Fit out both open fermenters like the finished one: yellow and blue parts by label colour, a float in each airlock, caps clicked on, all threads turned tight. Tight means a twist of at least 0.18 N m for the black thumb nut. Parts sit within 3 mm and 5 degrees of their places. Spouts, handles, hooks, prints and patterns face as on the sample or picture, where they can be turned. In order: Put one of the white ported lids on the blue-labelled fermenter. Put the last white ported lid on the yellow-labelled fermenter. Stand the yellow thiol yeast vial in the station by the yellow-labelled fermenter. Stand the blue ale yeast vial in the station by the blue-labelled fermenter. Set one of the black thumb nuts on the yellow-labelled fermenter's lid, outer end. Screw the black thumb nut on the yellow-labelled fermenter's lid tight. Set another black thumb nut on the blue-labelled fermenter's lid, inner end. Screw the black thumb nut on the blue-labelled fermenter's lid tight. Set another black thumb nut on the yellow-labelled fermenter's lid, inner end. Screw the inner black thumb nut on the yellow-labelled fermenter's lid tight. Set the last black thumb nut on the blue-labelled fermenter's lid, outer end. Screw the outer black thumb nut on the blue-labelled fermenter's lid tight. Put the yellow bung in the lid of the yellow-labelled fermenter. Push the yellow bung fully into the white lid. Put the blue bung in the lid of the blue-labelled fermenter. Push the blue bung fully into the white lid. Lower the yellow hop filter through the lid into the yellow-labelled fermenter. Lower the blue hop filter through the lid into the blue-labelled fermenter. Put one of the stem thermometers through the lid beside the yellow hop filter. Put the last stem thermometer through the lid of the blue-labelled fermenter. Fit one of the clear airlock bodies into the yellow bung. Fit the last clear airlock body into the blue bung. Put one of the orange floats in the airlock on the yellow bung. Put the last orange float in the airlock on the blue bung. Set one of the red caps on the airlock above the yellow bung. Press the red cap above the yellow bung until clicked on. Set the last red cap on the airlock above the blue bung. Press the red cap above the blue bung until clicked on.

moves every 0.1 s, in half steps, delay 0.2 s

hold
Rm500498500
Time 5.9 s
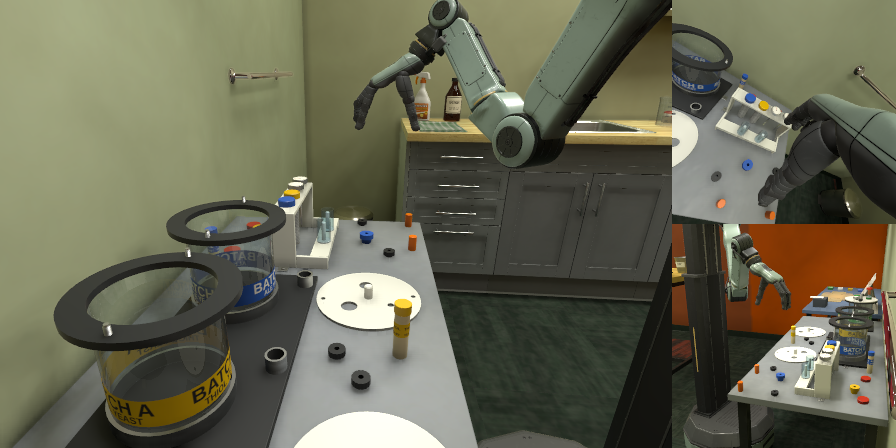C521 R532534503500600500403500525115t519487648i527625649m505626650r484626645e592534443

Ri497500500m500477498r500488501
Ri495500500m501448482r500451492
Ri493500499m502435455r502430465
Rm502452449r503439437
Rm502479463r504471444
hold
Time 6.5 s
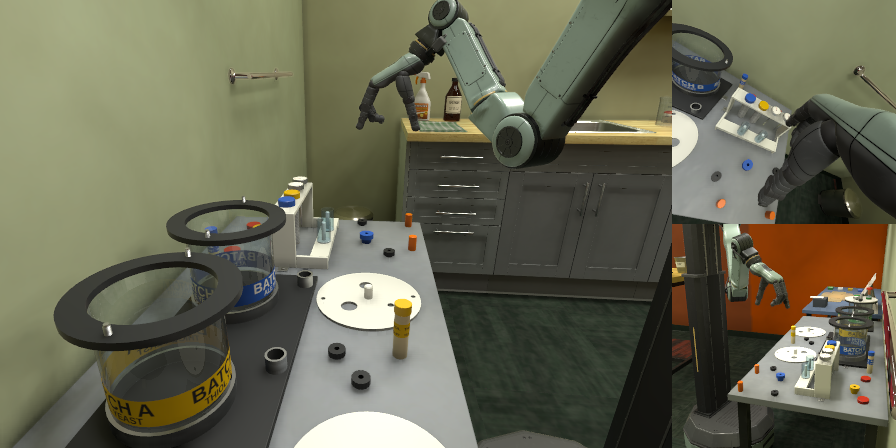C521 R532534503500600500403500525083t519487647i521622650m507558610r485555612e592534443

Rm501498492r500500491
Ri499500500m500499494
R498512486500506500500t500503501i500497500
R493530465500518500500t500507501i500494500r500500499
R490548445500528500500t500510501i500491500
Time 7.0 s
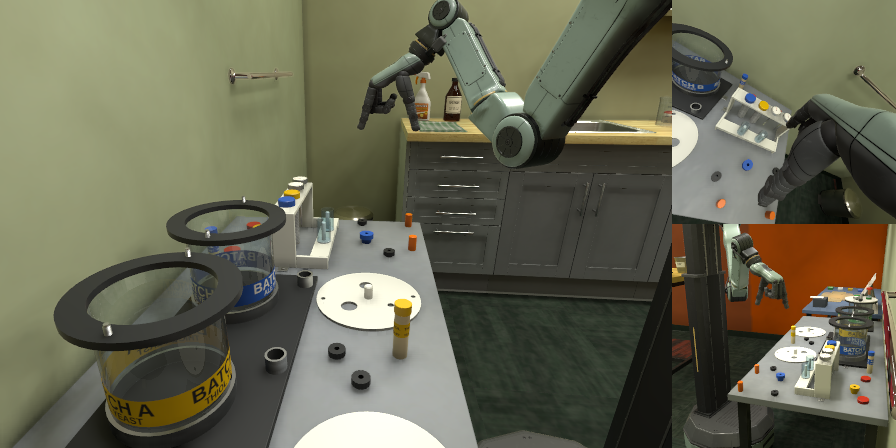C521 R532535502500600500404500527079t520487648i519620650m508552590r487549580e592534442

R487558431500532500500t500511501i500491500
R487562425500534500500t500510500i500490500
R485564427500536500500t500511500i500489500
R485564429500536500500t500510500i500489500
R487564427502536500500t500510500i500489500
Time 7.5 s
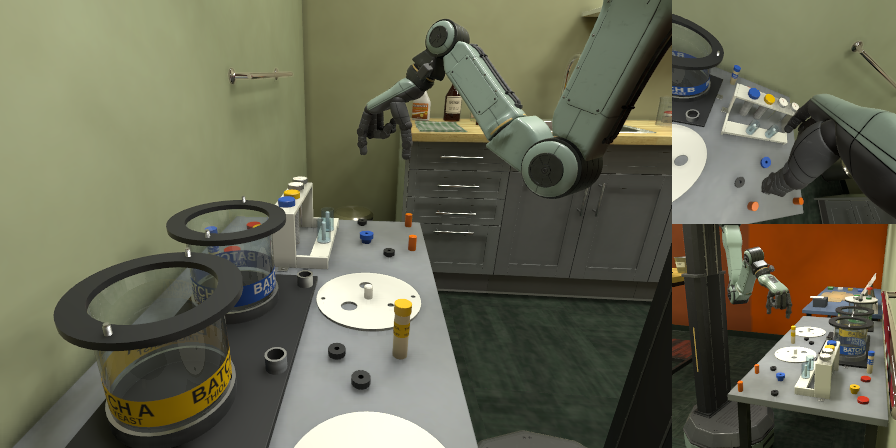C521 R529549486500600500415500552058t520502649i520606650m508552589r487549580e598541422

R487564427502536500500t500510500i500489500
R485564427500536502500t500509500i500489500
R485564427500536502500t500509500i500490500
R485564427500536500500t500510500i500495500
R485564427498536500500t500510500i500496500
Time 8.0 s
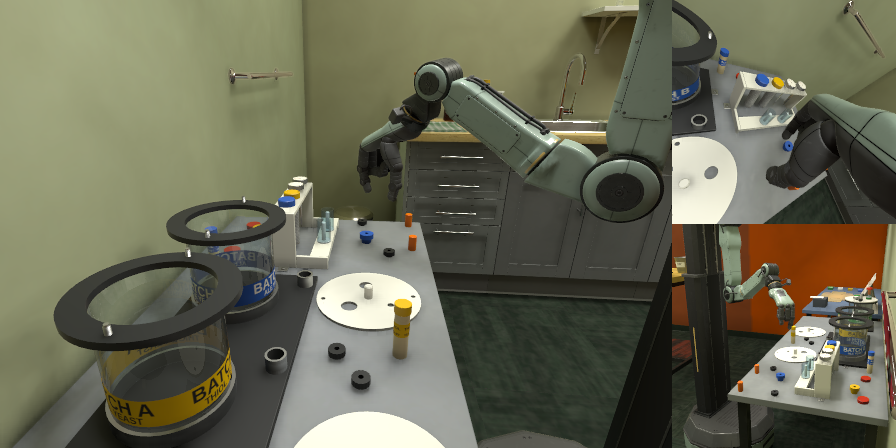C521 R524568464500600501441500581033t520518649i520588650m508552589r487549580e614544402

R485564427498536500500t500504499i500493499
R485564429500536500500t501516496i503480495m500500497r500500497
R487564429498536500500t500501500i499500500m500501500r500499500
R486556435498532502500t500503500i500499500r500500501
R488544447498526500500t499495502i498511503
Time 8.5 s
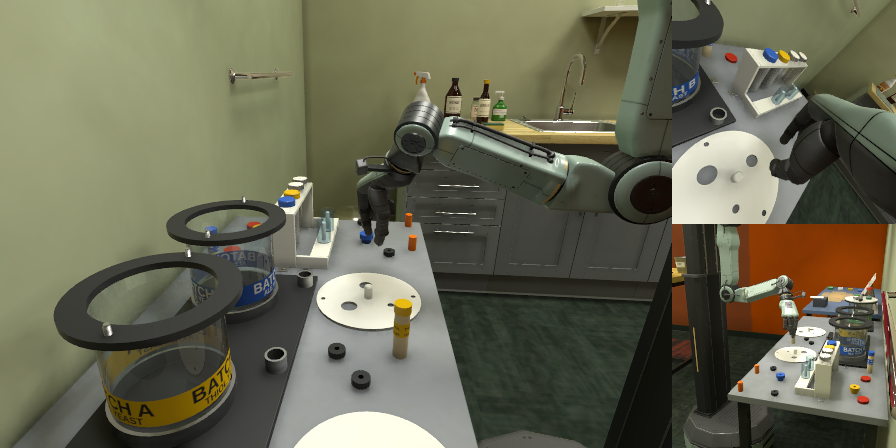C521 R520586443500600501472500596010t520533647i522573648m508552587r487548578e617544402

R493530465498518500500i499505501m500500501
R496514484498508500500
R499504496
hold
hold
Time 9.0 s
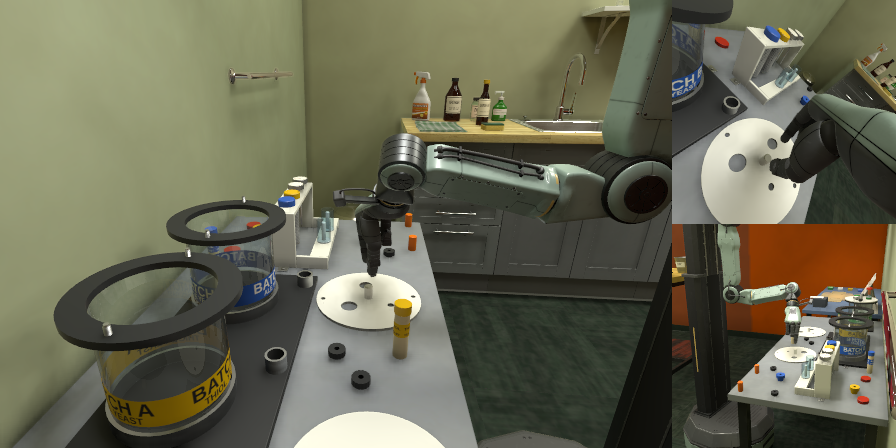C521 R519593435500600500486500599020t519528649i520583650m508553590r487549580e613544403

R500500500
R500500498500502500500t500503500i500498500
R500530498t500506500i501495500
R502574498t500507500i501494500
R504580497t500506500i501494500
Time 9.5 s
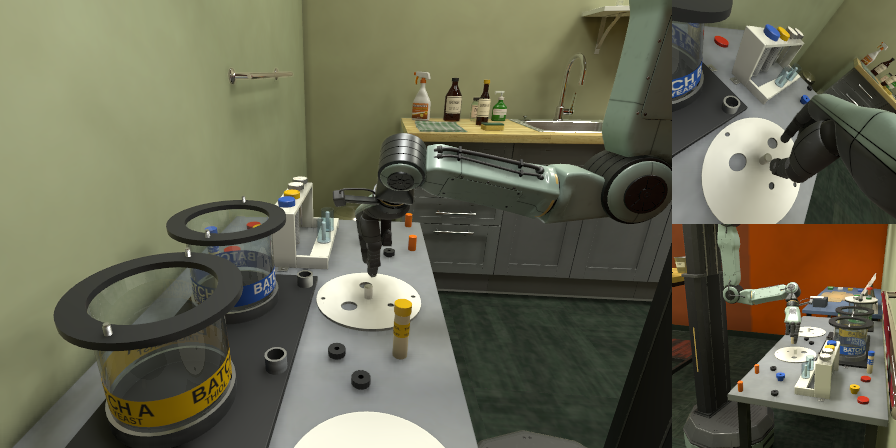C521 R518596435500600500487500599017t519531649i520581650m508553590r487549580e613544403

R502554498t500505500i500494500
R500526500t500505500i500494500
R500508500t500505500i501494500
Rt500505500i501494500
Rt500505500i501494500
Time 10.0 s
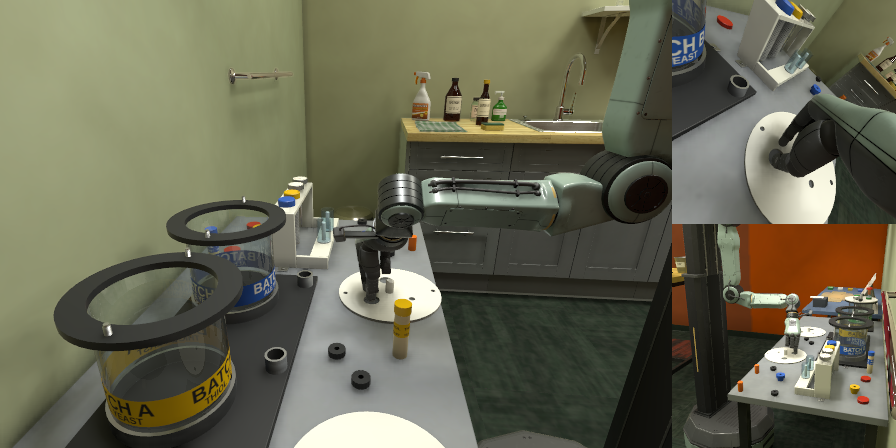C521 R519609435500600500487500599004t520539649i521572651m508553590r487549580e613544403

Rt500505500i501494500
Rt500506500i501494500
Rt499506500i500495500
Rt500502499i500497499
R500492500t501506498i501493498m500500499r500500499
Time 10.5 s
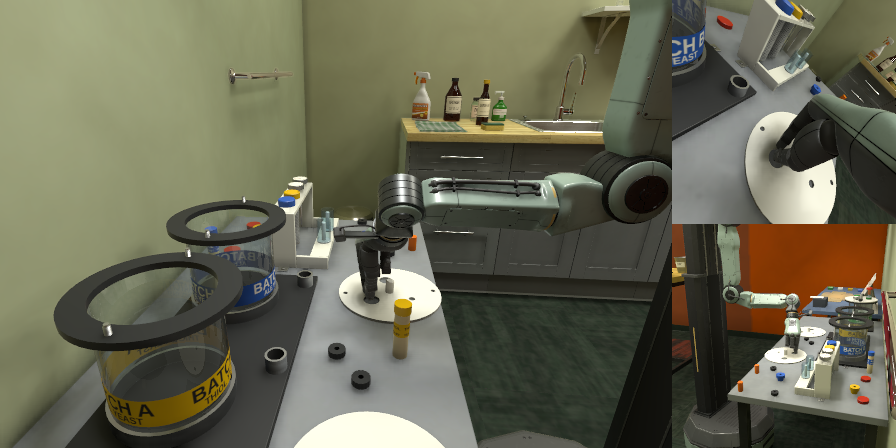C521 R519609435500600500487500599000t520547649i522564651m508553590r487549580e613544403

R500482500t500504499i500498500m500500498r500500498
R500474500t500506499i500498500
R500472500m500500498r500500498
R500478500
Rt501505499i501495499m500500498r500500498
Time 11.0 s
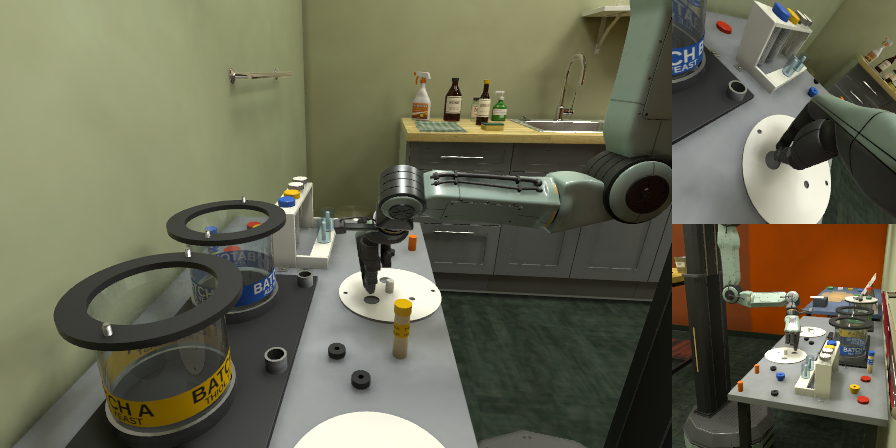C521 R519604435500600500487500599000t519548649i522563651m508553588r487549578e613544403

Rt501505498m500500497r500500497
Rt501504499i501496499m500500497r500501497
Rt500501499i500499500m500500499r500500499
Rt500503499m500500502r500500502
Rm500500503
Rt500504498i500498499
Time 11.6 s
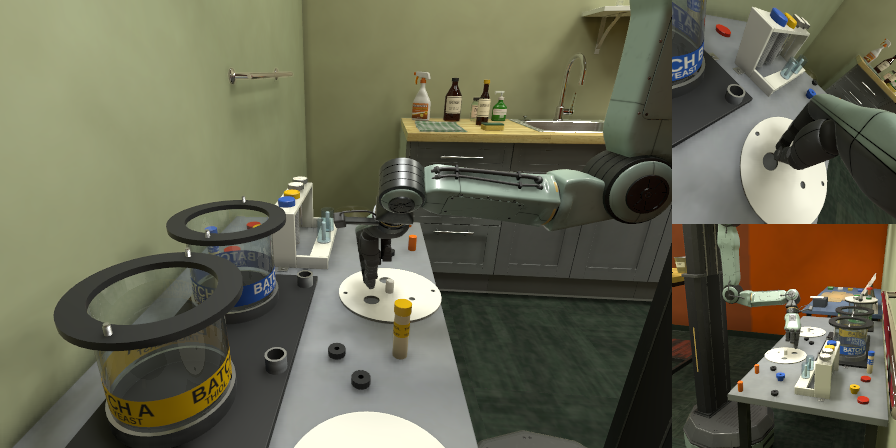C521 R519603435500600500487500599000t519547649i523563650m508553584r487549575e613544403

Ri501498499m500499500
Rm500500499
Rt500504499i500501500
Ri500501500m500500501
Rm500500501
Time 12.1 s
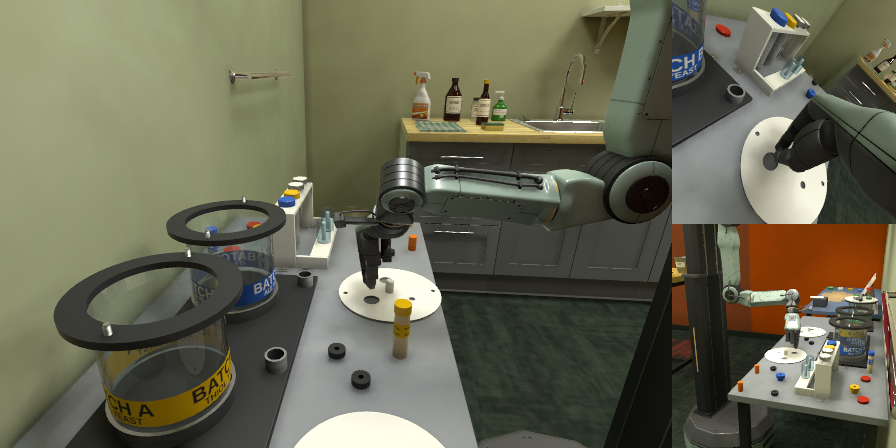C521 R519603435500600500487500599000t519546649i523560650m508552587r487549577e613544403

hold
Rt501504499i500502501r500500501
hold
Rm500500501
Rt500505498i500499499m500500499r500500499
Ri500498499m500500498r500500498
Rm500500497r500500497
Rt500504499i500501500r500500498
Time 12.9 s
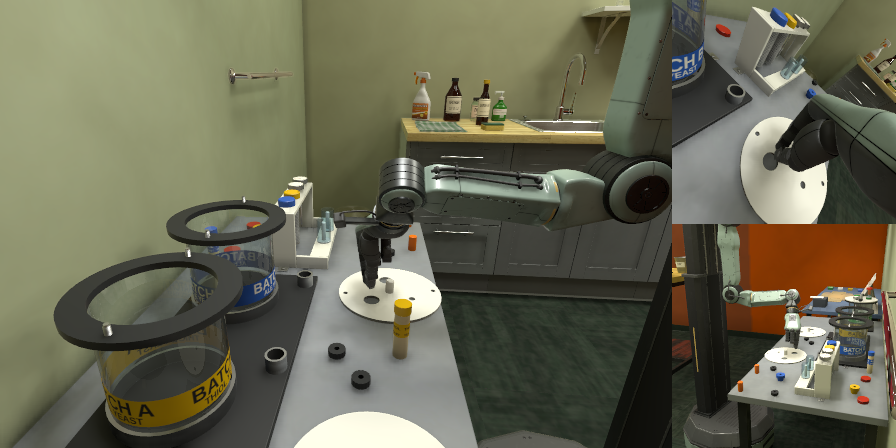C521 R519603435500600500487500599000t519546648i523561650m508553586r487549577e613544403

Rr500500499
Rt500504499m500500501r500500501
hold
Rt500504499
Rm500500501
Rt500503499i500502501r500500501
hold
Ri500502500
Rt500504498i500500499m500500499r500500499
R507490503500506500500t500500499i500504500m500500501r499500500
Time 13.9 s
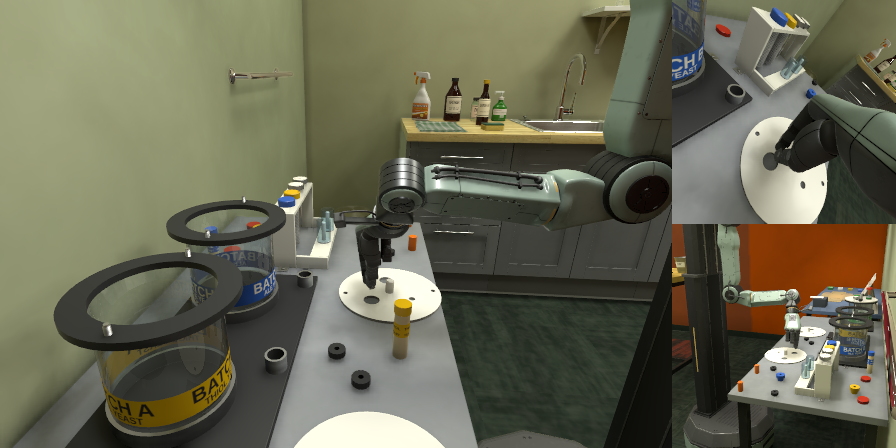C521 R519603435500600500487500599000t519546648i523562650m508552586r487549577e613544403

R518478509500516500500t500490500i498519503m500500502r500500502
R531484516500522500500t500481500i497524501m500500504r500499503
R544500522500526500500t500482500i497523500r500499503
R544508522500524500500i498514498r500500502
R533510517500520500500t501496500i499506498
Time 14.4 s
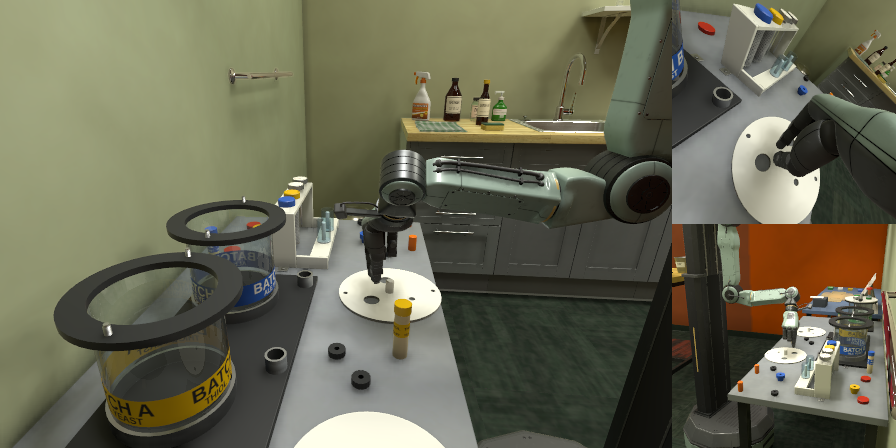C521 R524600437500600500500500600012t519534648i522577653m508552589r487548579e615544403

R520508511500512500500t501500500
R509504505500506498500i499500500
R502502502
hold
hold
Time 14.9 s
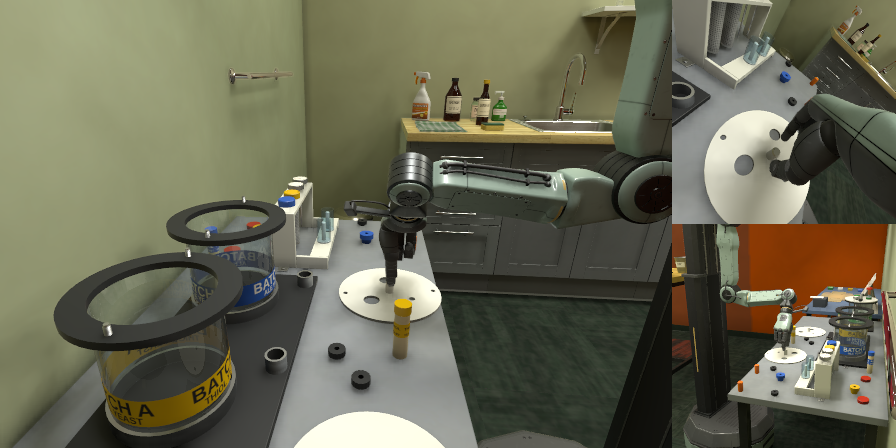C521 R531602440500600499513501599023t519527648i520586650m508552590r487549580e617544402

hold
R502514500502500500500i500496500
R502528500t500503501i500494500
R500532500i501494500
R498528500t500503501i501494500
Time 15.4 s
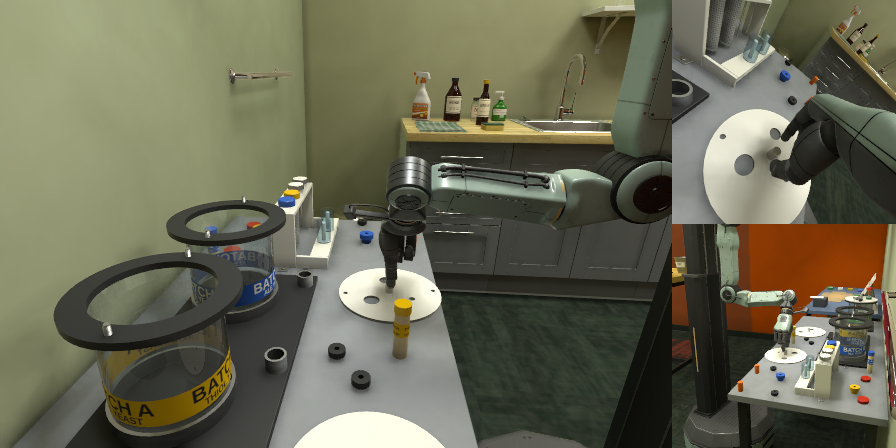C521 R531604441500600500513500599022t519527648i520585651m508552589r487549580e617544403

R500516500t500505500i501494500
Rt500505500i500494500
Rt500506500i500494500
Rt500505500i501494500
Rt500505500i501494500
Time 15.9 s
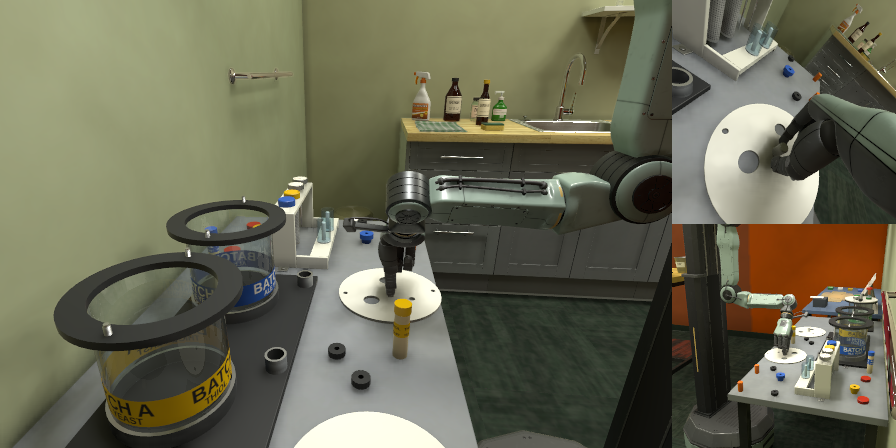C521 R531609441500600500513500599010t520535649i521575651m508552590r487549580e616544403

Rt500506500i500499500
Rt500503499i500497499
Rt500507498i501492497m500500498r500500498
Rt501510496i502486495m500499496r500500496
R500498500t501513496i503485495
R500488500m500500496r500500496
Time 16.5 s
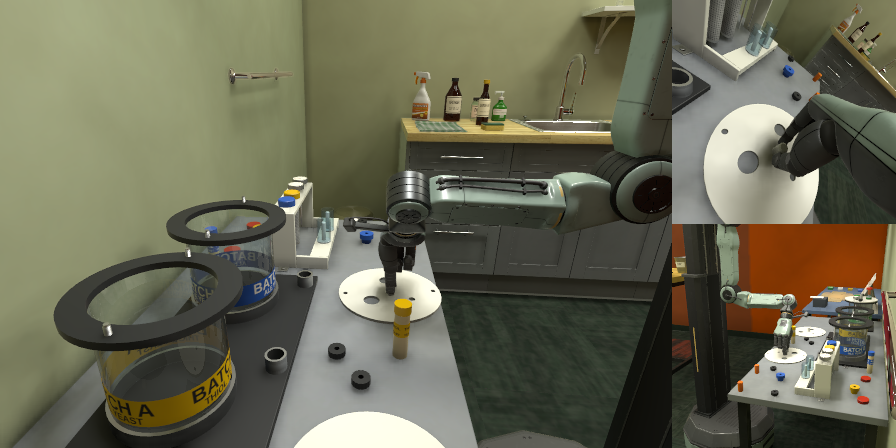C521 R531609441500600500513500599004t520538649i521572651m508552589r487549580e616544403

R500476500m500500496r500500497
R500470500m500500496r500500497
R500470500m500500496r500500497
R500482500
Rt502513496m500500496r500501497
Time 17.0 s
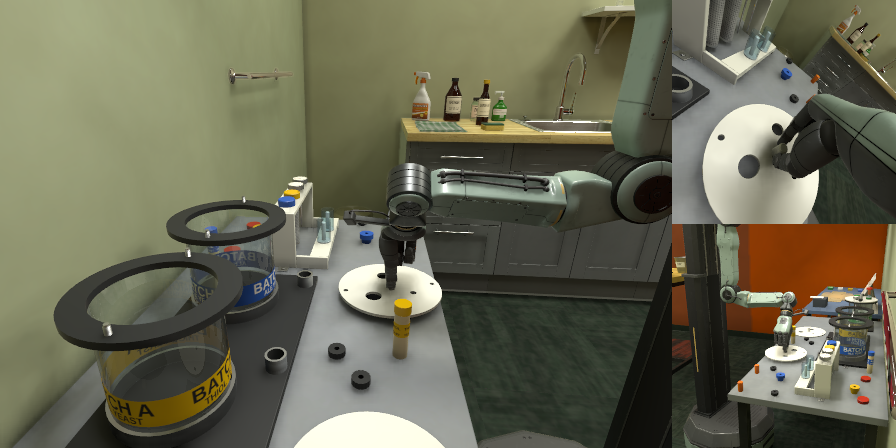C521 R531604441500600500513500599003t519538649i522570650m508552582r487549573e617544402

hold
Rt503513497i501486496m500501497r500501497
R500492500500498500500
R498466500500488500500m500501498r500501498
R496434499500478500500
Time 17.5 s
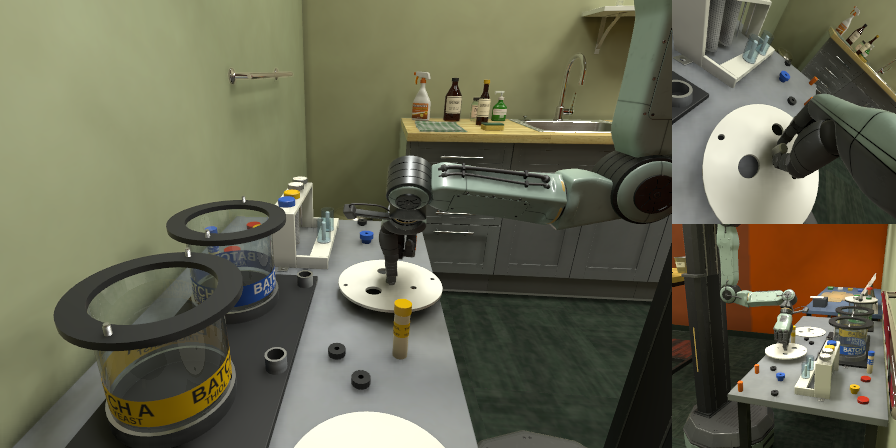C521 R531602441500600500513500599004t519538649i522570651m508553577r487550569e617544402

R490410498500472500500
R484400498500466500500t502514496m500501500r500501499
R471398498500464500500
R461400496500464500500
R446408492500464500500
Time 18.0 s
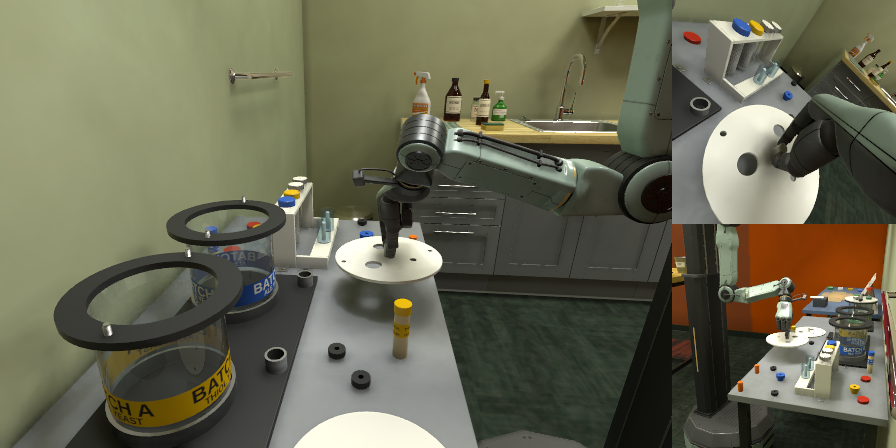C521 R528581440500600500487500599004t520538649i521570651m508554576r487551567e618544402

R432416490500464500500
R420430490500464500500
R411442489500464502500
R405454488500464502500
R399466489500464500500
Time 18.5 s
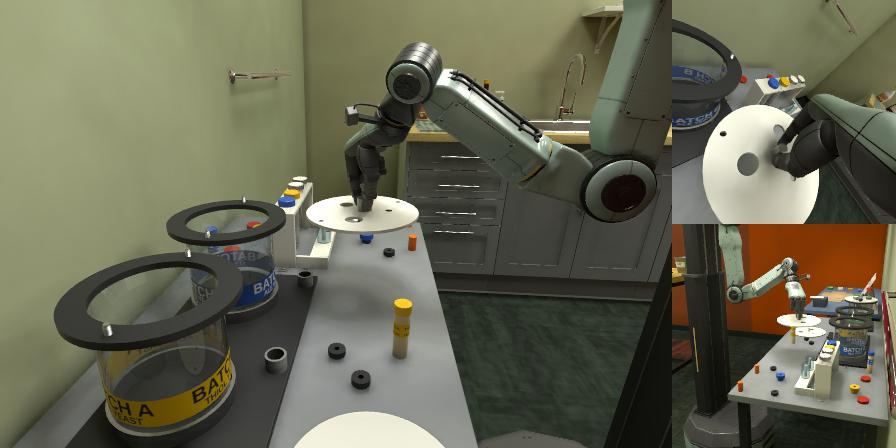C521 R510558438500600501454499589004t520538649i521570651m508554576r487551567e599543404

R395478488500462500500
R395488486500464502500
R393496486498464502500
R393502488498464502500
R393508488501464504500
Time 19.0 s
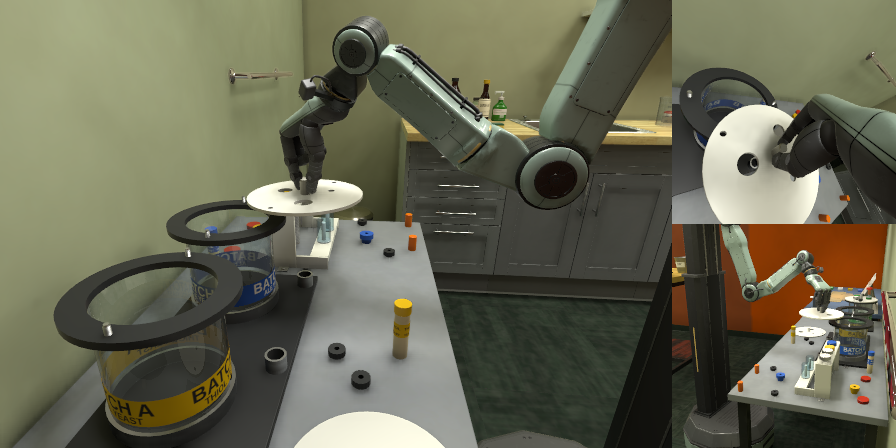C521 R484552435501600501429500570004t520538649i521570651m508554576r487551567e581539407

R397514485501464504500
R413514489498470502500
R434512492498478502500
R461508496499486504500
R486504498
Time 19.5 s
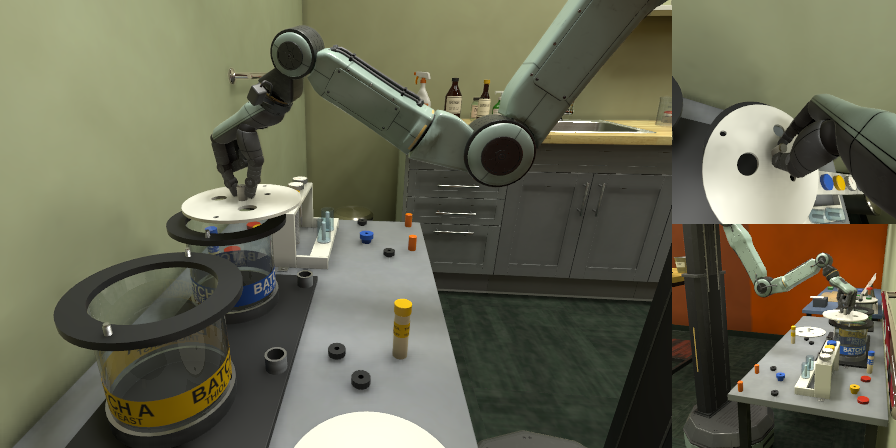C521 R454554431501600501409500541004t520538649i521570651m508554576r487551567e561530411

R498502498
hold
hold
hold
R502502500500490502500
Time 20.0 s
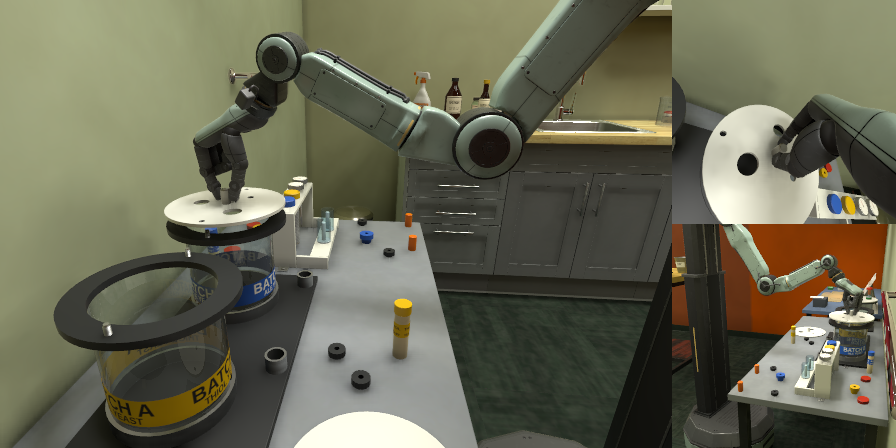C521 R450555430499600501407499537004t520538649i521570651m508554576r487551567e560529411

R502504500500482502500
R502506500500488502500
R500508500
R500512500
R500514500
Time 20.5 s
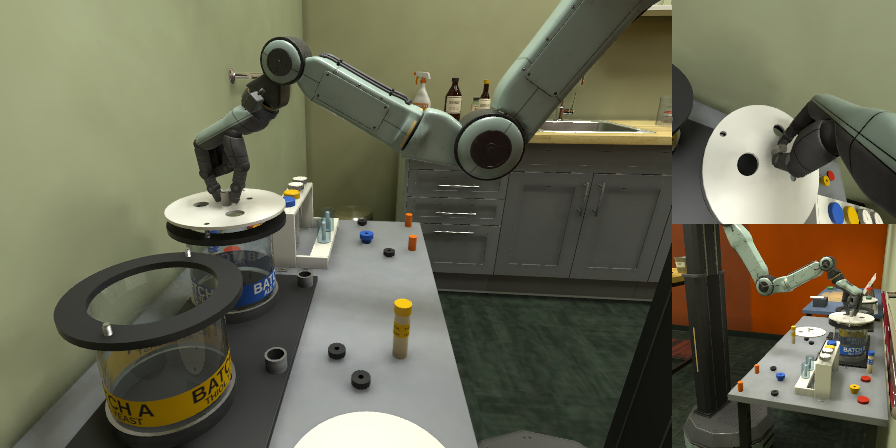C521 R450557430497600501404497529004t520538649i521570651m508554576r487551567e562530412

R502516500
R502514500
R500508500
R500502500
hold
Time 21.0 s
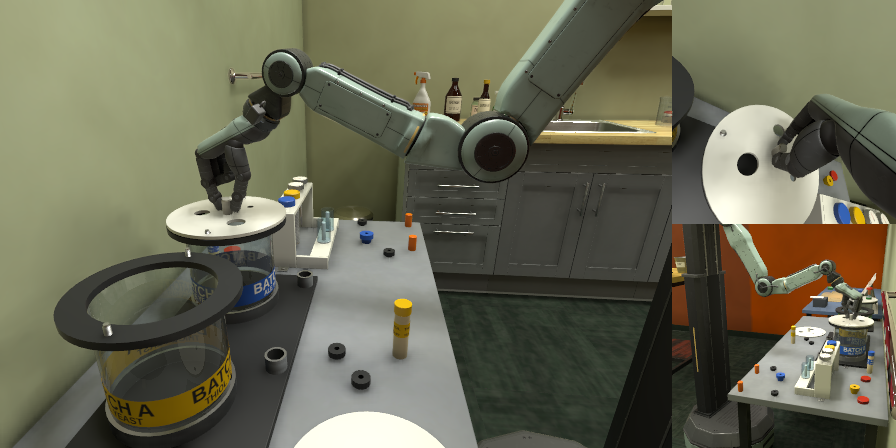C521 R450561430497600501404497529004t520538649i521570651m508554576r487551567e563531412

hold
R500502500t501507498i501493498
Rt499500500i500499500
Rt500499500i500501500
hold
Rt500499500i500501500
Ri500501500
Rt500495500i499505500m500500501r500500501
Rt500492500i498511499m500501504r500498506
Rt501494500i499509499m500498508r500497508
Rt500498499i499505499m500496507r500497508
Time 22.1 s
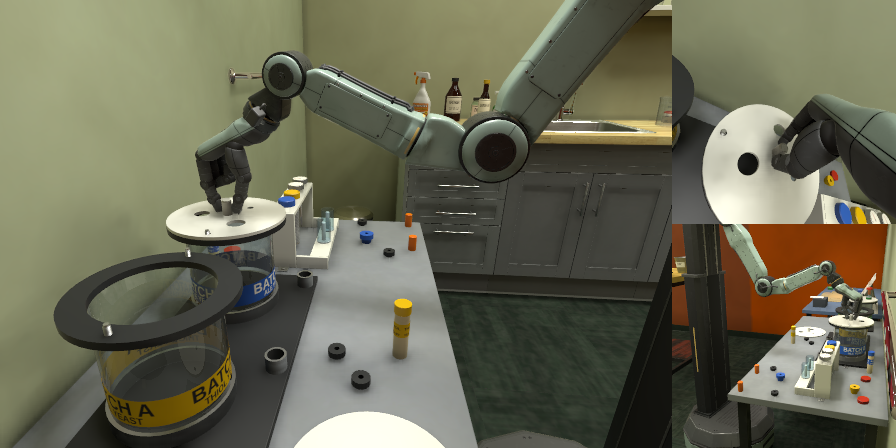C521 R450561430497600501404497529011t519534649i521574651m508554577r487551568e563531412

Rt500502500m500499507r500499506
Rt500502500i500499500m500500506r500500504
R500494500r500500503
R500484500r500500502
R500476500
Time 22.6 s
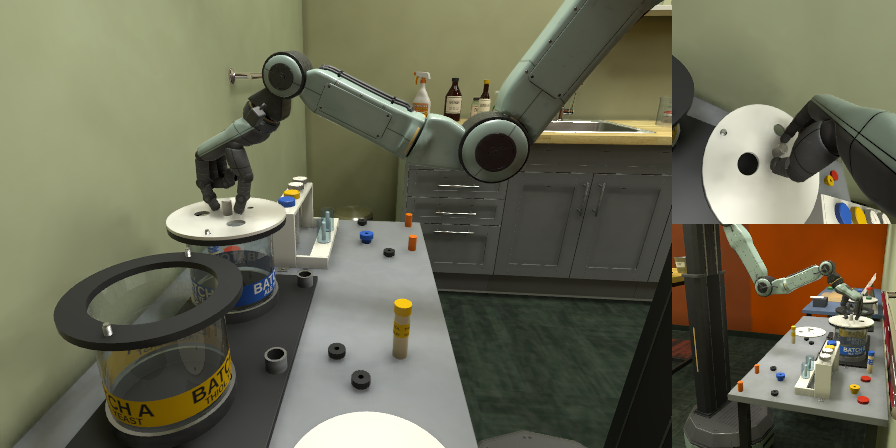C521 R450561430497600501404497529016t520531649i520581650m508552588r487548578e563531412

R500472500
R500476500
R500486500
hold
R500498500
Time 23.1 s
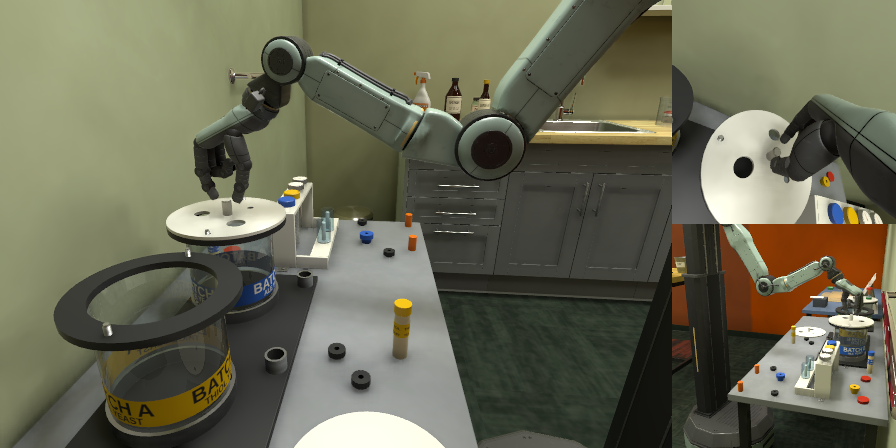C521 R450555430497600501404497529016t520532649i520581650m508552589r487548580e561530412

hold
hold
hold
R522484486500490498500t500497500i500503500
R546472473500482498500
R568482457500476500500
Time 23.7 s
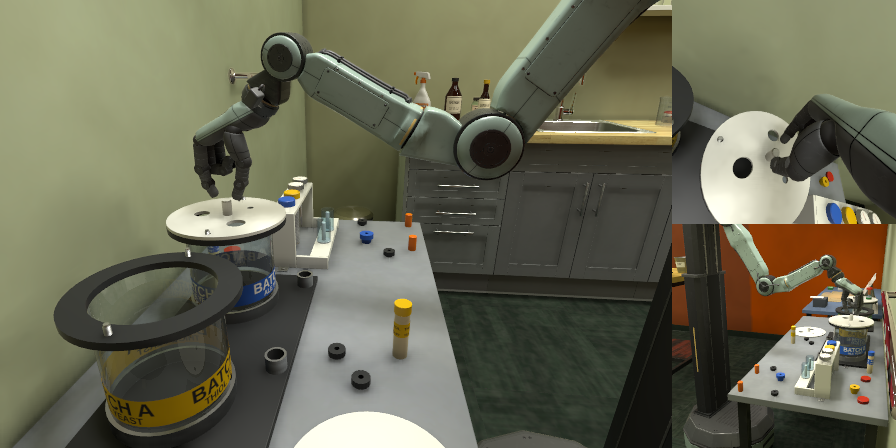C521 R451554430498600501404497528016t520532649i520581650m508552589r487548580e562530412

R583502445500472500500
R588518440500470498500
R587526436500468498500
R583530433500468498500
R581534431498470498500
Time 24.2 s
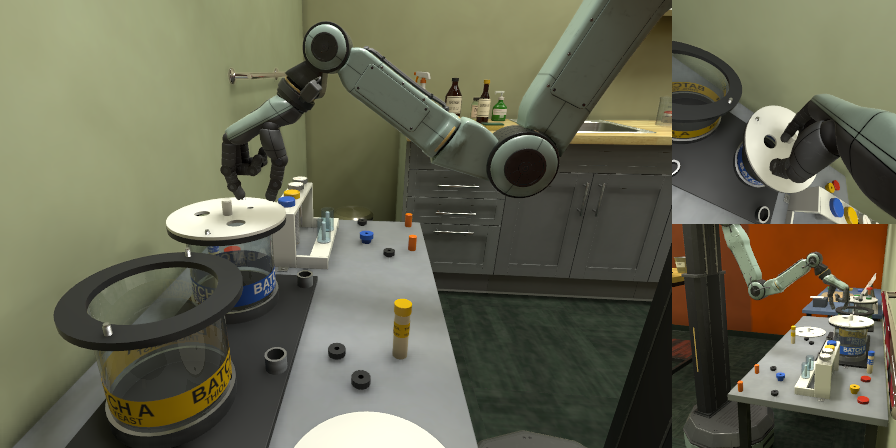C521 R469552418497600501400497506020t519529649i520583650m508552589r487548580e575537409

R576536428498470498500
R571538424499470496500
R565540419499470496500
R558542416498470498500
R553544413498470498500
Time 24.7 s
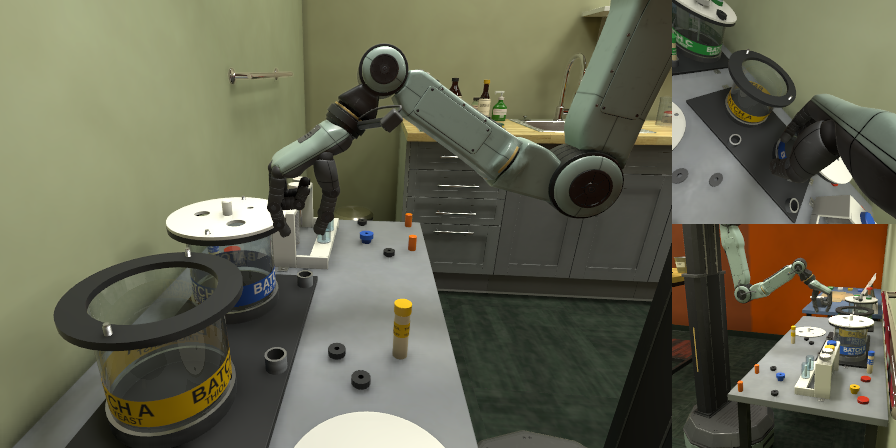C521 R490562399498600501403498478020t519529649i520583650m508552589r487548580e597543404

R544540418498472500500
R527524449498482500500
R507508483
hold
hold
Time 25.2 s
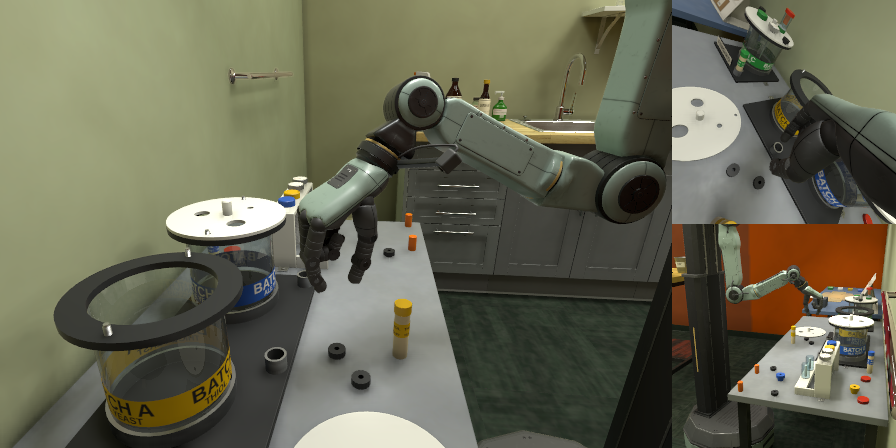C521 R503572378499600500411499454020t519529649i520583650m508552589r487548580e609544403

R500498500
R502490500e498492500
R500476500e498476500
R500462500e498462500
R500452500e496458501
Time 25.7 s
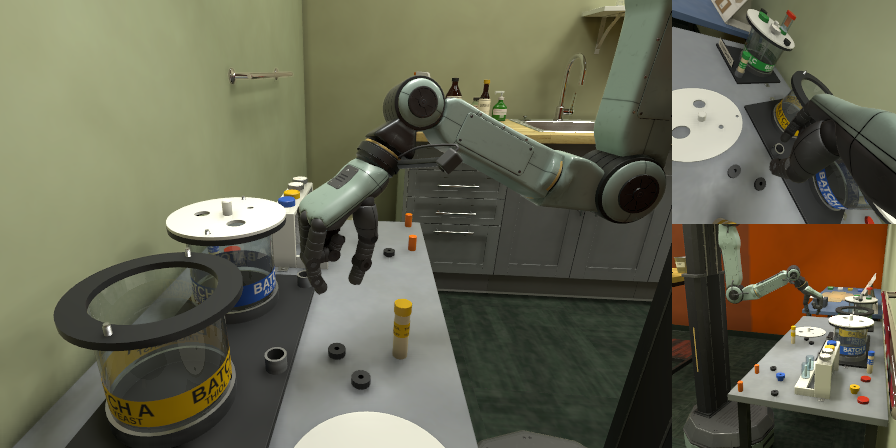C521 R503570378499600500411499454020t519529649i520583650m508552589r487548580e609542403

R500450500e496460499
R500456500e496460501
R500462500e498460500
R500464500e500460500
R500462500e500460500
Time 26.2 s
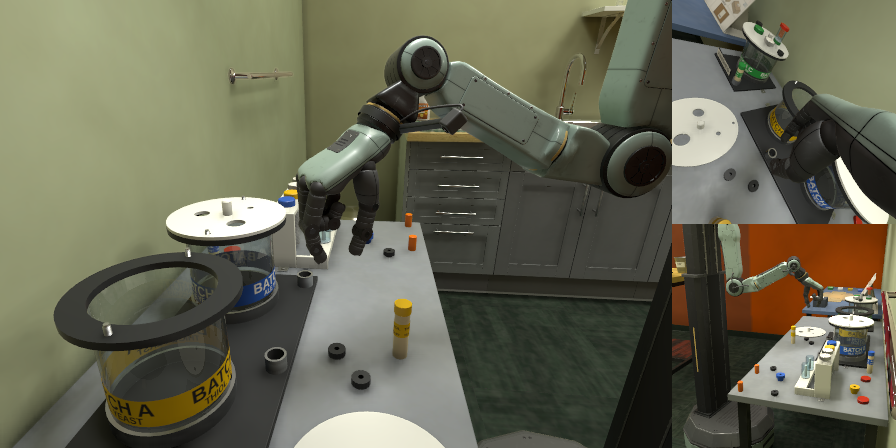C521 R503557378499600500411499454020t519529649i520583650m508552589r487548580e608531403

R500464500e500460500
R500476500e504464499
hold
hold
hold
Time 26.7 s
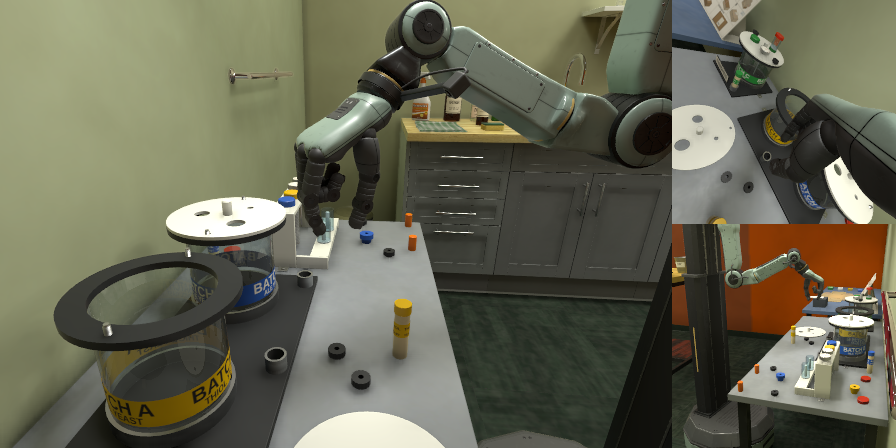C521 R503549378499600499411499454020t519529649i520583650m508552589r487548580e609521403

hold
hold
R505522481500494500500
R510546460500490500500
R514562445500486500500
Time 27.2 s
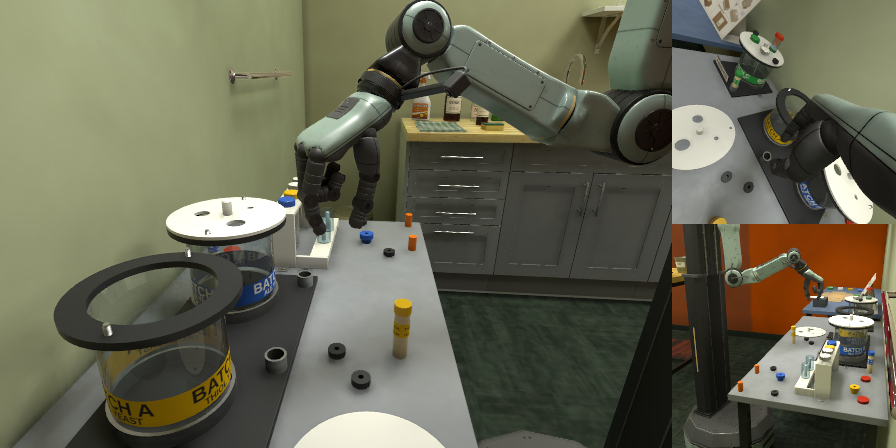C521 R503551377499600499412499453020t519529649i520583650m508552589r487548580e609522403

R513568439500484500500
R515572437500484500500
R515574437500484500500
R515574437500484500500
R514572435498484500500
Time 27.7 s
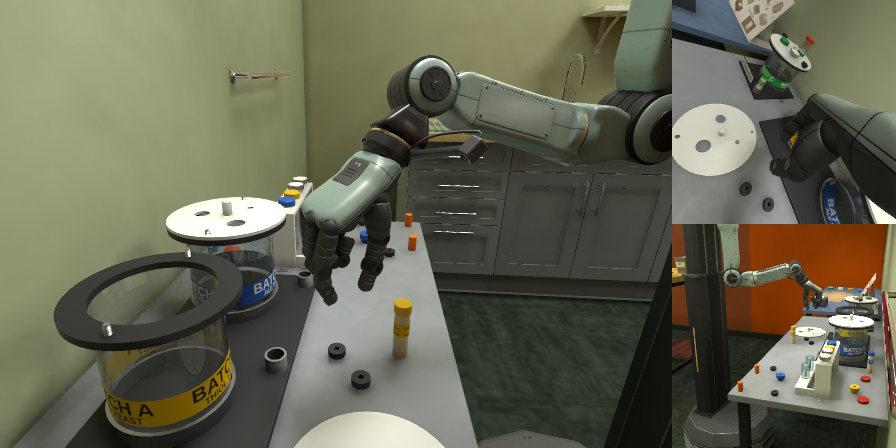C521 R507570360500600501420500441020t519529649i520583650m508552589r487548580e612522403

R514572435498484500500
R514572435498484500500
R514572435498484500500
R513570437498486500500
R510560446498488502500
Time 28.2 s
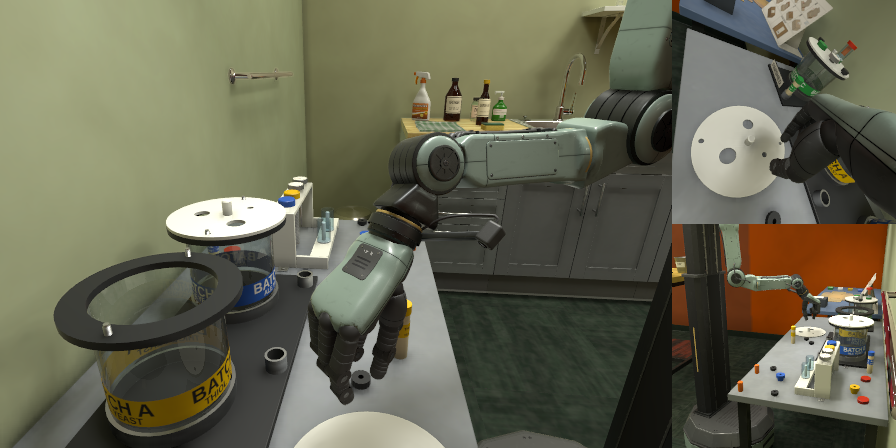C521 R511591342501600501430501429020t519529649i520583650m508552589r487548580e607522401

R510546458498490500500
R504526475498494500500
R502510490
R502502498
R500500500
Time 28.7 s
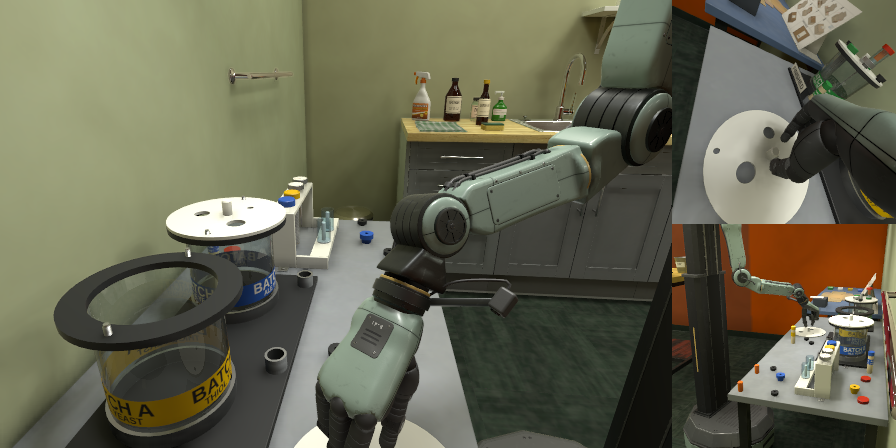C521 R513602333500600500435500424020t519529649i520583650m508552589r487548580e602521398

hold
hold
hold
R500514500500498500500t500503500i500498500
R498528500t500507500i500495500
R498532500i500495500
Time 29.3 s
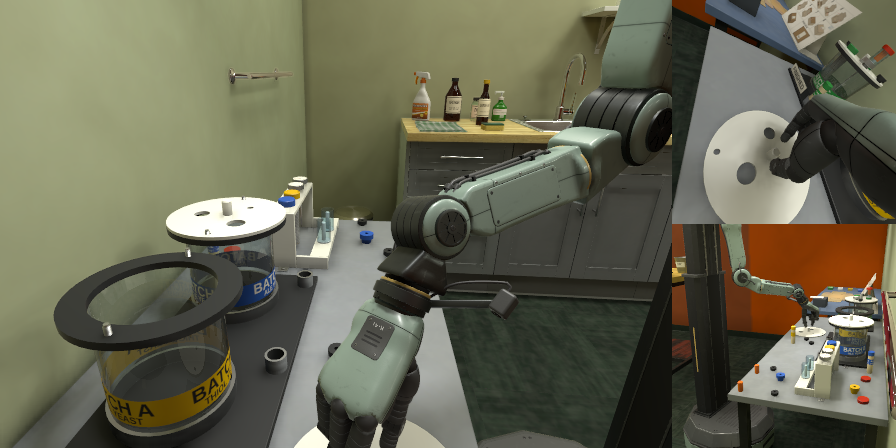C521 R513603333500600500436500423019t519529649i520583650m508552589r487548580e602521397

R500528500t500506500i500495500
R502516500t500505500i501495500
Rt500505500i501495500
Rt500505500i501494500
R500500502t500500499i500495500
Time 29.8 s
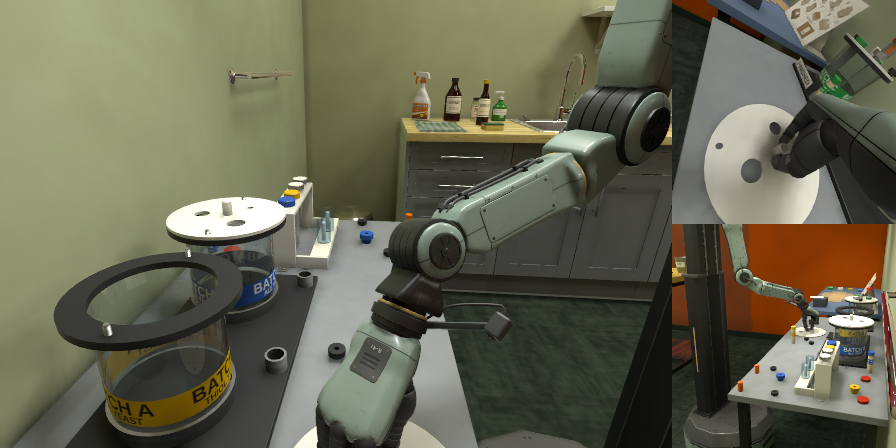C521 R513609333500600500436500423008t520537649i521576650m508552589r487548580e600521396

Rt500502499i500498499
Rt501507498i501494498m500500499r500500498
Rt501514497i501491497m500500496r500500496
R500498500t501514496i502489496
R500488500t501513496i502488496m500500496r500500496
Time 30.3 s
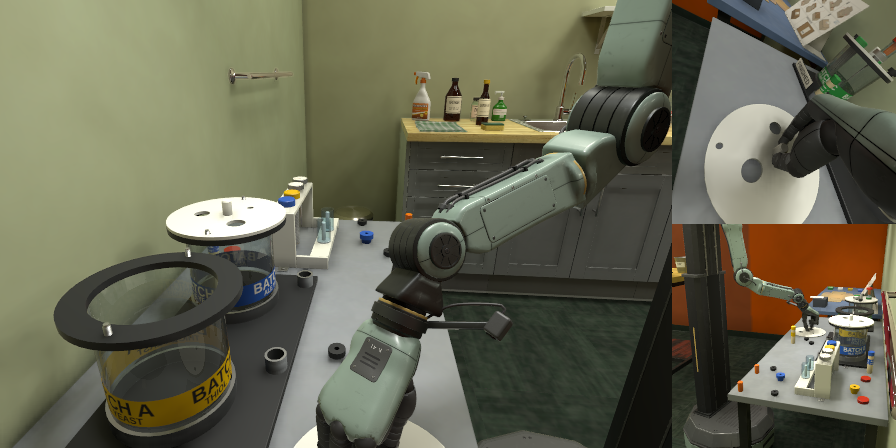C521 R513609333500600500436500423003t520540649i521573650m508552588r487548578e600521397

R500476500m500500496r500500497
R500470498m500500496r500500497
R500470500m500500496r500501497
R500480500
Rm500500496r500501497
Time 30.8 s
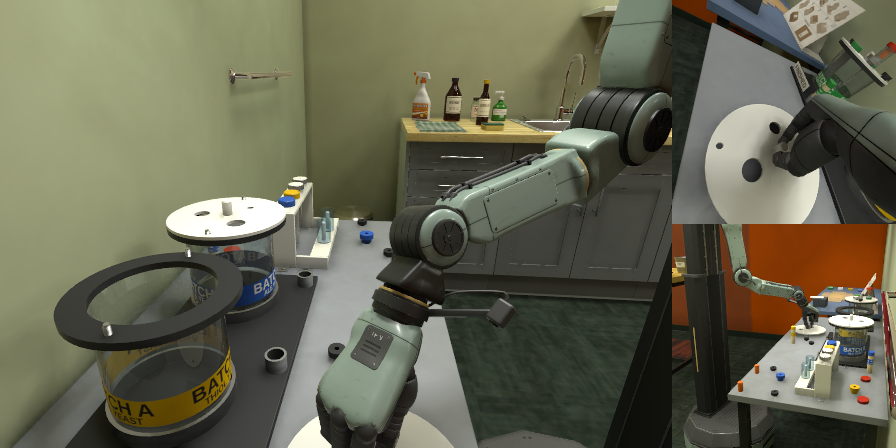C521 R513604333500600500436500423002t520541648i522573650m508553582r487548573e601521397

hold
Rm500500497r500501497
R498492500500502500500m500501498
R498468502500510500500
R498440502500520502500m500501499r500502499
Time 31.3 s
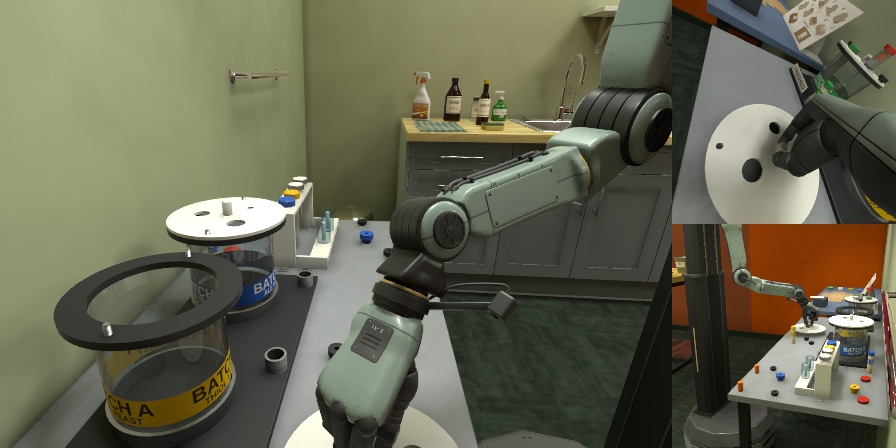C521 R513602333500600500435500424003t520541648i522573650m508553577r487550569e602521398

R496418503500528502500
R492406503500532500500
R487402506500536500500
R481404509502536500500
R472406512502534500500
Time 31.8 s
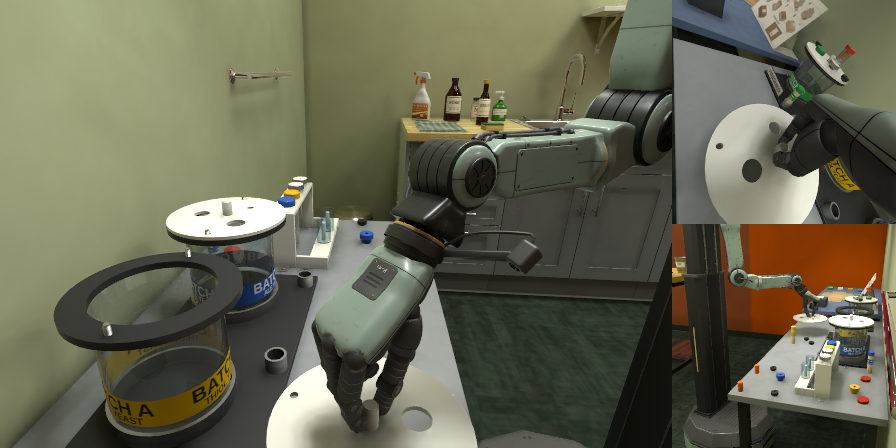C521 R511580334499600500417499444003t520541648i522573650m508554576r487552567e607522400

R464408516500534500500
R454414519500536498500
R443422525502536500500
R432434531502534500500
R424446534502534500500
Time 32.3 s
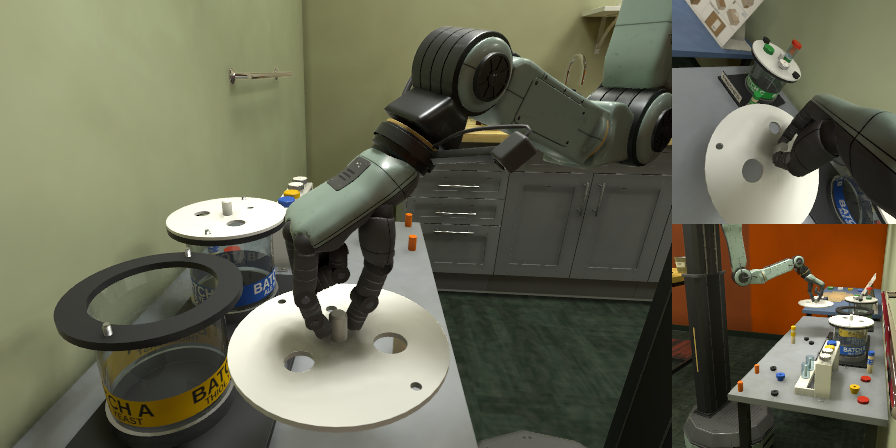C521 R500556339499600500403499475003t520541648i522573650m508554576r487552567e600521395

R417462539502536500500
R413476540502536500500
R411488542502534502500
R409498540500534502500
R409508540500536502500
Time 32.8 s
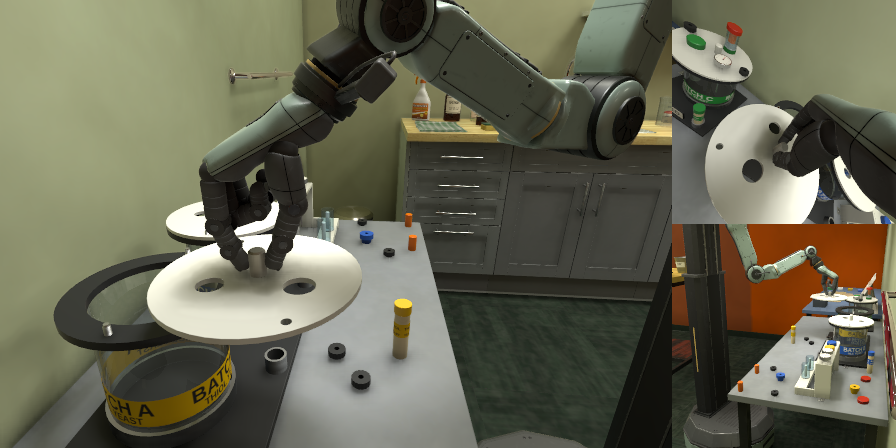C521 R478547349500600501400500508003t520541648i522573650m508554576r487552567e582516388

R411516542502536502500
R413522542502534502500
R415524539500534502500
R428522533500528502500
R445520527502522502500
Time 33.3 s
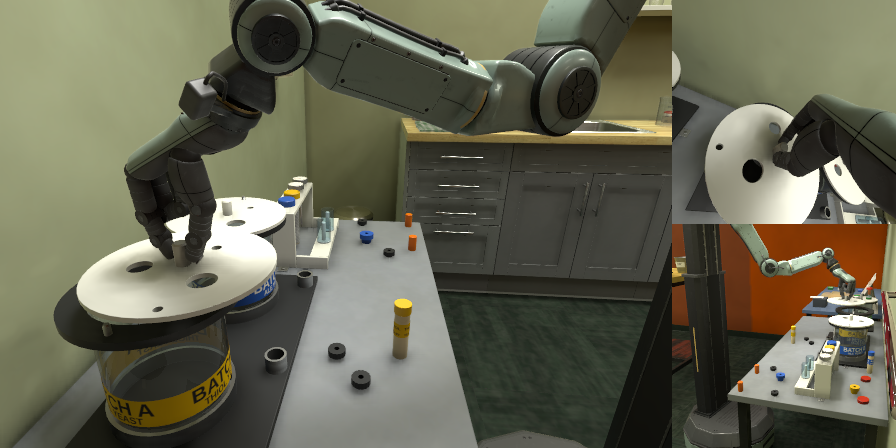C521 R453552360500600501409500541003t520541648i522573650m508554576r487552568e562506383

R470512515502514502500
R487504506500506502500
hold
hold
hold
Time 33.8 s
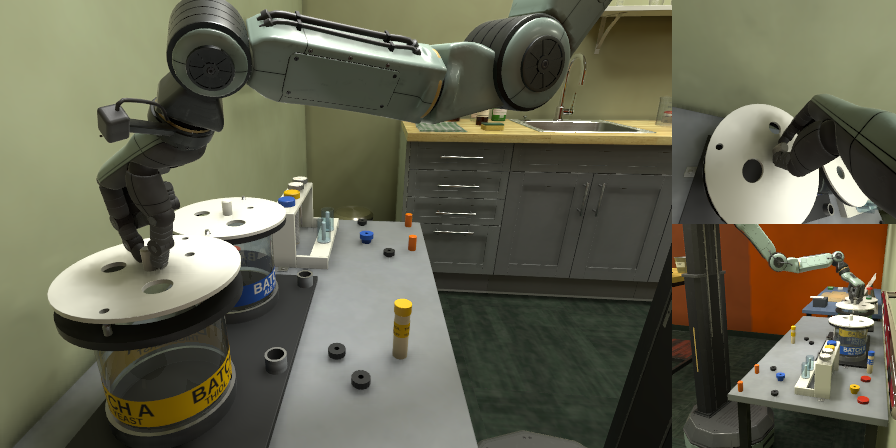C521 R445555364499600501414499551003t519541648i522573650m508554576r487552568e554501382

hold
R500502498500500502500
R502506498500502502500
R502508500500502502500
R500508500
R500512500
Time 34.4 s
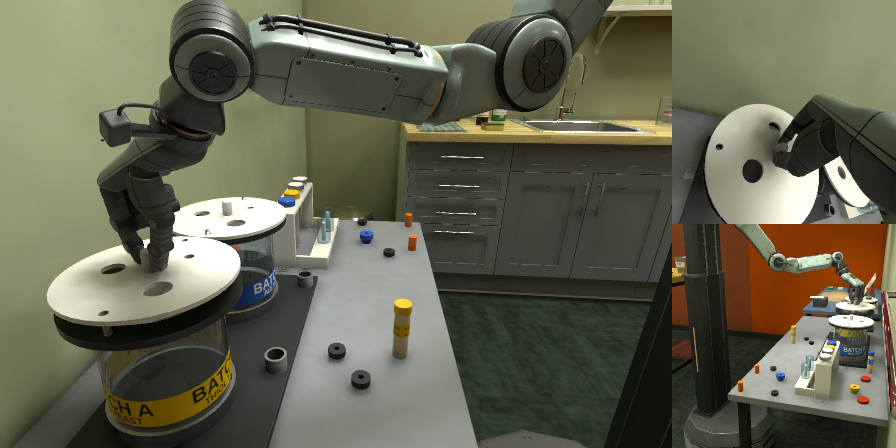C521 R445556364498600502414498552003t519541648i522573650m508554576r487552568e555502382

R500514500
R502516500
R500514500
R500508500
hold
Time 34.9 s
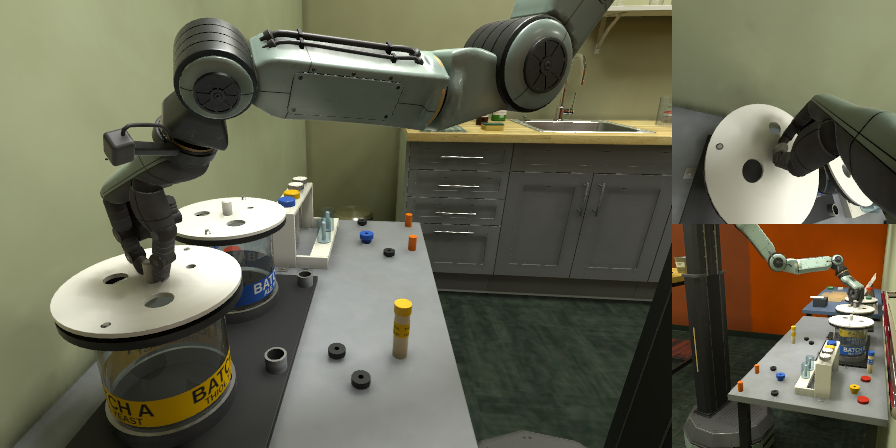C521 R445560364498600502414497552003t519541648i522573650m508554576r487552568e555502381

hold
R502502502t501506498i501494498
Rt499500500i500500501
Rt500499500i500501500
R500502500t500499500
Rt500499500i500500499
Rt500499500i500501500
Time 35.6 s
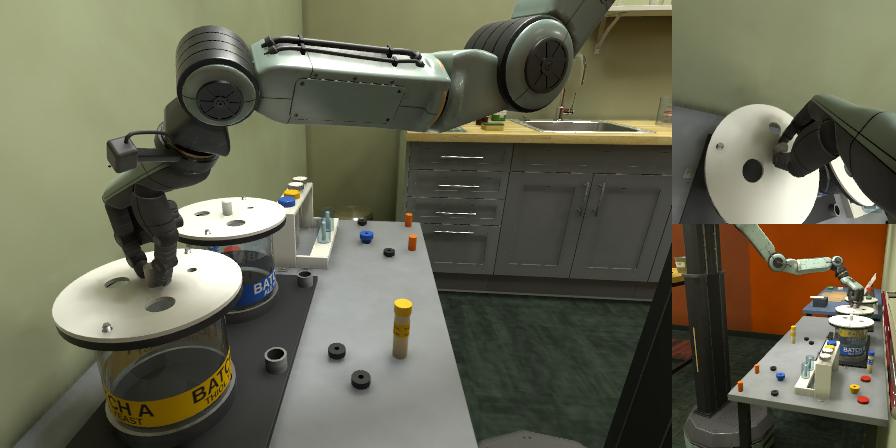C521 R445561364498600501414497552006t519539648i521575650m508554576r487552568e555502382

Rt500495500i499505500m500500501r500500501
Rt501492500i499507500m500500502r500498505
Rt501494500i499505500m500499508r500499506
Rt500497500i499501500r500499506
R500494500m499500507r500499506
R500484500i500499500m499501504r500498505
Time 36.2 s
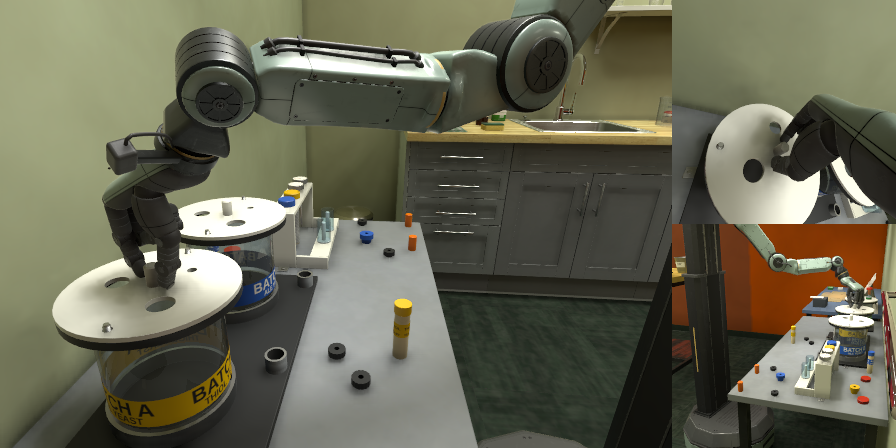C521 R445561364498600501414497552016t520532648i520581650m509553581r487551573e555502381

R500476500m500500503r500498504
R500472500m500500503r500499503
R500476500
R500486500m500500502
R500494500m500500502
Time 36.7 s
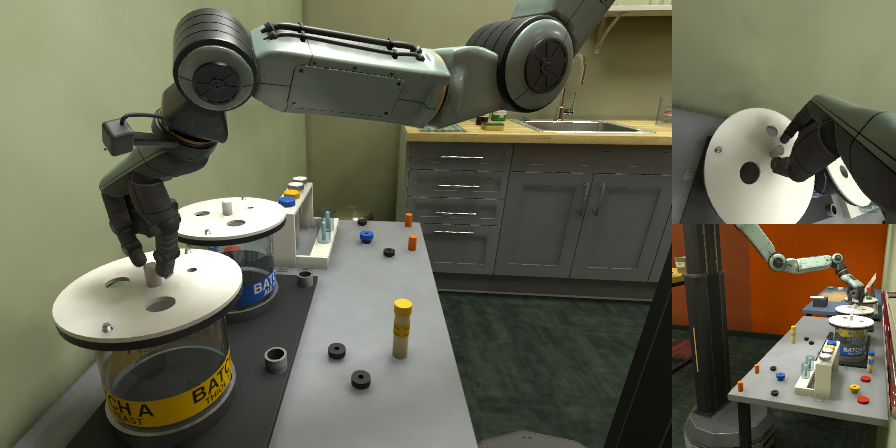C521 R445556364498600501414497552015t519532648i520580650m508553587r487548579e555502382

hold
hold
hold
Rt500495501i500507501m500500505
Rt500482503i501519503m499501523
Rt500468502i504533501m497526549
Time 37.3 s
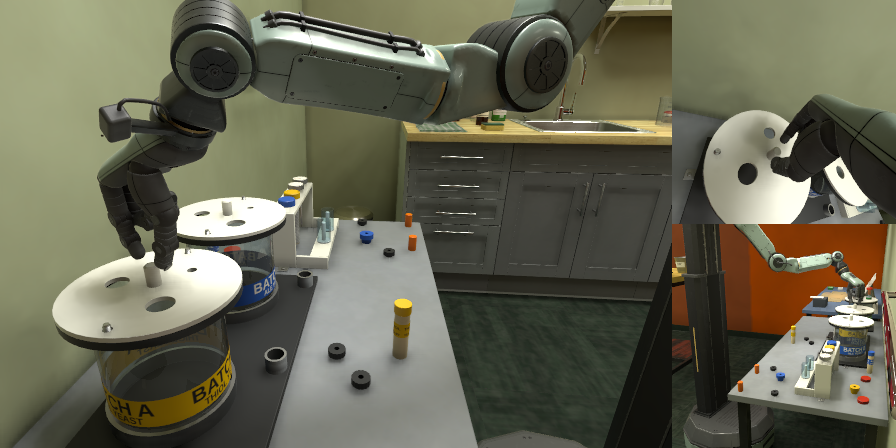C521 R445555364498600501414497552017t519531649i520582650m508553590r487549580e555502381

Rt500464498i509535498m499559553
Rt500471496i507524497m501562535
Ri506513497m503547512
Ri503505499m502524501
hold
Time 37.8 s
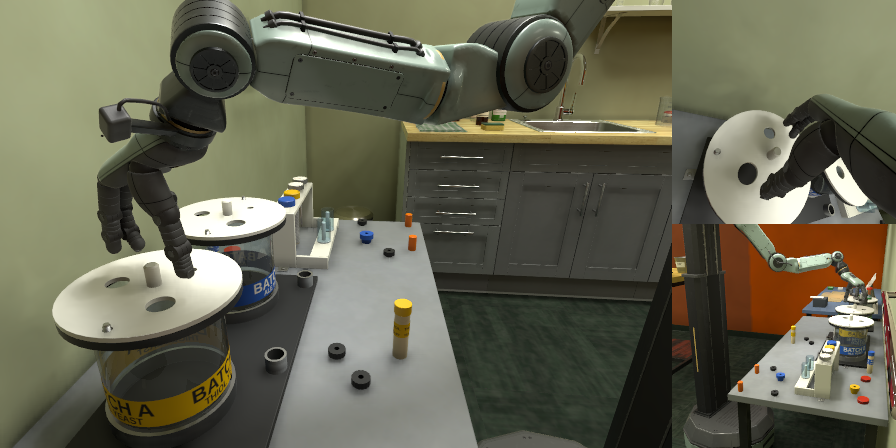C521 R445555364498600501414497552111t519488648i529623650m508614650r487549580e555502382

hold
R526490510500508500500t500502501i500495501m500498500
R555484518500518500500t500505502i500492501m500494500
R581494524500524498500t500509502i500490501m500491500
R596508530500526498500t500510501i500490500m500489500
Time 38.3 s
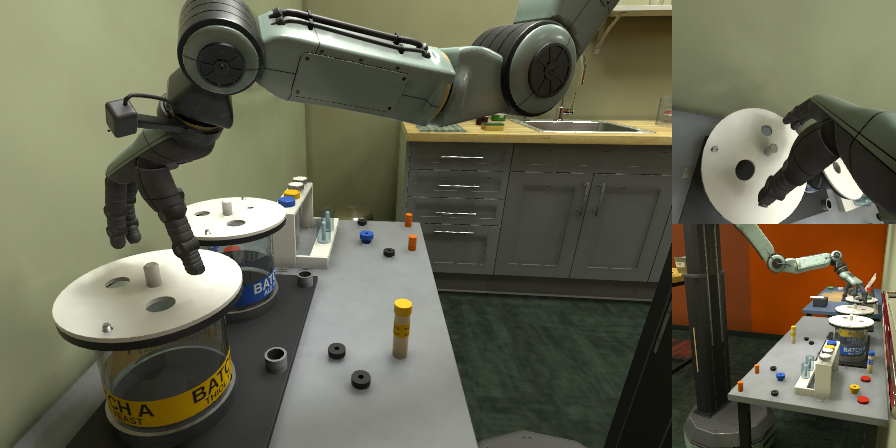C521 R451553366498600501418497557114t519488648i530620650m508623650r487549580e559505382

R600518531500528498500t500511500i500490500m500489500
R598520532500530498500t500509500i500490500m500489500
R600524531500528498500t500509500i500490500m500489500
R600526531502528498500t500509500i500489500m500489500
R600526533502530498500t500509500i500490500m500489500
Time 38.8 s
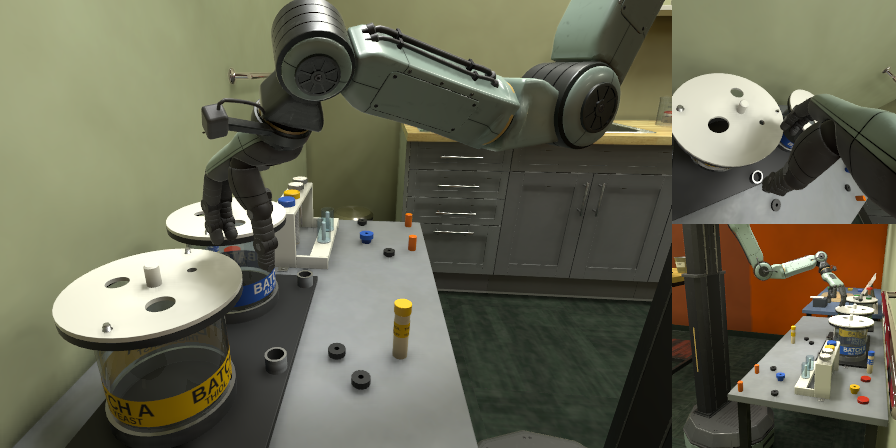C521 R475556373498600501434498575085t519503649i530606650m508608650r487549580e575513387

R598526532500530498500t500509500i500490500m500489500
R598530532500528498500t500509500i500495500m500489500
R596532532499528496500t500509500i500495500m500495500
R596536530499528496500t500509500i500496500m500496500
R594540530500528498500t500501499i500495499m500498499r500500499
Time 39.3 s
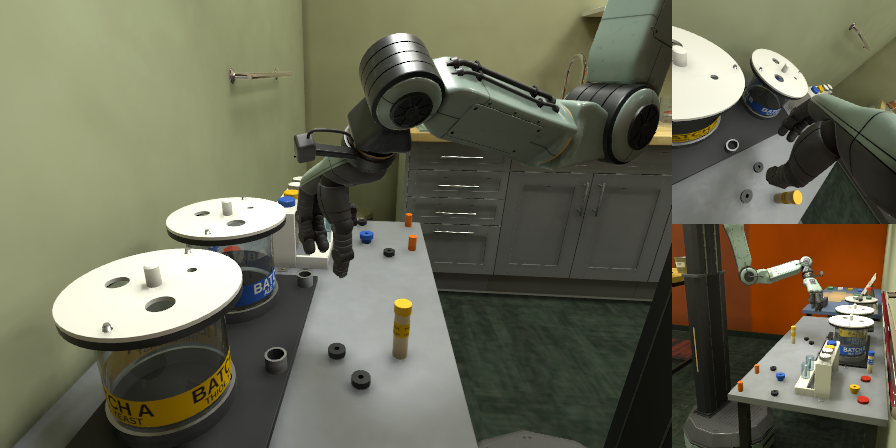C521 R504564383499600500459499591054t519518649i530592650m508590650r487549580e597520395

R589548529500528498500t500499500i500498500m500499500r500499500
R583554526500528498500t500501500r500499500
R562556519500524498500t500503500i500499500m500499500r500500501
R536552513500518498500t501509499i500496499m500496499r500501498
R515534506500512498500t500501500i500500499m500499500r500501500
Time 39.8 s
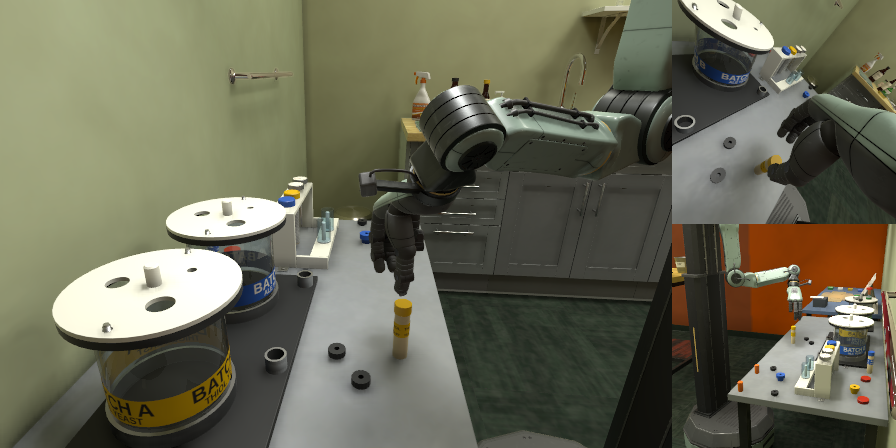C521 R527578390499600500484500599047t519522649i530588650m508588650r487548580e612522403

R506516501t500501500i500501500m500501500
Rt499498500
R500500502500500500500
hold
hold
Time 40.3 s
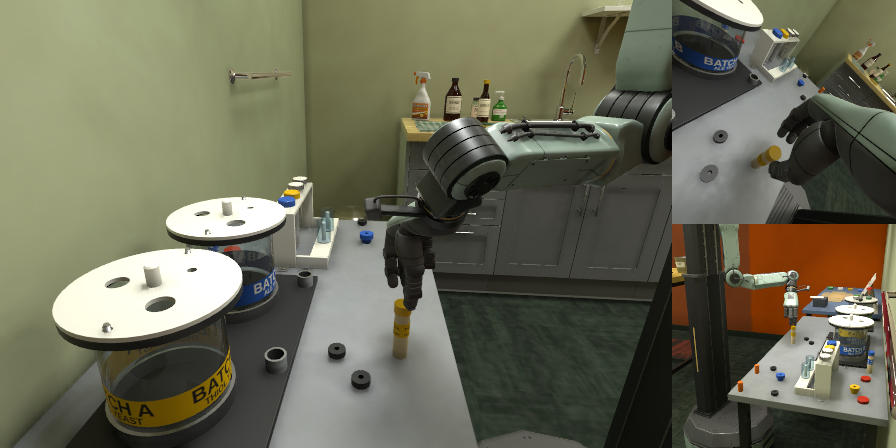C521 R529583391500600500489500599045t519524649i530588650m508588650r487549580e612522403

R500514498t500502500i500499500m500499500
R500528498t500505500i500496500m500496500
R500532500i500496500
R500528500t500504500i500496500m500496500
R500516500t500504500i500496500m500496500
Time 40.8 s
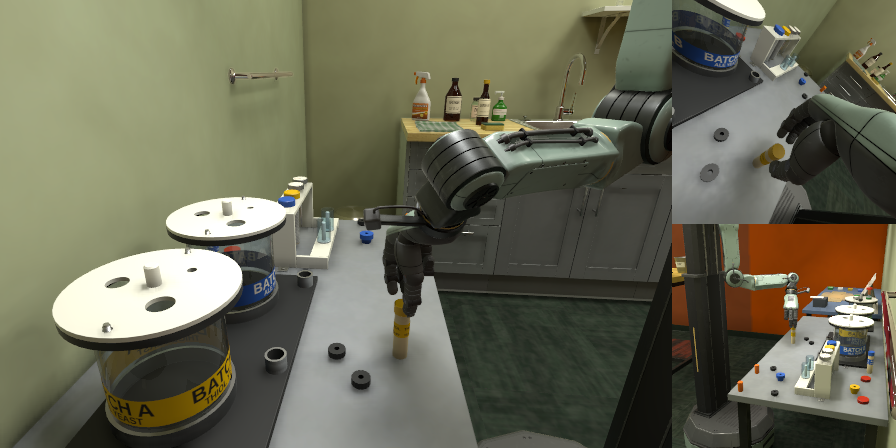C521 R529588391500600500489500599038t519528648i530585650m508585650r487549580e612522402

Ri500496500m500496500
Rt500503500i500496500m500496500
Rt500504500i500496500m500496500
Ri500496500m500496500
Rt500504500i500496500m500496500
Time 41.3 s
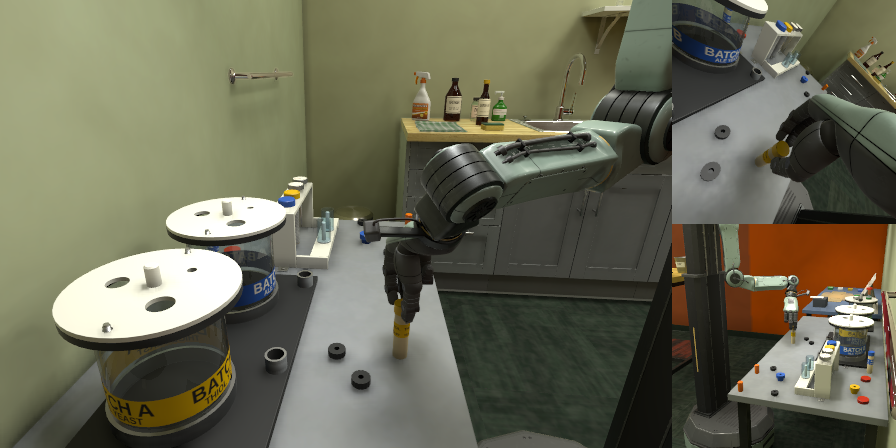C521 R529590391500600500489500599028t520532649i530579650m508579650r487549580e611522402

Rt500504500i500496500m500496500
R500498500t500499500i500495500m500495500
R500488500t500502500i500499500m500499500
R500478500t501507498i500498499m500499499r500500498
R500472500t501513497i499498499m500498498r500500496
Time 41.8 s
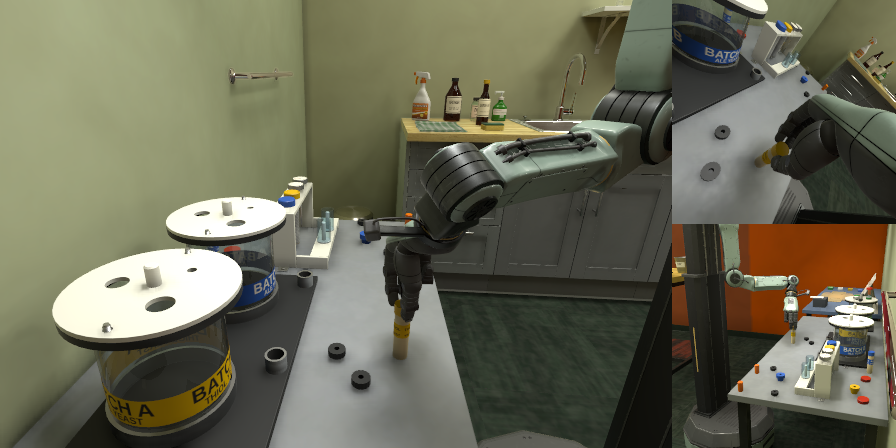C521 R529589391500600500489500599023t519533649i531574650m508575650r487549580e612522402

R500472500t501511497
R500484500i499494498m500495498r500500496
R500496500r500500497
Rr500500497
Rr500501497
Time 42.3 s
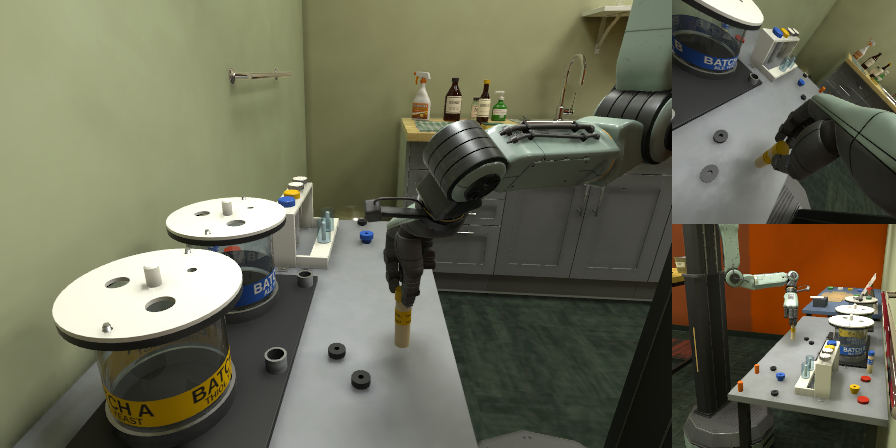C521 R529583391500600500489500599020t520536648i531575650m508576649r487549574e612522403

R496498501500498500500
R469494495500490500500t501510498i499495499r500501497
R437490485502482500500
R414486481502476500500r500501497
R401484477500474502500
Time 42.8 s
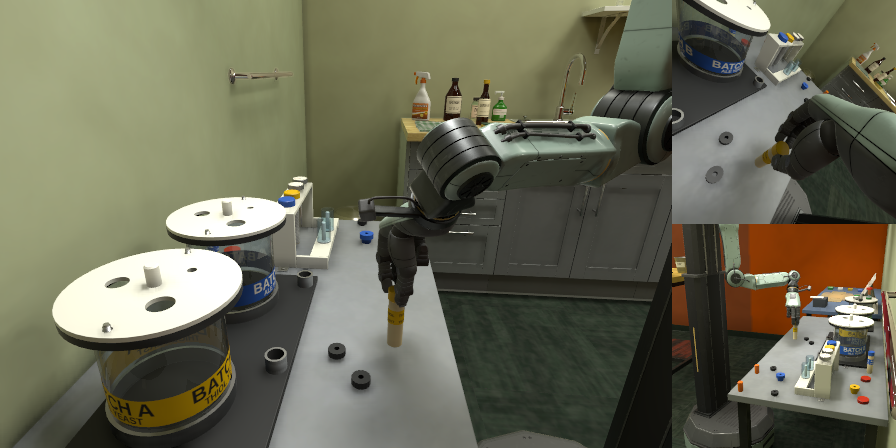C521 R522582389500600500482500598020t520536648i531575650m508575649r487550570e608522400

R397484477500472502500
R397482477500470502500r500501499
R397482477500470502500
R399482477500472502500
R414486479500476502500
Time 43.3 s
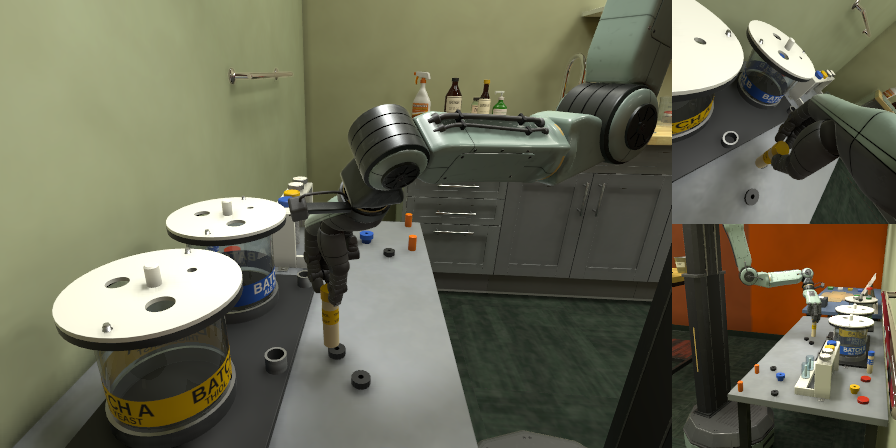C521 R494578383500600501456499590020t520536649i531575650m508575649r487552568e590519393

R433488486500480502500
R462492492498488502500
R485496496
R498500500500498502500
hold
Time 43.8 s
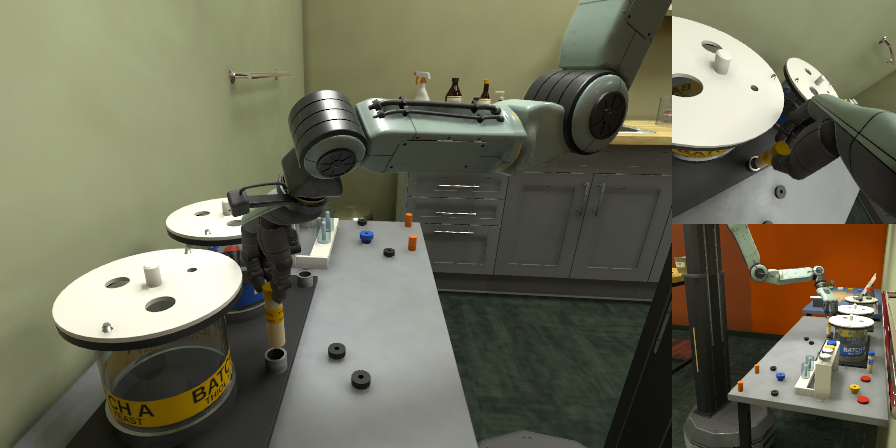C521 R479576380500600501443499582020t520536649i531575650m508575649r487552568e579515389

hold
R500514500498500502500
R500526500496500503500
R500522500
R500512500
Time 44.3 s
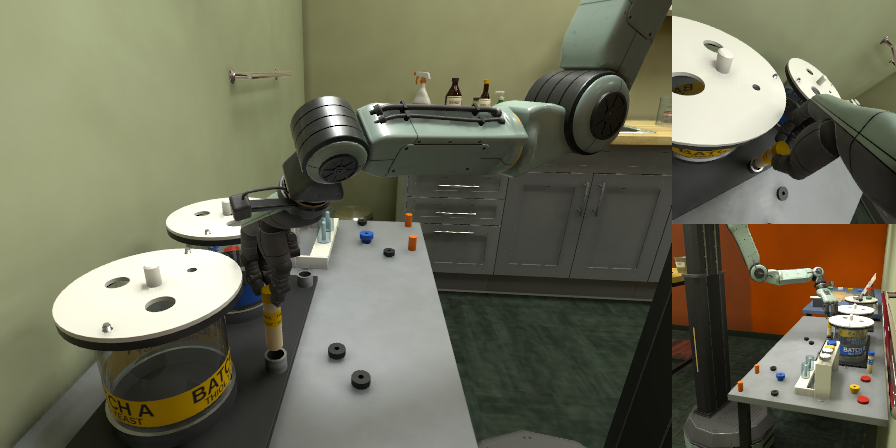C521 R479578380498600500443499582020t520536649i531575650m508575649r487552568e580516390

R500512500
R500516500
R500518500
R500520500
R500520500
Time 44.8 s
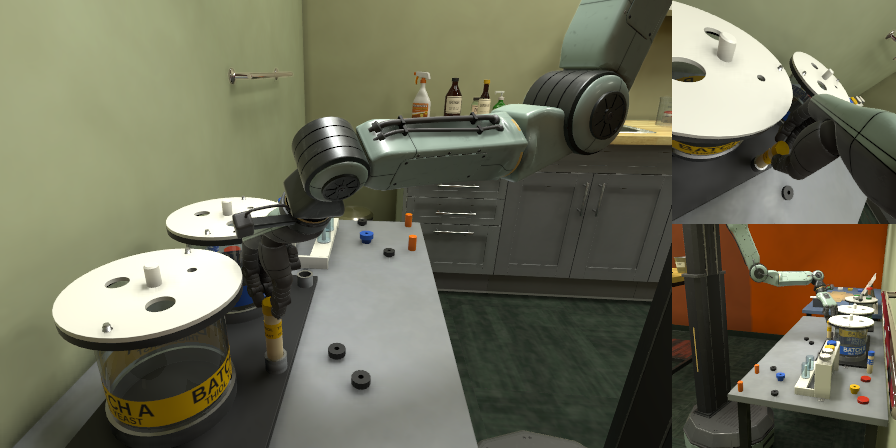C521 R479583380498600500443499582020t520536649i531575650m508575649r487552568e580516390

R500518500
R500510500
hold
hold
R500502500t500507498i500496499m500497499
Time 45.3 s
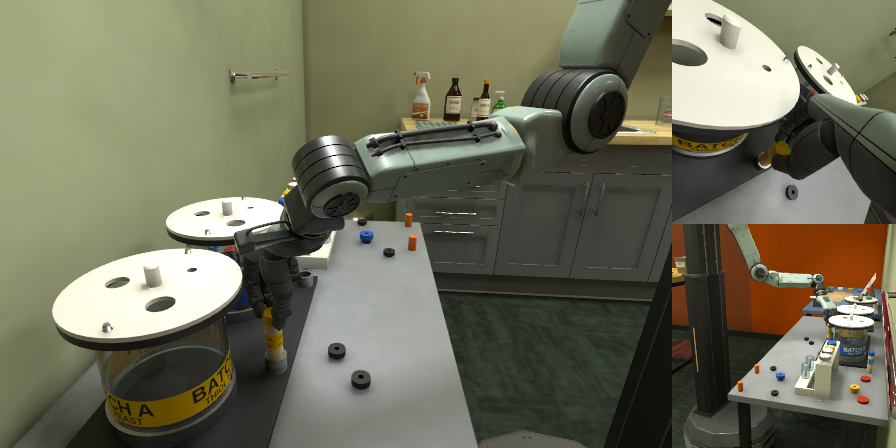C521 R479587380498600500443499582020t520536649i531575650m508575649r487552568e579515389

Rt500502500i500499500m500499500
Rt500499500i500501500m500501500
hold
Rt500499500i500501500m500501500
Ri500501500m500501500
Rt500497500i500503500m500504500
Rt500493500i500508500m500508500r500499503
Rr500499506
Rt500496500r500499506
Rr500499507
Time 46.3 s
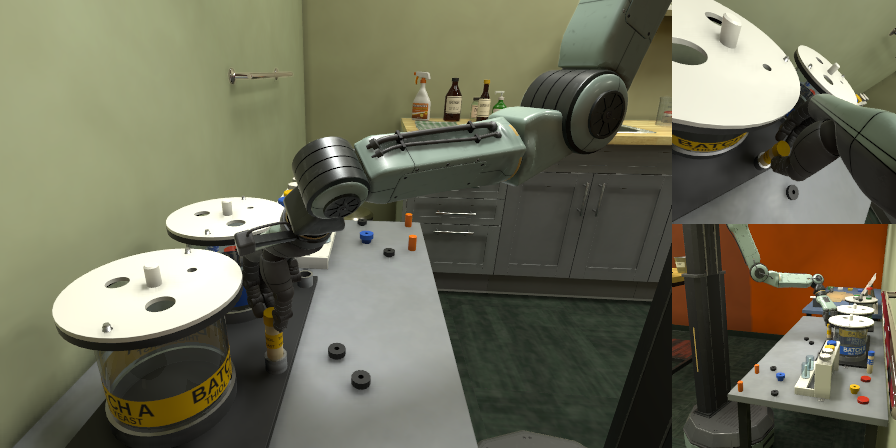C521 R479587380498600500443499582033t519530649i531582650m508582650r487551569e579515389

Rr500499505
R500498502r500498505
R500490502
R500480500
R500472500
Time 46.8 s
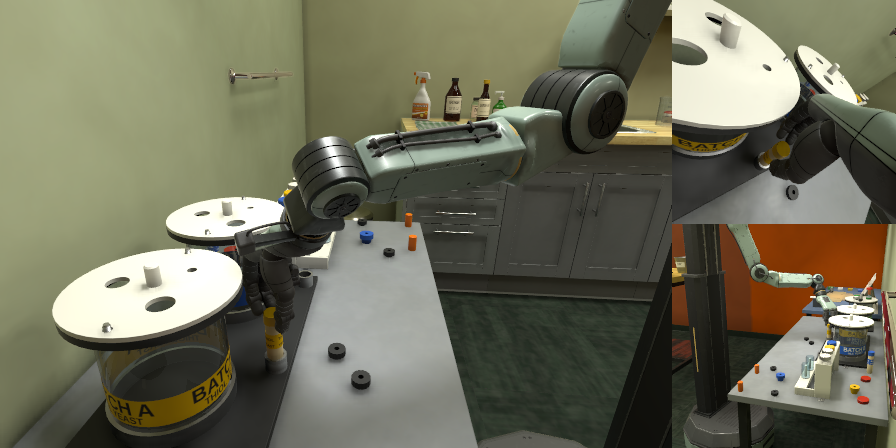C521 R479586380498600500443499582038t519527649i531585650m508585650r487549579e579515390

R502472500
R500482500
R500492500
hold
hold
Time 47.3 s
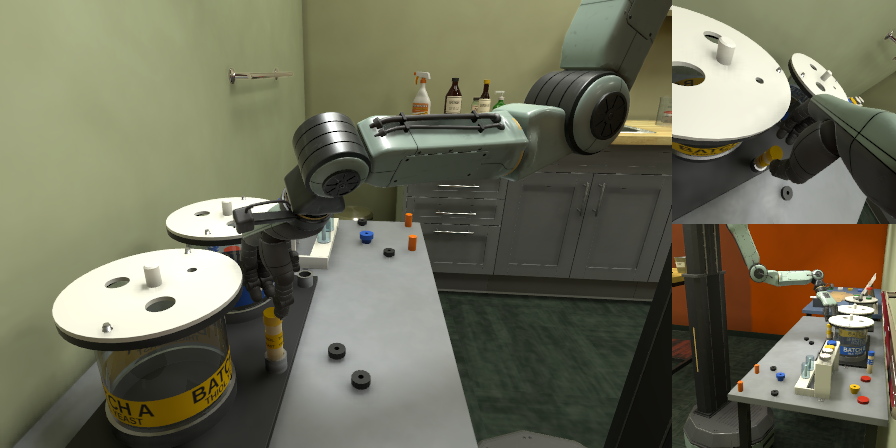C521 R479580380498600500443499582038t519527649i531585650m508585650r487548579e580516390

hold
R498470502500494500500t500497500i500503500m500503500
R495438505500490500500
R492420513500486500500t500497500m500503500
R485412521500484498500
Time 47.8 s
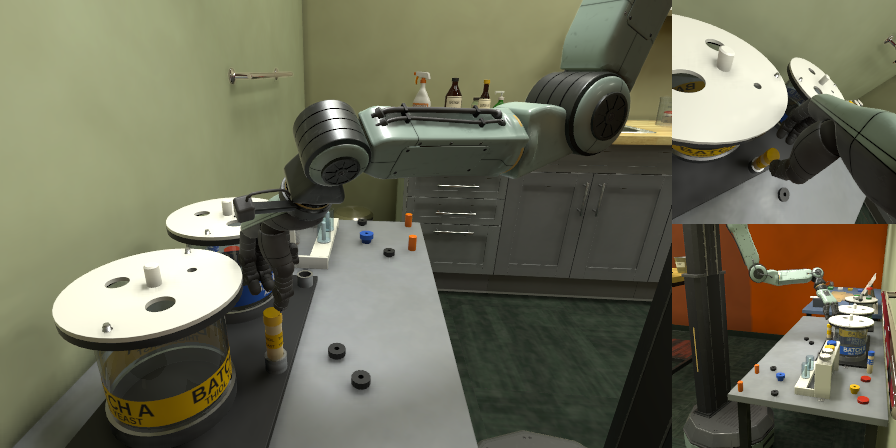C521 R478574380498600500440499580042t519525649i531587650m508587650r487548579e581516391

R477412532500484498500
R468418541500484500500
R461428552502484500500
R457438561502486498500
R453446566500486498500
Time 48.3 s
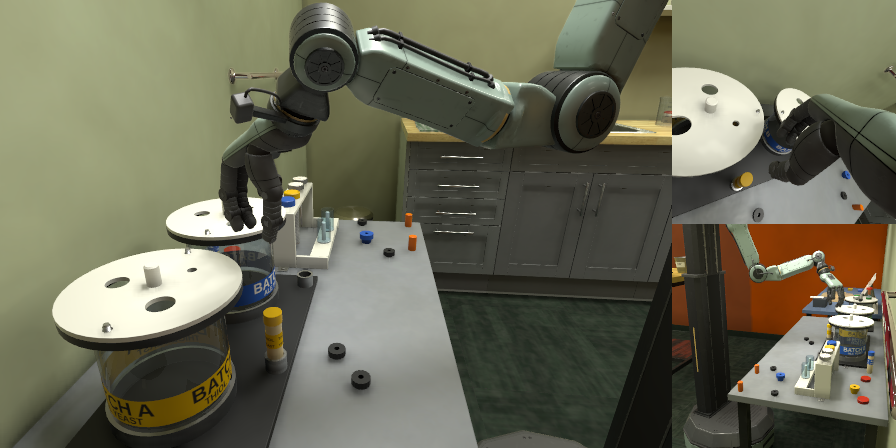C521 R471551390499600500428499569045t519524649i531588650m508588650r487548579e577515394

R450456570500484500500
R447464575502484500500
R447472575502486500500
R455480564500488502500
R465486550500490502500
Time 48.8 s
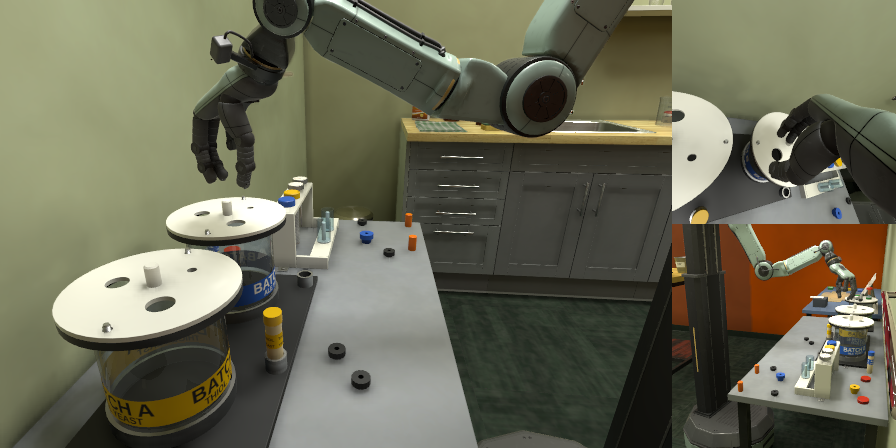C521 R459540408501600500419501559045t519524649i531588650m508588650r487548579e568511399

R480492529
R492496513500498502500
hold
hold
hold
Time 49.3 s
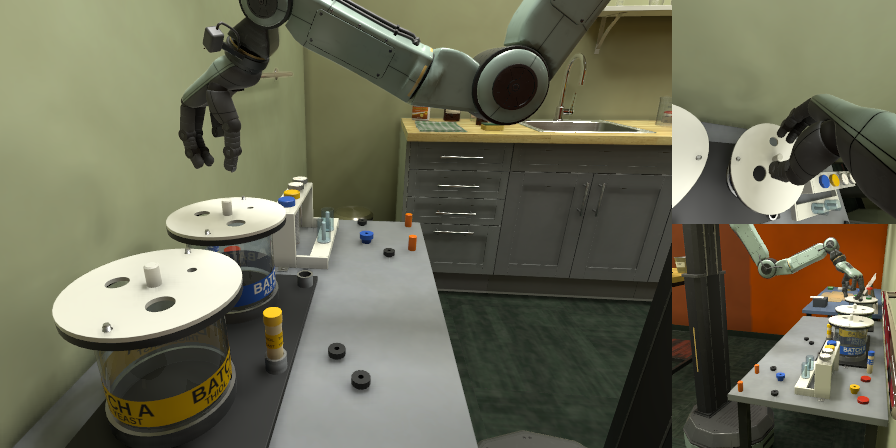C521 R452537417500600500416500553045t519524649i531588650m508588650r487548579e561508404

hold
B503500496
B511500486
B522499471
R495504505500500498500 B531499458
B537498452
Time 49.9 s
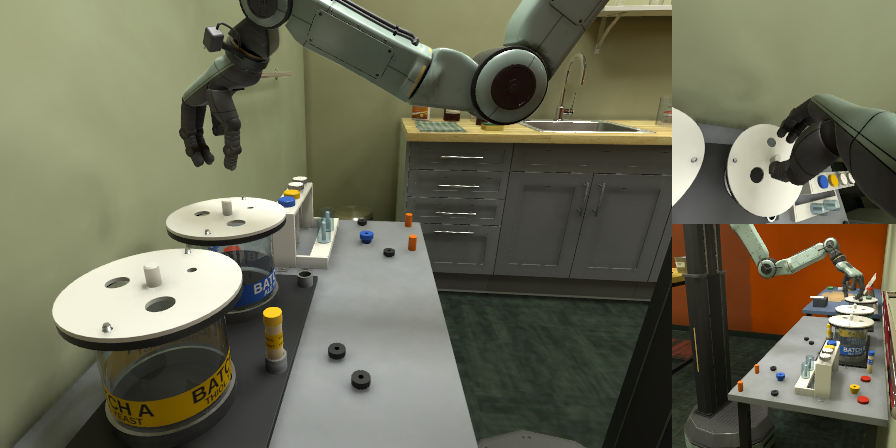C521 R450536423499600500417499556045t519524649i531588650m508588650r487548579e557508408

R495504505 B538498449
B536498453
B529499462
B520499475
B509500489
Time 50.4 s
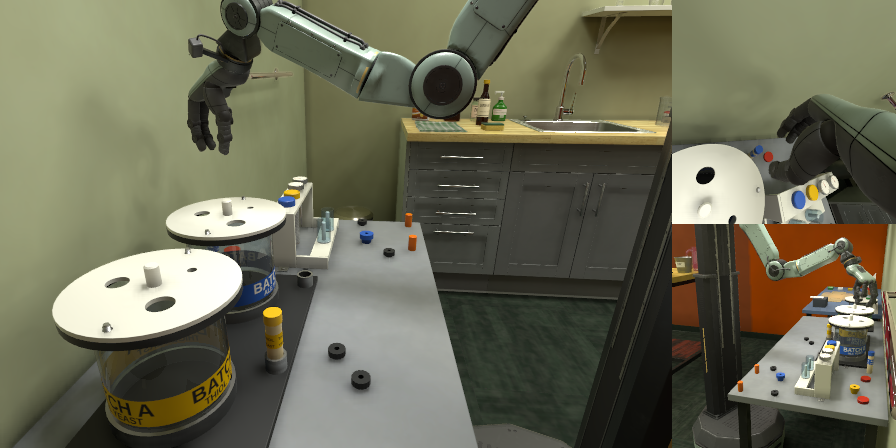C521 R438537464500600500429500570045t519524649i531588650m508588650r487548579e541508428

R501496493
hold
R503498497
hold
hold
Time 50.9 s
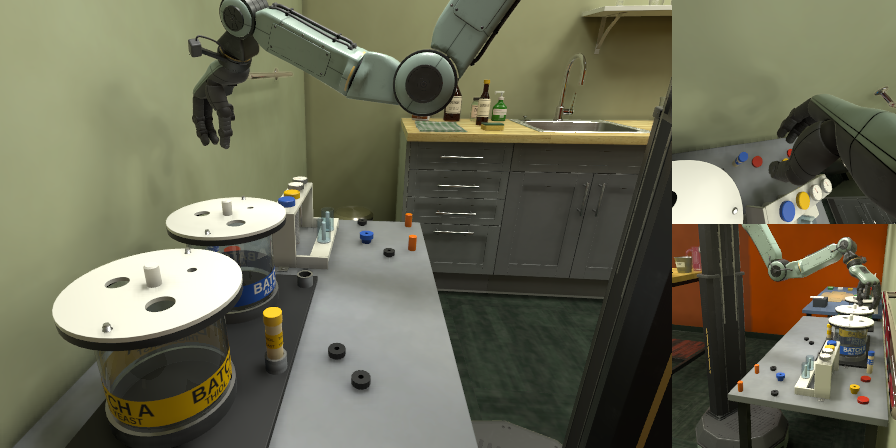C521 R437537469500600500431500572045t519524649i531588650m508588650r487548579e540508430

hold
hold
hold
R500502500
R500514500e500514500
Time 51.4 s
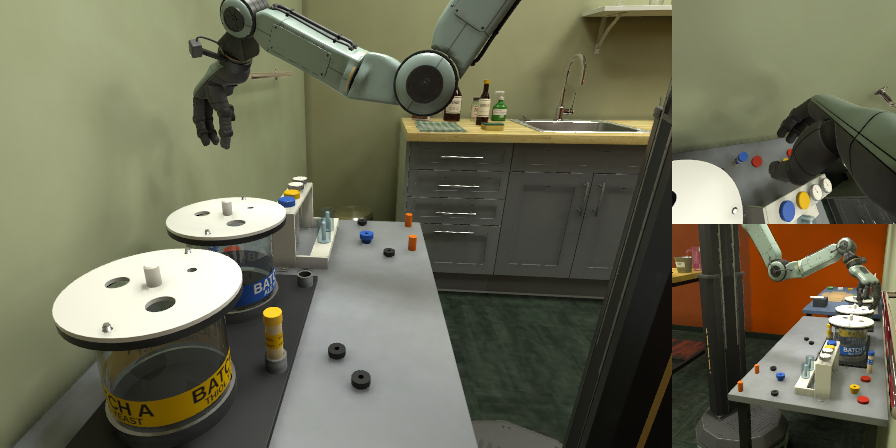C521 R437537470500600500431500572045t519524649i531588650m508588650r487548579e540508430

R500532500e500532500
R500544500e500542500
R500550500e502544499
R500548500e502542499
R500542500e500540500
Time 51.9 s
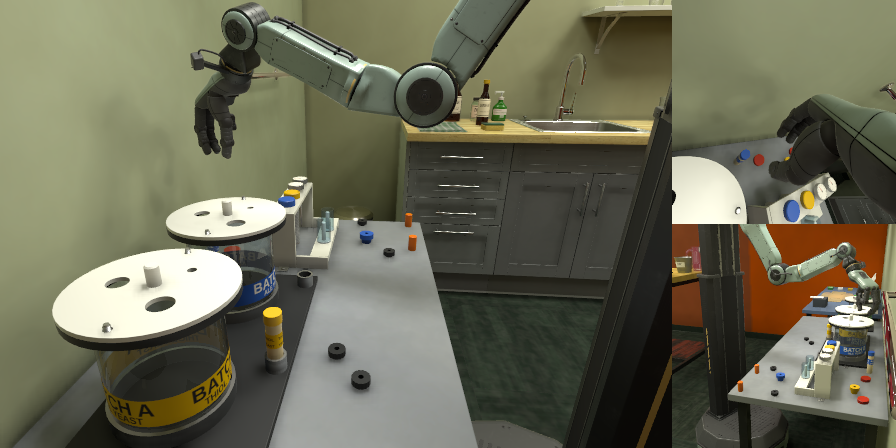C521 R437545470500600500431500572045t519524649i531588650m508588650r487548579e540516430

R500538500e500540500
R500540500e500540500
R500536500e500540500
R500528500e496538502
Re496524502
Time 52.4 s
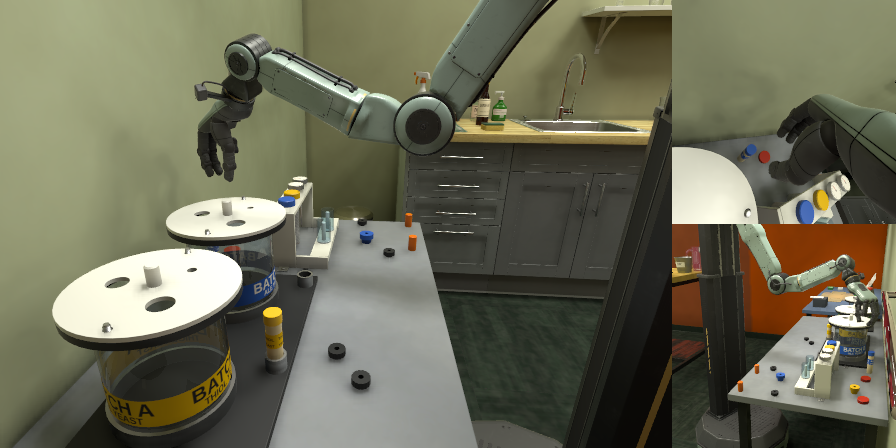C521 R437557470500600500431500572045t519524649i531588650m508588650r487548579e540528430

hold
hold
hold
hold
R490528502
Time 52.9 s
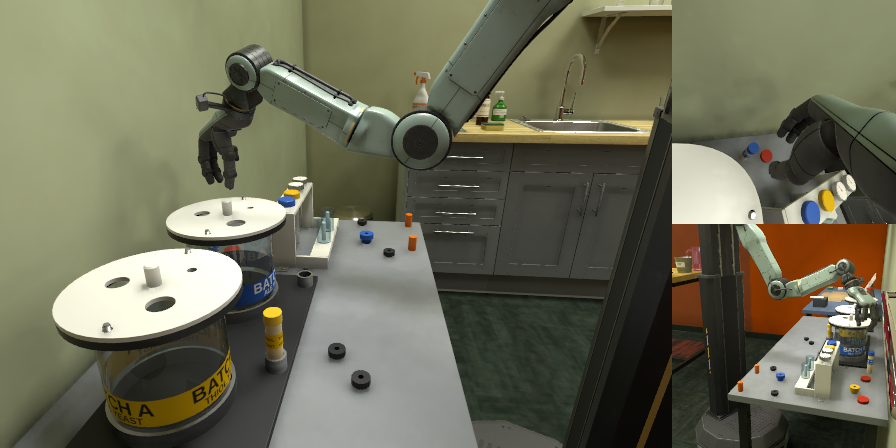C521 R437559470500600500431500572045t519524649i531588650m508588650r487548579e540530430

R477556503
R467574505
R465580504
R469572504
R476554504
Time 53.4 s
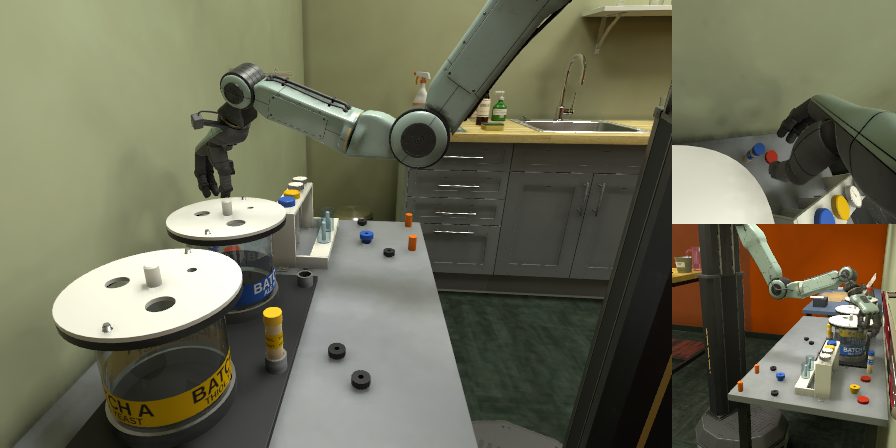C521 R433570470501600500431501572045t519524649i531588650m508588650r487548579e538530430

R487532501
R494514500
R497504499
hold
hold
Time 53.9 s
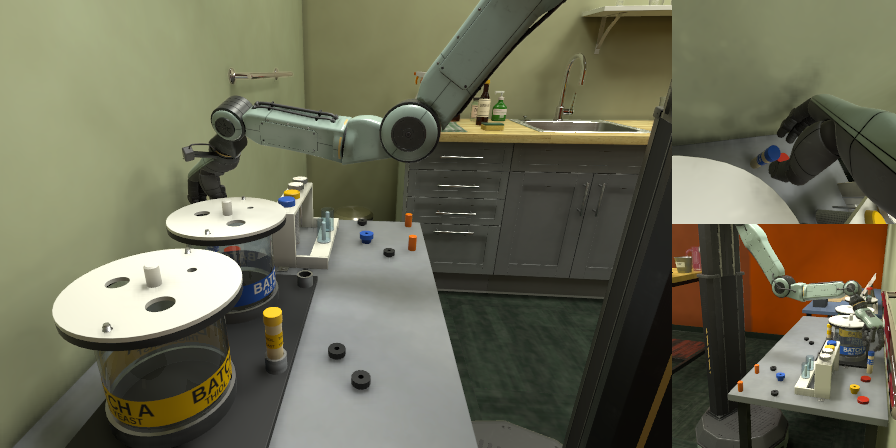C521 R427583471500600500431500572045t519524649i531588650m508588650r487548579e535527431

hold
R501514502t500505500i500495500m500497500
R501528502t500506500i500494500m500495500
R500532500t500506500i500494500
R498528501501500502500t500505500i500494500m500495500
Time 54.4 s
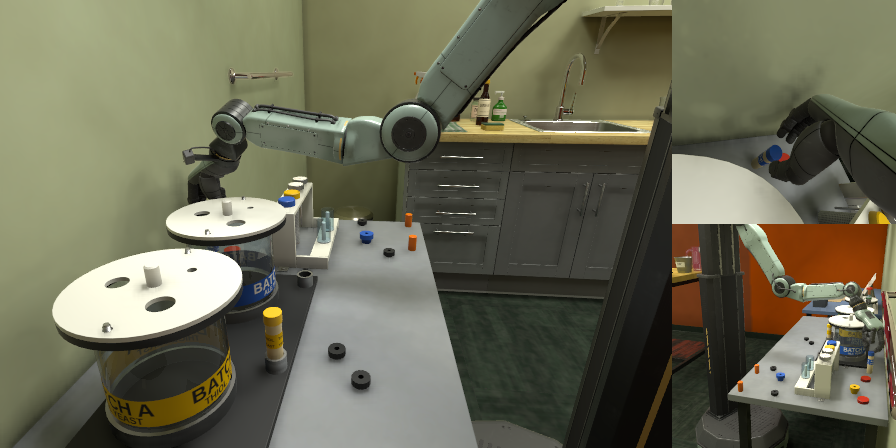C521 R427586471500600500431500572038t519528649i531584650m508586650r487548579e535527431

R500516500t500504500i500494500m500495500
R502506499t500504500i500494500m500495500
Rt500504500i500494500m500495500
Rt500505500i500494500m500495500
Rt500499500i500499499m500495500
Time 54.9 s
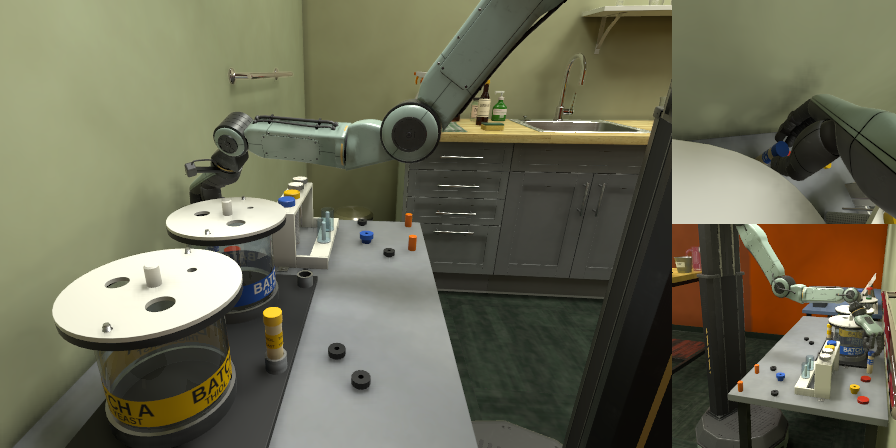C521 R427590471500600500431500572024t519534649i531576651m508578650r487548579e535527431

Rt500499500m500495500
Rt501503499i499496499m500500499
R500498500t501509498i499494499m500500499r500500499
R500488500t501512498i499493499m500499499r500500496
R500478500t501510498
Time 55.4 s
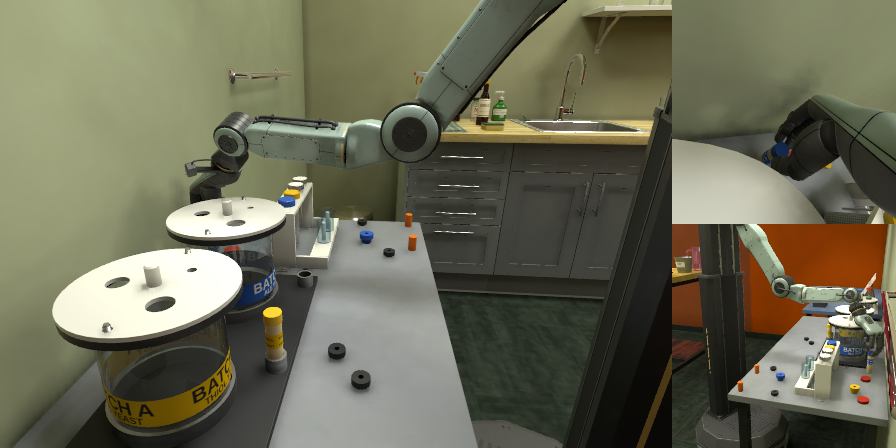C521 R427590471500600500431500572022t519533649i531574650m508575650r487548579e535528431

R500472500m500497499r500500496
R500472500r500500497
R500482500r500500497
Rt502509498i499493498r500501497
Rt502511498i499492498m500496499r500501497
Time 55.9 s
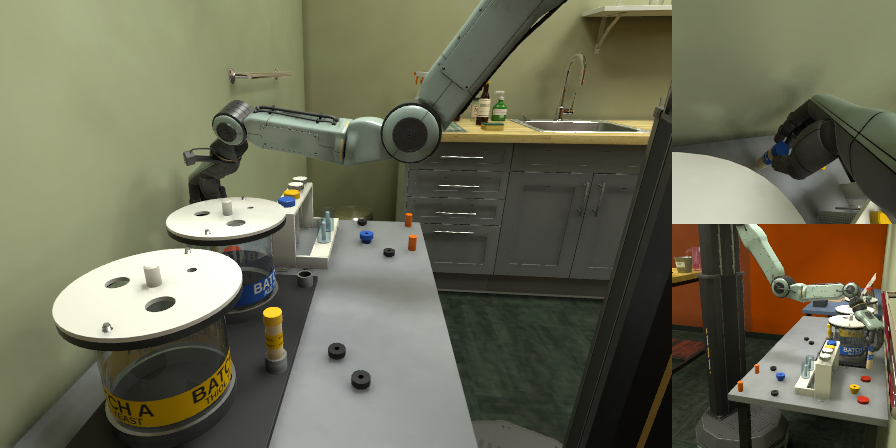C521 R427583471499600500431499572020t519535649i531574651m508575649r487548573e535528431

Rt502512497r500501497
R500494500r500501497
R503468501500502500500
R507438501500504500500r500501498
R518414506500506500500
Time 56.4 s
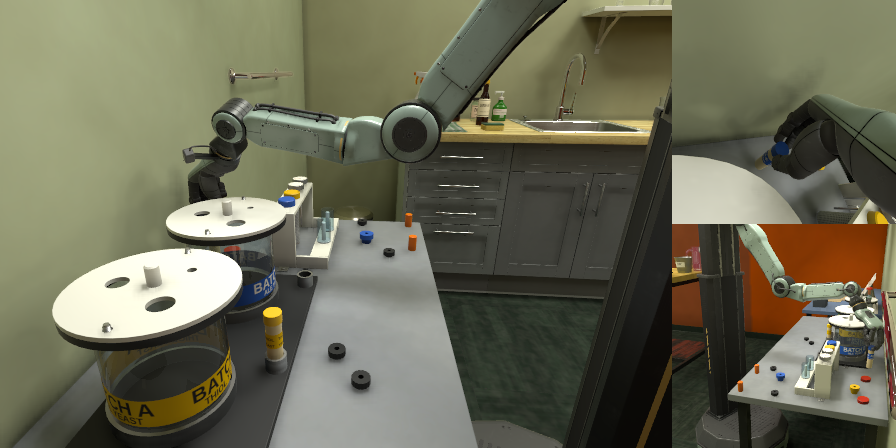C521 R427581471500600500431499573020t519535649i532574651m509575650r487550569e535528431

R530406509500508500500
R545408514498508501500t502511497m499496498r500501499
R561418516498508501500
R577434518500508500500
R589450517499506498500
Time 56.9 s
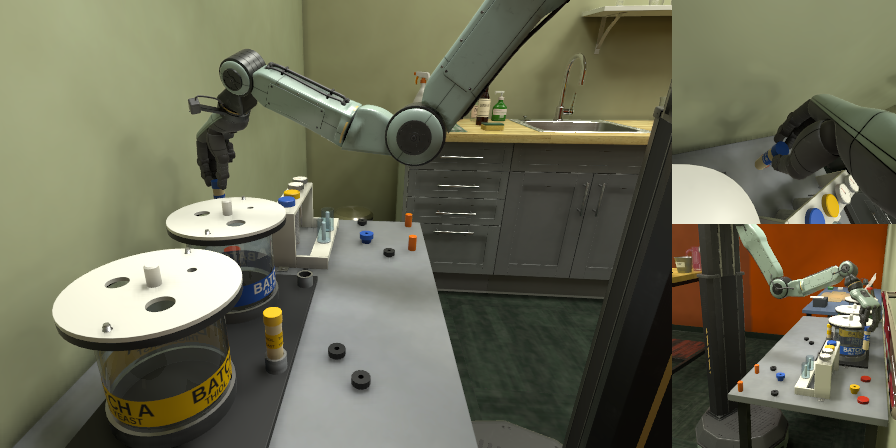C521 R437556474498600500437498577020t519535649i532574651m508575649r487551567e539530431

R598466507499506498500
R602478494499508498500i498491497m500497499
R600492474499508498500
R591504453500508500500
R579518435500508500500
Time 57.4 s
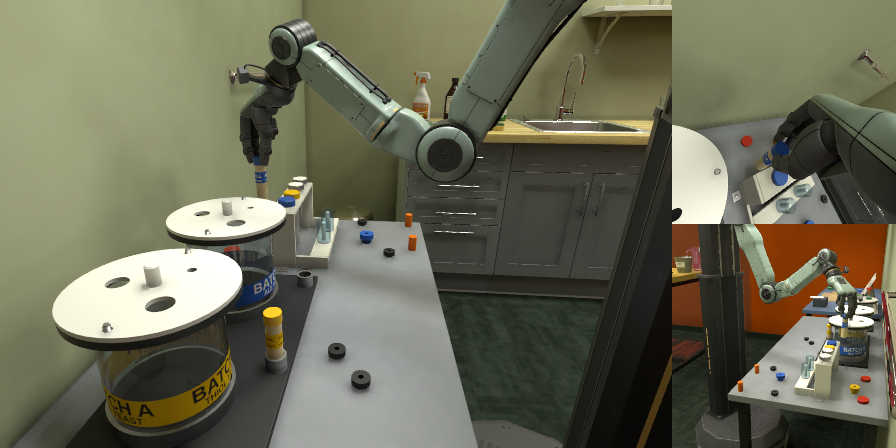C521 R463548473497600500442498582020t519535649i531573651m508574649r487551567e555538428

R568528424499508498500
R556542420499508498500
R544556423499508498500
R535572433499506498500
R526582448500506500500
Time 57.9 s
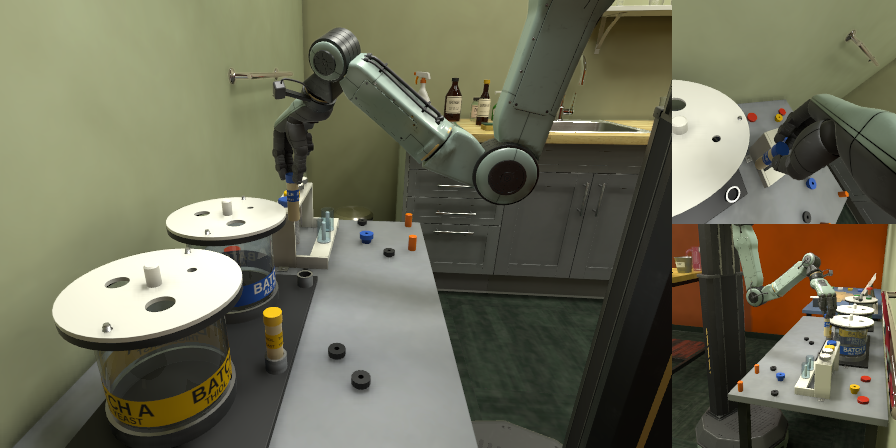C521 R481557453496600501449497586020t519535649i531573650m508574649r487551567e576543419

R516578470498506501500
R507566486498504501500
R503540497
R502518499500502500500
hold
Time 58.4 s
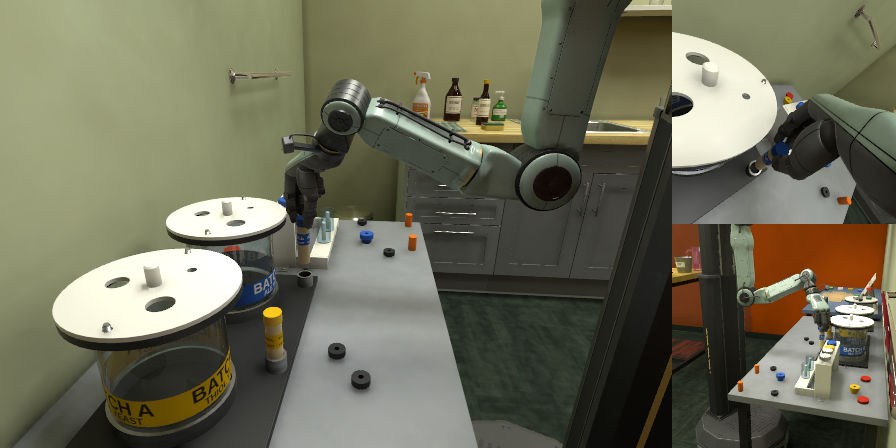C521 R485575446496600501452497588020t519535649i531573650m508574649r487551567e588544417

hold
hold
R498512501500502500500
R499524498500506500500
R499522498t503511498i498491497
R500514500
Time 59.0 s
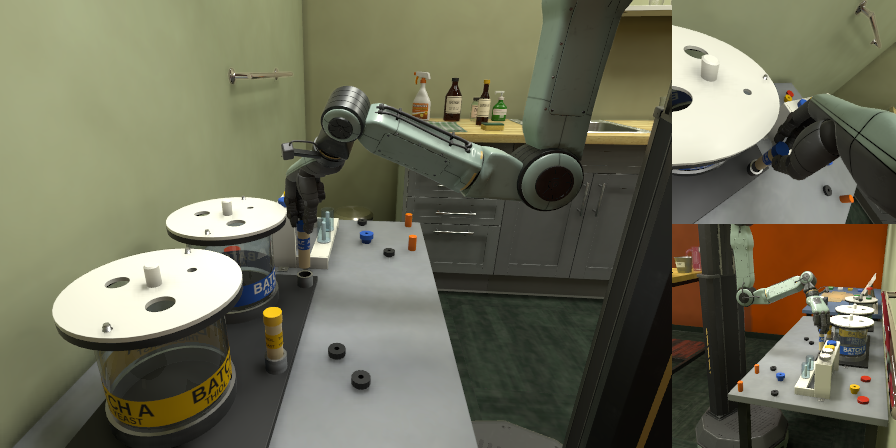C521 R485577446495600501454497589020t519535649i531573650m508574649r487551567e588544417

R500512500
R500514500
R500518500
R500520500m500498500
R500520500
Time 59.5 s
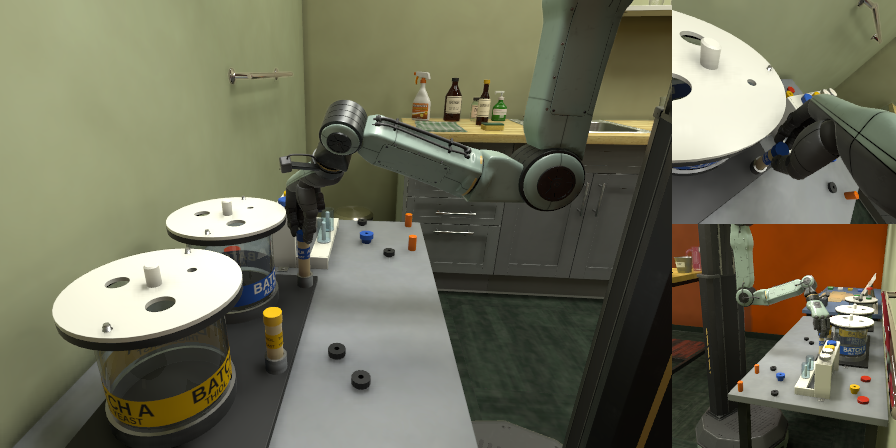C521 R484582445495600501455497589020t519534649i531573650m508574649r487551567e589544417

R502520499
R502512499
hold
hold
Rt502506499i499496499m500499500
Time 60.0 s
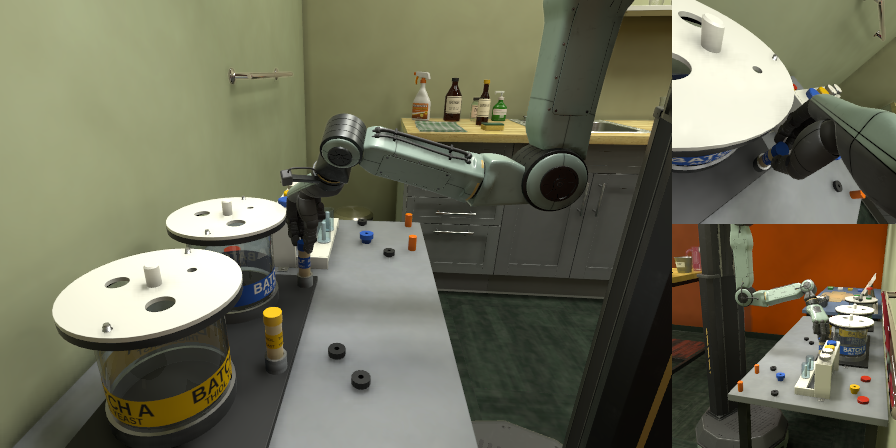C521 R485586445495600501455497589021t519534649i531574651m508574650r487551567e590544417

Rt500499500i500499500m500499500
Ri500501500m500501500
R500502500t500499500
Ri500501500m500502500
Rt500499500i500501500m500502500
Rt500495500i500506500m500506500r500500501
Rt501493499i499512499m500508500r500498506
Ri500510499m500508500r500497508
Rt501498500i500505500r500497508
Rr500499506
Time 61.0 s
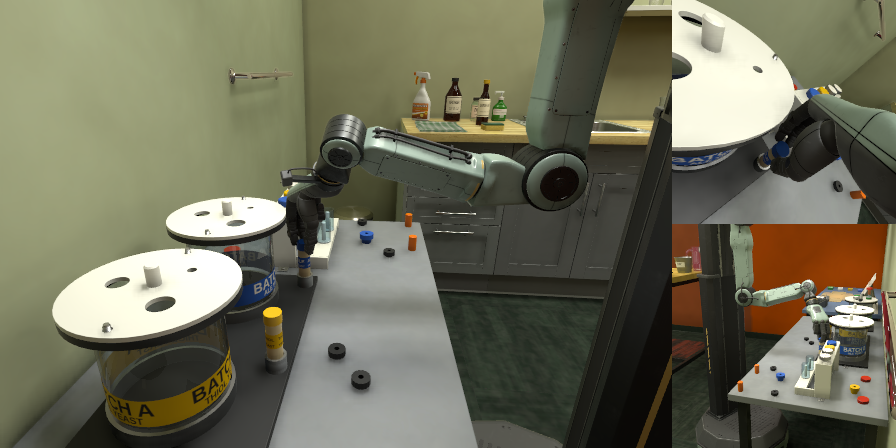C521 R485587445495600501455497589035t519528649i531583650m508582650r487550570e590544417

Rt500501500i500499500r500500505
R500494500
R500484500
R500476500
R500472500
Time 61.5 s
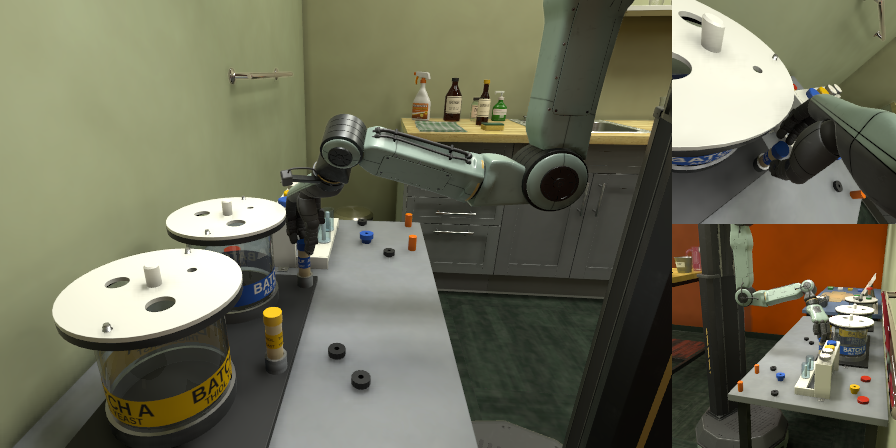C521 R485586445496600501455497589039t520527649i531585650m508585650r487548579e589544417

R500476500
R498486501
hold
R500498500
hold
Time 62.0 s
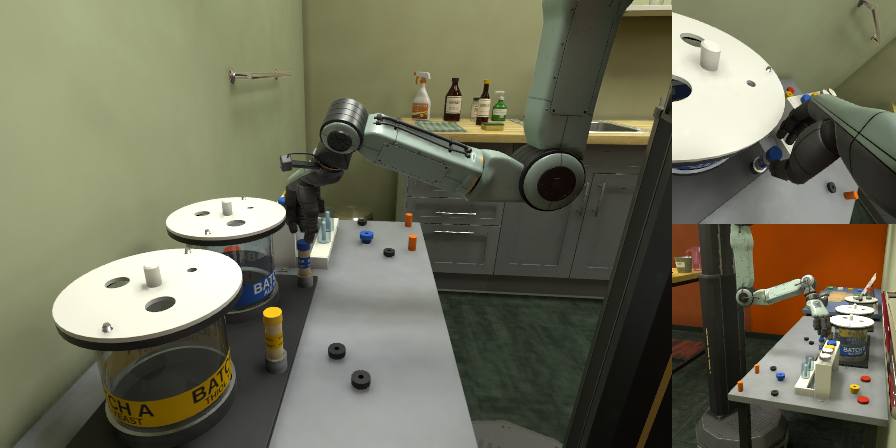C521 R485580445495600501455497589039t520527649i531585650m508585650r487548579e588544417

hold
hold
R499468498500494500500t500496500i500504500m500504500
R502434495500488500500
R505414485499484498500
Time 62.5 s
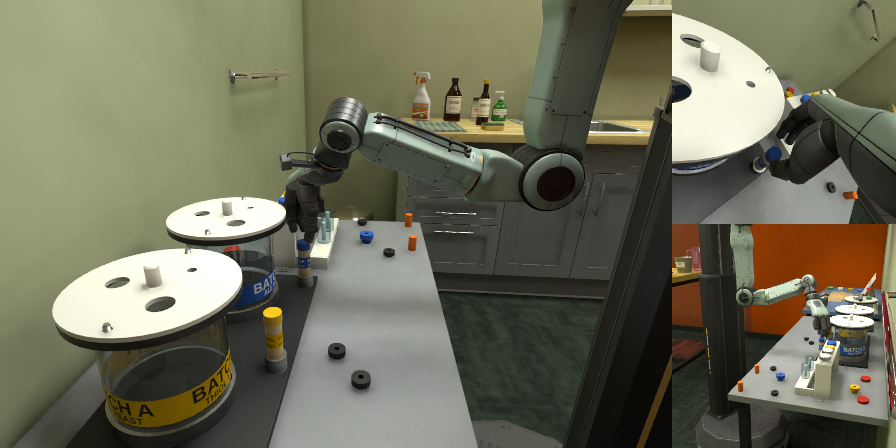C521 R485577445495600501454497589040t520526649i531585650m508586650r487548580e588544417

R509410470499480498500
R517430443499478498500
R527460419499480498500
R531498409501480497500
R531530409498480496500
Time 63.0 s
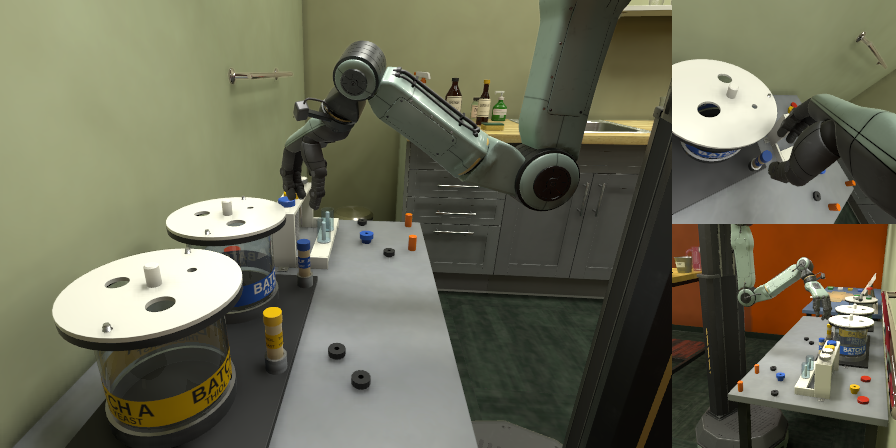C521 R488558433496600500439497579046t519523649i531589650m508589650r487548580e587544417

R530552412498480496500
R527562415499480498500
R527568419497480499500
R526572422497478497500
R525578429498478496500
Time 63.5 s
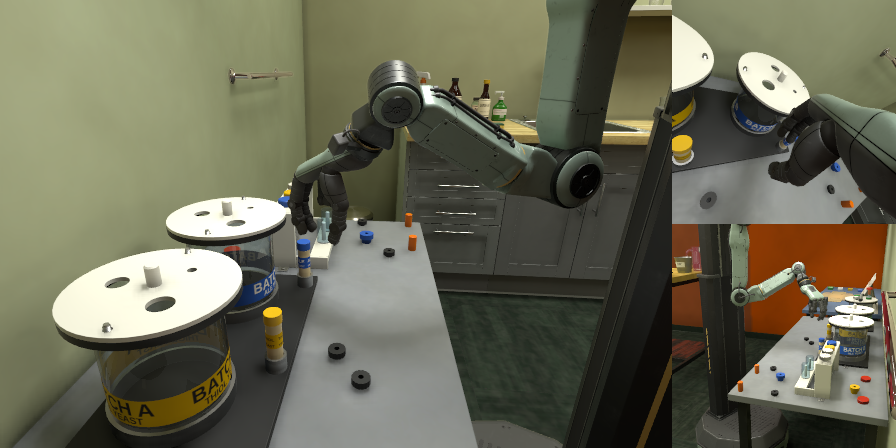C521 R496571409497600501425498566046t519523649i531589650m508589650r487548580e599544421

R522584434499480498500
R520590444497480499500
R516594454497480499500
R512584471499482498500
R506568484499486498500
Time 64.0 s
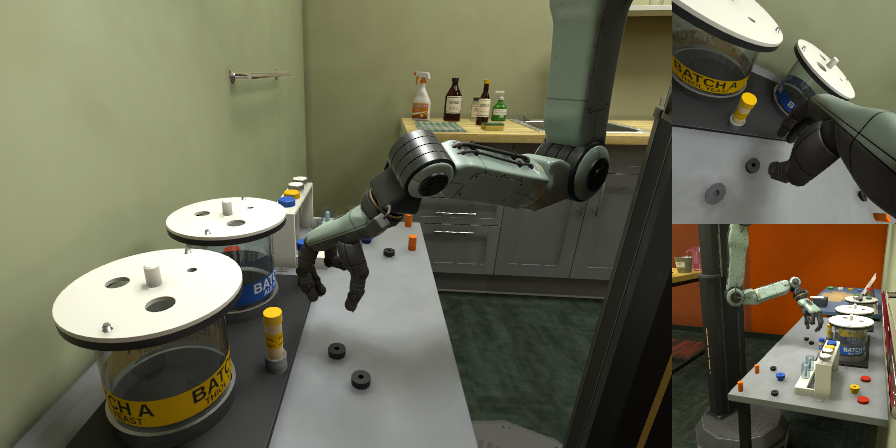C521 R502594393499600501413499550046t520523649i531589650m508589650r487548580e604543426

R503544492
R501520497498498501500
R502506499498498501500
hold
hold
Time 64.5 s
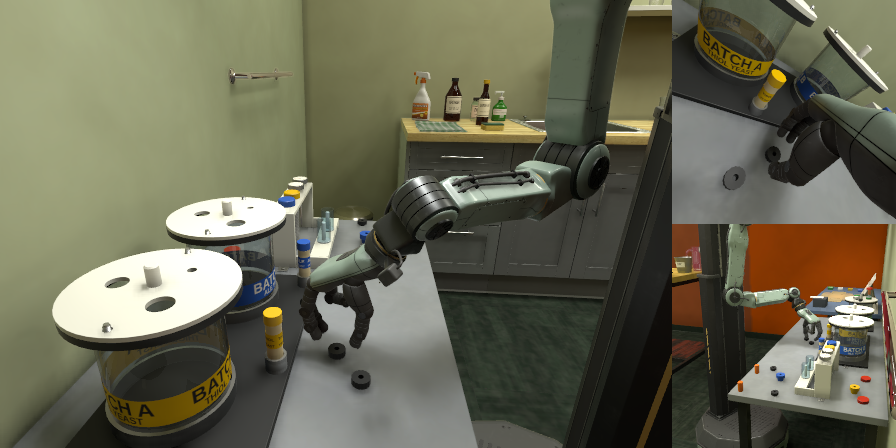C521 R503604390500600500410500544046t520523649i531589650m508589650r487548580e605543427

hold
R499514503t500504500i500497500m500496500
R499528503t500506500i500495500m500495500
R500532500m500495500
R500528500t500504500i500495500m500495500
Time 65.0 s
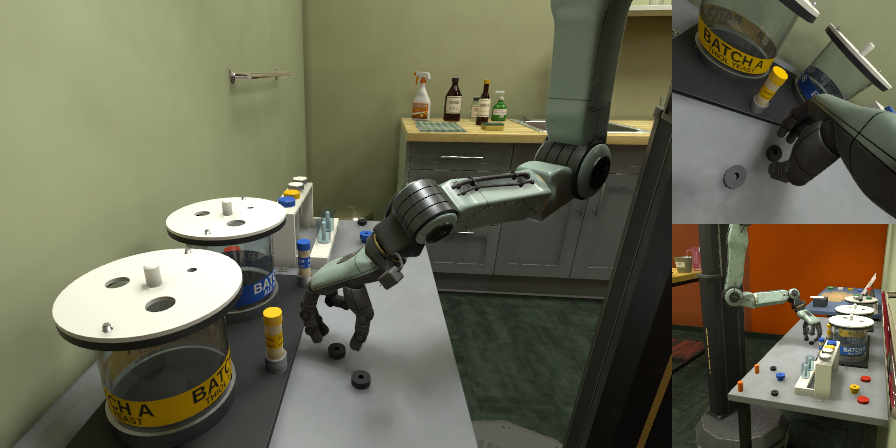C521 R503607391500600500410500544041t520526649i531586650m508586650r487548580e605543427

R500516500t500504500i500495500m500495500
Ri500495500m500495500
Rt500504500i500495500m500495500
Rt500504500i500495500m500495500
Rt500504500i500495500m500495500
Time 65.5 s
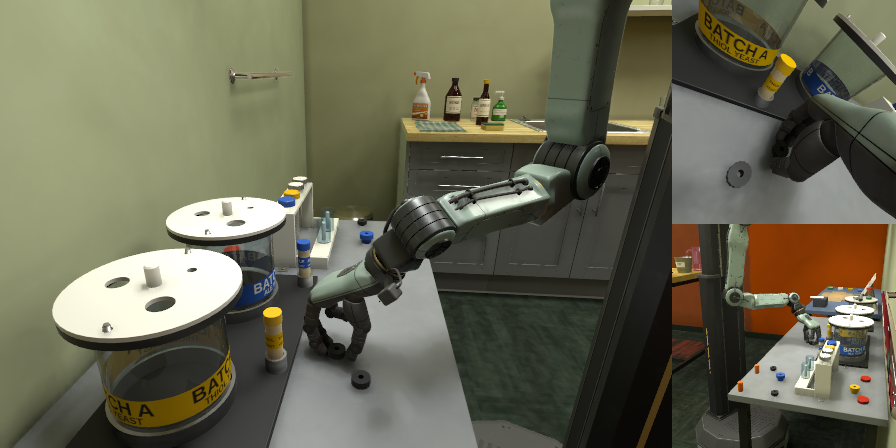C521 R503611391500600500410500544028t520532649i531579650m508579650r487548580e604543427

Rt500504500i500495500m500495500
Rt500501500i500499500m500499500
R500498500t500507498i499498499m500498498r500500499
R500490500t501513496i499495498m500496497r500500496
R500478500t501516496i499493498m500493497
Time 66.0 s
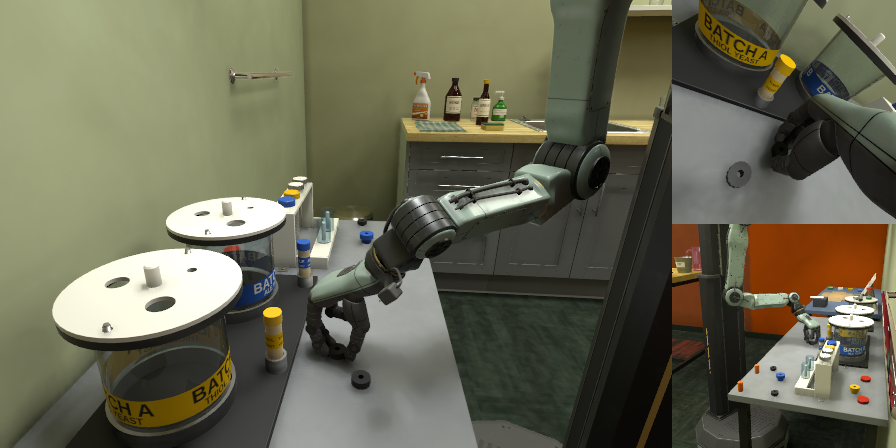C521 R503611391500600500410500544022t520534649i531575650m508575650r487548579e604543427

R500472500r500500496
R500474500i499492497m500492497r500500497
R500484500r500500497
Rt501514496i498492498r500501497
Rr500501497
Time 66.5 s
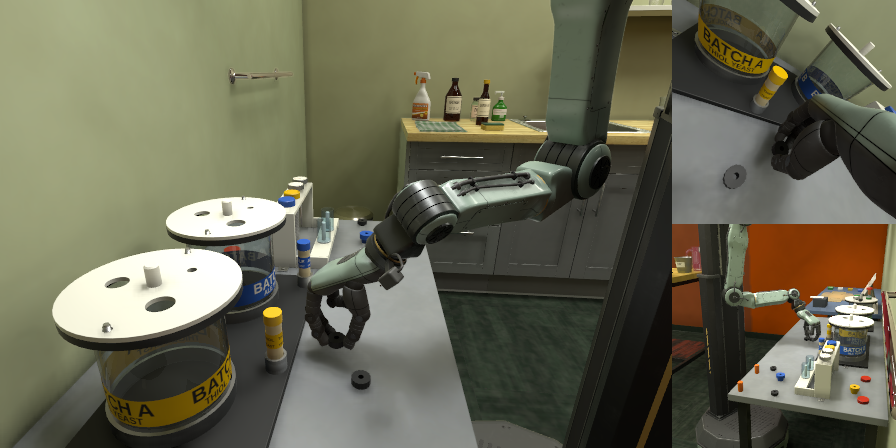C521 R503605391500600500410500544020t520535649i531575649m508575649r487549574e605543427

hold
R500494500r500501497
R499468498500492500500
R497438497500484500500
R493414494500480500500m499493498r500501498
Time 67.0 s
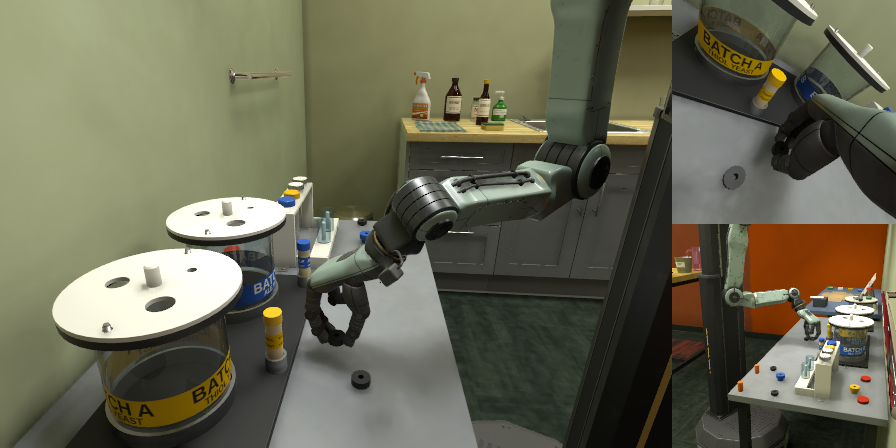C521 R503603390500600500410500543020t520535649i531575650m508575649r487550570e605543427

R487402490500476500500
R480398482500474500500
R471402477499476498500
R461410469501476497500
R451416460502474499500
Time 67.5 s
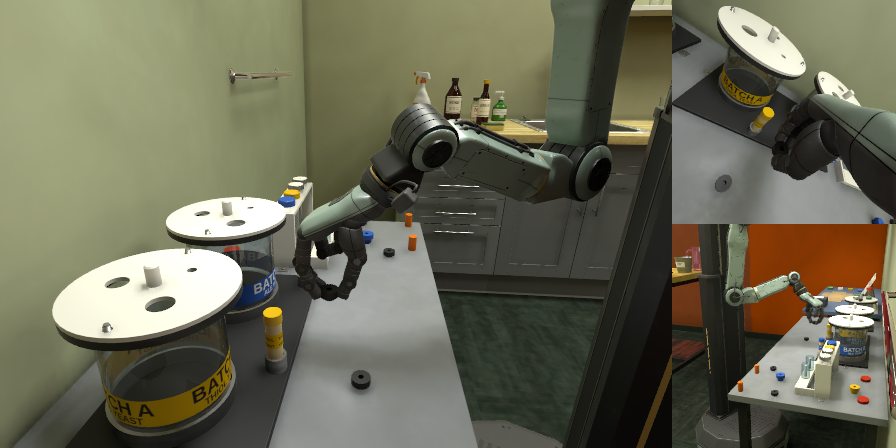C521 R498575387500600500402500520020t520536648i530575650m508575650r487551567e601543423

R441426453500474500500
R435438447500476500500
R428452441500476500500
R424462437498474501500
R421474435497474499500
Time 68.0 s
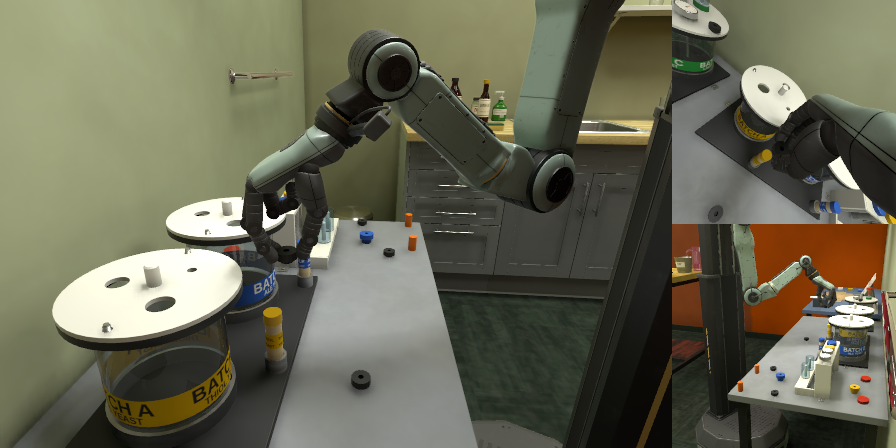C521 R482557373500600501400500496020t520536648i530575650m508575650r487551567e577543411

R418484434500476500500
R418494434498476501500
R419502432498476501500
R418508433499476503500
R421512435499476503500
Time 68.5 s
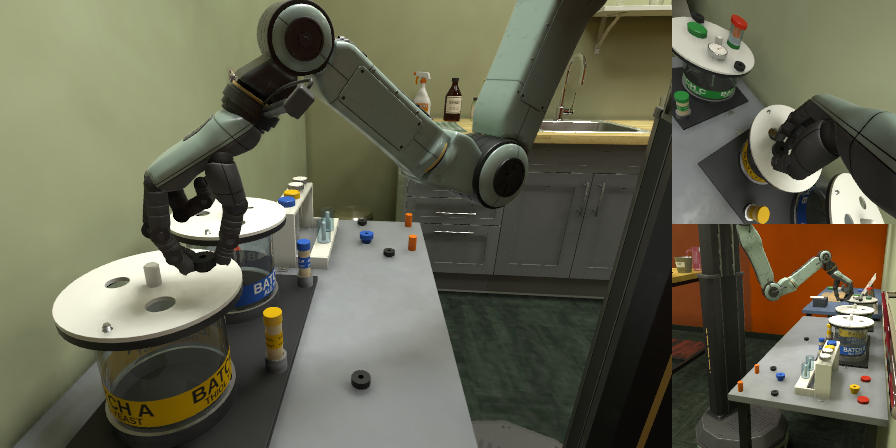C521 R459553355502600501404502472020t520536648i530575650m508575650r487551567e554536400

R434512445498480501500
R448512459496484502500
R470508476497490503500
R487504490
R499504498
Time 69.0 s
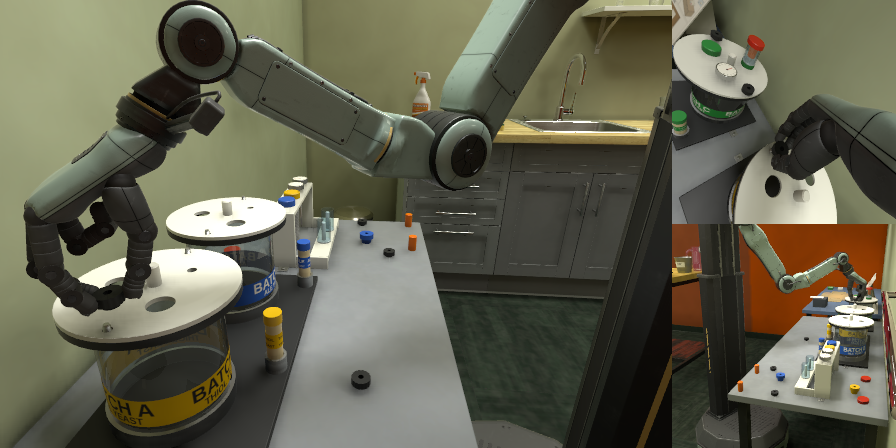C521 R443555342501600501410502456020t520536648i530575650m508575650r487551567e541529394

hold
hold
hold
R500512500
R499520498
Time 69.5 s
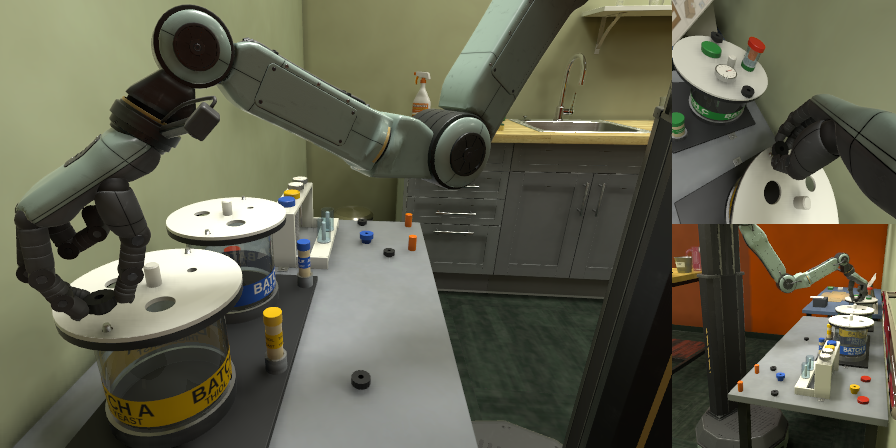C521 R443556341500600501411500455020t520536648i530575650m508575650r487551567e540528393

R499518498
R500512500
R500510500
R500510500500504500500
R500506500500530500500
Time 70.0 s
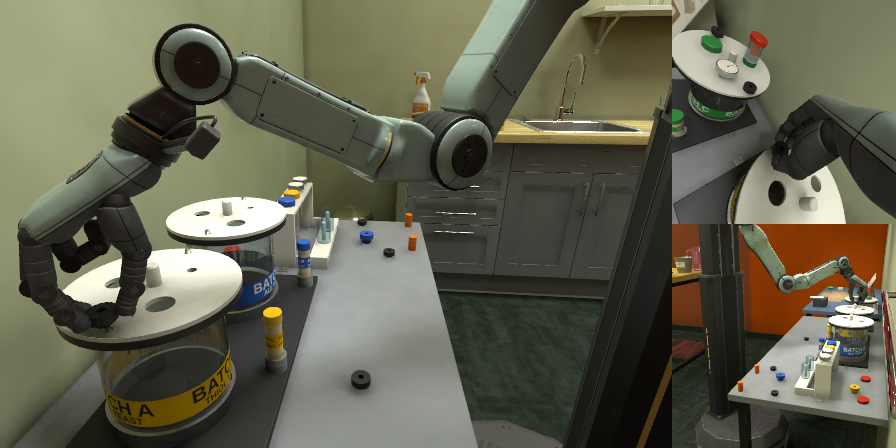C521 R442560341500600501410501455020t520535649i530574650m507574650r487551567e541529394

R500504500500556500500
R500504500500568500500
R500504500502570499500
R500504500502572499500
R500504500502574499500
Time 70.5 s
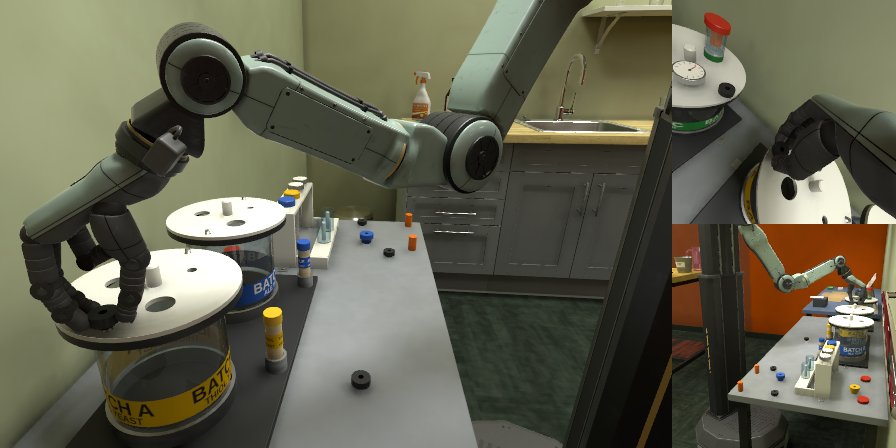C521 R443560341500600500400500502020t519535649i530574650m507574650r487551567e542528388

R500504500502576499500
R499504498502576499500
R500504500503554501500
R500504500503522501500
hold
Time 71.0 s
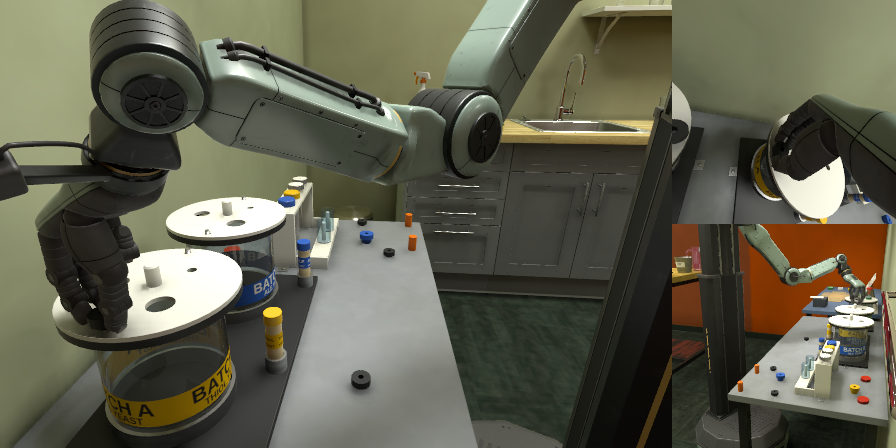C521 R442560340500600500422500562020t518535648i530573650m507574650r487551567e536519376

hold
Rt502510498i500496499m500496499
Rt500502500i500499500m500499500
Rt500499500i500501500m500501500
hold
Rt500500499i500501500m500501500
Rt500499500i500501500m500501500
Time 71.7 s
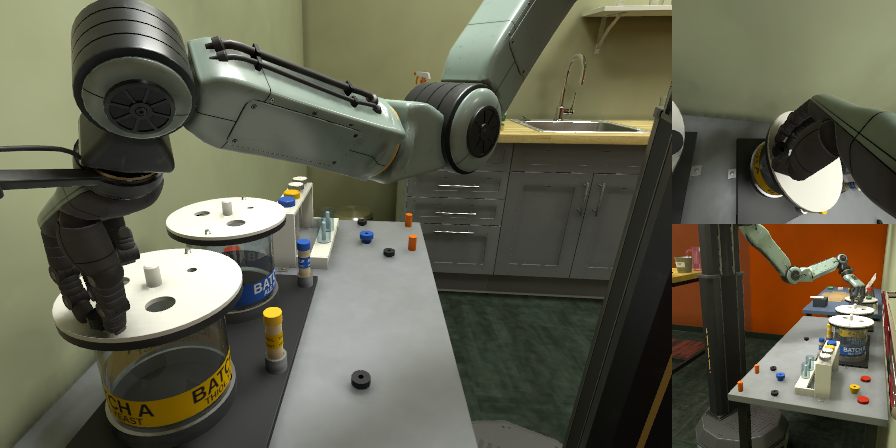C521 R442560341500600500423499563023t518533649i531575650m507575650r487551567e536519376

Rt500497500i500504500m500504500
Rt501493500i500510500m500510500r500498504
Rt501492500i500511500m500511500r500497507
Rt501495500m501507500r500498509
Rt501499500r500499507
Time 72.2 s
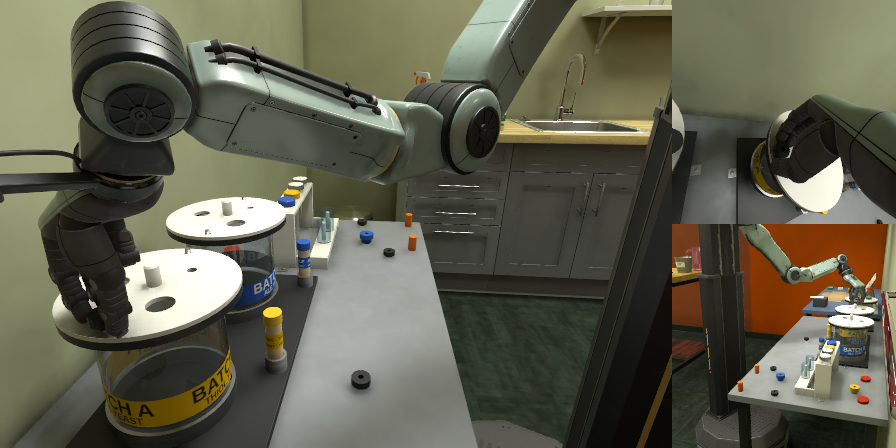C521 R442561341500600501423500563038t519527648i531583650m507584650r487549571e536519376

Rr500500505
R499500503r500500503
R490502508r500500502
R480502510
R468500500
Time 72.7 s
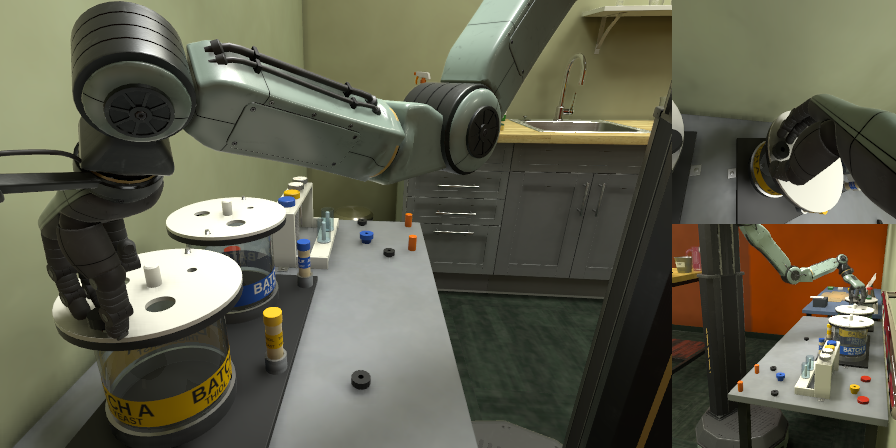C521 R442561341500600501423499564042t519526648i531587650m508587650r487548579e536519376

R459500495
R456498510
R464498528t501507500
R482500544498500501500t499509499
R506500550t496509499
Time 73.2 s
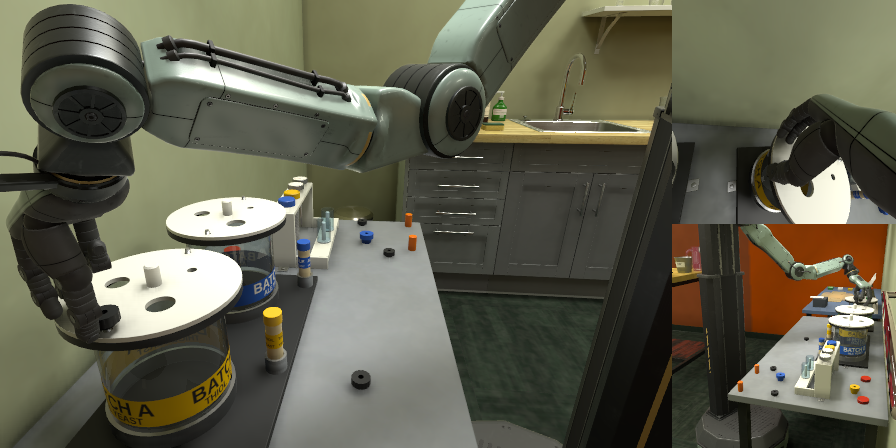C521 R432561343500600501423500563047t523520649i531587650m508587650r487548579e529513375

R529500538500500500500
R544500516t493500500
R546502490t495497500
R536504472t497494501
R517502458t499492501
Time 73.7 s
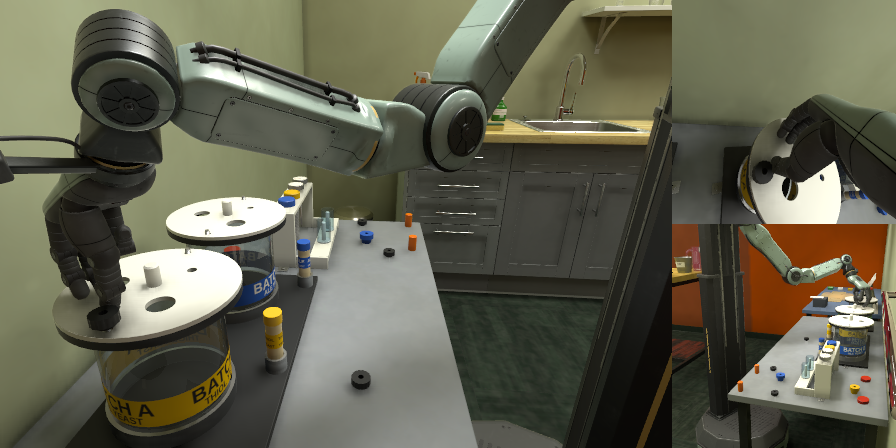C521 R439561350500600499423500564034t517533647i531587650m508587650r487548579e535520381

R497500456t502491501
R474500463t506493501
R459500480t509497501
R455498506t509503501
R462498529t507506500
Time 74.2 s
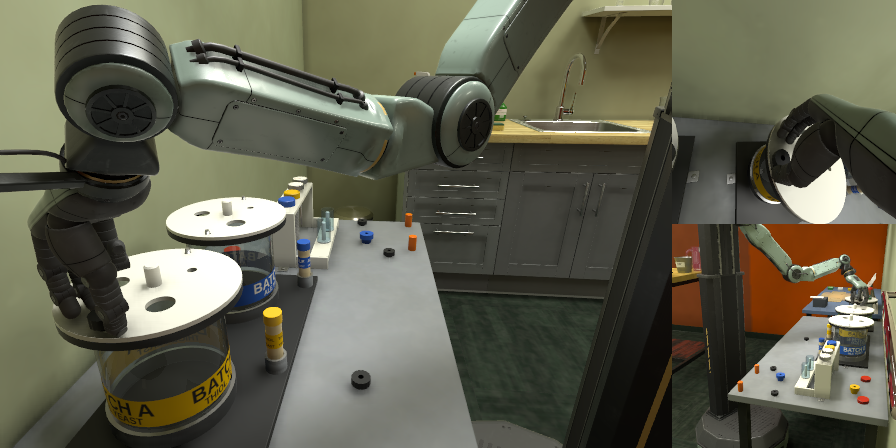C521 R438561341500600500423500563048t514519649i531587650m508587650r487548579e533517376

R484498544t504509500
R507498547t500509499
R528500536t494507499
R543504519t492502500
R547504493t491497500
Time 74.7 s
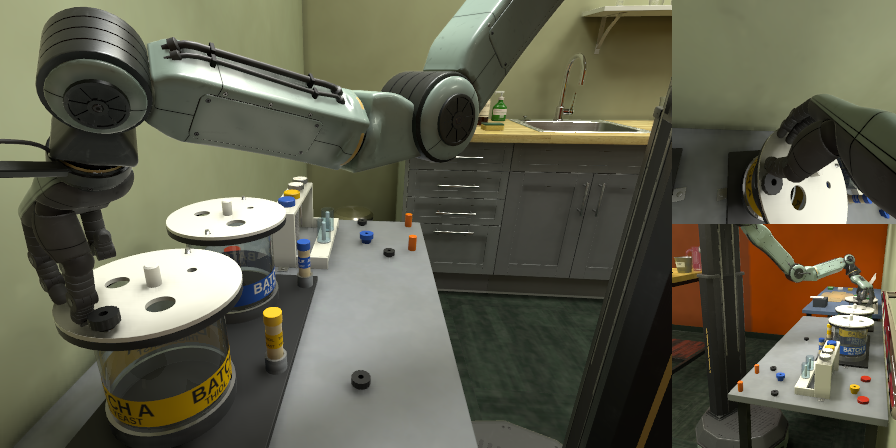C521 R434560350500600499423500564036t527531648i531587650m508587650r487548579e531517380

R538504471t493493501
R518502456t496490501
R497502451t500490501
R475500461t506491502
R460498482t509496501
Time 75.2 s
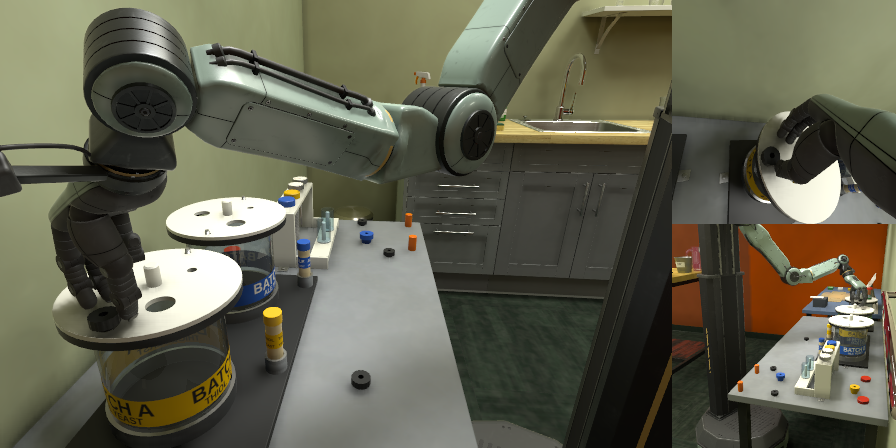C521 R440561344500600500423500564042t511525648i531587650m508587650r487548579e535519377

R454498510t508501501
R463500531t506505500
R483500542t503509500
R506498545t499511499
R528500536t494509499
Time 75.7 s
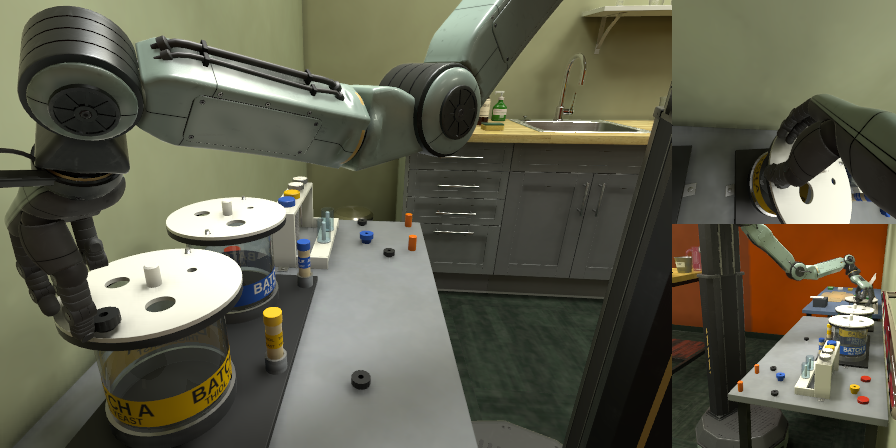C521 R432561345500600500423500564048t527520650i531587650m508587650r487548579e529514377

R543502521t491503499
R548502495t491497500
R538502471t493494500
R518502456t496491501
R503504455t500490501
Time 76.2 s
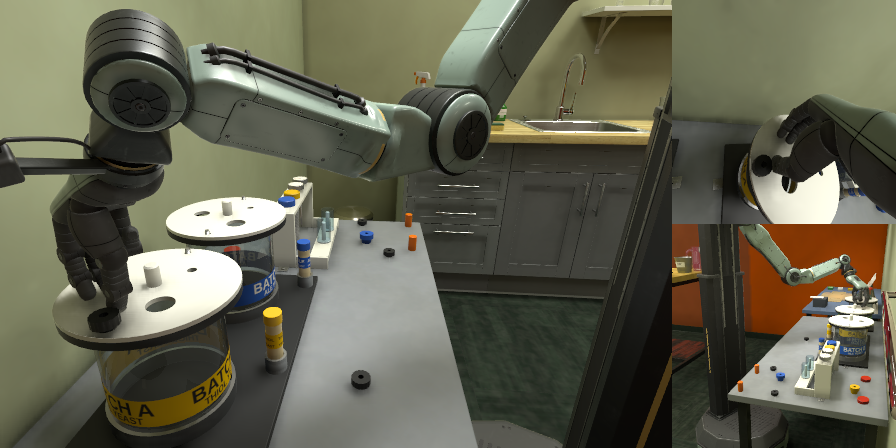C521 R439561349500600499423500564034t518534647i531587650m508587650r487548579e535521381

R496502469t505491502
Rt507496501
R498498501t506499501
R502498504t503502500
R496498500500496500500t501503500
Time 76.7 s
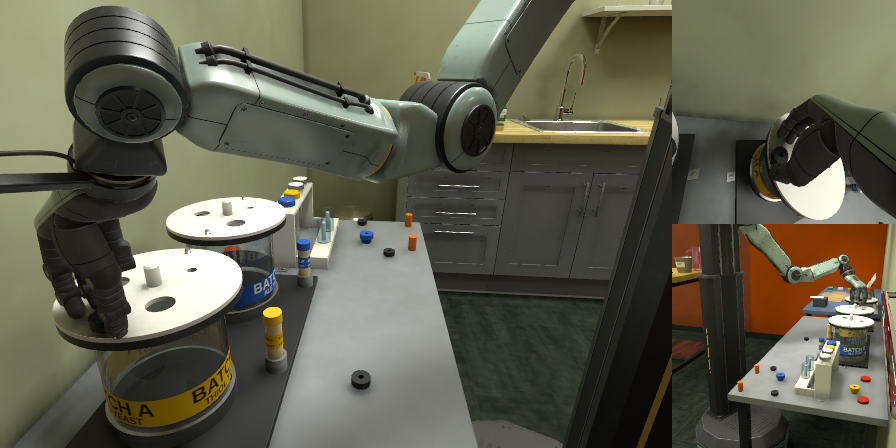C521 R440561342500600500423500564046t518522649i531587650m508587650r487548579e535518376

R476500488500480500500
R457500485500468500500t500504500
R451500501500464500500
R458500520498462501500t501509499
R479500533498462501500t499510499
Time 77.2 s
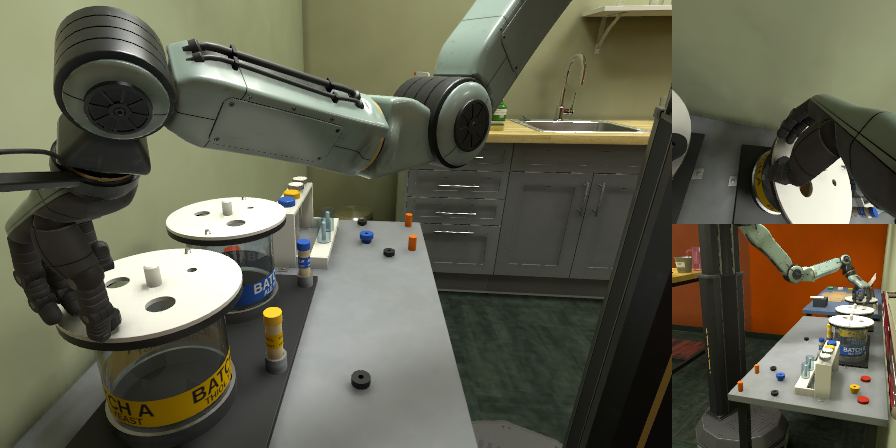C521 R433561340501600500411500546048t521520649i531587650m508587650r487548579e532517378

R503500538501462502500t495507499
R526500526501462502500t494502499
R542502506498462501500t494498500
R542502482498460501500t497496500
R535502464500462500500t499493501
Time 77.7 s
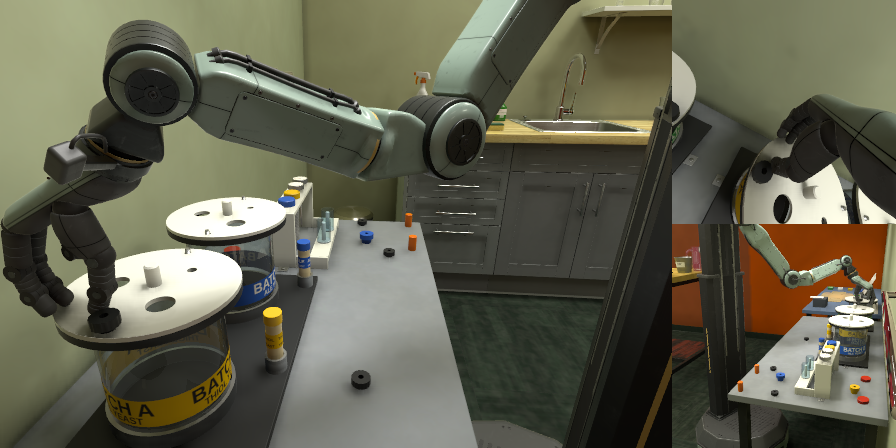C521 R435561346500600500401500513034t518533647i531587650m508587650r487548579e538525388

R516502450500462500500t502492501
R496500443500462500500t506494501
R474500453500464500500t509500501
R459500469497464499500t508505500
R455498497497464499500t505509500
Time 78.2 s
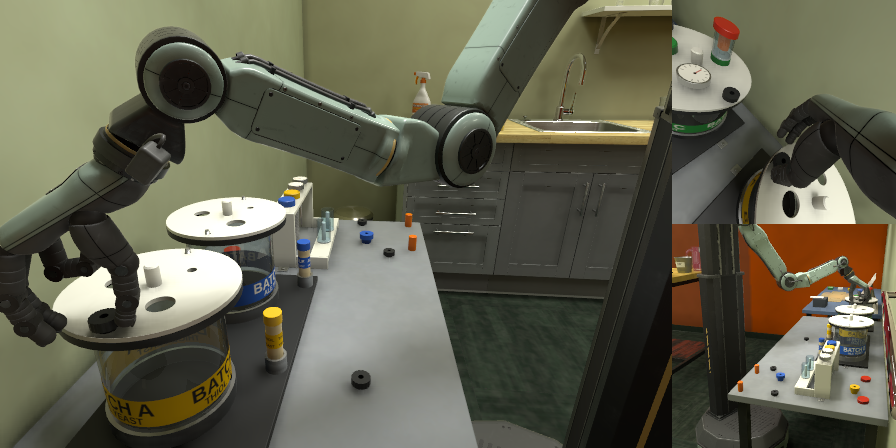C521 R438561336500600501402500479050t515518649i531587650m508587650r487548579e540526388

R465498521498466501500t501509500
R486500538498476501500t496507500
R506500545500486500500t493502500
R529502538500494500500t492496500
R543504521t494491501
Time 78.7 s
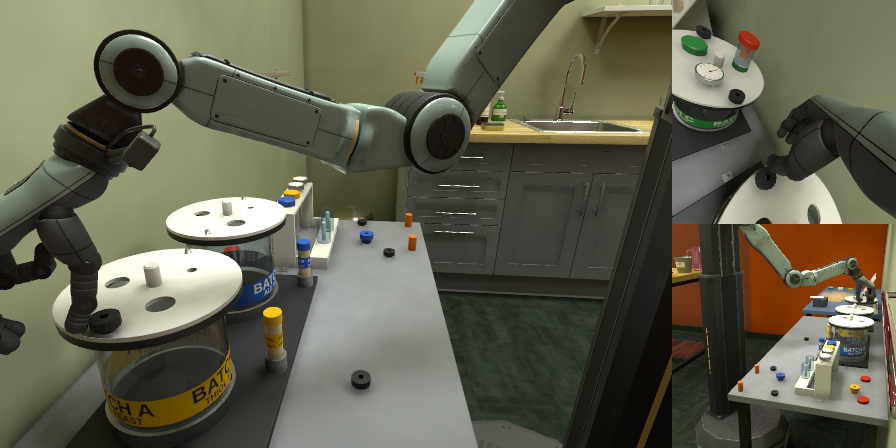C521 R431560339500600500412500452032t523535648i531587650m508587650r487548579e532523392

R546504496t498489501
R540502481500498500500t501489501
R531502491502490499500t505492501
R521502504502484499500t505496501
R508502510499490498500t503501500
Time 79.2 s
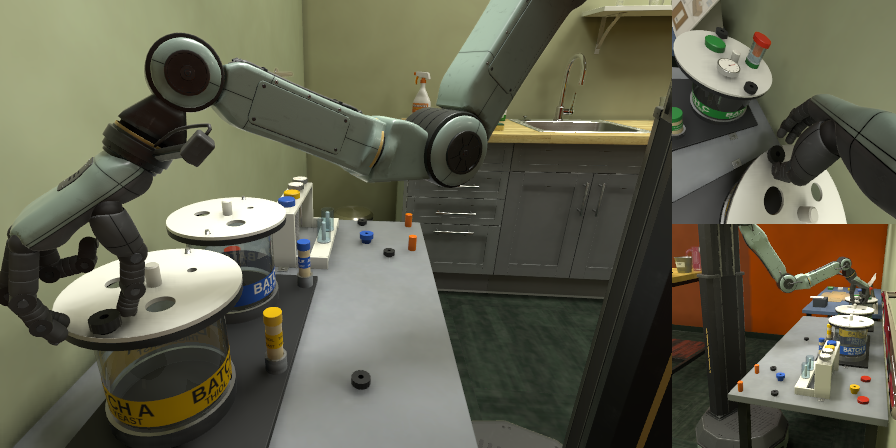C521 R441561340499600500414499449043t516524648i531587650m508587650r487548579e539528394

Rt501503500
hold
Rt500502500
R500500500500492500500t500503500i500497500m500497500
R500500500500466500500t500505500i500495500m500495500
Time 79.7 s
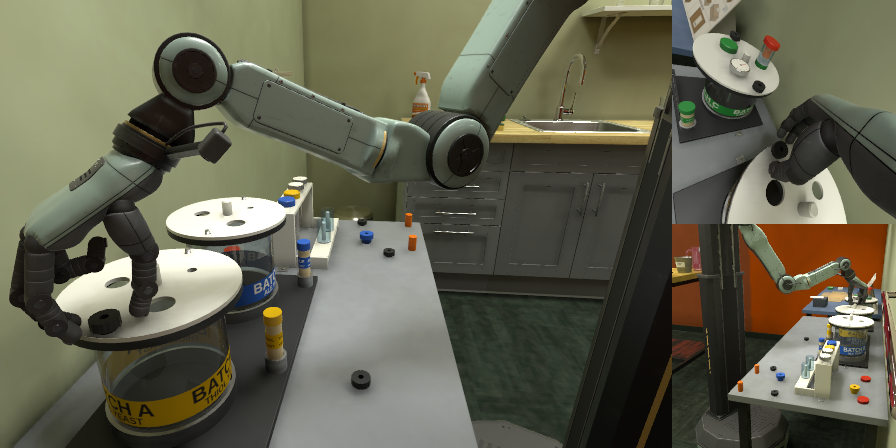C521 R443561341500600500417500444043t519525649i531587650m508587650r487548579e540529395

R500500500500442500500t500505500i500495500m500495500
R499500503500432500500t500505500i500495500m500495500
R498500501500428500500t500505500i500495500m500495500
R500498500499426498500t500505500i500495500m500495500
R500498500499436498500t500505500i500495500m500495500
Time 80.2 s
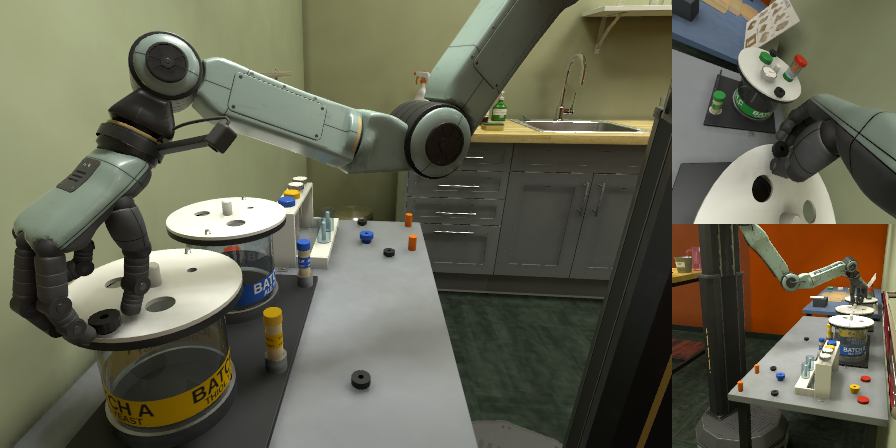C521 R442561341499600501455500411029t520531649i531580650m508580650r487548579e531524397

R498498501497464499500t500505500i500495500m500498500
Rt500501500i500494500m500501500
R503498501500506500500t500505498i499497499m500497499
R503500501500514500500t500514496i499494498m499492497r500501497
R500500500500520500500t501517495i498492497m499490496r500500496
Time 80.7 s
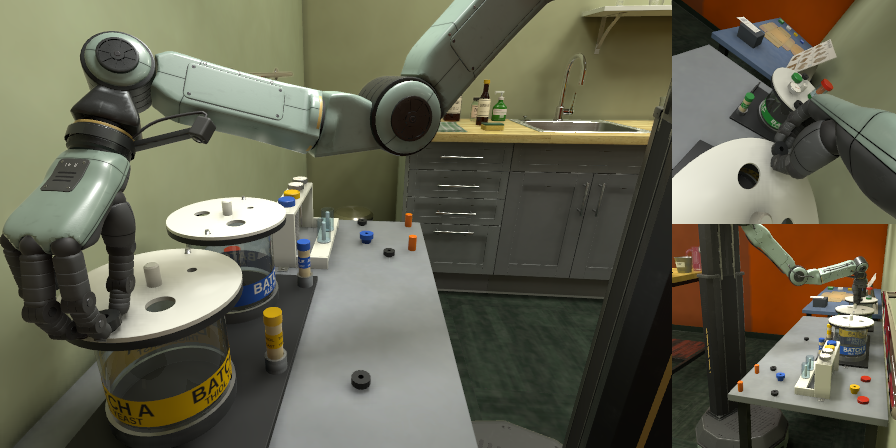C521 R442561341500600500482500402022t520535649i531575651m508577650r487548579e524518397

R500500500500530500500t502518495i499491497m499490496
R500500500500550500500r500500497
R500500500500566500500t503518495i499491497r500500497
R500498500501570502500t503520494i498490497m500491497r500500497
R500498500501570502500t505522493i498490497m500489496r500501497
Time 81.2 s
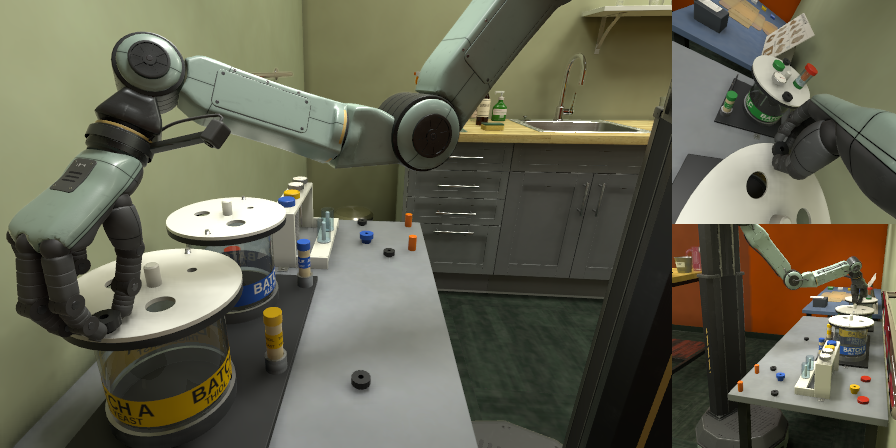C521 R443561341501600500446500416018t518537648i531574650m507575649r487549574e533525397

R500500500500568500500r500501497
R498498501500568500500t507521493r500501497
R498498501502568499500t508521494r500501497
R498498501502568499500
R500498500501570502500
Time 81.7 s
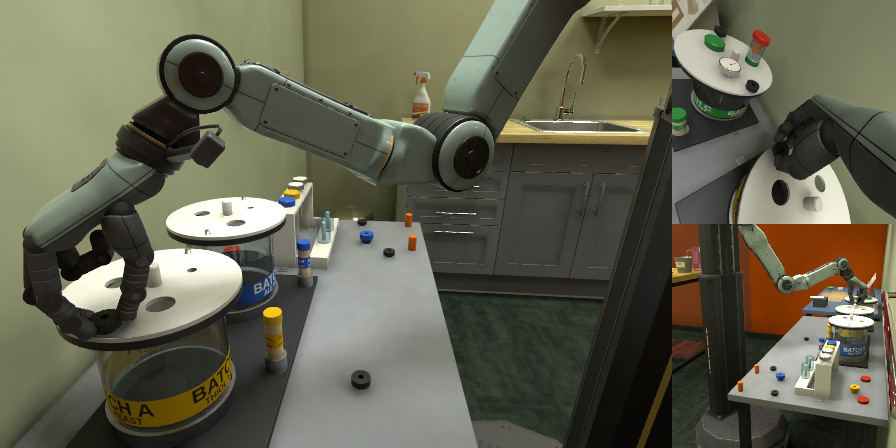C521 R443561341501600500406500466018t517537648i532574650m508574650r487550570e542530393

R500500500501570502500t507522493i497490496r500502499
R498498501502566499500
R498498501502542499500
Rt510522493
hold
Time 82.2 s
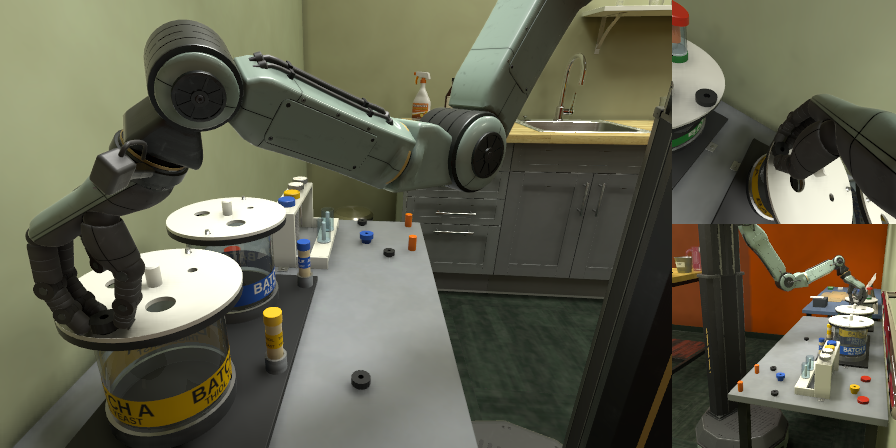C521 R443561340500600500403500523017t515537648i531573649m508574650r487552568e542526385

hold
R499498503500534500500
R499498503500566500500t512523493
R499498503500576500500
R501498502500578500500
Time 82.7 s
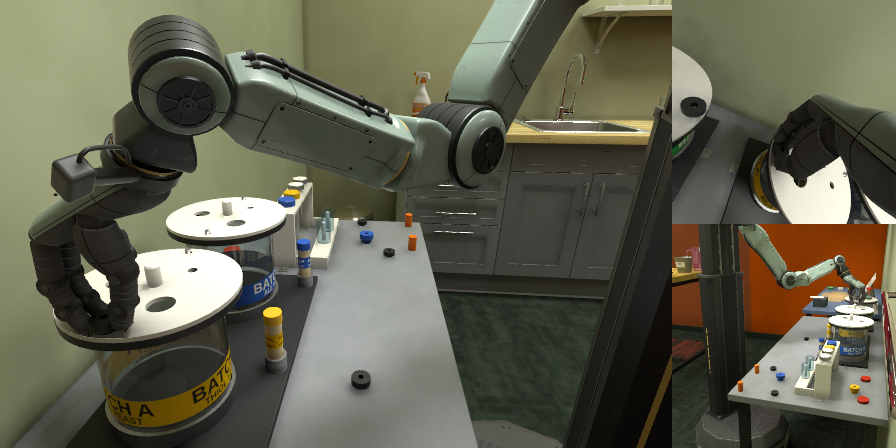C521 R443561340500600500411500546017t515537648i531573649m508575650r487552568e539523380

R502498504500574500500t516523493i497490497m499488495
R500498500500568500500
R497498499500560500500
R495498498499548498500t519523493i497488496m500493497
R495498498499538498500
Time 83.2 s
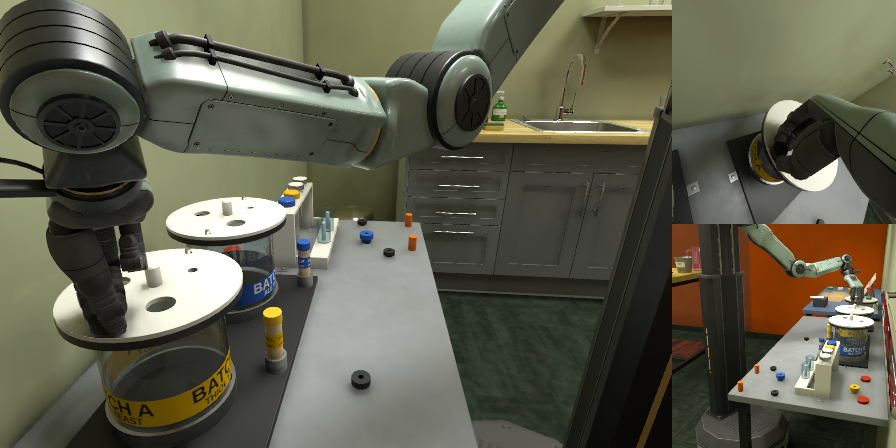C521 R443561341499600500457499590015t511538647i531573650m508571649r487552568e528507368

R497498499499536498500
R497498499499536498500
R497498499498528501500
R497498499498514501500
R498498501m499491496
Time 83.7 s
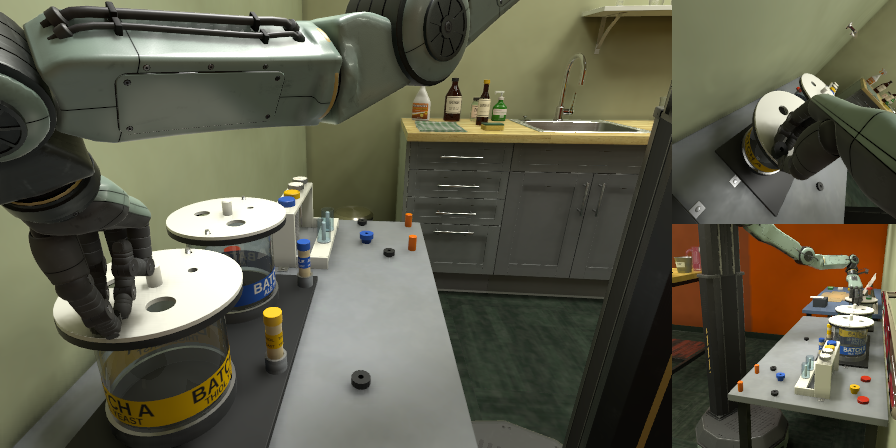C521 R443561340499600501486499599015t508539647i532573649m508573649r487552568e519492362

hold
Rt519522493
Rt511510498i498495498m500496498
Rt501500500i500501500m501500500
Rt501499500m501501500
Rt502499500i500502500m500501500
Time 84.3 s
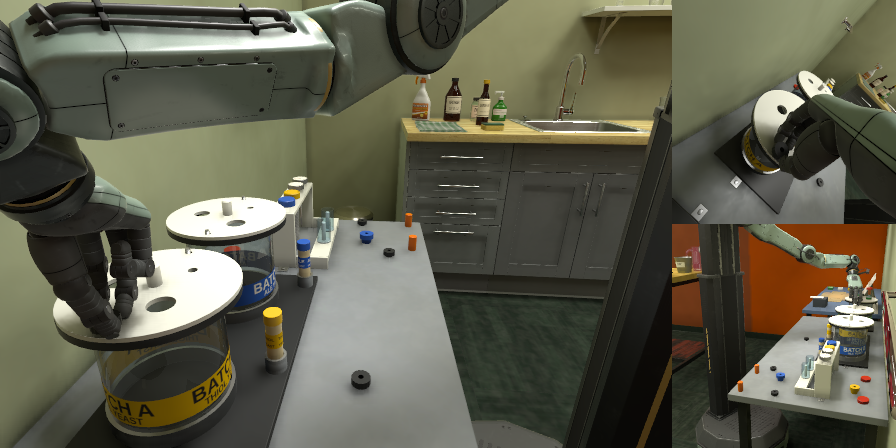C521 R442561341499600501487499599015t506538647i532572649m508573649r487552568e518491362

Rt503499500i500501500m500501500
Rt503499500i500502500m500502500
Rt504495501i500505500m500506500r500499501
Rt509490501i499510500m500511500r500498505
Rt513490502r500497508
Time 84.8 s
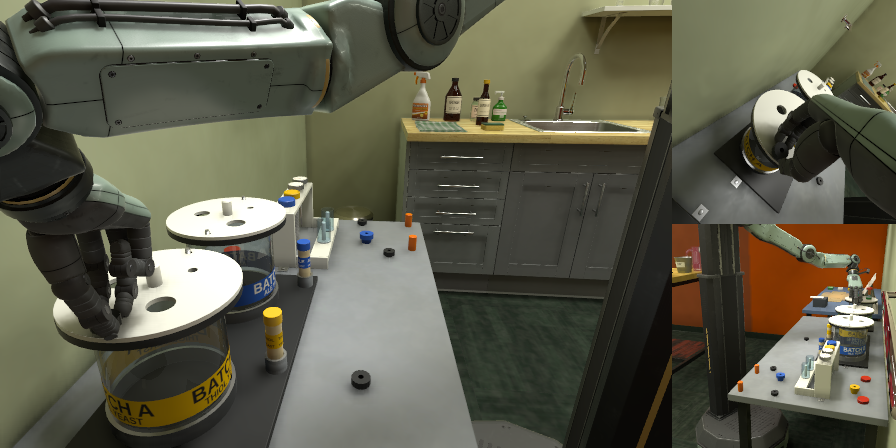C521 R442561341499600500488500599022t508535647i532576649m508576649r487552568e518490362

Rt509495501i499505500m500505500r500497508
Rt504500501m500501501r500499506
Rr500500504
R500494500499492498500t500501500
R500486500499480498500r500500502
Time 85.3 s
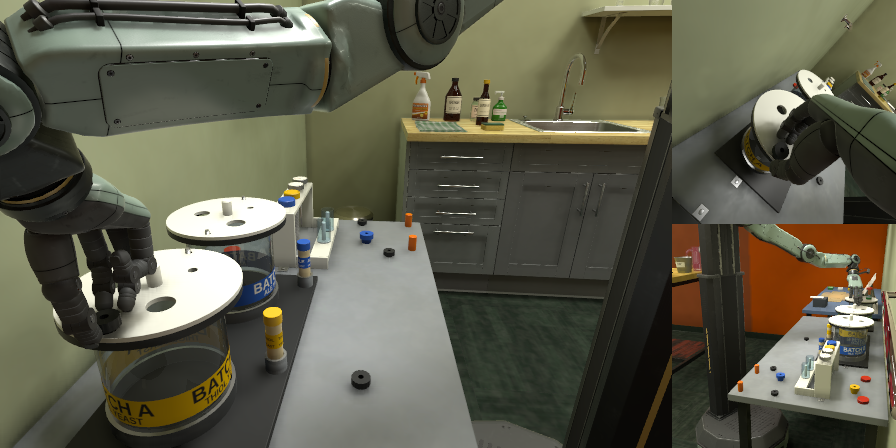C521 R442561341500600500488500599038t519527649i531585649m508585650r487549578e518490362

R502482499500474500500
R503478501501470502500
R501476502501468502500
R500486500500478500500
R500496500
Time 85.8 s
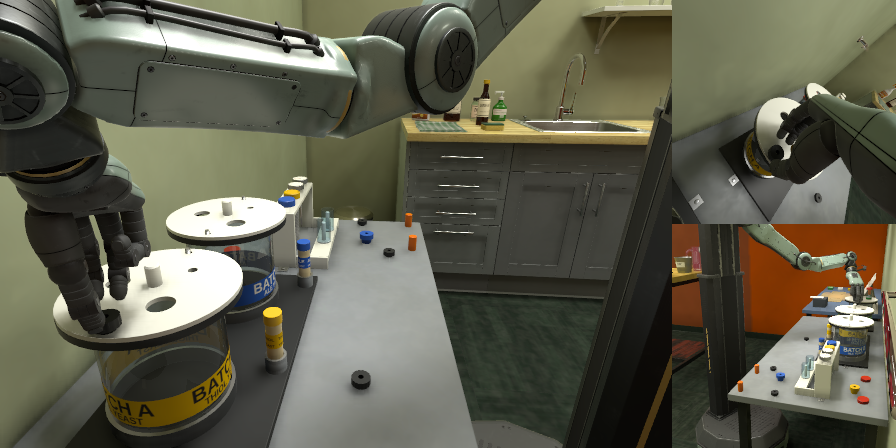C521 R442556340500600500464500593038t519528649i531585649m508585650r487549580e525503366

hold
hold
R521482498500492500500t500498500i500502501m500502500
R543466495500482500500t500496500i500505501m500504500
R566480492500476500500i500504500
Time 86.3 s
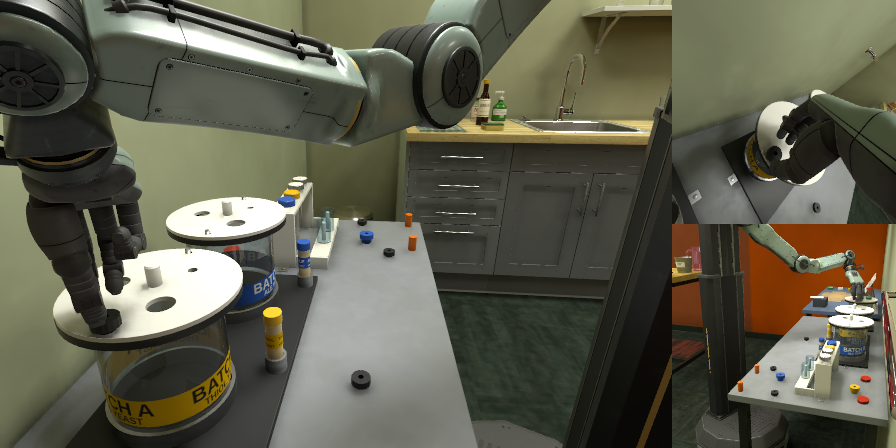C521 R444554340500600500459500591039t519527649i531585650m508585650r487549580e527506367

R580502490500474500500
R589518491500472500500
R595528495502470499500
R598538502502468499500
R596542512499468498500
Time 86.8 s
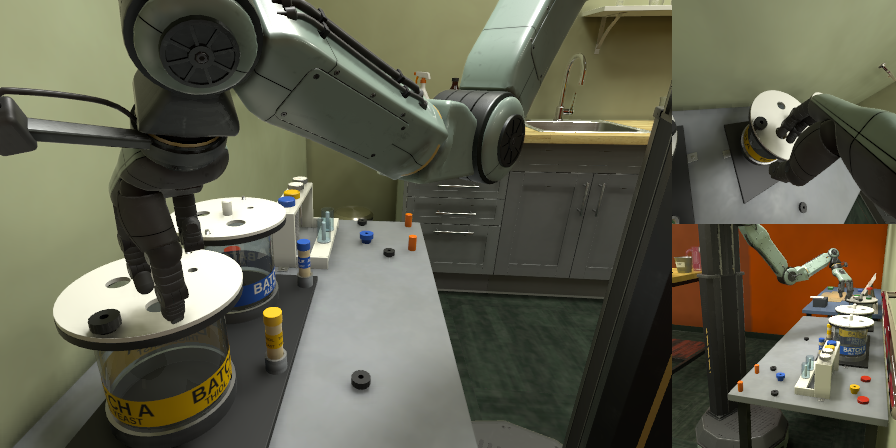C521 R466554338499600500437500577046t519524649i531589650m508589650r487549580e547525374

R592546522499468498500
R586548534502468499500
R579552545502468499500
R571554555499468498500
R565556562499468498500
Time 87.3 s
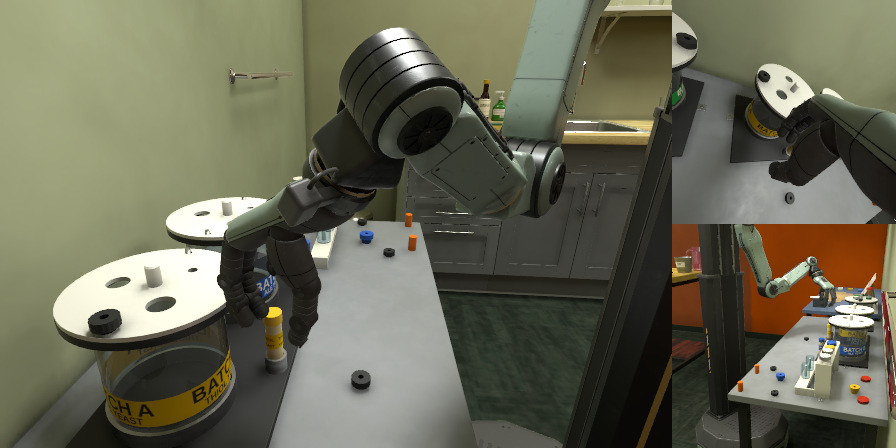C521 R491567345499600500416499554046t519524649i531589650m508589650r487549580e571540394

R558556567500468500500
R551560570500468500500
R546566568499468498500
R540572564500468500500
R533578558500470500500
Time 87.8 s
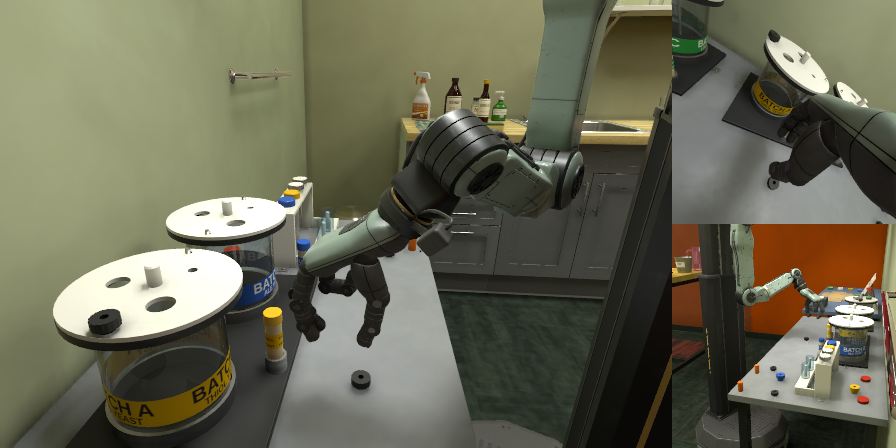C521 R506584363500600500403500525046t519524649i531589650m508589650r487549580e594544422

R526578546500472500500
R516570528498476501500
R508552514498484501500
R502526504500492500500
R498510501
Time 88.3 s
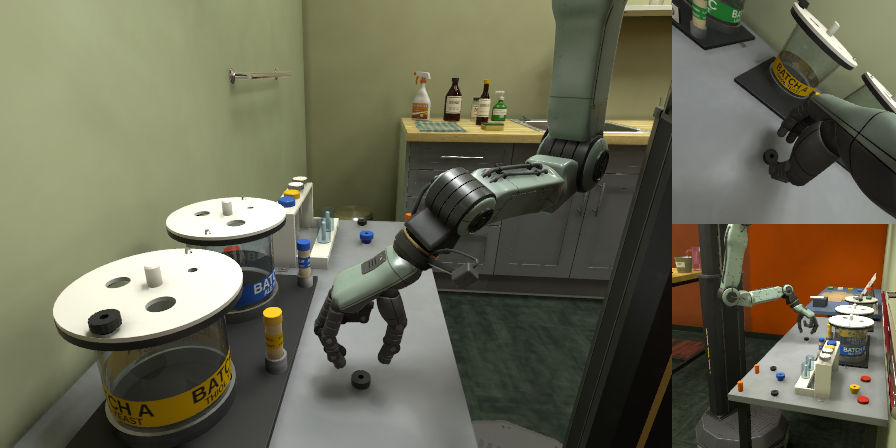C521 R512603374500600500400500501046t519524649i531589650m508589650r487549580e609541433

hold
R500500500
hold
hold
R500514500501500502500t501504500i500497500m500496500
R500528500t501506500i500496500m500494500
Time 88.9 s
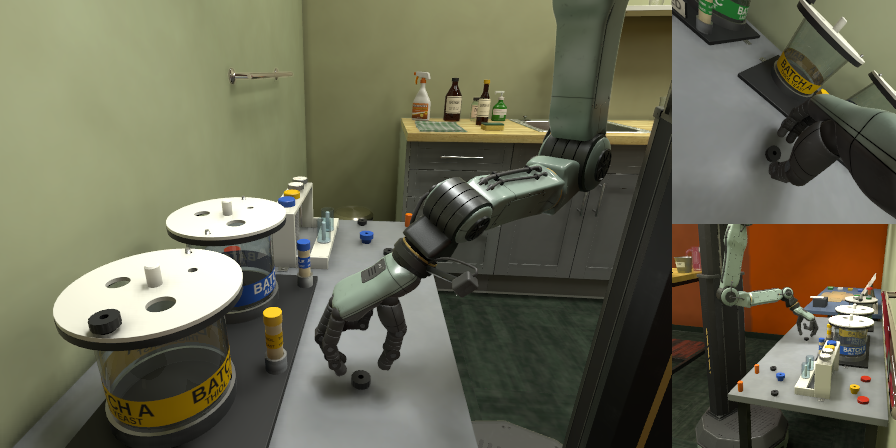C521 R512604374500600500400500499046t519524649i531589650m508589650r487549580e609541433

R500532500i500496500
R499528498t500504500i500496500m500494499
R500516500t500503500i500496500m500494500
R500504500t500503500i500496500m500495500
Rt500504500i500496500m500495500
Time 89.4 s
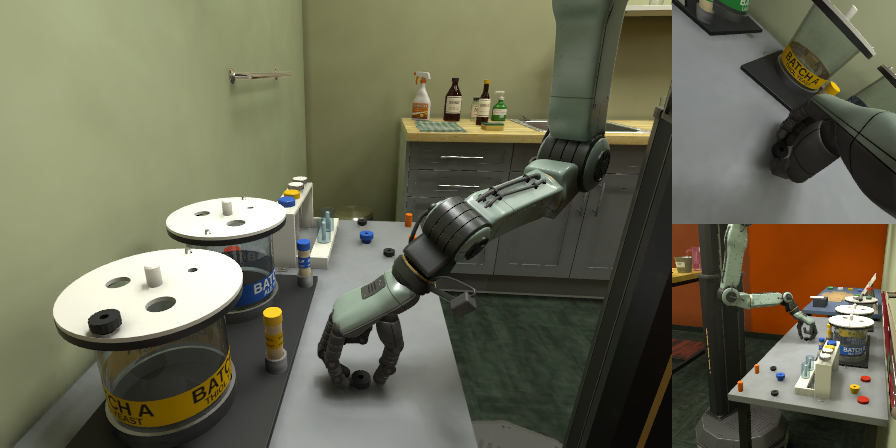C521 R512611374500600500400500499034t520530649i531584650m508582650r487549580e608541433

Rt500504500i500496500m500495500
Rt499504500i500496500m500495500
Rt499499500i500496500m501500500
Ri500496500m500501499
R500498500i500496500
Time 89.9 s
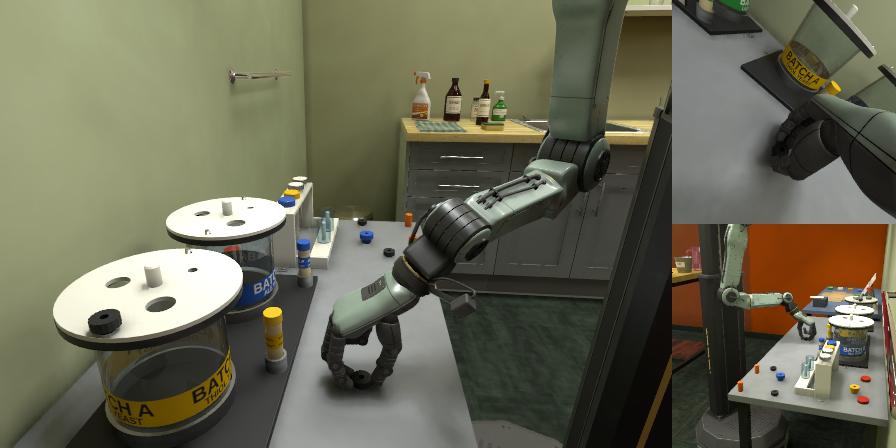C521 R512611374500600500400500499024t520533649i531577650m508575650r487549580e608541433

R500488500i500496500
R500478500i500495500
R500472500t501503500i500499500
R500474500t501508498i499499499m500498499r500500498
R500484500t501510498i499499499r500500496
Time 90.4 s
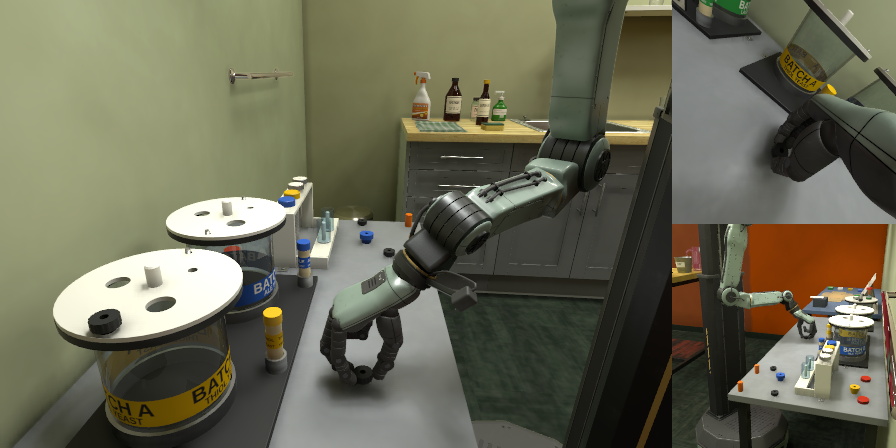C521 R512608374499600500400499499024t519531649i531572650m508576649r487549580e609541433

R500494500i499496499m500497500
Ri499495499m500497500r500500496
Rt501508498i499493498m500495499r500500497
R500496500t501510498m500495498r500500497
R498470501500496500500r500500497
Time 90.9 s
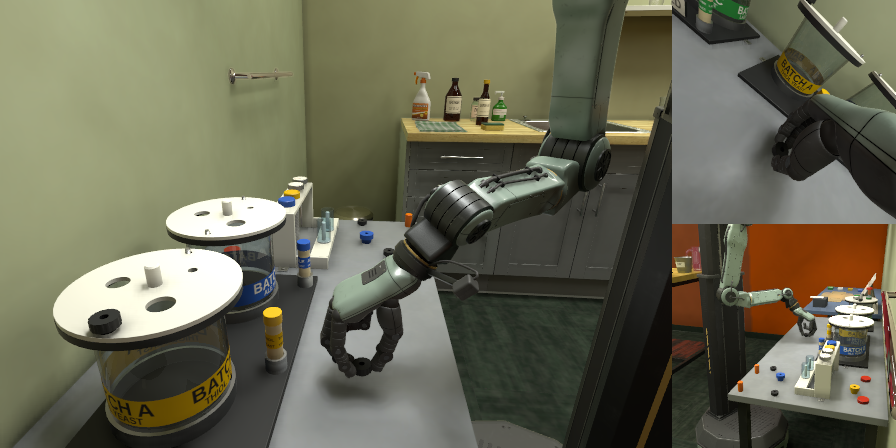C521 R512605374500600500400500499021t519535648i530574650m508575650r487549574e609541433

R493440503500492500500r500501497
R482418510503490501500r500501497
R469410515503490501500t501511497r500501497
R455412521503488501500t501513497i499493498m500495498r500501497
R444418528503488501500t501514497m500494498
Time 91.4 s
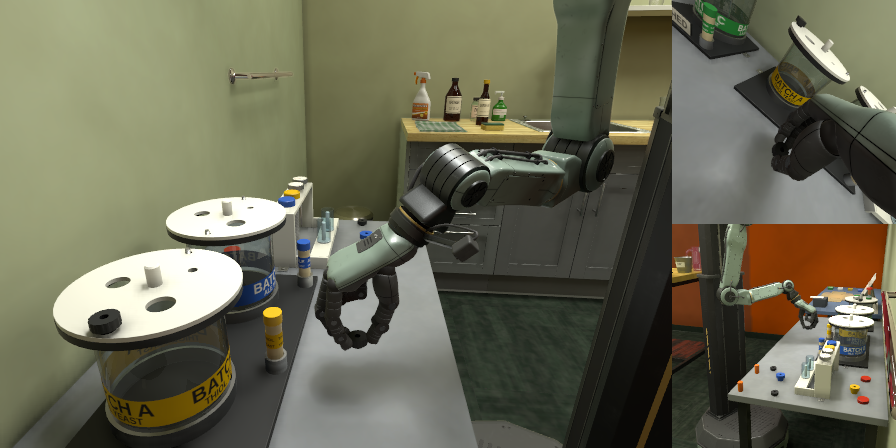C521 R508588376499600501400499492020t519535648i530573650m508575649r487550570e609541431

R436428533503488501500t502515496i499492497r500502498
R428436536503488501500
R423444539503488501500
R419450540501488502500
R416458542502488504500
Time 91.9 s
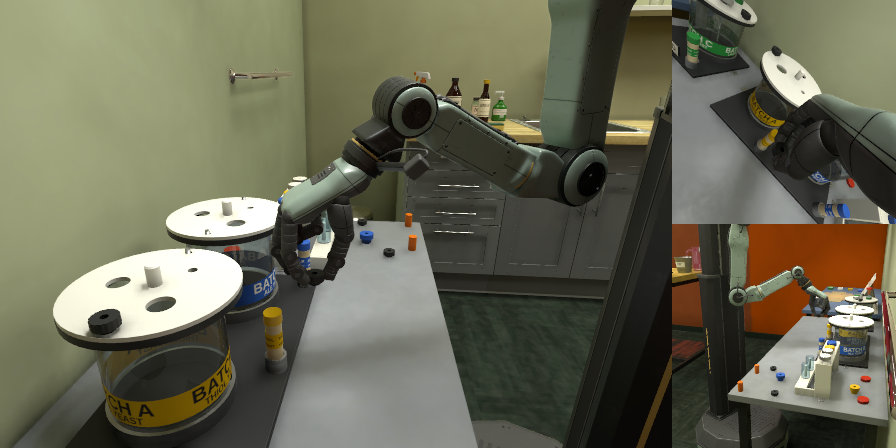C521 R490568385498600503402498480019t519535648i531573649m508575650r487552567e596544419

R414462543503490503500
R414464543503490501500
R414466543503488501500
R414470544502488504500
R416474544502488504500
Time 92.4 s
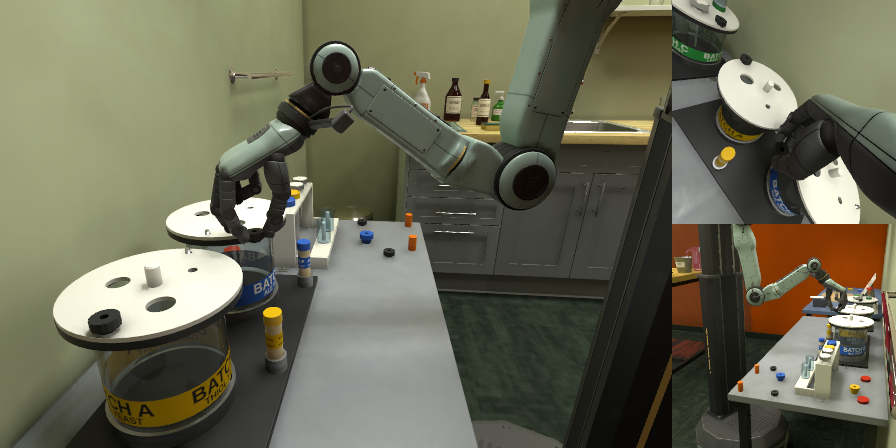C521 R466558397496600504405497469019t519535648i531573649m508575650r487552567e570542415

R428486536502490504500
R444500528501494502500
R469506515501496502500t502514496i499493498m499493497
R490506506
Rt502511497i499494498m499494497
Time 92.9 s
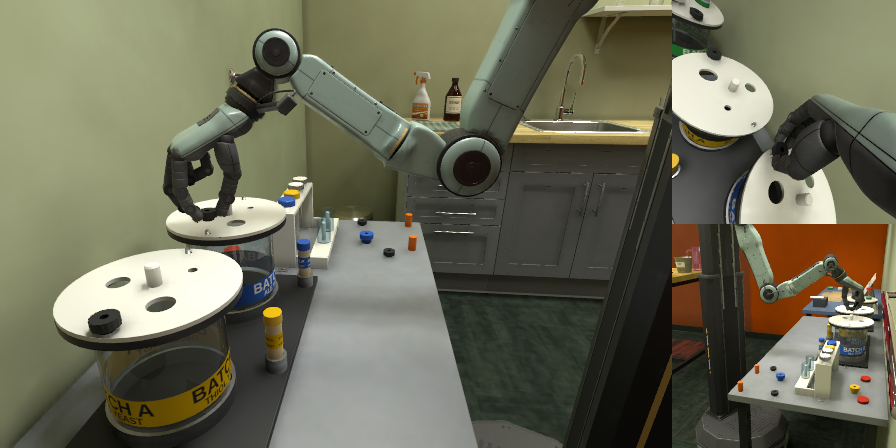C521 R449555406494600504408496461019t519535648i531573650m508575649r487552567e554538418

Rt501509498i499495499m500495498
hold
Rm500496499
R501502497
R502512495
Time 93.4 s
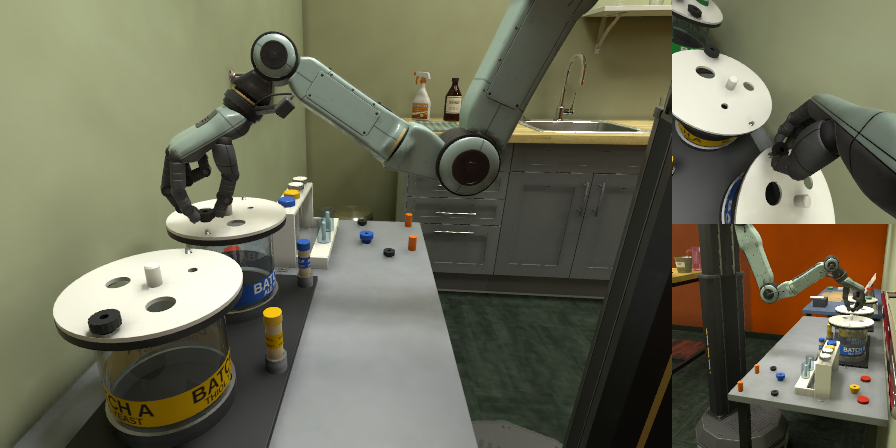C521 R448555406494600504408496461020t519535649i531573650m508575649r487552567e555538418

R502520495
R501518497
R500510500
R500508500
R500510500500502500500
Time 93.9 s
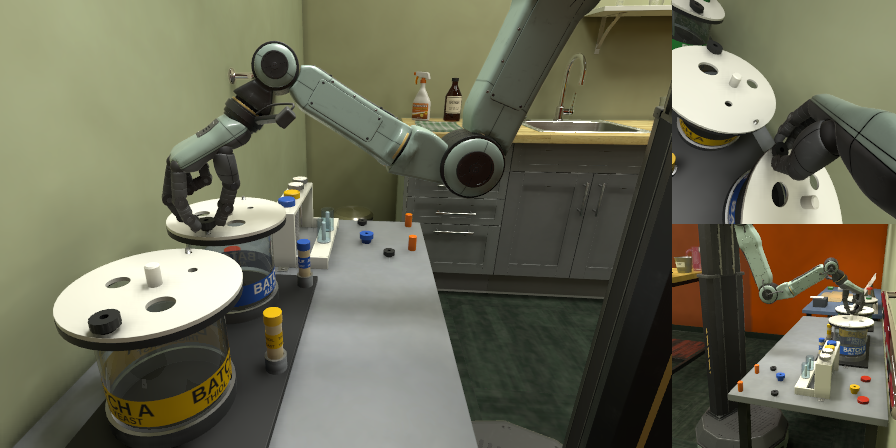C521 R449559405494600504408496461020t519535649i531573650m508575649r487552567e556539418

R500508500500516500500t501511497m500495498
R498506501500530500500t502512497i499494498
R498506501500534500500t502514497i498493498m500494498
R500506500500536500500t502514496m500494497
R499504498500536500500m500493497
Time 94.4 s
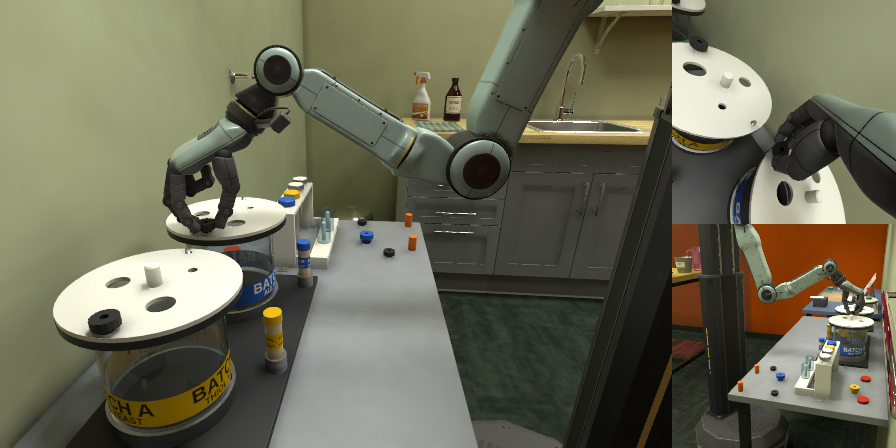C521 R449560405494600505402495478019t519535648i531572650m508575649r487552567e558540416

R499504498502536499500i499494498
R499504498502536499500
R499504498500536500500
R500502500500536500500
R500502500500536500500
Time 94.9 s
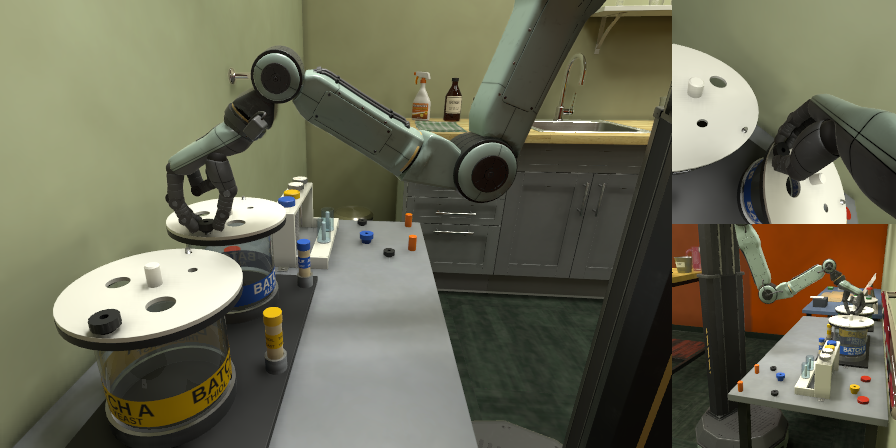C521 R448560405496600507401495512019t518535648i531571649m508575649r487552567e559540413

R499504498502534499500
R499504498501534497500
R500502500499536498500
R500502500500536500500
R499504498502536499500
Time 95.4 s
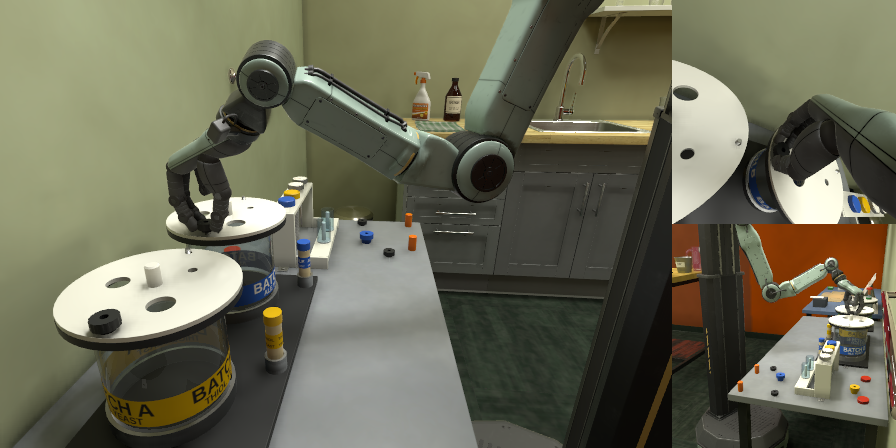C521 R448560405499600507411496545019t519535648i531572650m508575649r487552567e555538409

R499502498502534499500
R500502500500520500500
hold
hold
Rt503510498i499496499m500494498
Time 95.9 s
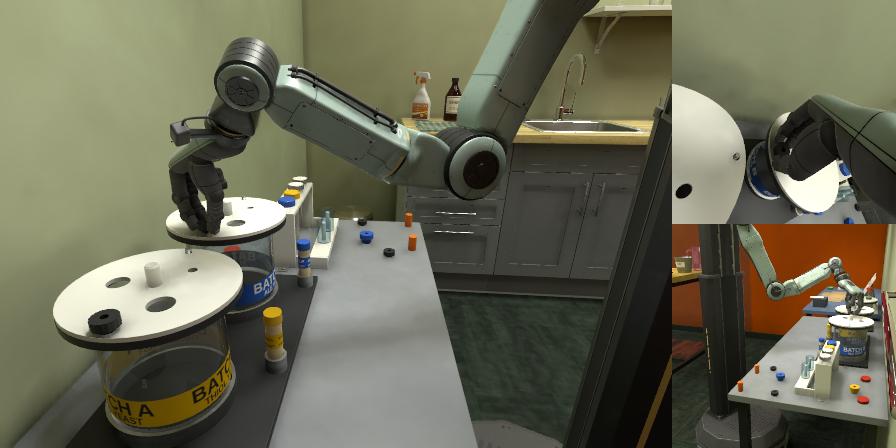C521 R448560405500600508423495564019t518536648i531572649m508575649r487552567e551536407

Rt501503499i500498499m500498499
Rt500499500i500501500m500501500
hold
Rt500499500i500501500m500501500
Ri500501500m500501500
Rt500497500i500503500m500503500
Rt500493500i500510500m500508500r500498504
Rt501492500i499514500m500510500r500497507
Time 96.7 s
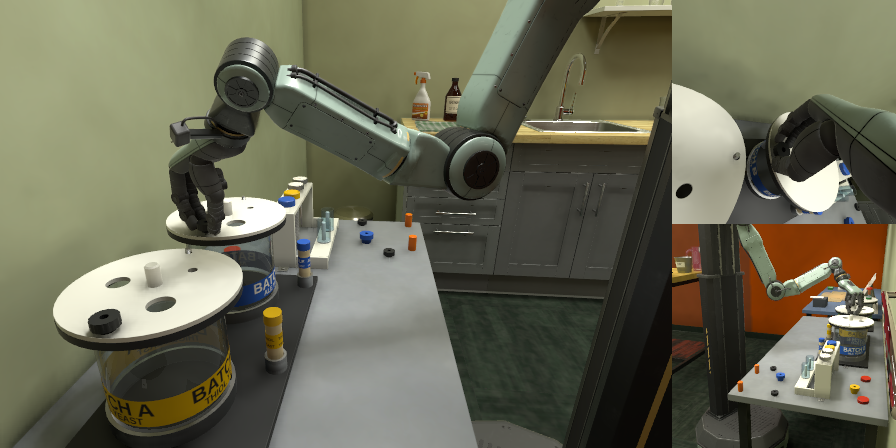C521 R448560405500600508423495563023t519533648i531574650m508578649r487552567e551536406

Ri500510500m500506500r500497509
Rr500498507
Rr500499505
R498500501t500500501m500500501r500500503
R493502509491500499500r500500502
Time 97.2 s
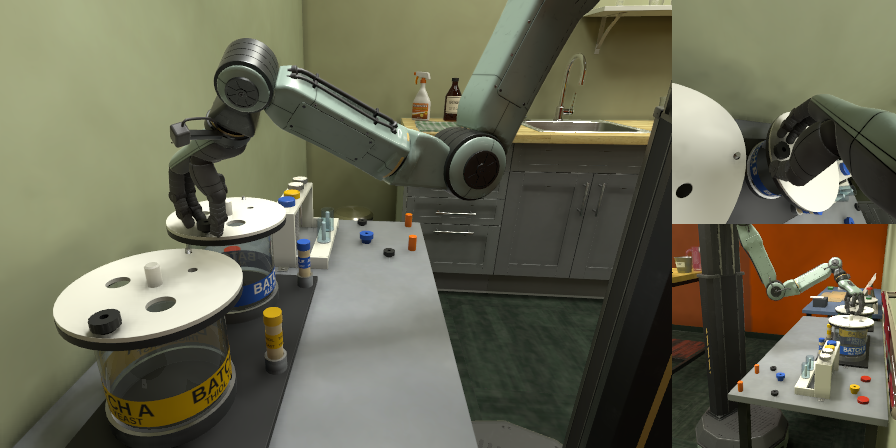C521 R448561405500600508423495563042t519525648i531587650m508587649r487548577e551536407

R485502517485500500500
R473500509489500500500r500500501
R462500498496500502500
R457500505
R460500523t502508499
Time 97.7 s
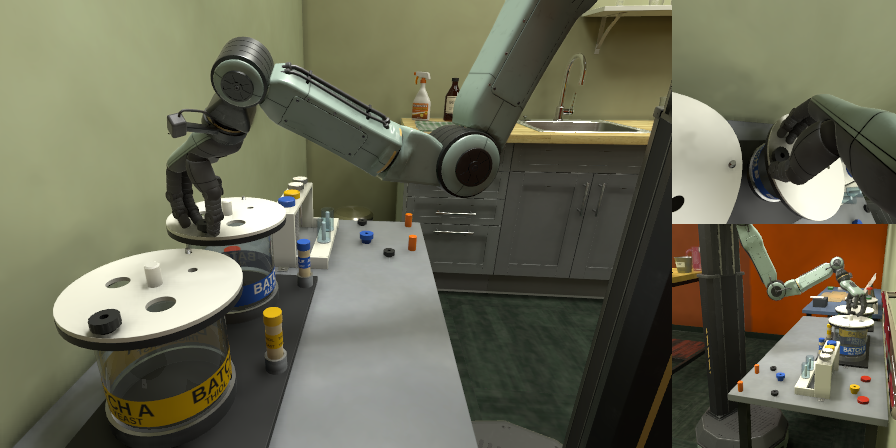C521 R444561407501600500423500564047t518520649i531587650m508587650r487548579e547535408

R478500540t500511498
R500502548t498511498
R527502539t495507499
R543500521t494502500
R546502496t494497500
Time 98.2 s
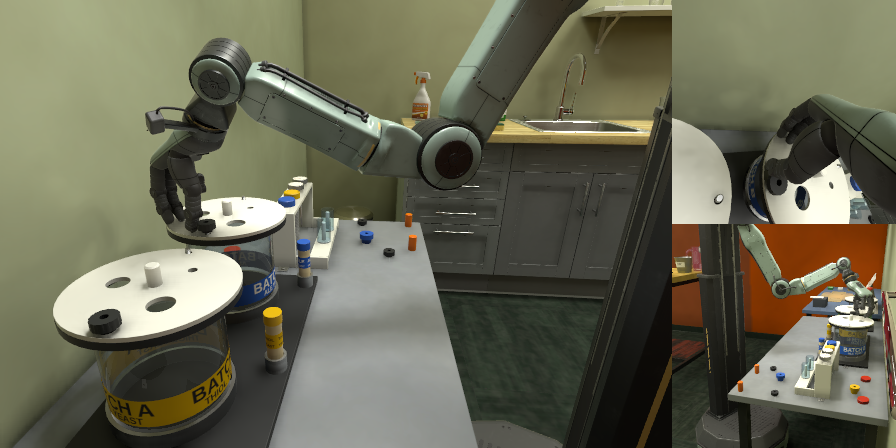C521 R438561414500600500423500564037t524531648i531587650m508587650r487548580e545534411

R539504475t496494501
R521502461t498493501
R499502455t500492501
R476500462t504492501
R460500478t508496501
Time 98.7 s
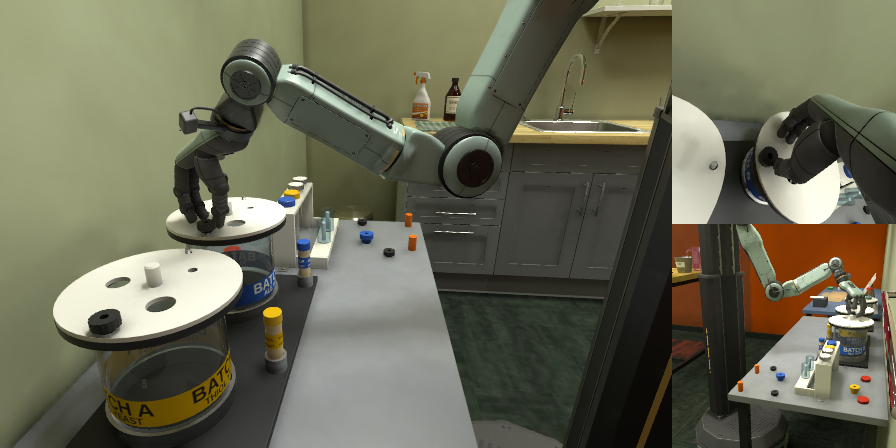C521 R447561411500600500423500564039t512529648i531587650m508587650r487548580e551536409

R455500501t510502501
R460500523t508507500
R478500540t504510500
R500498548t500511499
R525500539t495509499
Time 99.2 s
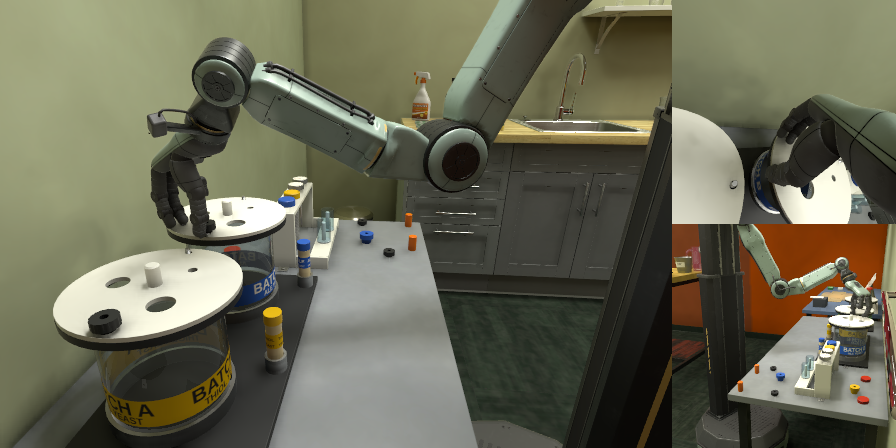C521 R438561409500600500423500564048t524519649i531587650m508587650r487548580e544533409

R542502522t492503499
R546502496t491498500
R542504476t493493501
R522504460t496490502
R500504452t499489502
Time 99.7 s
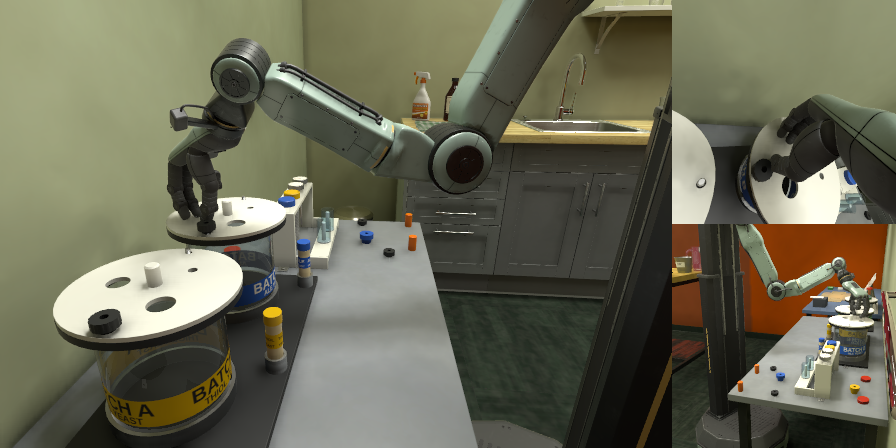C521 R445560415499600500423500564032t518535647i531587650m508587650r487548580e551537411

R476502463t503491501
R460500478t507496501
R455500501t508501500
R460500523t507506500
R478498542t504509500
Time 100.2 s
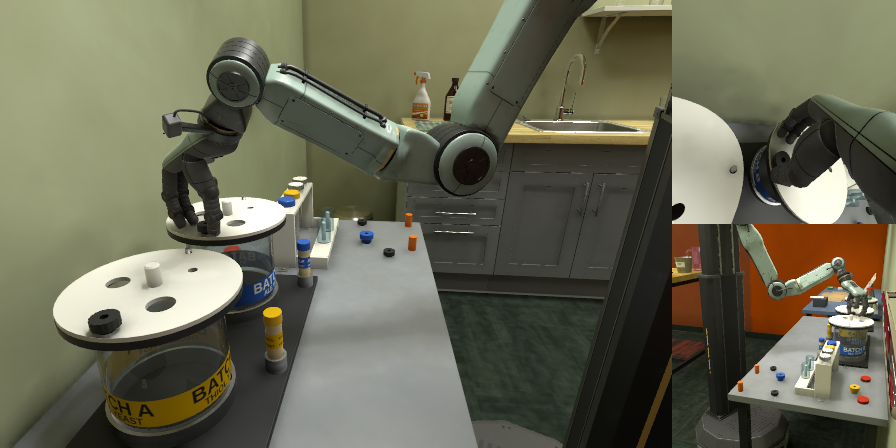C521 R442561406500600500423500563051t516517649i531587650m508587650r487548580e545534408

R500498548t500511499
R524500538t495509499
R542502524t491505499
R547502498t491499500
R542504476t493494501
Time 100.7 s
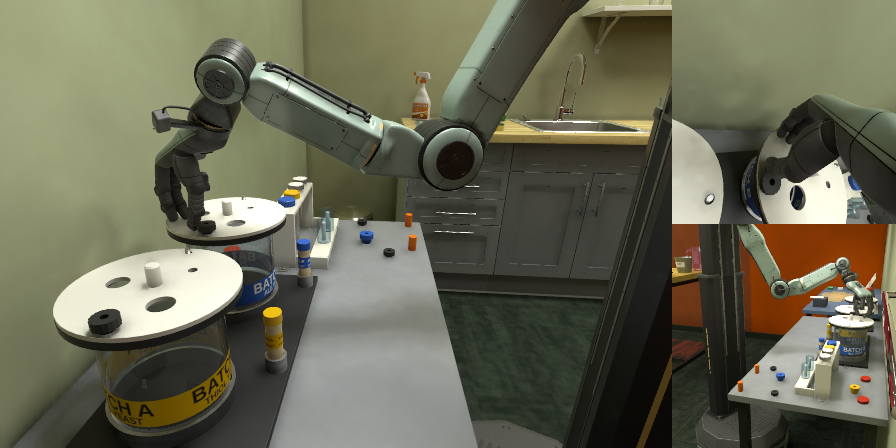C521 R440561415500600500423500564035t526532648i531587650m508587650r487548580e547535411

R522504458t496492501
R502504454t499491501
R496500469t503492501
R496500486t506495501
Rt506498501
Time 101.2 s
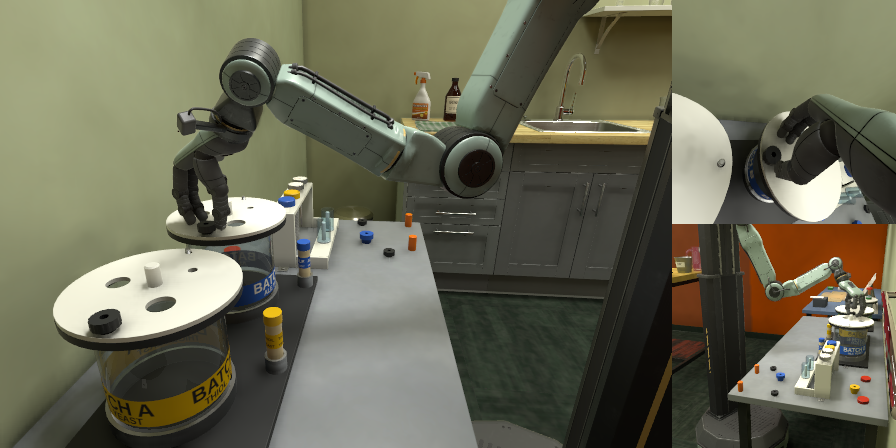C521 R447561408500600500423500563042t513525648i531587650m508587650r487548580e551536409

R500500500t505500501
R496500500500498500500t503502500
R479500491500484500500t501503500
R461500484500470500500
R453500496500464500500t500505499
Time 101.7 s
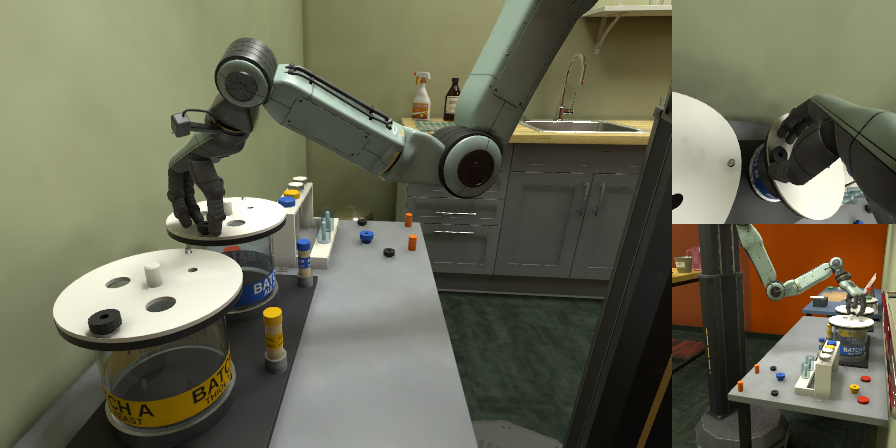C521 R446561407500600500421500562045t520522649i531587650m508587650r487548580e550536409

R457500516500462500500t500507499
R474498530498462501500t498508499
R496500536498462501500t496506499
R521500530501462502500t493503499
R540500514501462502500t494499500
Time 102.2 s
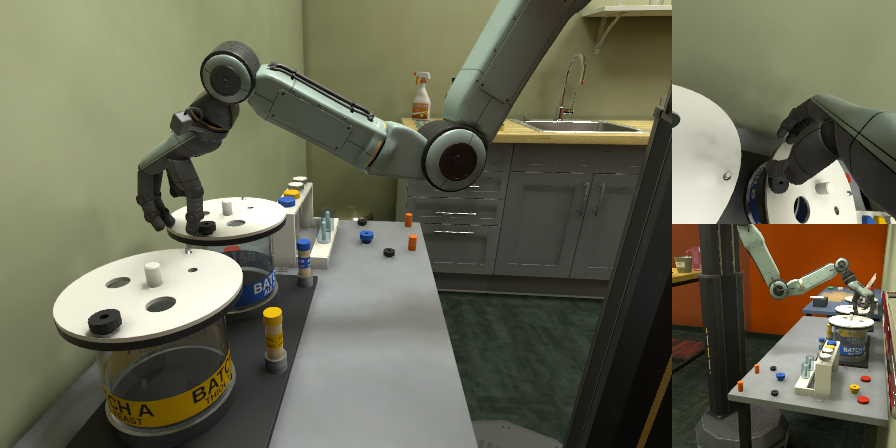C521 R436561409501600500405501531039t524529648i531587650m508587650r487548580e546535413

R546502490498462501500t496495501
R539502469500462500500t499494501
R522502454500462500500t502494501
R502500447499462498500t505495501
R480500452499464498500t507499501
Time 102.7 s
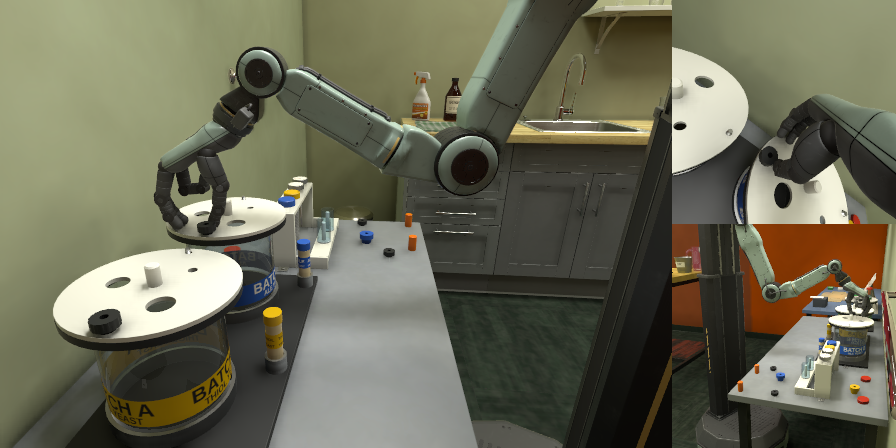C521 R445561408499600501400499495040t513527648i531587650m508587650r487548580e554538416

R463500463498464501500t507503500
R457500485498462501500t505508500
R459498511498464501500t501510499
R476498532498476501500t497508499
R497500545500486500500t493504499
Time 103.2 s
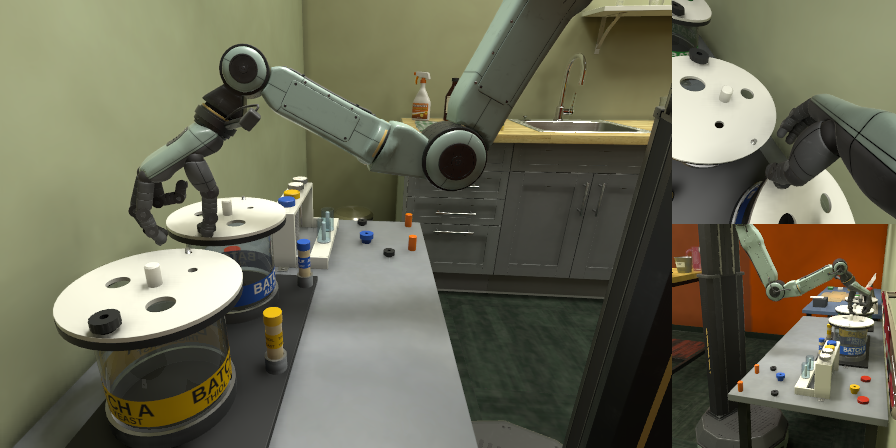C521 R439561398500600500408500460045t526522649i531587650m508587650r487548580e544533417

R520502542t493498500
R536502530t493493501
R545502509t497490502
R544502486t500488502
R527504467499500498500t504490501
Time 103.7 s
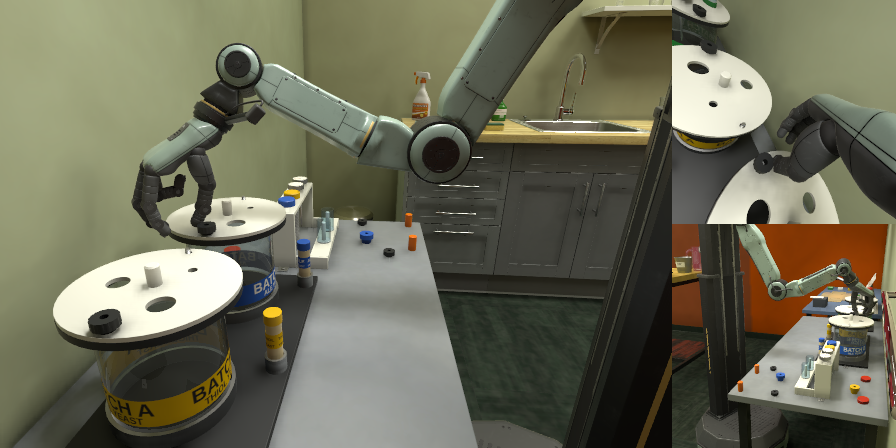C521 R441561407499600500413500451034t516533647i531587650m508587650r487548580e547535420

R511502463499498498500t506495501
R509502496500492500500t506499500
R515502531500486500500t505503500
R511500532499490498500t502504500
Rt500504500
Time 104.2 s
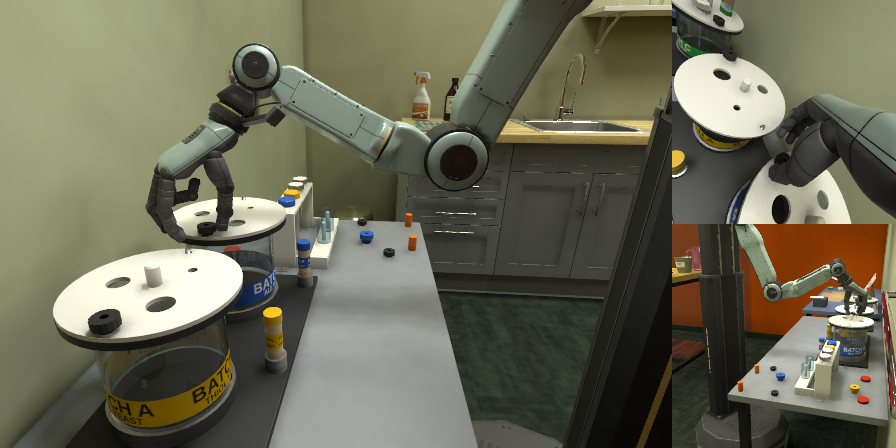C521 R448561403499600500415500447047t519521649i531587650m508587650r487548580e551537420

hold
hold
hold
hold
hold
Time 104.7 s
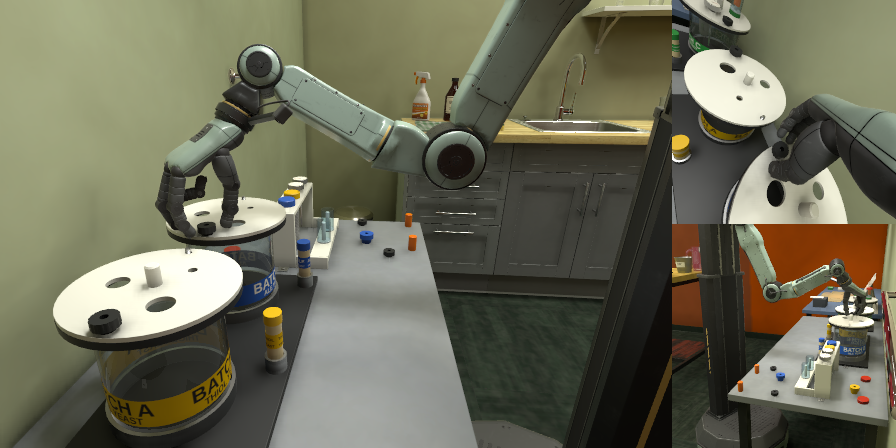C521 R448561406500600500417500445043t520525649i531587650m508587650r487548580e550536420

R501500502
hold
hold
hold
R501500502500466500500t500502500i500499501m500497500
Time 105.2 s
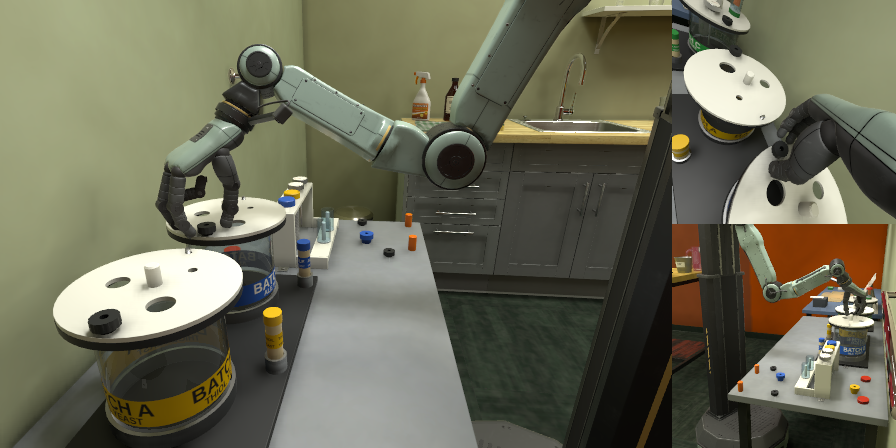C521 R449561406500600500417500445043t520525649i531587650m508587650r487548580e550536421

R500500500500432500500t500505500i500496501m500494500
R498500501500420500500i500495500
R498500501500414500500t499505500i500493500m500494500
R498498501500416500500t499505500i500493500m500494500
R501496502497446499500t500505500i500494500m500494500
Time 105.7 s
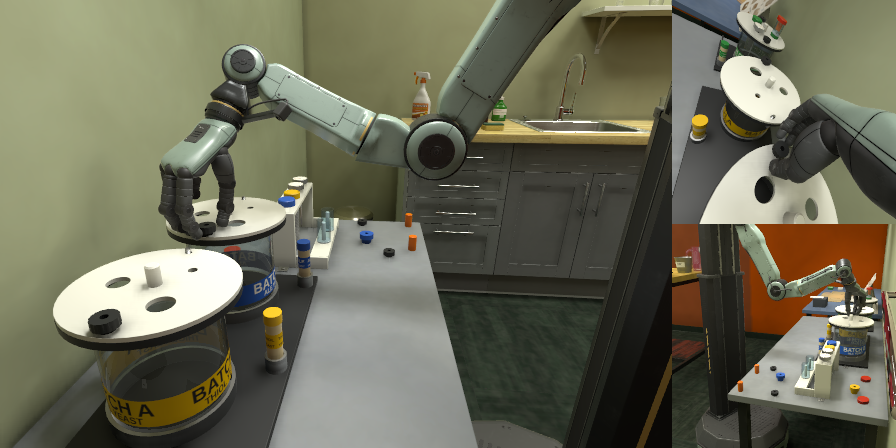C521 R449561406500600501453500412034t520529649i531583650m508581650r487548580e537530425

R500498500497480499500t500505500i500493500m500494500
R501500502500502500500t500505500i500493500m500499500
R503498501502512499500t500505500i499499499m500500499
R503500501502518499500t501507498i499495498m500495498r500500499
R501500502500526500500t502514496i498491497m500489496r500500497
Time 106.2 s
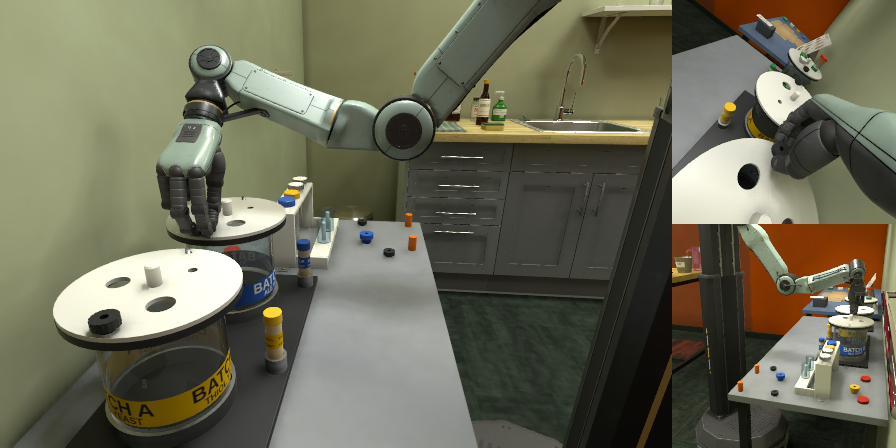C521 R448561406500600500481500402021t519535649i532575651m508576651r487548580e532526425

R501500502500546500500t503518494i498488496m499487495r500500496
R501500502500566500500t503515495i498490497m499490496
R501498502500576500500t503517495i498489497m499489496r500500497
R501498502501578502500t503520493i498488496m500489495r500500497
R500498500501578502500t503521493i498487496m500488495r500500497
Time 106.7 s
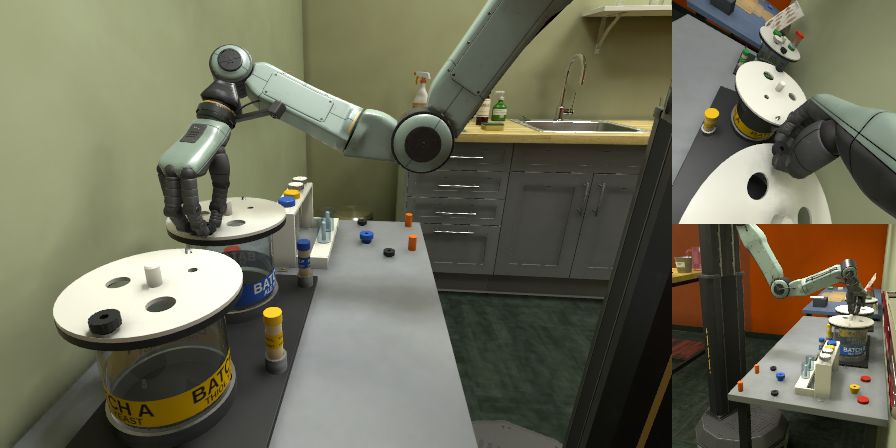C521 R448561406501600500442500418018t519537648i531575650m508574650r487548576e543533423

R500498500501576502500t502521493r500501497
R500498500501574502500m500489496r500501497
R500498500501572502500
R500498500500570500500r500501497
R500498500500570500500t504518495i498490497m499490496r500501497
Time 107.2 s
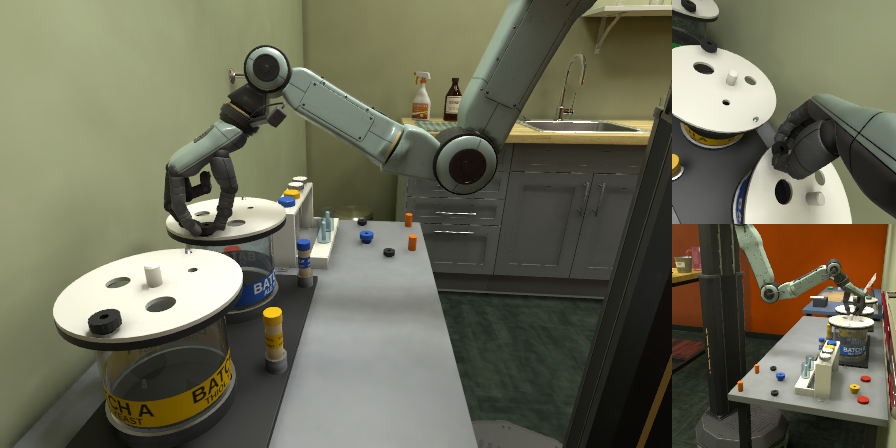C521 R449561406500600500402500478018t519537648i532574650m508574650r487549571e556539417

R501498502502556499500t505514496i498492497m499492496
R499498503502528499500t506515496i498493498r500502498
Rt507517495i497492497m499490496
R502498504500502500500t508520494i497491497
Rt508522493i497490497m499489496
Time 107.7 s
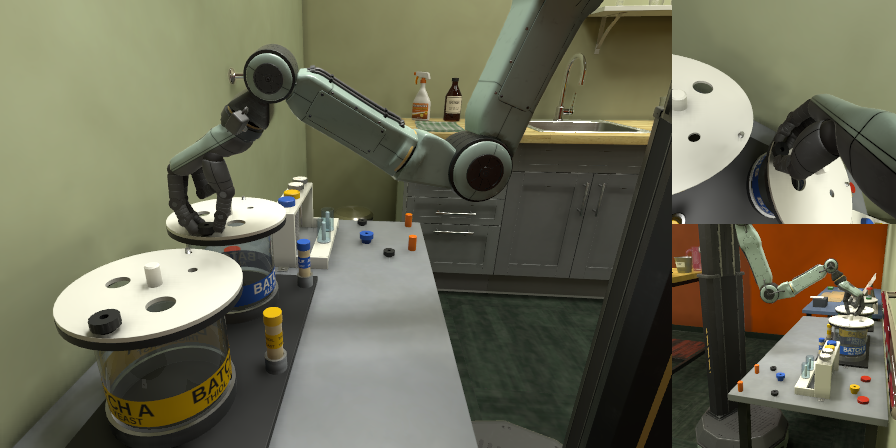C521 R448561406500600500403500523018t516536648i532573650m508574650r487551567e557539413

hold
R501498502500514500500i498489496
R501498502500542500500t508522493
R499498503502564499500
R499498503502576499500
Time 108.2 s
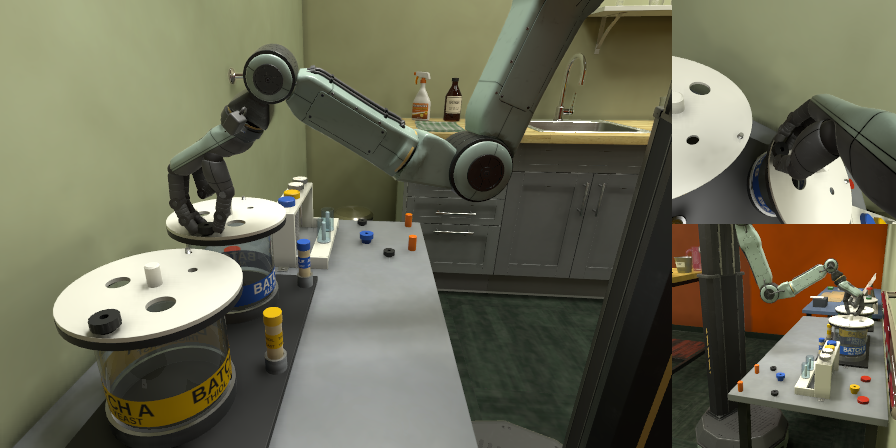C521 R449561406500600500405500532017t517537648i532573650m507574650r487552567e556539412

R501498502500580500500
R501498502500582500500
R499498503499584498500
R499498503501566497500t510522493
R501498502502532499500
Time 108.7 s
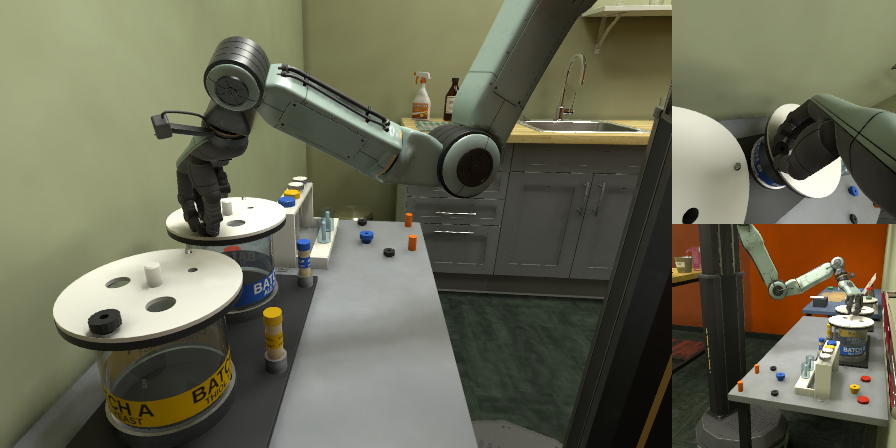C521 R448561406499600500451500587017t516537648i532573650m507573650r487552567e543532403

Rt514522493i497490497m500489495
hold
R502498504499502498500
hold
Rt515523493
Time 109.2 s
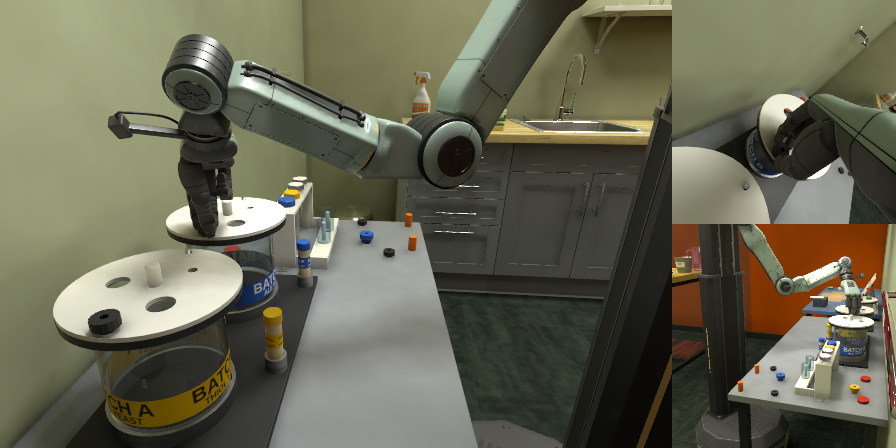C521 R448561406499600500470499595017t515537648i532573650m508574650r487552567e540530402

Rt508512497i498495498m500494497
Rt500501500i501500500m500499500
Rt500499500i500501500m500501500
hold
Rt501500500i499501500m500501500
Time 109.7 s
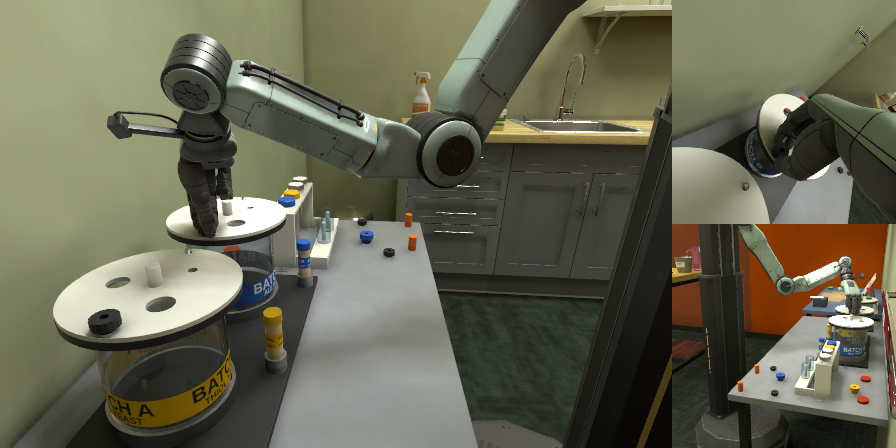C521 R448561406500600500471500596020t514535648i532573650m508574650r487552567e540530402

Rt501500500i500501500m500502500
Rt501496500i500506500m500505500r500500501
Rt504492500i500509500m500509500r500498505
Rt505493500i499508500m500507500r500498506
Rt504497500r500499506
Rt502501500r500499507
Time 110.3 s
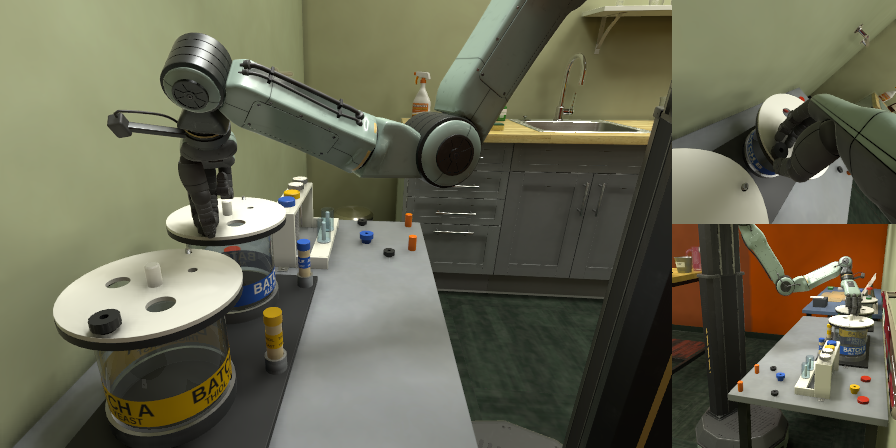C521 R448561406500600500471500596033t516529648i532581650m508581650r487551570e540530402

Rt501502500r500499506
R500500500500480500500r500498505
R500500500500444500500
R503500501498422501500
R503498501498418501500
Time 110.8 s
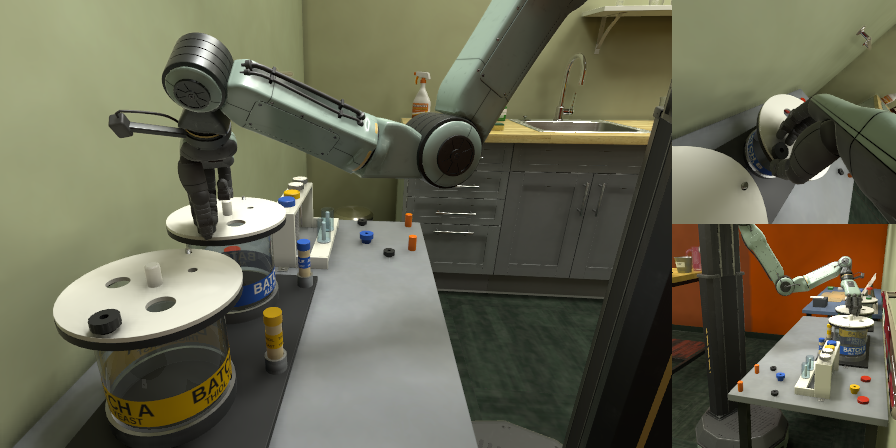C521 R448561406501600500460500591036t519528648i531584650m508584650r487548579e544533404

R501498502501418502500
R500500500501422502500
R500500500498426501500
R500498500498428501500
R500498500498430501500
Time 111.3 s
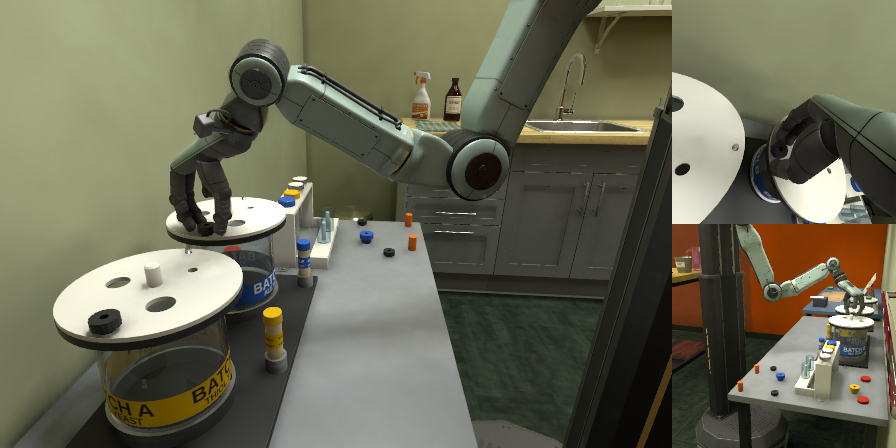C521 R449561406501600501408500538036t519528648i531584650m508584650r487548579e556539412

R498500501498430501500
R498500501498428501500
R499498503498428501500
R499498503498430501500
R500500500498454501500
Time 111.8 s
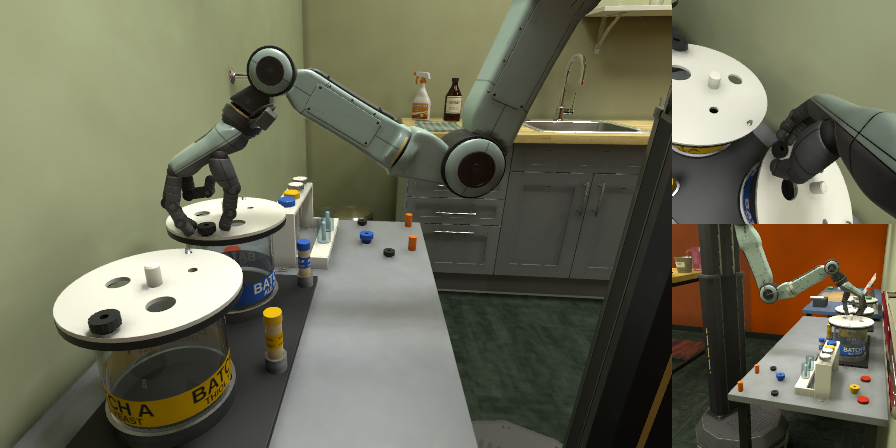C521 R449561406500600501404501471036t519528648i531584650m508584650r487548579e554538418

R500498500498482501500
hold
hold
hold
hold
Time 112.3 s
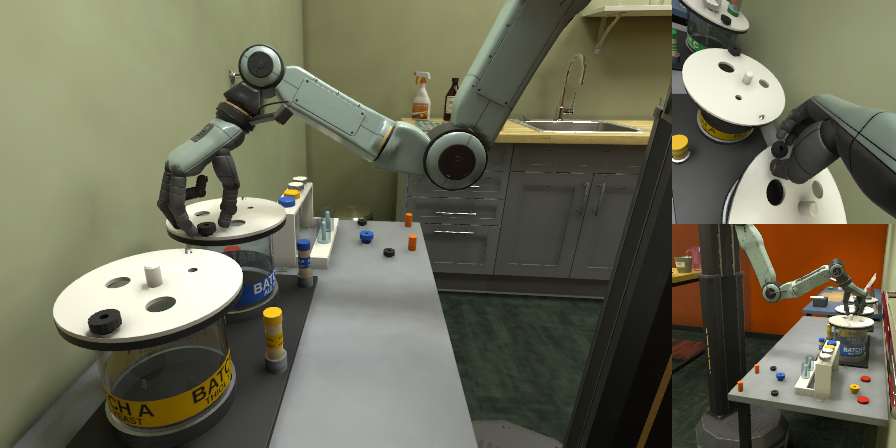C521 R449561406500600500416500445036t519528648i531584650m508584650r487548579e551537420

Rt500502500i500497500m500496500
Rt500504500i500495500m500494500
Rt500504500i500495500
Rt500504501i500495500m500494500
Rt500503500i500495500m500494500
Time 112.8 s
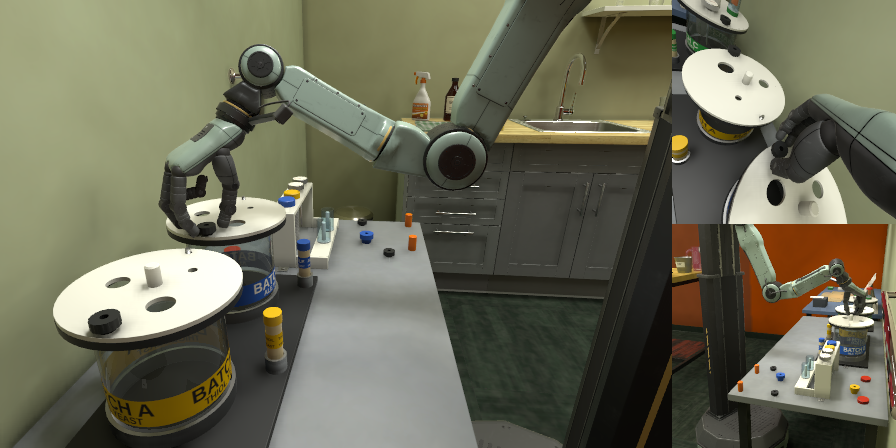C521 R449561406500600500416500446028t519532648i531579650m508578650r487548579e551537420

Rt500504500i500494500m500494500
Rt500505500i499500500m500499500
Rt500500499i499498499m500498499
Rt501507498i499495498m500495497r500500499
Rt502515496i499489497m499490496r500500497
Rt502522493i498486496m499487494r500500496
Rm499488495
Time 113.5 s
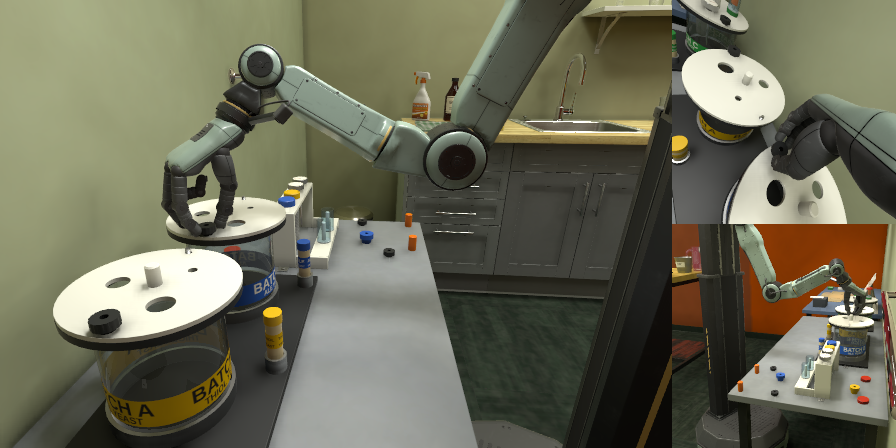C521 R448561406500600500416500446020t520536648i531576650m508574650r487548579e550537420

R501500502500512500500t502521493r500500496
R500500500500540500500
R500500500502564499500r500500497
R501500502502572499500r500501497
R501500502500570500500t508521494m500487495r500501497
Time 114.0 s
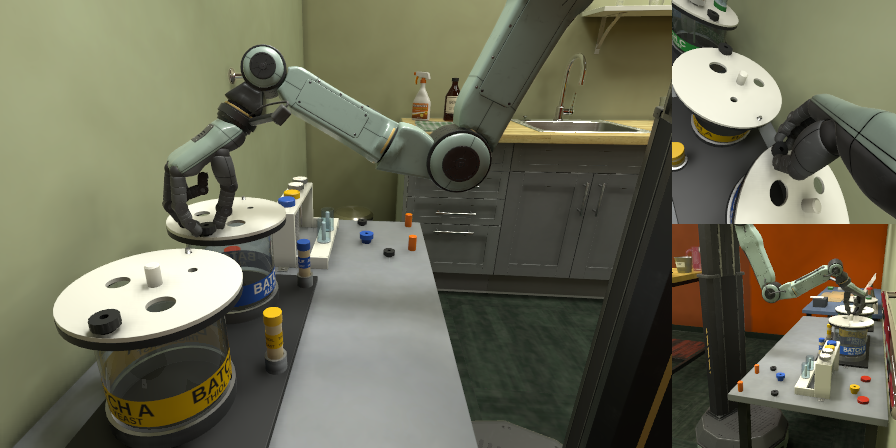C521 R448561406500600499409500458018t517537648i531575650m508573650r487548574e553537419

R501500502500570500500
R502500504502572499500t514521494i498492497r500501497
R501500502502574499500t516521494m498485494
R502500499502576499500
R500500500502578499500t519521494i497490497m499488495r500502499
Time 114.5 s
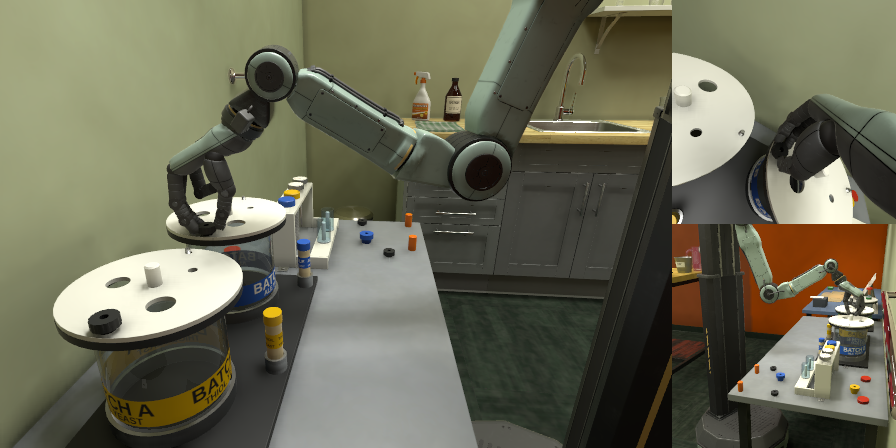C521 R448561406500600499403500523015t510538647i532573649m509573650r487549570e557539413

R500500500502582499500
R498498496500576500500t521521494m499491496
R495498493500546500500t521520494i497487496m499495498
R492498492
hold
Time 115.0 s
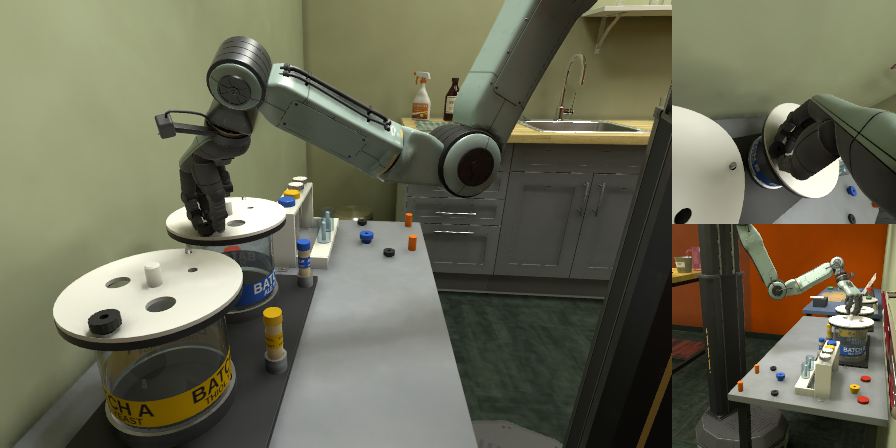C521 R449561407500600500446500584011t510540647i532574650m508566648r487552567e547534405

hold
Rt514514497i497490497m500497499
R494498496t504504499i499497499m500499499
Rt500499500i500501500m500501500
hold
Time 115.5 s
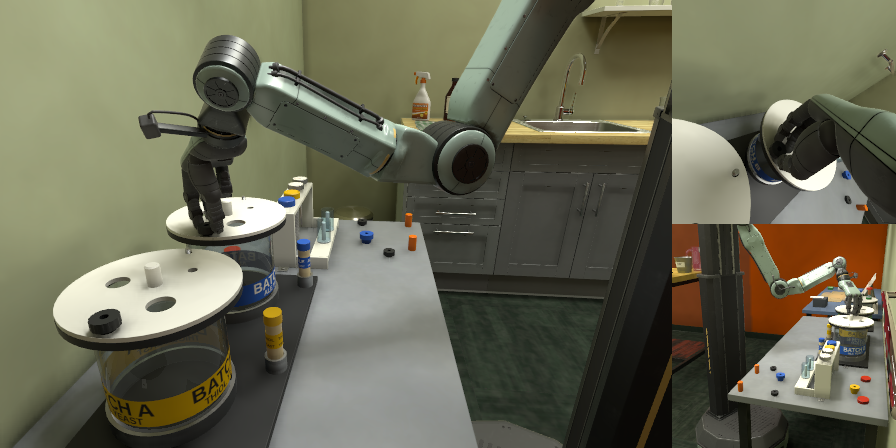C521 R449561407500600500448500585011t510540647i532574650m507567648r487552567e546534405

Rt502499500i500501500m500501500
Rt502499500i500501500m500501500
Rt502497500i500504500m500504500
Rt506492501i499507499m500512500r500498504
R497500497t509487502i499509500m501518501r500497507
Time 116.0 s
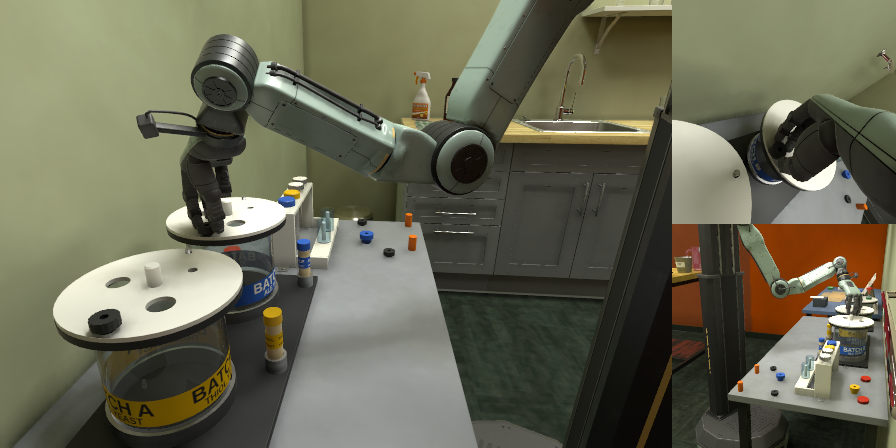C521 R449561407500600500449500586017t509537647i532577650m507570648r487552567e546534405

Rt509490502i499506500m501517501r500497508
R500500500500500500500t505496501m501506501r500499507
Rt502501500m500499500r500500505
R500498500500496500500r500500504
R500488500500482500500m500498500
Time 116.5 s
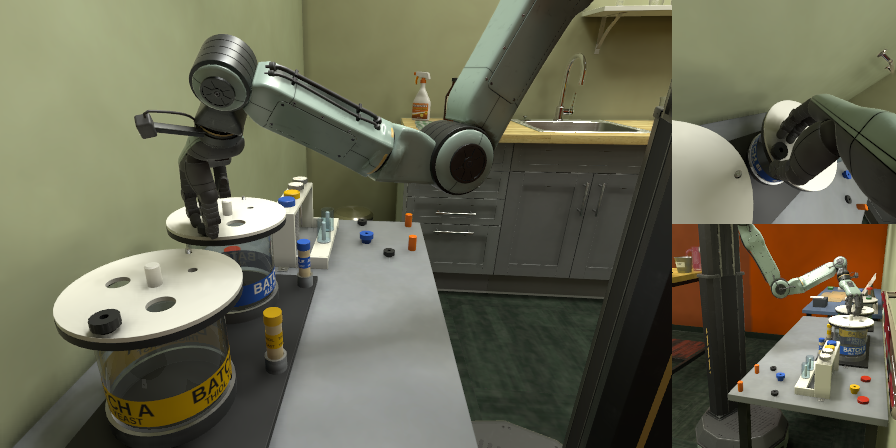C521 R449561406500600500448500586040t519526649i531585650m508586650r487549577e546534404

R500478500500470500500
R500472500500466500500
R501474502500468500500
R501486502500480500500
hold
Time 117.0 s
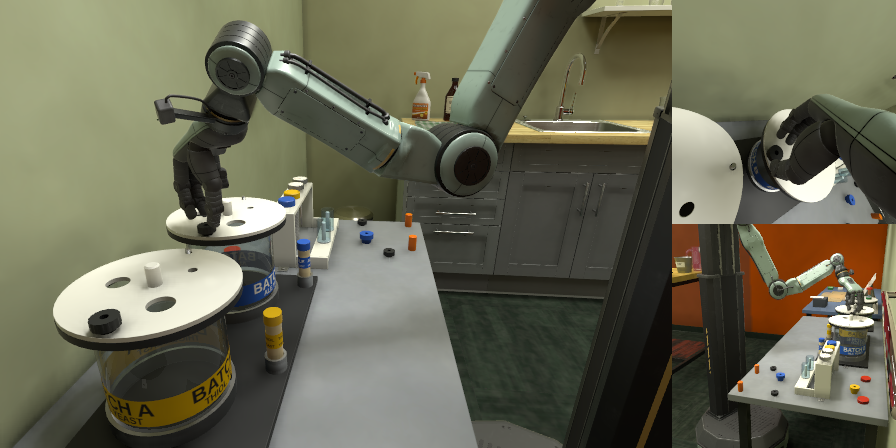C521 R449555406500600501429500570038t519527648i531585650m508584650r487548580e549535407

hold
hold
R502500499
R501500497
hold
hold
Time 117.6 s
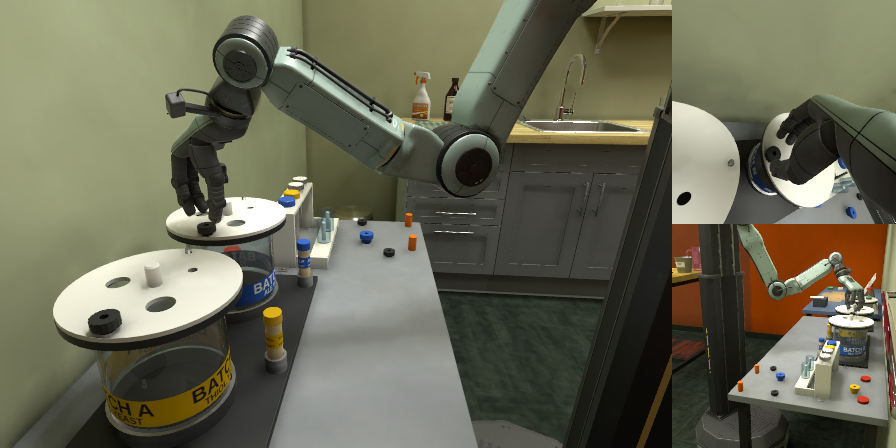C521 R449555406500600500427500568038t519527648i531585650m508584650r487548580e549535407

R503498501t500499500i500501500m500501500
R517482515500494500500t500496500i500504500m500505500
R533466532500490500500i500504500
R554474551498488501500
R571492566499484498500
R576508572499484498500
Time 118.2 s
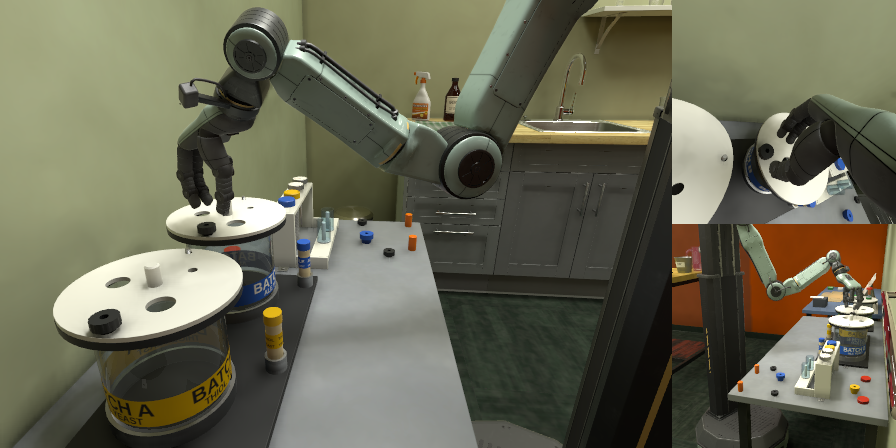C521 R453550411499600500423499564045t519524648i531588650m508589650r487548580e554538410

R575514571500484500500
R574518569502484499500
R574522569502484499500
R572524569500484500500
R572524568500484500500
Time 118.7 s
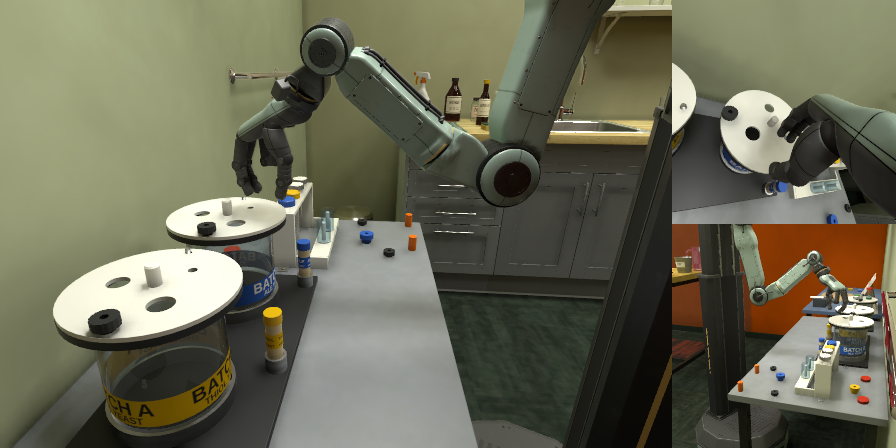C521 R474553430500600500414500551046t519523648i531589650m508589650r487548580e577544418

R571526566502486499500
R570528564502486499500
R567528561499486498500
R564526560499486498500
R561528559502486499500
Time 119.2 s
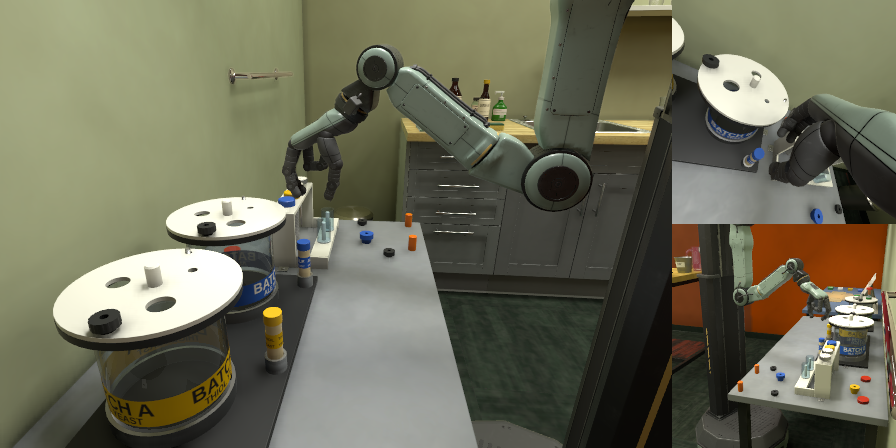C521 R494560448500600500407500537046t519523648i531589650m508589650r487548580e596544414

R559530558502486499500
R558532556502488499500
R557534554502488499500
R560538555501486497500
R561544557501484497500
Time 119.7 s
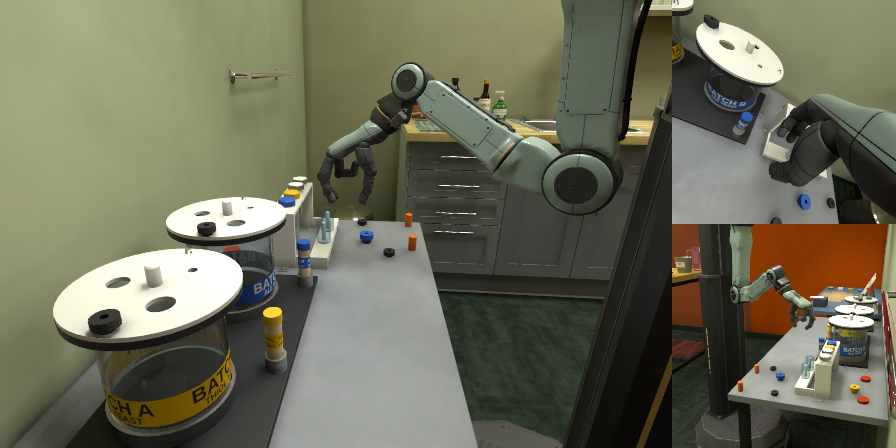C521 R509568463499600499403499526046t519523648i531589650m508589650r487548580e600543408

R561550557502484499500
R558556556502486499500
R555564553501484497500
R550576546501484497500
R540582540501484497500
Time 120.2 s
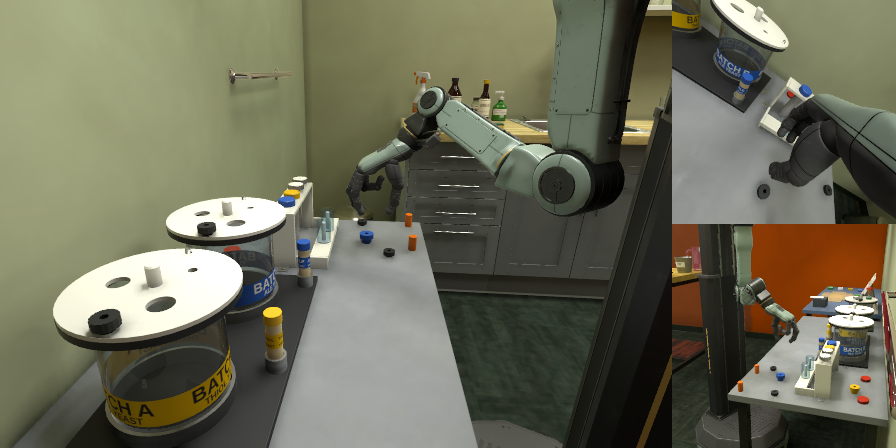C521 R528582480499600500401499510046t519523648i531589650m508589650r487548580e594544407

R528578525501486497500
R514564514502490499500
R506542504502494499500
R503520501
hold
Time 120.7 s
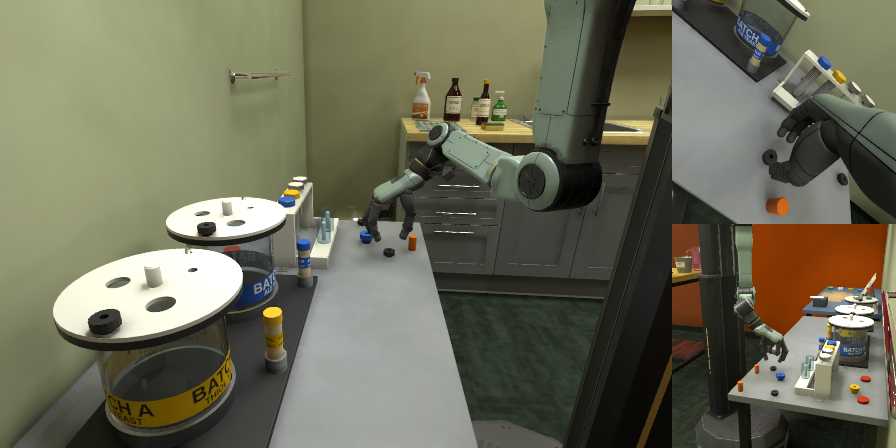C521 R536601488500600500400500498046t519523648i531589650m508589650r487548580e591544411

R500500500500498500500
hold
hold
R498514501500502500500t501503500i500497500m500498500
R497528499t501505500i500495500m500495500
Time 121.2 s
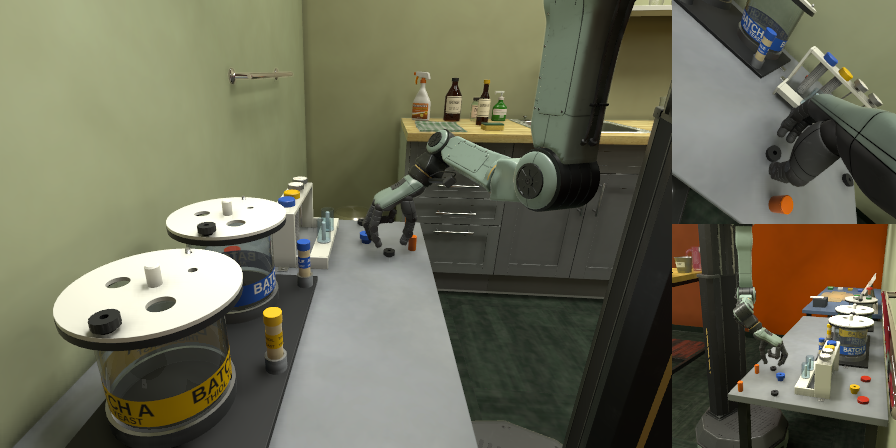C521 R536604488500600500400500496046t519523648i531589650m508589650r487548580e591544412

R497532499i500495500
R500526500t500504500i500495500m500496500
R500516500t500503500i500494500m500496500
Rt500503500i500494500m500496500
R500500500t500503500i500494500m500496500
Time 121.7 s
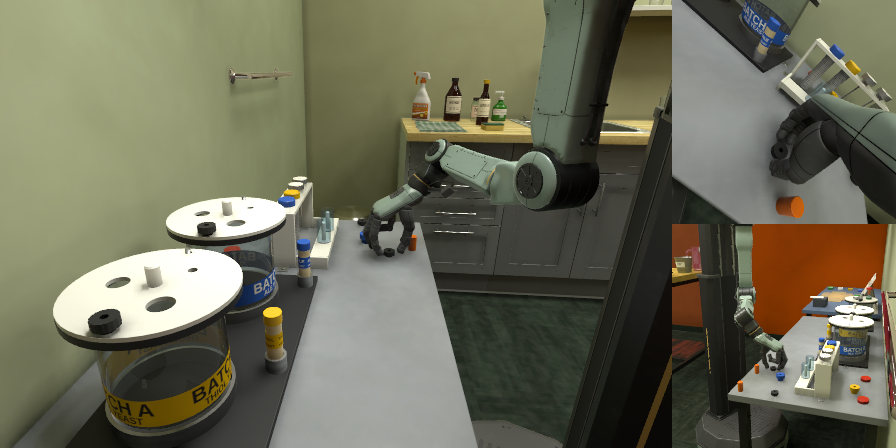C521 R536611488500600500400500497035t520529648i531583650m508584650r487548580e591544412

Rt500503500i500494500m500496500
Rt500503500i500494500m500496500
Rt500503500i500494500m500496500
Rt500499500m500496500
R500498500i500500499m500496500
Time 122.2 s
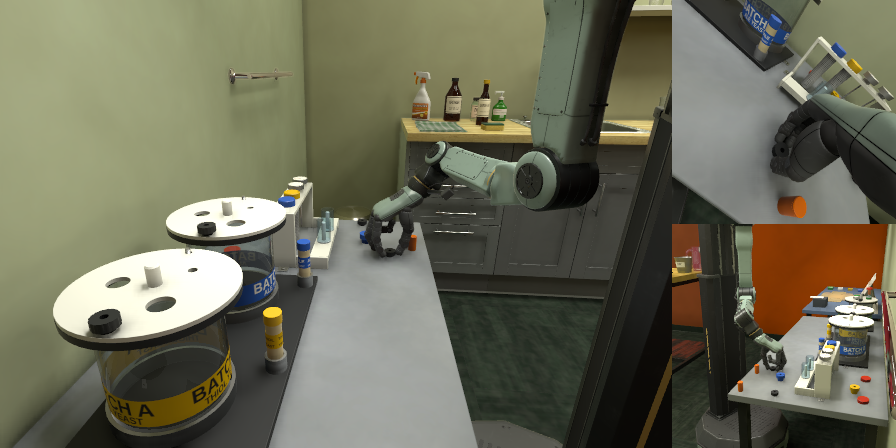C521 R536611488500600500400500497024t520532648i531574650m508578650r487548580e591544412

R500488500m500496500
R500478500m500495500
R500472500t500502500m501500500
R500472500t500507499i499497500m500499499r500500499
R500484500t500509498r500500496
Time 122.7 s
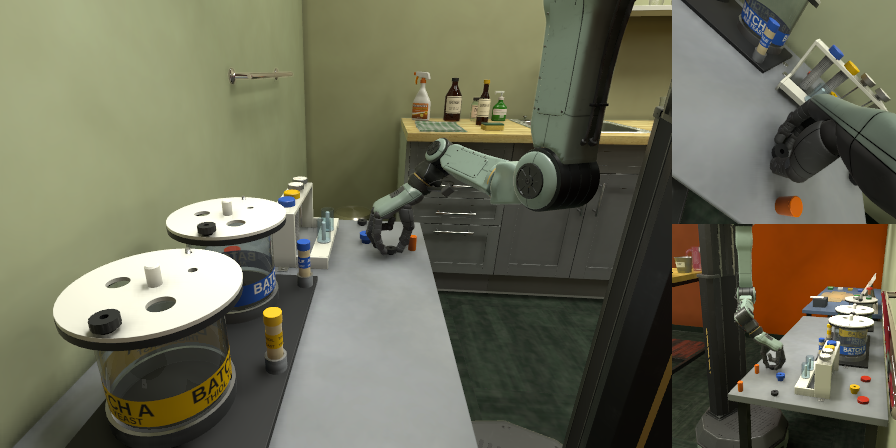C521 R536608488500600500400500497023t520530649i531573650m508572650r487548580e591544412

R500496500m499497498
Ri500496498m500496498r500500496
Rt500508499i499495498m500495498r500500497
R500494500t501509498i499495498m500495498r500500497
R498468496500498500500t501510498r500500497
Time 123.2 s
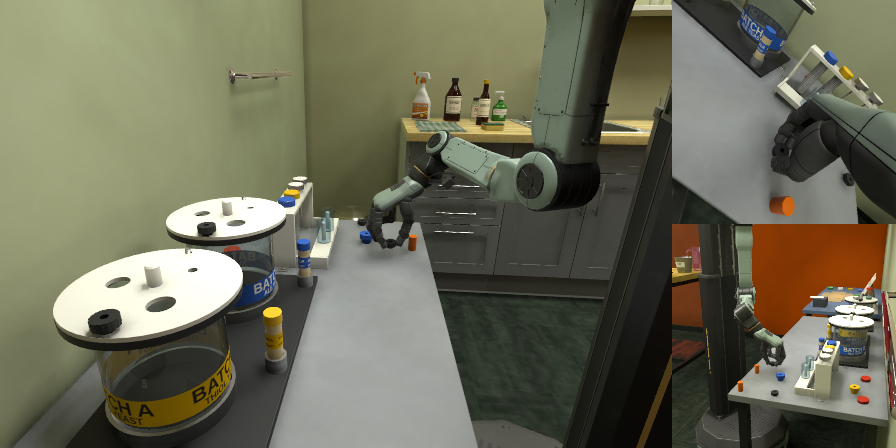C521 R536605488500600500400500497020t520533648i531572650m508574649r487548575e591544412

R492438492500496500500i499495499m500495499r500501497
R484420483500494500500t501511498i499494499m500494498r500501497
R475412471498492501500t501512497m500493498r500501497
R463414459497492499500t501514497i499493498r500501497
R455422449497492499500t501515496m499493497
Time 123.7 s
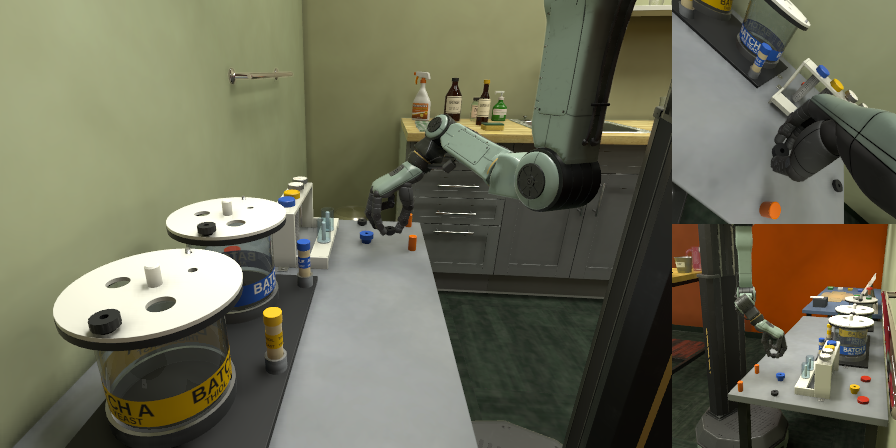C521 R533590485500600500400500493020t520533648i530572650m508573650r487549570e591544412

R447432440498492501500r500502499
R442442433496492502500r500502499
R438450430496492502500
R436458429496492502500
R435464427497492503500
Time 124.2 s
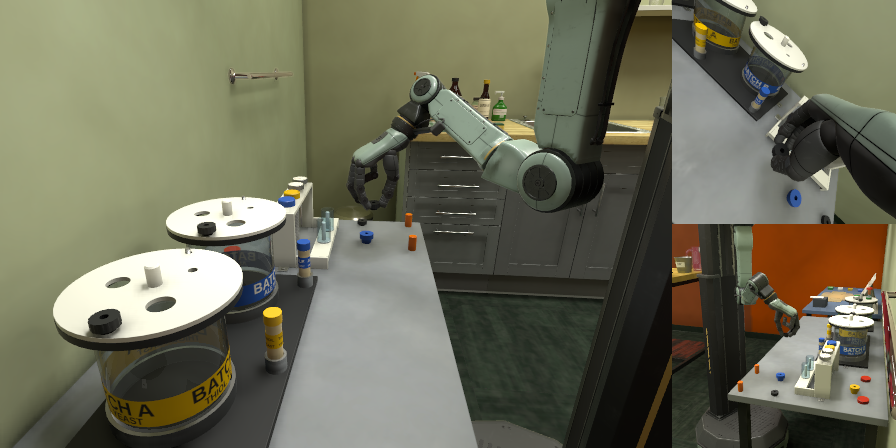C521 R519571469500600499401500486019t520534648i530571650m507573650r487552568e593544412

R432468425497492503500
R431474423498492501500
R431476423498492501500
R431480423497492503500
R429482423497492503500
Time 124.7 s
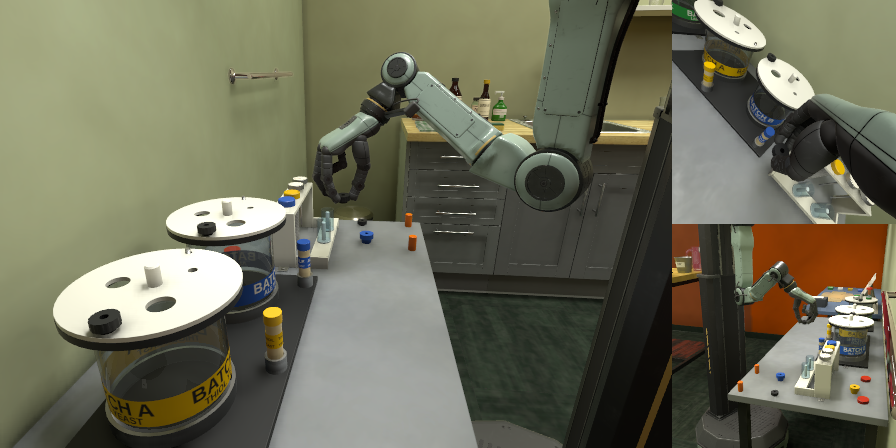C521 R501562449500600499402500478019t520534648i531572650m507573650r487552567e590544417

R428486422496492502500
R428486422496492502500
R428488422497492503500
R428488422499492503500
R430488421498492501500
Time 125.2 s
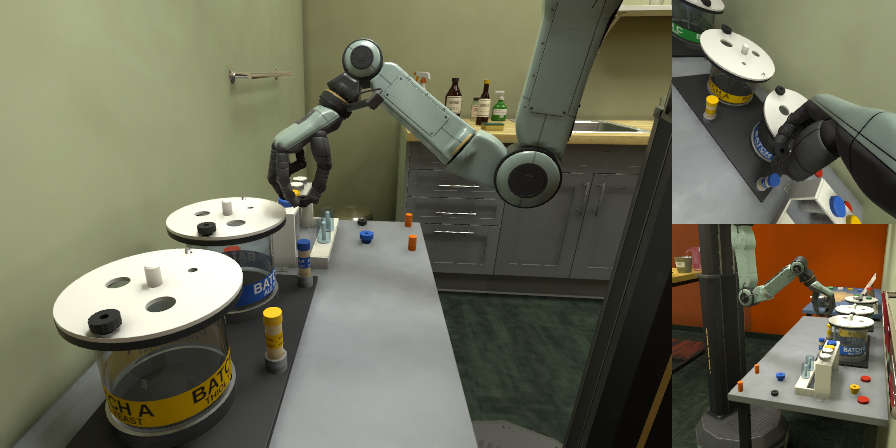C521 R482557427500600497404499471019t520534648i530572650m507573650r487552567e579544420

R430488421496492502500
R428490422497492503500
R427492420499492503500t500514496i499492497
R428496422498492501500
R431498423497492503500
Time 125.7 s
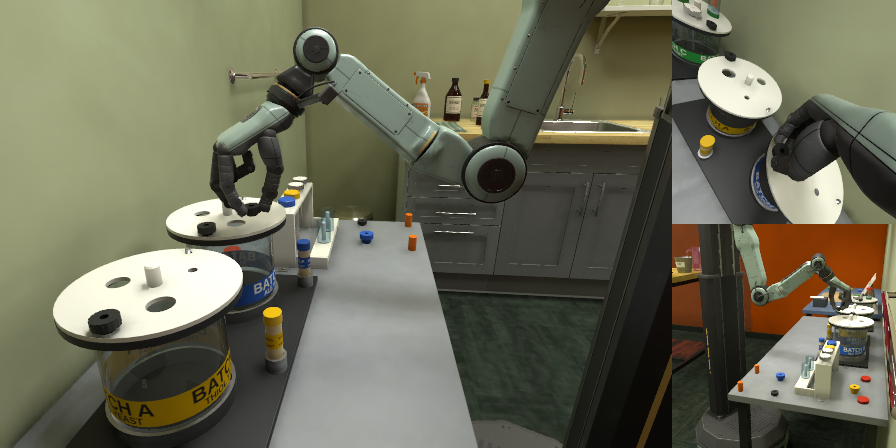C521 R464554408500600496406498465019t520534648i530572650m507573650r487552567e565541419

R441506436499494503500
R457512453499496503500
R476512473
R489508489
Rt501512498i499495499m500494498
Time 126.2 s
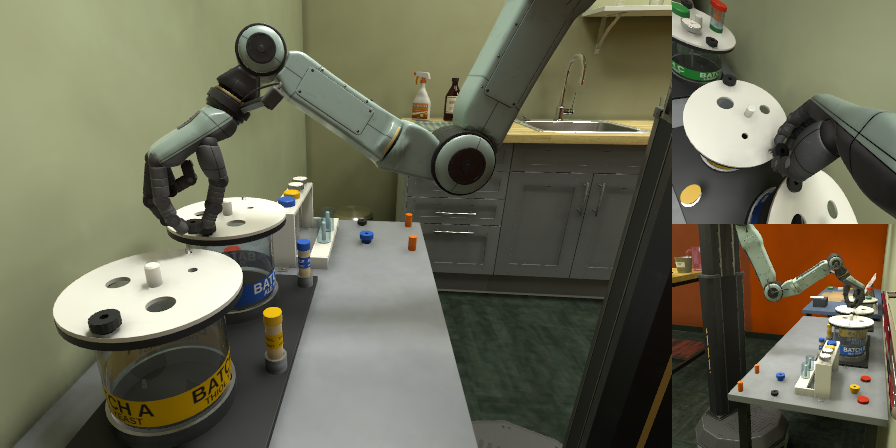C521 R447555388499600496409498459019t519534648i531571649m507573649r487552567e550536414

Rt501509498i499496499m500495498
hold
Ri499495498
R500502500
R500510500
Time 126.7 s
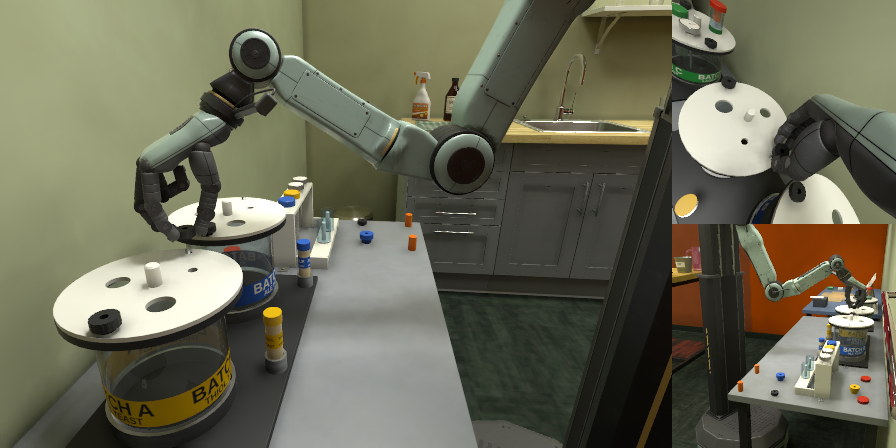C521 R447556388499600495409497459019t519533649i531571650m507573650r487552567e550536414

R501518497
R499516498
R500512500
R500510500
R500510500500502500500
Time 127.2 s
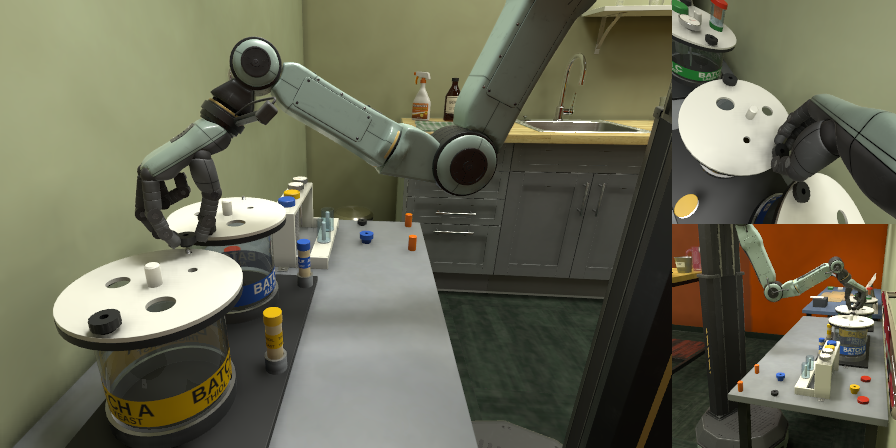C521 R446559387499600495409497459019t519533648i531571649m507573650r487552567e551537414

R500506500500514500500
R501504502500528500500t501511498
R500504500500536500500t501513497i499494498
R500504500500538500500t501514497m500494498
R500504500500538500500t502515497i499493498
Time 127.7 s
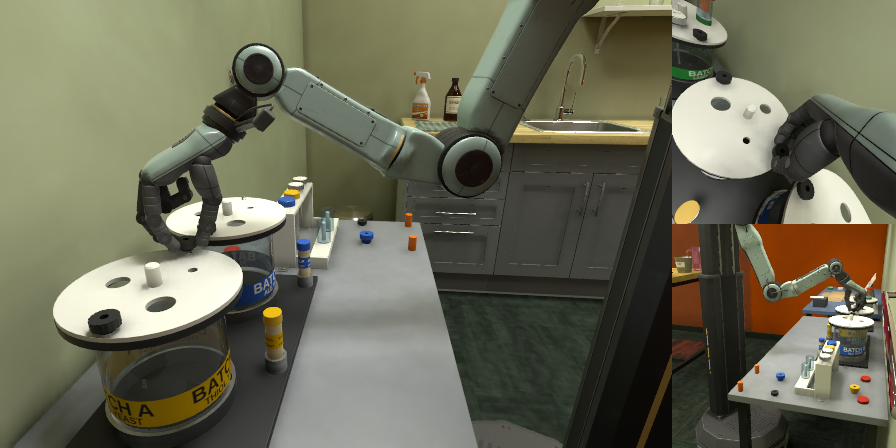C521 R446560387498600495404497472019t519533648i531571649m507572649r487552567e554538412

R501504502500538500500
R500504500500536500500
R500504500502536499500
R500504500502538499500
R500504500500538500500
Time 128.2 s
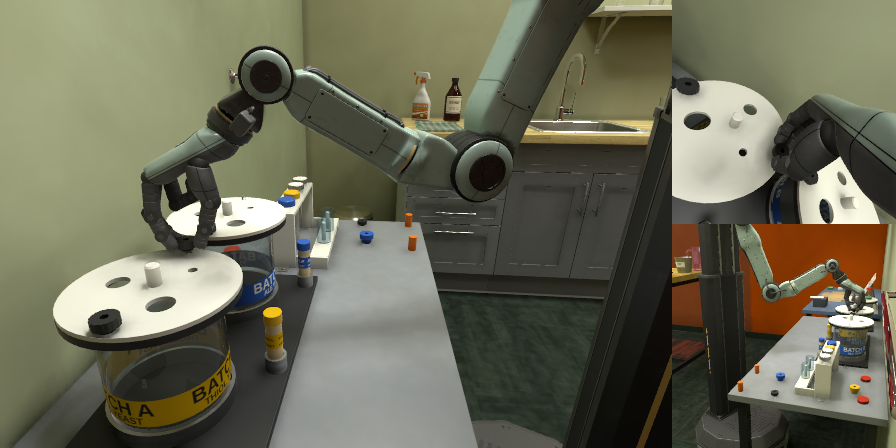C521 R446560388496600496400497507019t519534649i531571650m508573650r487552567e556538409

R500504500500536500500
R501504502500536500500
R498504501500538500500
R498504501501538497500
R501504502501536497500
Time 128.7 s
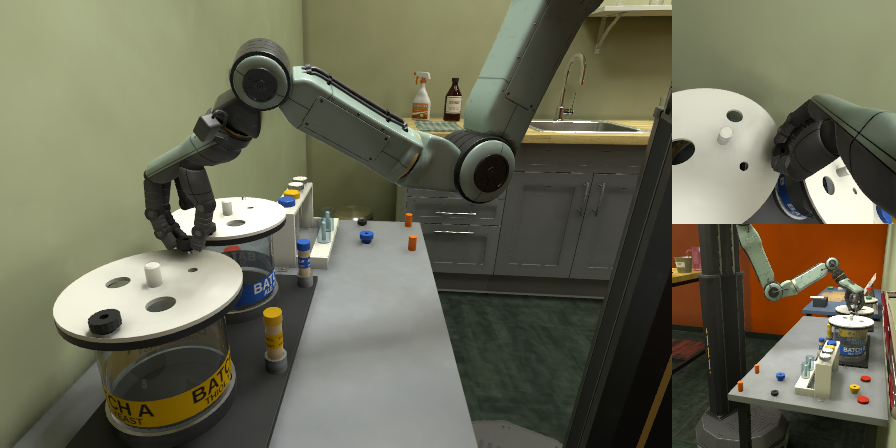C521 R446560388495600497409496541019t519534649i531571650m508573650r487552567e554537405

R501504502500534500500
R500504500500522500500
hold
hold
Rt502511497i499495498m500495498
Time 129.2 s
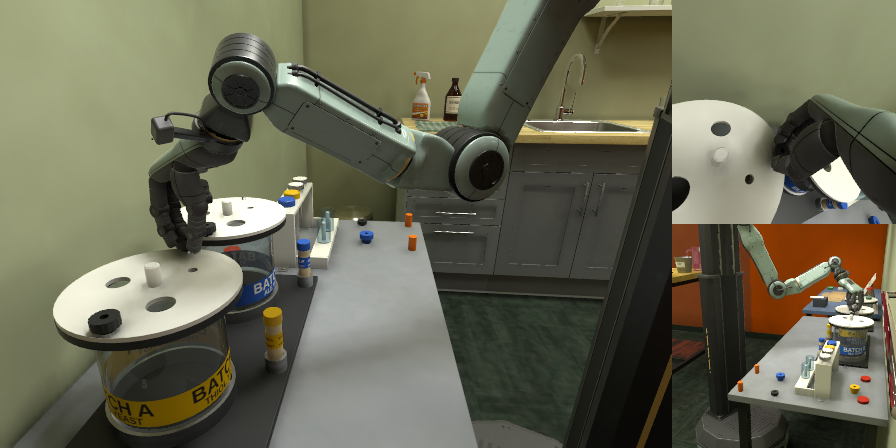C521 R446560388495600498422497563019t519534649i531570650m508573650r487552567e550535402

Rt501504499i500498499m500498499
Rt500499500i500501500m500501500
hold
Rt500499500i500501500m500501500
Ri500501500m500501500
Rt500497500i500503500m500503500
Rt500494500i500510500m500509500r500498503
Rt501491500i499514500m500512500r500497507
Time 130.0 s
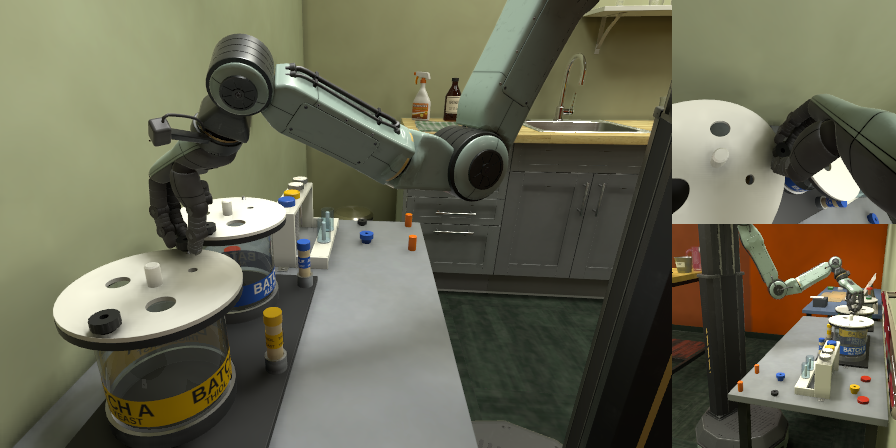C521 R446560388495600498423497563024t519531649i531573650m508575650r487552567e550535402

Rt501494500r500497508
Rt501499500r500498508
Rt500502500r500499506
R499500503
R494502507502500495500
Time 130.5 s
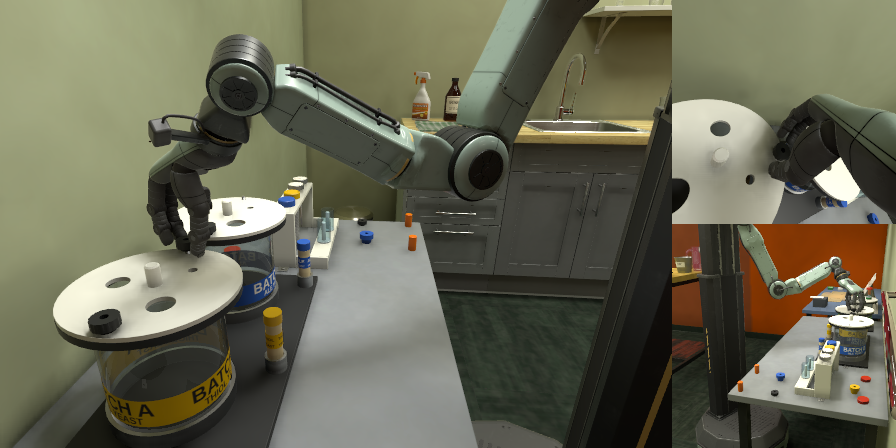C521 R446560388495600498423497563044t519524649i530587650m508587650r487548577e550535402

R486504508502500490500
R472502501501502493500
R461500495
R457500507
R462500524t502507499
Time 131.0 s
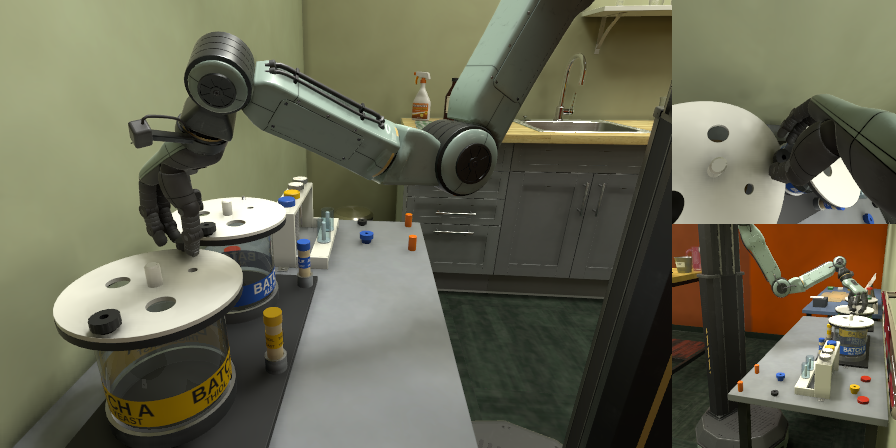C521 R441561388500600500423500564047t518520649i530587650m508587650r487548579e543532400

R480500541t500508499
R500500548t498509499
R525500539t494506499
R542502524t492501499
R547502498502498499500t493497500
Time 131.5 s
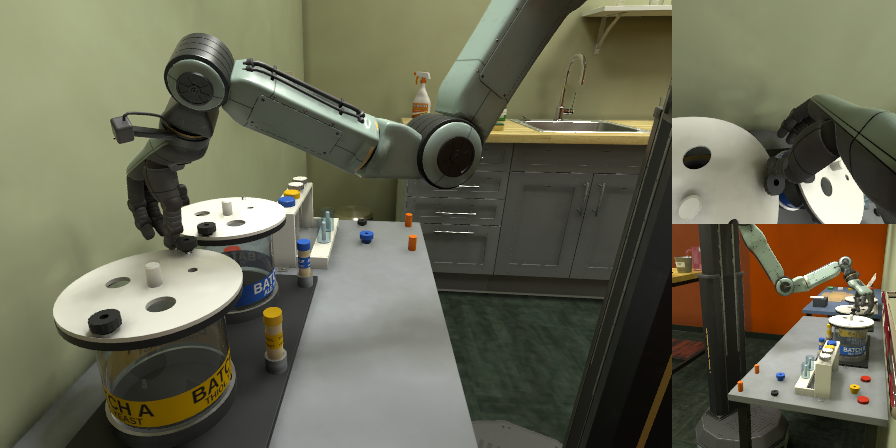C521 R437561397500600499424500564036t524532648i530587650m508587650r487548579e542532403

R541502474t495494501
R520502459t498493501
R499502455t501493501
R478502464t505493501
R461500479t508497501
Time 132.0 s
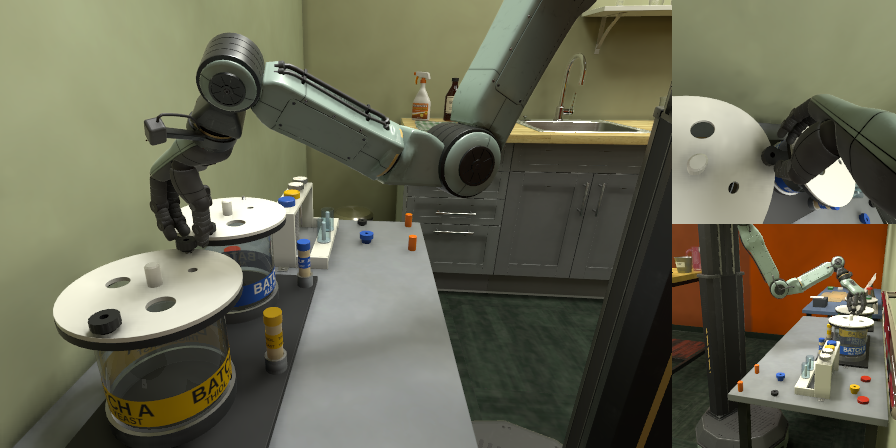C521 R445561391500600500423500564042t512526648i530587650m508587650r487548579e547534402

R455500501t509502501
R460500523t507506500
R478500542t504509500
R500498548t500510499
R525500539t495509499
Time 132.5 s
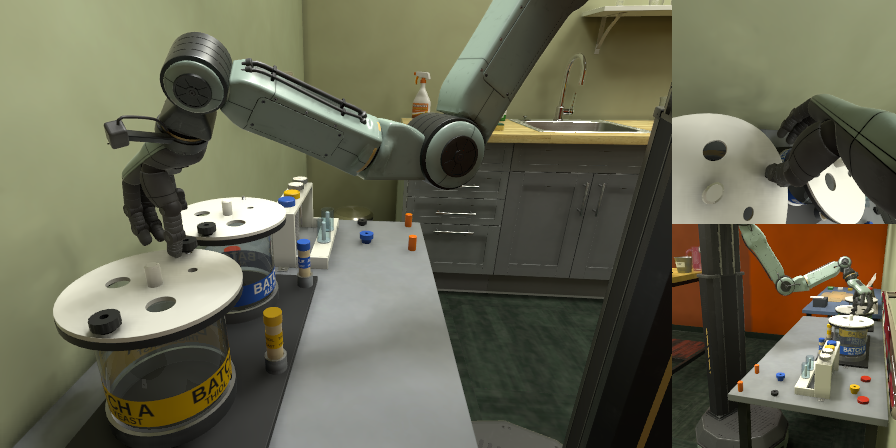C521 R436561392500600500423500564048t526520649i530587650m508587650r487548579e540530401

R542502524t492504499
R547504498t490498500
R541504474t492493501
R522504458t496490502
R500502454t499489502
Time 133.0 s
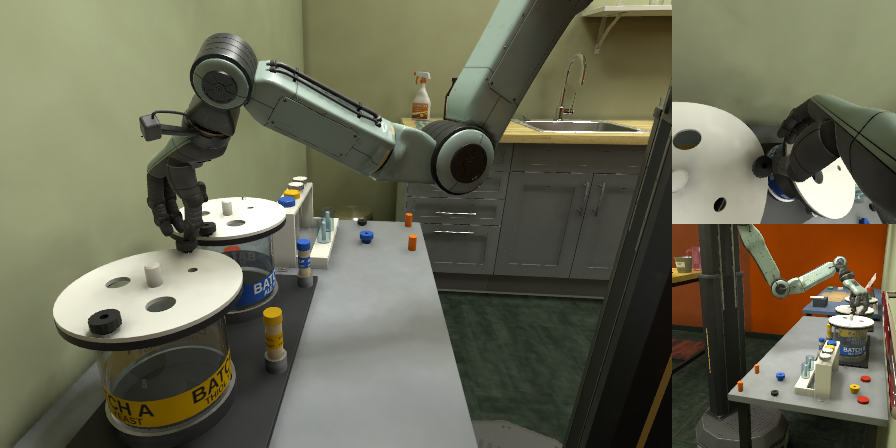C521 R444561396500600500423500564033t517535647i530587650m508587650r487548579e547534404

R479502461t504491502
R462500477t507496501
R456500503t509500500
R459500526t507504500
R478500540t504509499
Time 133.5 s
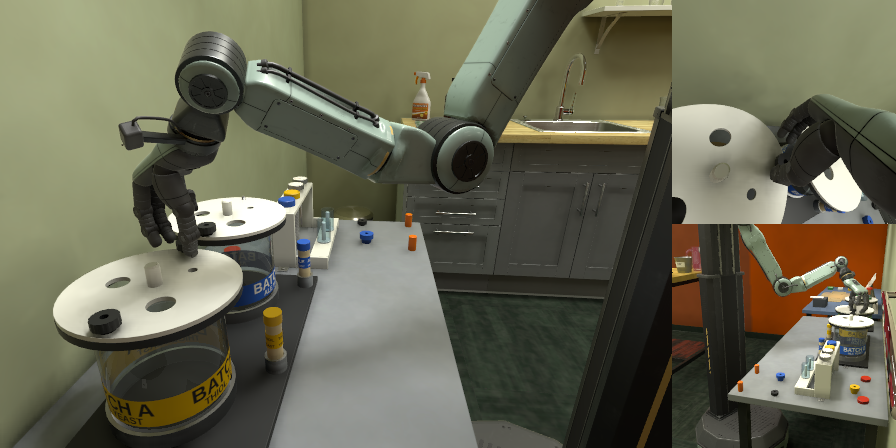C521 R439561389501600500423500564051t518516649i530587650m508587650r487548579e542531400

R500498548t500511499
R525500539t495510499
R543502525t491505499
R548504500t490499500
R542504476t492494501
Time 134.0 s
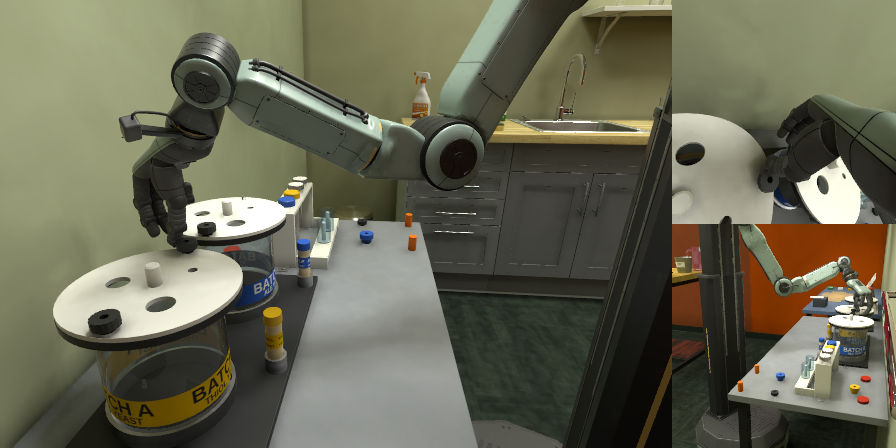C521 R440561398500600500423500564034t524534647i530587650m508587650r487548579e544533404

R522502458t495491502
R503502455t499490502
R497502467t503491501
Rt507495501
R497500499t506498500
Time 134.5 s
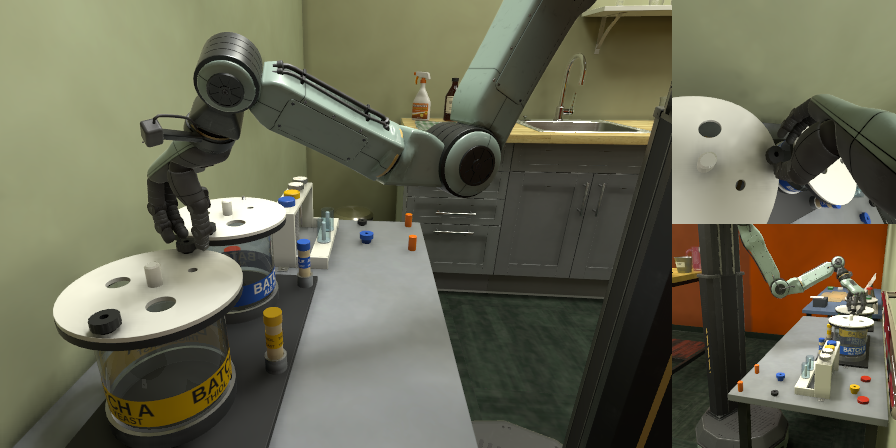C521 R445561390500600500423500564044t513524649i530587650m508587650r487548579e547534401

Rt503501500
Rt501503500
hold
R489500494500492500500
R468500485500476500500t501503499
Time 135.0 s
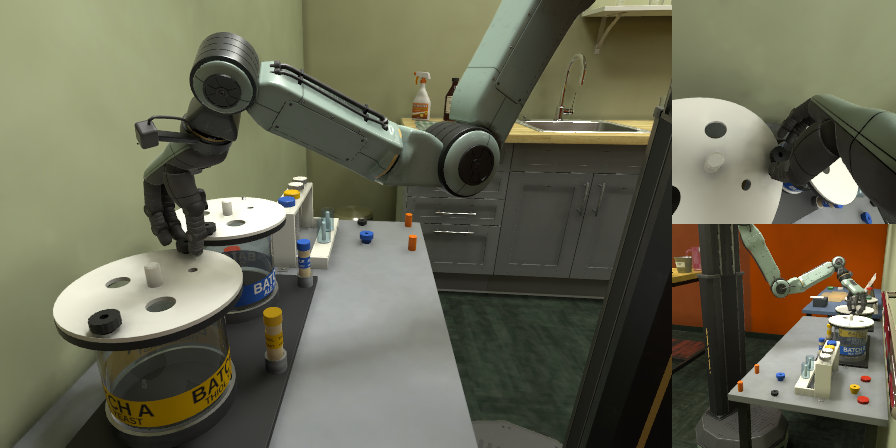C521 R445561389500600500423500564044t519523649i530587650m508587650r487548579e547534401

R455498491500466500500
R452500509498462501500t502507499
R463498526498462501500t500509499
R487500536501462502500t497509499
R514500533501462502500t494505499
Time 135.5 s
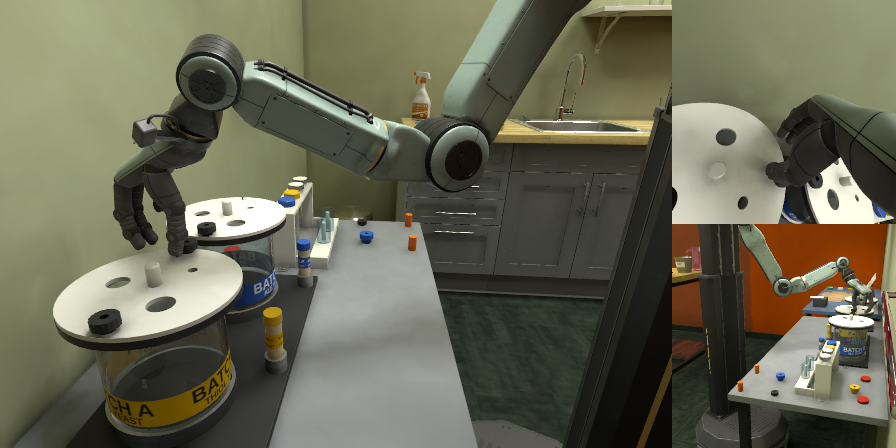C521 R435561389501600500408501538042t525525649i530587650m508587650r487548579e542532404

R536500520498462501500t494500500
R546502496498462501500t495497501
R542502471500462500500t498495501
R526502454500462500500t500493501
R505502446499462498500t504492501
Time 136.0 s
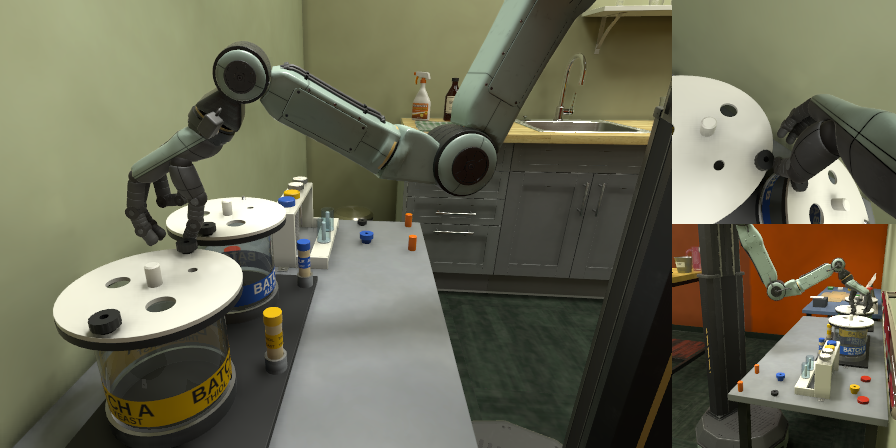C521 R442561392500600500400500503036t514532647i530587650m508587650r487548579e551536410

R484502446499462498500t508496501
R463500459498462501500t510502501
R454500484498462501500t507507500
R459500511498464501500t503510500
R476498532498470501500t498509499
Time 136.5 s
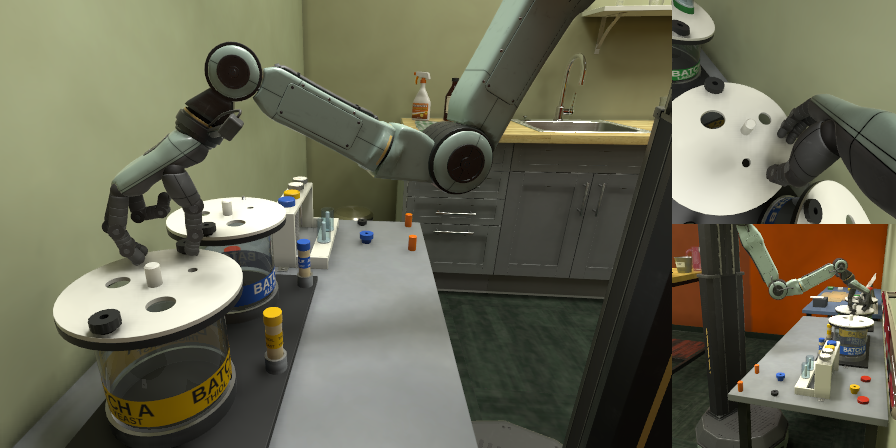C521 R438561380500600501406500467049t524519649i530587650m508587650r487548579e544533409

R499500544500480500500t493504499
R521502541500488500500t492499500
R542502528t492493501
R547504504t496489502
R542504480t500488502
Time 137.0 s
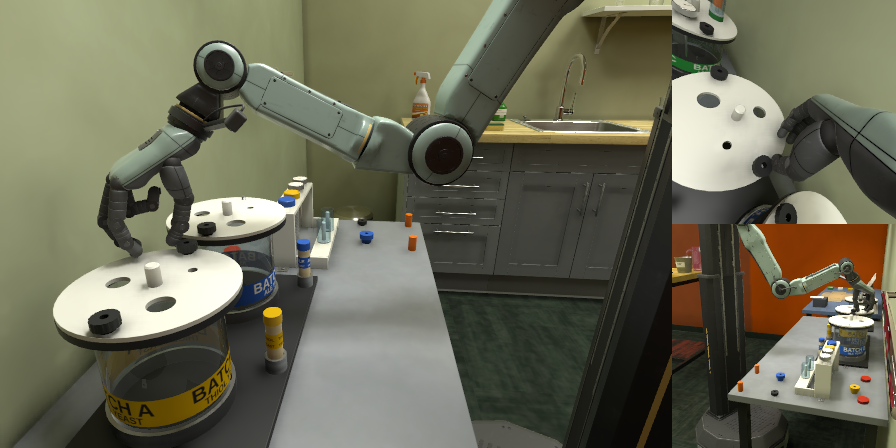C521 R437561388499600500413500451032t519536647i530587650m508587650r487548579e542532413

R526502463t504490501
R502502454t507495501
R495500457499496498500t507500500
R508500466500484500500t507505500
R517500484500482500500t503506500
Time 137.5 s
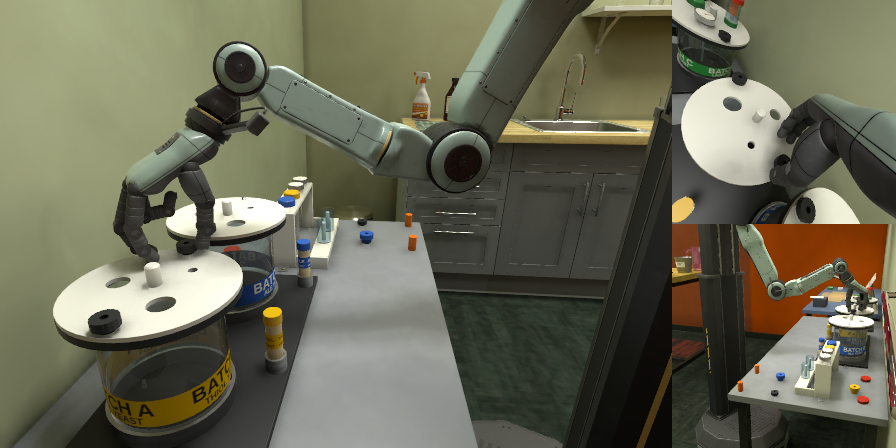C521 R444561380500600500414500450050t518518649i530587650m508587650r487548579e547535411

R515500500t500505500
R509498527
R502500558
R498502557t499501500
R500502530
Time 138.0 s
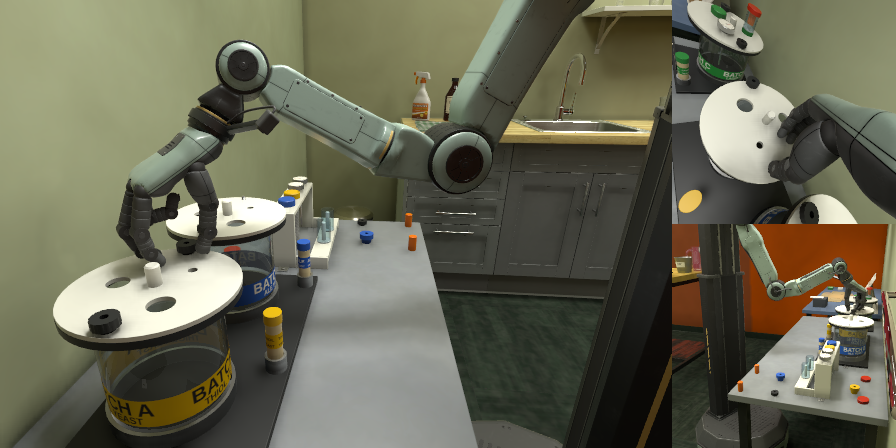C521 R447561384500600500418500443042t520525649i530587650m508587650r487548579e548536413

hold
hold
hold
hold
R499500503500468500500t500502500i500499500m500499500
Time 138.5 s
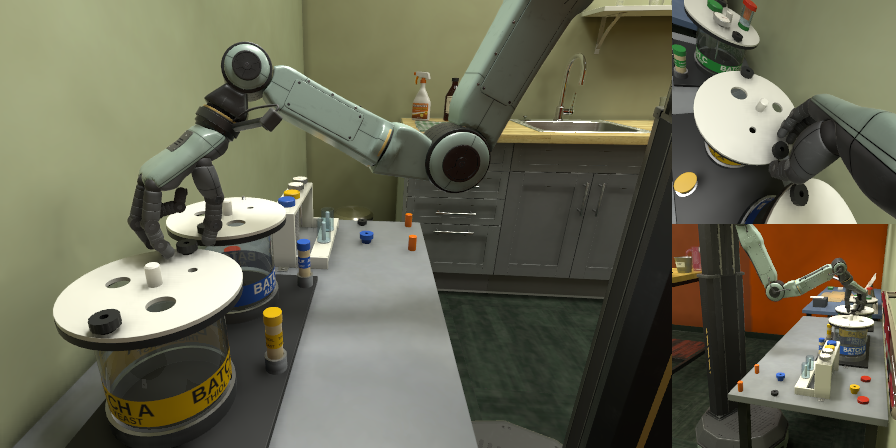C521 R447561388500600500418500443042t520526649i530587650m508587650r487548579e549536414

R500500500500436500500t500506500i500496500m500495500
R498498501500426500500
R498500501500422500500t500505500i500496500m500495500
R498498501500418500500t500505500i500496500m500495500
R498498501499442498500t500505500i500496500m500495500
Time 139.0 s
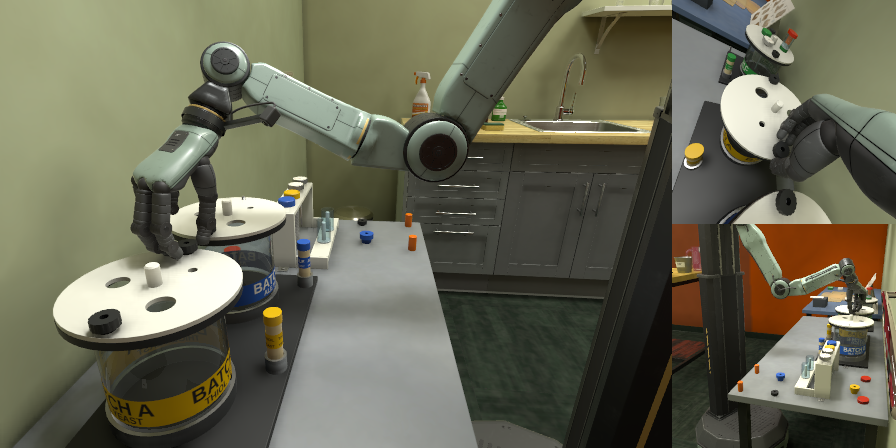C521 R447561388500600501459500409032t520531649i530583650m508582650r487548579e537530417

R499498503497476499500t500505500i500496500m501495500
R501498502500498500500t499500499i500496500m501495500
R500498500500510500500i500496500m500495500
R499500498500518500500i500496500m500500499
R500500500500524500500i500496500m500501499
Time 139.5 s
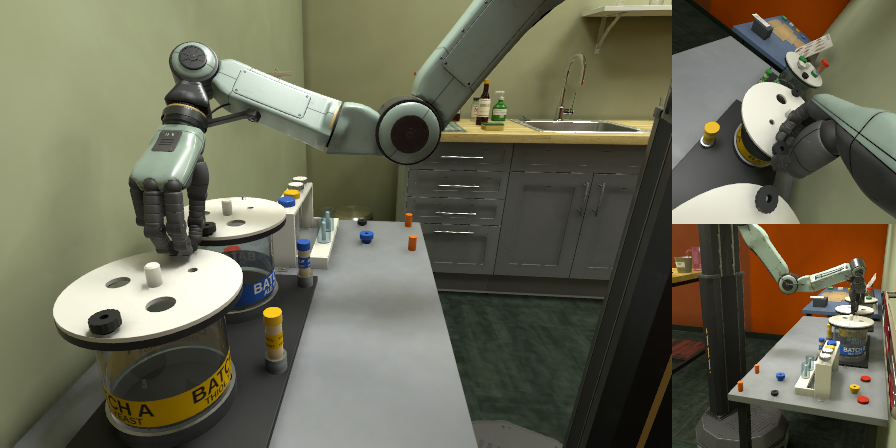C521 R447561388500600500481500402024t520534649i530577650m509576650r487548579e531526418

R501500502500542500500t500500501i500499500
R501500502500562500500t501506499i500498499m500495499
R501500502500574500500t502514497i499495498m499491498r500500497
R500500500500578500500t502521494i498491497m499487496r500500496
R500500500501576502500t502520494i498490497
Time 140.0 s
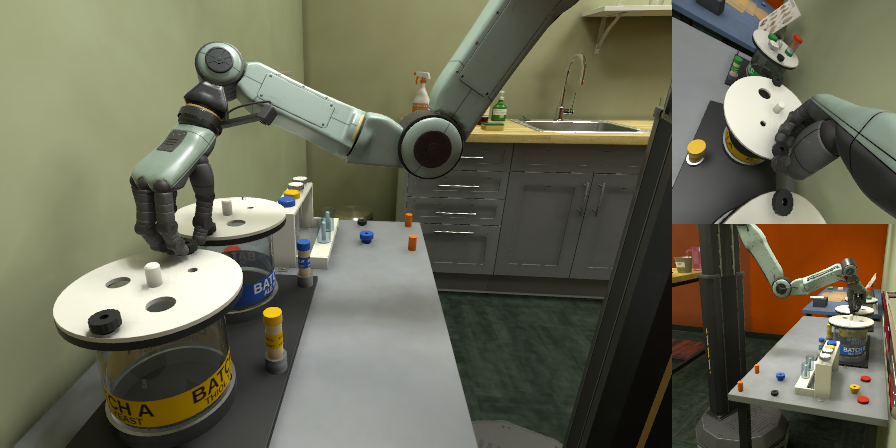C521 R447561388501600500438500421020t519536648i531575650m508576650r487548579e542533416

R500500500501572502500t502516495i498492497r500500496
R498500501500572500500t503513496i499494498m500491497
R499500503500572500500r500500497
R499500503500572500500t505517495i499493498m499489496r500501497
R499500503502572499500t506520494i498492498m499488495r500501497
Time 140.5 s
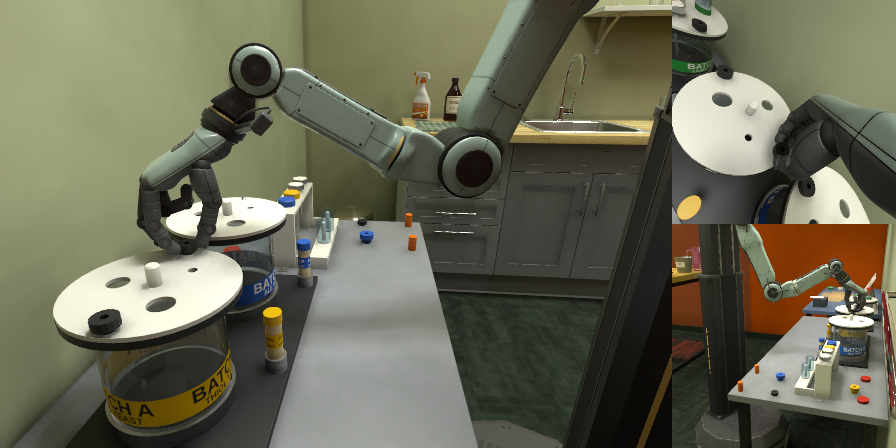C521 R447561387500600499402500480019t517536648i531573649m509576650r487548573e554538411

R500500504503564501500t508521494i498491498m499487495r500501497
R500498504503538501500r500501497
R500498504500514500500t511521494
hold
Rt512521494r500502499
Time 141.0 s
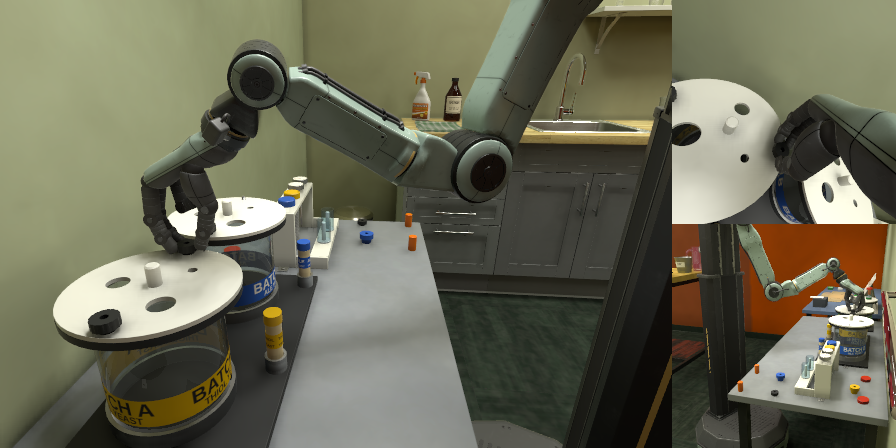C521 R447561387499600500403499523018t514536648i531572650m509575650r487550568e554537407

R501500502501508497500
R501500502501534497500t513522494i497492497
R501500502501562497500
R501500502502576499500
R501500502500580500500t515522493m499487494
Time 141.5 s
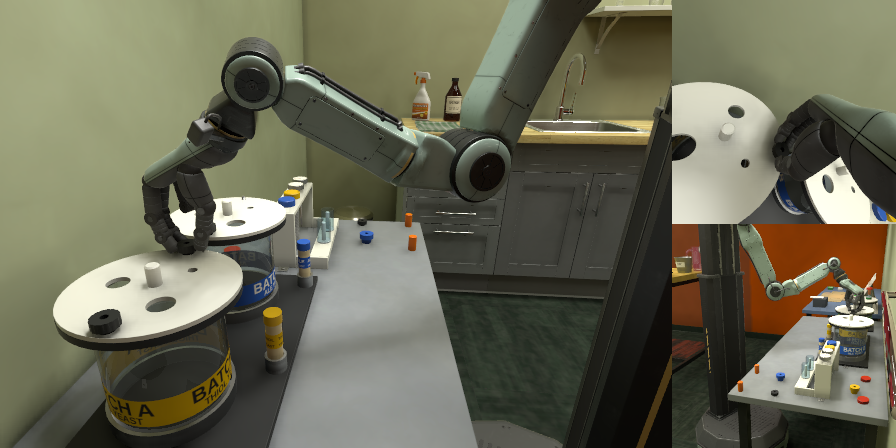C521 R447561388500600500411500546019t514536648i531573650m509575650r487552567e551536404

R500500500500582500500
R501500502501584497500
R502500504501562497500
R504500505
R506498504499508498500t516521494m499485494
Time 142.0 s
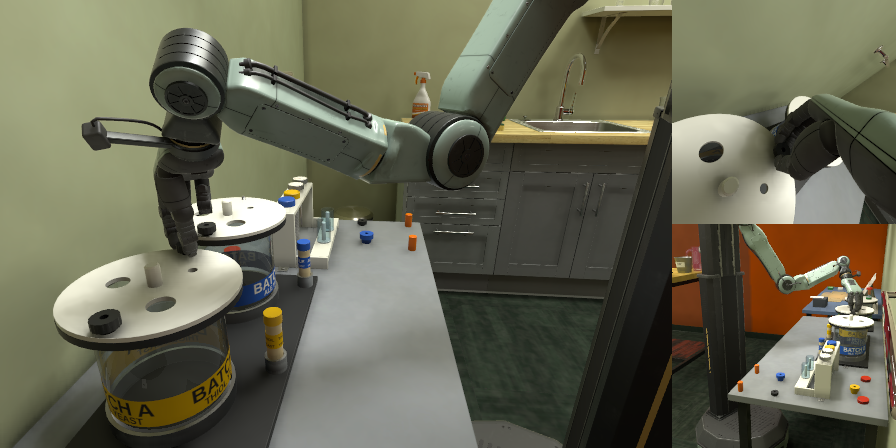C521 R446561387499600500461500592018t514537648i531571649m509576650r487552567e538528394

hold
Rt514520494m499486494
Rt507509498i499497499m499494498
Rt500500499i500501500m500501500
Rt500499500
Rt501499500
Ri499501500m500501500
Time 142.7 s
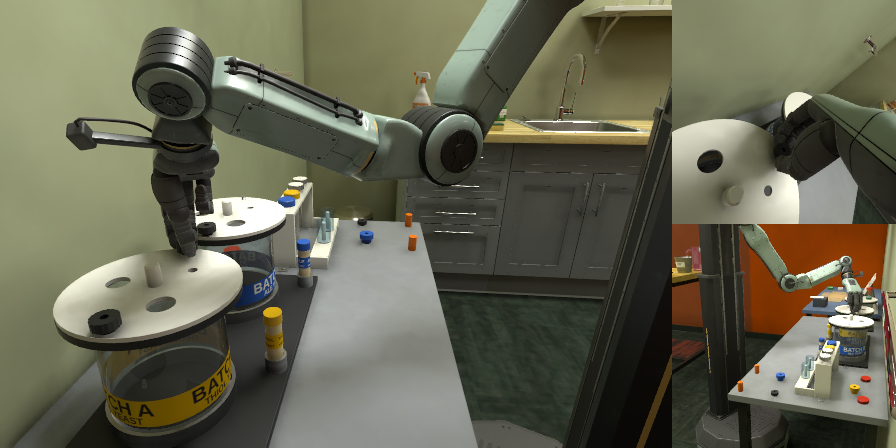C521 R446561387499600500464500593020t513536647i532572649m508578651r487552567e538527394

Rt501499500i499501500m500502500
Rt501495500i500506500m500505500r500499502
Rt504492501i499510500m500506500r500498506
Rt504495501r500497508
Ri500504500m500502499r500498508
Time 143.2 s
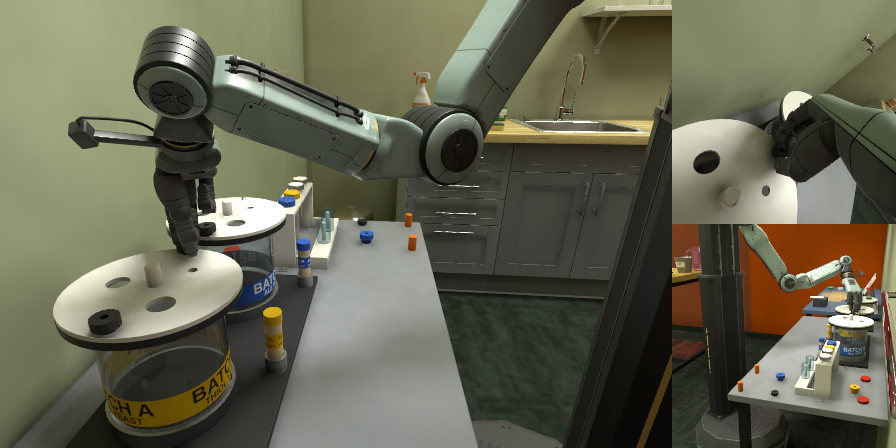C521 R447561388500600500465500594028t514532648i531577650m509581650r487551568e538527394

Rt502501500r500499506
R500500500500498500500r500500504
R500500500500474500500
R500502500500438500500
R501500502500420500500r500500501
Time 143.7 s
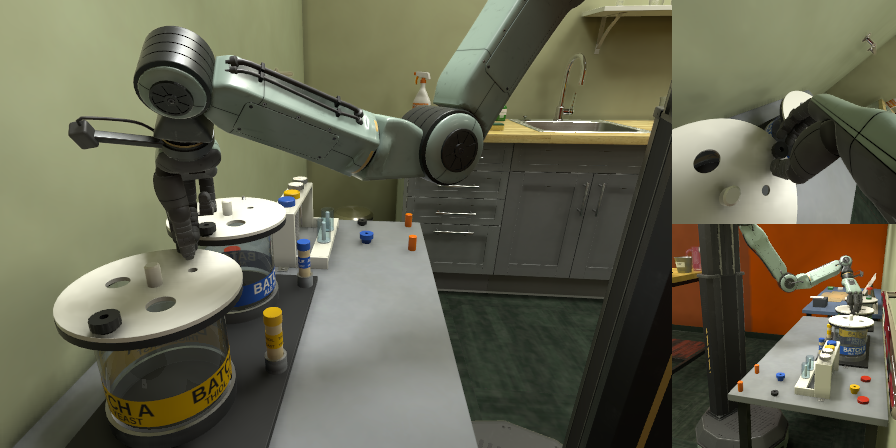C521 R447561388500600500462500592036t519529648i531584650m509584649r487549579e539528395

R503498503500418500500
R501498502499420503500
R500500500499422503500
R500500500498426501500
R500500500498444501500
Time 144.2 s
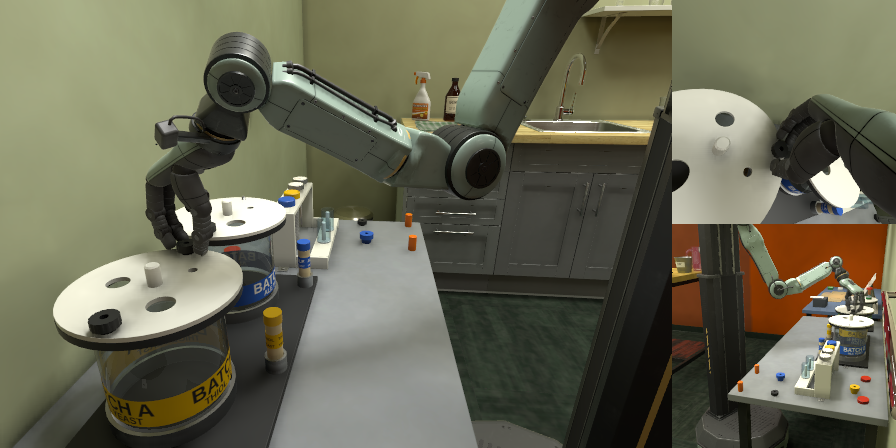C521 R447561388500600500410500543036t519529648i531584650m509584649r487549580e552537405

R501500502498474501500
hold
hold
R497498499501500502500t501501500i500499500m500499500
Rt501504500i500496500m500496500
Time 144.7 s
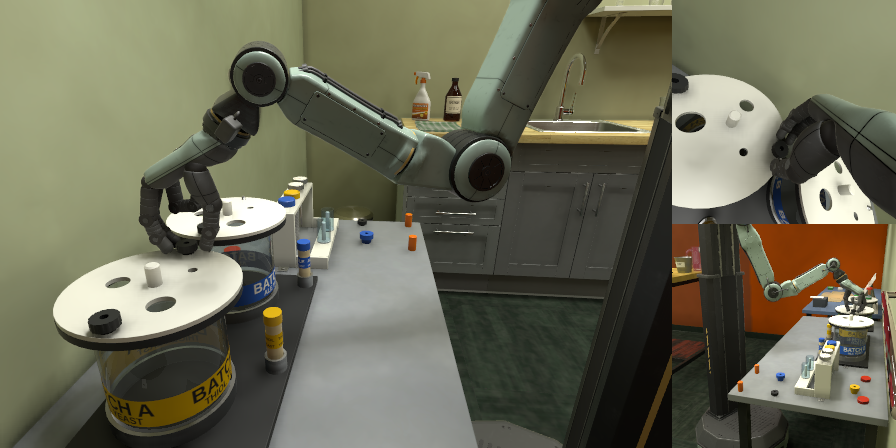C521 R447561388500600500401500511036t519529648i531584650m509584649r487549580e554538408

R500500500500500500500
Rt500504500i500496500m500496500
Rt500504500i500496500m500496500
Ri500496500m500496500
Rt500503500i500496500m500496500
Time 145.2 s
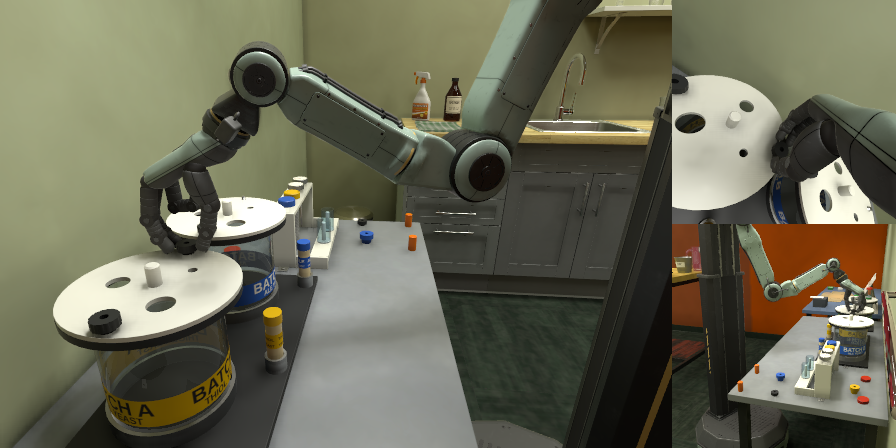C521 R447561388500600500401500511027t520533648i531579650m509579649r487549580e554538408

Rt500499500i500496500m500496500
Ri499500500m500499500
Rt500508498i499497499m499497499r500500499
Rt501517496i498493498m499494497r500500496
Rt502523493i498489497m499490496
R501500502500506500500r500500496
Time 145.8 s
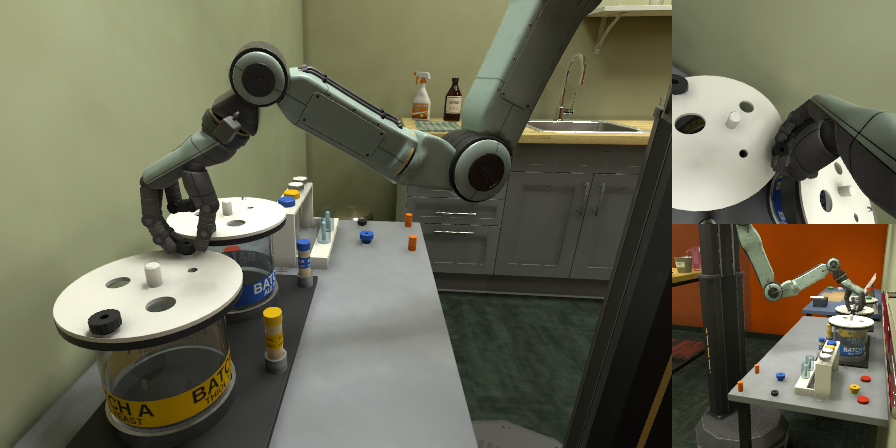C521 R447561388500600500401500511020t519536648i531575650m508575649r487549578e554538408

R501500502500532500500t502521493i499488496m500490496r500500497
R500500500500558500500r500500497
R498500501500572500500t504521494r500500497
R501500502499574498500t507521494i497490497m499489496r500501497
R501498502501574497500t510521494r500501497
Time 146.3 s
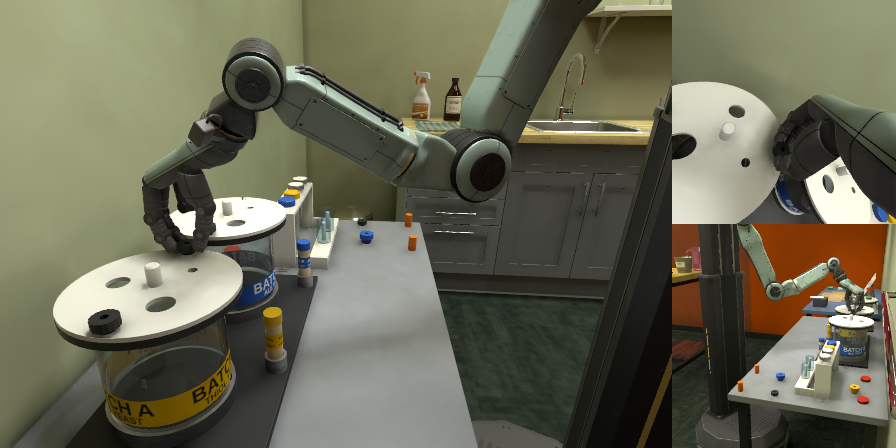C521 R447561387499600500411500546018t513537648i532573649m509575649r487549573e551536404

R501498502502570499500t513521494r500501497
R501498502502544499500t516521494m499487495r500501497
hold
R501498502500504500500t519522494r499501498
hold
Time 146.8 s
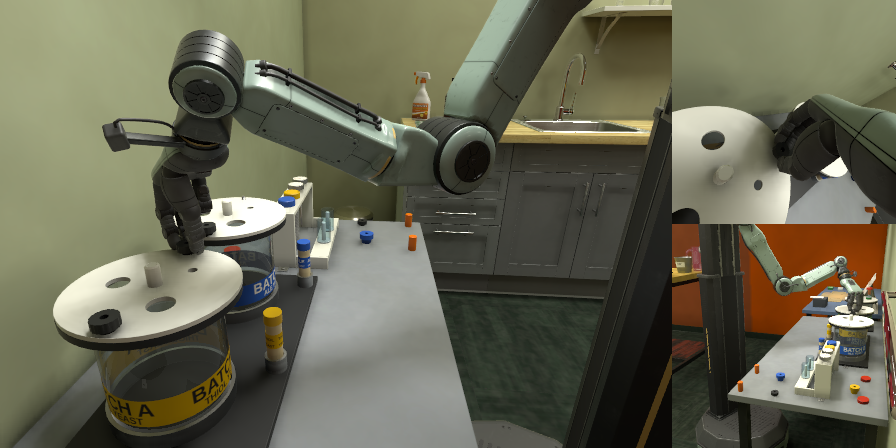C521 R447561387500600500442500581017t511537647i531572649m508575650r487550568e543531397

hold
Rt511517495i498494498m499491496r500501500
Rt503506499i499498499m500497499r501500500
Rt499500500i500501500m501500500
Rt500499500m500501500r500499500
Rt501499500i500501500
Ri500501500m500501500
R503500501t501498500i500503500m500503500
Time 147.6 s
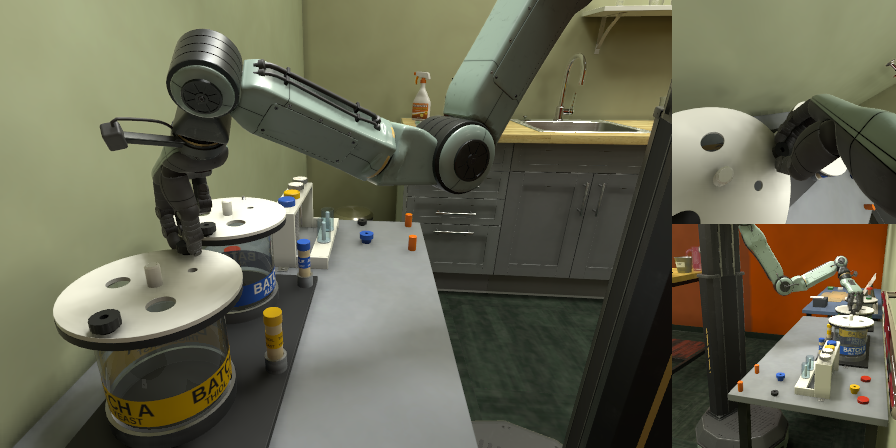C521 R447561388500600500443500582022t514534648i532574649m508577650r486551567e543531397

Rt502494500i499508500m500506500r500499504
Rt504492500i499511500m500507500r500499506
Rt504495500r500498509
Ri500503501r500499507
Rt502500500r500499506
R500498500500496500500i500499500
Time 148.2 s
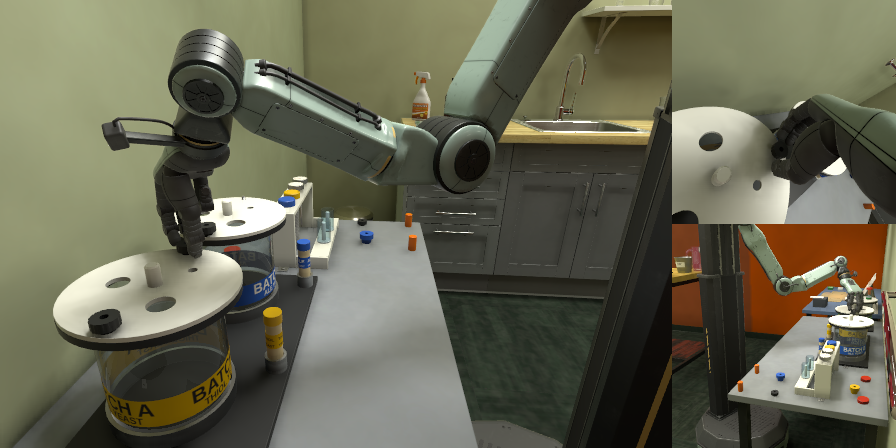C521 R447561388500600500443500582038t518528648i531586650m508584650r486549575e543531397

R500488500500484500500
R500478500500472500500
R501472502500466500500
R501474502500466500500r500500501
R500484500500478500500
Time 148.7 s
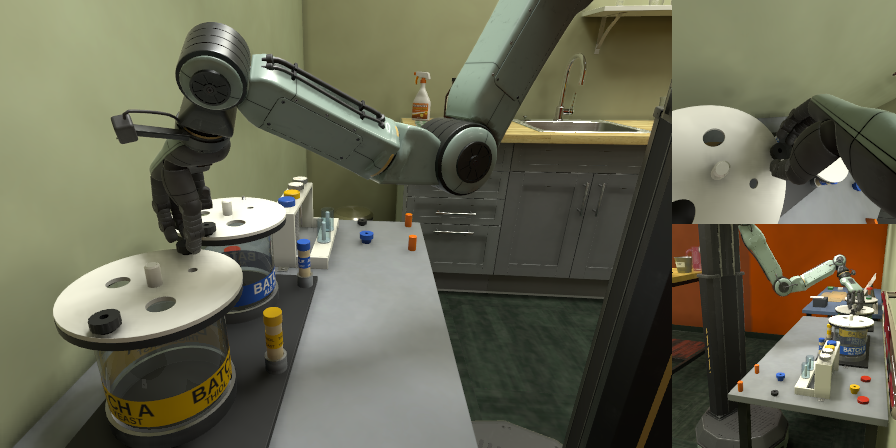C521 R447558388500600500431500572038t519528648i531585650m508585650r486548579e546533399

hold
hold
hold
R506476515t500496500i500504500m500504499
R516454534
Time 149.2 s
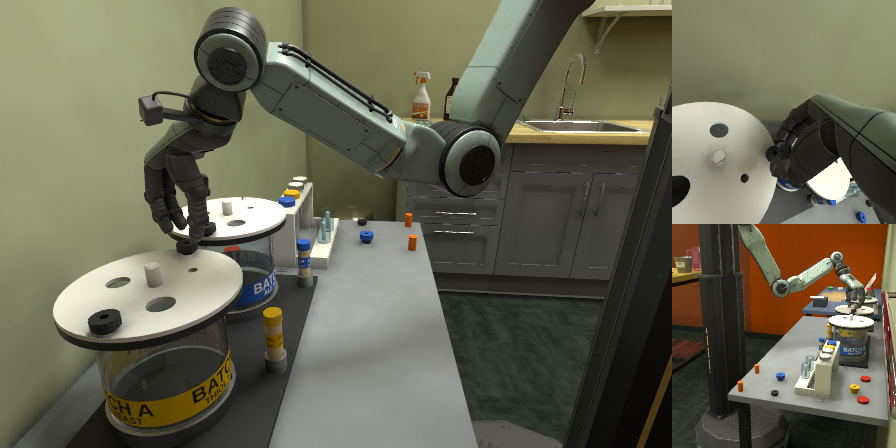C521 R447555388500600500422500563038t519528648i531585650m508585650r486548580e547533400

R529458559m500504500
R538478582
R543494593
R544506594
R546514594
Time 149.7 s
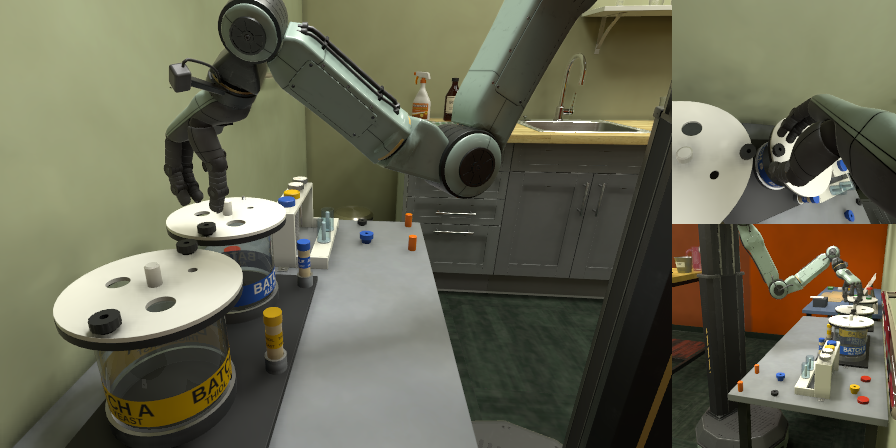C521 R454547403499600500422500563046t519524648i531589650m508589650r486548580e552537408

R545518592
R544520590
R542522591
R542524591
R544526590
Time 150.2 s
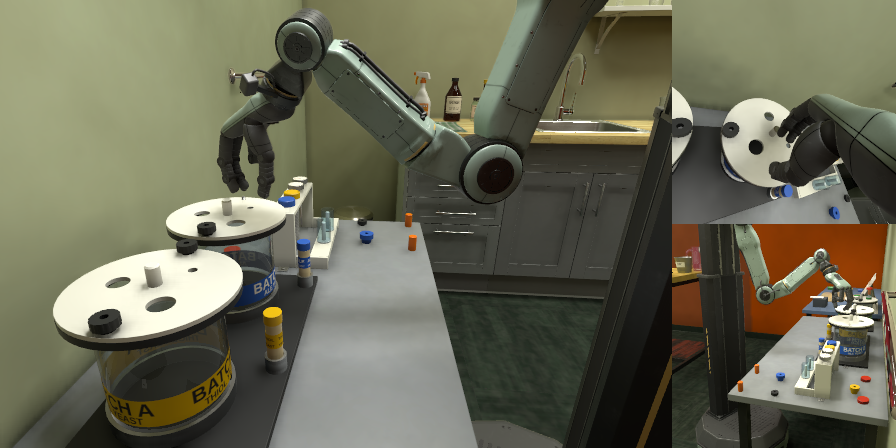C521 R466551428500600500422500563046t519524648i531589650m508589650r486548580e566542417

R543528588
R543530588
R541530589
R541530589
R543532588
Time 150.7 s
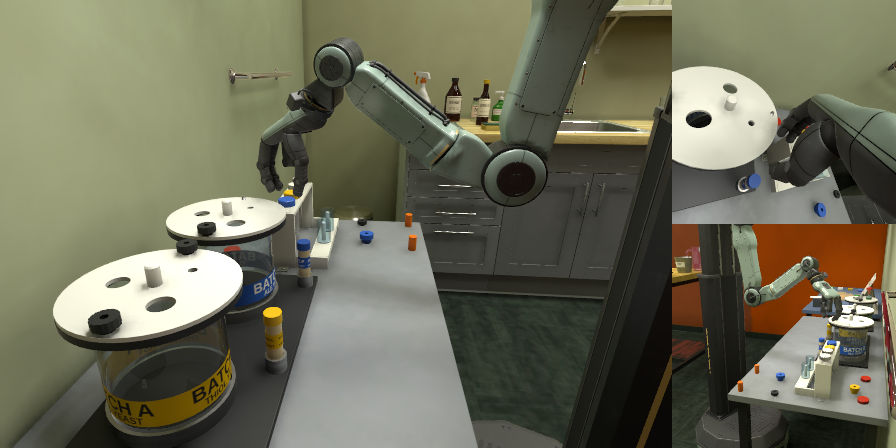C521 R478559453500600500422500563046t519524648i531589650m508589650r486548580e579544420

R543532588
R543534588
R541534589
R541534587
R543534586
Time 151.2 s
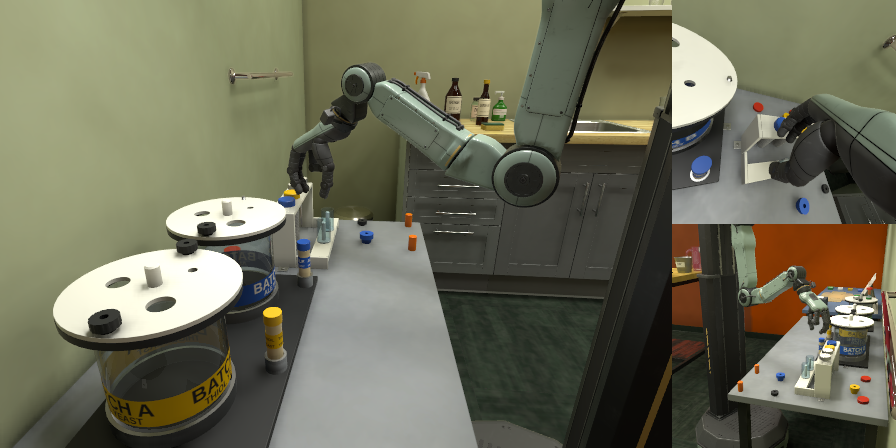C521 R490568478500600499422500563046t519524648i531589650m508589650r486548580e584544421

R543534586
R541534587
R541536587
R541538587
R540538585
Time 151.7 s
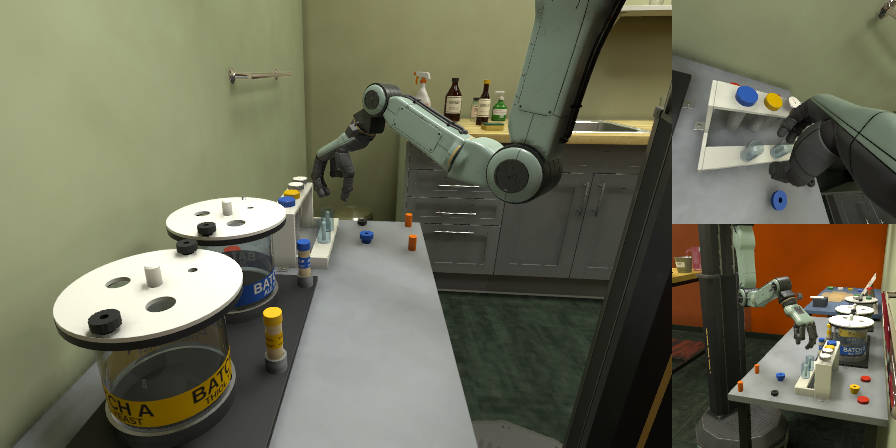C521 R502578503500600499422500563046t519524648i531589650m508589650r486548580e582544426

R542538584
R541542583
R539544583
R538550582
R535552574
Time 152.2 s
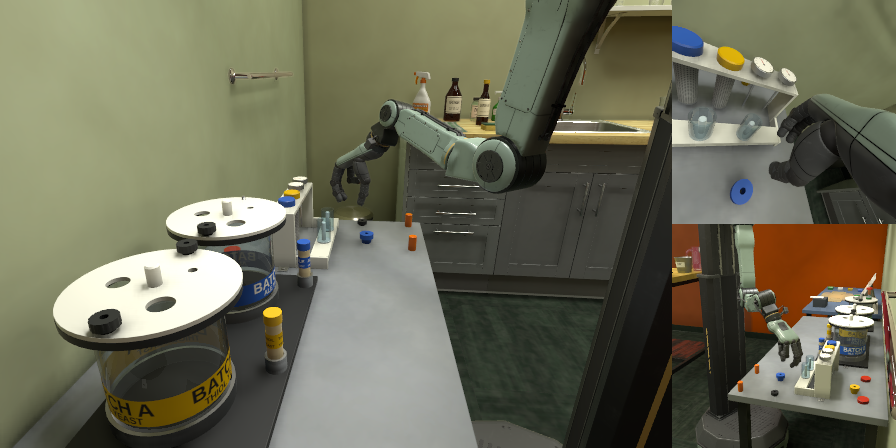C521 R513589526500600499422500563046t519524648i531589650m508589650r486548580e579542437

R528552556
R518546538
R508530518
R502514506
hold
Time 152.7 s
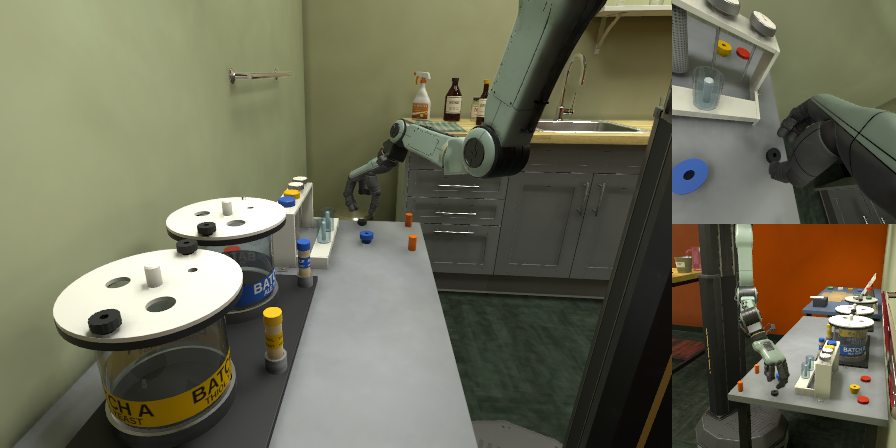C521 R521603542500600499422500563046t519524648i531589650m508589650r486548580e578539448

hold
hold
hold
R497514499t500502500i500499500m500498500
R497528499t500505500i500495500m500495500
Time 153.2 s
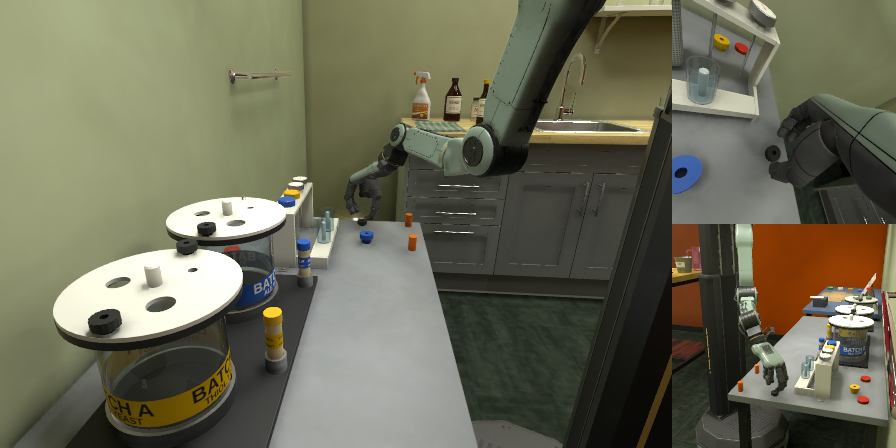C521 R521604543500600500422500563046t519524648i531589650m508589650r486548580e578539447

R497532499m500495500
R498528501i500495500m500495500
R500516500t500503500i500496500m500495500
R500504500500500500500i500496500m500495500
Rt500503500i500496500m500495500
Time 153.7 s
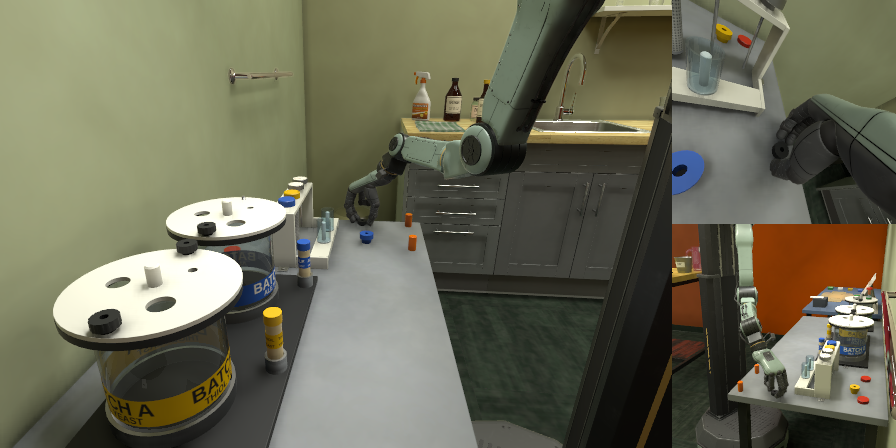C521 R521611543500600500422500563035t519529648i531583650m508582650r486548580e578539448

Rt500503500i500495500m500495500
Rt500503500i500495500m500495500
Rt500503500i500495500m500495500
Rt500504500i500495500m500495500
R500498500t500499500i500495500m500499500
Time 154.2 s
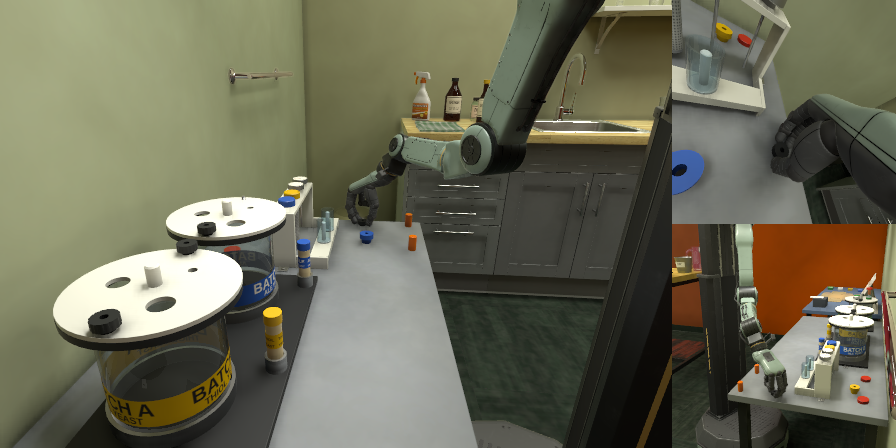C521 R521611543500600500422500563024t519532648i531575650m508575650r486548580e578539448

R500488500i500495500m500500499
R500478500t500504500i499499500m500497499
R500472500t501511498i499498499m499494498r500501497
R500472500t501512498r500500496
R500482500t501512497i499496498
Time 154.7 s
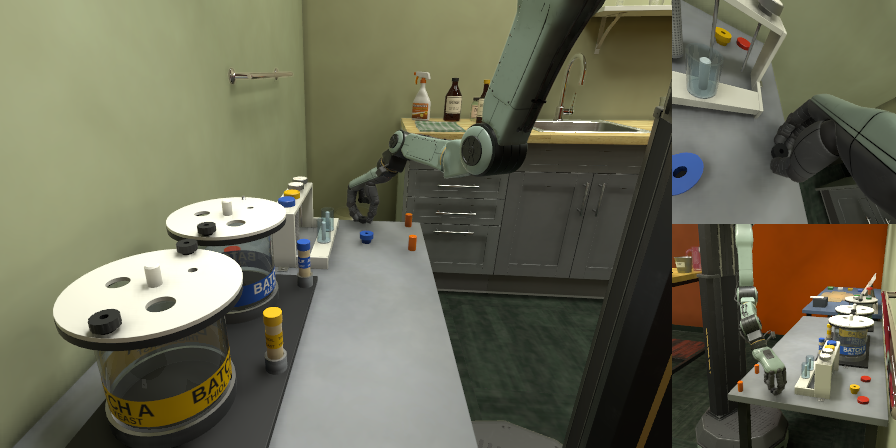C521 R521607543500600500422500563021t519532649i531572650m508573650r486548579e578539448

Ri499495498m500494498r500500497
Rr500500497
Rr500500497
R499494498r500501497
R495470493500492500500r500501497
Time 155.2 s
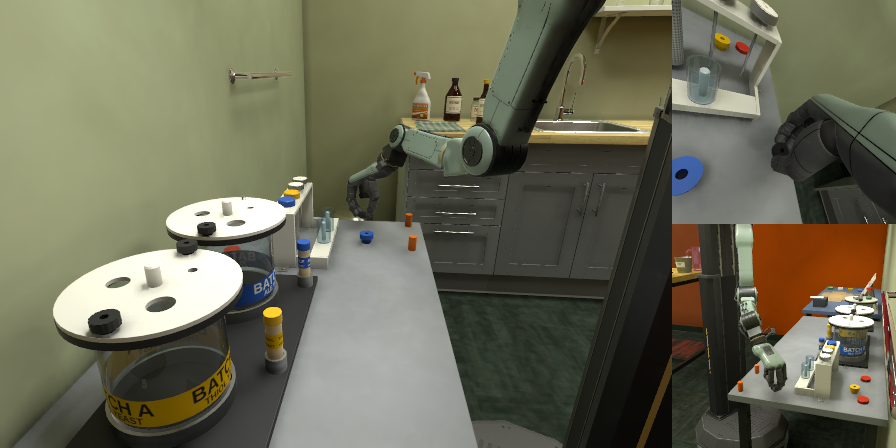C521 R521605543500600500422500563020t520534649i530573650m508573650r486548574e578539448

R489444485500486500500
R476430469502482499500t500512497m500493497r500501497
R464428450502478499500t500513497i499494499m500492497r500501497
R455432439501476502500t501515496i499493498
R449440435501474502500r500501498
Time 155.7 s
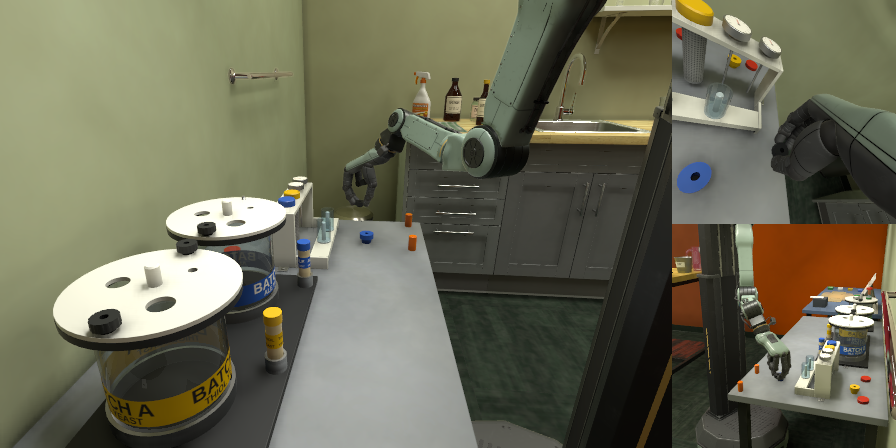C521 R516590536500600502414499552020t519534649i531573650m508573650r486550569e578540445

R445448430500474500500m499492496
R443454426498476501500i499494498r500501499
R442458424498476501500
R442460423500476500500
R442462423501476502500
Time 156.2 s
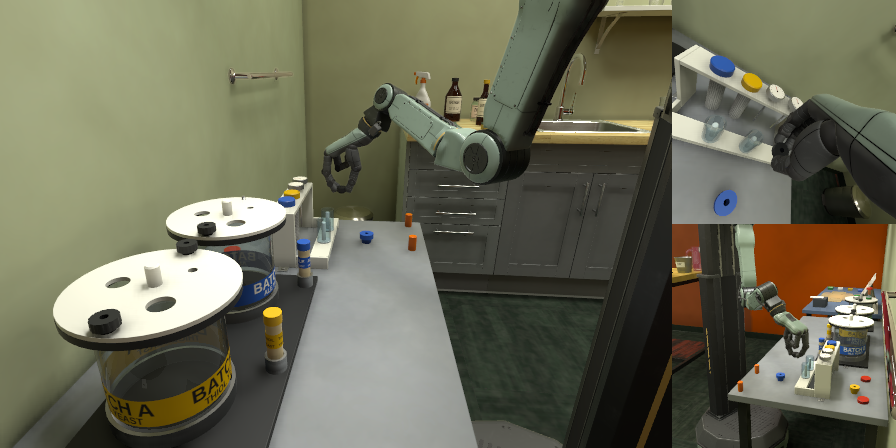C521 R503577519499600503405498533019t519534648i531572650m508573650r486551567e576541441

R442466423499476503500
R442468423499476503500
R440468423499476503500
R439470421499476503500
R441470421499476503500
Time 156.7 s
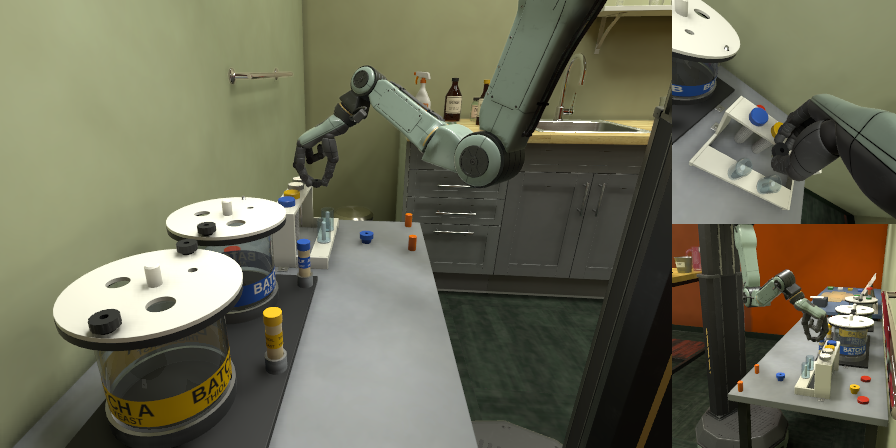C521 R485566495497600504400497508019t519534648i531572650m508573649r486552567e571541437

R442470423501476502500
R442472423501476502500
R439474421498476501500
R439476421498476501500
R439478421499476503500
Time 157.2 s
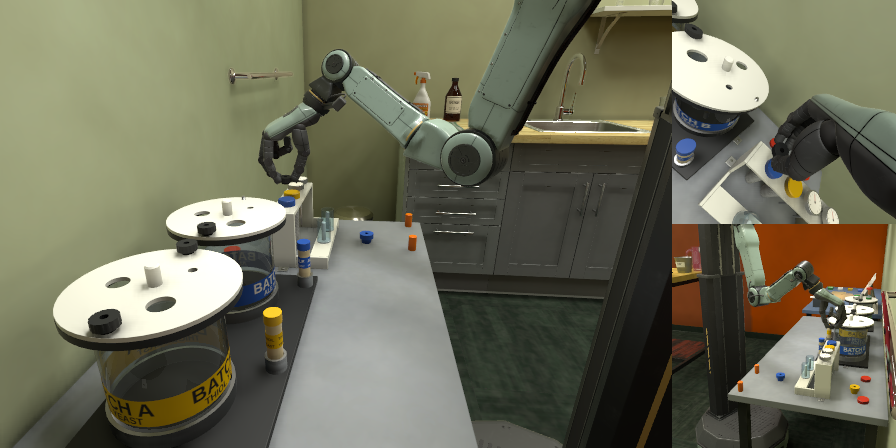C521 R468558473496600504401496485019t519534648i531572650m508573649r486552567e563539436

R442482423499476503500
R451492436499480503500
R465502452499484503500
R480506472
R492506490499496503500
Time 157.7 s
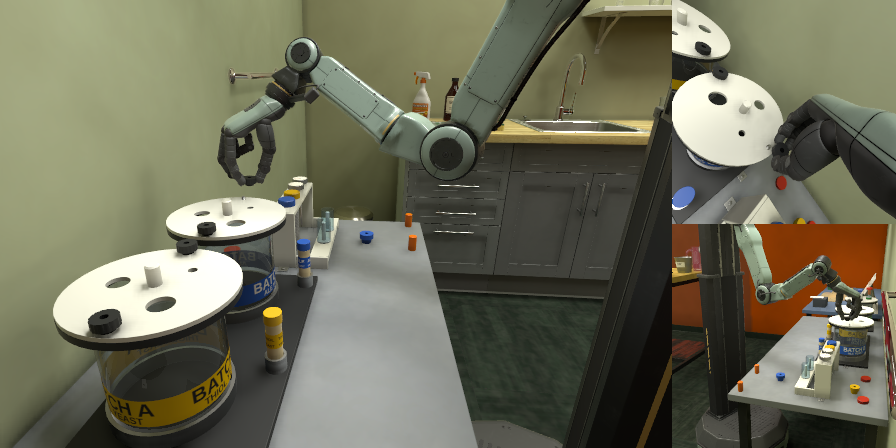C521 R454555454494600503406495465019t519534648i531572650m508573649r486552567e554536434

hold
Rt500515496m500492497
hold
hold
R500510500
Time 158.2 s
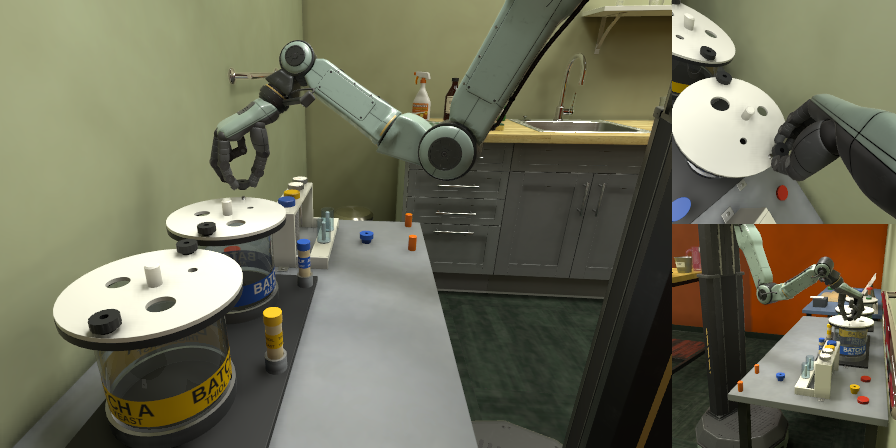C521 R453556453493600502407494464019t519534648i531572650m508573650r486552567e554536434

R502518499
R502516499
R500510500
R500510500
R500510500502502499500
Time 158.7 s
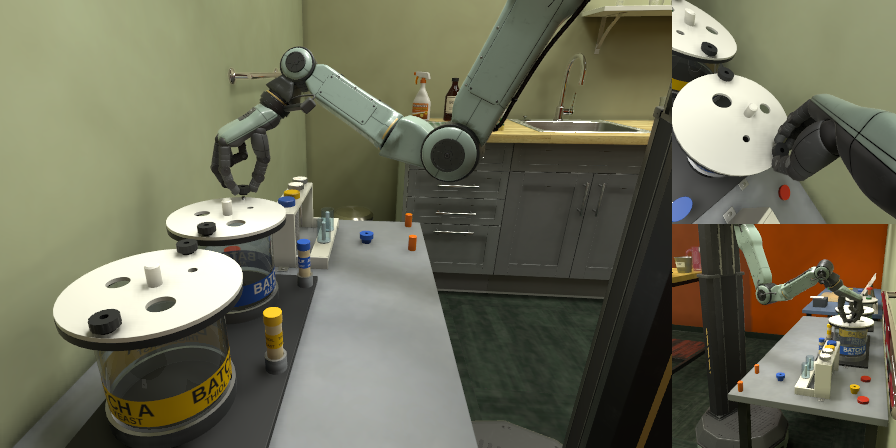C521 R453559453493600502407494464019t518534648i531572650m508573650r486552567e555537434

R500506500502516499500
R500502500500528500500
R500502500500534500500
R500502500500536500500
R500502500500534500500
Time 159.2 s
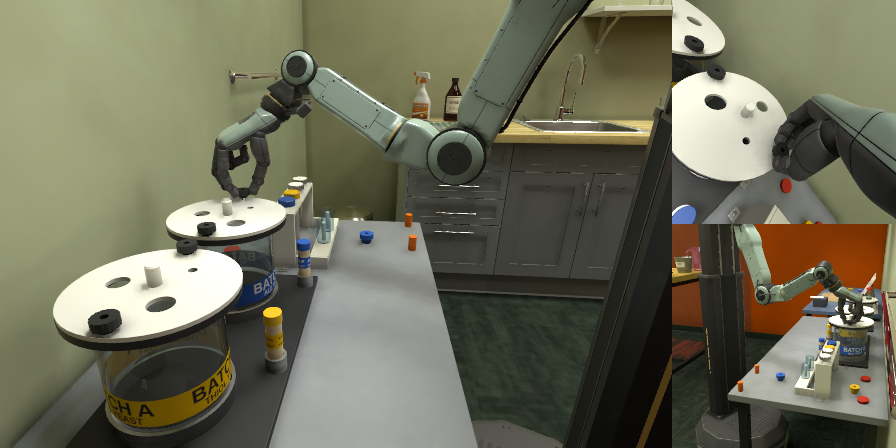C521 R453560453494600504402495481019t518535648i531572650m508573650r486552567e557538431

R500502500500534500500t503514497
R500502500501534502500
R500502500501534502500
R500502500500536500500
R500502500500536500500
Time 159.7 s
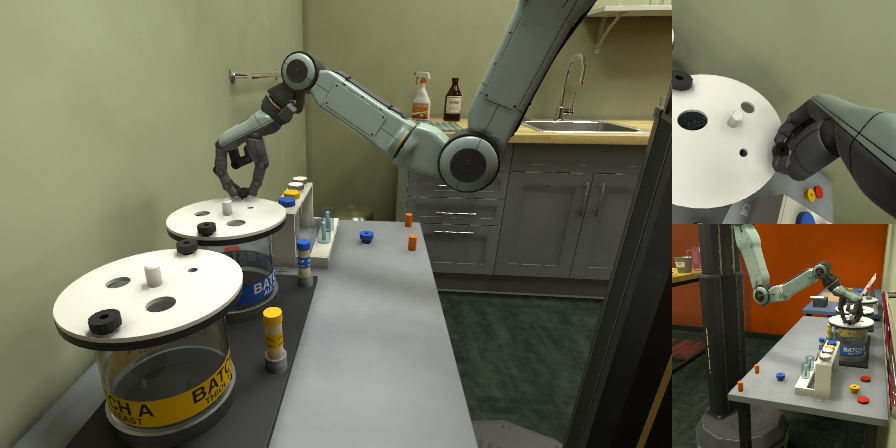C521 R453560453495600506401494513019t518535648i531572650m508573650r486552567e561540426

R500502500500534500500
R500502500500534500500
R500502500502534499500
R500502500502534499500
R500502500500534500500
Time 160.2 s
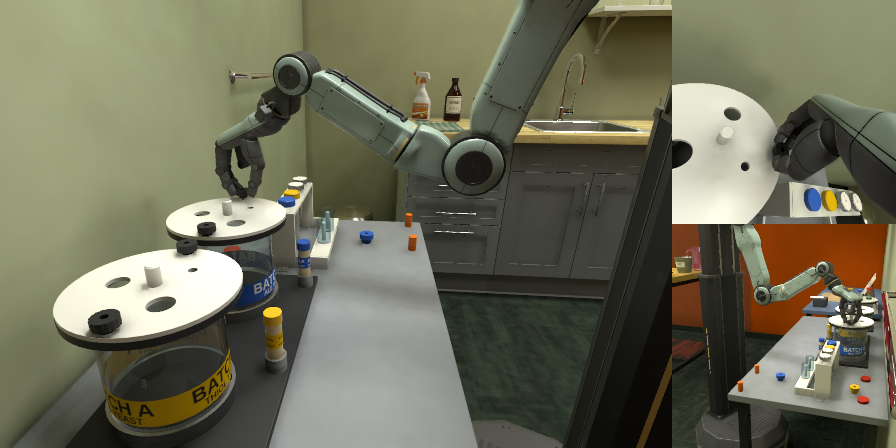C521 R453560453497600507411494545019t518535648i531572650m508573650r486552567e560540423

R500502500500532500500
R500502500500520500500t504514497i499493498m500490496
hold
hold
Rt502510497i499495498m499493497
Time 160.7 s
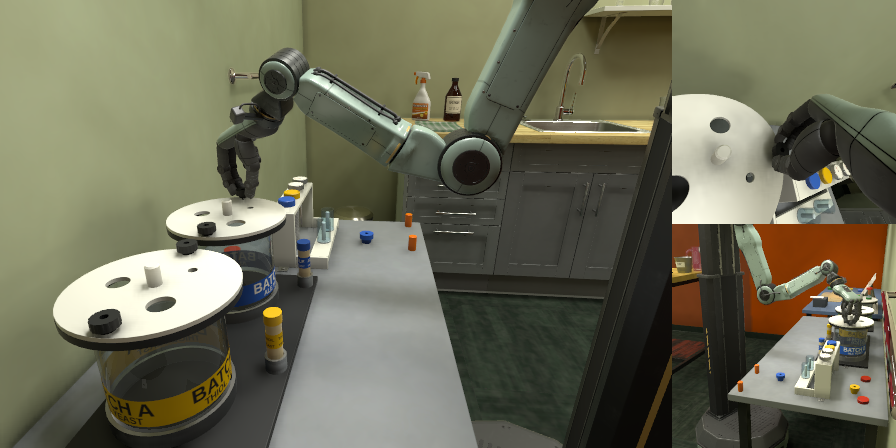C521 R453560453498600507423494564019t519535649i531572650m508573650r486552567e557539422

Rt500503499i499498499m500498499
Rt499500500i499500500m500501500
Rt500499500i500501500
R500502500t500499500i500501500
Rt500499500i500501500m500501500
Rt500497500i500503500m500503500
Rt501493500i500510500m500509500r500499503
Rt501491500i500513500m500513499r500499506
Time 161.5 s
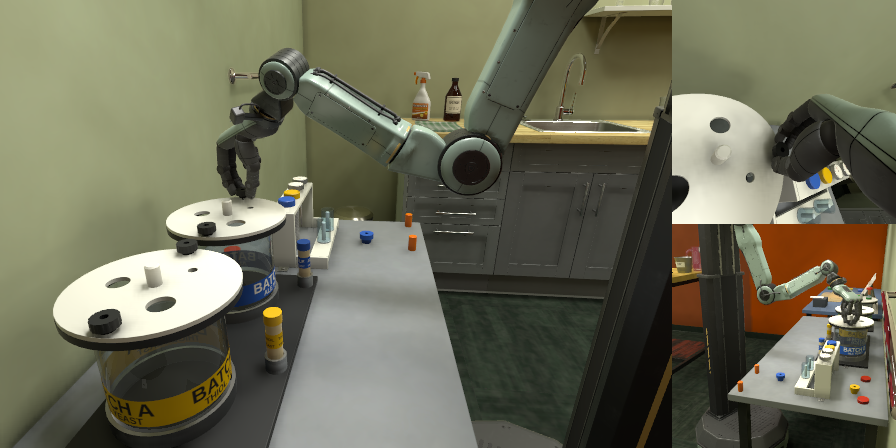C521 R452560453498600507423494564023t518532648i531574650m508576650r486552567e558539422

Rt501494500i500510500m500509499r500499507
Rt500498500i500504500m500504500r500499507
Rt500501500r500499506
R498500501r500498505
R493502509492500497500
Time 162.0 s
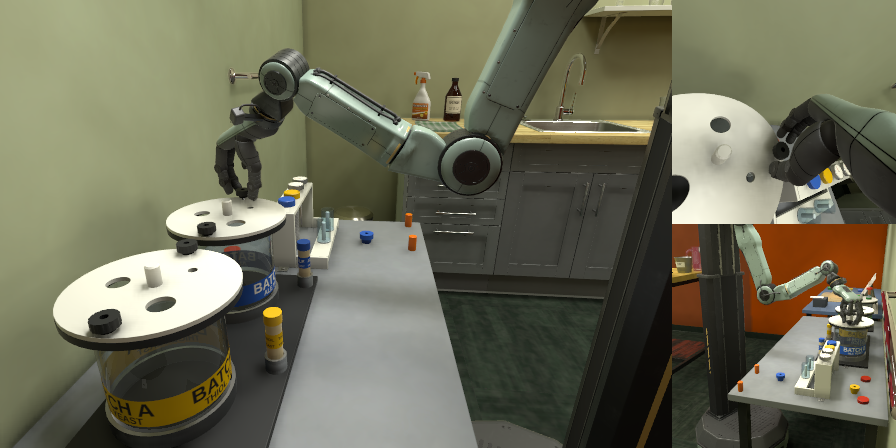C521 R452560453498600507423494564043t519524648i531587650m508587650r486550576e558539422

R486504514486500497500
R472502505488500498500
R462502496
R457498505t502504500
R460498523t502508500
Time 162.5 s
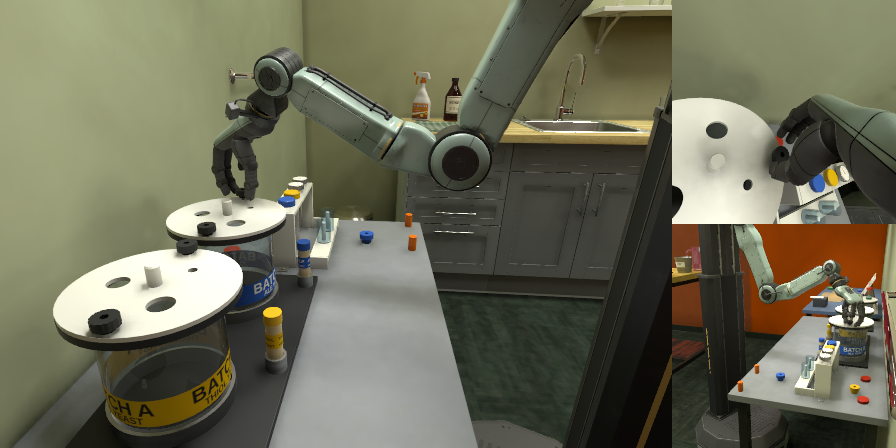C521 R448561454501600500423501564047t517520649i531587650m508587650r486548579e551537424

R478500540t500511499
R500500548t497511499
R525500539t494507499
R542500522t493501500
R546502496t494497500
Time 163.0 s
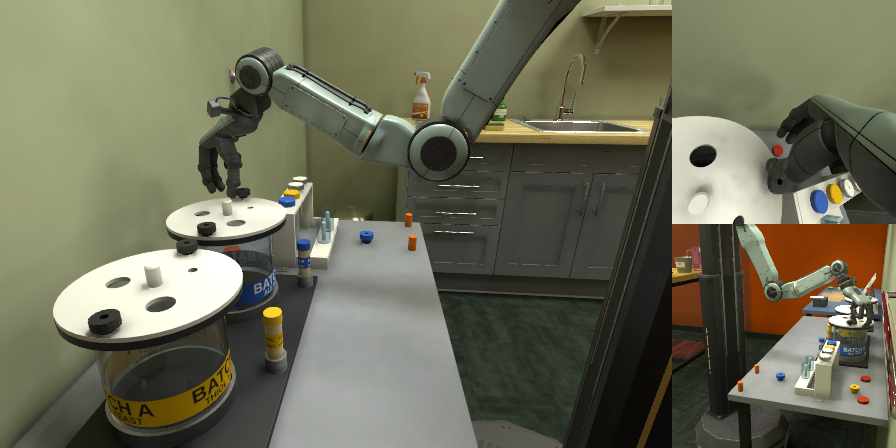C521 R443561461500600500423501564037t524531648i531587650m508587650r486548579e547535427

R539502475t496494500
R522502458t499492501
R500502454t501491501
R476500464t504492501
R460500476t507496501
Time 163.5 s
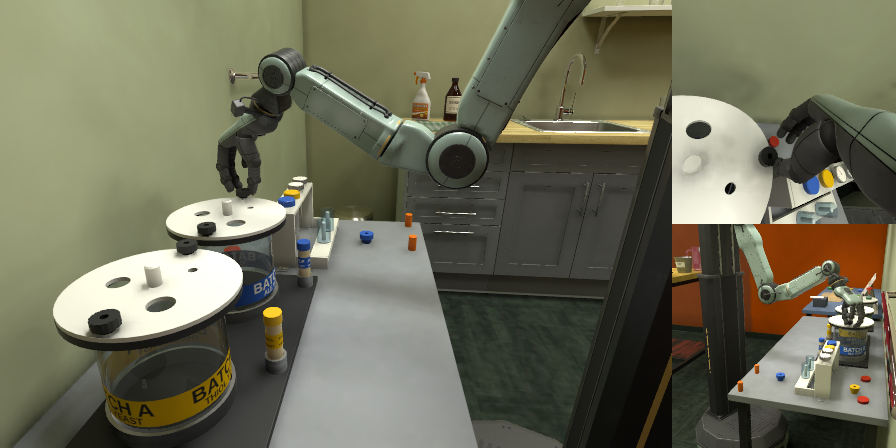C521 R452561458500600500423500564039t513529648i531587650m508587650r486548579e554538424

R454500500t508500501
R460500523t507505500
R478498542t504508500
R500498548t500511499
R524500538t495509499
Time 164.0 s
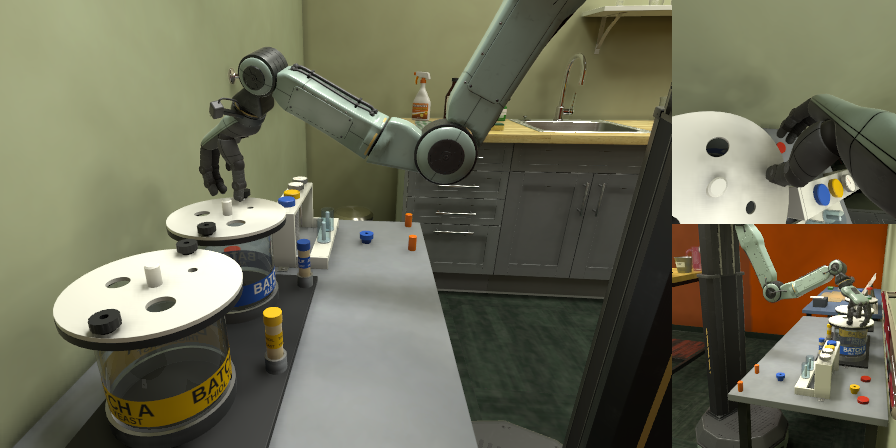C521 R443561455501600500423501564051t522517649i531587650m508587650r486548579e547535425

R542500524t491505499
R548502500t490498500
R542504476t492493501
R522504458t495490502
R500502452t498490502
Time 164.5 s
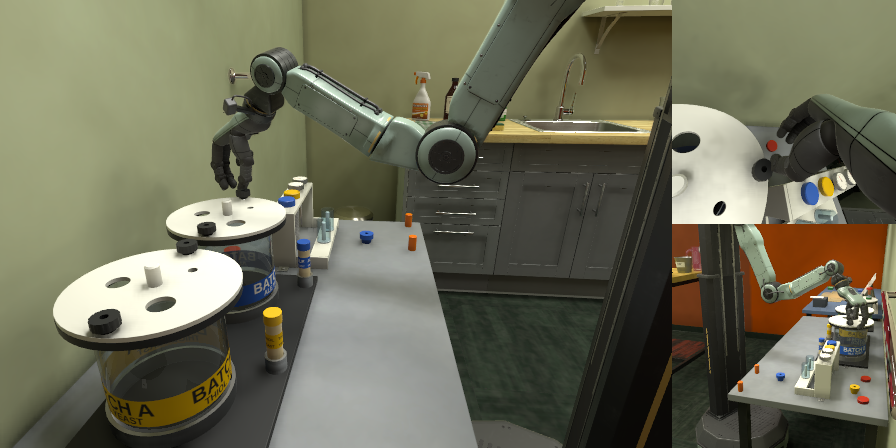C521 R450561462500600500423500564033t519535647i531587650m508587650r486548579e553537426

R477500462t502491502
R460500478t506495501
R455500501t507500500
R460500523t507505500
R478498540t504510499
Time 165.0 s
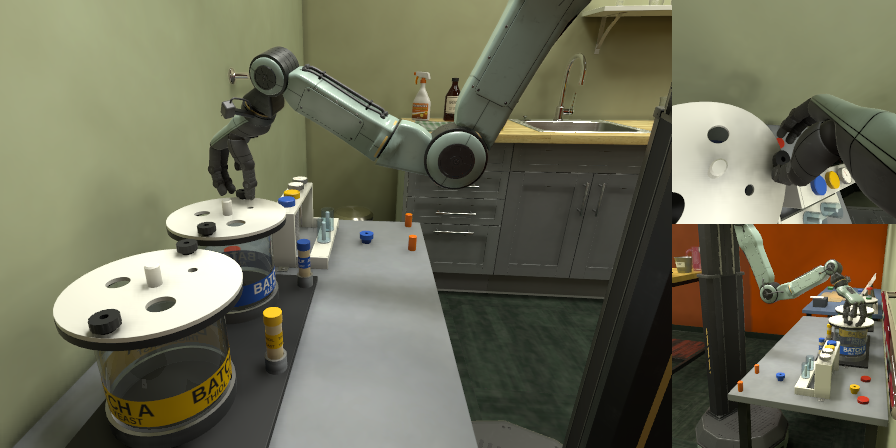C521 R446561454501600500423501564051t515517649i531587650m508587650r486548579e549536424

R498498548t500513499
R524500542t494513498
R543502525t491506499
R549502499t490499500
R541502474t493495501
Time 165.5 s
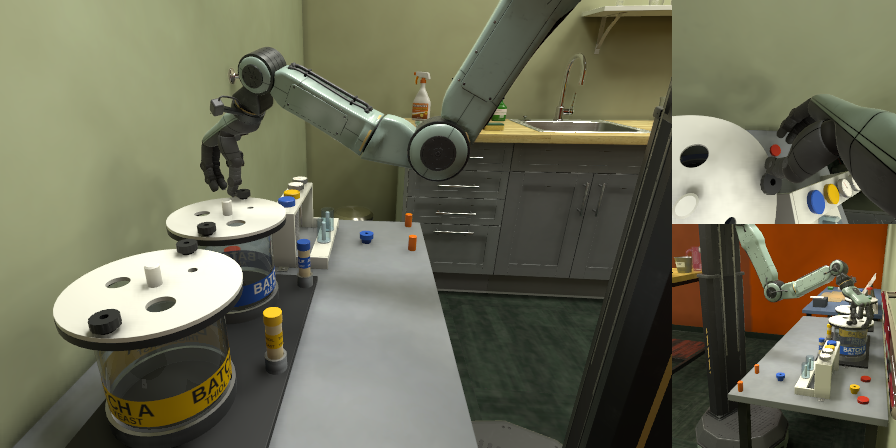C521 R443561462500600500423500564037t527531648i531587650m508587650r486548579e547535427

R522504458t496492501
R503502455t499491501
R494500470t503492501
R494500485t506495501
R498500496t506498501
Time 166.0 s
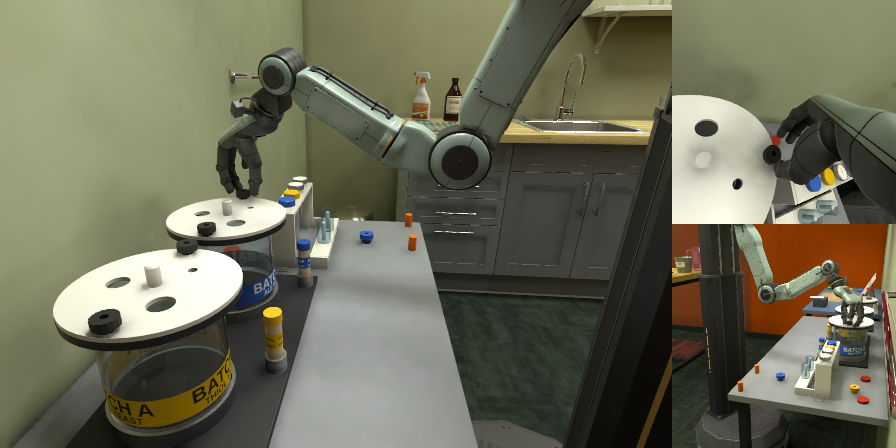C521 R451561456500600500423500564042t513526648i531587650m508587650r486548579e554538424

Rt505500501
R497500499500498500500t502502500
R479500491500484500500
R459500485500468500500t500502500
R451498497501464502500t500504500
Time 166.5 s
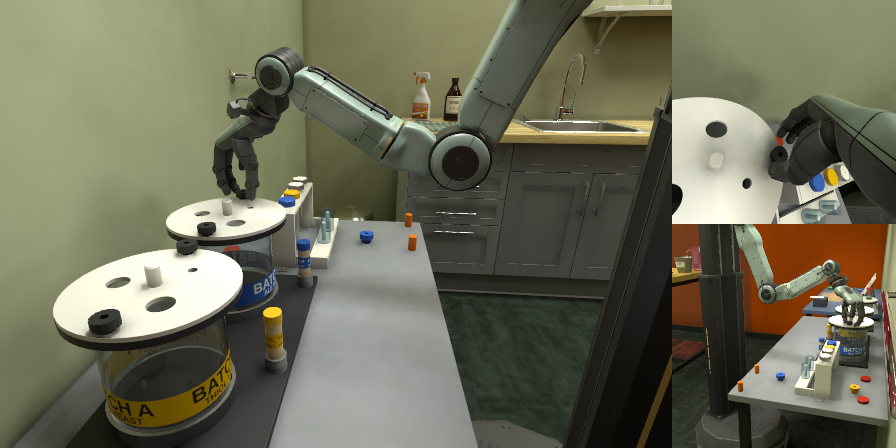C521 R450561454500600500422500562044t519523649i531587650m508587650r486548579e553537424

R457500516501464502500t501507500
R476500532498462501500t499509499
R498500538498462501500t496508499
R523500529501462502500t493503499
R541502511500460500500t493499500
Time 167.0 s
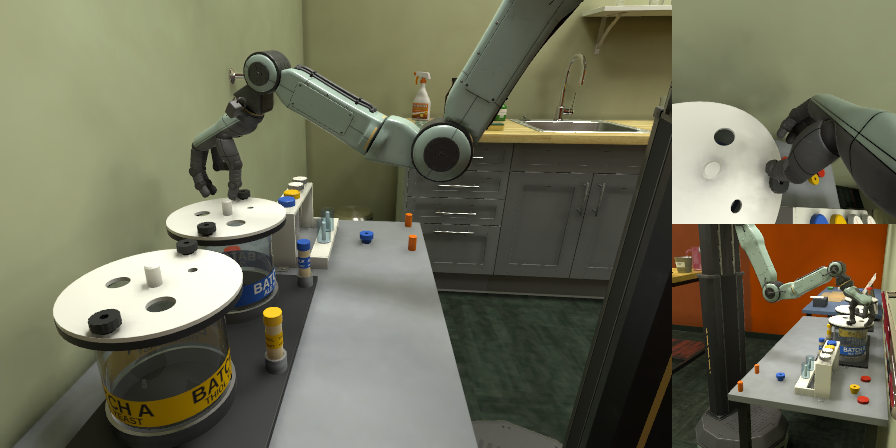C521 R440561456500600500405500531039t525529649i531587650m508587650r486548579e547534430

R547502487500460500500t495495500
R540502466500462500500t498492501
R521502452500464500500t501491501
R499502446497462499500t505493501
R476500454497462499500t507497501
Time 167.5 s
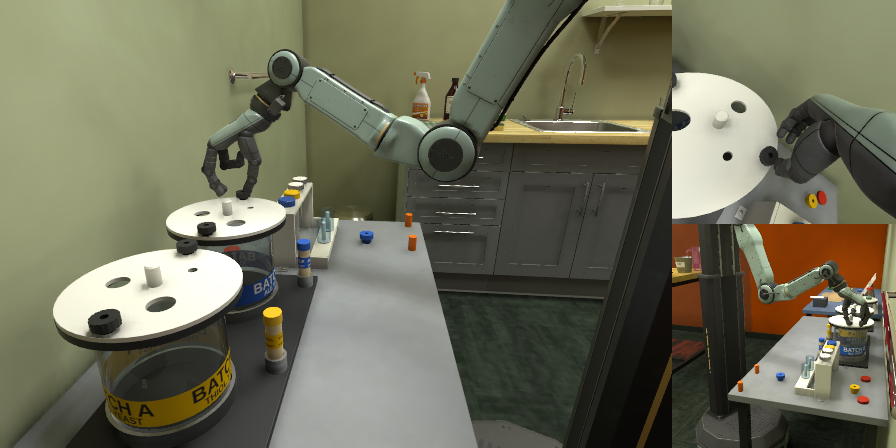C521 R450561455500600501400500495040t512528648i531587650m508587650r486548579e554537431

R460500467499462498500t508503501
R457500490500464500500t505508500
R462500514498466501500t501512499
R482500534498474501500t495511499
R500500548501484502500t491507499
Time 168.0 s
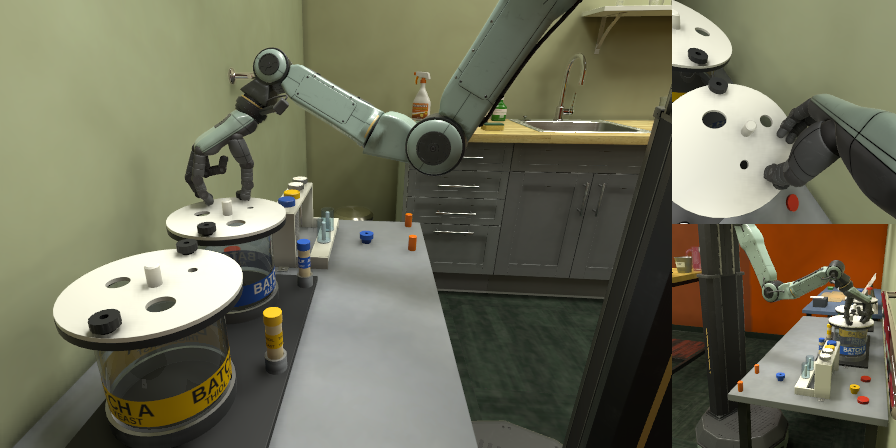C521 R443561446501600500408501461049t529519649i531587650m508587650r486548579e543531435

R524500542t490499500
R543502525500498500500t492494501
R548502500t495489502
R543502484t499486502
R537506489t505484503
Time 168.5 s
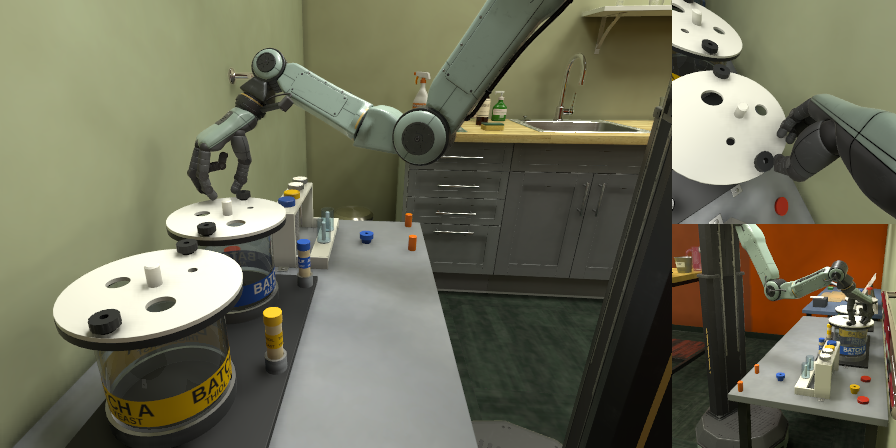C521 R446561454499600500413499451030t515538646i531587650m508587650r486548579e545532438

R529508503t509482503
R518506506t511488502
R504500505t505500500
Rt502505500
hold
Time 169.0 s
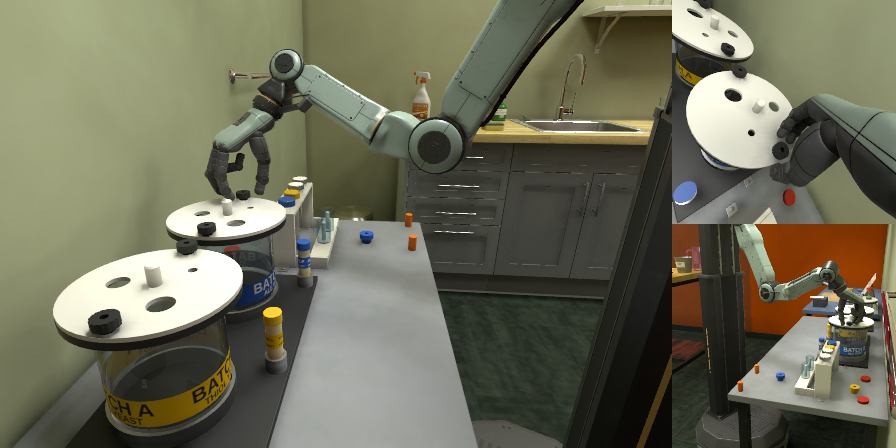C521 R453561453499600500413500451048t519519649i531587650m508587650r486548579e550534437

hold
hold
hold
R499498503
hold
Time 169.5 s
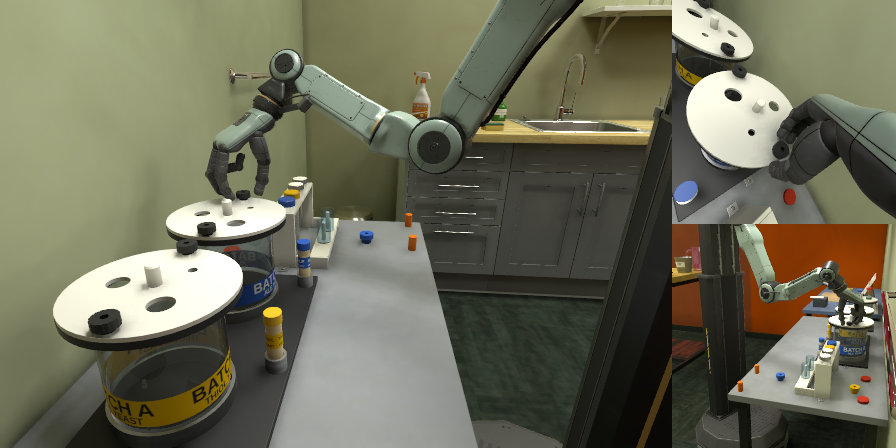C521 R453561453500600500413500451043t519525649i531587650m508587650r486548579e549534437

R500500500
hold
hold
R500500500500464500500t500504500i500496500m500496500
R500500500500426500500t500505500i500495500m500495500
R497500503500414500500t500505500i500495500m500495500
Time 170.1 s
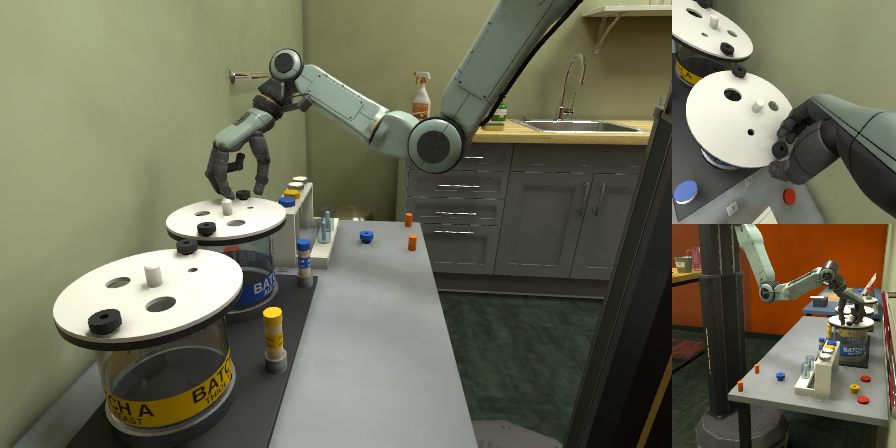C521 R453561453500600500414500448042t519525649i531587650m508587650r486548579e547533439

R498500501499414498500t500505500i500495500m500494500
R500496500499436498500t500504500i500495500m500495500
R499496498500472500500t500504500i500495500m500494500
R501498497500498500500t500505500i500495500m500494500
R502498499500508500500t500505500i499500500m500494500
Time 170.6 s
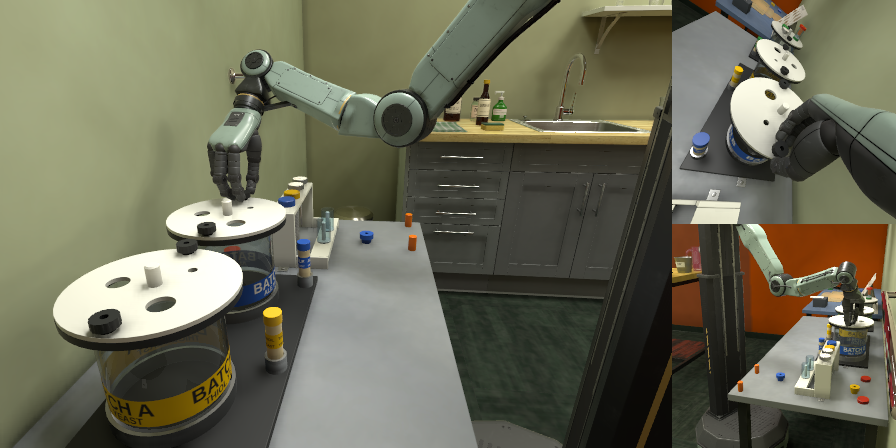C521 R453561454500600500466500406027t520532649i531579650m508578650r486548579e533522446

R501500502500516500500t500501500m500500499
R501502502500522500500t501507498i499496499m500496498r500500499
R501500502500540500500t501514496i499490498m499492496r500500497
R502500499500562500500t502519494i499487497m499489496r500500496
R502500499500574500500t503514496i499491497m499492497
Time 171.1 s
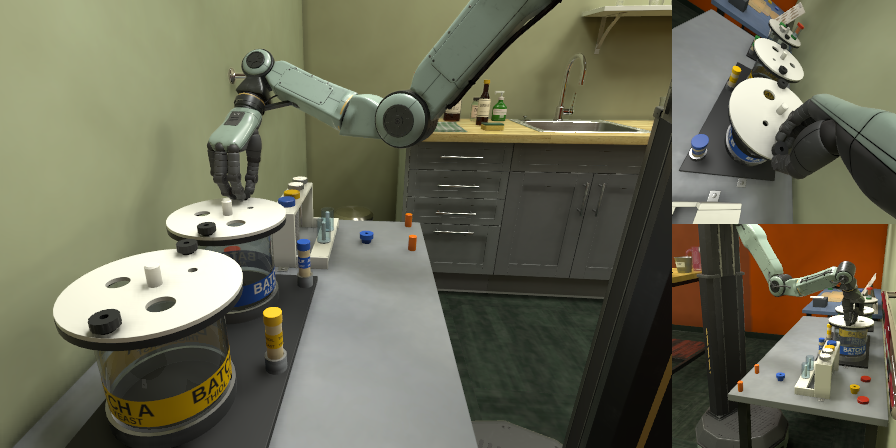C521 R453561454500600500453500412021t519536649i531577650m508576650r486548579e538526444

R500500500500578500500t506515496m500491497r500500497
R500500500501578502500t508517495i498492497m500490496r500500497
R500500500501578502500t509520494i498491497m499489495r500501497
R501500502500576500500t511521493i498491497m499488495r500501497
R500500500500574500500r500501497
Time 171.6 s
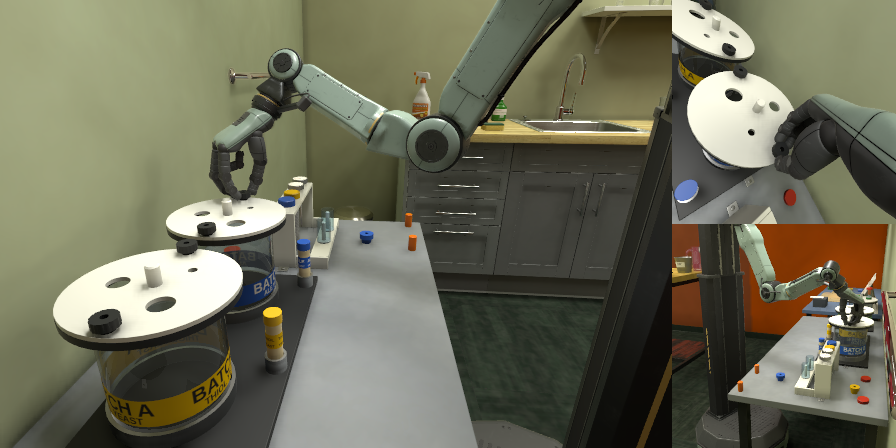C521 R453561453500600500407500464019t513537648i531574649m509576650r486548574e553536434

R500498500501572502500t514520494r500501497
R498498501503572501500
R499498503502564499500t515520494m499487495r500501498
R500498504500538500500
Rt516520494m499486494r500501498
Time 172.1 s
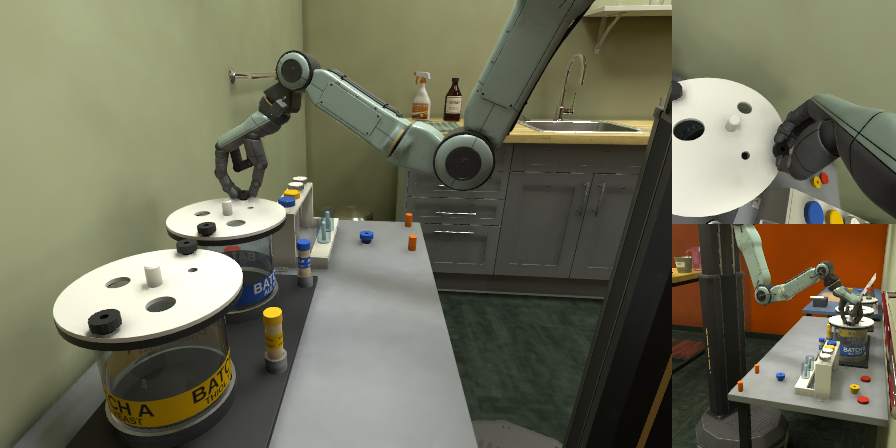C521 R453561453500600500405500530016t513538647i532572649m508576650r486550569e559539426

hold
Rt517521494r500501499
R500498506502512499500
R500500506501538497500t518521493
R500500506499562498500
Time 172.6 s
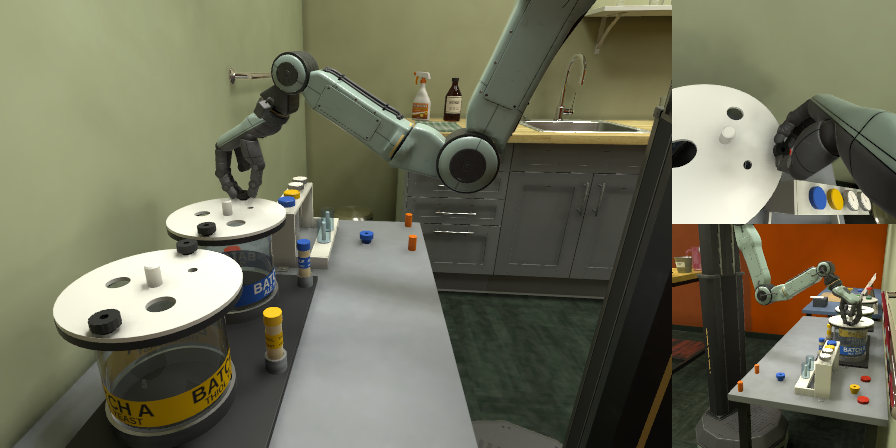C521 R453561453499600500408499540017t514538648i532572649m508576650r486551567e559539425

R500498506500554500500
R500498506500528500500
R503498507
hold
Rt515521494
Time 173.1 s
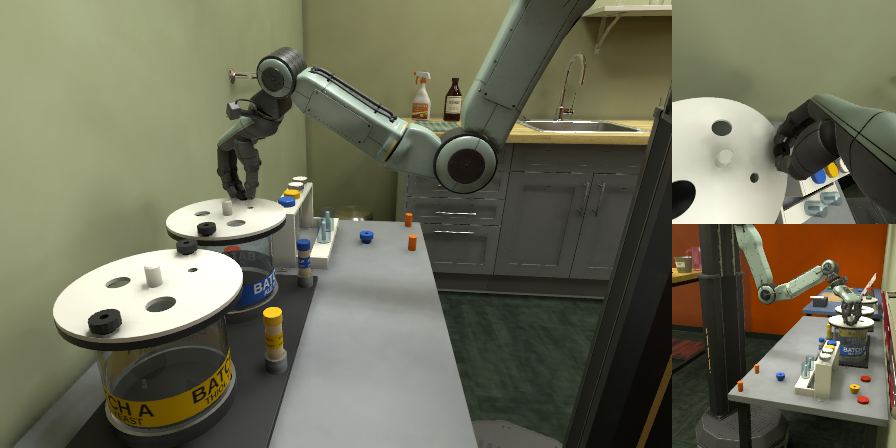C521 R453561452499600500427500568017t514537648i532571649m508577650r486551567e556539423

Rt508510498i498497499m499493497
Rt501500500i500501500m500499500
Rt501499500m500501500
Rt502499500
Rt501500500i500500499m500502500
Rt500499500i500500499m500502500
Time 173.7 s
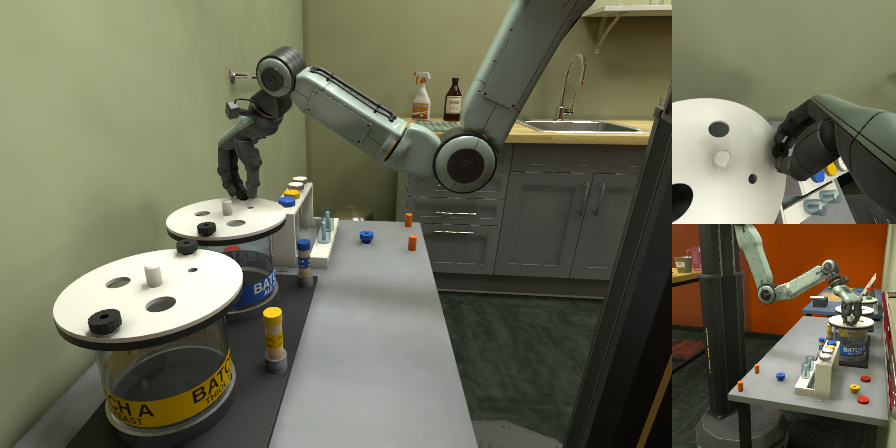C521 R453561453499600500428500569022t513535648i533574649m508577650r486551567e556538423

Rt501496500i500505500m500505500r500499501
R499500498t504492500i499510501m500507500r500498506
Ri498511501m500505500
Rt504497501i498506501r500499506
R500502500r500499507
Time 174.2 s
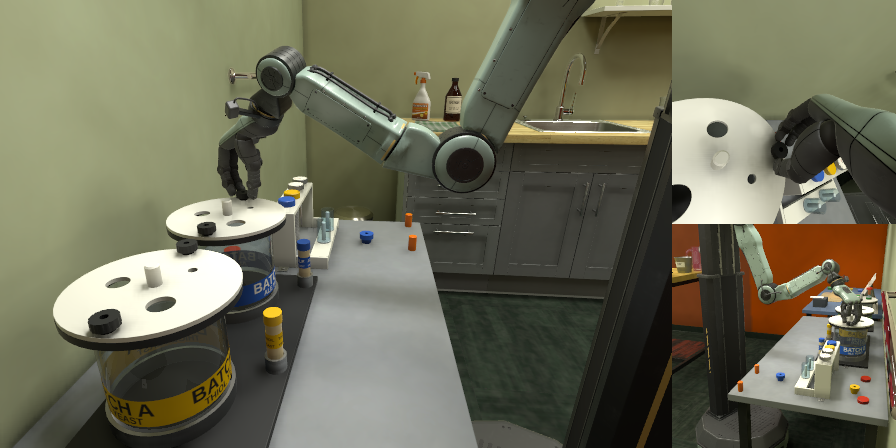C521 R453561453500600500428500570036t517528648i532583650m508584650r486550572e555538423

hold
R501492502t501500500r500499504
R503480501r500500502
R502474499
R499474498
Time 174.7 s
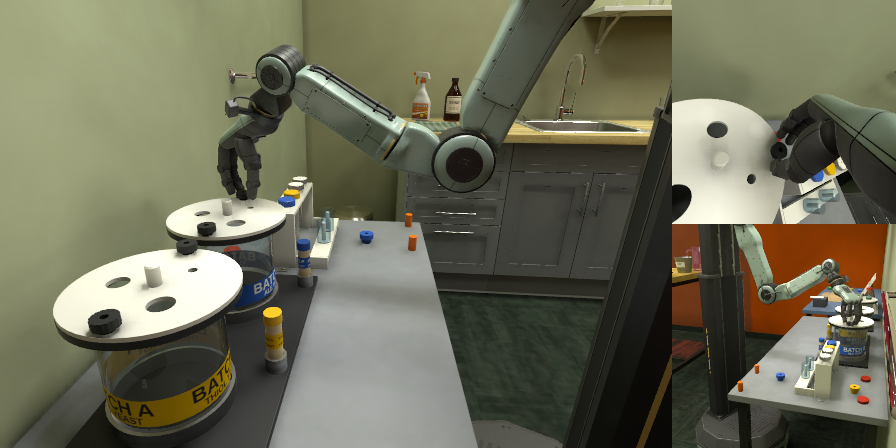C521 R453559453500600500428500569038t519528649i531585650m508585650r486548579e555538423

R498480501
hold
R500498500
hold
hold
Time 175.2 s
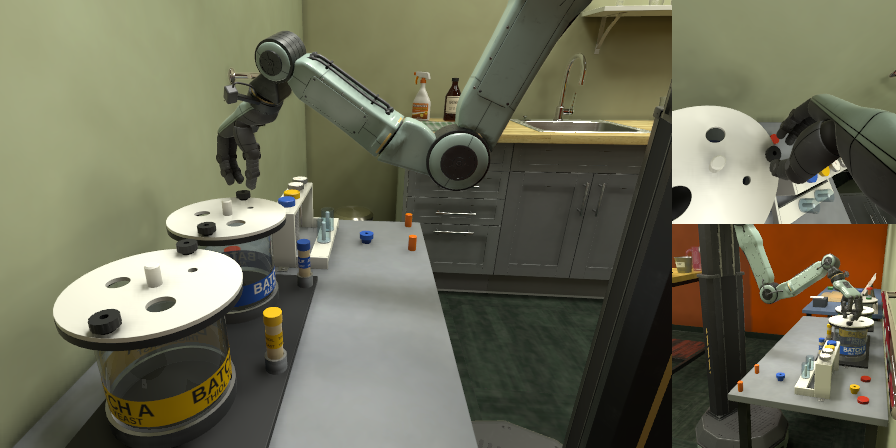C521 R453555453500600500428500569038t519527649i531585650m508585650r486549580e553537423

R499492513500502500500t500497500i500503500m500503500
R496478536500506500500t500493500i500507500m500507500
R492490564500510500500t500492500i500509500m500509500
R490522584500512500500i500506500
R491546593500514500500
R491556593502514499500
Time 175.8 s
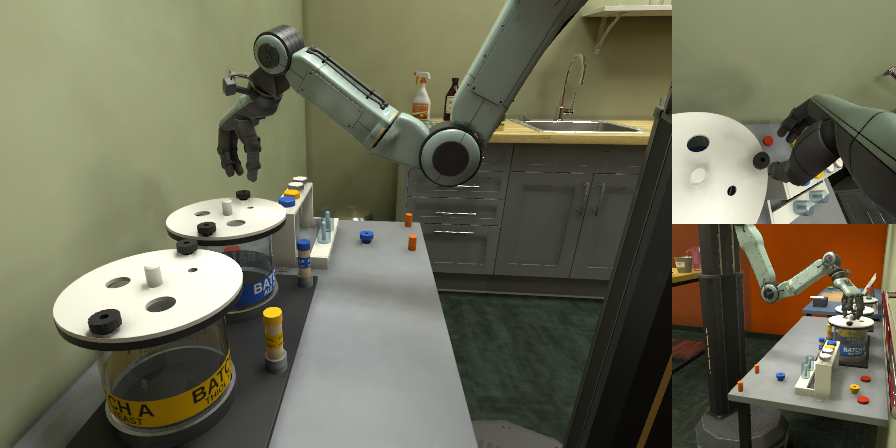C521 R452553463500600500432500573052t519521649i531592650m508592650r486549580e550536428

R490562591502514499500
R491564588501514502500
R492566586501514502500
R491566586503514501500
R492568584503514501500
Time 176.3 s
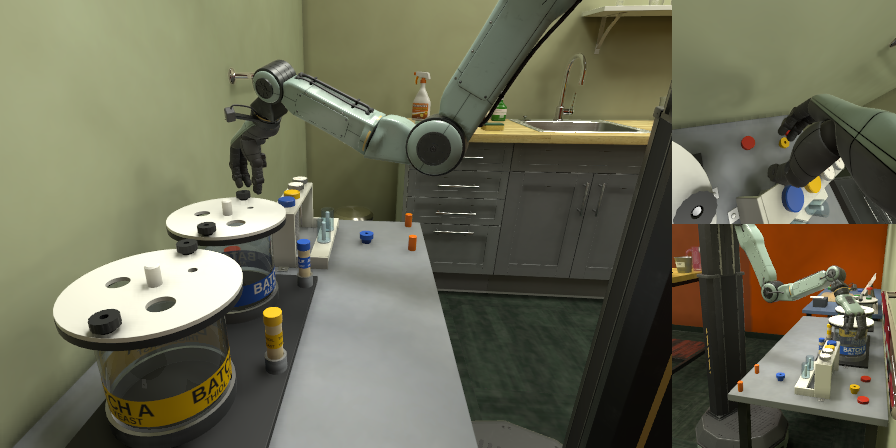C521 R449570489501600499442501582055t519519649i531593650m508594650r486549580e546533436

R492570584503514501500
R491568577503514501500
R492564568503512503500
R495560561503510503500
R496556547501510502500
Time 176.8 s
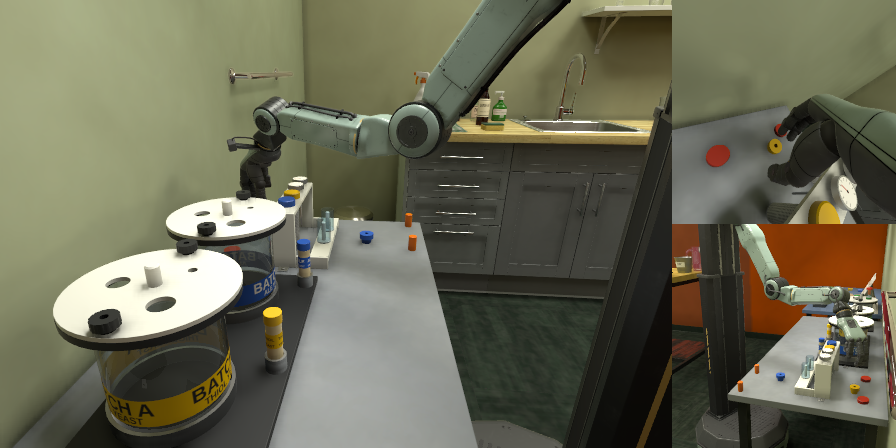C521 R447588511501600499453501588055t519519649i531593650m508594650r486549580e539526446

R496550536501508502500
R497532519503506501500
R498514505
R497504499
hold
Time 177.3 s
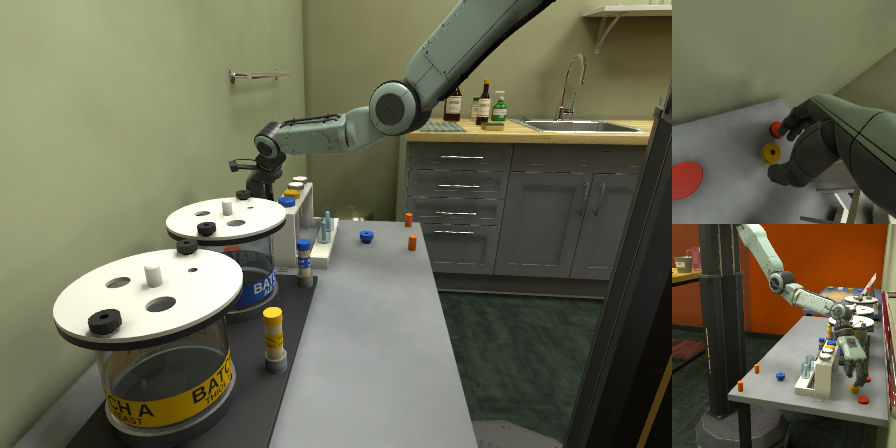C521 R446601521500600500460500592055t519519649i531593650m508594650r486549580e532519452

hold
hold
hold
R500516500t501504500i500497500m500497500
R499530498t501507500i500495500m500494500
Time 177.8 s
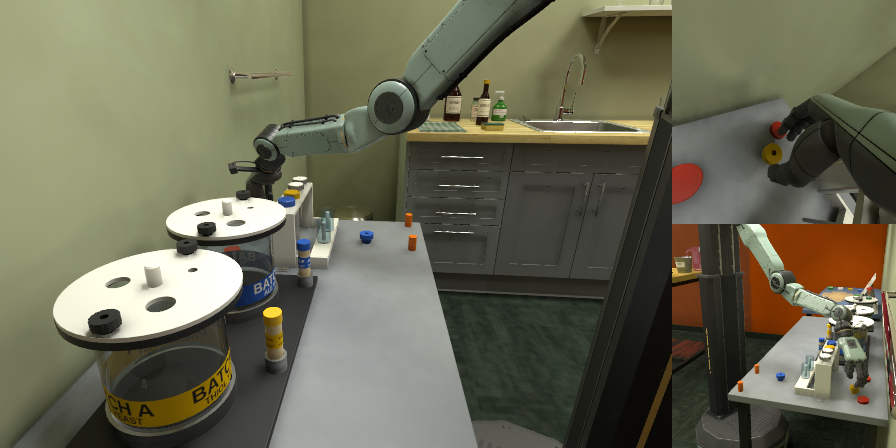C521 R445601521500600500460500592055t519519649i531593650m508594650r486549580e532519452

R497532499i500495500
R498526501t500505500i500494500m500494500
R500516500t500504500i500494500m500494500
Ri500494500m500494500
Rt500504500i500494500m500494500
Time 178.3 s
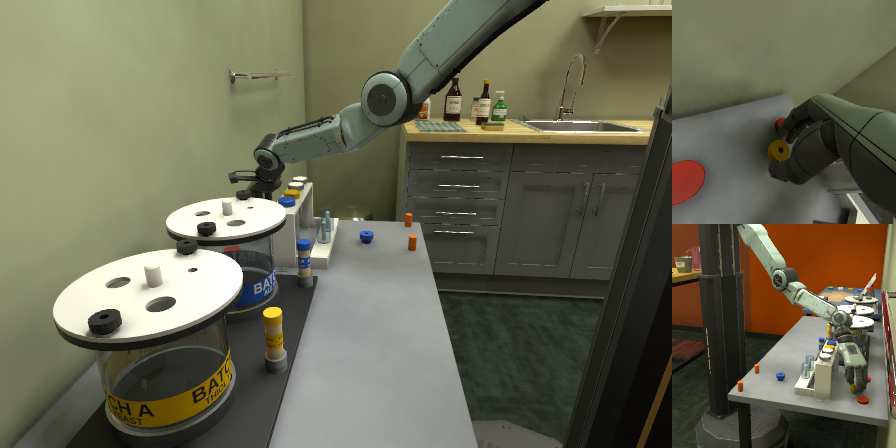C521 R445608521500600500460500592041t520526649i531587650m508587650r486549580e528515455

Rt500504500i500494500m500494500
Rt500504500i500494500m500494500
Rt500506499i500497499m500496498
Rt501520495i499492497m500491496r500500497
Rt503533489i498486495m499486493r500500496
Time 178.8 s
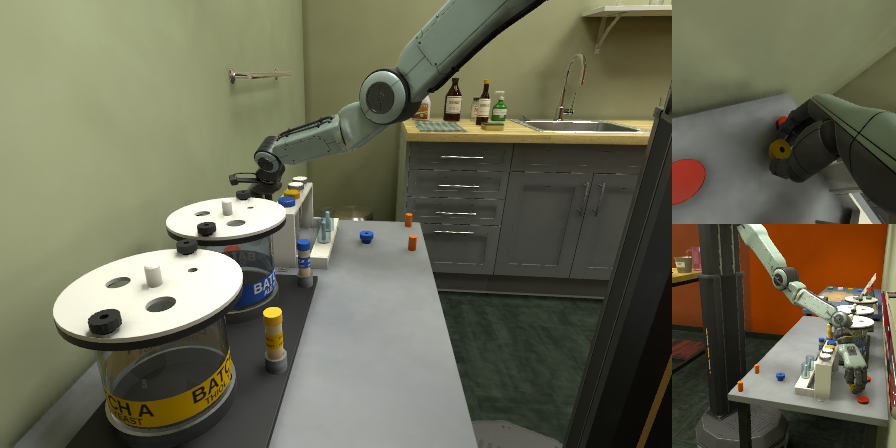C521 R445608521500600500460500592032t520528649i531579651m508580651r486549580e528515454

R500490500t504536487i498484495m499484493
R500476500t504535488i497483495m499483493r500500497
R500470500i497482495r500500497
R500472500r500500497
R500484500r500501497
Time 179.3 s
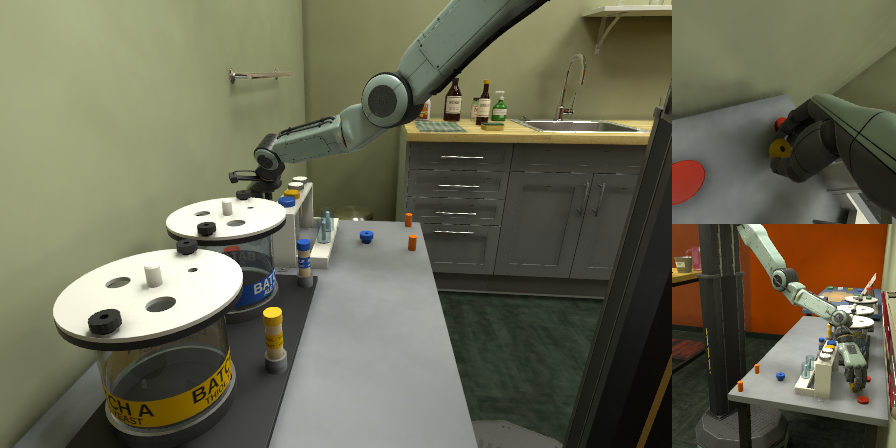C521 R445605521500600500460500592028t520532648i531579650m508579650r486549575e531518453

Rr500501497
hold
Rr500501497
R500494500
R501466497500498500500
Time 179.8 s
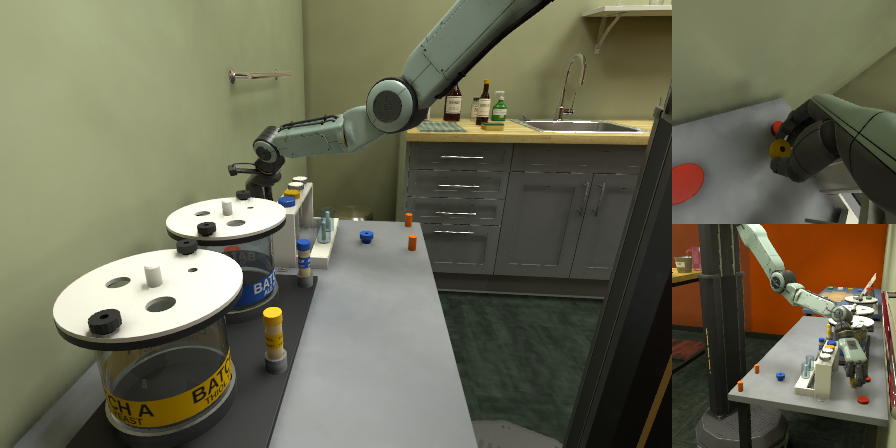C521 R445602521500600500460500592028t519531649i531578650m508579650r486550571e531518452

R501438493r500501498
R499420483
R497412473500498500500
R496410458
R494414444497498499500
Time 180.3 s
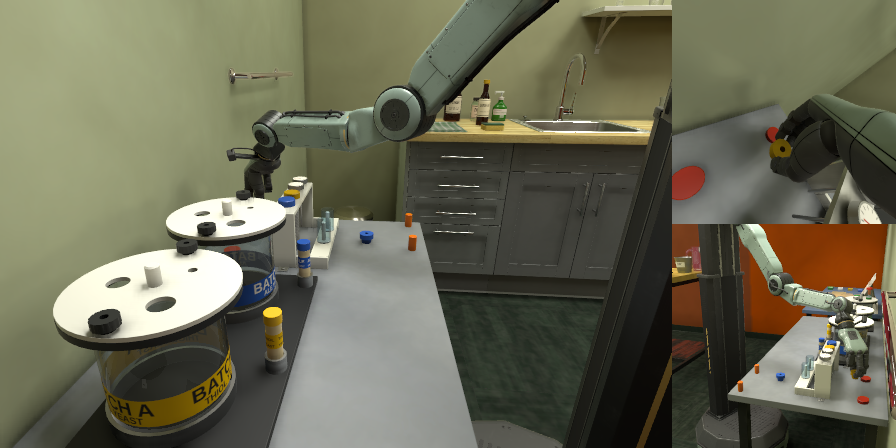C521 R445588519499600501459499591028t519531649i531578650m508579650r486551567e536524448

R493420431
R492428419499496498500
R492440412
R492450408499498498500
R491456402
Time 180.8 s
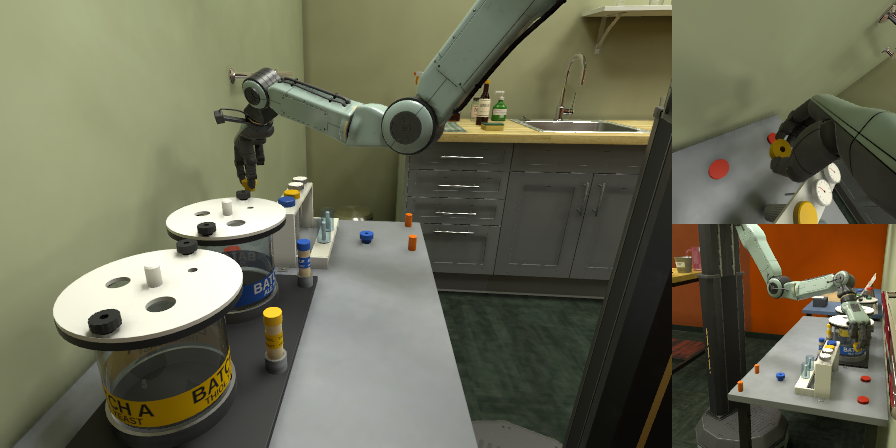C521 R443566501499600501457499590028t519531649i531578650m508579650r486551567e538527439

R491462400498498501500
R490470398
R491474395499498498500
R490478394499496498500
R488482394
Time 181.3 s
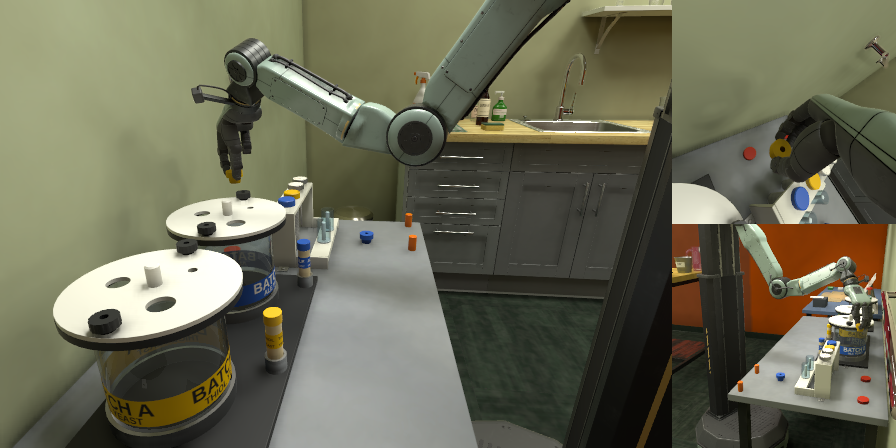C521 R441555474499600500455499590028t519531649i531578650m508579650r486551567e538529428

R490486394
R490488394500498500500
R490492394
R490494394497496499500
R490496394
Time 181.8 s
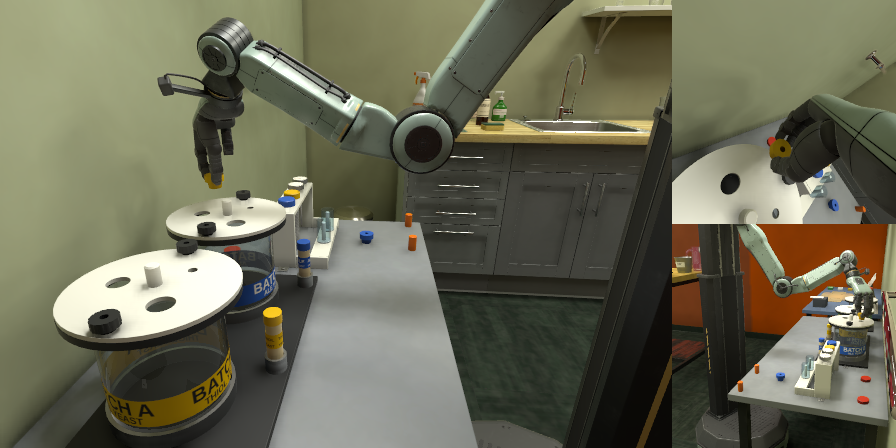C521 R439551444498600501453498588028t519531649i531578650m508579650r486551567e536529417

R491498395
R491498395500498500500
R491500395
R490502394498496501500
R493504395
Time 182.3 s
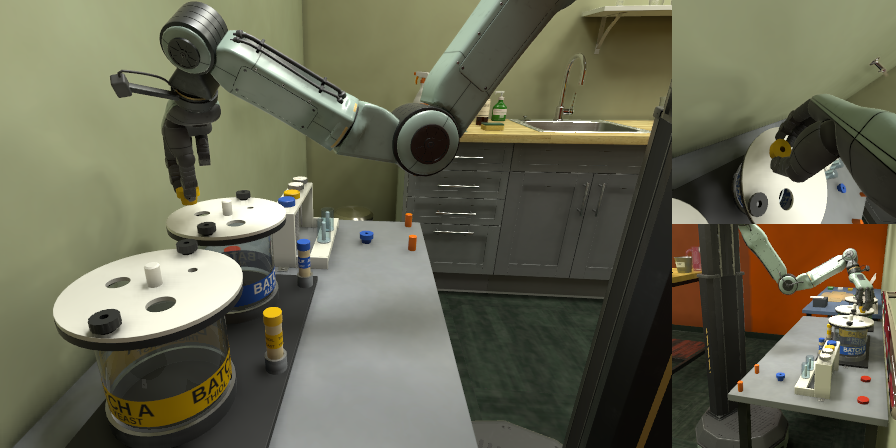C521 R436550415499600501452499588028t519531649i531578650m508579650r486551567e533526404

R491504395
R491506395500498500500
R490506394498496501500
R491508395
R493508412
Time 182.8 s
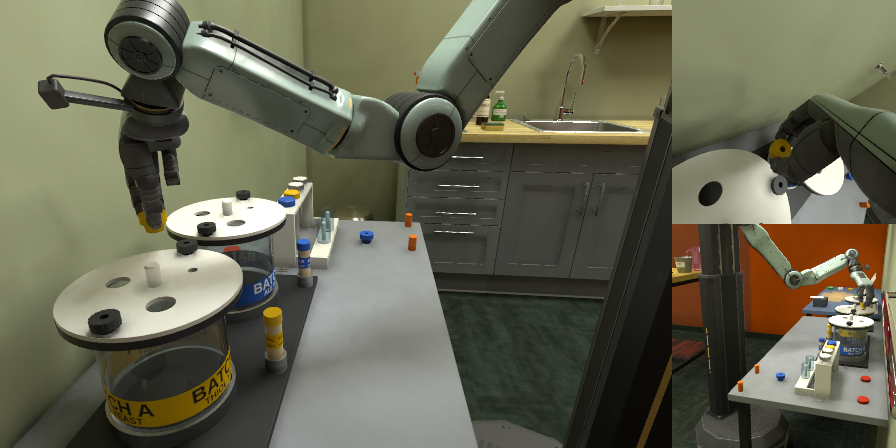C521 R434552385498600501450499586028t519531649i531578650m508579650r486551567e529520391

R495506431500498500500
R497502456
R498500479
Rt505535487i497481493m500484494
hold
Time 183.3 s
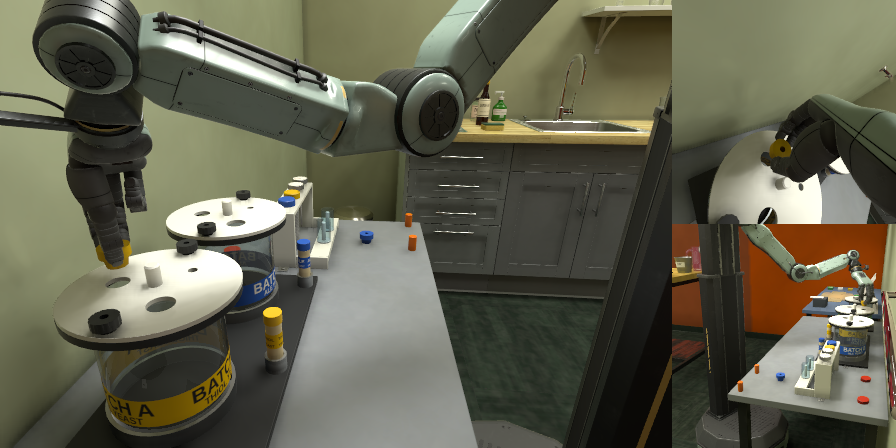C521 R432553366498600501449499586028t519531649i531578650m508579650r486551567e526514382

hold
hold
R502516499
R501530497
R502526499501500502500
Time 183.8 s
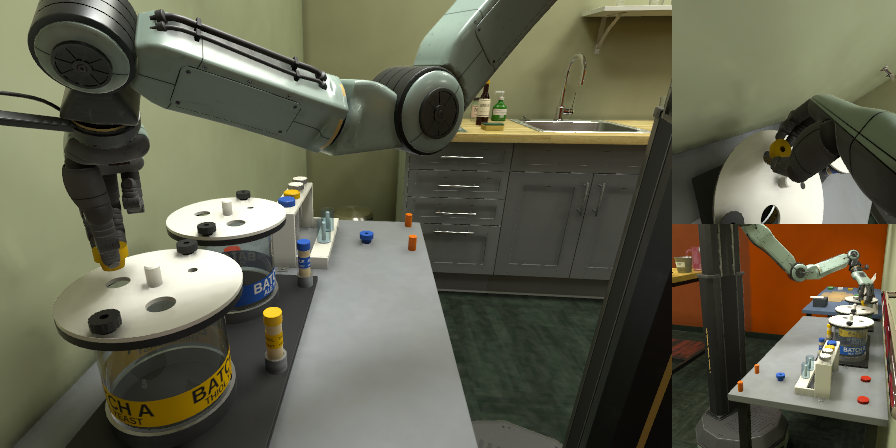C521 R432554365498600500448499586028t520532648i531579650m508579650r486551567e526515382

R500514500
R500512500
R500514500
R502520499
R500530500
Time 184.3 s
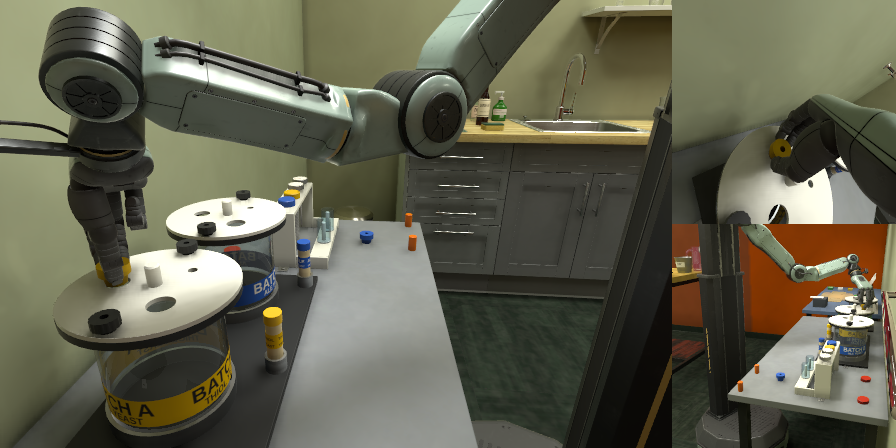C521 R432559365497600500448498586028t520532648i531578650m508579650r486551567e527515382

R500536500
R501542502t504534488i498483495m499483493
R502540499
R502532499
R500516500
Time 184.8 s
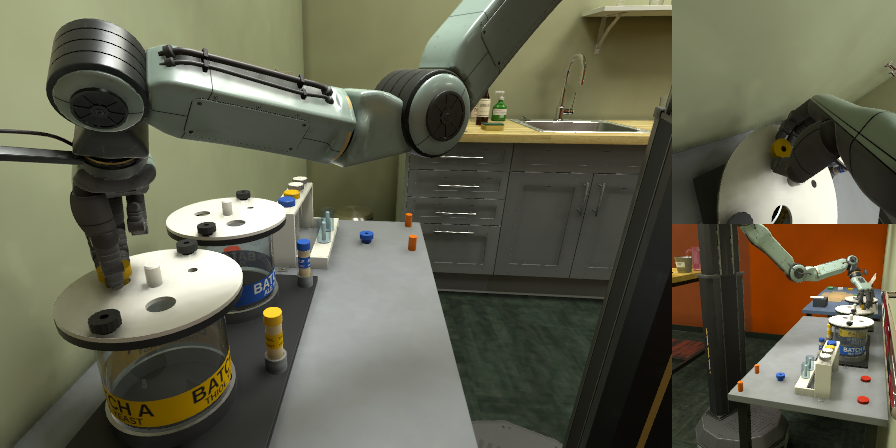C521 R432561365496600500449498586028t519531648i531578649m508579649r486551567e527515382

R500504500
R500504500
hold
R502504499
hold
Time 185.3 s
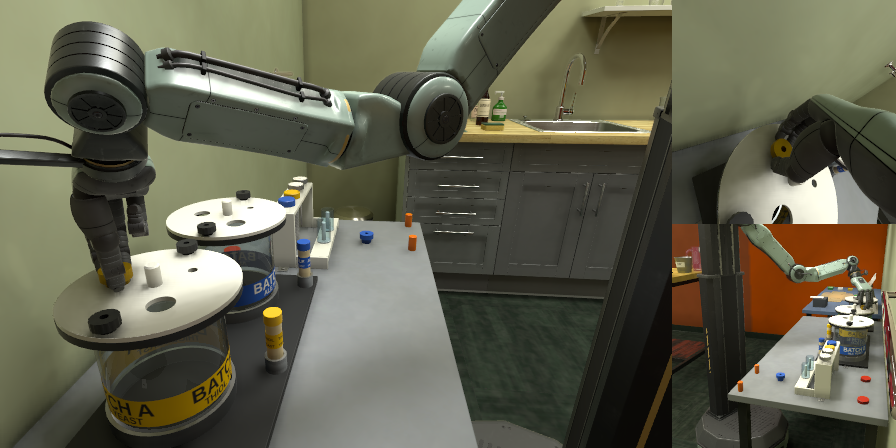C521 R432561365497600501449498586027t519531648i532578650m507579649r486551567e528516382

Rt502526492i497487496m500487495
Rt501509498i499496499m500495499
Rt500499500i500501500m500501500
hold
Ri500501500
Rt500499500m500501500
Rt500497500i500502500m500502500
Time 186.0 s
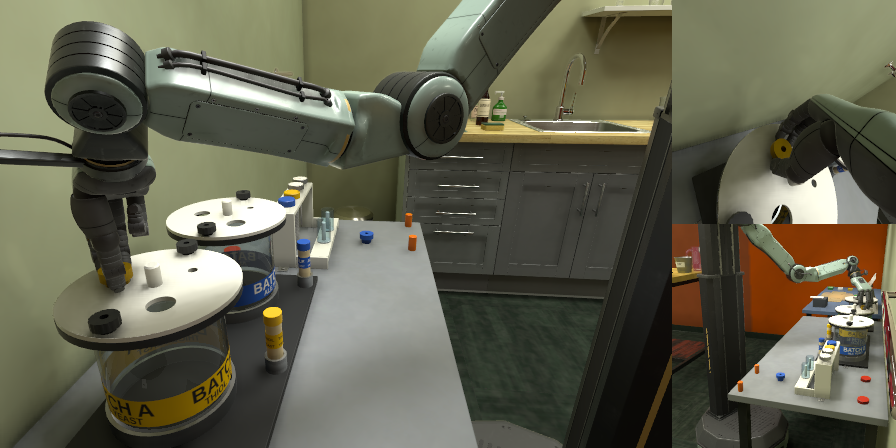C521 R432561365497600501448498586032t519529648i532580650m507581649r486551567e528516382

Rt500494500i500506500m500506500r500499504
Rt500496500i499507500m501507500r500497507
Ri499505500m501504500r500498509
Ri499501500m501500500r500499507
Rr500500505
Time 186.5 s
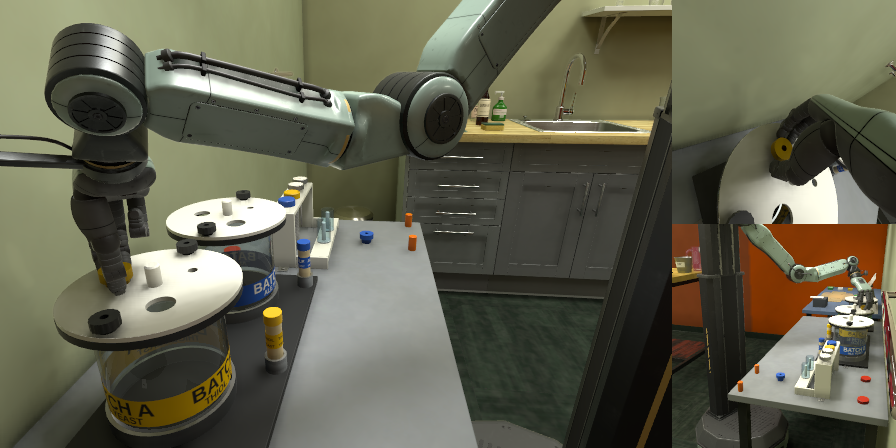C521 R432562365497600500448498586042t519526648i531587650m508588649r486549574e528516382

Rr500500503
Rt500499501
Rr500500501
R500496500t500500501i500498500m500499500
R500474500t500504500i500495500m500496500
R500454500t500508499i500492500m500492500
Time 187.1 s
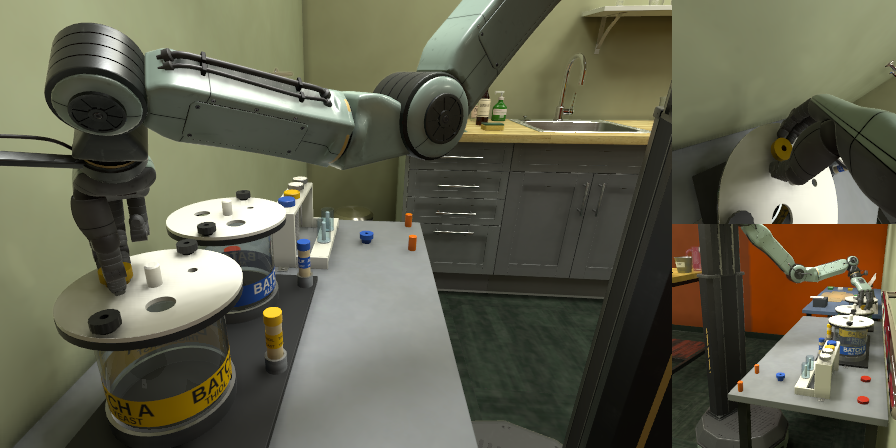C521 R432561365498600500448499586042t519525649i531586650m508586649r486549579e528516383

R500464500502500499500t500511499i500490500m500490500
Rt500512500i500489500m500489500
Rt500510500i500495500m500494500
Rt500504500i500495500m500495500
R500502500t500503500i500497500m500497500
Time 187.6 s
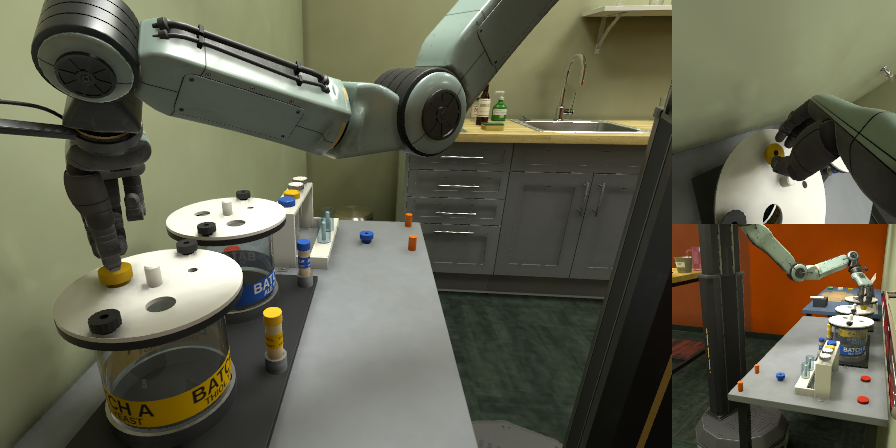C521 R432555365498600501448498586021t519536648i531575650m508576650r486549579e527515382

R502502499502500499500t500502499i500498499m500499499
Rt501513496i499493498m499494498r500500498
Rt500501500i500499500m500499500r500500501
Rt500505499i500497500m500498500r500500499
R500504500t501511496i499494498m500495498r500500497
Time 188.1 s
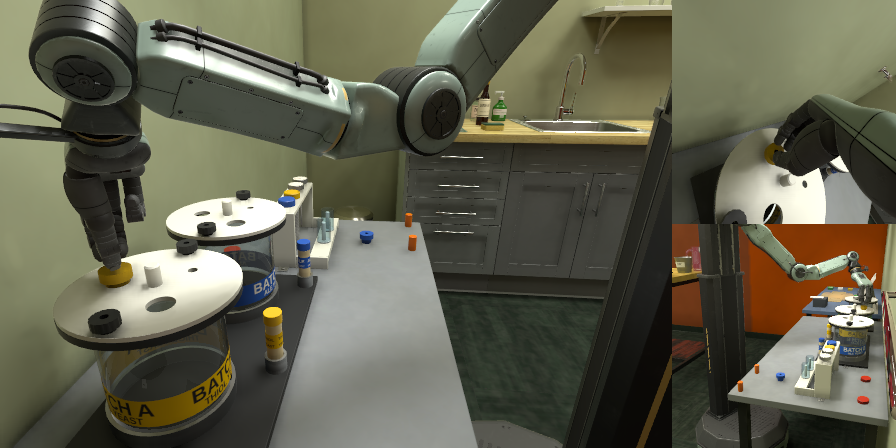C521 R432555365498600502448497586002t520547647i530567649m508568648r486549578e527514381

R500514500t500497501i500501500m500501501r500500501
R502522499i501504501
R502526499
R502534499t500492503
R500546500t500491503i501504502m500502501
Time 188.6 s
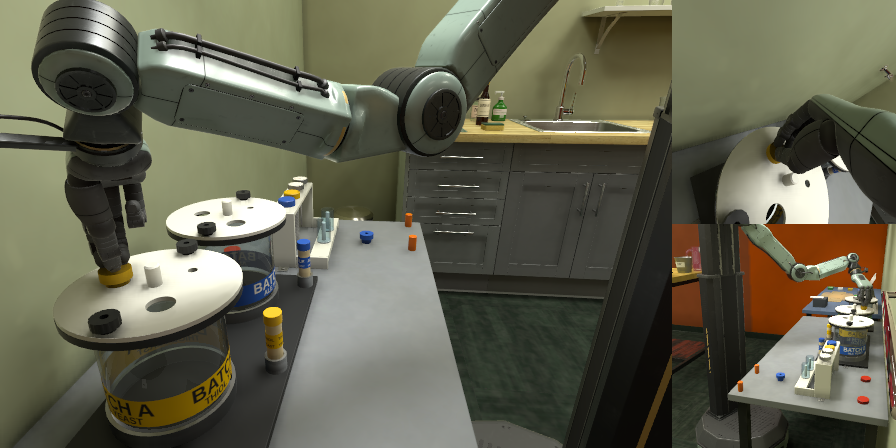C521 R432557365498600502449497586000t520550646i530566649m508568649r486548580e527515382

R500556500t500489503i501505502m500503501
Rt500490503i501507503
R503542501t500488503i501508502m501504502
R503522501t500487504m501505503
R503498501t500485504i501509502
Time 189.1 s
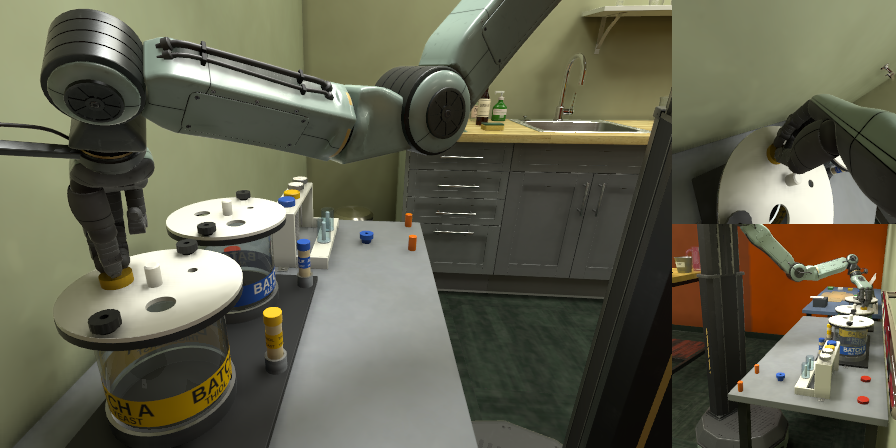C521 R432559365496600501449497586000t519549647i530566649m508567648r486549580e527515382

R500476500i501508502m500505503
R500460500501500497500t499493502i500501501
R503464501t500505499i500496500m500499500
R503484501t500508498i500495499m500497499
hold
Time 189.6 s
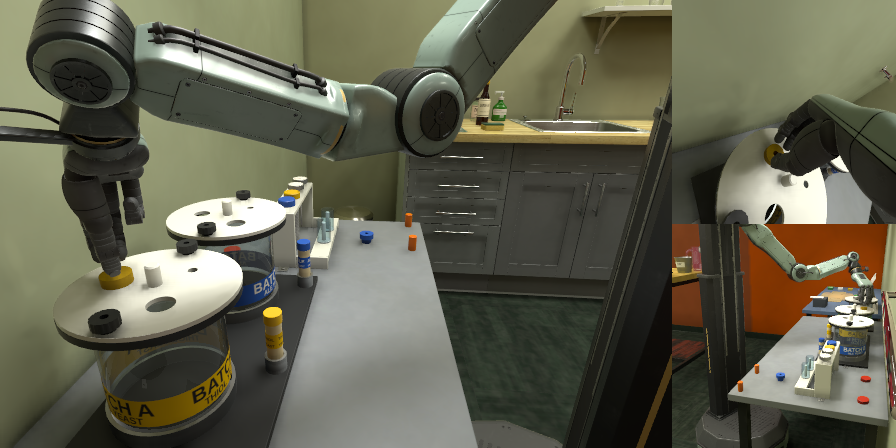C521 R432553365499600502448498586020t519534651i531574651m508573651r486549580e526514381

Rm500498499
hold
hold
R503518501498500501500
R501536502
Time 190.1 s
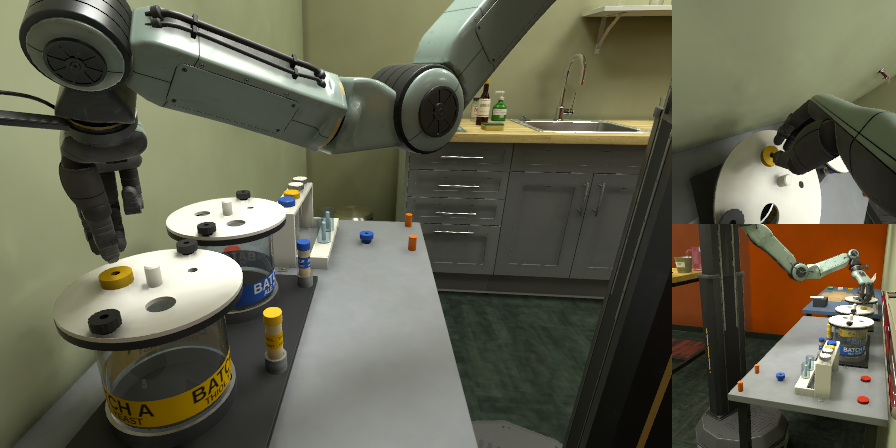C521 R432552365499600502448498586008t519542649i531570650m508570650r486549580e526514381

R499538503498500501500
R500528500
R500524500
R503532501m500501500
R503542501
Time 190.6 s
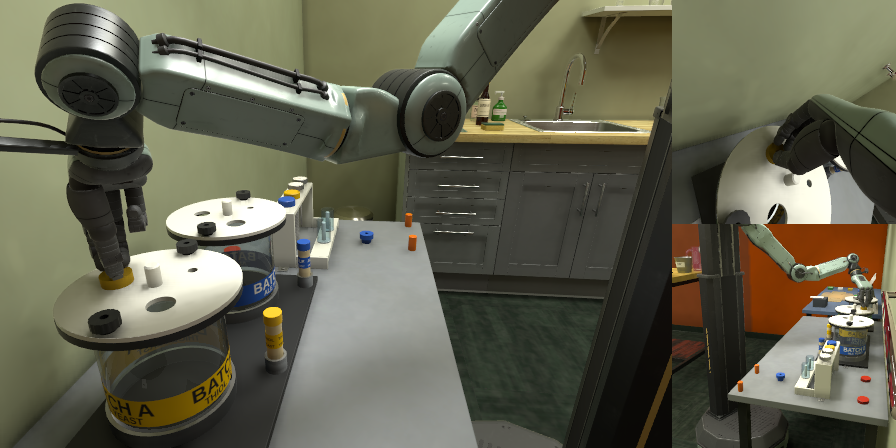C521 R432558365498600501449498586008t519542649i531570650m508569650r486549580e527515382

R500550500i499500500
R500552500t501500500
R503548501m500502501
R503526501
R503500501t503500501m500502502
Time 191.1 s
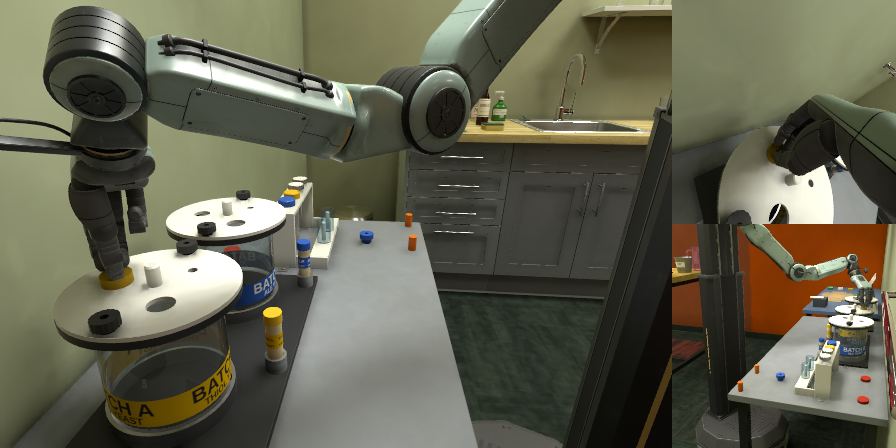C521 R432559365496600500449498586007t518543648i530570650m508569649r486549580e527515382

R503476501i500499500
R503458501
R503464501t499500500m500499499
R502484499
hold
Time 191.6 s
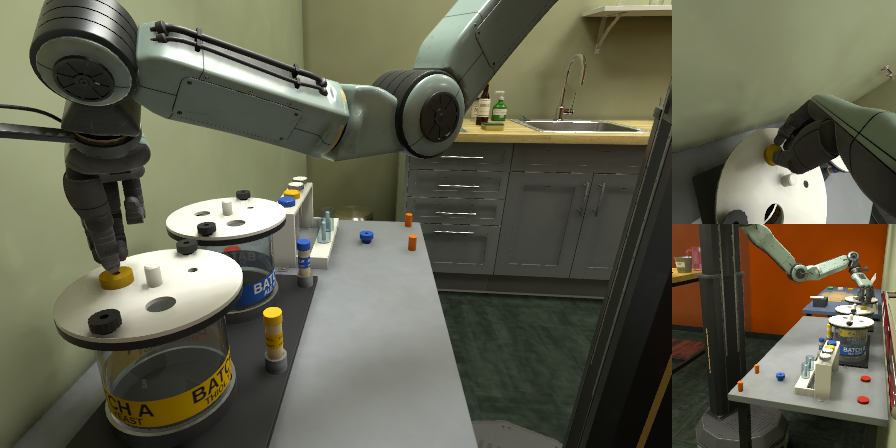C521 R432553365498600501449499586008t521543649i530569650m508571651r486549580e526514382

hold
Ri500501500
hold
hold
hold
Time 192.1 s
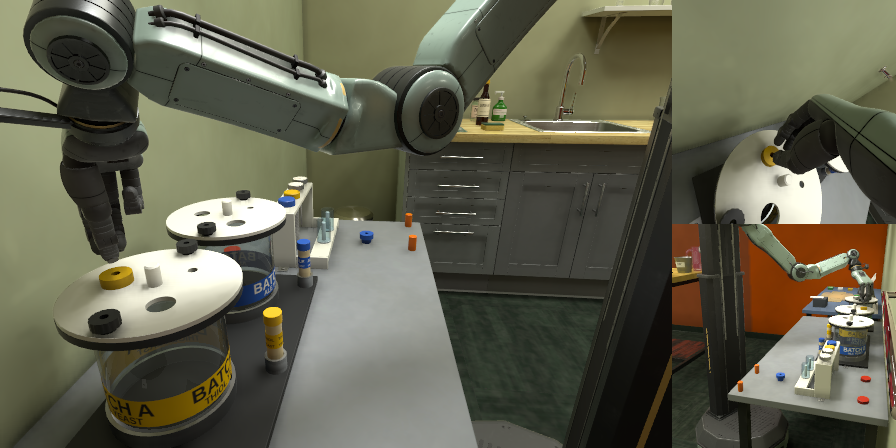C521 R432552365498600501448498586008t519542649i530569650m508570650r486549580e526514381

R514492524t500497500i500503500m500503500
R531484552t500493500i500506500m500507500
R546488574t500490500i500510500m500510500
R553496586t500489500i500511500m500511500
R555502590t500489500i500511500m500511500
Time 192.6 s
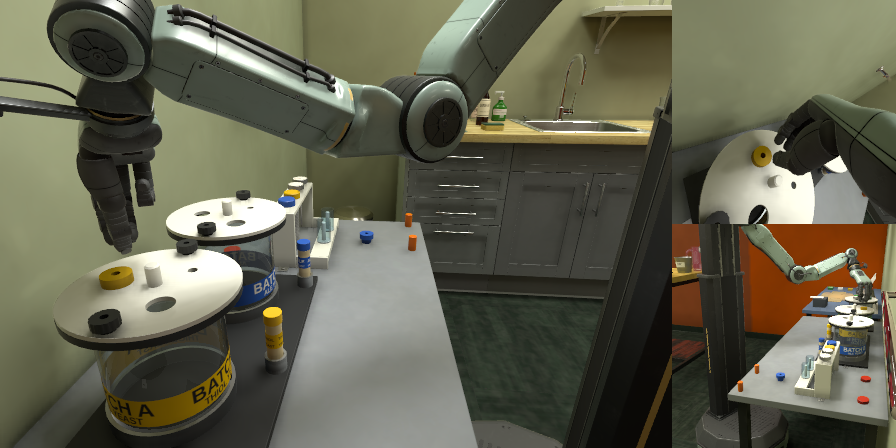C521 R437550372498600501448498586016t519538649i530574650m508574650r486549580e532521387

R554506588t500489500i500511500m500511500
R554508588t500489500i500511500m500511500
R555508590
R557508589
R557510589
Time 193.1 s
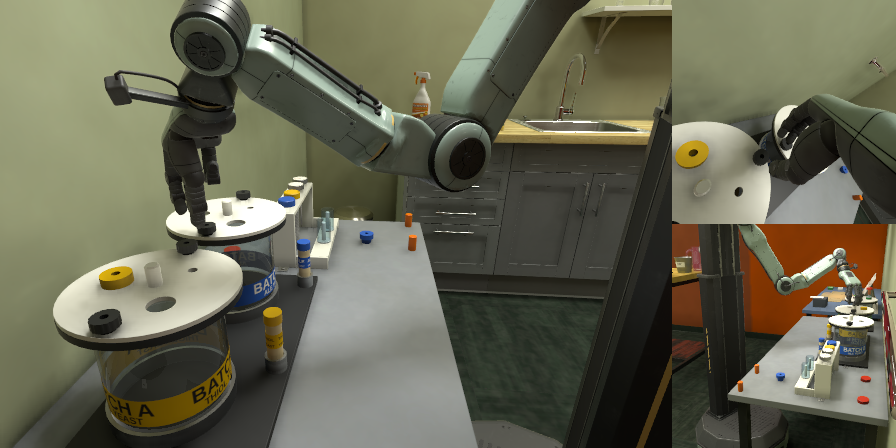C521 R451551394498600500448499586047t519523649i530590650m508590650r486549580e543531399

R555512590
R554512588501500497500
R553510586
R554510588
R554512588
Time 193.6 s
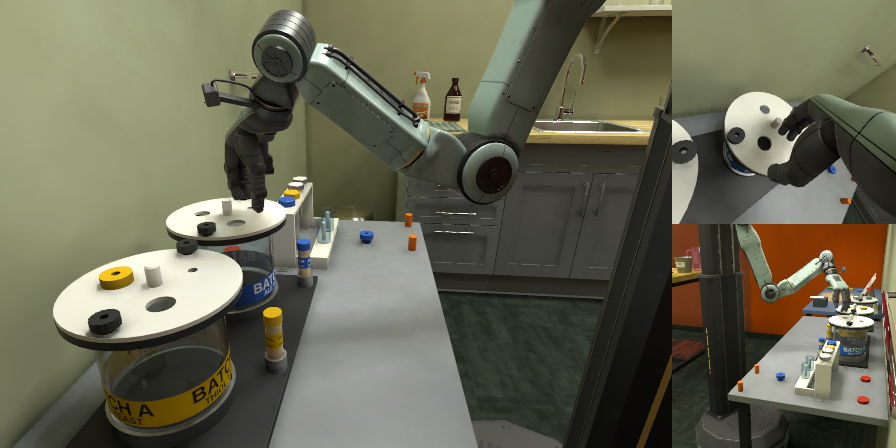C521 R468553422499600500448499585055t519519649i530594650m508594650r486549580e562541413

R554512588
R554514588
R554514588
R554516588
R553518586
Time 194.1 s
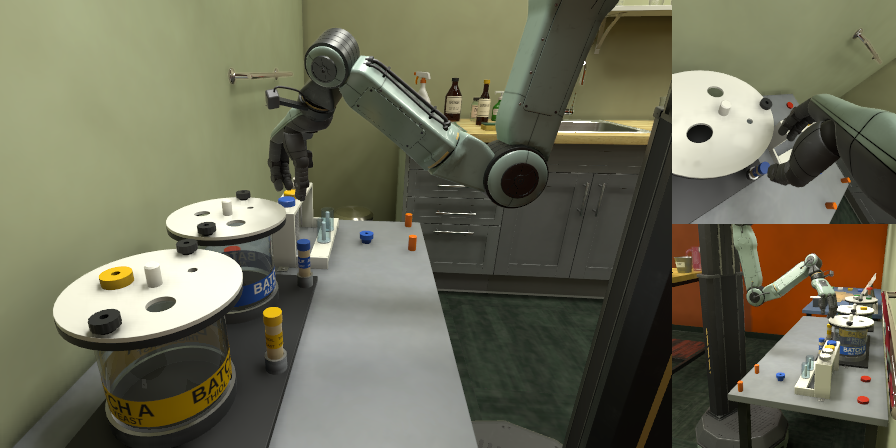C521 R483557446499600500448500585055t519519649i530594650m508594650r486549580e578544418

R553520586
R553522586
R553526586
R553530584
R552534582
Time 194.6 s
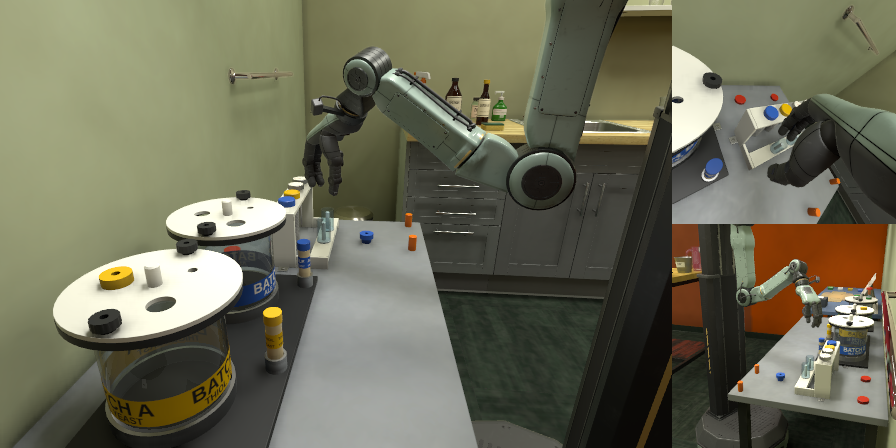C521 R498562470499600500448500585055t519519649i530594650m508594650r486549580e589544417

R552538582
R548544580
R547552576
R543562573501500497500
R539570566
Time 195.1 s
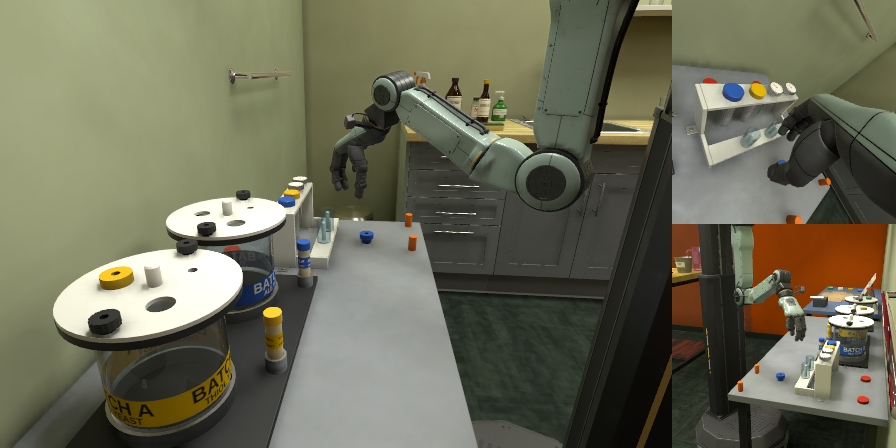C521 R511571491499600500448500585055t519519649i530594650m508594650r486549580e592544415

R532580556
R527586543
R515578526
R507564512
R502540506
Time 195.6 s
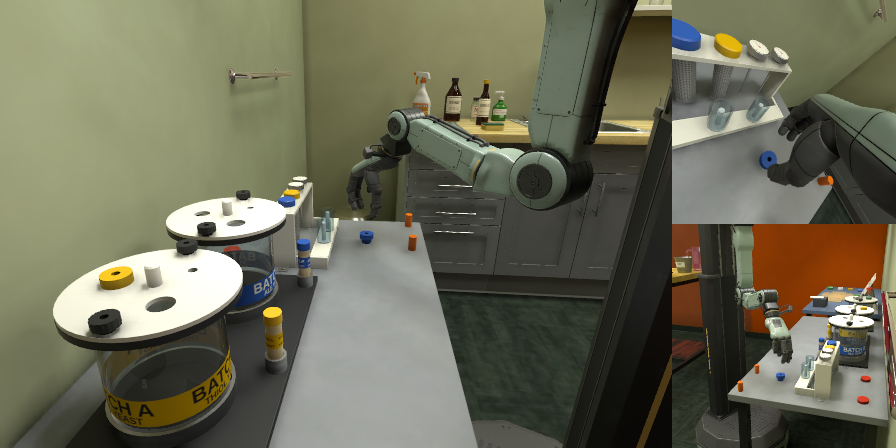C521 R522594509500600499448501585055t519519649i530594650m508594650r486549580e591544415

R499518503
R498506501
hold
hold
hold
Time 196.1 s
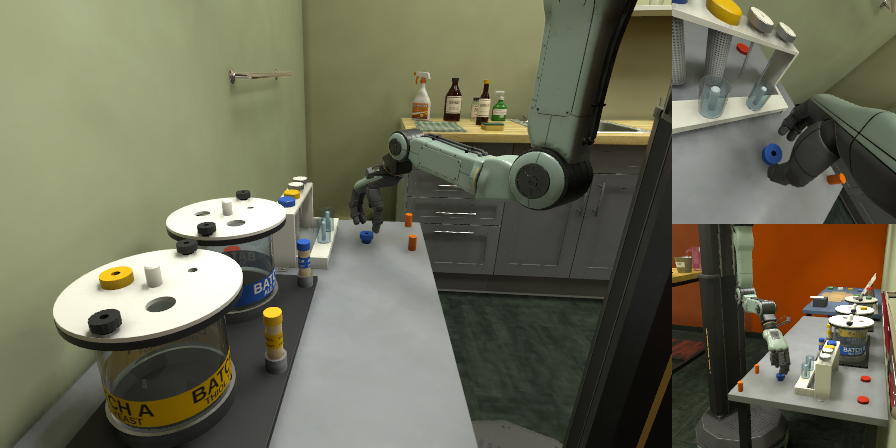C521 R522601510500600500448500585055t519519649i530594650m508594650r486549580e591544415

R499514498t500507500i500497500m500497500
R497528497500502500500t500508500i500495500m500495500
R497532499
R500528500t500505500i500495500m500495500
R502518499t500504500i500495500m500495500
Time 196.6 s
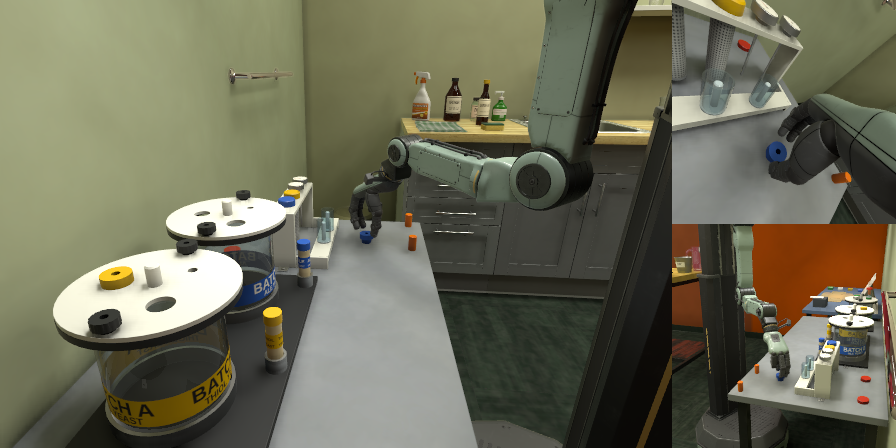C521 R522605509500600500449500586046t519525649i530590650m508590650r486549580e591544415

Rt500504500i500495500m500495500
Rt500505500i500495500m500495500
Rt500505500i500495500m500495500
Rt500501500i500495500m500495500
Rt501507498i500497499m500498499r500500499
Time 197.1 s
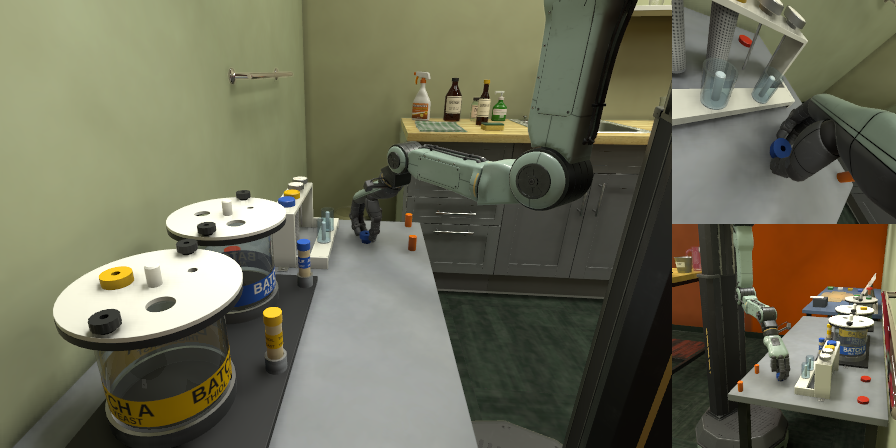C521 R522608509500600500449500586032t519531649i530582650m508583650r486549580e591544415

R500500500t502521494i499492498m499492497r500500497
R500498500t503534488i499487496m499487495r500500496
R500488500t503535487i498484495m499484494
R500478500i498482495m500483494r500500497
R500472500m500483493r500500497
R500472500r500500497
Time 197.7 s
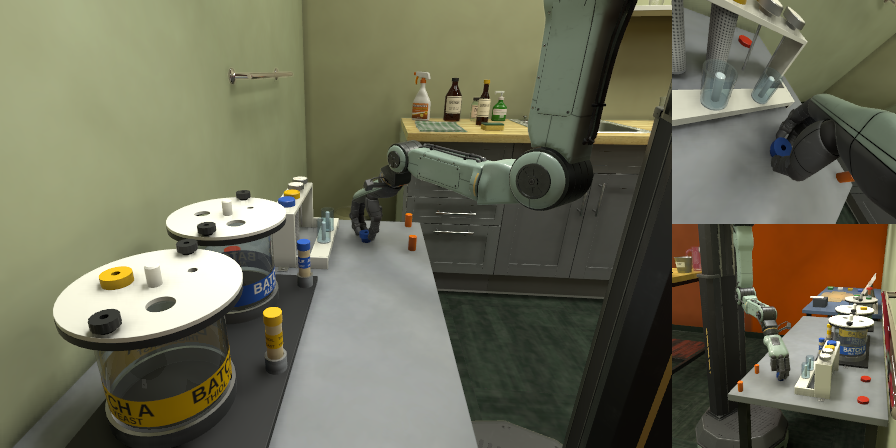C521 R522607509500600500449500586028t520535648i531582650m508582650r486549576e591544415

R500482500r500501497
Rr500501497
hold
Rr500501497
R497494499
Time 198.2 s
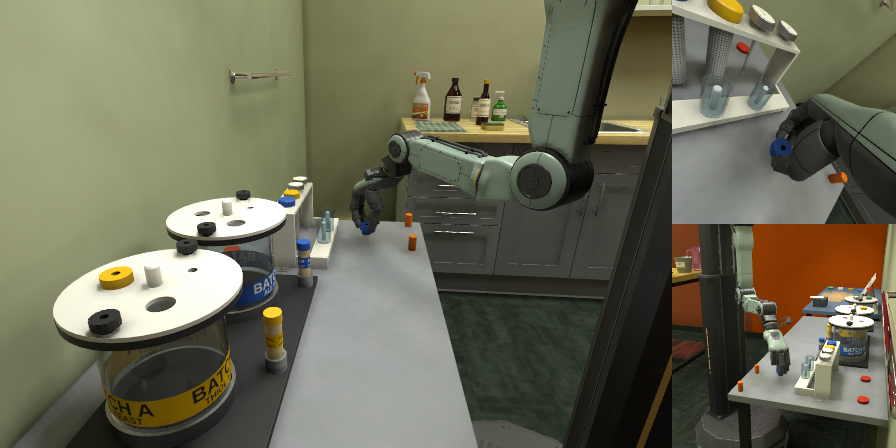C521 R522602509500600500449500586028t520534648i531581650m508582649r486550571e591544415

R490472491
R476446480r500501498
R460432462
R446430449
R439434441
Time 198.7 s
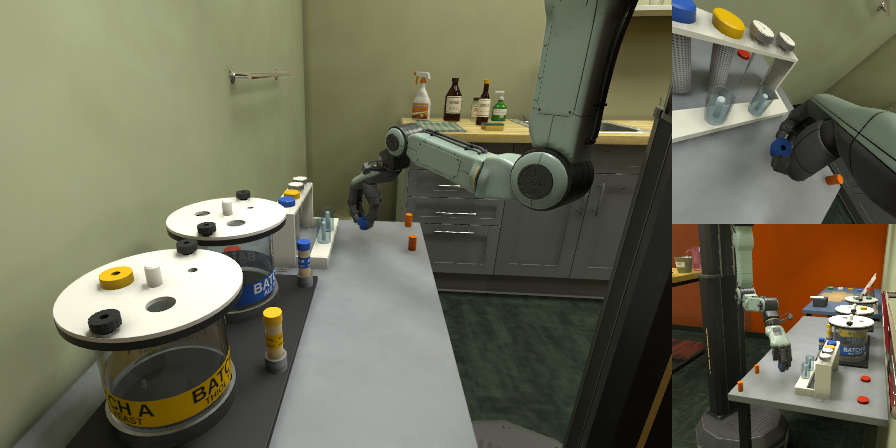C521 R518594506500600500449500586028t520534648i531581650m508582649r486551568e591544415

R435440438
R433442437
R430444436499498503500
R429448434
R429450434
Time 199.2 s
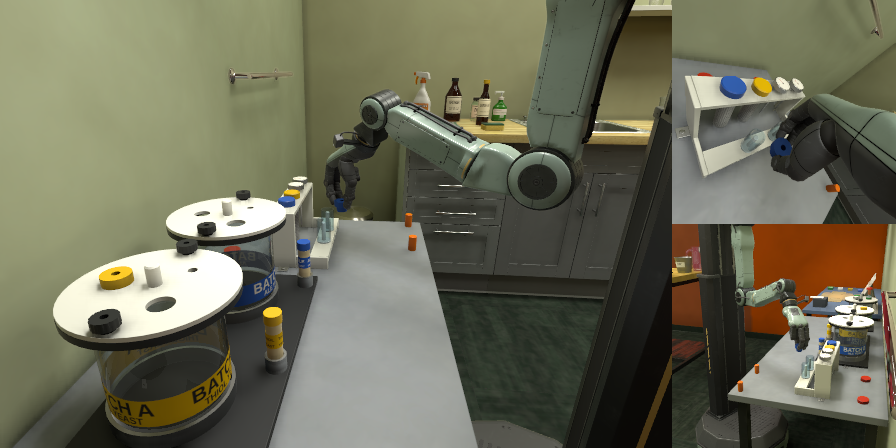C521 R501576490500600501449499586028t520534648i531581650m508582649r486551567e587544418

R429450434
R429450434
R428452432
R428454432
R428454432
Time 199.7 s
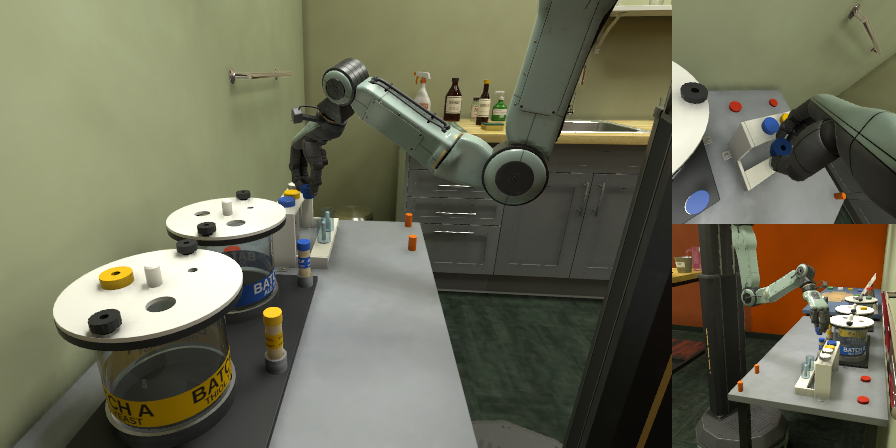C521 R482562471499600501449499586028t520534648i531581650m508582649r486551567e573543422

R428456432500500500500
R428460432
R426462431
R425466429
R424474428499498503500
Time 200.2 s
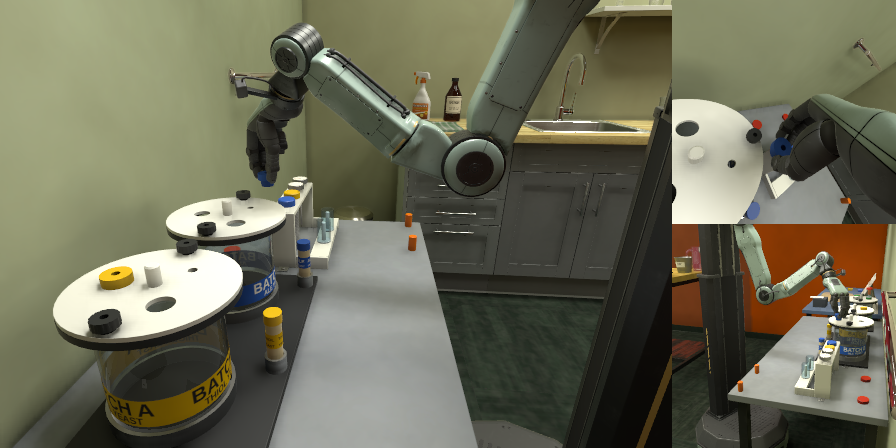C521 R462550452499600502449498586028t520534648i531581650m508582649r486551567e552537420

R424488428
R428504432
R447526451
R471542471
R489534489
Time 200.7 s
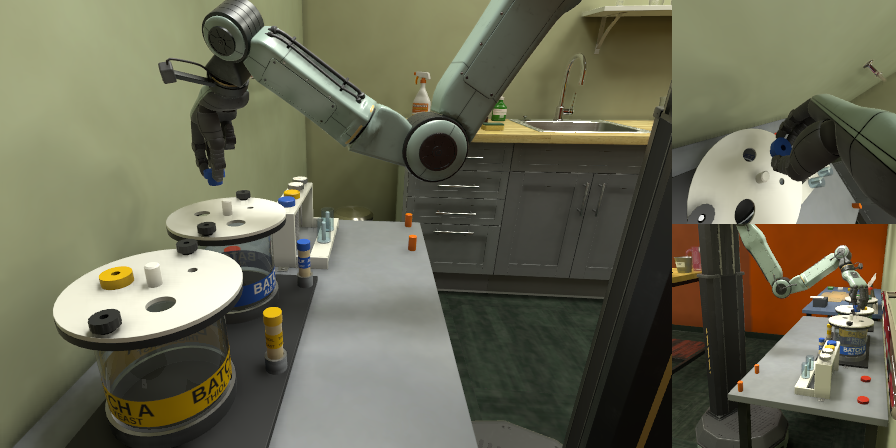C521 R441547433499600502448498585028t520534648i531581650m508582649r486551567e537530413

R499516498
R500506500
hold
hold
hold
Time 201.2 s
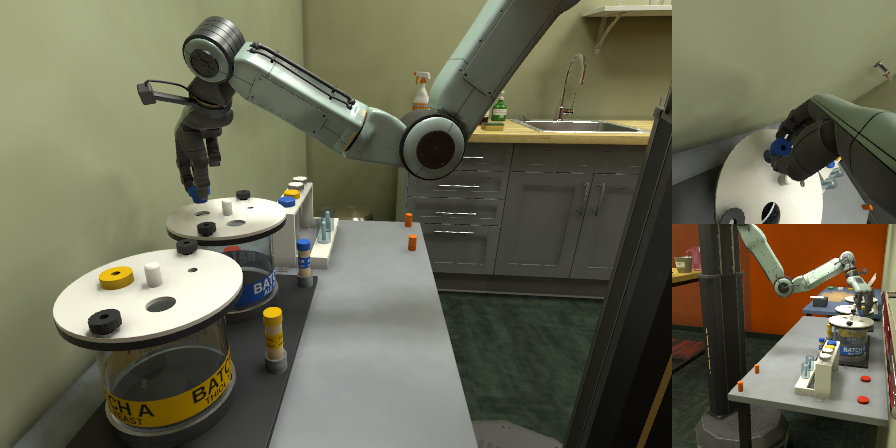C521 R438553430498600501448498585028t520534648i531581650m508582649r486551567e538530413

R503516501501500502500
R503530501503500503500
R501524502
R500512500
R500514500
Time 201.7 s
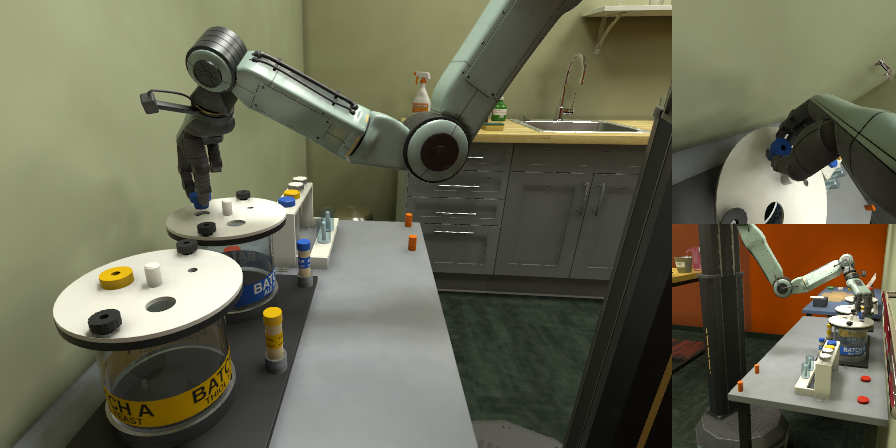C521 R439557430497600502448497585028t520534648i531581650m508582649r486551567e540531413

R500518500
R502520499
R502528499
R500536500t504533488i497482494
R501540502i497483495
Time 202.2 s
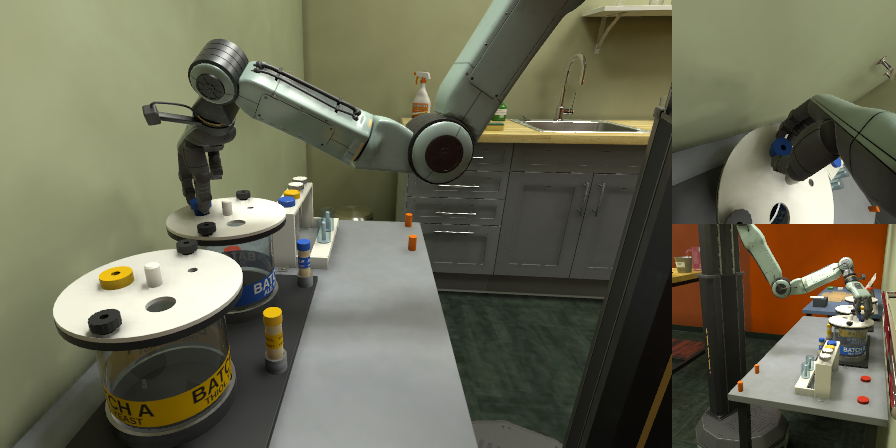C521 R438560430496600503448495585028t520535648i531581650m508582649r486551567e541532413

R503538501
R502528499
R502516499
R500506500
R500504500
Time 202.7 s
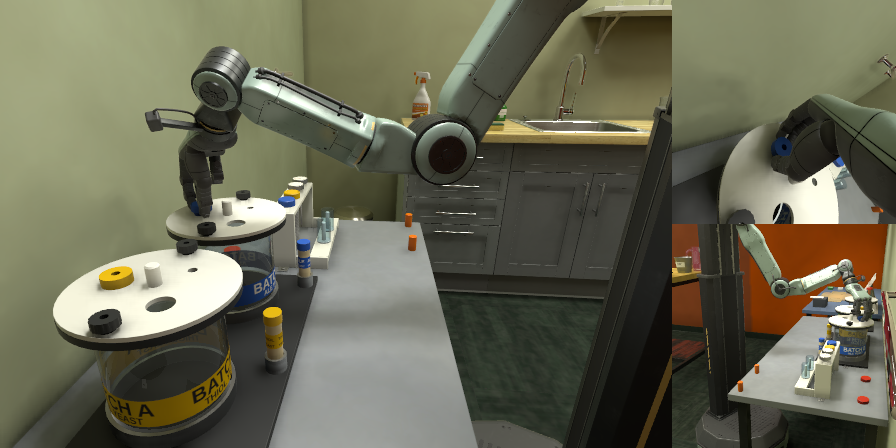C521 R438561430495600503448495585028t520534648i531581649m508581648r486551567e542532413

R502504499
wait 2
Rt501518495i499492498m500492498
Rt500501500i500499500m500499500
Rt500499500i500501500m500501500
hold
Rt500500499i500501500m500501500
Rt500499500
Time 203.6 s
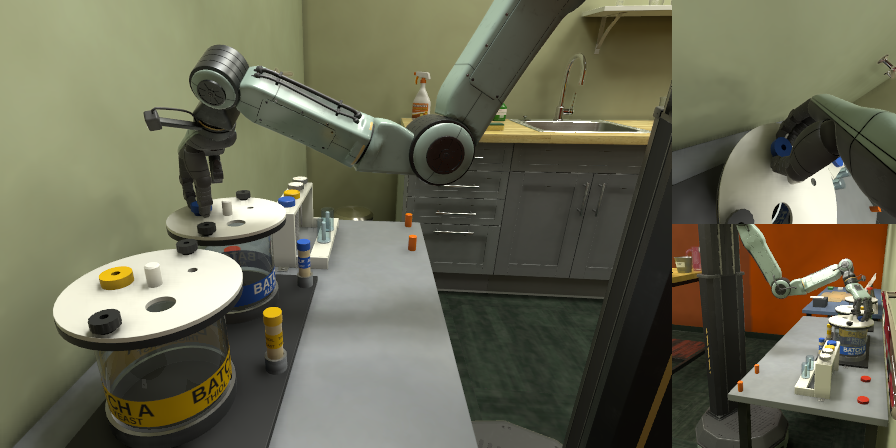C521 R439561430496600503448496585032t520532649i531583650m508583649r486551567e542532413

Rt500496500i500504500m500504500
R500502500t500495500i499504500m500504500
Ri499504500
Rt500495500i499500500m500500499
Ri500498500m500498500
Rm500497500
Rt500497501
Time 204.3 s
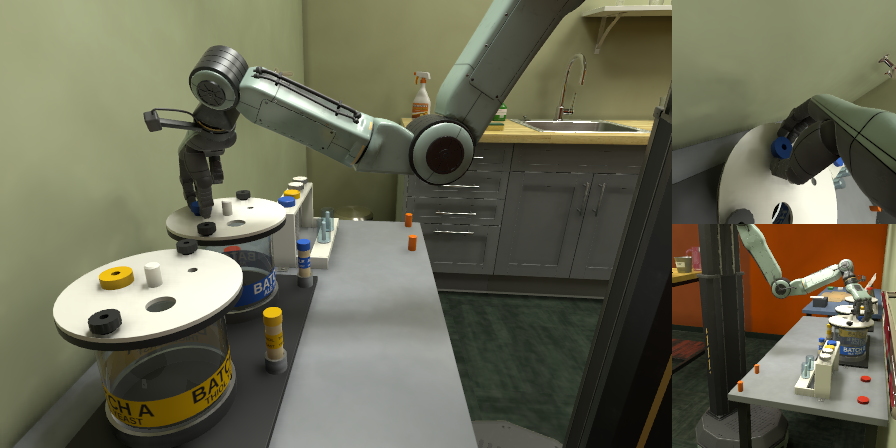C521 R439562430497600502448496585039t520528648i530586650m508586649r486551567e541532413

Ri500499500
hold
R500488500t499500501i500497500m500498501r500497512
R500460500t499504501i500494500m500495501
R500454500t500509500i501500500m500492501
R500476500t500511500i500502500m500490500
R500496500t500512500
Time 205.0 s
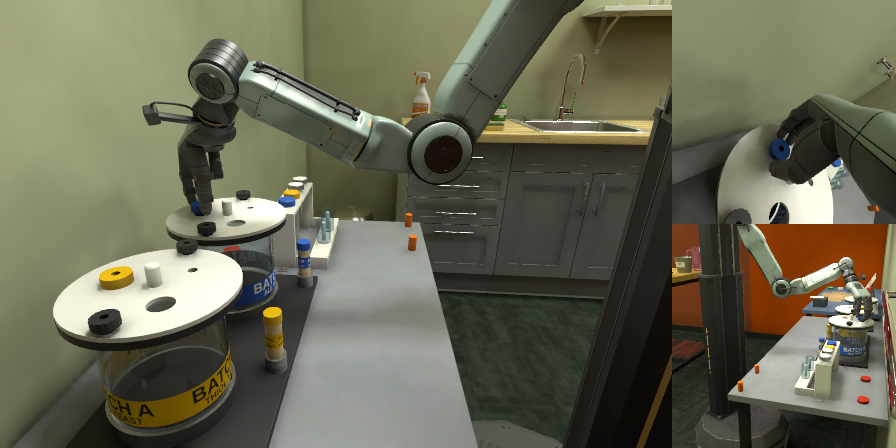C521 R438556430496600503448496585033t519529649i530582650m508582650r486548578e540531413

R500502500499500498500t500504500m500494500
Rt500504500m500495500
R498500501t500503499i500498500m500498499
Rt501515495i499492498m500494497r500500498
R500500500499500498500t500502500i500497500m500499500r500500501
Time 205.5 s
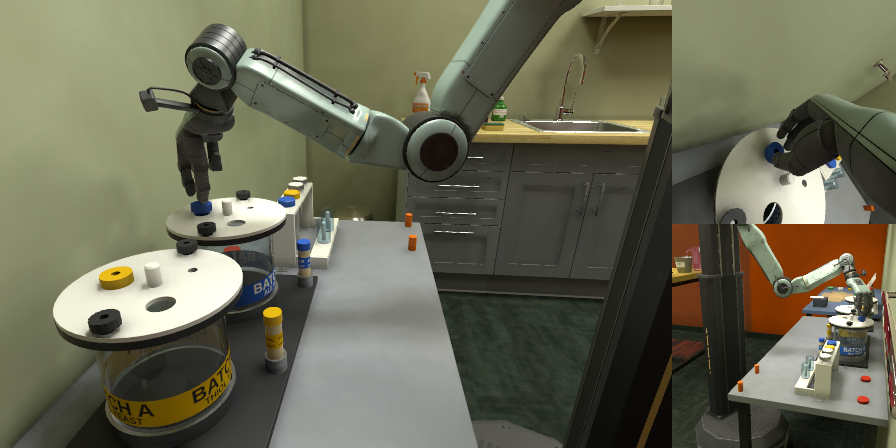C521 R439555430497600502448497585018t520540649i531585650m508571650r486548579e539531413

R500502500i500496500m500500501
Ri501495501
R501508502i500491501
R501518502t500504499i500499500m500498499r500500499
R500526500t502517494i499495497m500492496r500500497
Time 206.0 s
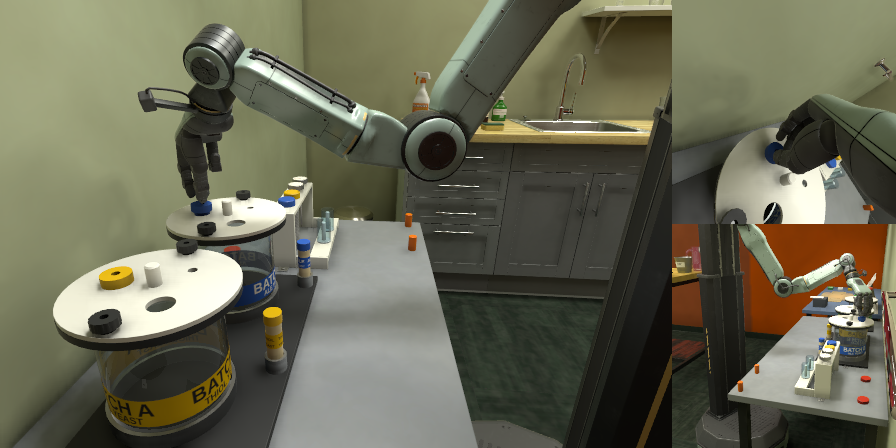C521 R438555430498600502448498585011t520543649i531577650m508569650r486548580e539531413

R500530500t500499500i500496500m500501500r501500500
R501540502t501501500i500499500m500502501
R499548503t502506498i500499500m500502501r500501500
R502554499500500494500t502510498i500501500m500498500r500500497
hold
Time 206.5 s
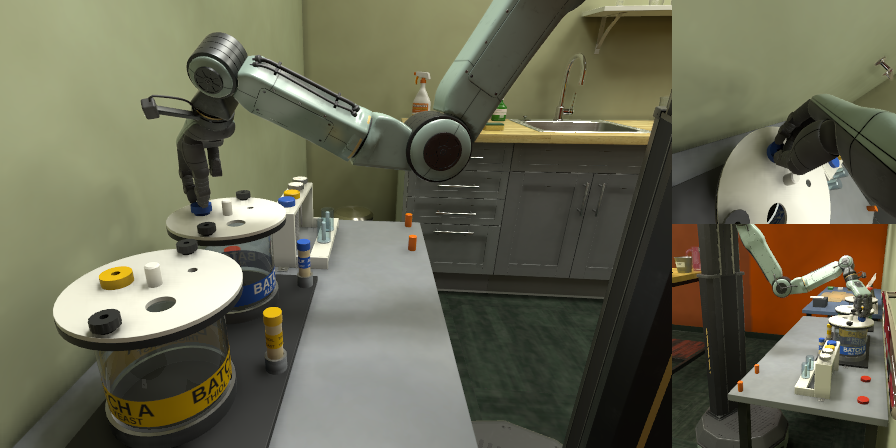C521 R438558431496600502448496585007t518542649i530570649m508567649r487548580e540531413

R503530501t503510498r500500496
R501508502t503511497m500497499r500500497
R501484502t503511496i500499500m499496499r500500497
R503464501t503512496m499495498r500500497
R501458502t501497500i501498501m500504502r500500506
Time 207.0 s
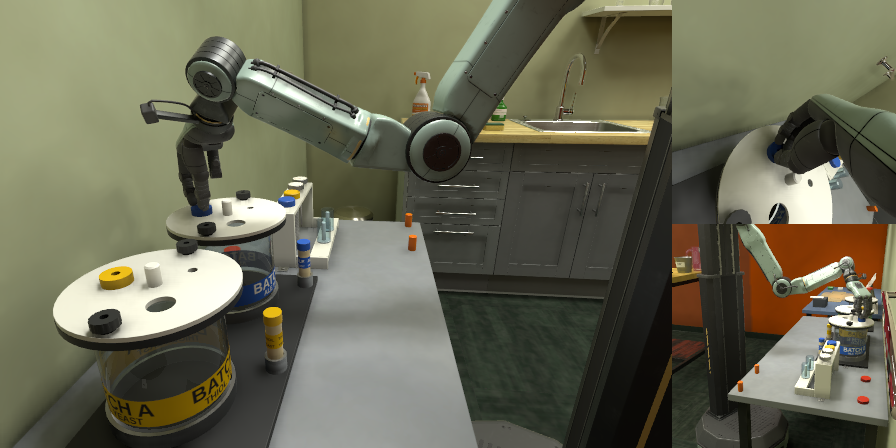C521 R438559430499600502448497585005t518544649i530571649m508567648r487549575e539531413

R503476501t500491503
R500492500r500500506
hold
Rt500499500
hold
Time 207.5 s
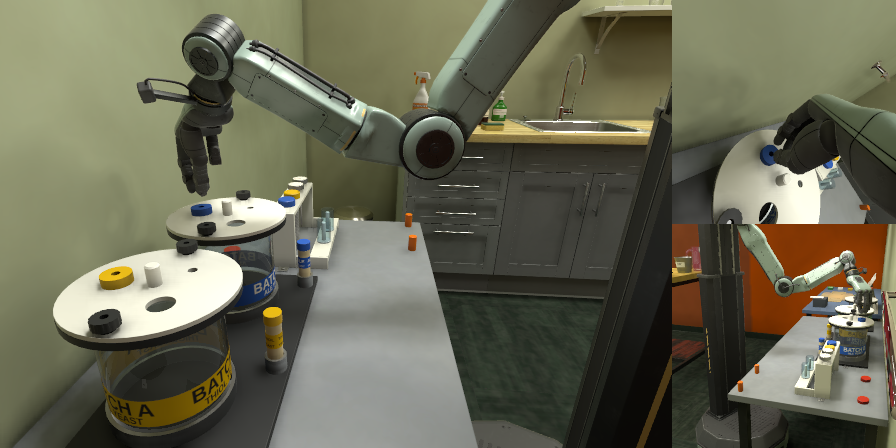C521 R438552430499600502448497585007t520543649i531569650m508569650r487548580e537530412

hold
R502520499501500502500
R500538500503500503500
R502538499
R500526500
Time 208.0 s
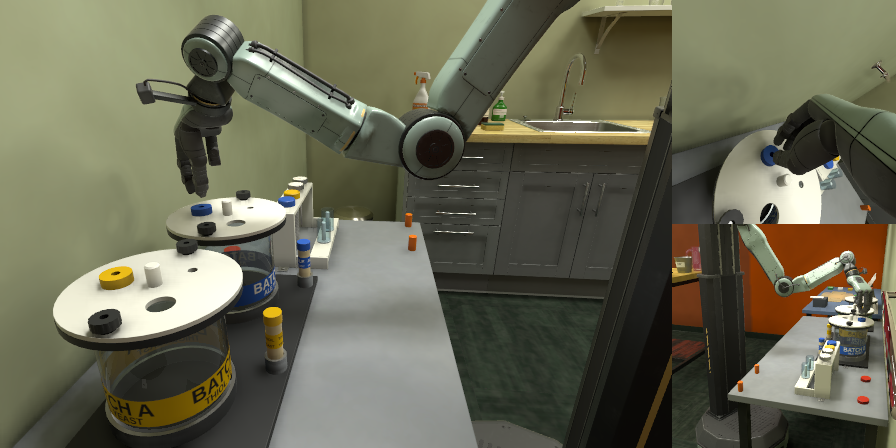C521 R439555430498600503448497585007t520543649i531569650m508569650r487548580e539531412

R500522500
R503528501
R502538499i500501500
R502546499
R502548499i500502501m501502501
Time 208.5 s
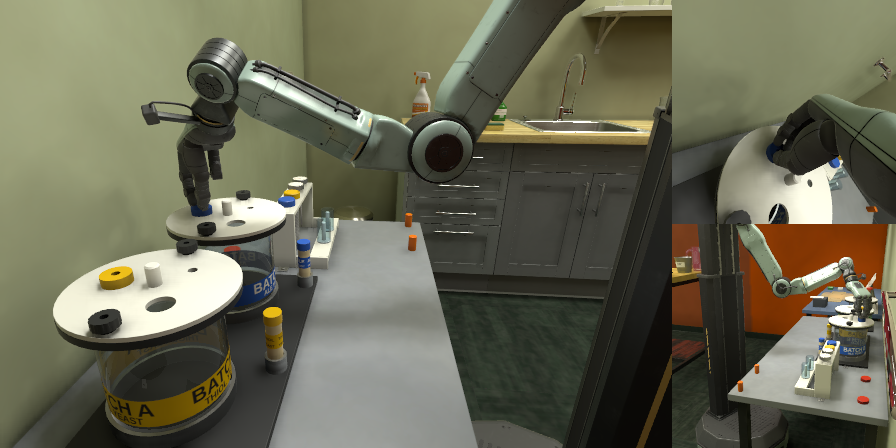C521 R438559431496600504448494585007t519542649i531568649m508568649r487548580e541532412

R502544499498500494500
R501522502m501503502
R501496502i500502501
R501474502i500502501m500503502
R503458501
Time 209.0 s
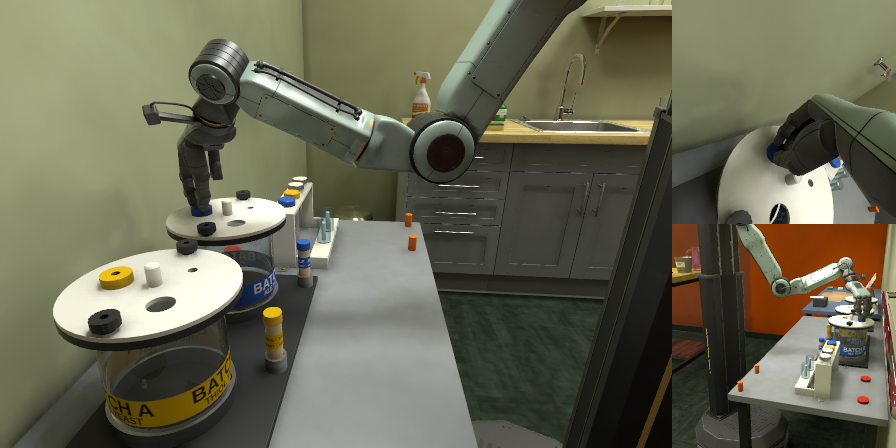C521 R438559430496600504448495585007t519542648i531569650m509569649r487548580e540532412

R504464500i500499500m499499499
R502484499
hold
hold
R498500501
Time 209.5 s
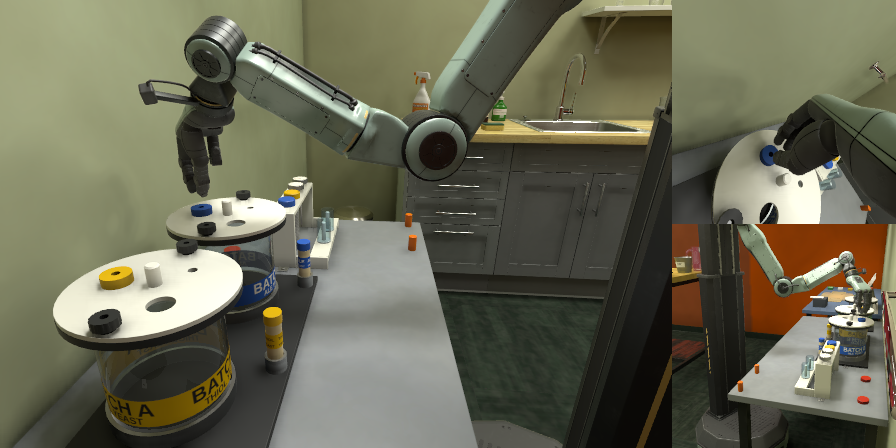C521 R439552430497600503448496585008t519543648i531570650m508570650r487548580e538530412

hold
R504496505t500498500i500502500m500502500
R512490523500492500500t500494500i500506500m500505500
R522484547500484500500t500491500i500509500m500508500
R535490572499478498500t500489500i500511500m500510500
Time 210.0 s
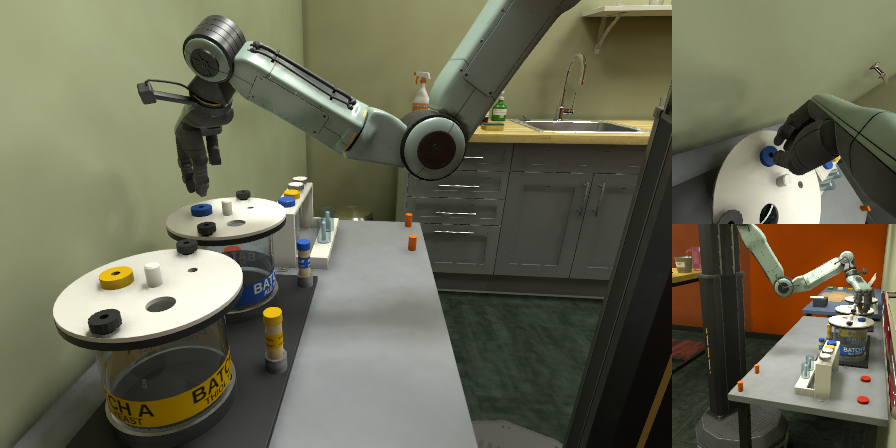C521 R439552431497600503448496585008t519542648i531570650m508570650r487548580e538530412

R543502588497474499500t500489500i500511500m500511500
R545510592497472499500t500489500i500511500m500512500
R542516591500472500500t500489500i500511500m500512500
R541518589500474500500t500489500i500511500m500511500
R544520590499474498500t500492500
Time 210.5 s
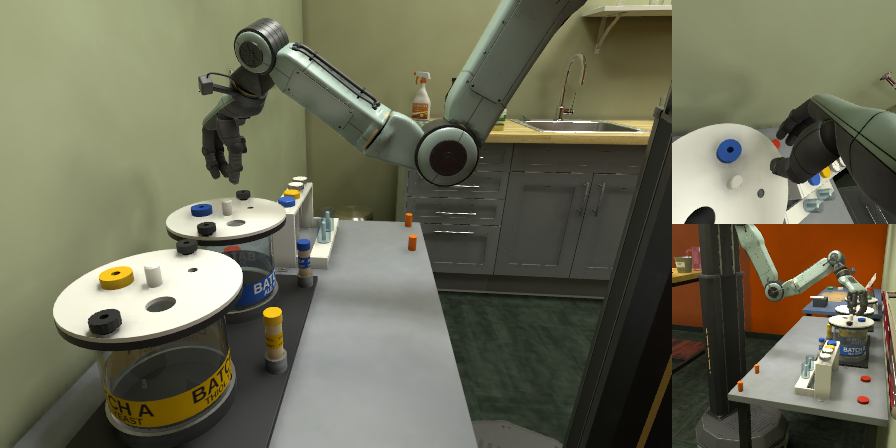C521 R449551453498600501429498570041t519526649i531586650m508587650r487548580e551537424

R544520590499472498500
R542522591500472500500
R542524591500474500500
R543526588500474500500
R541530587501474497500
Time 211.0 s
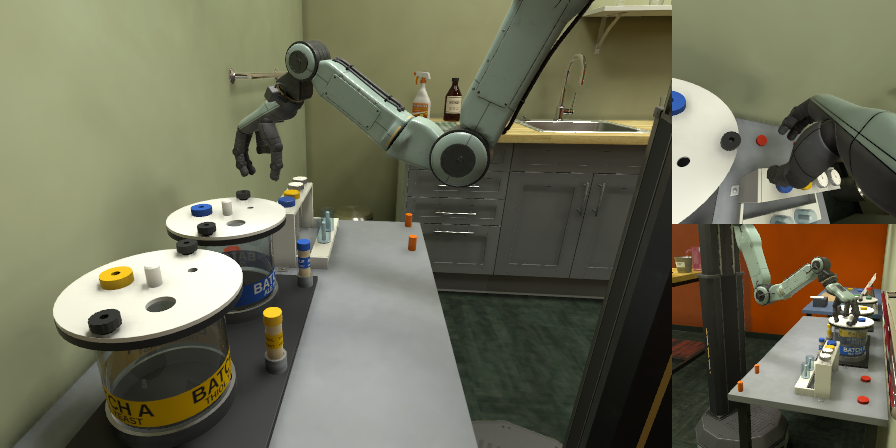C521 R461557478499600500413499549060t519517649i531596650m508596650r487548580e560539433

R539534583501474497500
R532536567500478500500
R522534547500484500500
R513522525502490499500
R506512508502496499500
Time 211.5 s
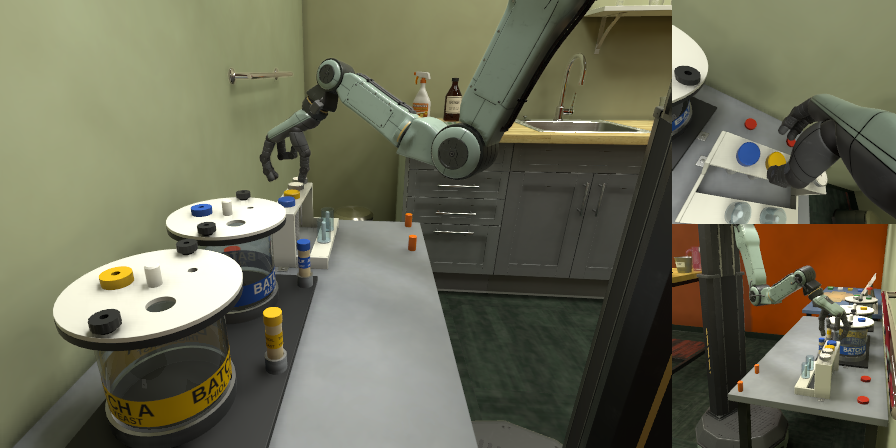C521 R471566499499600499404500527060t519517649i531596650m508596650r487548580e562537442

hold
hold
hold
R497514499t500505500i500496500m500497500
R497530497t500506500i500495500m500495500
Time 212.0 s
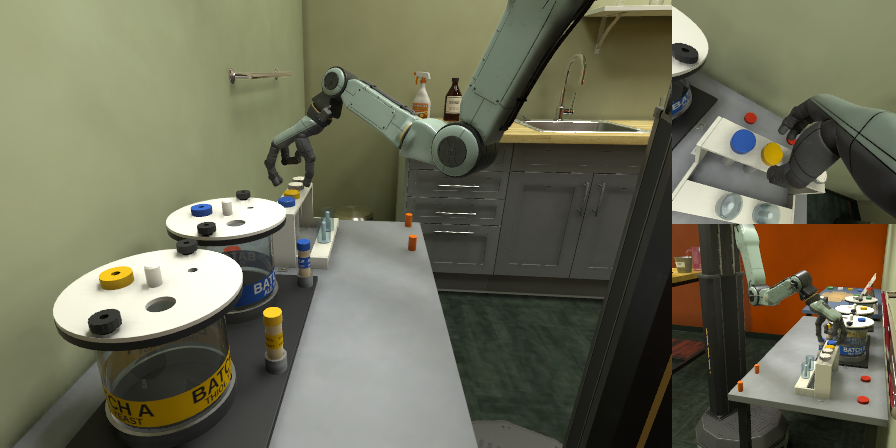C521 R473568501500600500403500524060t519517649i531596650m508596650r487548580e563537443

R498534496t500506500i500495500
R500526500500498500500t500504500i500495500m500495500
R500516500t500503500i500495500m500495500
Rt500503500i500494500
Rt500503500i500494500m500496500
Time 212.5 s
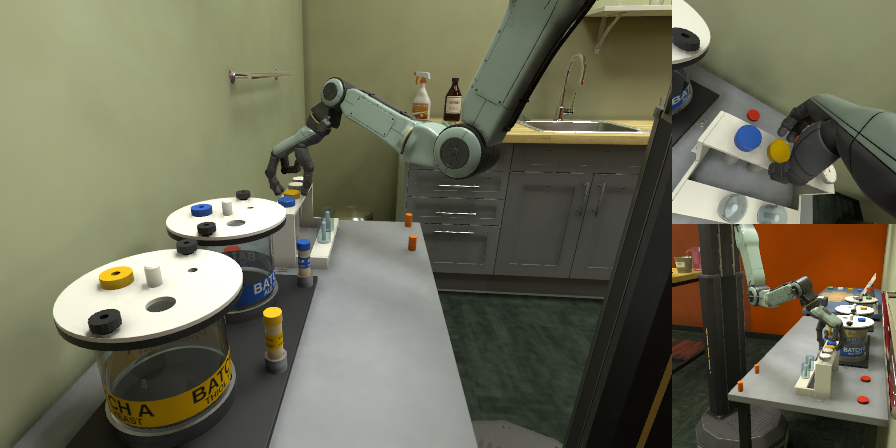C521 R472575501500600500403500523047t519523649i531589650m508590650r487548580e564538442

Rt500504500i500494500m500496500
Rt500504500i500494500m500496500
Rt500499500i500499500m500496500
Rt500499500m500496500
R500498500m500495500
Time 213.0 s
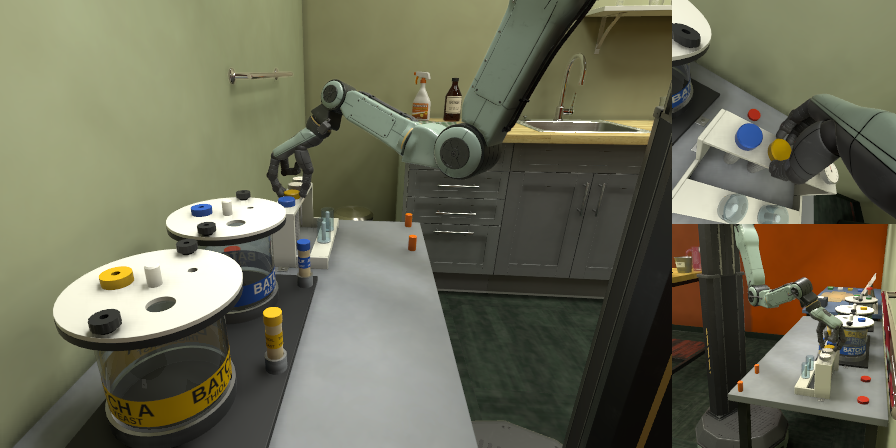C521 R472576501500600500403500523037t519526649i531582651m508583650r487548580e564538442

R500488500t500504500i500496500m501500500
R500472500t501509499i500494499m500499499r500500498
R500440500t501511498m500498499r500500496
R500410500t501508499
R500398500t501509499m500497499r500500496
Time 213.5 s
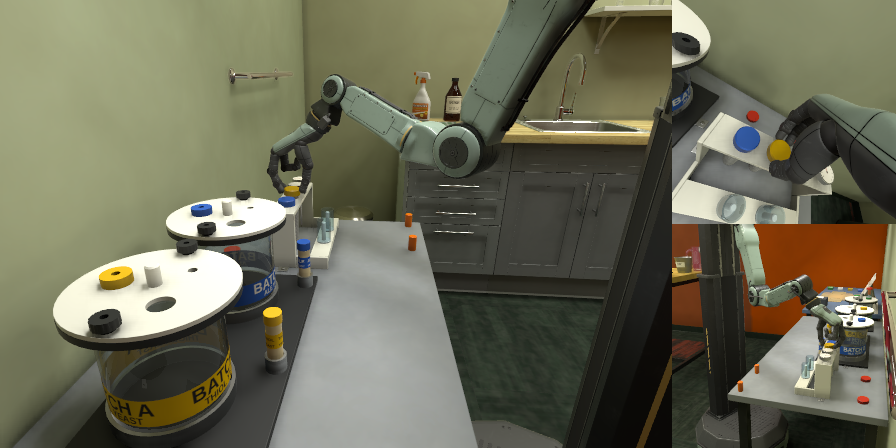C521 R472569501500600500403500523035t519527649i531581650m508582650r487549578e562537443

R500398500t501509498i499494498r500500497
R500396500t501510498m500496498r500500497
R500404500r500500497
R500440500r500501497
Rr500501497
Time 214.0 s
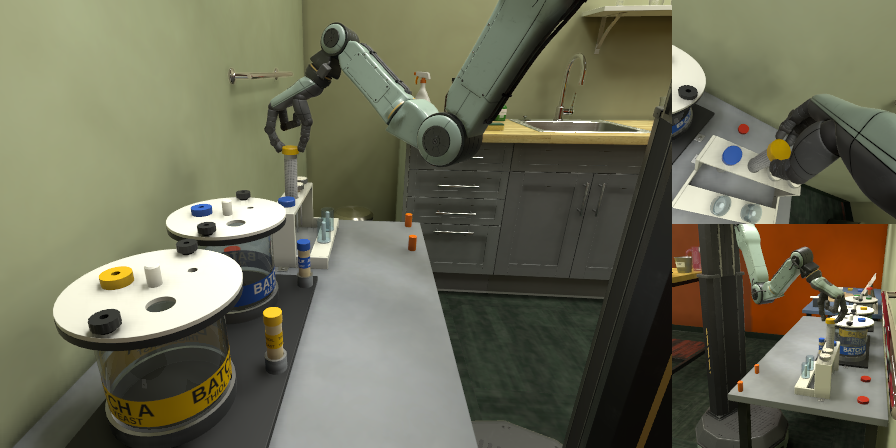C521 R472541501500600500403500523035t519527649i531581650m508582649r487549573e555532450

hold
Rr500501497
hold
hold
R505476481501500502500r499502499
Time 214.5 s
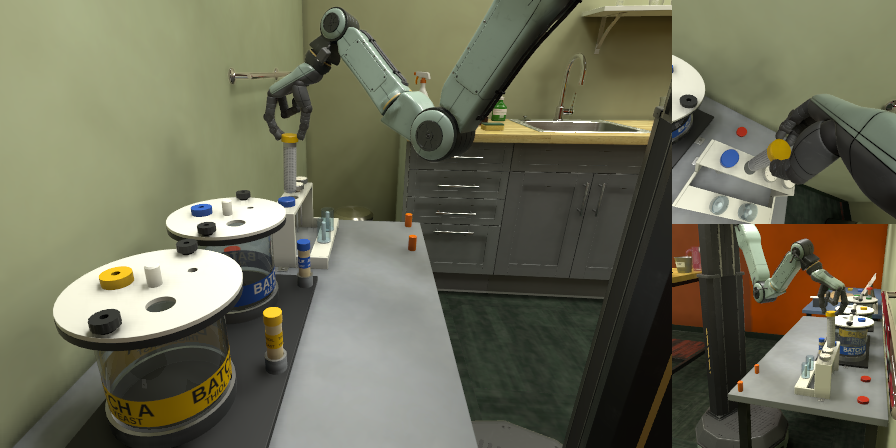C521 R472539501500600500403500523035t519527649i531581650m508582649r487550568e554532451

R510454457500498504500
R516454428500496506500
R521464409501494508500
R520470398501494508500
R520476396499494507500
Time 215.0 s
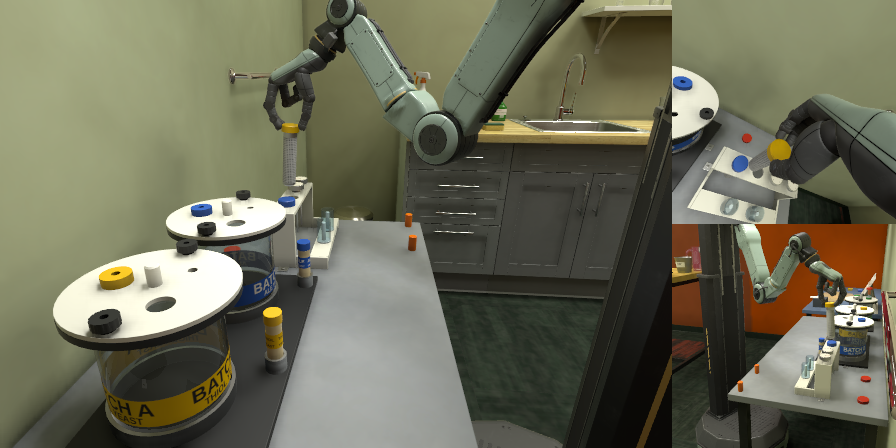C521 R475530490496600501402496522035t519527649i531581650m508582649r486552567e554533448

R517482395498494505500
R516486394500496504500
R512488393500496504500
R510488394500494504500
R505490394499494503500
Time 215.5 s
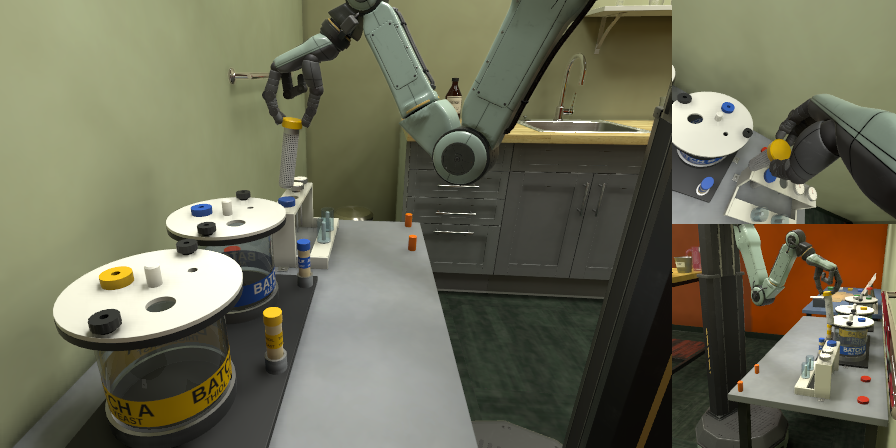C521 R479524458489599502402488516035t519527649i531581650m508582649r486552567e562539432

R501490393499494503500
R497492393498494501500
R491492395498494501500
R487492395499494498500
R482492395499494498500t502510498m500497499
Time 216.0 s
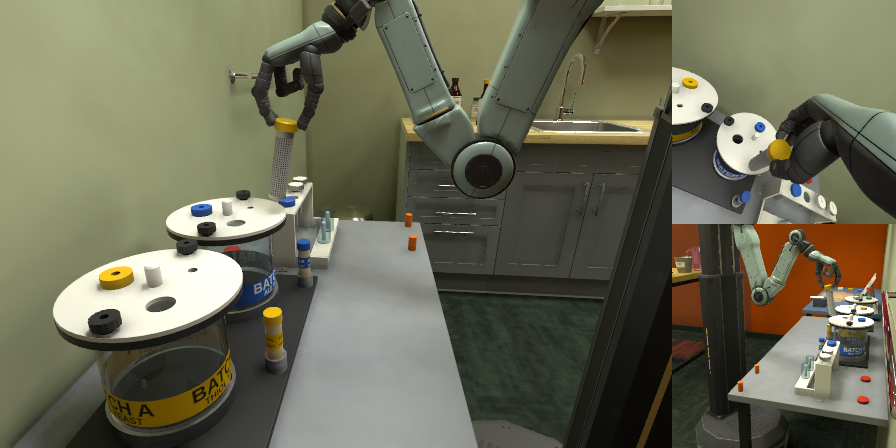C521 R479522428486599501402486511035t519527649i531581650m508582649r486552567e564541421

R476494395498494496500
R472496397498494496500
R467494399498494496500
R465496400498494494500
R461496401497494493500
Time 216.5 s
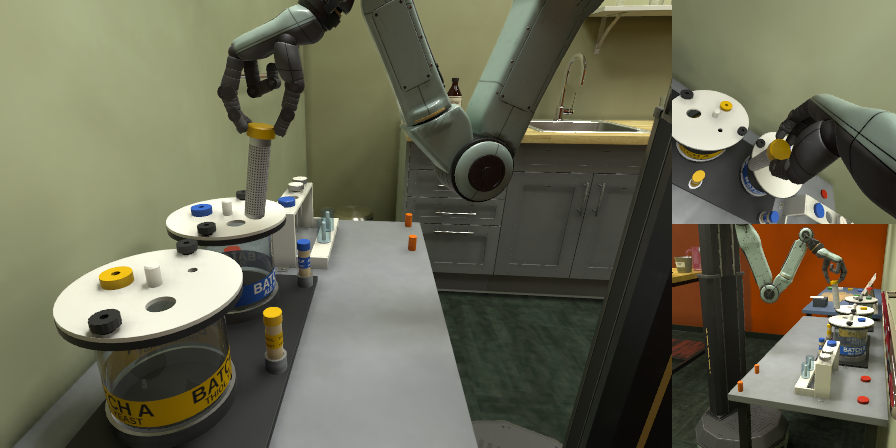C521 R472520399490599501401490506035t520527649i531581650m508582649r486552567e555538410

R457496403499494492500
R454498405499494492500
R452500405497496493500
R450502406497496493500
R451504410499494492500
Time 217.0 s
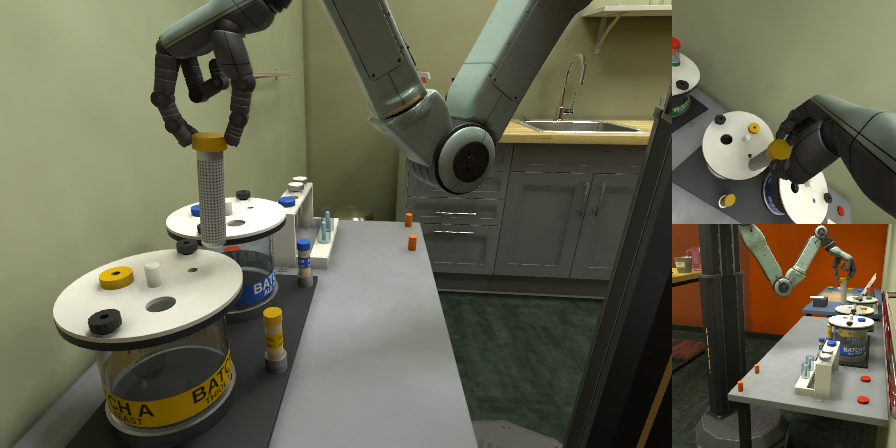C521 R461520371498600500400499502035t520527649i531581650m508582649r486552567e542530397

R458510426499494492500
R469514446
R481512471497498499500
R492508490
Rt501509499m500498500
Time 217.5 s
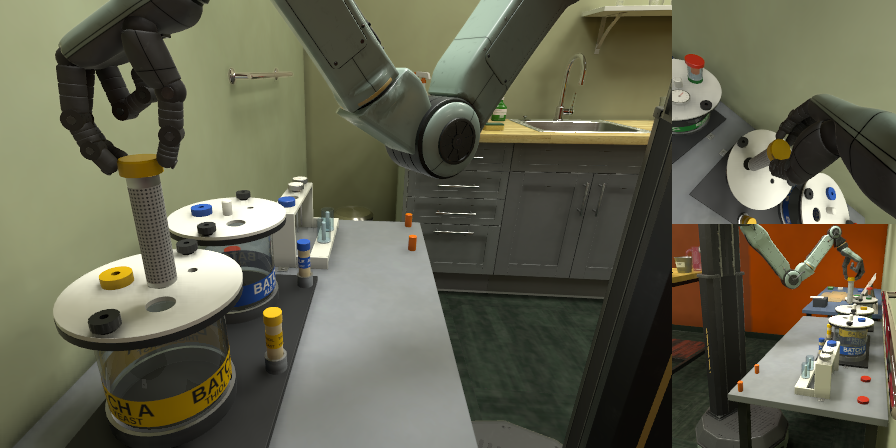C521 R451523353505600500400505498035t520527649i531581650m508582649r486552567e534523388

Rt501507499i499495499
hold
hold
R502514499502500499500r500499501
R502526499504500500500
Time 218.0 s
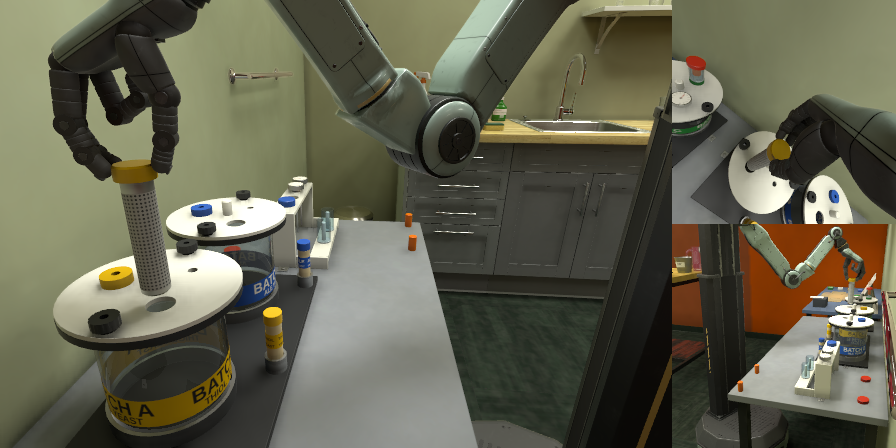C521 R451523353505600499400505498035t520527649i531581650m508582650r486552567e534523388

R500524500
R500512500
R501512502
R501520502
R500548500
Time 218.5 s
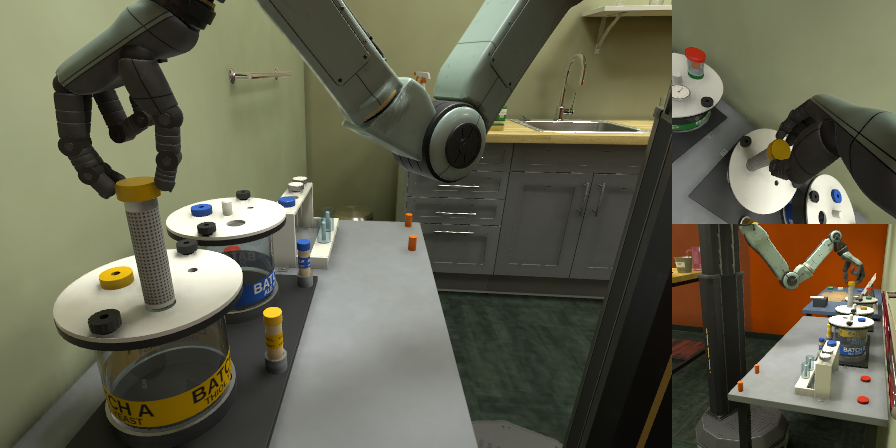C521 R451529353505600501400505498035t520527649i531581650m508582650r486551568e537525389

R500574500
R500586500
R500586500t501509498i499494499m500497499
R501586502t501510498r500501499
R503582501i499493499m500496499
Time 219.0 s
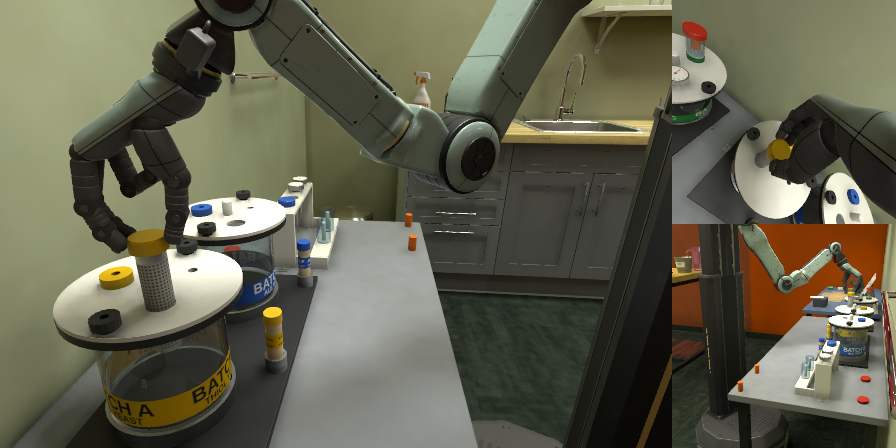C521 R451548353505600501400505498035t520527649i531581650m508582650r486551568e544531393

R500556500
R500528500
R501510502
R501504502t501507499i499495499m500498499
hold
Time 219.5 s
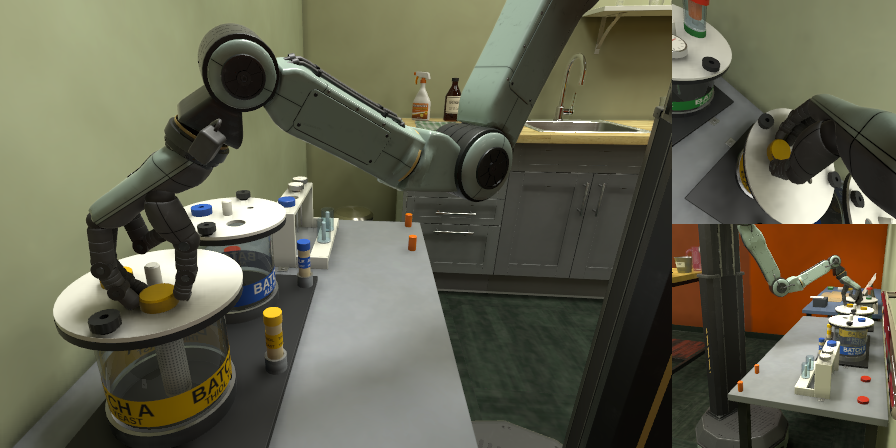C521 R451561353505600501400505498035t520527649i531581650m508581650r486552567e549533396

R500502500t501509498
Rt501507499i499496499
Rt500502500i500499500m500499500
Rt500499500i500501500m500501500
hold
Rt500499500i500501500m500501500
Ri500501500m500501500
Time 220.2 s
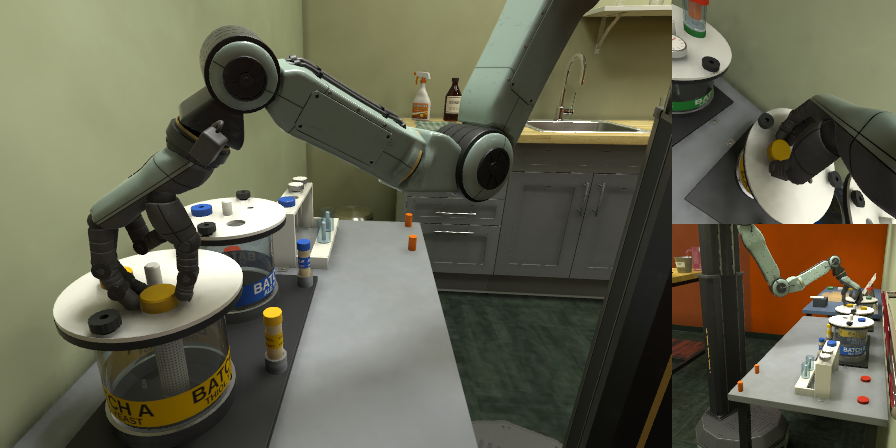C521 R451561353505600501400505498038t520525649i531582651m508583650r486552567e549534396

Rt500497500i500504500m500503500
Rt500493500i500510500m500507500r500498503
Rt500493500i499514499m500509500r501497507
Rt500496500i499513499r501497508
Rt500500499r501498508
Rt500501500r500499506
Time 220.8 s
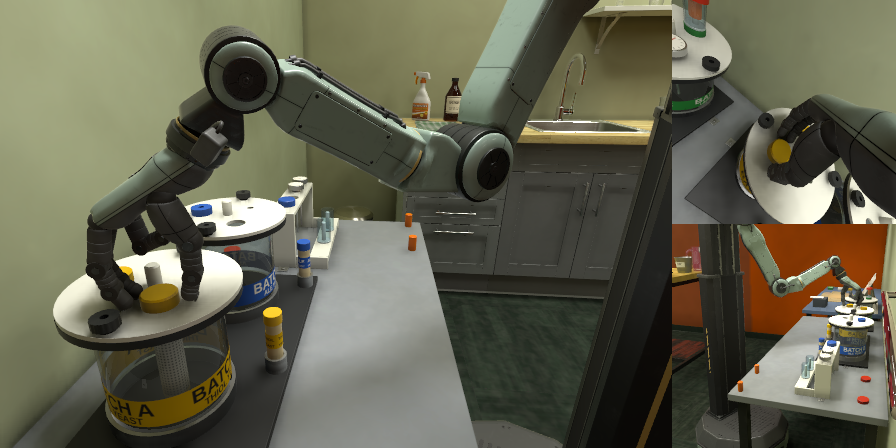C521 R451561353505600501400505498055t519518649i531595650m508592650r487549573e549534396

R500498500t500501500i500501500
R500490500i500499500
R500480500i500496500
R500474500i500495500
R500472500
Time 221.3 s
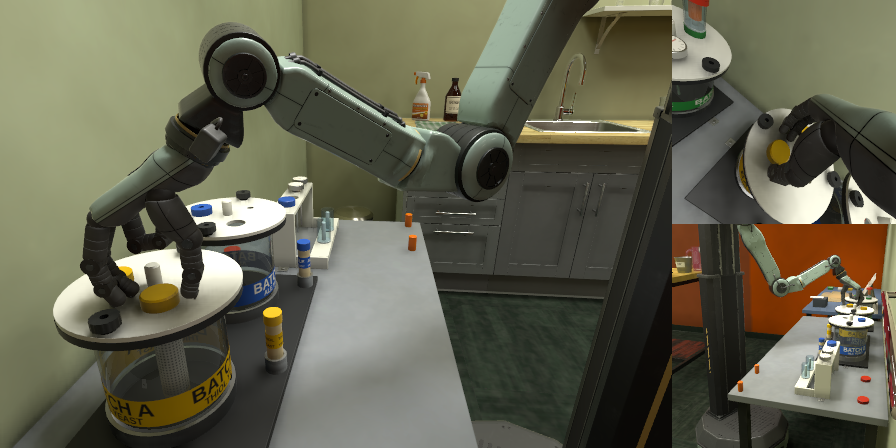C521 R451560353505600501400505498056t519520649i530597649m508593650r487548579e549533395

R500480500
R500490500
hold
hold
hold
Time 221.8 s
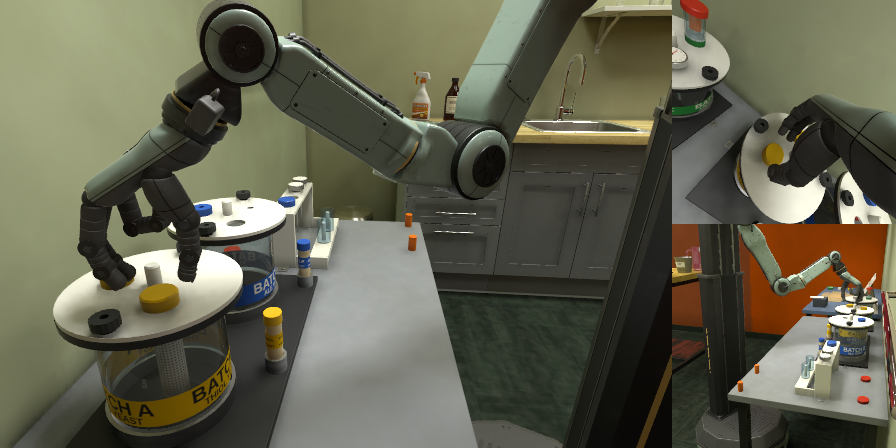C521 R451555353505600501400505498054t519520649i530593649m508593650r487548579e547532394

R504478520t500497500i500503500m500503500
R508458544500502500500
R511458573
R515470593500502500500
R517482603500504500500
R515490604500504500500
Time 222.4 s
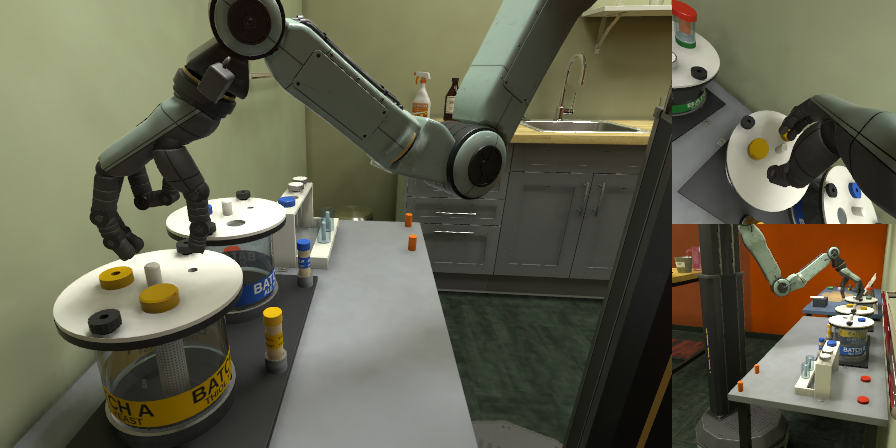C521 R453547365504600501400504499059t519517649i530596649m508595650r487548579e548534400

R516494606
R516496606500502500500
R515498604500504500500
R515502604
R515502604503502501500
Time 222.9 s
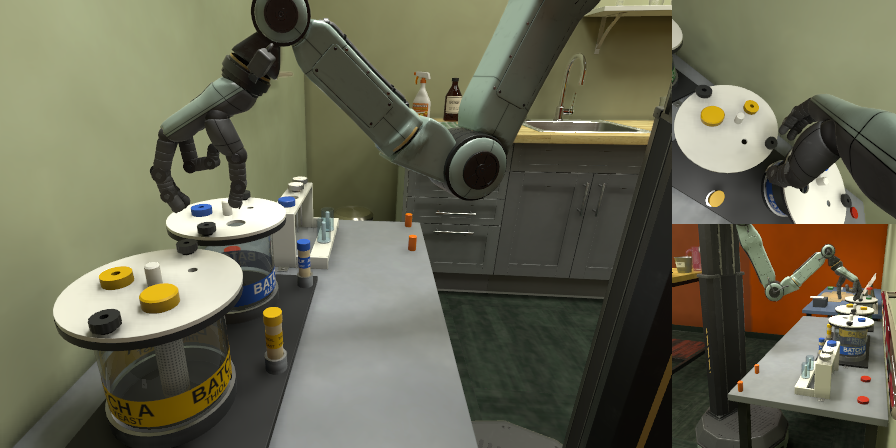C521 R457545394503600499400503502059t519517649i530596649m508595650r487548579e554538412

R516504606503504501500
R515504604
R515506604500504500500
R516508606
R515508604503502501500
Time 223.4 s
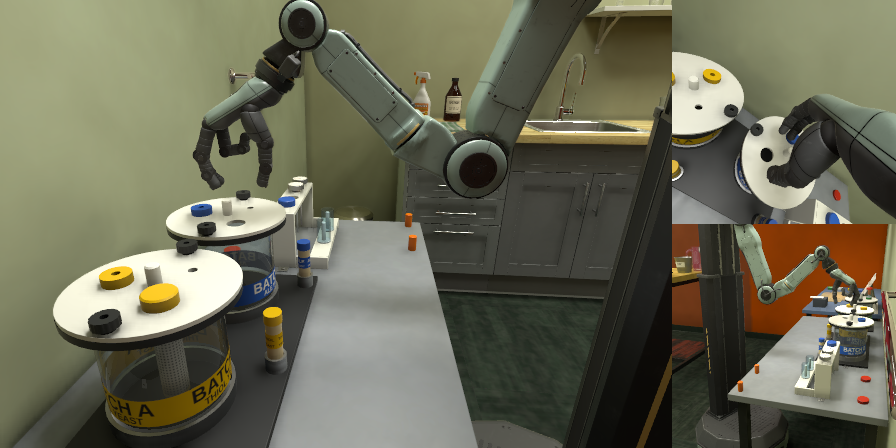C521 R462546423502600500400502504059t519517649i530596649m508595650r487548579e559540421

R515510604503504501500
R517514603
R515516602501502502500
R515520602501504502500
R516526602
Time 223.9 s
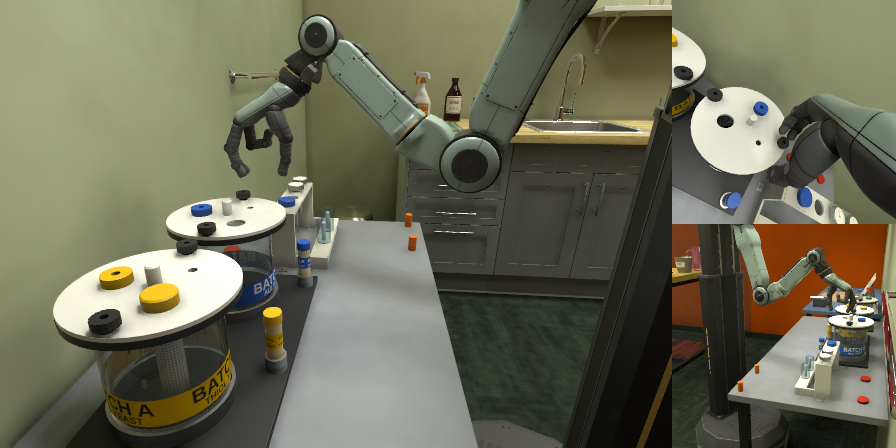C521 R466549452501600500400501507059t519517649i530596649m508595650r487548579e561540430

R515532598
R514544592503504501500
R513554583
R509558559
R505554533501502502500
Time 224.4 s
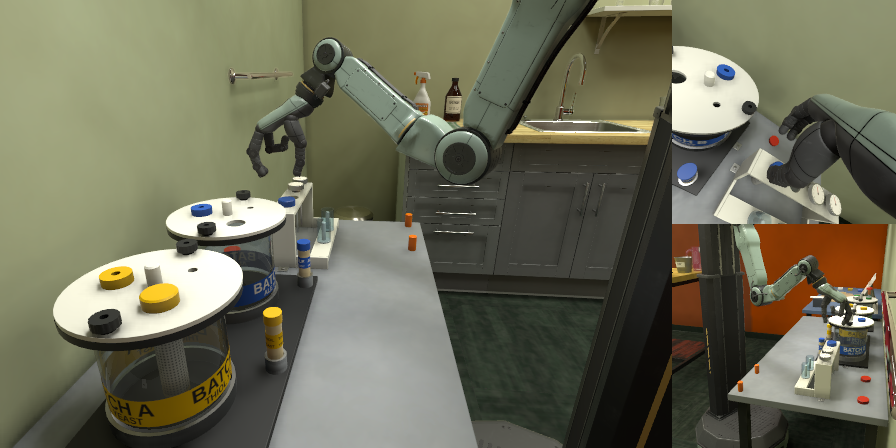C521 R470557477501600500400501509059t519517649i530596649m508596650r487548579e562539436

R503536512
R501516502
hold
hold
hold
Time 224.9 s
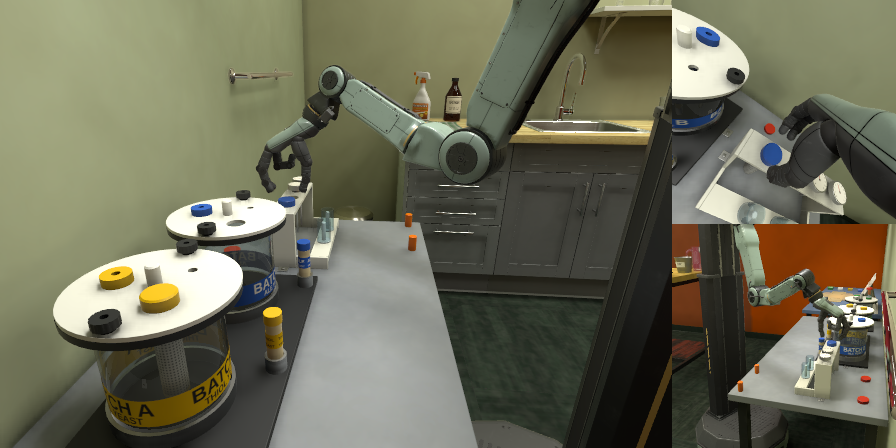C521 R471568486500600500401500511059t519517649i530596649m508596650r487548579e565539437

R499516498t500504500i500497500m500497500
R497530499500502500500t500506500i500495500m500495500
R499532498
R500528500t500504500i500496500m500495500
R500516500t500504500i500496500m500495500
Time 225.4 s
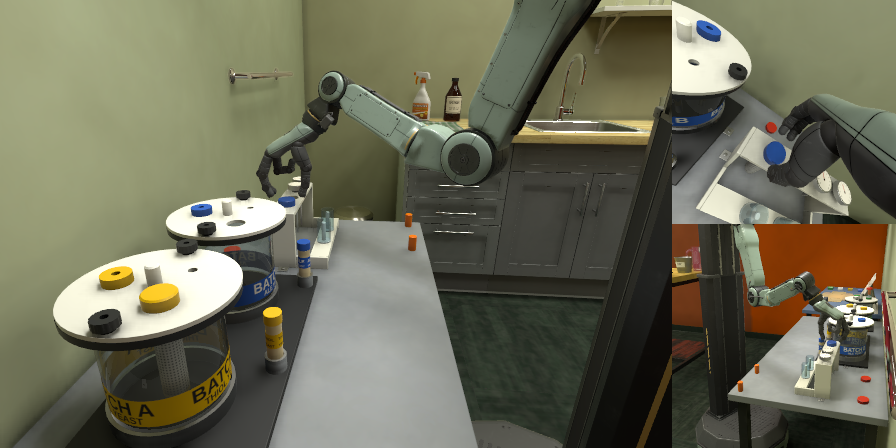C521 R471573486500600500401500511052t519521649i530592649m508592650r487548579e566540436

Rm500495500
Rt500504500i500497500m500495500
Rt500504500i500497500m500495500
Rt500504500i500497500m500495500
Rt500499500i500497501m500501500
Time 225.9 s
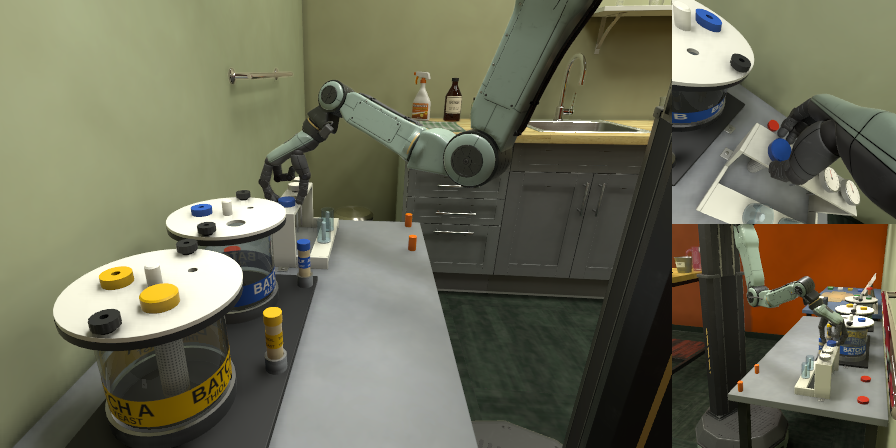C521 R471576486500600500401500512042t520525649i530588649m508585650r487548579e567540435

Ri500497501m500501500
R500498500i500496501
R500488500i500494500
R500472500i500493500
R500440500t500505499i500497499m500498499
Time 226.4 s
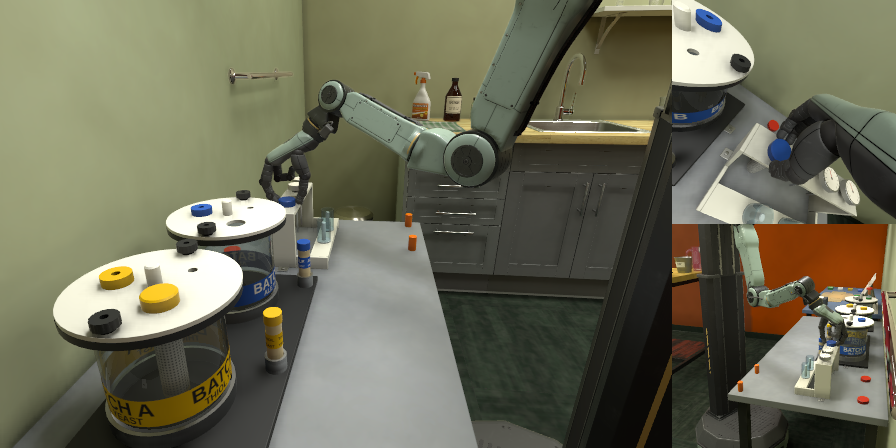C521 R471575486500600500401500512039t519525649i530583651m508585650r487548579e566540436

R501412502t500509499i500497499m500495499r500501497
R501400502t501511499i500498499m500494499r500500496
R500398500499500498500t500499500i500499500m500500501r500500501
R500398500t500499501i500496500m500499501
R498406501t499501501m500496501
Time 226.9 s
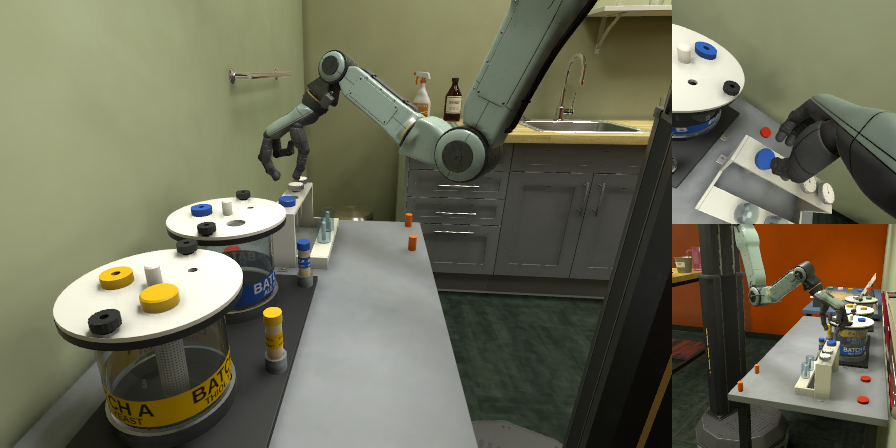C521 R471555486499600500401499512025t520534648i530577650m508580649r487548576e560537441

R500442500i500496500
R500480500t500505500i500496500m500494500
Rt500506500i500496500m500494500
Ri500496500m500494500
Rt500505500i500496500m500494500
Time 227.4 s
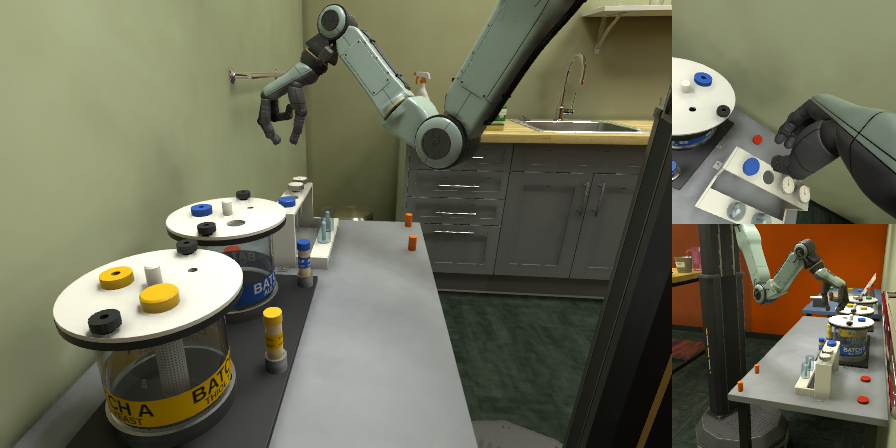C521 R471539486500600500401500512018t519535649i530571650m508575650r487548580e555534445

Rt500505500i500496500m500494500
Rt500505500i500495500m500494500
Rt500505500i500495500m500494500
Rt500505500i500496500
R500512500t500497500i500506500m500506500
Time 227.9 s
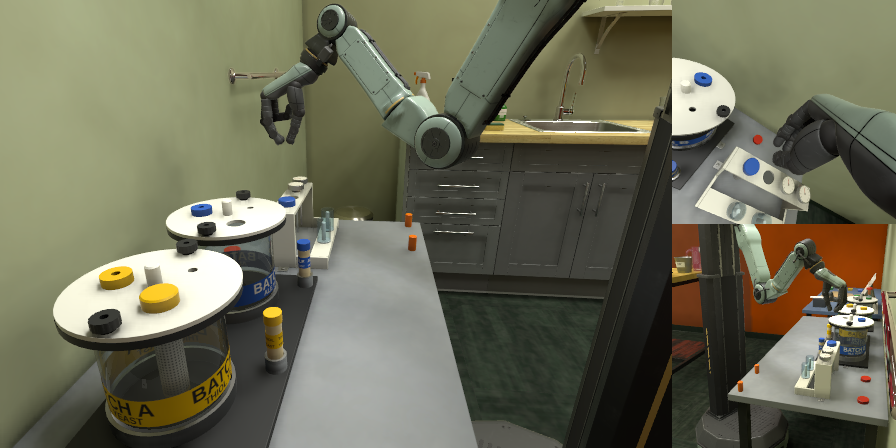C521 R471539486500600500401500512003t520543649i530565650m508566650r487548580e554534445

R500534500t500493499i500512500m500511499
R500556500t500489500i500516501m500514500
R502572499t500488500i500513500m500513500
R502578499t500488500i500511500m500512500
R500580500t500488500i500510500m500511500
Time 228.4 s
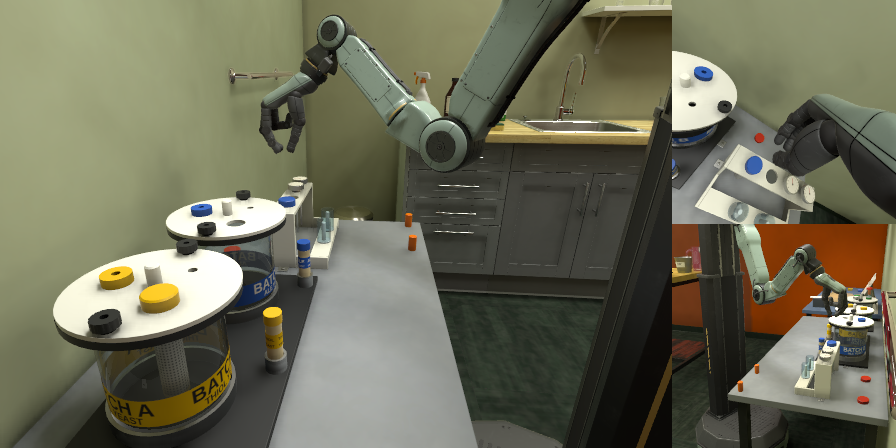C521 R471548486500600500401500512019t520538649i530576650m508575650r487548580e559537442

R500572500t500488500i500511500m500511500
R500558500t500488500i500511500m500511500
R502540499i500508500m500508500
R503518501
R501506502
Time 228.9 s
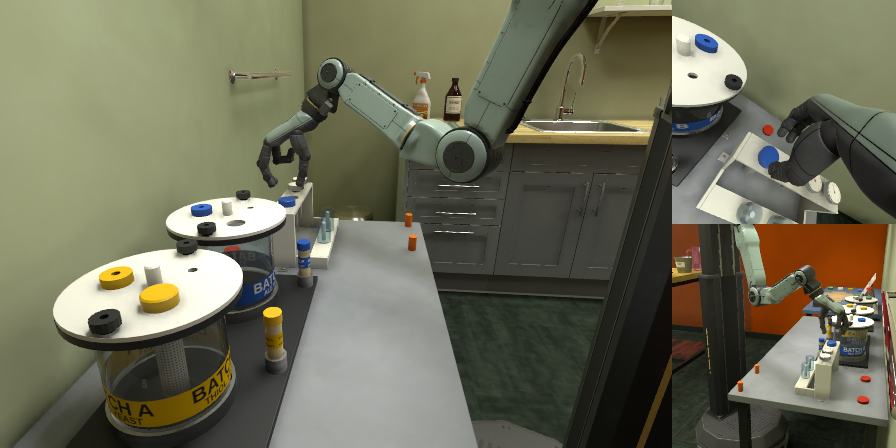C521 R471567486500600500401501512054t519520649i530593650m508593650r487548580e565539437

R500502500
hold
hold
R499514498t500505500i500496500m500496500
R499530498t500507500i500495500m500495500
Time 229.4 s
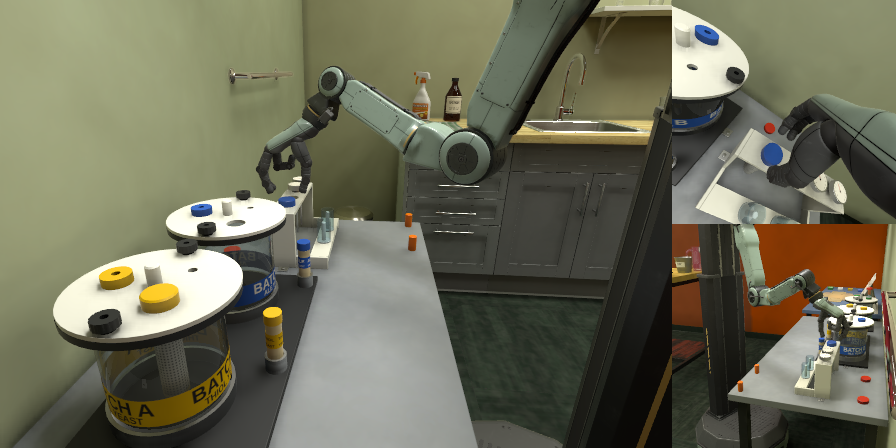C521 R471568486500600500401500512059t519517649i530595650m508595650r487548580e565539437

R499532498t500506500i500495500m500495500
R500528500t500504500i500494500m500495500
R500516500t500503500i500494500m500495500
Rt500503500i500494500m500495500
Rt500504500i500493500m500495500
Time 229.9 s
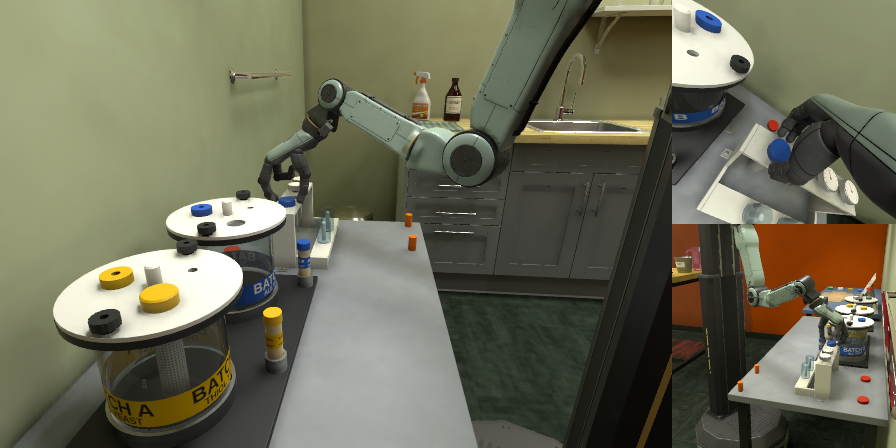C521 R471576486500600500401500512044t520524649i530587650m508588650r487548580e566540436

Rt500504500i500494500m500495500
Rt500504500i500493500m500495500
Rt499500500i500497499m500499500
Rt500504499i500496499m500498499r500500499
R503498501t501509498i499495498m500497498r500500497
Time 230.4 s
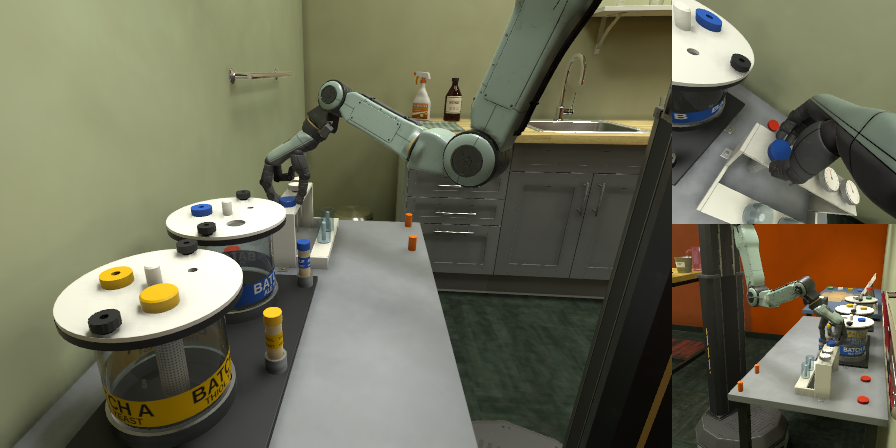C521 R471575486500600500401500512037t519526649i531581651m508583650r487548580e566540436

R503488501t501512498i499494498m499496498r500500496
R500472500t501510498
R500440500r500500497
R500410500m500496499r500500497
R500398500r500500497
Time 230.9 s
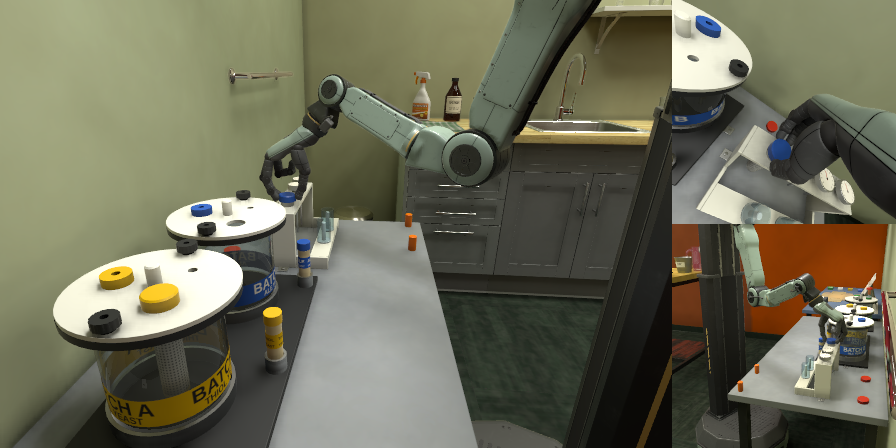C521 R471569486500600500401500512035t519527648i531581650m508582649r487548575e565539437

R500398500r500501497
R500398500r500501497
R500404500
R500440500r500501497
R500480500
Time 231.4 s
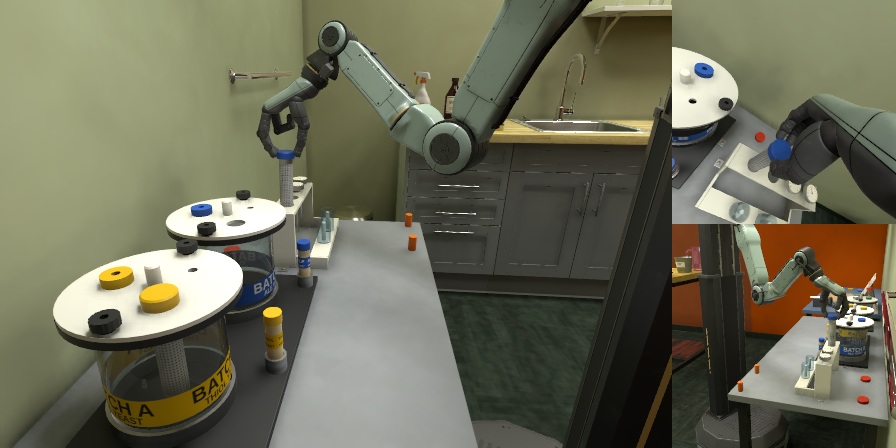C521 R471541486500600500401500512035t519527648i531581650m508582649r487549571e556535444

hold
Rr500502498
hold
R500498500
R498484494502498504500
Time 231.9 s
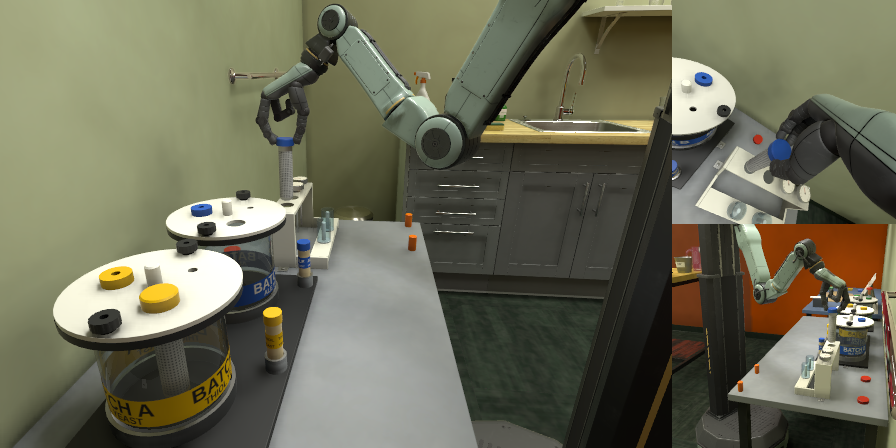C521 R471539486500600500401500512035t519527648i531581650m508582649r487552567e555534445

R497458482503496507500
R495444461503496512500
R491442437504496514500
R486450419505496511500
R485458411504496509500
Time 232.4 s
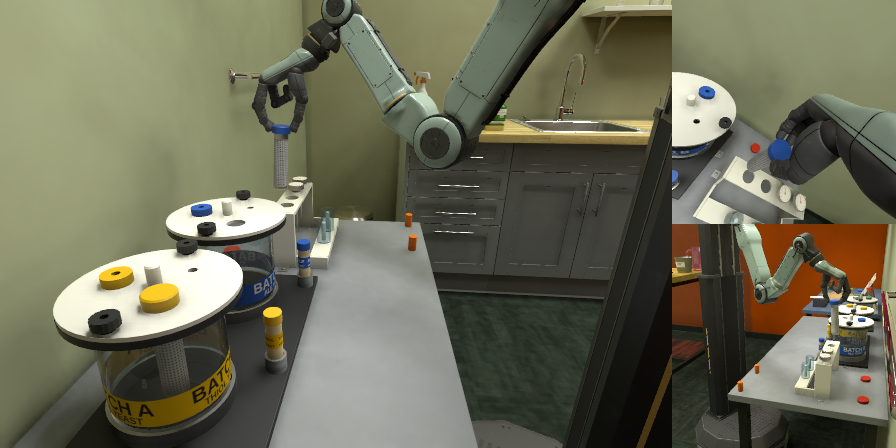C521 R469528478492600503401492509035t519527648i531581650m508582649r487552567e554534443

R484468409503496507500
R481472408502496506500
R480474406501494502500
R480478406499494498500
R480482404498496494500
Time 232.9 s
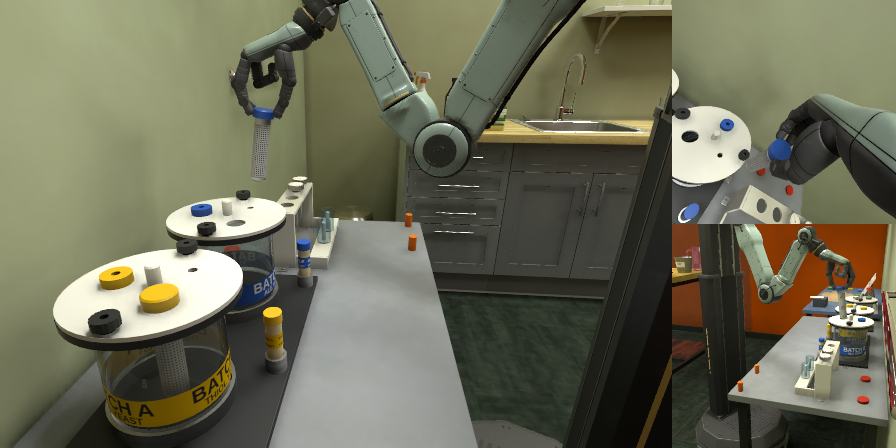C521 R464519453486599506401485504035t519527648i531581650m508582649r487552567e550535433

R478486405499496492500
R478494405497494488500
R478506405496494486500
R482520421496496486500
R487536447495496489500
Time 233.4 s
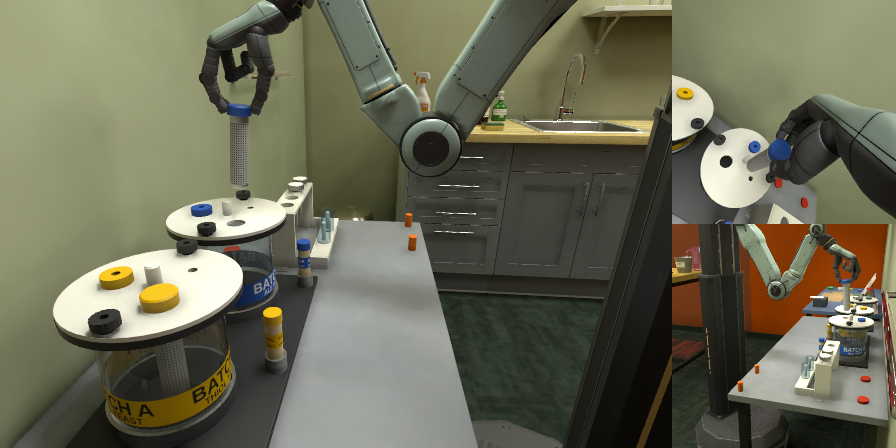C521 R459517426495600504400495500035t519527648i531581650m508582649r487552567e540532423

R493534473496498491500
R499520492
R500508500
hold
hold
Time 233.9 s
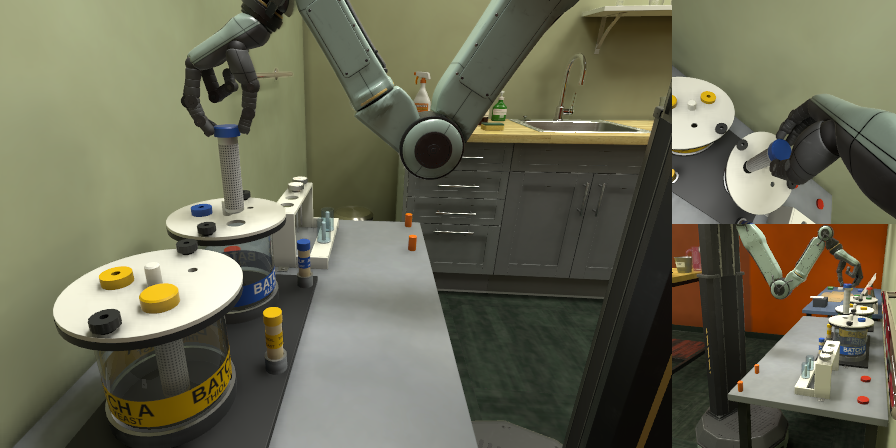C521 R457523418502600502400502499035t519527648i531581650m508582649r487552567e541532420

hold
R500514500
R500526500
R502522499
R502514499
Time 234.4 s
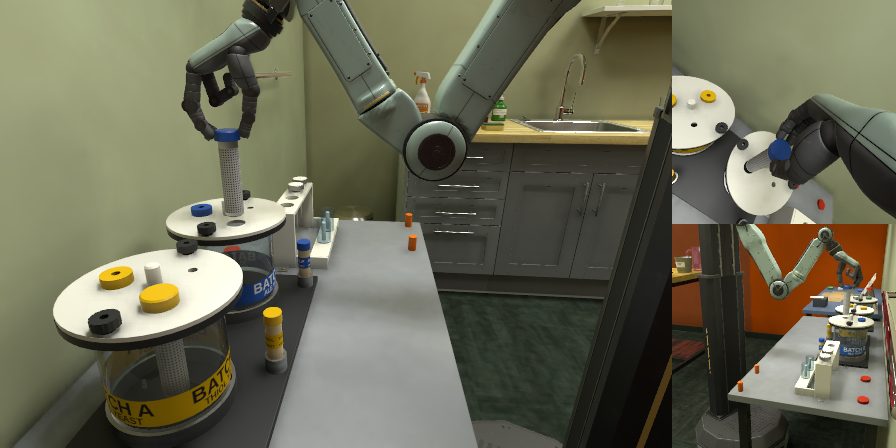C521 R457526418501600502400501499035t519527648i531581650m508582649r487552567e543533419

R500514500
R498520501
R501546502
R501574502
R502586499
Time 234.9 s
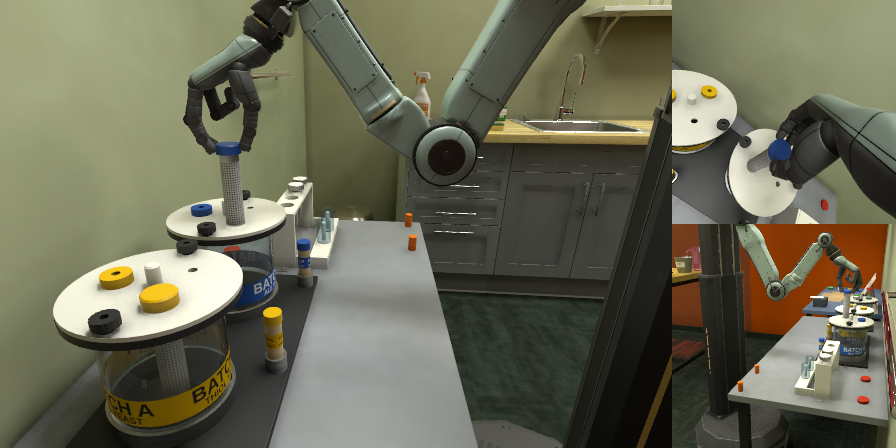C521 R457534418502600502400502499035t519527648i531581650m508582649r487552567e548535419

R502586499
R500586500
R500582500
R500558500
R500530500
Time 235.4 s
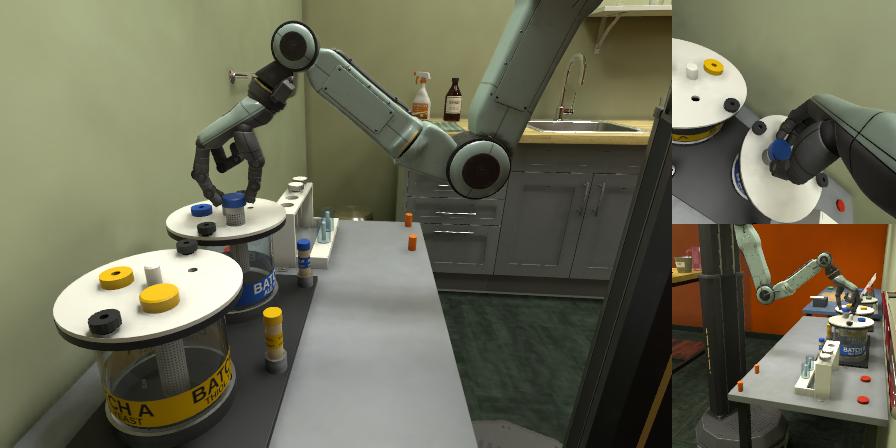C521 R457557418502600502400502499035t519527648i531581650m508582649r487552567e562540419

R500510500
hold
Rt502510498i499493499
hold
R500500500t502508499i499495499m500497499
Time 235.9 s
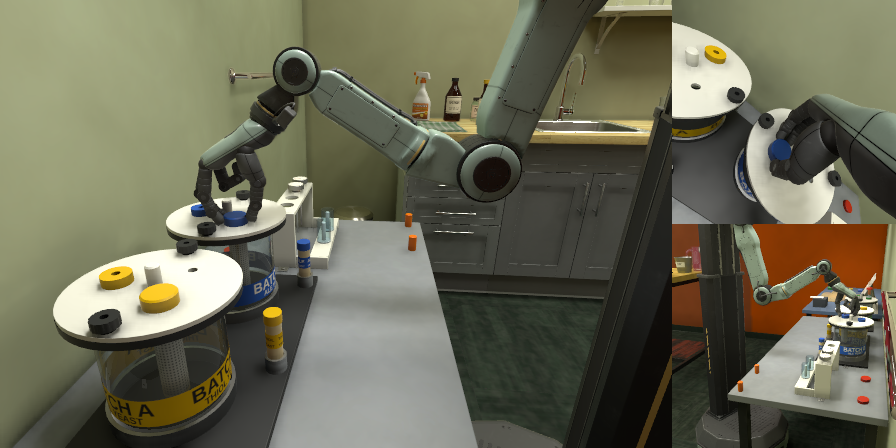C521 R457561418501600502400501499035t519527648i531581650m508582649r487552567e564541418

Rt500503500i500498500m500499500
Rt499500500i500500499m500501500
Rt499500500i500501500
Rt500499500m500501500
Ri500501500m500501500
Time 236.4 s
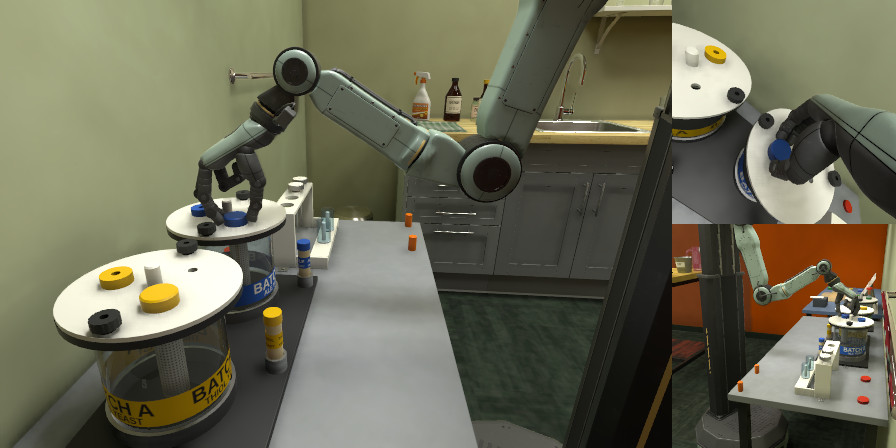C521 R457561418501600502400501499037t519526649i531582650m508583650r487552567e564541418

Rt500497500i500503500m500503500
Rt500493500i500509500m500507500r500498504
Ri500509500m500508500r500497507
Rt500496500r500497509
Rt501500500r500498507
Rr500500505
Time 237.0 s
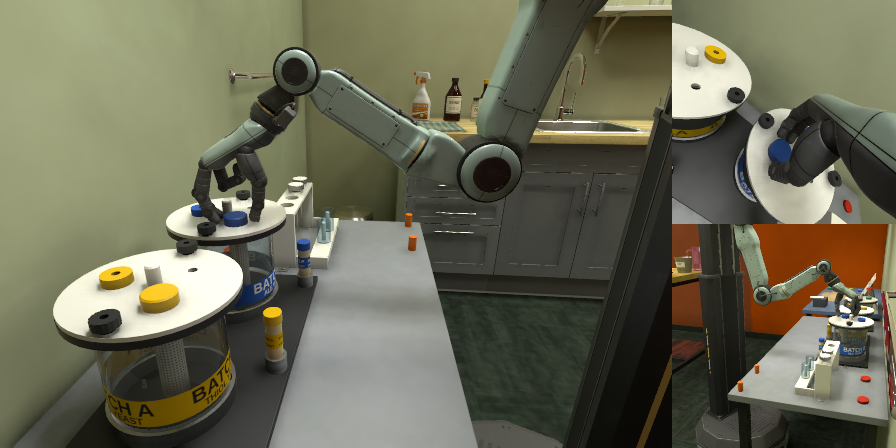C521 R457561418501600502400501499052t519520649i531591650m508591650r487549572e564541418

R502498499t500501500r500500503
R502490499r500500502
R500480500
R498474501r500500501
R500472500
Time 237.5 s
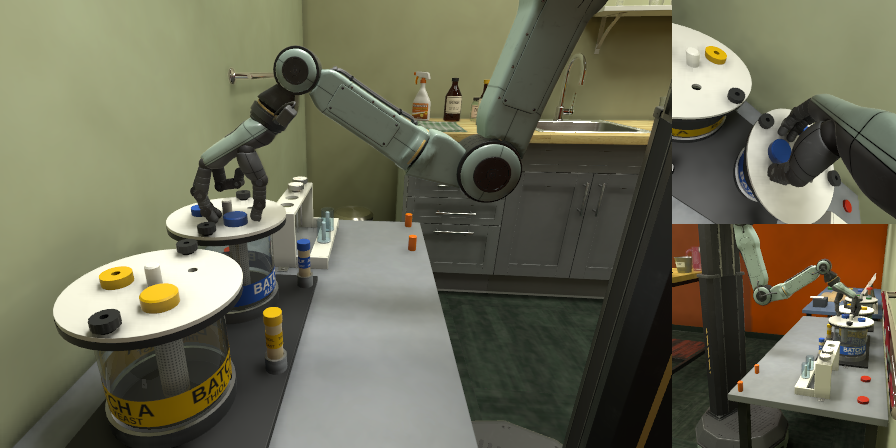C521 R457560418501600502400501499053t519520649i531592650m508592650r487548579e563541418

R500480500
R500490500
hold
hold
hold
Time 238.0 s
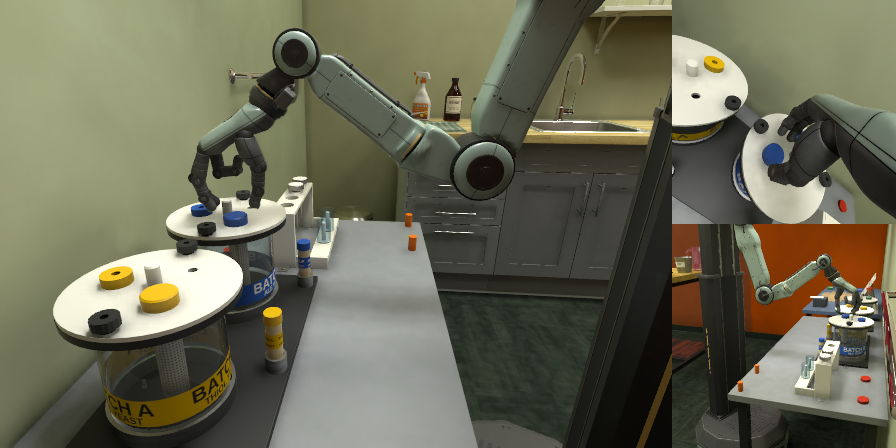C521 R457555418501600502400501499053t519520649i531592650m508592650r487548580e561540419

hold
R503478518t500498500i500501500m500501500
R507456538500504500500t500495500i500505500m500505500
R511462563500506500500
R515480587500506500500m500503500
R517494597500508500500
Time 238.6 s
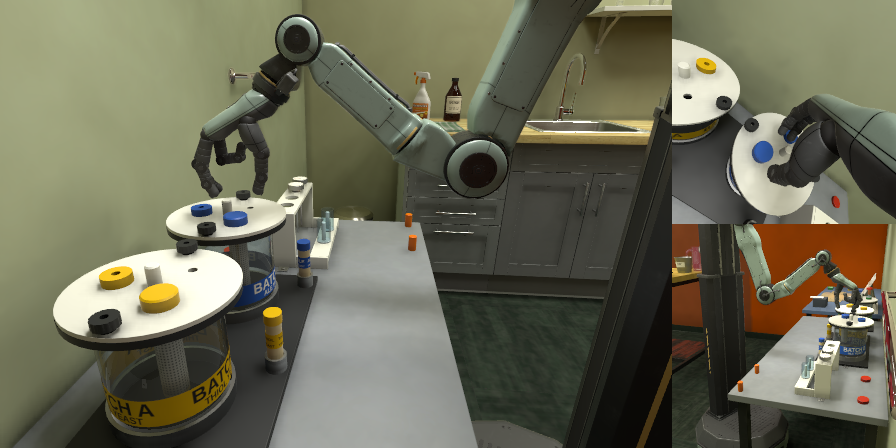C521 R459548426501600502400501501060t519517649i531596650m508596650r487548580e558539421

R517504599500508500500
R517512597500508500500
R517516597500508500500
R517520597500508500500
R517522597500506500500
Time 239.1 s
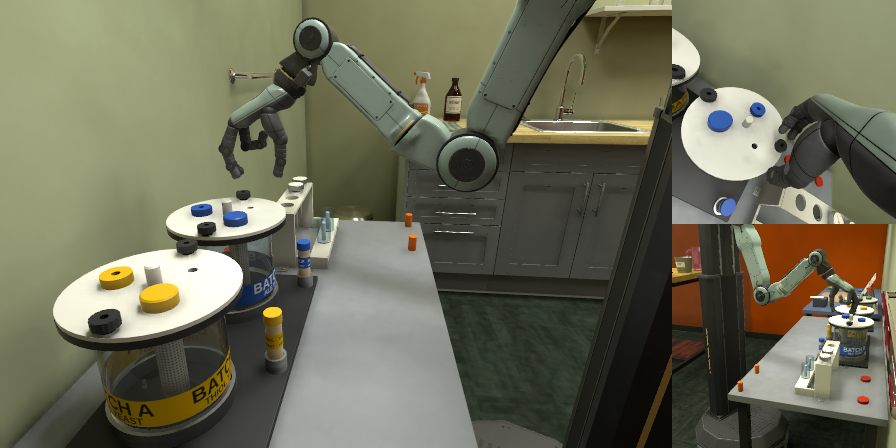C521 R463549451501600501400501508062t519515649i531597650m508597650r487548580e560539427

R516522595500506500500
R516522595500508500500
R516524595503508501500
R515526593503508501500
R515528593500508500500
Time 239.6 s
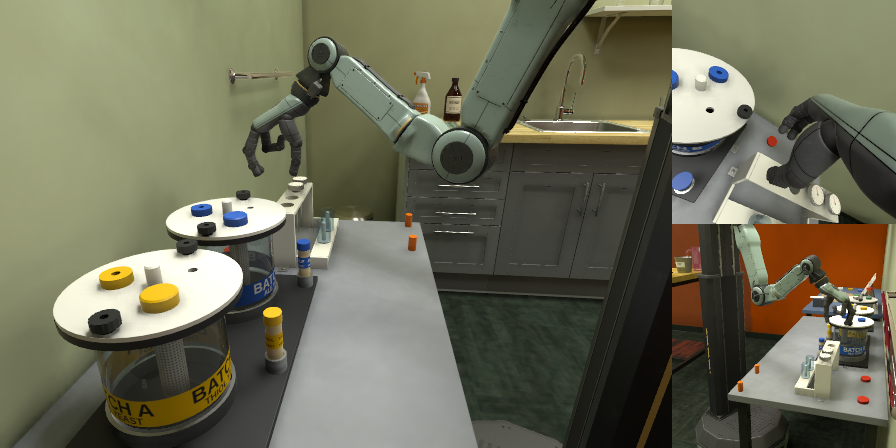C521 R468556480501600500401501515062t519515649i531597650m508597650r487548580e561538437

R516528595500508500500
R516528595503508501500
R516528591503508501500
R515524576
R511518558501504502500
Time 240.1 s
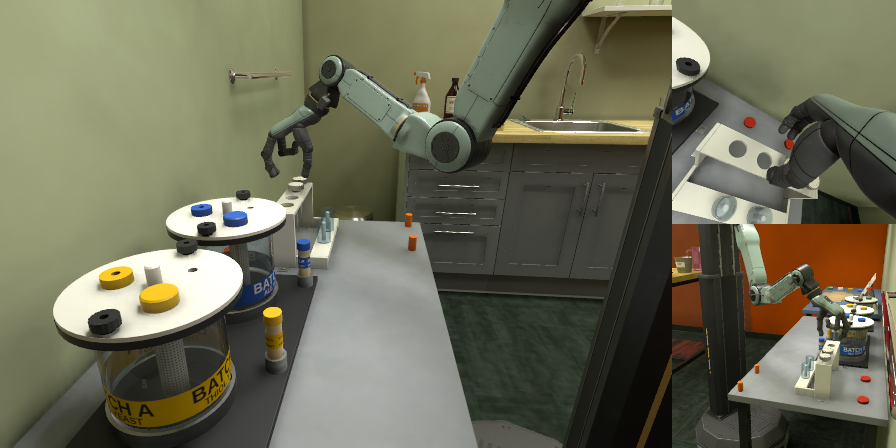C521 R472564506500600500402500522062t519515649i531597650m508597650r487548580e560535447

R506510534
R502504514502502499500
hold
hold
R500500500
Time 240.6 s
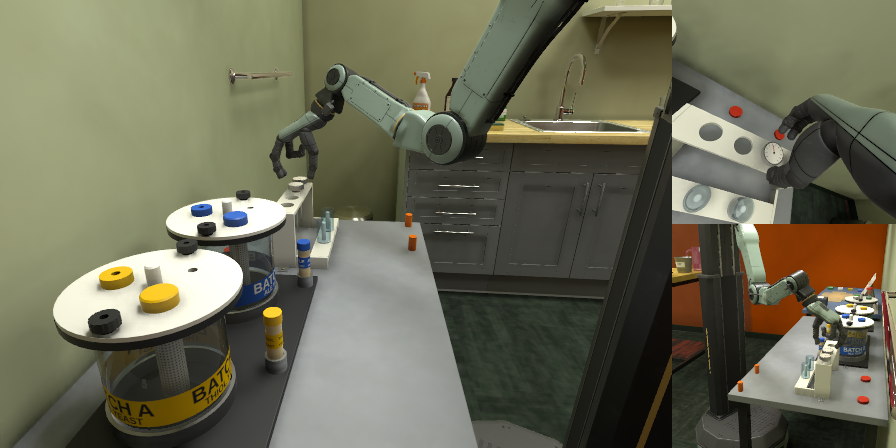C521 R474567515500600500403500524062t519515649i531597650m508597650r487548580e559534451

hold
R500508500t500505500i500496500m500497500
R499522498t500506500i500495500m500495500
R499532498i500495500
R499532498t500504500i500494500m500495500
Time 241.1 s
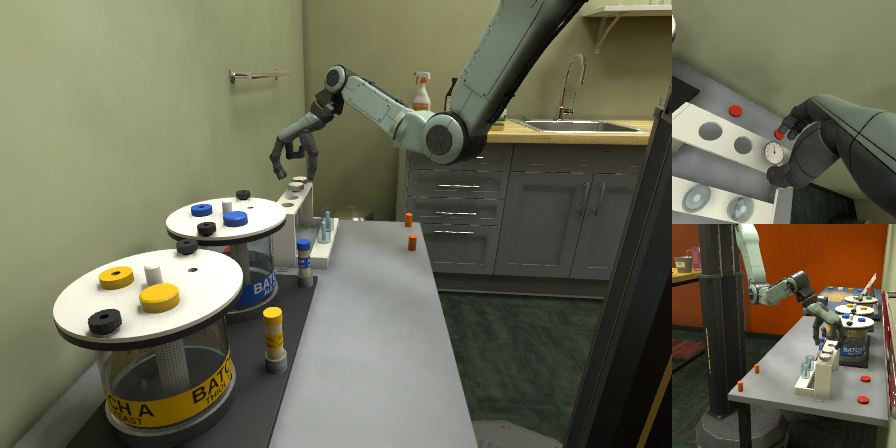C521 R474569515500600500403500524056t519519649i531594650m508594650r487548580e559534451

R500522500t500504500i500494500m500495500
R500510500i500494500m500495500
Rt500504500i500494500m500495500
Rt500504500i500494500m500495500
Rt500504500i500494500m500495500
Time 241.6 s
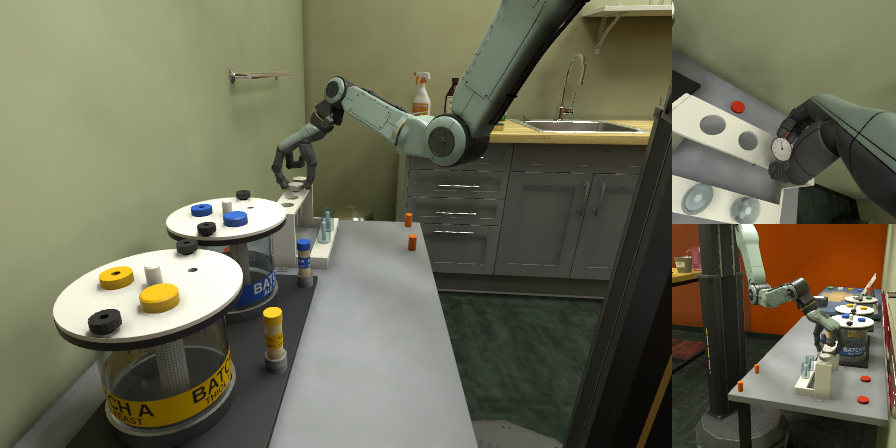C521 R474574515500600500403500524043t519524649i531586650m508587650r487548580e560534450

Rt500499500i500499500m500495500
Rt500499500m500499500
Rt501505499i499496499
R502494499t501510499i499494499m500498499r500500497
R502482499t501509499m500497499r500500496
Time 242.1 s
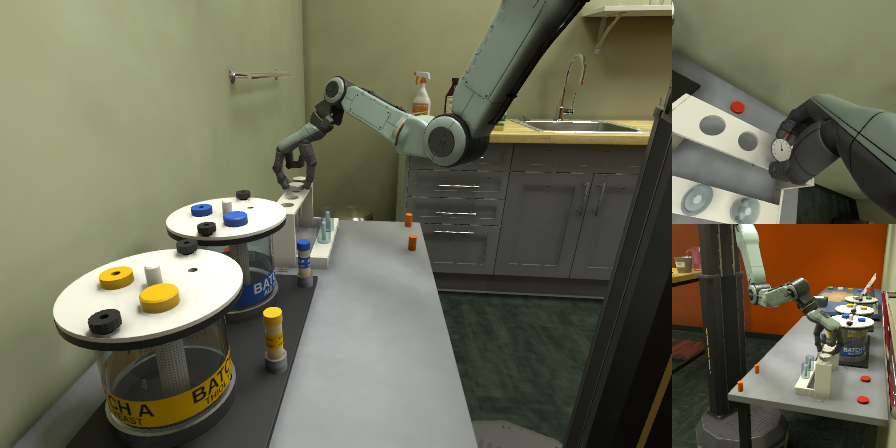C521 R473574515500600500403500524039t519525649i531583650m508583650r487548580e560534450

R500458500i499494499m500496499
R500428500r500500496
R498410501t500508499i499493499
R498404501t500510498i499493498r500500497
R500406500t501511498m500496498r500501497
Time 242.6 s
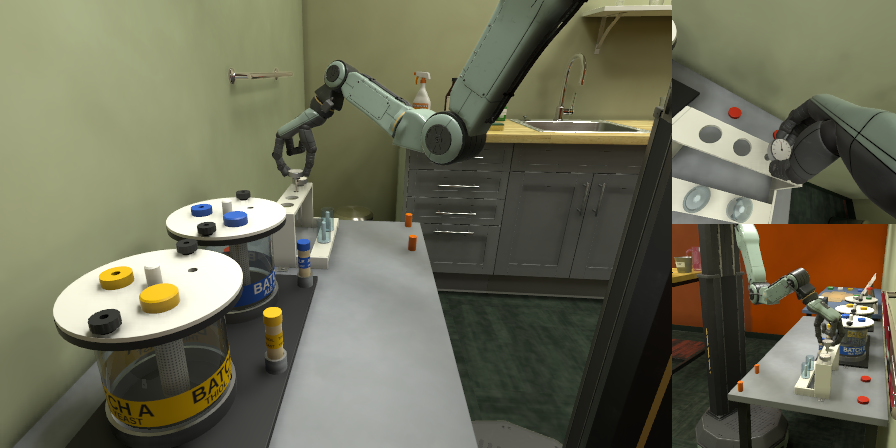C521 R474562515500600500403500524037t519526649i531582650m508583650r487549575e559533451

R500406500r500501497
R500426500r500501497
R500464500m500496499r500501497
hold
hold
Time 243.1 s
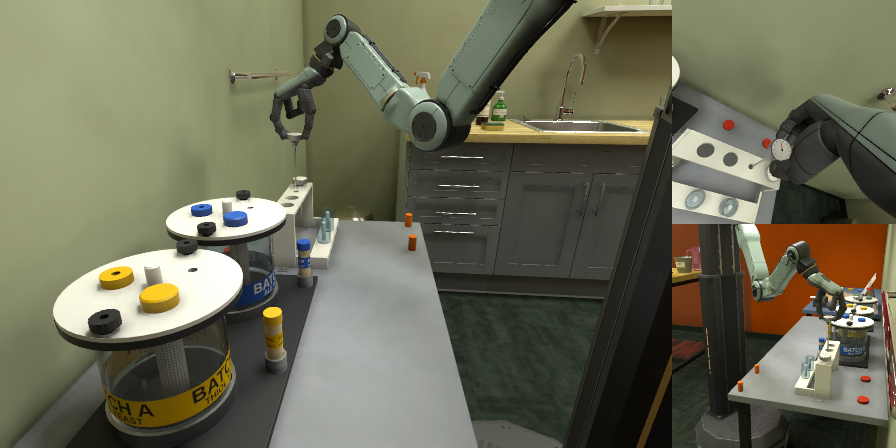C521 R474540515500600500403500524037t519526649i531582650m508582649r487550569e553528458

Rr500502499
hold
R499494498
R493472488
R486446476
R474438452
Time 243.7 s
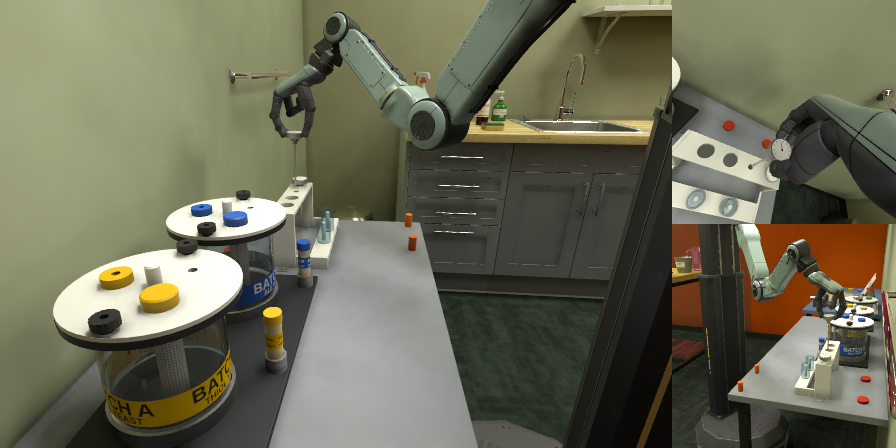C521 R473537514500600500403500524037t519526649i531582650m508582649r487552568e552528459

R462442429
R455454417
R452464412
R453472407
R454476406
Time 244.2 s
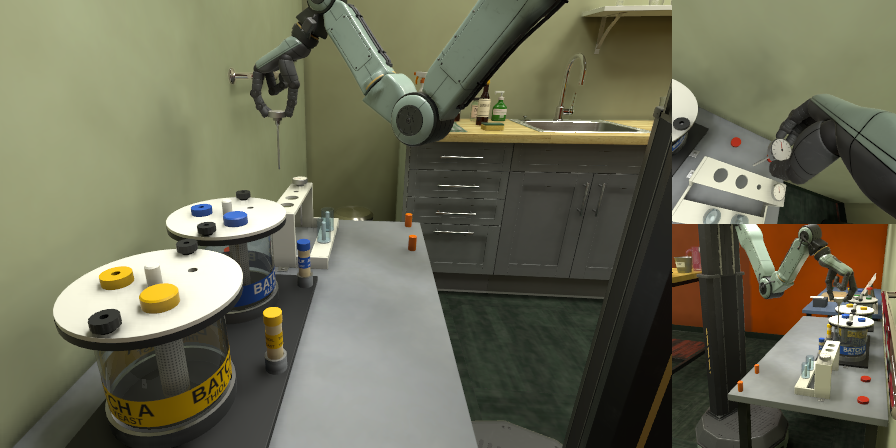C521 R464524498500600500403500524037t519526649i531582650m508582649r487552568e544525456

R458482405
R462484403
R465488400
R469490400497500499500
R473490399
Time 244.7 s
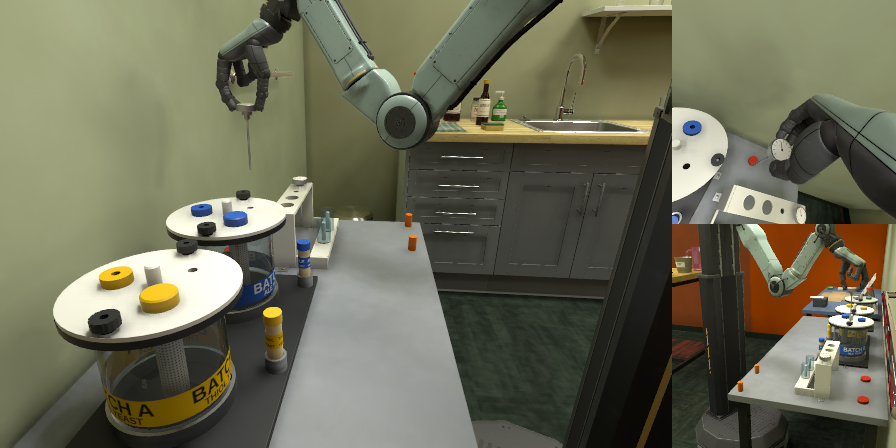C521 R451518468500600500403500524037t519526649i531582650m508582649r487552568e534524442

R477492397
R482494395
R487496395
R493496395
R497496395
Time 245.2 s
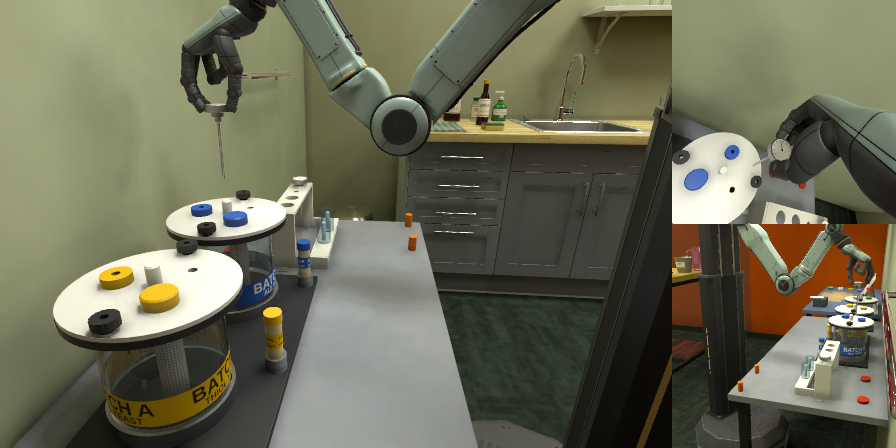C521 R445516439501600500403501525037t519526649i531582650m508582649r487552568e530525427

R502498395
R506500396
R511502396499500498500
R514504394
R517506395
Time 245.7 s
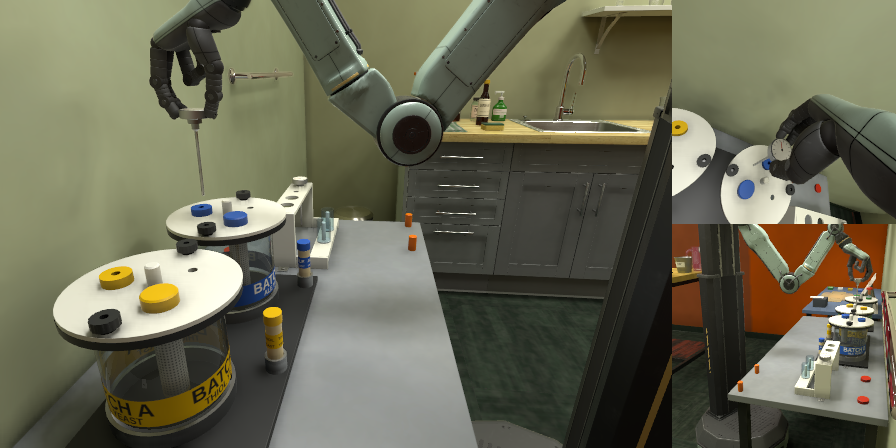C521 R446516410501600500403501525037t519526649i531582650m508582649r487552568e530525412

R520508396
R520516398
R521524405499498498500
R517532426
R512534450
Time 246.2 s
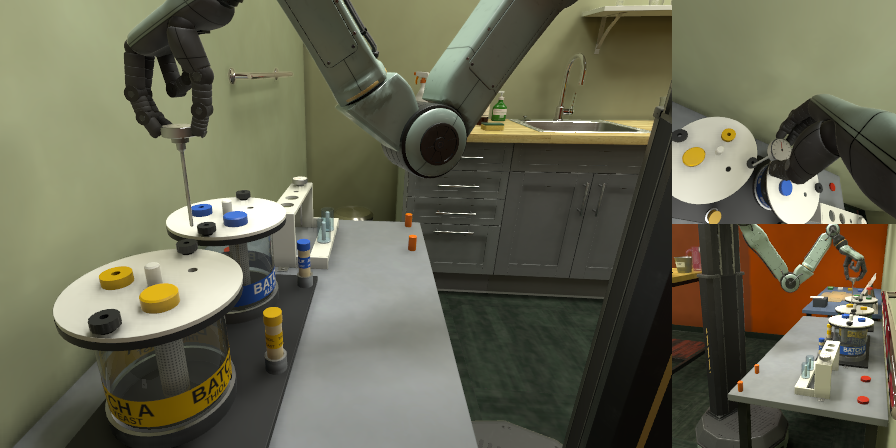C521 R451520381502600500403502524037t519526649i531582650m508582649r487552568e535526398

R506526474
R501512493
R500504500
hold
hold
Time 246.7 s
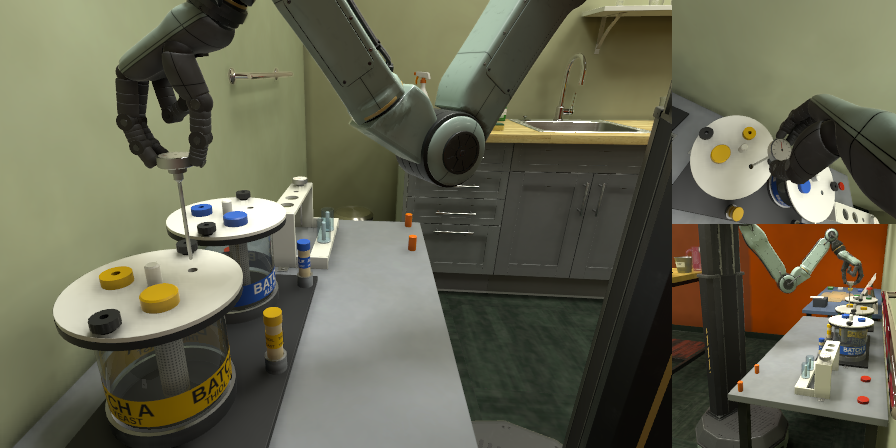C521 R453526374502600499403502524037t519526649i531582650m508582649r487552568e539528395

hold
R500508500501502502500
R500516500503502501500
R502516499
R500510500
R500510500
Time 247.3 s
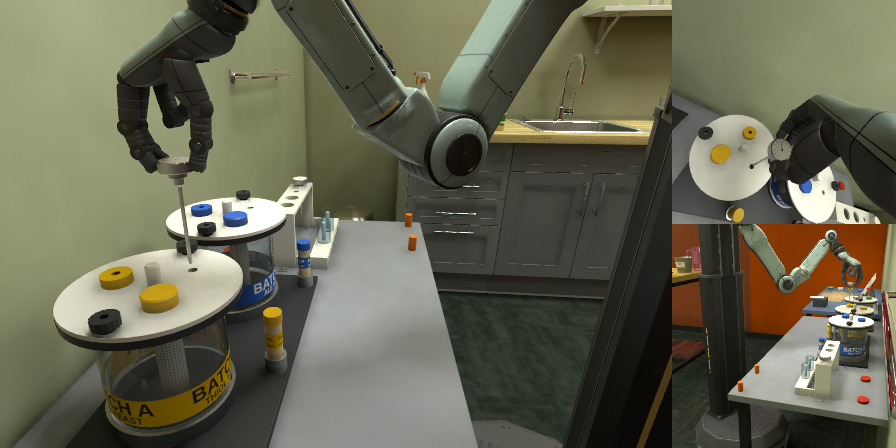C521 R453528374502600500403501525037t519526649i531582650m508582649r487552568e540529396

R501518502
R501540502
R500562500
R500570500
R502570499
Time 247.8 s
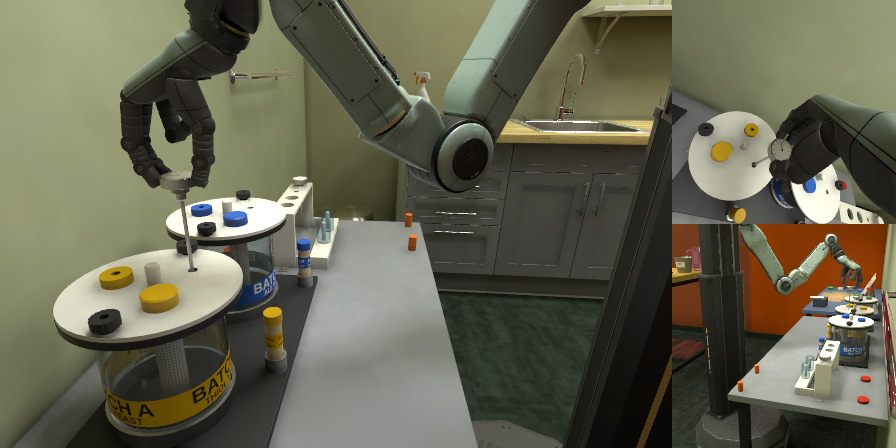C521 R453536374502600501403502525037t519526649i531582650m508582649r487552568e545532398

R502572499
R500568500
R501548502
R501526502
R500510500
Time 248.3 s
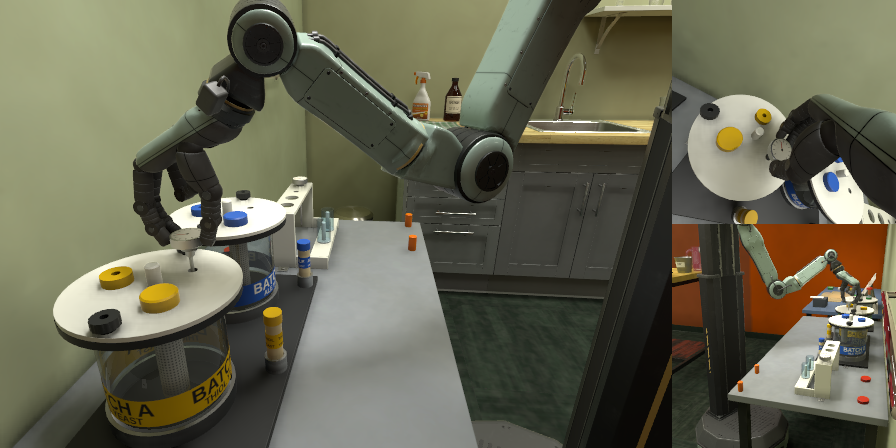C521 R453555374502600501403502525037t519526649i531582650m508582649r487552568e553536401

hold
hold
R500500500t501515497i500492499m500495499r500499500
R500504500t503527493i499486497m499489497r500499501
R500510500t504539486i498480494m499483494
R500512500t505539486i497479493
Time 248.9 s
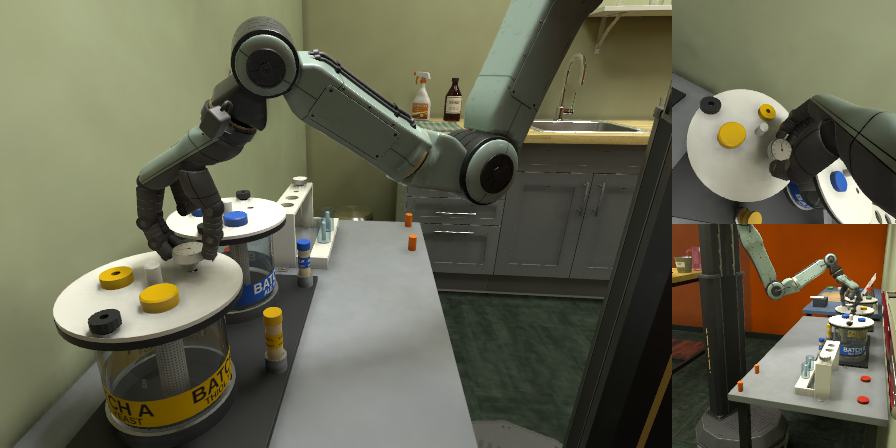C521 R453558374502600501403501525036t519527649i531582650m508583650r487552568e554537402

R500514500t505540486i497478493m500482493r500500499
R500516500m500481493
R502516499
R502518499
R500520500
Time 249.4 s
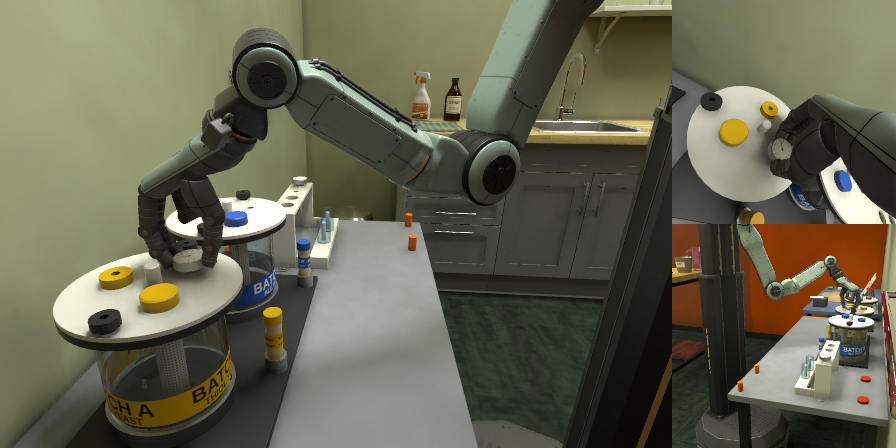C521 R453560374501600500403501525034t519528649i532581650m508582650r487551568e555537402

R500518500
R500512500
R499506498
R499504498
R502502499
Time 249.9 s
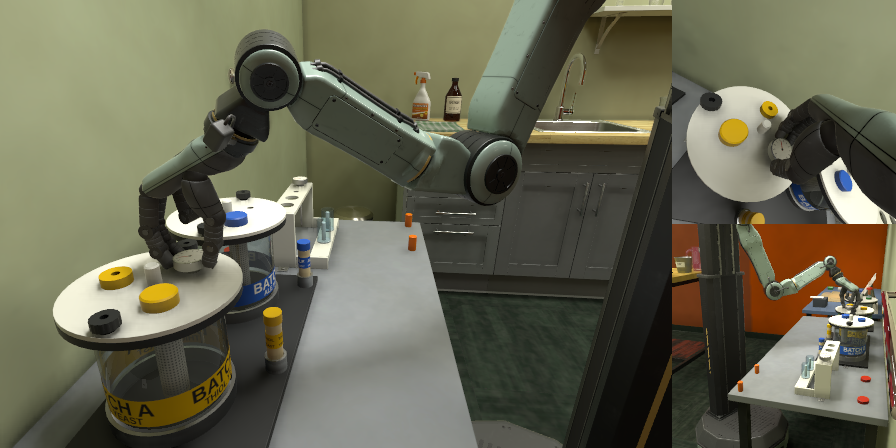C521 R453560374501600500403501525034t519528649i533581650m508582650r487551567e555537402

hold
hold
R500502500500506500500
R500504500501514502500
R500512500
R500518500
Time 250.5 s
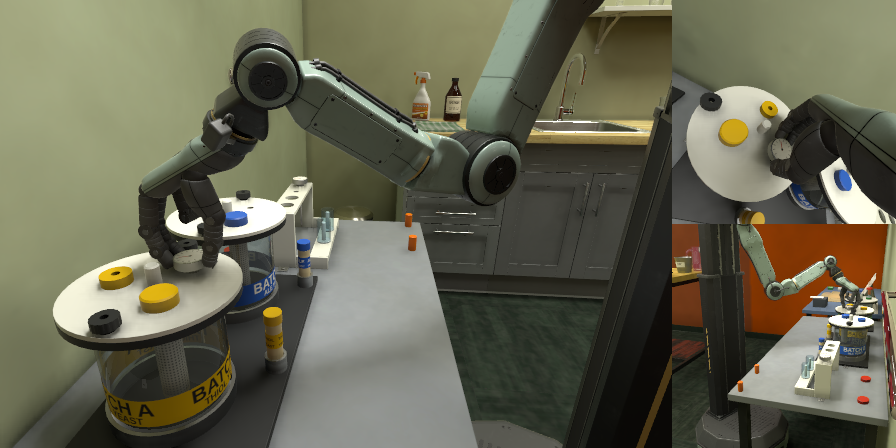C521 R453560374501600500404501528034t518528649i533581650m508582650r487551567e555537401

R500520500
R500518500
R500510500
R500504500
R500502500
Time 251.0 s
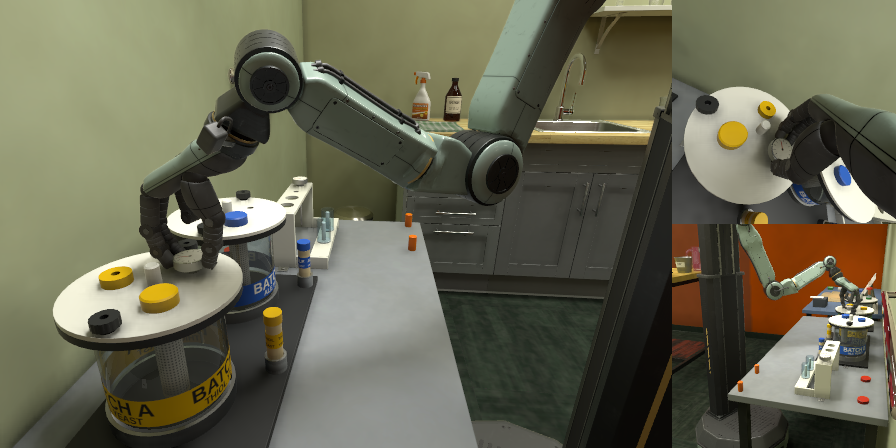C521 R453560374500600500405500531034t518528648i533581650m508582650r487551567e555537401

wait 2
Rt502521495i498489497m499490497
Rt500499500i500499500m500499500
Ri500501500m500501500
hold
Rt500501500i500501500m500501500
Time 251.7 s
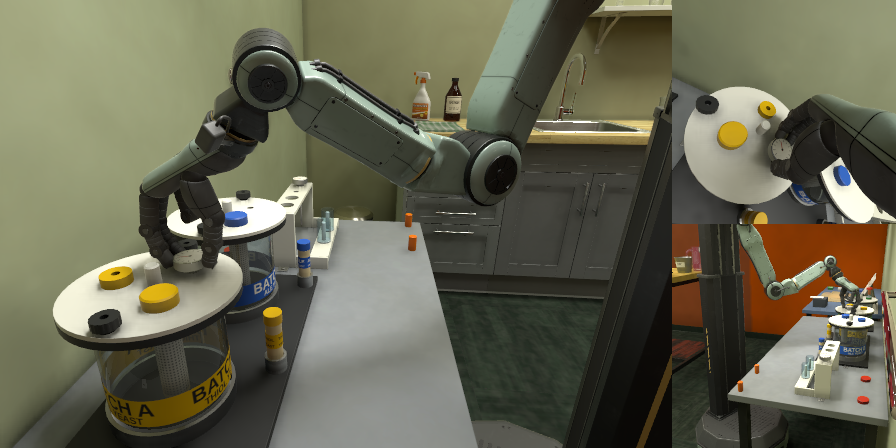C521 R453560374500600501405500531037t517526649i533581650m508583650r487551567e555537401

Rt501500500i500501500m500501500
Rt501496500i500505500m500505500r500500501
Rt501493500i499510500m500509500r500498506
Rt501492500i498511500m500510500r500499506
Rt501496500i498506500m500505500r500499506
Rr500499506
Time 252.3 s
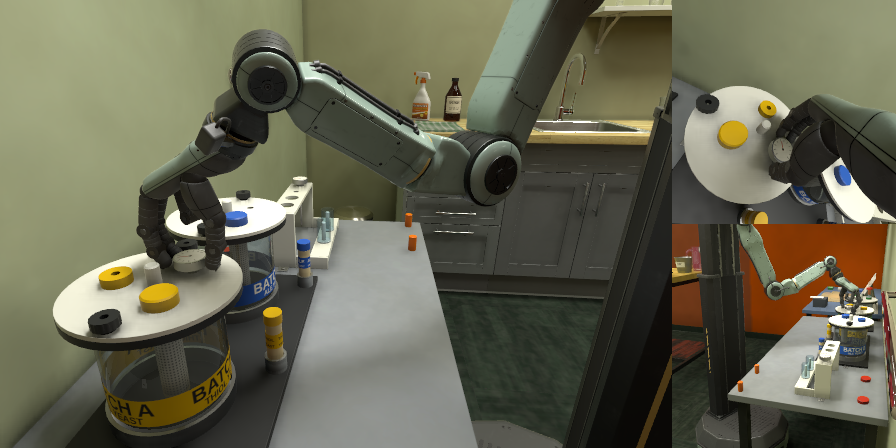C521 R453561374501600501405500531050t518521649i532590650m508591650r487550571e555537401

Rr500499506
R500494500
R500484500t500501500
R500476500
R500472500
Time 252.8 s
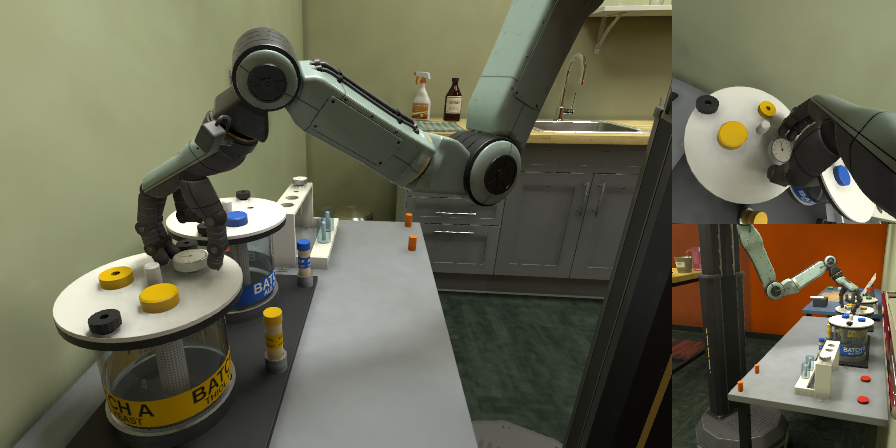C521 R453560374501600501405500531056t519518649i531594650m508594650r487549579e555537401

R500476500
R500486500
R500494500
hold
hold
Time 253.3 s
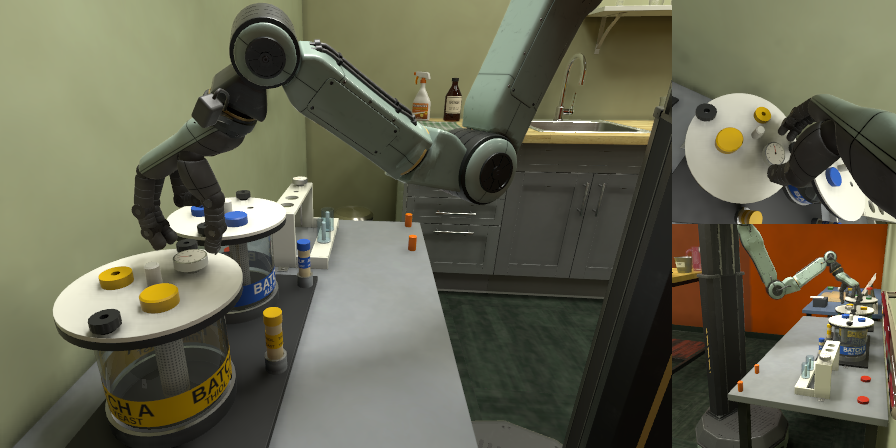C521 R453554374500600501405500531056t519519649i531594650m508594650r487549579e553536400

hold
R503480523t500497500i500503500m500503500
R507460549
R510464576t500497500
R514478596
R514490607
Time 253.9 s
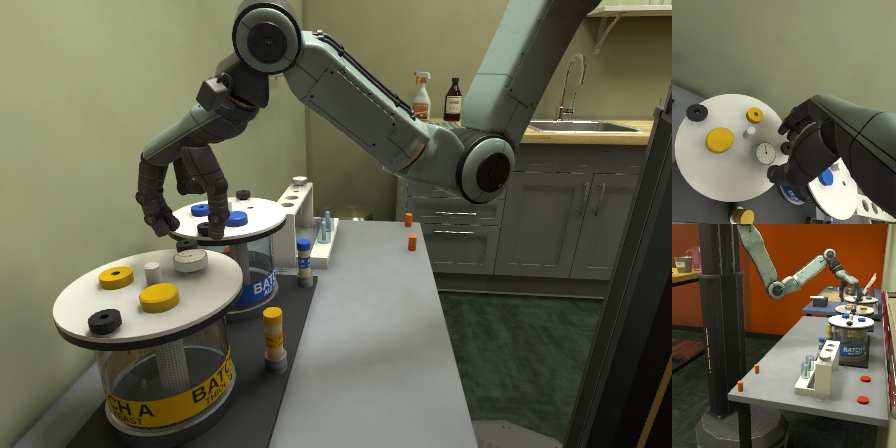C521 R454548381500600501405500531060t519517649i531596650m508596650r487549579e553537404

R515498609
R515504609
R516506606
R514508607500502500500
R515512609
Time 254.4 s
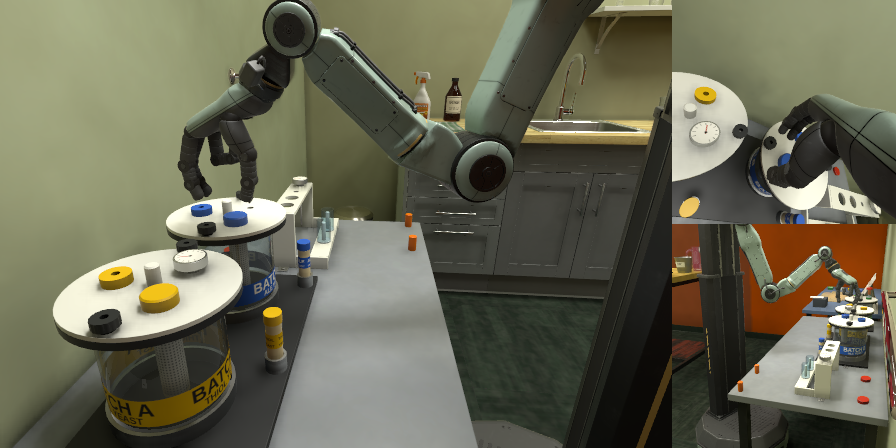C521 R458547411501600500405500531061t519516649i531596650m508597650r487549579e559540414

R514514607
R514514607
R516514606
R516516606
R514516607
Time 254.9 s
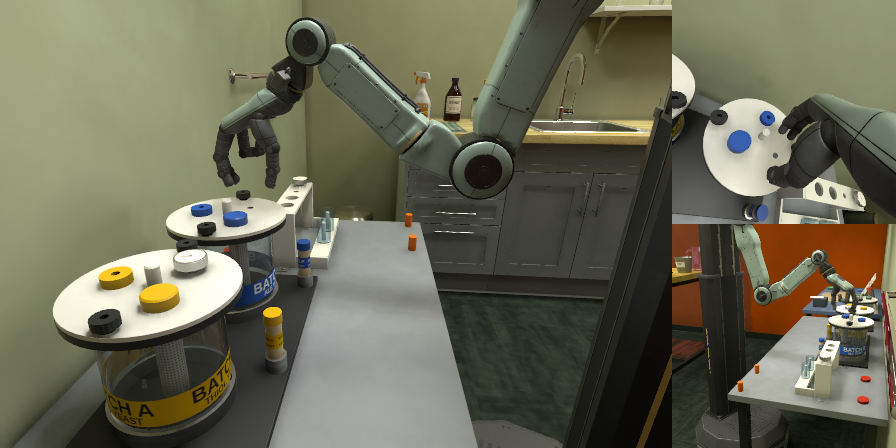C521 R462551441501600500405501531061t519516649i531596650m508597650r487549579e563541423

R514516607
R514518607
R515518604
R515518604
R516518606
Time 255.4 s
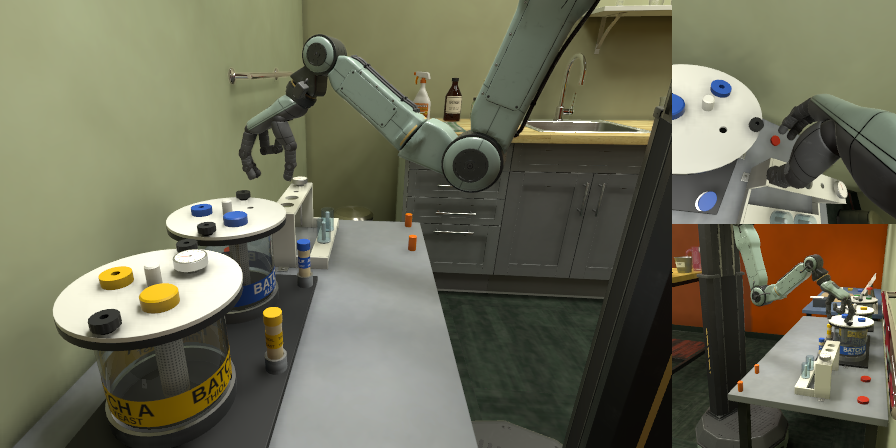C521 R467555470501600500405501531061t519516649i531596650m508597650r487549579e563540432

R516520606
R514520607
R513520605
R515520604501500502500
R515520604
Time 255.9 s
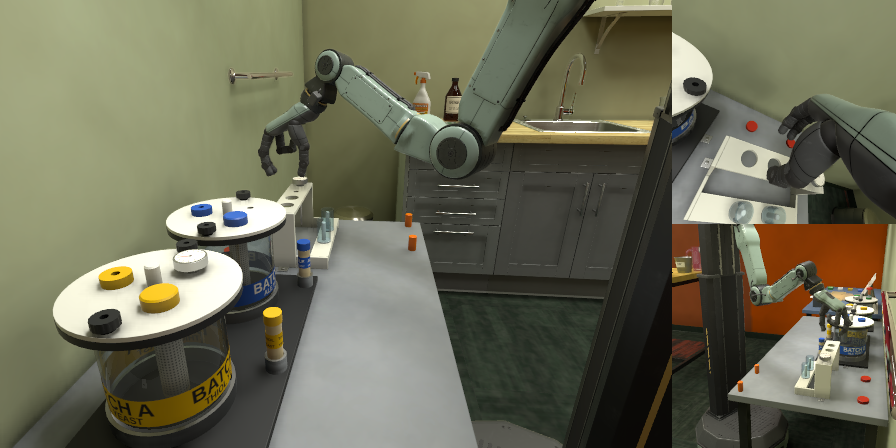C521 R471561500501600500405501531061t519516649i531596650m508597650r487549579e560536444

R515520602
R512518586
R508514566
R505508539
R502502516
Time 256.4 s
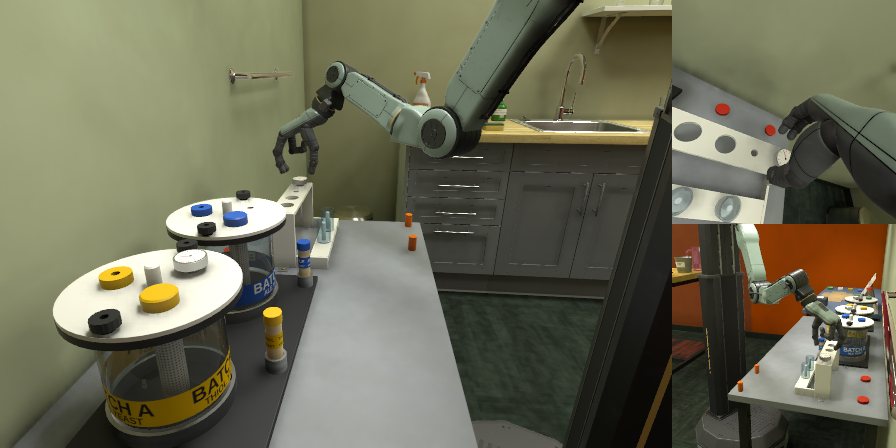C521 R475567527500600499405500531061t519516649i531596650m508597650r487549579e557530458

hold
hold
hold
R500500500
R500502500t500503500i500498500m500498500
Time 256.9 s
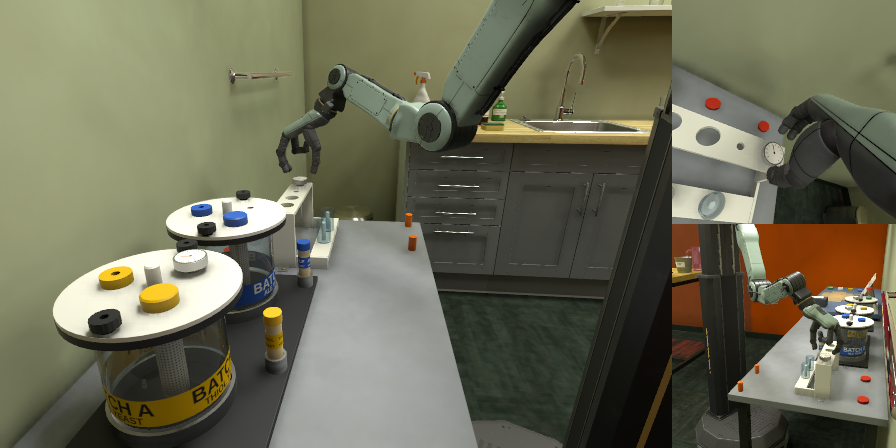C521 R475567530500600500405500531061t519516649i531596650m508597650r487549579e557529459

R499514498t500506500i500495500m500495500
R497528499m500495500
R497532499t500505500i500494500m500495500
R500528500t500504500i500494500m500495500
R500516500t500504500i500494500m500494500
Rt500504500i500493500m500494500
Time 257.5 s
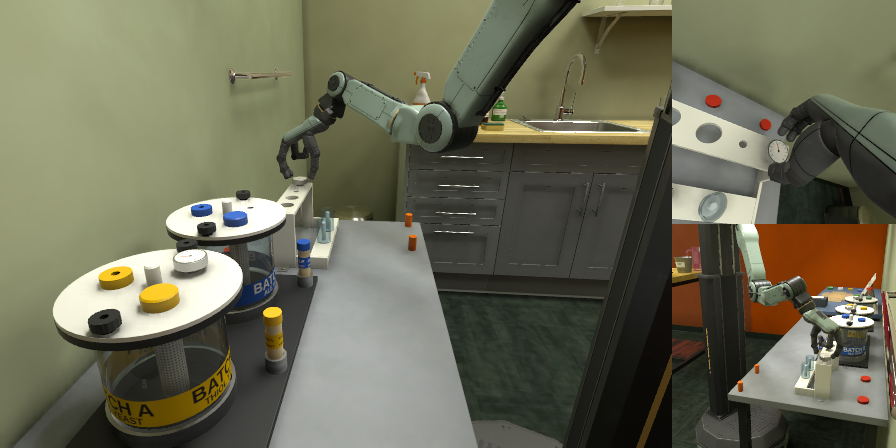C521 R475572530500600500405500531051t519521649i531591650m508591650r487549579e557530459

Rt500504500i500493500m500494500
Rt500504500i500493500m500494500
Rt500499500i500499500m500494500
Rt500504499i499497499m500499499
Rt501508498i499495498m500498498r500500498
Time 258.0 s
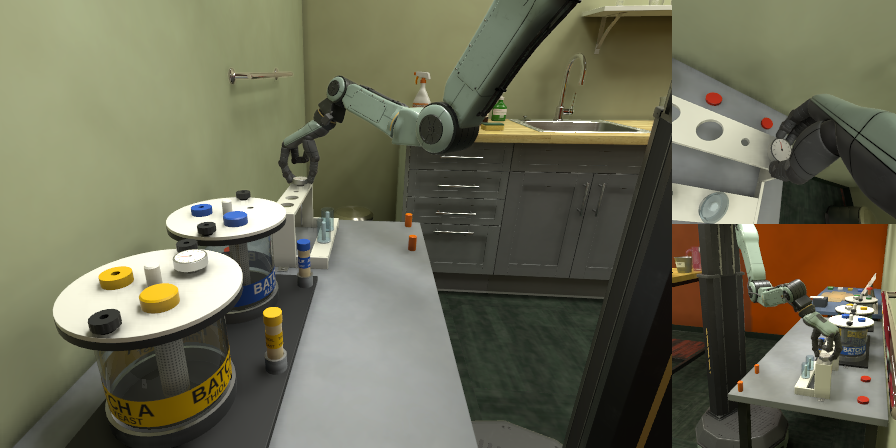C521 R475574530500600500405500531038t519525649i531582651m508583651r487549579e557530458

R502498499t501511498i499494498m500497498r500500496
R500488500t501508499i500495499m500497499
R500472500r500500497
R500444500r500500497
R500418500t501508499i499495499r500500497
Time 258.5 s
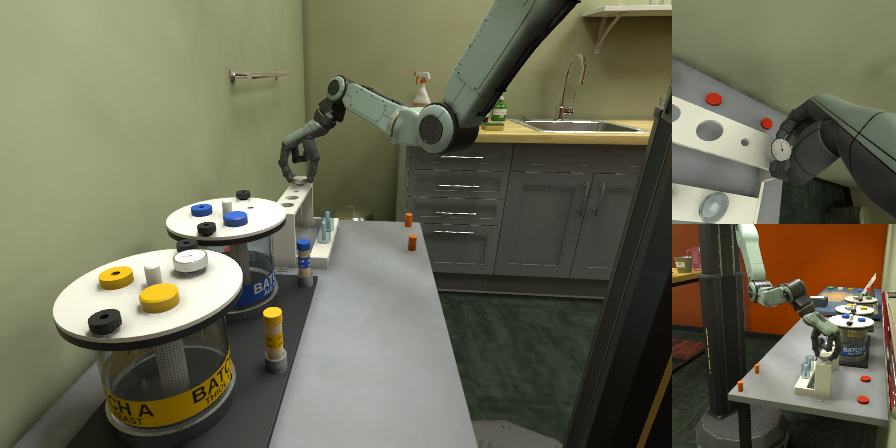C521 R475572530500600500405500531037t519526649i531582650m508583650r487549576e557530459

R500404500t501509499r500500497
R500404500t501510498i499494499m500496499r500501497
R498406501t501511498r500501497
R498412501499500498500r500501497
R500444500i499493498r500501497
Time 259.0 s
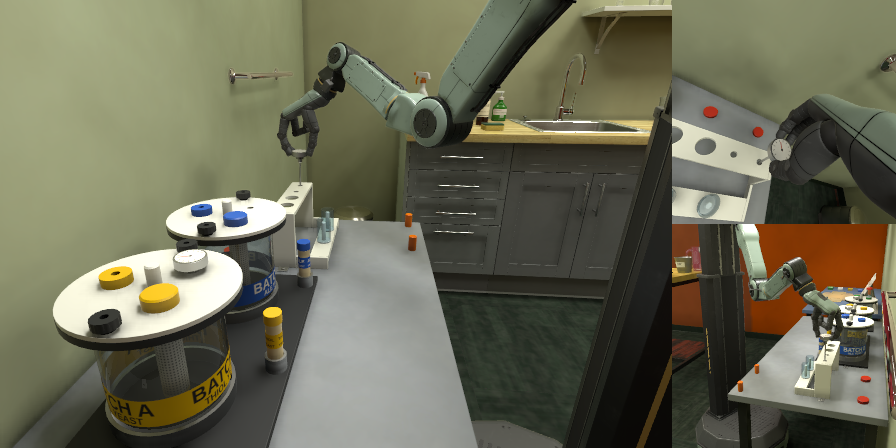C521 R475549530500600500405499531037t519526649i531582650m508583650r487549571e553526464

Rt501510498
hold
hold
hold
hold
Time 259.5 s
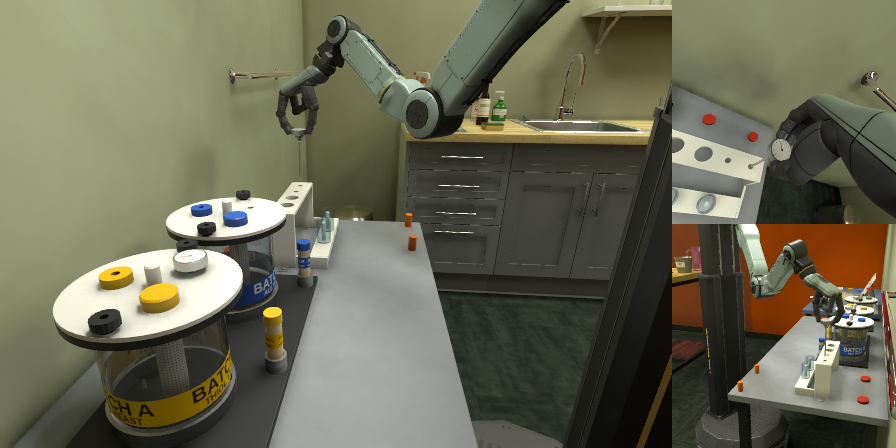C521 R475540530500600500405500531037t519526649i531582650m509583650r487551568e551523466

R494490470
R490482439
R485476417
R484474405
R483472401
R483474403
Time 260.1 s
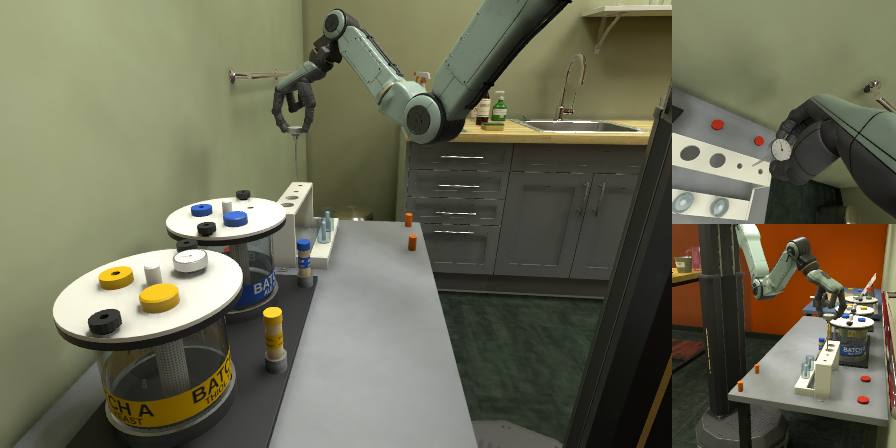C521 R472536516500600501405500531037t519526649i531582650m509583650r487551568e551527458

R483476403
R483476401
R483476401
R483476401
R481478402
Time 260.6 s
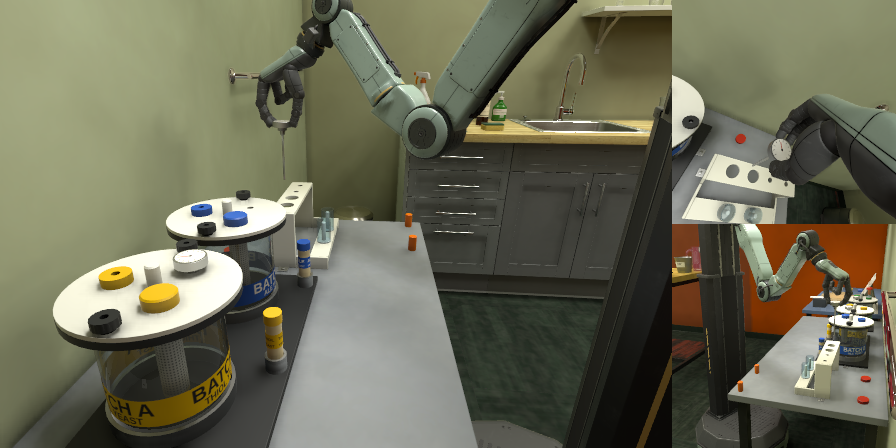C521 R468529489500600501405500531037t519526649i531582650m509583650r487551568e548531446

R481480402
R483482401
R483484401
R484490400
R483498403
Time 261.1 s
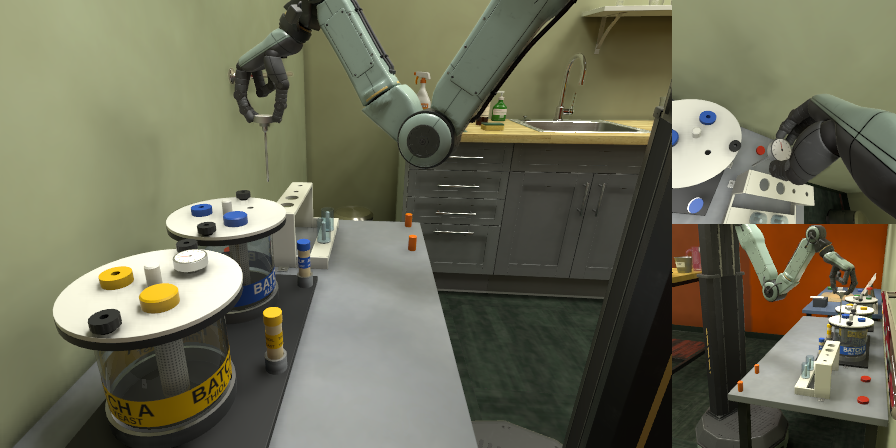C521 R463523461500600501405500531037t519526649i531582650m509583650r487551568e543532434

R487510421
R490520446
R495518472
R498510490500498500500
hold
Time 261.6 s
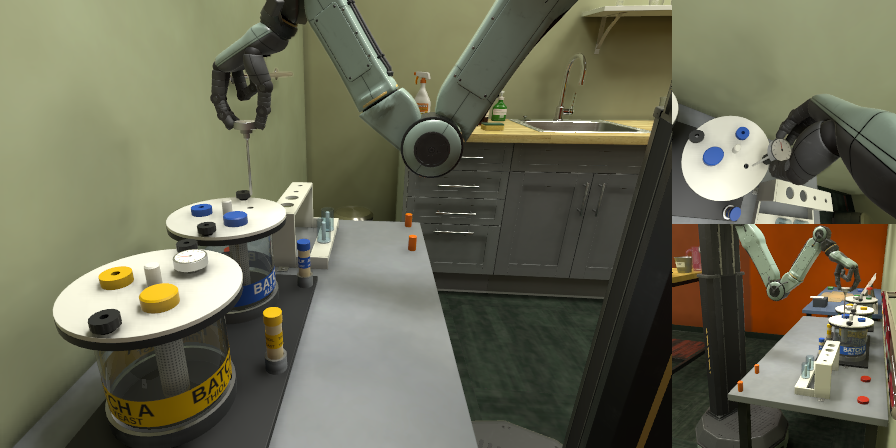C521 R459525440501600501405500531037t519526649i531582650m509583650r487551568e544533425

hold
hold
R500508500
R500516500
R500514500
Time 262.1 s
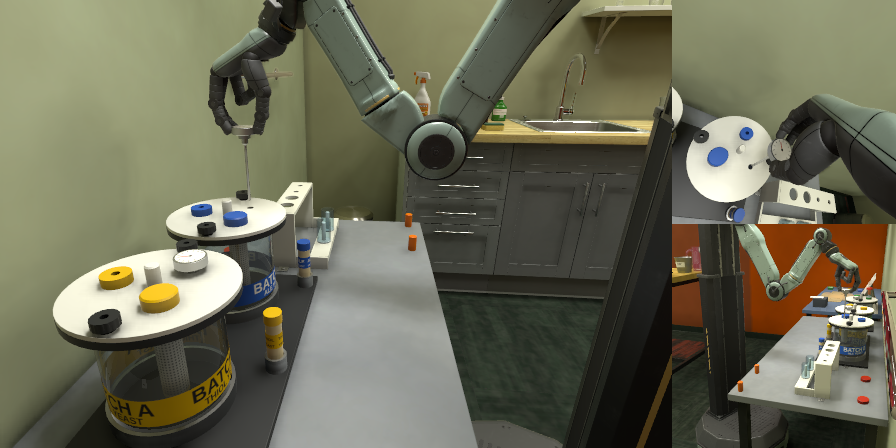C521 R459527440501600501405500531037t519526649i531582650m509583650r487551568e545534425

R500510500
R500512500
R500520500
R500542500
R501562502
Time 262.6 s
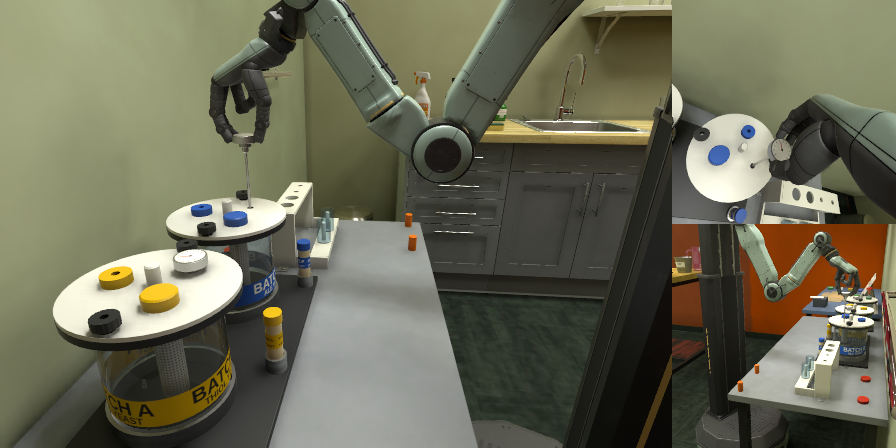C521 R459531440501600501405500531037t519526649i531582650m509583650r487551568e548535424

R501570502
R500570500
R500570500
R502566499
R502548499
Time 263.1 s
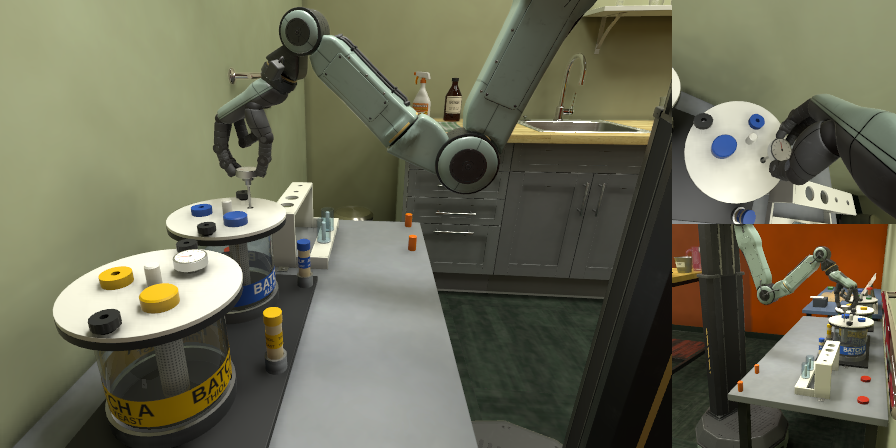C521 R459550440501600501405501531037t519526649i531582650m509583650r487551568e559540422

R500526500
R500512500
hold
hold
hold
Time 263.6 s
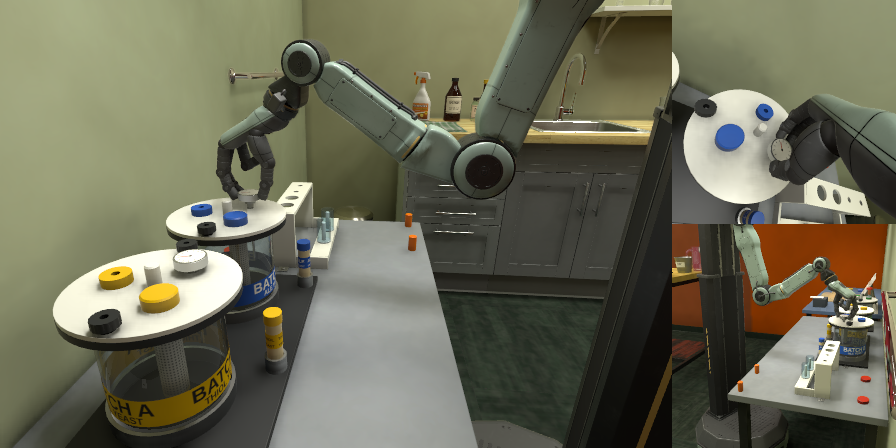C521 R459557440501600501405500531037t519526649i531582650m509583650r487551568e563541422

R500500500t502520496i499490498m499491497r500500501
R500504500t504533490i498483495m499485494
R500508500t504539487i497480494m499483493
R500512500t504539487i497479494m499482493r500501500
R500516500
R500516500r500501499
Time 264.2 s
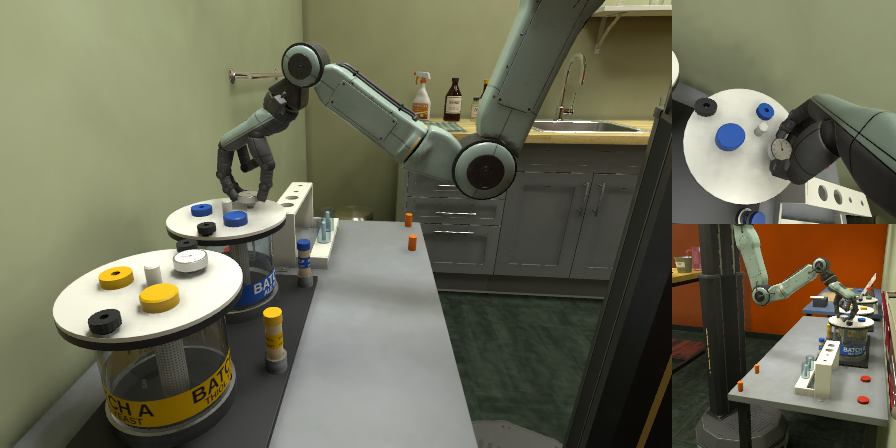C521 R459559440500600501405500531035t519528648i531581650m508582649r487551568e564541422

R500516500
R500518500
R500520500
R500518500
R500512500
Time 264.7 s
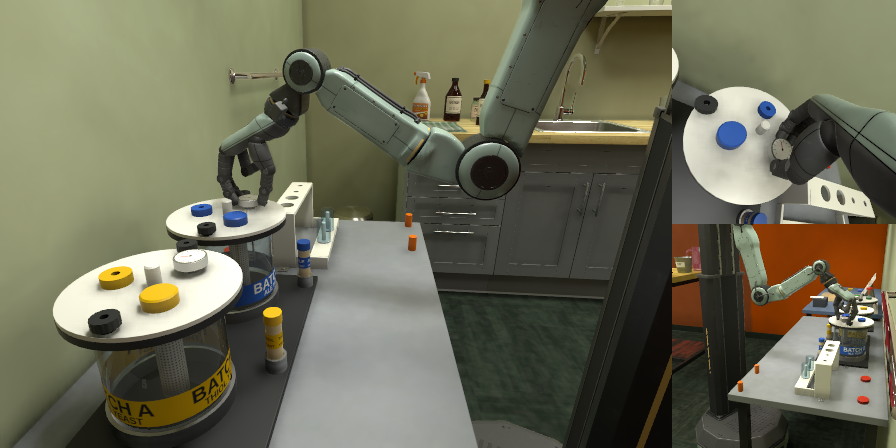C521 R459560440500600501405499531034t519528648i531581650m508581649r487552568e565541421

R500506500
R500504500
R500502500
hold
hold
Rt502520495i498489497m500491497
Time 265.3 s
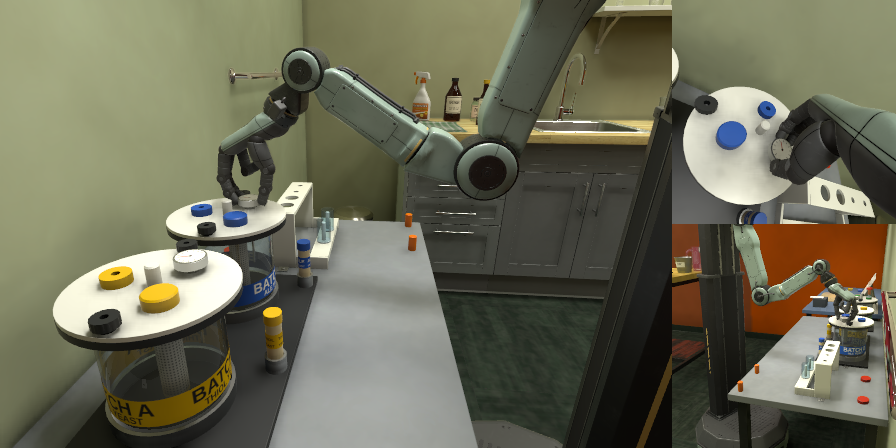C521 R459560440500600501405500531035t519527648i531581650m508582649r487552568e564541421

Rt500501500i500499500m500499500
Rt500499500i500501500m500501500
hold
Rt500500499i500501500m500501500
Ri500501500m500501500
Rt500496500i500505500m500505500r500500501
Rt501493501i499510500m500510500r500498505
Rt501492501i499510500m500510500r500497508
Rt500496500i500506499m500505500r500497508
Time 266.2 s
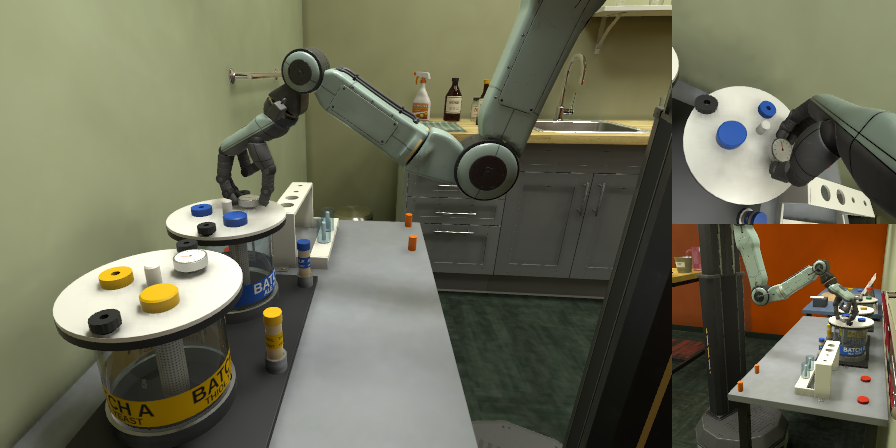C521 R459561440501600501405500531044t519523648i531586650m508586650r487552568e565541421

Rt500499500r500499506
Rt500501500r500500504
R500494500r500500503
R500484500t500501500
R500476500
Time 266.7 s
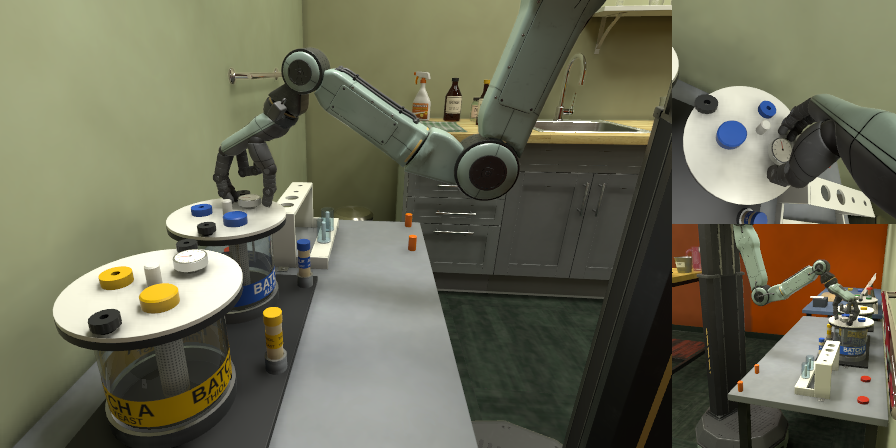C521 R459560440501600501405500531056t519518649i531594649m508593650r487549578e564541421

R500472500
R500476500
R500486500
hold
hold
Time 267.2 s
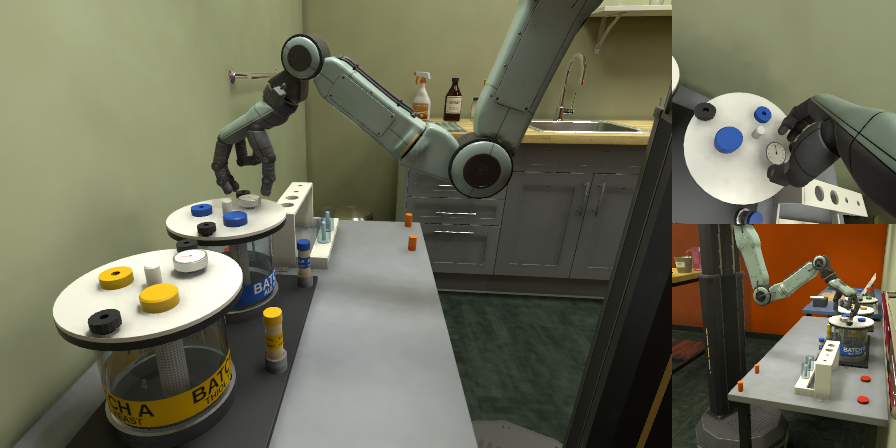C521 R459554440500600501405500531056t519518649i531594649m508593650r487548580e562540422

R500500500
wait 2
R513490525500510500500t500502500
R526482552500518500500t500506499i499498500m500497499r500500499
R537492573500524500500t500502500i499500501m500499500r500500501
R543506586500528500500t500499500i500499500
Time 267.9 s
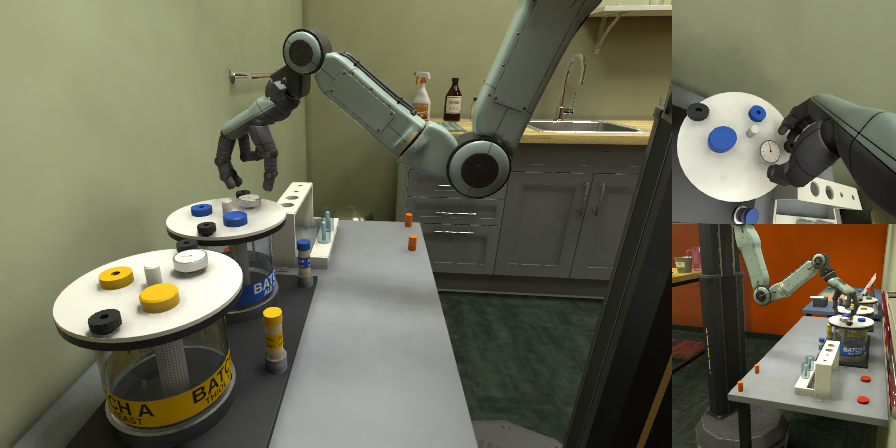C521 R461552445500600501407500537054t520520649i531593649m508593650r487548579e562540423

R545512592500528500500r500500501
R545516592500528500500
R544522590502528499500
R544522590502528499500
R544524590502528499500
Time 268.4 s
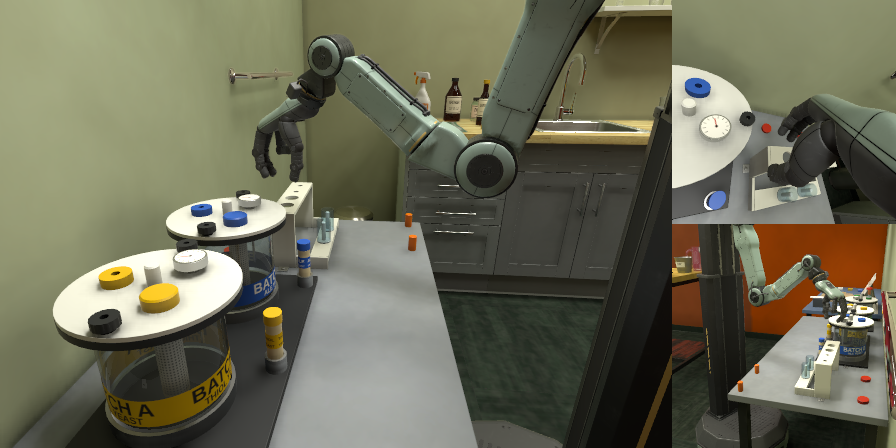C521 R474556470500600500420500560053t519520649i531592650m508592650r487548580e569542426

R544528590502528499500
R543532588502528499500
R543536586502528499500
R541542583502530499500
R538550580502530499500
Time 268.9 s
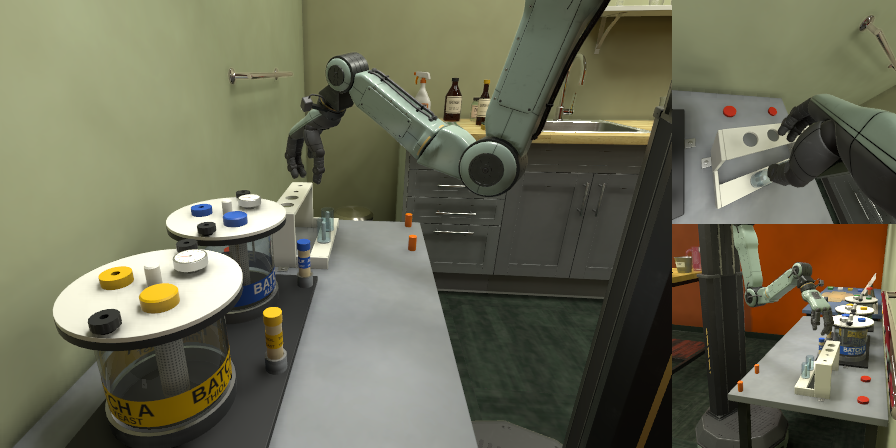C521 R486564495500600499439501579053t519520649i531592650m508592650r487548580e572542429

R534564570503528501500
R528574558503526501500
R518572538502524499500
R508560520502518499500
R503538507503510501500
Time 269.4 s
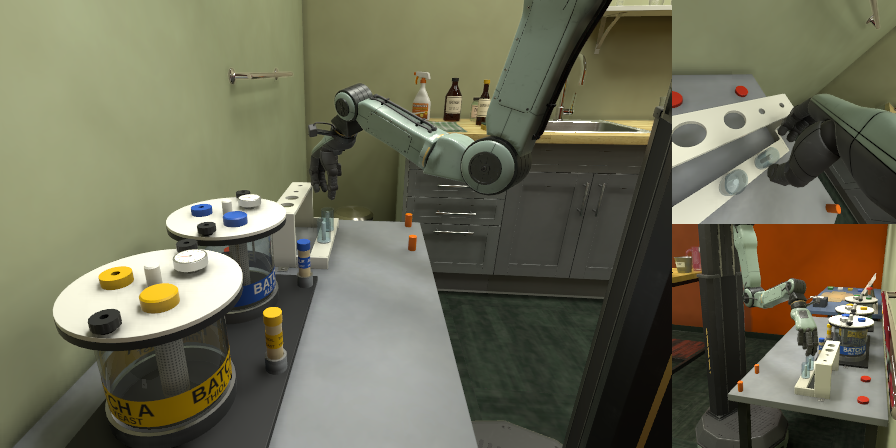C521 R495581512500600499462501593054t519520649i531592649m508592650r487548580e574542431

R500516500
R497504499502502499500
hold
hold
hold
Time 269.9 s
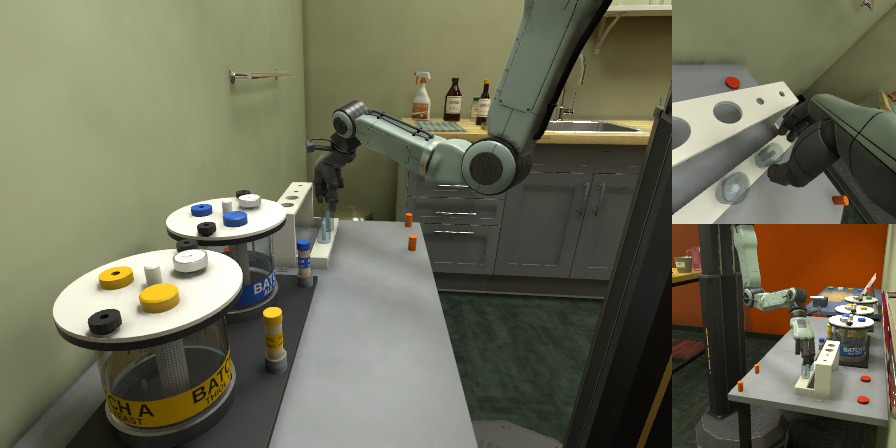C521 R495586513500600500467500594054t519520649i531592649m508592650r487548580e574542431

R500514500t500504500i500497500m500497500
R499528498t500505500i500496500m500495500
R499534498t500505500
R500528500t500504500i500496500m501495500
R500516500t500504500i500496500m501495500
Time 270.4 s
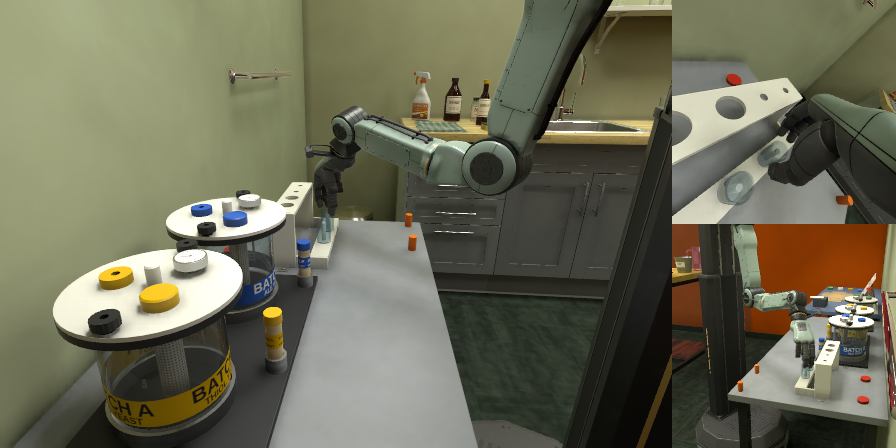C521 R495591513500600500467500594046t519524649i531589649m508588650r487548580e574542430

R502504499499500503500t500504500m500495500
Rt500504500i500496500m500495500
R500500500500500500500t500504500i500496500m500495500
Rt500504500m500495500
Rt500504500i500496500m500495500
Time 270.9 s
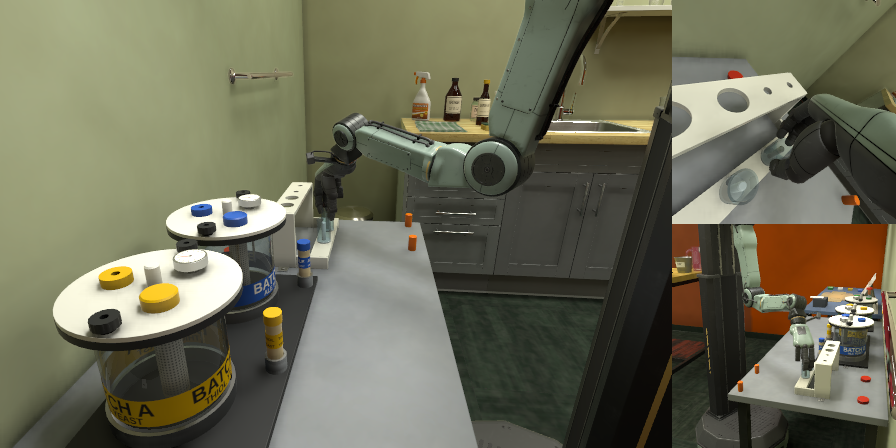C521 R495594513500600500467500594034t520529649i531583649m508581650r487548580e574542430

Rt500499500m500501500
R500498500t500499500i500496501
R500490500i500496500
R500476500t500504499i499500500m500498499
R500454500t500509498i499499499m500496499r500500498
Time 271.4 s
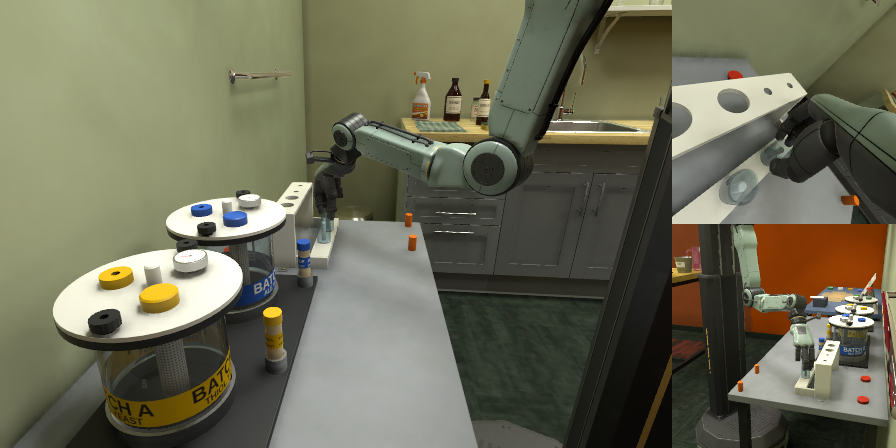C521 R495593513500600500467500594032t519528649i531579650m508581650r487548580e574542430

R500442500t501510498m500495499r500500496
R500462500t500507499m500496499
R500488500t501507499i500497499m499495499r500500496
Rt501508499i500496499m499495498r500500497
Rr500500497
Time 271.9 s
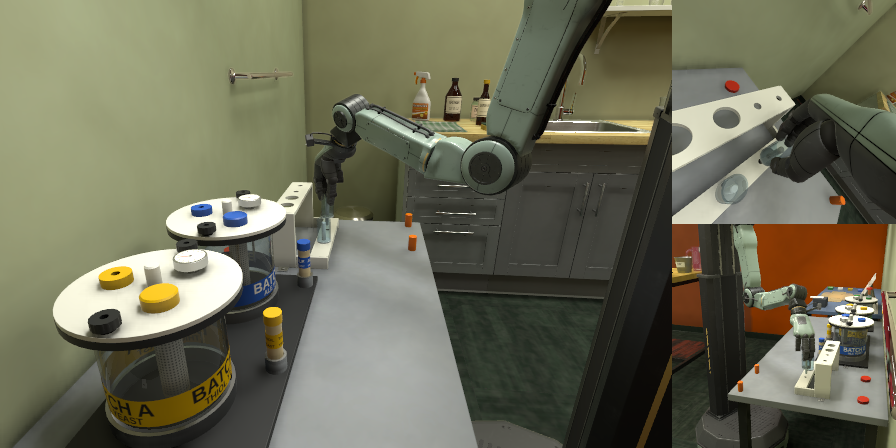C521 R495583513500600500467500594029t519531649i531579650m508580650r487548576e573542431

R499494498t500510498i499496499m500494498r500500497
R499468492500494500500r500501497
R499440483500490500500r500501497
R499426461500488500500t501511498i500495499r500501497
R496422439499486498500t501512497m500493498r500501497
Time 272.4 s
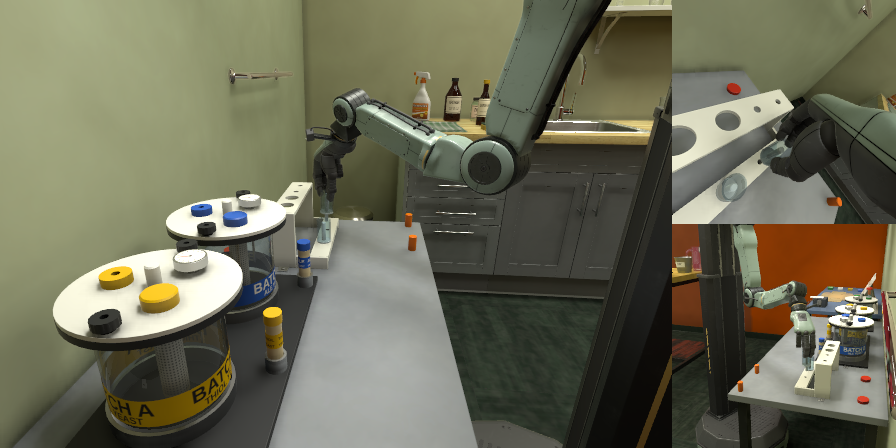C521 R495576511500600500463500593029t519531649i530579650m508579650r487549571e573542431

R493428421499484498500t501513497i499494499
R492438412499484498500r500501498
R489448407499484498500r500502499
R489454405497484499500
R487460401497484499500
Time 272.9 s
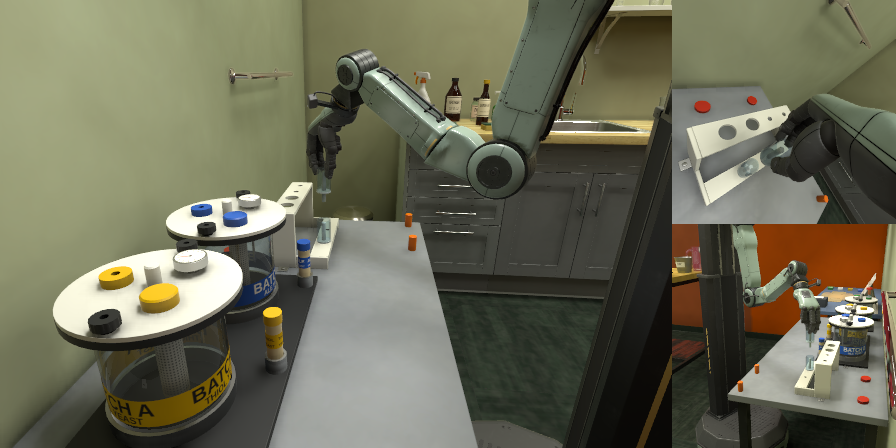C521 R493557490500600501450499587028t519532649i530579650m508579650r487551568e575543426

R486464400497484499500
R483468397497484499500
R481470397499484498500
R477472397499484498500
R473474399497484499500
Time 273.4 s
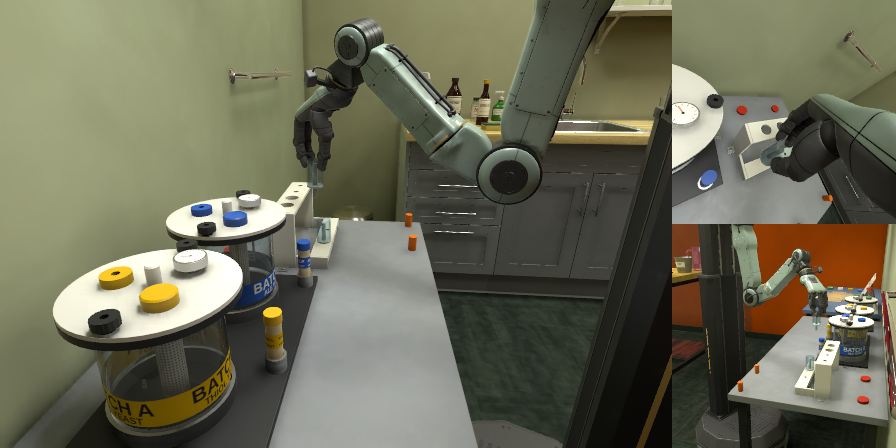C521 R489547462501600501438499578028t519532649i530579650m508579650r487552568e575543421

R471476399497484499500
R467476399497484499500
R460478400497484499500
R458480400499484498500
R455480404499484498500
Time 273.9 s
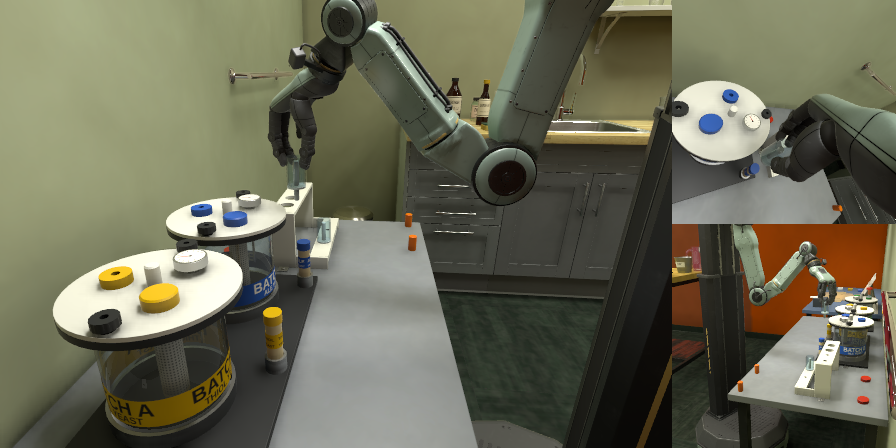C521 R480540435501600501427500568028t519532649i530579650m508579650r487552568e567542417

R452480405497484499500
R448482407497484499500
R444482408498486501500
R441484412498486501500
R440486413500484500500
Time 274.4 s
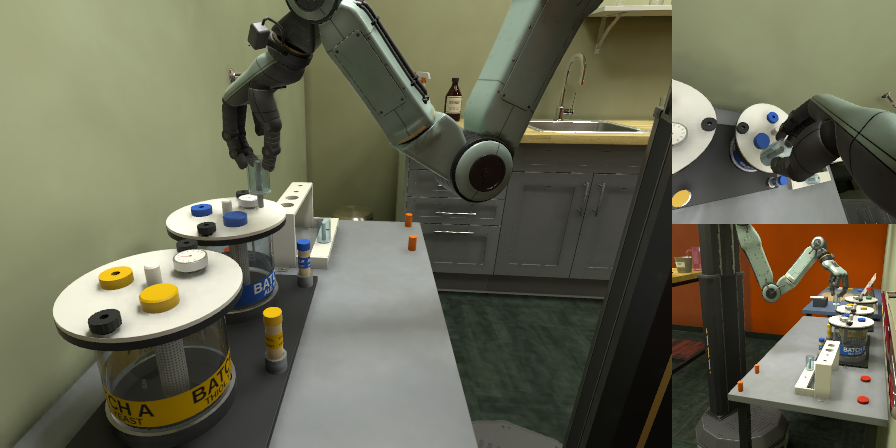C521 R467535408502600502418501557028t519532649i530579650m508579650r487552568e553537408

R437486416500484500500
R435488417498484501500
R433490417498484501500
R431494418499484503500
R429500419499484503500
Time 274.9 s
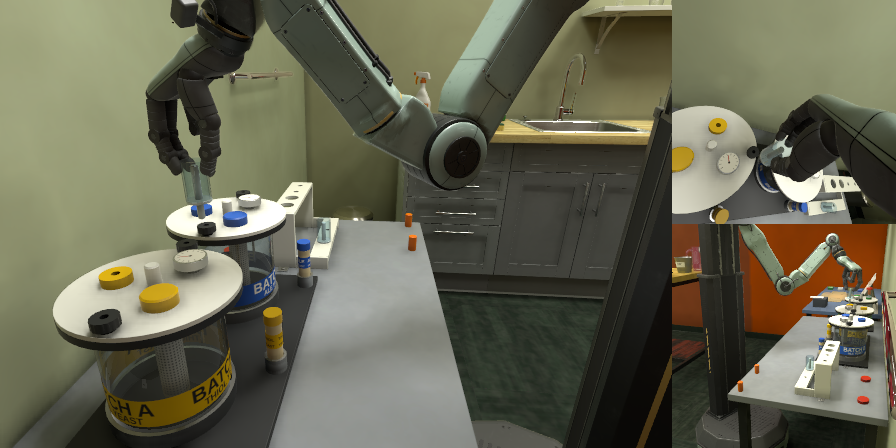C521 R449532385503600503410502544028t519532649i530579650m508579650r487552568e538528398

R431508423498484501500
R445518441498488501500t500512497m500492497
R463528459499490503500
R481524480499494503500
R493512494
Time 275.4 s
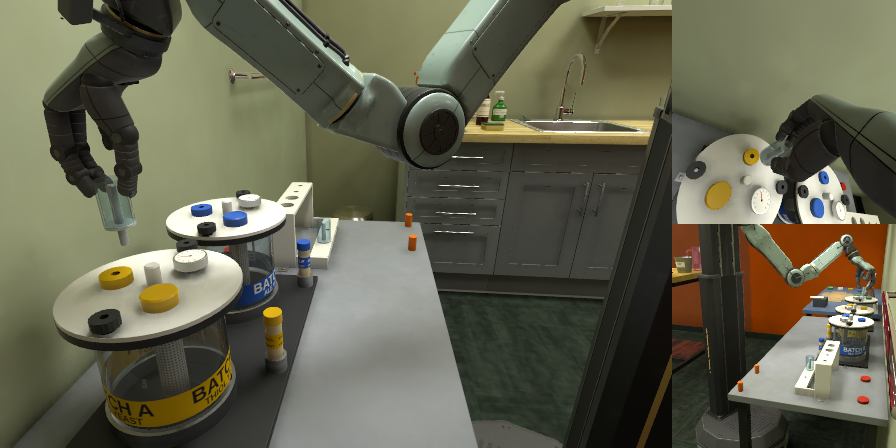C521 R433535366503600503405502532028t519532649i530579650m508579650r487552568e529520390

R498504501
hold
hold
hold
R501516502496500502500
R501528502495500504500
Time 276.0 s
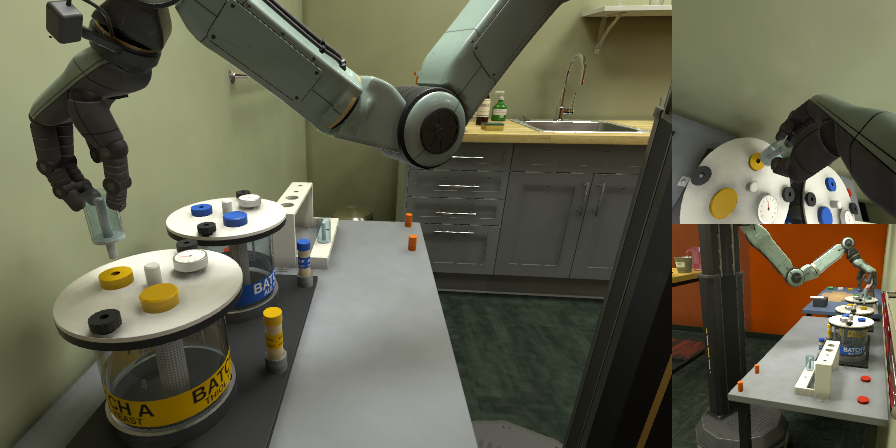C521 R432537365502600503405502531028t519531649i530578650m508579650r487552568e529520390

R501524502
R498514501498500501500
R500514500
R500514500
R500510500
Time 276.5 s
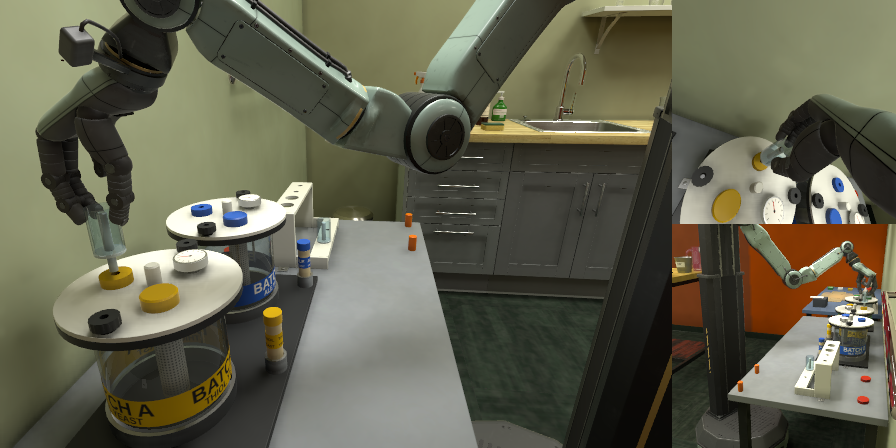C521 R432542365501600500405501531028t519531649i530578650m508579650r487552568e532523391

hold
hold
R500508500t503522494i499491497m499488495r500499501
R500510500t504534488i498485495m499482492
R503514501t505538486i498483494m499480491
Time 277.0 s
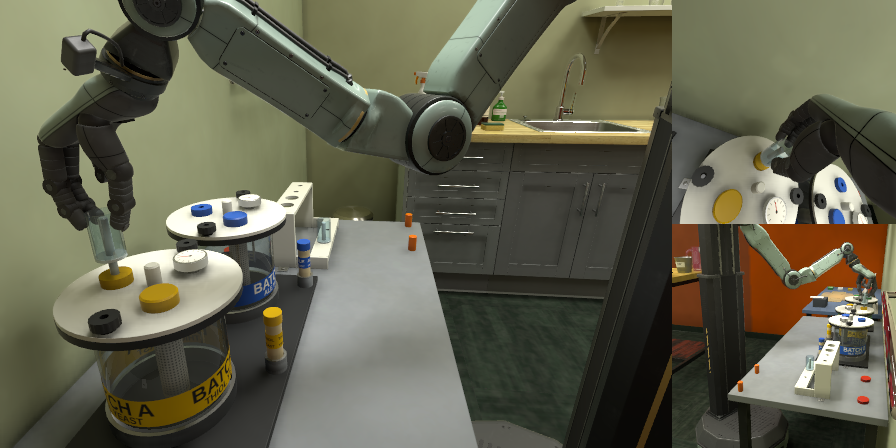C521 R432543365501600500405501531027t518532648i530578650m508579649r487552568e532523392

R501518502
R500520500r500500499
R500522500
hold
hold
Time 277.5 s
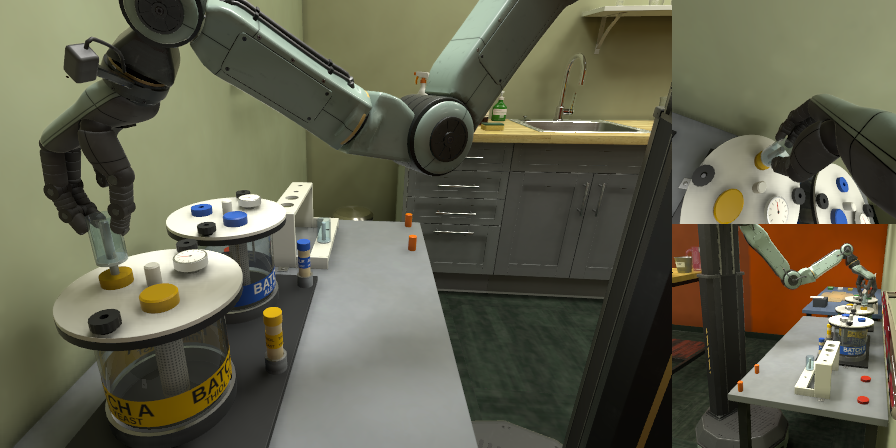C521 R432545365500600500405500531026t519533648i531577649m508578649r487551568e533523392

hold
R501514502
R501518502
R500522500
R500526500
R500530500
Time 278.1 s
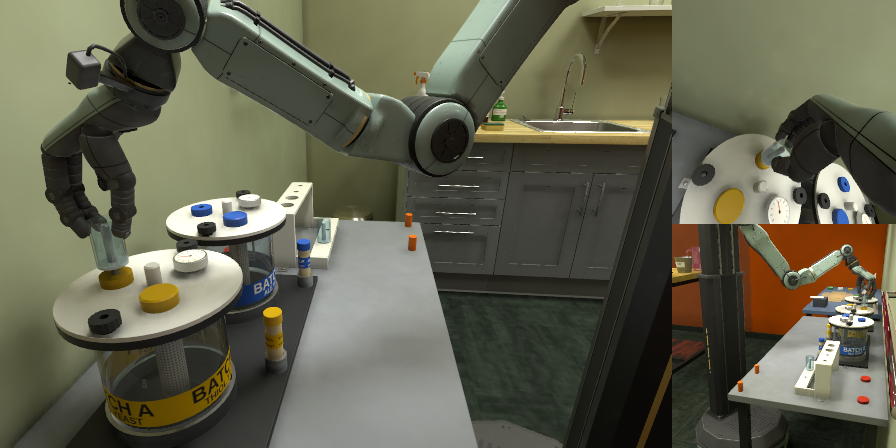C521 R432546365500600500405500531026t519533648i531577649m508578649r487551567e533524392

R500530500
R501530502
R501530502
R499530503t505538485m499482493
R499528503
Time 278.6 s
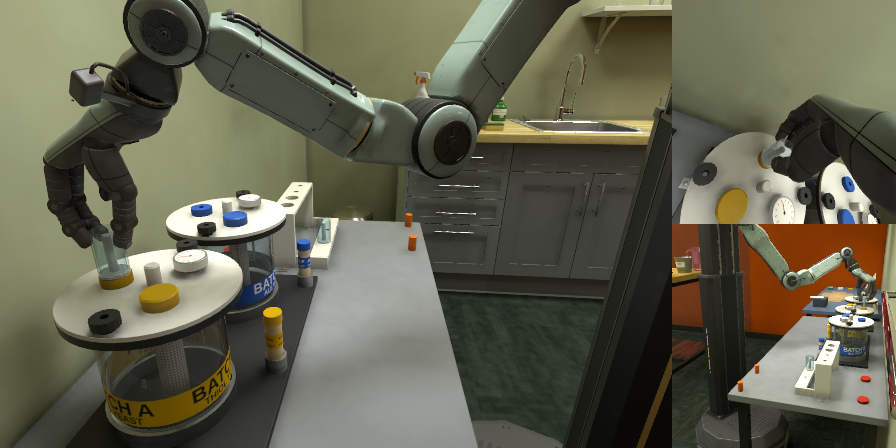C521 R432549365500600500405500531026t519533648i531577649m508578649r487551567e534525393

R499518503
R501508502
R499506503
R499504503
hold
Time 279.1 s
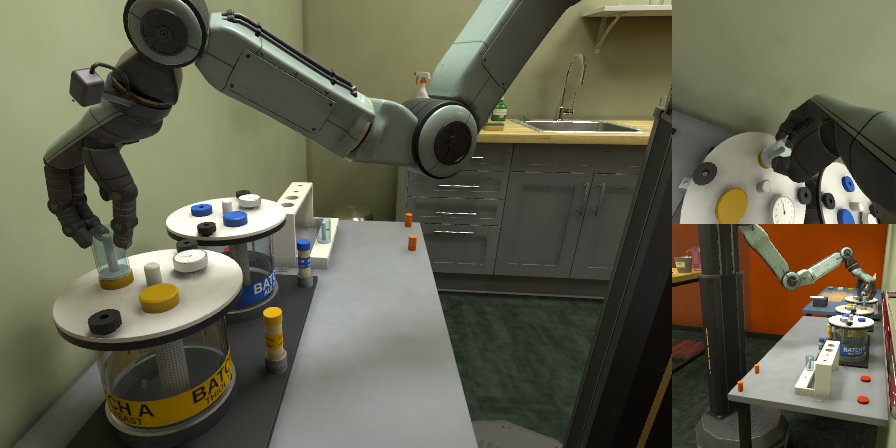C521 R432549365500600500405500531026t518533648i531578649m508578649r487551567e534525392

hold
Rt504529491i498487496m500486495
Rt501510498i499496499m500495499
Rt500499500i500501500m499500500
Rm500501500
Ri500501500
Rt500500499i500501500m500501500
Rt500498500i500503500m500503500
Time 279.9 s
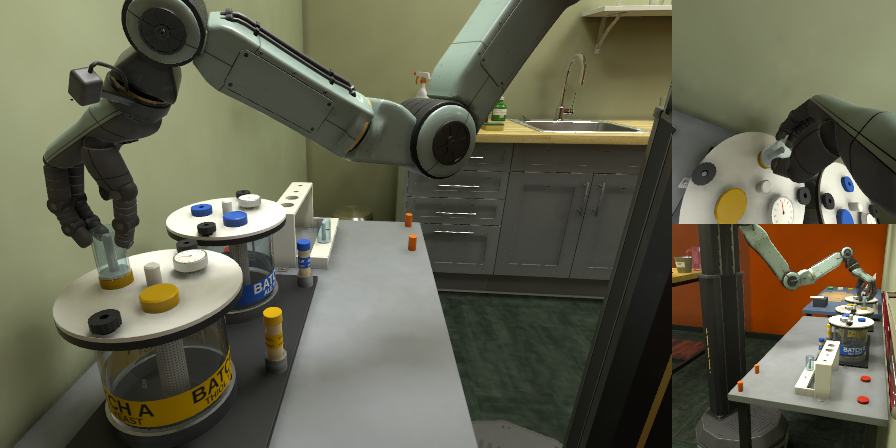C521 R432549365501600500405501531030t518530648i531579649m507580649r487551567e534524392

R500502500t500494500i500508500m500508500r500499503
Rt501491500i500510500m501510500r500499506
Rt501494500i500507500m501506500r500499508
Rr500499507
Rt500501500r500499506
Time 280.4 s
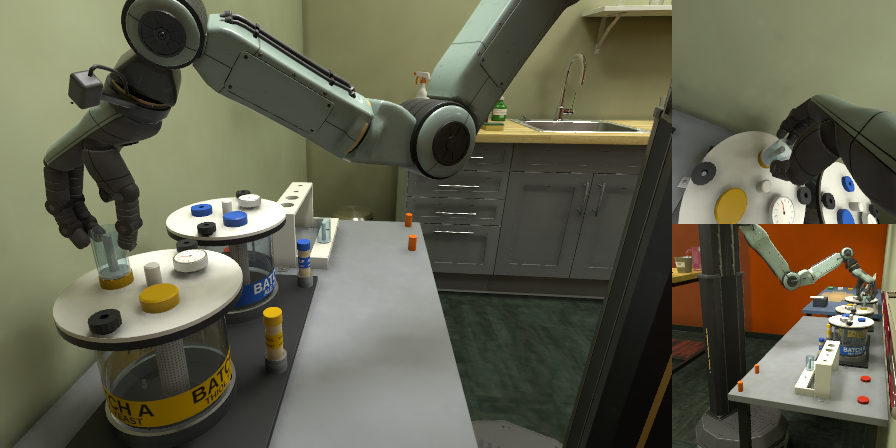C521 R432550365501600500405501531046t519523648i531588649m508588649r487550572e534525393

R500498500r500499504
R500486500
R500474500
R500466500
R501464502
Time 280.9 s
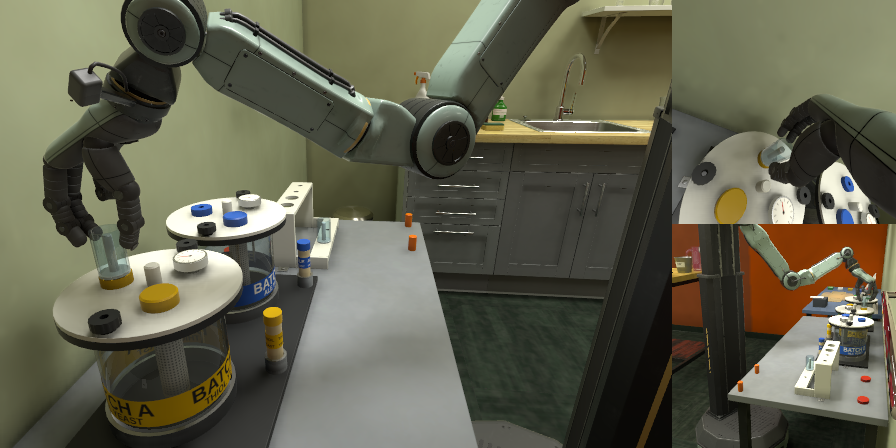C521 R432548365501600500405501531047t519523648i531589649m508589649r487549579e534524392

R500476500
R500490500
hold
hold
hold
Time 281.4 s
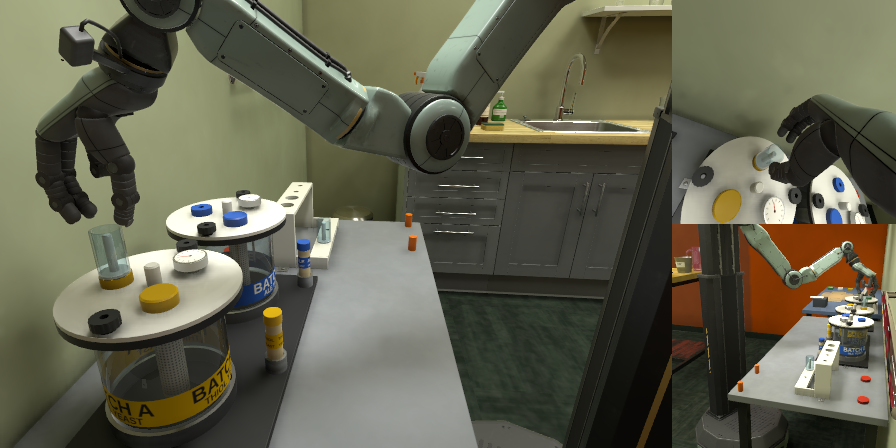C521 R432541365501600500405501531047t519523648i531589649m508589649r487549579e532522391

R514502529500506500500t500496500i500503500m500504500
R529504559500514500500
R540508581500518500500
R542506591500522500500
R544508594500524500500
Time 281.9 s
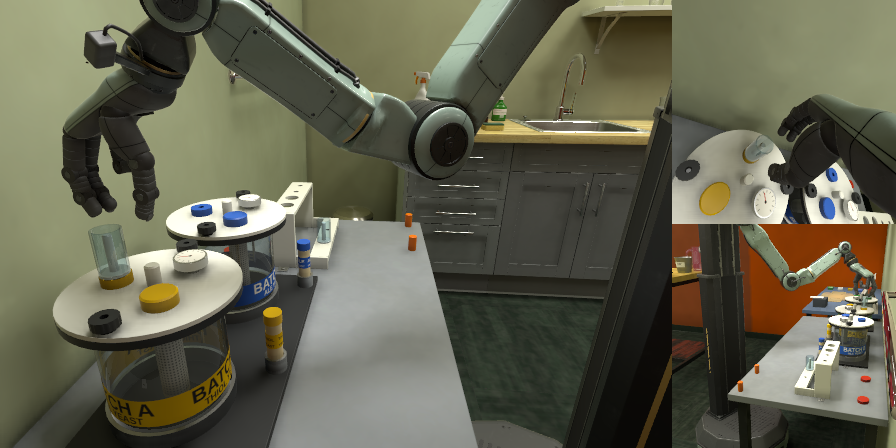C521 R437542376501600500408501539053t519520648i531592649m508593650r487549579e536527396

R546510594502522499500
R546512594501522497500
R546512594501524497500
R545512596502524499500
R545512596502522499500
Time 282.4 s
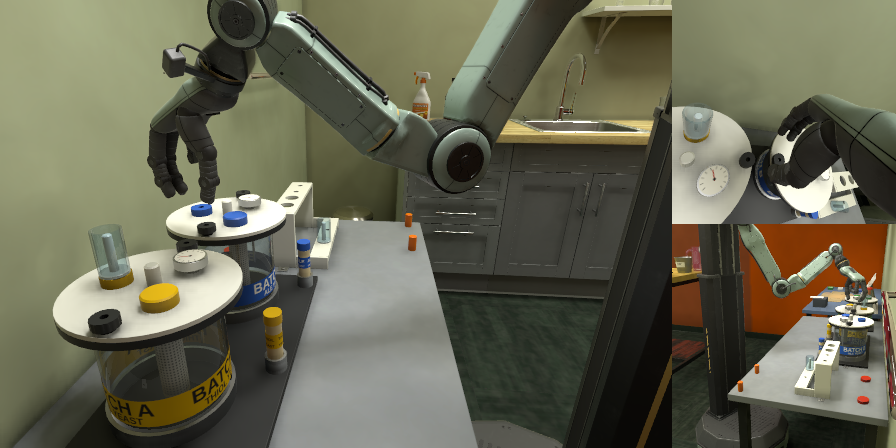C521 R450545402501600499419501559054t519519648i531592649m508593650r487549579e546534406

R546514594502522499500
R545516592502524499500
R545518592502524499500
R544518594502522499500
R544520594500522500500
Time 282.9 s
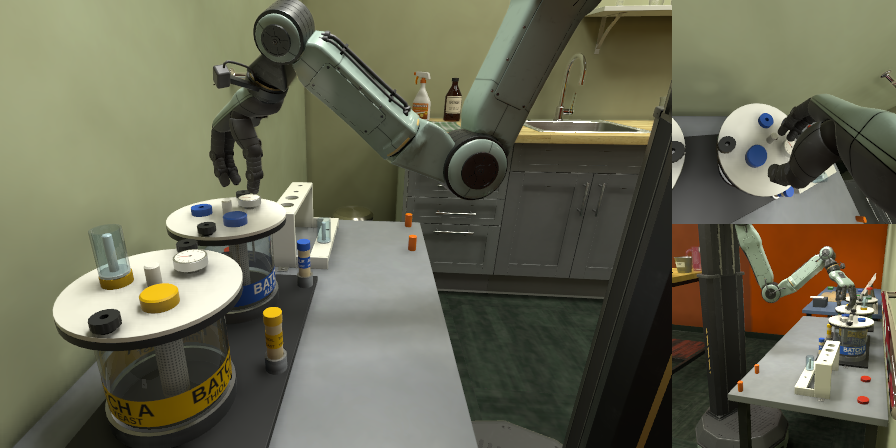C521 R462549429500600500434501575054t519519648i531592649m508593650r487549579e557539415

R545522592500524500500
R544522590502524499500
R542524591502522499500
R542528591502522499500
R544532590502524499500
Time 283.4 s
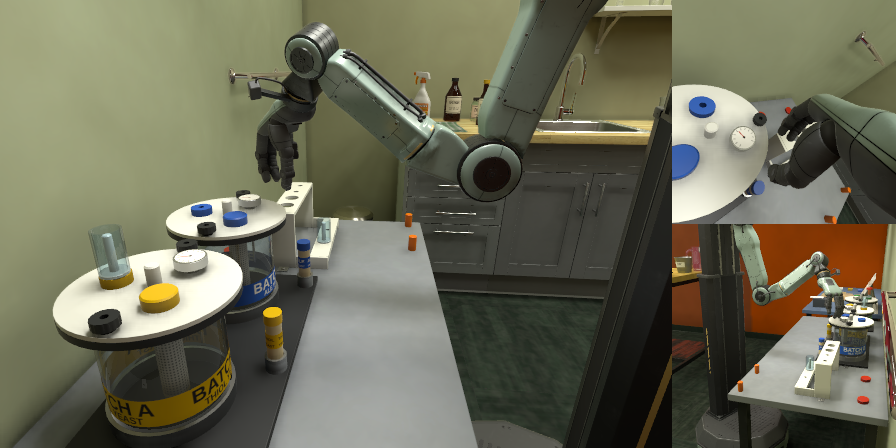C521 R475555454500600499452501588054t519519648i531592649m508593650r487549579e566542420

R543538588502524499500
R540542585502522499500
R539548583503522501500
R538556580503522501500
R534566570502522499500
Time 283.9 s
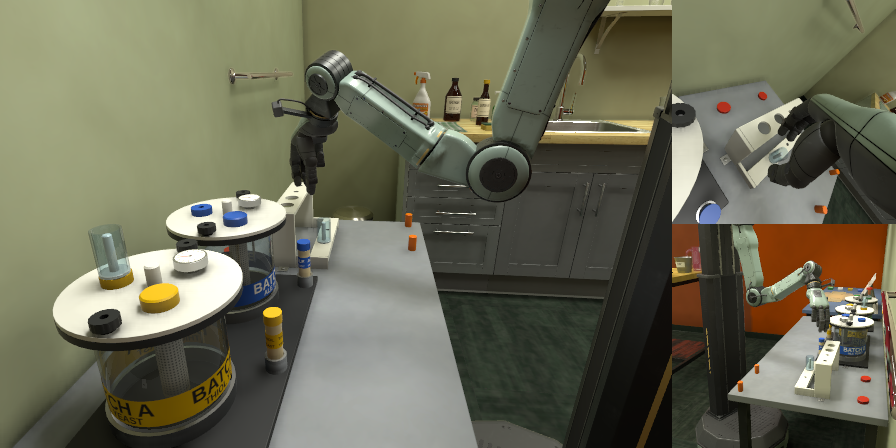C521 R486566479500600499472501596054t519519648i531592649m508593650r487549579e573543423

R527574558502522499500
R518572538503520501500
R508562520503516501500
R503538507502508499500
R501516502502504499500
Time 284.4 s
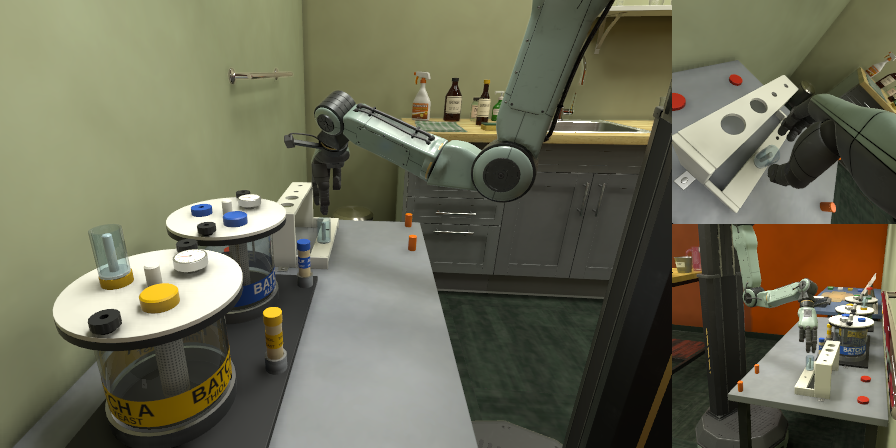C521 R493584492500600499491501600054t519519648i531592649m508593650r487549579e575543424

R500506500
hold
hold
hold
R497514499t500504500i500497500m500497500
R497528499t500506500i500496500m500495500
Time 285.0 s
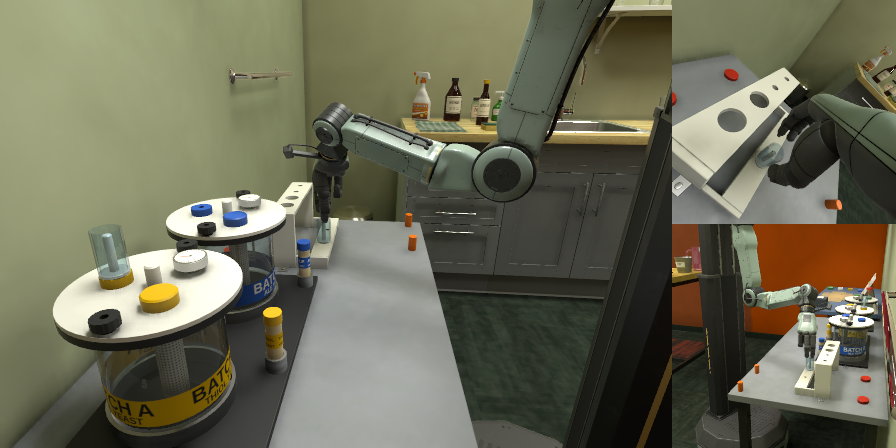C521 R493587493500600500493500600054t519519648i531592649m508593650r487549579e575543424

R500532500502498499500i500496500
R500528500i500496500m500496500
R500516500t500503500i500496500m500496500
R500504500m500496500
Ri500496500m500496500
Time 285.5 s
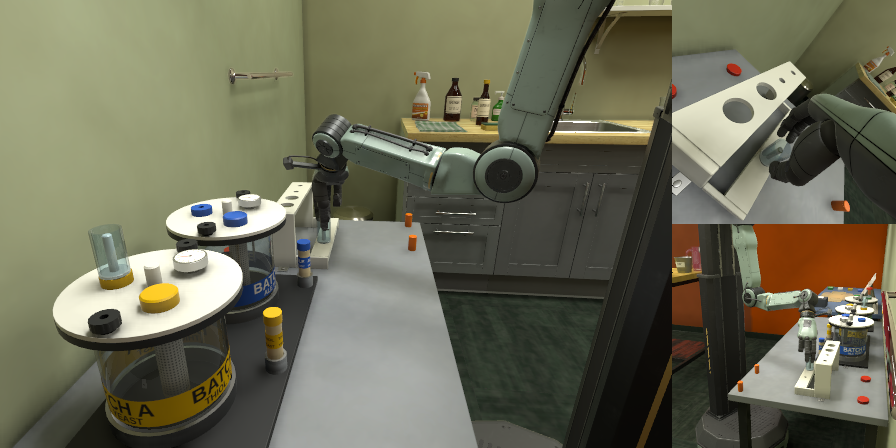C521 R493593493501600500492500600043t519525648i531587649m508587649r487549579e576543424

Rt500503500i500496500m500496500
Rm500496500
Rt500503500i500496500m500496500
Rt500503500m500496500
R500498500i500496500m500496500
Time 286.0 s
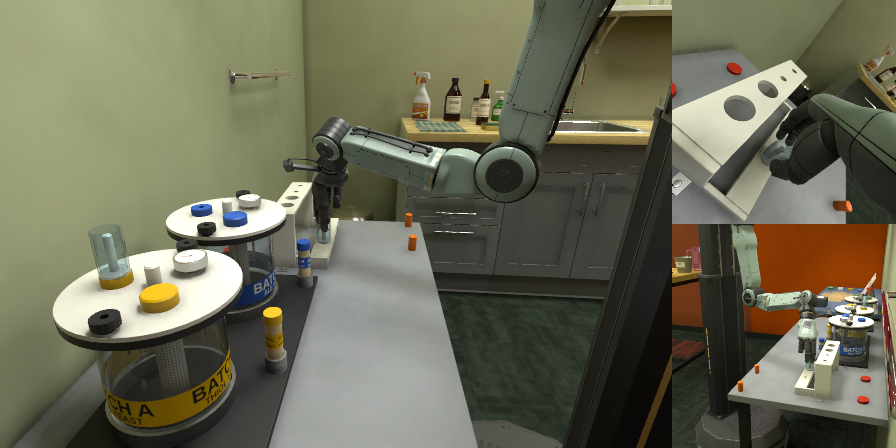C521 R493594493500600501492499600033t519529648i531582649m508581649r487549579e576543424

R500488500t500498500i500496500m500501500
R500474500t500501500i499501500m500499500
R500456500t501506499i499500500m500498499r500500499
R500444500t501511498i499499499m500495498r500500496
R500462500t501508499m500497499
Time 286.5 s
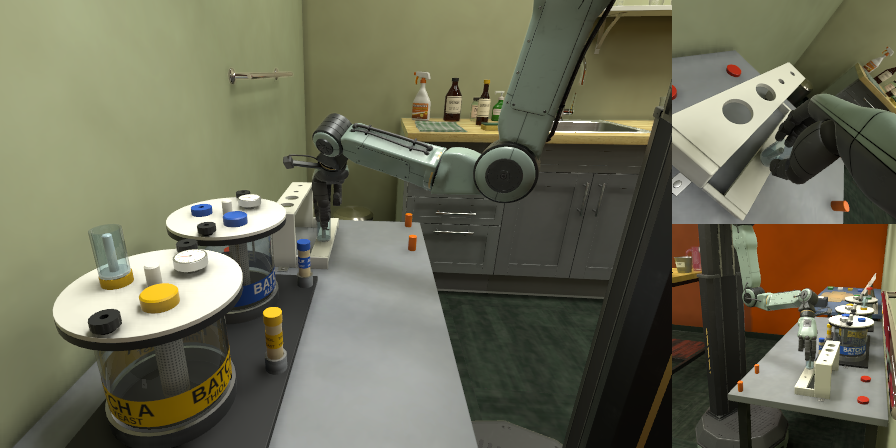C521 R493589493500600501492499600031t519528648i531579650m508579650r487549579e576543424

R500488500t500507499i500496499m499496499r500500496
Rt500508499r500500497
Ri500495499m500494498r500500497
Rt500509498r500500497
Rt500510498i499495499r500501497
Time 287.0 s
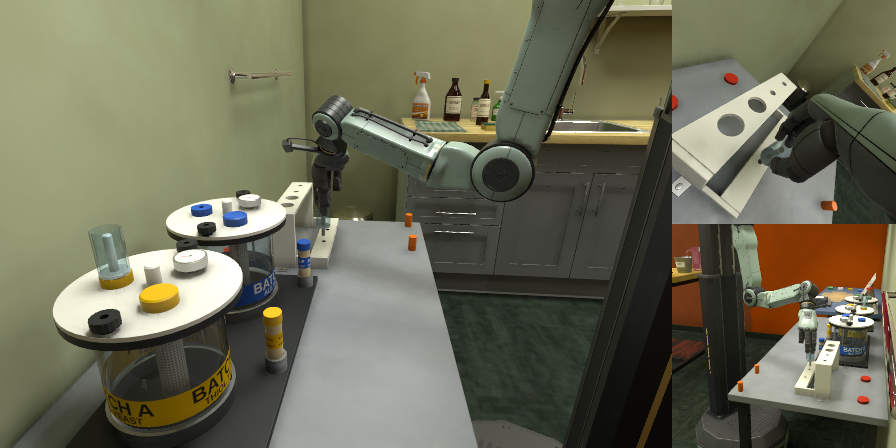C521 R493583493500600501492499600028t520531648i531579650m508579650r487549574e575543424

R499482498500496500500r500501497
R496452495498486501500m499494498r500501497
R489428489498476501500t500511497
R480414478500470500500r500501498
R470412465500468500500t500512497i499494499m500493498r499502499
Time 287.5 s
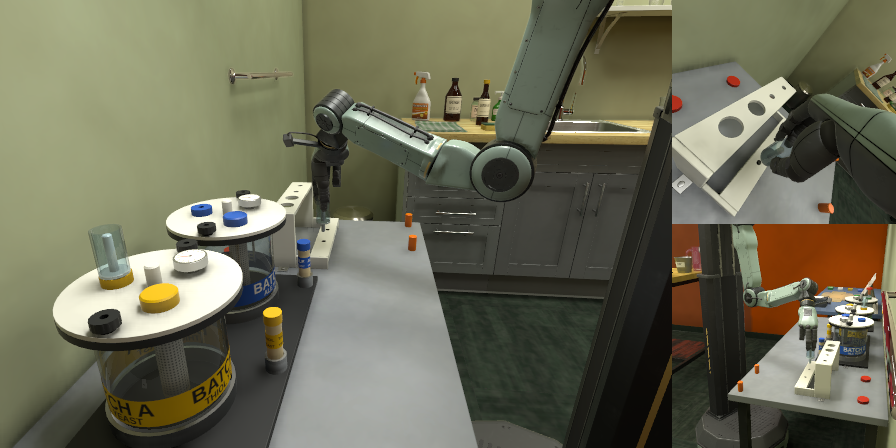C521 R492576492500600500484500599028t520531649i531579650m508578650r487550569e574543425

R459416454499468498500
R452424448499468498500
R445432441498468501500
R443442437497468499500
R440448434497468499500
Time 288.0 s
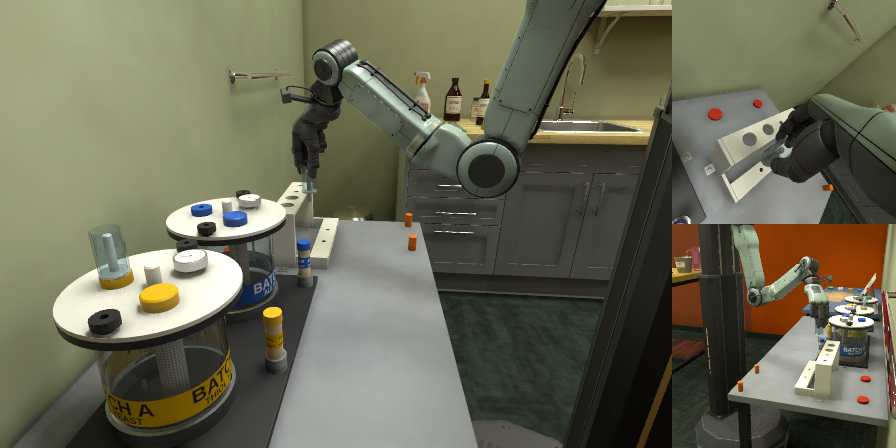C521 R482553481500600501455500589028t519531648i530578650m508578650r486552568e565541427

R437452431498468501500
R435458427498468501500
R435462427500468500500
R435464427500468500500
R434468426497468499500
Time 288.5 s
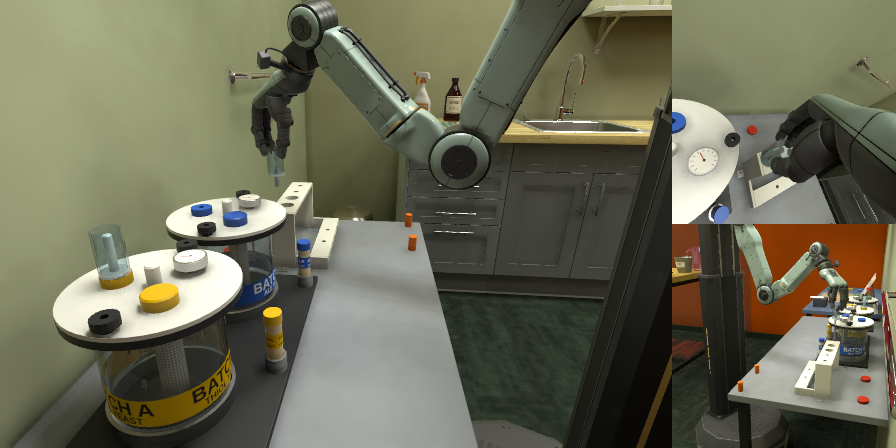C521 R465540461501600500430500572028t519531648i530578650m508578650r486552568e551537426

R433472424497468499500
R434480426498468501500
R432488425498468501500
R442502433498470501500
R457522453499476503500
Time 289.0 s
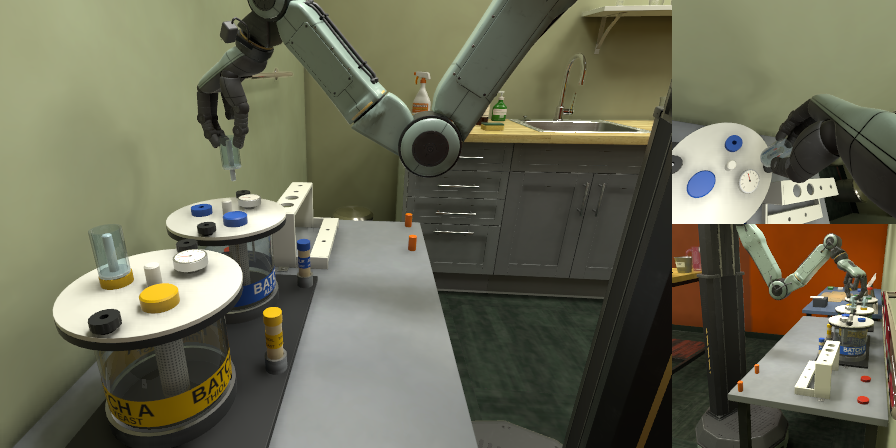C521 R446532440502600500412502547028t519531648i530578650m508578650r486552568e537530422

R476530473499484503500
R492522490498492501500
hold
R501504502
hold
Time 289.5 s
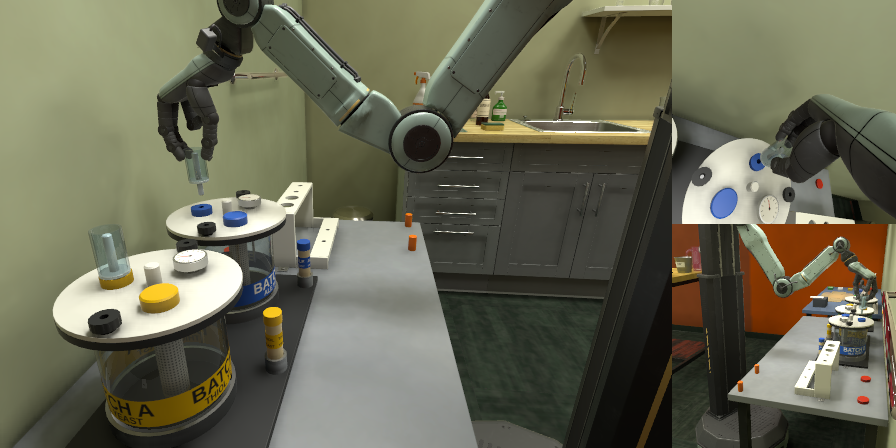C521 R438537431502600500405502531028t519531648i530578650m508578650r486552568e536529421

hold
hold
R501514502500500504500
R499526503499498507500
R500524500
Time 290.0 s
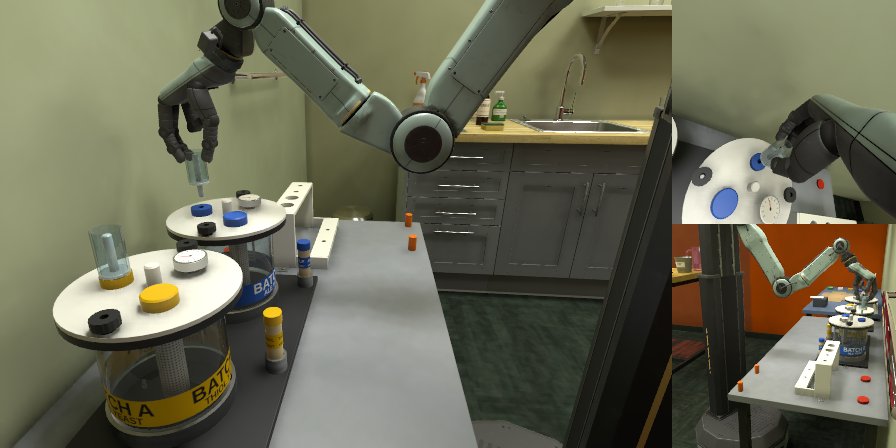C521 R438538431500600500405500531028t519531648i530578650m508578650r486552568e538530421

R500512500
R500512500
R500516500
hold
hold
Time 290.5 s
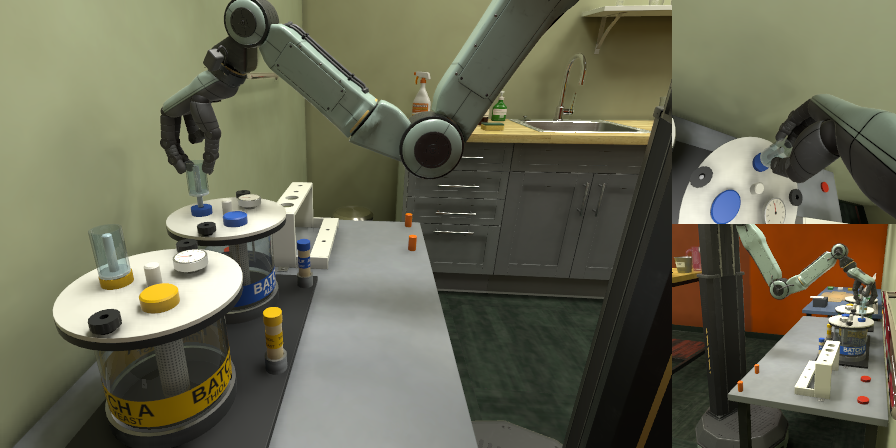C521 R438543431499600499405499531027t519531648i530578650m508578650r486552568e541532421

R500506500
hold
Rt500515497i499492498m500492497
R500506500t501527492i499487496m499486495r500499501
R500510500t503537487i498482494m499481492
R500514500t503537486
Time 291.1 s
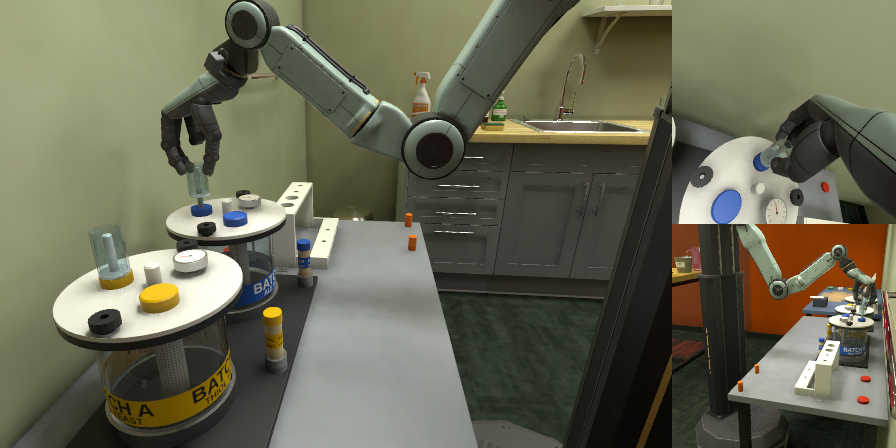C521 R438543431498600499405499531027t519532648i531578650m508578650r486552568e541532421

R500518500t504537486i497482494r500501499
R500520500m499481492
R500522500
R499522503
hold
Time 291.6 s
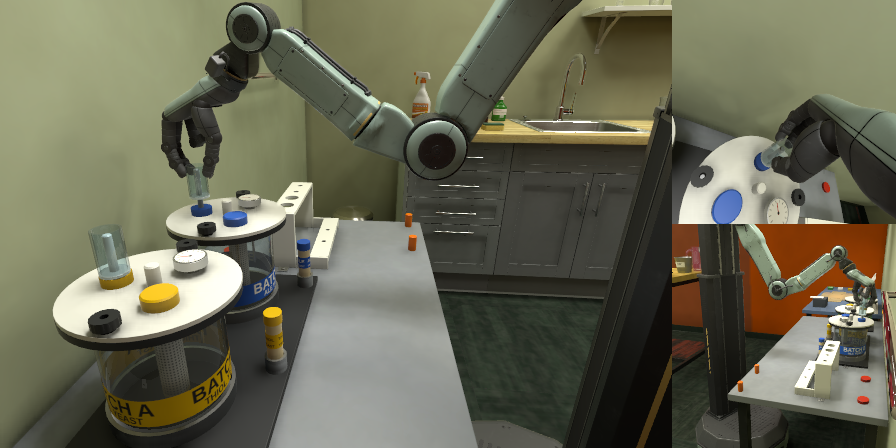C521 R438544431498600499405498531025t518533648i531577650m507577650r486552568e542533421

R500518500
hold
hold
R500520500
R498522501
R498528501
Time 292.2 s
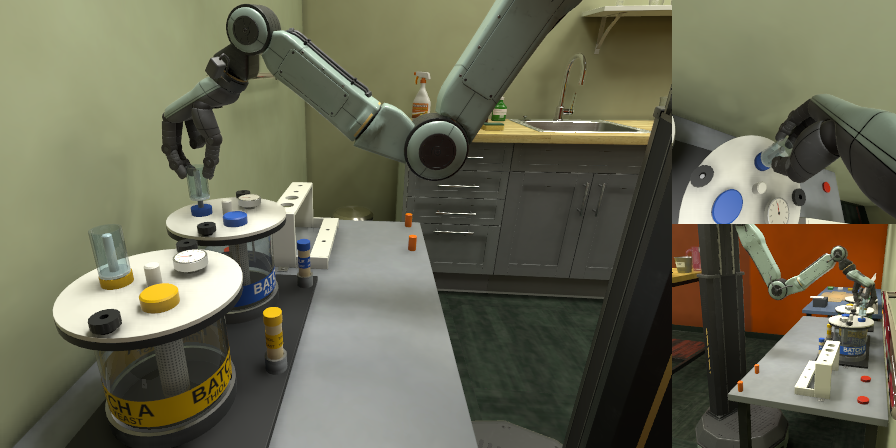C521 R438545431498600499405498531025t518533648i531577650m507577650r486552568e542533421

R500532500
R501534502
R501536502
R500536500
R500534500
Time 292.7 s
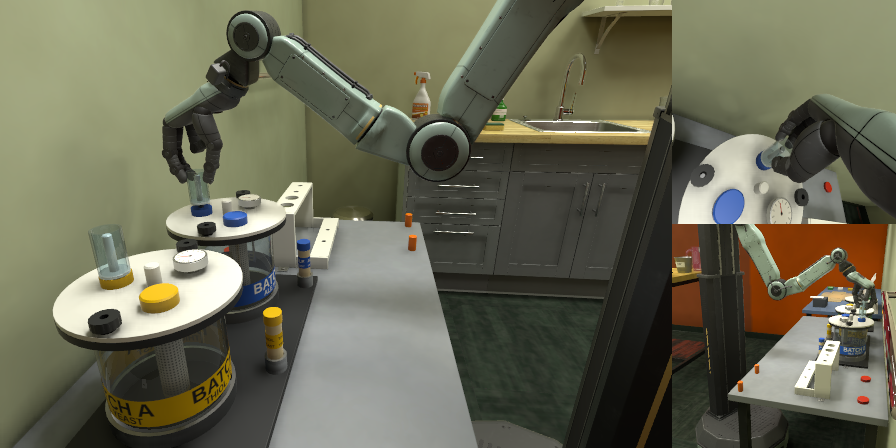C521 R438548431498600499405498531025t518533648i531577650m507577650r486552568e544533421

R500530500t505537486
R501526502
R499516503
R499506503
R499504503
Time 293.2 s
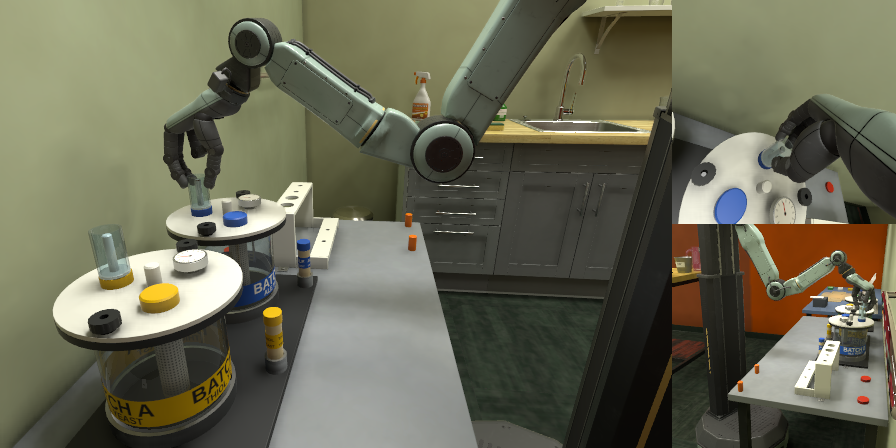C521 R438549431498600499405498531025t519533648i531577650m507577649r486552568e544534421

R499502503
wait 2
Rt502520495i499491498m500490497
Rt500501500i500499500m500499500
Rt500499500i500501500m500501500
hold
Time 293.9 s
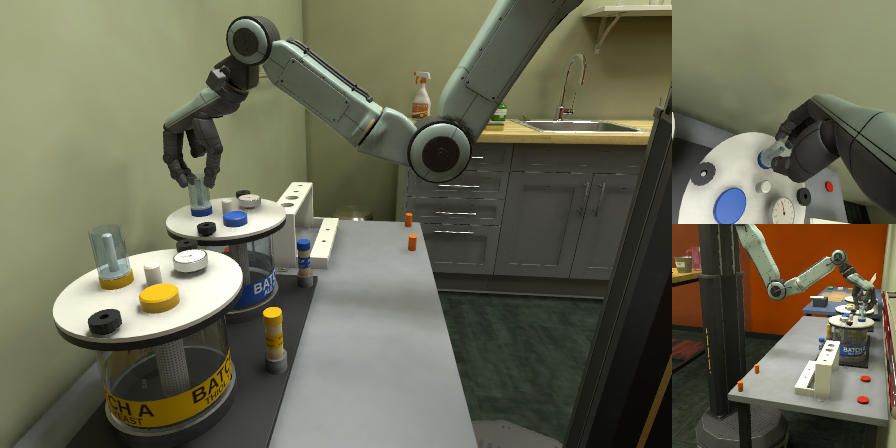C521 R438549431498600499405499531027t519532648i531578650m507578650r486552568e544534421

Rt500500499i500501500m500501500
Ri500501500m500501500
Rt500496500i500505500m500505500r500500501
Rt500493501i499510500m501509500r500498505
Rt500491501i499510500m501509500r500499506
Rt500496500i500506500r500499506
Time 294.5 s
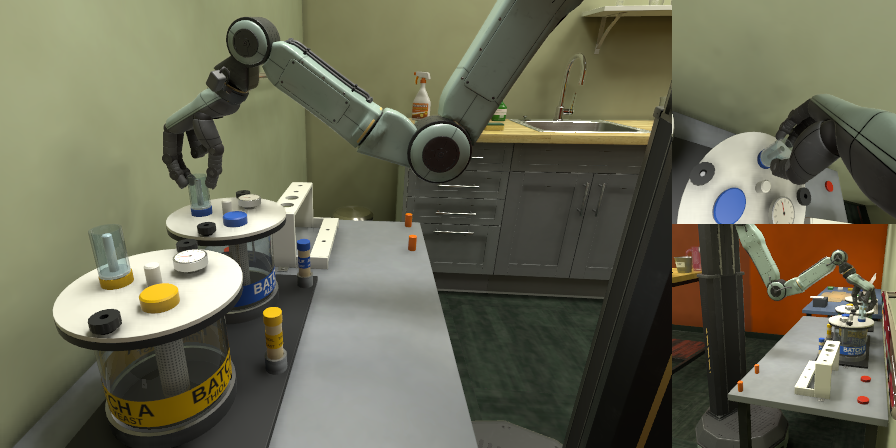C521 R438549431499600499405499531038t519527648i531584650m507583650r486551569e544534421

Ri500501500r501499506
Rr501498505
R500492500r501498504
R500480500
R500470500r500500502
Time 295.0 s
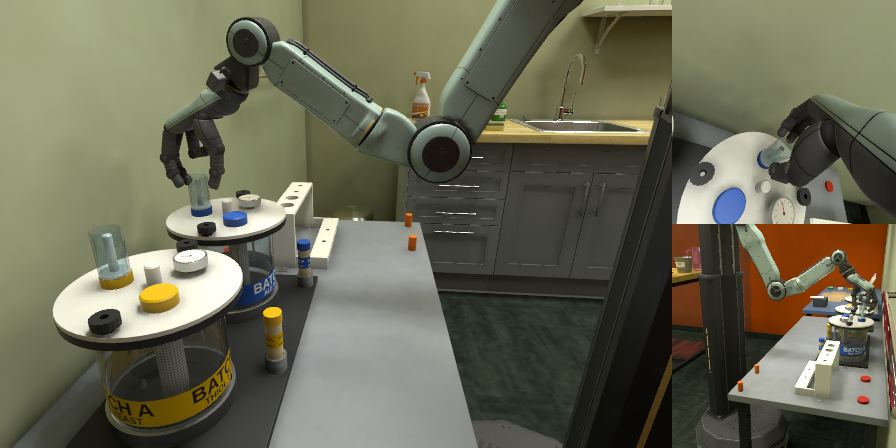C521 R438549431499600499405499531047t519523648i530589650m508589650r487549578e544533421

R500466500
R500470500
R500482500
R500494500
hold
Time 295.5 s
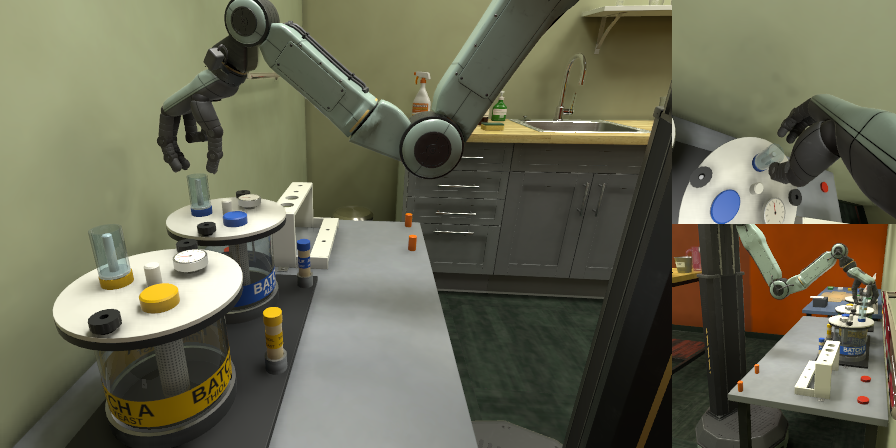C521 R438541431498600499405499531047t519523648i530589650m508589650r487549580e540532421

R500500500
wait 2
R522484512t501503501i500496500m501496500
R546472526t501504501
R568488539t500504500i500496500m500496500
R585512549t500509498i500496499m500496499r500500499
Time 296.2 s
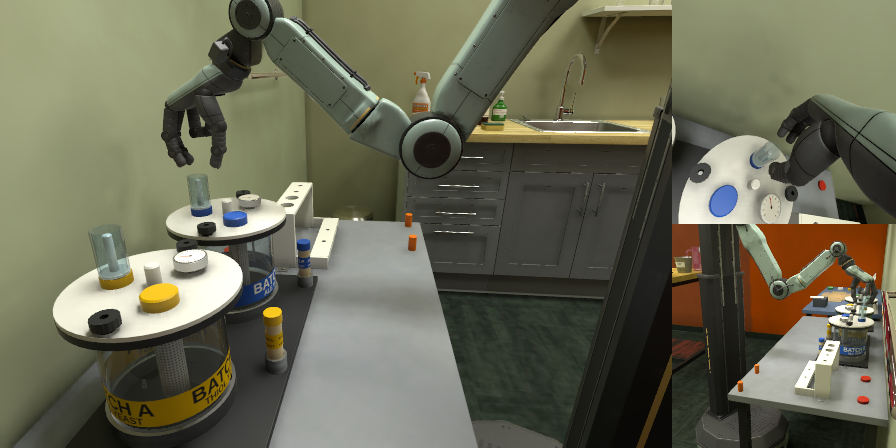C521 R442538434498600499405499531042t520525649i530586650m508586650r487549580e542533422

R591530553t500501500i500499500m500499500
R589536552
R586540551t500497501
R586544551r500500501
R585546549
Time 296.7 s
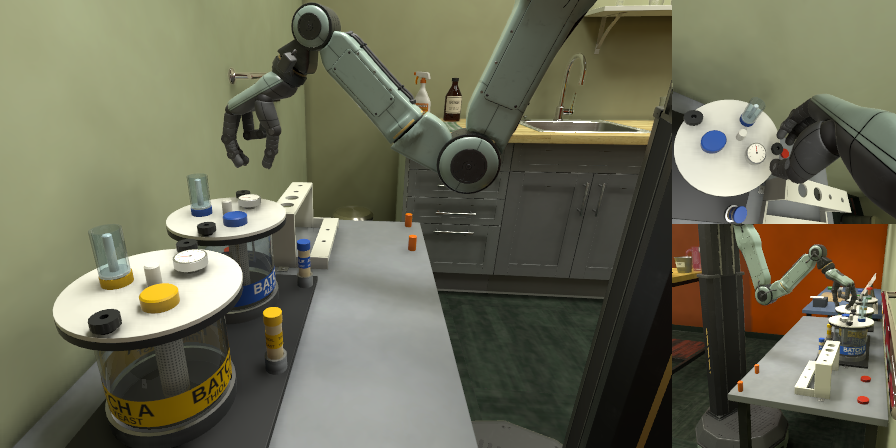C521 R466545448498600499405498531037t519528649i530584650m508584650r487549579e563541425

R585546549501502497500
R585546549
R583548548
R583550548
R583550548
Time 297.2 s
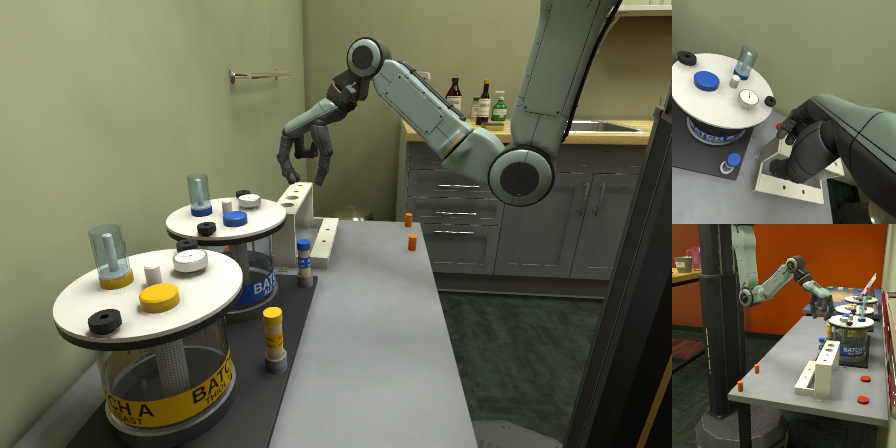C521 R490558462499600499405499531037t519528649i530584650m508584650r487549580e585544420

R583550548
R581552549501500497500
R580552547
R580552547
R583552548
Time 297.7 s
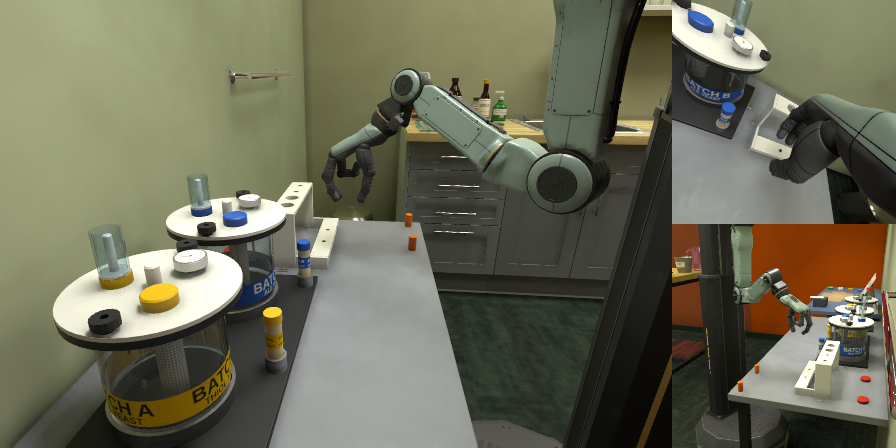C521 R513572475499600499405499531037t519528649i530584650m508584650r487549580e596544409

R583552548
R580554547
R580554547
R581554549
R578552547
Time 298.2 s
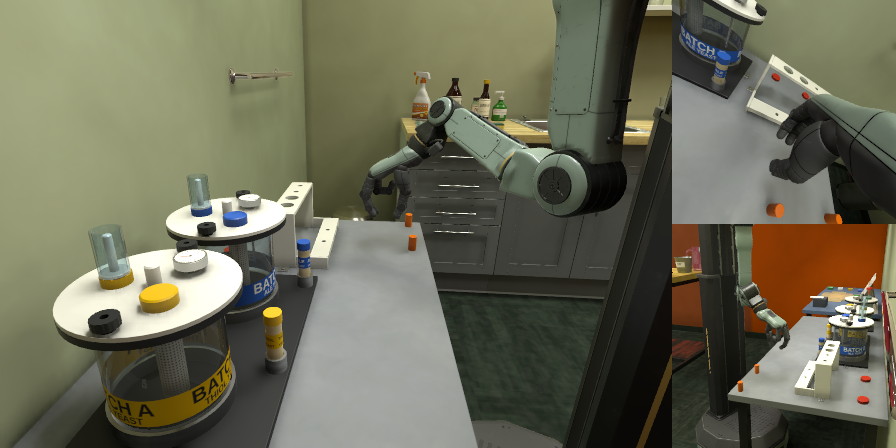C521 R536587488499600499405499531037t519528649i530584650m508584650r487549580e594543403

R566544539
R552534530
R532518519
R512508508
R503502501501500497500
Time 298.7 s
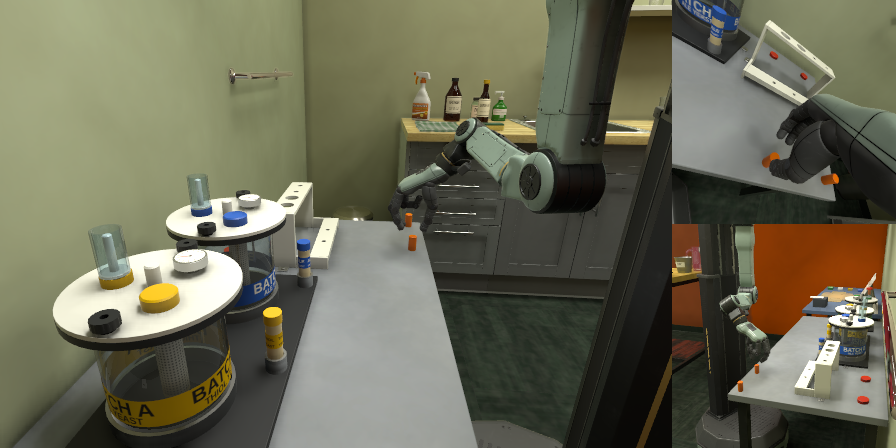C521 R552597497499600499405499531037t519528649i530584650m508584650r487549580e590544408

R500500500
hold
hold
R498514501t500504500i500497500m500496500
R497530499t500506500i500495500m500495500
R499534498i500495500m500495500
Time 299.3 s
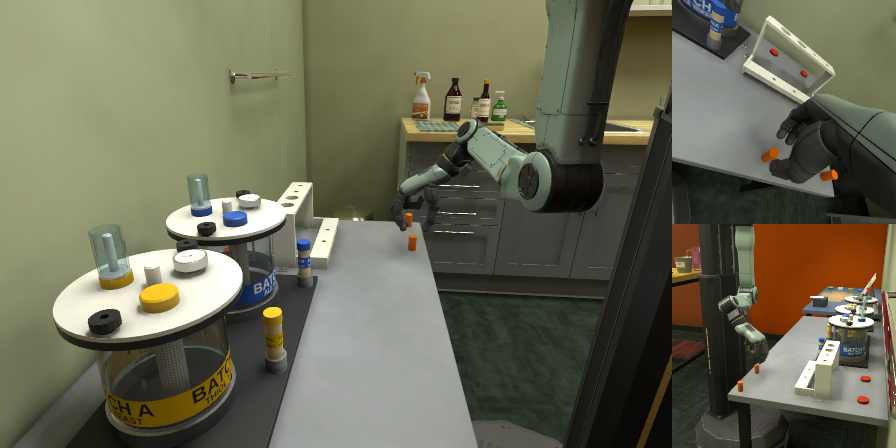C521 R553598498500600500405500531037t519528649i530584650m508584650r487549580e590544408

R500528500t500505500i500495500m500495500
R500516500502500499500t500505500i500495500m500495500
Ri500495500m500495500
Rt500505500i500495500m500495500
Rt500505500i500495500m500495500
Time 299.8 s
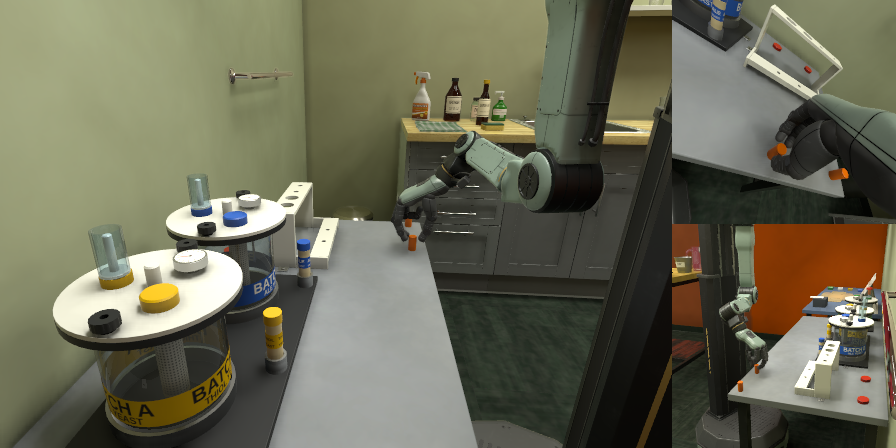C521 R552605498500600500405500531021t520536649i530576650m508576650r487549580e590544407

Rt500505500i500495500m500495500
Rt500501500i500499500m500499500
Rt500505498i500498499m500498499r500500499
R500498500t500510497i499497499m499497498r500500496
R500488500t501512496i499495498m499495497
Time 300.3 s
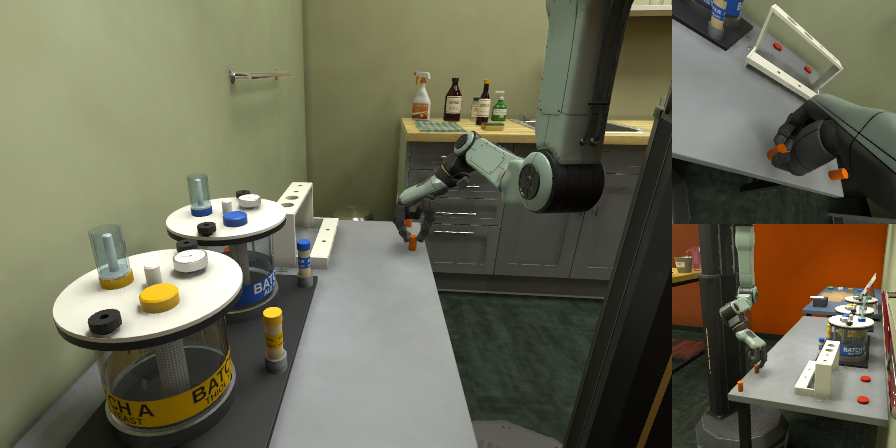C521 R552605498500600500405500531015t520538650i531572650m508572651r487549580e590544407

R500478500r500500496
R500472500i499494498m500494498r500500497
R500472500r500500497
R500484500r500500497
Rr500500497
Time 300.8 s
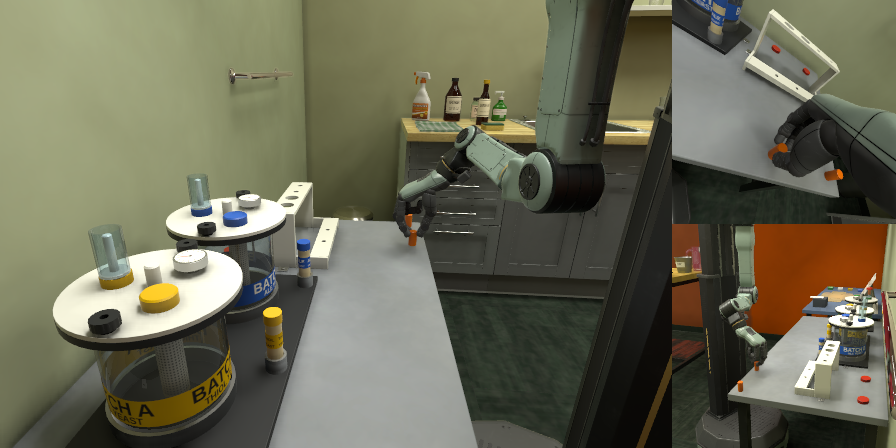C521 R552600498500600501405500531012t520540648i531572650m508572650r487549575e590544407

Rr500501497
hold
R500494500r500501497
R492470497
R483444490
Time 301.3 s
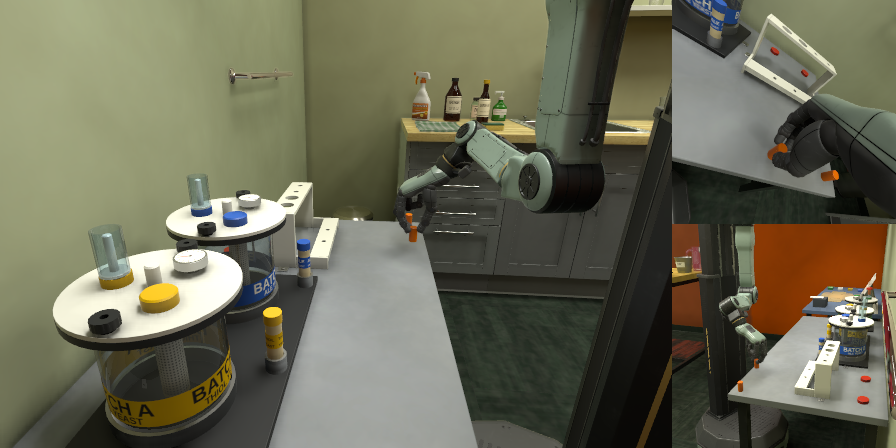C521 R552598498500600500405500531012t520540648i530571650m508571650r487550570e590544407

R467428479r499502499
R450424469
R436428462
R430438458
R425446455
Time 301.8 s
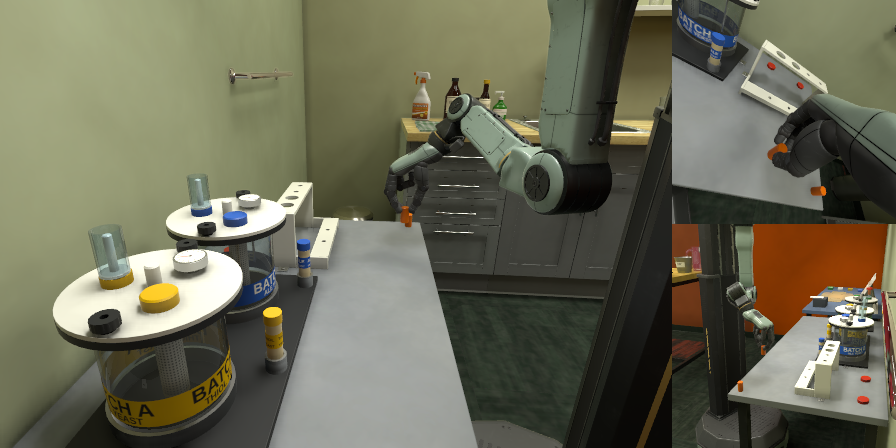C521 R541580491501600501405500531012t520540648i530571650m508571650r486552568e592544405

R422450453
R420456449498498501500
R421460446
R421462446
R421462446
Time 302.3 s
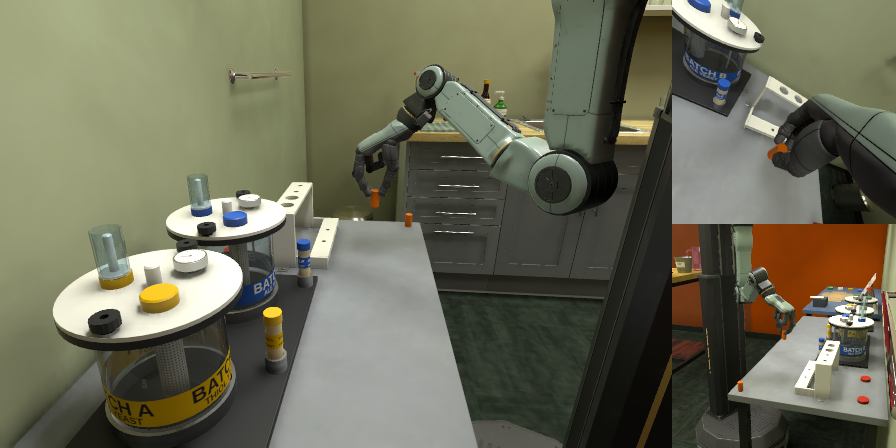C521 R520566477502600500405501531012t520540648i531571650m508571650r486552568e595544409

R420466443
R421468440
R424470438
R424470437
R425472434498500501500
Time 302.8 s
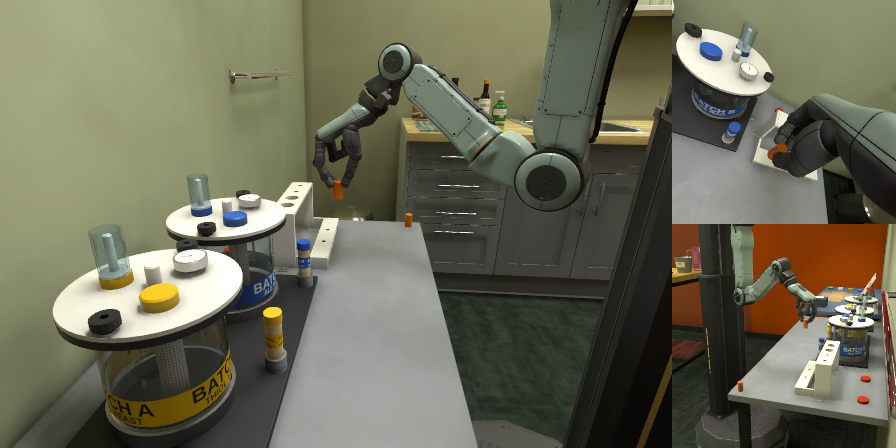C521 R498557461501600501405501531012t520540648i531571650m508571650r486552568e590544417

R428474431
R429474428
R431474427
R434474426
R437476422
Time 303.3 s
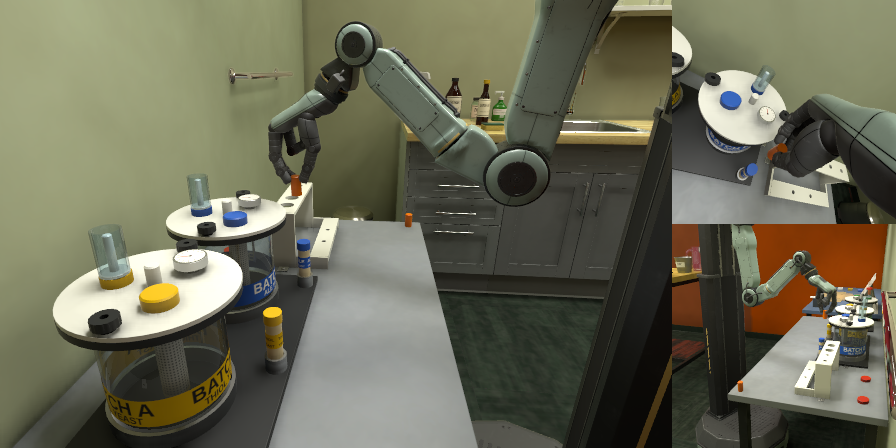C521 R478549441501600500405501531012t520540648i531571650m508571650r486552568e574543421

R438478420
R440478419
R444478417
R445480415
R447480414t500510498r500500499
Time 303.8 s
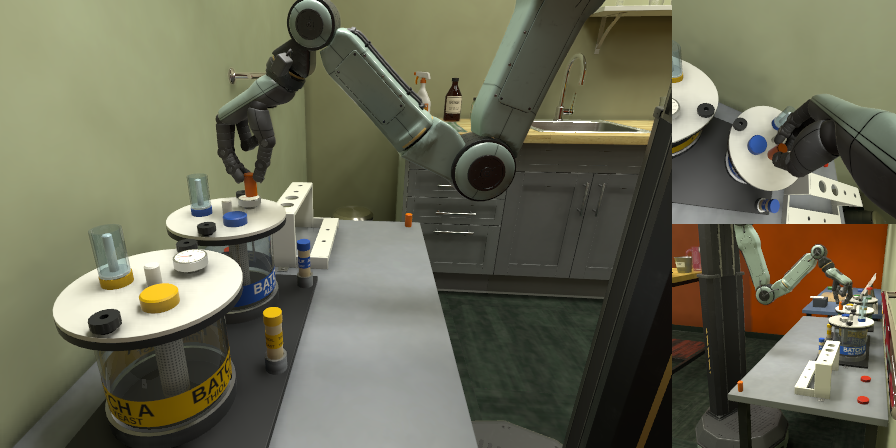C521 R461543419501600500405501531012t520540648i531571650m508571650r486552568e557539416

R449480413
R450482412498500501500
R452482412
R453482409
R453482409
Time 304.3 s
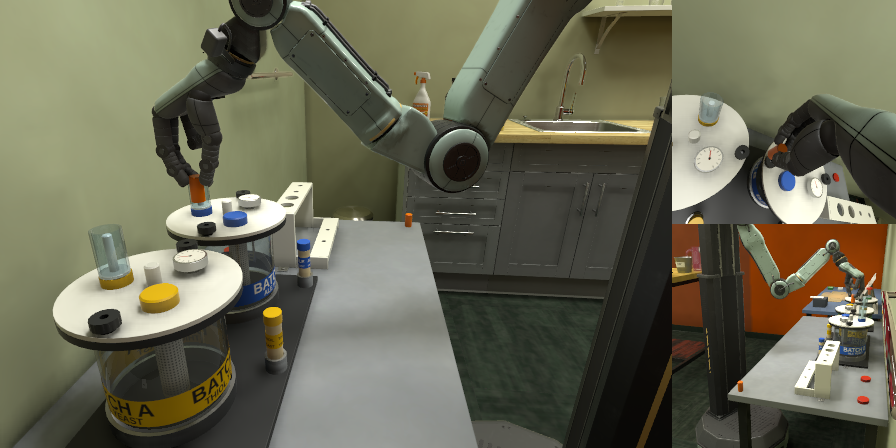C521 R447538394502600500405502531012t519540649i530571650m508571650r486552567e542532406

R456482410
R457482412
R464486424
R473490442
R484494468
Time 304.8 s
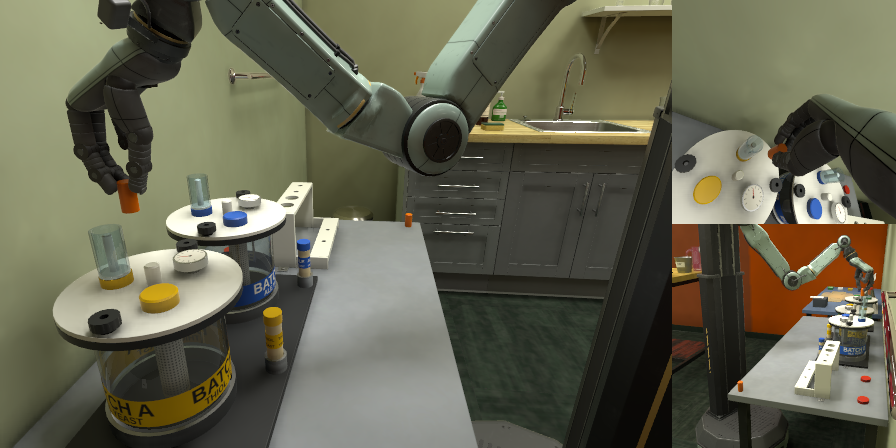C521 R435534370502600500405502531012t519540649i530571650m508571650r486552567e531522393

R494496485
hold
hold
hold
hold
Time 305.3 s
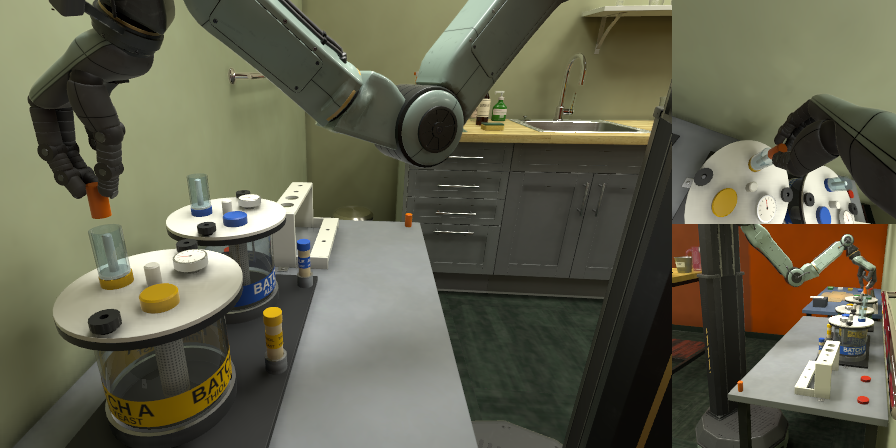C521 R433533365501600500405501531012t519540649i530571650m508571650r486552567e529520390

R498510501499500498500
R496520502498500494500
R498518501
R498512501
R500512500
R503514501
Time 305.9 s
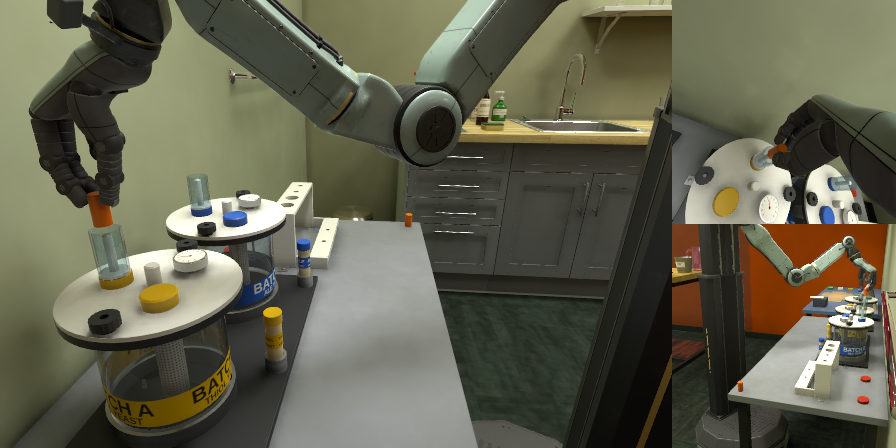C521 R432536365504600498405504531012t519540649i530571650m508571650r486552567e529520391

R502516499
R500518500
R500518500
R500514500
R500506500
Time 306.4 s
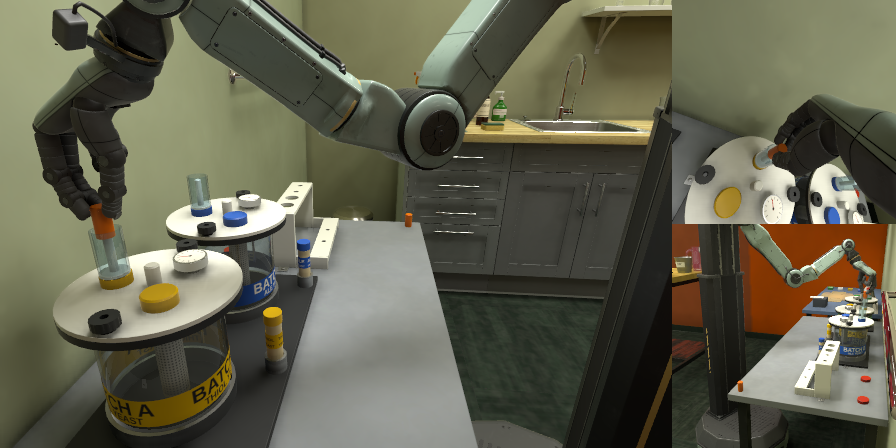C521 R432541365504600499405504531012t519540649i530571650m508571650r486552567e530522391

hold
hold
Rt500505499i500498500m500497499
R500500500t500501500i500499500m500499500
Rt500499500i500501500m500501500
hold
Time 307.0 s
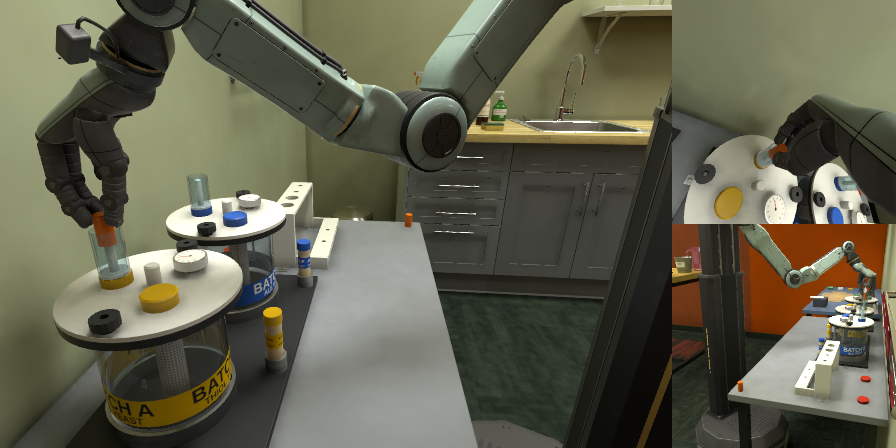C521 R432542365504600498405504531013t519539649i531571650m508571650r486552567e531522392

Rt500499500i500502500m500501500
Rm500502500
Rt500495500i500505500m500506500r500500501
Rt500493499i500508499m500509499r500498505
Ri500507500m500507500r500499506
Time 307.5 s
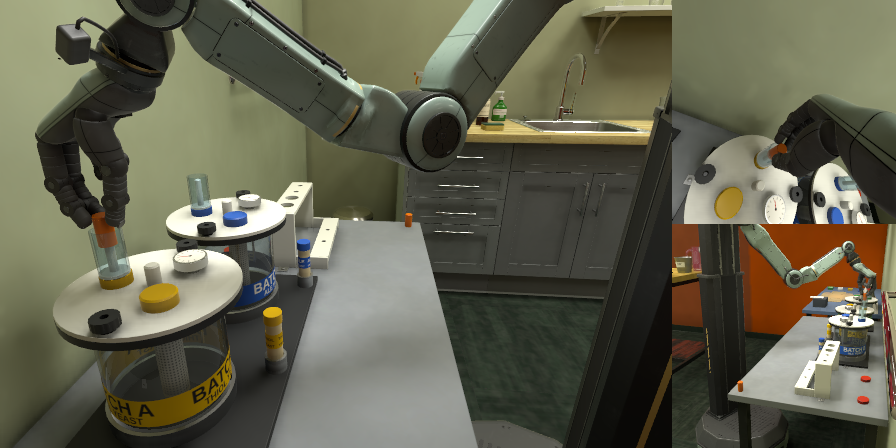C521 R432542365504600498405504531017t519537649i531573650m508574650r486552567e531522392

Rr500499506
Rt500499500r500499507
hold
R500494500r501498505
R500484500
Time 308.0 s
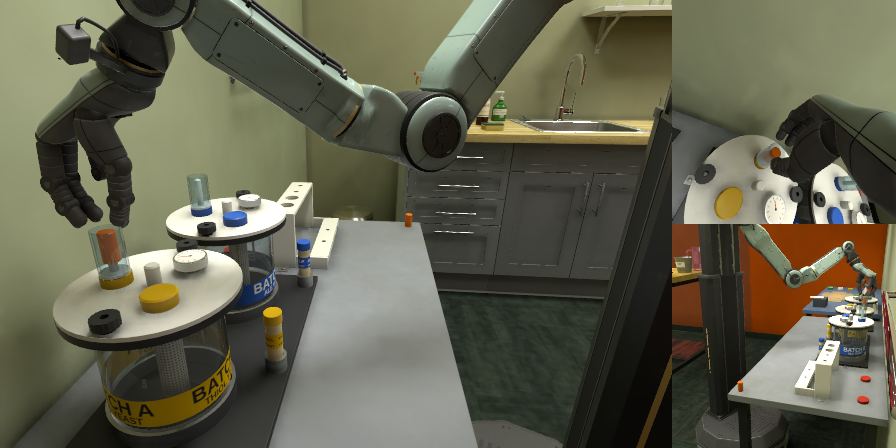C521 R432542365504600498405504531031t519531649i531581650m508582650r486550576e531522392

R500476500
R501472502
R501476502
R500486500
hold
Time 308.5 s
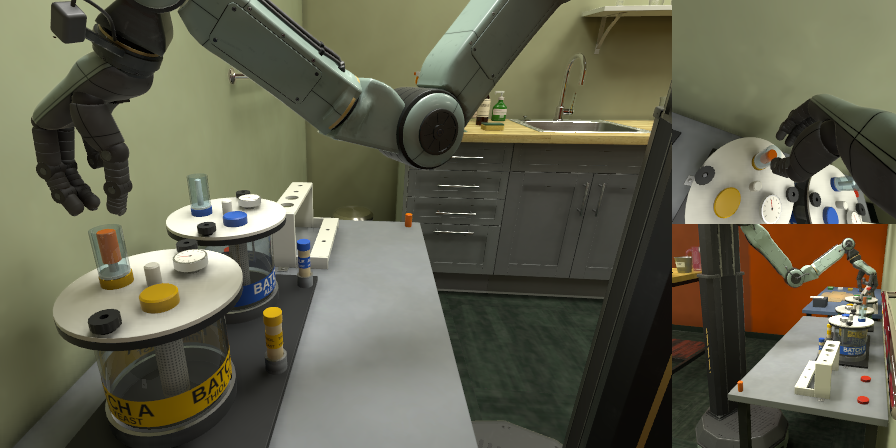C521 R432537365503600498405504531031t519531649i531581650m508582650r487548579e529520391

hold
hold
R517506525t500497500i500503500m500503500
R538514554500502500500
R552520572500504500500i500503500
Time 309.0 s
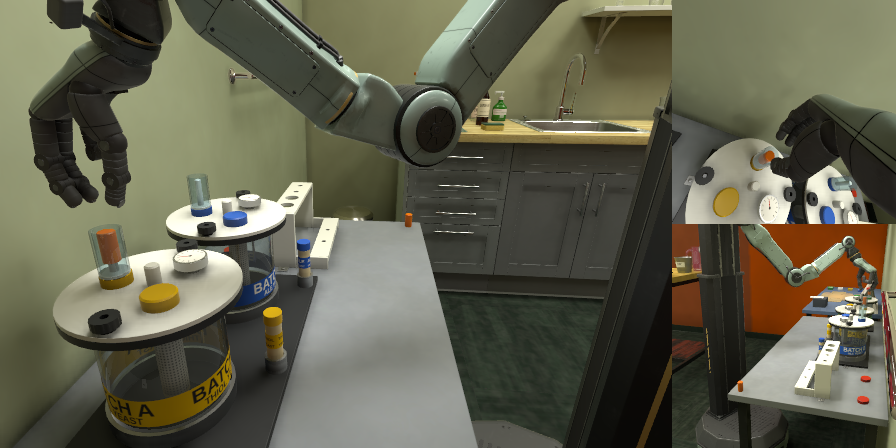C521 R433536367504600499405504531032t519530649i531582650m508582650r487548579e530521392

R557522580500504500500
R558524582500504500500
R558524582
R559524584502504499500
R559524584
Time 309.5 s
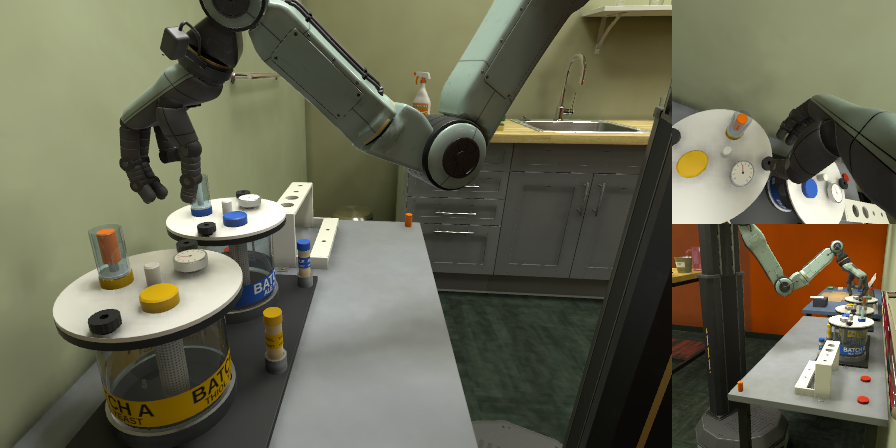C521 R449542389502600498406503534037t519528649i531585650m508584650r487548579e545533404

R559524584502504499500
R559524584502504499500
R558524582501504497500
R558524582499504498500
R558526582500504500500
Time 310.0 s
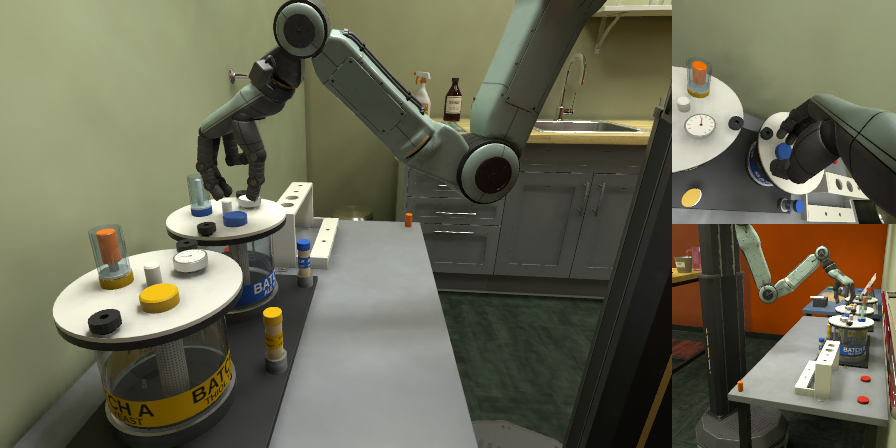C521 R465549412502600499407503537037t519528649i531585650m508584650r487548579e563541414

R559524584
R561524583502504499500
R558524582502504499500
R558526582502504499500
R558524582502504499500
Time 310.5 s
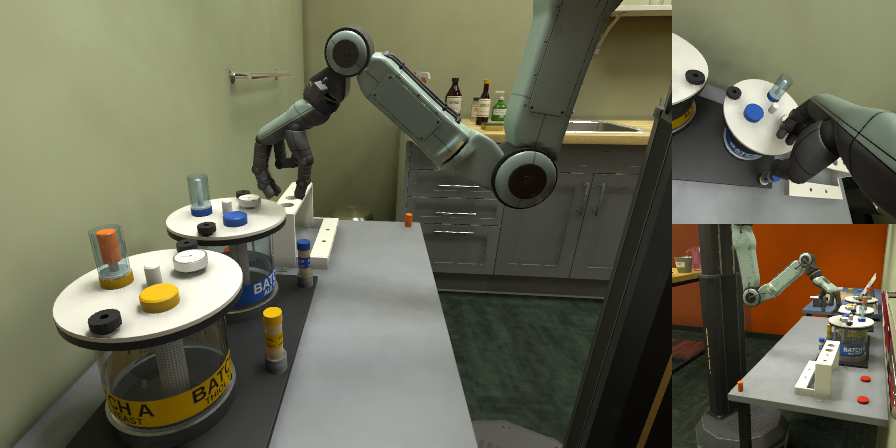C521 R482555435502600498408503540037t519528649i531585650m508584650r487548579e581544418

R558524582503504501500
R558526582503504501500
R560526581502504499500
R559526579502504499500
R557526580502504499500
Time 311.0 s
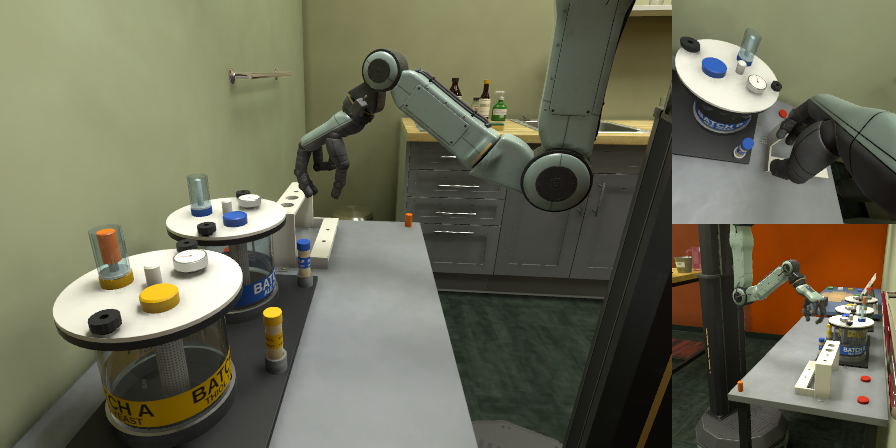C521 R496562456501600498410502543037t519528649i531585650m508584650r487548579e593544416

R558528582502504499500
R557526585502504499500
R558526582502504499500
R558526582502504499500
R558528582502504499500
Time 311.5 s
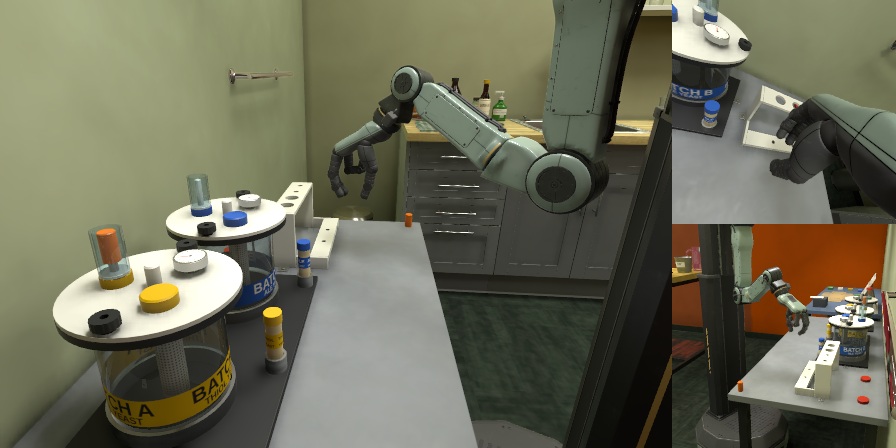C521 R514570481501600499411501546037t519528649i531585650m508584650r487548579e595544411

R556528583502504499500
R557528580502504499500
R557528580502504499500
R557530580502504499500
R558532582502504499500
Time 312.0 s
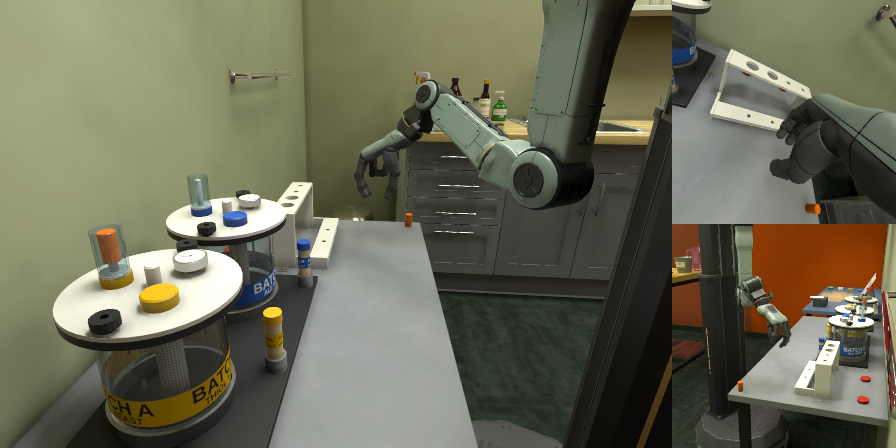C521 R531578504500600499413500549037t519528649i531585650m508584650r487548579e590544417

R558532582501504497500
R555532581501504497500
R555536579502504499500
R554540577502504499500
R552542573502504499500
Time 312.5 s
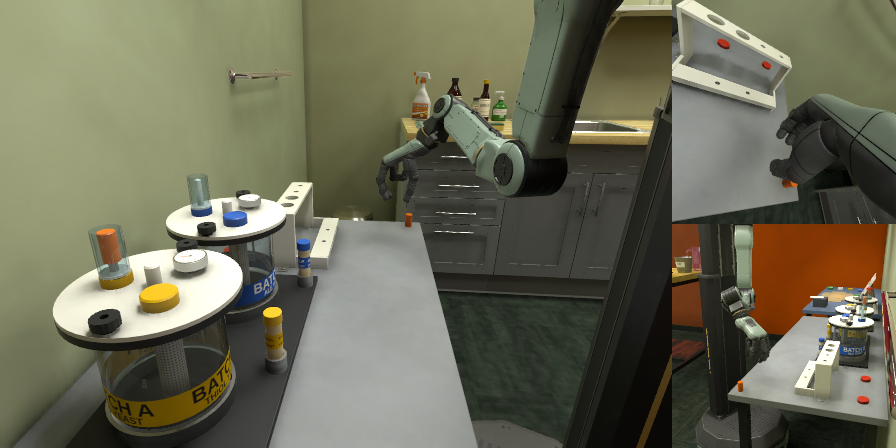C521 R546587526500600499415500552037t519528649i531585650m508584650r487548579e587543431

R542540558502504499500
R530538540
R515526520
R505512507
R500504500
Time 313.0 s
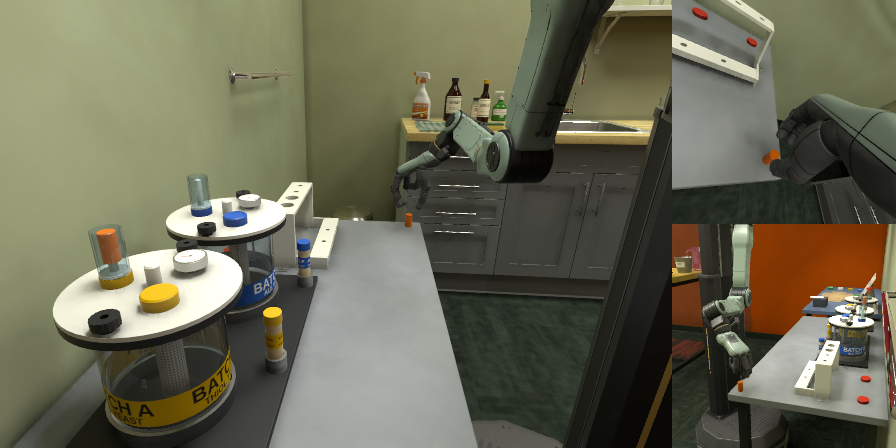C521 R557597540500600499416500554037t519528649i531585650m508584650r487548579e588541443

hold
hold
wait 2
R497500499
hold
hold
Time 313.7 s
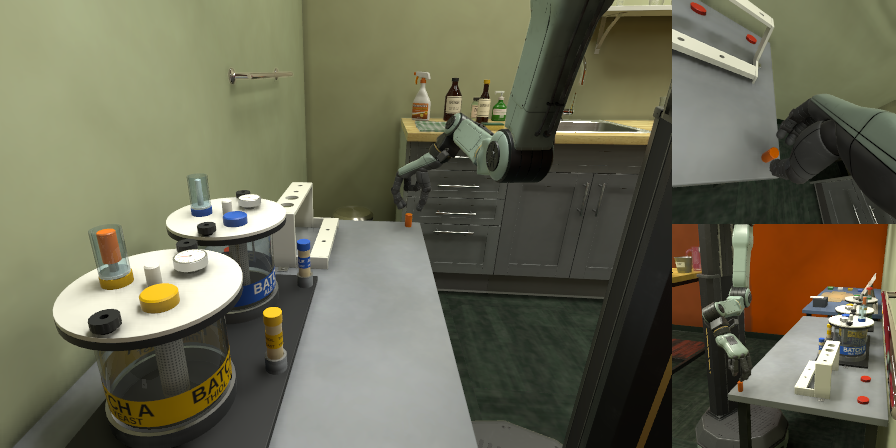C521 R557598540500600500416500554037t519528649i531585650m508584650r487548579e588541443

hold
R500514500t500504500i500496500m500496500
R500528500501502502500t500506500i500494500m500494500
R500532500
R502528499t500505500i500494500m500494500
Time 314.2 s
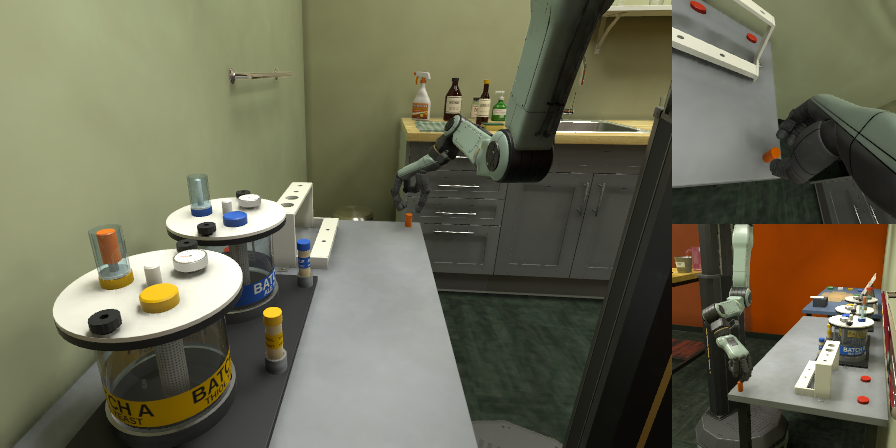C521 R556601540500600500416500555031t519531649i531581650m508581650r487548579e588541442

R502516499t500504500i500494500m500494500
Rt500504500i500494500m500494500
R500500500t500504500i500494500m500494500
Rt500504500i500494500m500494500
Rt500502500i500494500m500494500
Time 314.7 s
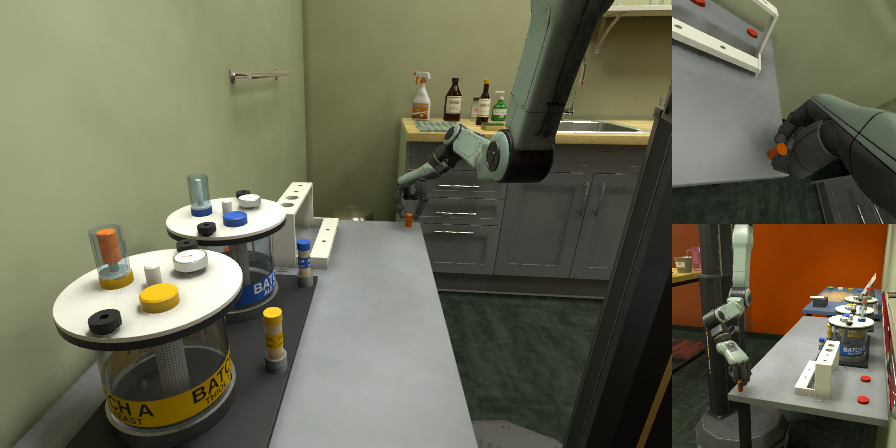C521 R557605540499600500416499555016t519537649i531573650m508573650r487548579e588541442

Rt500503499i499498499m500498499
Rt501507498i499498499m500498498r500500498
R500498500t501512496i499497498m500497497r500500496
R500488500
R500478500t501511497i499494498m500495498r500500496
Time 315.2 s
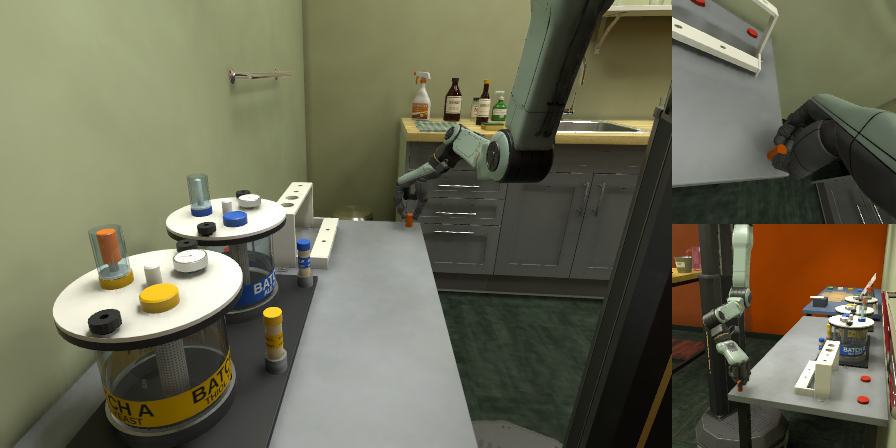C521 R557605540499600500416499555013t519538649i531571650m508570650r487548578e588541442

R500472500r500500497
R500472500r500500497
R500484500r500500497
hold
Rr500501497
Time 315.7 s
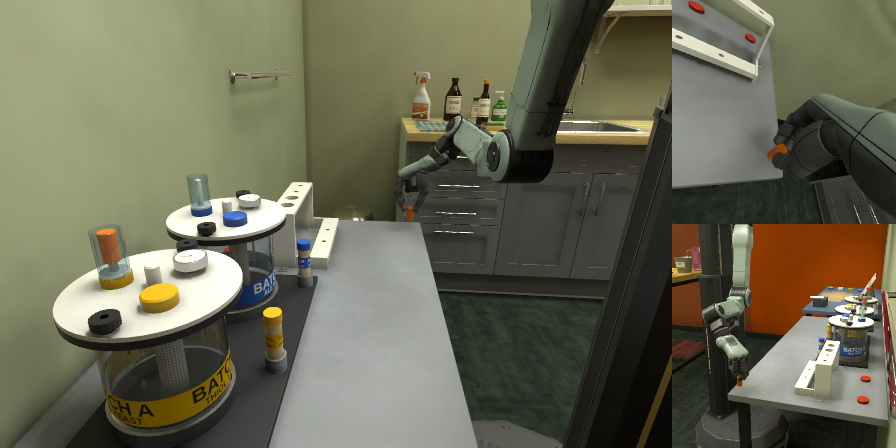C521 R557599540499600500416499555012t520539648i531570650m508570650r487548572e588541442

hold
R496498495
R476486480500498500500r499501498
R455472460500496500500
R440462445500494500500
R432458435500492500500r500502499
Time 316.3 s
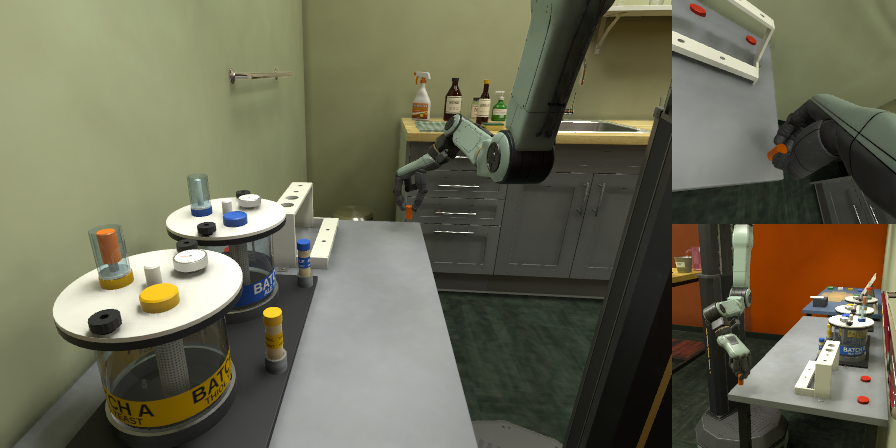C521 R553597537499600500416500554012t520539648i531570650m508570650r486550569e588542438

R428456432498492501500
R427456433498492501500
R427458433498492501500
R427458433499494503500
R427456433499494503500
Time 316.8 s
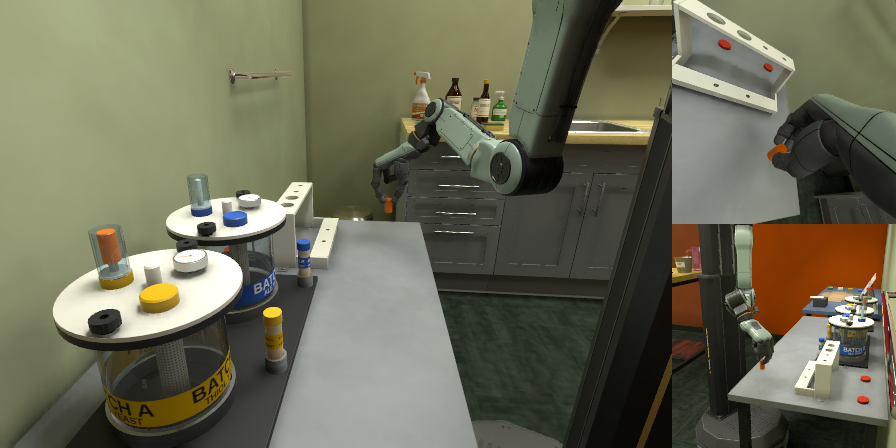C521 R534585520500600500412500548012t520539648i531570650m508570650r486552567e586544427

R426456431498492501500
R427456433496492502500
R427456433497492503500
R427456433499492503500
R427456433498492501500
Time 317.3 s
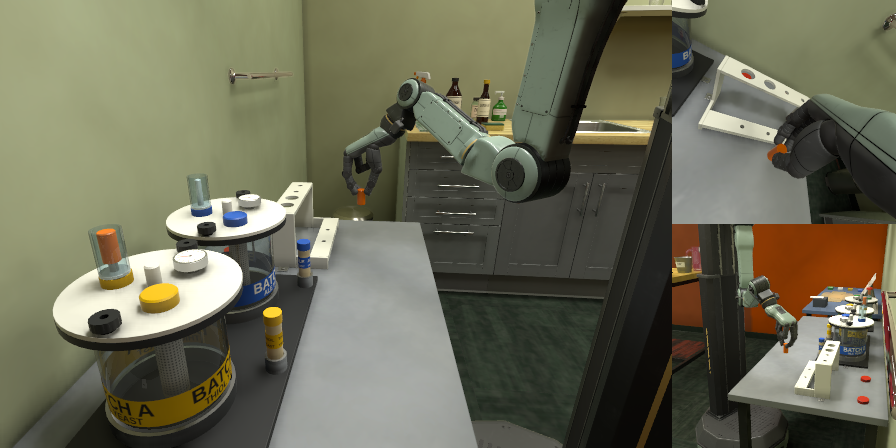C521 R513573501500600499409500542012t520539648i531570650m508570650r486552567e585544423

R427456433498492501500
R427458433498494501500
R427458433496494502500
R425456434497492503500
R427458433499492503500
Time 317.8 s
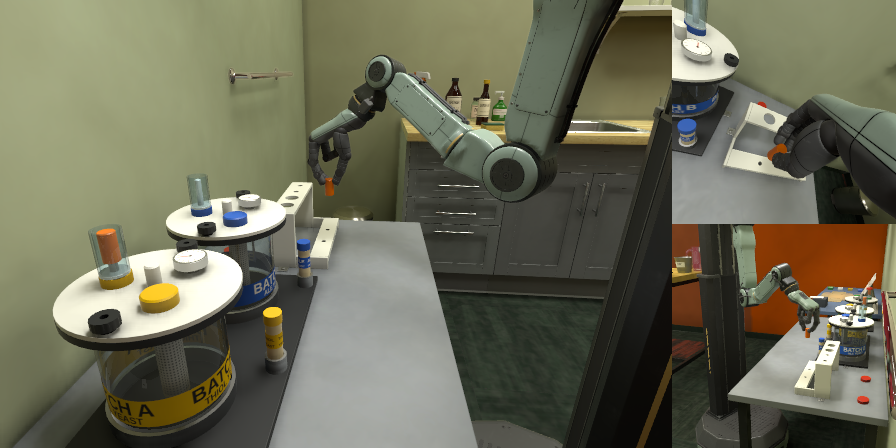C521 R493561482500600499407500536012t520539648i531570650m508570650r486552567e579543426

R427458433498492501500
R427458433498492501500
R426458431498492501500
R426458431498492501500
R427458433499494503500
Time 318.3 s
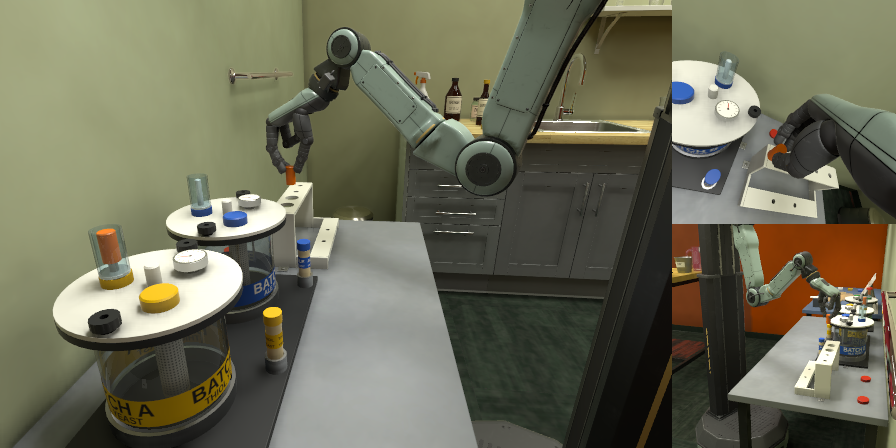C521 R472549463499600498404500529012t520539648i531570650m508570650r486552567e564541429

R427460433499494503500
R426460431498492501500
R426462431498492501500
R427466433498492501500
R437474442
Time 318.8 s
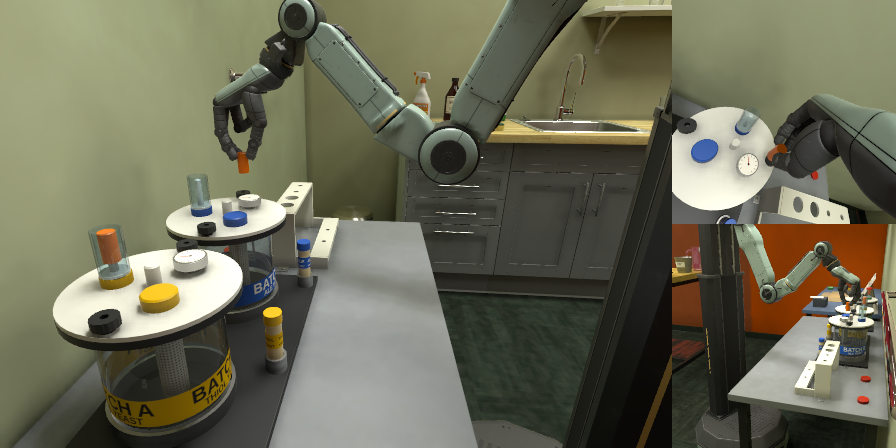C521 R454538445499600497403500523012t520539648i531570650m508570650r486552567e549535428

R451484455499496503500
R472494475
R490500491
R499500498
R500500500
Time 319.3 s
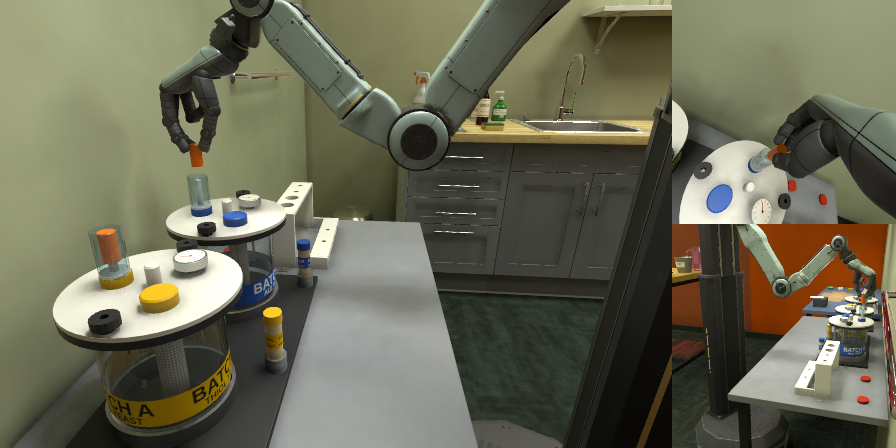C521 R438533431499600497402500519012t520539648i531570650m508570650r486552567e536529424

hold
R500500500
R500502500
R500510500
R502518499
R502516499
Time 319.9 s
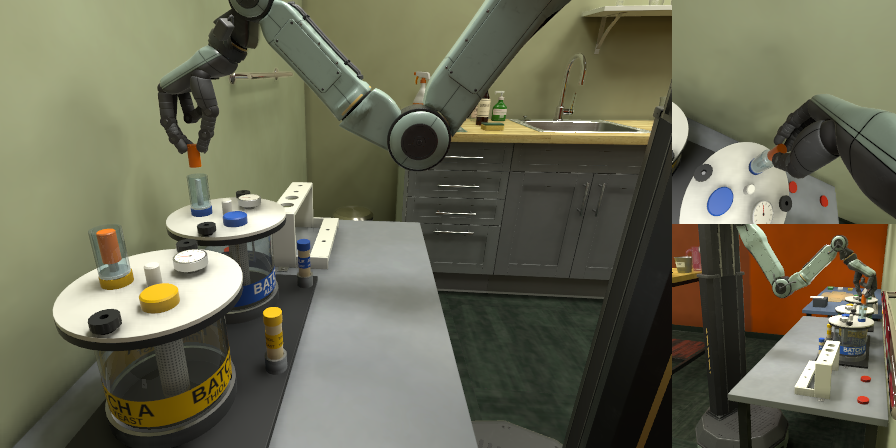C521 R438533431498600496402499519012t520539648i531570650m508570650r486552567e537530424

R500512500
R501514502
R501516502
R500516500
R500516500
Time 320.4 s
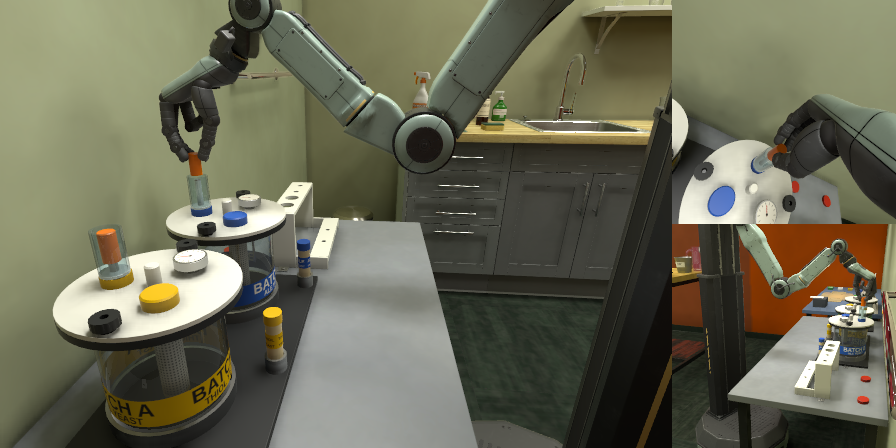C521 R438538431498600496402499519012t520539648i531570650m508570650r486552567e539531423

R500518500
R500518500
hold
R500502500
hold
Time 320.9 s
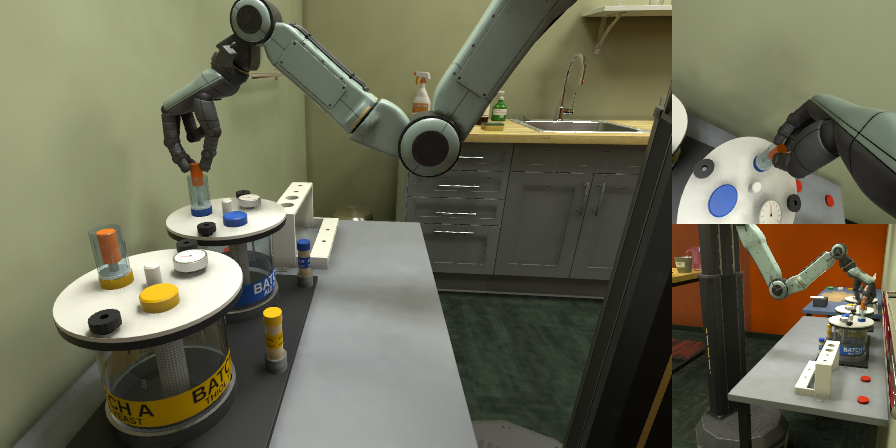C521 R438542431499600496402499519012t520539648i531570650m508570650r486552567e541532423

hold
Rt500505499i500497499m500497499
Rt500501500i500499500m500499500
Rt500499500i500501500m500501500
hold
Rt500499500i500502500m500501500
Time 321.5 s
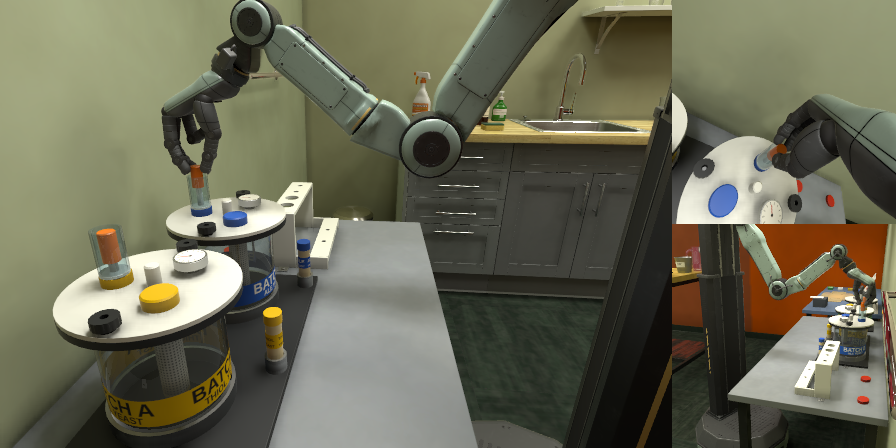C521 R438542431498600496402499519014t519537649i531571650m508571650r486552567e541532423

Rm500502500
Rt500495500i500506500m500506500r500500501
Rt500493500i499509500m500510500r500498505
Rm500508500r500497508
Rt500498500r500497508
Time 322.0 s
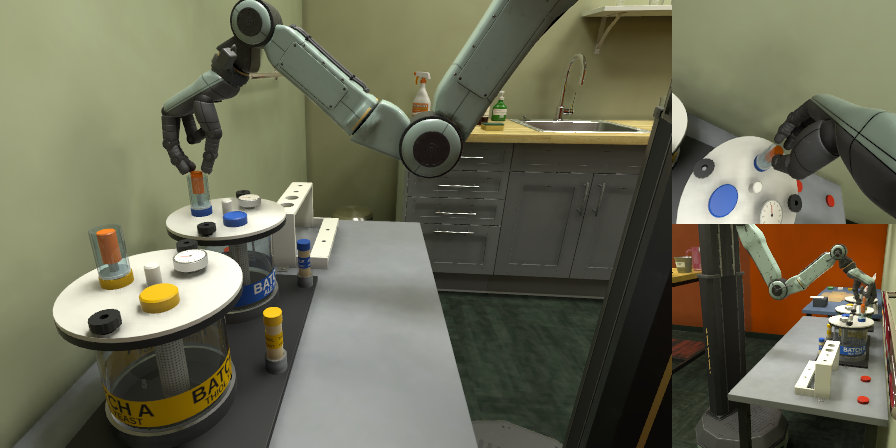C521 R438542431498600496402499519025t519533649i531577650m508577650r486551569e541532423

Ri500501500r500499506
Rr500500504
R500494500r500500503
R500484500
R500476500
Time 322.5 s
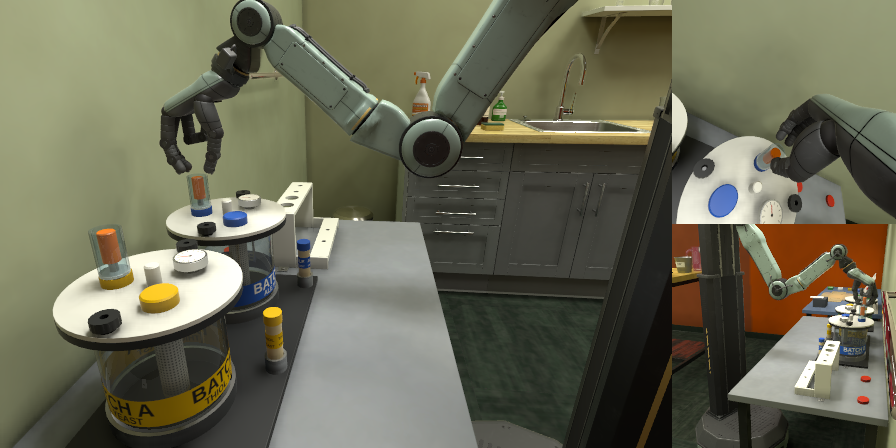C521 R438542431498600496402499519031t519531649i531581650m508581650r486549578e541532423

R502472499
R500476500
R500486500
hold
hold
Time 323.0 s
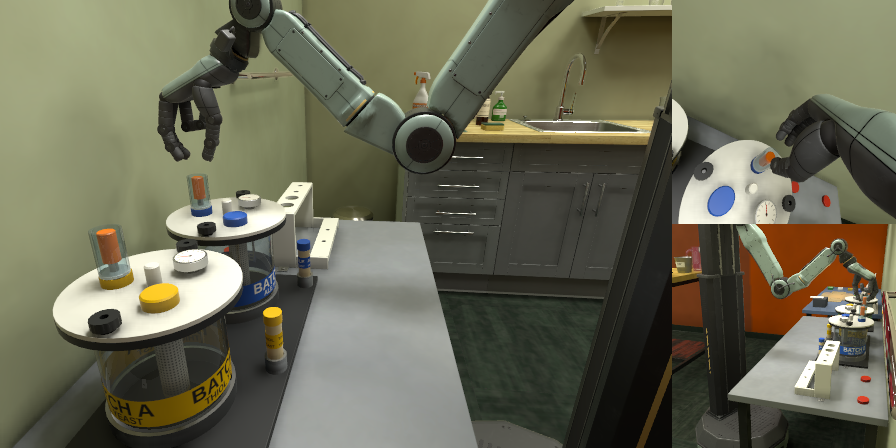C521 R438536431498600496402499519031t519531649i531581650m508581650r486548579e538530424

R498518527t500499500i500501500m500501500
R495536556t500495500i500505500m500505500
R493550577t500492500i500508500m500508500
R492556586502500499500t500489500i500510500m500510500
R493560587503500501500t500489500i500511500m500511500
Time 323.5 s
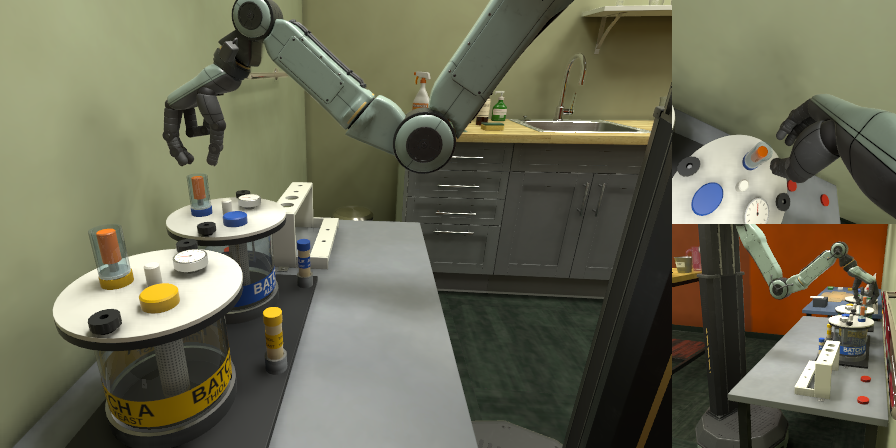C521 R437543441499600496402499519040t519527649i531586650m509586650r486548579e540531428

R493560587
R493562587503500501500
R491560588
R491562588503500501500
R493564587
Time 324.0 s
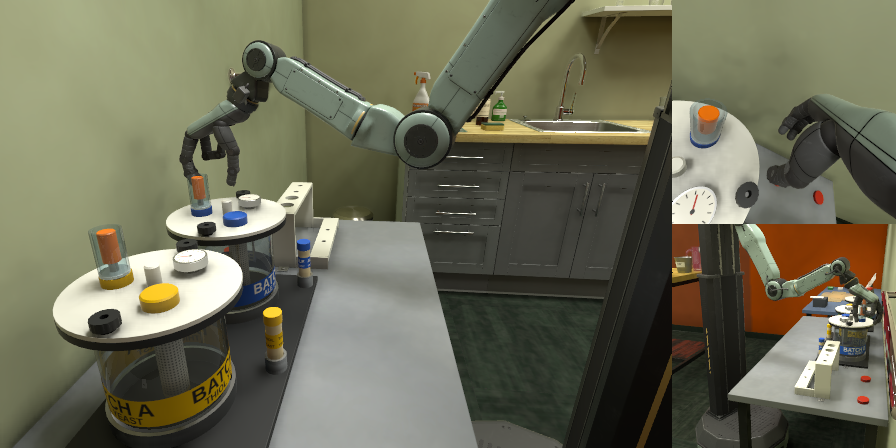C521 R435560466499600497402500518061t519516649i531596650m509597650r486548579e542530436

R493566583503500503500
R492564579
R495558565504502500500
R496548547
R497532525
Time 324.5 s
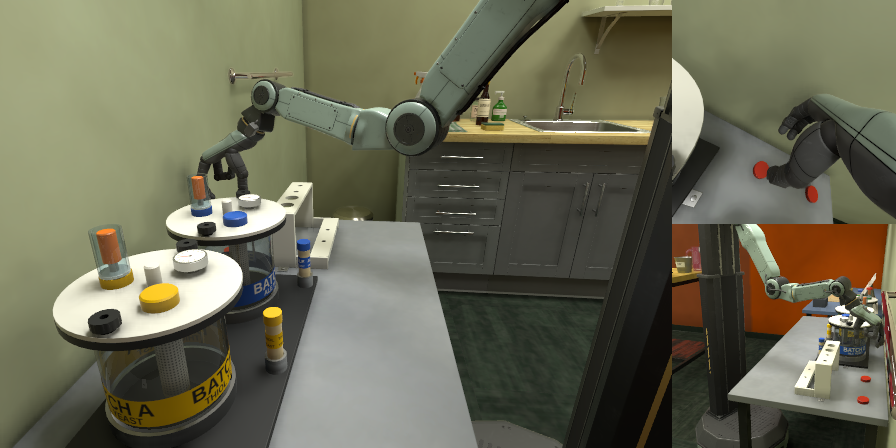C521 R433577488499600499402499518061t519516649i531596650m509597650r486548579e539526445

R499514509
hold
R499500498501500502500
hold
hold
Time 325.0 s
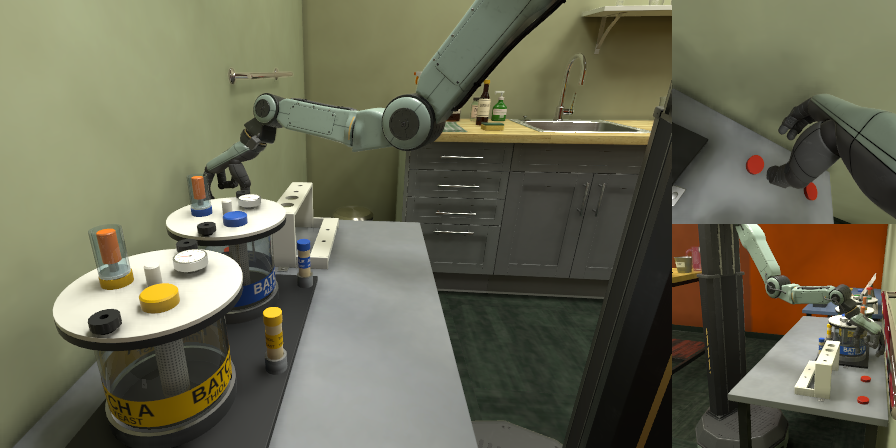C521 R433582491498600500402498519061t519516649i531596650m509597650r486548579e539526447

R500500500
R500508500e500508500
R500524500e500524500
R500538500e500538500
R500548500e500542500
R500550500e500540500
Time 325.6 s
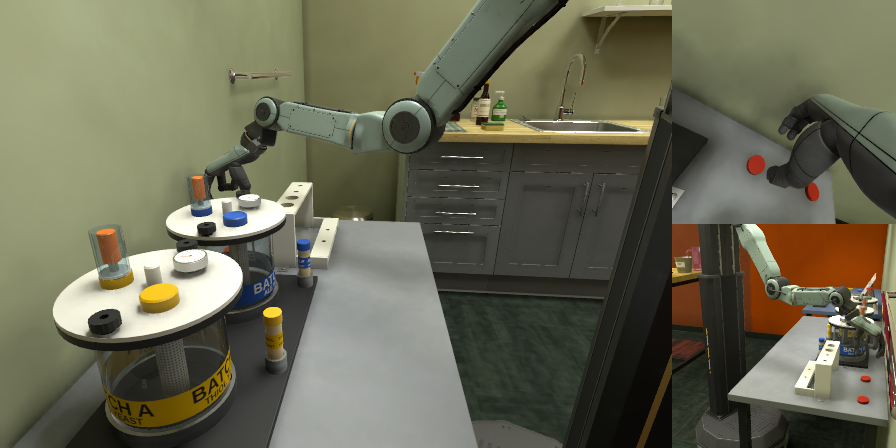C521 R433586491498600500402498519061t519516649i531596650m509597650r486548579e539530447

R500542500e500538500
R500536500e500538500
R500536500e500540500
R500540500e500540500
R500536500e500540500
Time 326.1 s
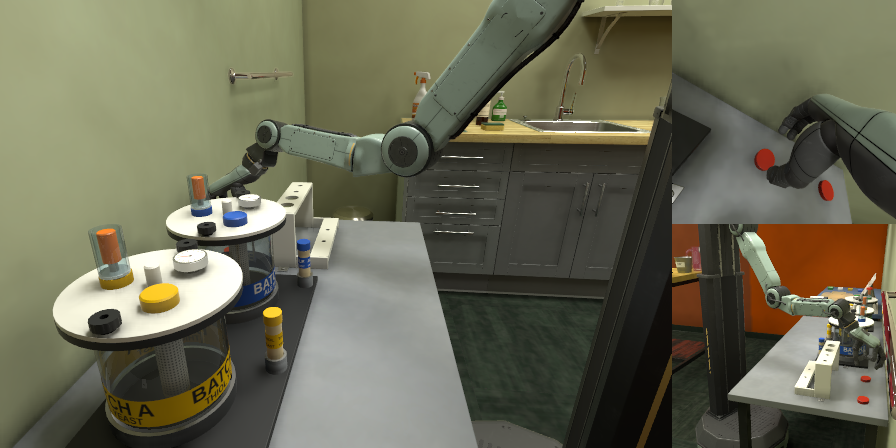C521 R433598491498600500402498519061t519516649i531596650m509597650r486548579e539541447

R500522500e500536500
hold
hold
hold
hold
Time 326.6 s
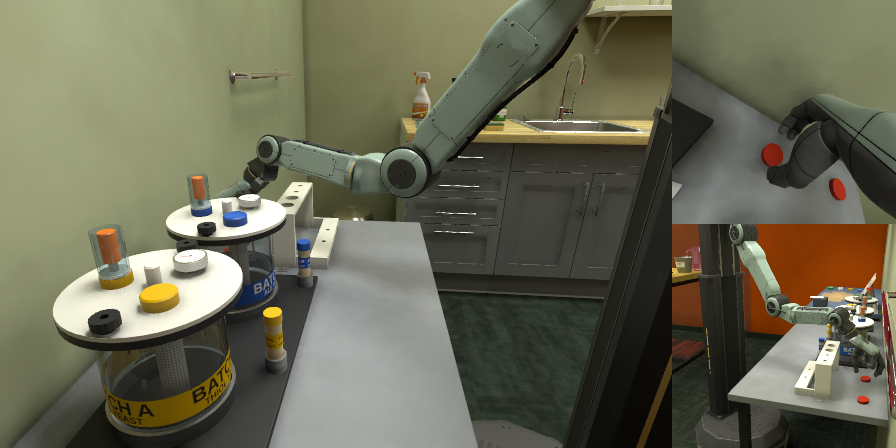C521 R433604491498600500402498519061t519516649i531596650m509597650r486548579e539548447

hold
R500516500t500504500i500497500m500497500
R500532500t500506500i500495500m500494500
R500534500500498500500t500506500
R500528500t500505500i500494500m500494500
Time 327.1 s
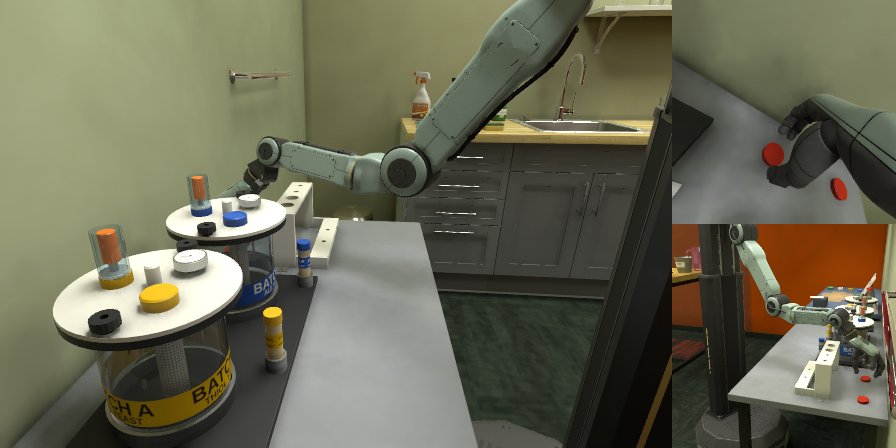C521 R433608491498600500402498519056t519519649i531594650m509594650r486548579e538548447

R500516500t500504500i500494500m500494500
R502506499t500503500i500494500m500494500
Rt500504500i500494500m500494500
Rt500504500i500493500m500494500
Rt500505500i500494500m500494500
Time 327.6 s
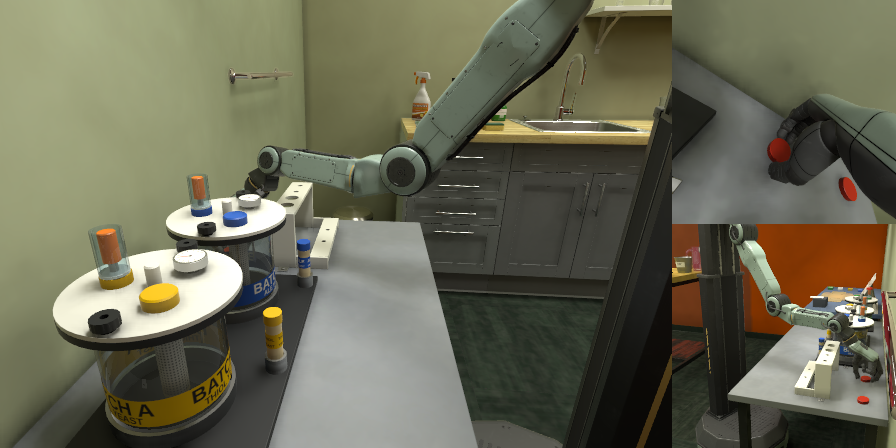C521 R433611491498600500402498518042t519524649i531585650m508585650r486548579e538548447

Rt500505500i500493500m500494500
Rt500502499i500498499m500499499
R500502500t500506499i500497499m500498499
R500492500t501511498i499496498m499497498r500500497
R500480500t501513498i499495499m499495498
R500472500i499494499r500500496
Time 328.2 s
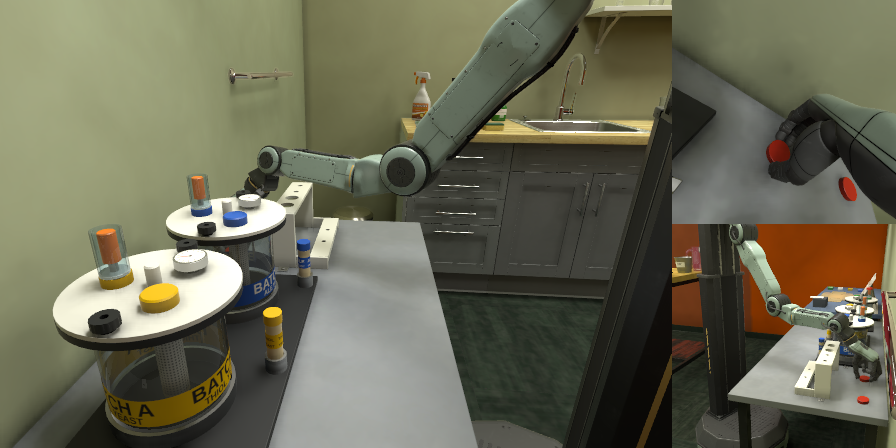C521 R433611491498600500402498518037t519524649i531580650m509580650r486548579e538548447

R500472500r500500497
R500484500r500500497
Rr500501497
R500500500r500501497
hold
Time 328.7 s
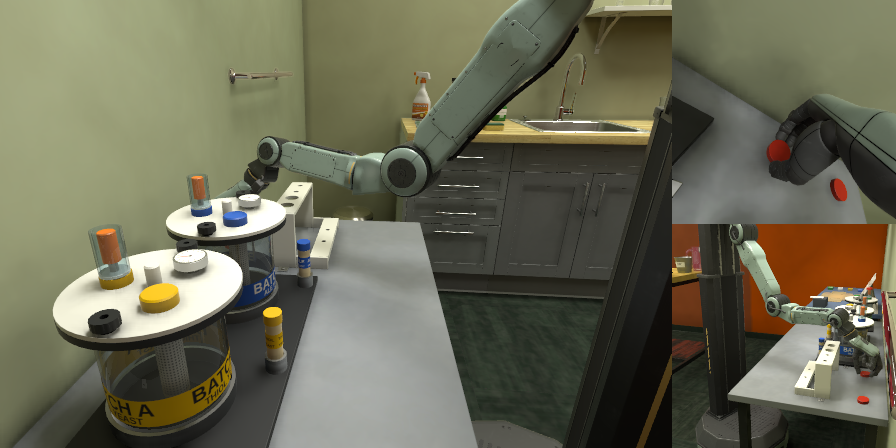C521 R433605491498600500402498518036t519525649i531580650m508580650r486549574e539548447

R500494500r500501497
R501468497
R500436496500498500500r500501497
R500414489500496500500
R499402483500496500500
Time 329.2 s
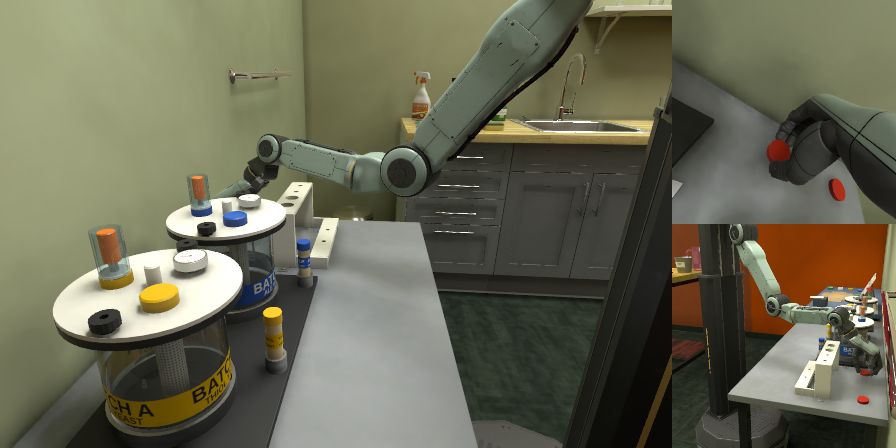C521 R433600491498600500402498518036t519525649i531580650m508580650r486550570e539548447

R498398475499494498500r500501499
R500398468
R499404457497496499500
R499408446497494499500
R498414438497494499500
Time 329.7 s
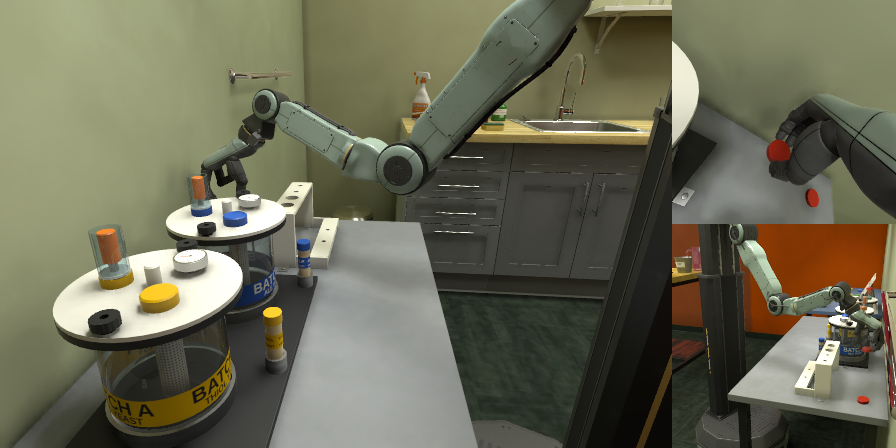C521 R433573484498600500401498514036t519525649i531580650m508580650r486551568e535546446

R499420431
R500428422499496498500
R498434416499494498500
R498442412497494499500
R498448408497494499500
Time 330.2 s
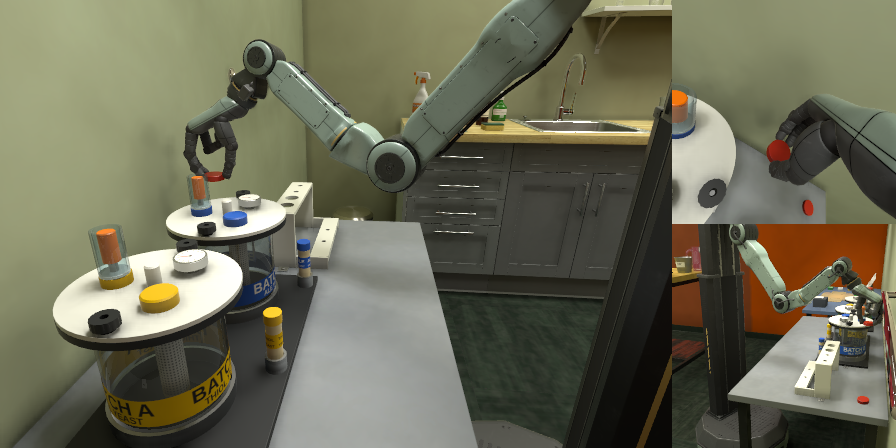C521 R433551465498600499400498509036t519525649i531580650m508580650r486552567e529544441

R499454405
R499458403497496499500
R499464399497494499500
R499468399500494500500
R499474399500494500500
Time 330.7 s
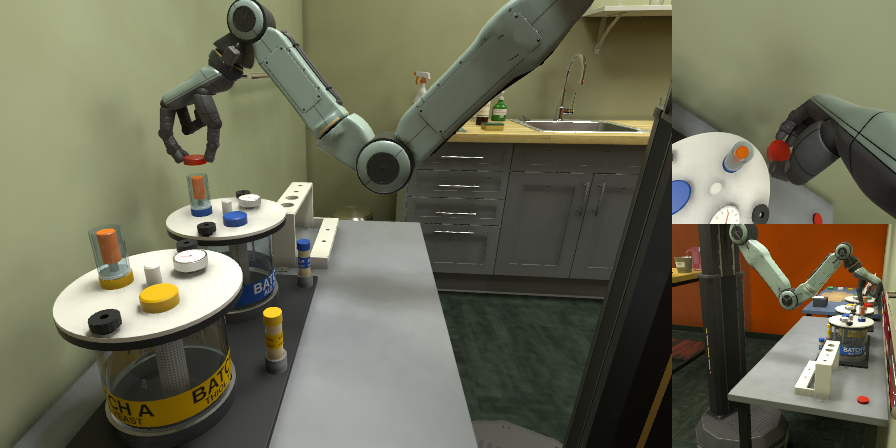C521 R432538439498600498400498505036t519525649i531580650m508580650r486552567e523541430

R499476399497494499500
R501476398497496499500
R498476397498496501500
R498480397498494501500
R500482396497494499500
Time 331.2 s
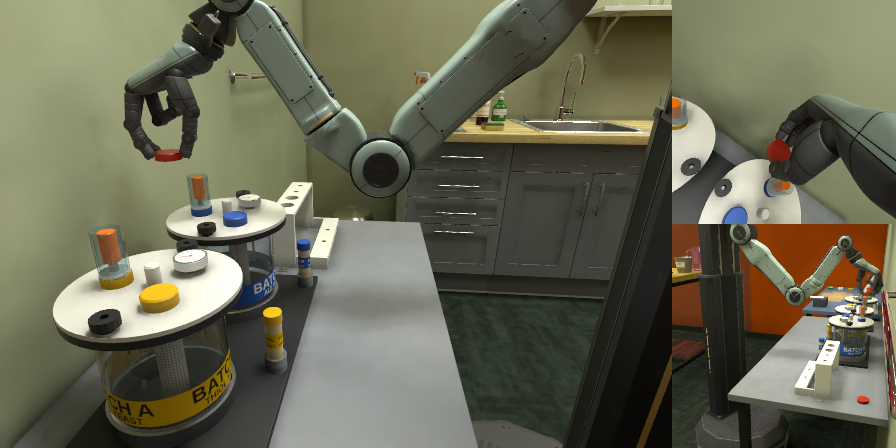C521 R432531413498600497400498500036t519525649i531580650m508580650r486552567e520539419

R500484396
R498488397500496500500
R500496396500494500500t500512498i499493498m501496499
R499502399498494501500
R499518420498496501500
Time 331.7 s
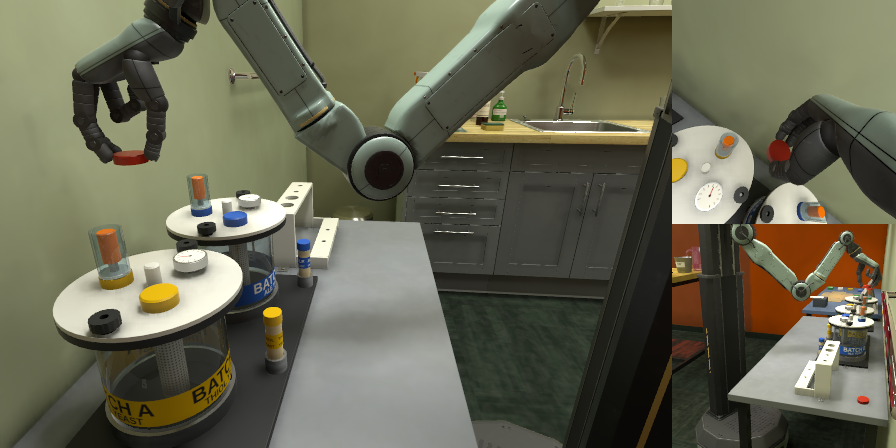C521 R432527381499600497400498495036t519525649i531580650m508580650r486552567e517535400

R501528445498498501500
R500524474498498501500
R501514493
hold
hold
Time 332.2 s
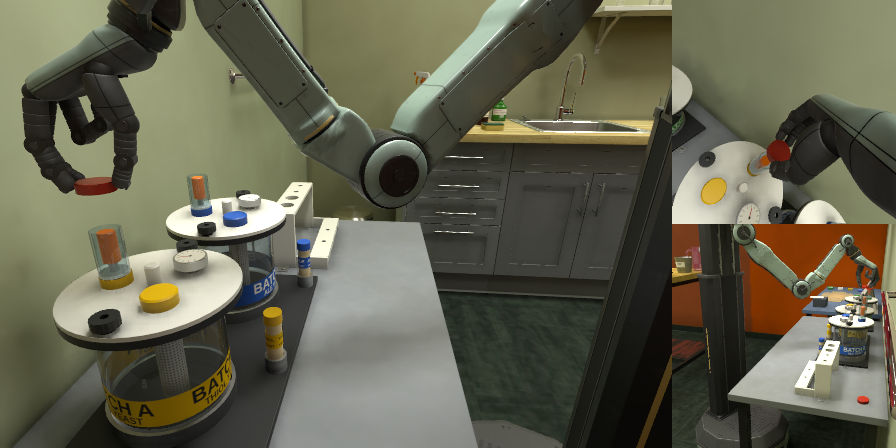C521 R432532365499600496400498492035t518525649i531580650m509580650r486552567e520536394

hold
hold
R493534503495500489500
R488564507493500477500
R488554507491500478500
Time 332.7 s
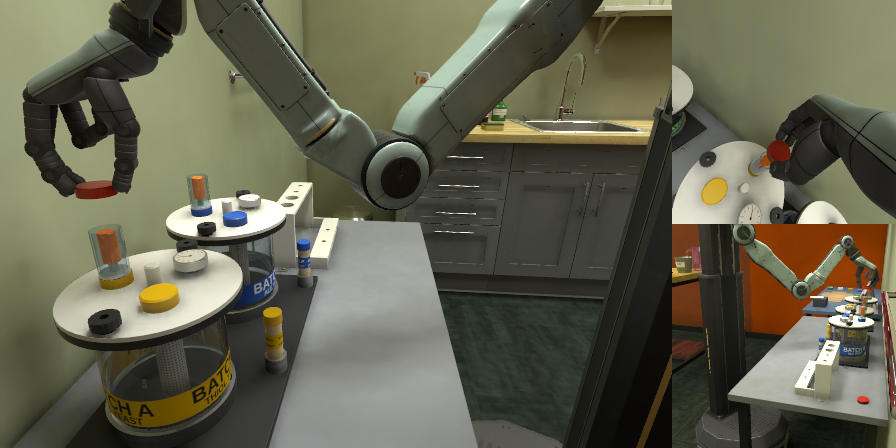C521 R431535365502600494400501492035t518525649i531580650m509580650r486552567e520536395

R493526503492500486500
R502510499495500493500
R507504497500500500500t502512498
R509504496507500512500
R508506494514500522500
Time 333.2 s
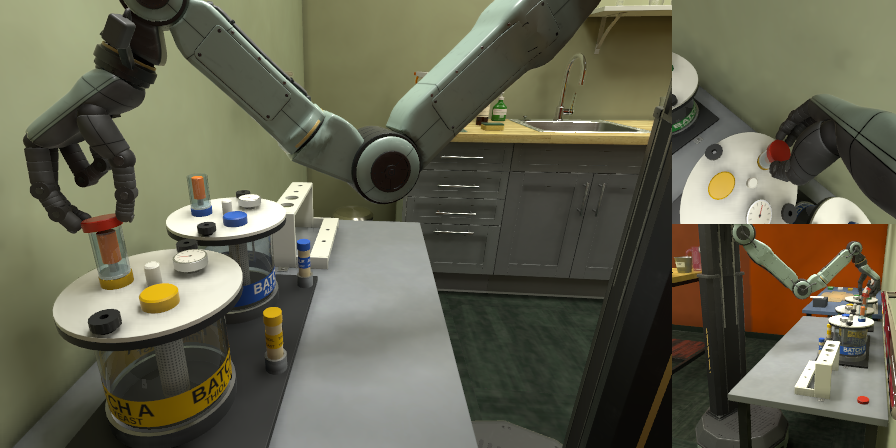C521 R431543366514599489401513492035t518525649i531580650m509580650r486552567e518535397

R507508495513500521500
R504506498507500512500
hold
R500502500501500502500
hold
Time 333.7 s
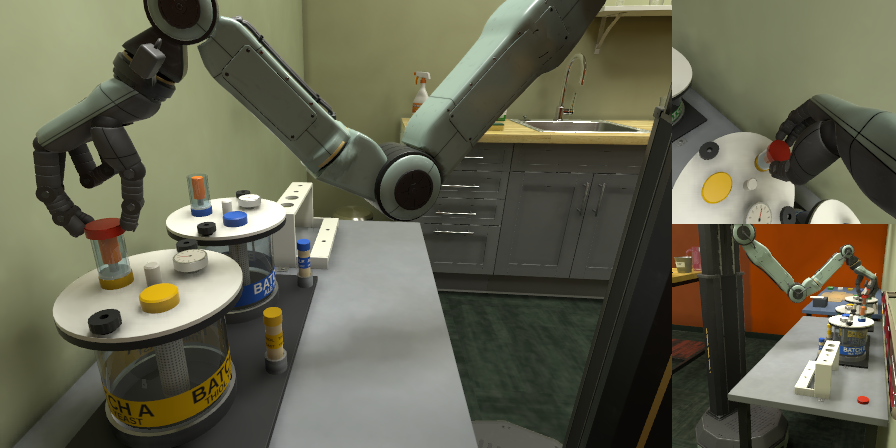C521 R431544365500600498400500492036t519525649i531580650m509580650r486552567e525541395

hold
hold
hold
Rt501506499i499497499m500498499
Rt499500500i500499500m500499500
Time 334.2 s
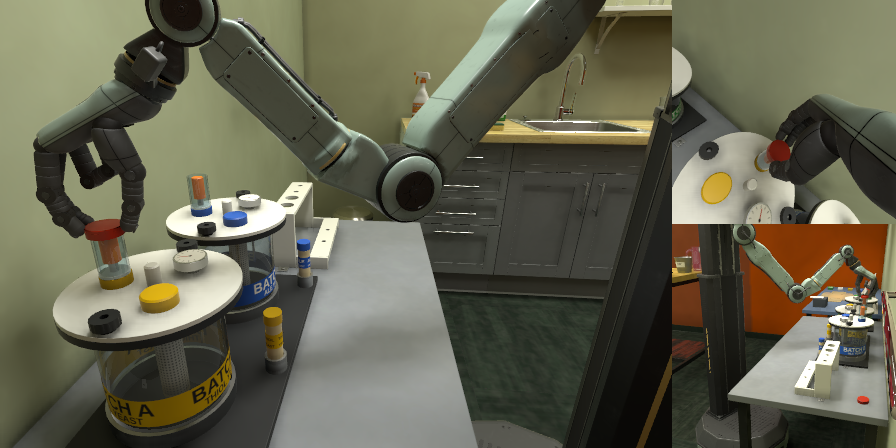C521 R431545365499600498400499492036t519525649i531580650m509580650r486552567e525541395

Rt500499500i500501500m500501500
hold
Rt500499500i500501500m500501500
Ri500501500m500502500
Rt500495500i500506500m500506500r500500501
Rt501495500i500509500m500509500r500498505
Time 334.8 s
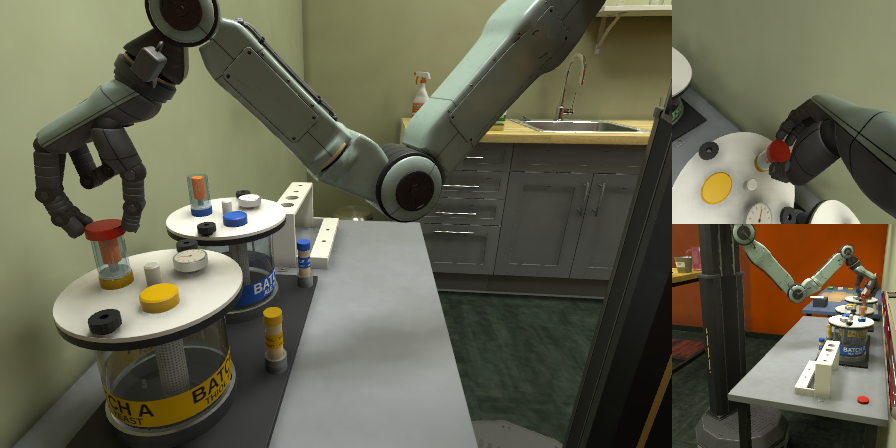C521 R431545365499600498400499492039t518523649i531581650m509582650r486552567e525541395

Rt501497500r500497508
Rt501501500r500497508
Rm499501500r500499506
Rt500503500r500500504
R501492502r500500503
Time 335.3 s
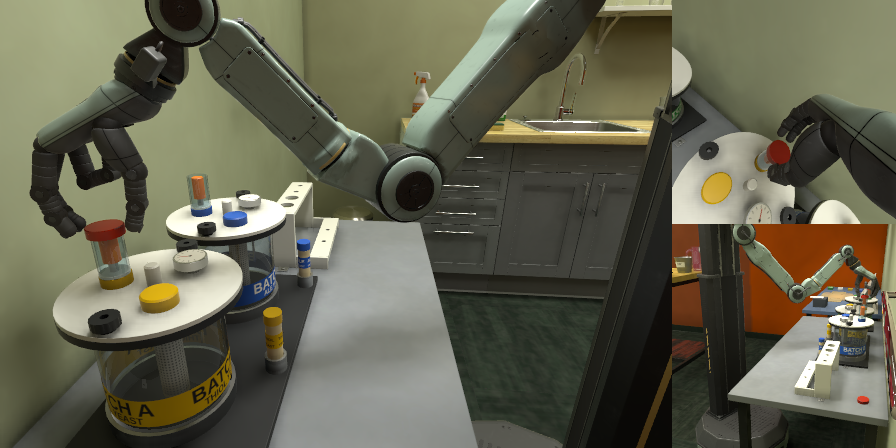C521 R431545365499600498400499492052t519519649i531590650m509591650r486549575e525541395

R501476502
R497470499
R493476499
R478488498502500499500
R451500497504500498500
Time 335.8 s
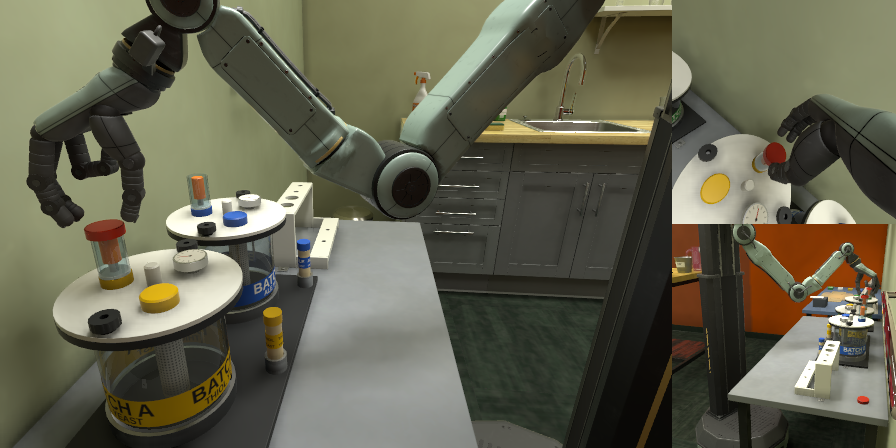C521 R431540365499600498400499492050t519522649i531590650m508591650r486548579e523539394

R448508496504500498500
R473512498
R496516500
R503520501
R502526499
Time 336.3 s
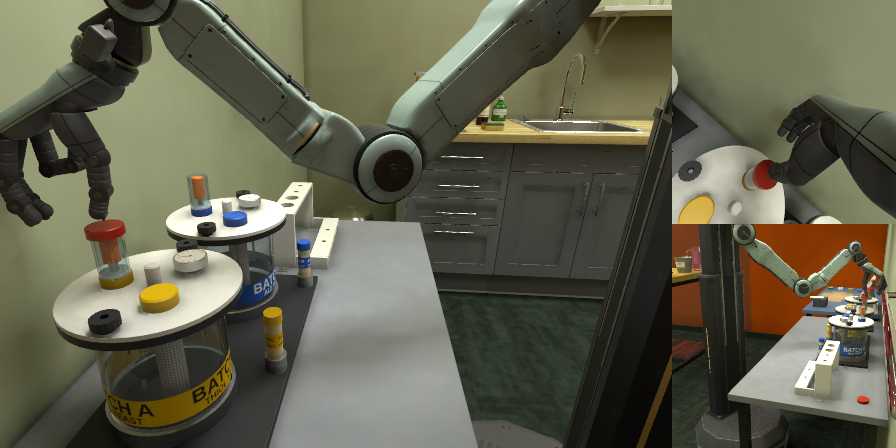C521 R422541365501600500400501492049t519522649i531590650m508591650r486548579e518534394

R500536500
R500540500
hold
R498528501t501498501
R498508501
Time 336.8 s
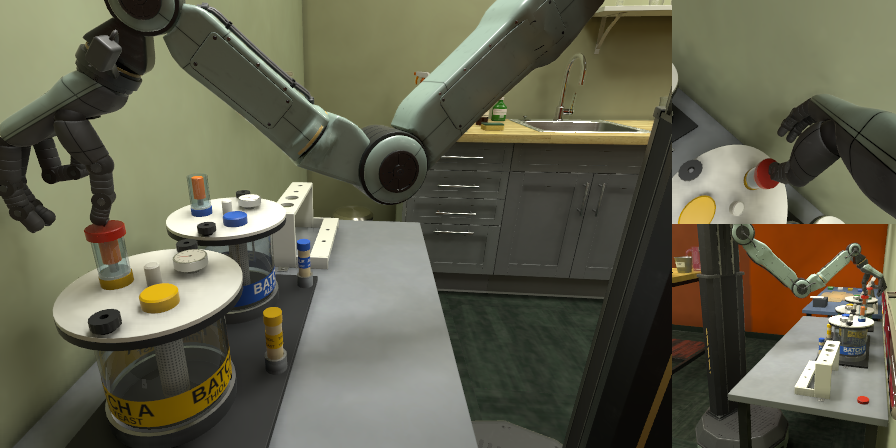C521 R423542365501600499400501492048t519523648i531590650m508591650r486548579e518534394

R499490498
R499476498t500498501
R502472499
R503482501t500501500
R500494500
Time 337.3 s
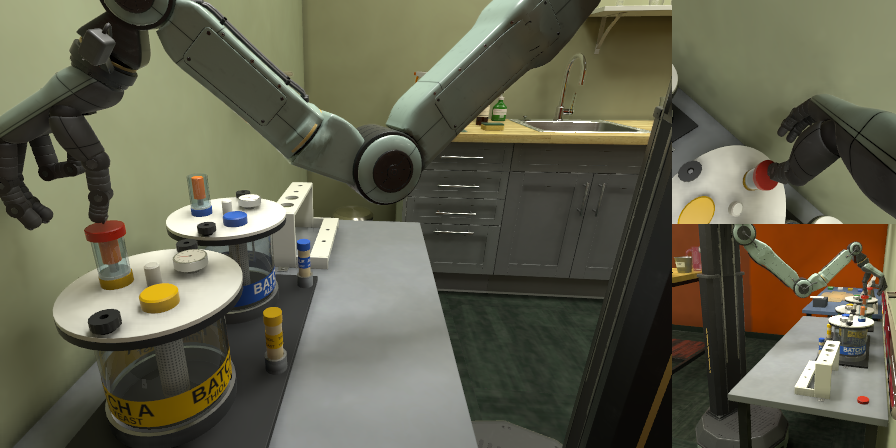C521 R422539364501600500400501492051t520521649i531590650m508591650r486548579e517533393

hold
R500500500
hold
hold
hold
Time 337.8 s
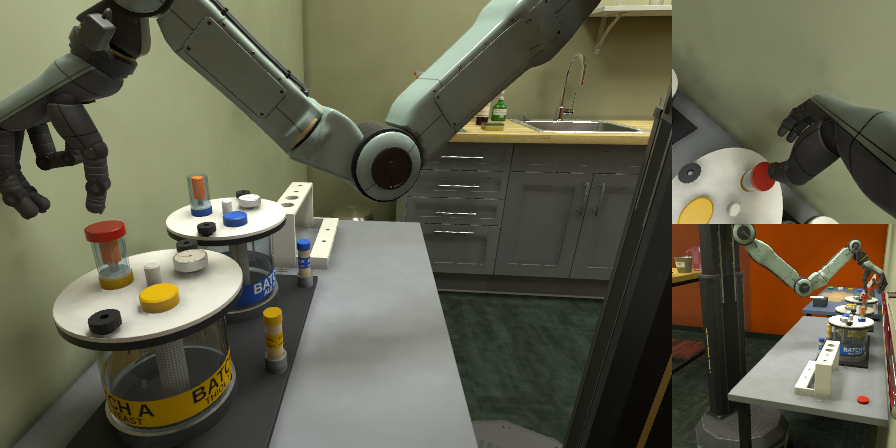C521 R422538364500600500400500492049t520522649i531590650m508591650r486548579e517533393

R505472511500504500500t499499500i500501500m500501500
R511444526500508500500t499495500i500504500m500504500
R522440554500512500500t500494500i500506500m500505500
R533456579500512500500
R537476595500514500500
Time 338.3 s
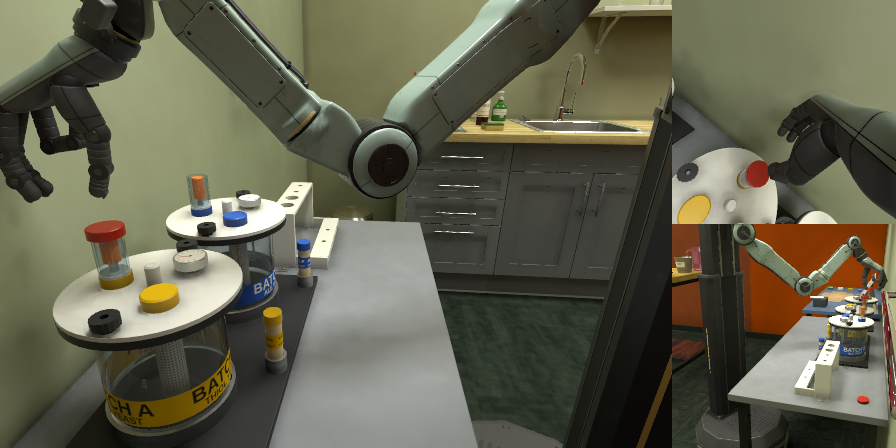C521 R424530369500600500400500496054t519520649i531593650m508593650r486548579e515531394

R538496601500514500500
R538510601501514497500
R538516601501514497500
R535522600502512499500
R533526601502512499500
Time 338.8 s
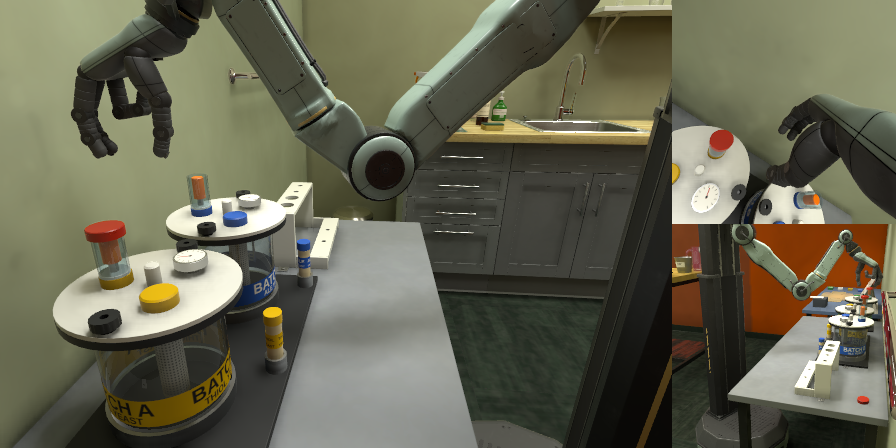C521 R434527395499600499400499510061t520516649i531596650m508596650r486548579e519538407

R530528602501514497500
R527530601501514497500
R525532600502514499500
R522534599500514500500
R517536599500514500500
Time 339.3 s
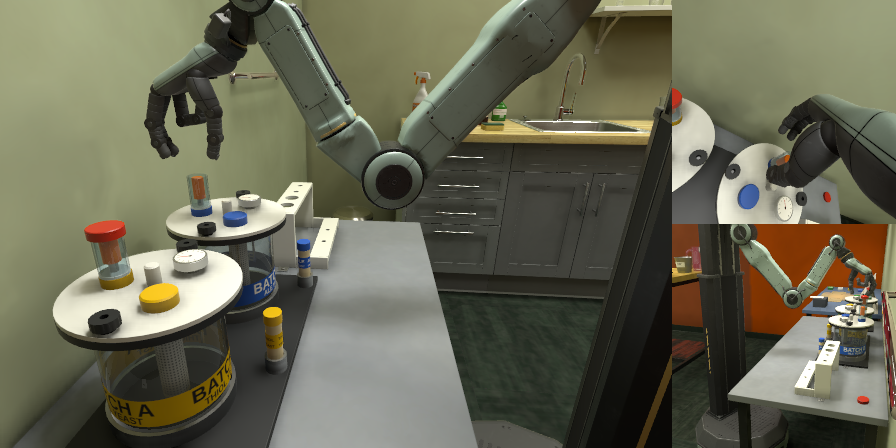C521 R443534423499600500403499522061t520516649i531596650m508596650r486548579e527546420

R516536600502514499500
R513538599502514499500
R509538600501514502500
R505540600501514502500
R502540599502514499500
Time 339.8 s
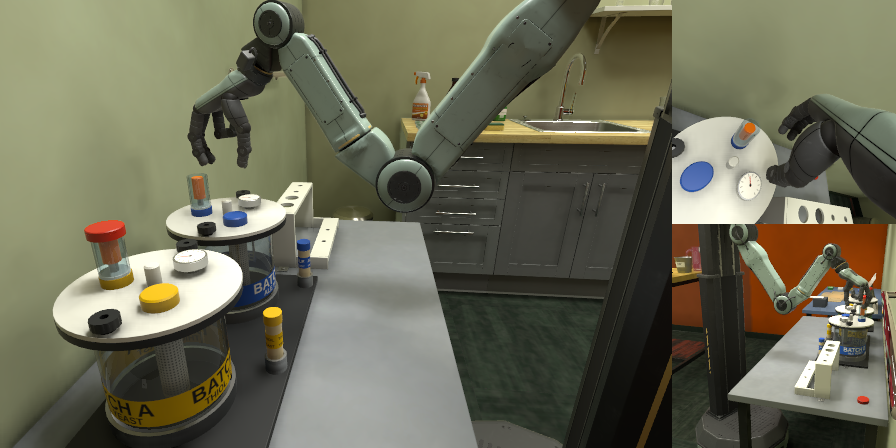C521 R447545451499600500406500535061t520516649i531596650m508596650r486548579e536550432

R500542600502514499500
R498542598503514501500
R495544597503514501500
R491546597501514502500
R488546596501514502500
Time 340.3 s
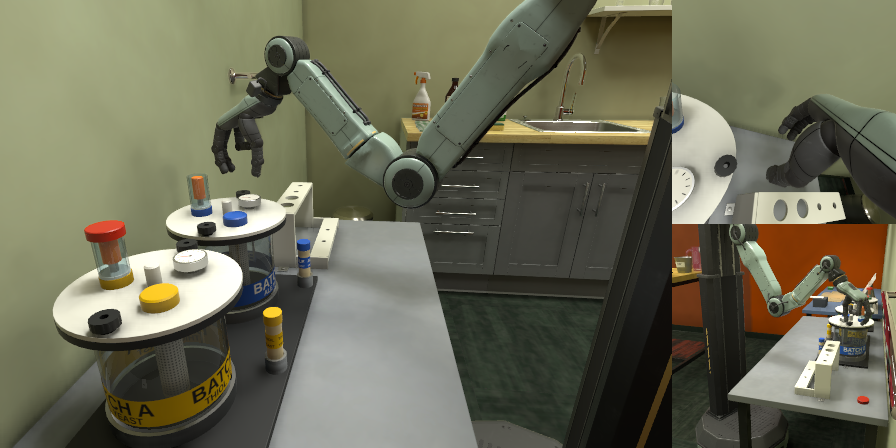C521 R448556479499600500412499547061t520516649i531596650m508596650r486548579e539550441

R487548594503514501500
R484550591503514501500
R483552589503514501500
R481554590503514501500
R480560586503514501500
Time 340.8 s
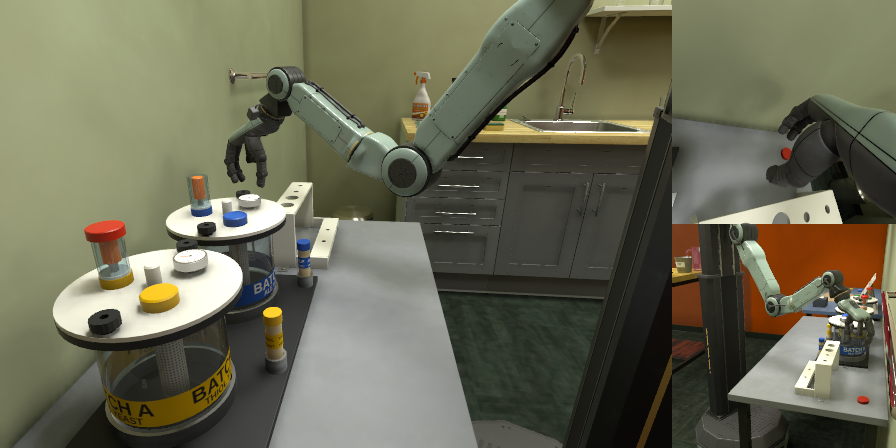C521 R444570505500600500419500558061t520516649i531596650m508596650r486548579e538546450

R482562581503514503500
R482564577503512503500
R483566563502512504500
R487568551501512502500
R489568541503510501500
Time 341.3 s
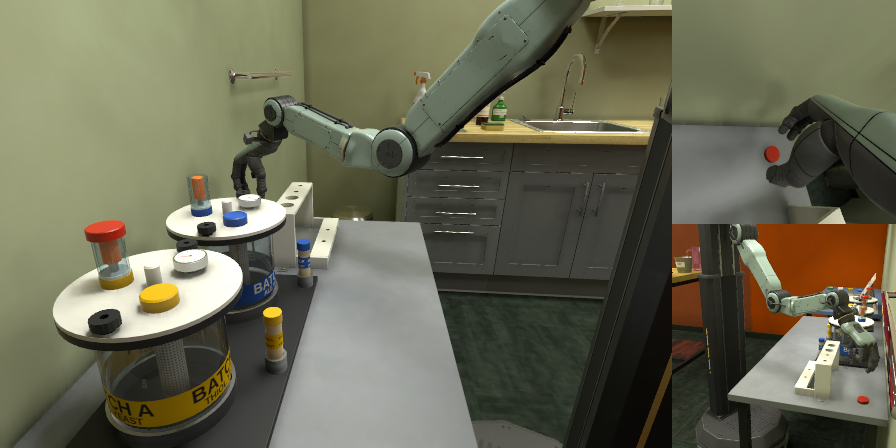C521 R440587528500600500427499568061t520516649i531596650m508596650r486548579e533538460

R489562526503510501500
R494550511503508501500
R495528504
R497512499
hold
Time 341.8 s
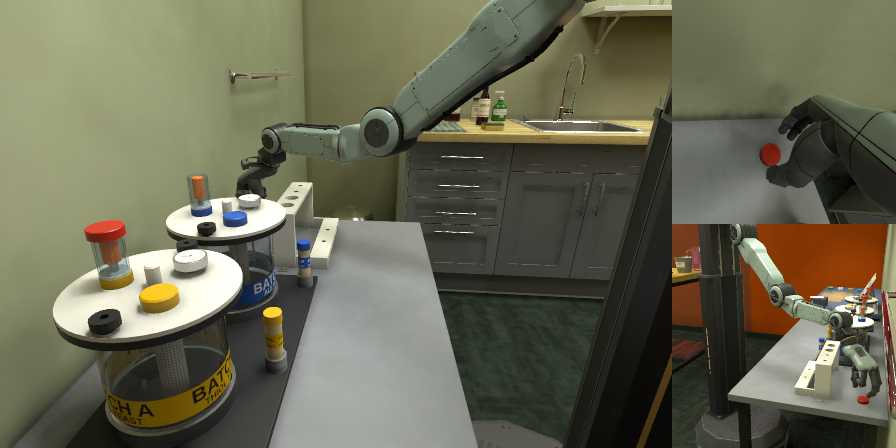C521 R438604537499600500433499574061t520516649i531596650m508596650r486548579e529531465

hold
hold
hold
R498514501t500505500i500497500m500496500
R498528501501500502500t500507500i500495500m500494500
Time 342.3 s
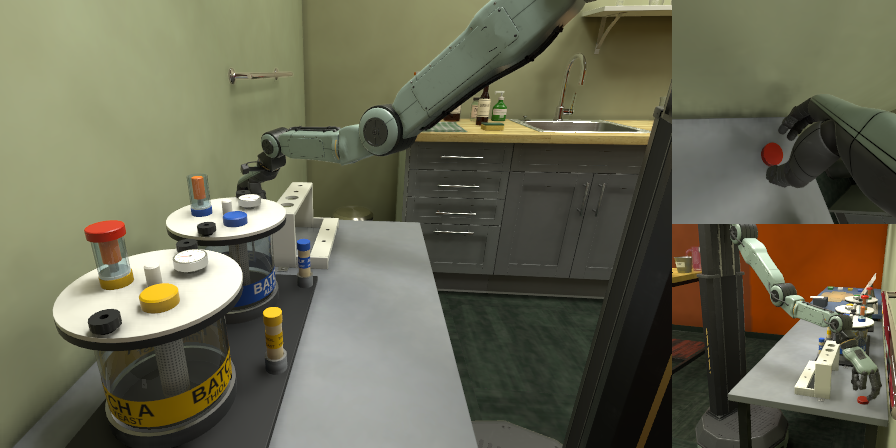C521 R438605536499600501433498574061t520516649i531596650m508596650r486548579e529532465

R498532501i500495500
R498528501t500505500i500494500m500494500
R500514500t500504500i500494500m500494500
R499504498t500504500i500494500m500494500
Rt500505500i500494500m500494500
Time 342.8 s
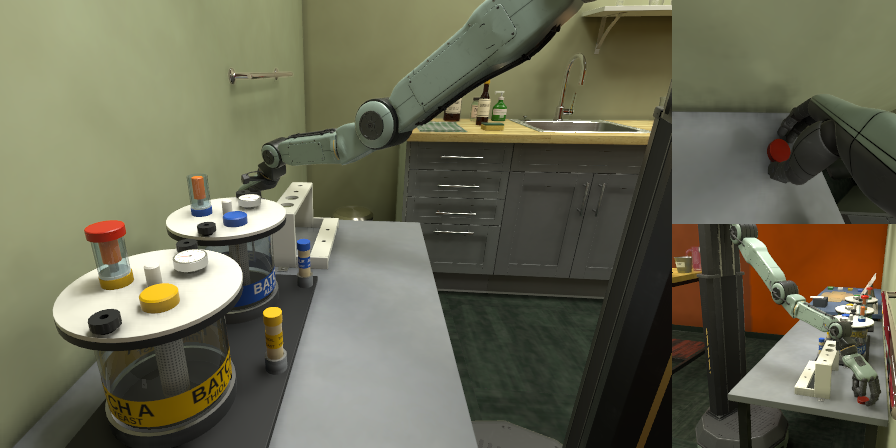C521 R437611537498600501433498574045t520523649i531589650m508587650r486548579e527528466

R500504500t500505500i500494500m500494500
Rt500506500i500494500m500494500
Rt500502499i500494499m500500499
Rt500505499i500498499m500498499
R500502500t500509498i499497499m500497498r500500499
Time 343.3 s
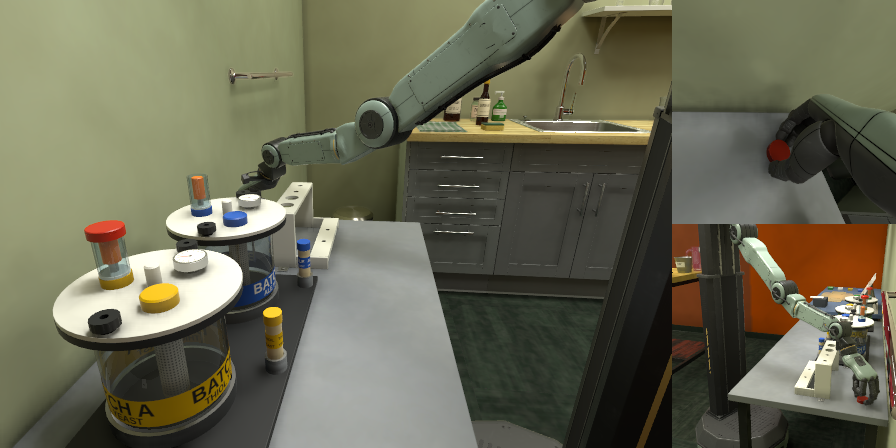C521 R437611537498600501433498574037t520525650i531581650m508581651r486548579e526528466

R500492500t501513498i499496499m500494499r500500496
R500480500t501514498i499495499
R500472500i499494499r500500496
R500472500m500494498r500500497
R500482500r500500497
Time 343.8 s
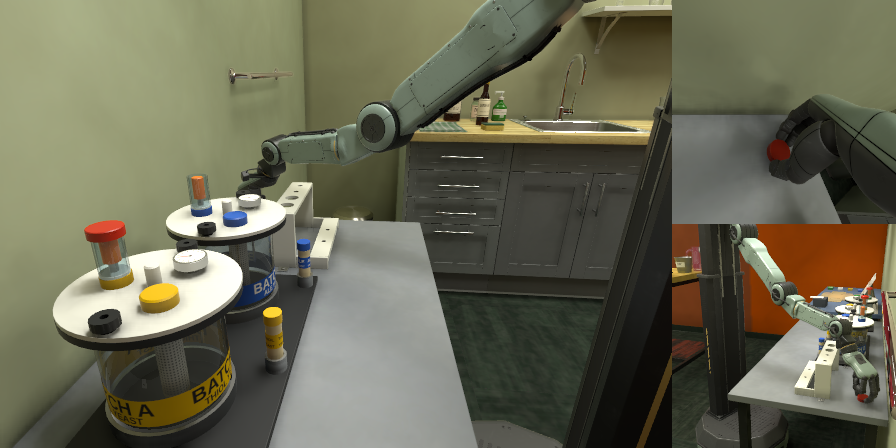C521 R437607537498600502433498574035t519527649i531581650m508581650r486548575e528531465

Rr500501497
Rr500501497
hold
R501496497r500501497
R499480481500496500500
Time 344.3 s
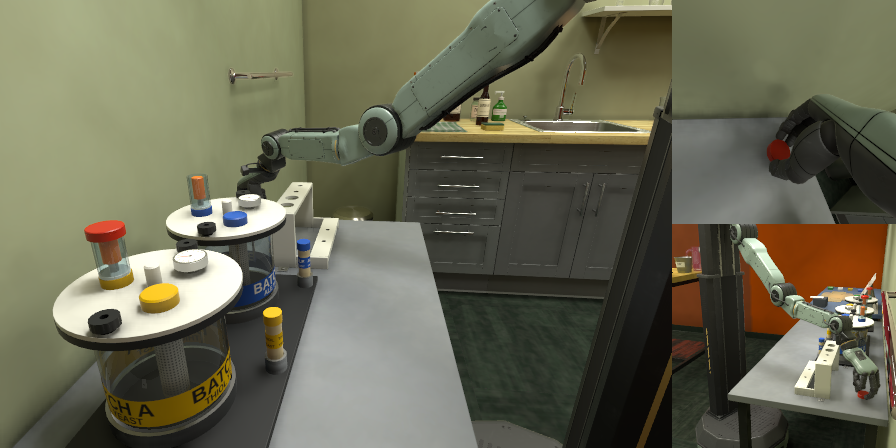C521 R437605537498600502433498574035t519527649i531581650m508581650r486549571e528531465

R500462463500492500500
R502450447500488500500r500502498
R501446435500484500500
R500446428500484500500
R500444422500482500500
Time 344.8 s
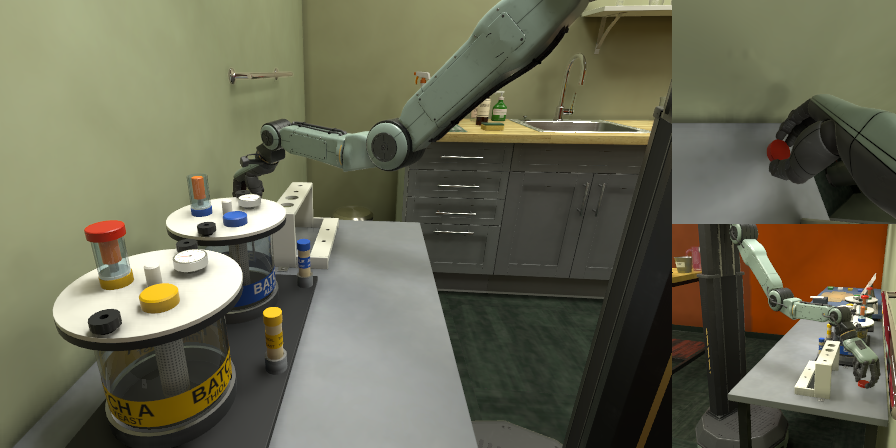C521 R437596528498600502428497569035t519527649i531581650m508581650r486551568e532538459

R500442418499482498500
R501442413499482498500
R501442415500482500500
R499444416498482501500
R499444416497482499500
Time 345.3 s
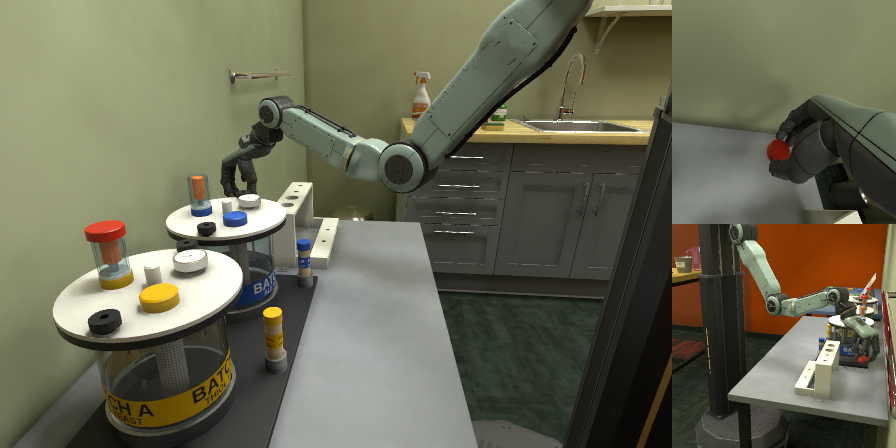C521 R437579503497600503417495555035t519527649i531581650m508581650r486552567e538548447

R499442416499480498500
R501444413499480498500
R501444413497482499500
R499444416498482501500
R499444416498482501500
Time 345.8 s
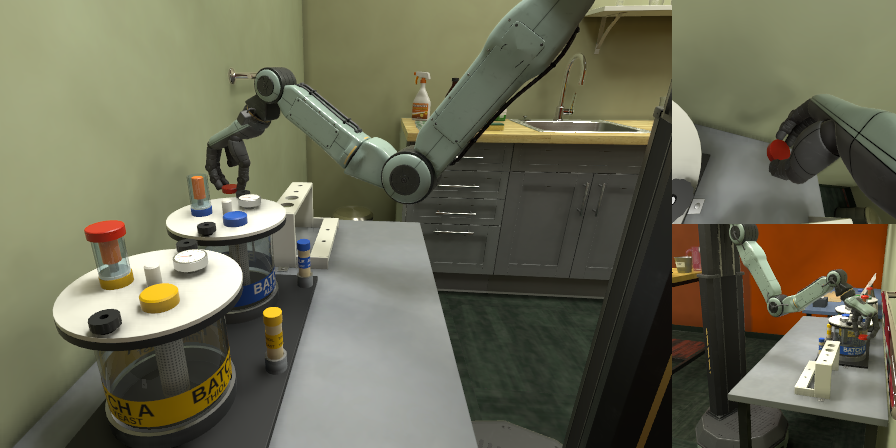C521 R438563479496600502408495539035t519527649i531581650m508581650r486552567e538550440

R499444414499482498500
R499444414499482498500
R501444413498482501500
R501444413498482501500
R499444414500482500500
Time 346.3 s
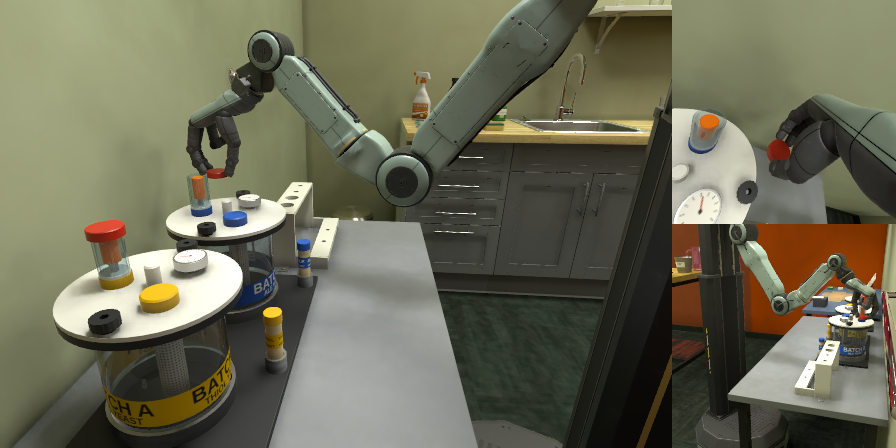C521 R438548456495600502403494523035t519527649i531581650m508581650r486552567e534549434

R499444414499480498500
R500450422497482499500
R500458437498486501500
R499472457500490500500
R499484477
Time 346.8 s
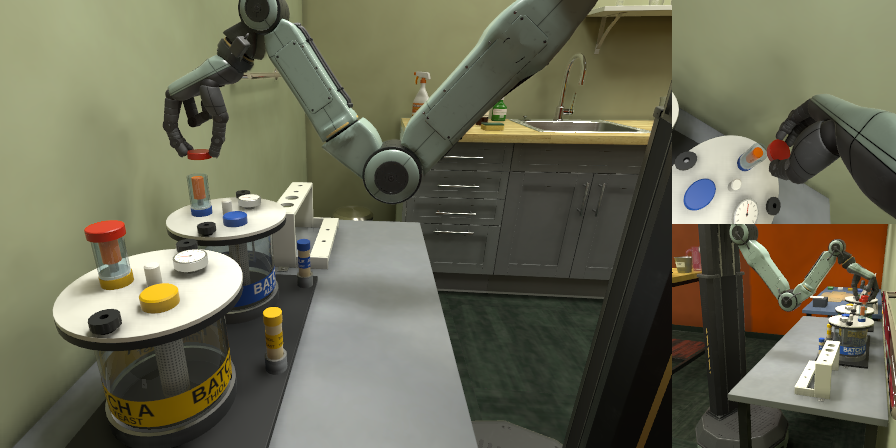C521 R438534434494600501400494507035t519527649i531581650m508581650r486552567e526544427

R499494492
R500500500497500499500
hold
hold
hold
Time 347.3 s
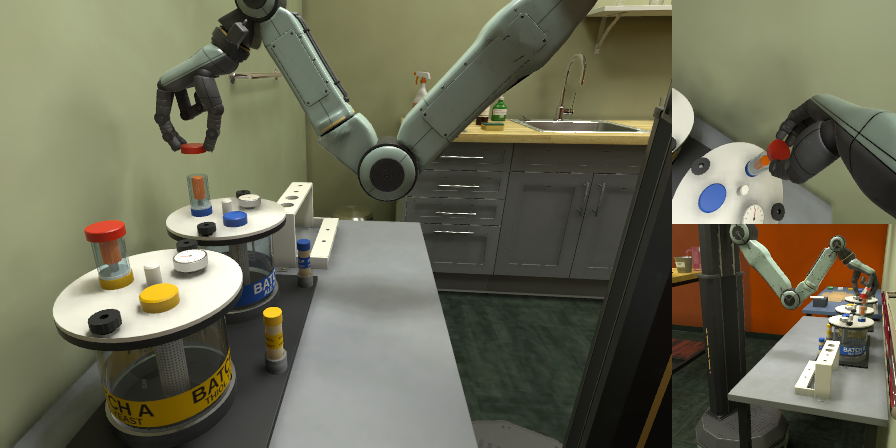C521 R438532431494600501400494505035t519527649i531581650m508581650r486552567e525543426

R495532504490500491500
R490562508482500484500
R490554508484500483500
R493528505488500488500
R500510500
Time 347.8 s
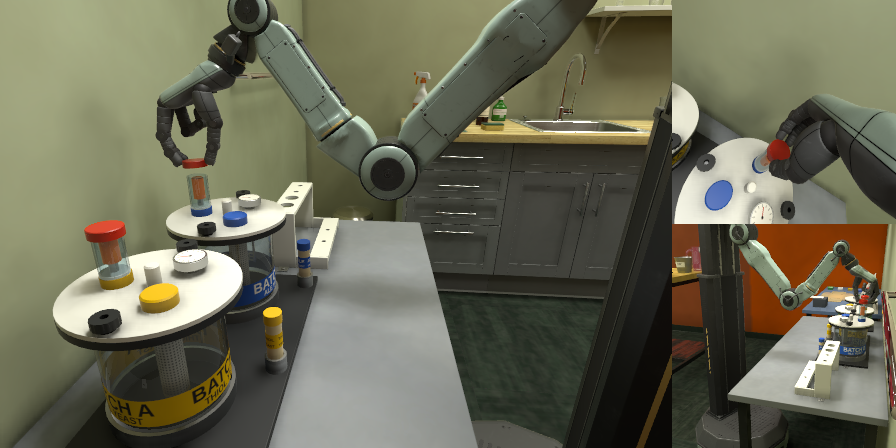C521 R437541432504600491400505505035t519527649i531581650m508581650r486552567e525543429

R507504495500500500500
R508504492509500511500
R508506494517500521500
R507506495516500517500
R504506498509500511500
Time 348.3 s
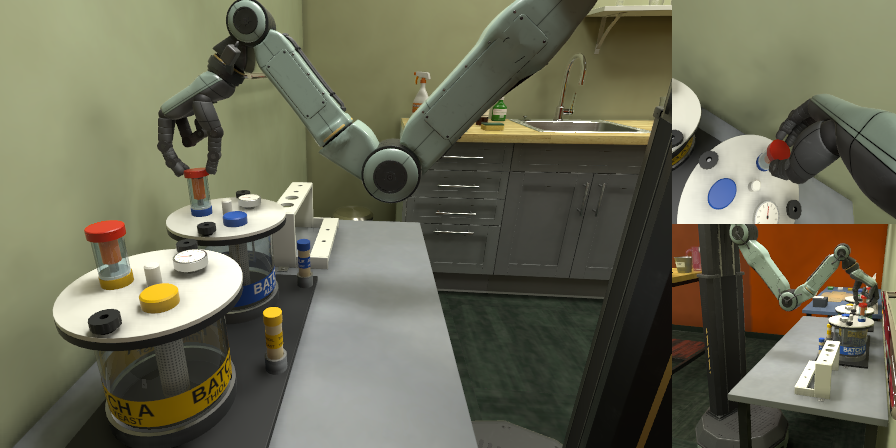C521 R438543431499600495400499506035t519527649i531581650m508581650r486552567e529547427

R500506500
hold
hold
hold
Rt501509499i500495499m500495499
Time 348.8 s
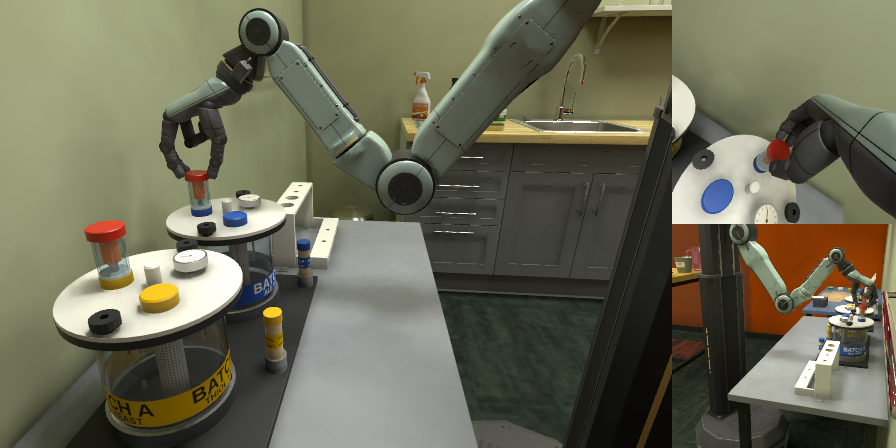C521 R438544431494600499400494505035t519527649i531581650m508581650r486552567e533549426

Rt500503500i500498500m500498500
Rt500499500i500501500m500501500
hold
Ri500501500m500501500
Rt500499500i500501500m500501500
Rt500497500i500504500m500503500
Rt500494499i500508499m500509499r500498503
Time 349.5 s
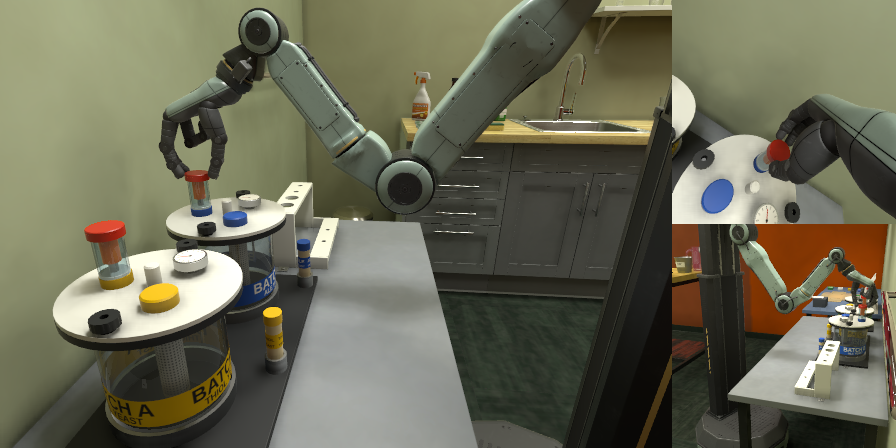C521 R438544431494600499400494505039t519525649i531583650m508583651r486552567e533549426

Rt500496499m500507499r500497507
Rt500499500r500497508
R500496500r500498508
R500484500t500502500r500500506
R498472501
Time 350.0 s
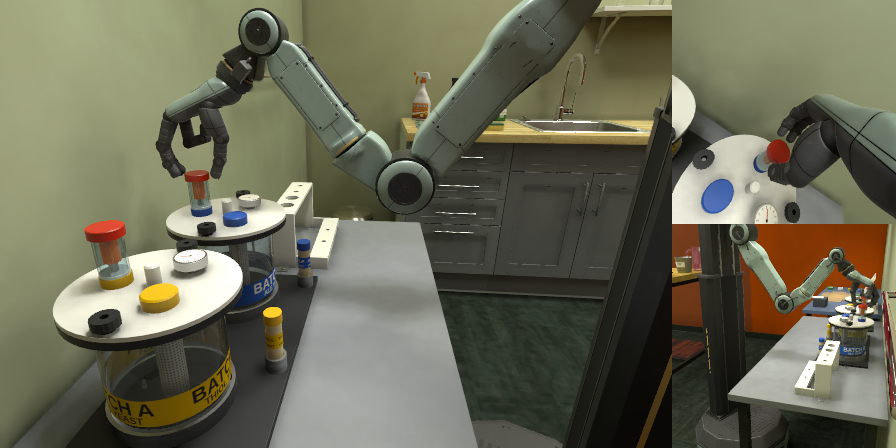C521 R438544431494600499400494505051t519520649i531591650m508590650r486549574e532549426

R496474500
R487482501
R461494501501500493500
R441504503502500488500
R456510503501500491500
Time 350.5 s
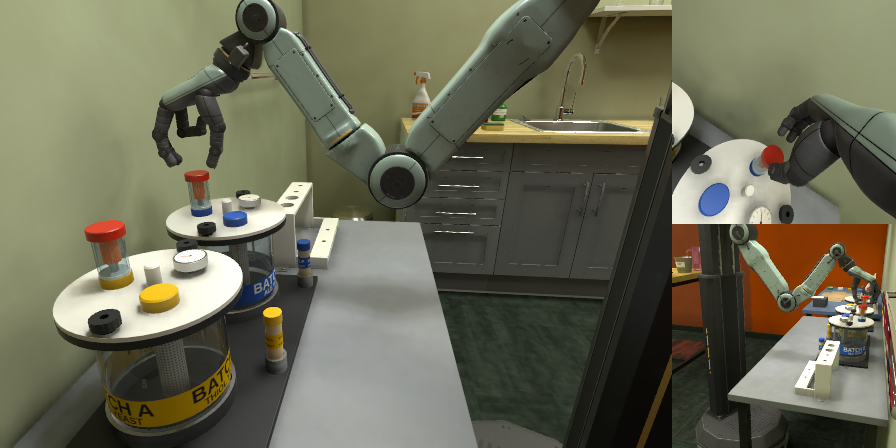C521 R435539431495600499400495505049t519522649i531591650m508591650r486549579e526544426

R485514500501500497500
R502518499
R504524500
R501528502
R498538501
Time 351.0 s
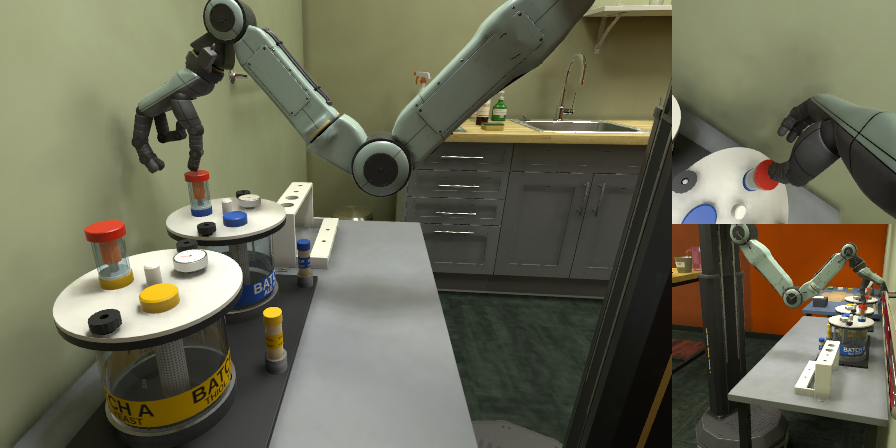C521 R428542431500600500400500505049t519522648i531591650m508591650r486549579e523542426

R498540501
R498536501t500499501
R498518501
R498498501t500498502
R498482501
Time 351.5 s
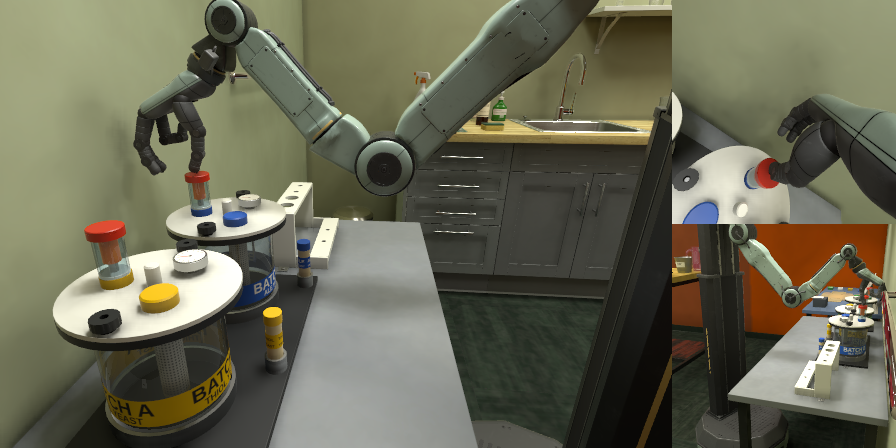C521 R429543431501600500400501505048t519523648i531591650m508591650r486549579e522541426

R500472500
R504476500
R502488499t500501499
hold
hold
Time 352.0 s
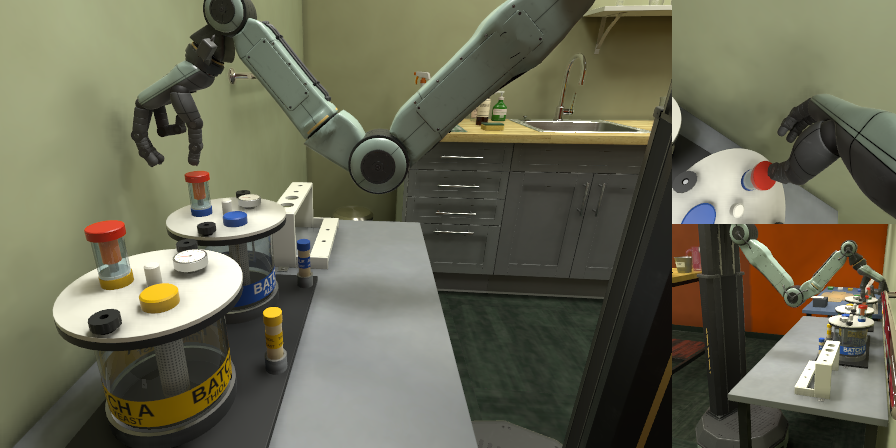C521 R429538432500600500400500505050t519521650i531591650m508591650r486549579e521540426

hold
hold
hold
hold
R520482490502500506500t500496500i500504500m500504500
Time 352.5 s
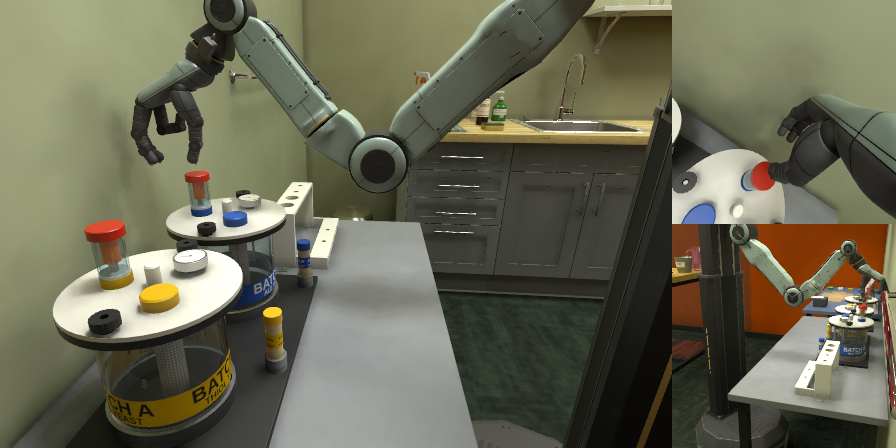C521 R428538431500600500400500505049t519522649i531591650m508591650r486549579e521540426

R543462478507500512500t500492500i500507500m500507500
R560450468510500518500t500490500i500509500m500509500
R567444463510500520500m500507500
R568442461511500517500
R565444464511500517500
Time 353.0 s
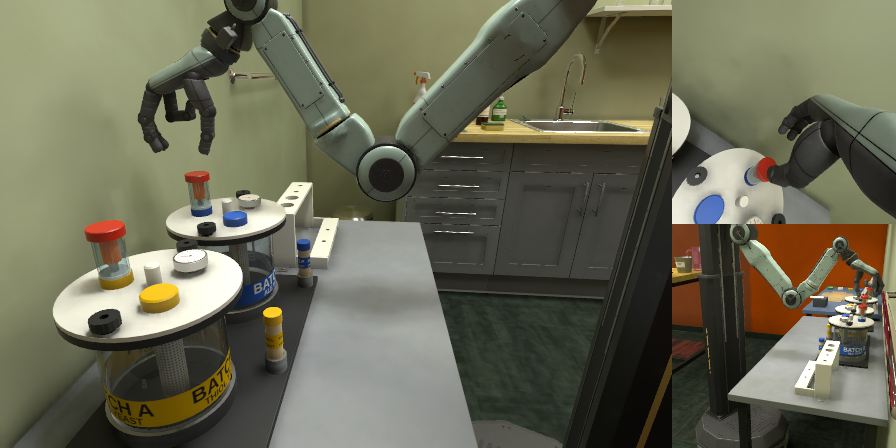C521 R438529427489599505401489505065t519514649i531598650m508598650r486549579e527545422

R557452470508500514500
R544462475506500510500
R526478485505500507500
R510492494
hold
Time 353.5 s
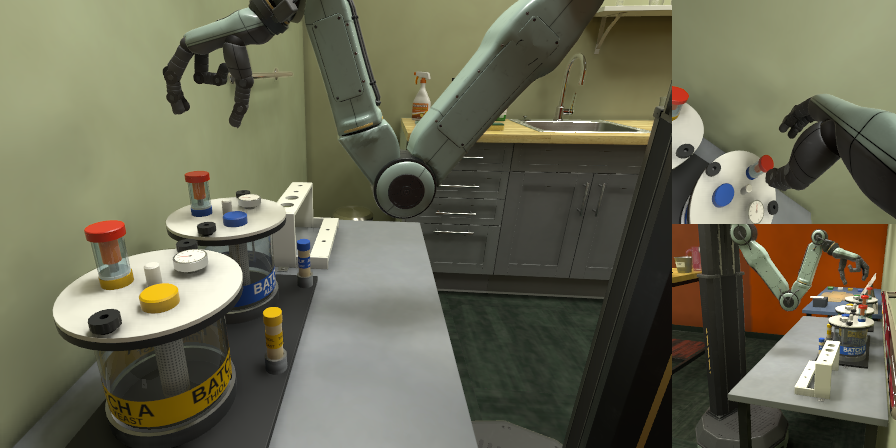C521 R452516419474596514404473504069t519512649i531600650m508601650r486549579e530548415

R500500500
hold
hold
hold
hold
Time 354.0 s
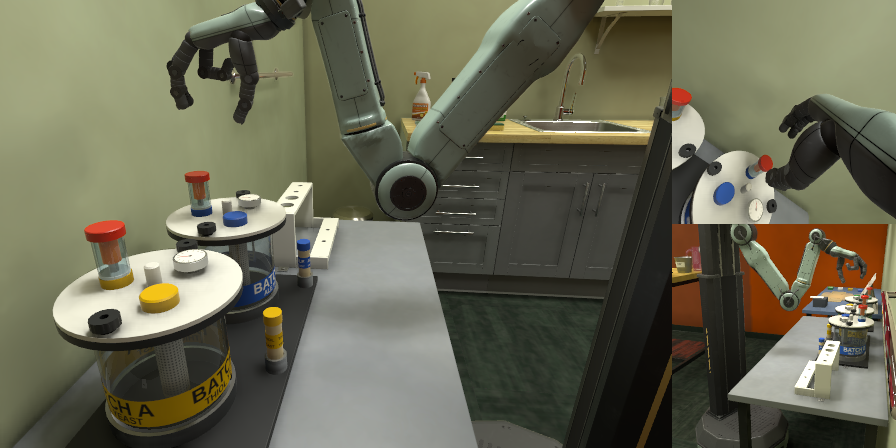C521 R453516418474596514404473504069t519512649i531600650m508601650r486549579e530548415

hold
hold
hold
hold
hold
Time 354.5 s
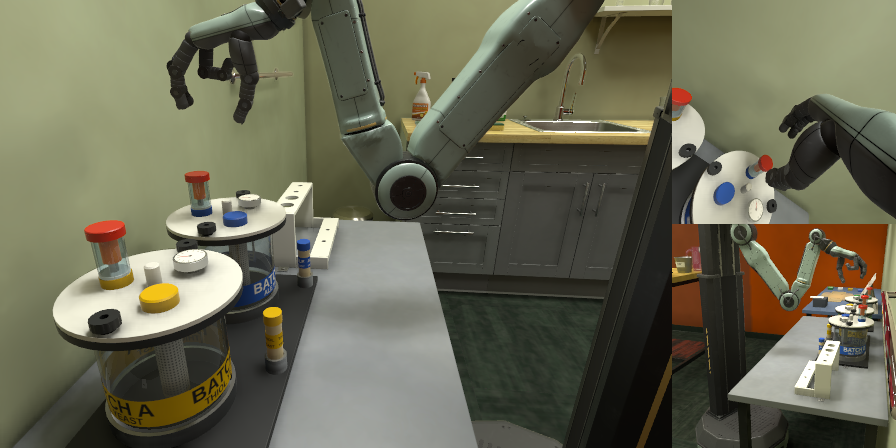C521 R453516418474596514404473504069t519512649i531600650m508601650r486549579e530548415

hold
hold
hold
hold
hold
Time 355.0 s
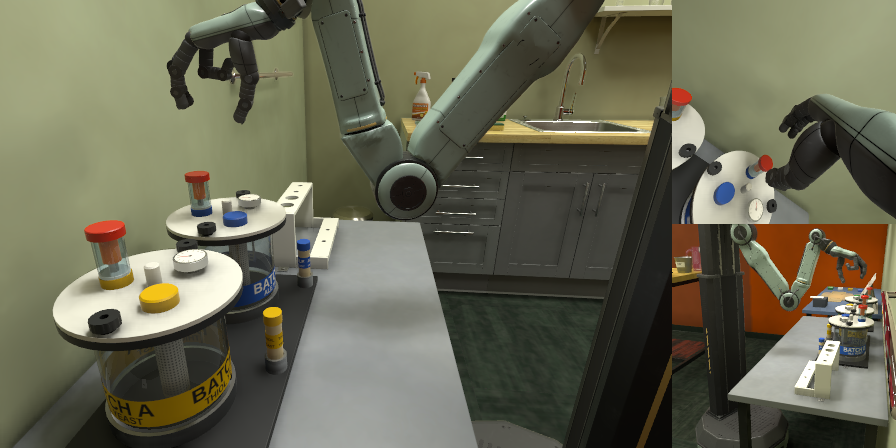C521 R453516418474596514404473504069t519512649i531600650m508601650r486549579e530548415

done
